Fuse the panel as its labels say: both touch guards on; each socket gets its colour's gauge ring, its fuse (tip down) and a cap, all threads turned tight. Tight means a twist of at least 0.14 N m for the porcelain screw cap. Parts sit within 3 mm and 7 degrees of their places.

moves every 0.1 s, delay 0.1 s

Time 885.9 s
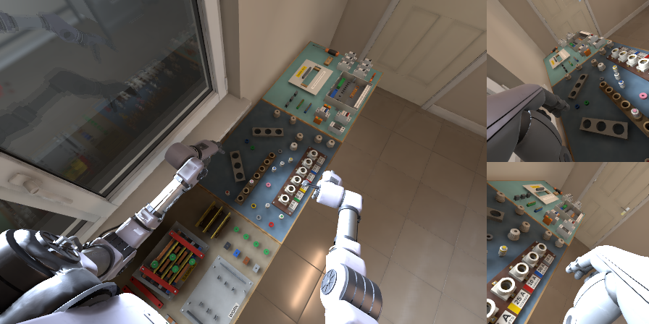C565 R586721321500600500558500581096t515488623i526605624m505606625r484606622l460602603e557629233 L471702343500600500442500419096t515512623i526395624m505394625r484394622l460398603e418651252 E535565

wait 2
Rr501490501l500498501
Rr504458494l505476507
Rr505437467l511447495
Rr503451447l512441467
Rr501480455l507464454
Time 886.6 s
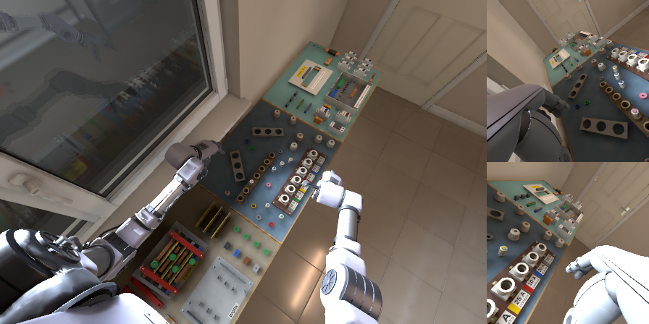C565 R586721321500600500558500581096t515488623i526605624m505606625r488560612l467572609e557629233 L471702343500600500442500419096t515512623i526395624m505394625r484394622l460398603e418651252 E535565

Rl501492467
Rr500501493l499502486
Rl500501494
Rt500504501i500497501m500496500r500500499 L501495498
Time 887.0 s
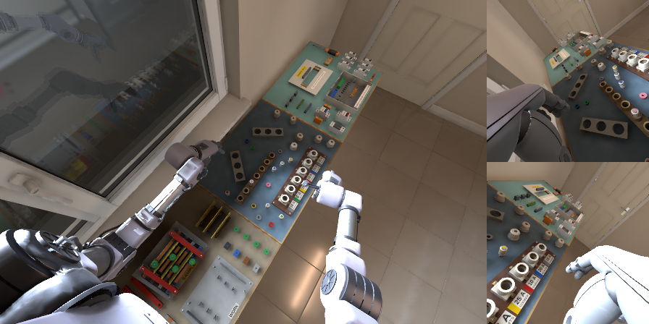C565 R586721321500600500558500581096t515488623i526605624m505606625r489540567l473538563e557629233 L471702343500600500442500419096t515512623i526395624m505394625r484394622l460398603e418651252 E535565

Rt500507501i499493501m500493500 L502487494
Rt500509501i499490501m500490500 L504475489
Rt500510500i499490500m500490500 L505465485
Rt500510500i499491500m500490500 L506457482
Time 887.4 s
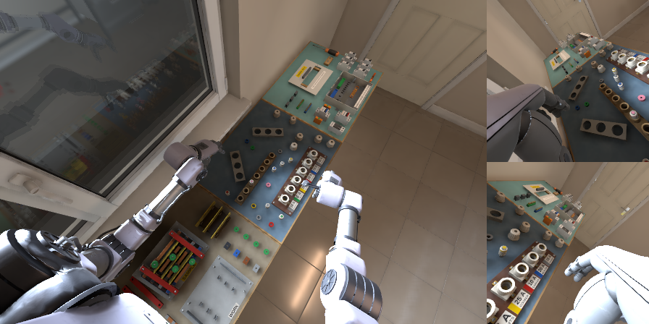C565 R586721321500600500558500581088t515495624i525597626m505599625r489540566l473537560e557629233 L472697340500600500442500419096t515512623i526395624m505394625r484394622l460398603e417651251 E535565

Rt500506501i500499500m500497500 L507455480
Rt501520500i499491500m500490499r500500498l500500498 L507456481
Rt500502500i500498500m500498500r500500501l500501500 L507456481
Rt500505500i500498500m500496500r500501500l500501500 L506462484
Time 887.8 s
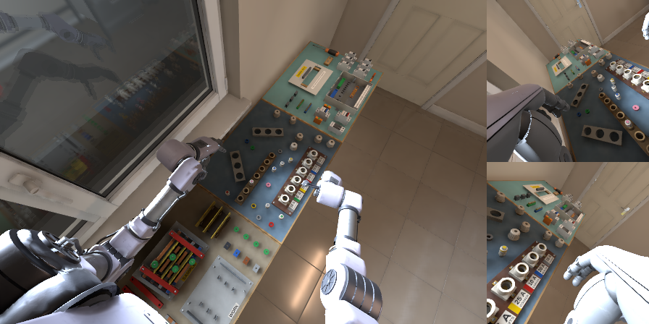C565 R586721321500600500558500581066t515508625i524589626m505589625r489540565l473537559e557629233 L475678332500600500442500419096t515512623i526395624m505394625r484394622l460398603e418652247 E535565

Rt499493499m500501500r500500501l500500501 L505472488
Rt500495499i500501499m500501500 L503484494
Rm500502500 L501493497
Ri500501500
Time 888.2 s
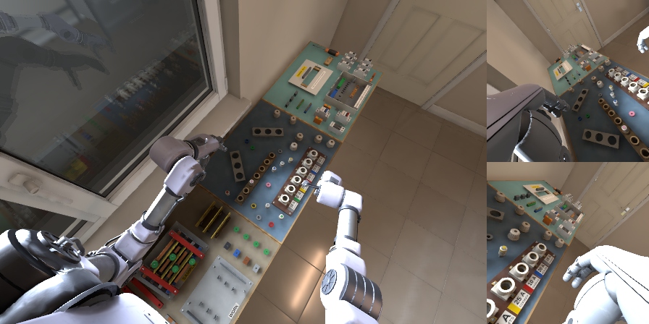C565 R586721321500600500558500581065t515508624i524587626m505587625r489540566l473538559e557629233 L477666327500600500442500419096t515512623i526395624m505394625r484394622l460398603e423653247 E535565

hold
hold
R501500500
R504500500501501499500
R509500499503503497500
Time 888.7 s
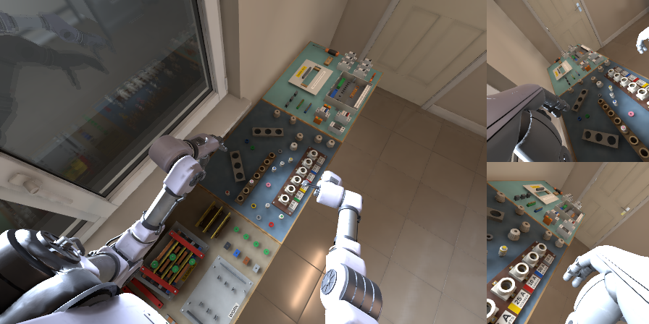C565 R586721321500600500558500581068t515506624i524588626m505588625r489540566l473538560e557629233 L477665327500600500442500419096t515512623i526395624m505394625r484394622l460398603e423653247 E535565

R514501498506504495500
R518501496508505493500
R523498496510506491500
R526497495513505491500
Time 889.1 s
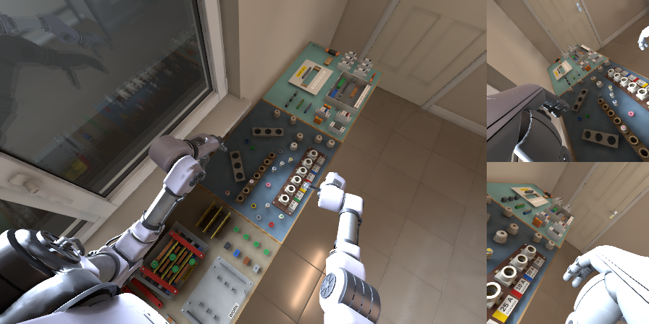C565 R592721321507599507562490578068t515506624i524588626m505588625r489540566l473538560e557632230 L477665327500600500442500419096t515512623i526395624m505394625r484394622l460398603e423653247 E535565

R527495495516504490500
R525491494517502490500
R522486494519499490500
R520481494520494490500
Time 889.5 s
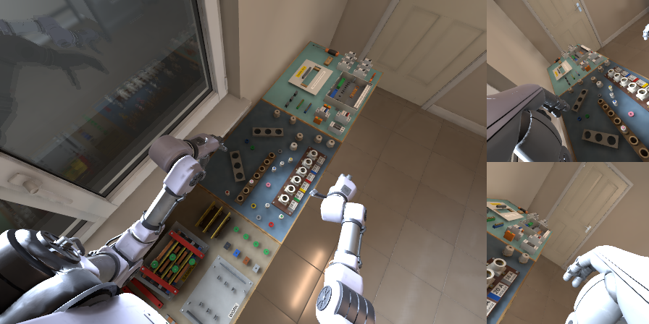C565 R603718319522594528563465569068t515506624i524588626m505588625r489540566l473538560e556637223 L477665327500600500442500419096t515512623i526395624m505394625r484394622l460398603e423653247 E535565

R514474496520488489500
R505469496517482489500e496514475
R496468495514476490500e496513475
R488471490508472491500
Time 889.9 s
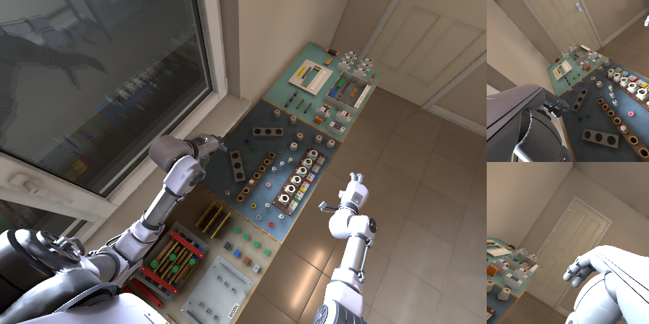C565 R610707319528578556545438564068t515506624i524588626m505588625r489540566l473538560e554644213 L477665327500600500442500419096t515512623i526395624m505394625r484394622l460398603e423653247 E535565

R484480483501471492500
R481488475495470494500
R483497467488473496500
R486504460482477497500
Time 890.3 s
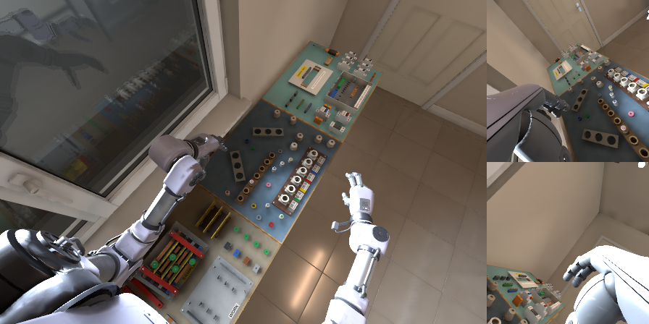C565 R602698312509573567507432573068t515506624i524588626m505588625r489540566l473538560e554648202 L477665327500600500442500419096t515512623i526395624m505394625r484394622l460398603e423653247 E535565

R491508454478482498500
R498509452476487498500
R502508450475491498500
R505506453476496498500
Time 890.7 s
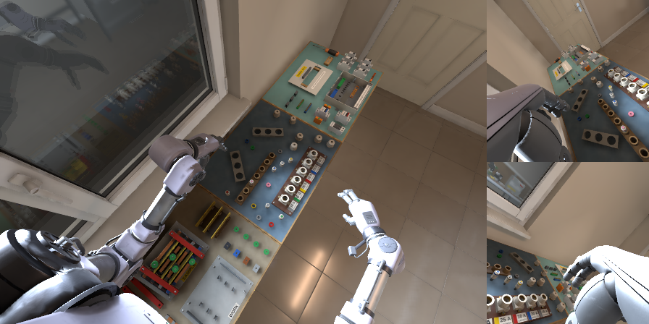C565 R598701292496590542482458589068t515506624i524588626m505588625r489540566l473538560e553650193 L477665327500600500442500419096t515512623i526395624m505394625r484394622l460398603e423653247 E535565

R508504456478499498500
R508501462481501498500
R508500468484502498500
R505499478489502498500
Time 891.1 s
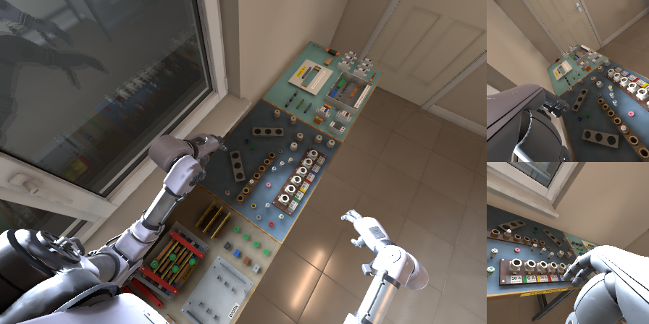C565 R601703272498599512479488597068t515506624i524588626m505588625r489540566l473538560e553651186 L477665327500600500442500419096t515512623i526395624m505394625r484394622l460398603e423653247 E535565

R504499487493501499500
hold
R501500499
hold
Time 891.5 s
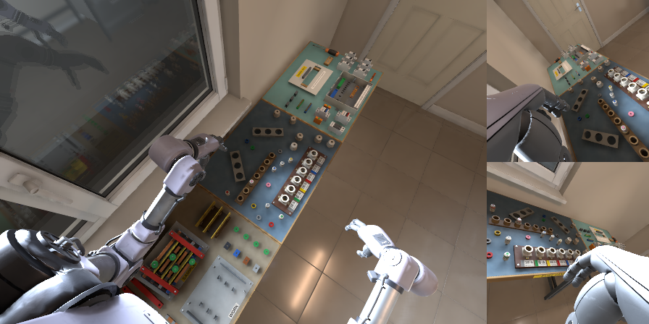C565 R602703265500600500481500598068t515506624i524588626m505588625r489540566l473538560e553652184 L477665327500600500442500419096t515512623i526395624m505394625r484394622l460398603e423653247 E535565

hold
B500500501
B501498504
B501495511
B502491518
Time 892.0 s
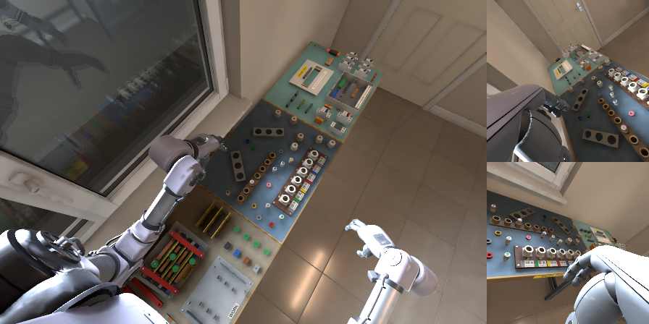C565 R602703265500600500480500598068t515506624i524588626m505588625r489540566l473538560e553652184 L477665327500600500442500418096t515512623i526395624m505394625r484394622l460398603e423653247 E535565

B503488526
B504485532
B505482539
B506479545
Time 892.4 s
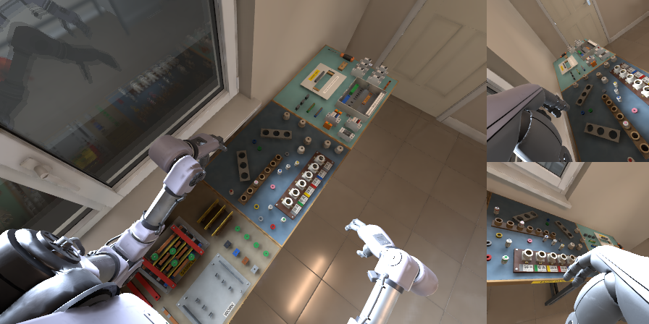C565 R597701268500600500479500598068t515506624i524588626m505588625r489540566l473538560e548650187 L471664328500600500443500418096t515512623i526395624m505394625r484394622l460398603e418651249 E535565

B507477552
B508475556
B509472562
B509469566
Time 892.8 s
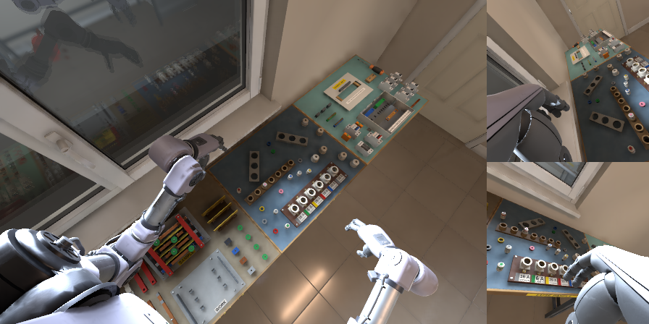C566 R601699270500600500477500597068t515506624i524588626m505588625r489540566l473538560e553648187 L473661328500600500445500417096t515512623i526395624m505394625r484394622l460398603e422649248 E535565

B510468570
B510466574
L500500501 B511465578
B512463582
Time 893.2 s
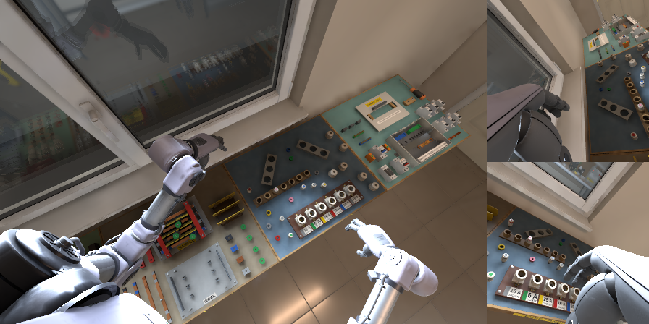C565 R595701270500600500477500597068t515506624i524588626m505588625r489540566l473538560e546650186 L467663327500600500445500417096t515512623i526395624m505394625r484394622l460398603e415651247 E535565

B512463581
B512462584
B513462585
B513461587
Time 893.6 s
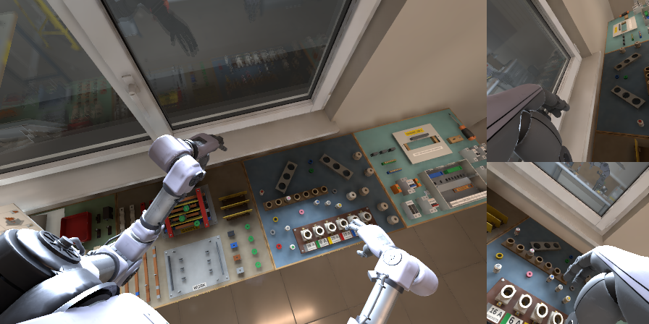C565 R601702271500600500476500597068t515506624i524588626m505588625r489540566l473538560e553651187 L472665327500600500446500416096t515512623i526395624m505394625r484394622l460398603e422652247 E535565

B513461585
B512462584
B512462583
B512464580
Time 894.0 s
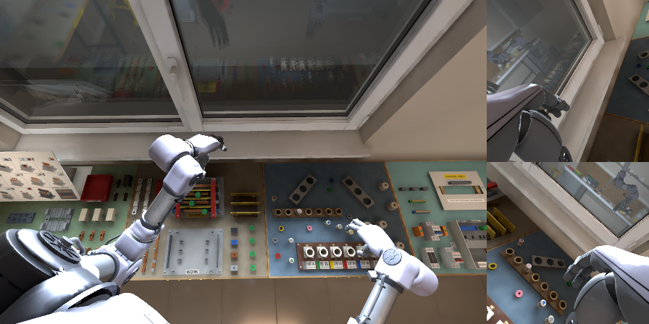C565 R602699269500600500478500597068t515506624i524588626m505588625r489540566l473538560e553648186 L475662327501600500444500417096t515512623i526395624m505394625r484394622l460398603e422650249 E535565

B512464578
B511465576
B510467572
B509470567
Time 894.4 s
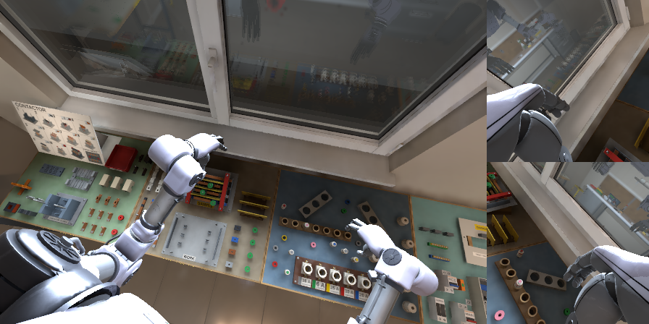C565 R597699270500600500479500598068t515506624i524588626m505588625r489540566l473538560e547648188 L471662331500600500443500418096t515512623i526395624m505394625r484394622l460398603e417650252 E535565

B509472563
B508474557
B507476553
B506479547
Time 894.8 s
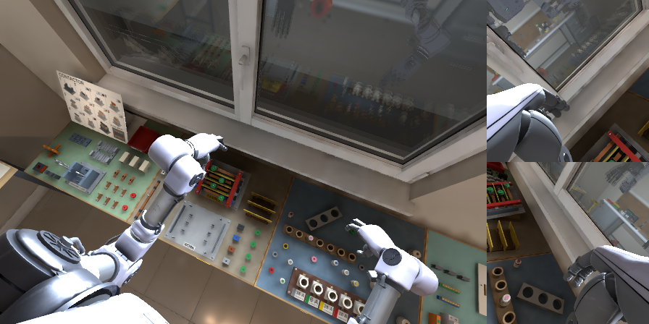C565 R600704266500600500479500598068t515506624i524588626m505588625r489540566l473538560e551652184 L474666326500600500443500418096t515512623i526395624m505394625r484394622l460398603e420654247 E535565

B505482540
B504484534
B503487527
B503491521
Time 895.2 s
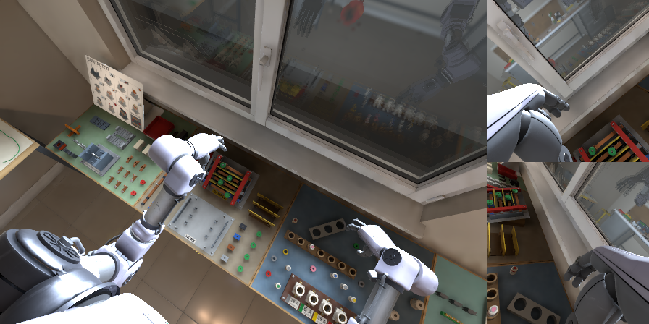C565 R598700268500600500480500598068t515506624i524588626m505588625r489540566l473538560e549649187 L473663329500600500442500418096t515512623i526395624m505394625r484394622l460398603e419651249 E535565

B502494513
B501497506
hold
hold
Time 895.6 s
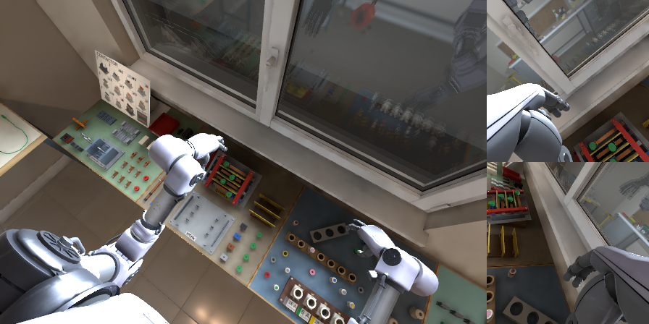C566 R601699266500600500480500598068t515506624i524588626m505588625r489540566l473538560e553648186 L475662327500600500442500418096t515512623i526395624m505394625r484394622l460398603e422649247 E535565

hold
hold
R500501500 L500501500
R500504500e500504500 L500504500e500504500
R500510500e500510500 L500510500e500510500
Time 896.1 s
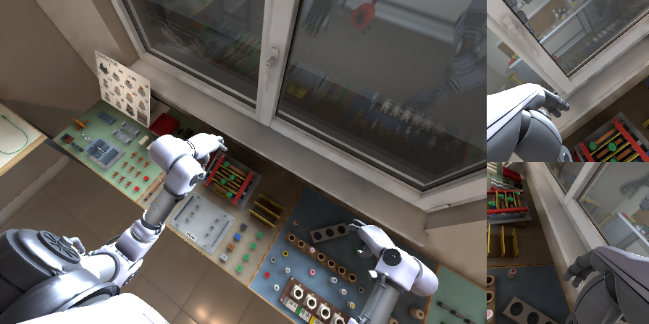C566 R601699266500600500480500598068t515506624i524588626m505588625r489540566l473538560e553648186 L475662327500600500442500418096t515512623i526395624m505394625r484394622l460398603e422649247 E535565

R500516500e500517500 L500516500e500517500
R500521500e500520500 L500521500e500520500
R500525500e500521501 L500526500e500521497
R500525500e500520501 L500525500e500520497
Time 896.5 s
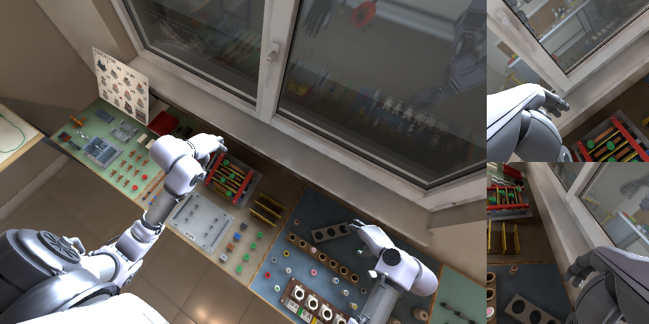C565 R599702265500600500482500598068t515506624i524588626m505588625r489540566l473538560e549650185 L474665328500600500441500419096t515512623i526395624m505394625r484394622l460398603e419652249 E535565

R500523500e500521500 L500523500e500520498
R500519500e500521500 L500519500e500521500
R500519500e500521500 L500519500e500521501
R500520500e500521500 L500520500e500521500
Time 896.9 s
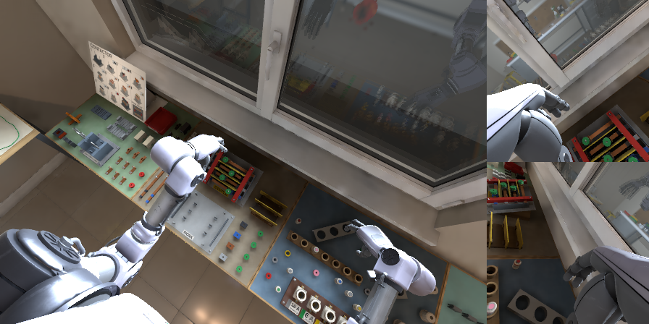C565 R599706262500600500481500598068t515506624i524588626m505588625r489540566l473538560e550653182 L474668324500600500442500419096t515512623i526395624m505394625r484394622l460398603e420654243 E535565

R500521500e500521500 L500521500e500521500
R500520500e500521500 L500520500e500521500
R500521500e500521500 L500520500e500521500
R500522500e500521500 L500521500e500521500
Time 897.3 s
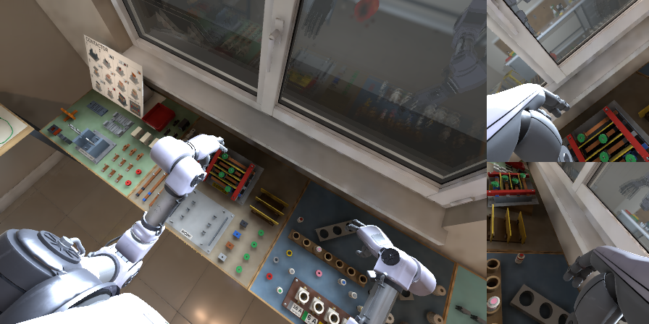C565 R598706269500600500480500598068t515506624i524588626m505588625r489540566l473538560e549653189 L472669330500600500442500418096t515512623i526395624m505394625r484394622l460398603e419654249 E535565

R500520500e500521500 L500520500e500521500
R500519500e500521500 L500520500e500521500
R500520500e500521500 L500520500e500521500
R500520500e500521500 L500520500e500521500
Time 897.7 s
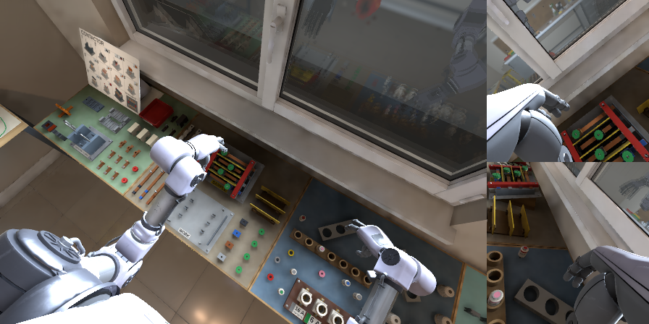C565 R598705266500600500481500598068t515506624i524588626m505588625r489540566l473538560e548652186 L472667329500600500442500419096t515512623i526395624m505394625r484394622l460398603e418653248 E535565

R500516500e500520500 L500516500e500520502
R500510500e500516499 L500510500e500516503
hold
hold
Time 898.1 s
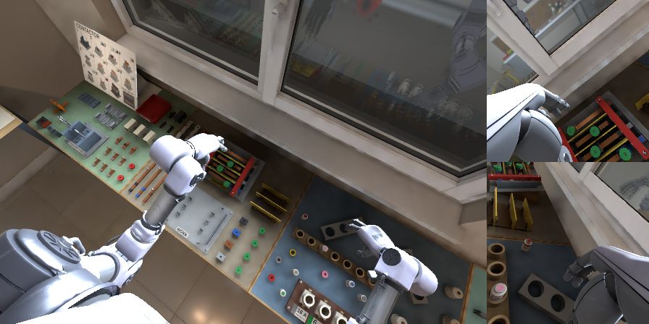C565 R598702263500600500481500598068t515506624i524588626m505588625r489540566l473538560e549651183 L473665325500600500441500419096t515512623i526395624m505394625r484394622l460398603e418652246 E535565

hold
hold
hold
E498500
E483500
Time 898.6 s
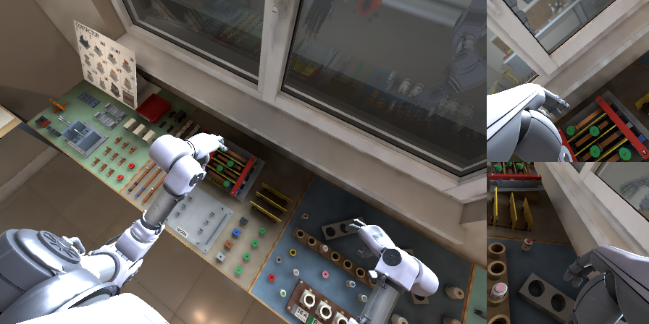C565 R598701263500600500481500598068t515506624i524588626m505588625r489540566l473538560e549650183 L473664325500600500441500419096t515512623i526395624m505394625r484394622l460398603e418652246 E535565

E457501
E424502
E393503
E367504
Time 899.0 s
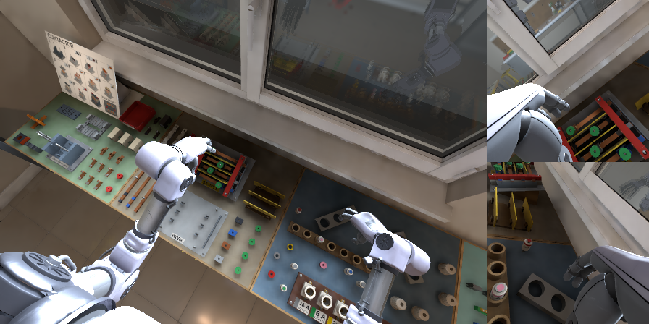C565 R595701272500600500472500596068t515506624i524588626m505588625r489540566l473538560e553650188 L464664323500600500449500414096t515512623i526395624m505394625r484394622l460398603e418652238 E527566

E351505
E346505
E352504
E368504
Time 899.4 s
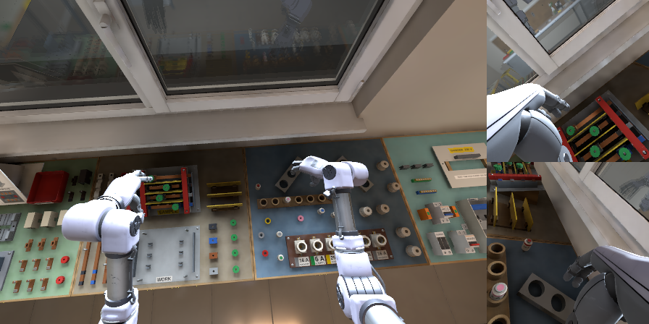C567 R560701319500600500423500564068t515506624i524588626m505588625r489540566l473538560e572650226 L423663288500600500506500400096t515512623i526395624m505394625r484394622l460398603e432651192 E493567

E391503
E423502
hold
hold
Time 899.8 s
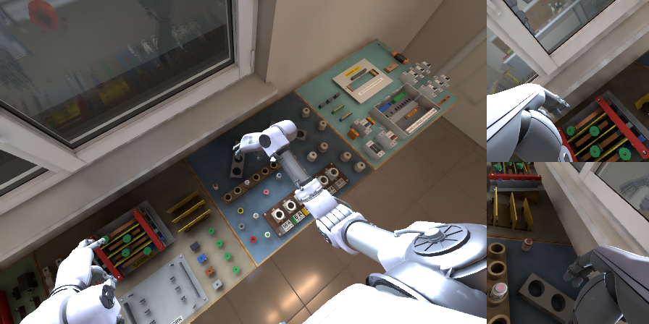C567 R506701340500600500401500516068t515506624i524588626m505588625r489540566l473538560e565650266 L405664243500600500556500417096t515512623i526395624m505394625r484394622l460398603e461651165 E464567

hold
hold
hold
hold
hold
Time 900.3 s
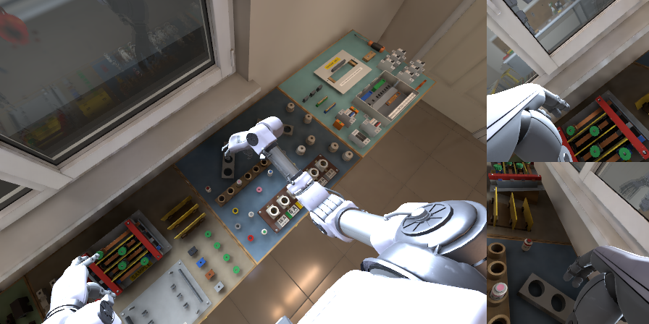C567 R495701340500600500400500505068t515506624i524588626m505588625r489540566l473538560e561650272 L405663233500600500565500424096t515512623i526395624m505394625r484394622l460398603e469651161 E460568

R492498505500499500500
R484498510
R475507515500498500500
R473520516500498500500
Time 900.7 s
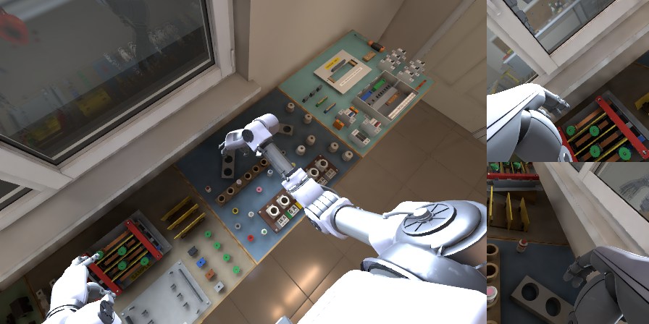C567 R491701343500600500400500504068t515506624i524588626m505588625r489540566l473538560e557649275 L404663233500600500565500424096t515512623i526395624m505394625r484394622l460398603e469651161 E460568

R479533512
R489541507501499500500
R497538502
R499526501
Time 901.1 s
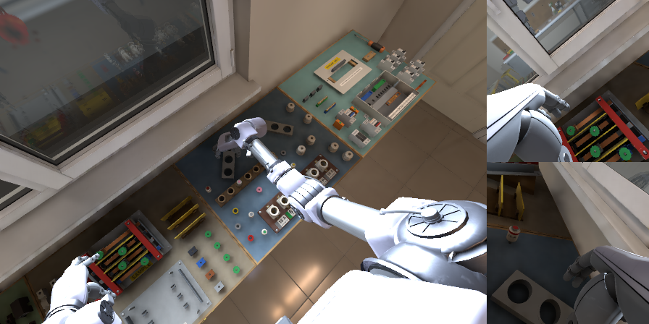C567 R483716347500600499400500502068t515506624i524588626m505588625r489540566l473538560e546645282 L405663233500600500565500424096t515512623i526395624m505394625r484394622l460398603e469651161 E460568

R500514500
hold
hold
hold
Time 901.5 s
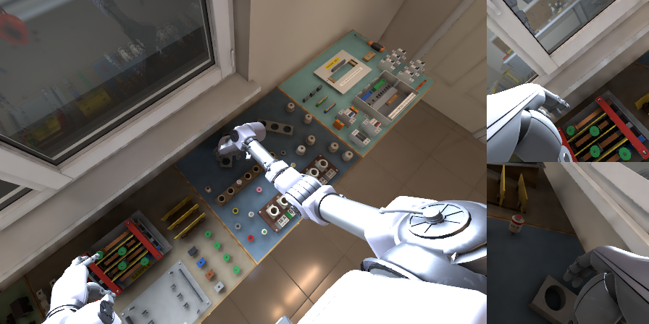C567 R483720347500600500400500502068t515506624i524588626m505588625r489540566l473538560e543644284 L405664233500600500565500424096t515512623i526395624m505394625r484394622l460398603e469651161 E460568

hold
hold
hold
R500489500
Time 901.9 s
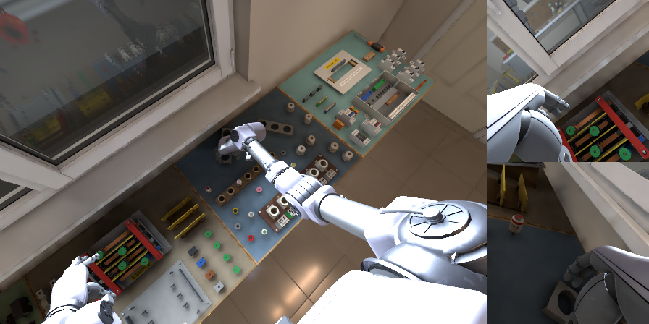C567 R483720347500600500400500502068t515506624i524588626m505588625r489540566l473538560e544644283 L405664233500600500565500424096t515512623i526395624m505394625r484394622l460398603e469651161 E460568

R502477501
R508464504500502500500
R515456507500504500500
R526457512499506500500
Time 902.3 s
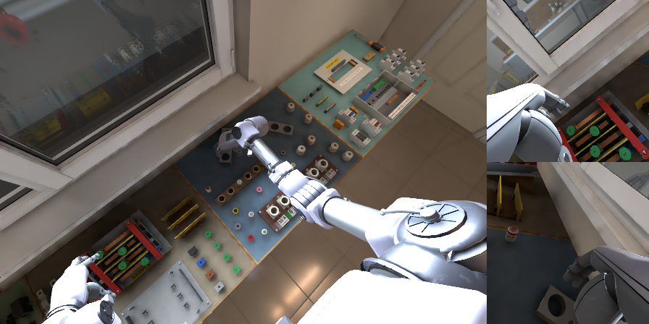C567 R485709348500600501400500504068t515506624i524588626m505588625r489540566l473538560e547645281 L404663233500600500565500424096t515512623i526395624m505394625r484394622l460398603e469651161 E460568

R536466516499508500500
R544481519499510500500
R548492520499511500500
R550499521500511500500
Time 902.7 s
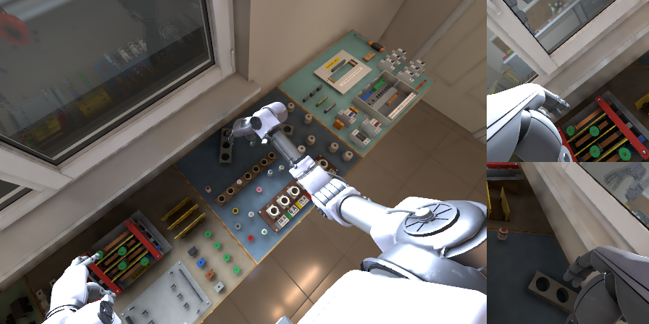C567 R501697355500600500401500516068t515506624i524588626m505588625r489540566l473538560e562646283 L405664233500600500565500424096t515512623i526395624m505394625r484394622l460398603e469651161 E460568

R548502521500511500500
R537507516500508500500
R525510511500505500500
R512507505500503500500
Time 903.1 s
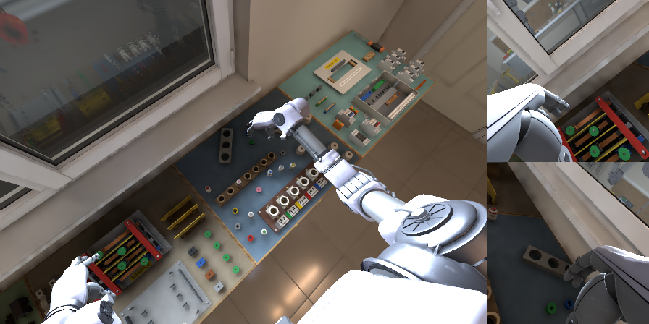C567 R519698363500600500404500530068t515506624i524588626m505588625r489540566l473538560e579643286 L405664233500600500565500424096t515512623i526395624m505394625r484394622l460398603e469651161 E460568

hold
hold
R499500500
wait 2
B500499504
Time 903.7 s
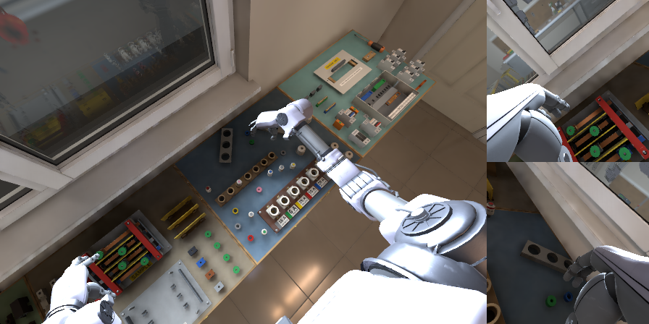C567 R521700364500600500405500531068t515506624i524588626m505588625r489540566l473538560e581642287 L405664233500600500565500424096t515512623i526395624m505394625r484394622l460398603e469651161 E460568

B501497517
B501494535
B502490552
B502488561
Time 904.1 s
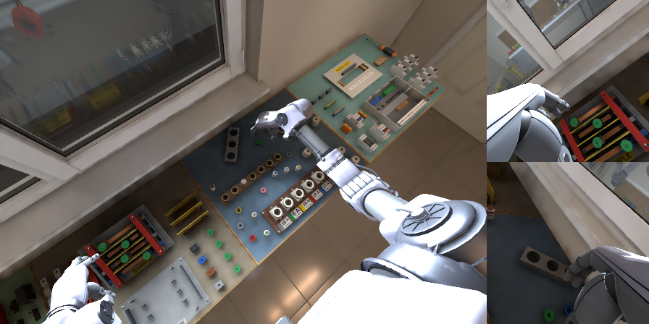C568 R515701365500600500404500529068t515506624i524588626m505588625r489540566l473538560e578644288 L401665232500600500566500425096t515512623i526395624m505394625r484394622l460398603e466653163 E460568

B503488565
B503489561
B502491550
B501493534
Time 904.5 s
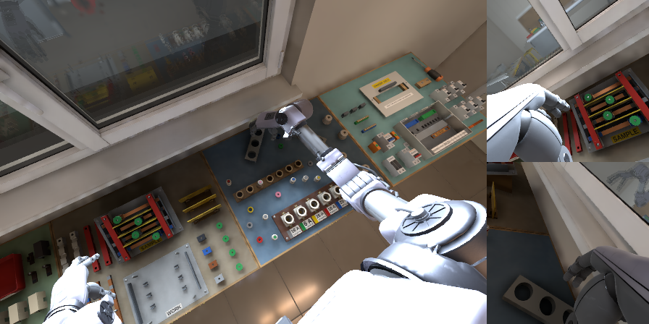C568 R519701363500600500404500529068t515506624i524588626m505588625r489540566l473538560e582643286 L406665229500600500567500425096t515512623i526395624m505394625r484394622l460398603e470652160 E460568

B500497517
hold
hold
hold
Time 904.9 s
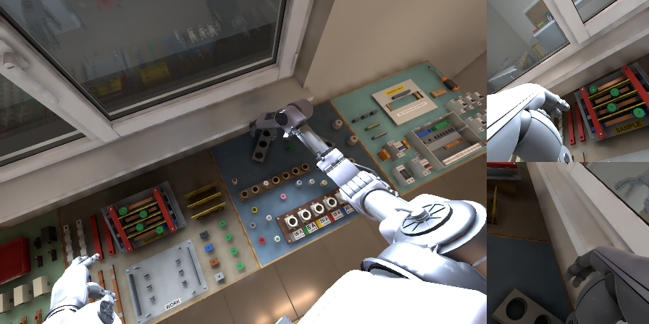C568 R520699361500600500405500530068t515506624i524588626m505588625r489540566l473538560e582641286 L406663229500600500566500425096t515512623i526395624m505394625r484394622l460398603e471651158 E460568

hold
hold
R501509500
R503520500
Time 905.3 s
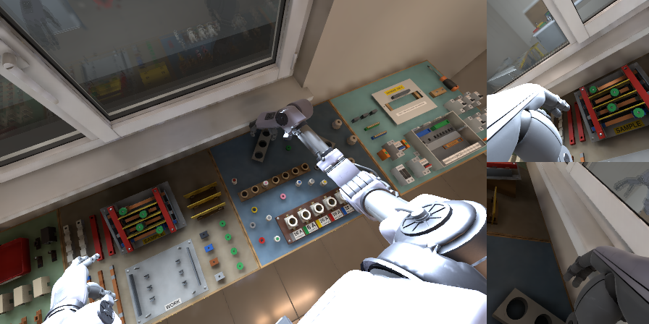C568 R520699361500600500405500530068t515506624i524588626m505588625r489540566l473538560e582641286 L406663229500600500566500425096t515512623i526395624m505394625r484394622l460398603e471651158 E460568

R502534499
R501543500501501500500
R500539500
R500527500
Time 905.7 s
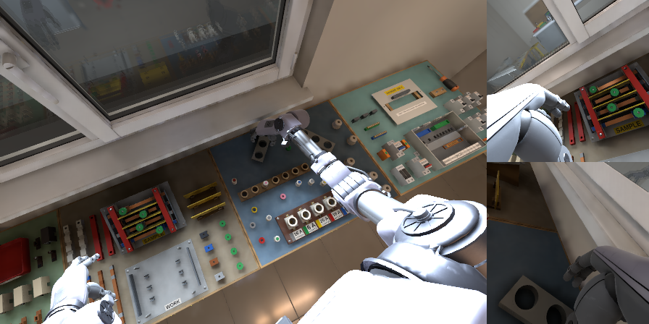C568 R521714361500600500405500531068t515506624i524588626m505588625r489540566l473538560e577643285 L406663229500600500566500425096t515512623i526395624m505394625r484394622l460398603e471651158 E460568

R500515500
hold
hold
hold
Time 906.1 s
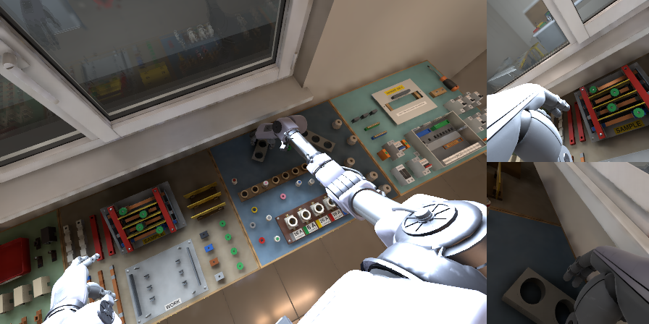C568 R521720361500600500405500531068t515506624i524588626m505588625r489540566l473538560e573643286 L406663229500600500566500425096t515512623i526395624m505394625r484394622l460398603e471651158 E460568

R501507502
R501513503500499499500
R500515503
R500514501
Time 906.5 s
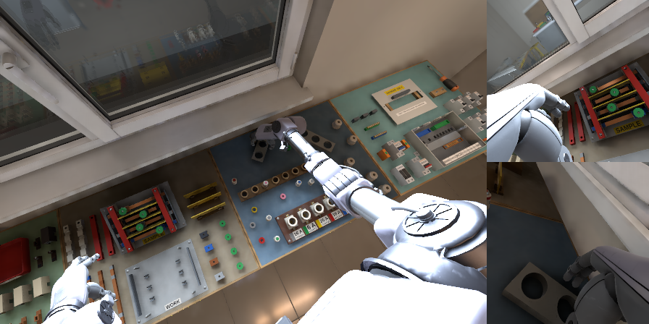C568 R521723362500600500405500530068t515506624i524588626m505588625r489540566l473538560e571642287 L406663229500600500566500425096t515512623i526395624m505394625r484394622l460398603e471651158 E460568

R500509500
hold
hold
R501500500t500503500i500499499m500498500
Rt500507500i500496499m500495500
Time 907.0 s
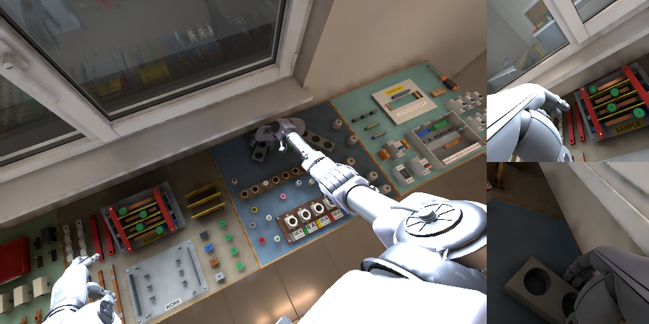C568 R521727362501600500405500530068t515506624i524588626m505588625r489540566l473538560e568642289 L406663229500600500566500425096t515512623i526395624m505394625r484394622l460398603e471651158 E460568

Ri500495500
Rt500506500i499494500m500495500
Rt500505500i499494500m500495500
Ri499495500m500495500
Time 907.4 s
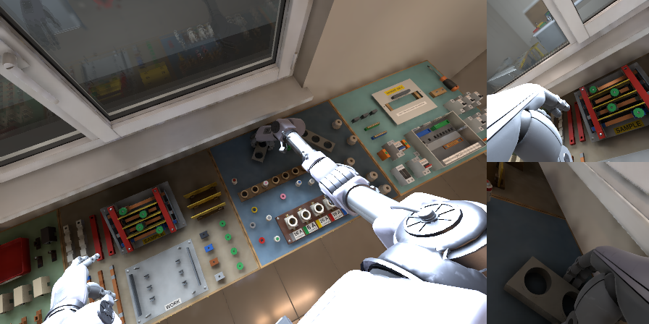C568 R522727362501600500405500530056t515512624i524583625m505583625r489540566l473538560e568642289 L406663229500600500566500425096t515512623i526395624m505394625r484394622l460398603e471651158 E460568

Rt500499500i500500501m500495500
Rt500504500i500498500m500499500
Rt501513499i500494500m500496499r500500497l500500498
Rt501521497i499491499m500493498
R500499500t501521497i499491499m500492498r500500497l500500497
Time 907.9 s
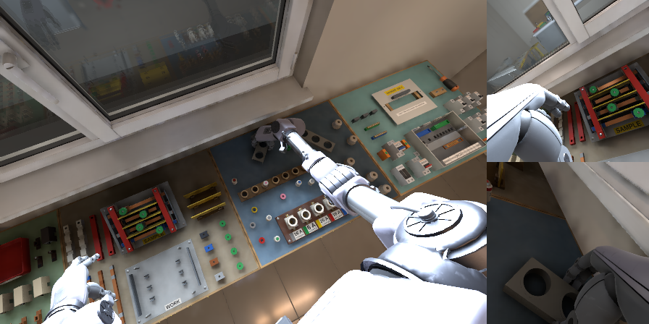C568 R522727362501600500405501530051t515514624i523580625m505580625r489540565l473538559e568642289 L406663229500600500566500425096t515512623i526395624m505394625r484394622l460398603e471651158 E460568

R500491499t501521497i499489499m500490498r500500497
R500481498500501500500m500489498r500500497l500500498
R502470492500502500500t502520496i499488498r500500497l500500498
R503461484500504500500r500501497l500500498
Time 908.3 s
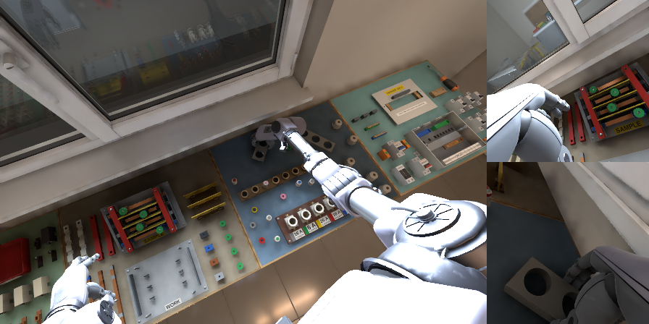C568 R522723362501600500405501530049t515516624i523579626m505580625r489540561l473538556e571642287 L406663229500600500566500425096t515512623i526395624m505394625r484394622l460398603e471651158 E460568

R506462472499507500500
R508469463499510501500t502521496i499490499m500490498r500501498l500501498
R510478455500512501500
R511486451500513500500r500501498l500501498
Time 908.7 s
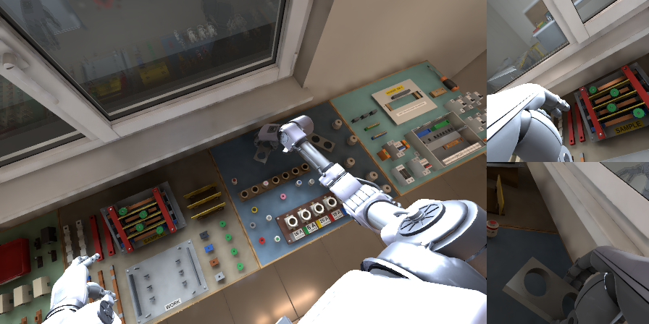C568 R524707351501600500408501539049t515515624i523579625m505579625r488541558l473538554e586645275 L406663229500600500566500425096t515512623i526395624m505394625r484394622l460398603e471651158 E460568

R511493449499513500500
R511497450499513501500
R511500450500513501500r500501499l500501499
R511503449500513500500
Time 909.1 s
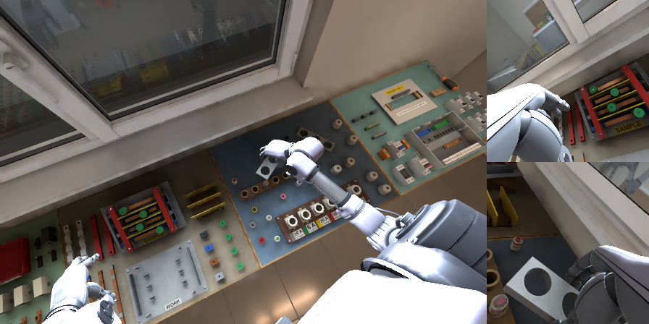C568 R529703330500600500417500556049t515515624i523579625m505579625r488542556l473539552e598645253 L406663229500600500566500425096t515512623i526395624m505394625r484394622l460398603e471651158 E460568

R511505450500513500500
R510507454500512500500
R508510464500510500500
R505512477499506500500
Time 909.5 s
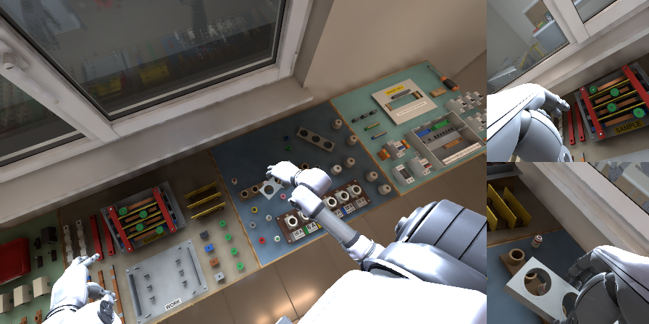C568 R535705309500600500430500571049t515515624i523579625m505579625r488543555l472540551e598643227 L406663229500600500566500425096t515512623i526395624m505394625r484394622l460398603e471651158 E460568

R502507490
hold
hold
hold
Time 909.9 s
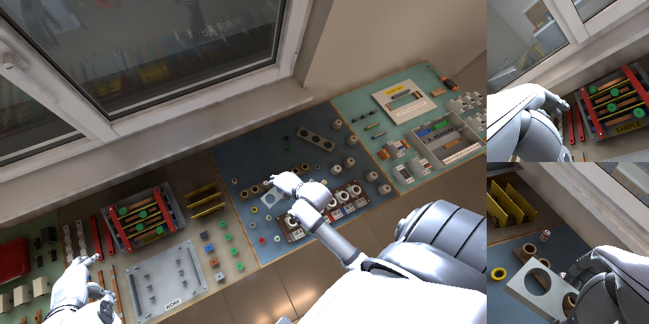C568 R536708303500600500434500575049t515515624i523579625m505579625r488543555l472540551e596641220 L406663229500600500566500425096t515512623i526395624m505394625r484394622l460398603e471651158 E460568

B499501495
Rt503521496 B497504482
B495508465
B493511449
B491513440
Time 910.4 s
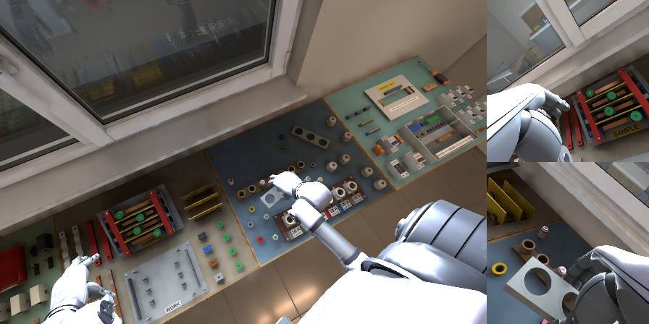C568 R537708302500600499435500576049t515515624i523579625m505579625r488543555l472540551e596641218 L406663230500600500565500424096t515512623i526395624m505394625r484394622l460398603e470651158 E460568

B491514438
B492513444
B493510456
R500500501 B496506473
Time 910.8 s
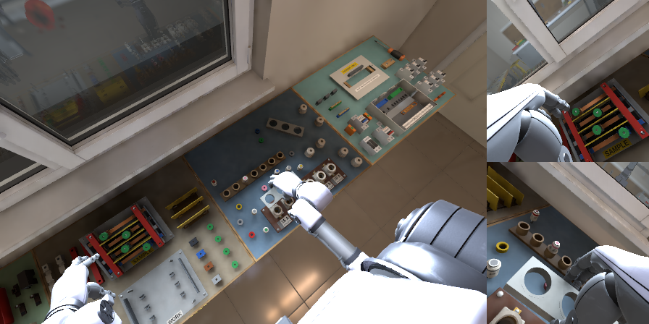C568 R542710302500600499437500578049t516515624i523579626m505579625r488543555l472540551e599643217 L409664233500600500563500422096t515512623i526395624m505394625r484394622l460398603e472652160 E460568

hold
hold
hold
hold
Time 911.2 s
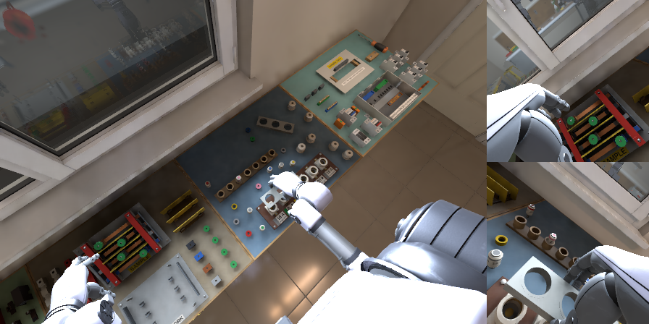C568 R536709305500600500435500576049t516515624i523579626m505579625r488543555l472540551e595643221 L405664234500600500564500423096t515512623i526395624m505394625r484394622l460398603e469652162 E460568

hold
hold
R501501496
R502503492
R501506493501500500500
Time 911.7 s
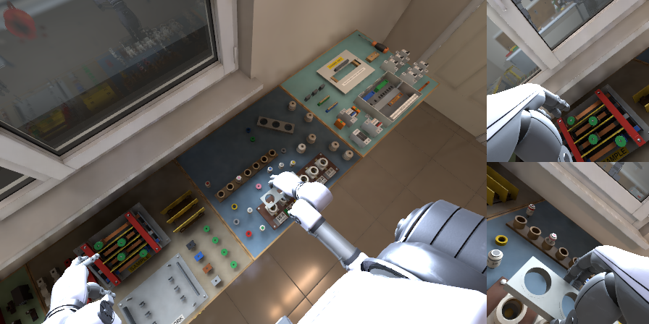C568 R537710304500600500435500576049t516515624i523579626m505579625r488543555l472540551e595642220 L405664234500600500564500423096t515512623i526395624m505394625r484394622l460398603e469652162 E460568

R500509497
R500506499
hold
hold
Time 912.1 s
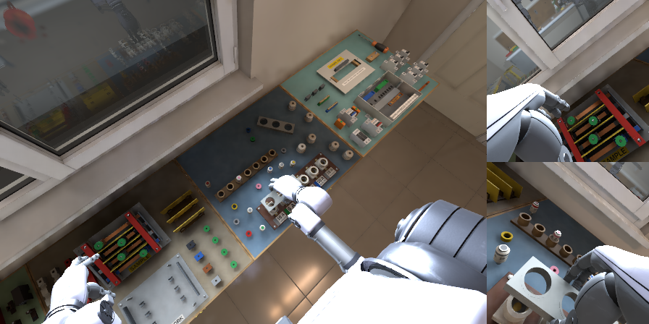C568 R537712303500600500435500576049t516515624i523579626m505579625r488543555l472540551e594642218 L405664234500600500564500423096t515512623i526395624m505394625r484394622l460398603e469652162 E460568

R504502495500499499500
R508504491500499498500
R509505490500499498500
R506506493
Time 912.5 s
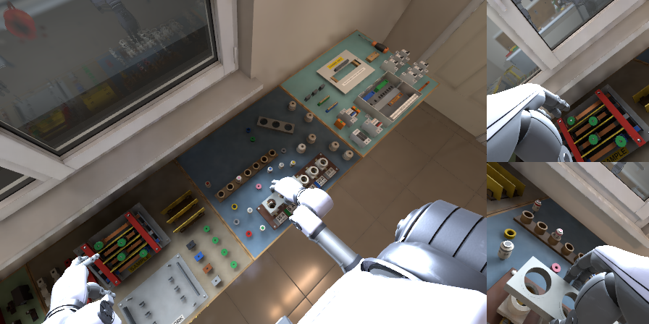C568 R539713300501600500435501576049t516515624i523579626m505579625r488543555l472540551e595641217 L405664234500600500564500423096t515512623i526395624m505394625r484394622l460398603e469652161 E460568

R503511497
R501515499
R500516500
R500514500
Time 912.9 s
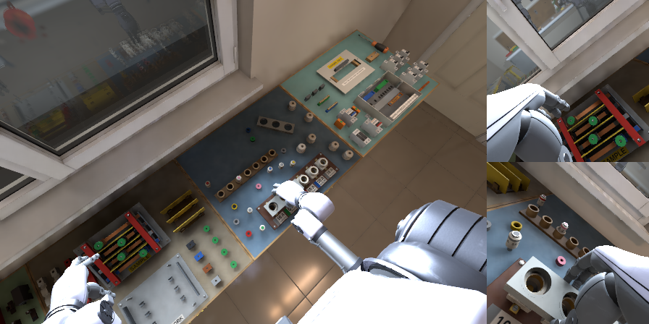C568 R540718299502600500434501575049t516516624i523579626m505579625r488543555l472540551e595641216 L405664234500600500564500423096t515512623i526395624m505394625r484394622l460398603e469652162 E460568

R500509500
hold
hold
hold
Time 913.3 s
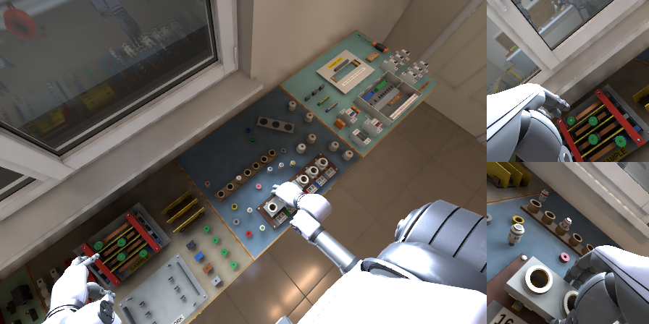C568 R540721299502600501434501575049t516515624i523580626m505579625r488543555l472540551e594641217 L405664234500600500564500423096t515512623i526395624m505394625r484394622l460398603e469652162 E460568

R500501499t500511499i500494500m500495499
Rt500499500i500499500m500499500
Ri500501500m500501500
R501499499
R500492500t500501500i500501500m500501500
R499485504500501500500t500499500i500501500m500501500
R495480516500506500500t500495500i500505500m500505500r500500501
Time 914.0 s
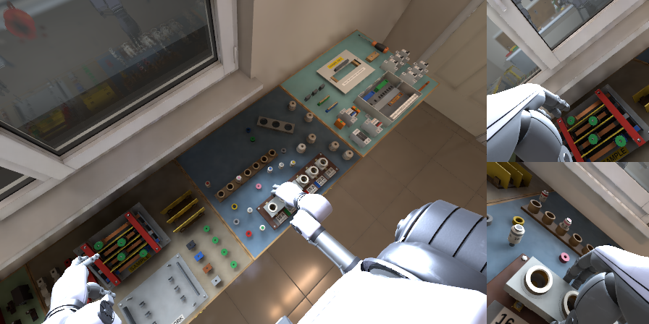C568 R540720299502600500434501575053t516513624i524581626m505581626r488543555l472540551e594641217 L405664234500600500564500423096t515512623i526395624m505394625r484394622l460398603e469652162 E460568

R491481528500512500500t500492500i501508500m500508500r500498505l500499504
R487488537500516500500i501506500m500506500r500499505
R485495541500518500500r500499505l500499505
R485499542500518500500r500499505l500499504
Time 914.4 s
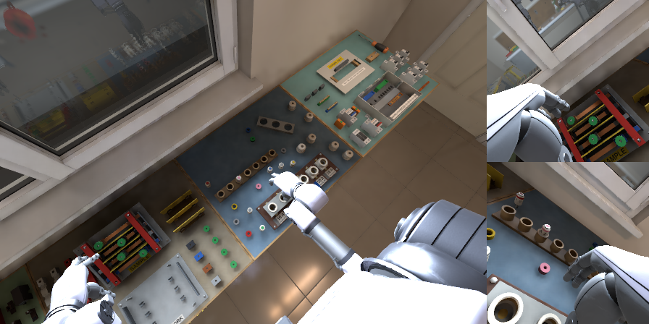C568 R537713309502600500447501585066t515507624i524588626m505588626r488541559l473539554e590645222 L405664234500600500564500423096t515512623i526395624m505394625r484394622l460398603e469652162 E460568

R485500543501518500500r500499505l500499504
R486500543501519500500
R485500544501519500500
R485500543500518500500
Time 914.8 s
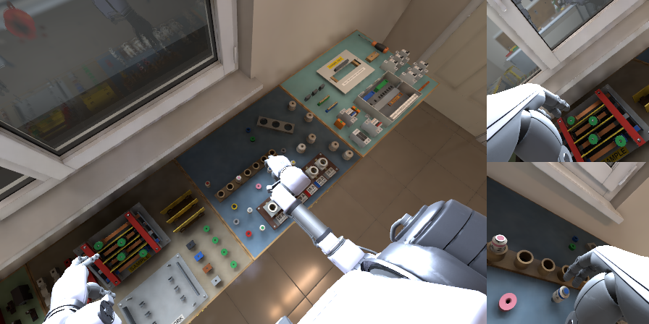C568 R531713328501600499472501596068t515505624i524588626m505588625r489541565l473538559e579651236 L405664234500600500564500423096t515512623i526395624m505394625r484394622l460398603e469652162 E460568

R486500542500518500500
R486501543501519500500
R485502543501519500500
R485504542501518500500
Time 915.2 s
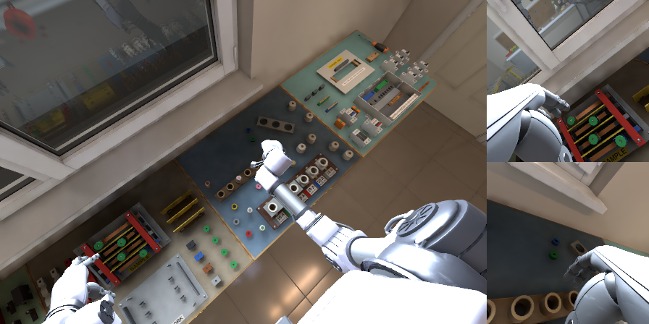C568 R525713346501600499499501600068t515505624i524588626m505588625r489541566l473538559e566654252 L405664234500600500564500423096t515512623i526395624m505394625r484394622l460398603e469652162 E460568

R486507540501517500500
R490511531500514500500
R493512519500509500500
R497509509
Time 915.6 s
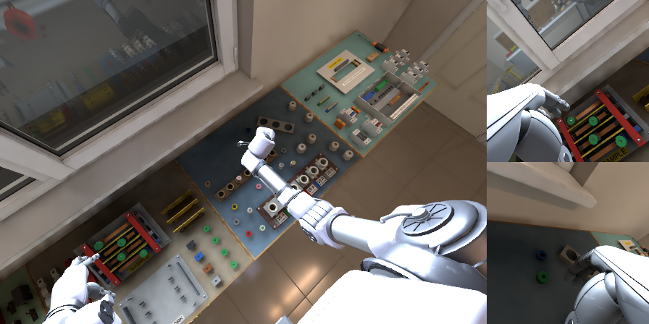C568 R519716363500600499524500597068t515505624i524588626m505588625r489541566l473538559e553651269 L405664234500600500564500423096t515512623i526395624m505394625r484394622l460398603e469652162 E460568

R499504502501501500500
hold
R500500499500500500500
hold
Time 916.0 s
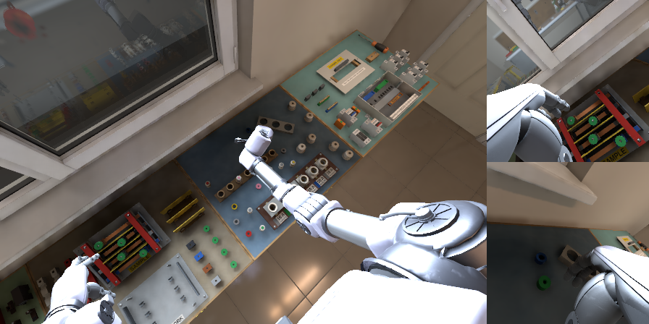C568 R518719365500600500528500596068t515505624i524588626m505588625r489541566l473538559e550650272 L405664234500600500564500423096t515512623i526395624m505394625r484394622l460398603e469652162 E460568

B500499500
B502491500
B505478500
B507463500
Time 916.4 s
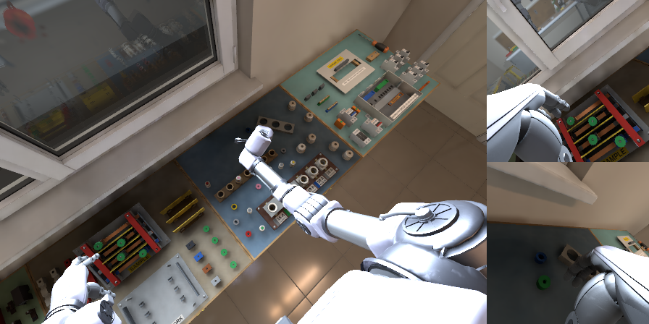C568 R518719365500600500528500596068t515505624i524588626m505588625r489541566l473538559e550650272 L405664234500600500564500423096t515512623i526395624m505394625r484394622l460398603e469652162 E460568

B509451500
B511444500
B511445500
B510452500
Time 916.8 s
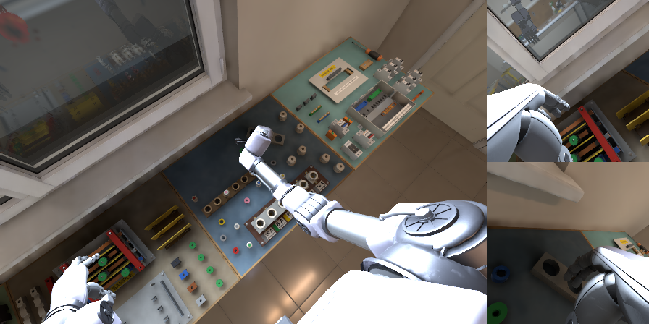C568 R519721368500600500528500596068t515505624i524588626m505588625r489541566l473538559e548652272 L405667238500600500564500423096t515512623i526395624m505394625r484394622l460398603e466654162 E460568

B508463500
B505477500
B502491500
hold
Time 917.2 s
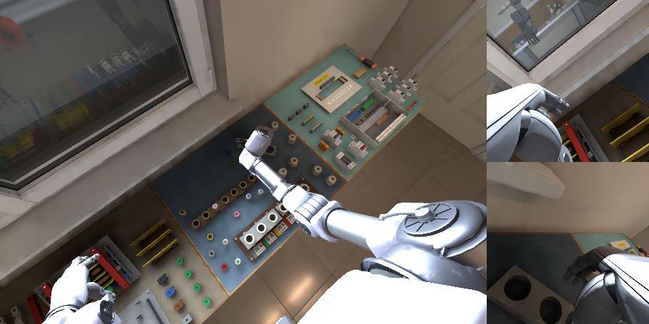C568 R514715366500600500527500596068t515505624i524588626m505588625r489541566l473538559e546646272 L401661234500600500564500424096t515512623i526395624m505394625r484394622l460398603e465648161 E460568

hold
hold
hold
hold
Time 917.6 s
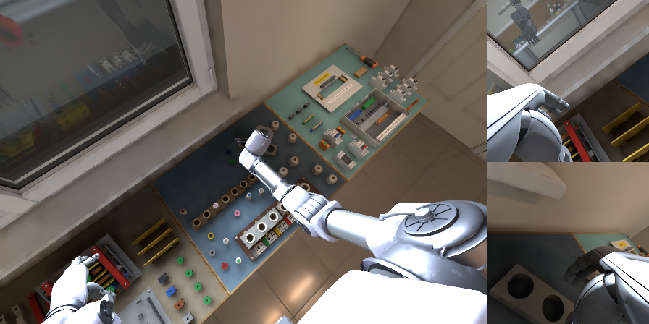C568 R515717364500600500527500596068t515505624i524588626m505588625r489541566l473538559e547648272 L402662233500600500565500424096t515512623i526395624m505394625r484394622l460398603e466650161 E460568

hold
R499505501
R499509501
R499507501
R499502500
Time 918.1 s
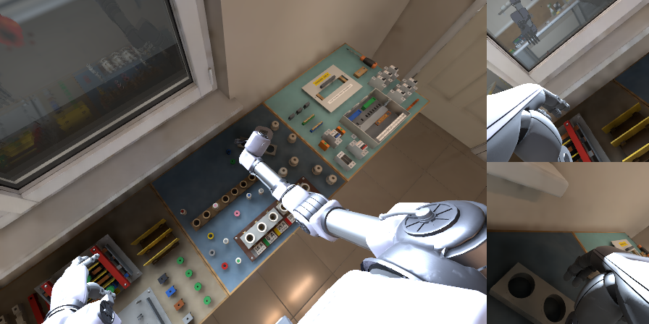C568 R514719365500600500527500596068t515505624i524588626m505588625r489541566l473538559e546647272 L402662233500600500565500424096t515512623i526395624m505394625r484394622l460398603e466650161 E460568

hold
hold
hold
R500507500500499501500t500504500i500498500m500496500
R500513500t500505500i500496500m500495500
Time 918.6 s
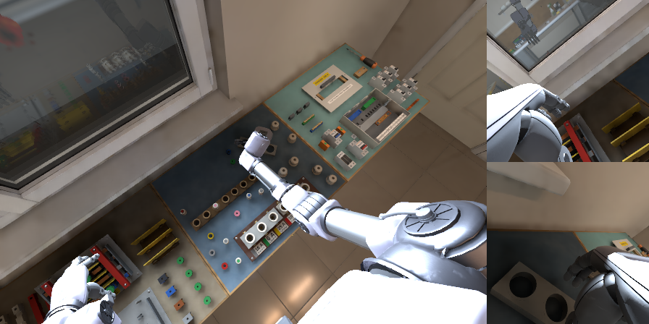C568 R514719365500600500527500596068t515505624i524588626m505588625r489541566l473538559e546647273 L402662233500600500565500424096t515512623i526395624m505394625r484394622l460398603e466650161 E460568

R500516500t500505500m500495500
R499514500t500505500i500496500m500495500
R500508500t499504500i500496500m500495500
R500503500t499504500i500496500m500495500
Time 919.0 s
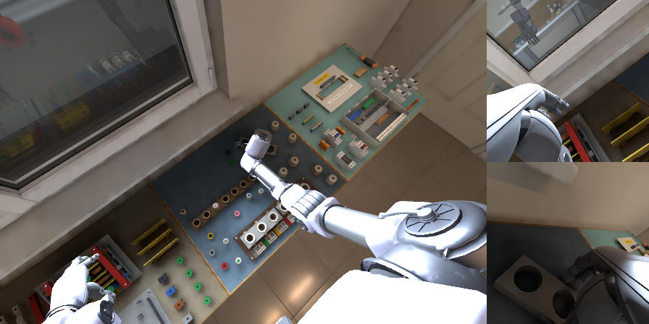C568 R514725365500600500526500596057t516511624i524584626m505582626r489541566l473538559e545646275 L402662233500600500565500424096t515512623i526395624m505394625r484394622l460398603e466650161 E460568

Rt500504500i500495500m500495500
Rt500499500i500495500m500500499
Ri500495500
Rt500505500i500499500m500497500
Rt501514498i500496499m500493499r500500498l500500498
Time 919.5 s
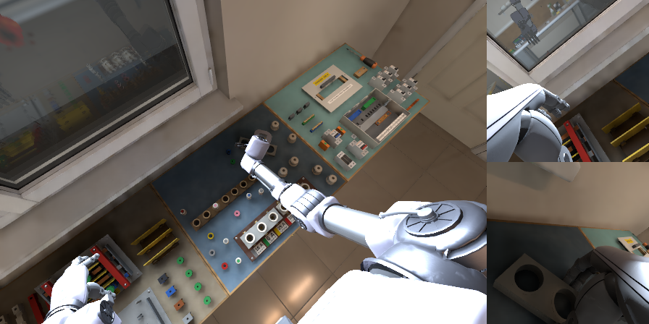C568 R514726365499600500526500596053t515511624i523578626m505579625r489541566l473538559e544646275 L402662233500600500565500424096t515512623i526395624m505394625r484394622l460398603e466650161 E460568

R500498500t502522497i499493499m500490498r500500497
R501490499t502521497i499491499m500490498r500500497l500500497
R502480497500498500500t501521496i499489498m500488497r500500497
R506468490500495500500r500500497l500500498
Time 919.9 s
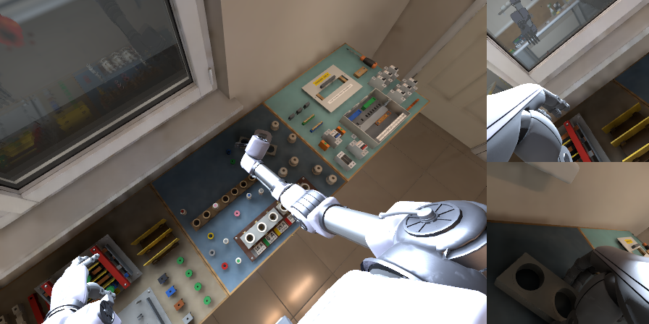C568 R514724364499600500526500596049t515514624i523578626m505578625r489541563l473538557e545647274 L402662233500600500565500424096t515512623i526395624m505394625r484394622l460398603e466650161 E460568

R511461481500491500500l500500498
R517465471500487500500r500501497l500500498
R521474463500483500500
R523485460500481500500t502521497i499490499r500501497l500501498
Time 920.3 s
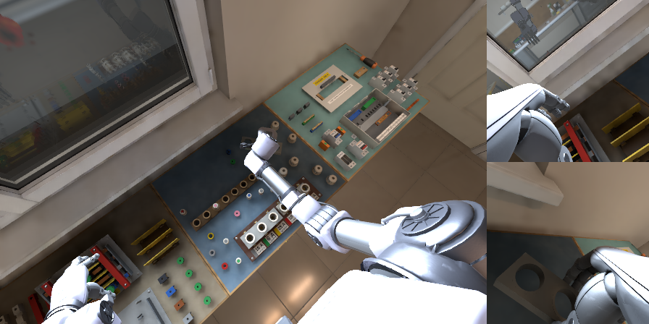C568 R520708355499600500511500599049t514514624i523578625m505578625r488541559l473538554e561651258 L402662233500600500565500424096t515512623i526395624m505394625r484394622l460398603e466650161 E460568

R524492459500481500500
R524497459500481500500
R523499459500481500500r500501499l500501499
R523500460500481500500
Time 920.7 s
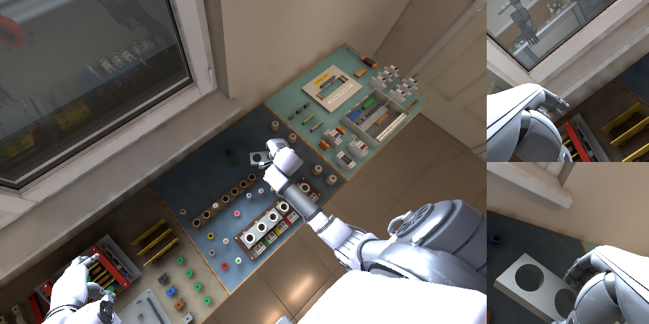C568 R528705339499600501486499599049t514514624i523578625m505578625r488542556l473539552e575650246 L402662233500600500565500424096t515512623i526395624m505394625r484394622l460398603e466650161 E460568

R524501459499481500500
R523502460499481500500
R523502460500481500500
R522505461500481500500
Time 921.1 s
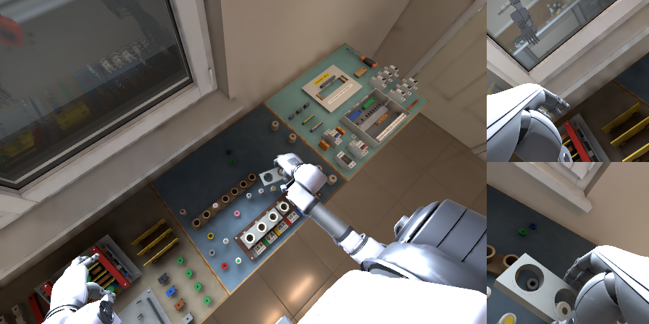C568 R538705322500600500459500591049t514514624i523578625m505578625r488543556l472540552e594643234 L402662233500600500565500424096t515512623i526395624m505394625r484394622l460398603e466650161 E460568

R522508462499482500500
R516511472499487501500
R510513483500492501500
R505509492500496500500
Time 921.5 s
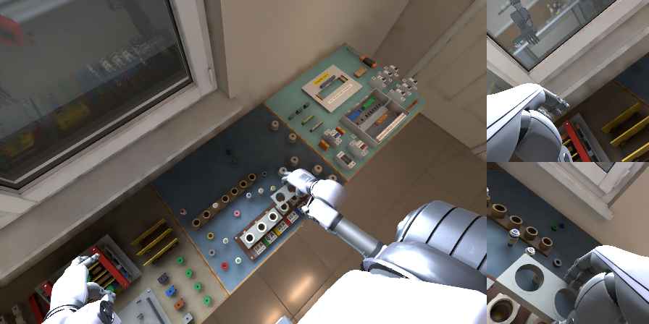C568 R547708307500600500438500578049t514514624i523578625m505578625r488543556l472540552e608634226 L402662233500600500565500424096t515512623i526395624m505394625r484394622l460398603e466650161 E460568

R502503497
hold
hold
R503502495
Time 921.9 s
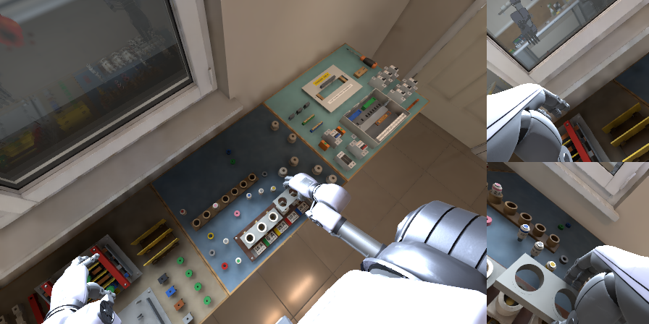C568 R548711304500600500435500576049t514514624i523578625m505578625r488543556l472540552e609633225 L402662233500600500565500424096t515512623i526395624m505394625r484394622l460398603e466650161 E460568

R506504491
R507505491
R505505494
R502509497
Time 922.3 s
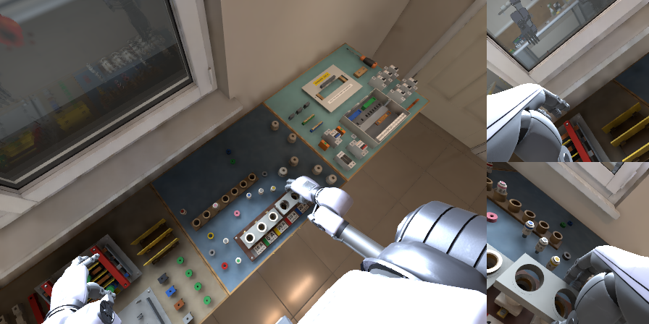C568 R550712301500600500435500576049t514514624i523578625m505578625r488543556l472540552e609632223 L402662233500600500565500424096t515512623i526395624m505394625r484394622l460398603e466650161 E460568

R500515499
R500517500
R500514500
R500508500
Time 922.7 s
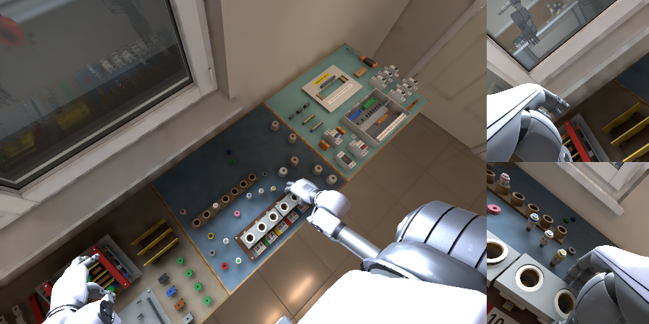C568 R551718301500600500435500576049t514514624i523578625m505578625r488543556l472540552e607633223 L402662233500600500565500424096t515512623i526395624m505394625r484394622l460398603e466650161 E460568

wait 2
Rt502516498i499493499m500491498l500501499
R500500500t501506500i500498500m500497500l500500499
Rt500499500i500501500m500501500l500499500
R501499500l500499501
R501496500i500501500m500501500
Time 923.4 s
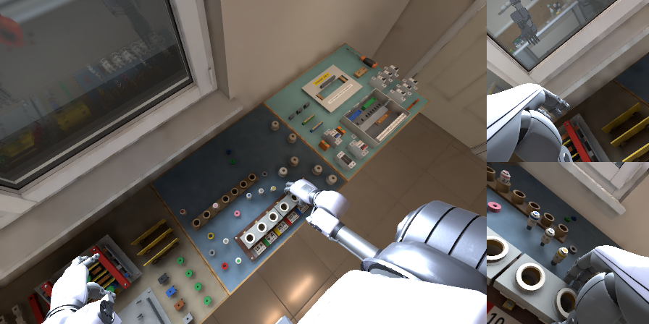C568 R551719301500600500435500576052t515512624i523579626m505579625r488543556l472539551e606634223 L402662233500600500565500424096t515512623i526395624m505394625r484394622l460398603e466650161 E460568

R500491500t500499500i500501500m500501500
R500483500t500497500i500503500m500503500
R500479500t500494500i501506500m500506500r500499503l500500502
R500481500t500496500r500499505l500499505
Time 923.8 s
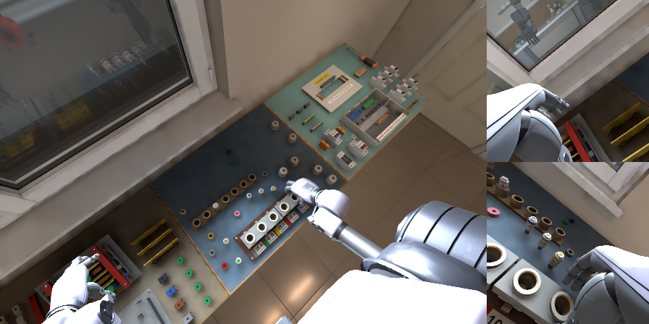C568 R551714301500600500435500576056t514510624i524581626m505581625r488543556l472539552e608632223 L402662233500600500565500424096t515512623i526395624m505394625r484394622l460398603e466650161 E460568

R500485500t500499500r500499505
R500491500r500499505l500499504
R500497500r500499505l500499503
Rr500499504
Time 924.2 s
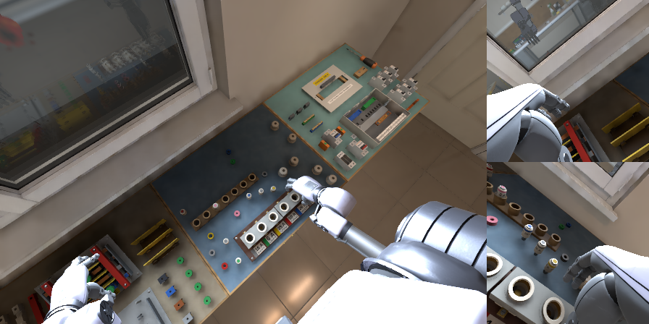C568 R551709301500600500435500576063t514508624i524585626m505585625r489541563l473538558e611630223 L402662233500600500565500424096t515512623i526395624m505394625r484394622l460398603e466650161 E460568

hold
hold
Rt500498500i500503500m500495498
Rt501492501i501509501m500481490
Rt500485500i501513501m500463470
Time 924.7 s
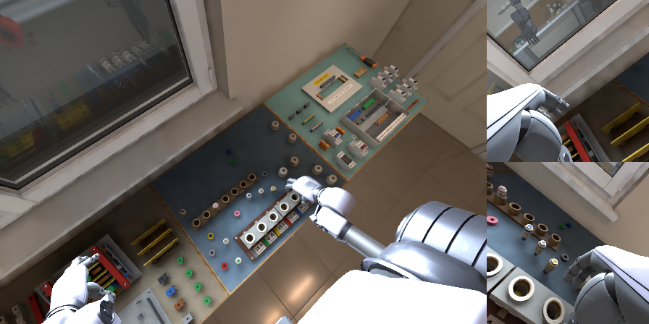C568 R551709301500600500435500576063t514507624i524586626m505584625r489540566l473537559e611630223 L402662233500600500565500424096t515512623i526395624m505394625r484394622l460398603e466650161 E460568

Rt500484499i501514499m500466456
Rt500489498i501509498m500482463
hold
hold
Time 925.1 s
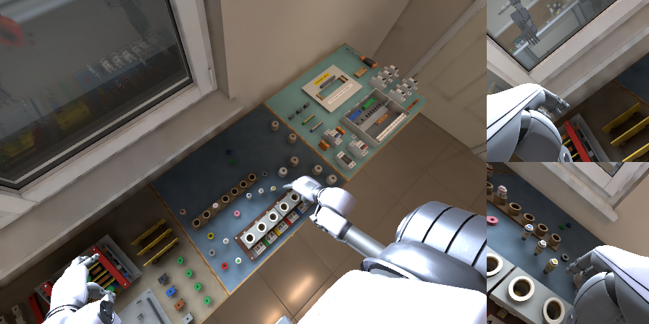C568 R551709301500600500435500576069t515490624i526603625m505544580r489540566l473537559e611630223 L402662233500600500565500424096t515512623i526395624m505394625r484394622l460398603e466650161 E460568

hold
R497498503t501501501i500498501m500500499
R494496506t500505501i499495500
R493495508t500508501i499492500
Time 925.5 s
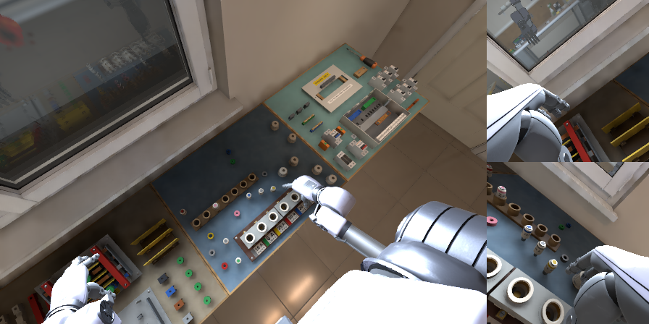C568 R550708302500600500435500576069t515489623i526602626m505544574r489540566l473537559e611630223 L402662233500600500565500424096t515512623i526395624m505394625r484394622l460398603e466650161 E460568

R492495509t500510501i499491500
R489496513t500511501i499491498
R485497516i499490493
R482497518i499490489
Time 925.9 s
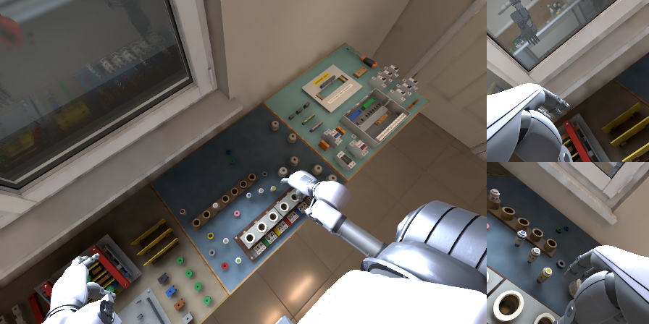C568 R546707306500600500435500576049t515502627i524589624m505544574r489540566l473537559e609633226 L402662233500600500565500424096t515512623i526395624m505394625r484394622l460398603e466650161 E460568

R482498518501500501500t500502496i500491487
R482500519t500505492i499491491
R482501519t500508488i499491496
R482501519t500509486i500497499
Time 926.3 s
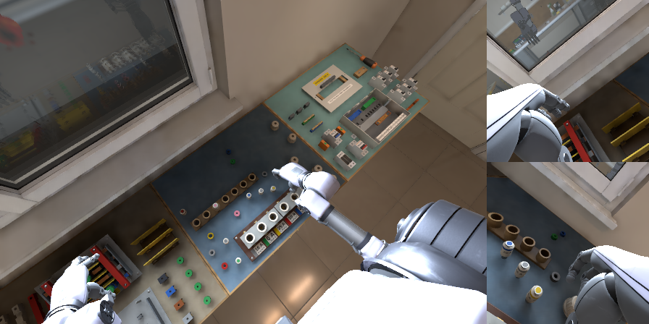C568 R538706314499600501435499576037t515508620i523575610m505544574r489540566l473537559e602639231 L402662233500600500565500424096t515512623i526395624m505394625r484394622l460398603e466650161 E460568

R483502519t500510491i500496500
R484506518t500510496
R484510517t500500501i500497499
R484512515t500504499i499493498m500500498r500500498l500501499
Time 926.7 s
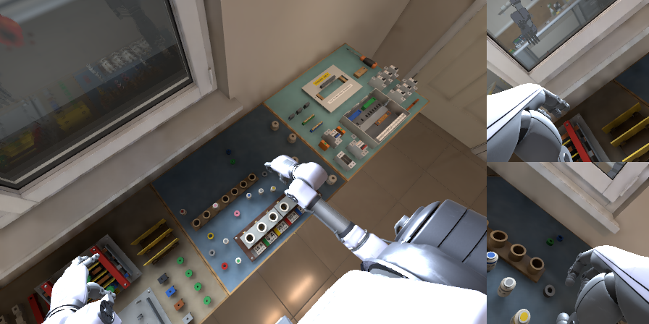C568 R531708322499600501435499576022t515520609i523570610m505544574r489540566l473537559e593644237 L402662233500600500565500424096t515512623i526395624m505394625r484394622l460398603e466650161 E460568

R486513515501500500500t500502499i500499500m500499500r500500501l500500501
R489517512t500503498i500499500r500500501l500500501
R492522509t500502500i500503501m500500501
R494524506
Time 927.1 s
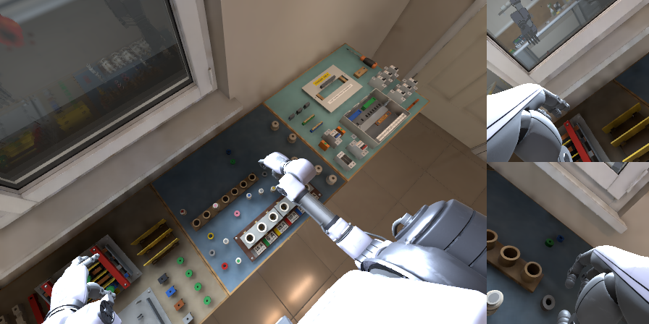C568 R525715328499600501435498576018t515522608i523567609m505543574r489540566l473538560e584648242 L402662233500600500565500424096t515512623i526395624m505394625r484394622l460398603e466650161 E460568

R494522506
R496518504
R498515502
R500512501
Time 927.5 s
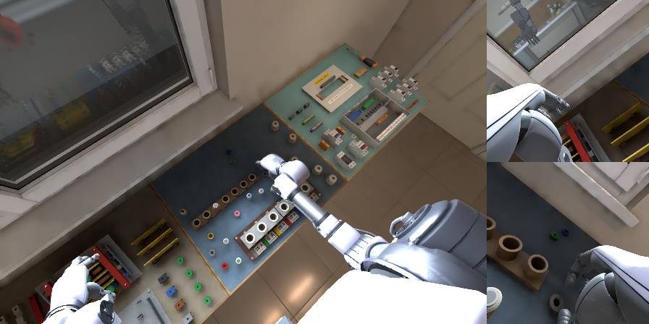C568 R523724330499600502435498576018t515524609i523569610m505543574r489540566l473538560e579650245 L402662233500600500565500424096t515512623i526395624m505394625r484394622l460398603e466650161 E460568

R500511501
R500507500
hold
hold
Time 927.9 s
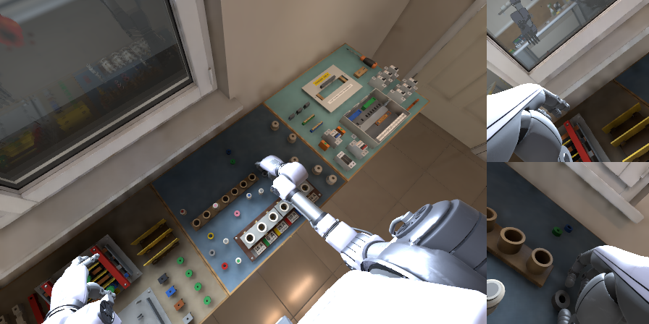C568 R523728330499600502435498576018t515524609i523569610m505543574r489540566l473538560e577650246 L402662233500600500565500424096t515512623i526395624m505394625r484394622l460398603e466650161 E460568

hold
R499504500t500503500i500497500
R498507500500500501500t500505500i500495500
R498506500i500495500
Ri500495500
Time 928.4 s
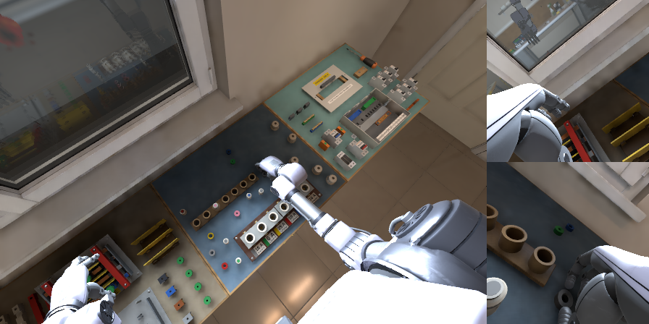C568 R523729330498600502435497576012t516527609i523565610m505543574r489540566l473538560e576650247 L402662233500600500565500424096t515512623i526395624m505394625r484394622l460398603e466650161 E460568

Ri500495500
Rt500498499i500499499
Rt501501498i500498498m500500498r500500498l500500499
Rt501503498m500500497r500500497l500500497
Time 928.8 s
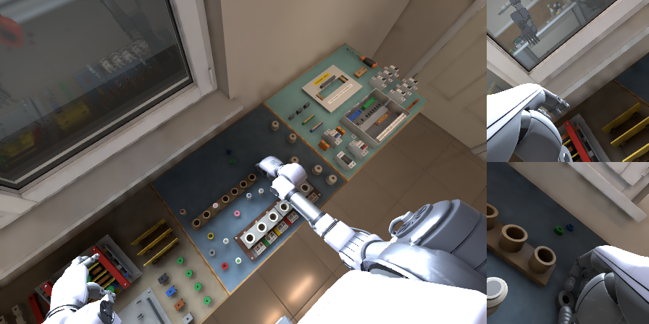C568 R522730330498600502435497576011t516527608i522562609m505544574r489540566l473538559e576650247 L402662233500600500565500424096t515512623i526395624m505394625r484394622l460398603e466650161 E460568

Rm500500497r500500497
R500498500t500503500i500496500m500500497r500500497l500500497
R501491499500501500500m500500497r500500497
R503482498500502500500t500504500i500495499m500500497l500501498
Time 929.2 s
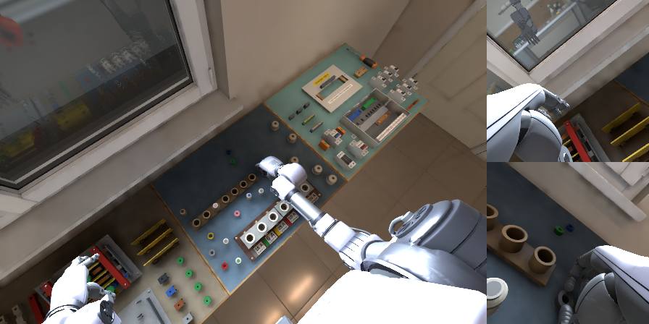C568 R523729330498600502435497576010t516528608i522562609m505544570r489540562l473538556e576650247 L402662233500600500565500424096t515512623i526395624m505394625r484394622l460398603e466650161 E460568

R511470495500506500500t500507498i499494497m500500497r500501497l500501498
R522463491500511499500m500500497l500501498
R536469485500518499500t501508498i500493497m500500497r500501497l500501498
R546478479500525500500t501508497m500500497l500501498
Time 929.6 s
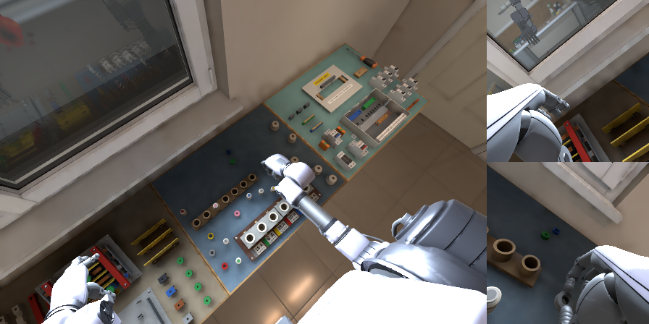C568 R529716327499600502445498583009t515528608i522561610m505544566r488541559l473539553e583648241 L402662233500600500565500424096t515512623i526395624m505394625r484394622l460398603e466650161 E460568

R553488475500529500500m500501498r500501498l500501498
R554496475500530500500m500501498
R551502477500528500500r500501499
R548506479500526500500
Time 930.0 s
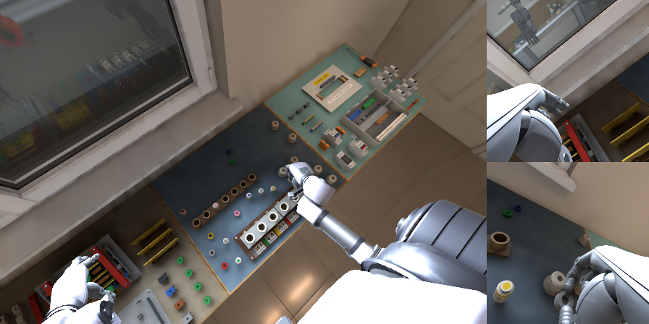C568 R551711317499600502483498599010t515528609i522561610m505545563r488542556l472540551e598641229 L402662233500600500565500424096t515512623i526395624m505394625r484394622l460398603e466650161 E460568

R535509485501518499500
R522510490501512499500
R509507495500506500500t502507498
Rt502504499i500495498
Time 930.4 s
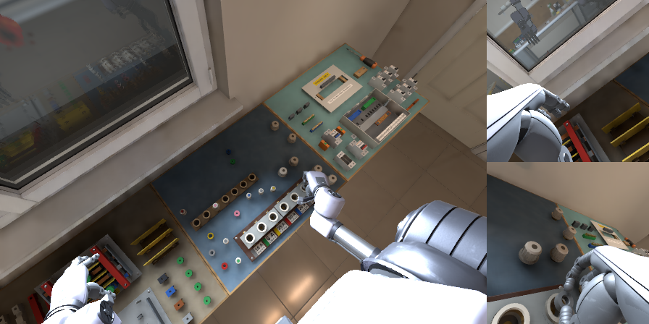C568 R564715312500600503508497600010t515528609i522561610m505545563r488543556l472540551e605635224 L402662233500600500565500424096t515512623i526395624m505394625r484394622l460398603e466650161 E460568

Ri500496498m500500502r500499501l500500501
Rt501504498m500500503r500499502
Rr500499503l500499502
Rm500499502
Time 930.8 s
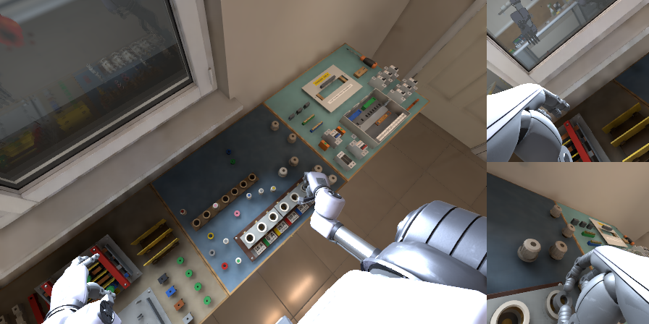C568 R564715311500600503508497600009t516528609i522561610m505545565r488542557l472540552e605635224 L402662233500600500565500424096t515512623i526395624m505394625r484394622l460398603e466650161 E460568

R500500500499500500500
R500501501497500501500
R500502502494500502500
R501503501495500502500
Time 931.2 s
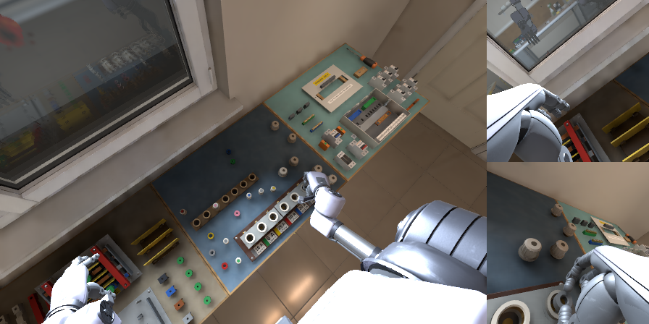C568 R564715312499600500508501600009t516528608i522561610m505544566r488542559l473539553e605635225 L402662233500600500565500424096t515512623i526395624m505394625r484394622l460398603e466650161 E460568

R500504500
R500507499
R499508500
R500506501
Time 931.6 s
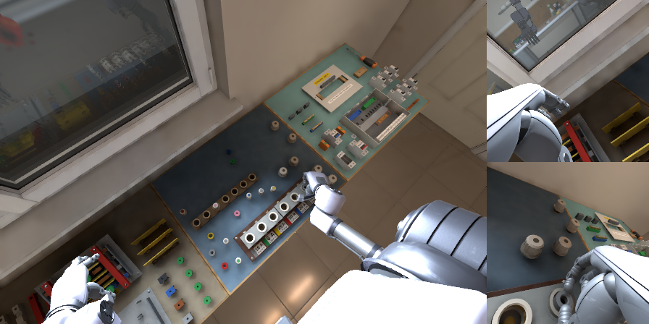C568 R564718312498600496508504600009t516529608i522561610m505544566r488542559l473539553e605636226 L402662233500600500565500424096t515512623i526395624m505394625r484394622l460398603e466650161 E460568

hold
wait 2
Rt500502499i500498499
Rt500499500i500499500
Ri500501500
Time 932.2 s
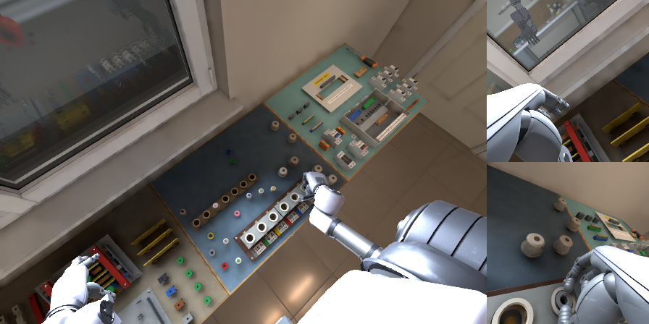C568 R564719312498600496508504600009t516528608i522561610m505544566r488542559l473539553e604636227 L402662233500600500565500424096t515512623i526395624m505394625r484394622l460398603e466650161 E460568

Rt500499500
Rt500499500i500502500
R500499500500499500500t500498500i500503500
R496493502500498500500t500495500i501507500
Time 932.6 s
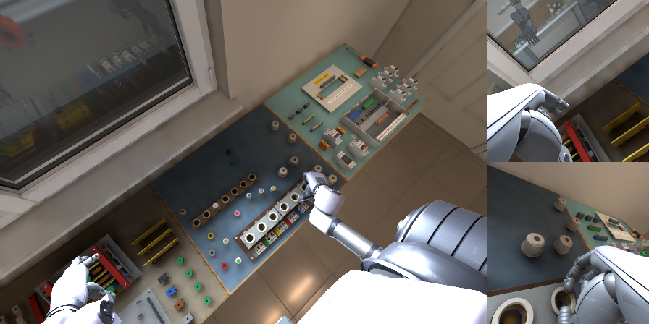C568 R564719312498600496508504600011t515527608i522562609m505544566r488542559l473539553e604636227 L402662233500600500565500424096t515512623i526395624m505394625r484394622l460398603e466650161 E460568

R490487506500496500500i501508500m500500504r500499503l500499503
R476485514500492500500t500498500i500505500m500500506r500499505l500499504
R463486521501487500500m500500506r500499505l500499504
R454490526501484500500r500499504l500500503
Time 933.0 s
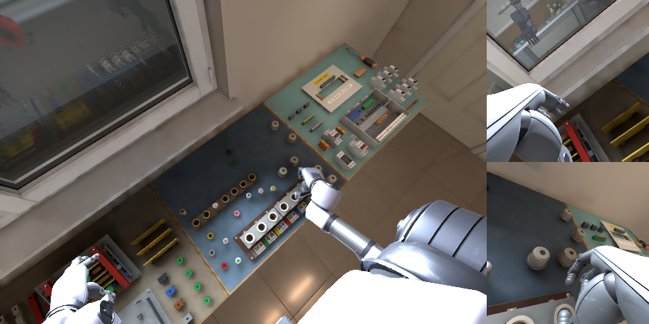C568 R557714316498600496498504600019t515523608i523569609m505543571r489541563l473538557e603637228 L402662233500600500565500424096t515512623i526395624m505394625r484394622l460398603e466650161 E460568

R452495526501483500500m500500502l500500502
R451497527501482500500r500500501
R451498527501482500500
R452499527501483500500
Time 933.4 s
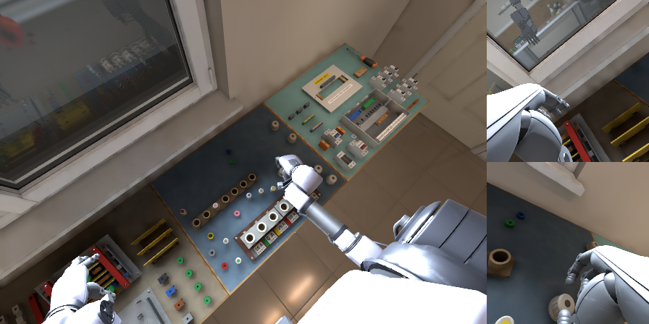C568 R536711327499600498473502596019t515523608i523569609m505543574r489540566l473538559e589646236 L402662233500600500565500424096t515512623i526395624m505394625r484394622l460398603e466650161 E460568

R452499528502483500500
R451499528502482500500
R451500528501482501500
R452501527501482501500
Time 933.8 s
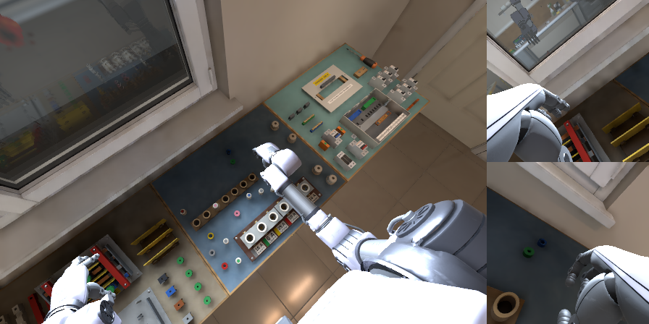C568 R515711339500600500449500586019t515523608i523569609m505543574r489540566l473538559e572651248 L402662233500600500565500424096t515512623i526395624m505394625r484394622l460398603e466650161 E460568

R452502527501483501500
R451506527501483501500
R453510527501483500500
R458520525502484500500
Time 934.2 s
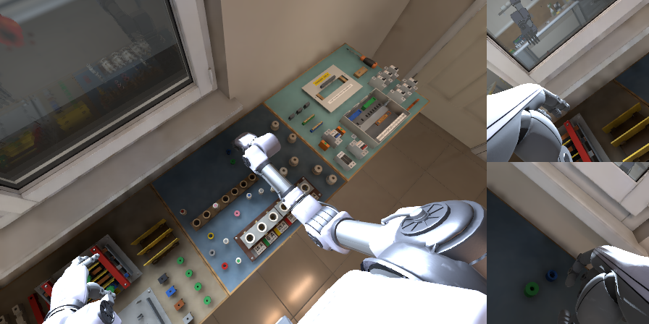C568 R494713351499600500429499570019t515523608i523569609m505543574r489540566l473538559e555650264 L402662233500600500565500424096t515512623i526395624m505394625r484394622l460398603e466650161 E460568

R463528521501486501500
R477531513501491501500
R490526506
R499517500
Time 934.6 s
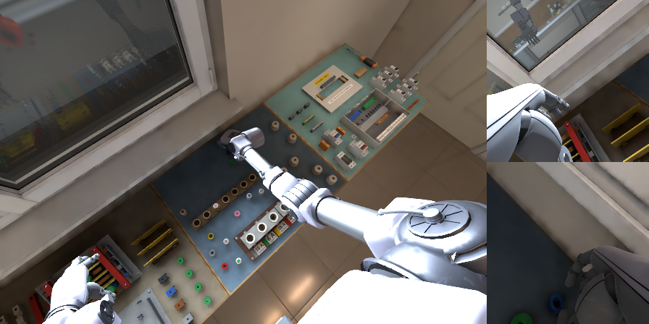C568 R481724359498600501418497557019t515523608i523569609m505543574r489540566l473538559e538643281 L402662233500600500565500424096t515512623i526395624m505394625r484394622l460398603e466650161 E460568

R501506499500500500500
hold
R501500501
hold
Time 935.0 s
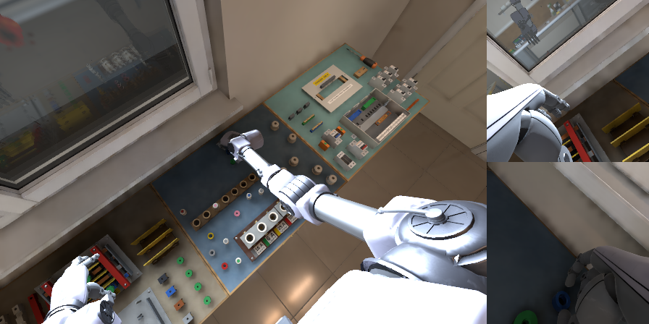C568 R481727359498600501418497557019t515523608i523569609m505543574r489540566l473538559e536641283 L402662233500600500565500424096t515512623i526395624m505394625r484394622l460398603e466650161 E460568

R500500500
R500500500t500502500i500498500
R499505500t500505500i500495500
R499508500
R499506501i500495500
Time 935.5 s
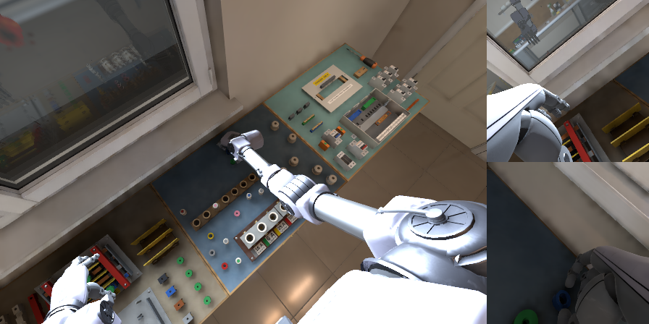C568 R481728359498600501418497557015t515525608i523567609m505543574r489540566l473538559e535640284 L402662233500600500565500424096t515512623i526395624m505394625r484394622l460398603e466650161 E460568

R500502500i500495500
Rt500501500i500495500
Rt500498500i500499500
Rt500501499i500499499
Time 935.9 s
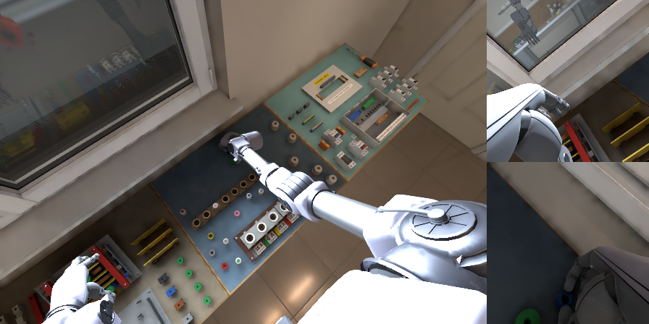C568 R481730359498600501418497557010t515527608i522562610m505543574r489540566l473538559e534639285 L402662233500600500565500424096t515512623i526395624m505394625r484394622l460398603e466650161 E460568

Rt501503498i500498498m500500497r500500497l500500498
hold
R500499500t501504499i500496499m500500497r500500497l500500497
R501490499t500504500m500500497r500500497
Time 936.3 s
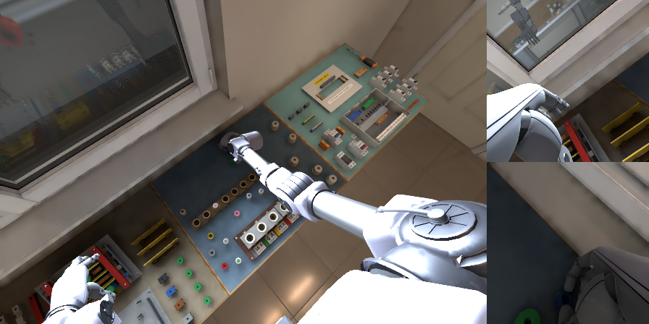C568 R481729359498600501418497557009t516528607i522561609m505543571r489540563l473538557e534639285 L402662233500600500565500424096t515512623i526395624m505394625r484394622l460398603e466650161 E460568

R503479498i500495499m500500497l500500498
R510468492500501500500t500506499i499494498m500500497r500501498l500501498
R518461486500502500500t501507498i500493497m500500497r500501498l500501498
R529464477500503500500t501509497i499493496m500500497r500501497l500501498
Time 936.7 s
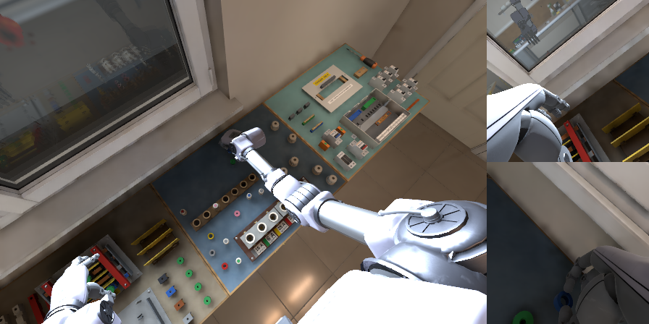C568 R483719357498600502418497557009t515528609i522560610m505544567r489541560l473539554e540644279 L402662233500600500565500424096t515512623i526395624m505394625r484394622l460398603e466650161 E460568

R536473471500504500500
R540483467499504500500m500501498r500501498l500501498
R542491466499504500500
R544496466500504500500
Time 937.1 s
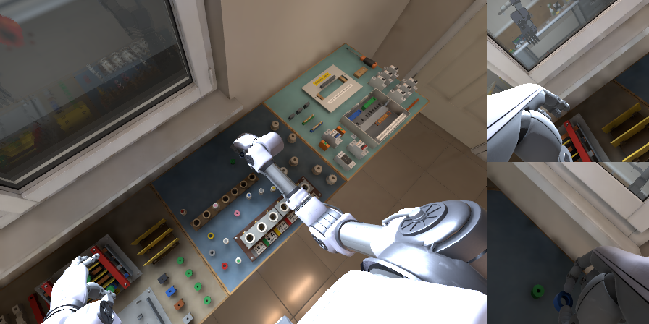C568 R499708344498600502422497562009t515528609i522560610m505544564r488542557l472540552e558651262 L402662233500600500565500424096t515512623i526395624m505394625r484394622l460398603e466650161 E460568

R544499465500505500500t501508497m500501499r500501499l500501499
R544501465500505500500
R543501465499504500500
R543501465499504500500
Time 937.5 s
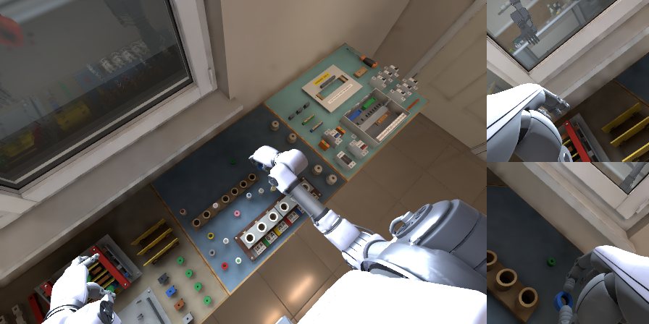C568 R518708329498600502426497567010t515528609i522560610m505545563r488543556l472541551e577650247 L402662233500600500565500424096t515512623i526395624m505394625r484394622l460398603e466650161 E460568

R543501466500505500500
R543503465500505500500
R544504465500504500500
R542508467500504500500
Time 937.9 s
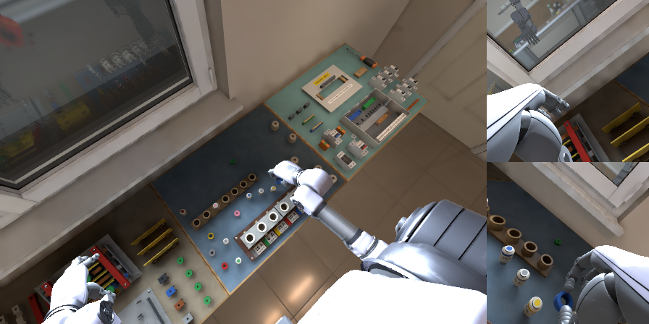C568 R536708314498600502431497572010t515528609i522560610m505545563r488543556l472541551e597642233 L402662233500600500565500424096t515512623i526395624m505394625r484394622l460398603e466650161 E460568

R539512469499504500500
R528515477499503500500
R517515486500502500500
R507510494
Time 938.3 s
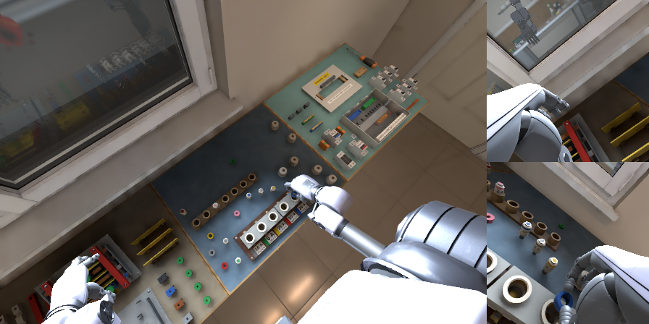C568 R551713303498600502435497576010t515528609i522560610m505545563r488543556l472541551e610632225 L402662233500600500565500424096t515512623i526395624m505394625r484394622l460398603e466650161 E460568

R502504498
hold
hold
hold
R499502501497500499500
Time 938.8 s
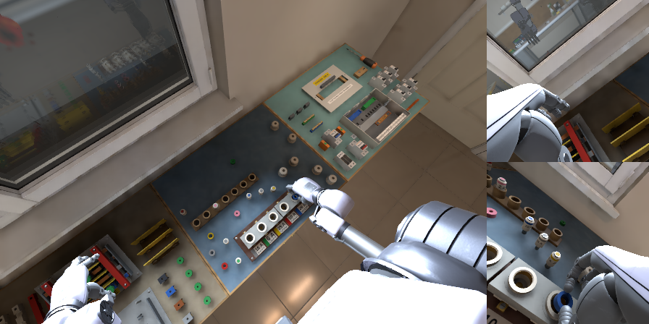C568 R552715302498600502435497576010t515528609i522560610m505545563r488543556l472541551e610631223 L402662233500600500565500424096t515512623i526395624m505394625r484394622l460398603e466650161 E460568

R499503502495500498500
R499503502497500498500
R499504501
R500507500
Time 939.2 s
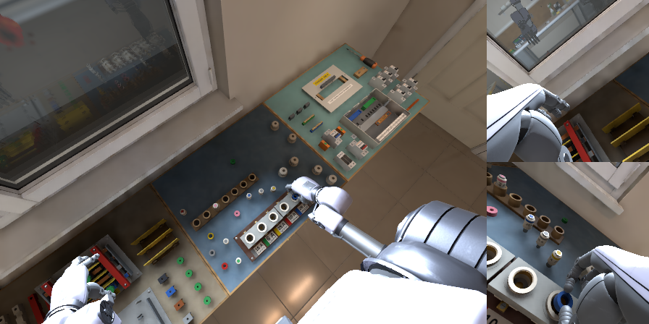C568 R552716302500600498435502576010t515528609i522560610m505545563r488543556l472541551e609633225 L402662233500600500565500424096t515512623i526395624m505394625r484394622l460398603e466650161 E460568

R500508500
R500507500
hold
hold
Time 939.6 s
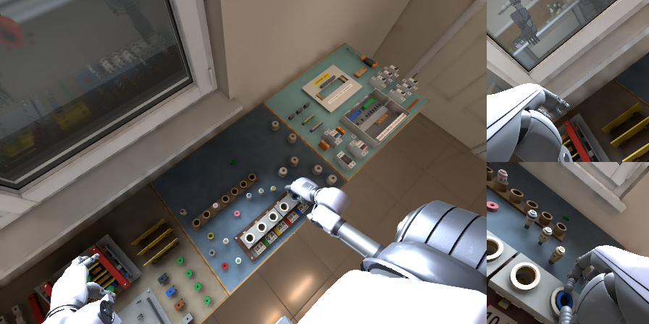C568 R551719302500600498435502576010t514528609i522560609m505545563r488543556l472541551e608634225 L402662233500600500565500424096t515512623i526395624m505394625r484394622l460398603e466650161 E460568

Rt502507497i500495498
Rt501502499i500498499
R500500500500499500500t500499500i500501500
hold
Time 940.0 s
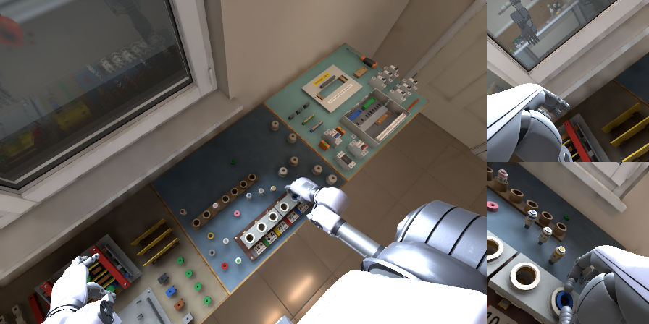C568 R551719302500600497435502576010t515528609i522560609m505545563r488543556l472541551e607634225 L402662233500600500565500424096t515512623i526395624m505394625r484394622l460398603e466650161 E460568

Rt500499500i500502500
R499500501t500498500i500502500
R496495503t500496500i500503500
R491489506500498500500t500494500i501508500m500499503r500499503l500499502
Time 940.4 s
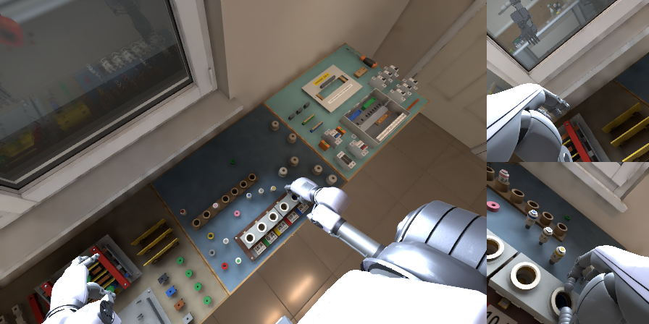C568 R551719302501600497434502575012t515526609i522562609m505545563r488543556l472541551e608634226 L402662233500600500565500424096t515512623i526395624m505394625r484394622l460398603e466650161 E460568

R479487514501495500500t501497500m500499506r500499505l501498505
R468489522501493500500t501500500m500500506r500499505l501498506
R459491527501491501500m500500506r500499505l500498505
R457494528500490501500m500499505r500499504l500499503
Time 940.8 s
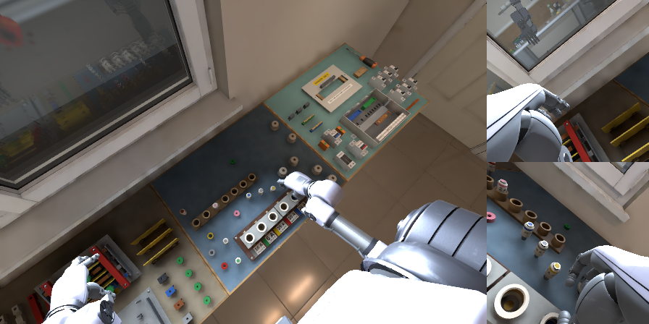C568 R543714308501600498430502571020t515522609i523569609m505544569r488542561l473539556e603638230 L402662233500600500565500424096t515512623i526395624m505394625r484394622l460398603e466650161 E460568

R456497530500490501500r500499504l500500502
R456498530501490501500
R455499530501490500500m500500501l500500501
R456500529501490500500
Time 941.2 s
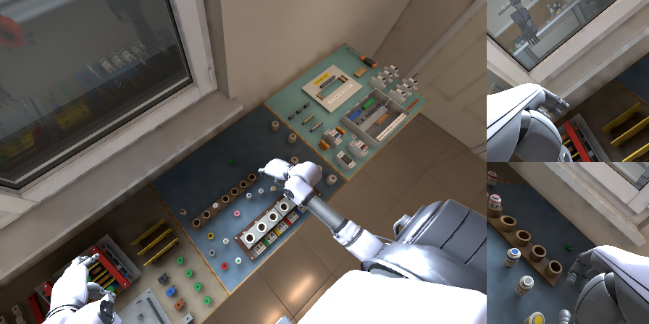C568 R524713321499600499420500560019t515523609i523570609m505543573r489540566l473538559e587647241 L402662233500600500565500424096t515512623i526395624m505394625r484394622l460398603e466650161 E460568

R456501529501490501500
R457502529501490501500
R456505530501490501500
R457510529500490501500
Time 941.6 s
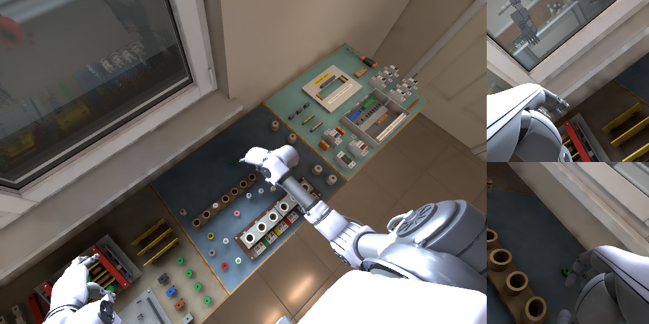C568 R503714335499600500411499546019t515523609i523570609m505543574r489540566l473538559e564651259 L402662233500600500565500424096t515512623i526395624m505394625r484394622l460398603e466650161 E460568

R461519526500491501500
R466526523501493501500
R479527514501496500500
R491524506501498500500
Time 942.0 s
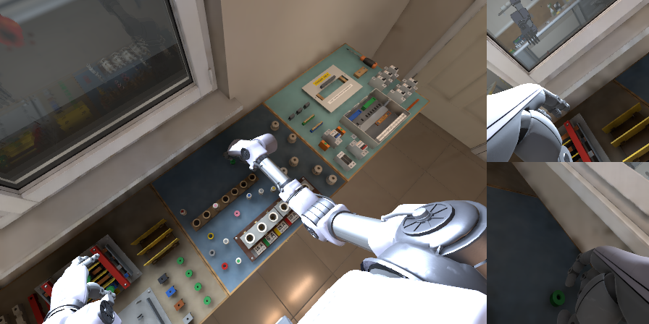C568 R488721344498600500406498535019t515523609i523570609m505543574r489540566l473538559e550648271 L402662233500600500565500424096t515512623i526395624m505394625r484394622l460398603e466650161 E460568

R499515501
hold
hold
hold
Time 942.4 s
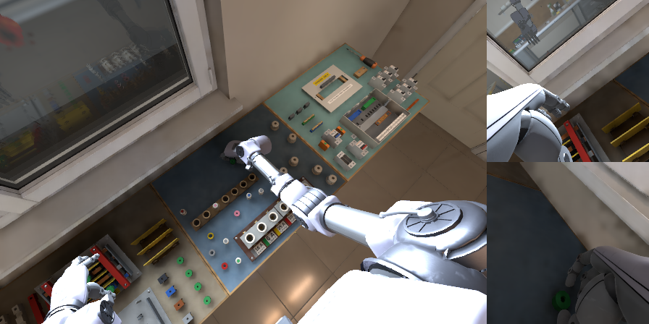C568 R486727346497600501406497533019t515523609i523570609m505543574r489540566l473538559e545646275 L402662233500600500565500424096t515512623i526395624m505394625r484394622l460398603e466650161 E460568

R500504499t500502500i500499501
R499507499t500505500i500496501
R499505500i500495500
Ri499495500
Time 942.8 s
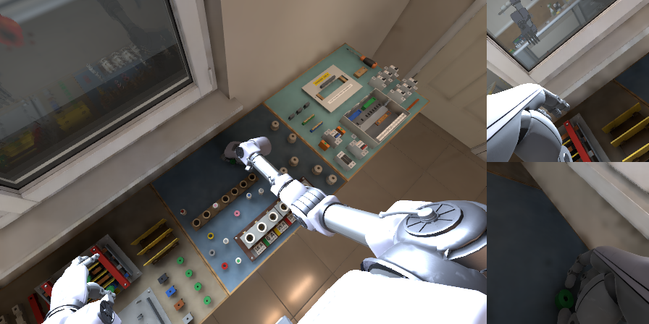C568 R486729346497600501406497533015t515526609i523567610m505543574r489540566l473538559e545646276 L402662233500600500565500424096t515512623i526395624m505394625r484394622l460398603e466650161 E460568

Ri499495500
Rt500501500i500495500
Rt500502500i500495500
Rt500500499i500499499
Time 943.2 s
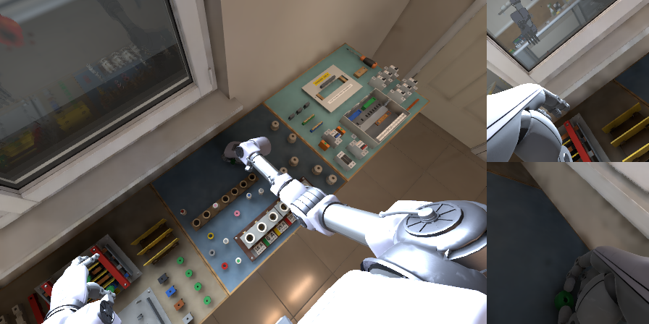C568 R486729346497600501406497533010t515528609i522561610m505543574r489540566l473538559e545646276 L402662233500600500565500424096t515512623i526395624m505394625r484394622l460398603e466650161 E460568

Rt501503498i500497498m500500499r500500499l500500499
R500499499m500500497r500500497l500500497
R500491499t501505499i500495498
R501480496500499500500t500505499m500500497r500500497l500500498
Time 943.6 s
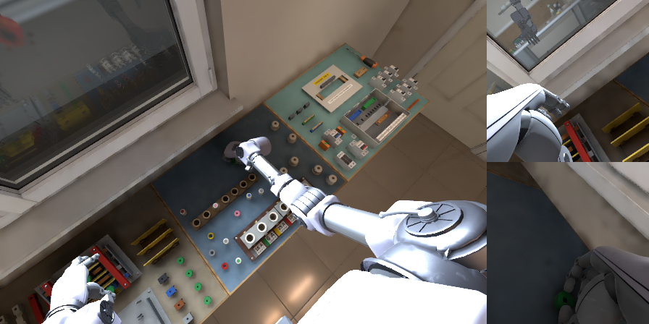C568 R486729346498600501406497533009t516528608i522561609m505544572r489540564l473538557e545646276 L402662233500600500565500424096t515512623i526395624m505394625r484394622l460398603e466650161 E460568

R505468488500496500500t500506499i499494498m500500497r500500497l500500498
R510461477499494500500t501507498i500493497m500500497l500500498
R514467465499492500500t501508497m500500497r500500497l500500498
R517474456500489500500i499492497m500500497l500501498
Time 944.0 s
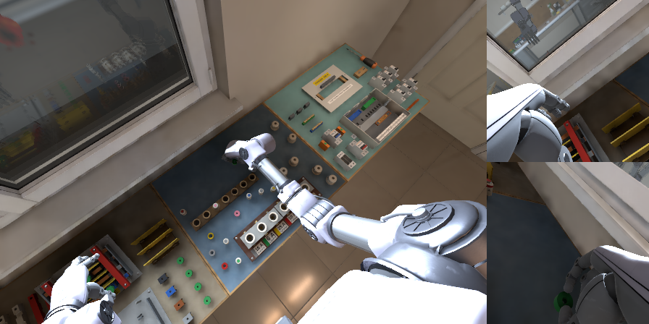C568 R488715339498600501404497528009t515528609i522560610m505544568r489540561l473538555e552649268 L402662233500600500565500424096t515512623i526395624m505394625r484394622l460398603e466650161 E460568

R519485450500487500500i499492496m500500497r500501497l500501498
R520492449499487500500
R520497449499487500500m500501497r500501498l500501498
R520499448499486500500
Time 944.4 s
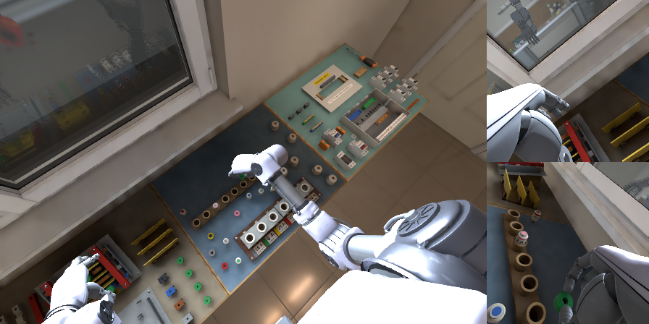C568 R497709318498600501401498510009t515528609i522560610m505544565r488541557l473539553e563652252 L402662233500600500565500424096t515512623i526395624m505394625r484394622l460398603e466650161 E460568

R520501447499486500500
R520501448499487500500r500501499l500501499
R520502448499487500500
R520503449499487500500
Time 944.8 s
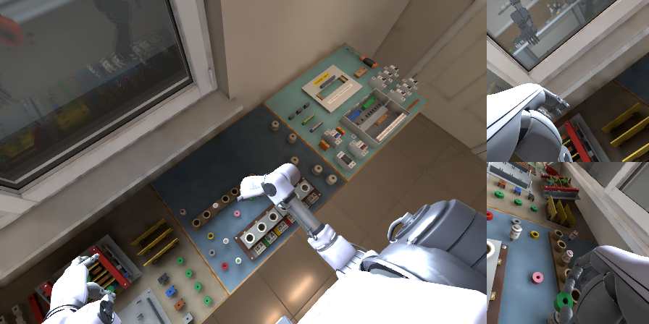C568 R506709295498600500401498490009t515528609i522560610m505545563r488542556l472540551e572650236 L402662233500600500565500424096t515512623i526395624m505394625r484394622l460398603e466650161 E460568

R520507450499487500500
R519510453499488500500
R513513466499491500500
R508514479499495500500
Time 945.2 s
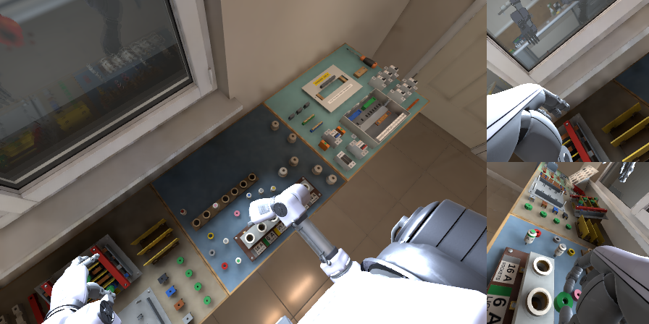C568 R514712275498600499404497472009t515528609i522560610m505545563r488543556l472540551e577645220 L402662233500600500565500424096t515512623i526395624m505394625r484394622l460398603e466650161 E460568

R504509492500498500500
R502504497500499500500
hold
hold
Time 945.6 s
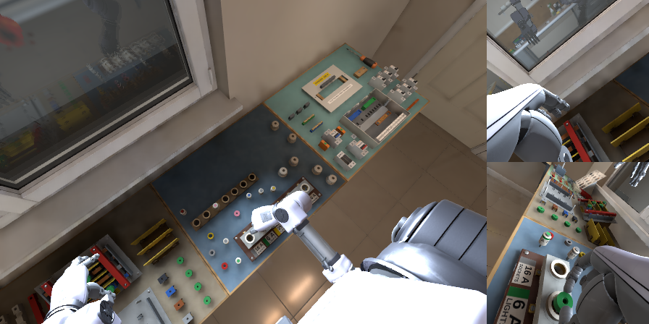C568 R515715271497600499405497469009t515528609i522560610m505545563r488543556l472540551e578644216 L402662233500600500565500424096t515512623i526395624m505394625r484394622l460398603e466650161 E460568

hold
hold
R499500501497500497500
R498501502494500495500
R498502502495500496500
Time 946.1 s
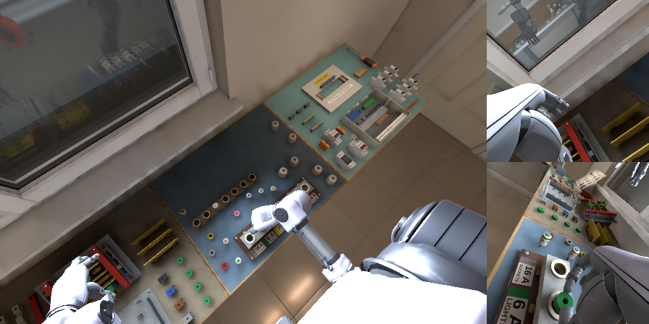C568 R515715271500600496405499469009t515528609i522560610m505545563r488543556l472540551e576645219 L402662233500600500565500424096t515512623i526395624m505394625r484394622l460398603e466650161 E460568

R499504500
R500507499
R500509500
R500506501
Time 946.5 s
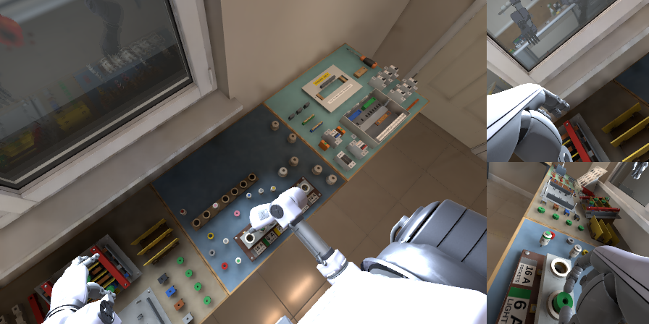C568 R515717271503600493405500469009t515528609i522560610m505545563r488543556l472540551e575646220 L402662233500600500565500424096t515512623i526395624m505394625r484394622l460398603e466650161 E460568

R500502500
hold
hold
Rt501504499i500496498
Rt500499500i500499500
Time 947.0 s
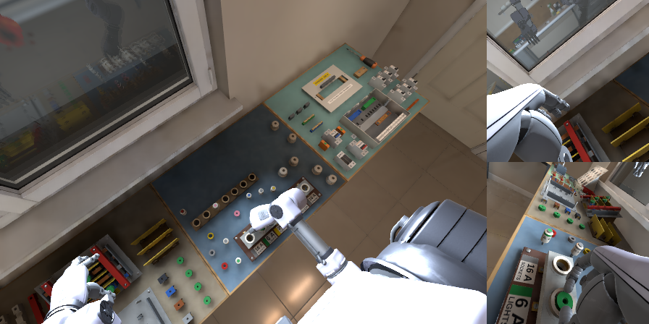C568 R515719271502600493405500469009t515528609i522560610m505545563r488543556l472540551e575646220 L402662233500600500565500424096t515512623i526395624m505394625r484394622l460398603e466650161 E460568

R500500500500499500500i500501500
Rt500499500
Rt500499500i500502500m500500501
R500499501t500496500i500507500m500499505r500498505l500499504
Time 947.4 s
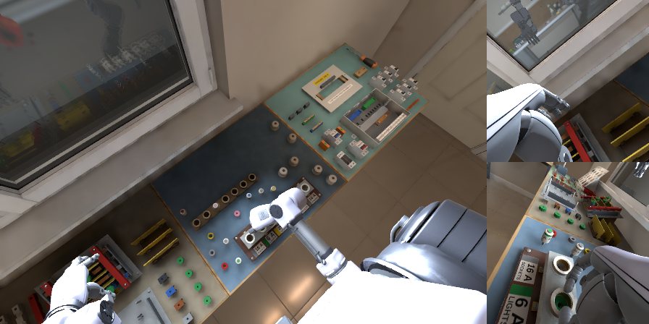C568 R515719271502600493405500468011t515527609i522561610m505545563r488543556l472540551e575646220 L402662233500600500565500424096t515512623i526395624m505394625r484394622l460398603e466650161 E460568

R501492502500502500500t500494500i501509500m500500506r500499505l501497505
R503485506500505500500t501496499i501507499m500500506r500500506l501498506
R510482518501515500500t500499499m500500506r500499505l500499505
R518482533503525500500t500501500r500499504
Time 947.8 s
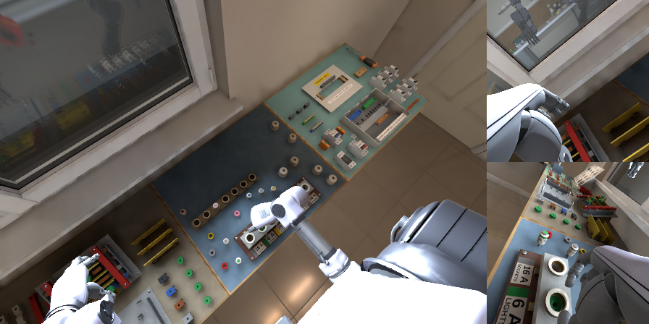C568 R516714273502600493404500474020t515522608i523569610m505544570r488542562l473538557e576645220 L402662233500600500565500424096t515512623i526395624m505394625r484394622l460398603e466650161 E460568

R524489545504534500500r500499503
R524498547504536500500m500500501l500500501
R519504539504530500500
R512506525503520500500
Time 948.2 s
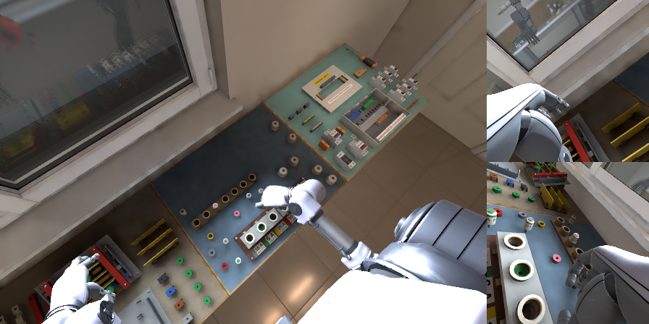C568 R525711292500600497402501521019t515523608i523570609m505544574r489540566l473538559e591642225 L402662233500600500565500424096t515512623i526395624m505394625r484394622l460398603e466650161 E460568

R506505512502511500500m500500501
R503503504
hold
hold
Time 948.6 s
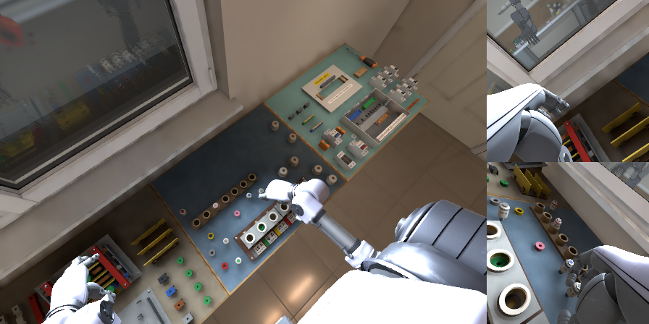C568 R528712297500600499406500534019t515523609i523570609m505544574r489540566l473538559e594642226 L402662233500600500565500424096t515512623i526395624m505394625r484394622l460398603e466650161 E460568

B500501500
B499506500
B496516500
B494528501
B492540501
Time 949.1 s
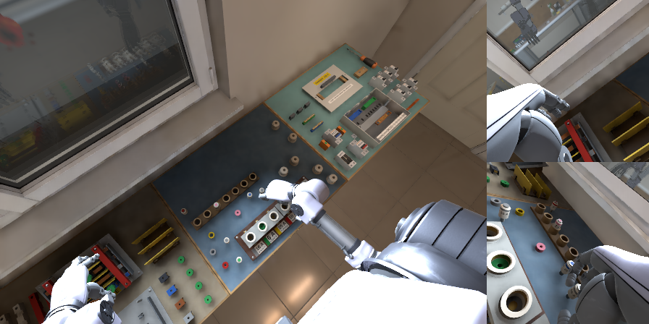C567 R527712296500600500406500534019t515523609i523570609m505544574r489540566l473538559e593642225 L401662232500600500565500424096t515512623i526395624m505394625r484394622l460398603e465650160 E460568

B490549501
B488556501
B487561501
B486564501
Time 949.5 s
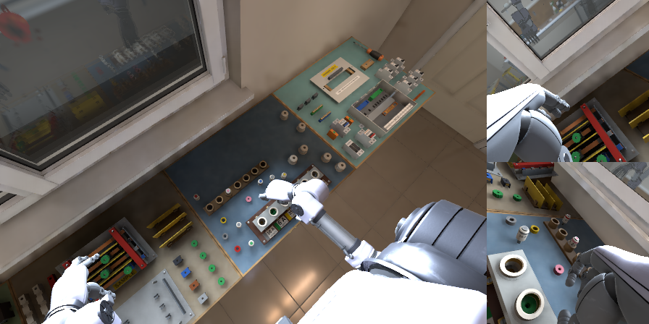C567 R527715292500600499406500535019t515523609i523570609m505544574r489540566l473538559e593644221 L401665229500600500564500423096t515512623i526395624m505394625r484394622l460398603e464653157 E460568

B486564502
B487563502
B488559501
B489553501
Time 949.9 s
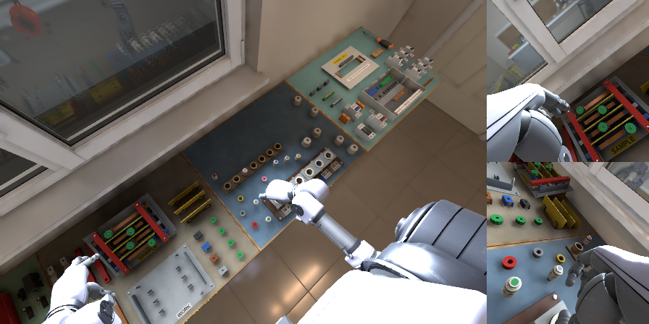C567 R523712291500600499406500533019t515523609i523570609m505544574r489540566l473538559e589641222 L397662227500600500565500424096t515512623i526395624m505394625r484394622l460398603e462649155 E460568

B490544501
B492535501
B495524500
B497513500
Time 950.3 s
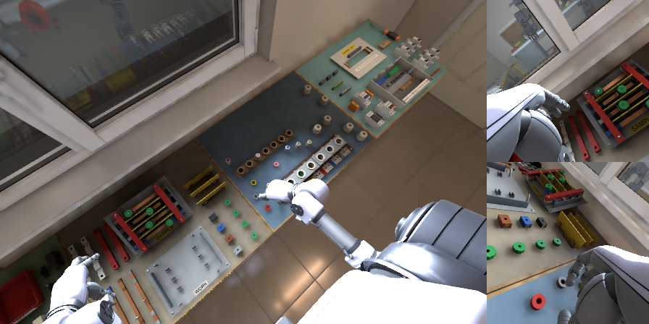C567 R531714299500600499406500533019t515523609i523570609m505544574r489540566l473538559e598643230 L406664234500600500565500424096t515512623i526395624m505394625r484394622l460398603e471651163 E460568

hold
hold
hold
hold
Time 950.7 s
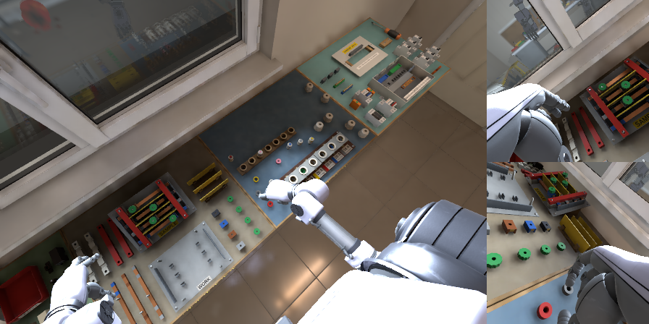C568 R532712296500600500406500534019t515523609i523570609m505544574r489540566l473538559e598641226 L406662233500600500564500423096t515512623i526395624m505394625r484394622l460398603e469649161 E460568

hold
hold
hold
R499505499501500501500
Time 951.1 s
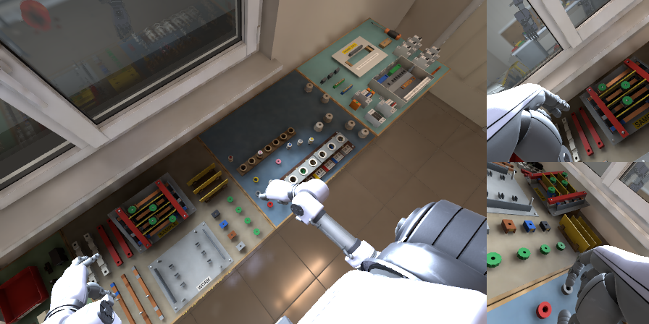C568 R532712296500600500406500534019t515523609i523570609m505544574r489540566l473538559e598641226 L406662233500600500564500423096t515512623i526395624m505394625r484394622l460398603e469649161 E460568

R498512499501500502500
R498523499
R499531500500501501500
R499529499
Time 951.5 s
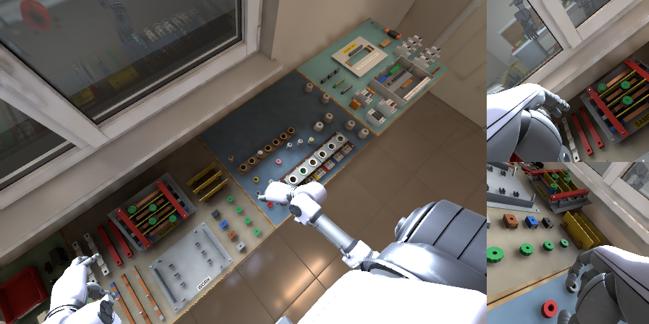C568 R531719296498600500406498535019t515523609i523570609m505544574r489540566l473538559e596642226 L406662233500600500564500423096t515512623i526395624m505394625r484394622l460398603e469649161 E460568

R500521499
R500512500
hold
hold
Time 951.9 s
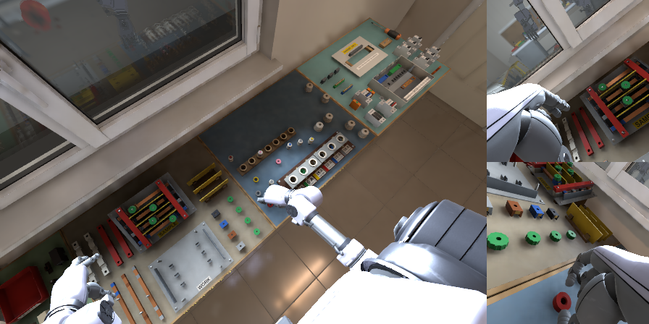C568 R531727296498600500406498535019t515523609i523570609m505544574r489540566l473538559e593643227 L406662233500600500564500423096t515512623i526395624m505394625r484394622l460398603e469649161 E460568

hold
R501504500t500503500i500497500
R501507501501499500500t500505500i499495500
R500505501t500504500
R500502500i499495500
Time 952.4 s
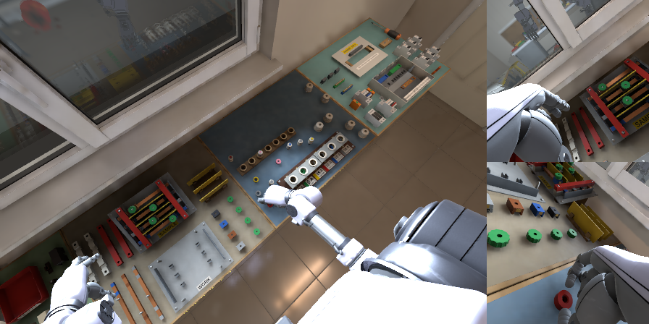C568 R531728296498600501406498535015t515526609i523567609m505544574r489540566l473538559e593644228 L406662233500600500564500423096t515512623i526395624m505394625r484394622l460398603e469649161 E460568

Rt500501500i499495500
Rt500501500i499495500
Rt500498500i500499500
Rt501501499i500499499m500500499
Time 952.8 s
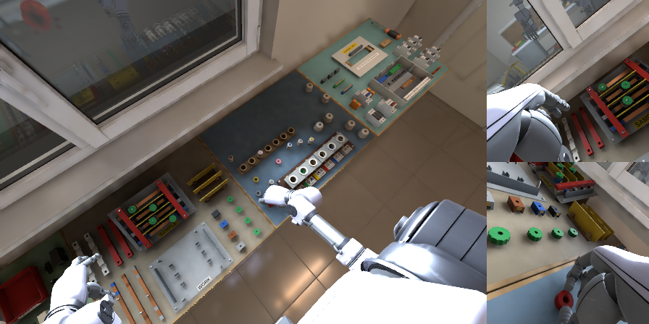C568 R531729296498600501406497534010t515527609i522562610m505544574r489540566l473538559e592644228 L406662233500600500564500423096t515512623i526395624m505394625r484394622l460398603e469649161 E460568

Rt501504498i500498498m500500497r500500498l500500498
R500498500r500500497
R500490500t500504499i500496499m500500497r500500497l500500497
R500480500t500504499m500500497r500500497
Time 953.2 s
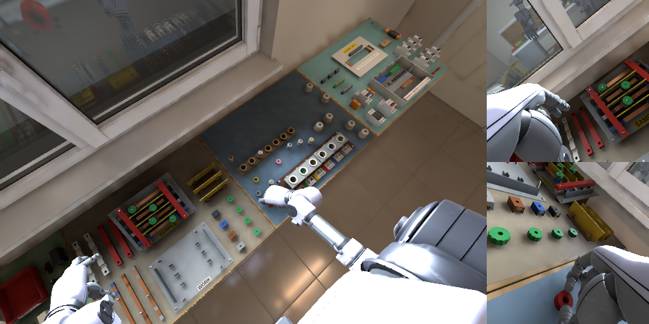C568 R531728296498600501406497534009t516528608i522561609m505544572r489540564l473538558e593644228 L406662233500600500564500423096t515512623i526395624m505394625r484394622l460398603e469649161 E460568

R501467500t500505499i499495499m500500497r500500497l500500498
R504458503t501506498i500494497m500500497r500500497l500500498
R516463514500495500500t501508498i499493497m500500497r500501497l500500498
R529475527500491500500m500500497l500501498
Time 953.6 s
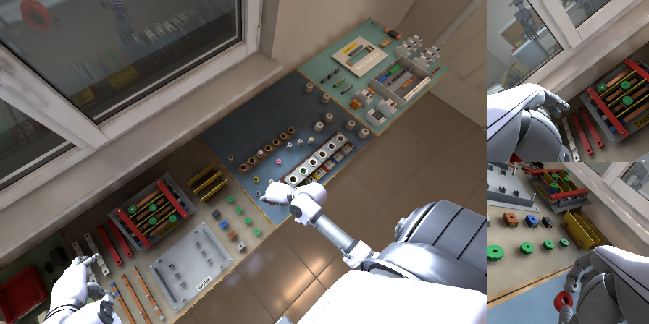C568 R532716296498600501406497534009t515528608i522561610m505544568r489540560l473538555e598641226 L406662233500600500564500423096t515512623i526395624m505394625r484394622l460398603e469649161 E460568

R537487535499488500500m500500497r500501498l500501498
R538493536499487501500
R539497536500488501500i499492496m500501498r500501498l500501498
R540499536500488500500
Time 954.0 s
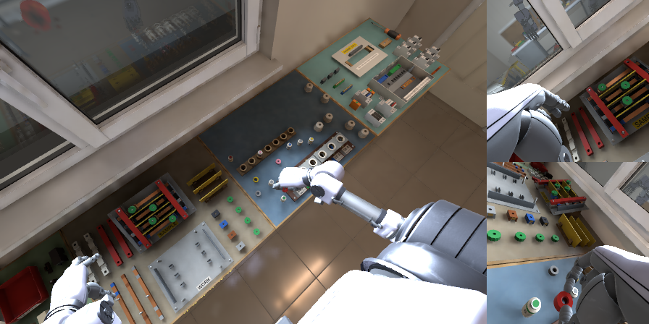C568 R546708309497600500402497518009t515529609i522561610m505544565r488542557l473539553e620630249 L406662233500600500564500423096t515512623i526395624m505394625r484394622l460398603e469649161 E460568

R540500536500488500500
R540500537500488500500
R539500536500488500500
R538500535499487500500
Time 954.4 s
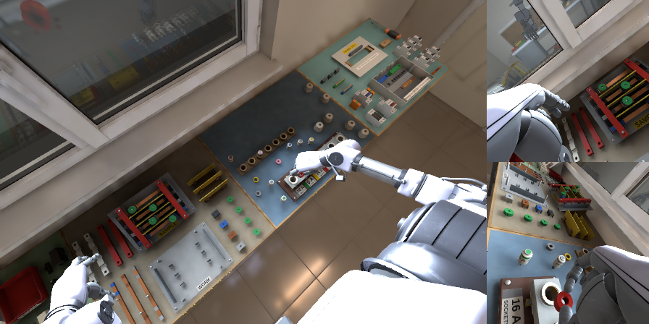C568 R563708325497600501400497501009t515528609i522560610m505545563r488542556l472539551e629616273 L406662233500600500564500423096t515512623i526395624m505394625r484394622l460398603e469649161 E460568

R539501537499487500500
R538502536500488500500
R538504535500488500500
R535508531500489499500
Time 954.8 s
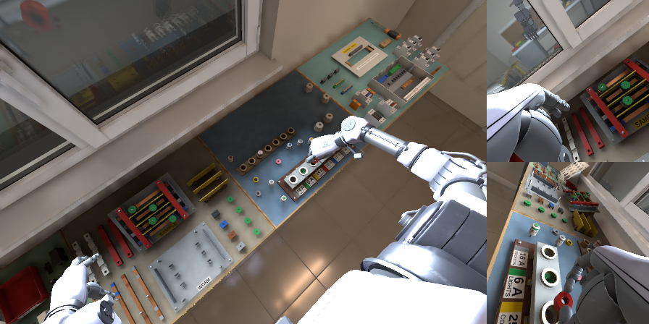C568 R580708341497600500402497482009t515528609i522560610m505545563r488542556l472539551e624614285 L406662233500600500564500423096t515512623i526395624m505394625r484394622l460398603e469649161 E460568

R524513521500492499500
R511517510500496499500
R503513502500498499500
hold
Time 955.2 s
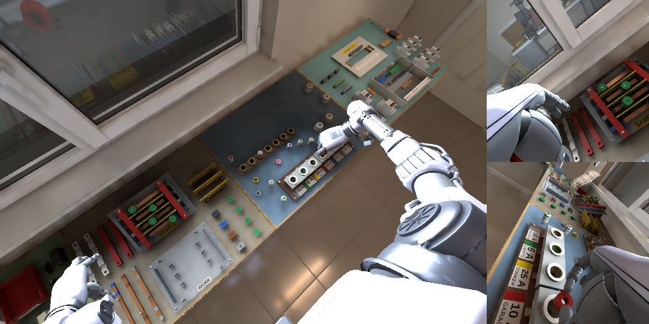C568 R590713350496600499404496471009t515528609i522560610m505545563r488542556l472539551e610621294 L406662233500600500564500423096t515512623i526395624m505394625r484394622l460398603e469649161 E460568

R501501500
hold
hold
hold
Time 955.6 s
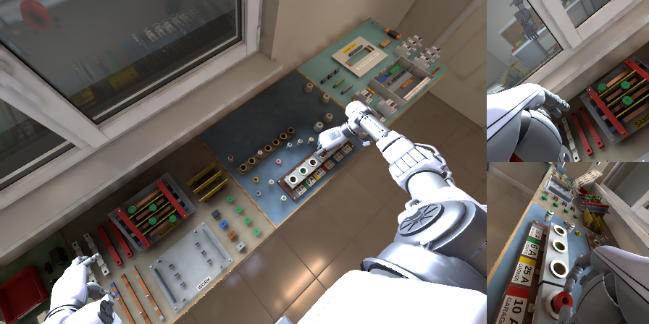C568 R591714350497600499405497470009t515528609i522560610m505545563r488542556l472539551e609622295 L406662233500600500564500423096t515512623i526395624m505394625r484394622l460398603e469649161 E460568

R499501500498500497500
R498502501496500495500
R498503501497500496500
R500504500
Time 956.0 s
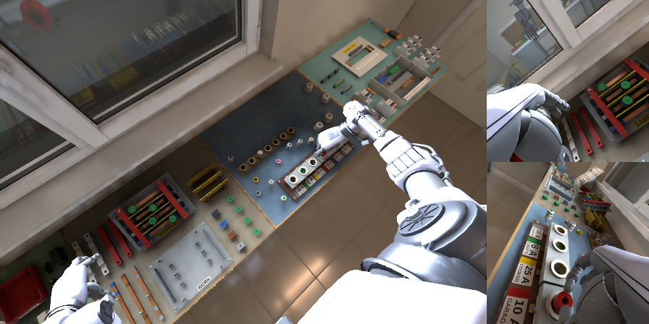C568 R590715350501600497405500470009t515528609i522560610m505545563r488542556l472539551e607623295 L406662233500600500564500423096t515512623i526395624m505394625r484394622l460398603e469649161 E460568

R501508500
R500510500
R499507500
R500502500
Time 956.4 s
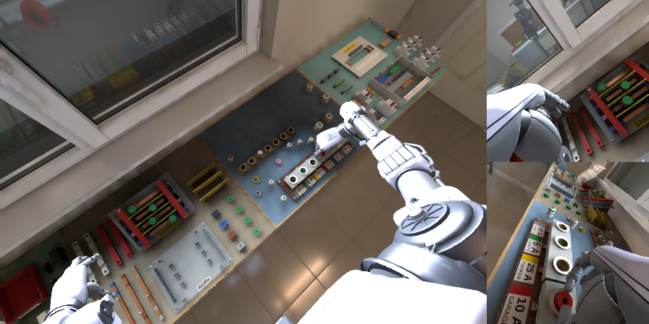C568 R590718350502600496405501470009t515528609i522560610m505545563r488542556l472539551e602624297 L405662233500600500564500423096t515512623i526395624m505394625r484394622l460398603e469649161 E460568

hold
hold
Rt501506497i500494497l500501500
Rt500502499i500498499
R500501500500499500500t500499500i500501500l500499500
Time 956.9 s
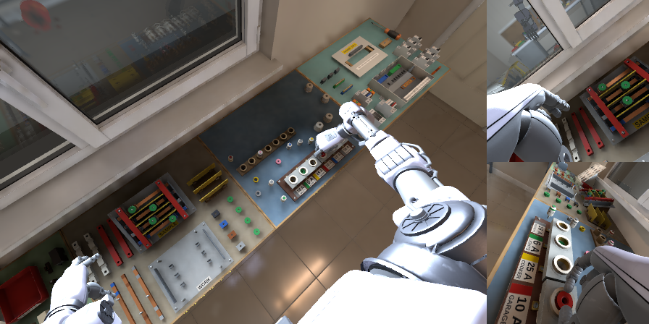C568 R590718350502600496405501470009t515528609i522560610m505545563r488542556l472540551e602624297 L406662233500600500564500423096t515512623i526395624m505394625r484394622l460398603e469649161 E460568

Rl500499500
Rt500498500i500501500
R499499499i500502500
R496494498t500496500i500504500
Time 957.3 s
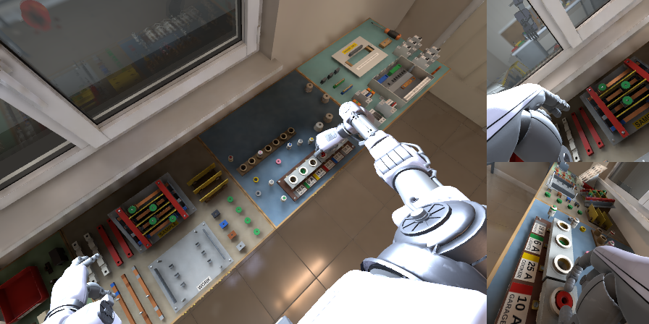C568 R590718350503600496405501469010t515528608i522561610m505545563r488542556l472539551e601624298 L406662233500600500564500423096t515512623i526395624m505394625r484394622l460398603e469649161 E460568

R490489496500501500500t500493500i501509500m500499503r500499503l500499502
R477488492500502500500t500496500m500499507r500499505l500499505
R463489487500502501500t500499500i500504500m500499507r500499505l500498505
R453492483501502502500m500500506r500499506l500499505
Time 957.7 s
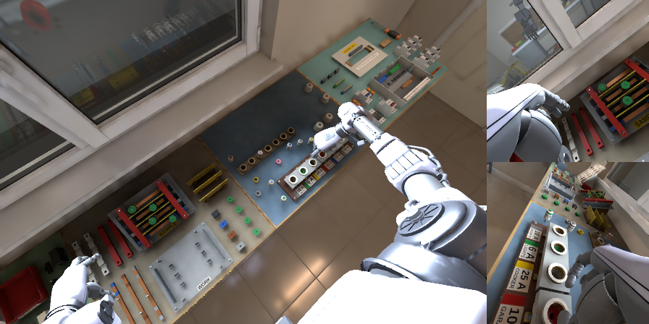C568 R586714348503600496404502471020t515522609i523569610m505544567r488541559l473538554e608624293 L406662233500600500564500423096t515512623i526395624m505394625r484394622l460398603e469649161 E460568

R451495481501503502500m500500504r500499505
R450497481501503502500t500501500l500500502
R450499482501503501500
R449500482500503501500m500500501r500500501l500500501
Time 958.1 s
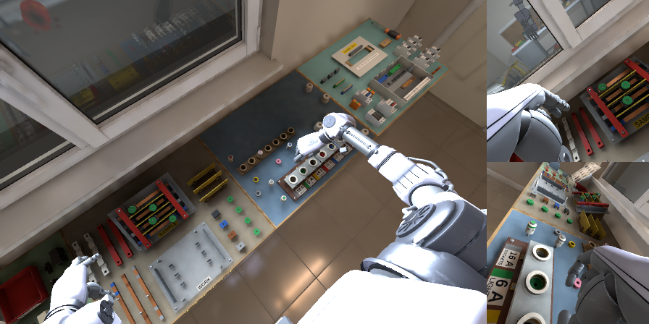C568 R565712341501600497403500474019t515523609i523570610m505544573r489540565l473537559e611627284 L406662233500600500564500423096t515512623i526395624m505394625r484394622l460398603e469649161 E460568

R449500482500503502500
R451501483501503502500
R450503482
R450506481501502501500
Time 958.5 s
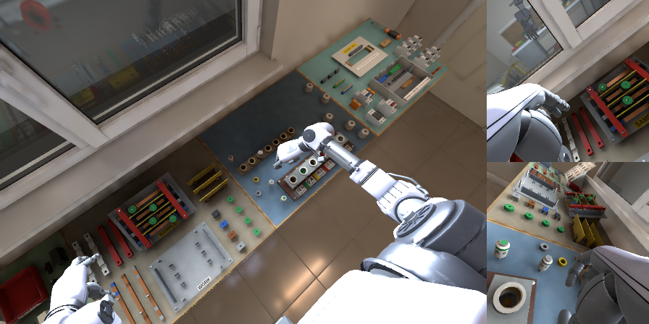C568 R544712333499600498402499479018t515523609i523570610m505544574r489540566l473537559e603636276 L406662233500600500564500423096t515512623i526395624m505394625r484394622l460398603e469649161 E460568

R452510483501503501500
R457519485501503501500
R462526487501502501500
R475528490
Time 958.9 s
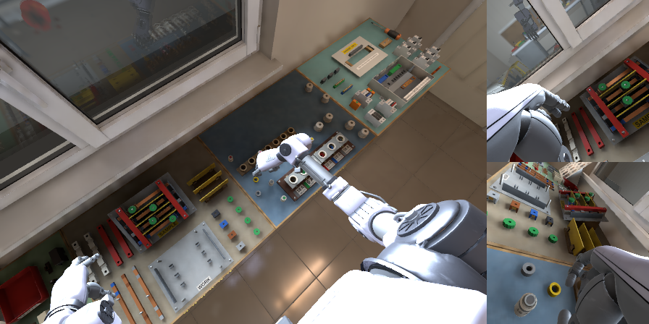C568 R523717326498600499402498482018t515523609i523570610m505544574r489540566l473537559e586646267 L406662233500600500564500423096t515512623i526395624m505394625r484394622l460398603e469649161 E460568

R488524495
R498514499
hold
hold
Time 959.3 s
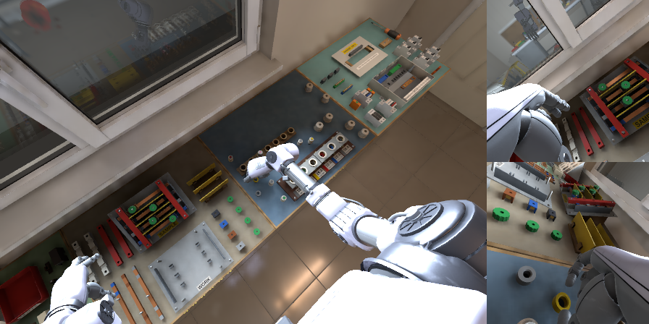C568 R516727323497600499401497483018t515523609i523570610m505544574r489540566l473537560e575649265 L406662233500600500564500423096t515512623i526395624m505394625r484394622l460398603e469649161 E460568

hold
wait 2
R501500501
hold
hold
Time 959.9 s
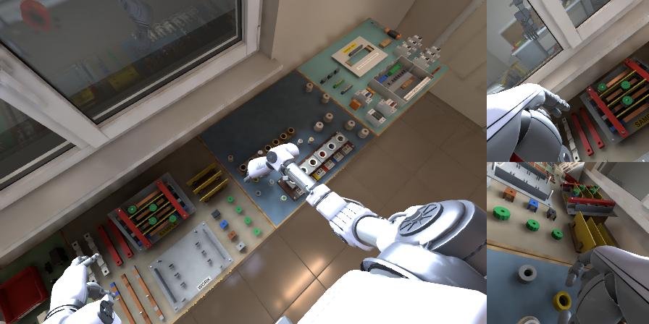C568 R516727324497600499401497483018t515523609i523570610m505544574r489540566l473537560e576648266 L406662233500600500564500423096t515512623i526395624m505394625r484394622l460398603e469649161 E460568

hold
R499504500t500501500i500498500
R499507500t500504500i499495500
R499505500
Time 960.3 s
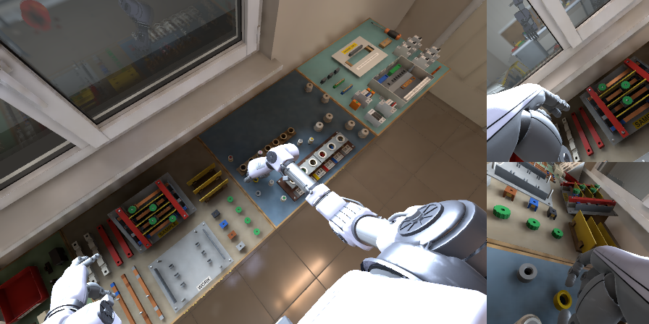C568 R516728324497600499401497483016t515525609i523568610m505544574r489540566l473537560e575649266 L406662233500600500564500423096t515512623i526395624m505394625r484394622l460398603e469649161 E460568

Rt500503500i499495500
Rt500502500i499495500
Ri499495500
Rt500502500i500497500
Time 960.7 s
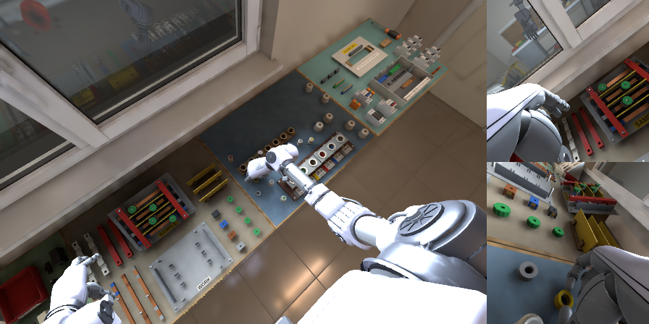C568 R516729324497600499401497483010t515528609i522562610m505544574r489540566l473537560e575649266 L406662233500600500564500423096t515512623i526395624m505394625r484394622l460398603e469649161 E460568

Rt501500499i500499499
Rt501503498i500497498m500500498r500500498l500501498
R500499500m500500497r500500497l500500497
R501492500t500505499i499496499m500500497r500500497
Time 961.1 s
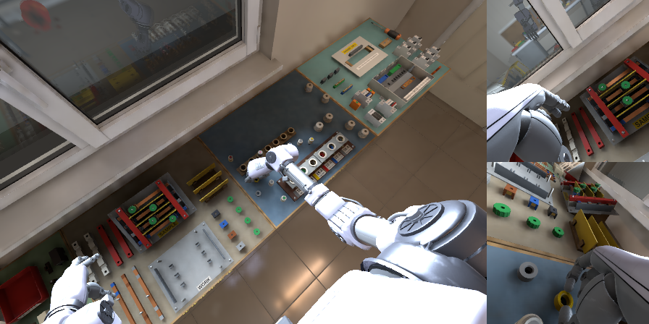C568 R516728324497600499401497483009t516528608i522561609m505544573r489540565l473538558e575649266 L406662233500600500564500423096t515512623i526395624m505394625r484394622l460398603e469649161 E460568

R504482501i499495498m500500497r500500497l500500498
R513471504500498500500t500506499i499494498m500500497r500500497l500500498
R523464506500496500500t501507498i499493497m500500497r500500497l500500498
R534468509500494500500t501508497i499492497m500500497r500500497l500500498
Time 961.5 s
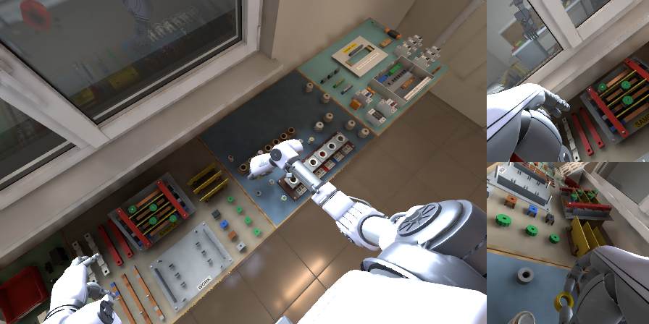C568 R519719325497600500402497481009t515528609i522560610m505544569r489540561l473538555e580648266 L406662233500600500564500423096t515512623i526395624m505394625r484394622l460398603e469649161 E460568

R542476511500492500500m500500497r500501497l500501498
R549484513499491500500
R550491513499491500500m500500497r500501498l500501498
R550496513499491500500
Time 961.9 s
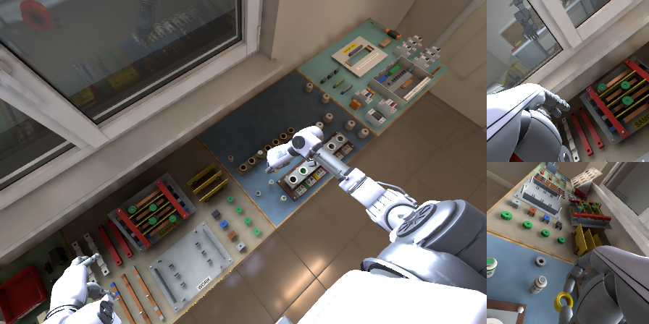C568 R538710329498600499405498470009t515528609i522560611m505544566r488541558l473538553e599640273 L406662233500600500564500423096t515512623i526395624m505394625r484394622l460398603e469649161 E460568

R551499513500491500500
R551501514500491500500m500501499r500501499l500501499
R550503513500491500500
R549505513500491500500
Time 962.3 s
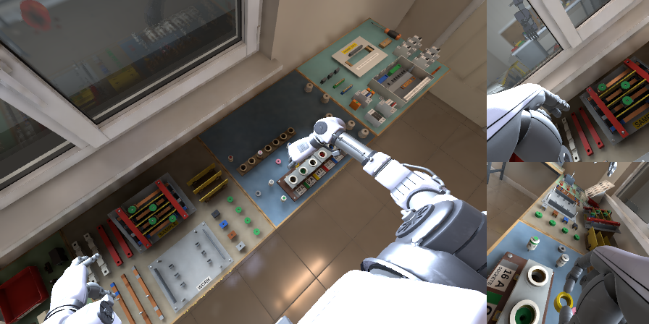C568 R560709335498600499410498457009t515528609i522560611m505544563r488542556l472539551e611629282 L406662233500600500564500423096t515512623i526395624m505394625r484394622l460398603e469649161 E460568

R545507512500492500500
R534510509499494500500
R521512506500496499500
R508508502500498499500
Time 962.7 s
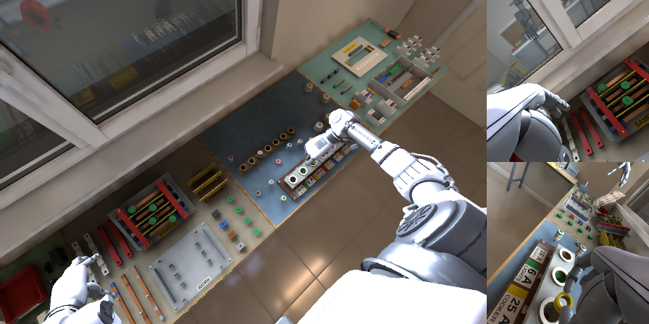C568 R577713339497600498415497448009t515528609i522560611m505545563r488542556l472540551e612624288 L406662233500600500564500423096t515512623i526395624m505394625r484394622l460398603e469649161 E460568

R503503500
hold
hold
hold
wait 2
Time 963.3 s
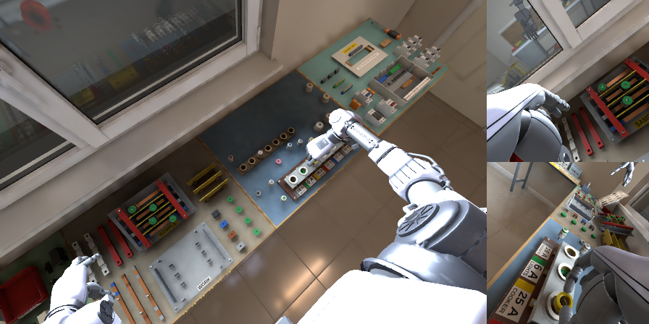C568 R579714340498600498415497447009t515528609i522560611m505545563r488542556l472540551e610625289 L406662233500600500564500423096t515512623i526395624m505394625r484394622l460398603e469649161 E460568

R499501500497500498500
R499501500494500495500
R498501501493500494500
R499500501494500494500
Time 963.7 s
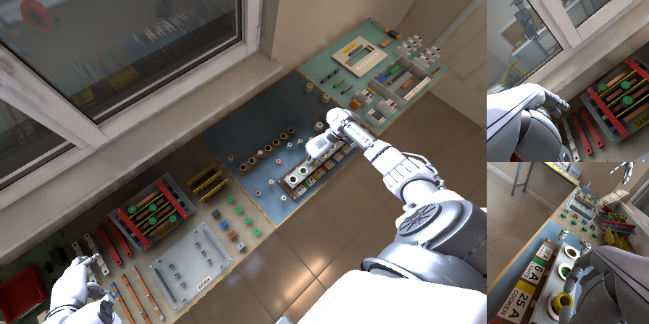C568 R578715340502600493415498447009t515528609i522560611m505545563r488542556l472540551e607627290 L406662233500600500564500423096t515512623i526395624m505394625r484394622l460398603e469649161 E460568

R499501500496500496500
R500502500
R500503500
R500503500
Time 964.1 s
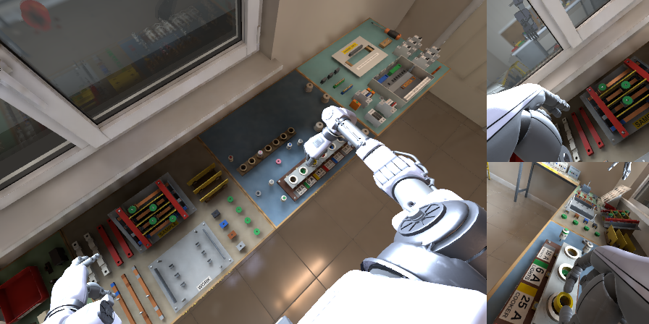C568 R578715339507599488415499447009t515528609i522560611m505545563r488542556l472540551e602629292 L406662233500600500564500423096t515512623i526395624m505394625r484394622l460398603e469649161 E460568

R500506500
R500509500t501507498l500501500
R499507500
hold
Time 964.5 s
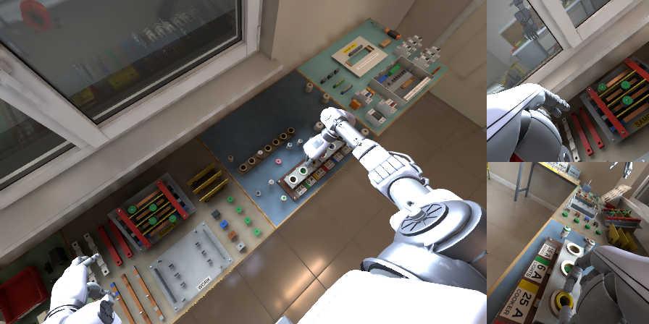C568 R578718340506599488415499447009t515528609i522560611m505545563r488542556l472540551e599630293 L406662233500600500564500423096t515512623i526395624m505394625r484394622l460398603e469649161 E460568

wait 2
Rt501504499i500496498
R500501500500499500500t500501500i500499500
Rt500499500i500501500
hold
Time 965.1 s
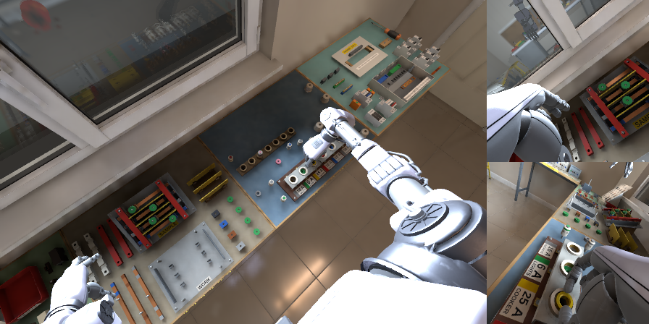C568 R578718340507599488415500447010t515528609i522560611m505545563r488542556l472541551e598630293 L406662233500600500564500423096t515512623i526395624m505394625r484394622l460398603e469649161 E460568

R500501499t500498500i500502500
R500500499t500497500i500502500
R497495497500502500500t500493501i501507500m500500501
R491491495500505500500t500491501i501511500m500499505r500498505l500498504
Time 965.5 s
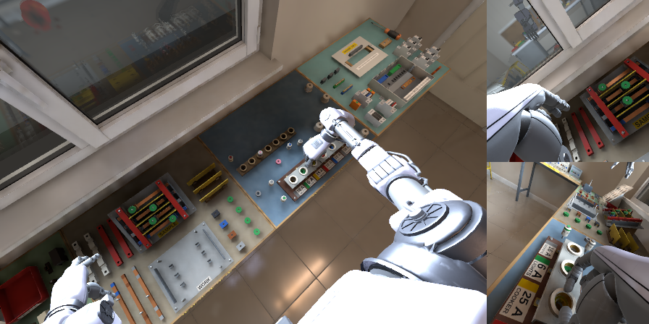C568 R578718340507599488416500446012t515527608i522561610m505545563r488542556l472541551e598630293 L406662233500600500564500423096t515512623i526395624m505394625r484394622l460398603e469649161 E460568

R481489490501509501500t500496500i501507500m500500506r500499505l500499504
R471491484502513502500t500501499m500500506r500500506l500499504
R464493479502516502500t500504499i500499499m500500506r500499505l500499504
R462495478502517502500r500499504l500499504
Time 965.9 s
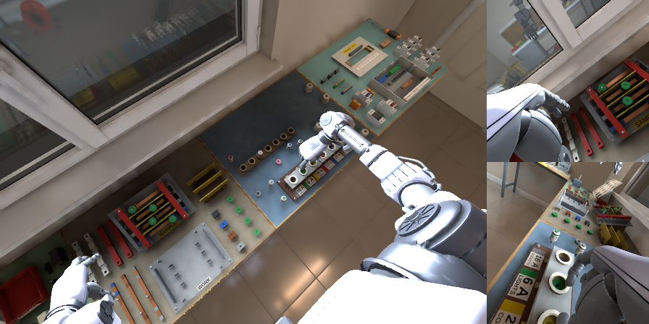C568 R570714336505599489410500457022t515521609i523570610m505544569r488541561l473539555e607629286 L406662233500600500564500423096t515512623i526395624m505394625r484394622l460398603e469649161 E460568

R461498479502517502500m500499503r500499503l500499503
R461499478502518502500
R460500478503518502500m500500501
R460500478503518501500
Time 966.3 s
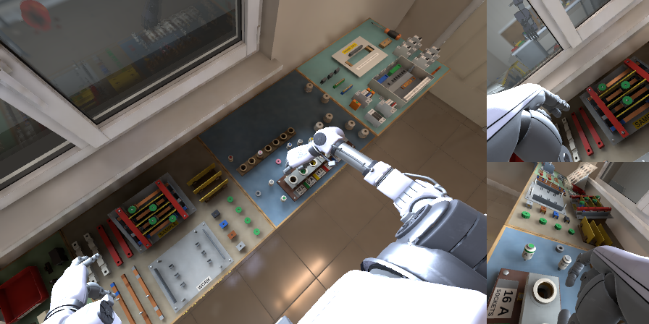C568 R554713327501600492402499482018t515523608i523570609m505543574r489540566l473538559e613631274 L406662233500600500564500423096t515512623i526395624m505394625r484394622l460398603e469649161 E460568

R460501479503517501500
R460502479503517501500
R460506478503518501500
R461510478503518500500
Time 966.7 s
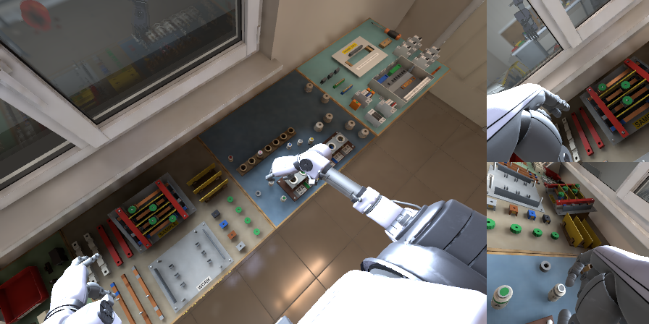C568 R537713318498600496400498507018t515524608i523570609m505544574r489540566l473538559e606640258 L406662233500600500564500423096t515512623i526395624m505394625r484394622l460398603e469649161 E460568

R463518479502516500500
R467525482502514500500
R478527488502509499500
R490523494502505499500
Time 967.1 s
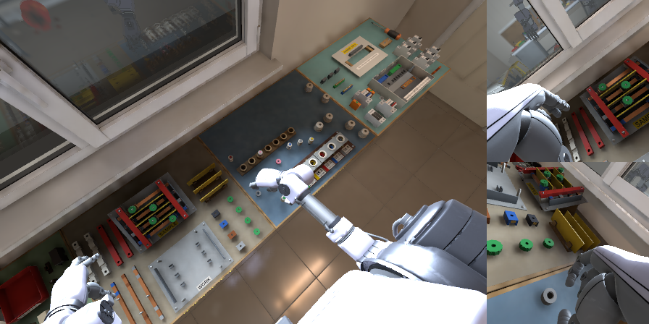C568 R521720309497600499405497531018t515524608i523570609m505544574r489540566l473538559e587648239 L406662233500600500564500423096t515512623i526395624m505394625r484394622l460398603e469649161 E460568

R498513499
R501504501500500500500
hold
R500500500
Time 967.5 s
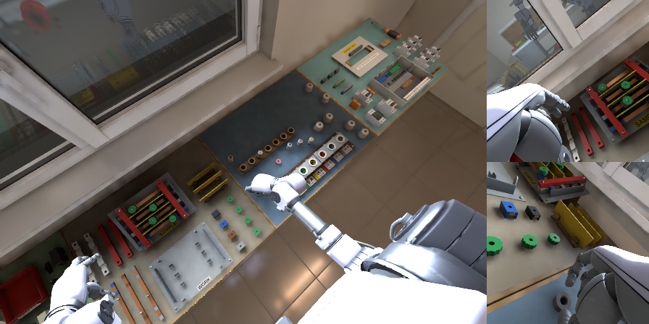C568 R518727308498600501406498535018t515524608i523570609m505544574r489540566l473538559e581649237 L406662233500600500564500423096t515512623i526395624m505394625r484394622l460398603e469649161 E460568

hold
hold
R500504500t500501500i500499500
R500508500t500504500i500495500
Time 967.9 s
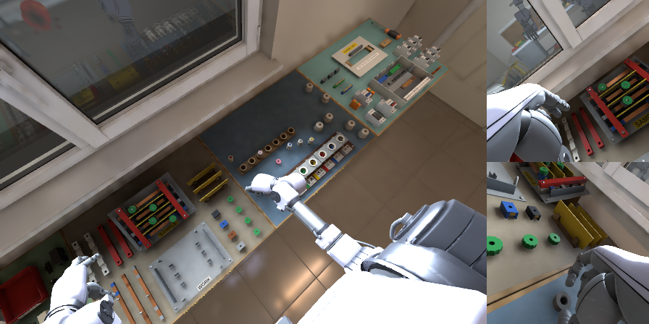C568 R518727308498600501406498535018t515524608i523570609m505544574r489540566l473538559e581649237 L406662233500600500564500423096t515512623i526395624m505394625r484394622l460398603e469649161 E460568

hold
Rt500503500i500495500
Rt500502500i500495500
Ri500495500
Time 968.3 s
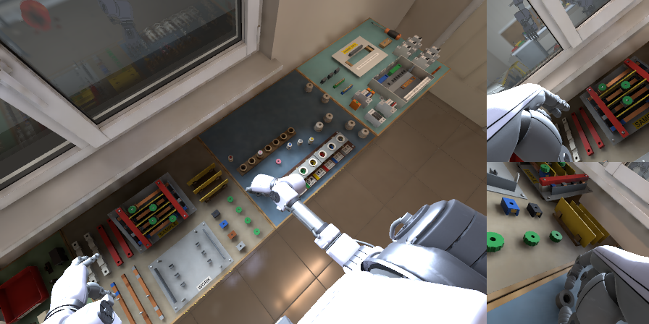C568 R518729308498600501406498535012t515527608i522564609m505544574r489540566l473538559e580649238 L406662233500600500564500423096t515512623i526395624m505394625r484394622l460398603e469649161 E460568

Rt500502500i500495500
Rt500500499i500499499m500500499
Rt501503498i500498498m500500497r500500498l500500498
R501500500r500500497
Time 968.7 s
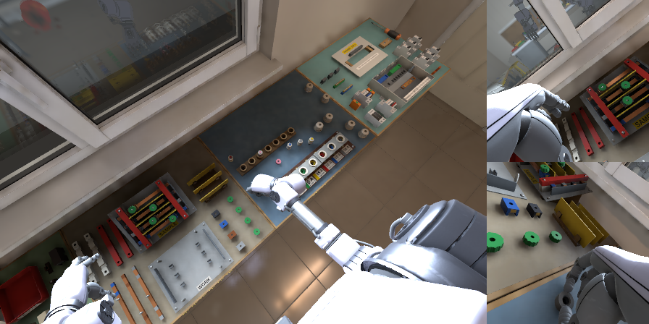C568 R518729308498600501406498535010t515527609i522561610m505544574r489540566l473538559e580649237 L406662233500600500564500423096t515512623i526395624m505394625r484394622l460398603e469649161 E460568

R501492500t501505499i500496499m500500497r500500497l500500497
R503482501m500500497r500500497
R509472504500502500500t500505499i499494498m500500497r500500497l500500498
R518465507500504500500t500506498i499493497m500500497r500500497l500500498
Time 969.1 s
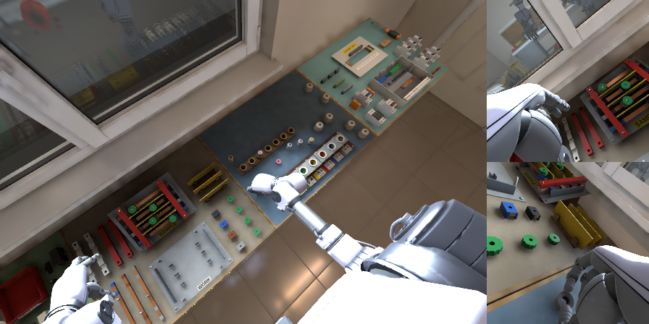C568 R519725308498600501406498535009t516528608i522561610m505544570r489540562l473538556e582648237 L406662233500600500564500423096t515512623i526395624m505394625r484394622l460398603e469649161 E460568

R530469510500506500500t500507498i499492497m500500497r500500497l500500498
R539478514500508500500t501508497m500500497r500501497l500501498
R546488516500509500500
R547496517500509500500t501508497m500500497l500501498
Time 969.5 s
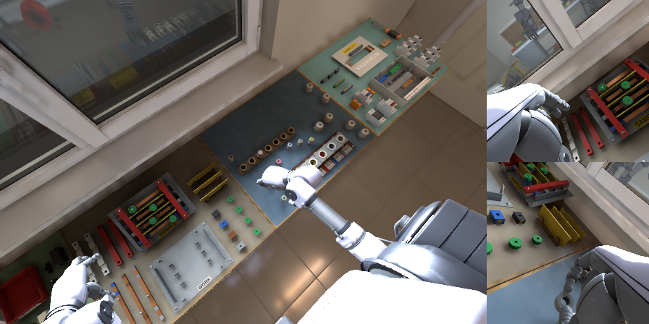C568 R531712312498600501410498543009t515528609i522560610m505544566r489540558l473538554e598644238 L406662233500600500564500423096t515512623i526395624m505394625r484394622l460398603e469649161 E460568

R545501516500509500500i499492495m500501498r500501499
R543504515500509500500
R533507511500507500500m500501499r500501499l500501499
R521509507500504500500
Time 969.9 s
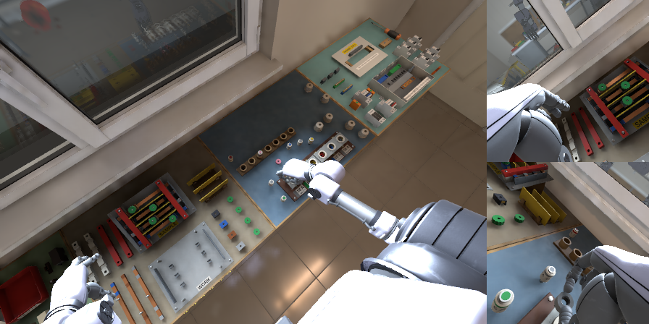C568 R550712319498600501416498555009t515528609i522560610m505545564r488542557l473539552e616633246 L406662233500600500564500423096t515512623i526395624m505394625r484394622l460398603e469649161 E460568

R509506503501502500500
hold
hold
hold
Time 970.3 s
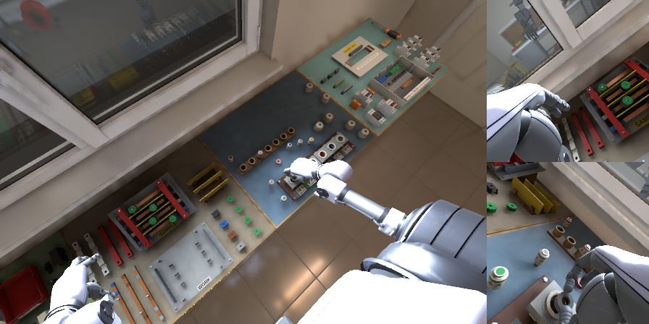C568 R556714321498600502419497558010t515528609i522560610m505545563r488542556l472540551e619631248 L406662233500600500564500423096t515512623i526395624m505394625r484394622l460398603e469649161 E460568

hold
hold
R499500500
hold
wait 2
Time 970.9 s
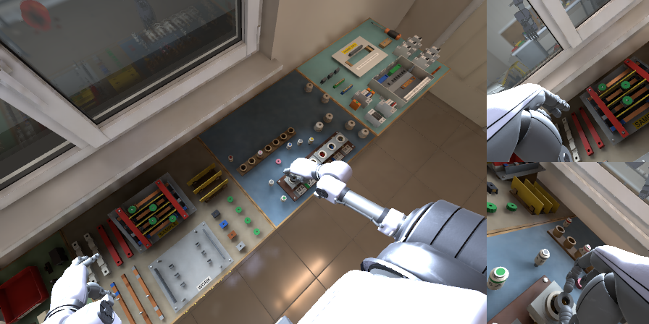C568 R556714321498600502419497558010t515528609i522560610m505545563r488542556l472540551e619631247 L406662233500600500564500423096t515512623i526395624m505394625r484394622l460398603e469649161 E460568

R500501500497500501500
R499501500494500502500
R499501501493500502500
R499500501493500502500
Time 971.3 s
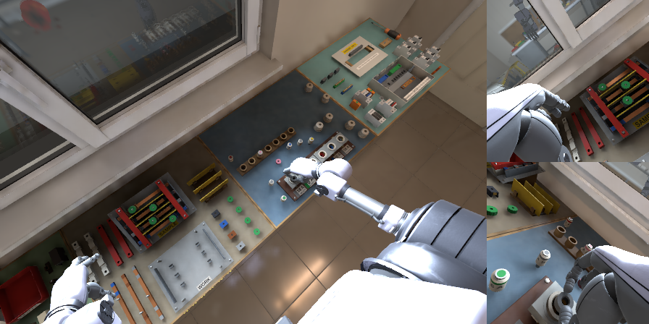C568 R555715321496600496419499558010t515528609i522560610m505545563r488542556l472540551e619631249 L406662233500600500564500423096t515512623i526395624m505394625r484394622l460398603e469649161 E460568

R500501500
R500501501
R500503499
R500504500
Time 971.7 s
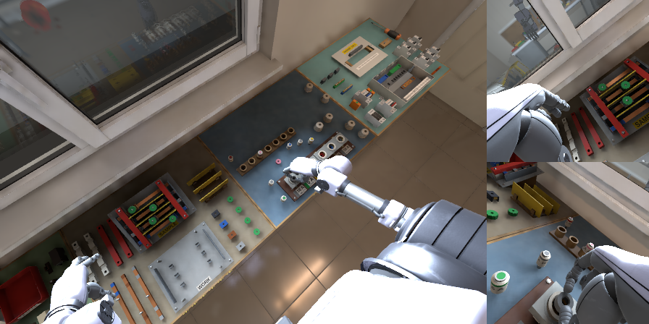C568 R555715321495599491419501558010t515528609i522560610m505545563r488542556l472540551e620630252 L406662233500600500564500423096t515512623i526395624m505394625r484394622l460398603e469649161 E460568

R500507500
R500508500
R499506500
R500502500
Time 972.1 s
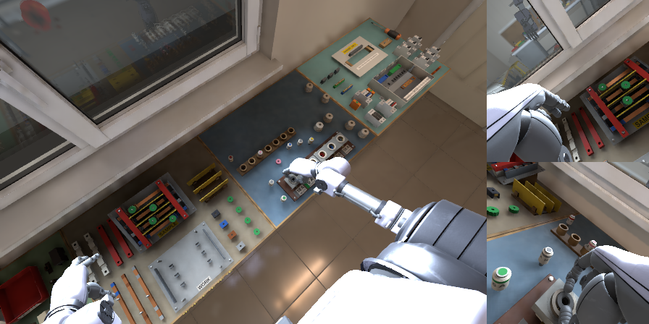C568 R555718320495599491419501558010t515528609i522560610m505545563r488542556l472540551e618632252 L406662233500600500564500423096t515512623i526395624m505394625r484394622l460398603e469649161 E460568

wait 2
Rt501506498i500494497r500501500
R500501500500499500500t500502499i500498499r500501500
Rt500499500i500501500r500499500
Rr500499500
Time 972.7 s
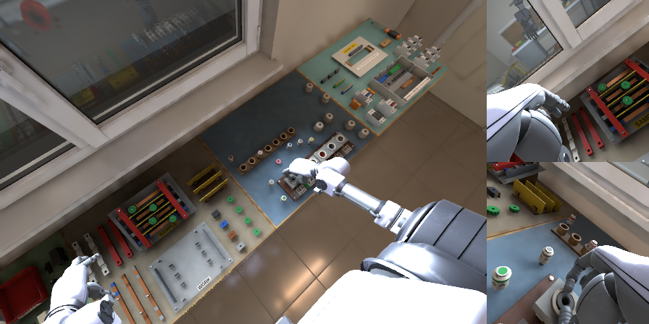C568 R555718320495599491418501558010t515528608i522560610m505545563r488543556l472540551e618632252 L406662233500600500564500423096t515512623i526395624m505394625r484394622l460398603e469649161 E460568

Rt500499500i500502500
R500499500t500498500
R500494500t500496500i500504500
R500488500t500495500i501507500m500499503r500499503l500499502
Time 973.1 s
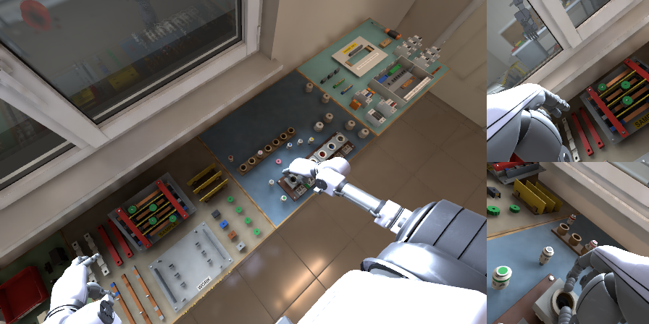C568 R555718320495599491418501558012t515526608i522562610m505545563r488542556l472540551e618632252 L406662233500600500564500423096t515512623i526395624m505394625r484394622l460398603e469649161 E460568

R500481500502500498500t500498500i500505500m500500506r500499505l500499504
R500477499505500497500t500501500m500500506r500499505l500499504
R499483498506500497500m500500506r500499506l500499505
R499490499505500497500m500499505l500499504
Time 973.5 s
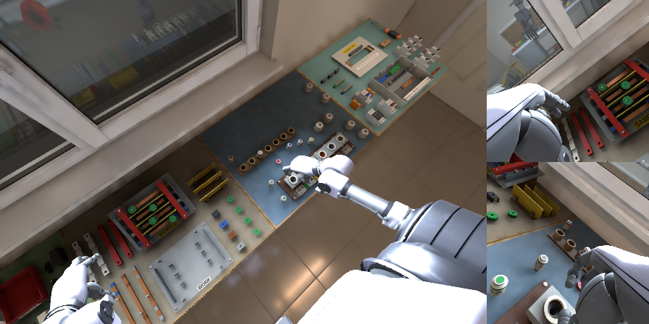C568 R555710320498600496418500558017t515524608i523567610m505545569r489541561l473539555e622629251 L406662233500600500564500423096t515512623i526395624m505394625r484394622l460398603e469649161 E460568

R499496500503500498500t500501500m500499504r500500503l500499503
hold
Rr500500501
hold
hold
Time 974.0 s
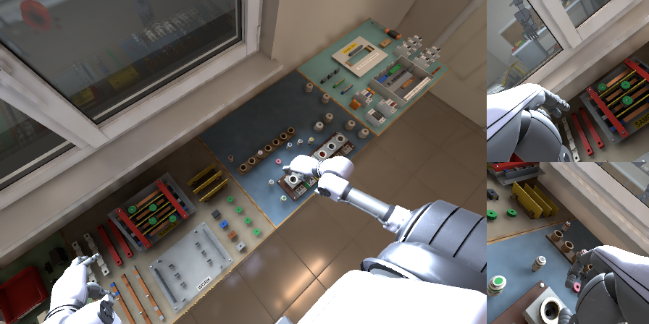C568 R555708320500600500418500558015t515525608i523567610m505543574r489540566l473538559e622628249 L406662233500600500564500423096t515512623i526395624m505394625r484394622l460398603e469649161 E460568

Rt500498504i500504506m500500505
Rt500488512i501516514m500502521
Rt500476516i502529515m500523542
Rt500470510i502528507m500555543
Rt500477502i502519499m500552526
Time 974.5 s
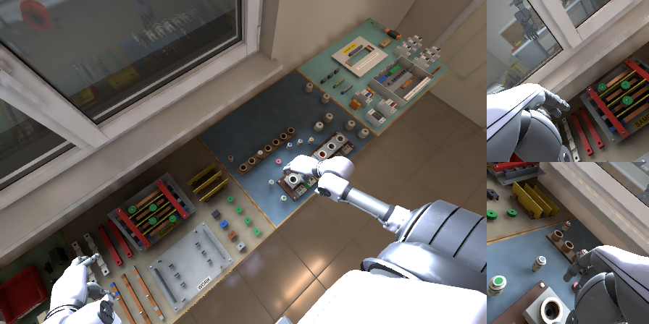C568 R555708320500600500418500558053t515507624i525593627m505556610r489540566l473538559e622628249 L406662233500600500564500423096t515512623i526395624m505394625r484394622l460398603e469649161 E460568

Rm500537507
Rt500494499m500516500
hold
hold
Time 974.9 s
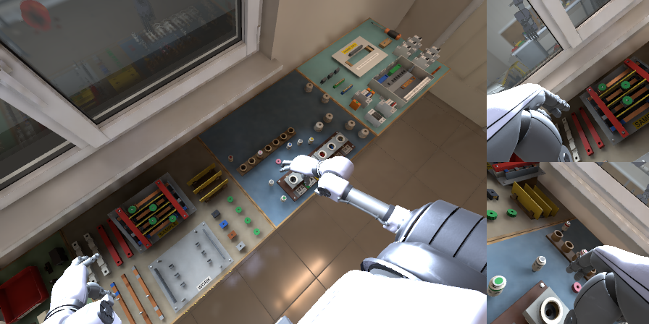C568 R555708320500600500418500558096t515488623i526605624m505605626r489540566l473538559e622628249 L406662233500600500564500423096t515512623i526395624m505394625r484394622l460398603e469649161 E460568

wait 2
Rt500503501i500499501
R498499499500501500500t500508501i499493501m500497499
R496499499t500511501i499489501m500493500
R495498499500502500500t500512500i499490500m500491500
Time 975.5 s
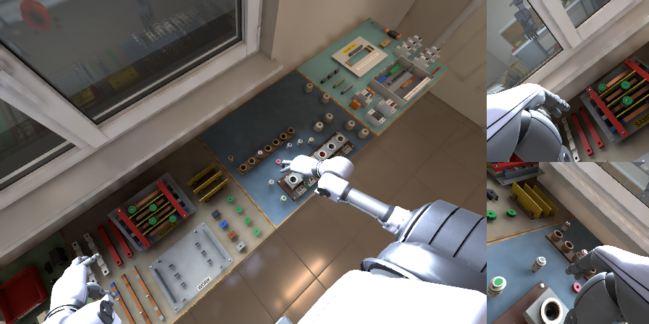C568 R554708320500600500419500558089t515496624i525597627m505602625r489540566l473538559e621629248 L406662233500600500564500423096t515512623i526395624m505394625r484394622l460398603e469649161 E460568

R495498500500502500500t500511500m500490500
R494498499500502500500t500510500i500495499m500489500
R493498499500502500500t500510500i499492500m500489500
R491498499500503500500t500511500i499490500m500489500
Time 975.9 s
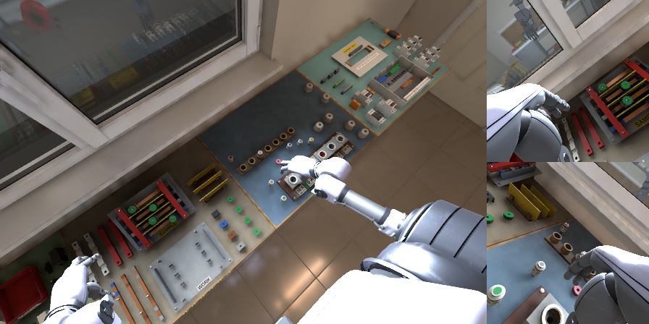C568 R552707320500600500420500561067t515508624i524590625m505590625r489540566l473538559e620630247 L406662233500600500564500423096t515512623i526395624m505394625r484394622l460398603e469649161 E460568

R489498498500504500500t500511500i499490500m500490500
R487499497500504500500t500509500i499490500m500490500
R486500497500504500500t500502500i500495500
R487500498500504500500t500502500i500495500m500495500
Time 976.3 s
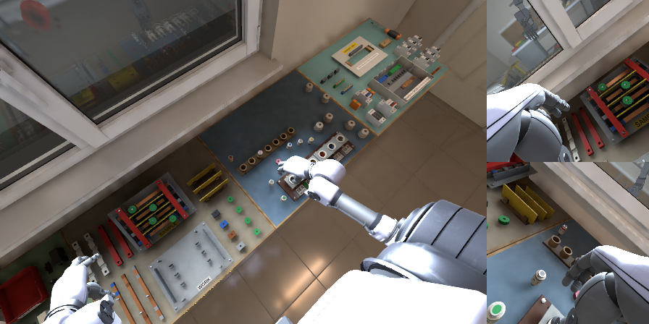C568 R547707319500600500424500565042t515520624i523577626m505577625r489540566l473538559e615634243 L406662233500600500564500423096t515512623i526395624m505394625r484394622l460398603e469649161 E460568

R487499498500505500500t500499500i500498500m500499500
R487500498500505500500t500505499i500496499m500498499r500500499l500500499
R487502498500504500500t500501500i500498500m500498500r500500501l500500501
R488503498500504500500t500502500i500498500r500500501l500500501
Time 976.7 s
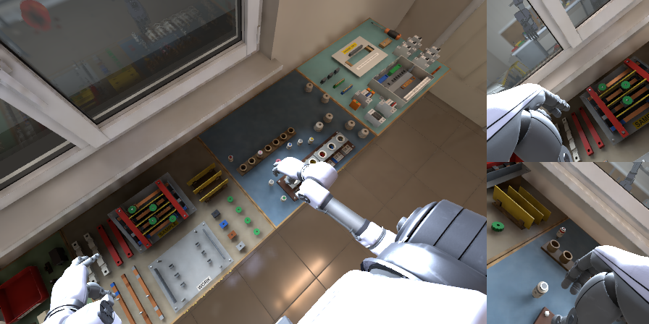C568 R542707318500600499429500570036t515522624i523573625m505574625r489540565l473538559e606639239 L406662233500600500564500423096t515512623i526395624m505394625r484394622l460398603e469649161 E460568

R487502498501504500500t500505500i500497500m500497500r500500498l500500499
R486502497501505500500t500499500i500499500m500500501r500500499l500501500
R487502497500504500500t500498500i500501500m500500501r500500501l500500501
R491503498500503500500m500501500r500500501l500500501
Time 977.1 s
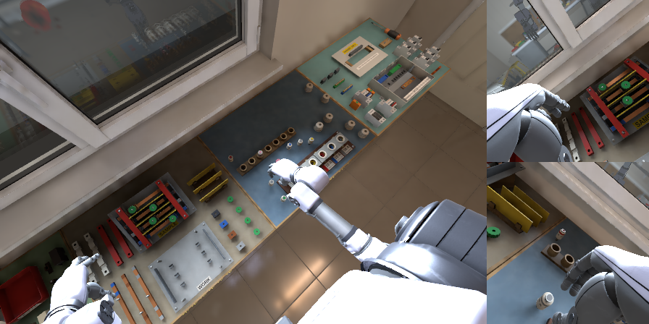C568 R536708317500600500433500575033t515523624i523571625m505572626r489540565l473538559e598643234 L406662233500600500564500423096t515512623i526395624m505394625r484394622l460398603e469649161 E460568

R495504500m500500499
R497504499500501500500
R497504499500501500500
R496504500500502500500
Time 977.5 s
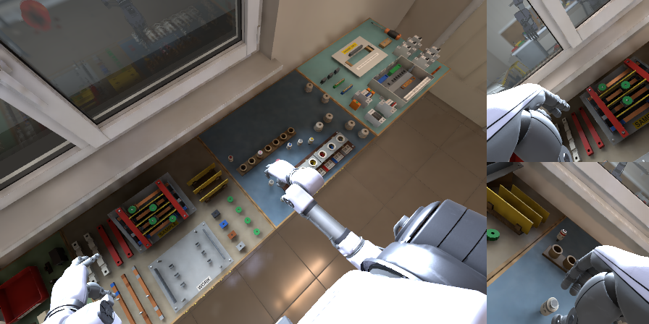C568 R534709317500600500435500576036t515522624i523572625m505572625r489540566l473538560e593645232 L406662233500600500564500423096t515512623i526395624m505394625r484394622l460398603e469649161 E460568

R497504500
R498503500
hold
hold
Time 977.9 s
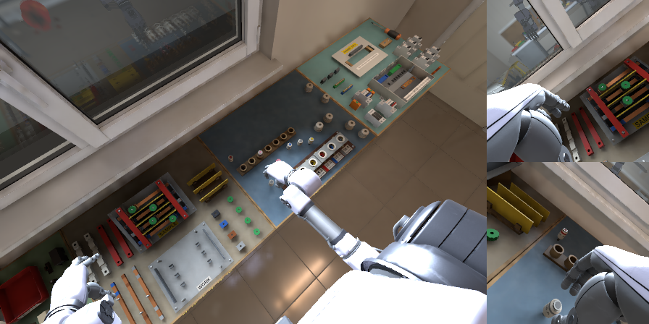C568 R533711317500600500436500577036t515522624i523572625m505572625r489540566l473538560e591645232 L406662233500600500564500423096t515512623i526395624m505394625r484394622l460398603e469649161 E460568

hold
R500508500t500503500i500497500m500497500
R500517500t500505500i500495500m500496500
R500520500m500496500
R500518500t500504500i500495500m500496500
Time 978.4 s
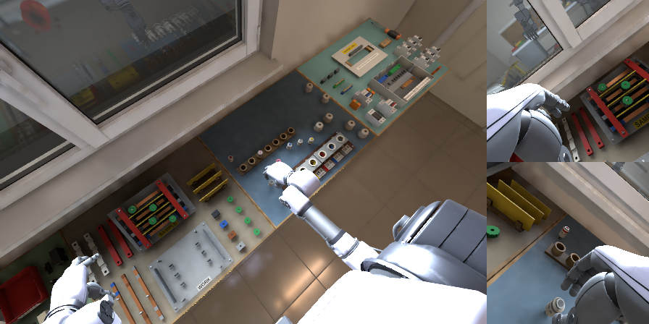C568 R532714317500600500436500577030t515524624i522569625m505570625r489540566l473538560e589646232 L406662233500600500564500423096t515512623i526395624m505394625r484394622l460398603e469649161 E460568

R500510500t500503500i500495500m500496500
R500504500t500503500i500495500m500496500
Rt500504500i500495500m500496500
Rt500504500i500495500m500496500
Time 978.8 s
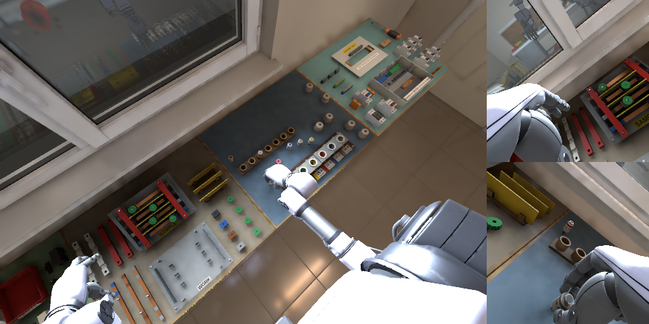C568 R532719317500600500436500577021t515528624i522563625m505565625r489540566l473538560e588646233 L406662233500600500564500423096t515512623i526395624m505394625r484394622l460398603e469649161 E460568

Rt500504500i499495500m500496500
Rt500499500i500500499m500496500
R500500500t500502499i500497499m500499500
R500499500t501508498i500496499m500499499r500500499l500500499
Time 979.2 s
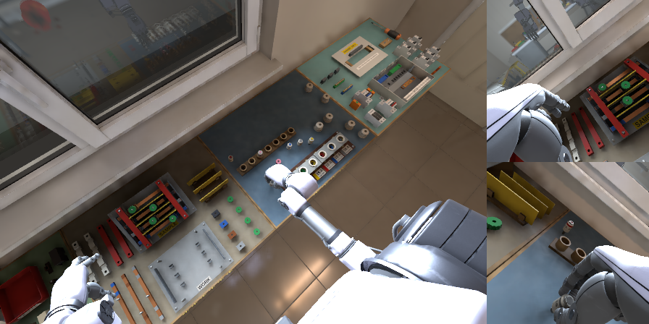C568 R532719317500600500436500577016t515529625i522560626m505561625r489540566l473538560e588646233 L406662233500600500564500423096t515512623i526395624m505394625r484394622l460398603e469649161 E460568

R500493500t501511498i500495499m500498499r500500497l500500497
R502484500
R506474501t501508498i500494498m500497498r500500497l500500497
R513468502m500496498r500500497
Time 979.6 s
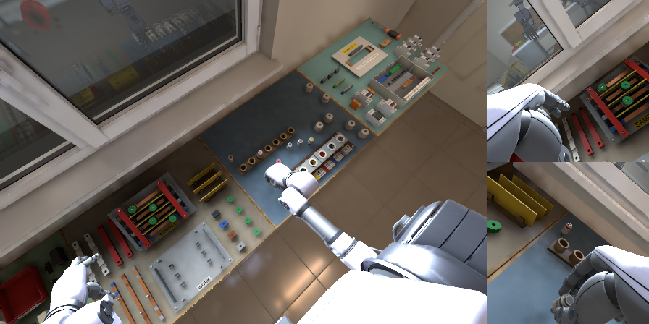C568 R533716317500600500436500577015t515531625i522560626m505561625r489540563l473538557e589646232 L406662233500600500564500423096t515512623i526395624m505394625r484394622l460398603e469649161 E460568

R525472503l500500498
R535480504t501509498r500500497l500500498
R540490504t501510497l500501498
R539497504r500501497l500501498
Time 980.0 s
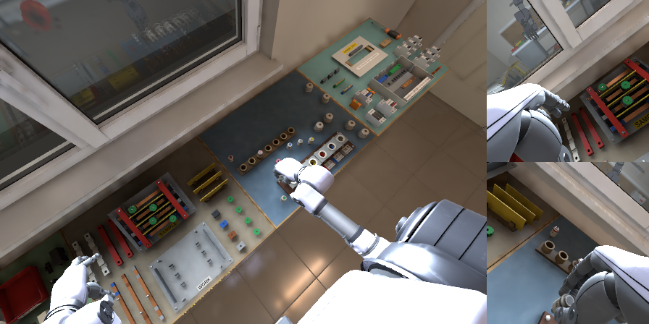C568 R542704318500600500436500577014t515531624i522560625m505561625r489540560l473538555e605640235 L406662233500600500564500423096t515512623i526395624m505394625r484394622l460398603e469649161 E460568

R530504503l500501498
R518506502r500501498l500501498
R507505500
hold
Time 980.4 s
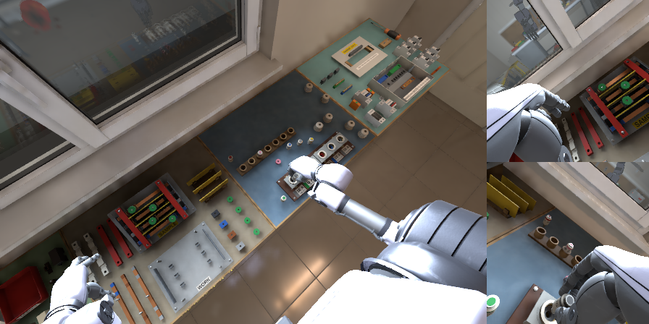C568 R555705319500600500436500577014t515531624i522560625m505561625r488541557l472539552e619630241 L406662233500600500564500423096t515512623i526395624m505394625r484394622l460398603e469649161 E460568

Rr500502499l500501499
hold
hold
R499501501
R499502502499500501500t501508498m500497499
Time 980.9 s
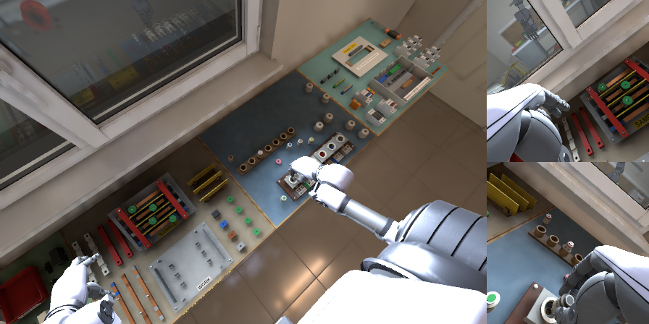C568 R556705319500600500436500577014t515531624i522560625m505561625r488543555l472540551e620630241 L406662233500600500564500423096t515512623i526395624m505394625r484394622l460398603e469649161 E460568

R499508502i500495499r500499501l500500501
R500514501t501507498
R499516500m500498499r500499501l500499501
R500514500t501506498r500500501l500499501
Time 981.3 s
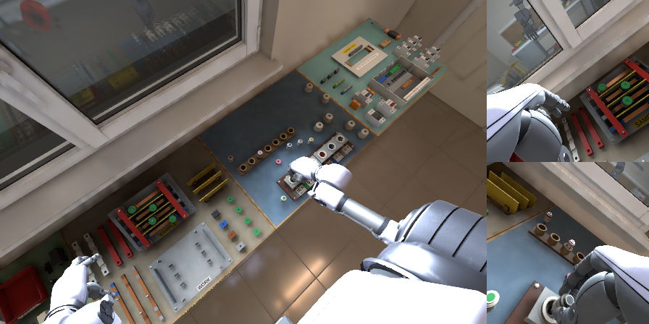C568 R555709320499600499436500577014t515531624i522560626m505561625r488543556l472540551e617632241 L406662233500600500564500423096t515512623i526395624m505394625r484394622l460398603e469649161 E460568

R501508500t501506499i500496499r500500502l500499501
R500503500l500500501
Rt501507498i500495498
Rt501507498
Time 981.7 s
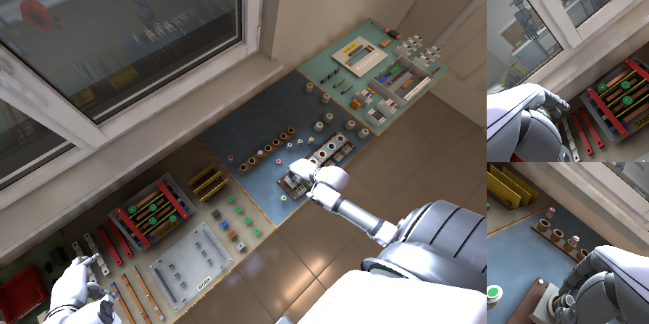C568 R555713320499600499436500577015t515531624i522560626m505561625r488542558l472539553e615634240 L406662233500600500564500423096t515512623i526395624m505394625r484394622l460398603e469649161 E460568

Rt501505499i500497499
Rt500502500i500499500m500499500
R500500500500499500500t500499500i500501500m500501500
hold
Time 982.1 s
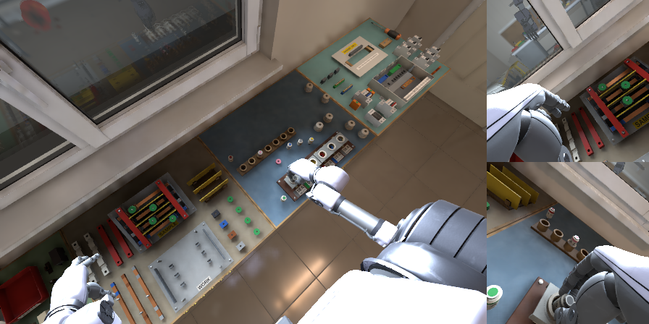C568 R555713320499600499436500577015t515530624i522560626m505561625r488542558l472540553e615634240 L406662233500600500564500423096t515512623i526395624m505394625r484394622l460398603e469649161 E460568

R500499500t500499500i500501500m500501500
R500493500t500499500i500501500m500502500
R499485499t500497500i500503500m500503500
R497475493t500494500i501508500m500507500r500499502l500499502
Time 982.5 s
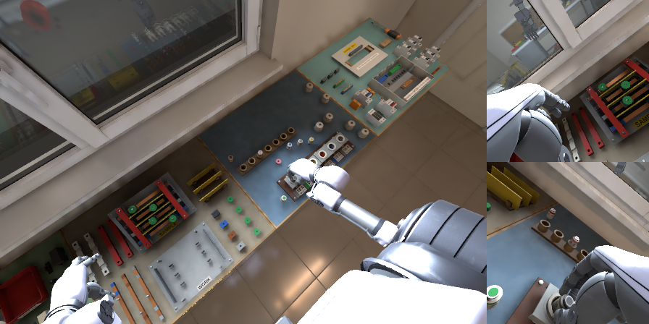C568 R555711319499600499436500576018t515529624i522561626m505562625r488542558l472540553e616633241 L406662233500600500564500423096t515512623i526395624m505394625r484394622l460398603e469649161 E460568

R492470484t500493500i501510500m500509500r500499504l500499504
R485478471m500506500r500499505l500499504
R479491462500501499500t500498500r500499505l500499504
R478507460
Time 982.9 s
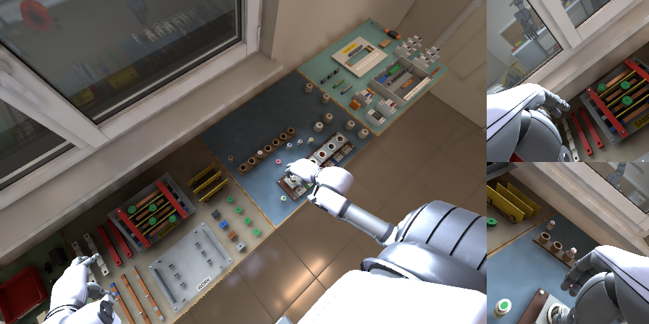C568 R552701313499600500436500576035t515522624i523571626m505571625r489541562l473538556e618631235 L406662233500600500564500423096t515512623i526395624m505394625r484394622l460398603e469649161 E460568

R482519466
R490524481l500500501
R497523494r500500501
R500513500
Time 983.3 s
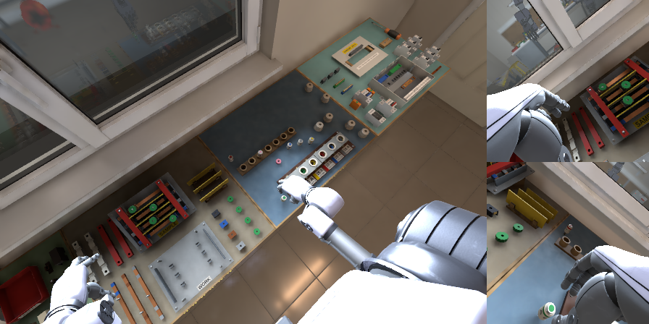C568 R545707299500600499436501577036t515521625i523572626m505572625r489540565l473538559e603635216 L406662233500600500564500423096t515512623i526395624m505394625r484394622l460398603e469649161 E460568

hold
hold
R500500500
hold
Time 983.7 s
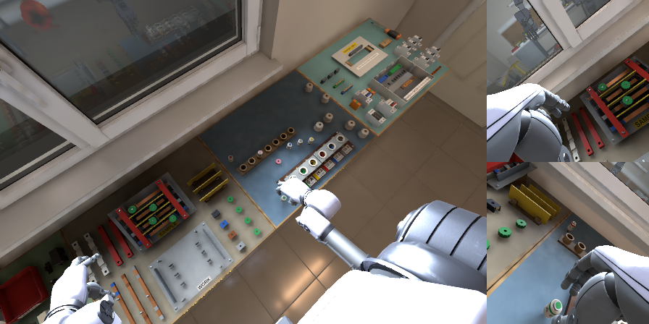C568 R544710299500600499436500577036t515521625i523572626m505572625r489540566l473538559e601636217 L406662233500600500564500423096t515512623i526395624m505394625r484394622l460398603e469649161 E460568

hold
R500509501501500500500t500504500i500495500m500497501
R500518502t500506500i499494500m500496501
R500521501i499494500m500495500
R500518500t500505500i499494500m500494500
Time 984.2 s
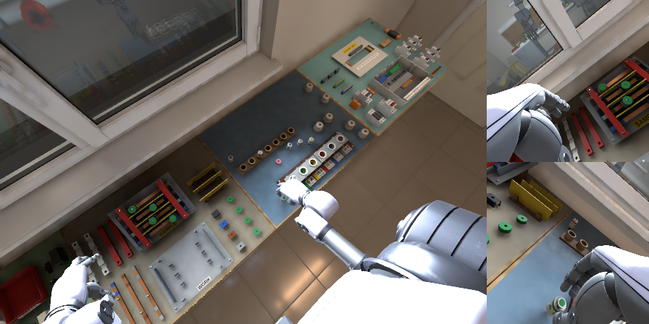C568 R544715299500600500436500577027t515526625i522567626m505568626r489540566l473538559e600637217 L406662233500600500564500423096t515512623i526395624m505394625r484394622l460398603e469649161 E460568

R500511499t500505500i499494500m500494500
Rt500505500i499493500m500494500
Rt500505500i499493500m500494500
Rt500500499i500498499m500494499
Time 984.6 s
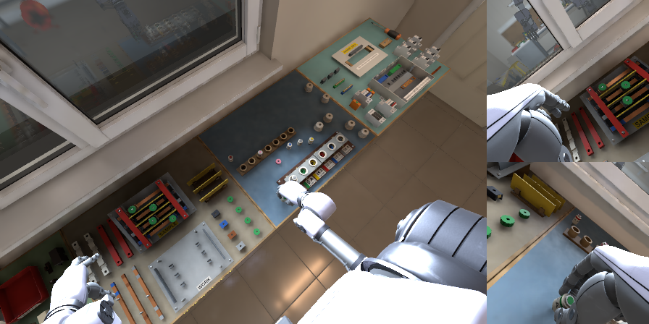C568 R544719299500600500436500577016t514530625i522561626m505561626r489540566l473538559e598638218 L406662233500600500564500423096t515512623i526395624m505394625r484394622l460398603e469649161 E460568

Rt501505498i500496498m500498498
Rt502511497i500495498m500498498r500500498l500500498
Rt502514496m500497498r500500497
R500499501t501510498m500497499r500500497l500500497
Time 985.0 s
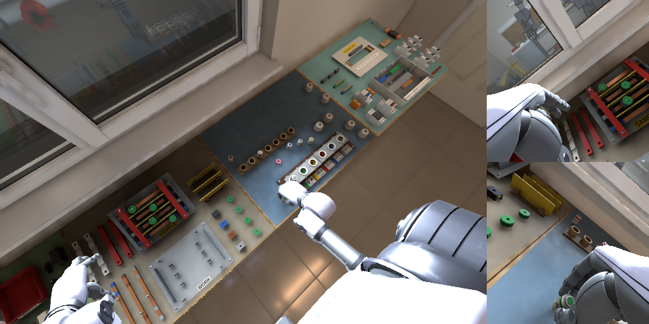C568 R544719299500600500436500577015t515530624i522560626m505560625r489541565l473538558e598638218 L406662233500600500564500423096t515512623i526395624m505394625r484394622l460398603e469649161 E460568

R500492501i499494498r500500497
R501482501m500496498r500500497l500500498
R503469503500501500500r500500497l500500498
R506460507500502500500t501510497r500500497l500500498
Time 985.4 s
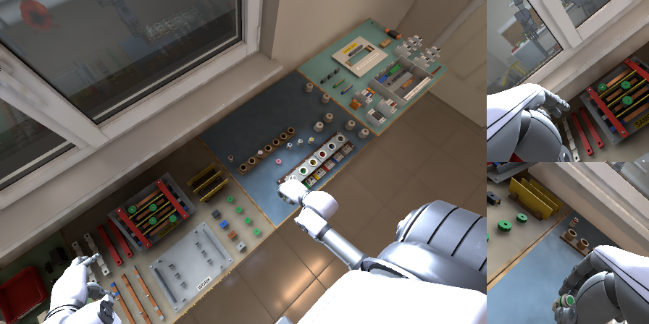C568 R545714300500600500436500577014t515531624i522560626m505560625r489541561l473538556e600637218 L406662233500600500564500423096t515512623i526395624m505394625r484394622l460398603e469649161 E460568

R511458514500504500500r500501497l500501498
R516461521500505500500t501511497i499493498r500501497l500501498
R522471529500507500500t501512497m500495498l500501498
R527483535500509500500r500501498l500501498
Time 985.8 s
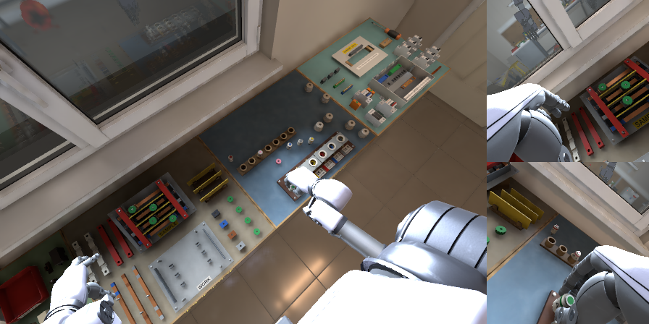C568 R550697307500600500441500581014t514531624i522560626m505560625r488541557l473539553e612632223 L406662233500600500564500423096t515512623i526395624m505394625r484394622l460398603e469649161 E460568

R530495539500510500500t502512497
R530504539500510500500r500501499l500501499
R526515534500509500500
R520523527500507500500
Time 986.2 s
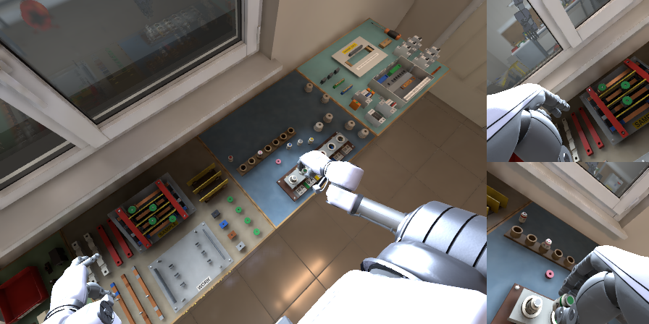C568 R563696323500600500453500588014t514531624i522560626m505560625r488543556l472540551e628622245 L406662233500600500564500423096t515512623i526395624m505394625r484394622l460398603e469649161 E460568

R513525516
R506520507501502499500
R501512501
R499504500
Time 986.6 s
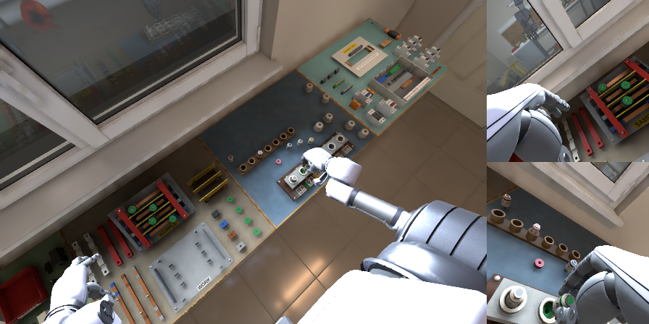C568 R568705329500600500458500591014t515531624i522560626m505560625r488543555l472540551e626625249 L406662233500600500564500423096t515512623i526395624m505394625r484394622l460398603e469649161 E460568

hold
hold
hold
R499501500498500500500
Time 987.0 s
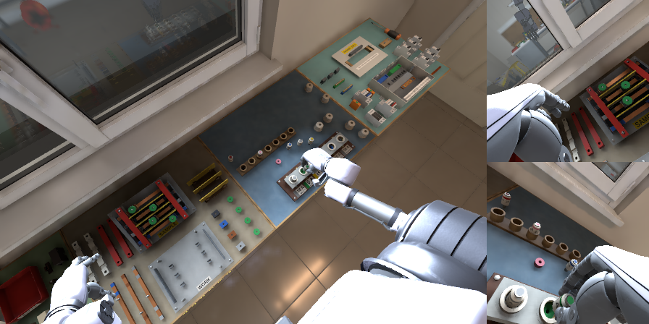C568 R567705329500600500458500591014t515531624i522560626m505560625r488543555l472540551e625626248 L406662233500600500564500423096t515512623i526395624m505394625r484394622l460398603e469649161 E460568

R498503501497500500500
R498508502
R499514501
R500516499
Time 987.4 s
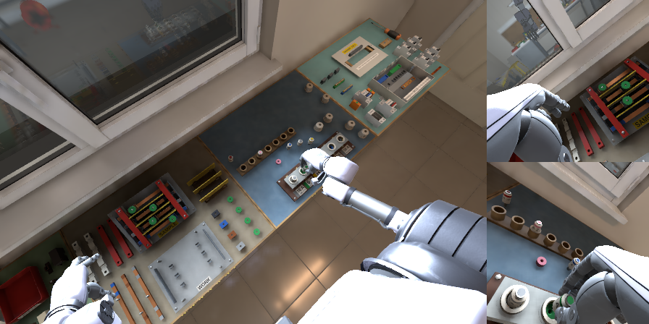C568 R567708329500600498458502591014t515531624i522560626m505560625r488543555l472540551e623627248 L406662233500600500564500423096t515512623i526395624m505394625r484394622l460398603e469649161 E460568

R500514500
R501509500
hold
hold
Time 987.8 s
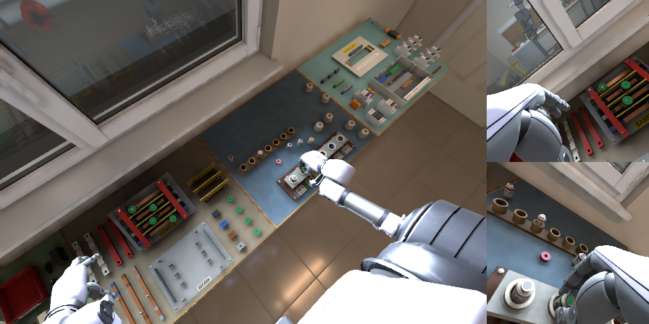C568 R567713329500600498458502591014t515531624i522560626m505560625r488543555l472540551e619631247 L406662233500600500564500423096t515512623i526395624m505394625r484394622l460398603e469649161 E460568

R500500500
Rt501509498i500494498m500496499
Rt500503499i500498499m500499499
R500500500500499500500t500499500i500501500m500501500
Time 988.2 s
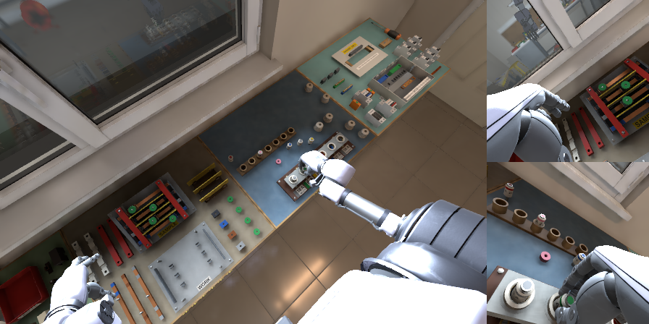C568 R567713329500600498458502591014t514531624i522560626m505560625r488543555l472540551e619631247 L406662233500600500564500423096t515512623i526395624m505394625r484394622l460398603e469649161 E460568

hold
Ri500501500m500501500
Rt500499500i500501500m500501500
Rt500497500i500503500m500503500
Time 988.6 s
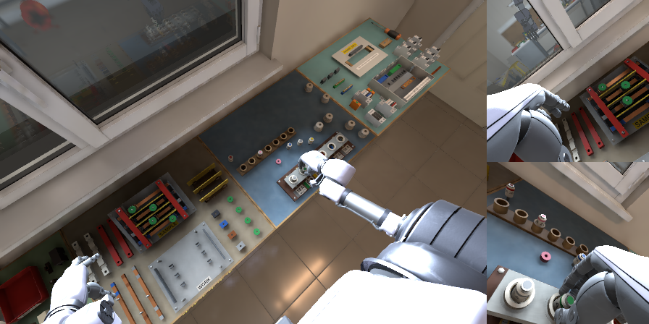C568 R567713329500600498458502591017t514529624i522562626m505562625r488543555l472540551e619631247 L406662233500600500564500423096t515512623i526395624m505394625r484394622l460398603e469649161 E460568

Rt500493500i501508500m500507500r500499503l500499502
R500499500t501492500i501510500m500509500r500499505l501498505
R500493500t501495500r500499506l501498506
R500485500r500499506l500499505
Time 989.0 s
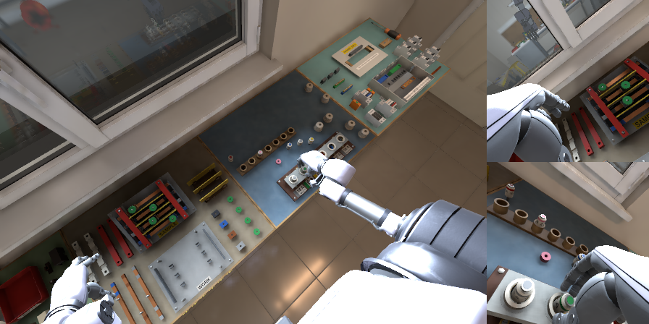C568 R567712329500600498458502591033t515522624i523570626m505570625r488542559l473538555e619631247 L406662233500600500564500423096t515512623i526395624m505394625r484394622l460398603e469649161 E460568

R499474503500502500500r500499505l500500503
R497468509500506500500i500500499l500500502
R490475527501516500500r500499502
R484485544501526500500t500501500
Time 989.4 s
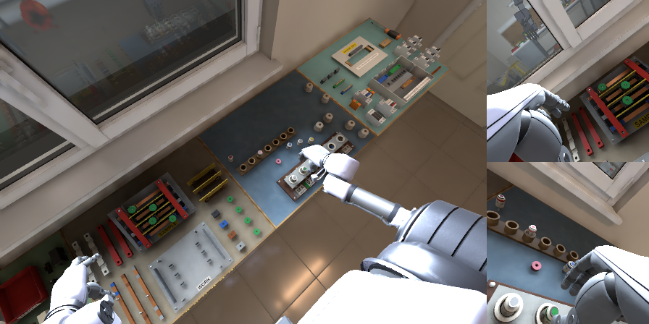C568 R566702332500600498464502593036t515521624i523572625m505572625r489540565l473538559e625626251 L406662233500600500564500423096t515512623i526395624m505394625r484394622l460398603e469649161 E460568

R479495553501531500500
R481502552501530500500
R482514547501528499500
R485523537501522499500
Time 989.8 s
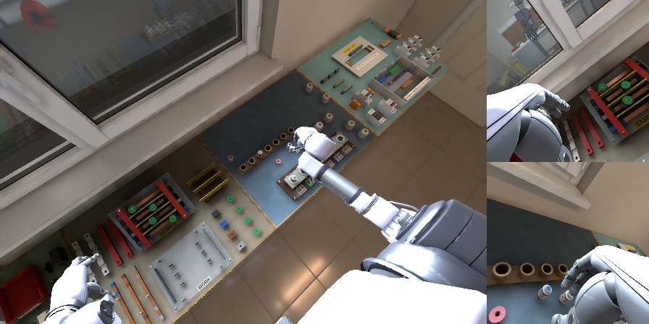C568 R559700354499600499507501600035t515522624i523572625m505572625r489540566l473538559e606639260 L406662233500600500564500423096t515512623i526395624m505394625r484394622l460398603e469649161 E460568

R490526520501513499500
R496523506
R500515499
hold
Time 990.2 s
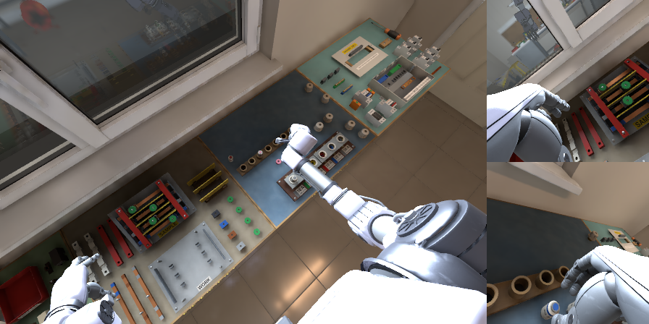C568 R556710361500600500523500597035t515522624i523572625m505572625r489540566l473538559e587646266 L406662233500600500564500423096t515512623i526395624m505394625r484394622l460398603e469649161 E460568

hold
hold
hold
R499509501t500504500i500498500m500496500
R499518501t500505500i500496500m500495500
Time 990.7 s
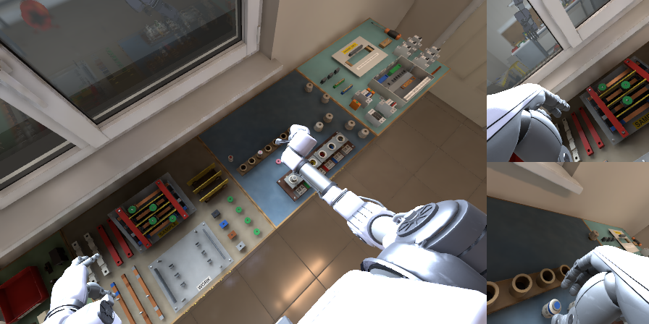C568 R556710361500600500522500597035t515522624i523572625m505572625r489540566l473538559e587646266 L406662233500600500564500423096t515512623i526395624m505394625r484394622l460398603e469649161 E460568

R499520500t500505500m500495500
R500518500t500504500i500496500m500495500
R500511500t500504500i500496500m500495500
Rt500504500i500496500m500495500
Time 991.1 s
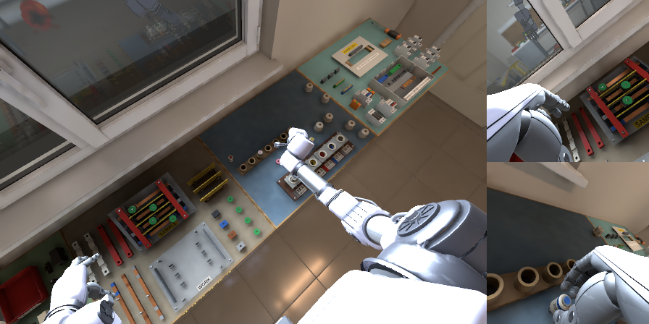C568 R556718362500600500522500597024t515528624i522568625m505566625r489540566l473538559e583647266 L406662233500600500564500423096t515512623i526395624m505394625r484394622l460398603e469649161 E460568

R500500500t500504500i500496500m500495500
Rt500504500i500496500m500495500
Rt500499500i500496501m500500499
Ri500496500
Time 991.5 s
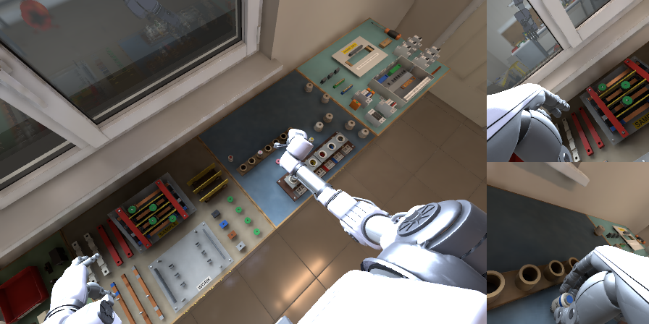C568 R555719362500600500522500597016t515531625i522563625m505561626r489540566l473538559e583647266 L406662233500600500564500423096t515512623i526395624m505394625r484394622l460398603e469649161 E460568

Rt500505499i500500499m500497499
R500499500t500511498i500499499m500494499r500500499l500500499
R501490500m500495499r500500497l500500497
R505479500i500497499m500494498
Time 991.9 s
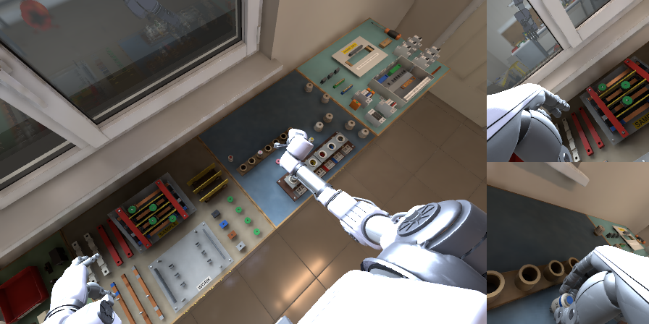C568 R555719362500600500522500597015t515531625i522562625m505561626r489540566l473538559e583647266 L406662233500600500564500423096t515512623i526395624m505394625r484394622l460398603e469649161 E460568

R517469500500501500500t501509497i500496498r500500497l500500498
R530464499500502500500i500496499m500493497r500500497l500500498
R542470498500503500500t501510497r500500497l500500498
R549481497499504500500t501511497i500496499m500493497r500500497l500500498
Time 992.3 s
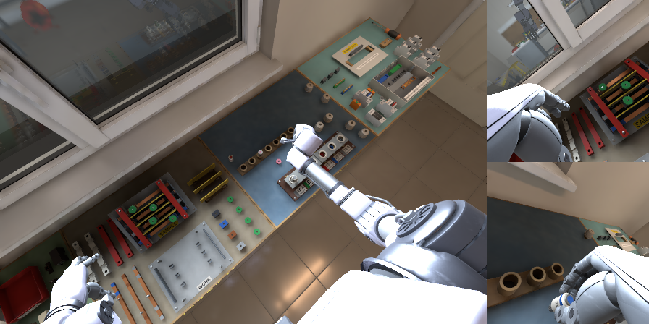C568 R562707361500600500524499597014t515532625i522562625m505561626r489540562l473538556e595643266 L406662233500600500564500423096t515512623i526395624m505394625r484394622l460398603e469649161 E460568

R555491497499505500500i500495499r500501497l500501498
R556497497500505500500t501512497m500492497l500501498
R555502497500504500500r500501498l500501498
R552505497500504500500r500501498
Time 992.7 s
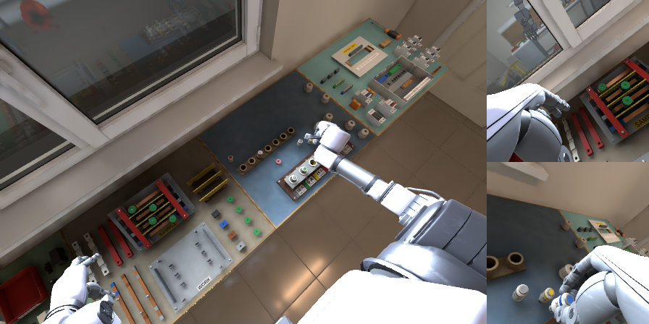C568 R585702360500600500530500595014t515532625i522562625m505560626r488541558l473539553e617630268 L406662233500600500564500423096t515512623i526395624m505394625r484394622l460398603e469649161 E460568

R540508498500503500500
R526510499500502500500t501512496r500501499l500501499
R511507499
hold
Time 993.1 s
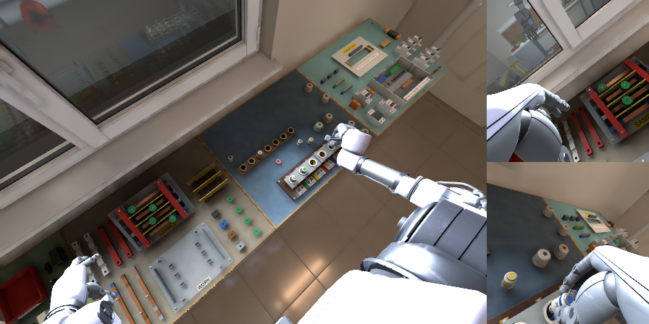C568 R602705359500600500534500594014t515532625i522561625m505560626r488542556l472539551e626621269 L406662233500600500564500423096t515512623i526395624m505394625r484394622l460398603e469649161 E460568

hold
R500500500
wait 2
R500500500501500497500
R499502501502500494500
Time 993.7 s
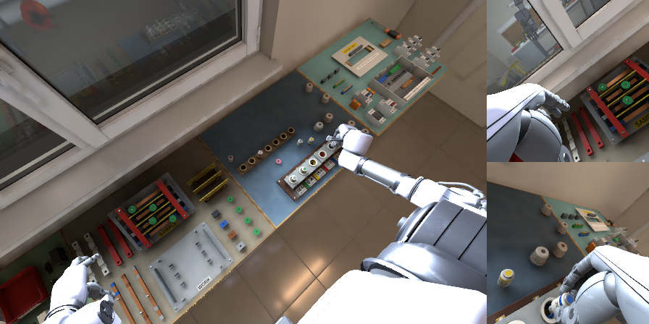C568 R603706359500600500535500594014t515532624i522561625m505560626r488542556l472540551e626621269 L406662233500600500564500423096t515512623i526395624m505394625r484394622l460398603e469649161 E460568

R498508500501500495500
R498514500
R500516500
R500514500
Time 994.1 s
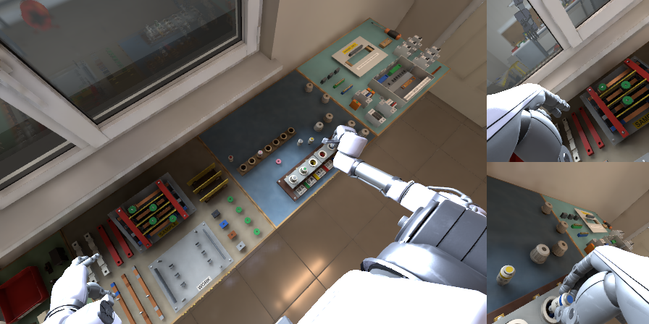C568 R603709359506600501535497594014t515532624i522561625m505560626r488542556l472540551e622626267 L406662233500600500564500423096t515512623i526395624m505394625r484394622l460398603e469649161 E460568

R500508500
R500503500
hold
hold
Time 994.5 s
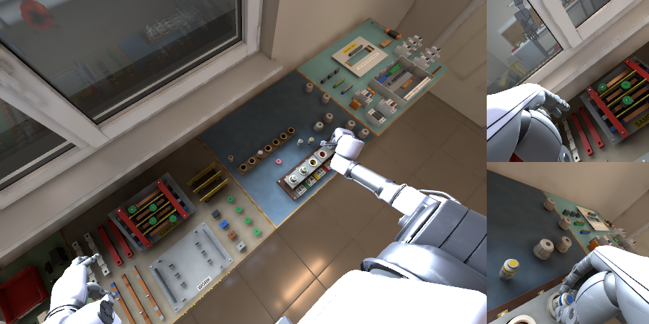C568 R603713359506600501535497594014t515532624i522561625m505560626r488542556l472540551e618629266 L406662233500600500564500423096t515512623i526395624m505394625r484394622l460398603e469649161 E460568

Rt501509498i500496499m500493497r500501500
Rt500503499i500499499m500498499r500501500
R500500500500499500500t500499500i500501500m500501500r500499500
Rr500499500
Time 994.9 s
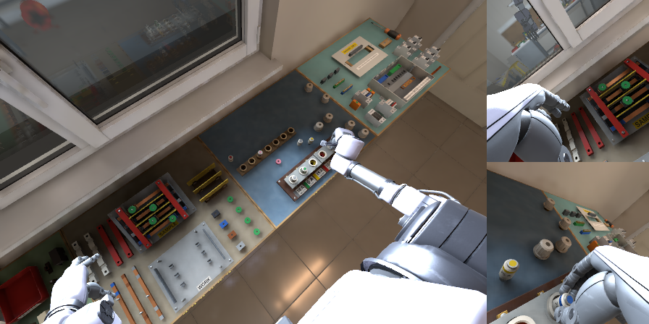C568 R603713359506600501534497594015t515531625i522562625m505560626r488543556l472540551e618629266 L406662233500600500564500423096t515512623i526395624m505394625r484394622l460398603e469649161 E460568

Ri500501500m500501500
Rt500499500i500501500m500501500
Rt500497500i500503500m500503500
R500499500t500493499i501506500m500508499r500499503l500499502
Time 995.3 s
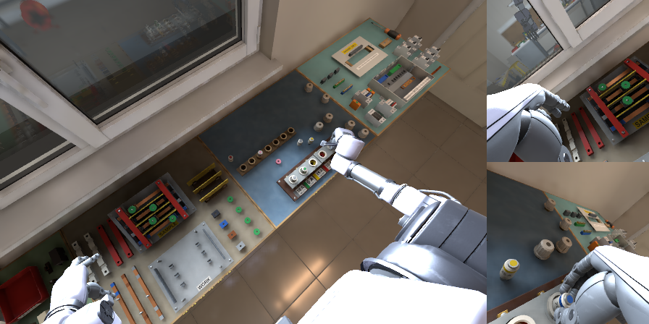C568 R603713359506600501534497594018t515530625i522563625m505562626r488542556l472540551e619629266 L406662233500600500564500423096t515512623i526395624m505394625r484394622l460398603e469649161 E460568

R500493500t500492500i501508500m500510500r500499505l500499504
R499485501m500507500r500500506l500499504
R494475504500498500500r500499506l500499505
R486468507500495501500r500499505l500499504
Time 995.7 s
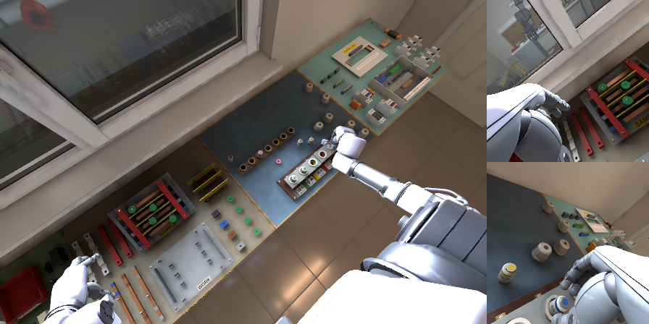C568 R602708359506600501534497594035t515522624i523572625m505572626r489541562l473539555e621627267 L406662233500600500564500423096t515512623i526395624m505394625r484394622l460398603e469649161 E460568

R474477512499491502500l500499503
R462491517498487503500l500500502
R459509518498486504500l500500501
R466520515499488503500
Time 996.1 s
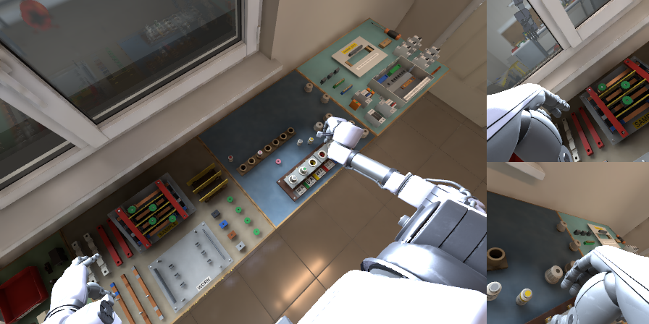C568 R590701365502600500519499598036t515521625i523572625m505572626r489540566l473538559e622624271 L405662233500600500564500423096t515512623i526395624m505394625r484394622l460398603e469649161 E460568

R479525509500492502500
R490522504
R498513501
R500504500500500500500
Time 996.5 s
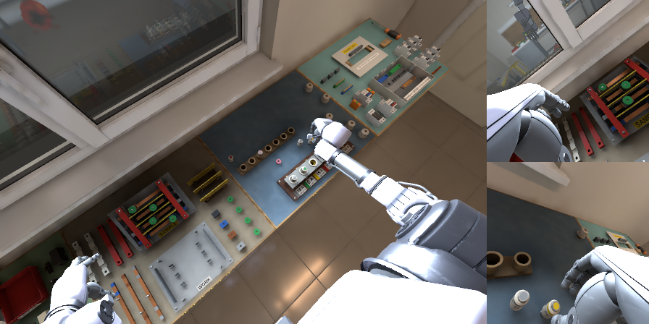C568 R582710369500600500509500600036t515521625i523572625m505572626r489540566l473538559e609634272 L406662233500600500564500423096t515512623i526395624m505394625r484394622l460398603e469649161 E460568

hold
hold
hold
R500508501t500502500i500498500m500497500
R500517501t500506500i500495500m500494500
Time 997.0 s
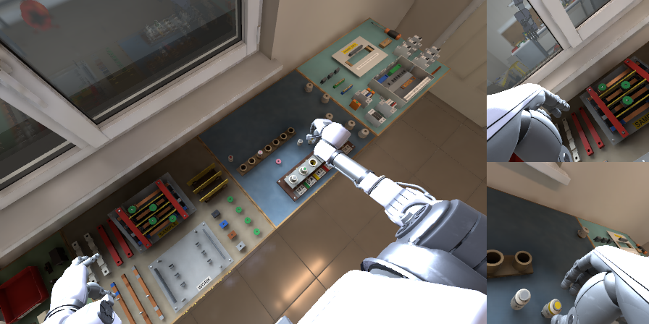C568 R582711369500600500509500600036t515521625i523572625m505572626r489540566l473538559e608635272 L406662233500600500564500423096t515512623i526395624m505394625r484394622l460398603e469649161 E460568

R500520500
R500518499t500505500i500495500m500494500
R500511500t500505500i500495500m500494500
Rt500505500i500495500m500494500
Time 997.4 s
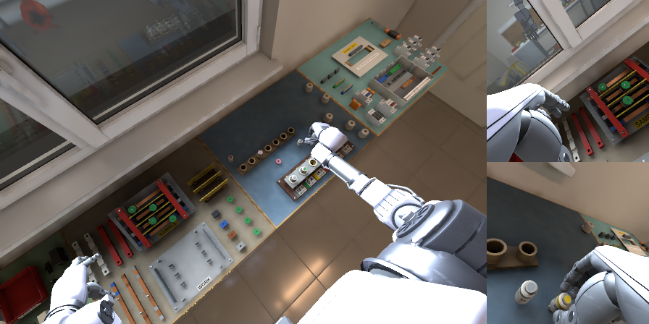C568 R582719369500600500509500600023t515528625i522566625m505565626r489540566l473538559e603638273 L406662233500600500564500423096t515512623i526395624m505394625r484394622l460398603e469649161 E460568

Rt500505500i500495500m500494500
Rt499500500i500495500m500494500
Rt500504499i500499500m500498499
Rt501509497i500498498m500497497r500500499l500500499
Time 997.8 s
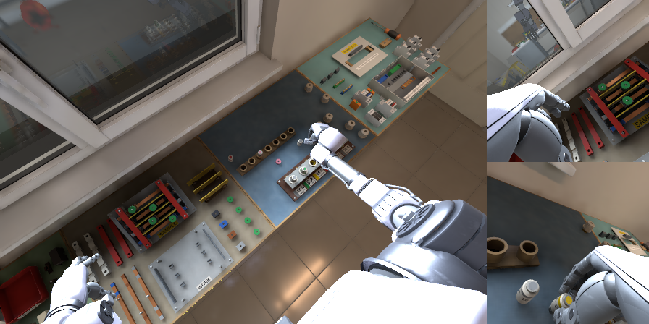C568 R582719369500600500509500600017t515529625i522561626m505559627r489540566l473538559e602638273 L406662233500600500564500423096t515512623i526395624m505394625r484394622l460398603e469649161 E460568

Rt501515496i500497498m500496497r500500497l500500497
R500498500t501513496i500495498
R500491499t501511497m500494498r500500497l500500498
R500482497i500494499r500500497l500500498
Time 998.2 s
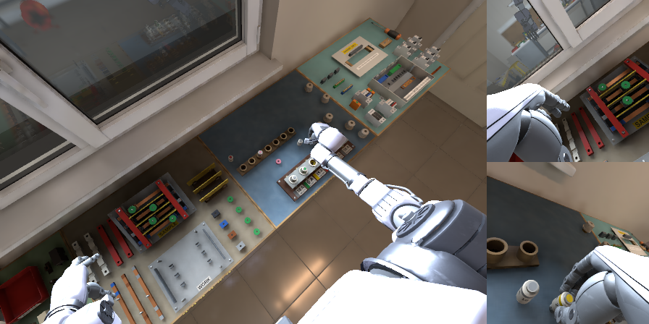C568 R582718369500600500510500600014t515532624i522562625m505560625r489540563l473538557e602638272 L406662233500600500564500423096t515512623i526395624m505394625r484394622l460398603e469649161 E460568

R501471490500499500500l500500498
R499465481500497500500r500500497l500500498
R497471467500495500500
R496483456500494500500r500501497l500501498
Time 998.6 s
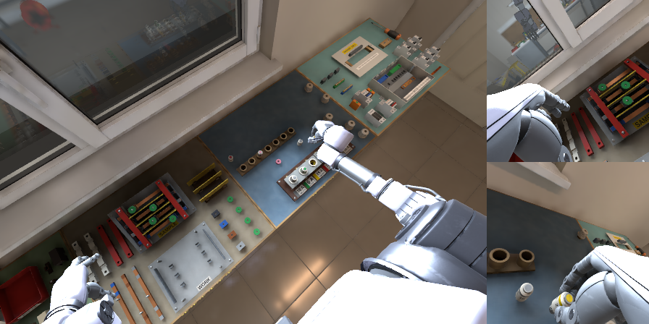C568 R582706363500600501507499600014t515532624i522562626m505560626r489540559l473538554e613632269 L406662233500600500564500423096t515512623i526395624m505394625r484394622l460398603e469649161 E460568

R496494451499494500500
R496501453499494501500
R497506464499496501500r500501499l500501498
R498507477500497500500
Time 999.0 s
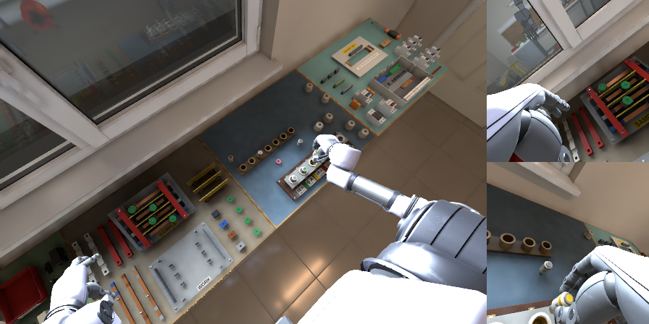C568 R580704343500600500498500600014t515532624i522562626m505560626r488541557l473539552e625625258 L406662233500600500564500423096t515512623i526395624m505394625r484394622l460398603e469649161 E460568

R498505489
hold
R501500500499500501500
hold
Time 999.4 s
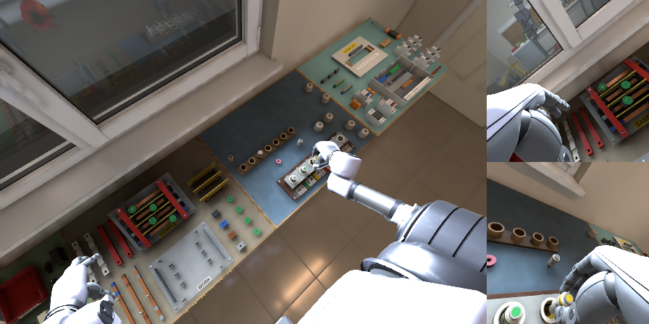C568 R579705339500600500496500600014t515532624i522562626m505560626r488542556l472539551e625625253 L406662233500600500564500423096t515512623i526395624m505394625r484394622l460398603e469649161 E460568

hold
hold
R500502501502500500500t500509497r500501499l500501500
R500504501503500501500t500508498i500495498m500495498
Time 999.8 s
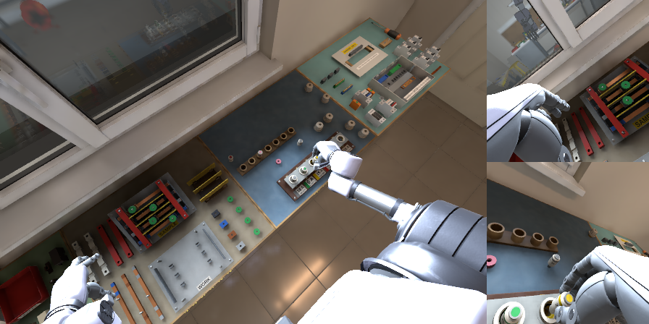C568 R579705339500600500496500600014t515532624i522562626m505560626r488542556l472540551e626625254 L406662233500600500564500423096t515512623i526395624m505394625r484394622l460398603e469649161 E460568

R500509500t500507498m500496498r500501500
R500514500i500496499
R500516500t500509498
R500515499t501511497i500495499m500495498
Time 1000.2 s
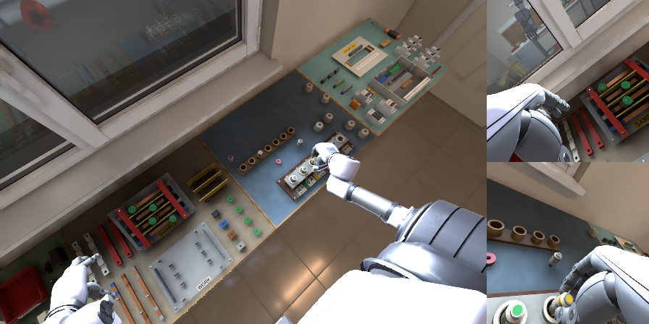C568 R579710339499600502496498600015t515531624i522562625m505560625r488543556l472540551e623627252 L406662233500600500564500423096t515512623i526395624m505394625r484394622l460398603e469649161 E460568

R500508500
R500503500t501509497
hold
Rt500508498m500496498
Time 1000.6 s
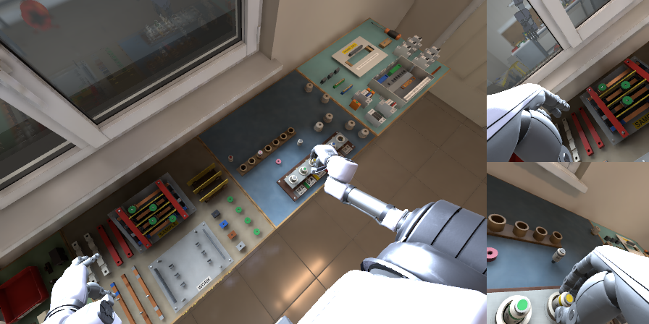C568 R579713339499600502496498600014t515532624i522562625m505560625r488543556l472540551e620630251 L406662233500600500564500423096t515512623i526395624m505394625r484394622l460398603e469649161 E460568

Rt500506499i500496499m500497499
Rt500502500i500499500m500499500
R501500500500499500500t501500500i500501500m500501500
Rt500500499
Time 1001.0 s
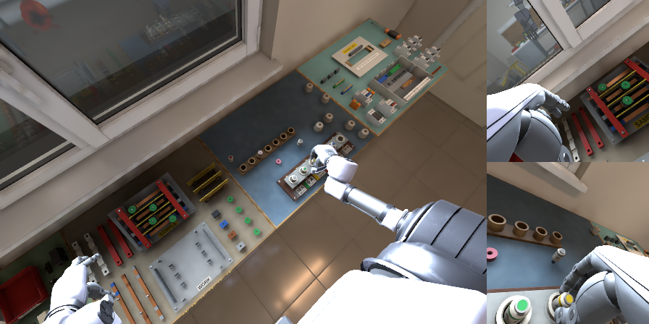C568 R579713339499600502496497600016t515531624i522562626m505560626r488543556l472540551e620630251 L406662233500600500564500423096t515512623i526395624m505394625r484394622l460398603e469649161 E460568

R500499500t500499500i500501500m500501500
R499494500t500499500i500501500m500501500
R500486500t500497500i500503500m500503500
R500475503t500494500i501506500m500508500r500499503l500499502
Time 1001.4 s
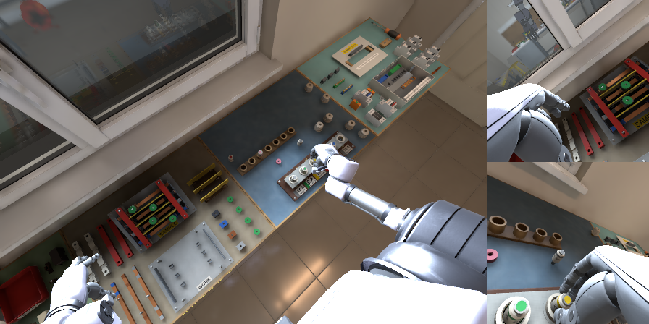C568 R579711339499600503496497600019t515529624i522564626m505562626r488543556l472540551e621629251 L406662233500600500564500423096t515512623i526395624m505394625r484394622l460398603e469649161 E460568

R497468508500501500500t500493500i501508500m500509500r500498506l501498505
R491474523499504499500r500497507l501498506
R485486537499506499500r500498506l500499505
R480495544499506499500l500499504
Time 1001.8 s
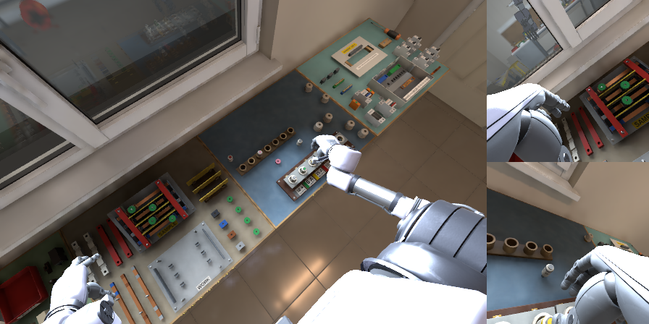C568 R577700346499600502499498600034t515522624i523572626m505571626r489540563l473538556e626624257 L406662233500600500564500423096t515512623i526395624m505394625r484394622l460398603e469649161 E460568

R481502544499506499500r500500502
R485513539499506500500
R488522531499505500500r500500501
R492524517
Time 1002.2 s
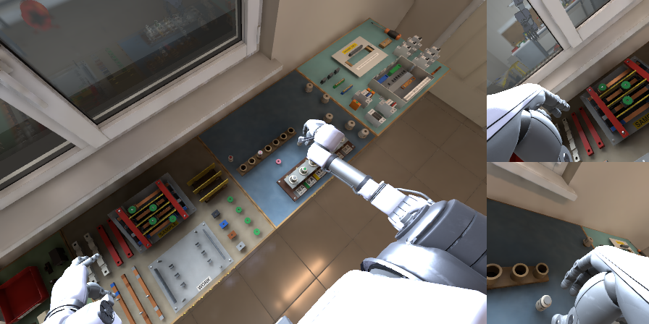C568 R570703364499600500508500600035t515522624i523572626m505572626r489540565l473537559e610635268 L406662233500600500564500423096t515512623i526395624m505394625r484394622l460398603e469649161 E460568

R497522505
R501514499
hold
hold
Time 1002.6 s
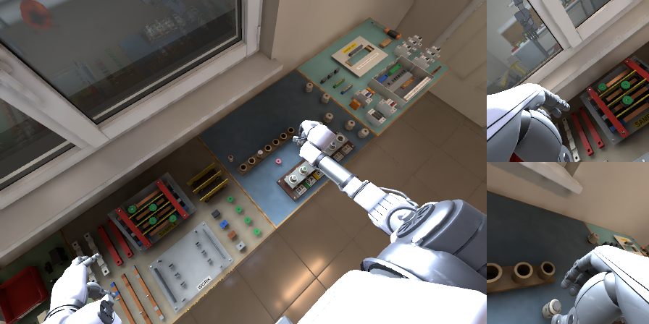C568 R569711366500600500509500600035t515522624i523572626m505572626r489540566l473537559e600640270 L406662233500600500564500423096t515512623i526395624m505394625r484394622l460398603e469649161 E460568

hold
hold
R500509500t500503500i500496500m500496500
R499517500t500505500i499494500m500494500
R499521499i499494500m500494500
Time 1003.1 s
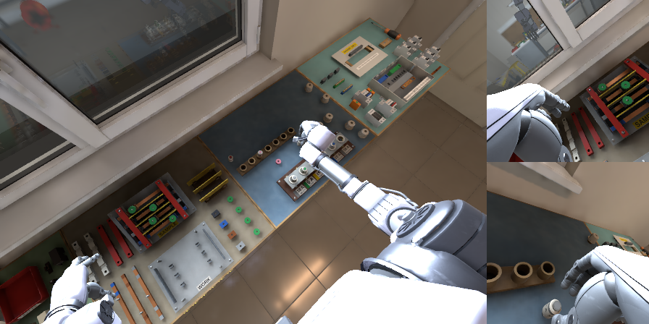C568 R569712366500600500509500600034t515522624i523571626m505571626r489540566l473537559e599641270 L406662233500600500564500423096t515512623i526395624m505394625r484394622l460398603e469649161 E460568

R500518500t500504500i499494500m500494500
R500511500t500504500i499494500m500494500
Rt500504500i499494500m500494500
Rt500504500i499494499m500494499
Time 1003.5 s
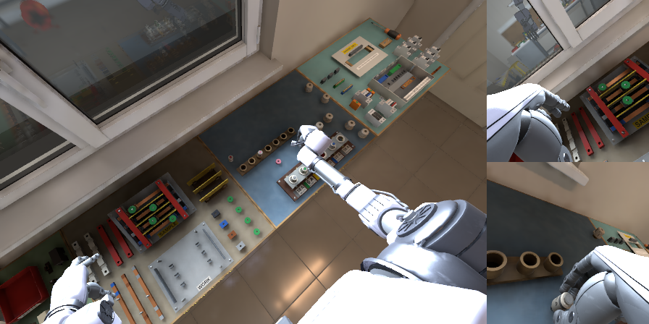C568 R569719366500600500509500600020t515528624i522563626m505562626r489540566l473537559e594643270 L406662233500600500564500423096t515512623i526395624m505394625r484394622l460398603e469649161 E460568

Rt500499500i499493499m500494499
Rt500504499i500497499m500498499
Rt501510497i500498499m500498498r500500498l500501498
Rt501515496i500497499m500497498r500500497l500500497
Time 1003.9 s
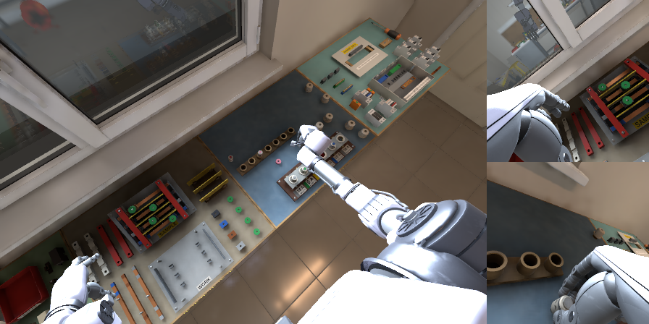C568 R569719366500600500509500600016t515527625i521558626m505557626r489540566l473537559e594643270 L406662233500600500564500423096t515512623i526395624m505394625r484394622l460398603e469649161 E460568

R501498500i500495498r500500497
R502490500t501511497i499493498m500494498r500500497l500500498
R505480501500501500500r500500497l500500498
R515469502500504500500r500500497l500500498
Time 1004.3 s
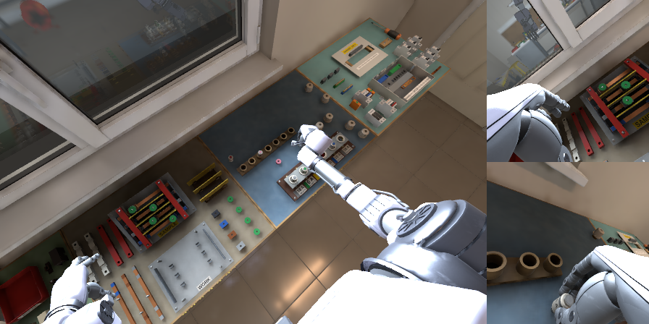C568 R569717366500600500509500600014t515531624i522560626m505559625r489540562l473537556e596642270 L406662233500600500564500423096t515512623i526395624m505394625r484394622l460398603e469649161 E460568

R527464502500507500500
R540470502500510499500r500501497l500501498
R549481502500512500500
R553491503500513500500
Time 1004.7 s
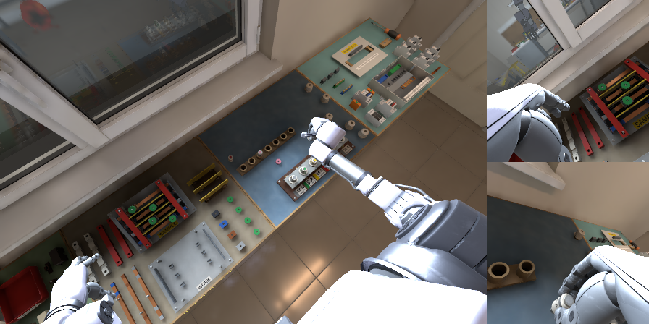C568 R580704367500600500519500598014t515530624i522560626m505559626r489540559l473538554e610634271 L406662233500600500564500423096t515512623i526395624m505394625r484394622l460398603e469649161 E460568

R556497503500513500500r500501499l500501498
R554502503500513500500
R552504503500513500500
R538507502500510500500r500501499l500501499
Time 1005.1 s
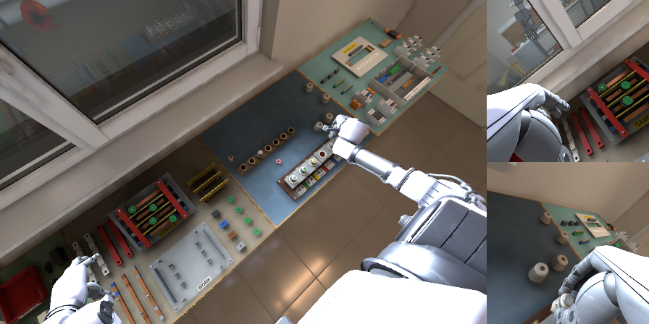C568 R603702368500600500538500593014t515530624i522560626m505559626r488542557l472539552e623622274 L406662233500600500564500423096t515512623i526395624m505394625r484394622l460398603e469649161 E460568

R525509501500506499500
R512507500500503499500
hold
hold
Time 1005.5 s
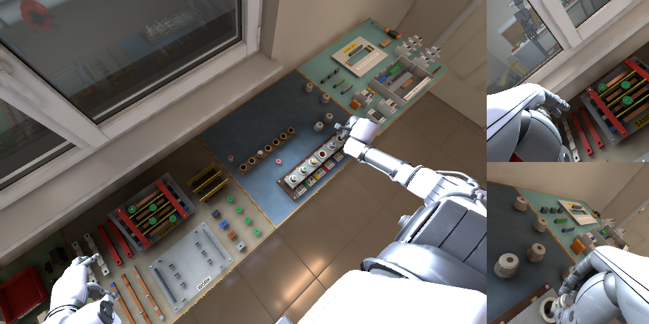C568 R615705368500600500547500588014t515530624i522560626m505559626r488543556l472540551e624620275 L406662233500600500564500423096t515512623i526395624m505394625r484394622l460398603e469649161 E460568

hold
hold
R501501502500500502500t501506499i500497499m500497499
R501503504500500503500t500501500i500499500m500499500
R501509503500500502500t500501500
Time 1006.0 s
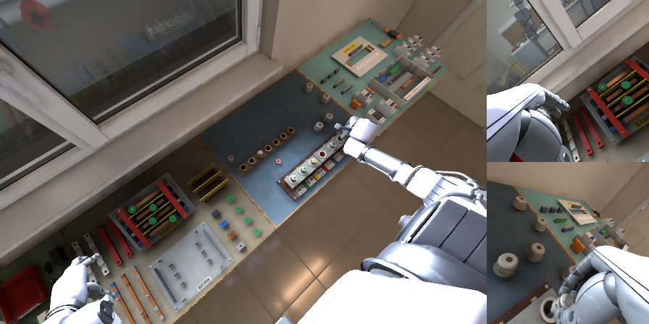C568 R615706369499600500547500588014t515530624i522560626m505559626r488543556l472540551e624620276 L406662233500600500564500423096t515512623i526395624m505394625r484394622l460398603e469649161 E460568

R500515501i500499500
R499517500
R499514500
R500508500
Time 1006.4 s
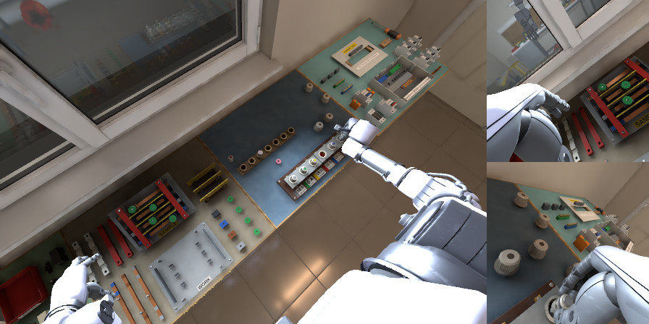C568 R615711370497600500547501588016t515529624i522560626m505559626r488543556l472540551e619625276 L406662233500600500564500423096t515512623i526395624m505394625r484394622l460398603e469649161 E460568

Rt500503499
Ri500498499
Rt500504499m500498499
Rt500502499i500500499m500500499
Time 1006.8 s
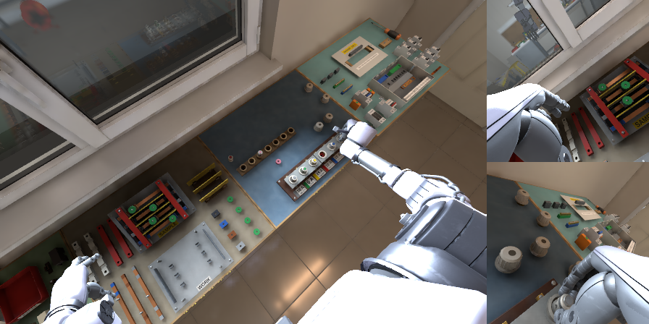C568 R615713370497600500547501588016t515529624i522560626m505559626r488543556l472540551e617626276 L406662233500600500564500423096t515512623i526395624m505394625r484394622l460398603e469649161 E460568

Rt500498499i500504499m500504499
R500500500500499500500t500493499i501511499m500512499r500499504l500499503
Rt501489500i501514499m500514499r500498506l500499504
R501499500t501493501i501508500m500509500r500498507l500499504
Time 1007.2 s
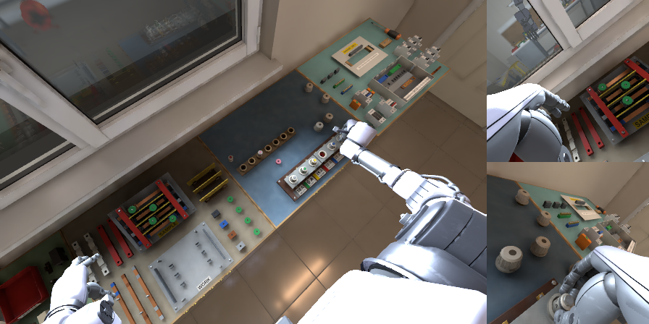C568 R615713370497600500547501588023t515526623i522565625m505564625r488542557l472540551e618626276 L406662233500600500564500423096t515512623i526395624m505394625r484394622l460398603e469649161 E460568

R501492500t500498501i500502501m500502501r500499505l500499505
R499483500t500502501r500500504
R492472499500499500500r500500502l500499503
R481466497500496500500
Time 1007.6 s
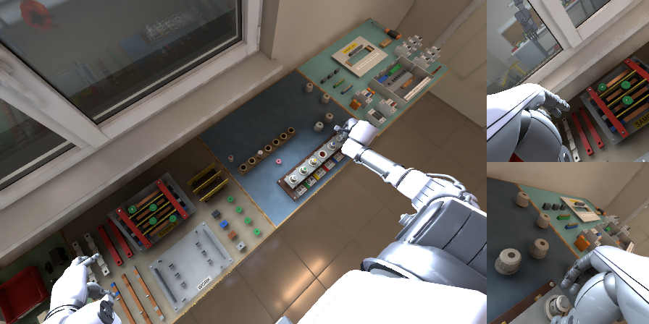C568 R615709370497600500546501589037t515520624i523572625m505572625r489540565l473538558e621623276 L406662233500600500564500423096t515512623i526395624m505394625r484394622l460398603e469649161 E460568

R466474493500493500500
R454486491500491500500l500500501
R447495489499489500500
R447499490499489500500r500500501
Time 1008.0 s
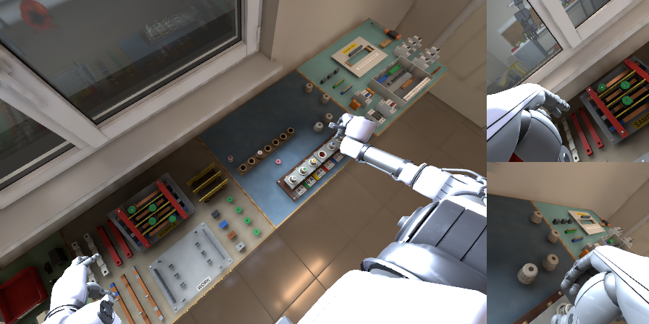C568 R602699367498600501538500592036t515522625i523572625m505572626r489540565l473538559e626618275 L406662233500600500564500423096t515512623i526395624m505394625r484394622l460398603e469649161 E460568

R447500490500489500500
R447500490500489500500
R447500490500489500500
R447500490500489500500
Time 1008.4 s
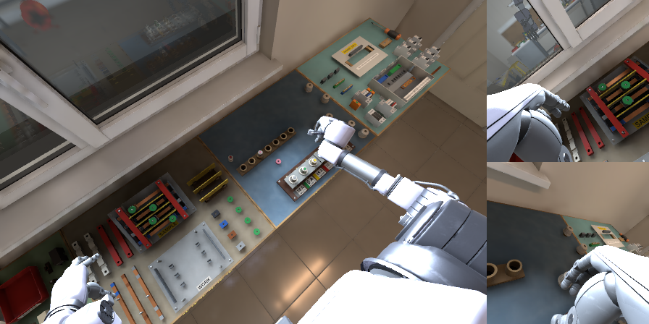C568 R579698363498600500522500597036t515522625i523572625m505572626r489540566l473538560e616630270 L406662233500600500564500423096t515512623i526395624m505394625r484394622l460398603e469649161 E460568

R448501490500489500500
R446501490500489500500
R447500490500489500500
R447500490500489500500
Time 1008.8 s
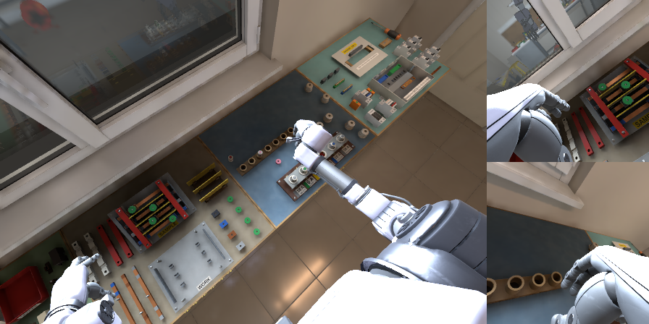C568 R556698358499600500506500600036t515522625i523572625m505572626r489540566l473538560e599642265 L406662233500600500564500423096t515512623i526395624m505394625r484394622l460398603e469649161 E460568

R448500490500489500500
R447500490500489500500
R448500490500489500500
R446500489500489500500
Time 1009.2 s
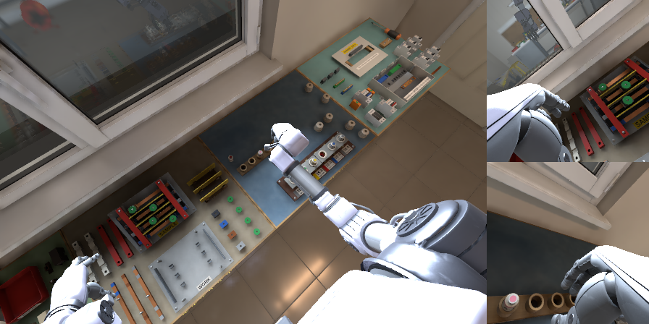C568 R534698354500600500490500599036t515522625i523572625m505572626r489540566l473538560e579649260 L406662233500600500564500423096t515512623i526395624m505394625r484394622l460398603e469649161 E460568

R448501490500489500500
R448502490500489500500
R448503490500490500500
R447506490500490501500
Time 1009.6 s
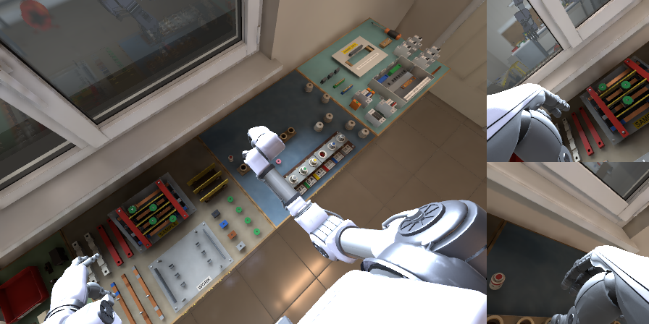C568 R511699350500600500474500596036t515522625i523572625m505572626r489540566l473538560e559651257 L406662233500600500564500423096t515512623i526395624m505394625r484394622l460398603e469649161 E460568

R452514491500490501500
R460521492500491500500
R476525495
R492524498
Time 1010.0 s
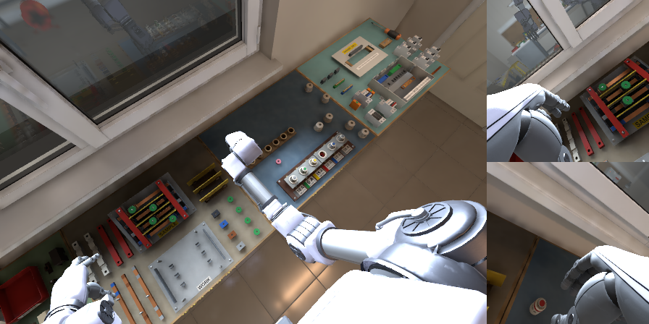C568 R490704346500600500460500592036t515522625i523572625m505572626r489540566l473538560e544648256 L406662233500600500564500423096t515512623i526395624m505394625r484394622l460398603e469649161 E460568

R500515500
R501505500
hold
R501500500500499500500
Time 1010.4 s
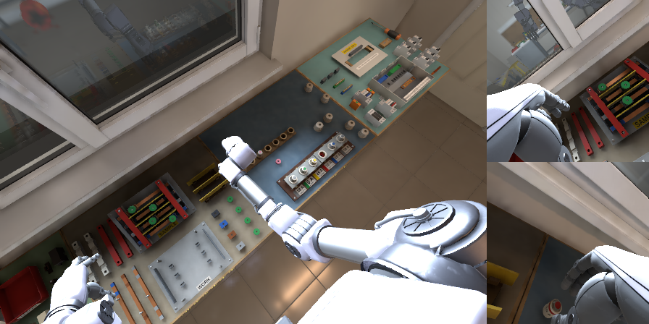C568 R488711346500600500459500591036t515522625i523572625m505572626r489540566l473538560e542648257 L406662233500600500564500423096t515512623i526395624m505394625r484394622l460398603e469649161 E460568

hold
hold
R500509500t500503500i500498500m500498500
R500517500t500506500i499495500m500494500
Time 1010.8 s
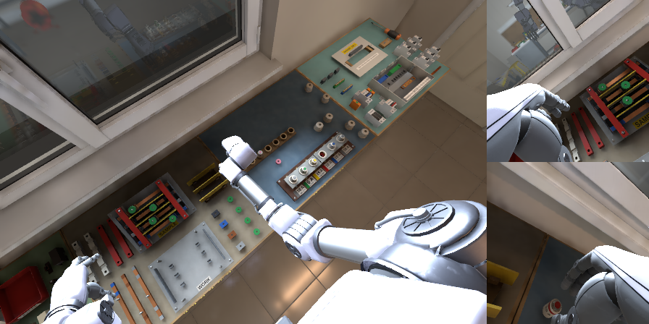C568 R488711346500600500458500591036t515522625i523572625m505572626r489540566l473538560e542648257 L406662233500600500564500423096t515512623i526395624m505394625r484394622l460398603e469649161 E460568

R500520501t500506500i499495500
R500518501t500506500i499494500m500494500
R500511501t500505500i499494500m500494500
Rt500505500i499494500m500494500
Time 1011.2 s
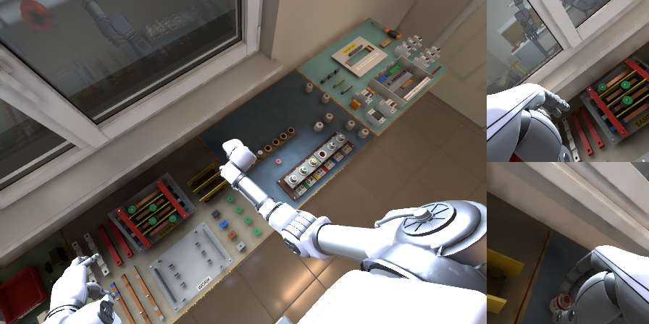C568 R488718346500600500458501591023t515528625i522566626m505566626r489540566l473538560e542648260 L406662233500600500564500423096t515512623i526395624m505394625r484394622l460398603e469649161 E460568

Rt500505500i499494500m500494500
Rt500502499i500498499m500499499
Rt500507498i500497499m500498499r500500499l500500499
Rt501511496i500495498m500496498r500500497l500500497
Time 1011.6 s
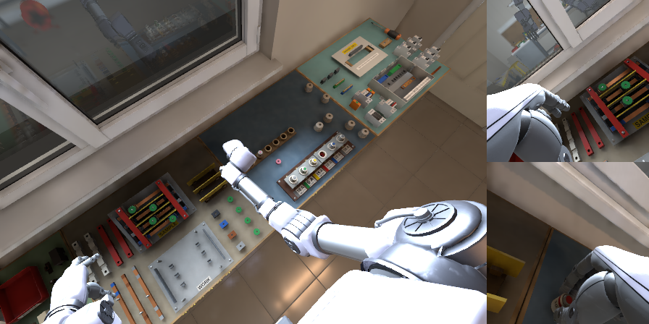C568 R488719346500600500458500591016t515530625i522562626m505561626r489540566l473538560e542647260 L406662233500600500564500423096t515512623i526395624m505394625r484394622l460398603e469649161 E460568

Rt501514496i499493498m500494498
R500498500t501512497r500500497l500500498
R501490500r500500497l500500498
R504479500500501500500r500500497l500500498
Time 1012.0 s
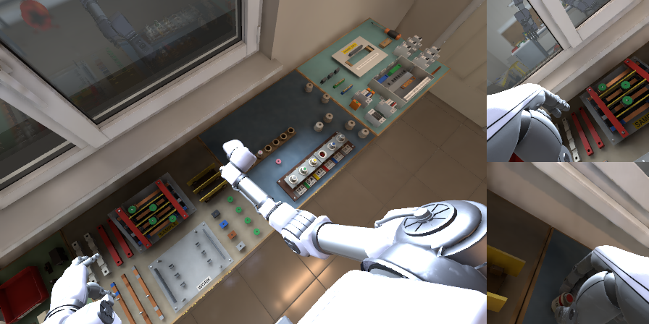C568 R488719346500600500458500591014t515532624i522562626m505561626r489540563l473538557e542647260 L406662233500600500564500423096t515512623i526395624m505394625r484394622l460398603e469649161 E460568

R513467500501502501500r500500497l500500498
R524460501500503500500t501510497i500494498m500496498r500501497l500501498
R538465501500504500500t501509497l500501498
R546474502500505500500t501510497r500501497l500501498
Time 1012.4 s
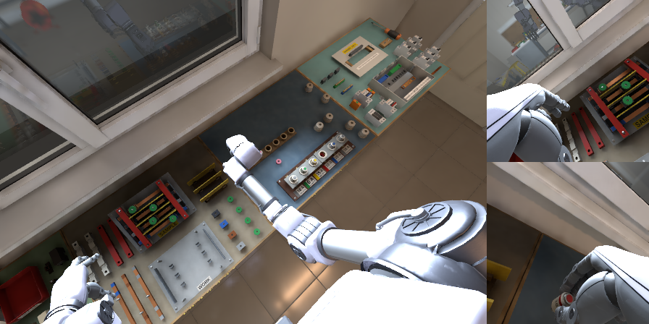C568 R494706346500600500461500592014t515532625i522562626m505560626r488541559l473538554e547649256 L406662233500600500564500423096t515512623i526395624m505394625r484394622l460398603e469649161 E460568

R553484501499505500500t501511497m500495498r500501498l500501498
R555491502499506500500t502512497i499493498
R555496503500506499500r500501499l500501499
R554499502500506499500
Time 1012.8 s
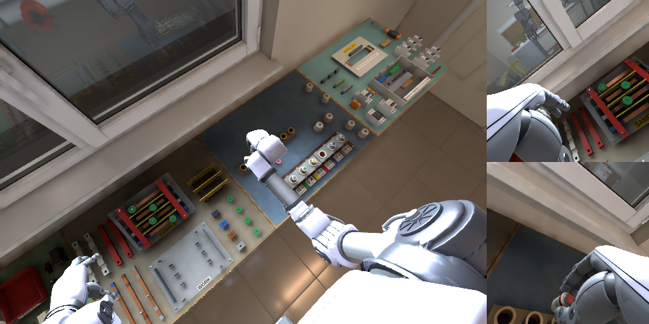C568 R515698346499600500468500595014t515532624i522562625m505560625r488542556l472539552e565651254 L406662233500600500564500423096t515512623i526395624m505394625r484394622l460398603e469649161 E460568

R556500502500506500500
R557500502500506500500
R556500502500506500500
R554500502500506500500
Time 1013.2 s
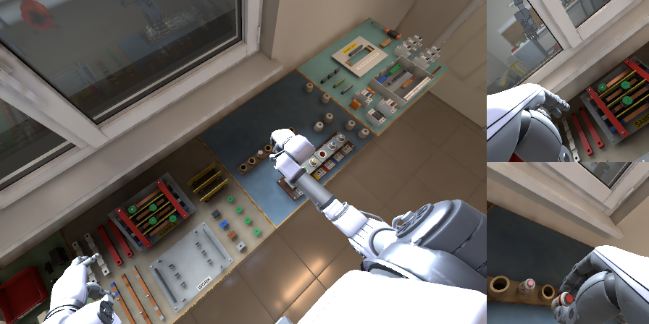C568 R539698347500600500477500597014t516532624i522562626m505560625r488543556l472540551e590647255 L406662233500600500564500423096t515512623i526395624m505394625r484394622l460398603e469649161 E460568

R554501502500506499500
R556501502500507499500
R556501502500507500500
R555503502500506500500
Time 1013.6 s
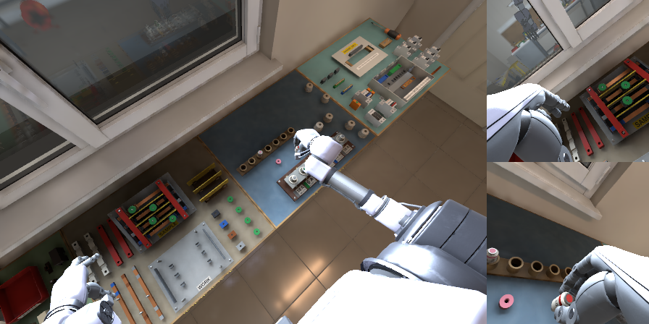C568 R563698348500600500486500599014t516532624i522562626m505560625r488543556l472540551e614634259 L406662233500600500564500423096t515512623i526395624m505394625r484394622l460398603e469649161 E460568

R554508502500505500500
R551512502500505500500
R536515501500504500500
R520516500500503500500
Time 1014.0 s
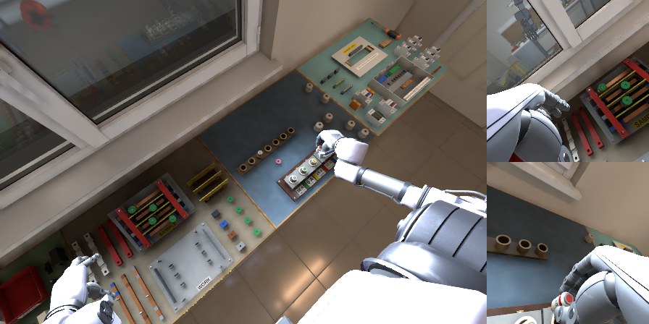C568 R586701349500600500494500600014t516532624i522562626m505560625r488543556l472540551e630617264 L406662233500600500564500423096t515512623i526395624m505394625r484394622l460398603e469649161 E460568

R508511500
R503504500
hold
hold
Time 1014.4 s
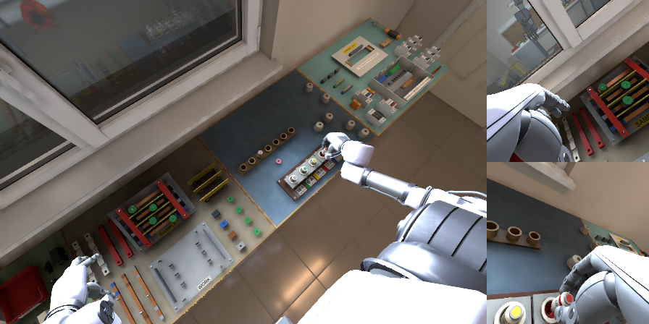C568 R591706349500600500496500600014t516532624i522562626m505560625r488543556l472540551e630618263 L406662233500600500564500423096t515512623i526395624m505394625r484394622l460398603e469649161 E460568

hold
R500500501
R501501501501500500500
R501508501t500511497
R500515500
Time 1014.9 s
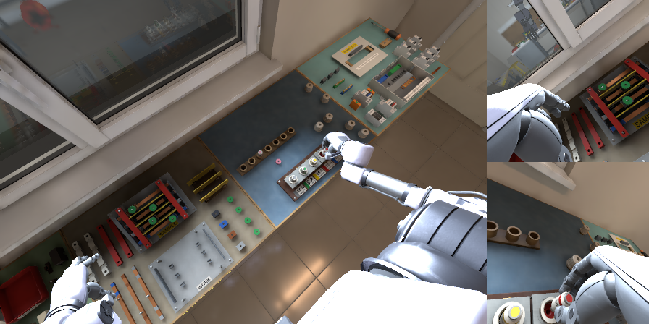C568 R591706349500600500496500600014t516532624i522562626m505560625r488543556l472540551e630618263 L406662233500600500564500423096t515512623i526395624m505394625r484394622l460398603e469649161 E460568

R499516500
R500514500
R501508500
hold
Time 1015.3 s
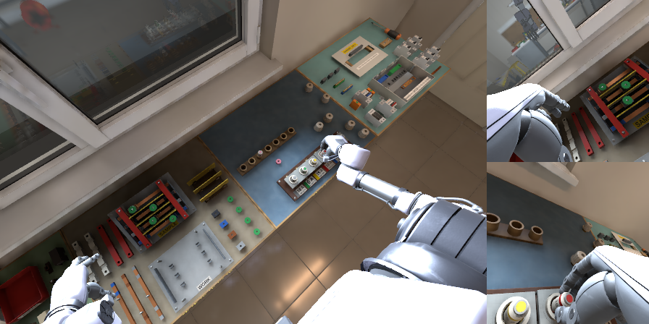C568 R592712349500600501496499600014t515532624i522562626m505560625r488543556l472540551e625624261 L406662233500600500564500423096t515512623i526395624m505394625r484394622l460398603e469649161 E460568

Rt501510497i500494498m500496498
Rt501508498i500495499
Rt501506499i500496499m500497499
Rt500502500i500499500m500499500
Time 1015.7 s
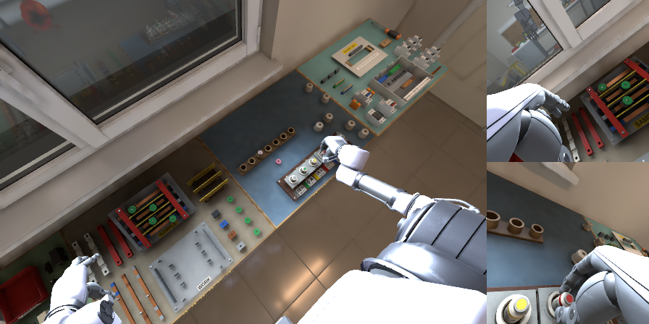C568 R592713349500600501496499600015t515532624i522562626m505560625r488543556l472540551e625625260 L406662233500600500564500423096t515512623i526395624m505394625r484394622l460398603e469649161 E460568

R500500500500499500500t500500499i500500499m500501500
Rt500500499i500501500
Ri500501500m500501500
Rt500499500i500501500m500501500
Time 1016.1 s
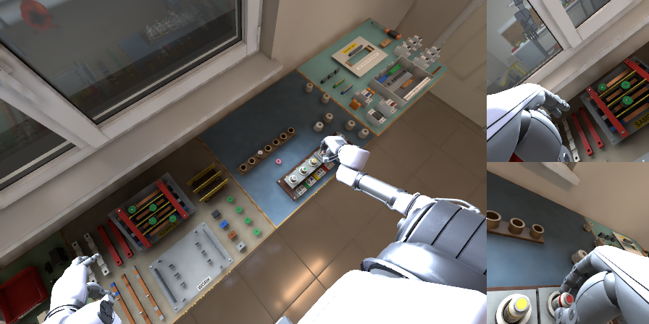C568 R592713349500600501496499600017t515530624i522563625m505562625r488543556l472540551e625625260 L406662233500600500564500423096t515512623i526395624m505394625r484394622l460398603e469649161 E460568

Rt500497500i500503500m500503500
Rt500494500i501506500m500507500r500499503l500499502
R500499500t500492500i501508500m500510500r500499505l500498505
R500493500t500490500i501510500m500511500r500499505l501498505
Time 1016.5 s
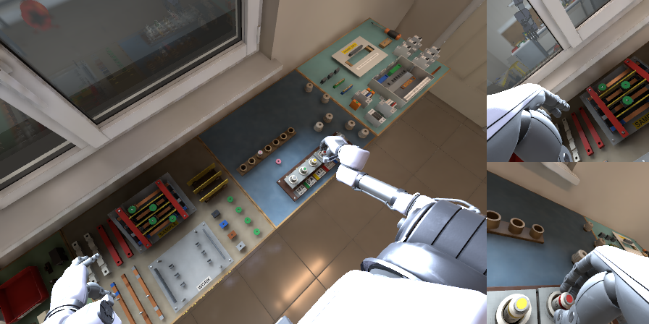C568 R592713349500600501495499600024t515527624i522567626m505565626r488542556l472540552e625625260 L406662233500600500564500423096t515512623i526395624m505394625r484394622l460398603e469649161 E460568

R498486501500498500500t500492500i501508500m500508500r500499505l500499505
R493477505500489500500r500499505
R487473508500480500500r500499504l500500502
R485480511500474500500
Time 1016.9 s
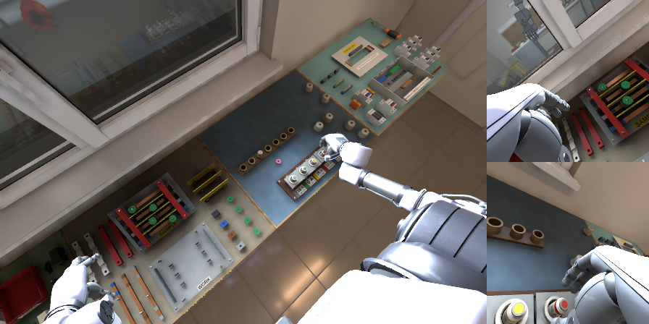C568 R590707350500600501489499599045t515517624i523577626m505577626r489541564l473538558e629619263 L406662233500600500564500423096t515512623i526395624m505394625r484394622l460398603e469649161 E460568

R487493511500472500500l500500501
R488499511499471500500
R495499512499472500500
R503499512500475500500
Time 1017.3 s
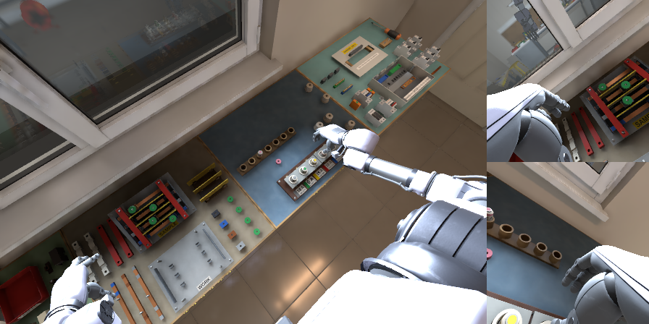C568 R585702354500600500451500587046t515516624i523578626m505577626r489540566l473538559e631613272 L406662233500600500564500423096t515512623i526395624m505394625r484394622l460398603e469649161 E460568

R509500512500477499500
R510501510499478499500
R509501510499478500500
R510502510500480500500
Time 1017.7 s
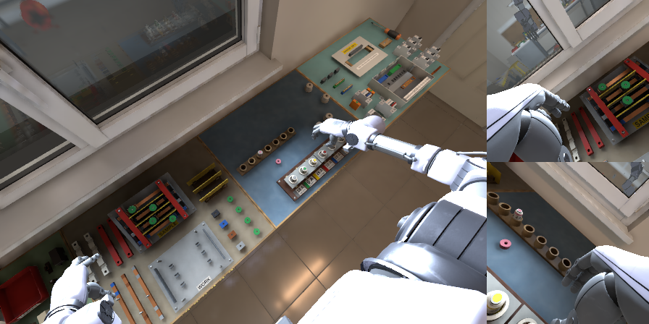C568 R588702360501600500421500562046t515516624i523578626m505577626r489540566l473538559e629606286 L406662233500600500564500423096t515512623i526395624m505394625r484394622l460398603e469649161 E460568

R507502507500484501500
hold
R501501500
hold
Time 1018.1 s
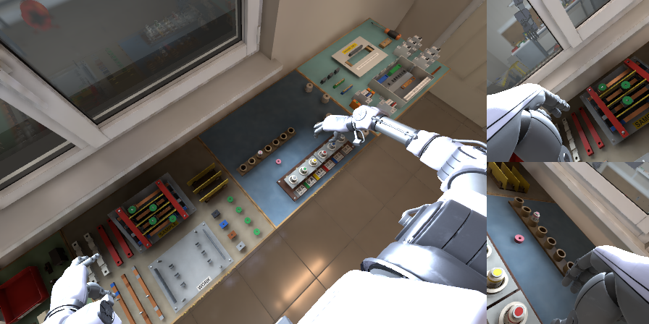C568 R590703362499600500412499547046t515516624i523578626m505577626r489540566l473538559e626608289 L406662233500600500564500423096t515512623i526395624m505394625r484394622l460398603e469649161 E460568

hold
hold
B500499500
B498496503
B495489508
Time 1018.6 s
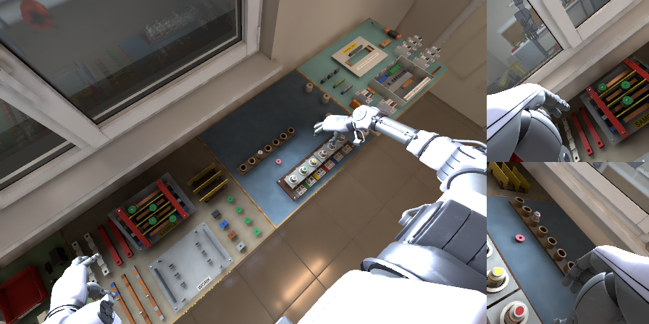C568 R590703362500600500412500547046t515516624i523578626m505577626r489540566l473538559e626608289 L406662233500600500564500423096t515512623i526395624m505394625r484394622l460398603e469649161 E460568

R501499500 B491481513
B487472518
B484465524
B482459529
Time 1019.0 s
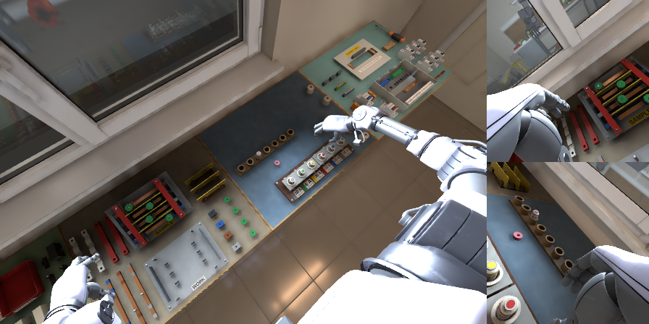C568 R588706363500600500411500545046t515516624i523578626m505577626r489540566l473538559e626611291 L406665230500600500566500425096t515512623i526395624m505394625r484394622l460398603e471653159 E460568

B479453533
B477447536
B474442539
B474440541
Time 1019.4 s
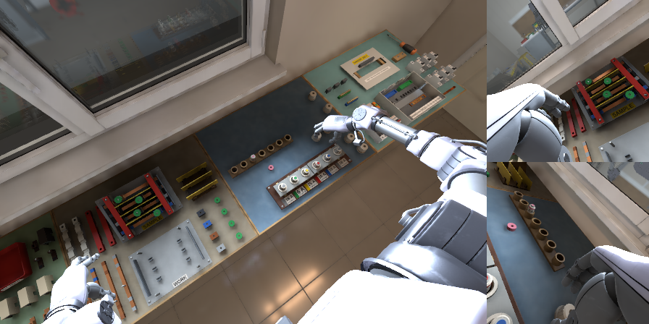C567 R585704367500600500411500545046t515516624i523578626m505577626r489540566l473538559e623608294 L403662234500600500565500424096t515512623i526395624m505394625r484394622l460398603e468650163 E460568

B473437543
B472436544
B472436544
B472435545
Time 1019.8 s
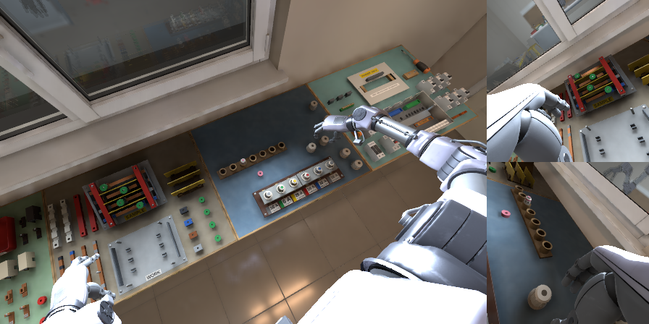C568 R593704368500600500411500545046t515516624i523578626m505577626r489540566l473538559e630609295 L410663235500600500565500424096t515512623i526395624m505394625r484394622l460398603e475651164 E460568

B473437543
B473439542
B475443539
B477447536
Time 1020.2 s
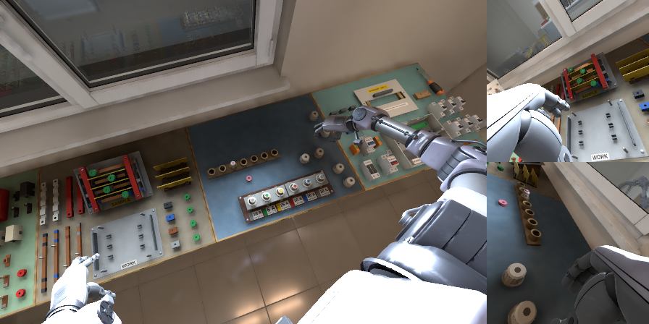C568 R588704364500600500411500545046t515516624i523578626m505577626r489540566l473538559e626609291 L407663230500600500566500425096t515512623i526395624m505394625r484394622l460398603e472650159 E460568

B479452533
B482459528
B485466524
B487473519
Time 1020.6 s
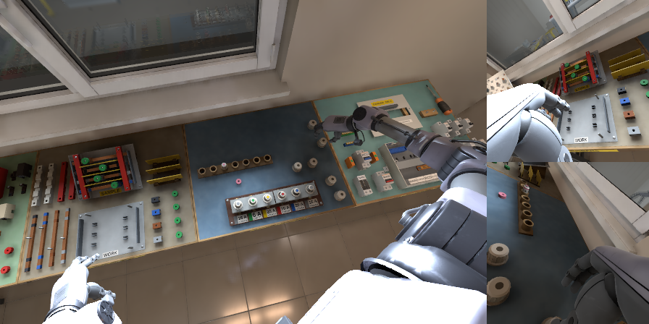C567 R587704367500600500411500545046t515516624i523578626m505577626r489540566l473538559e625609294 L405663233500600500566500425096t515512623i526395624m505394625r484394622l460398603e471650162 E460568

B490480514
B494488508
hold
hold
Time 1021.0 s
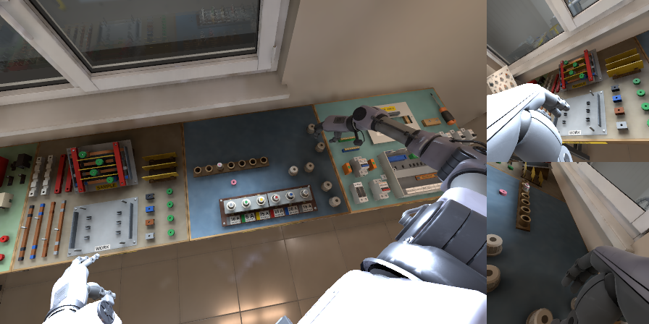C567 R588704365500600500411500546046t515516624i523578626m505577626r489540566l473538559e624609291 L404663235500600500564500423096t515512623i526395624m505394625r484394622l460398603e468651163 E460568

hold
hold
hold
hold
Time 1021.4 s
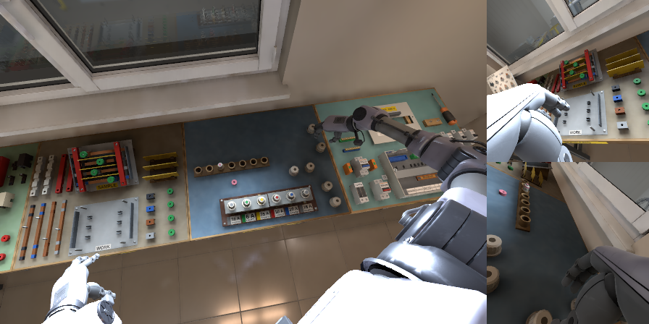C567 R588704364500600500412500547046t515516624i523578626m505577626r489540566l473538559e624609291 L403663235500600500564500423096t515512623i526395624m505394625r484394622l460398603e467651163 E460568

R501500501
R507499509
R511500514
R507506501
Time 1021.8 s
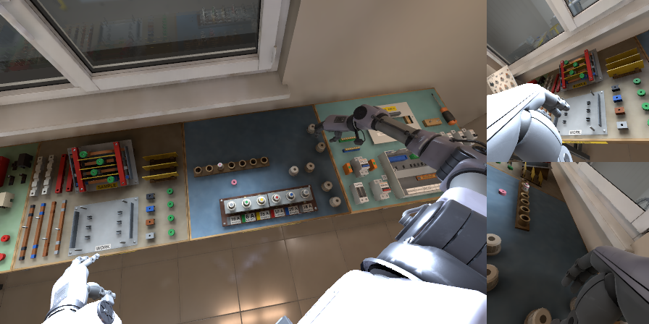C567 R589704366500600500412500547046t515516624i523578626m505577626r489540566l473538559e623609291 L403663235500600500564500423096t515512623i526395624m505394625r484394622l460398603e467651163 E460568

R502515485500501500500
R501522484
R499523492
R498515499
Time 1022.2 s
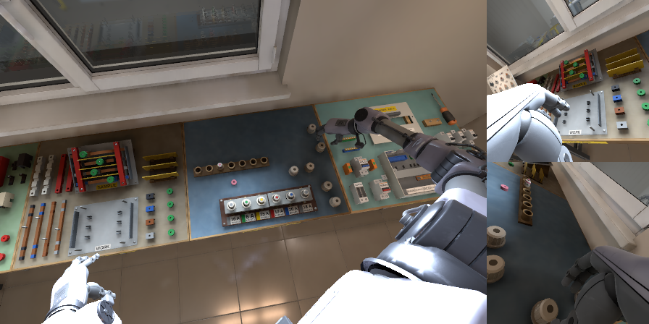C567 R591710363500600500412500547046t515516624i523578626m505577626r489540566l473538559e622613290 L403663235500600500564500423096t515512623i526395624m505394625r484394622l460398603e467651163 E460568

hold
hold
hold
hold
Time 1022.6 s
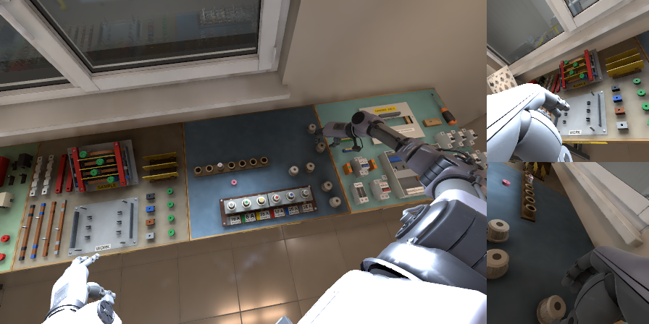C567 R591714363500600500412500547046t515516624i523578626m505577626r489540566l473538559e619617289 L403663235500600500564500423096t515512623i526395624m505394625r484394622l460398603e467651163 E460568

hold
hold
R500508499t500503500i500496500m500496500
R499515499t500505500i499495500m500494500
R499518499i499494500
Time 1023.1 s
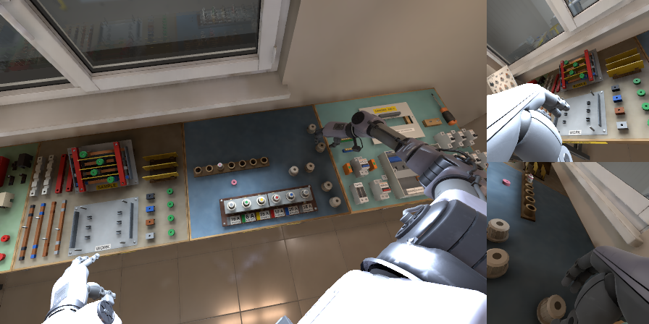C567 R591715363500600500412500548045t515517624i523577626m505576626r489540566l473538559e618618289 L403663235500600500564500423096t515512623i526395624m505394625r484394622l460398603e467651163 E460568

R500516500t500504500i499494500m500494500
R500510501t500504500i499494500m500494500
Rt500504500i499494500m500494500
Rt500504500i499494500m500497500
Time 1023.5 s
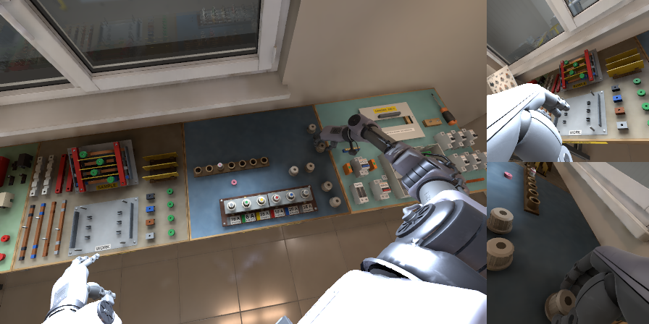C567 R590721363500600500412500548031t515522624i522569626m505568626r489540566l473538559e612623290 L403663235500600500564500423096t515512623i526395624m505394625r484394622l460398603e467651163 E460568

Rt500501500i500498499m500498499
Rt501509498i500496498m500495498r500500499l500500499
Rt502517496i499493498m500492497r500500497l500500497
Rt502519495i499491498m500491497
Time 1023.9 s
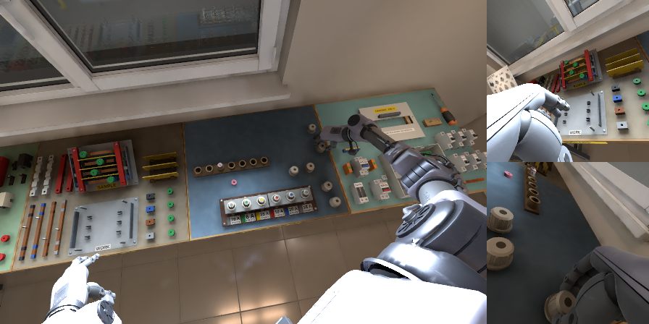C567 R591721363500600500412500548028t515523624i522566625m505566625r489540565l473538559e612623290 L403663235500600500564500423096t515512623i526395624m505394625r484394622l460398603e467651163 E460568

R500498500t502519495i499490497m500490496r500500497l500500498
R500491500i499490497r500500497l500500498
R500481499500498500500l500500498
R499467497500494500500r500500497l500500498
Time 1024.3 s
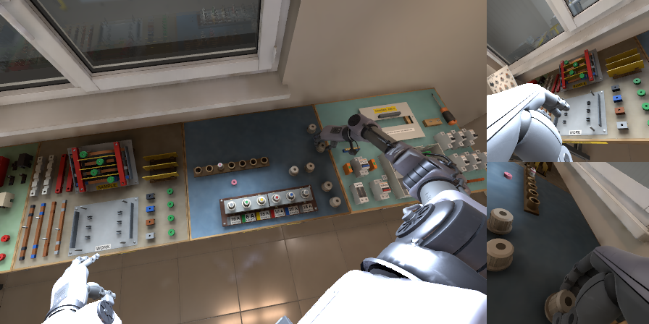C567 R590720362500600500412500548026t515524624i522565625m505566625r489540561l473538556e614622289 L403663235500600500564500423096t515512623i526395624m505394625r484394622l460398603e467651163 E460568

R494457494500487500500
R486454486500473500500t501519495r500501497l500501498
R479460478500460500500t502522494i499489497m500489496l500501498
R475474473499451500500l500501498
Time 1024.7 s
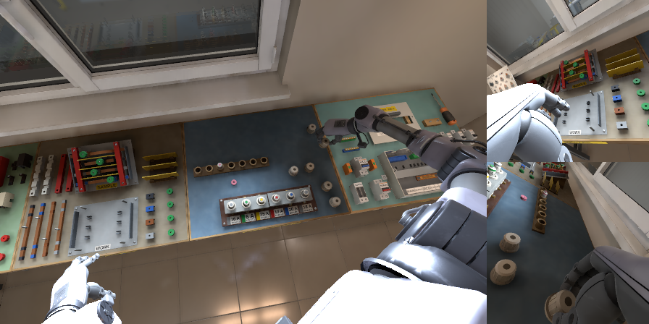C567 R588703359500600501404500528026t515524624i522565625m505566625r488541558l473538554e625607292 L403663235500600500564500423096t515512623i526395624m505394625r484394622l460398603e467651162 E460568

R474487471499447500500r500501499
R474495468499447501500l500501499
R475498465499447501500
R476500459499446500500
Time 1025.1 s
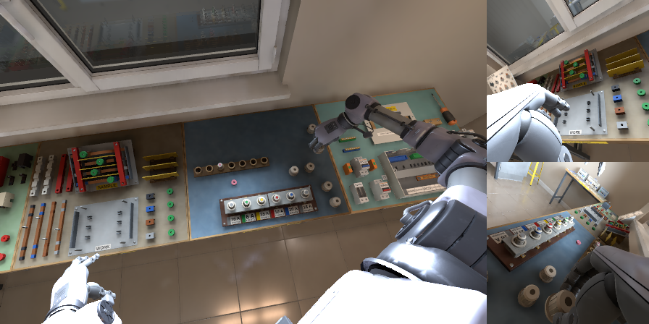C567 R577696347500600501410501456026t515525624i522565625m505566625r488542556l472539552e622609294 L403663235500600500564500423096t515512623i526395624m505394625r484394622l460398603e467651163 E460568

R476501452499447500500
R481501447499455500500
R487501445500462500500
R492504446500469499500
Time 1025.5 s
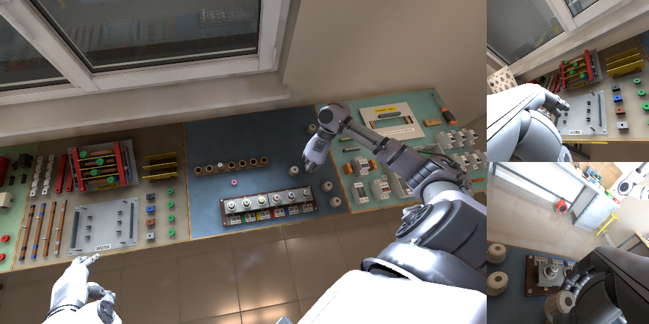C567 R568696327499600500464500407026t514525624i522565625m505566625r488542556l472540551e614623287 L403663235500600500564500423096t515512623i526395624m505394625r484394622l460398603e467651163 E460568

R493507451499476499500
R494511464499484500500
R497513480499491500500
R499509492
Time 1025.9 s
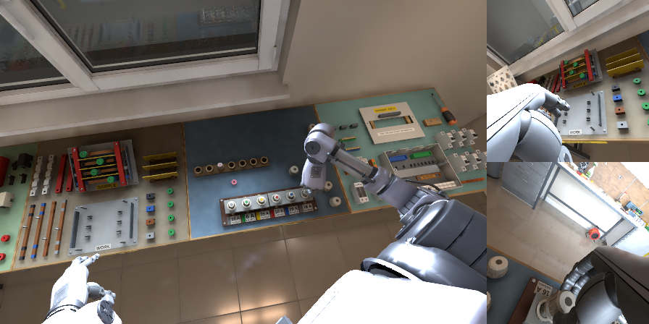C567 R565699308500600501500501400026t514525624i522565625m505566625r488542556l472540551e611633273 L403663235500600500564500423096t515512623i526395624m505394625r484394622l460398603e467651163 E460568

hold
hold
hold
hold
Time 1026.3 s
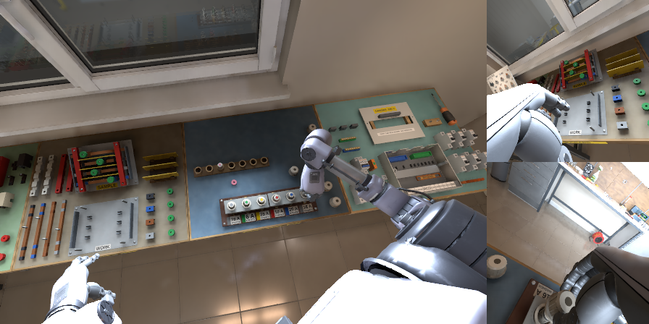C567 R564701305500600500503500400026t514525624i522565625m505566625r488542556l472540551e608636269 L403663235500600500564500423096t515512623i526395624m505394625r484394622l460398603e467651163 E460568

R500500500501500500500
R500502500503500499500
R500507499
R500512499
R500515500
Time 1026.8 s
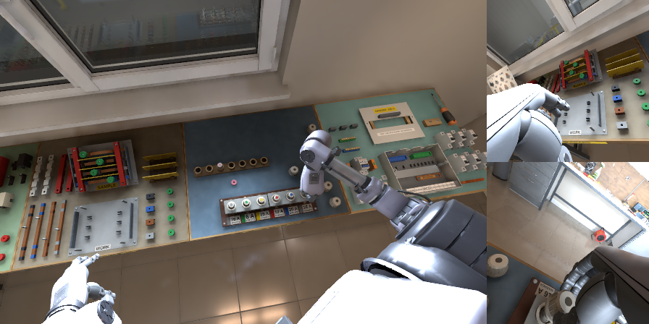C567 R564702305501600502503502400026t514525624i522565625m505566625r488542556l472540551e607637268 L403663235500600500564500423096t515512623i526395624m505394625r484394622l460398603e467651163 E460568

R500516500
R500514500
R500510500
R500505500500503500500
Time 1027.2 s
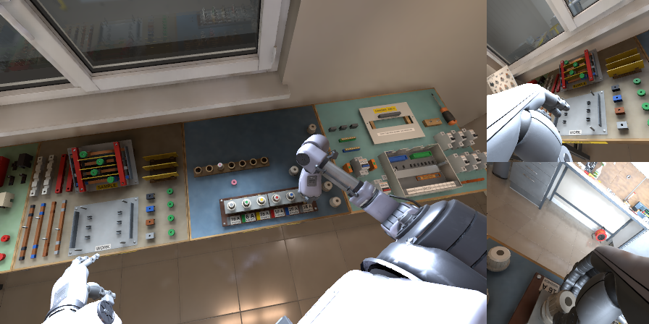C567 R564709305501600502503502400026t514525624i522565625m505566625r488542556l472540551e603640265 L403663235500600500564500423096t515512623i526395624m505394625r484394622l460398603e467651163 E460568

R500502500500510500500
R500501500501529500500
R499501500501549500500
R499501500500558501500
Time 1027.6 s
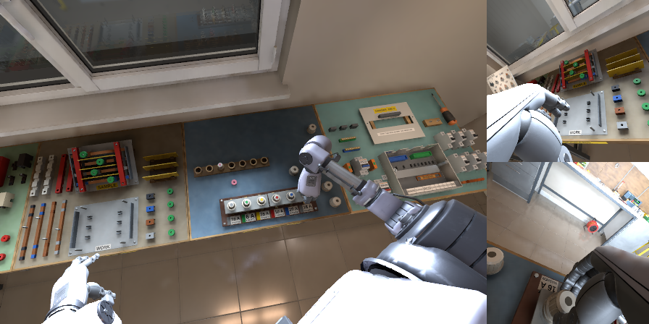C567 R564710305502600503483503402026t514525624i522565625m505565625r488542556l472540551e608637267 L403663235500600500564500423096t515512623i526395624m505394625r484394622l460398603e467651163 E460568

R499501500500560501500
R500501501500561501500
R500501501500560501500
R500501501501558501500
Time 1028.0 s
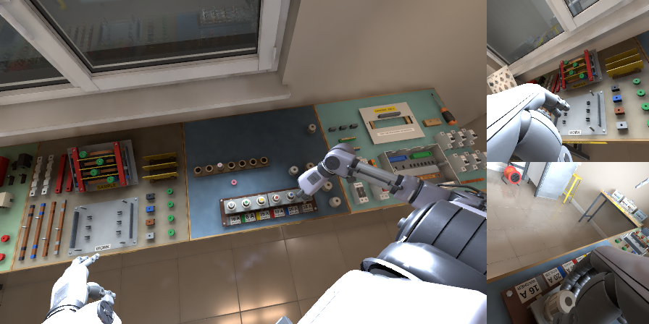C567 R564710305503600501414503449026t514525624i522565625m505565625r488542556l472540551e627619269 L403663235500600500564500423096t515512623i526395624m505394625r484394622l460398603e467651162 E460568

R500501501501554501500
R500501501501551501500
R500501501501550500500
R500501501501549500500
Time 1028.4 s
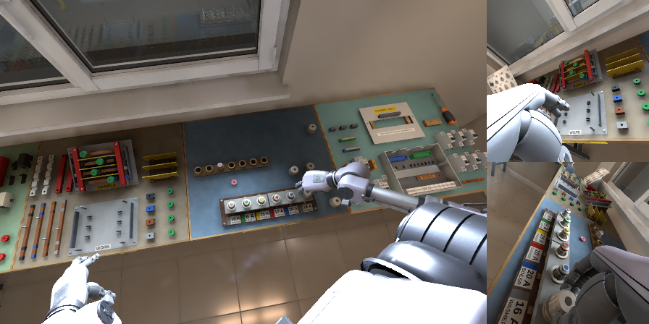C567 R564710306502600498403503526026t515525624i522565625m505565625r488542556l472540551e633615255 L403663235500600500564500423096t515512623i526395624m505394625r484394622l460398603e467651162 E460568

R501501500501549500500
R501501500501551500500
R501501500501554499500
R501501501501557499500
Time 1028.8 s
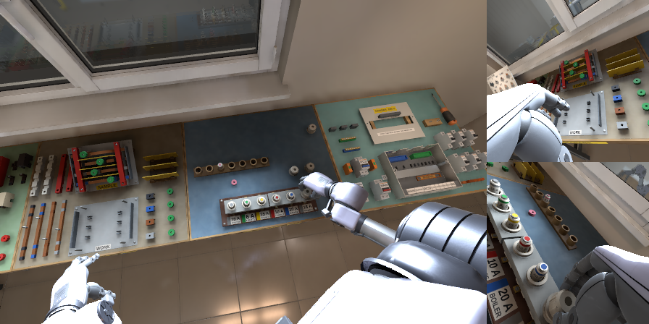C567 R564710306500600497445503584026t515525624i522565625m505566625r488542556l472540551e622625231 L403663235500600500564500423096t515512623i526395624m505394625r484394622l460398603e467651163 E460568

R501501501501561499500
R501501500500561500500
R501501500500561500500
R502501500500561499500
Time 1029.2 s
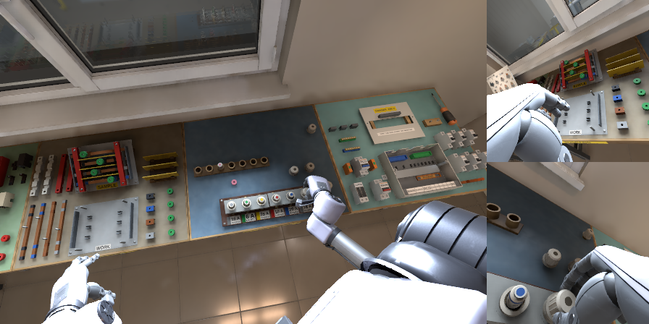C567 R564711306497600498538503592026t514525624i522565625m505565625r488542556l472540551e595639218 L403663235500600500564500423096t515512623i526395624m505394625r484394622l460398603e467651163 E460568

R501501500500560499500
R501501499499561499500
R501501499499561499500
R501500499499559499500
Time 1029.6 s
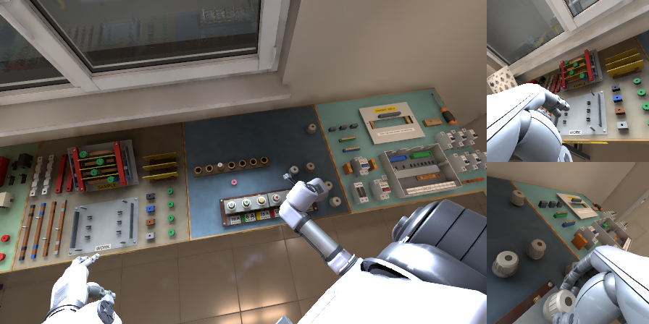C567 R564711306496600500592503538026t514525624i522565625m505565625r488542556l472540551e582647226 L403663235500600500564500423096t515512623i526395624m505394625r484394622l460398603e467651163 E460568

R500500499499542499500
R500500500499520499500
hold
hold
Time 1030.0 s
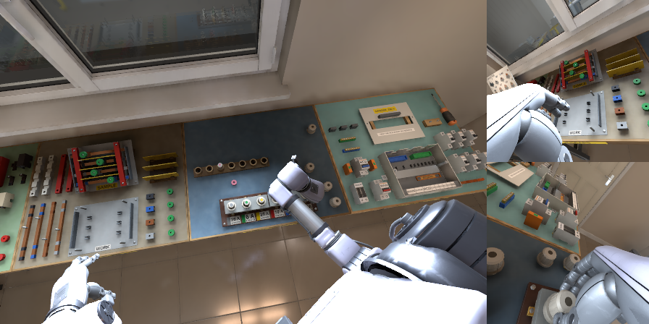C567 R564711306498600502598502480026t514525624i522565625m505566625r488542556l472540551e577650239 L403663235500600500564500423096t515512623i526395624m505394625r484394622l460398603e467651162 E460568

Rt503520494i499490497m500491497r500501499
R500500500500499500500t502509498i500496499m500496499
R499499500t500499500i500501500m500499500r500499500
R499499500499499499500m500501500r500499501
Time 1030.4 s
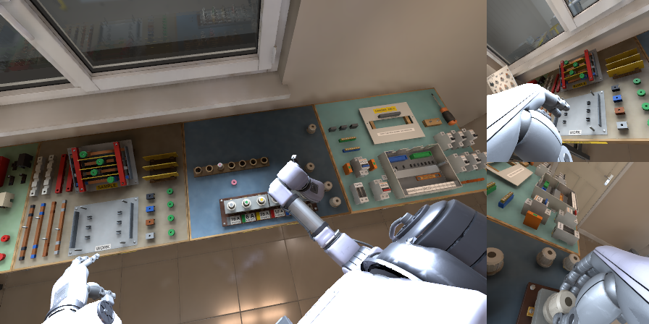C567 R564711306498600502598502480027t514524624i522566625m505566626r488543555l472540551e577650239 L403663235500600500564500423096t515512623i526395624m505394625r484394622l460398603e467651163 E460568

R499499500499493498500
R498500500499483499500t500499500i500501500m500501500
R499500500500465500500t500498500i500501500m500501499
R499500500500449500500t500495500i501506500m500506499r500500501l500499501
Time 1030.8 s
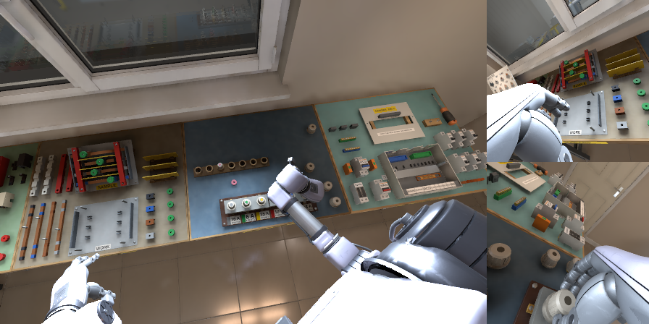C567 R564710306500600500600500498031t514522624i522568626m505569626r488542556l472540551e576650237 L403663235500600500564500423096t515512623i526395624m505394625r484394622l460398603e467651163 E460568

R499500499500442500500i501508499m500508499r500499505l500499504
R500500499501440500500t501498500i501506500m500505500r500498506l500499504
R501500499501440500500i500502500r500499506l500499505
R501500499501440500500r500499504l500499504
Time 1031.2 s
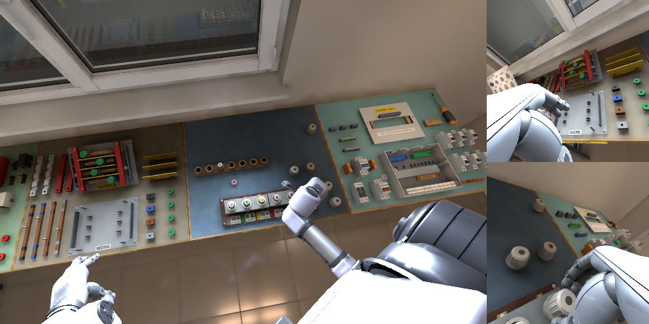C567 R564711306500600499567500574042t515518624i523576625m505575625r489540562l473539555e585644221 L403663235500600500564500423096t515512623i526395624m505394625r484394622l460398603e467651163 E460568

R500499499501439501500i500499500r500500503l500499503
R500499499500440502500l500500502
R500499499500441501500r500500501
R500499500500445501500
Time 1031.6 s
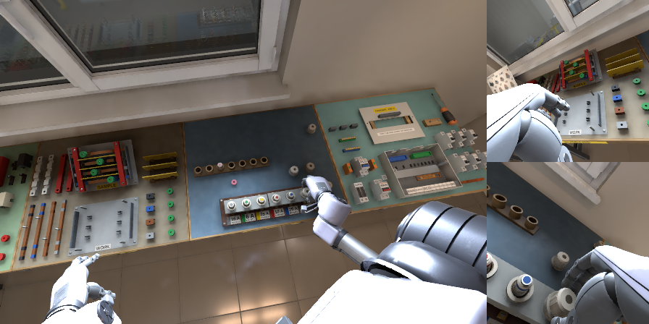C567 R564711305501600499484501599042t515519624i523575625m505575625r489540565l473538559e608632219 L403663235500600500564500423096t515512623i526395624m505394625r484394622l460398603e467651163 E460568

R500499500500449501500
R501499501500453501500
R501500500499455501500
R500500500499455501500
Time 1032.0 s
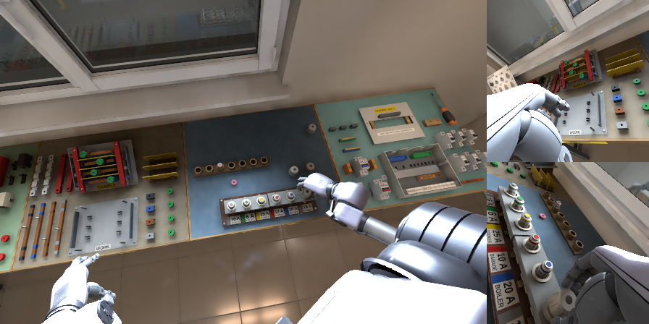C567 R564711305501600501417500556041t515519624i523575625m505575625r489540566l473538559e629619240 L403663235500600500564500423096t515512623i526395624m505394625r484394622l460398603e467651163 E460568

R500499501499455501500
R500499501499455500500
R500499500499450500500
R500499500498447500500
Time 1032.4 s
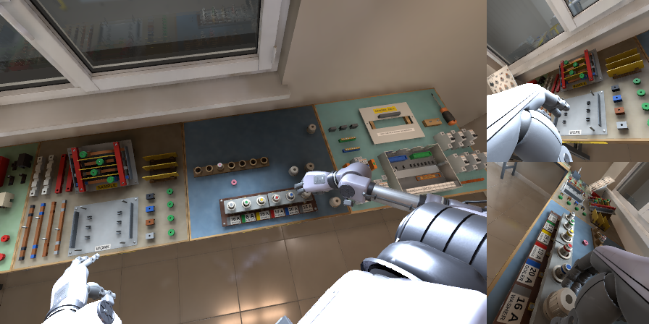C567 R564711305501600502400501501041t515519624i523575625m505575625r489540566l473538559e633613259 L403663235500600500564500423096t515512623i526395624m505394625r484394622l460398603e467651163 E460568

R500498500498444500500
R499498500498441500500
R499499500498440500500
R500500500498446499500
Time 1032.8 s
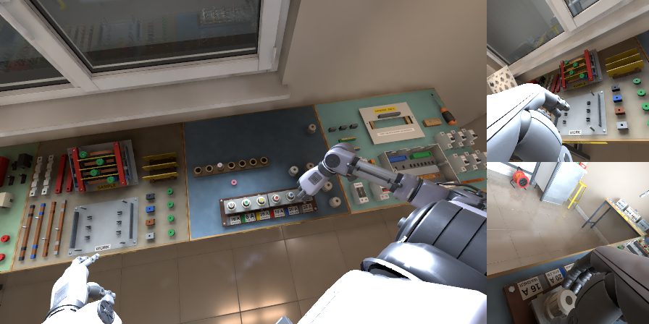C567 R564711305500600501432501426041t515519624i523575625m505575625r489540566l473538559e625621270 L403663235500600500564500423096t515512623i526395624m505394625r484394622l460398603e467651163 E460568

R500499501499466499500
hold
hold
hold
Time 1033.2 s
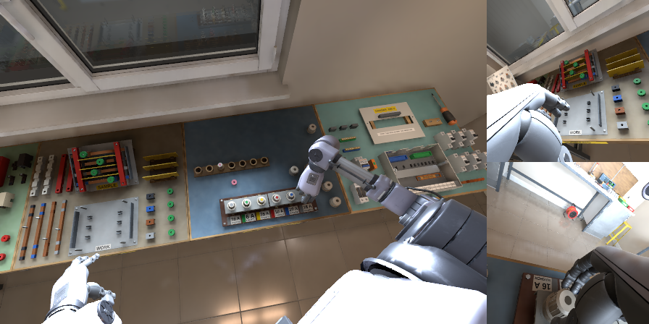C567 R564710306500600501468500405041t515519624i523575625m505575625r489540566l473538559e612633269 L403663235500600500564500423096t515512623i526395624m505394625r484394622l460398603e467651163 E460568

hold
Ri500499500
Rt500504500i500496500m500496500
Rt500507500i499495500m500493500
Rt500510500i499495500m500495500
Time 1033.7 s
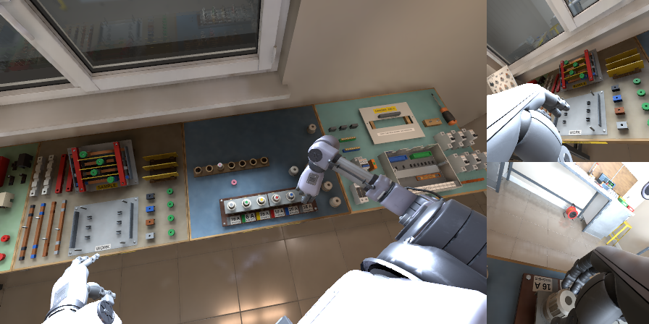C567 R564710306500600500467500405039t515519624i523573625m505574625r489540566l473538559e612633269 L403663235500600500564500423096t515512623i526395624m505394625r484394622l460398603e467651163 E460568

R500500500500502500500t500504500i499495500m500495500
R500500499500508500500t500499500i500497500m500498500
R500500499500517500500t501507498i500496499m500496499r500500499l500500499
R500501500500534500500t502517495i500493498m500494497r500500497l500500497
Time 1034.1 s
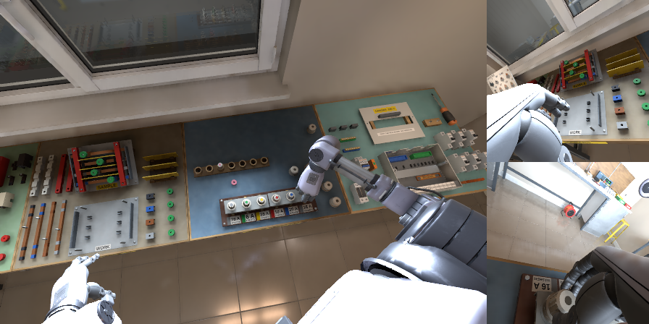C567 R564710306500600500462500407030t515524625i522568626m505568626r489540566l473538559e614632270 L403663235500600500564500423096t515512623i526395624m505394625r484394622l460398603e467651163 E460568

R500501500500551500500t503523493i499491497m500491496
R501500499500559500500m500492497r500500497l500500498
R500500498500560501500t502521494i499490497m500491497r500500497l500500498
R500500499501556501500m500490497l500500498
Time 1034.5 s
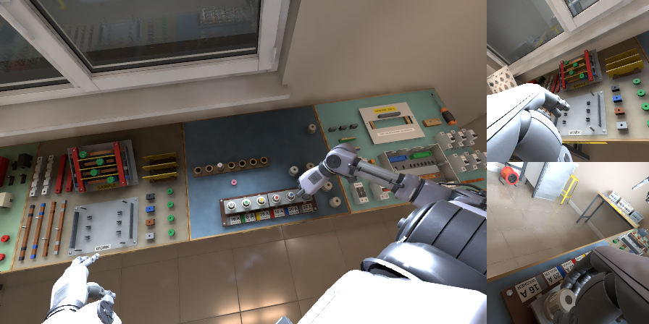C567 R564711305501600500414501450027t515526624i522568625m505568625r489540563l473538556e627618270 L403663235500600500564500423096t515512623i526395624m505394625r484394622l460398603e467651162 E460568

R500500499501551500500r500500497l500500498
R500500499501549500500
R500500499501547501500t503520494i499489497r500501497l500501498
R499500499501548500500
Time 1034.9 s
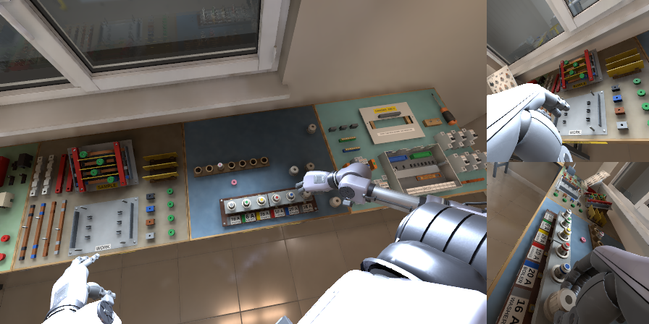C567 R564711305501600499403502524027t514527624i522568625m505568625r489540559l473538554e633614255 L403663235500600500564500423096t515512623i526395624m505394625r484394622l460398603e467651162 E460568

R499500499501548499500
R499500499501549499500t504520494r500501499l500501498
R500500500501550499500
R500501500501555499500
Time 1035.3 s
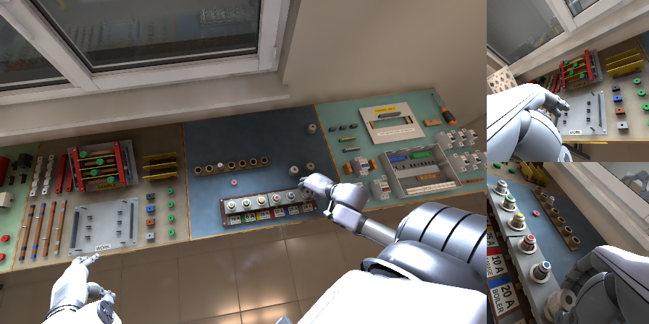C567 R564711305501600498441502581027t514527624i522568625m505568625r488541557l473539552e623624231 L403663235500600500564500423096t515512623i526395624m505394625r484394622l460398603e467651163 E460568

R500501500501559499500r500501499l500501500
R500500500501560499500
R500500500501560499500
R500500500500561499500
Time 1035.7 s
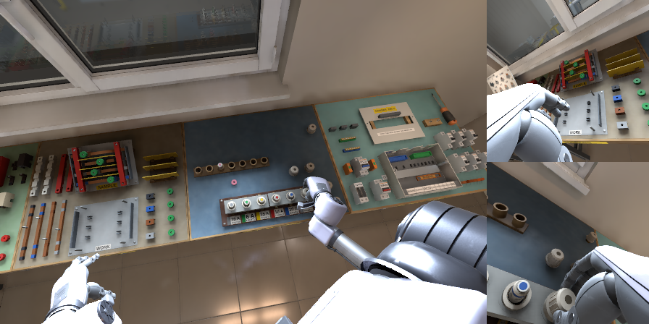C567 R564711305499600499521501598027t515526624i522568625m505568625r488542556l472540551e602635217 L403663235500600500564500423096t515512623i526395624m505394625r484394622l460398603e467651163 E460568

R500500500500562499500
R500501500499562498500
R500500500499562499500
R500500500499562499500
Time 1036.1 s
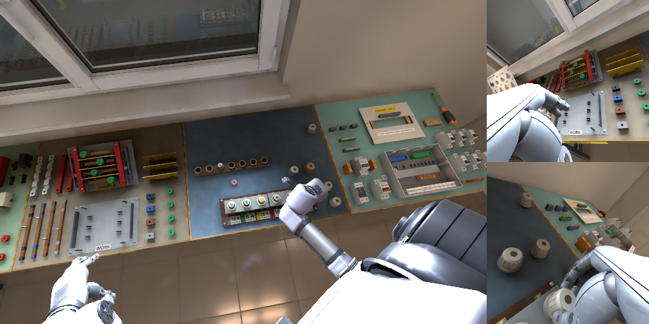C567 R564711306499600500589501546027t516526624i522568625m505567625r488543556l472540551e581646224 L403663235500600500564500423096t515512623i526395624m505394625r484394622l460398603e467651163 E460568

R500500500499550499500
R500500500498526498500
R500500499499508499500
hold
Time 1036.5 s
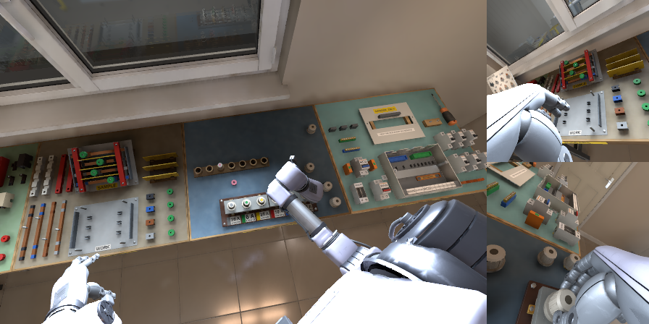C567 R564711306500600500598500480027t516526624i522568625m505567625r488543556l472540551e576651239 L403663235500600500564500423096t515512623i526395624m505394625r484394622l460398603e467651162 E460568

hold
Rt501520494
hold
R500500498
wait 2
Rt501516496i499491498m500492497
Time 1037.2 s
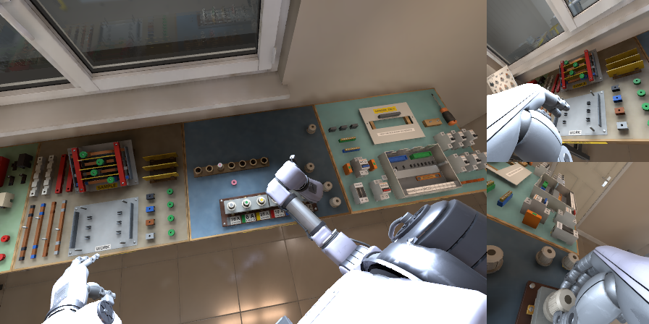C567 R564711306500600500598500479027t515526624i522568625m505567625r488543556l472540551e576651240 L403663235500600500564500423096t515512623i526395624m505394625r484394622l460398603e467651163 E460568

R499501498500499500500t500506499i500497499m500497499
Rt500499500i500501500m500501500
R500500498500499500500
R500500499500494500500t500499500m500501500
R501500500500485500500i500501500m500501500
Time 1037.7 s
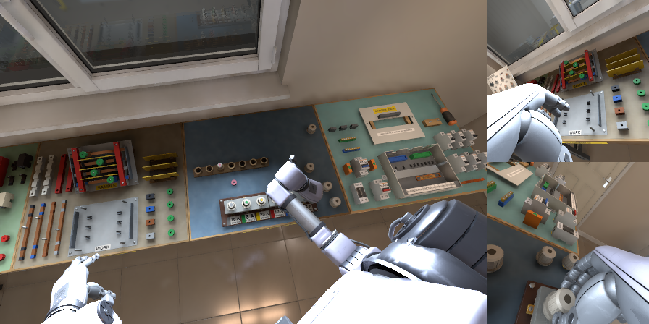C567 R564711305500600500598500480030t515524624i523570625m505569625r488543556l472540551e576651239 L403663235500600500564500423096t515512623i526395624m505394625r484394622l460398603e467651163 E460568

R500501500500467500500t500498500i500503500m500503500
R500501499500449500500t500495500i500505500m500505500r500499503l500499502
R500500498500442500500r500499505l501498505
R500499499501440500500i500501500r500499505l501498506
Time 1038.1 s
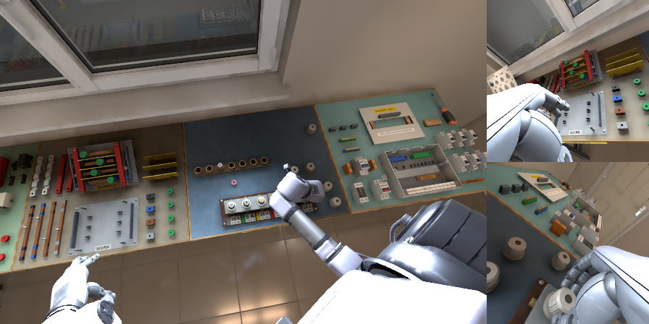C567 R564712305500600499597500526035t515522624i523573625m505572625r488542556l472540552e578648229 L403663235500600500564500423096t515512623i526395624m505394625r484394622l460398603e467651163 E460568

R500499500501440501500m500501500r500499506
R500499500501438501500r500499505l500499503
R500499500501438501500r500499504
R500499500501441501500
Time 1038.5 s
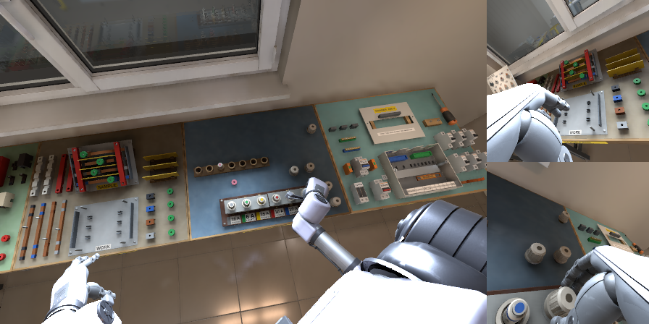C567 R564712305501600499540501592040t515519624i523574625m505574625r489541564l473538558e595639217 L403663235500600500564500423096t515512623i526395624m505394625r484394622l460398603e467651163 E460568

R500499499500442501500i500501500l500500501
R500499499500444501500
R500499500500448502500
R500499501500451501500
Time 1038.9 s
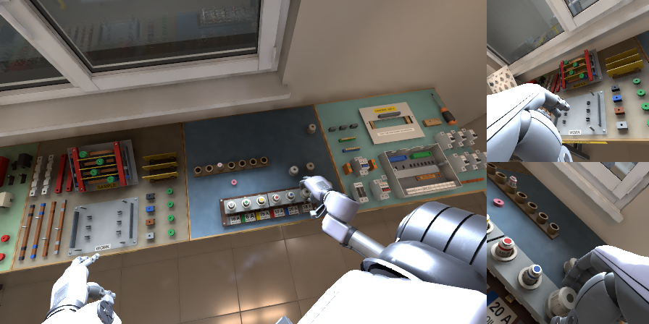C567 R564711305501600500457501590041t515519624i523575625m505574625r489540566l473537559e617627224 L403663235500600500564500423096t515512623i526395624m505394625r484394622l460398603e467651163 E460568

R501499501500453501500
R500500501499454501500
R500499500499455501500
R499499501499453500500
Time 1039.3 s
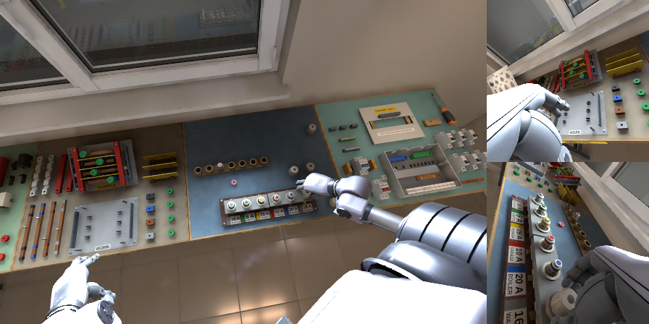C567 R564712305501600501406500535041t515519624i523575625m505574625r489540566l473537559e632615252 L403663235500600500564500423096t515512623i526395624m505394625r484394622l460398603e467651163 E460568

R500499500499450500500
R499498501499447501500
R500498500498443501500
R499499500498441500500
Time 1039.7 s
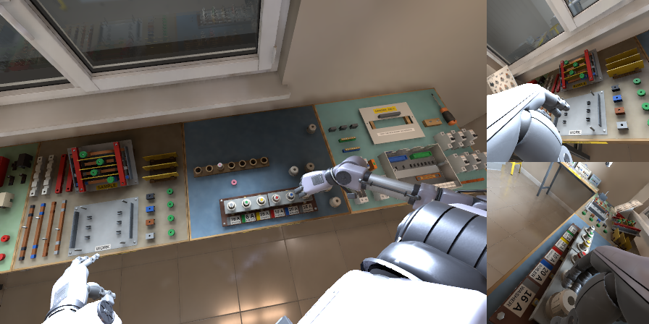C567 R564712305500600501408501462041t515519624i523575625m505574625r489540566l473537560e628618268 L403663235500600500564500423096t515512623i526395624m505394625r484394622l460398603e467651163 E460568

R499499501499439500500
R499499501499447499500
R500499501499470499500
hold
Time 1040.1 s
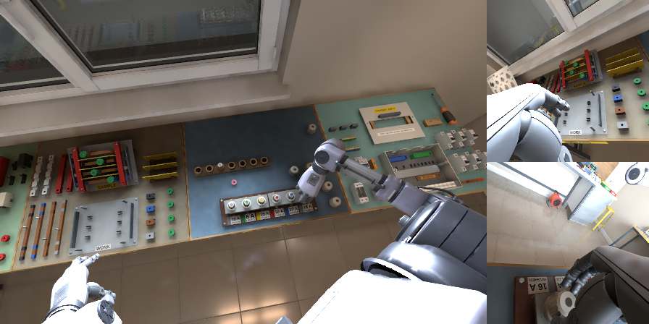C567 R564711305499600501457501410041t515519624i523575625m505574625r489540566l473537559e615631269 L403663235500600500564500423096t515512623i526395624m505394625r484394622l460398603e467651163 E460568

hold
hold
hold
Rt500501500m500499500
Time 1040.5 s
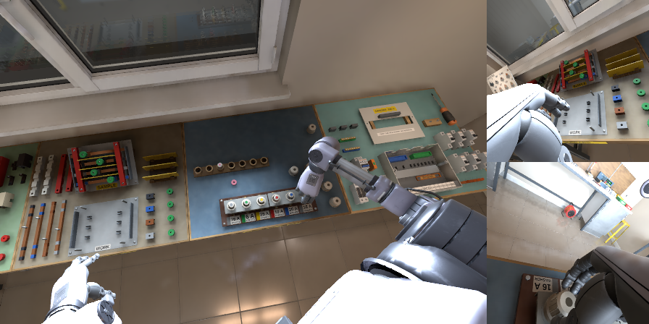C567 R564711305500600500465500406041t515519624i523575625m505574625r489540566l473537560e612633269 L403663235500600500564500423096t515512623i526395624m505394625r484394622l460398603e467651163 E460568

Rt500504500i500496500m500496500
Rt500507500i499493500m500493500
R499500500500503500500t500510500i499490500m500490500
R499500500500517500500t500499500i500495500m500495500
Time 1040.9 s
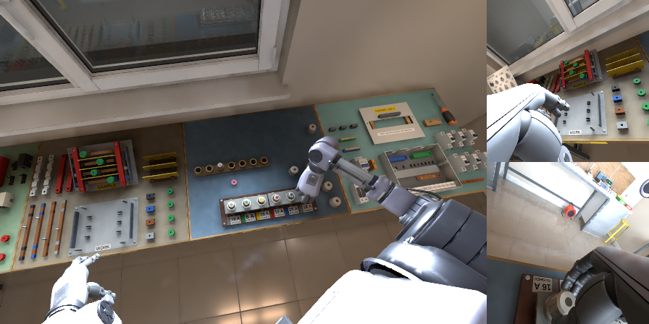C567 R564711305500600500465500406032t515523624i523570625m505569625r489540566l473537560e612633269 L403663235500600500564500423096t515512623i526395624m505394625r484394622l460398603e467651163 E460568

R500500499500534500500i500495500m500499500
R500501499500548500500t500509498i500497499m500497498
R500501500500556500500t502525494i499492498m500491497r500500498l500500498
R499500501500560500500t504536488i499486496m500485494r500500497
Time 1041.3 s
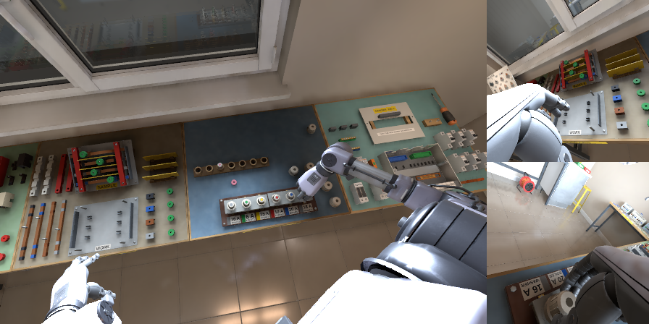C567 R564712305501600500422501438028t514523624i522565625m505566625r489540566l473537559e622624269 L403663235500600500564500423096t515512623i526395624m505394625r484394622l460398603e467651162 E460568

R499500501501560501500t505536486i499484494m500483493r500500497l500500497
R499500501501555501500t504535486i499482494m500481492r500500497
R499500501501550501500r500500497l500500498
R499500501501547500500r500500497l500500498
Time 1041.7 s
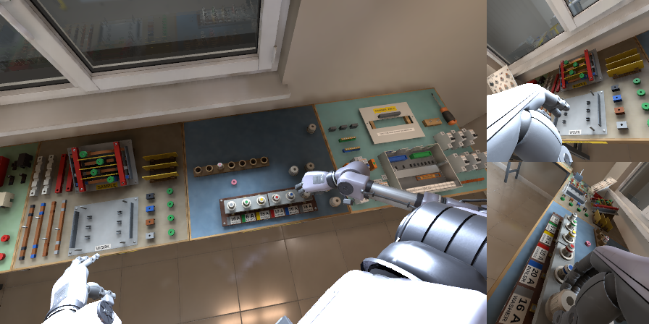C567 R564712305501600499401501516025t515526624i522566625m505567625r489540562l473537556e633614260 L403663235500600500564500423096t515512623i526395624m505394625r484394622l460398603e467651163 E460568

R499500502502547500500r500501497l500500498
R500500502502546500500t503530489i499484495m500483493r500501497l500501498
R500500502501548499500l500501498
R501500502500549499500t503528490i499486495r500501498l500501498
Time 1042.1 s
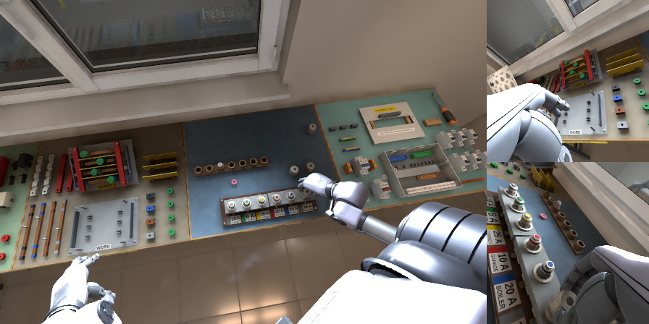C567 R563712305500600499434501575025t515526624i522566625m505567625r488541558l473538554e625622235 L403663235500600500564500423096t515512623i526395624m505394625r484394622l460398603e467651163 E460568

R501500502501552499500t502522493i499489496m500487495l500501498
R502500502501556499500t502524492i499488496m500486494r500501499
R502500501501560499500t502528491i499486496m500484494r500501499l500501499
R502500501501561499500t503532488i499484495m500482493l500501499
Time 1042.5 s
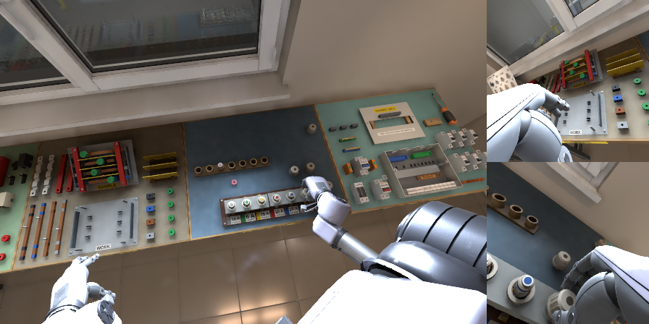C567 R563712306500600499508501600025t516526624i522566625m505567625r488542556l472539551e608633220 L403663235500600500564500423096t515512623i526395624m505394625r484394622l460398603e467651163 E460568

R503500500500559499500t503533487i499483494m500482492
R503500500500560499500t503531489i499484495m500483493
R503499499500548499500
R503499498499525499500t507532488m500482492
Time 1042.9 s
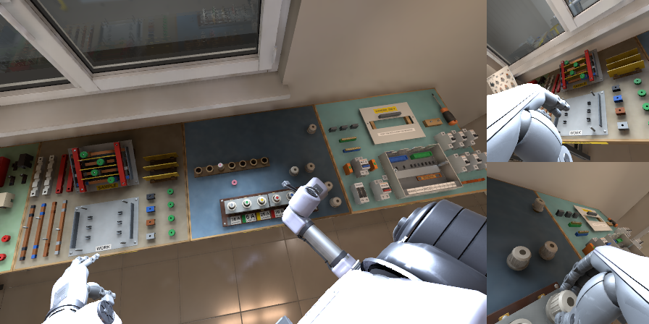C567 R563712307499600500581500558025t511526624i522565625m505567626r488543555l472540551e585644221 L403663235500600500564500423096t515512623i526395624m505394625r484394622l460398603e467651163 E460568

R503500497499508499500t510531489i499487496
R503500496499502499500t512529490i499489496
Rt513528490m500482492
R504500496499506499500t513527491i499490497m500483493
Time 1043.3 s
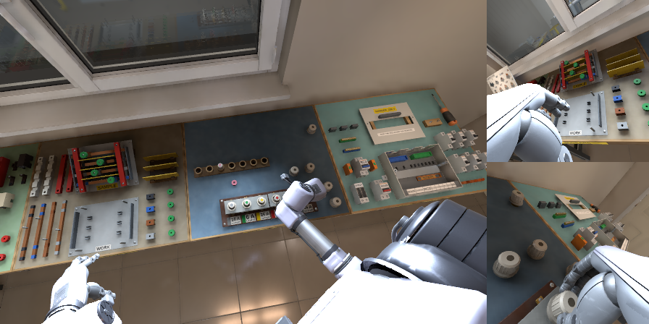C567 R563712307500600501588500547025t510526624i522563625m505568626r488543555l472540551e581647225 L403663235500600500564500423096t515512623i526395624m505394625r484394622l460398603e467651162 E460568

R504500496499518499500
R503500498499522500500
R502500499499514500500t510527491i499488496m500486494
Rt512527491
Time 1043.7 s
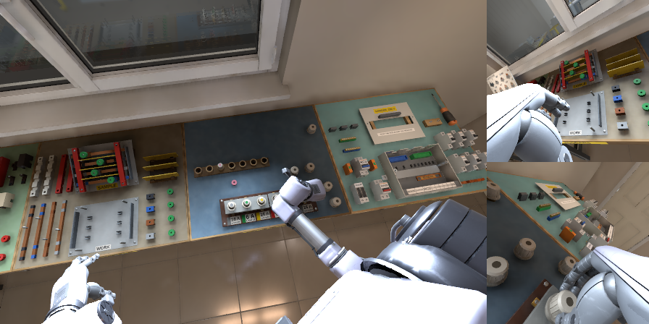C567 R564712307500600500596500528025t510525624i522565625m505566625r488543555l472540551e579648228 L403663235500600500564500423096t515512623i526395624m505394625r484394622l460398603e467651162 E460568

hold
hold
R501500499500500500500t508515496i499494498m500492497
R500500499500499500500t501501500i500499500m500499500
Rt500499500i500501500m500501500
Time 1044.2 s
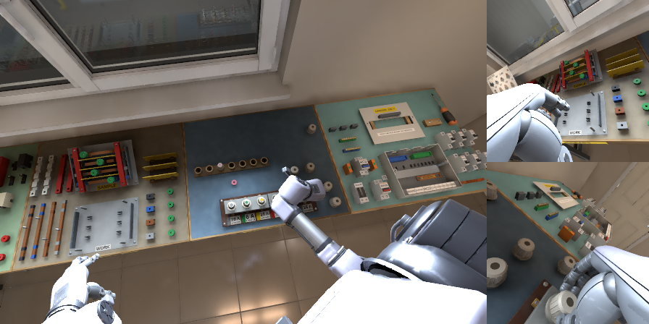C567 R564712307500600500596499528026t510524624i522564625m505567626r488543555l472540551e578648229 L403663235500600500564500423096t515512623i526395624m505394625r484394622l460398603e467651163 E460568

R500499499i500501500
R500493499i500501500
R500485503500498500500t500499500m500501500
R503480516500490500500t500496500i500503500m500504500
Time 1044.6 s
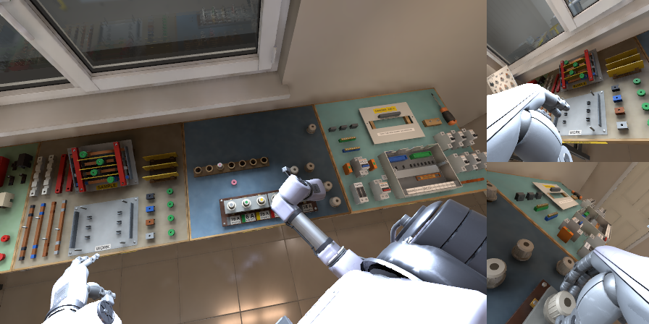C567 R564710306500600500596500528030t510523624i522568626m505568626r488543555l472540551e578648229 L403663235500600500564500423096t515512623i526395624m505394625r484394622l460398603e467651163 E460568

R507480532500481500500t503494500i501507500m500508500r500498505l500498504
R512485547500473500500t504493500i501509500m500509500r500499505l500499504
R513493554500468500500t503496500m500505499r500499505l500499505
R513498558500465500500t502499500r500499506l500499505
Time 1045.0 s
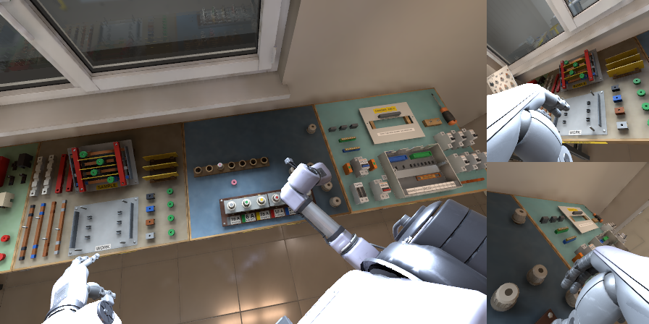C567 R567703322500600500583500556045t513516624i523575626m505577626r488541560l473539554e587647236 L403663235500600500564500423096t515512623i526395624m505394625r484394622l460398603e467651163 E460568

R513500558500464501500
R514500559501464501500i500501500l500499503
R514499558501465500500r500500502
R514500560500464500500r500500501
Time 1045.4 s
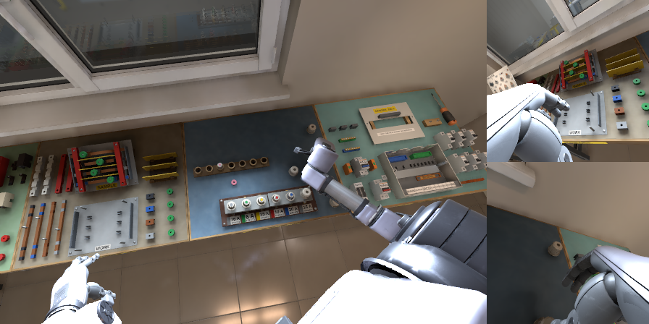C567 R573703346500600500543500590046t514516624i523577625m505577625r489540565l473537559e606640255 L403663235500600500564500423096t515512623i526395624m505394625r484394622l460398603e467651162 E460568

R513501560500464501500
R513502557500466501500
R513503553501468501500
R511507547501472501500
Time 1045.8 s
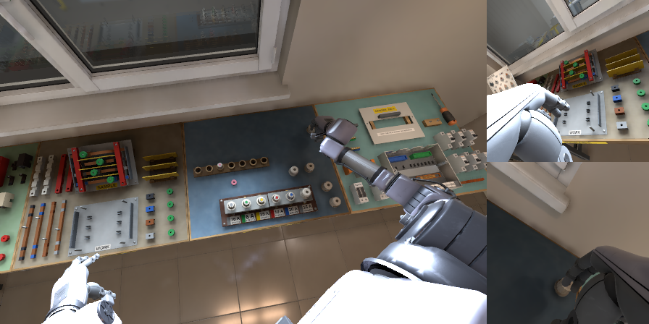C567 R579704371501600498493502600046t515516624i523577625m505577625r489540566l473537560e614630275 L403663235500600500564500423096t515512623i526395624m505394625r484394622l460398603e467651162 E460568

R510511541501476500500
R508515534501480500500
R505518521501488500500
R501520508501495500500
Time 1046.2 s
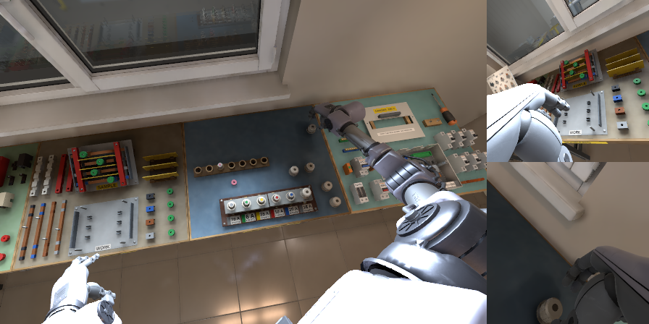C567 R583709387500600499461501592046t515516624i523577625m505577625r489540566l473537560e606629290 L403663235500600500564500423096t515512623i526395624m505394625r484394622l460398603e467651163 E460568

R500515499
R500506499
hold
hold
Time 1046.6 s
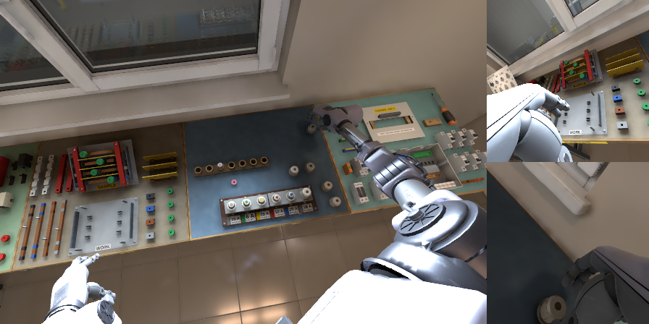C567 R583714388500600500459500591046t515516624i523577625m505577625r489540566l473537560e600630293 L403663235500600500564500423096t515512623i526395624m505394625r484394622l460398603e467651163 E460568

hold
hold
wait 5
R500507500t500504500i500496500m500497500
R500515501t500505500i500495500m500496500
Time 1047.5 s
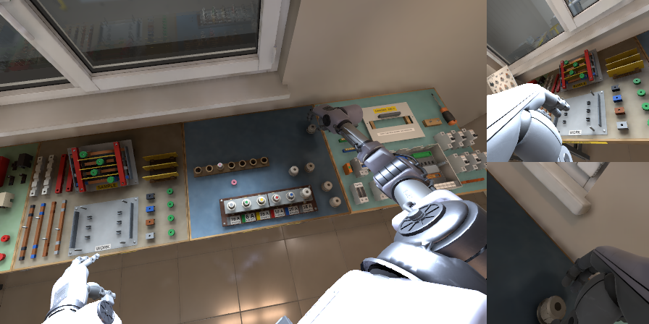C567 R583714388500600500459500591046t515516624i523577625m505577625r489540566l473537560e600630293 L403663235500600500564500423096t515512623i526395624m505394625r484394622l460398603e467651163 E460568

R500519500t500505500i499495500m500496500
R500516500t500504500i499495500m500496500
R500510500t500504500i499495500m500496500
Rt500504500i499494500m500496500
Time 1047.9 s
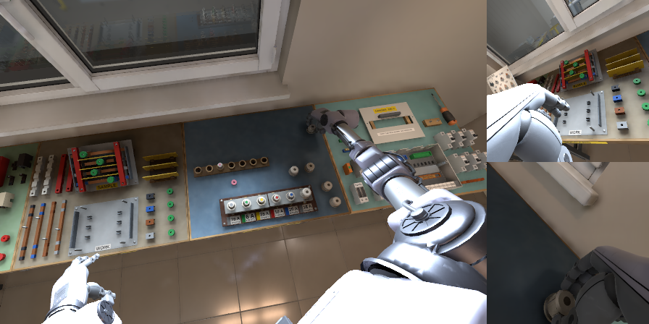C567 R583721388500600500459500591034t515522624i523570626m505572625r489540566l473537560e593632296 L403663235500600500564500423096t515512623i526395624m505394625r484394622l460398603e467651163 E460568

Rt500504500i499494500m500496500
Rt500499500i500499500m500496501
Rm500496501
Rt501506499i500495499m500499499
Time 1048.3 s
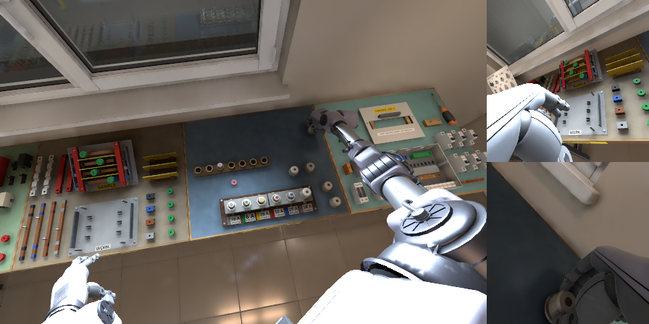C567 R583721388500600500459500591030t514522625i522567626m505568626r489540566l473537560e592632296 L403663235500600500564500423096t515512623i526395624m505394625r484394622l460398603e467651163 E460568

Rt502516497i499491498m500497498r500500498l500500498
R500499500i499492498r500500497
R500494500t501516496i499492498m500495498r500500497l500500497
R501486500t501516496i499491498m500494498r500500497
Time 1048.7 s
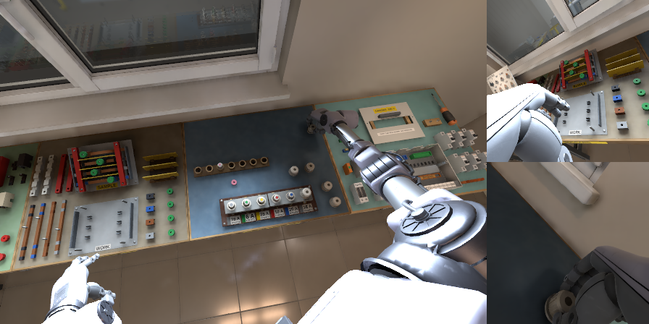C567 R583721388500600500459500591027t515525624i522566626m505567625r489540564l473537558e592632296 L403663235500600500564500423096t515512623i526395624m505394625r484394622l460398603e467651163 E460568

R501476501i499490497r500500497l500500498
R501468501t502516496r500500497l500500498
R500462500r500500497l500500498
R500462500t503519495i499489497m500492497r500501497l500501498
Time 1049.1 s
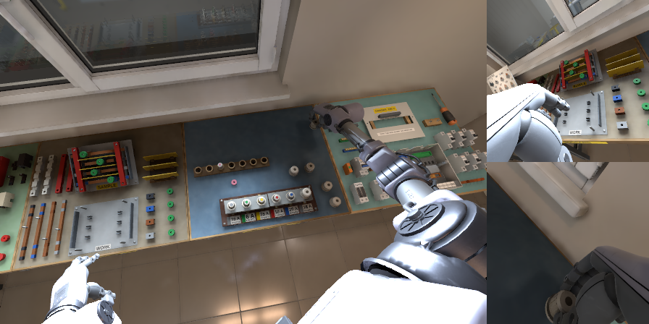C567 R583709388501600500459500591026t514525624i522566626m505567625r489540560l473537555e601630293 L403663235500600500564500423096t515512623i526395624m505394625r484394622l460398603e467651163 E460568

R500471500t503521494i499488497l500501498
R499480500i499488496m500491496r500501498l500501498
R499490499i499487496r500501498l500501498
Rt503521494r500501499
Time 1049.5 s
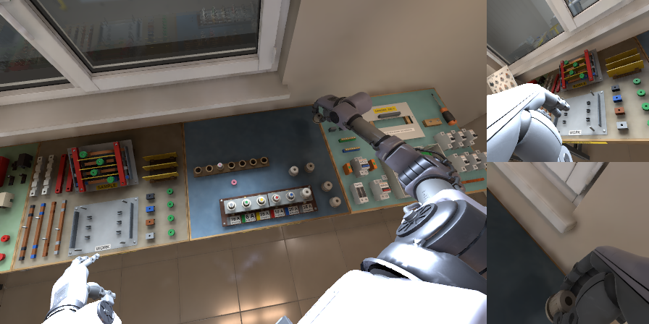C567 R583698388500600500459500591026t514525624i522565626m505567625r488541557l473538552e611623291 L403663235500600500564500423096t515512623i526395624m505394625r484394622l460398603e467651162 E460568

hold
Rm500492497r500501500l500501499
B500501499
B503505495
B507514486
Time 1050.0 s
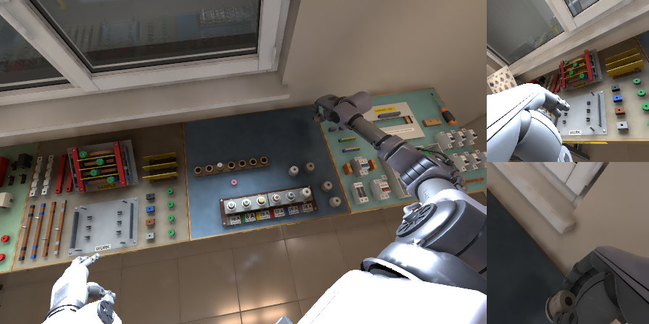C567 R583698387500600500459500591026t514525624i522565626m505567624r488543556l472540551e611623291 L403663235500600500564500423096t515512623i526395624m505394625r484394622l460398603e466651163 E460568

B512524476
B517534466
B522542457
B525548451
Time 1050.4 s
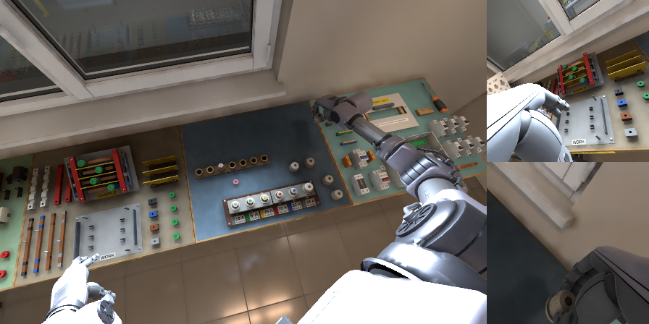C567 R583697386500600500460500592026t514525624i522565626m505567624r488543556l472540551e611622291 L401662235500600500563500422096t515512623i526395624m505394625r484394622l460398603e467650162 E460568

B528554446
R499500500 B530557442
B531558440
B532558439
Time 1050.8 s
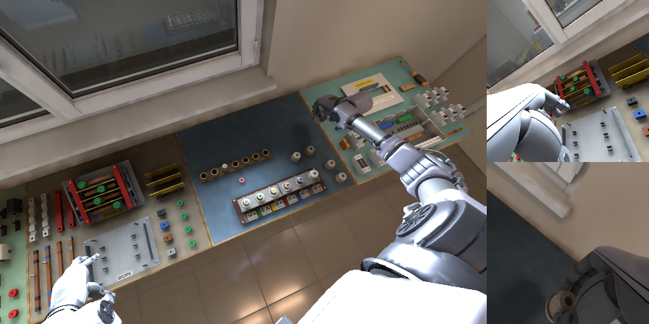C568 R583697385500600500460500592026t514525624i522565626m505567624r488543556l472540551e613621291 L402661233500600500563500423096t515512623i526395624m505394625r484394622l460398603e469649161 E460568

B532558440
B530555444
B526549450
B522542457
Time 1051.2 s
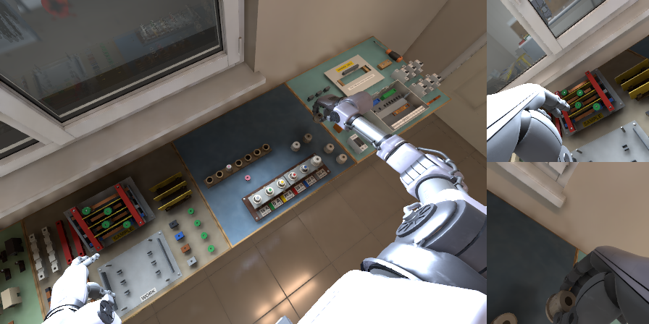C567 R587699387500600500461500592026t514525624i522565626m505567624r488543556l472540551e616623292 L404663238500600500562500422096t515512623i526395624m505394625r484394622l460398603e470651164 E460568

B518535464
B513527472
B508517482
B504508492
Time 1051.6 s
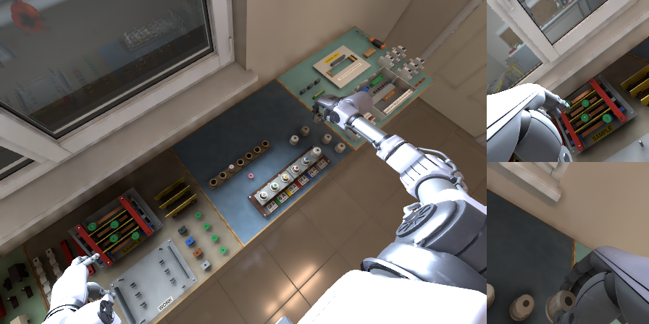C568 R584696385500600500460500592026t514525624i522565626m505567624r488543556l472540551e613621290 L403661234500600500563500423096t515512623i526395624m505394625r484394622l460398603e468649161 E460568

hold
hold
hold
hold
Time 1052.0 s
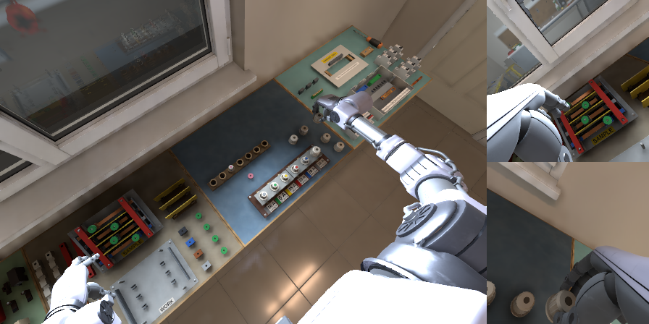C567 R581698389500600500459500591026t514525624i522565626m505567624r488543556l472540551e610623292 L402663235500600500564500423096t515512623i526395624m505394625r484394622l460398603e466651163 E460568

hold
hold
R498495495500492500500
R497491489500482500500
R496492482500471500500
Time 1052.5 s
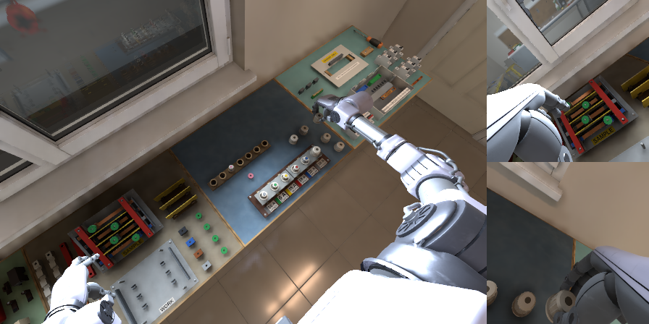C567 R581697388500600500455500589026t514525624i522565626m505567624r488543556l472540551e612621292 L402663235500600500564500423096t515512623i526395624m505394625r484394622l460398603e466651163 E460568

R493494476499461500500
R491496472499454500500
R490497470500450501500
R489498468500447501500
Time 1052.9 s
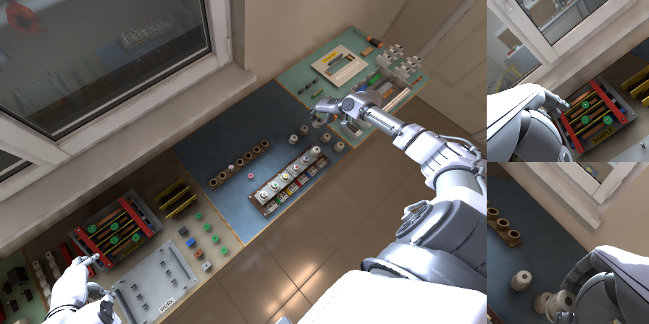C567 R579695379501600500416501555026t514525624i522565626m505567624r488543556l472540551e617612296 L402663235500600500564500423096t515512623i526395624m505394625r484394622l460398603e466651163 E460568

R489498467499446501500
R488499466499445500500
R489500466499445500500
R489501467498446500500
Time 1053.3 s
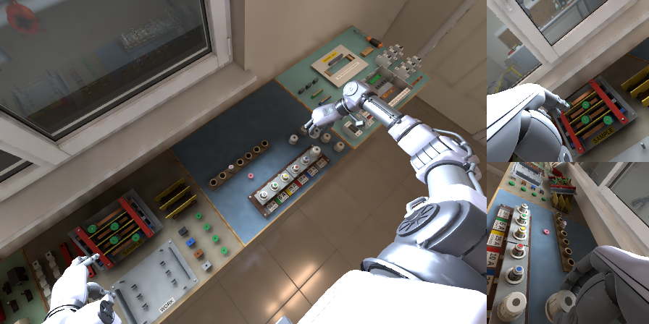C567 R574694365500600501402501480026t514525624i522565626m505567624r488543556l472540551e612615300 L402663235500600500564500423096t515512623i526395624m505394625r484394622l460398603e466651163 E460568

R489502467498447500500
R490505469499448500500
R491509470499451499500
R492512476499462499500
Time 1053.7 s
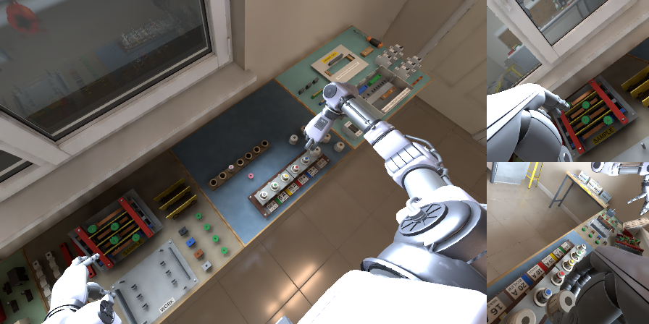C567 R570696351499600501444500417026t514525624i522565626m505567624r488543556l472540551e601624300 L402663235500600500564500423096t515512623i526395624m505394625r484394622l460398603e466651163 E460568

R494515485499476499500
R498511493499488499500
R499505497500495500500
hold
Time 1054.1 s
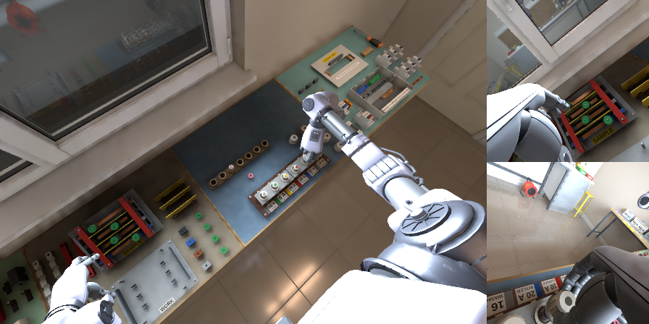C567 R567701344500600500481500402026t514525624i522565626m505567624r488543556l472540551e592632296 L402663235500600500564500423096t515512623i526395624m505394625r484394622l460398603e466651163 E460568

hold
hold
hold
Rm500493498
hold
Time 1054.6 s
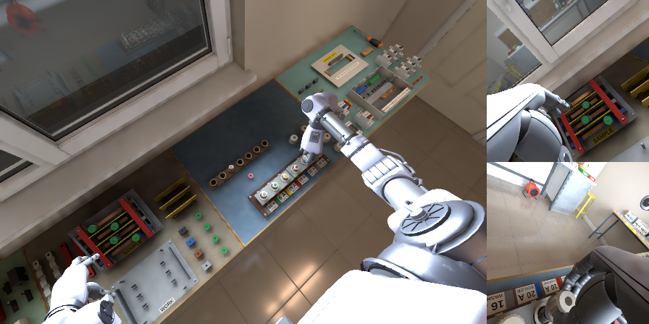C567 R567701344500600500482500402026t514525624i522565626m505567624r488543556l472540551e592633296 L402663235500600500564500423096t515512623i526395624m505394625r484394622l460398603e466651163 E460568

R501500501
hold
hold
hold
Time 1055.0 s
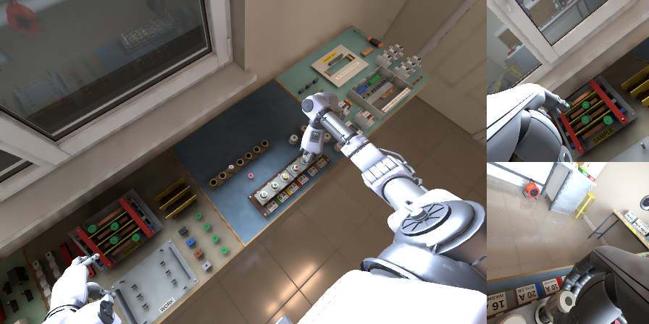C567 R568701344500600500482500402026t514525624i522565626m505567625r488543556l472540551e592633296 L402663235500600500564500423096t515512623i526395624m505394625r484394622l460398603e466651163 E460568

R499501500499500498500
R497503500499500496500
R497507499
R499511499
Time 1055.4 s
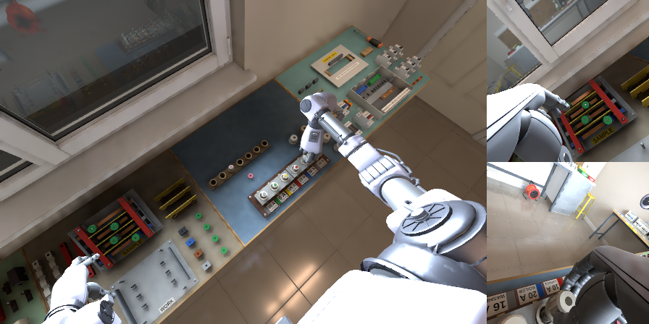C567 R567702344502600499482500402026t514525624i522565626m505567625r488543556l472540551e589634296 L402663235500600500564500423096t515512623i526395624m505394625r484394622l460398603e466651163 E460568

R502513500
R502512500
R501511500
R501509500
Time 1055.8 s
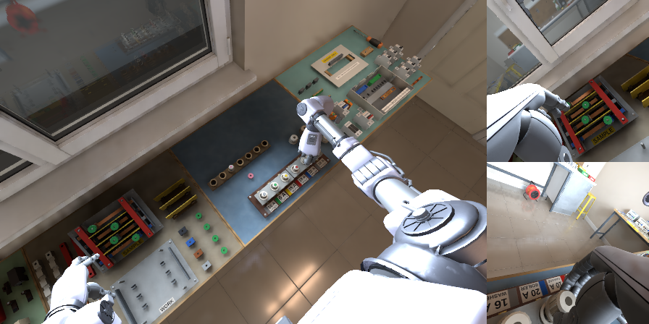C567 R567707344503600499482500402026t514525624i522565626m505567625r488543556l472540551e586635296 L402663235500600500564500423096t515512623i526395624m505394625r484394622l460398603e466651163 E460568

R500507500
R500505500
R500502500500503499500
R500501500500509499500
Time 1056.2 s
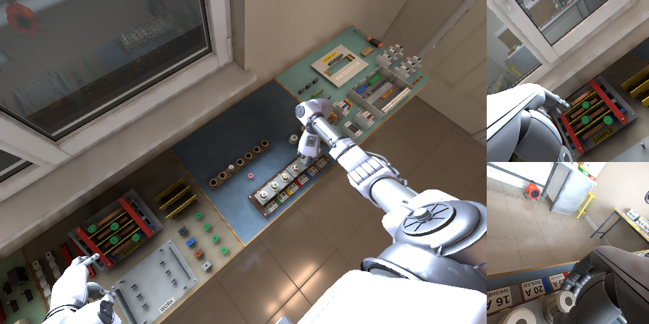C567 R568710344503600499482500402026t514525624i522565626m505567625r488543556l472540551e583636296 L402663235500600500564500423096t515512623i526395624m505394625r484394622l460398603e466651163 E460568

R500501500501529500500
R500501500501549500500
R501501500501559501500
R500501500500561501500
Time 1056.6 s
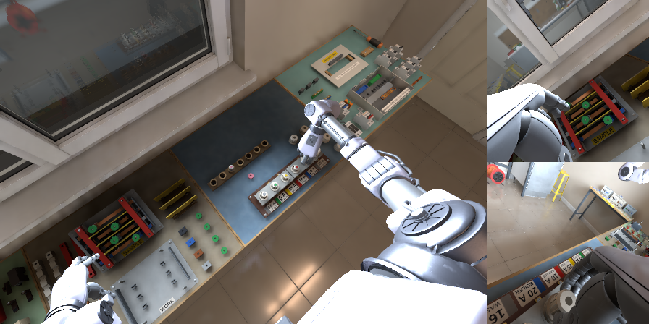C567 R567710344504600499445501416026t514526624i522566626m505567625r488543556l472540551e593632295 L402663235500600500564500423096t515512623i526395624m505394625r484394622l460398603e466651163 E460568

R500501501500561501500
R500501501501561501500
R501501500501553501500
R501501501501546501500
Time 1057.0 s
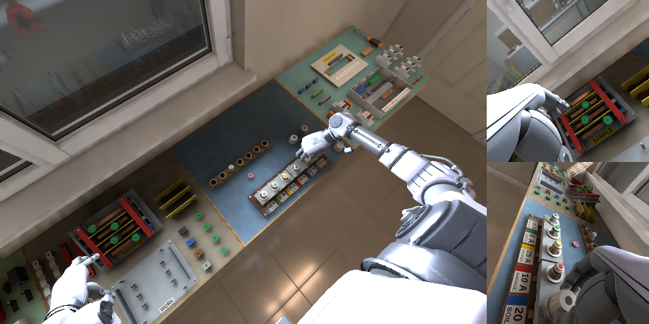C567 R567710344502600497401501490026t515526624i522566626m505567625r488543556l472540551e616621286 L402663235500600500564500423096t515512623i526395624m505394625r484394622l460398603e466651163 E460568

R501501501501542500500
R501501500501539500500
R501501501501537500500
R501501501501538500500
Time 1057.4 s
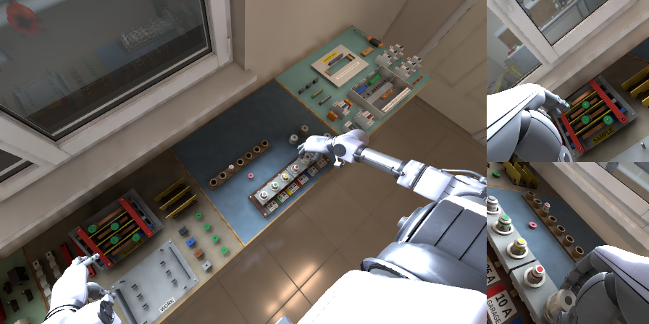C567 R567710344499600497414501550026t515526624i522566626m505567625r488543556l472540551e624618276 L402663235500600500564500423096t515512623i526395624m505394625r484394622l460398603e466651163 E460568

R501501501501538500500
R501501500501539500500
R501501500501540500500
R501501501501547500500
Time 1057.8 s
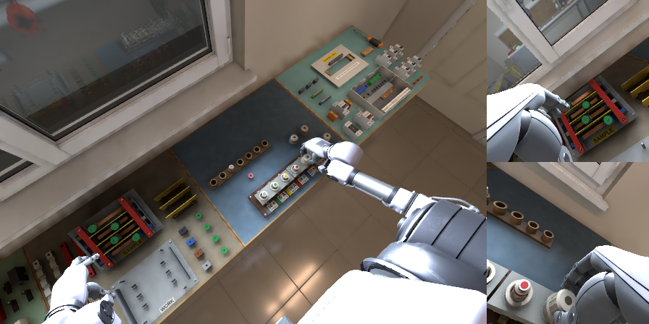C567 R567710344497600498454501589026t515526624i522566626m505567625r488543556l472540551e620627262 L402663235500600500564500423096t515512623i526395624m505394625r484394622l460398603e466651163 E460568

R501501501500555499500
R501501501500560499500
R502501501501562499500
R502501501501562499500
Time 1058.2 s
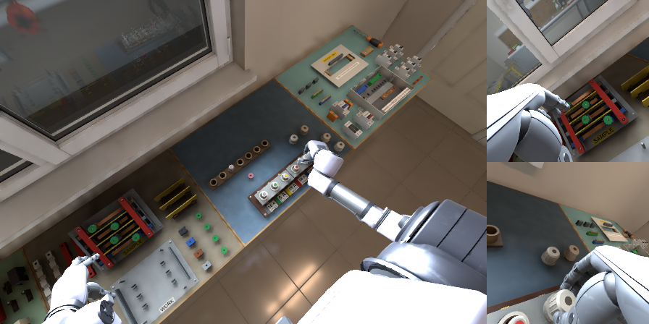C567 R567710344496600500528501596026t515525624i522566626m505567625r488543556l472540551e605640254 L402663235500600500564500423096t515512623i526395624m505394625r484394622l460398603e466651163 E460568

R502501500500562499500
R502501500499560499500
R502501500499561499500
R501501500499561499500
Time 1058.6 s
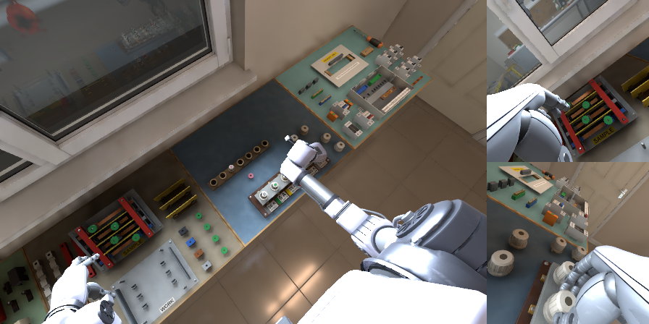C567 R567711345498600503592501538026t514525624i522565625m505566625r488543556l472540551e583649261 L402663235500600500564500423096t515512623i526395624m505394625r484394622l460398603e466651163 E460568

R501500499499559499500
R501500499499541499500
R501500499499517499500
hold
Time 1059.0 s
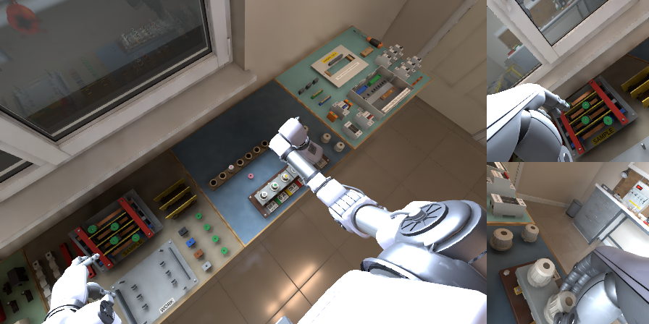C567 R567711345501600503593500463026t513525624i522565625m505567625r488543556l472540551e572648277 L402663235500600500564500423096t515512623i526395624m505394625r484394622l460398603e466651163 E460568

hold
Rt504519495i499489497m500494498
R500500500500499500500t501508498i500495499m500497499
Rt499500500i500501500m500501500
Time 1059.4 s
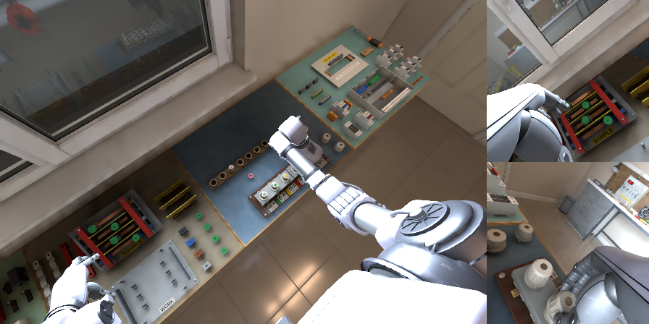C567 R567711344501600503591500459026t514525624i522565626m505567625r488543556l472540551e571647279 L402663235500600500564500423096t515512623i526395624m505394625r484394622l460398603e466651163 E460568

R500500500499499501500t500499500
R500500500498493501500i500501500m500501500
R500500500497483501500t500499500m500501500
R499500499498465500500t500498500i500502500m500502500
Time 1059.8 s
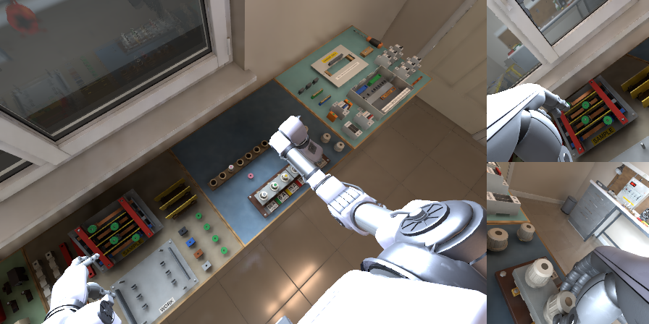C567 R567711345501600502593500464030t514523624i522567626m505568625r488543556l472540551e572647278 L402663235500600500564500423096t515512623i526395624m505394625r484394622l460398603e466651163 E460568

R499500499500449500500t500495500i501507500m500506500r500499502l500499502
R500501498500440500500i501509499m500505500r500499505l500499504
R500500499500440500500t501498500i501506499r500499505l500498506
R500499501501439500500i500501500r500499505l500499505
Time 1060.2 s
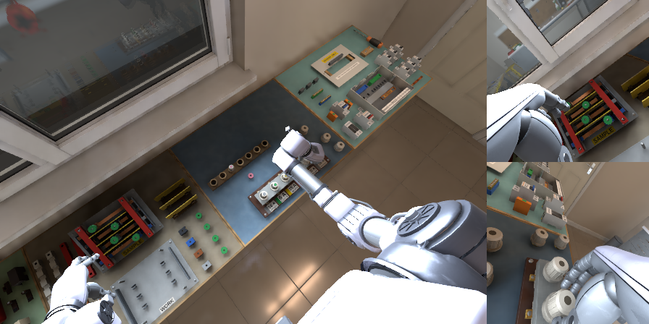C567 R567711344500600499596500528040t514519624i523573626m505573625r488542558l473539553e579649265 L402663235500600500564500423096t515512623i526395624m505394625r484394622l460398603e466651163 E460568

R500500500501439501500r500499505l500499504
R500500499501438501500r500499504
R500499499500438501500l500500502
R500499500500439501500
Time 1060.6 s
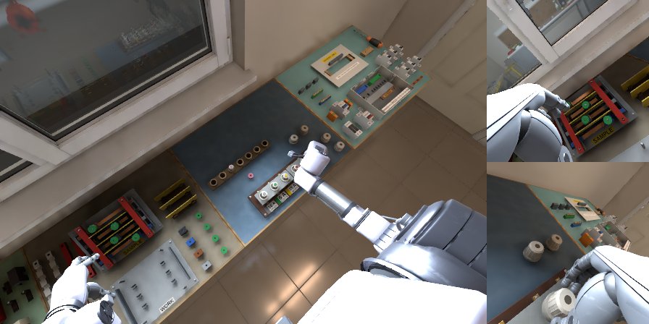C567 R567711344501600499538500593041t515519624i523575625m505574625r489541565l473537558e600643254 L402663235500600500564500423096t515512623i526395624m505394625r484394622l460398603e466651163 E460568

R500499500500442502500
R500499500500448502500
R500498500500457502500
R500499500500461501500
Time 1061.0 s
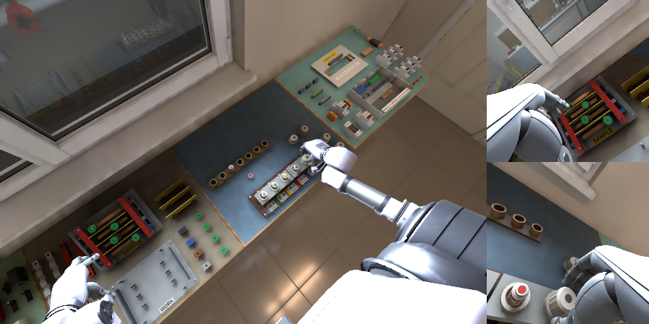C567 R567711344501600500449501586041t515519624i523574626m505574625r489540566l473538560e621627263 L402663235500600500564500423096t515512623i526395624m505394625r484394622l460398603e466651163 E460568

R501500501500463501500
R501500501499463501500
R500499501499463500500
R500498500499460500500
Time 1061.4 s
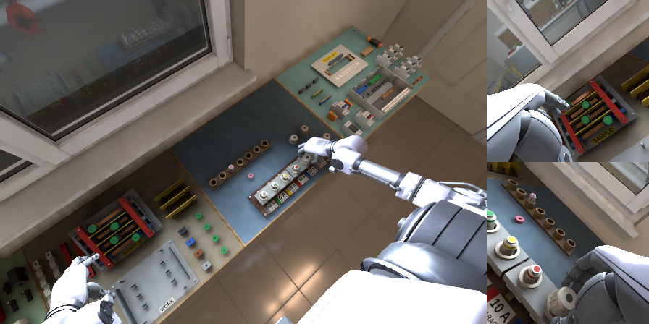C567 R568711344501600500415501553041t515519624i523574626m505574625r489540566l473538560e624620273 L402663235500600500564500423096t515512623i526395624m505394625r484394622l460398603e466651163 E460568

R499498500499456501500
R499498501499451501500
R499498501499446501500
R499499501498441500500
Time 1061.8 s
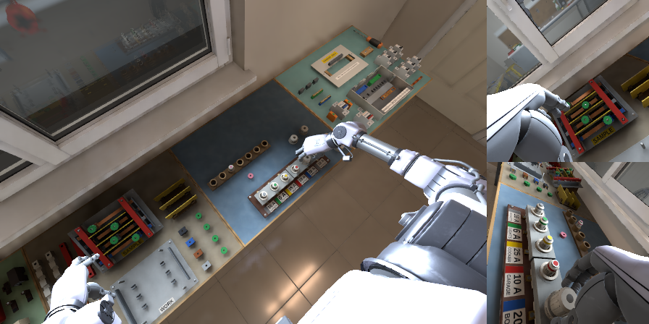C567 R568711344501600501400501492041t515519624i523574626m505574625r489540566l473538560e618620285 L402663235500600500564500423096t515512623i526395624m505394625r484394622l460398603e466651163 E460568

R499499501498439500500
R499499500499445500500
R499498500499467499500
hold
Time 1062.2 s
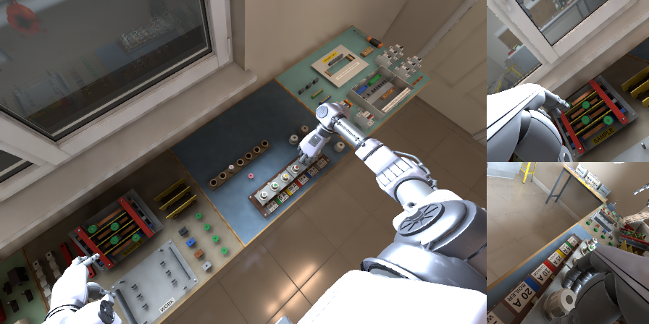C567 R568711344499600501440500420041t515519624i523574626m505574625r489540566l473538560e597631294 L402663235500600500564500423096t515512623i526395624m505394625r484394622l460398603e466651163 E460568

R501499500499498499500
hold
hold
hold
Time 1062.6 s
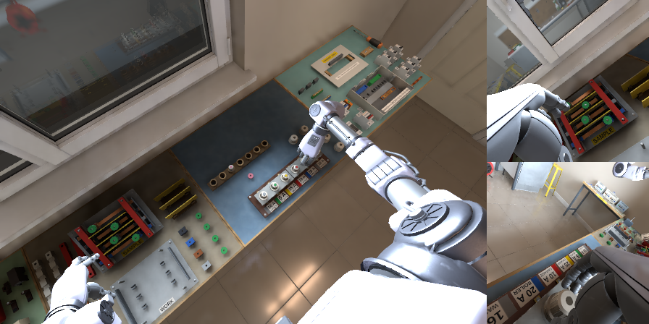C567 R568710344500600500449500414041t515519624i523574626m505574625r489540566l473538560e594632295 L402663235500600500564500423096t515512623i526395624m505394625r484394622l460398603e466651163 E460568

Rt500501500i500499500
Rt500504500i500496500m500497500
R500500500500501500500t500508500i499495500m500493500
Rt500505500i499495500m500495500
R500500500500501500500t500505500i499494500m500495500
R500500500500507500500t500502500i500498500m500499500
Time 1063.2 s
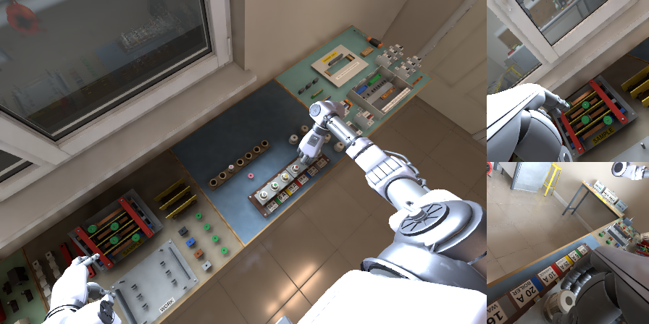C567 R568710344500600500448500415030t515524625i522569626m505569625r489540566l473538560e594632295 L402663235500600500564500423096t515512623i526395624m505394625r484394622l460398603e466651163 E460568

R500501500500517500500t501509498i500497499m500496499r500500499l500500498
R500501500500535500500t502515496i500494498m500494498r500500497
R500501500501551500500t502516495i499493498m500493497l500500497
R500500499501560500500t501517495i499491498m500492497r500500497
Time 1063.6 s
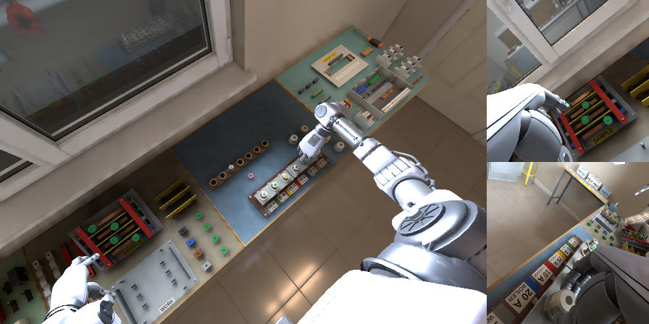C567 R568711344501600500427500431028t515526624i522568625m505568625r489540564l473538558e601629293 L402663235500600500564500423096t515512623i526395624m505394625r484394622l460398603e466651163 E460568

R499500499500559501500t501518494i499490497m500490496r500500497l500500498
R499500500500552501500t502519494l500500498
R500501500501544501500r500500497l500500498
R500500500501542500500l500501498
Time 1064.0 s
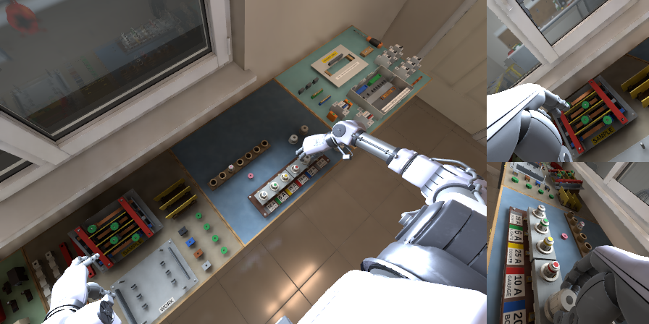C567 R567711344501600499400501507026t514527624i522568625m505568625r489541560l473538555e620619283 L402663235500600500564500423096t515512623i526395624m505394625r484394622l460398603e466651163 E460568

R500500500501539500500t502519495r500501497l500501498
R499500500501538500500
R499500500502538500500r500501498l500501498
R499500501502540500500
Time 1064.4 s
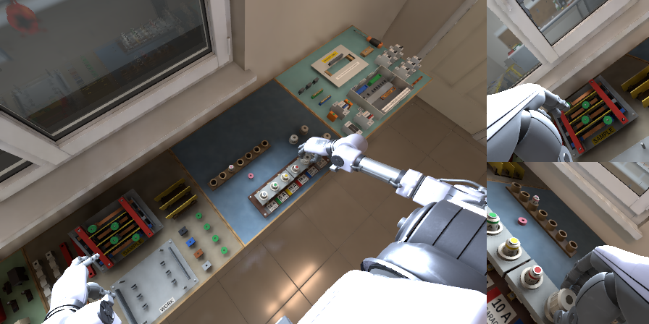C567 R567711344500600499421501561026t515527624i522568625m505568625r488541557l473539553e624621271 L402663235500600500564500423096t515512623i526395624m505394625r484394622l460398603e466651163 E460568

R500500501501542500500
R500500501501544499500
R500501501501550499500
R500501502501557499500
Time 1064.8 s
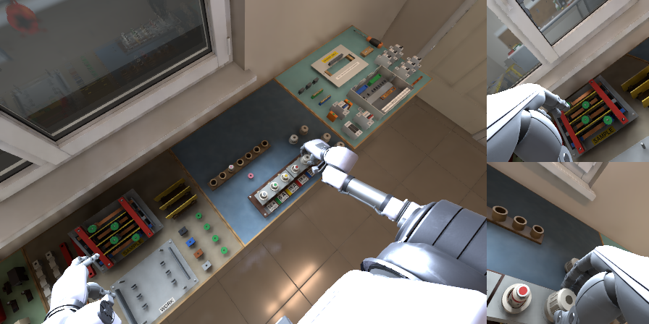C567 R567711344500600499479501598026t515527624i522568625m505568625r488542556l472539551e612635255 L402663235500600500564500423096t515512623i526395624m505394625r484394622l460398603e466651163 E460568

R501500502501560499500
R501500502500560499500
R501500502500561499500
R501500501500561499500
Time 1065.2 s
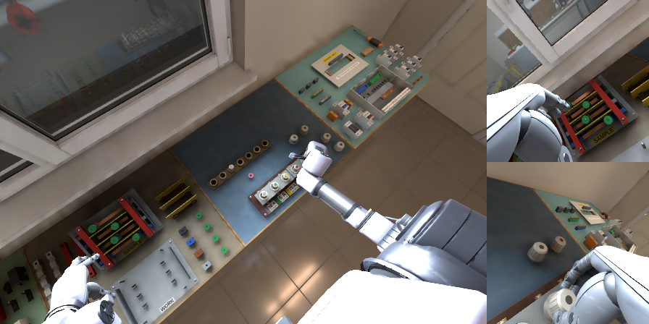C567 R567711344499600500553500585026t515526624i522568625m505568625r488542556l472539551e596645254 L402663235500600500564500423096t515512623i526395624m505394625r484394622l460398603e466651163 E460568

R502500501500560499500
R502500501499559499500
R502500501499560499500
R502500500499557499500
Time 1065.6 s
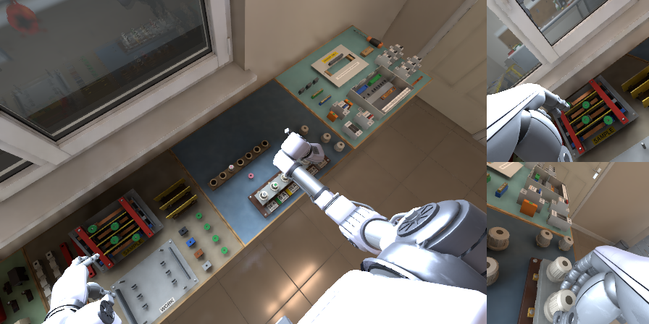C567 R567711345500600501599500513026t515526624i522568625m505568624r488542556l472539551e576649268 L402663235500600500564500423096t515512623i526395624m505394625r484394622l460398603e466651163 E460568

R502500500499536500500
R501500500499514500500
R501500499
hold
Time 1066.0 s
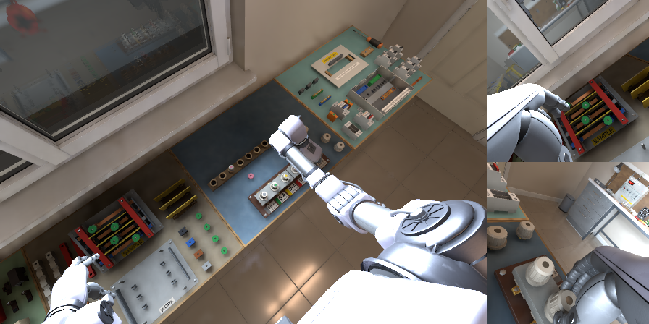C567 R567711345500600500591500459026t514526624i522567625m505568625r488542556l472539551e571647280 L402663235500600500564500423096t515512623i526395624m505394625r484394622l460398603e466651163 E460568

Rt502515496i499493499m500493498r500501500
R500500500t501505499i500498500m500498500
R500501500t500499500i500501500m500501500r500499500
Rr500499500
R500501499500498500500i500501500
R500500499500493500500t500499500i500501500m500501500
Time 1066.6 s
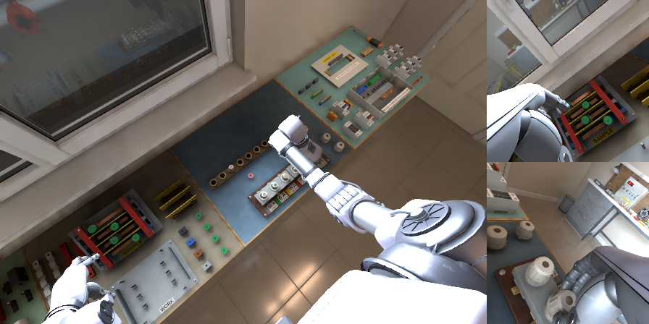C567 R567711345500600500592500460030t515524624i522569625m505569625r488542556l472539551e570647280 L402663235500600500564500423096t515512623i526395624m505394625r484394622l460398603e466651163 E460568

R500500499500484500500t500497500i500503500m500503500
R500501499500466500500t500494500i500505500m500506500r500499503l500499502
R500501499500450501500m500504500r500499505l500499504
R500500499500442500500t500498500r500500507l500499505
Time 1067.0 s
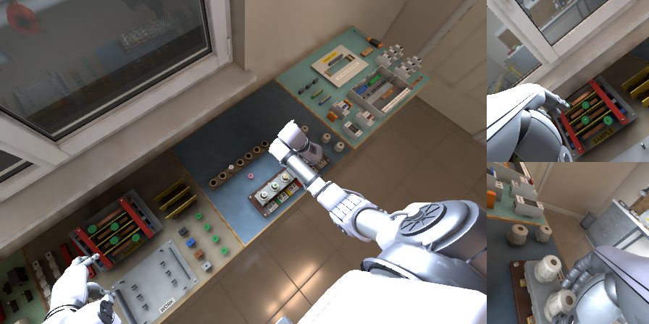C567 R567712344500600500600500495038t515520624i523573625m505574625r488541558l473539553e572649274 L402663235500600500564500423096t515512623i526395624m505394625r484394622l460398603e466651163 E460568

R500499500501440500500r500499506l500499505
R499499500501438500500l500499504
R500500499501439500500r500500502
R500500500500440501500
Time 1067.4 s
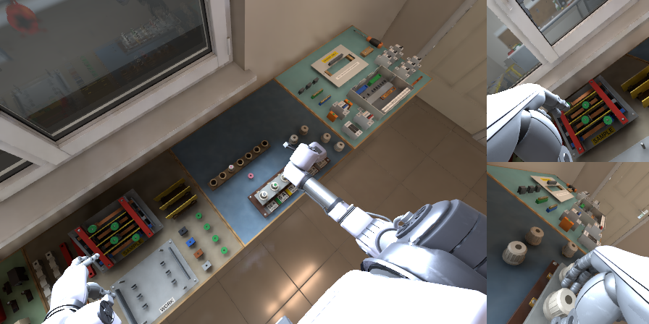C567 R567712344501600499567500574040t515519624i523574625m505573625r489540565l473537559e588648257 L402663235500600500564500423096t515512623i526395624m505394625r484394622l460398603e466651163 E460568

R499499501500439501500m500504501r500500501
R500499501500440502500
R500500499500440502500
R500498500500448502500m500499500
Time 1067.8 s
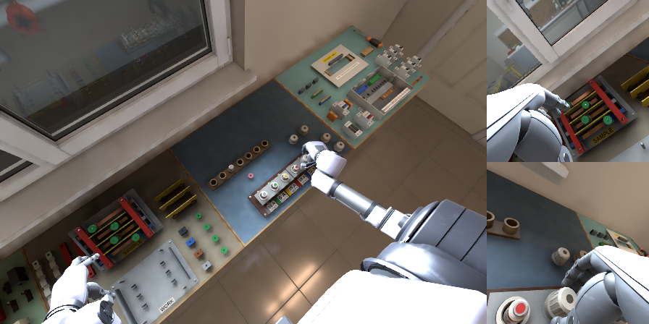C567 R567712344501600499485501599041t515519624i523574625m505575625r489540566l473537559e609637255 L402663235500600500564500423096t515512623i526395624m505394625r484394622l460398603e466651163 E460568

R500498501500456501500m500499500
R500499501500460501500
R501499501500463501500
R501499501499462501500
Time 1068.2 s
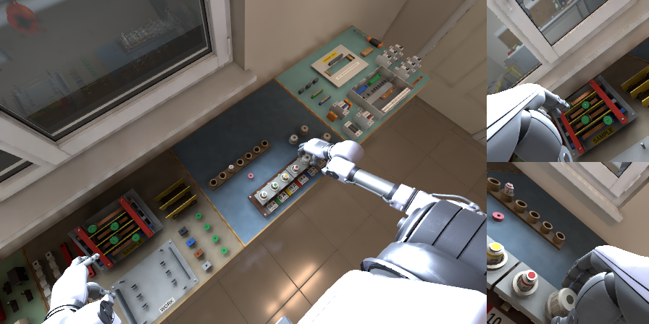C567 R567712344501600500428501570040t515519624i523574625m505574625r489540566l473537559e621626265 L402663235500600500564500423096t515512623i526395624m505394625r484394622l460398603e466651163 E460568

R501499501499462501500
R499498501499460500500
R499498500499457500500
R499498501499453501500
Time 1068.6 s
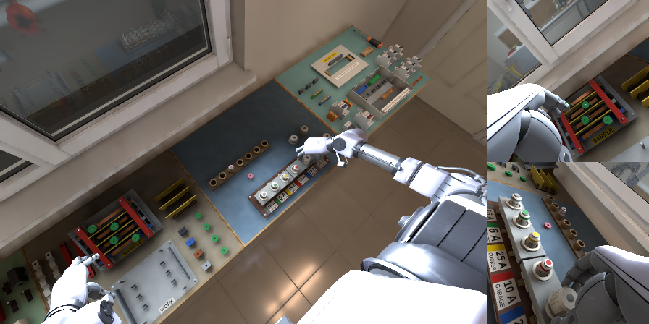C567 R567712344502600501402502519040t515519624i523574625m505574625r489540566l473537559e622619279 L402663235500600500564500423096t515512623i526395624m505394625r484394622l460398603e466651163 E460568

R499498501499447501500
R499499501499443500500
R499499501498440500500
R499499500498444500500
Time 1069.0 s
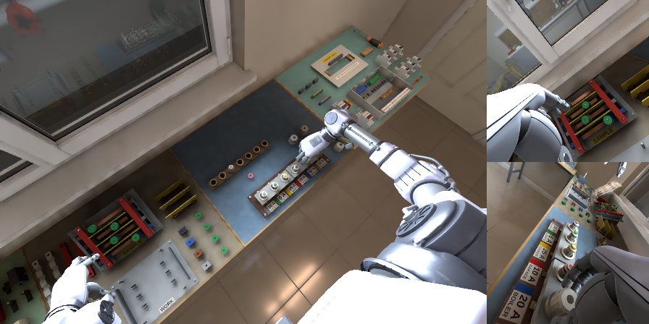C567 R568712344500600502418501443040t515519624i523574625m505574625r489540566l473537559e608626290 L402663235500600500564500423096t515512623i526395624m505394625r484394622l460398603e466651163 E460568

R499498500498466499500
R500499500499488499500
hold
hold
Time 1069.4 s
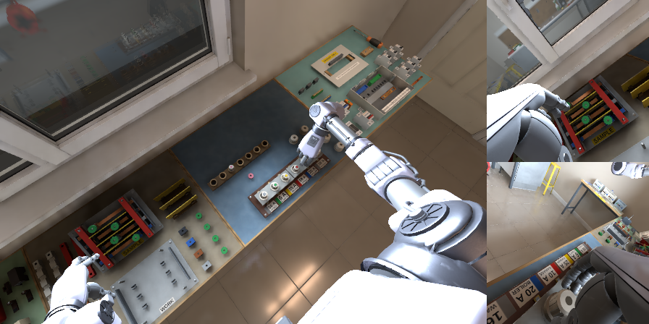C567 R568712344500600500447500415040t515519624i523574625m505574625r489540566l473537559e594632295 L402663235500600500564500423096t515512623i526395624m505394625r484394622l460398603e466651163 E460568

Rt500502500i500498500m500498500
Rt500506500i500495500m500495500
Rt500509500i499492500m500492500
R500500500500503500500t500510500i499490500m500493500
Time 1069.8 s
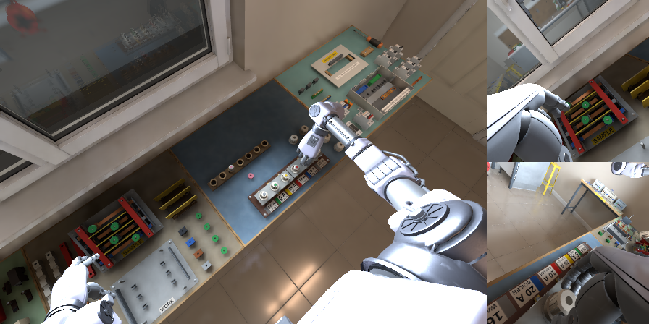C567 R567712344500600500447500415031t515524624i522569625m505569625r489540566l473537559e593632295 L402663235500600500564500423096t515512623i526395624m505394625r484394622l460398603e466651163 E460568

R500500500500518500500t501507498i500498499m500498499r500500499
R500500499500534500500t502519494i500493497m500492496r500500497l500500498
R500501499500548500500t504531488i499487495m500486494
R499500499501556500500t504532488i499485496m500485494r500500497l500500497
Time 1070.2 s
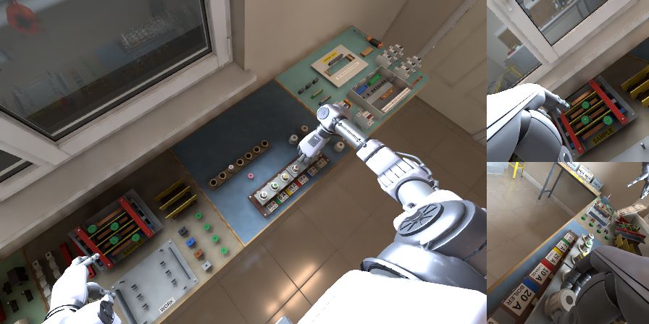C567 R568712344501600500422501438026t514527624i522568625m505568625r489540564l473537558e600630293 L402663235500600500564500423096t515512623i526395624m505394625r484394622l460398603e466651163 E460568

R499499499501557500500t504532487i499484495m500483493r500500497
R499500499501555501500l500500498
R499500500501548501500i499484495r500500497l500500498
R500500500501543501500l500500498
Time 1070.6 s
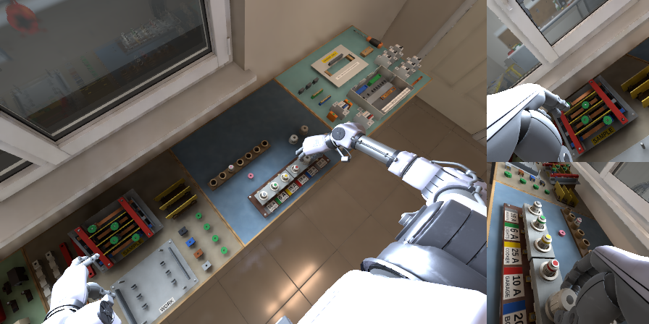C567 R567712344502600500401502514025t514528624i522567625m505568625r489540560l473537555e619620283 L402663235500600500564500423096t515512623i526395624m505394625r484394622l460398603e466651163 E460568

R500500500501539500500r500501497l500501498
R500500500501538500500
R499500501501537500500
R499499501501538500500r500501499l500501498
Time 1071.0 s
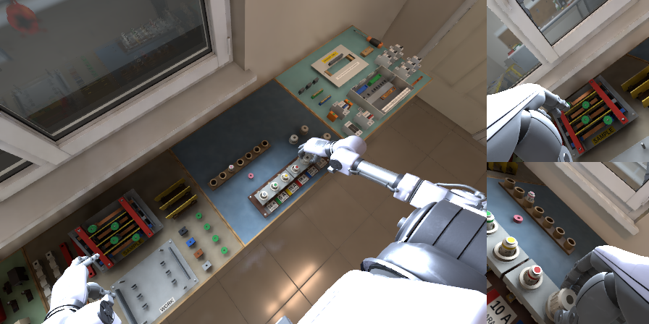C567 R567712343501600499425501566025t514528624i522567625m505568625r488541557l473538553e623622271 L402663235500600500564500423096t515512623i526395624m505394625r484394622l460398603e466651163 E460568

R500500501501540499500
R500500501501546499500
R500500501501551499500t505532487r500501499l500501499
R500500501501555499500
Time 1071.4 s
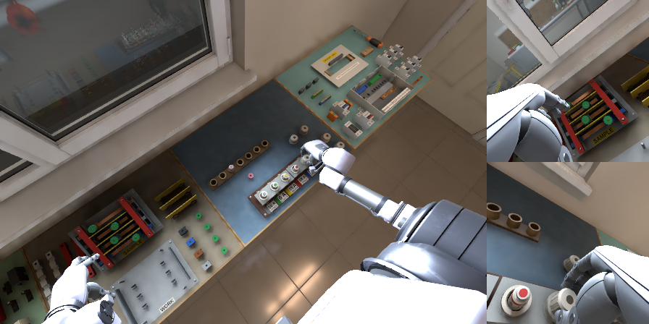C567 R567712344500600499477501597025t514528624i522567625m505568625r488542556l472539551e615632258 L402663235500600500564500423096t515512623i526395624m505394625r484394622l460398603e466651163 E460568

R501500501501560498500
R501500501500561498500
R501500501500561499500
R502500500500561499500
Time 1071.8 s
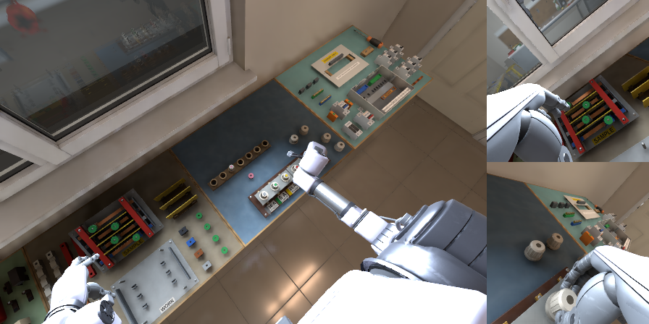C567 R566712344500600499560501580025t512528624i522567625m505569625r488543556l472540551e596645254 L402663235500600500564500423096t515512623i526395624m505394625r484394622l460398603e466651163 E460568

R502499499500556499500t510532487m500482493
R502499498499535498500
R501499499499515499500t517532488
hold
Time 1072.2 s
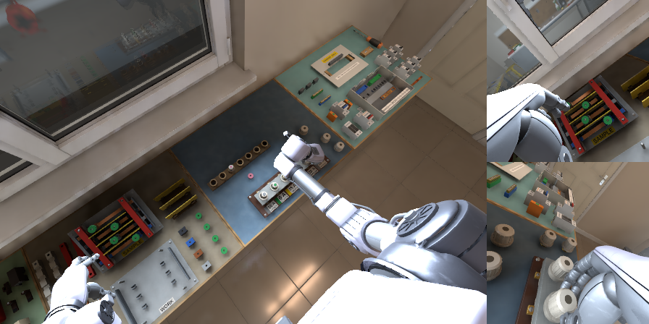C567 R567712344501600500596499529023t506529623i522567625m505566624r488543556l472540551e578650264 L402663235500600500564500423096t515512623i526395624m505394625r484394622l460398603e466651163 E460568

Rt518532487i499483495m500486494
hold
Rt519532487
R499499501
hold
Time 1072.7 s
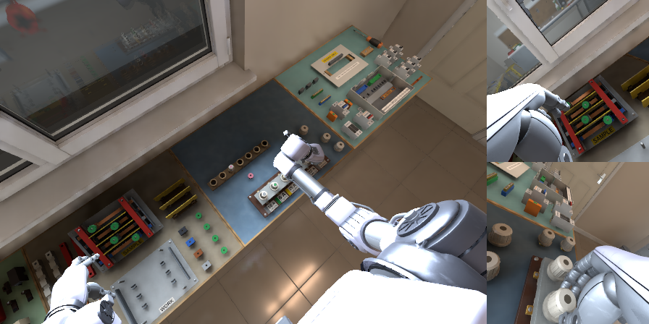C567 R567712343501600499596499528023t509528623i522568625m505564624r488543556l472540551e578650265 L402663235500600500564500423096t515512623i526395624m505394625r484394622l460398603e466651163 E460568

Ri498481494m500490496
hold
hold
R497498506501513501500t515531487m500491497
R496498506501524501500
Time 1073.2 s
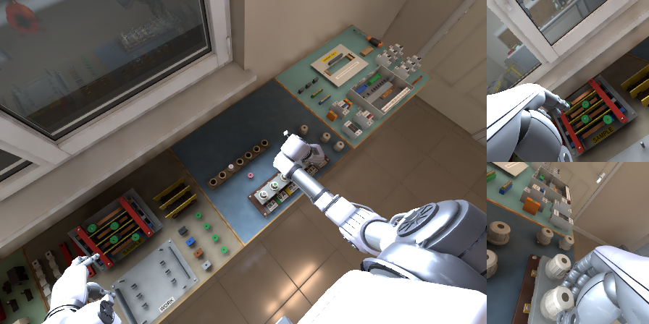C567 R567712343501600498596499528022t512529623i522568625m505563623r488543556l472540551e578650264 L402663235500600500564500423096t515512623i526395624m505394625r484394622l460398603e466651163 E460568

R496498507501519500500t516530487m500494497
hold
Rt518528489m500495498
Rt518527489
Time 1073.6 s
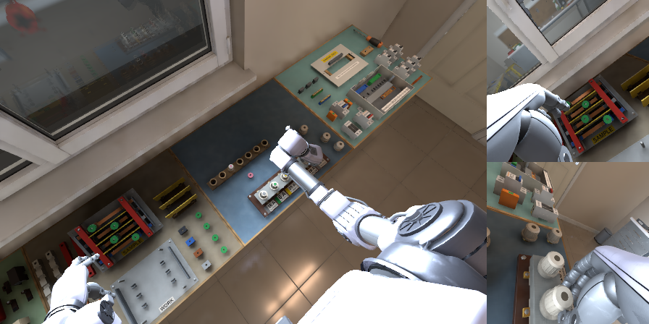C567 R567712342501600498600499506019t511531623i522569625m505560623r488543556l472540551e574649269 L402663235500600500564500423096t515512623i526395624m505394625r484394622l460398603e466651163 E460568

R498498509501501501500t511520493i498485495m500498499
R498498506501500500500t504507499i499495499m500500499
R499498502500499500500t499499500i500501500m500501500
R499499502500499500500m500501500
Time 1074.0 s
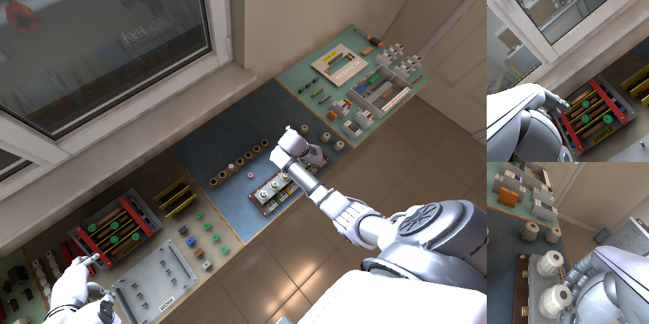C567 R567712342501600498600499506019t512531623i522570625m505560622r488543556l472540551e574650269 L402663235500600500564500423096t515512623i526395624m505394625r484394622l460398603e466651163 E460568

R499498502t500498500m500501500
R499492501i500500499m500502500
R500484503500498500500t501497500i500502500m500504500
R506474508500488500500t502491500i501505500m500509501r500499503l500499502
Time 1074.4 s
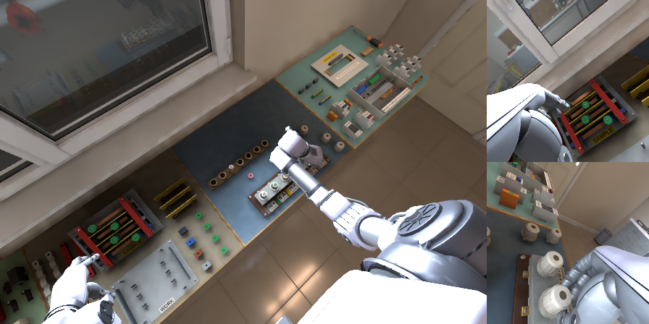C567 R567710342501600498600499507024t511528623i523572625m505563623r488543556l472540551e576649268 L402663235500600500564500423096t515512623i526395624m505394625r484394622l460398603e466651163 E460568

R512471514500475500500t503488501i501508500m500512502r500498506l501498505
R520479520500460500500i501505500m500510502r500497506l501498506
R525490526500450501500t502496501i500501500m500506501r500499506l500499505
R527497529500446501500r500500504l500500504
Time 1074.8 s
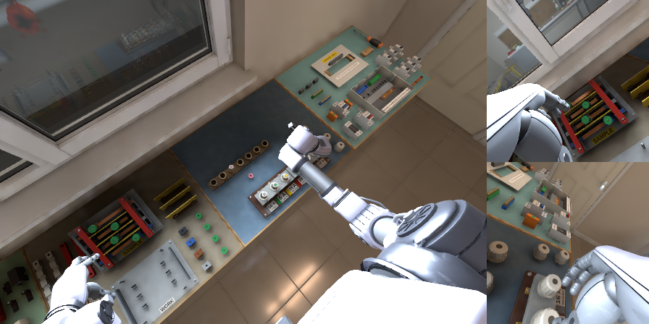C567 R572701348502600498591499541044t514517624i523579625m505574624r489540561l473538555e588647266 L402663235500600500564500423096t515512623i526395624m505394625r484394622l460398603e466651163 E460568

R527499530501444501500i500499500r500500503
R526500530500443501500
R525501528500446502500r500500501
R521501524500456502500
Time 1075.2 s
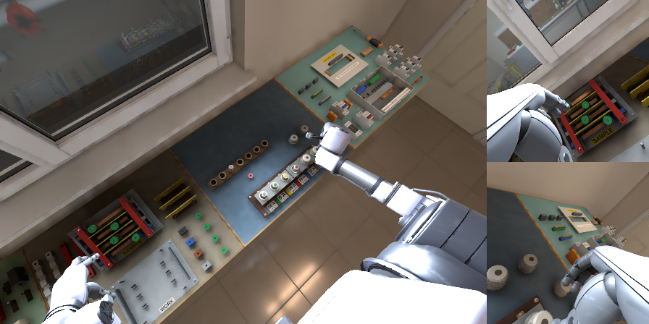C567 R583700360503600499532500595046t515517624i523578626m505577625r489540565l473538559e617628270 L402663235500600500564500423096t515512623i526395624m505394625r484394622l460398603e466651163 E460568

R517502518500465502500
R514504516500470501500
R514505515500473501500
R513508514500477501500
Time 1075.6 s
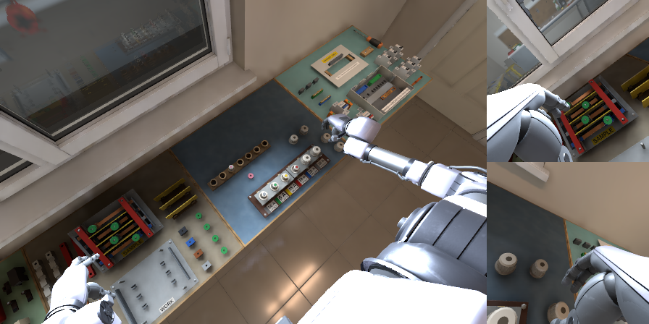C567 R590701369501600500475501597046t515517624i523578626m505577625r489540566l473538559e626614280 L402663235500600500564500423096t515512623i526395624m505394625r484394622l460398603e466651163 E460568

R512512512500480500500
R509514510500482499500
R508514509500482500500
R506516507500486500500
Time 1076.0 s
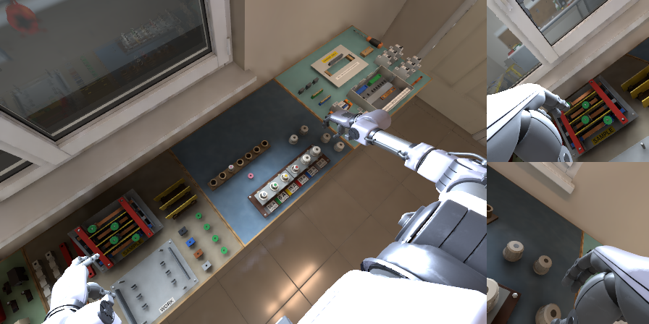C567 R595706374501600500447500585046t515517624i523578626m505577625r489540566l473538559e622614287 L402663235500600500564500423096t515512623i526395624m505394625r484394622l460398603e466651163 E460568

R501519504500493500500
R499518499
hold
hold
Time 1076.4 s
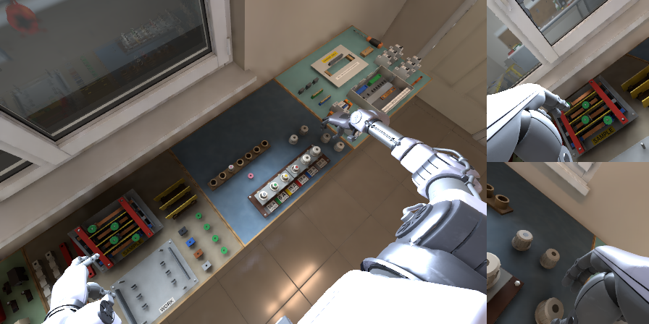C567 R596713376500600500436500577046t515517624i523578626m505577625r489540566l473538559e615619291 L402663235500600500564500423096t515512623i526395624m505394625r484394622l460398603e466651163 E460568

hold
hold
hold
hold
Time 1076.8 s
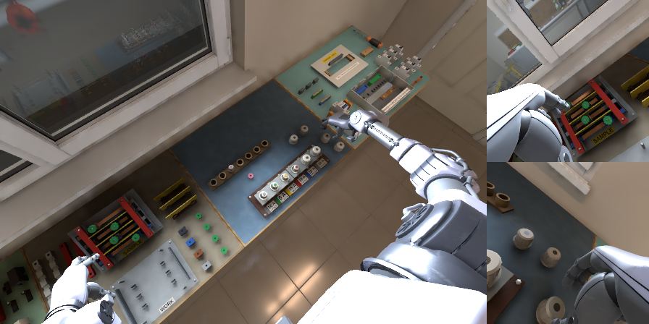C567 R597713376501600500436500577046t515517624i523578626m505577625r489540566l473538559e614620291 L402663235500600500564500423096t515512623i526395624m505394625r484394622l460398603e466651163 E460568

hold
R500501500
R500501499
hold
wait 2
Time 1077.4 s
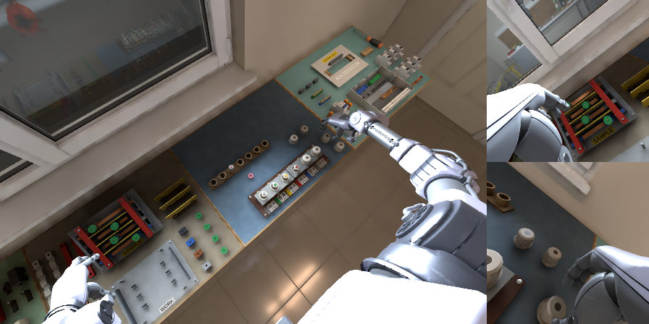C567 R597713376501600500436500577046t515517624i523578626m505577625r489540566l473538559e615620291 L402663235500600500564500423096t515512623i526395624m505394625r484394622l460398603e466651163 E460568

R501508501t500502500i500498500m500499501
R501516502t500505500i500495500m500496501
R500519501t500505500i500495500m500495500
R500517500t500505500i499495500m500494500
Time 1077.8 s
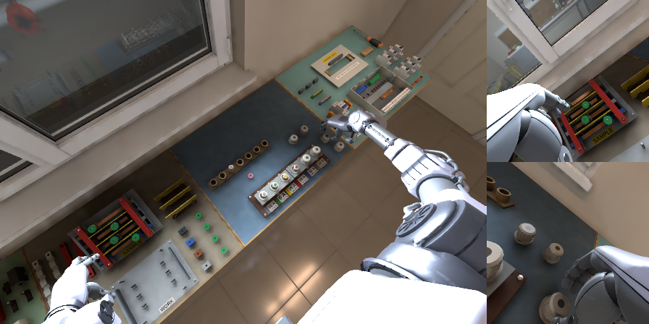C567 R597718376500600500437500577040t515520624i523574626m505574626r489540566l473538559e611622292 L402663235500600500564500423096t515512623i526395624m505394625r484394622l460398603e466651163 E460568

R501510500t500504500i499495500m500494500
Rt500504500i499494500m500495500
R500500500500500500500t500504500i499494500m500494500
Rt500499500i499494500m500499500
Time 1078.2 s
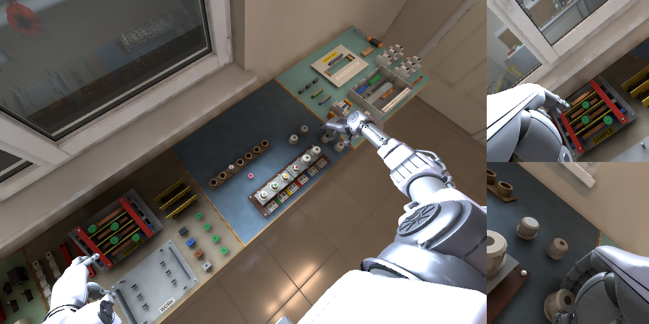C567 R597721376501600500436500577030t515524625i522568626m505568626r489540566l473538559e606625294 L402663235500600500564500423096t515512623i526395624m505394625r484394622l460398603e466651163 E460568

Rt501508498i500497499m500497498r500500499
Rt502517496i500494498m500494497r500500497l500500498
Rt502521494i499493497m500492497
R500498500t502519495i499492497r500500497l500500497
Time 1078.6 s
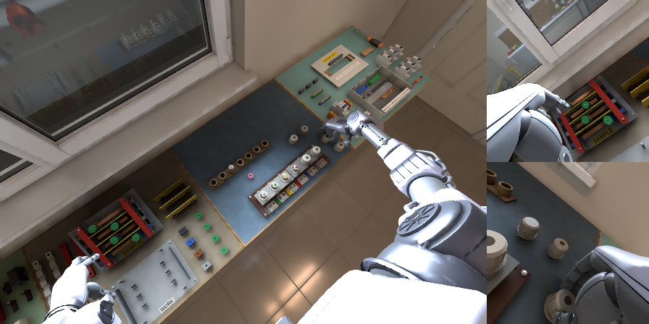C567 R597721376500600500436500577027t515525624i522567626m505567625r489540564l473538558e606625294 L402663235500600500564500423096t515512623i526395624m505394625r484394622l460398603e466651163 E460568

R500490500500499500500i499490497m500491497r500500497
R500478500500497500500t502518495l500500498
R496463498500492500500t502519495m500490497r500500497l500500498
R488452494500484500500
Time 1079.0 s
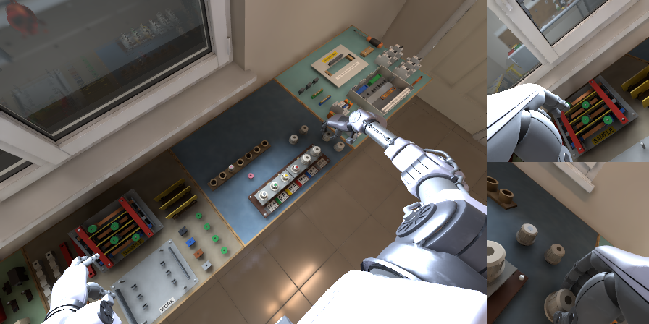C567 R597715376501600500434500575026t515526624i522567625m505567625r489540561l473538555e611622293 L402663235500600500564500423096t515512623i526395624m505394625r484394622l460398603e466651163 E460568

R476452487500468501500t502521494i499489497m500489496r500501497l500501498
R467462482499455501500l500501498
R460475479499446501500r500501498l500501498
R459488477499443501500r500501499l500501498
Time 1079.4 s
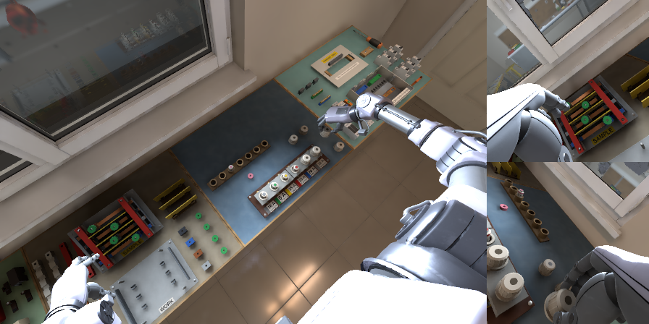C567 R586697370501600500406501533026t515526624i522567625m505566625r488541557l473539553e622607296 L402663235500600500564500423096t515512623i526395624m505394625r484394622l460398603e466651163 E460568

R456496472499441501500
R456499469499442501500r500502499l500501499
R456500463499445500500
R455500457499448500500
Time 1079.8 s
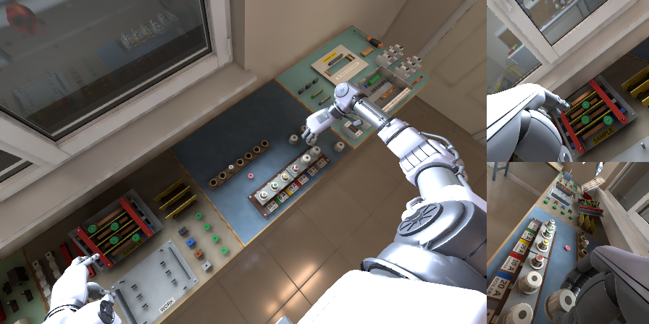C567 R568695358500600500413500451026t515526624i522567625m505566625r488543556l472540551e609618300 L402663235500600500564500423096t515512623i526395624m505394625r484394622l460398603e466651163 E460568

R459500452499457500500
R462500448499464500500
R467504448499471500500
R470508452499476500500
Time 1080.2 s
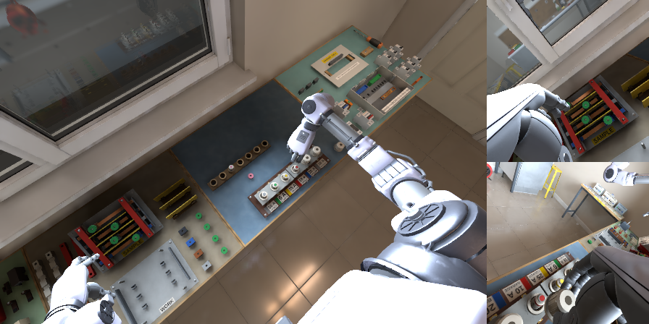C567 R552695337501600501455501410026t515526624i522567625m505566625r488543556l472540551e598631293 L402663235500600500564500423096t515512623i526395624m505394625r484394622l460398603e466651163 E460568

R478513466499483500500
R488515481499491500500
R495510492499496500500
hold
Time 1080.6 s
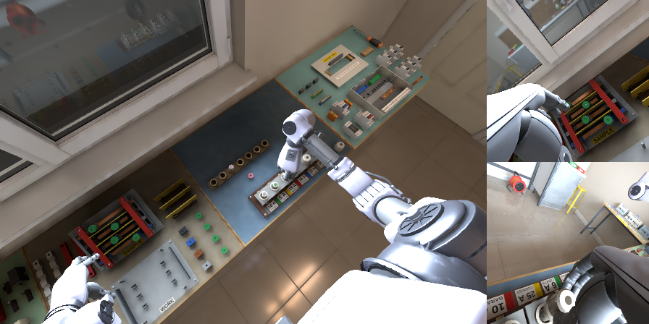C567 R544701324500600500475500403026t515526624i522567625m505566625r488543556l472540551e587642282 L402663235500600500564500423096t515512623i526395624m505394625r484394622l460398603e466651163 E460568

hold
hold
hold
R499500501501500502500
R499502501501500503500
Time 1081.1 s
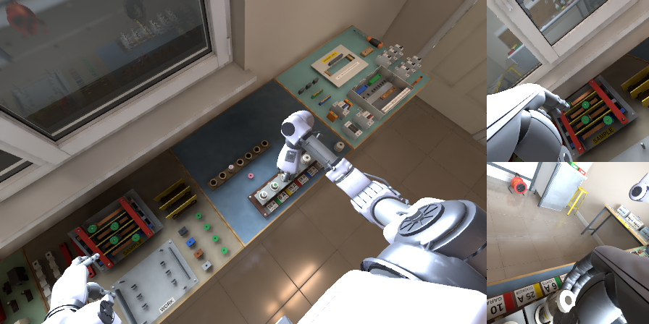C567 R544701324500600500476500403026t515526624i522567625m505566625r488543556l472540551e586643282 L402663235500600500564500423096t515512623i526395624m505394625r484394622l460398603e466651163 E460568

R500506500501500503500
R500511500
R500515500
R499516500
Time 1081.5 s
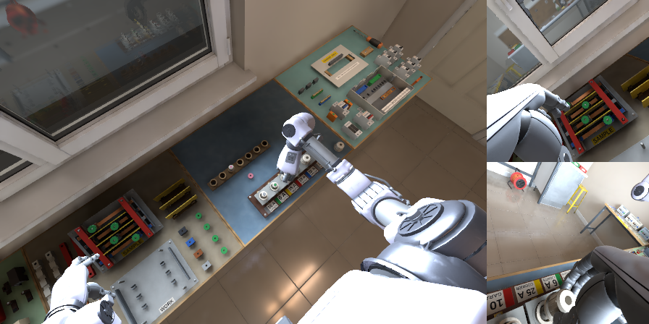C567 R543705324497600501476500403026t515526624i522567625m505566625r488543556l472540551e587643281 L402663235500600500564500423096t515512623i526395624m505394625r484394622l460398603e466651163 E460568

R499515500
R500511500500502500500
R500506500500511500500
R500501500500523500500
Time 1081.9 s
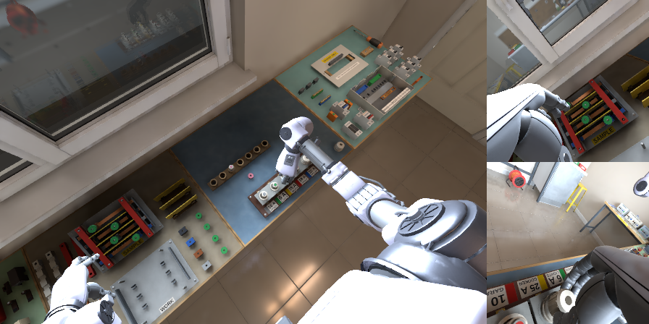C567 R543710324497600501473500404026t515526624i522567625m505566625r488543556l472540551e583644280 L402663235500600500564500423096t515512623i526395624m505394625r484394622l460398603e466651163 E460568

R500501501500539500500
R500501501500553500500
R500501500500560500500
R500501501501561501500
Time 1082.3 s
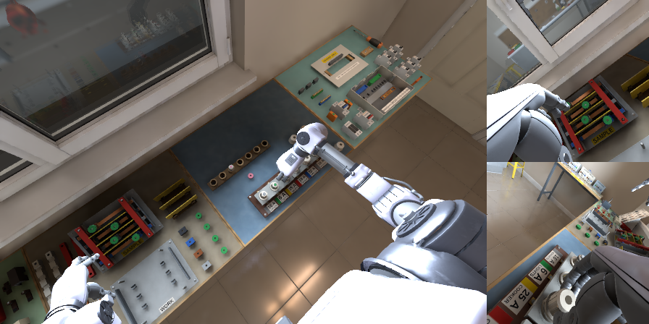C567 R543710324499600502415501447026t515526624i522567625m505566625r488543556l472540551e604636275 L402663235500600500564500423096t515512623i526395624m505394625r484394622l460398603e466651163 E460568

R500501501501561501500
R500501501500560501500
R500501501501559501500
R500501501501555501500
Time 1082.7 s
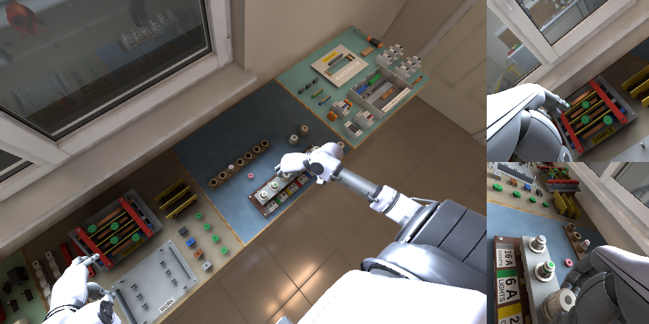C567 R543710324501600502405500531026t515526624i522567625m505566625r488543556l472540551e613634258 L402663235500600500564500423096t515512623i526395624m505394625r484394622l460398603e466651163 E460568

R500501501501555500500
R500501501501556500500
R500501501501557499500
R500501501501559499500
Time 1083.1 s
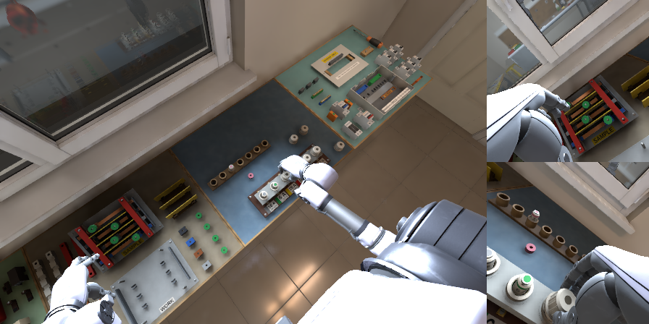C567 R543711324501600501448500585026t515526624i522567625m505566625r488543556l472540551e603641241 L402663235500600500564500423096t515512623i526395624m505394625r484394622l460398603e466651163 E460568

R500501501501561499500
R501501501501561499500
R501501501500562499500
R501501501500562499500
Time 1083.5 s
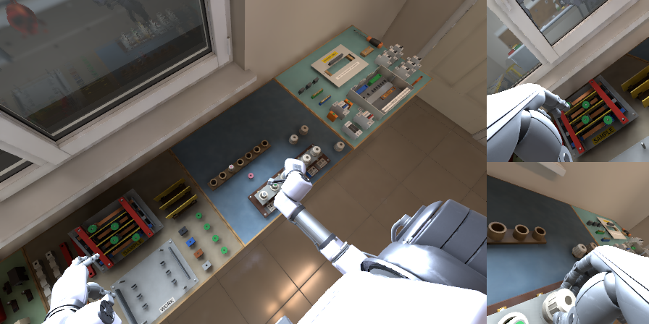C567 R543711325501600499533500594026t515525624i522566625m505566625r488543556l472540551e580648232 L402663235500600500564500423096t515512623i526395624m505394625r484394622l460398603e466651163 E460568

R501501501500561499500
R501501500500562499500
R501501500499561499500
R501501500499560500500
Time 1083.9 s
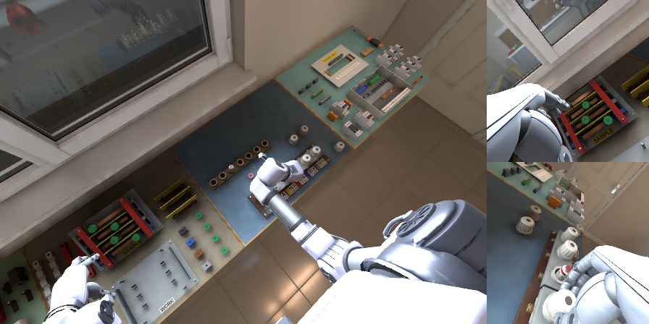C567 R543711325500600498594501533026t514525624i522566625m505566625r488543556l472540551e561652244 L402663235500600500564500423096t515512623i526395624m505394625r484394622l460398603e466651163 E460568

R500501500499545499500
R500500500499521499500
hold
hold
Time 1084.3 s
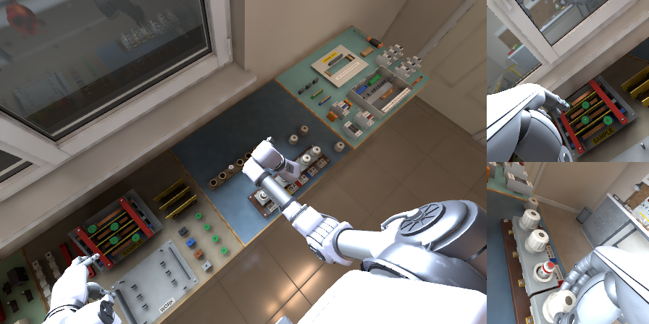C567 R543711325499600498599501483026t514525624i522566625m505566625r488543556l472540551e555652258 L402663235500600500564500423096t515512623i526395624m505394625r484394622l460398603e466651163 E460568

Ri499490498m500491497
Rt502510498i500495499m500495499
Rt500499500i500500499m500499500
R500500501501499500500i500500499m500500499
R500500500501498500500i500501500m500501500
R499500500502490500500t501500500m500501500
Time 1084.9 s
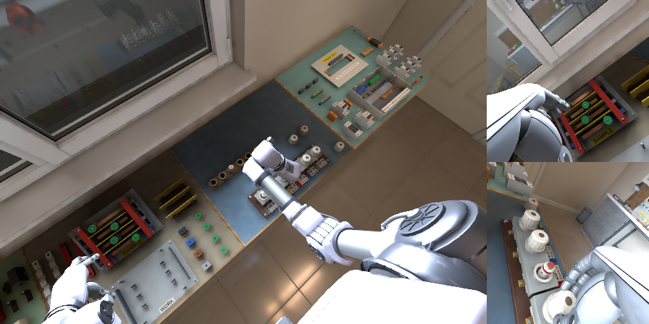C567 R543711325499600498599500484029t513523624i522567625m505567625r488543556l472540551e555652258 L402663235500600500564500423096t515512623i526395624m505394625r484394622l460398603e466651163 E460568

R499500500502478499500t500499500i500502500m500502500
R500500499501461500500t500495500i500505500m500505499r500499501l500500501
R500500499500447500500t500494500i501506500m500507499r500498505l500499504
R501500499500441500500t501497500m500505500r500497506l500499504
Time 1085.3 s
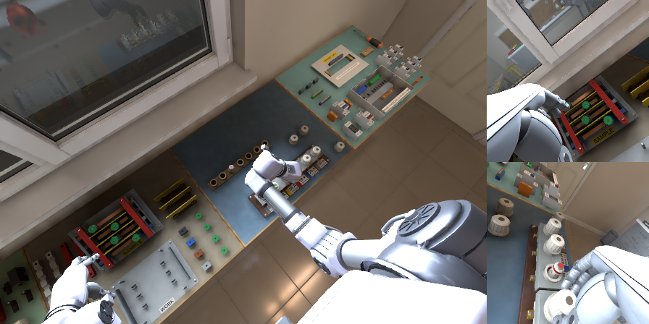C567 R543711325499600500597501525036t514520624i523571625m505572625r488543556l472540552e557653250 L402663235500600500564500423096t515512623i526395624m505394625r484394622l460398603e466651163 E460568

R500500499501440500500r500498507l500499505
R500500500501440500500t501501500r500499505l500499504
R500500499501439501500m500499500l500499504
R500500499500440501500r500500502l500499502
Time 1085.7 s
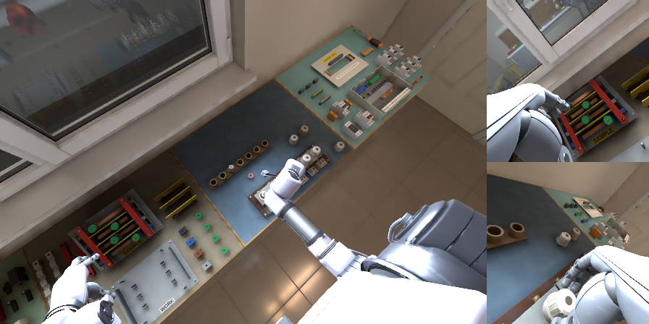C567 R543711325501600499541500591041t515519624i523574625m505575625r489540564l473538558e572650234 L402663235500600500564500423096t515512623i526395624m505394625r484394622l460398603e466651163 E460568

R501500499500440501500
R501499500500440501500
R501499500500439502500
R500499500500441502500
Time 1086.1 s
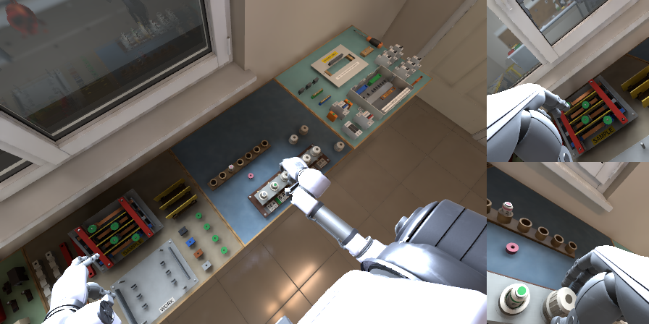C567 R543711324501600500455501589040t515519624i523574625m505574625r489540566l473538559e595644236 L402663235500600500564500423096t515512623i526395624m505394625r484394622l460398603e466651163 E460568

R500499500500444501500
R500499500499444501500
R501499501499443501500
R501499501499441501500
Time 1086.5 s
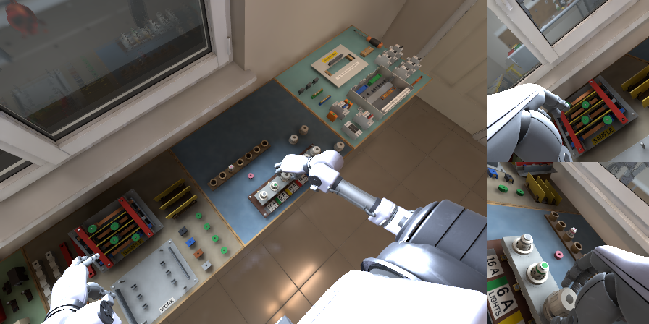C567 R543711324501600501404501527040t515519624i523574625m505574625r489540566l473538559e612635256 L402663235500600500564500423096t515512623i526395624m505394625r484394622l460398603e466651163 E460568

R500499500498440500500
R499498500498439500500
R499498500498439500500
R499499500498439500500
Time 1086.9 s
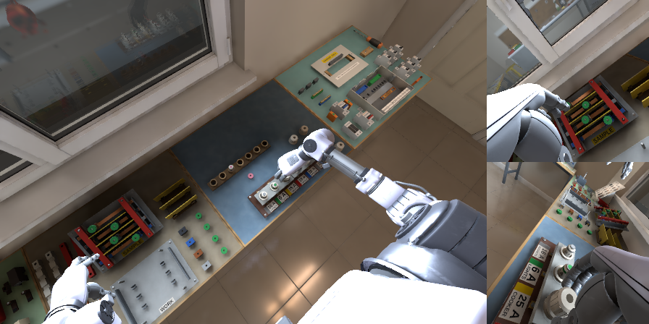C567 R544711324500600502418501443040t515519624i523574625m505574625r489540566l473538559e605636274 L402663235500600500564500423096t515512623i526395624m505394625r484394622l460398603e466651163 E460568

R499499500498440500500
R499498500498457499500
R499498500498481499500
hold
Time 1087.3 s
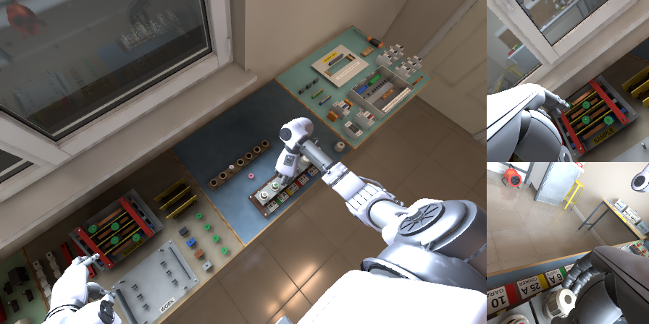C567 R543711324499600500474500403040t515519624i523574625m505574625r489540566l473538559e583644280 L402663235500600500564500423096t515512623i526395624m505394625r484394622l460398603e466651163 E460568

hold
R500500500500501499500
Rt500504500i500497500m500496500
Rt500507500i499493500m500493500
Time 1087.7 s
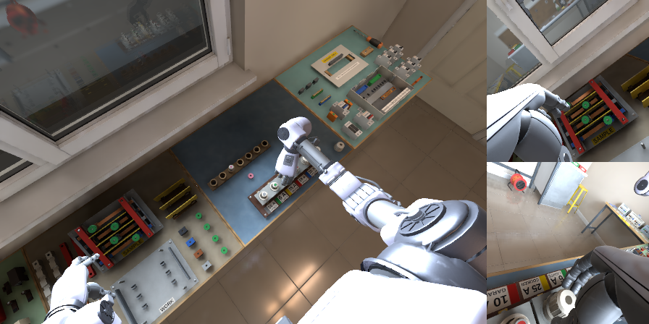C567 R544711324500600500475500403040t515519624i523574625m505574625r489540566l473538559e581645281 L402663235500600500564500423096t515512623i526395624m505394625r484394622l460398603e466651163 E460568

R500500500500502500500i499491500m500496500
R500500500500510500500t500504500i500496500m500495500
R500500500501522500500t500499500i500501500m500495500
R500501500501539500500t501503500i500498500m500499500
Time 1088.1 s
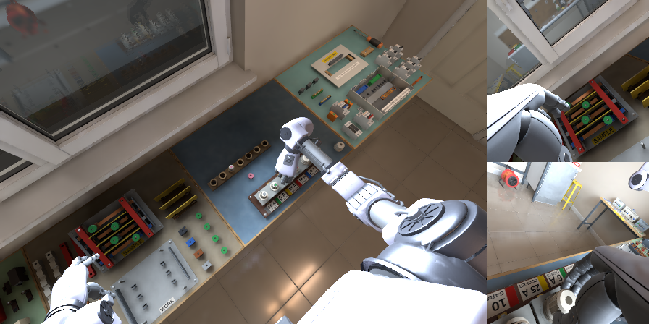C567 R544711324500600500465500406029t515524624i522568625m505568625r489540566l473538559e583644280 L402663235500600500564500423096t515512623i526395624m505394625r484394622l460398603e466651163 E460568

R501501500501552500500t501511497i499493498m500496498r500500498l500500499
R502500499501560501500t502520495i499489498m500493497r500500497l500500497
R501500499501561501500t502521494i499488497m500490496r500500497
R500500499501560501500t503520494i499487497m500489496r500500497l500500498
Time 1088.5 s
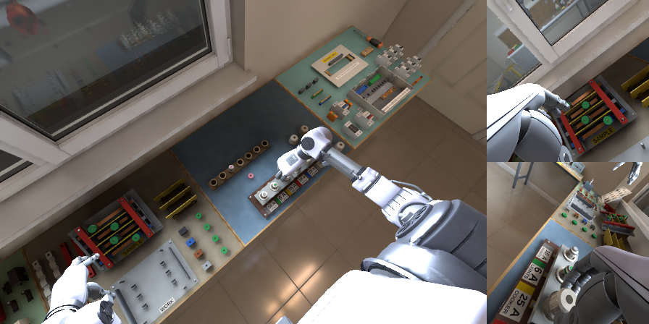C567 R544711324501600501410502456027t514527624i522568625m505569625r489540563l473538557e603637275 L402663235500600500564500423096t515512623i526395624m505394625r484394622l460398603e466651163 E460568

R500500499501561501500r500500497l500500498
R500500499501559501500r500500497l500500498
R500500500502556501500r500501497l500500498
R500500500502555500500
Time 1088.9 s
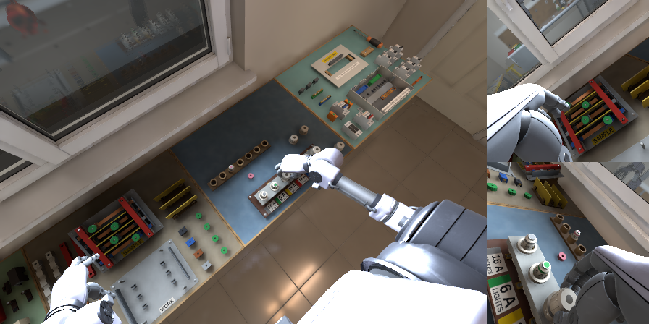C567 R543711324501600500409502541027t514527624i522568626m505568625r489540560l473538555e612635258 L402663235500600500564500423096t515512623i526395624m505394625r484394622l460398603e466651163 E460568

R500500500502554500500t503520494r500501498l500501498
R500500500502557499500
R500500500502558499500r500501498l500501498
R499500500501560499500
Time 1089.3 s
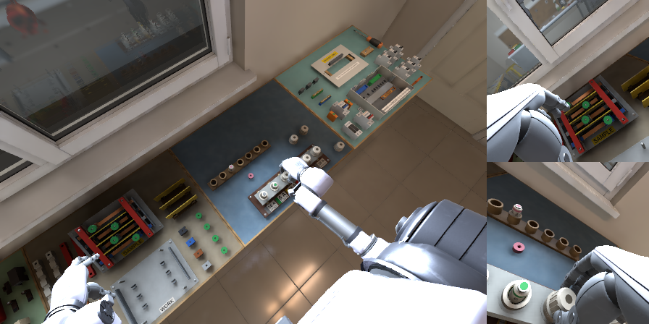C567 R543711324501600500467501595027t515527624i522568626m505568625r488541557l473539552e597643237 L402663235500600500564500423096t515512623i526395624m505394625r484394622l460398603e466651163 E460568

R500500501501561499500
R500500501501561499500i499487496r500501499l500501499
R500500501501562498500
R500500500501562498500
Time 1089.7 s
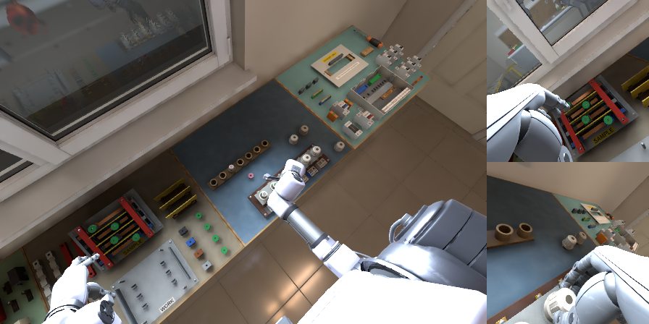C567 R543711324500600500553500585026t515526624i522568625m505568625r488543556l472540551e575650233 L402663235500600500564500423096t515512623i526395624m505394625r484394622l460398603e466651163 E460568

R501500500500561499500
R501500500500560499500
R501500500499561499500
R501500500499544499500
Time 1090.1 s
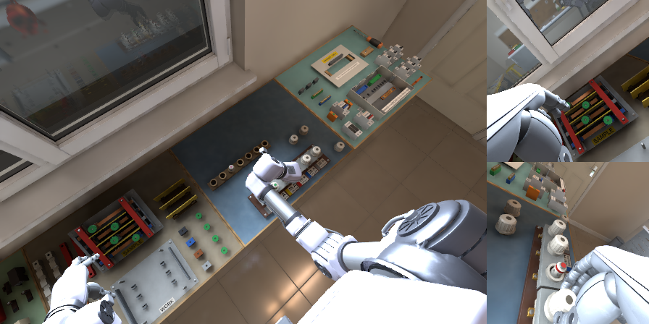C567 R543712325500600500599500512026t515526624i522567625m505568625r488543555l472540551e558653248 L402663235500600500564500423096t515512623i526395624m505394625r484394622l460398603e466651163 E460568

R500499500499522499500
R500499499
hold
Rt503520494i499489497
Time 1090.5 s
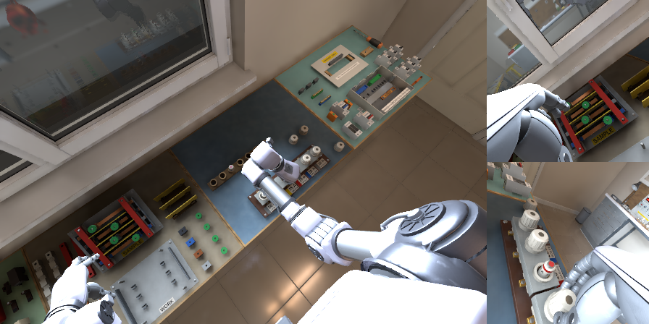C567 R543712325501600500598499482026t514526624i522567625m505567625r488543555l472540551e554652258 L402663235500600500564500423096t515512623i526395624m505394625r484394622l460398603e466651163 E460568

Rt502510498i500495499m500496499
R500500500t499500500i500499500m500500501
Rt500499500i500501500m500501500
hold
R500500500501491501500t501500500i500501500m500501499
R501500500501478501500t500499500i500501500m500502500
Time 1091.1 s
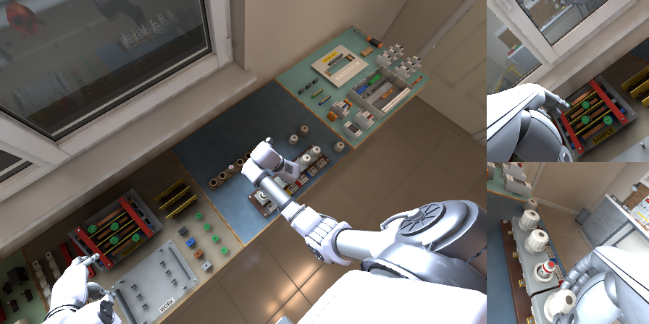C567 R543712325501600499598499482030t514524624i522569626m505569626r488543555l472540551e554652258 L402663235500600500564500423096t515512623i526395624m505394625r484394622l460398603e466651163 E460568

R501500498500463501500t500495500i500505500m500505500r500499501l500500501
R500500499500450500500t500495500r500499505l500499504
R500500499500442500500r500498507l501498505
R500500499501440500500t500499500r500498507l501498506
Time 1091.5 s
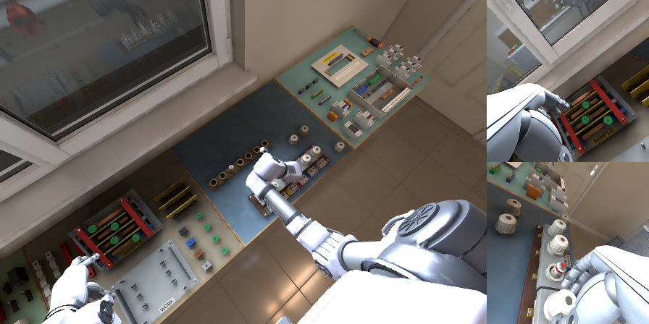C567 R543711325500600499595500533039t514520624i523573626m505574625r488542557l472540552e559653246 L402663235500600500564500423096t515512623i526395624m505394625r484394622l460398603e466651163 E460568

R500500499501438500500i500501500r500499505
R500500499501440500500l500500503
R500499499500439501500r500500502
R500499500500440501500l500500501
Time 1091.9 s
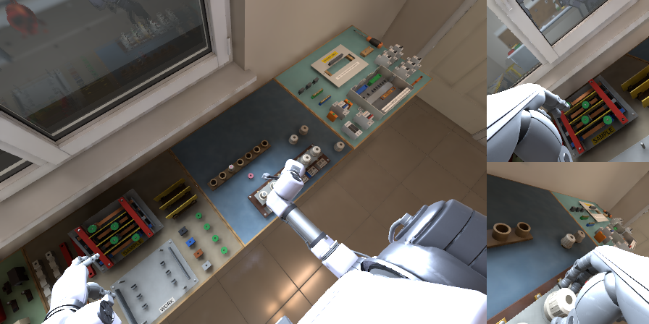C567 R543712324501600499534500594041t515519624i523575626m505574625r489540565l473537558e576649233 L402663235500600500564500423096t515512623i526395624m505394625r484394622l460398603e466651163 E460568

R501499500500441501500
R501500500500441501500
R501499500500443502500
R500499500500445502500
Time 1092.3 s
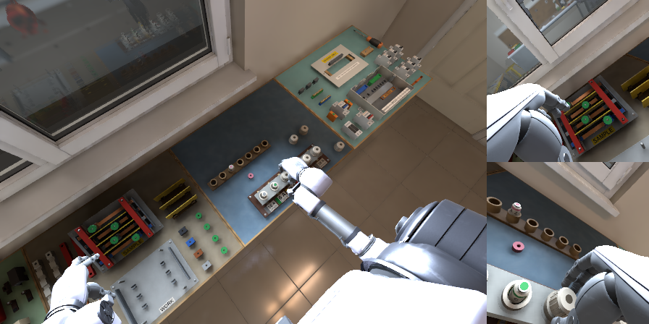C567 R543712324502600500449501586041t515519624i523575626m505574625r489540566l473538559e599642239 L402663235500600500564500423096t515512623i526395624m505394625r484394622l460398603e466651163 E460568

R500499500499445501500
R500499500499445500500
R500499501499443501500
R500499501498440501500
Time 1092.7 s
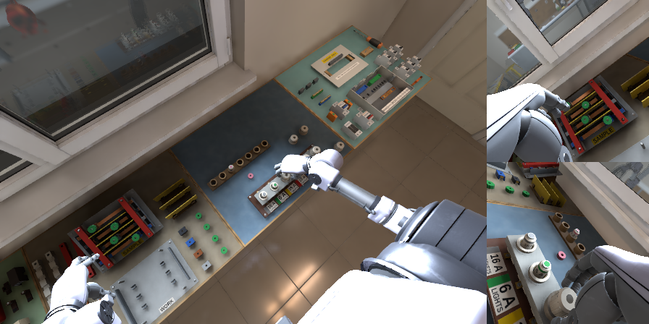C567 R543712324502600501403502523041t515519624i523575626m505574625r489540566l473538559e612635260 L402663235500600500564500423096t515512623i526395624m505394625r484394622l460398603e466651163 E460568

R500498501498439501500
R499498500498438500500
R500499500498440500500
R499499500498438500500
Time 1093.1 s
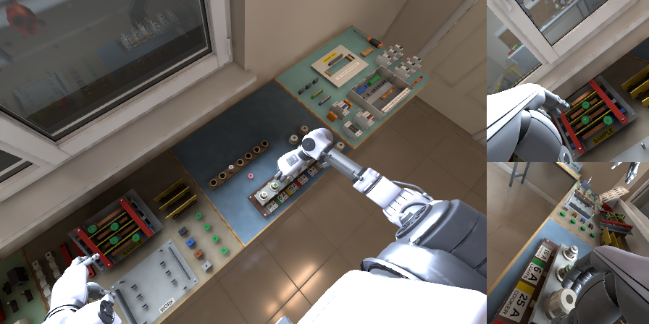C567 R544712324501600501420501440041t515519624i523575626m505574625r489540566l473538559e601638276 L402663235500600500564500423096t515512623i526395624m505394625r484394622l460398603e466651163 E460568

R499499501499447499500
R499499500499469499500
hold
hold
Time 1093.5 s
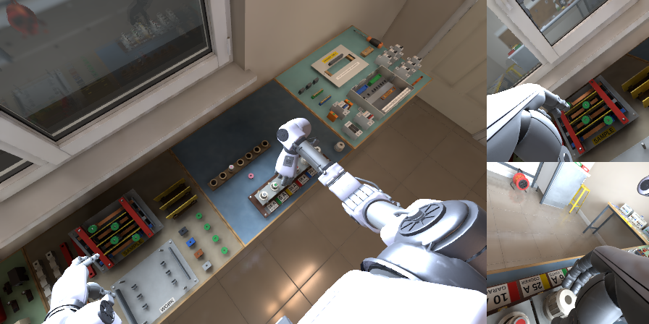C567 R543712324499600501480500402041t515519624i523575626m505574625r489540566l473538559e580645280 L402663235500600500564500423096t515512623i526395624m505394625r484394622l460398603e466651163 E460568

hold
Rt500503500i500497500m500497500
Rt500506500i499493500m500494500
Rt500509500i499490500m500491500
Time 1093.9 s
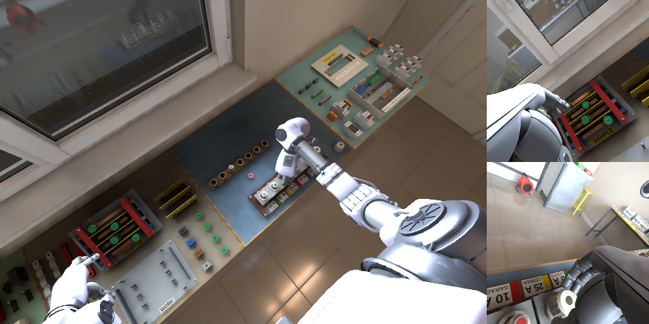C567 R544711324500600500481500402040t515519624i523574626m505574625r489540566l473538559e579645280 L402663235500600500564500423096t515512623i526395624m505394625r484394622l460398603e466651163 E460568

R500500500500502500500t500510500i499494500m500495500
R500500500500507500500t501500500i500498500m500499500
R500500500500516500500t501512496i499493497m500494497r500500499l500500499
R500501500500534500500t503525491i499486495m500487494r500500497l500500498
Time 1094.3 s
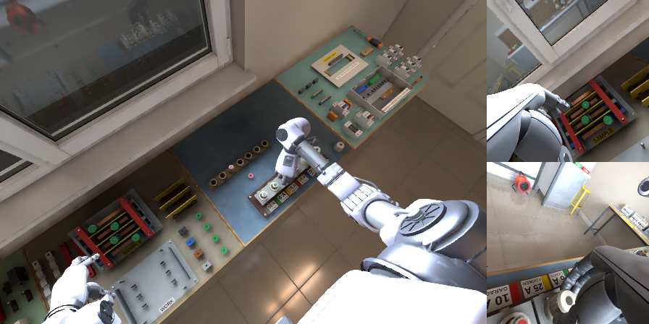C567 R544711324500600500476500403029t514524625i522568626m505569626r489540566l473538559e581645280 L402663235500600500564500423096t515512623i526395624m505394625r484394622l460398603e466651163 E460568

R500500500501550500500t504535486i499482494m500483493l500500497
R500499500501559500500r500500497
R500500500500560501500t504532487r500500497l500500498
R499500500501561501500l500500498
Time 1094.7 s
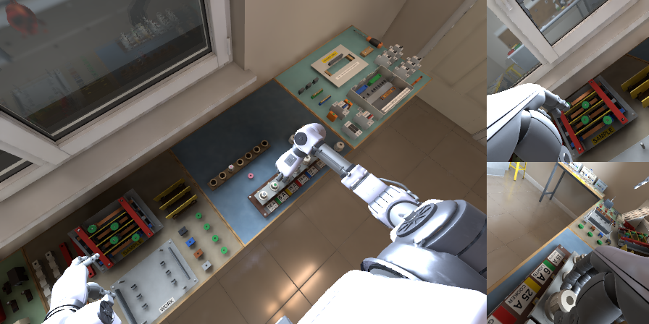C567 R544712324502600500422502437025t514527624i522566625m505568625r489540563l473538556e599639277 L402663235500600500564500423096t515512623i526395624m505394625r484394622l460398603e466651163 E460568

R499500500501561500500r500500497l500500498
R500500500501559500500
R500500500502557500500m500483493r500501497l500501498
R500500500502557500500
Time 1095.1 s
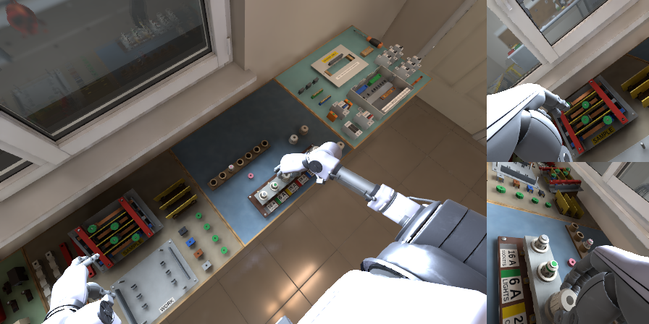C567 R543712324502600498402502521025t514527624i522566625m505568625r489540559l473538554e612634262 L402663235500600500564500423096t515512623i526395624m505394625r484394622l460398603e466651163 E460568

R500500501502558499500
R500500501501559499500r500501499l500501498
R500500501501559498500
R501500501501560498500
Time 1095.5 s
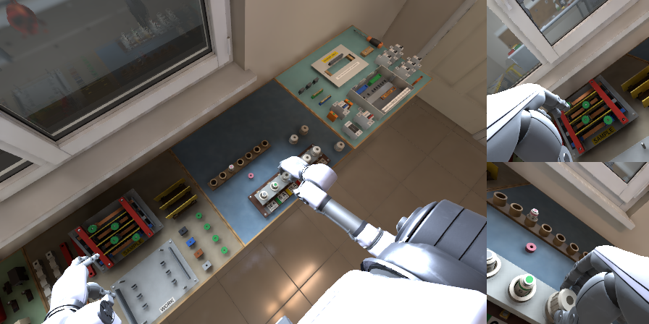C567 R543712324500600498451501587025t514527624i522566625m505568625r488542557l473539552e599642239 L402663235500600500564500423096t515512623i526395624m505394625r484394622l460398603e466651163 E460568

R501500500501561498500
R501500500501561498500
R501500500500561498500
R501500500500561499500
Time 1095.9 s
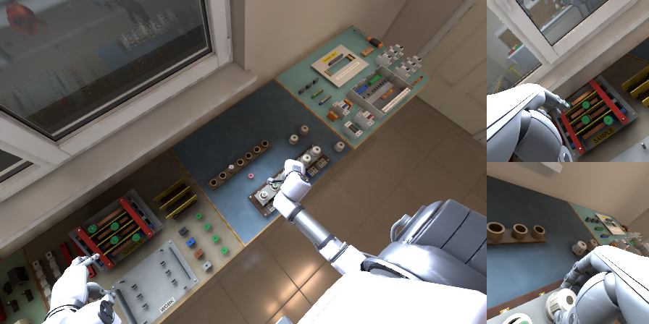C567 R543712324500600499536501593025t514527624i522566625m505568625r488542556l472539551e576649233 L402663235500600500564500423096t515512623i526395624m505394625r484394622l460398603e466651163 E460568

R502499500500560499500
R502499499499541498500t509532488r500501499l500501500
R502499498499517499500
Rt516531489i499486495
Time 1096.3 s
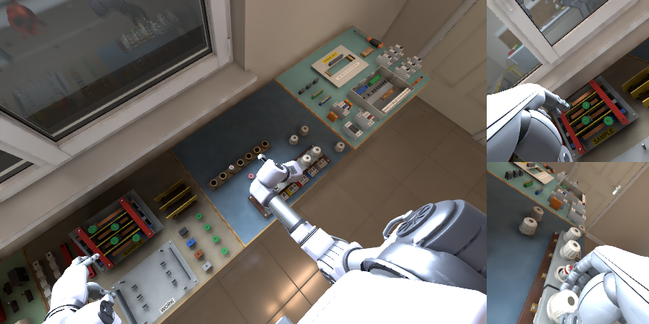C567 R543712325500600500591500541024t506527623i522564625m505568625r488542556l472540551e560653244 L402663236500600500564500423096t515512623i526395624m505394625r484394622l460398603e466651163 E460568

hold
R502499496499502499500t517530489m500484493
R502499497499512500500t517530489
R502500497499523500500t517530489
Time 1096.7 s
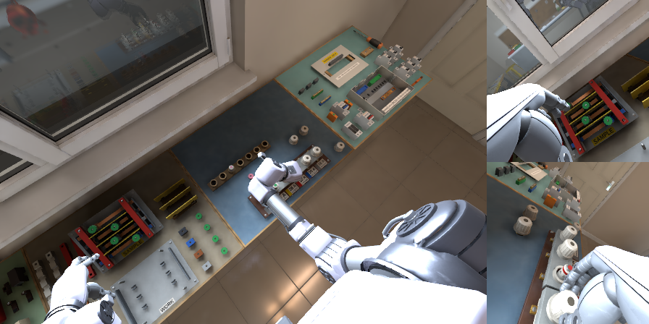C567 R543712325501600500592499539025t507527623i522565625m505568625r488543556l472540551e560653245 L402663235500600500564500423096t515512623i526395624m505394625r484394622l460398603e466651163 E460568

R502500498499521500500t517531488
R500499502i498483495m500488496
hold
hold
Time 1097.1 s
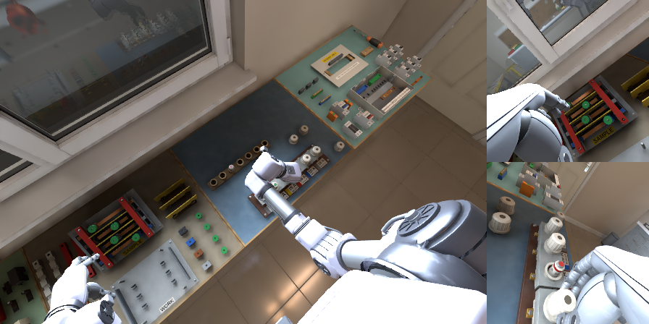C567 R543712324501600499599499517025t510526624i522567625m505565624r488543556l472540551e557653250 L402663235500600500564500423096t515512623i526395624m505394625r484394622l460398603e466651163 E460568

R500500501500500500500t512528491i499485495m500490496
R500500499t504512497i499494498m500495498
R500500499500500500500t496500500i500501500m500500499
R500499499t497500500m500501500
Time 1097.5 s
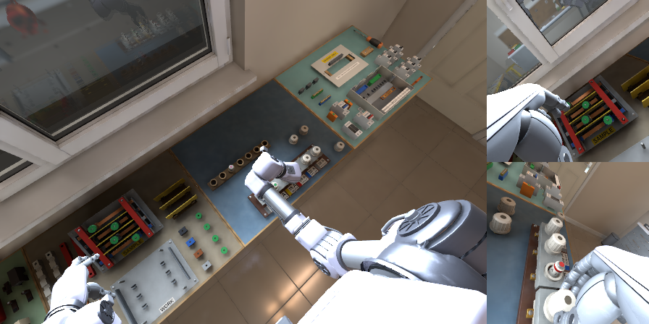C567 R543712324501600500598499518026t514526624i522567626m505566625r488543556l472540551e557653249 L402663235500600500564500423096t515512623i526395624m505394625r484394622l460398603e466651163 E460568

R500492499t498500500i500501500
R501483500500500500500t499500499
R509476506500496500500t499499499i500502500m500502500
R520475513500491500500t501494500i500505500m500506500r500499502l500499502
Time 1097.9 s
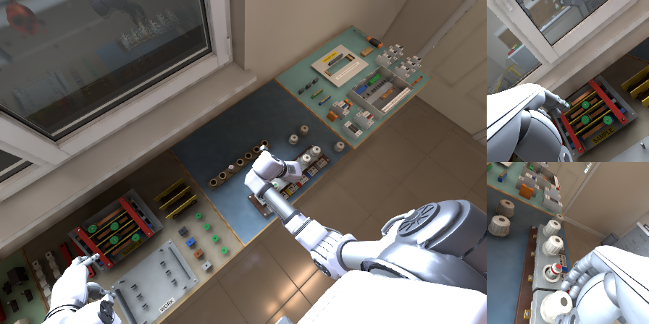C567 R543708324501600500598499518029t511524624i522569626m505567625r488543556l472540551e557653249 L402663235500600500564500423096t515512623i526395624m505394625r484394622l460398603e466651163 E460568

R533483519500486500500t502492500i501508499m500509500r500498506l500499504
R540491523500483500500t503494501i501506500m500508501r500497507l500499504
R544497525500481500500t503497500m500504500r500498506l500499505
R543498526500481500500r500499504l500499504
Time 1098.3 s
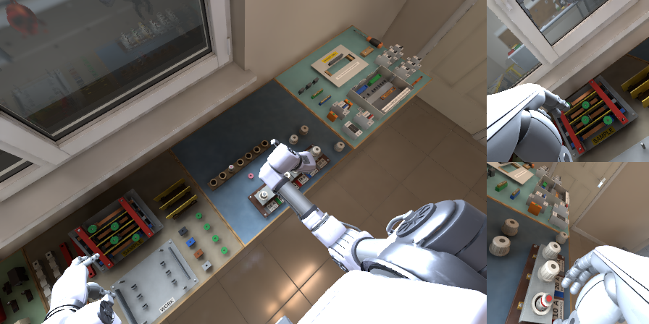C567 R555701331501600499594500535044t513517624i523576625m505576625r489541561l473539554e572652252 L402663235500600500564500423096t515512623i526395624m505394625r484394622l460398603e466651163 E460568

R542499526500481500500t501500500r500500503l500499503
R543499526500481500500l500499502
R543499525501481500500
R542499525501482500500
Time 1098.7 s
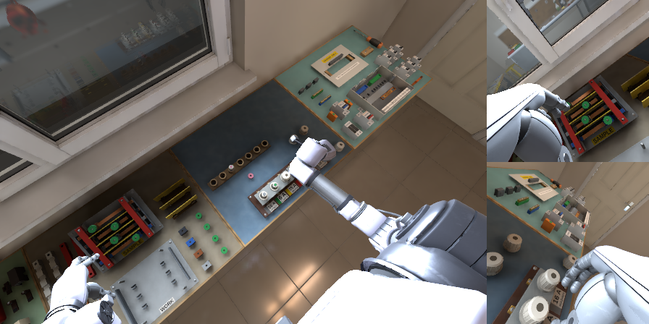C567 R576701344501600499578500563046t514516624i523577626m505577625r489540566l473537559e604640261 L402663235500600500564500423096t515512623i526395624m505394625r484394622l460398603e466651163 E460568

R543500525500481500500
R543501525500481501500
R543503525500481501500
R542506525501482500500
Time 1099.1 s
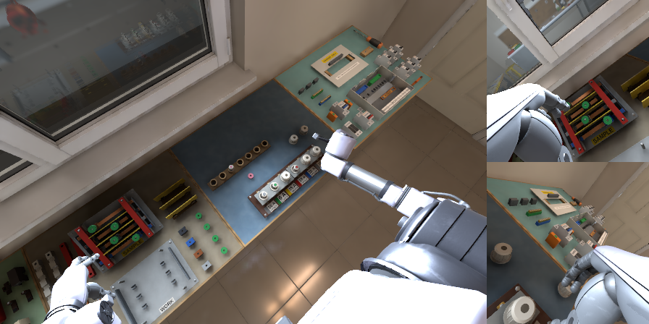C567 R592701353501600499560500580046t514516624i523577626m505577625r489540566l473537559e620626268 L402663235500600500564500423096t515512623i526395624m505394625r484394622l460398603e466651163 E460568

R539514523501483500500
R535522520500485500500
R521526512500491500500
R507526504
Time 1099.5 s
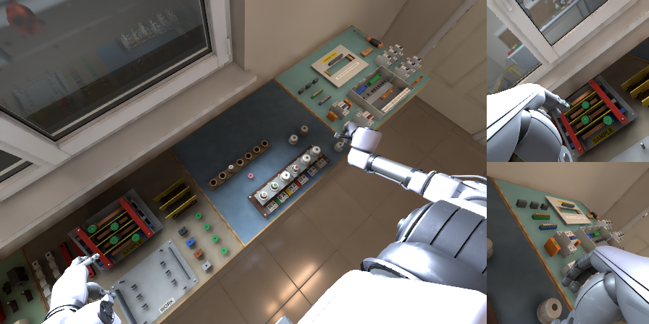C567 R609706363501600499537501593046t514516624i523577626m505577625r489540566l473537559e626617274 L402663235500600500564500423096t515512623i526395624m505394625r484394622l460398603e466651163 E460568

R499517499
R499506499
hold
hold
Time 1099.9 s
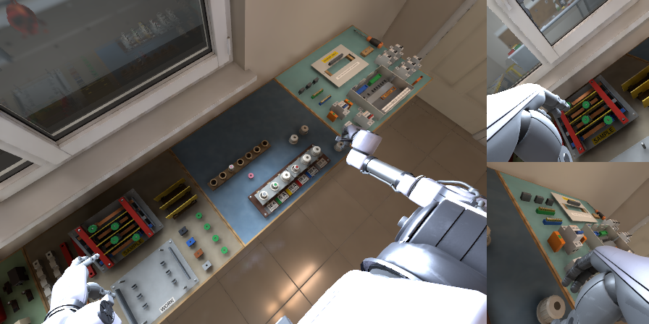C567 R611713364501600499535500594046t514516624i523577626m505577625r489540566l473537559e621623273 L402663235500600500564500423096t515512623i526395624m505394625r484394622l460398603e466651163 E460568

hold
hold
R500509501t501502500i500497499m500499500
R500517501t501505500i499494499m500496500
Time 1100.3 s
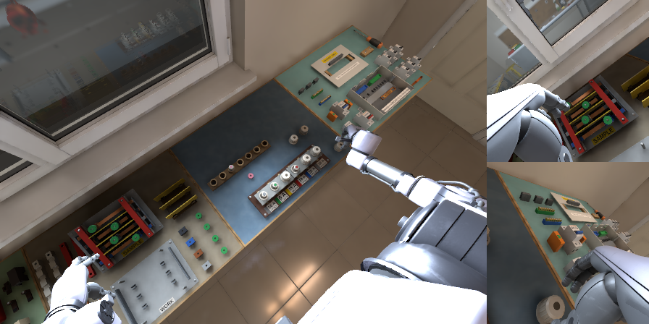C567 R611713364501600500535500594046t514516624i523577626m505577625r489540566l473537559e621623273 L402663235500600500564500423096t515512623i526395624m505394625r484394622l460398603e466651163 E460568

R498520500500500501500t500505500
R499517500t500504500i500496500m500496500
R500510500t500504500i500497500m500496500
R500504500i500497500m500496500
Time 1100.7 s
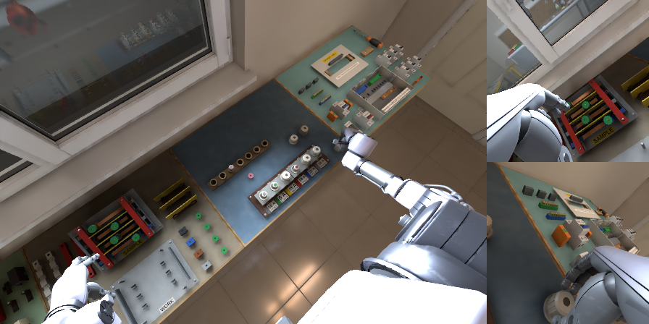C567 R611721365500600499535501594036t515521624i523571625m505573625r489540566l473537559e614630273 L402663235500600500564500423096t515512623i526395624m505394625r484394622l460398603e466651163 E460568

Rt500504500i500497500m500496500
Rt500504500i500497500m500496500
Rt500499500i500499500m500496500
Rt500504499m500499500
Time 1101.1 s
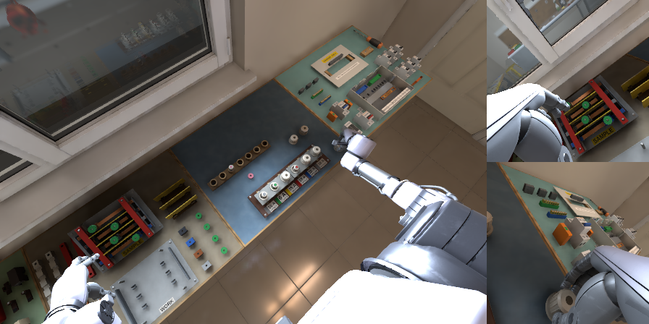C567 R611722365500600500535500594029t515524624i522568625m505568625r489540566l473537559e613630273 L402663235500600500564500423096t515512623i526395624m505394625r484394622l460398603e466651163 E460568

Rt501513497i500496499m500496498r500500498l500501498
R500498500t501517496i500494499m500495498r500500497l500500497
R500490500t501514497m500494498r500500497
R500479500501499500500t501514497i499492499m500492498r500500497l500500498
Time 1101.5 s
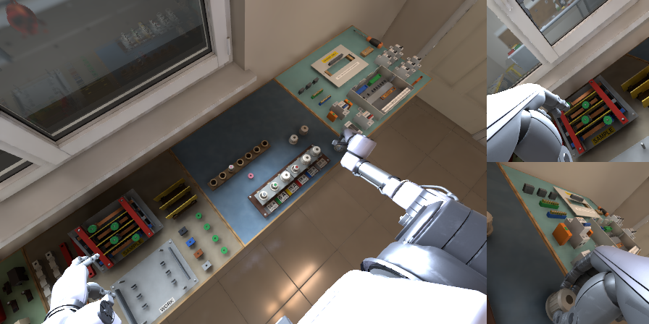C567 R611721365500600500535500594027t515527624i522568625m505568625r489540563l473538557e614630273 L402663235500600500564500423096t515512623i526395624m505394625r484394622l460398603e466651163 E460568

R496464500501496500500i499492498m500492497r500500497l500500498
R489453498500491500500r500500497l500500498
R475453496499482500500t501517495i499491497m500491496r500501497l500500498
R461460493499472500500t502520494m500491497r500501497l500501498
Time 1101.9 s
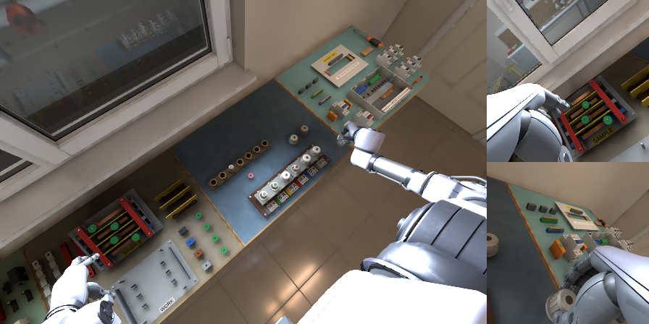C567 R607705364501600501526499597026t515526624i522567625m505567625r489540560l473538555e626617274 L402663235500600500564500423096t515512623i526395624m505394625r484394622l460398603e466651163 E460568

R449477488499460500500t502521494i499491498l500501498
R446491485499454501500m500490497r500501498l500501498
R456498486500457501500t502520494i499490497
R471499490500464501500r500501499l500501499
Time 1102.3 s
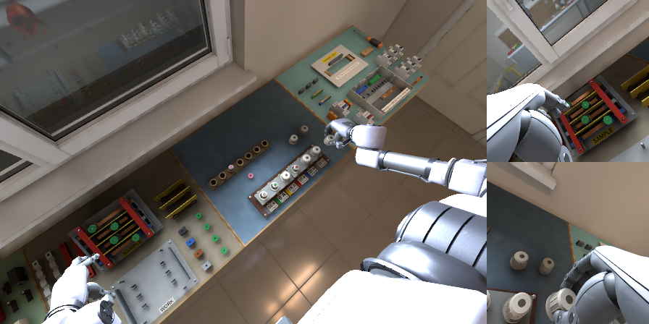C567 R587696359501600500469500595026t515527624i522567625m505568625r488542557l473539552e633603280 L402663235500600500564500423096t515512623i526395624m505394625r484394622l460398603e466651163 E460568

R479499492500468501500
R481499492500470501500
R483500492500471500500
R486500492500472500500
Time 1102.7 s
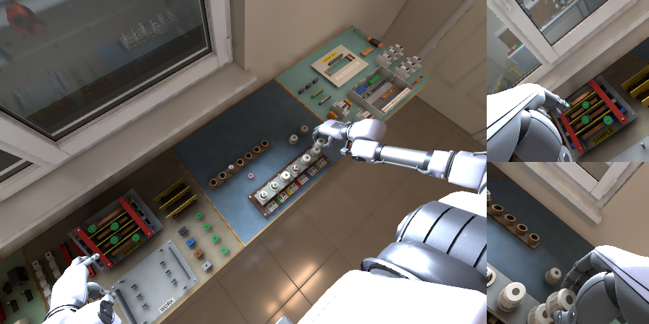C567 R577696355500600500426500567026t515527624i522567625m505568625r488542556l472540551e632599285 L402663235500600500564500423096t515512623i526395624m505394625r484394622l460398603e466651163 E460568

R487500491500471500500
R487499490499470499500
R486499488499467499500
R485499487499463500500
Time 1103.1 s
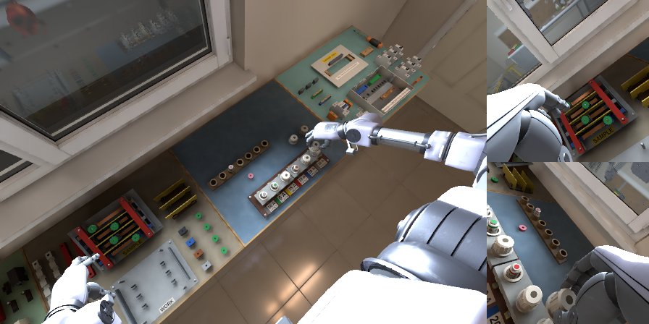C567 R572696351501600501406501535026t515527624i522567625m505568625r488542556l472540551e630596291 L402663235500600500564500423096t515512623i526395624m505394625r484394622l460398603e466651163 E460568

R484499486499458501500
R483500484499451500500
R483501482499446500500
R482502480499443500500
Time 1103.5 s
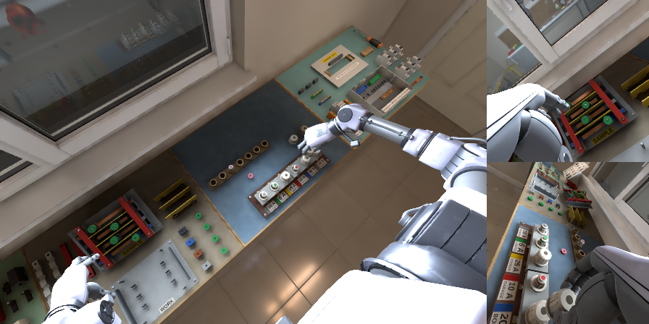C567 R565696345500600501404500470026t515527624i522567625m505568625r488542556l472540551e624607292 L402663235500600500564500423096t515512623i526395624m505394625r484394622l460398603e466651163 E460568

R482503481499444499500
R483505482500447498500
R485508485500454498500
R490511489499467498500
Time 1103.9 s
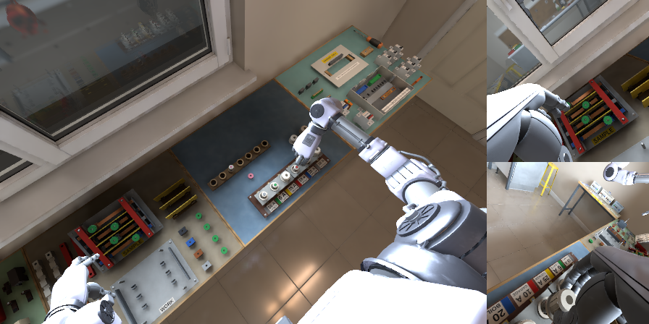C567 R558698337499600501454500411026t515527624i522567625m505568625r488542556l472540551e604628291 L402663235500600500564500423096t515512623i526395624m505394625r484394622l460398603e466651163 E460568

R494511493499479498500
R498506497
R500502499500498499500
hold
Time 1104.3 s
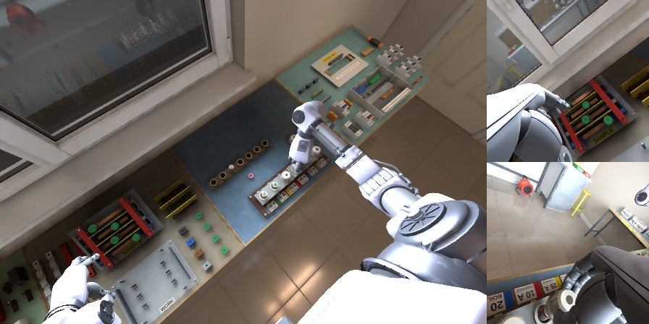C567 R555701334500600500479500402026t515527624i522567625m505568625r488542556l472540551e591637289 L402663235500600500564500423096t515512623i526395624m505394625r484394622l460398603e466651163 E460568

hold
hold
R500501500
R501503500
R500507500
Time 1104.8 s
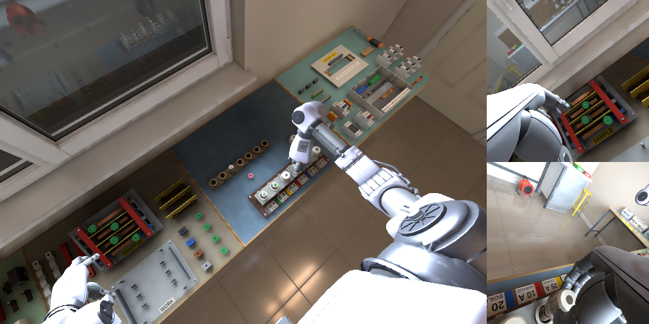C567 R555702334500600500479500402026t515527624i522567625m505568625r488542556l472540551e591637289 L402663235500600500564500423096t515512623i526395624m505394625r484394622l460398603e466651163 E460568

R500512499
R500515499
R500516500
R500514501
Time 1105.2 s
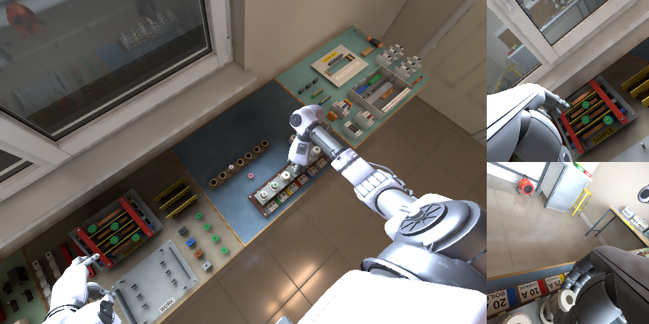C567 R556707334500600500479500402026t515527624i522567625m505568625r488542556l472540551e588639288 L402663235500600500564500423096t515512623i526395624m505394625r484394622l460398603e466651163 E460568

R500510500500503500500
R500506500500516500500
R501503499500532500500
R501502499500547500500
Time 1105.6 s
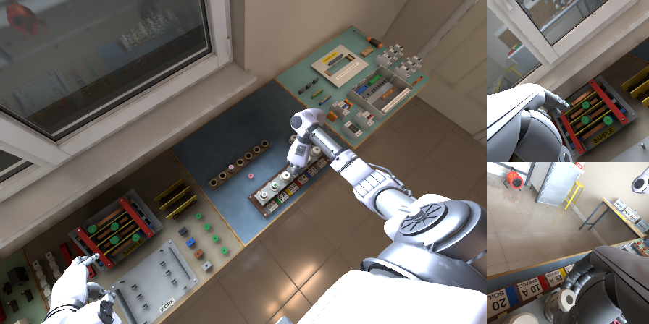C567 R556711334500600500464500407026t515527624i522567625m505567625r488542556l472540551e587639288 L402663235500600500564500423096t515512623i526395624m505394625r484394622l460398603e466651163 E460568

R500502499500556500500
R500501499500560500500
R500501499501560501500
R500502499501557501500
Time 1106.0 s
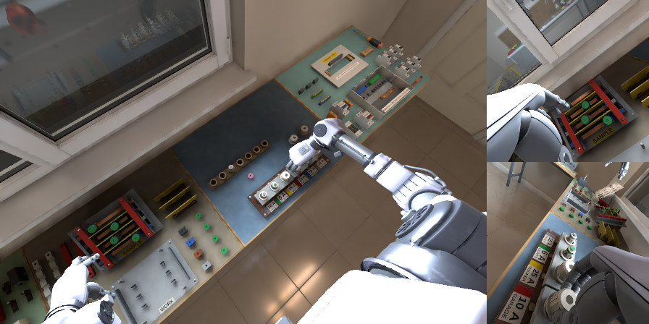C567 R555711334501600500407501462026t515527624i522567625m505567625r488542556l472540551e608630283 L402663235500600500564500423096t515512623i526395624m505394625r484394622l460398603e466651163 E460568

R501502499501553501500
R501502499500550500500
R500502499501548500500
R500502499501547500500
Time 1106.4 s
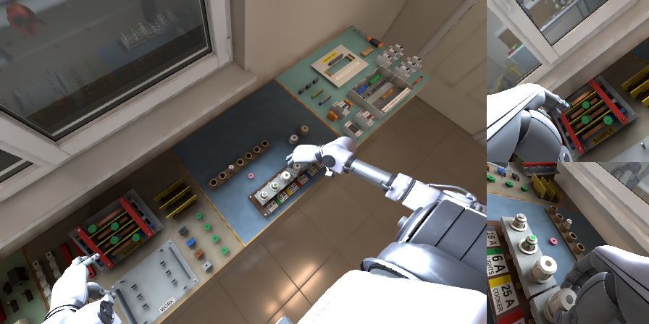C567 R555711334501600499407501537026t515527624i522567625m505567625r488542556l472540551e620625270 L402663235500600500564500423096t515512623i526395624m505394625r484394622l460398603e466651163 E460568

R500501499501548500500
R500502500501549500500
R500502499501551500500
R500502500501556500500
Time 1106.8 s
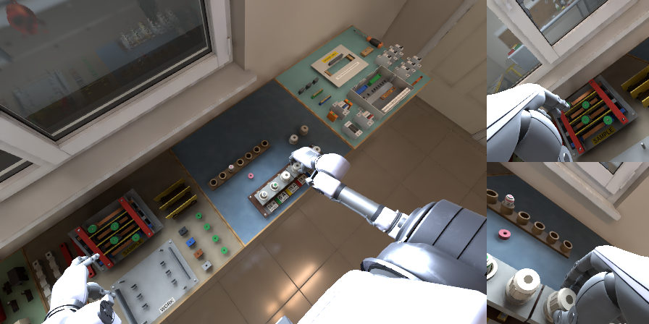C567 R555711334500600499453501588026t515527624i522567625m505567625r488542556l472540551e613635252 L402663235500600500564500423096t515512623i526395624m505394625r484394622l460398603e466651163 E460568

R500502500501559499500
R501502500500560499500
R501502500500561499500
R501502500500561499500
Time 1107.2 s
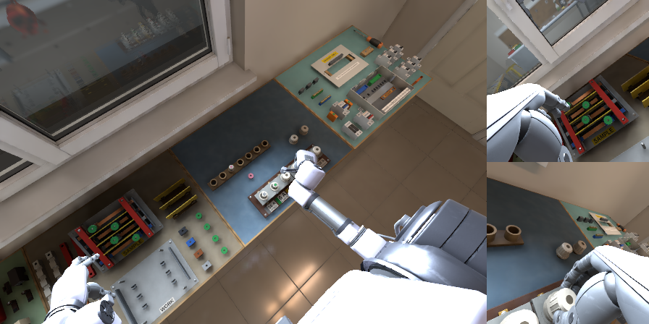C567 R555711334499600500537501593026t515527624i522567625m505567625r488542556l472540551e592646243 L402663235500600500564500423096t515512623i526395624m505394625r484394622l460398603e466651163 E460568

R501502500500561499500
R501502500500560499500
R501502500499560499500
R501502499499561499500
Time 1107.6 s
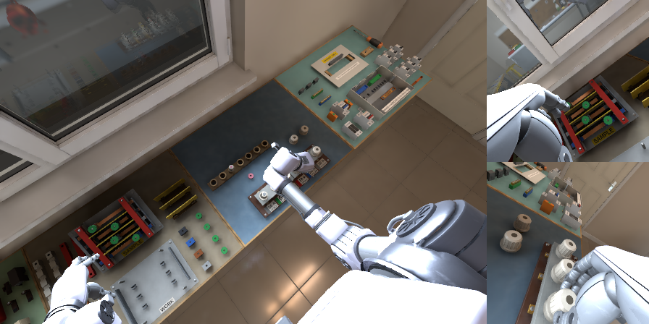C567 R555711335499600501595500530026t515526624i522567625m505567625r488542556l472540551e571652253 L402663235500600500564500423096t515512623i526395624m505394625r484394622l460398603e466651163 E460568

R501501499499549499500
R501501499499524499500
hold
R500501499499501500500t504520494i499491498m500490496r500501500l500501499
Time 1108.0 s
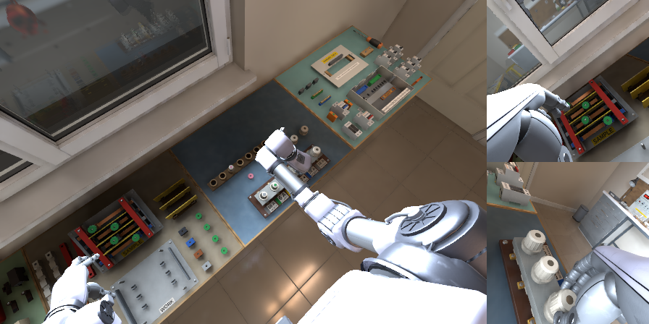C567 R555711335500600500597500476026t515526624i522567625m505567625r488542556l472540551e564651267 L402663235500600500564500423096t515512623i526395624m505394625r484394622l460398603e466651163 E460568

hold
hold
Rt501510498i500495499m500495498
R500501500500499500500t499500500i500499500m500500501r500499500l500499501
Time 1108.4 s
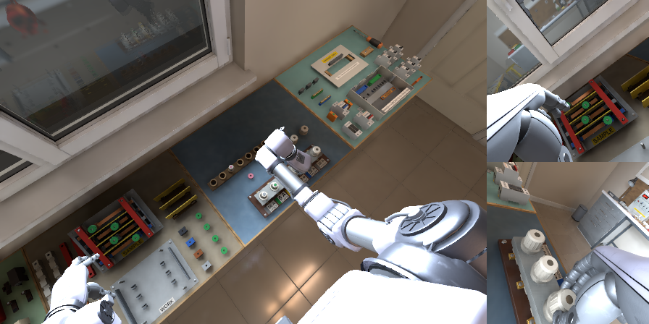C567 R555711335500600500597500476026t516526624i522567625m505567625r488543556l472540550e564651268 L402663235500600500564500423096t515512623i526395624m505394625r484394622l460398603e466651163 E460568

Rt499500500i500501500m500501500
R500500499500498500500t499500500
R500500499500487500500t499500500i500501500m500501500
R501500499500473500500t500499500i500501500m500501500
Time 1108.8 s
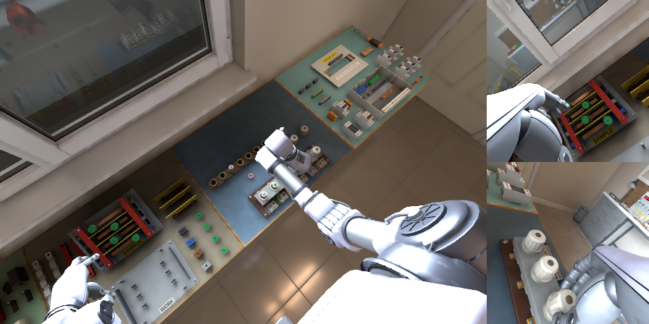C567 R555711335500600500598500480030t515524624i522569625m505569625r488542556l472540551e564651267 L402663235500600500564500423096t515512623i526395624m505394625r484394622l460398603e466651163 E460568

R500500499500458501500t500495500i500505500m500505500
R500500499500447501500t500494500m500506500r500499505l500499504
R500500499501441500500m500504500r500498506l500498505
R500499499501439500500t500499500r500498506l500498505
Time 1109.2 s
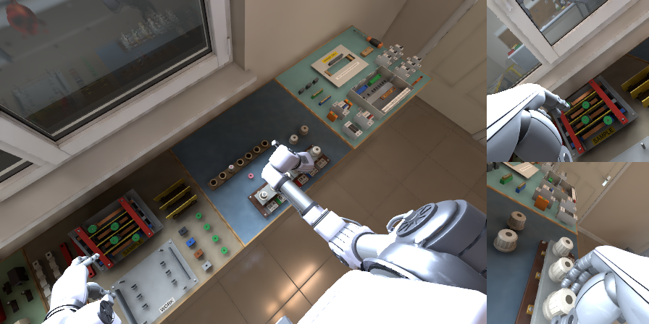C567 R555711334500600499590501544040t515519624i523573625m505574625r488541559l473539554e570652255 L402663235500600500564500423096t515512623i526395624m505394625r484394622l460398603e466651163 E460568

R500499500501440500500r500499505l500499504
R501499500501439501500r500500504l500500503
R500500500500440501500
R500499500500441501500i500501500
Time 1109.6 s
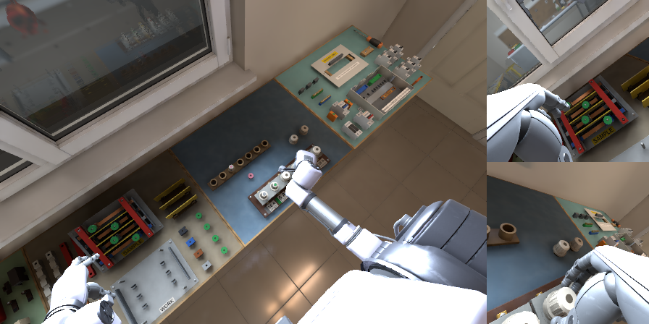C567 R555711334501600499522500598040t515519624i523574625m505574625r489540565l473537559e590647243 L402663235500600500564500423096t515512623i526395624m505394625r484394622l460398603e466651163 E460568

R500499500500443501500
R501499500500445502500
R500498500500449502500
R500498501500451501500
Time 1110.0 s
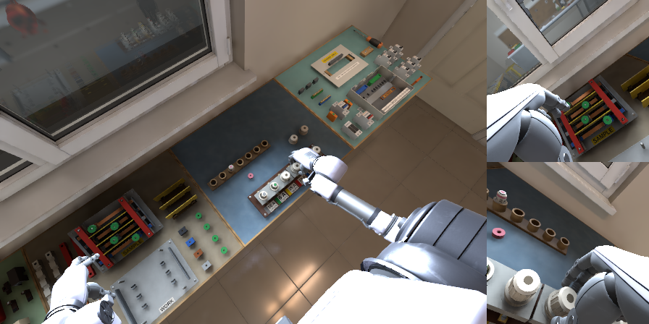C567 R555711334501600500443501582041t515519624i523575625m505575625r489540566l473538559e611636250 L402663235500600500564500423096t515512623i526395624m505394625r484394622l460398603e466651163 E460568

R500499501500453501500
R500499501499455501500
R500499500499454500500
R500498500499450500500
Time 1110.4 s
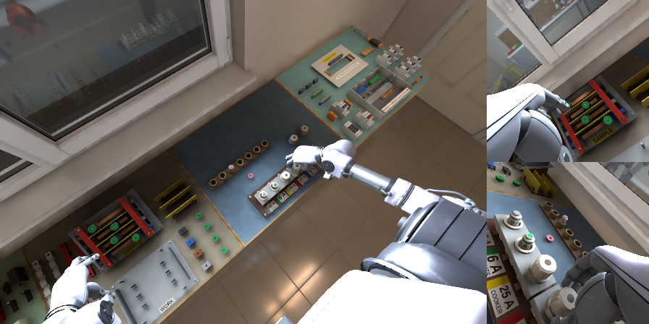C567 R556712334501600501404501528041t515519624i523575625m505575625r489540566l473538559e620626268 L402663235500600500564500423096t515512623i526395624m505394625r484394622l460398603e466651163 E460568

R499498500498444501500
R499498502498440501500
R499498501498438501500
R499498500499438500500
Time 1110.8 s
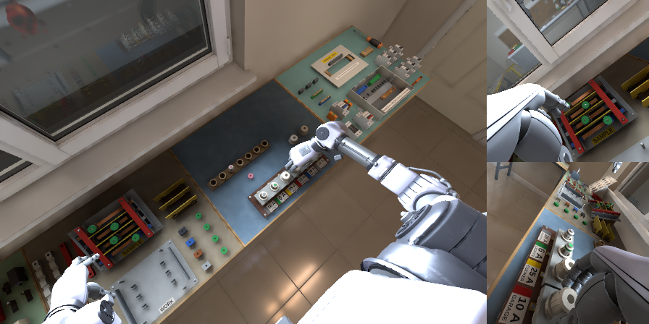C567 R556711334500600501421501439041t515519624i523575625m505575625r489540566l473538559e605632284 L402663235500600500564500423096t515512623i526395624m505394625r484394622l460398603e466651163 E460568

R499499500499440499500
R499499500498452499500
R499498500498476499500
hold
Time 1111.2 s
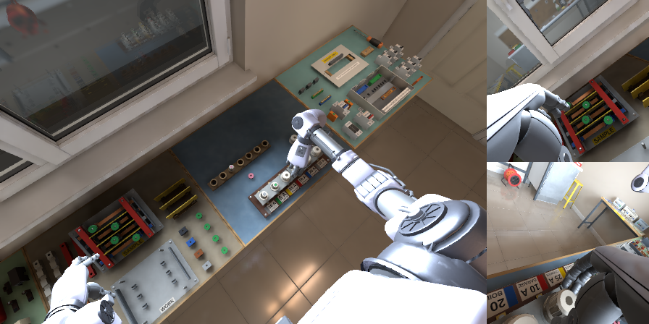C567 R555711334499600500472500404041t515519624i523575625m505575625r489540566l473538559e588639288 L402663235500600500564500423096t515512623i526395624m505394625r484394622l460398603e466651163 E460568

hold
R499500500
Rt500504500i500497500m500497500
Rt500505500i499494500m500493500
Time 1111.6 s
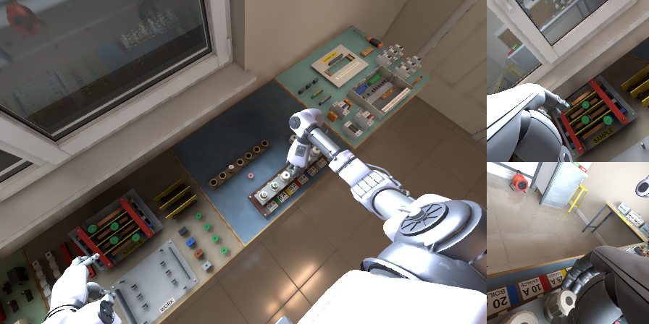C567 R555711334500600500474500403040t515519624i523575625m505574625r489540566l473538559e586640288 L402663235500600500564500423096t515512623i526395624m505394625r484394622l460398603e466651163 E460568

R500500500500501500500t500505500i499491500m500495500
Rt500505500i500496500m500495500
R500500500500507500500t500499500i500496500m500495500
R500500499500520500500t500507498i500497499m500497499r500500499
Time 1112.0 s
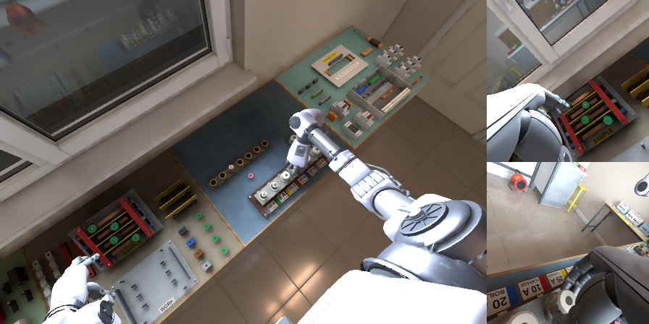C567 R555711334500600500472500404029t515524625i522568625m505568625r489540566l473538559e586640288 L402663235500600500564500423096t515512623i526395624m505394625r484394622l460398603e466651163 E460568

R500501499501535500500t501516496i500494498m500495498r500500497l500500498
R500501500501548500500t502521495i499492498m500494497
R500500499500558500500t503521494i499491498m500492497r500500497l500500497
R500500499500561501500r500500497
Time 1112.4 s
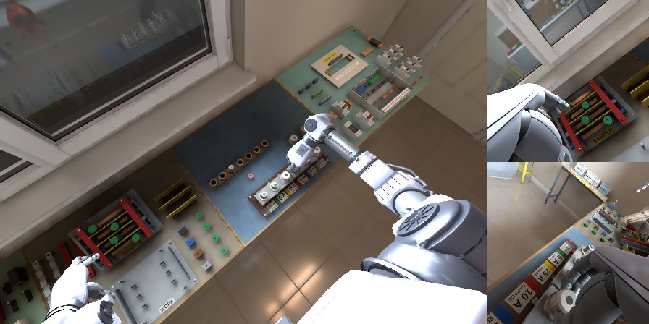C567 R555711334501600501424501435026t514526624i522567625m505567625r489540563l473538557e599635286 L402663235500600500564500423096t515512623i526395624m505394625r484394622l460398603e466651163 E460568

R499500499501558501500i499490497l500500498
R499500499501554501500r500500497l500500498
R499501499501551501500l500500498
R499500499501548501500r500501497l500501498
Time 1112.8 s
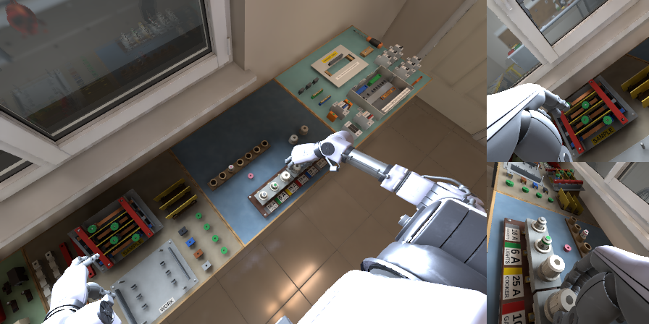C567 R555711334501600500401502512026t514526624i522567625m505567625r489540559l473538555e618625276 L402663235500600500564500423096t515512623i526395624m505394625r484394622l460398603e466651163 E460568

R499500499502547501500
R498500500502547500500t503518495r500501498l500501498
R498500500501548500500
R498500500501549500500
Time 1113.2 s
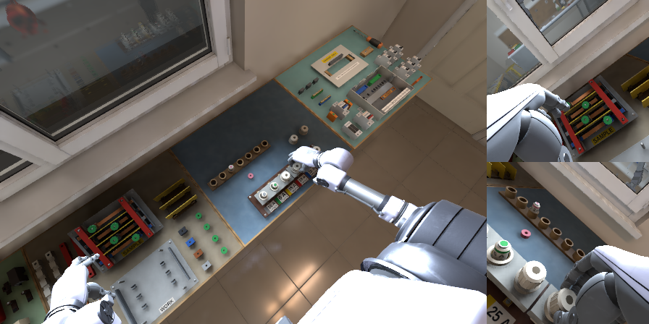C567 R555711334501600499432501573026t515526624i522567625m505567625r488541557l473539552e617631258 L402663235500600500564500423096t515512623i526395624m505394625r484394622l460398603e466651163 E460568

R499500500501553499500r500502499l500501499
R499501501501558499500
R499501501501559499500
R499500501501562499500
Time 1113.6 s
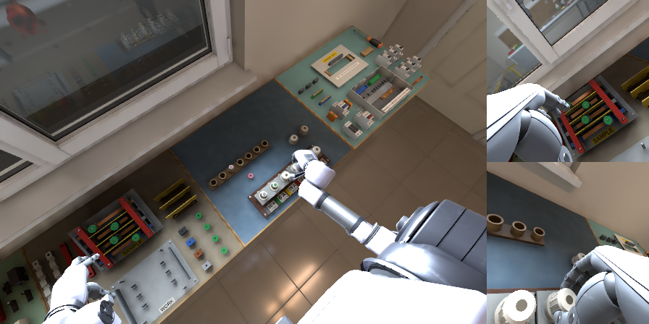C567 R555712334500600499505501600026t515526624i522567625m505567625r488543555l472540551e601642244 L402663235500600500564500423096t515512623i526395624m505394625r484394622l460398603e466651163 E460568

R500500501501561499500
R500500501501560499500
R500500501500560499500
R500500501500560499500
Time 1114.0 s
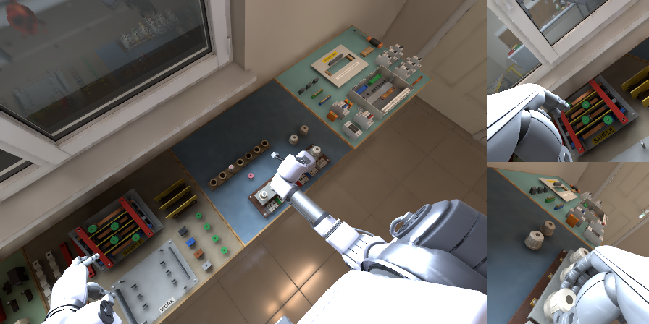C567 R555712334499600500581500559026t515526624i522567625m505567625r488543555l472540551e578651247 L402663235500600500564500423096t515512623i526395624m505394625r484394622l460398603e466651163 E460568

R501500501499560499500
R501500501499557499500
R500500500499536499500
R500499500499513499500
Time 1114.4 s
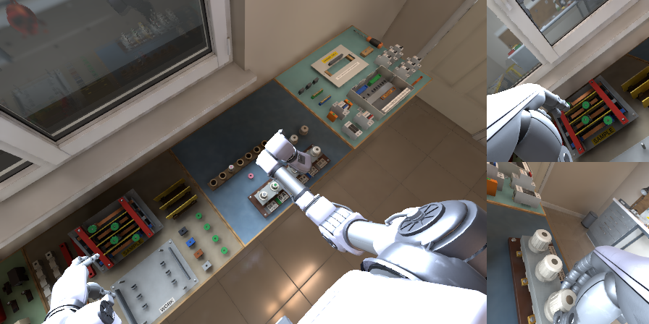C567 R555712335500600500598500481026t515526624i522567625m505567625r488543555l472540551e565651265 L402663235500600500564500423096t515512623i526395624m505394625r484394622l460398603e466651163 E460568

hold
Rt502512497i499493499m500494498l500501500
Rt502509498i500495499m500496498
R500500500t501503499i500498499m500498499l500499500
R499501500t499500500i500500499m500501500l500499500
R499500500t499500500
R500499500500498500500t500499500i500501500m500501500
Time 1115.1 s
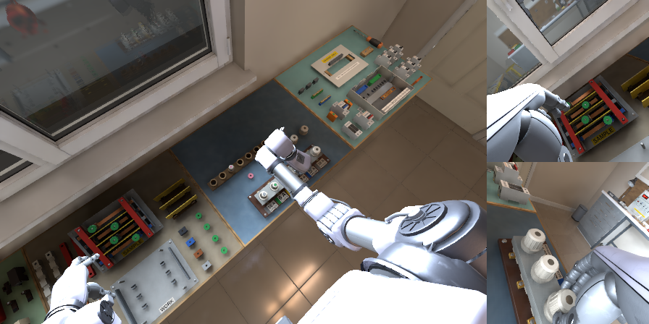C567 R555712335501600500597499476029t515525624i522568625m505568625r488543555l472540551e563651268 L402663235500600500564500423096t515512623i526395624m505394625r484394622l460398603e466651163 E460568

R500499499500487500500
R500500499500474500500t500497500i500503500m500503500
R500500499500459501500t500495500i500505500m500506500r500499503l500499502
R500500500501447501500t500496500m500505500r500497506l500499504
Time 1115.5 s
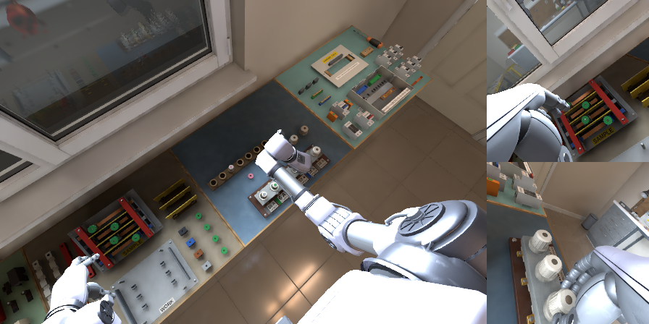C567 R555712334500600499600499495032t515523624i523570625m505570625r488543555l472540551e565652263 L402663235500600500564500423096t515512623i526395624m505394625r484394622l460398603e466651163 E460568

R500500499501441500500m500502500r500497506l500499505
R500500499501439500500r500499506l500499505
R500500500500440500500r500500505l500499504
R500500500500440500500
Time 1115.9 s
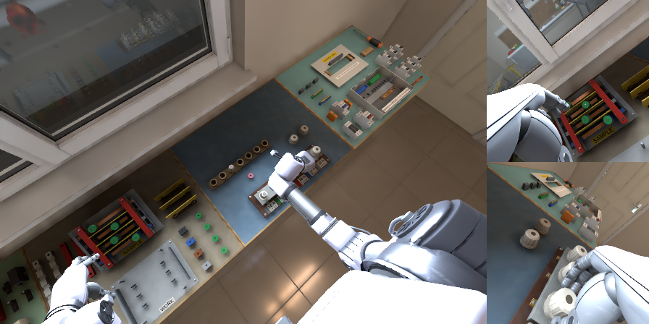C567 R555712334500600499571500571039t515519624i523574625m505573625r489540562l473538556e578651247 L402663235500600500564500423096t515512623i526395624m505394625r484394622l460398603e466651163 E460568

R500500500501440501500m500503501
R501499499500441502500l500500501
R501499499500443502500
R501499501500445501500
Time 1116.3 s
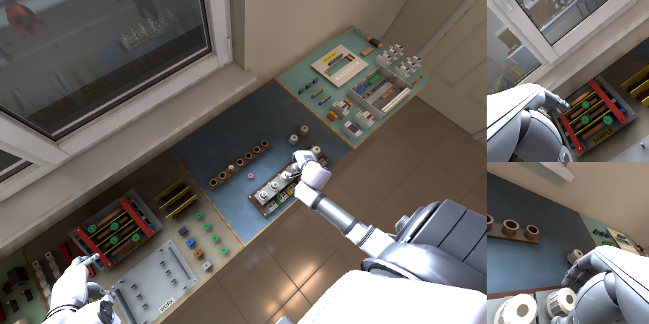C567 R555712334501600499492501600040t515519624i523574625m505575626r489540566l473537559e600643244 L402663235500600500564500423096t515512623i526395624m505394625r484394622l460398603e466651163 E460568

R500499501500449501500i500500501
R500499500499452501500
R501499500499454501500
R501500501499454501500
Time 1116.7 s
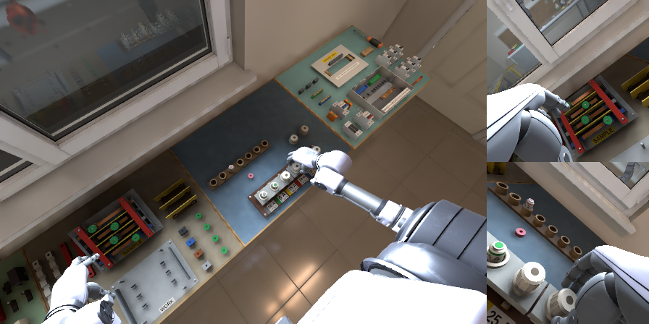C567 R555712334502600500424501565040t515519624i523575626m505575626r489540566l473537559e616631258 L402663235500600500564500423096t515512623i526395624m505394625r484394622l460398603e466651163 E460568

R500499501499454501500
R499498501498450501500
R500498501498445500500
R499498501498441500500
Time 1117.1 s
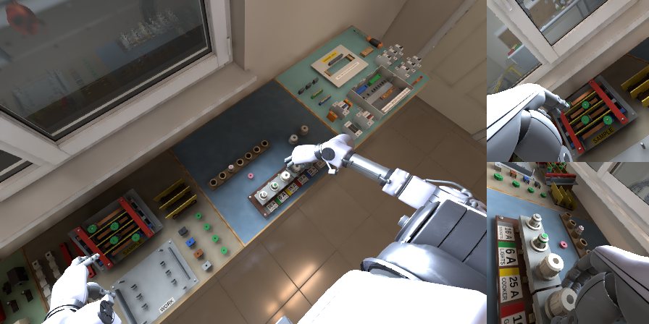C567 R555712334501600501400501502040t515519624i523574626m505575626r489540566l473537559e618626275 L402663235500600500564500423096t515512623i526395624m505394625r484394622l460398603e466651163 E460568

R499499500498439500500
R499499500498440500500
R500499500499439500500
R499499499498452499500m500502500
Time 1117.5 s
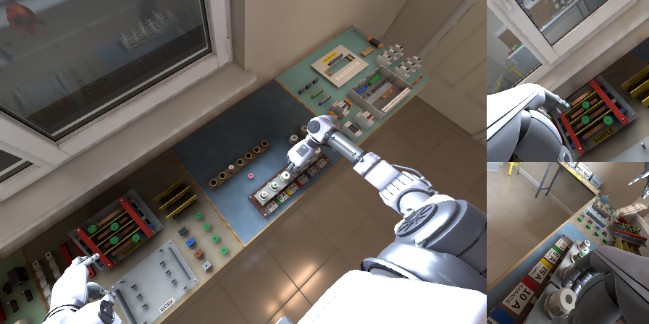C567 R555712334500600502434501425039t515519624i523574626m505573625r489540566l473537559e599635286 L402663235500600500564500423096t515512623i526395624m505394625r484394622l460398603e466651163 E460568

R499499499498476499500
hold
hold
R499500500500500499500
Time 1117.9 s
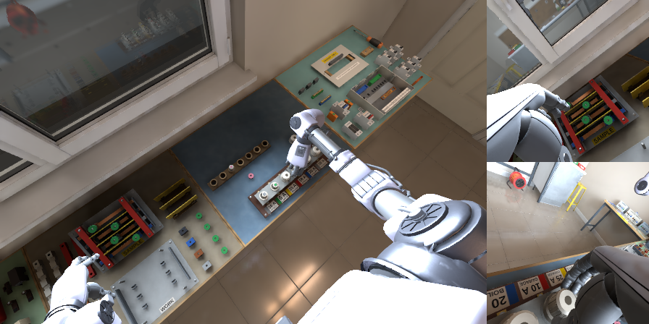C567 R556711334499600500472500404040t515519624i523574626m505575625r489540566l473537559e586640288 L402663235500600500564500423096t515512623i526395624m505394625r484394622l460398603e466651163 E460568

hold
hold
Rt500503500i500495499m500496500
R500500500500501500500t500507500i499492499m500493500
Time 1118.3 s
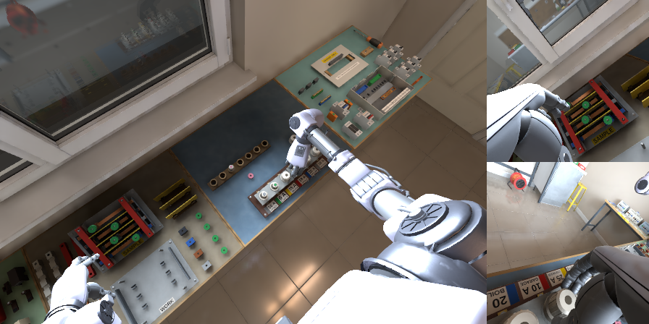C567 R555711334500600500472500404040t515519624i523574626m505575625r489540566l473537559e586640288 L402663235500600500564500423096t515512623i526395624m505394625r484394622l460398603e466651163 E460568

Rt500509500i499492500m500490500
R501500500500504500500t500509500i500496500m500495500
R501500500500523500500t500499500i500499500m500499500
R501501500500544500500t502512497i499494498m500494497r500500499l500500499
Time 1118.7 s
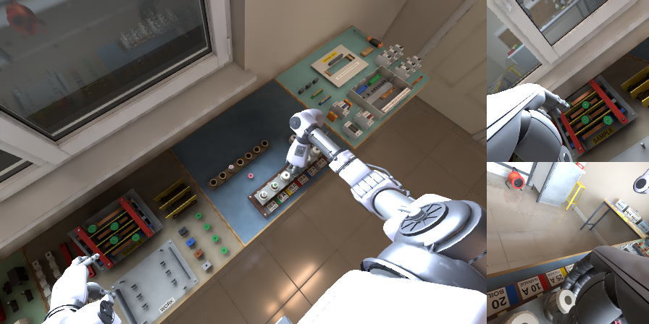C567 R555711334500600500470500405028t514524625i522568626m505567626r489540566l473537559e587639288 L402663235500600500564500423096t515512623i526395624m505394625r484394622l460398603e466651163 E460568

R501501499500556500500t503525492i499487496m500488495r500500497l500500497
R501500499500560500500t505534486i499482494m500483492
R501500499500560501500t505533487m500484493r500500497l500500497
R501500499501560501500t505533487i498481494m500483493r500500497
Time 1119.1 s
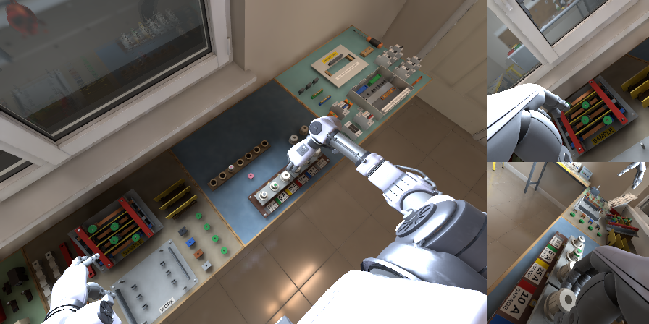C567 R555712334502600500413501450026t514526624i522567625m505567625r489541563l473537557e607631283 L402663235500600500564500423096t515512623i526395624m505394625r484394622l460398603e466651163 E460568

R501500499501555501500l500500498
R501500499501550501500t506533487r500500497l500500498
R501500499501547500500
R500500499501546500500r500501497l500501498
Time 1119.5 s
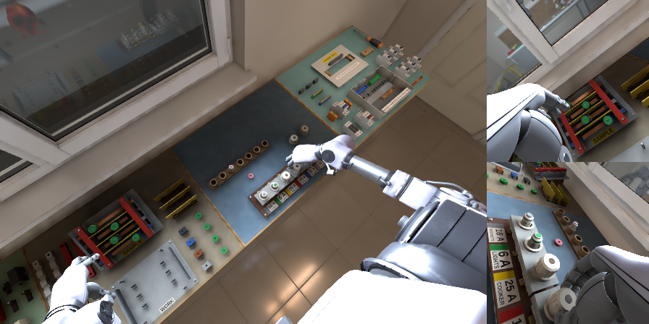C567 R555712334501600499404501529025t514527624i522568625m505567625r489541560l473537554e619626270 L402663235500600500564500423096t515512623i526395624m505394625r484394622l460398603e466651163 E460568

R500500499501547500500
R500500499501549500500
R500500499501550500500r500501499l500501499
R500500499501555499500
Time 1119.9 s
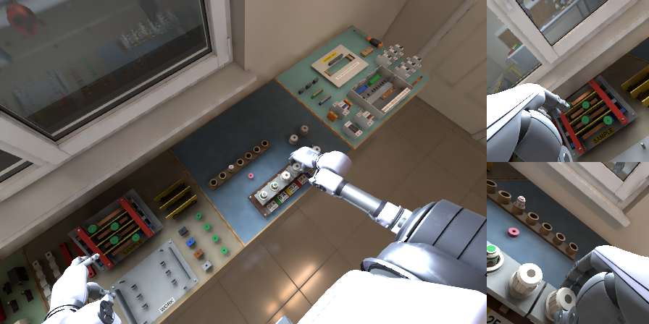C567 R555712334500600499444501583025t514527624i522568625m505567625r488541557l473538552e613635253 L402663235500600500564500423096t515512623i526395624m505394625r484394622l460398603e466651163 E460568

R500500499501558499500
R500500499501560499500r500501499l500501499
R500500500500561499500
R500500500500561499500
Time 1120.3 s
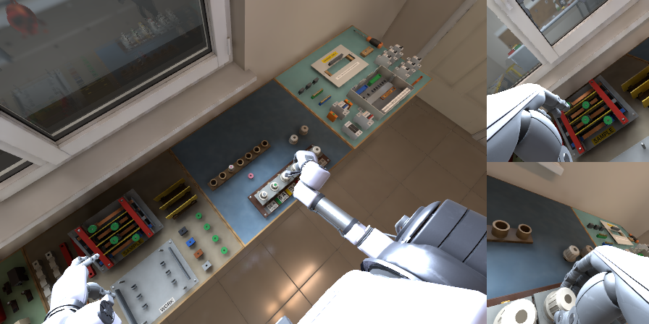C567 R555712334499600499523501597025t514527624i522568625m505567625r488543556l472539551e593646243 L402663235500600500564500423096t515512623i526395624m505394625r484394622l460398603e466651163 E460568

R501500499500561498500
R501499499500548498500t511532487
R501499498499526498500t514532488i499483494
R500499499
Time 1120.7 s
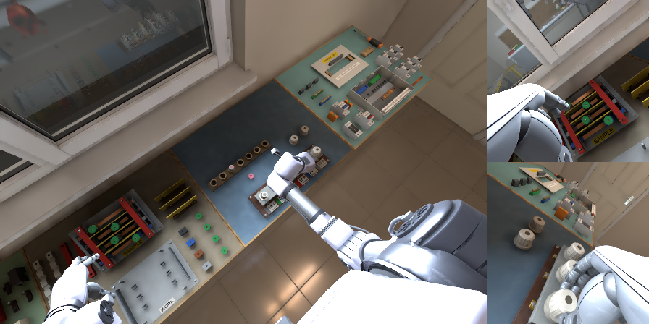C567 R555712334500600500587500550024t507528623i522566625m505566625r488543556l472540551e574652250 L402663235500600500564500423096t515512623i526395624m505394625r484394622l460398603e466651163 E460568

Rt515530488m500488495
Rt515530489
R499499501500508500500t515529489
R499499501500520500500m500489495
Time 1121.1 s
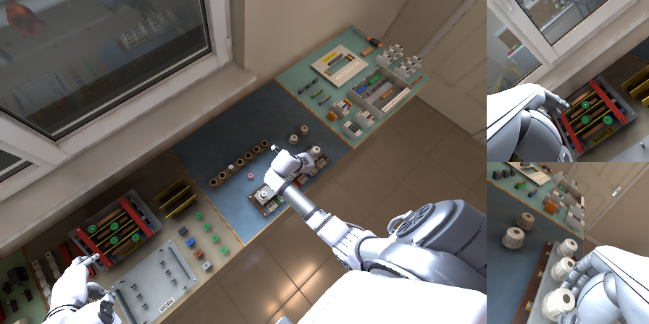C567 R555712334501600500589500545023t509528623i522567625m505564624r488543556l472540551e572652252 L402663235500600500564500423096t515512623i526395624m505394625r484394622l460398603e466651163 E460568

R498499502500522500500t515529489m500490496
Rm500494498
Rt514526490m500496499
hold
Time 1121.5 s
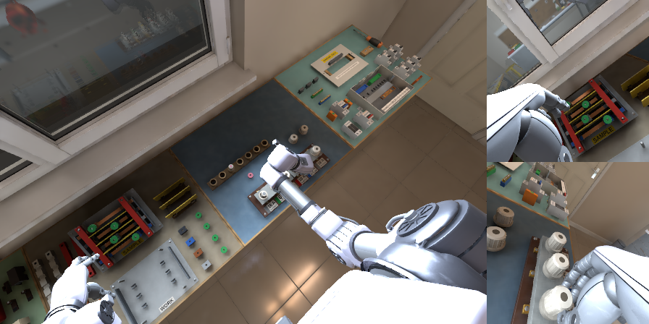C567 R556712333501600499597499524019t511529623i522567625m505559623r488543556l472540551e568652256 L402663235500600500564500423096t515512623i526395624m505394625r484394622l460398603e466651163 E460568

hold
R499499503t508513497i499491498m500498500
R500500500500500500500t500499500i500499500m500499500
R500500500i500501500m500501500
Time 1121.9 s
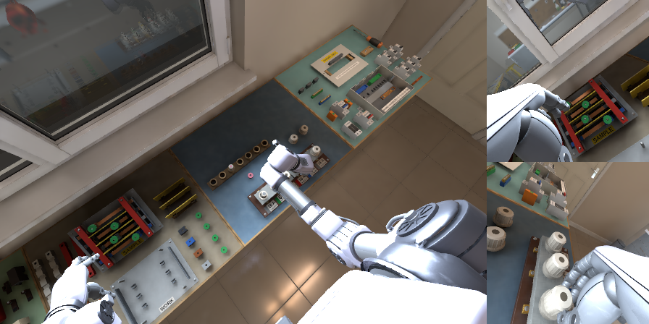C567 R556712332501600499597499524020t511529623i522568625m505559624r488543556l472540551e569652256 L402663235500600500564500423096t515512623i526395624m505394625r484394622l460398603e466651163 E460568

R499499500500500500500
R499492500t501500500i500501500m500502500
R500482503500498500500t501499500
R504471512500489500500t501495500i500504500m500506500
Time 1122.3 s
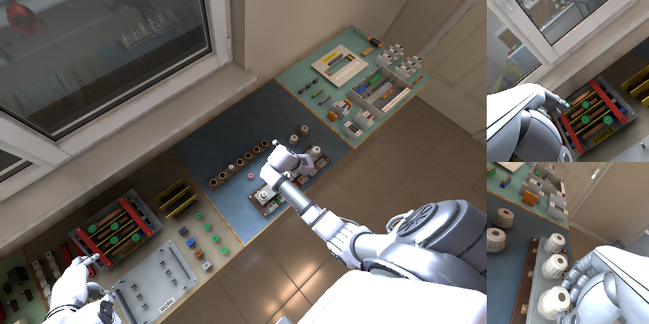C567 R556710332501600499597499524023t510527623i523570626m505561624r488543556l472540551e569652255 L402663235500600500564500423096t515512623i526395624m505394625r484394622l460398603e466651163 E460568

R508465523500477500500t502491501i501508500m500512501r500498505l500499504
R513477538500462500500t503490501i501509500m500513501r500499505
R515491551500449500500i500505500m500509501r500499505l500499505
R517499557500442500500t502497501i500501500m500505501r500499505l500499504
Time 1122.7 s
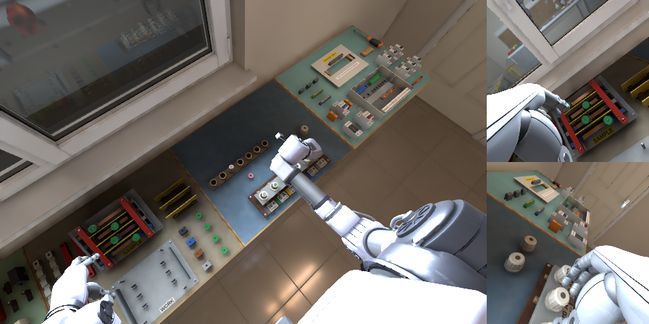C567 R559699345501600499578500562043t513518624i523578626m505574625r488542560l473539555e579650258 L402663235500600500564500423096t515512623i526395624m505394625r484394622l460398603e466651163 E460568

R518501558500442501500t501499500i500498500r500499505l500499504
R517503554500445501500t501500500r500499504
R516506552500447501500i500499500
R513510543500456502500
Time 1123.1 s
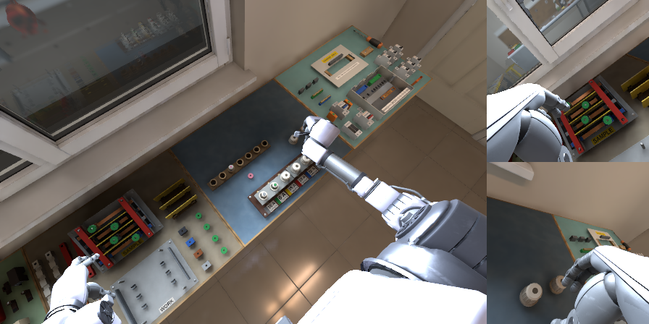C567 R566700368502600499506501600046t515516624i523577626m505577625r489540566l473538559e603638272 L402663235500600500564500423096t515512623i526395624m505394625r484394622l460398603e466651163 E460568

R511514535501466502500
R510518529501472501500
R508521524501477501500
R505522517501484501500
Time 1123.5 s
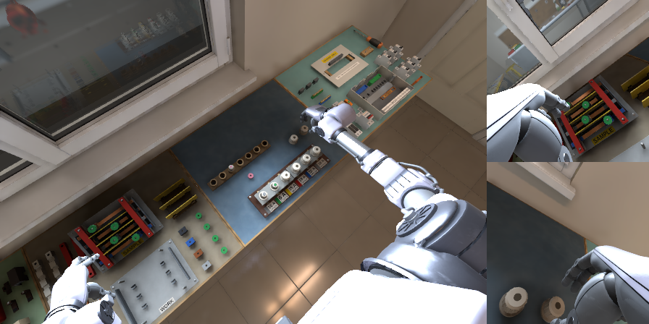C567 R571707383501600499457501590046t515516624i523577626m505577625r489540566l473538559e604631286 L402663235500600500564500423096t515512623i526395624m505394625r484394622l460398603e466651163 E460568

R502521508501491500500
R501514502
hold
hold
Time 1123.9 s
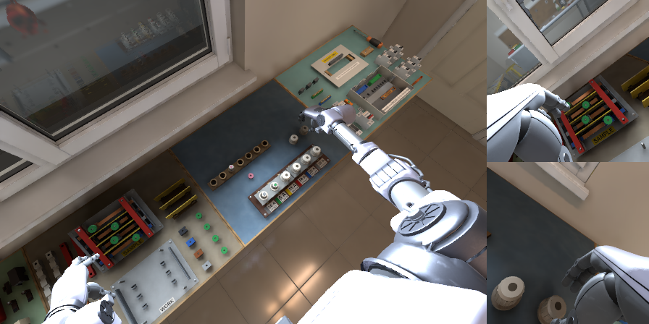C567 R572714386500600500447500585046t515516624i523577626m505577625r489540566l473538559e596632293 L402663235500600500564500423096t515512623i526395624m505394625r484394622l460398603e466651163 E460568

R500500500
hold
hold
R499508501t500502500i500497500m500497500
R499516501t500505500i499495500m500495500
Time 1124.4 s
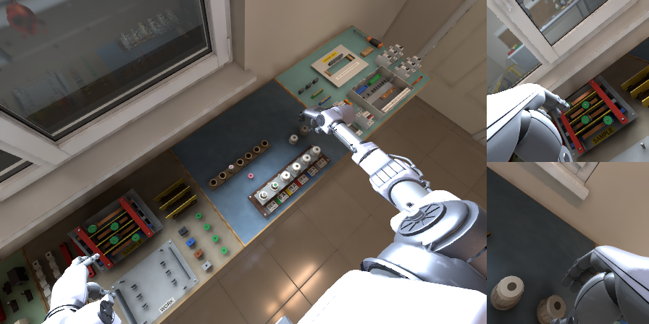C567 R572714386500600500447500585046t515516624i523577626m505577625r489540566l473538559e596632293 L402663235500600500564500423096t515512623i526395624m505394625r484394622l460398603e466651163 E460568

R498519500i499494500m500495500
R500517500t500505500i499494500m500495500
R500510500t500504500i499494500m500495500
Rt500504500i499494500m500495500
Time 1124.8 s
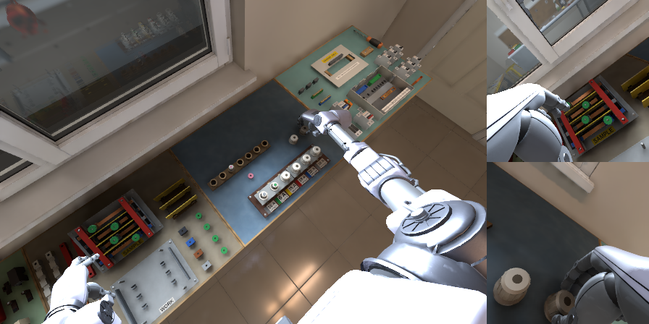C567 R571721386500600500447500585033t515522624i522570626m505570625r489540566l473538559e590634296 L402663235500600500564500423096t515512623i526395624m505394625r484394622l460398603e466651163 E460568

Rt500504500i499494500m500495500
R501500500t500501500i500498500m500499500
Rt501509498i500496498m500496498r500500499l500500499
Rt502518495i499492497m500493497r500500497l500500497
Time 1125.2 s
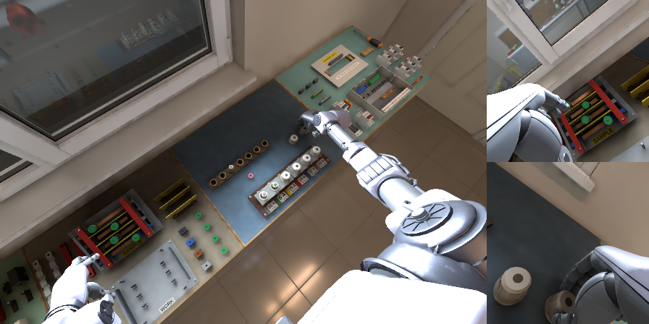C567 R571721387500600500447500585029t515523625i522566626m505568626r489540566l473538559e589634296 L402663235500600500564500423096t515512623i526395624m505394625r484394622l460398603e466651163 E460568

Rt502523493i499489496m500490496
R500499500t502521494r500500497l500500498
R500493500t502521494i499488497m500489496r500500497l500500498
R500486501r500500497l500500498
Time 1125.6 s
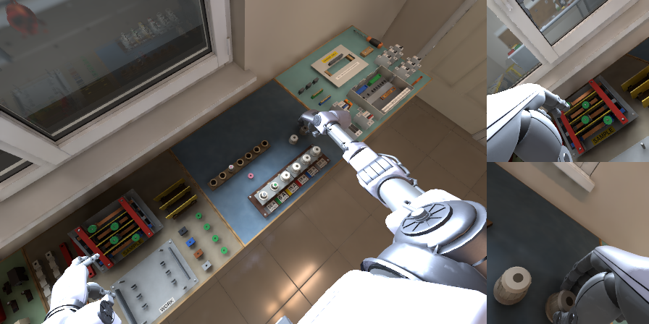C567 R571721387500600500447500585026t515525624i522565625m505567625r489540562l473538556e589634296 L402663235500600500564500423096t515512623i526395624m505394625r484394622l460398603e466651163 E460568

R501476501r500500497l500500498
R500468500
R500462500r500501497l500501498
R500463500
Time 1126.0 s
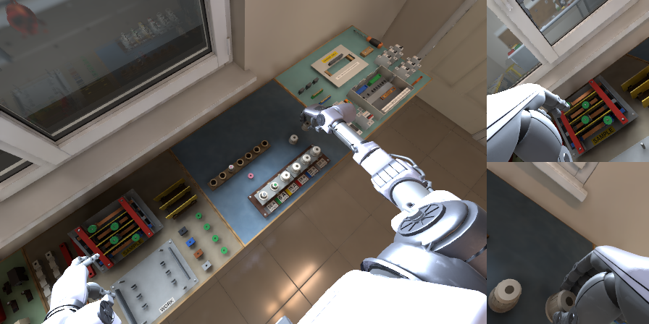C567 R572710387501600500447500585026t515525624i522565625m505567625r489540559l473538554e597632293 L402663235500600500564500423096t515512623i526395624m505394625r484394622l460398603e466651163 E460568

R500470500
R500480500r500501499l500501498
R499490500
hold
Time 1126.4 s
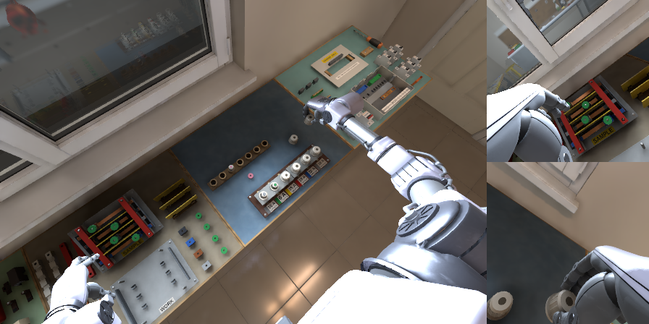C567 R571698387501600501447500585026t515525624i522565625m505567625r488542557l472539551e607626292 L402663235500600500564500423096t515512623i526395624m505394625r484394622l460398603e466651163 E460568

hold
R500500500
R500499500
B502508500
B506523500
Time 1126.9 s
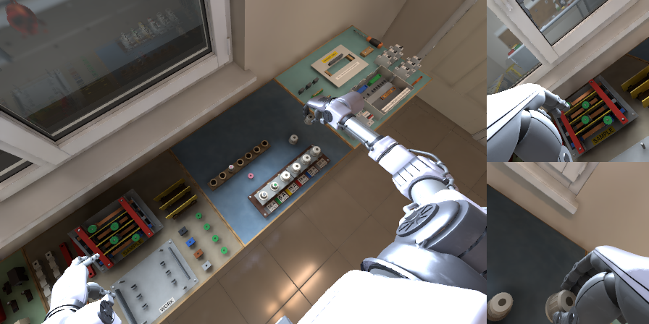C567 R571698387500600500447500585026t515525624i522565625m505567625r488542556l472540551e607625292 L402663235500600500564500423096t515512623i526395624m505394625r484394622l460398603e466651163 E460568

B510539500
B513548500
R498501499 B513550500
B512547499
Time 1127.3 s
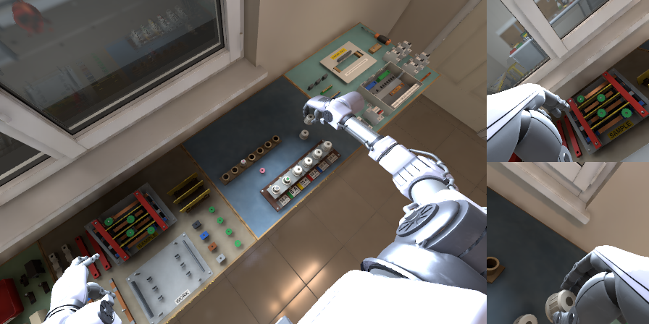C568 R568700383500600500445500584026t515525624i522565625m505567625r488542556l472540551e608627290 L401665228500600500566500425096t515512623i526395624m505394625r484394622l460398603e469653159 E460568

B510537499
B506522500
hold
hold
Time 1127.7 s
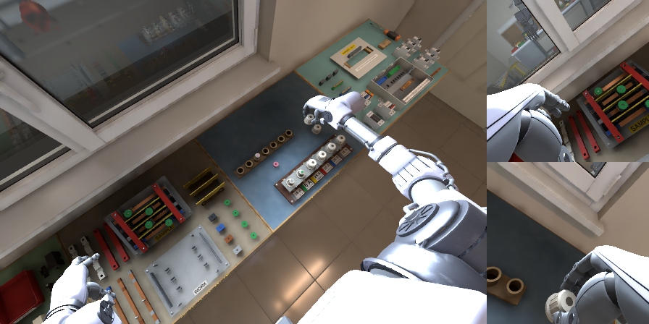C567 R574699389500600500446500584026t515525624i522565625m505567625r488542556l472540551e612626295 L406664235500600500565500424096t515512623i526395624m505394625r484394622l460398603e472651164 E460568

hold
hold
hold
hold
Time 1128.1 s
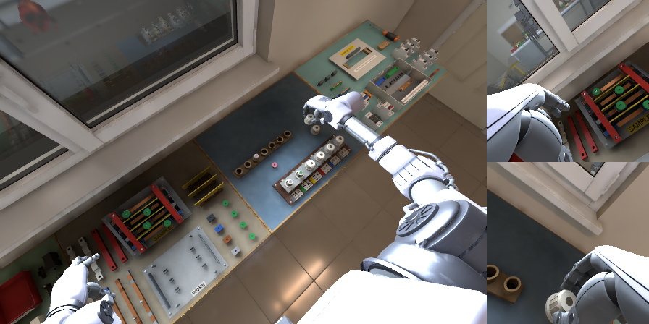C567 R574699389500600500446500584026t515525624i522565625m505567625r488542556l472540551e612626295 L407664235500600500565500424096t515512623i526395624m505394625r484394622l460398603e472651164 E460568

R499494494500493500500
R497489486500484500500
R496489476500470500500
R494492465499458500500
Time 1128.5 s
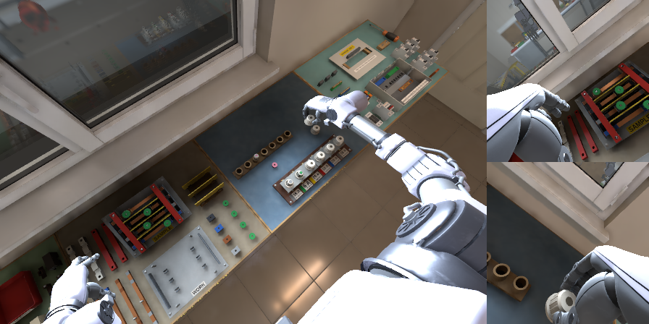C567 R574696385501600501433500575026t515525624i522565625m505567625r488542556l472540551e615623295 L407664235500600500565500424096t515512623i526395624m505394625r484394622l460398603e472651164 E460568

R492494459499450500500
R491496456499447501500
R490498456499447501500
R490499455499445501500
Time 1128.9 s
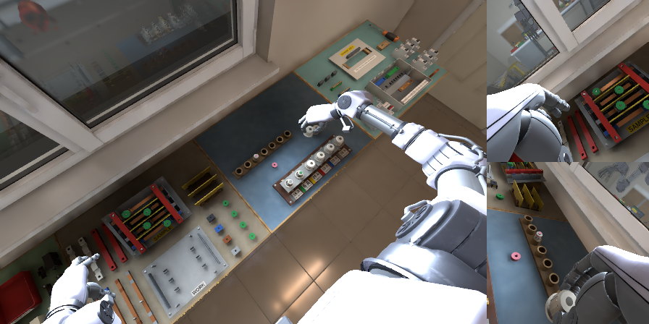C567 R570694368501600501401501511026t515525624i522565625m505567625r488542556l472540551e622613299 L407664235500600500565500424096t515512623i526395624m505394625r484394622l460398603e472651164 E460568

R491500456499446500500
R491500455499446500500
R491502455498446500500
R492504457498448500500
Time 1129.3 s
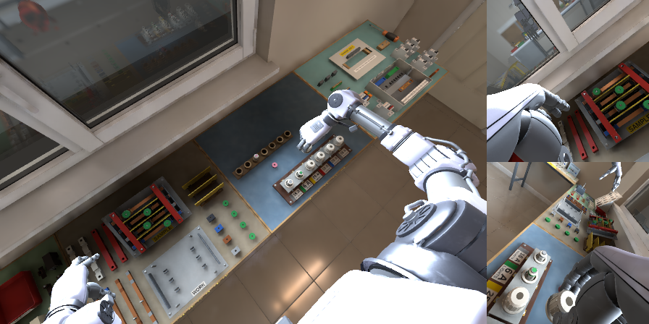C567 R567694349500600501422501438026t515525624i522565625m505567625r488542556l472540551e618618299 L407664235500600500565500424096t515512623i526395624m505394625r484394622l460398603e472651164 E460568

R491508459499450500500
R492512462499454499500
R494515473499467499500
R496516484499481499500t501521494r500501499l500501500
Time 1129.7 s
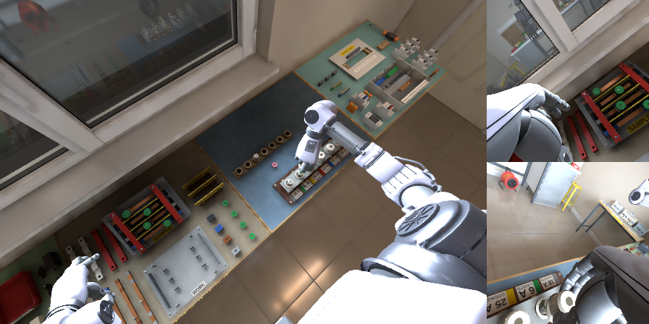C567 R564698332499600500480500402026t515525624i522565625m505567625r488542556l472540551e607632292 L407664235500600500565500424096t515512623i526395624m505394625r484394622l460398603e472652164 E460568

R499510494500492499500
hold
hold
hold
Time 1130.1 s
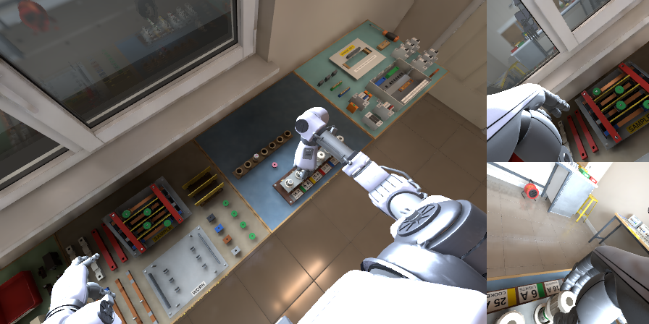C567 R563702330500600500491500400026t514525624i522565625m505567625r488543555l472541551e601638287 L407664235500600500565500424096t515512623i526395624m505394625r484394622l460398603e472651164 E460568

hold
R501501500
R502502500
R502507499
R501511499
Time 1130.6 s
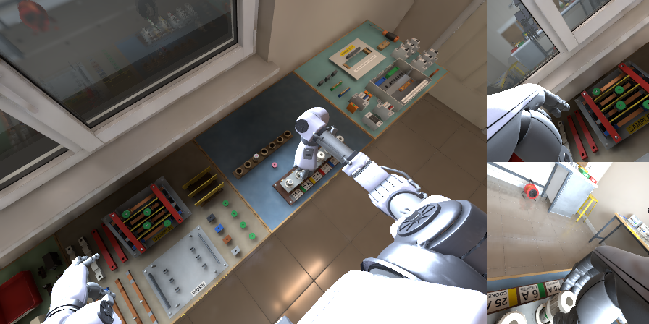C567 R564702330500600500491500400026t514525624i522565625m505567625r488543555l472541551e601638287 L407664235500600500565500424096t515512623i526395624m505394625r484394622l460398603e472651164 E460568

R499515500
R499516500
R500514500
R500511500500503500500
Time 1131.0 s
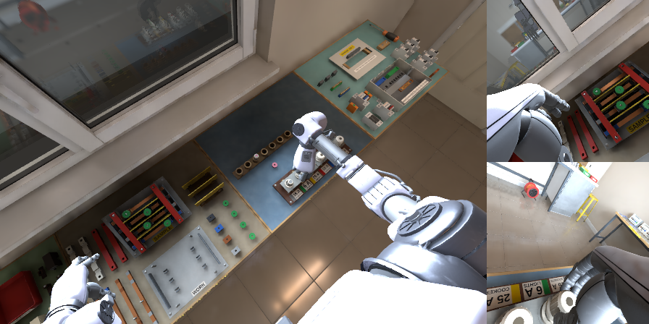C567 R564709330500600500490500400026t514525624i522565625m505567625r488543555l472541551e597640286 L407664235500600500565500424096t515512623i526395624m505394625r484394622l460398603e472651164 E460568

R500506500500520500500
R500502500500539500500
R500501499500553500500
R499501499501558500500t504521494
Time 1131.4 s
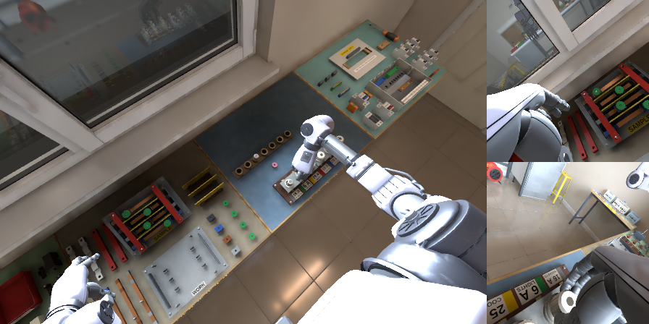C567 R563711330500600500454500411026t513525624i522565625m505567625r488543555l472541551e603637286 L407664235500600500565500424096t515512623i526395624m505394625r484394622l460398603e472651164 E460568

R499501500501561500500
R500501500500561501500
R500501500500557501500
R500501500501552500500
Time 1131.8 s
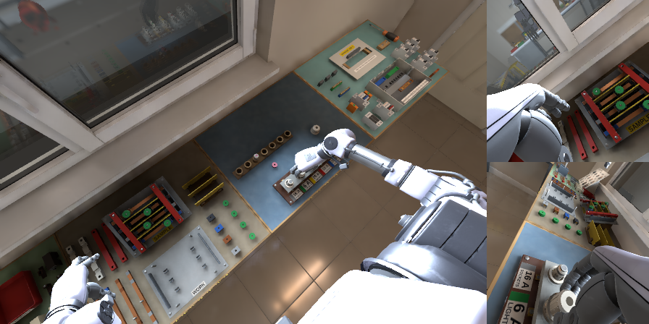C567 R563711329501600499402501478026t514526624i522565625m505567625r488543555l472541551e623624282 L407664235500600500565500424096t515512623i526395624m505394625r484394622l460398603e472651164 E460568

R500501500501549500500
R500501500501547501500
R500501501501545501500
R500501501501546500500
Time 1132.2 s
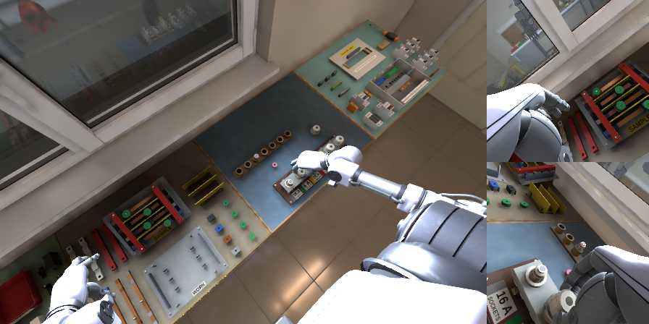C567 R562711330500600499411501546026t515525624i522565626m505567625r488543555l472541551e630622268 L407664235500600500565500424096t515512623i526395624m505394625r484394622l460398603e472651164 E460568

R500501501501547499500
R501501501501549499500
R501501501501554499500
R501501501501558499500
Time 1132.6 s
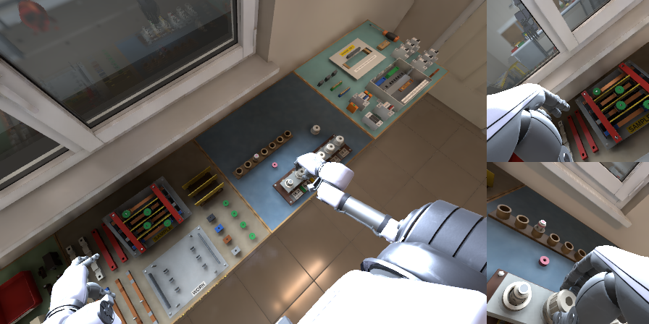C567 R562711330500600499462501592026t515525624i522565626m505567625r488543555l472541551e620633249 L407664235500600500565500424096t515512623i526395624m505394625r484394622l460398603e472651164 E460568

R501501501501561499500
R502501501501561499500
R502501501500562499500
R502501501500562499500
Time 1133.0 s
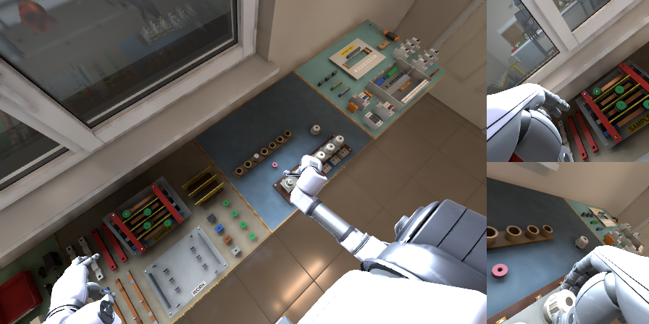C567 R562711331499600500547501588026t515525624i522565625m505566625r488543555l472541551e599646241 L407664235500600500565500424096t515512623i526395624m505394625r484394622l460398603e472651164 E460568

R502501500500560499500
R502501500500561499500i499490497m500491497
R502501500499561499500
R502501499499555499500
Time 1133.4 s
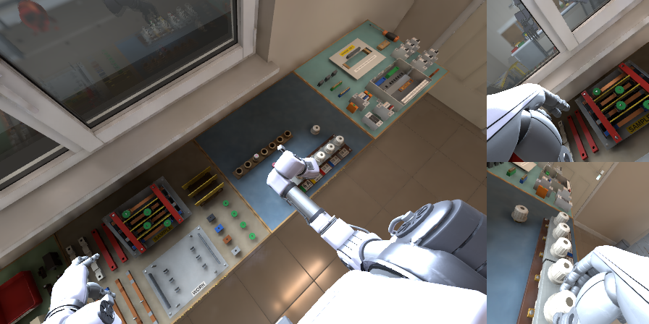C567 R563712331499600501598501520026t514525624i522565625m505566625r488543555l472541551e580652252 L407664235500600500565500424096t515512623i526395624m505394625r484394622l460398603e472652164 E460568

R501501499499532499500
R501500499499511499500
hold
R501501500
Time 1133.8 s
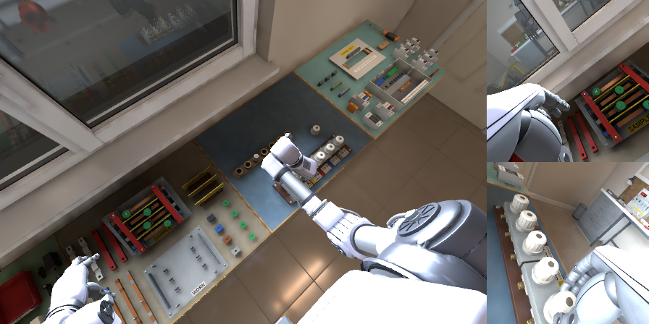C567 R563712331500600500598500480026t514525624i522565625m505567625r488543555l472541551e574652264 L407664235500600500565500424096t515512623i526395624m505394625r484394622l460398603e472651164 E460568

hold
Rt503515497i500493498m500494498
Rt501503500i500498500m500498500
Rt500499500i500501500m500501500
R500500499
R499500499500496500500i500501500m500501500
R499500499500486500500t500500499i500501500m500501500
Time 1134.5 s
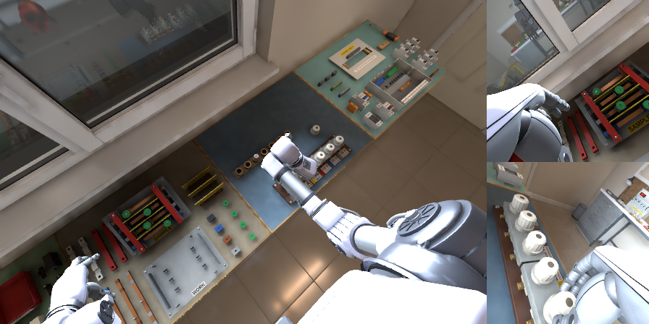C567 R563711331500600500598500481030t514522624i522566626m505568625r488543555l472541551e574652264 L407664235500600500565500424096t515512623i526395624m505394625r484394622l460398603e472651164 E460568

R499500499500473500500t500497500i500504500m500504500
R499500499500456501500t500494500i501510500m500507500r500498504l500498503
R500500499500445501500m500505500r500497506l501497505
R501500499501441500500t501499500i500504500r500497507l501498506
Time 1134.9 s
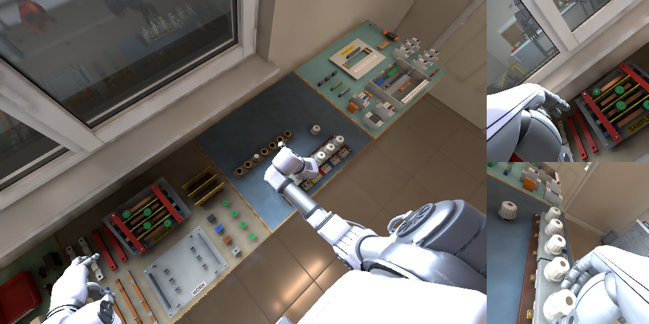C567 R563711330500600499595501530040t514518624i523573626m505573625r488542558l472539552e578652255 L407664235500600500565500424096t515512623i526395624m505394625r484394622l460398603e472651164 E460568

R500500499501440500500r500499506l500499505
R499499499501440501500
R500499500501438501500t500501500r500501502l500500502
R500499500500440501500i500499500m500501500r500500501
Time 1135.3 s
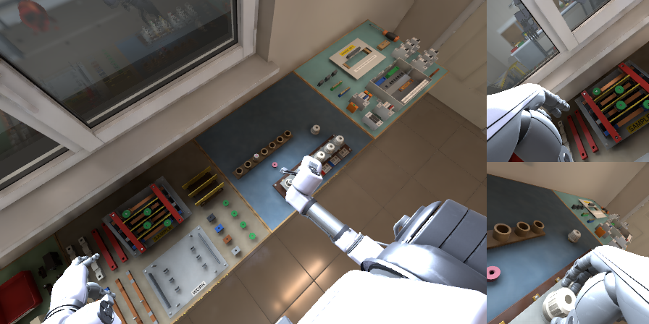C567 R563712330501600499538500592041t515518624i523575626m505574625r489540565l473538558e595647241 L407664235500600500565500424096t515512623i526395624m505394625r484394622l460398603e472651164 E460568

R500499500500440501500r500500501
R500499500500444502500
R501499500500446502500
R501499500500449501500
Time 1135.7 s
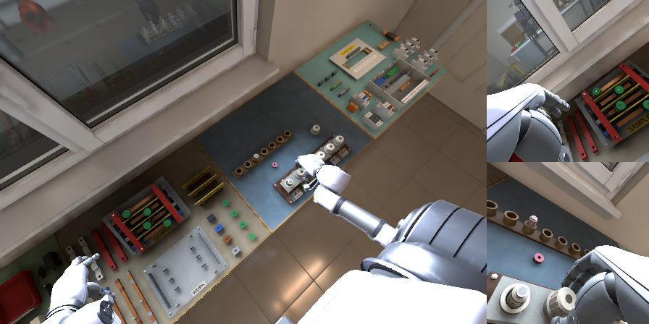C567 R563712330501600499455501589041t515519624i523574626m505575625r489540566l473538559e617635246 L407664235500600500565500424096t515512623i526395624m505394625r484394622l460398603e472651164 E460568

R500499501500453501500
R500499501499456501500
R500500500499456501500
R500499500499455501500
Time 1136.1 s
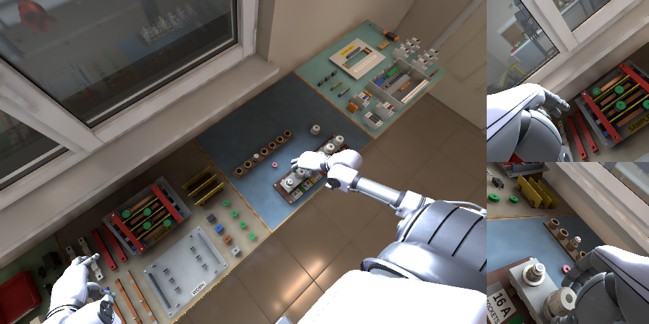C567 R563712330501600501409501541041t515519624i523574626m505575625r489540566l473538559e629624264 L407664235500600500565500424096t515512623i526395624m505394625r484394622l460398603e472651164 E460568

R499498500499452501500
R499498501499448500500
R499498501498443500500
R499499500498441500500
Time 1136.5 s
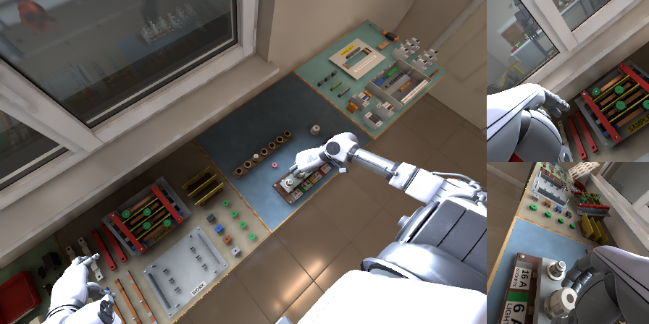C567 R563712330501600502405501469041t515519624i523574626m505575625r489540566l473538559e626622280 L407664235500600500565500424096t515512623i526395624m505394625r484394622l460398603e472651164 E460568

R499499500498440500500
R500499501499439500500
R499498501499450499500
R499498500498473499500
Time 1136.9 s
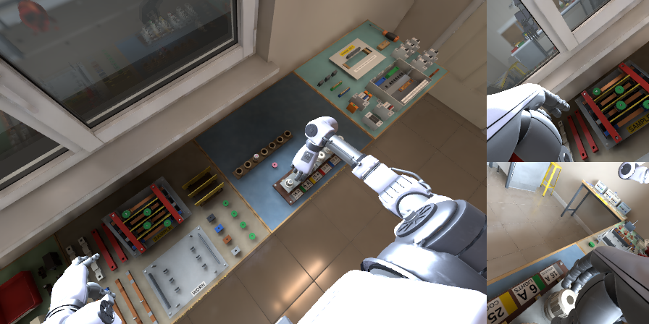C567 R563712330499600501462501407041t515519624i523574626m505575625r489540566l473538559e606635286 L407664235500600500565500424096t515512623i526395624m505394625r484394622l460398603e472652164 E460568

hold
hold
R500500500500500499500
hold
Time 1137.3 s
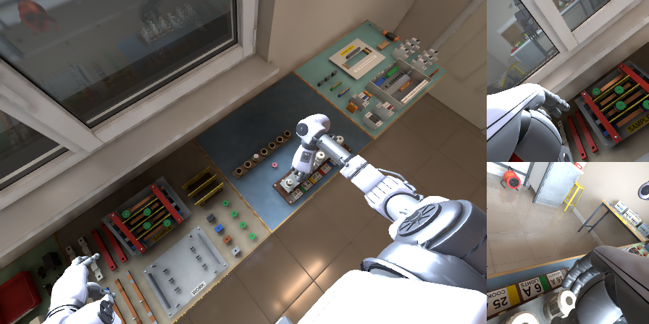C567 R563711330500600500475499403041t515519624i523574626m505575625r489540566l473538559e599639287 L407664235500600500565500424096t515512623i526395624m505394625r484394622l460398603e472651164 E460568

hold
Rt500503500i500496500m500497500
Rt500506500i499494500m500493500
Rt500509500i499494500m500495500
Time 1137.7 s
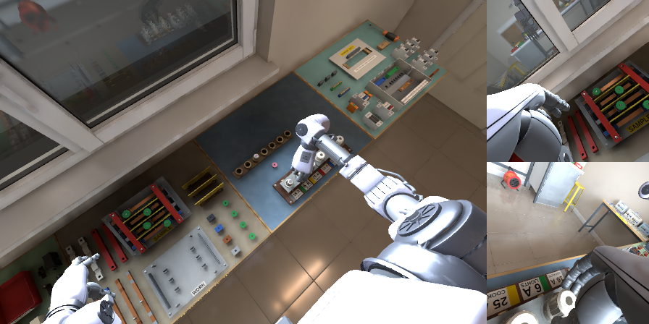C567 R563711330500600500475500403037t515520624i523572626m505573625r489540566l473538559e598639286 L407664235500600500565500424096t515512623i526395624m505394625r484394622l460398603e472651164 E460568

R500500500500502500500t500504500i499494500m500495500
R500500500500512500500t500499500i500498500m500499500
R500501500500524500500t501507498i500495498m500496498r500500499l500500499
R501501500501540500500t502517495i499492497m500493497r500500497l500500497
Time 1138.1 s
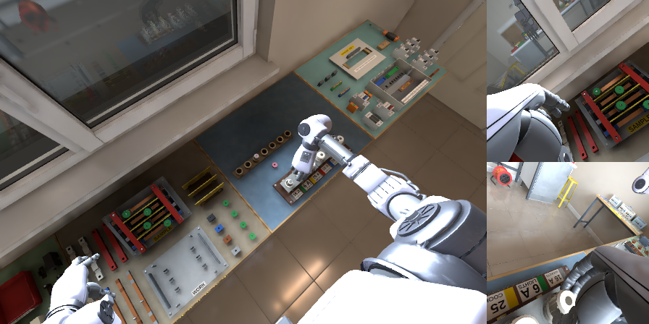C567 R563711330500600500464500407030t515523624i522567626m505568625r489540566l473538559e600638287 L407664235500600500565500424096t515512623i526395624m505394625r484394622l460398603e472651164 E460568

R500500500501553500500t502521494i499490497m500491497
R500500500500559501500r500500497l500500498
R500500500500560501500i499489497m500490497r500500497l500500498
R500500500501556501500l500500498
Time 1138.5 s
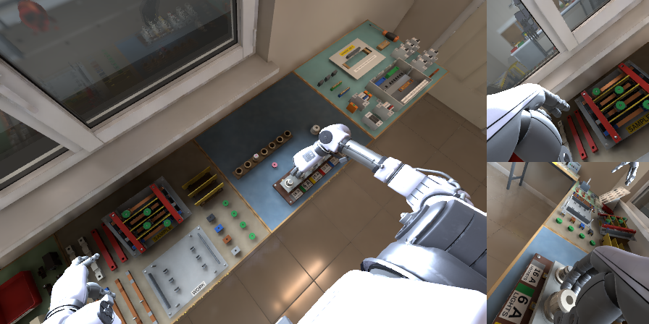C567 R563712330501600499405501468026t514527624i522567625m505568625r489540562l473538556e623624282 L407664235500600500565500424096t515512623i526395624m505394625r484394622l460398603e472651164 E460568

R500500501501551501500r500500497l500500498
R500500501501548501500
R500500501502546500500r500501497l500501498
R500500501502544500500
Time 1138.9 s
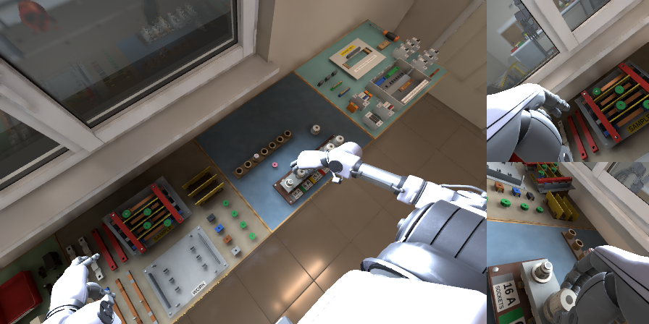C567 R563712330500600499405501531026t515527624i522567625m505568625r489540559l473538554e629621273 L407664235500600500565500424096t515512623i526395624m505394625r484394622l460398603e472651164 E460568

R500500501501544500500
R500500501501544500500r500501499l500501499
R500500501501546500500
R501500501501550500500
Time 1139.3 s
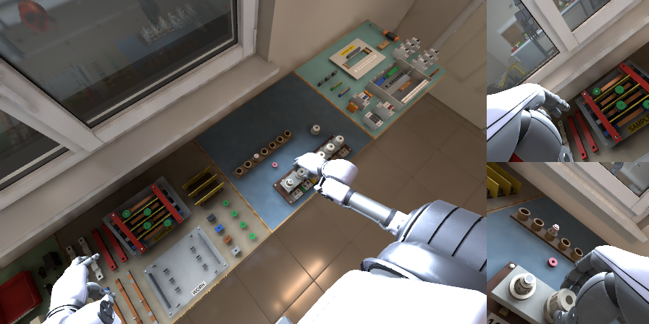C567 R563712330500600500443500582026t515526624i522567625m505567625r488542557l472539552e624630253 L407664235500600500565500424096t515512623i526395624m505394625r484394622l460398603e472651164 E460568

R501500502501557499500r500501499l500501499
R501500502501561499500
R501500502501561499500
R502500502501560499500
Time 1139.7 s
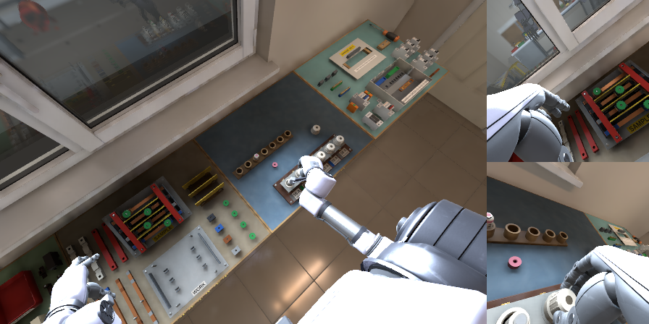C567 R563712330500600500522500598026t515526624i522567625m505567625r488543556l472540551e605642241 L407664235500600500565500424096t515512623i526395624m505394625r484394622l460398603e472651164 E460568

R502500501500561499500
R502500501500560499500
R502500501500560499500
R502500500500561500500
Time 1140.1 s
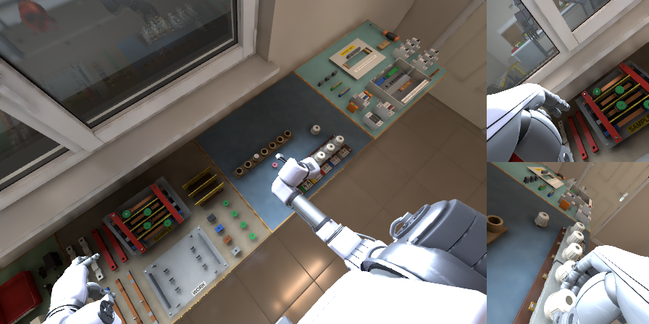C567 R563712330500600501594500534026t515526624i522566625m505567625r488543556l472540551e579652251 L407664235500600500565500424096t515512623i526395624m505394625r484394622l460398603e472651164 E460568

R502500500499557500500
R502500500499536499500
R501499500499514499500
hold
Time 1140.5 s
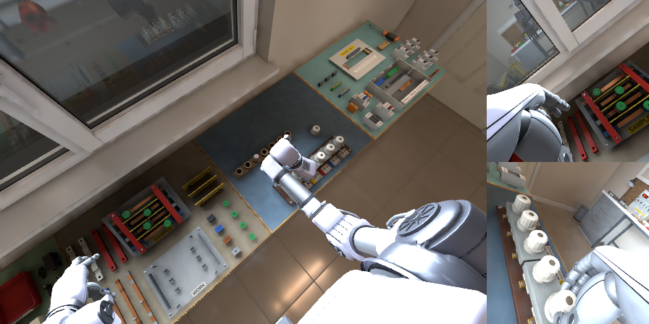C567 R563712330501600501598499481026t514526624i522566625m505567625r488543556l472540551e574652262 L407664235500600500565500424096t515512623i526395624m505394625r484394622l460398603e472652164 E460568

hold
R501500500t502515496i499493498m500493497
Rt500505499i500497499m500498499
Rt500499500i500501500m500501500
R501500500500498500500
R500499500500489501500i500501500m500501500
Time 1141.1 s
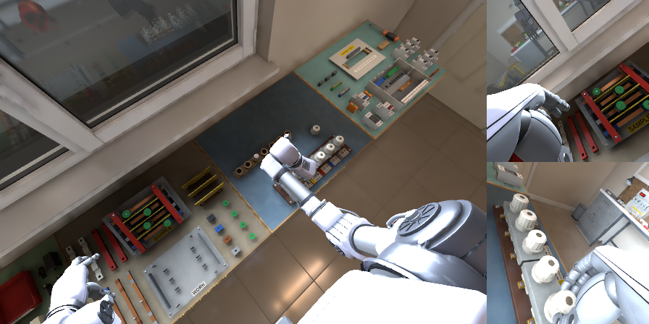C567 R563712331501600500598499480029t514524624i522567625m505568625r488543556l472540551e574652263 L407664235500600500565500424096t515512623i526395624m505394625r484394622l460398603e472651164 E460568

R500499499500477501500t500500499i500501500m500501500
R500500499500461500500t500498500i500503500m500503500
R500501499500447500500t500495500i501506500m500506500r500499503l500499502
R500501499500440500500t500495500m500505500r500498506l500499504
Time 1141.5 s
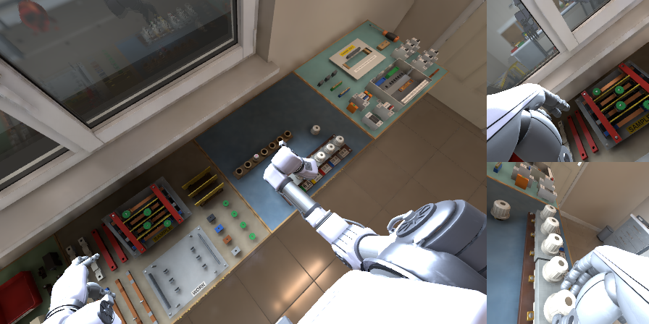C567 R563712330500600500594500533035t515521624i523571625m505572625r488542556l472540551e579652252 L407664235500600500565500424096t515512623i526395624m505394625r484394622l460398603e472652164 E460568

R500500499500439500500t500497500r500497507l500499504
R500499500501440500500t500500501r500499506l500499505
R499499501501439501500r500500504l500499504
R500499501500439501500m500504501l500499503
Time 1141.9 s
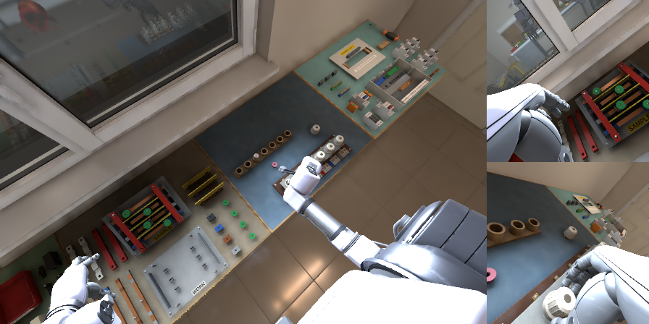C567 R563712330501600499543500590040t515518624i523574625m505572625r489540564l473538557e593648242 L407664235500600500565500424096t515512623i526395624m505394625r484394622l460398603e472651164 E460568

R500499500500440502500l500499502
R500499499500442502500m500501500r500500501
R500499500500446502500m500499500
R500499501500450501500m500499500
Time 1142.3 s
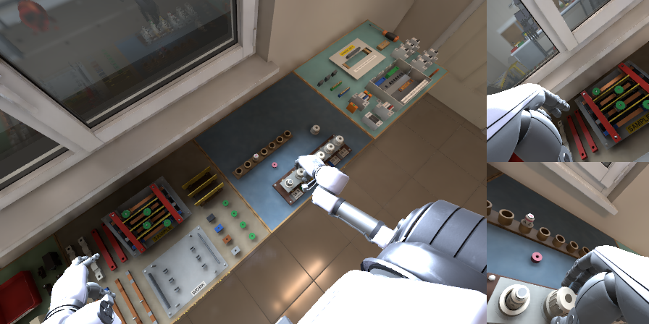C567 R563712330501600500459501591041t515519625i523574625m505575625r489540566l473537559e616636245 L407664235500600500565500424096t515512623i526395624m505394625r484394622l460398603e472651164 E460568

R500499501500454501500
R500499500499455501500
R501499501499456501500
R501499501499455501500
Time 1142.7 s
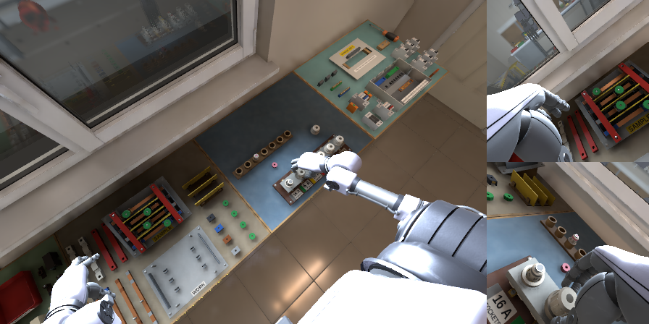C567 R563712329501600500411501545040t515519625i523574625m505574625r489540566l473537559e628625262 L407664235500600500565500424096t515512623i526395624m505394625r484394622l460398603e472651164 E460568

R499499501499453501500
R498498501499448501500
R499498501499443501500
R500498501499440500500
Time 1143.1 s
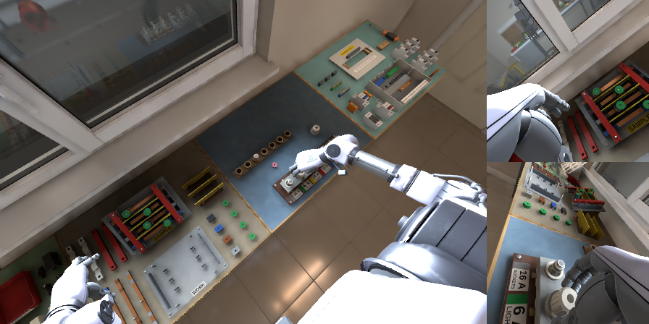C567 R564712330501600501403501474040t515519625i523574625m505574625r489540566l473537559e626622279 L407664235500600500565500424096t515512623i526395624m505394625r484394622l460398603e472651164 E460568

R499499500498440500500
R499499500498440499500
R499499501499447499500
R499499501499469499500
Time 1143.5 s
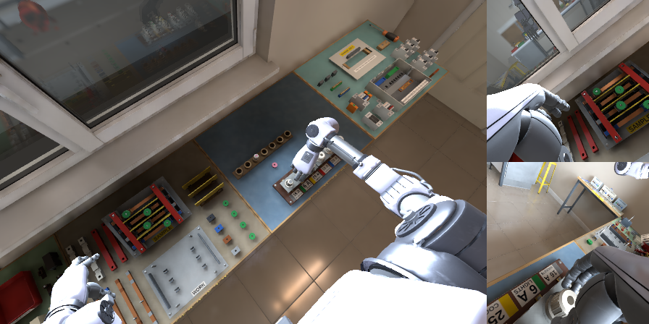C567 R564712330499600501458501409040t515519625i523574625m505574625r489540566l473537559e607635286 L407664235500600500565500424096t515512623i526395624m505394625r484394622l460398603e472652164 E460568

R499499500
hold
hold
Rt500504499i500498500m500497500
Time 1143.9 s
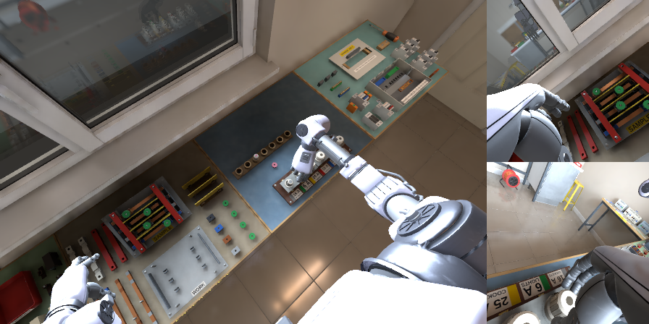C567 R563712330500600500474500403040t515519625i523574625m505574625r489540566l473537559e598639286 L407664235500600500565500424096t515512623i526395624m505394625r484394622l460398603e472651164 E460568

Rt500507499i500495500m500494500
Rt500510500i499492500m500491500
R500500500500504500500t500509500i499491500m500495500
R500500500500521500500t500498500i500496500m500499500
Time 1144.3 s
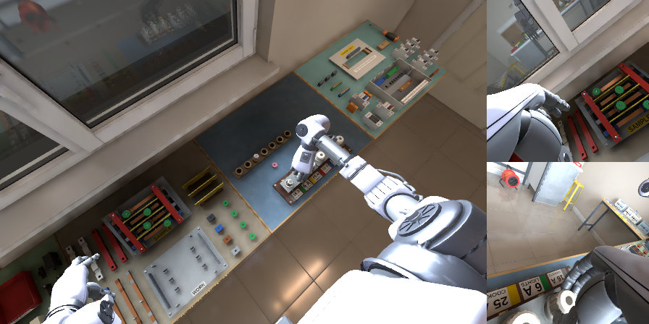C567 R563712330500600500473500404029t515525625i522568625m505568626r489540566l473537559e598639286 L407664235500600500565500424096t515512623i526395624m505394625r484394622l460398603e472651164 E460568

R501501499500541500500t502512497i500496499m500493498r500500499l500500499
R501501499500554500500t503524492i499490497m500488495r500500497l500500497
R500500500500558500500t504535486i499485494m500483492
R500500500501560501500i499484494m500483492r500500497l500500497
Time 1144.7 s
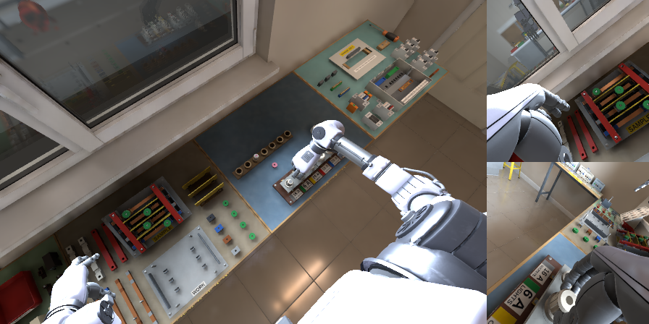C567 R563712330502600500423501436026t514526624i522567625m505568625r489540564l473537557e612632285 L407664235500600500565500424096t515512623i526395624m505394625r484394622l460398603e472651164 E460568

R500500499501560501500r500500497
R500500500501554500500l500500498
R499500500501548500500m500482493r500500497l500500498
R499500500501546501500
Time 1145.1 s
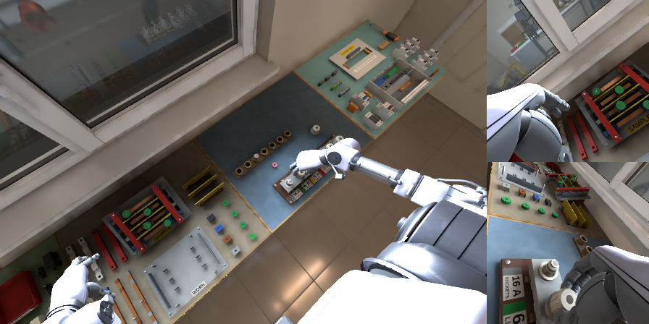C567 R563712330502600499401502514025t514528624i522568625m505568625r489540561l473537555e628621276 L407664235500600500565500424096t515512623i526395624m505394625r484394622l460398603e472651164 E460568

R499499501501545501500r500501497l500501498
R499499501501545500500
R499500501501547499500
R500500501501548499500t505531487r500501498l500501499
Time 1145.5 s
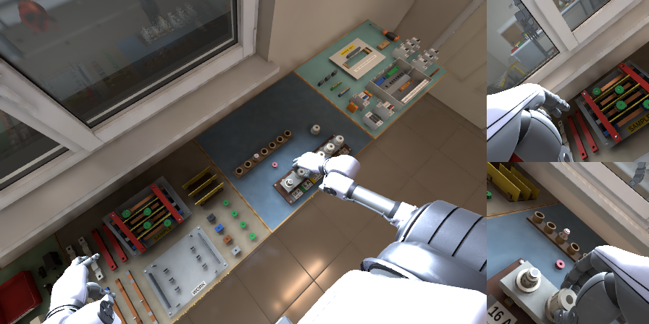C567 R563712329500600498430501572025t514528624i522568625m505568625r488541557l473538552e626628258 L407664235500600500565500424096t515512623i526395624m505394625r484394622l460398603e472651164 E460568

R500500501501551499500
R500500502501556499500
R500500502501559499500r500501500l500501499
R501500502501561499500
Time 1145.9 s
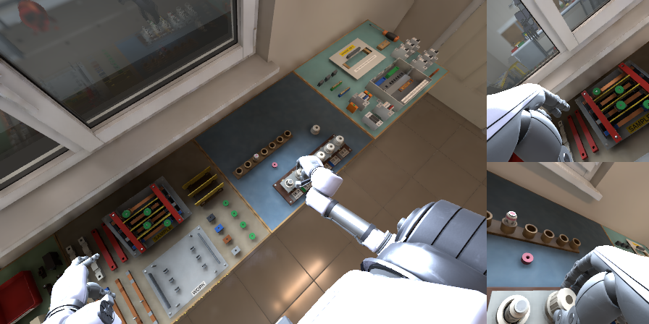C567 R562713330500600499502501600025t515527624i522568625m505568625r488542556l472539552e611639243 L407664235500600500565500424096t515512623i526395624m505394625r484394622l460398603e472651164 E460568

R502500502500560499500
R502500501499561499500
R503499500499553498500
R504499498499531498500t510533487i499488496m500480491
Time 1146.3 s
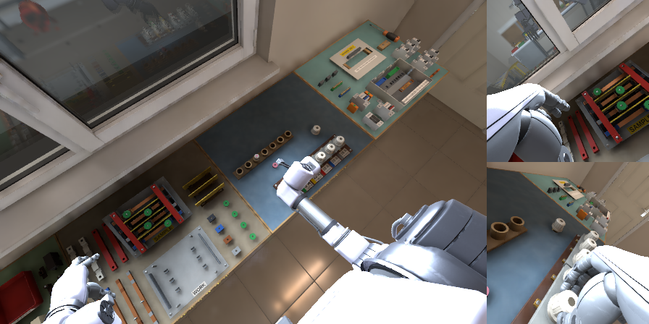C567 R562713331499600500582501557024t508527623i522564624m505568626r488543556l472540551e584651247 L407664236500600500565500424096t515512623i526395624m505394625r484394622l460398603e472652164 E460568

Rt513533487
R503500497t516533487
hold
R503500497499505500500t517533487m500481492
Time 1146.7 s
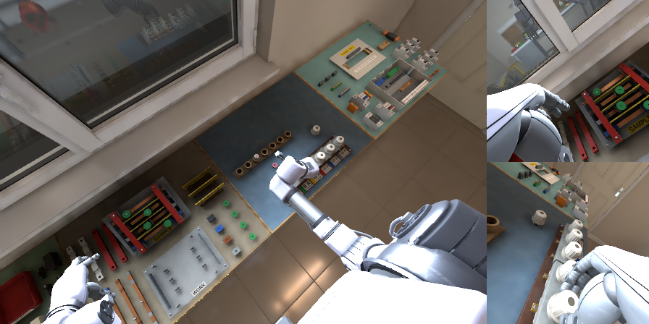C567 R562713331500600500587500549024t506527623i522564624m505568625r488543556l472540551e582652249 L407664236500600500565500424096t515512623i526395624m505394625r484394622l460398603e472652164 E460568

R504500498499516500500
R504500498499523499500t519534487
R503499499500516500500
R501499502500507500500i499485496m500486494
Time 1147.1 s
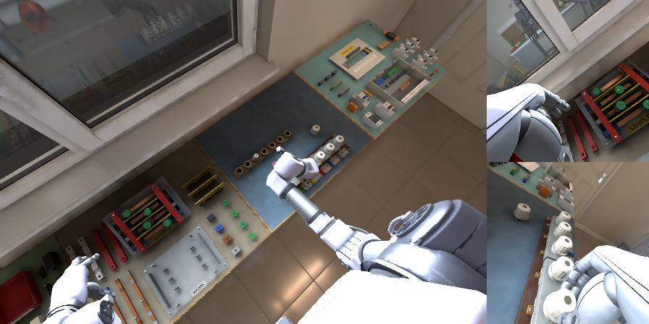C567 R563713330500600499596500529024t509527624i522567624m505565624r488543556l472540551e579652252 L407664235500600500565500424096t515512623i526395624m505394625r484394622l460398603e472651164 E460568

hold
Rt517535486
Rt511523493i499489497m500492497
R500500504500500500500t501505499i500497499m500499500
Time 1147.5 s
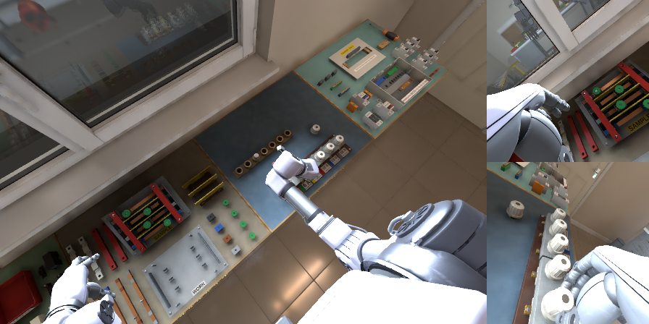C567 R563712329501600499596500528024t512527624i522567625m505563624r488543556l472540551e578652253 L407664235500600500565500424096t515512623i526395624m505394625r484394622l460398603e472651164 E460568

R499500503500499500500t498500500i500500499m500501500
R499500502t499500500i500501500m500502500
R499498502t500500499i500501500
R500491502t501499500i500501500m500501500
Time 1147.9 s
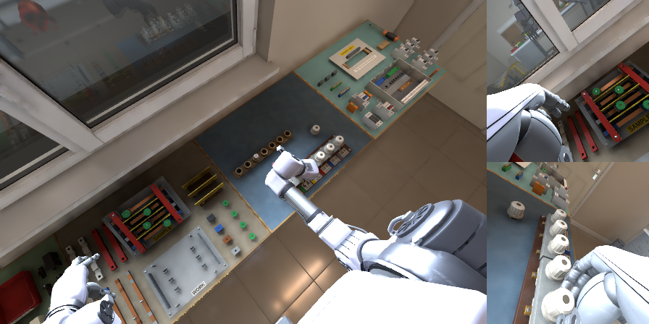C567 R563712329501600499596499528028t509525624i522569625m505565624r488543556l472540551e578652252 L407664235500600500565500424096t515512623i526395624m505394625r484394622l460398603e472651164 E460568

R501483504500497500500t501497500i500503500m500504500
R506476513500488500500t503492500i501507500m500509500r500498504l500499503
R511476525500477500500t504492500i501509500m500510500r500499505l501498505
R519485540500465500500r500499505l501498506
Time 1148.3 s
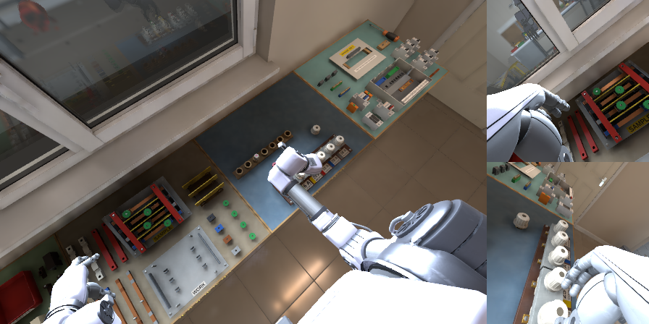C567 R564705333501600499592500539040t511519624i523575625m505572625r488542558l472539553e581652253 L407664235500600500565500424096t515512623i526395624m505394625r484394622l460398603e472651164 E460568

R522495549500456501500t502499500i500502500r500499505l500499505
R524500552500453501500i500499501m500501501r500499505
R524500554500452501500l500500502
R524500554501452501500i500499500
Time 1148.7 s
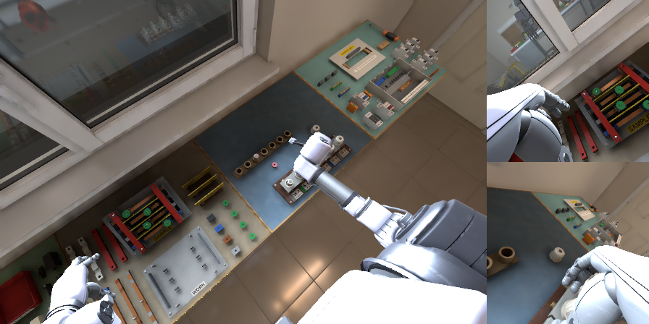C567 R574703354501600499550501587047t514516624i523578626m505577625r489540565l473538558e603644263 L407664235500600500565500424096t515512623i526395624m505394625r484394622l460398603e472651164 E460568

R523501550501454501500t501500501
R521503544500459501500
R518503539500466501500
R516505535501470501500
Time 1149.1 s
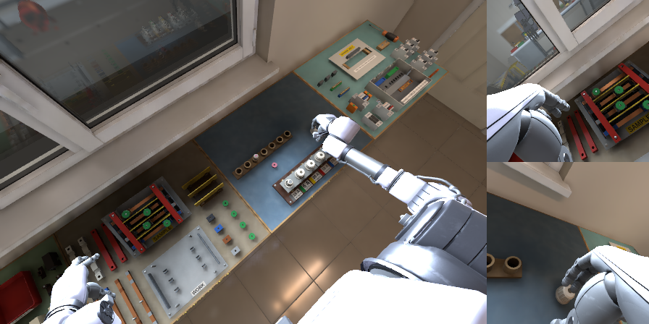C567 R582703374501600499489502599046t515516625i523577625m505577625r489541566l473538559e619629279 L407664235500600500565500424096t515512623i526395624m505394625r484394622l460398603e472651164 E460568

R515509531501474501500
R512513526500478500500
R510515523500480500500
R506516515501486500500
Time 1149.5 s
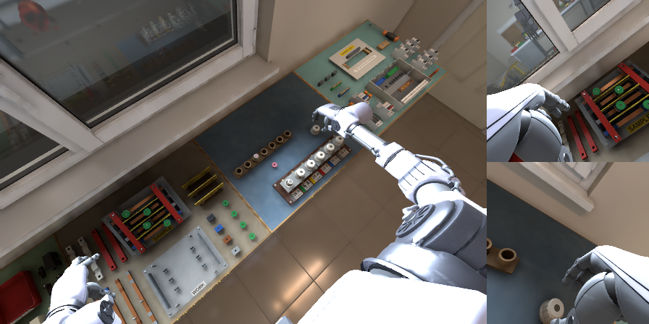C567 R588708387501600499453501588046t515516625i523577625m505577625r489541566l473538559e614626292 L407664235500600500565500424096t515512623i526395624m505394625r484394622l460398603e472651164 E460568

R502519506
R499517499500498500500
hold
hold
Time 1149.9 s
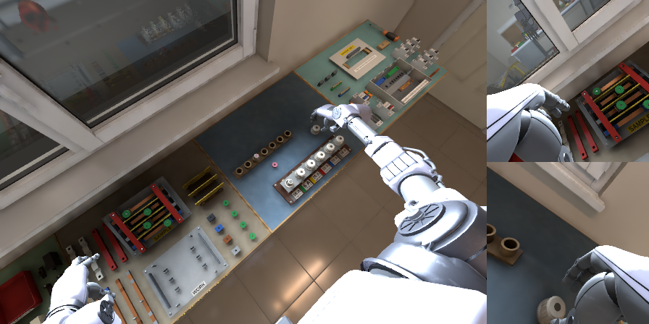C567 R589714390500600500445500584046t515516625i523577625m505577625r489541566l473538559e606628299 L407664235500600500565500424096t515512623i526395624m505394625r484394622l460398603e472651164 E460568

hold
hold
R501508500t500502500i500499500m500499500
R501516500t500505500i500496500m500495500
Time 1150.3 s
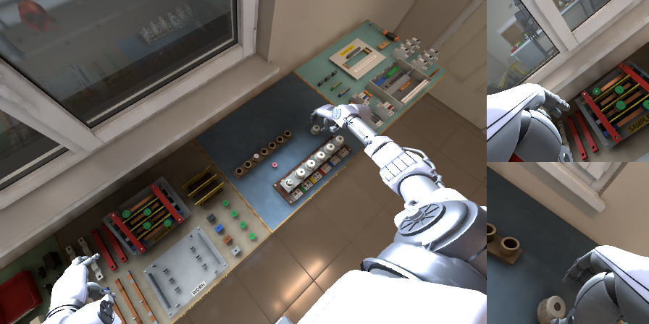C567 R589714390500600500445500584046t515516625i523577625m505577625r489541566l473538559e605628299 L407664235500600500565500424096t515512623i526395624m505394625r484394622l460398603e472651164 E460568

R499518500t500505500i500495500m500495500
R499516500t500505500i500495500m500495500
R500510500t500505500i500495500m500495500
Rt500505500i500495500m500495500
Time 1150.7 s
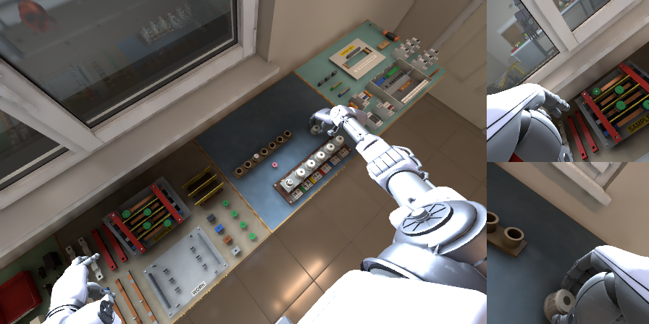C567 R589722390500600500445500584035t515522625i523572625m505571626r489541566l473538559e598629302 L407664235500600500565500424096t515512623i526395624m505394625r484394622l460398603e472651164 E460568

R501500500t500505500i500495500m500494500
Rt500501500i500495500m500499500
Rt500509498i500497499m500497498
Rt501518495i500494498m500493497r500500497l500500498
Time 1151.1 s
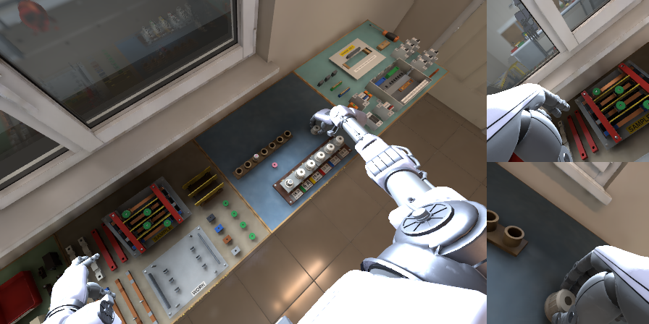C567 R589722390500600500445500584029t515523625i522567626m505568626r489541566l473538559e597629303 L407664235500600500565500424096t515512623i526395624m505394625r484394622l460398603e472651164 E460568

Rt502524492i499491497m500490496
R500498500t503522493m500489496r500500497l500500497
R500491500i499489497m500488496r500500497
R500481499500499500500t502515496i499492498m500491497l500500498
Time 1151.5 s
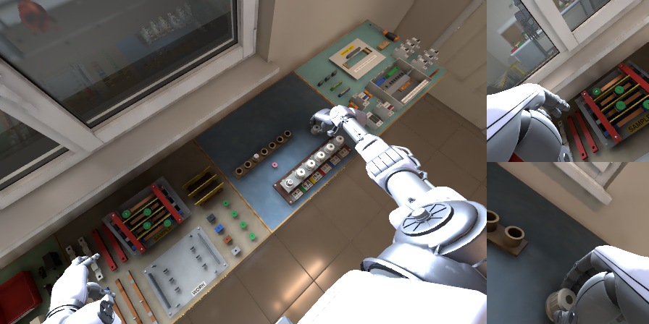C567 R589721390500600500446500584026t515527624i522568625m505568625r489541562l473538556e598629303 L407664235500600500565500424096t515512623i526395624m505394625r484394622l460398603e472651164 E460568

R497467494500493500500r500500497l500500498
R493457486500486500500r500501497l500500498
R486455474500475500500t502517495i499491498m500490497l500501498
R479461463499464501500t502520494i499490497m500489496r500501498l500501498
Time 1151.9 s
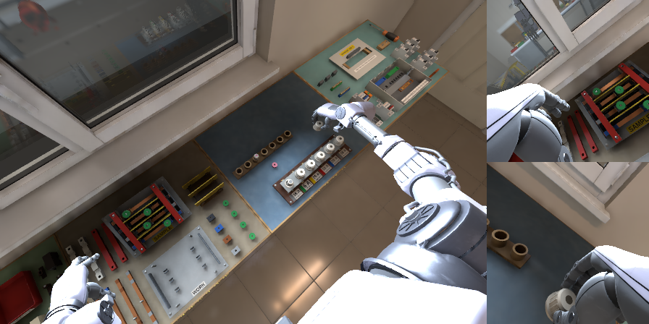C567 R587707386501600500434500575027t515526624i522568625m505568625r488541558l473538554e612624297 L407664235500600500565500424096t515512623i526395624m505394625r484394622l460398603e472651164 E460568

R473471454499455501500t502522494i499489497m500488496r500501498l500501498
R471481450499451501500
R470490447499449501500r500501499l500501499
R470496446499447501500
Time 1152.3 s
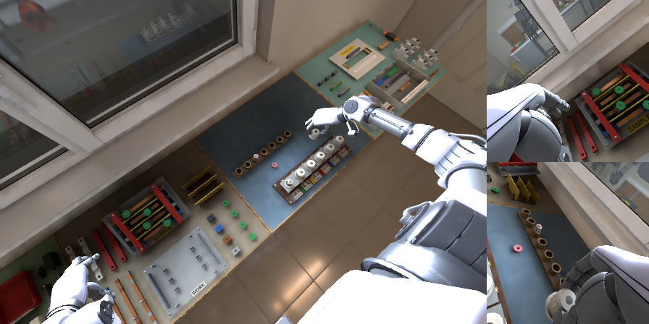C567 R575696363501600501401501511026t515526624i522567625m505568625r488543556l472539552e626608298 L407664235500600500565500424096t515512623i526395624m505394625r484394622l460398603e472651164 E460568

R470499446498446501500
R470500447498447501500
R469501447499447501500
R471503448499448501500
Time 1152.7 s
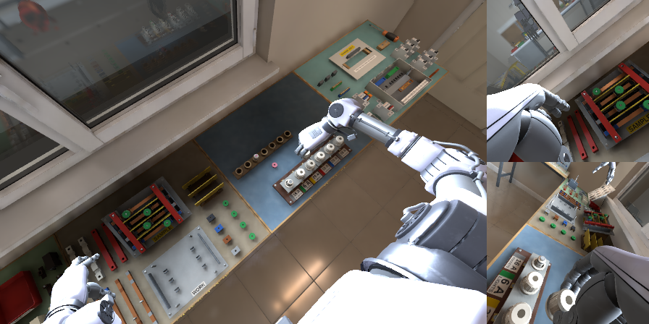C567 R564696343500600500416501446026t515526624i522567625m505568625r488543556l472540551e622616296 L407664235500600500565500424096t515512623i526395624m505394625r484394622l460398603e472652164 E460568

R472506450499450500500
R474509456499455500500
R480512469499468500500
R488512482499482500500
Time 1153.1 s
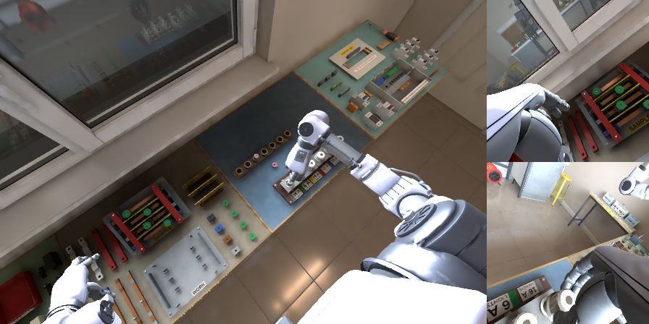C567 R553699323500600500469500405026t515526624i522567625m505568625r488543556l472540551e606635285 L407664235500600500565500424096t515512623i526395624m505394625r484394622l460398603e472652164 E460568

R495508492499491500500
Rt502519495i499491498m500490497l500501499
Rt502515496i499493498m500492497
R499500500
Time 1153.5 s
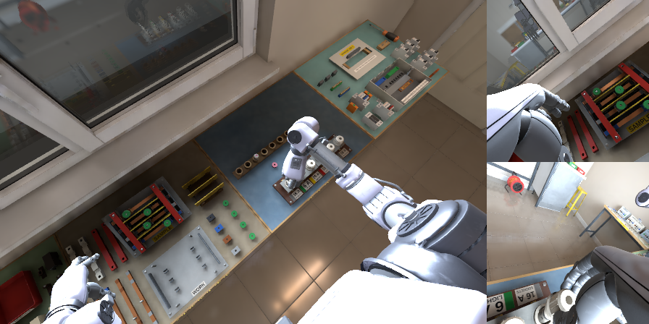C567 R552701320500600500481500402026t515526625i522568625m505568626r488543556l472540551e598642280 L407664235500600500565500424096t515512623i526395624m505394625r484394622l460398603e472651164 E460568

Rm500491497
hold
hold
R500501501
R501503501
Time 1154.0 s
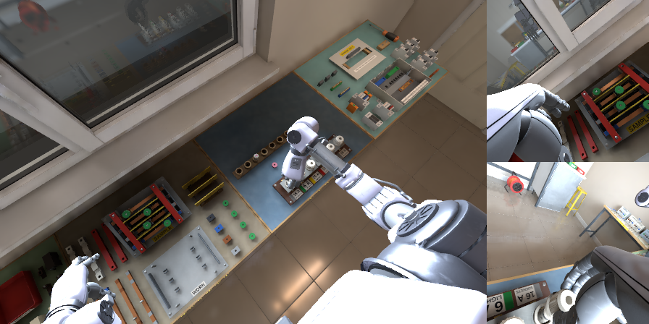C567 R551702320500600500481499402027t515526625i522568625m505568625r488543556l472540550e597642280 L407664235500600500565500424096t515512623i526395624m505394625r484394622l460398603e472651164 E460568

R501507501
R500512500501500500500
R499515500
R500516500
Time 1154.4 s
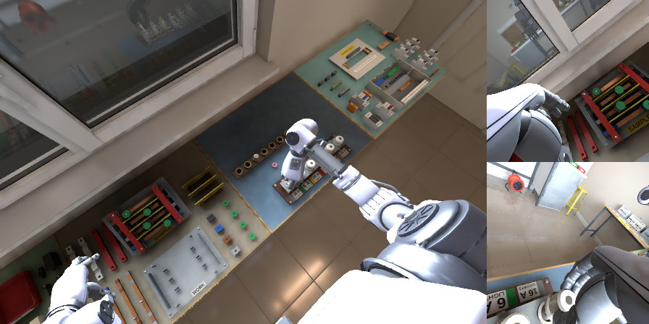C567 R551705320500600500481500402027t515526625i522568625m505568625r488543556l472540550e596643280 L407664235500600500565500424096t515512623i526395624m505394625r484394622l460398603e472651164 E460568

R501514500
R500510500500502500500
R500506500500513500500t501516496
R500502500500526500500
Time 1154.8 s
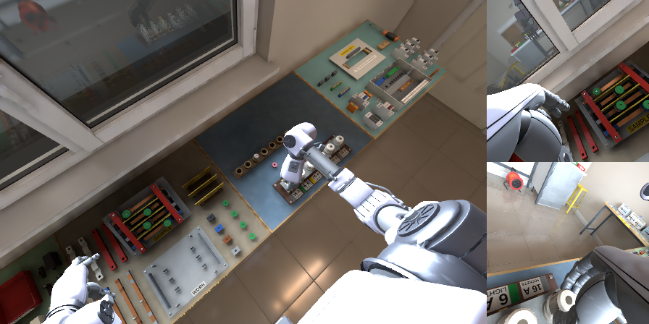C567 R551711320500600500477500403027t515526625i522568625m505567625r488543556l472540550e593645278 L407664235500600500565500424096t515512623i526395624m505394625r484394622l460398603e472651164 E460568

R501501499501542501500t501518495i499492498
R500502499501554501500t502520494i499491498m500489496
R500502499500559501500t502522494i499490498m500488496
R500501500500561501500
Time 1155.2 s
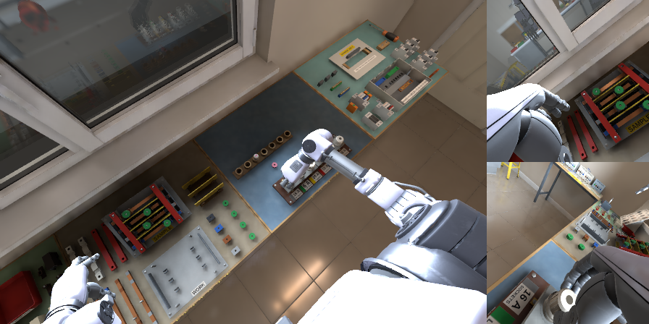C567 R551711320500600501423501436026t515526624i522568625m505568625r488543556l472540550e609637277 L407664235500600500565500424096t515512623i526395624m505394625r484394622l460398603e472651164 E460568

R500502500501561501500
R500502500501561500500i499489497
R499502500501559501500
R499502500502557501500
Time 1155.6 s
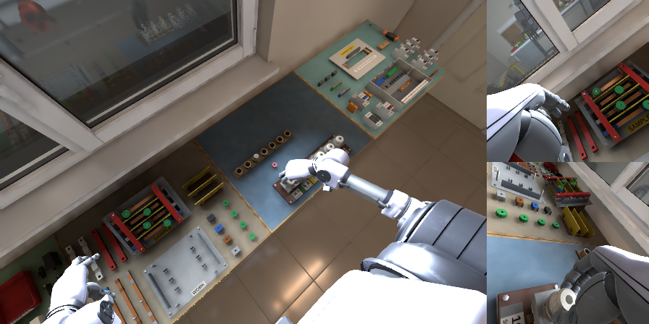C567 R551711320501600500402501519026t515527625i522568625m505568625r488543556l472540550e623630264 L407664235500600500565500424096t515512623i526395624m505394625r484394622l460398603e472651164 E460568

R500501500502556500500
R500501500501556500500
R500502501501556500500
R500502501501559499500
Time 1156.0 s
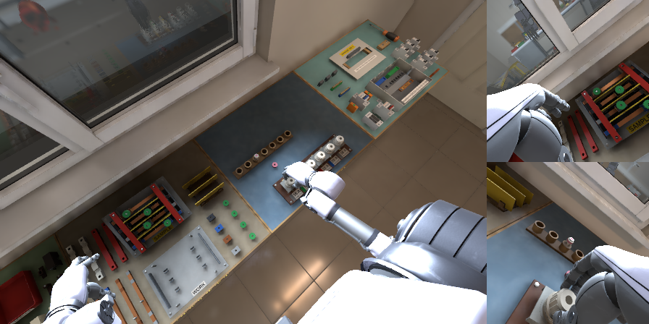C567 R551711320501600500447500585026t515526625i522567625m505567625r488543556l472540550e612638239 L407664235500600500565500424096t515512623i526395624m505394625r484394622l460398603e472651164 E460568

R500502501501561499500
R500502501501561499500
R501502501501560499500
R501502501501561499500
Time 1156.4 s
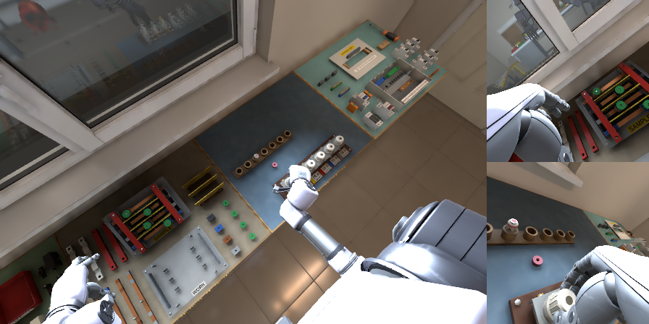C567 R551711320501600500532500595026t515526625i522567625m505567625r488543556l472540550e588646228 L407664235500600500565500424096t515512623i526395624m505394625r484394622l460398603e472651164 E460568

R501502501500560500500
R501502500500561500500
R501502500500561499500t504523493i499491498m500489496
R501502500499561499500
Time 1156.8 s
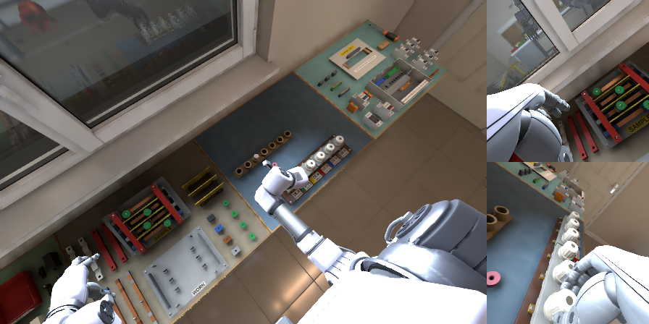C567 R551712320500600500593500536026t514526625i522567625m505567625r488543556l472540550e570652239 L407664235500600500565500424096t515512623i526395624m505394625r484394622l460398603e472652164 E460568

R501501500499546499500
R501501500499522499500
hold
hold
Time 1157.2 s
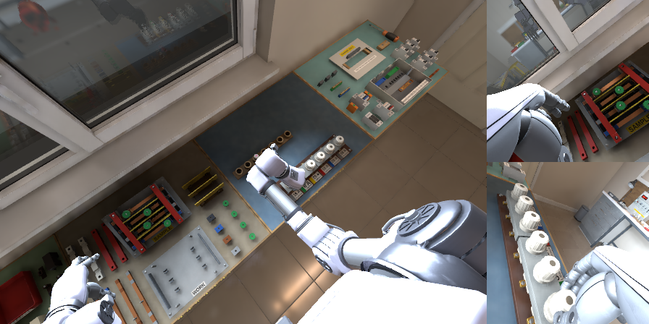C567 R551712320501600499599499485026t515526625i522567625m505567625r488543556l472540550e564653254 L407664235500600500565500424096t515512623i526395624m505394625r484394622l460398603e472651164 E460568

Rt503521494m500489496
Rt502510498i500496499m500495498
R501501501500499500500t500499500i500501500m500499500
Rm500501500
R501501500501498500500i500501500
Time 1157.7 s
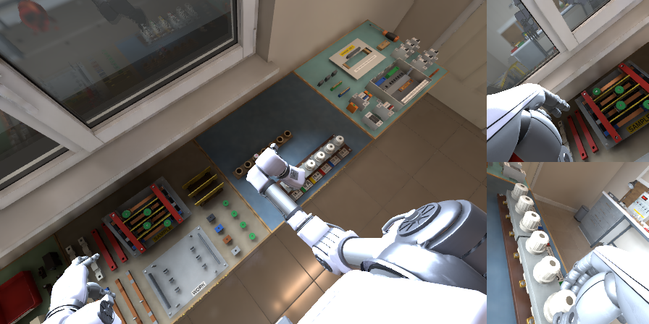C567 R551712321501600499599499485029t514524625i522568625m505568625r488543556l472540550e564653254 L407664235500600500565500424096t515512623i526395624m505394625r484394622l460398603e472651164 E460568

R500500500501488501500t500501500i500501500m500501500
R500500499500475501500t500499500i500502500m500502500
R501500498500460500500t500495500i500505500m500505500r500499501l500500501
R500500499500447500500t500493499i501506500m500506500r500498505l500499504
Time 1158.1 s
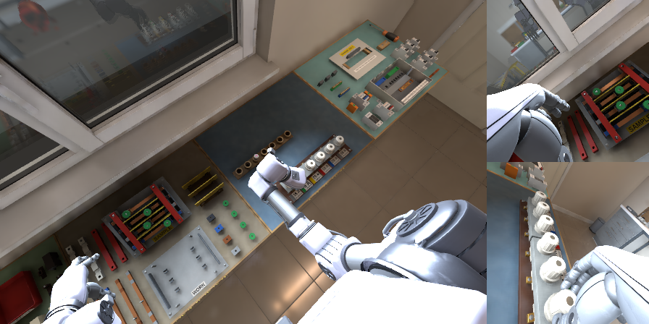C567 R551712321500600500598500521034t514522625i523571625m505571626r488543556l472540551e567653245 L407664236500600500565500424096t515512623i526395624m505394625r484394622l460398603e472651164 E460568

R500500499500442500500t501496499i500504500m500504500r500499505l501497505
R500500499501440500500t501499500m500501500r500499505l501498506
R500500499501439501500r500499505
R501500500501439501500t500501500r500499504l500500503
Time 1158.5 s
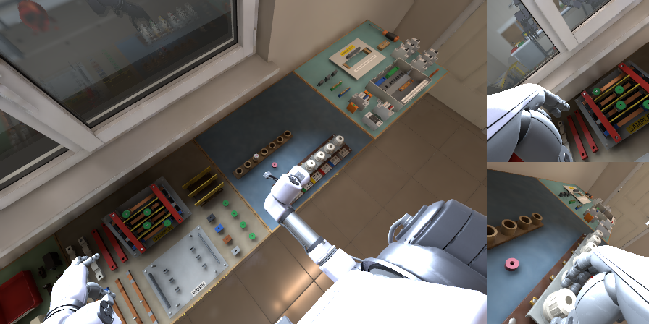C567 R551712320501600499557500582041t515518624i523575625m505573625r489541562l473538557e576650233 L407664235500600500565500424096t515512623i526395624m505394625r484394622l460398603e472651164 E460568

R501499501500439501500
R501499500500439501500r500500501l500500501
R500499500500441502500r500500501
R500499500500443502500
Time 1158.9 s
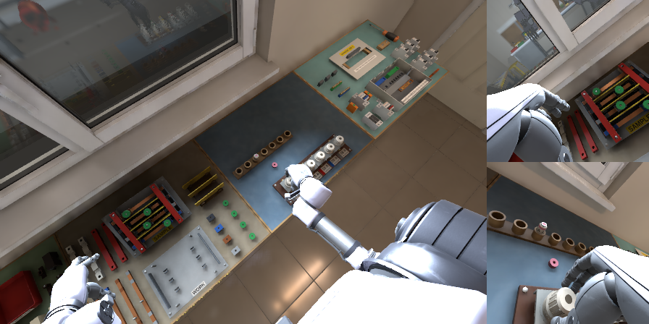C567 R551712320502600499471501596041t515519624i523575625m505574626r489540565l473538559e599643231 L407664235500600500565500424096t515512623i526395624m505394625r484394622l460398603e472651164 E460568

R500499500500444501500
R500499500500445501500
R500499500499444501500
R500498501499443501500
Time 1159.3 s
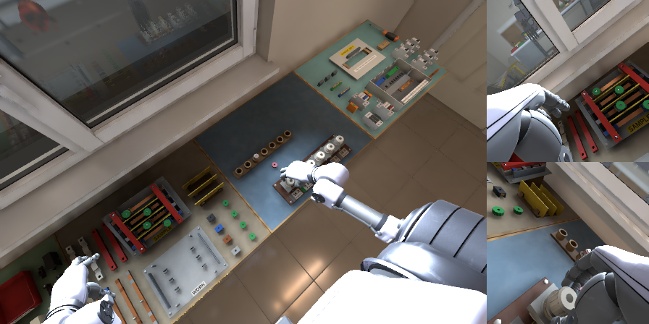C567 R551712320501600501410501544041t515519624i523575625m505575626r489540566l473538559e619634249 L407664235500600500565500424096t515512623i526395624m505394625r484394622l460398603e472651164 E460568

R500498501498442501500
R500499500498440501500
R499498500498440501500
R499498500498439500500
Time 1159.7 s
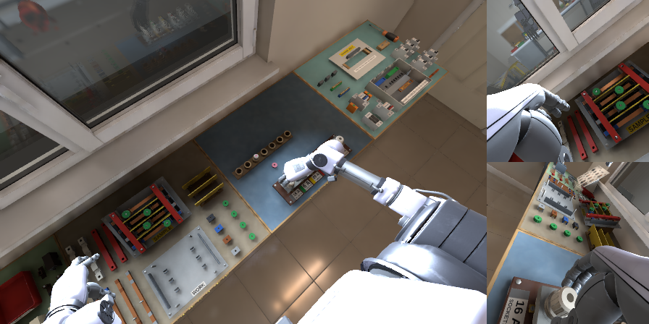C567 R552712320501600501408501460041t515519624i523575625m505575626r489540566l473538559e619631271 L407664235500600500565500424096t515512623i526395624m505394625r484394622l460398603e472651164 E460568

R499499501499439500500
R500499501499439500500
R499498500498454499500
R499498500498479498500
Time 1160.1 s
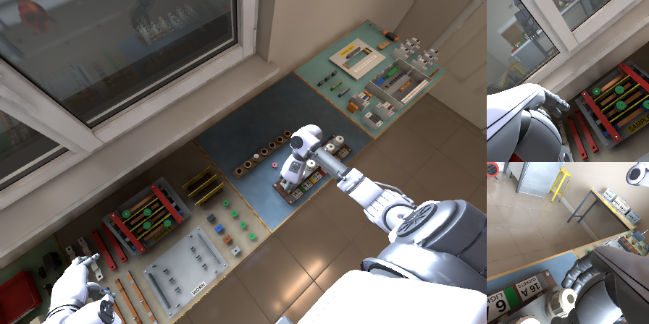C567 R552712320499600501470501404041t515519624i523575625m505575626r489540566l473538559e598643278 L407664235500600500565500424096t515512623i526395624m505394625r484394622l460398603e472652164 E460568

hold
R501500500500499499500
hold
Rm500499500
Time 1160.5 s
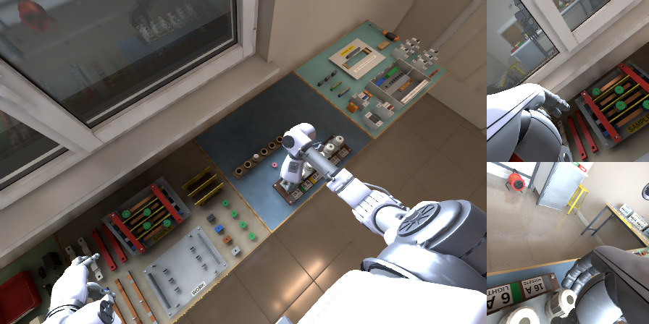C567 R552712320500600500481500402041t515519624i523575625m505575626r489540566l473538559e591645278 L407664235500600500565500424096t515512623i526395624m505394625r484394622l460398603e472651164 E460568

Rt500504500i500496500m500496500
R501500500500501500500t500507500i499493500m500495500
R500500500t500510500i500495500m500495500
Rt500504500i500495500m500494500
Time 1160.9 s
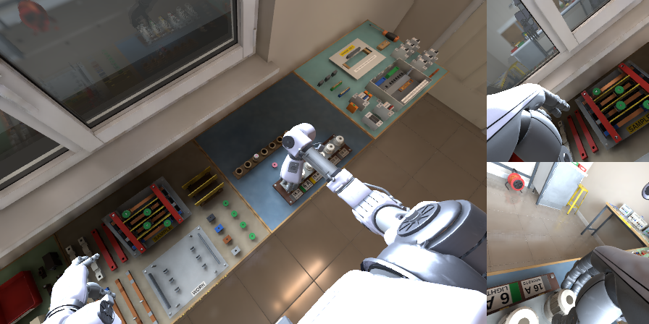C567 R552712320500600500480500402031t515524624i522569625m505570626r489540566l473538559e591645278 L407664235500600500565500424096t515512623i526395624m505394625r484394622l460398603e472651164 E460568

R500500500500508500500t500499500i500499500m500499500
R500500500500520500500t500507498i500496499m500495498r500500499
R501500500500535500500t501517496i499493498m500493497r500500497l500500497
R501500499500549500500t502521494i499490497m500490496
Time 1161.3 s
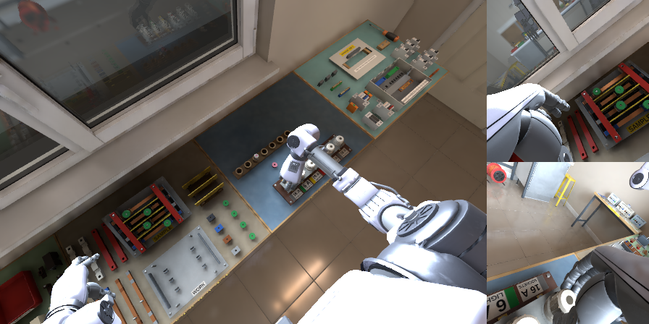C567 R551712320501600500461500408028t515526624i522568625m505569626r489540565l473538559e595644278 L407664235500600500565500424096t515512623i526395624m505394625r484394622l460398603e472651164 E460568

R501500499500557501500m500490496r500500497
R500500498500561501500t503520494i499489497m500488496r500500497l500500498
R500500498500561501500l500500498
R500500499500561501500t504520494r500500497l500500498
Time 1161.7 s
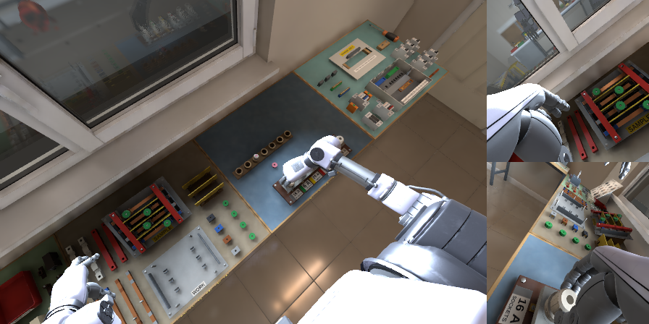C567 R551712320501600499405501468026t514527624i522567625m505569625r489540561l473538555e616633274 L407664235500600500565500424096t515512623i526395624m505394625r484394622l460398603e472651164 E460568

R500500499501559501500l500501498
R500500498501556500500r500501497l500501498
R499500498501554500500
R499500499501556500500r500501498l500501498
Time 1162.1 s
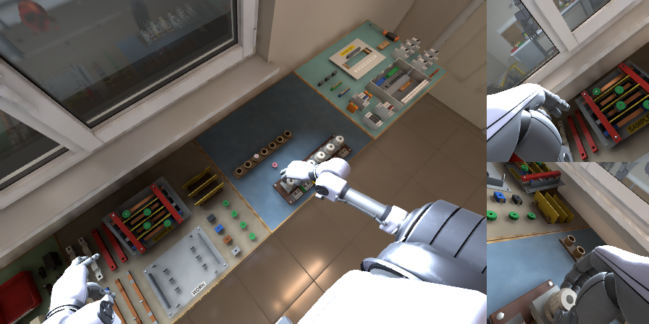C567 R551712319500600499419501558026t515527624i522567625m505568625r488541558l473539553e619634248 L407664236500600500565500424096t515512623i526395624m505394625r484394622l460398603e472651164 E460568

R499500499501556500500
R499500499501557499500
R499501499500561499500r500501499
R499501500500561499500
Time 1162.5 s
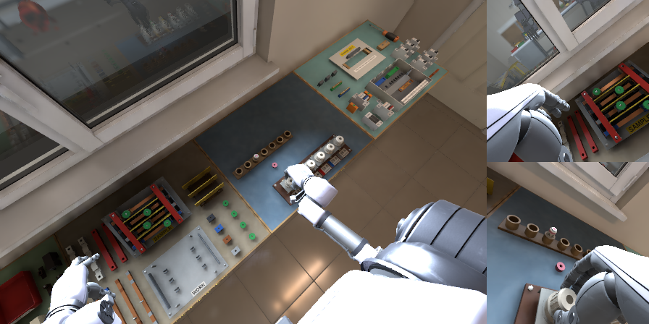C567 R551712319499600499479501598026t515527624i522568625m505569626r488542556l472540551e604641233 L407664235500600500565500424096t515512623i526395624m505394625r484394622l460398603e472651164 E460568

R499500500500560499500
R499500500500562499500
R499500500500562499500
R499500500500561499500
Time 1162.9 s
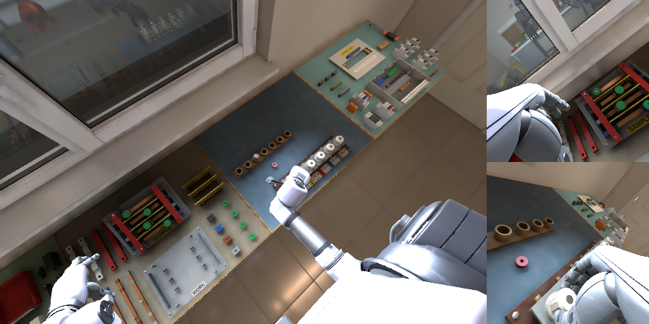C567 R550712320498600500563501578026t515527624i522567625m505568625r488543556l472540551e580649230 L407664235500600500565500424096t515512623i526395624m505394625r484394622l460398603e472651164 E460568

R500500501499560499500
R500500501498561499500
R500500501498554499500
R500500500499532499500
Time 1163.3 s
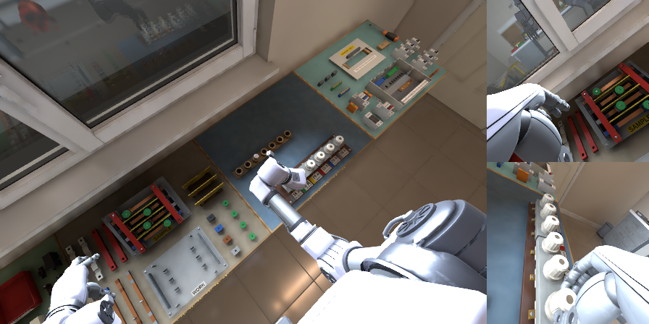C567 R551712320499600501600501502026t515527624i522567625m505568625r488543556l472540551e566653246 L407664235500600500565500424096t515512623i526395624m505394625r484394622l460398603e472651164 E460568

hold
Rt503519494m500489496l500501500
Rt502514496i499492498m500492497
Rt501509498i500495499m500495498
Rt500502500i500499500m500499500l500499500
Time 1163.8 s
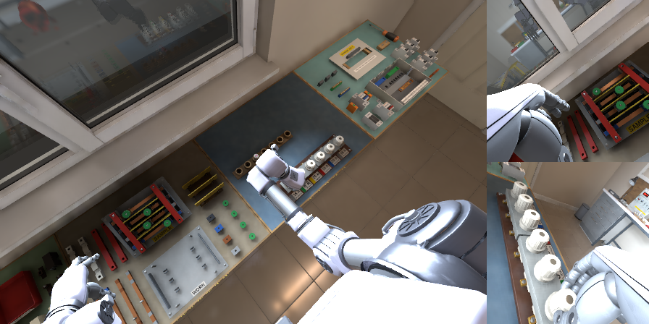C567 R551712320500600501599500484028t515526624i522568625m505569626r488543556l472540551e564653253 L407664235500600500565500424096t515512623i526395624m505394625r484394622l460398603e472651164 E460568

Rt500501500i500501500m500501500
Rt500500499
R500500499500495500500t500500499i500501500
R500499499500481500500t500499500m500501500
R500499499499466500500t500496501i500503500m500503500
R501500499500453499500t500494501i501506500m500505500r500499504l500499503
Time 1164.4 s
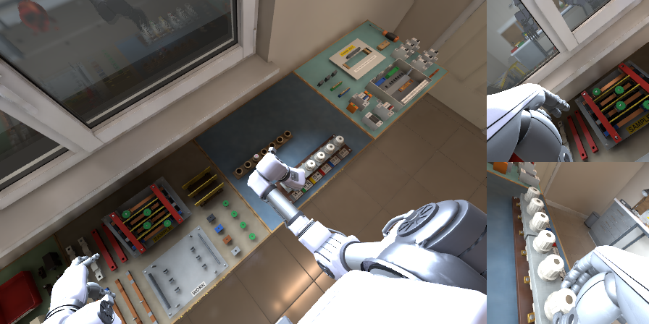C567 R551712320499600500600501503031t515524624i523570625m505571626r488543556l472540551e564653250 L407664235500600500565500424096t515512623i526395624m505394625r484394622l460398603e472651164 E460568

R500500499501444500500t500495500r500498506l500499504
R500500499501440500500i500502500m500502500r500498507l500499505
R500500499501440500500t500499500r500499505l500499505
R501500500501439500500r500500504l500499504
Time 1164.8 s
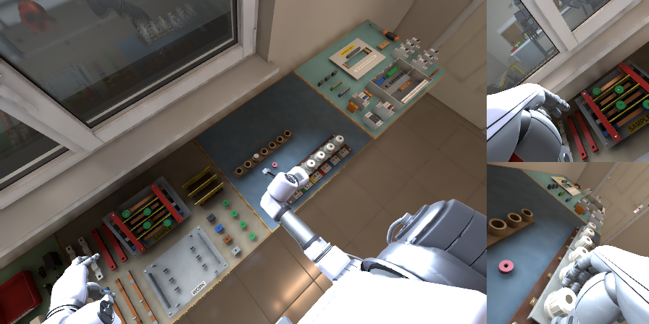C567 R551712320500600499567500575041t515519624i523575625m505574625r489540563l473538556e574651234 L407664235500600500565500424096t515512623i526395624m505394625r484394622l460398603e472651164 E460568

R501499500500439501500
R501499500500439501500l500500501
R500499500500441501500
R500499500500441502500
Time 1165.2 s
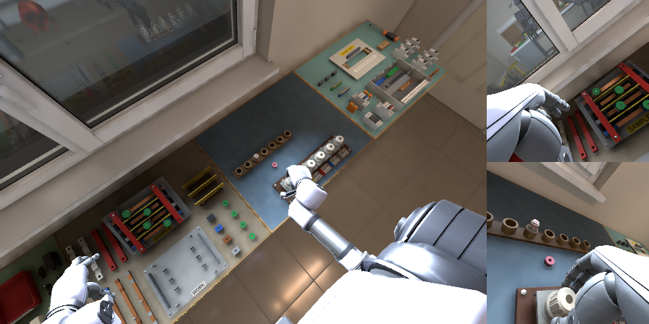C567 R551712320502600499483501599041t515519625i523575625m505575626r489540565l473538559e595644229 L407664235500600500565500424096t515512623i526395624m505394625r484394622l460398603e472651164 E460568

R501499500500443502500
R501499500500443501500
R500499500500444501500
R500499501499445501500
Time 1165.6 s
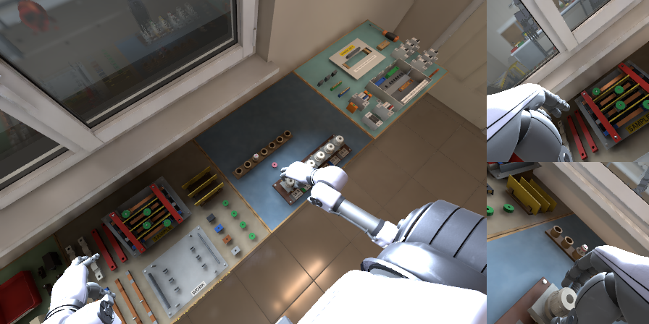C567 R551712319501600501415501553041t515519625i523575625m505575626r489541566l473538559e616636245 L407664235500600500565500424096t515512623i526395624m505394625r484394622l460398603e472651164 E460568

R500499501498443501500
R500499501498441501500
R500498500499441501500
R500499500499439500500
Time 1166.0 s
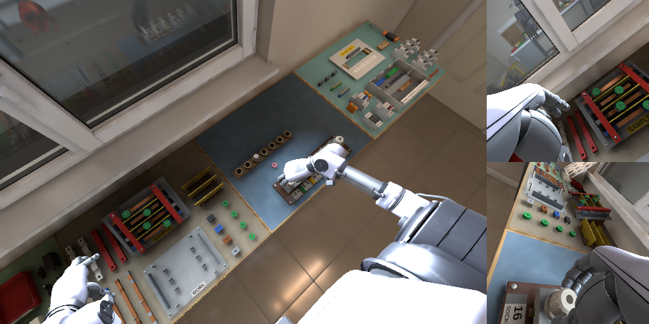C567 R551712320501600501404501473041t515519625i523575625m505575626r489541566l473538559e621631269 L407664235500600500565500424096t515512623i526395624m505394625r484394622l460398603e472651164 E460568

R500499501498438500500
R499499501498440499500
R499499500499442499500
R499498500498459499500
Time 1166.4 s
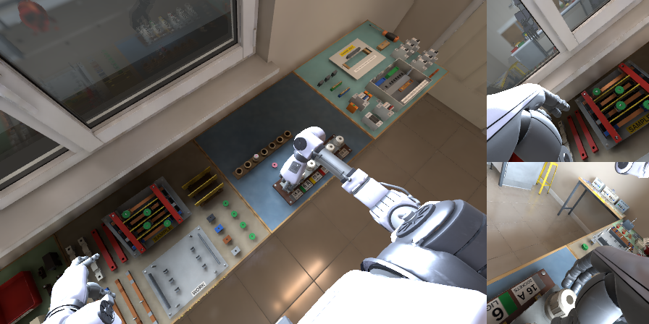C567 R551712320499600501461501408041t515519625i523575625m505575626r489541566l473538559e601641278 L407664235500600500565500424096t515512623i526395624m505394625r484394622l460398603e472652164 E460568

R499498500498483499500
hold
hold
Rt500502500i500499500m500498500
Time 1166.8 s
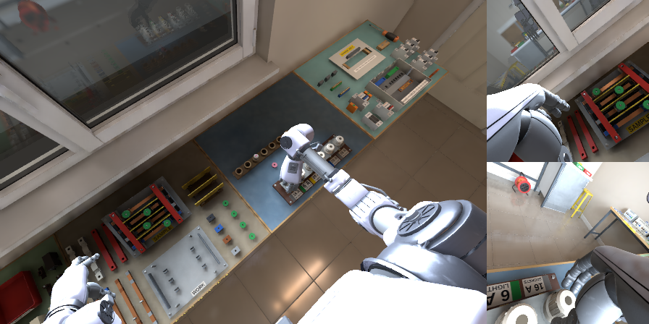C567 R551712320499600500486500401041t515519625i523575625m505575626r489541566l473538559e590646278 L407664235500600500565500424096t515512623i526395624m505394625r484394622l460398603e472651164 E460568

R500500500500501499500t500505500i500495500m500495500
Rt500508500i499492500m500492500
Rt500510500i499490500
R500500500500503500500t500502500i499494500m500494500
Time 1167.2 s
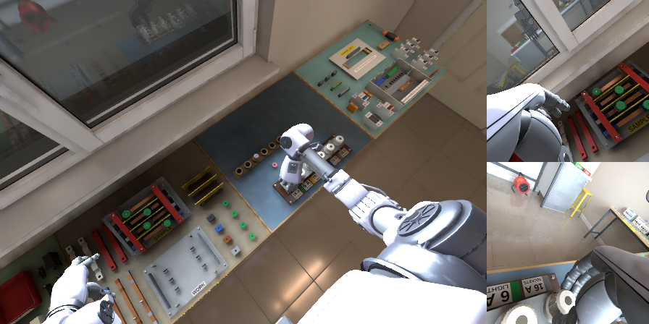C567 R551712320500600500485500401030t515524625i522568626m505569626r489541566l473538559e589646278 L407664235500600500565500424096t515512623i526395624m505394625r484394622l460398603e472651164 E460568

R500500499500509500500t501506498i500497499m500496498
R501501500501529500500t502520494i499491497m500491496r500500498l500500498
R501501500501549500500t504533488i499486495m500486494r500500497
R501500500501558501500t504536486i499483494m500485494r500500497l500500497
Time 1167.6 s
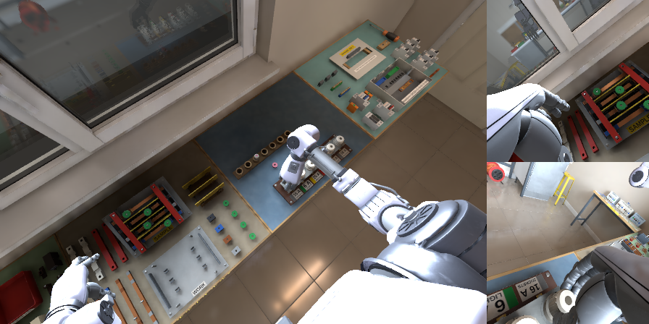C567 R551712320501600501448501415026t514526624i522566625m505566625r489541564l473538558e601641278 L407664235500600500565500424096t515512623i526395624m505394625r484394622l460398603e472651164 E460568

R501500500501561501500t505534486m500484493r500500497
R501500500501562501500r500500497l500500498
R501500500501562501500i499482494l500500498
R501500500501560501500t505533487r500501497l500500498
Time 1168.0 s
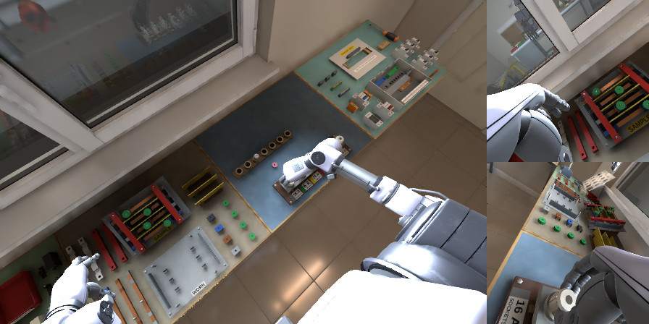C567 R551712320502600500403502476025t514527624i522567625m505567625r489541560l473538555e618633272 L407664235500600500565500424096t515512623i526395624m505394625r484394622l460398603e472651164 E460568

R500500500501558500500
R501500500501557500500r500501497l500501498
R501500500502555500500
R501500500502555499500t505532487r500501498l500501498
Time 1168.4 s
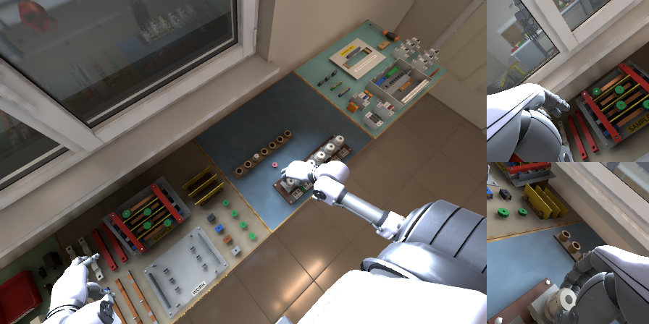C567 R551712320501600499418501557025t514527624i522567625m505567625r488542557l473538553e620634251 L407664235500600500565500424096t515512623i526395624m505394625r484394622l460398603e472651164 E460568

R501500500502557499500
R501500500501558499500
R501500500501559498500t504531488l500501499
R501500500501561498500
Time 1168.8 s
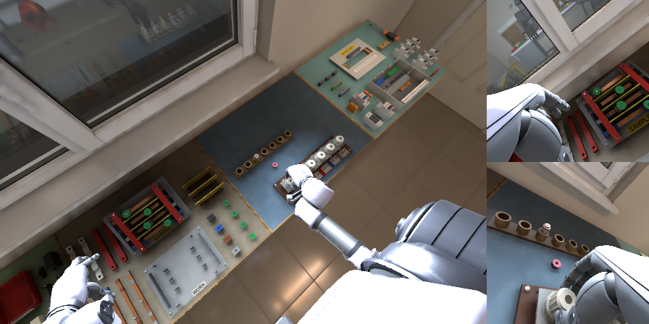C567 R551713320500600499488501599025t515527624i522567625m505567625r488543556l473539551e601642231 L407664235500600500565500424096t515512623i526395624m505394625r484394622l460398603e472651164 E460568

R501500500501561499500
R502500500500561499500
R502500499500561499500
R503499498500545499500t510531488i499483494l500501500
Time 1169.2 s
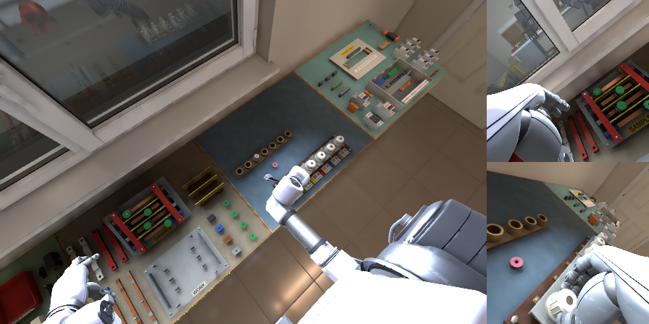C567 R551713320501600500577500563024t508527623i522566625m505566625r488543556l472540551e573651235 L407664236500600500565500424096t515512623i526395624m505394625r484394622l460398603e472652164 E460568

R501499498500521499500
Rt515531489m500487495
hold
Rt513530489m500491497
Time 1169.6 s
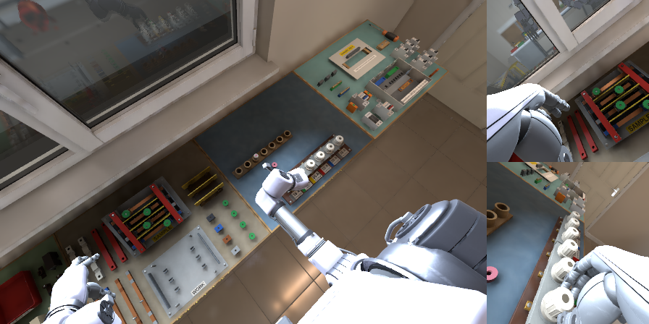C567 R552713319502600499588499548022t510528624i522567625m505562624r488543556l472541551e570652238 L407664235500600500565500424096t515512623i526395624m505394625r484394622l460398603e472651164 E460568

R498499503500508500500t512529489m500493497
R498499503500520501500t512528489
R498499504500521501500t512528490m500495498
hold
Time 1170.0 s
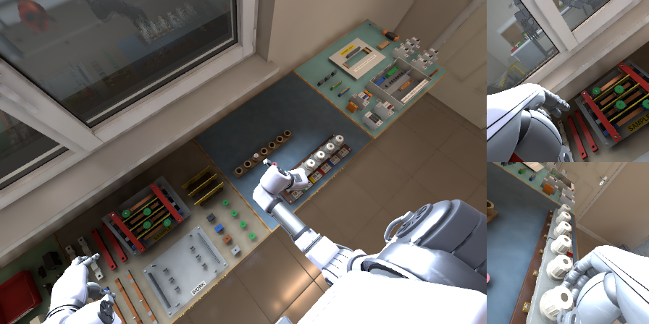C567 R552713319501600499595499533020t510529623i522567625m505561623r488543556l472541551e568652241 L407664235500600500565500424096t515512623i526395624m505394625r484394622l460398603e472651164 E460568

Rt515526490
Rm500497499
Rt512523492i498483495
R499499505501500500500t506511497i499492498m500499500
R500500501500500500500t499500500i500499500m500501500
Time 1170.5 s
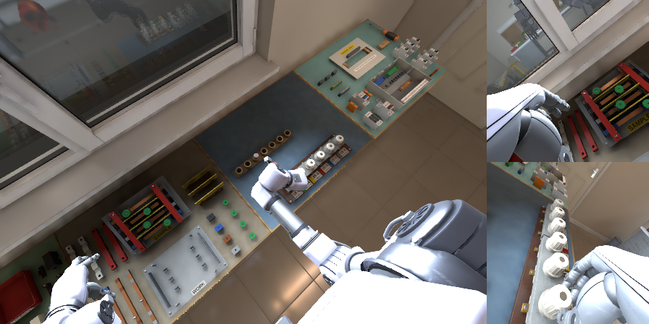C567 R552713318502600498596499528019t511530623i522567625m505559623r488543556l472541551e567653243 L407664235500600500565500424096t515512623i526395624m505394625r484394622l460398603e472651164 E460568

R500500500500499500500t500499500i500501500
Rm500501500
R500496500t501500500i500501500m500501500
R500489501t501499500i500501500m500502500
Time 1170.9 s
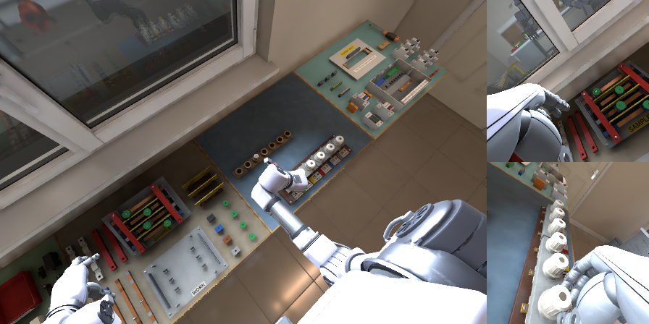C567 R552713318502600498596498528022t510528623i522569625m505560623r488543556l472541551e567653242 L407664235500600500565500424096t515512623i526395624m505394625r484394622l460398603e472651164 E460568

R501478501500498500500t501494500i500505500m500507501r500500501l500499501
R501466502500495500500t503490500i501508499m500512501r500499505l500499504
R503458506500486500500t503489501i501510500m500514502r500497506l501497505
R505453512500474500500t503489501i501511500m500514501r500498507l501498506
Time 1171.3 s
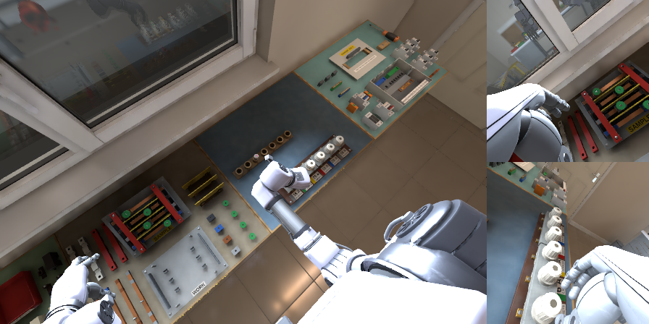C567 R552704318502600498595499532034t512522624i523574625m505567624r488542557l472540552e568652240 L407664235500600500565500424096t515512623i526395624m505394625r484394622l460398603e472651164 E460568

R508462517500462501500t502490501i501511501m500513501r500499505
R510478521500453501500t501490500i501510500m500512500l500500503
R511492522500450501500t500493500m500508500r500500502
R510498521501451501500i500502500
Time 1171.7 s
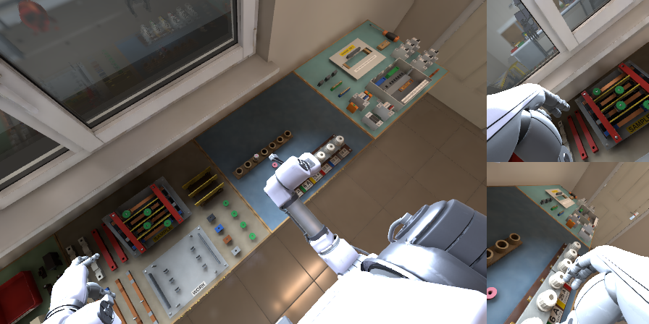C567 R555688325502600499567500574063t515509625i524588626m505585625r489540565l473538558e581651238 L407664235500600500565500424096t515512623i526395624m505394625r484394622l460398603e472651164 E460568

R508501517501460501500i500499500
R505504512500471501500
R502504508500483501500
R501503503500493501500
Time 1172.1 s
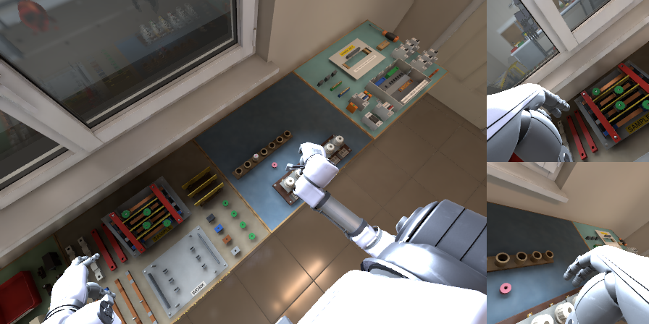C567 R558688332501600500514500599070t515504625i524590626m505589625r489540566l473538559e606642245 L407664235500600500565500424096t515512623i526395624m505394625r484394622l460398603e472651164 E460568

hold
hold
hold
hold
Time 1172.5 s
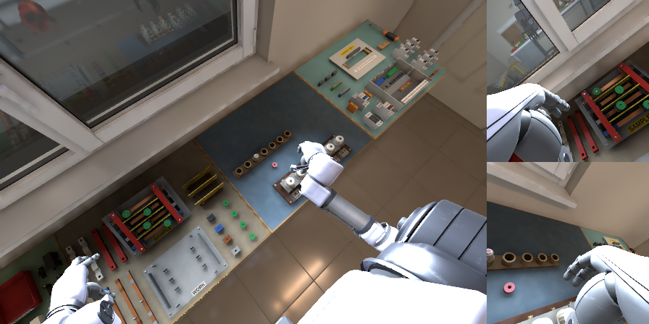C567 R558689333500600500508500600070t515504625i524589626m505589625r489540566l473538559e610640246 L407664235500600500565500424096t515512623i526395624m505394625r484394622l460398603e472651164 E460568

hold
hold
hold
hold
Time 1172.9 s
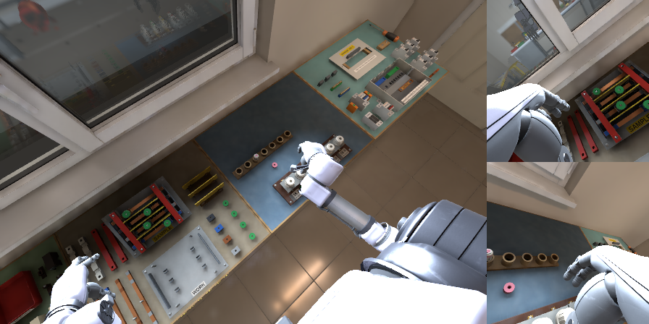C567 R558689333500600500508500600070t515504625i524589626m505589625r489540566l473538559e610640246 L407664235500600500565500424096t515512623i526395624m505394625r484394622l460398603e472651164 E460568

hold
hold
hold
hold
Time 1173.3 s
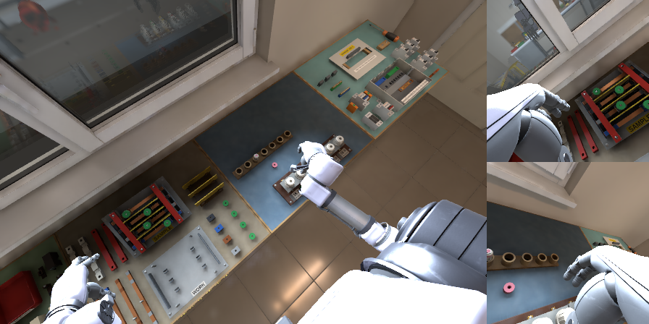C567 R558689333500600500508500600070t515504625i524589626m505589625r489540566l473538559e610640246 L407664235500600500565500424096t515512623i526395624m505394625r484394622l460398603e472651164 E460568

done
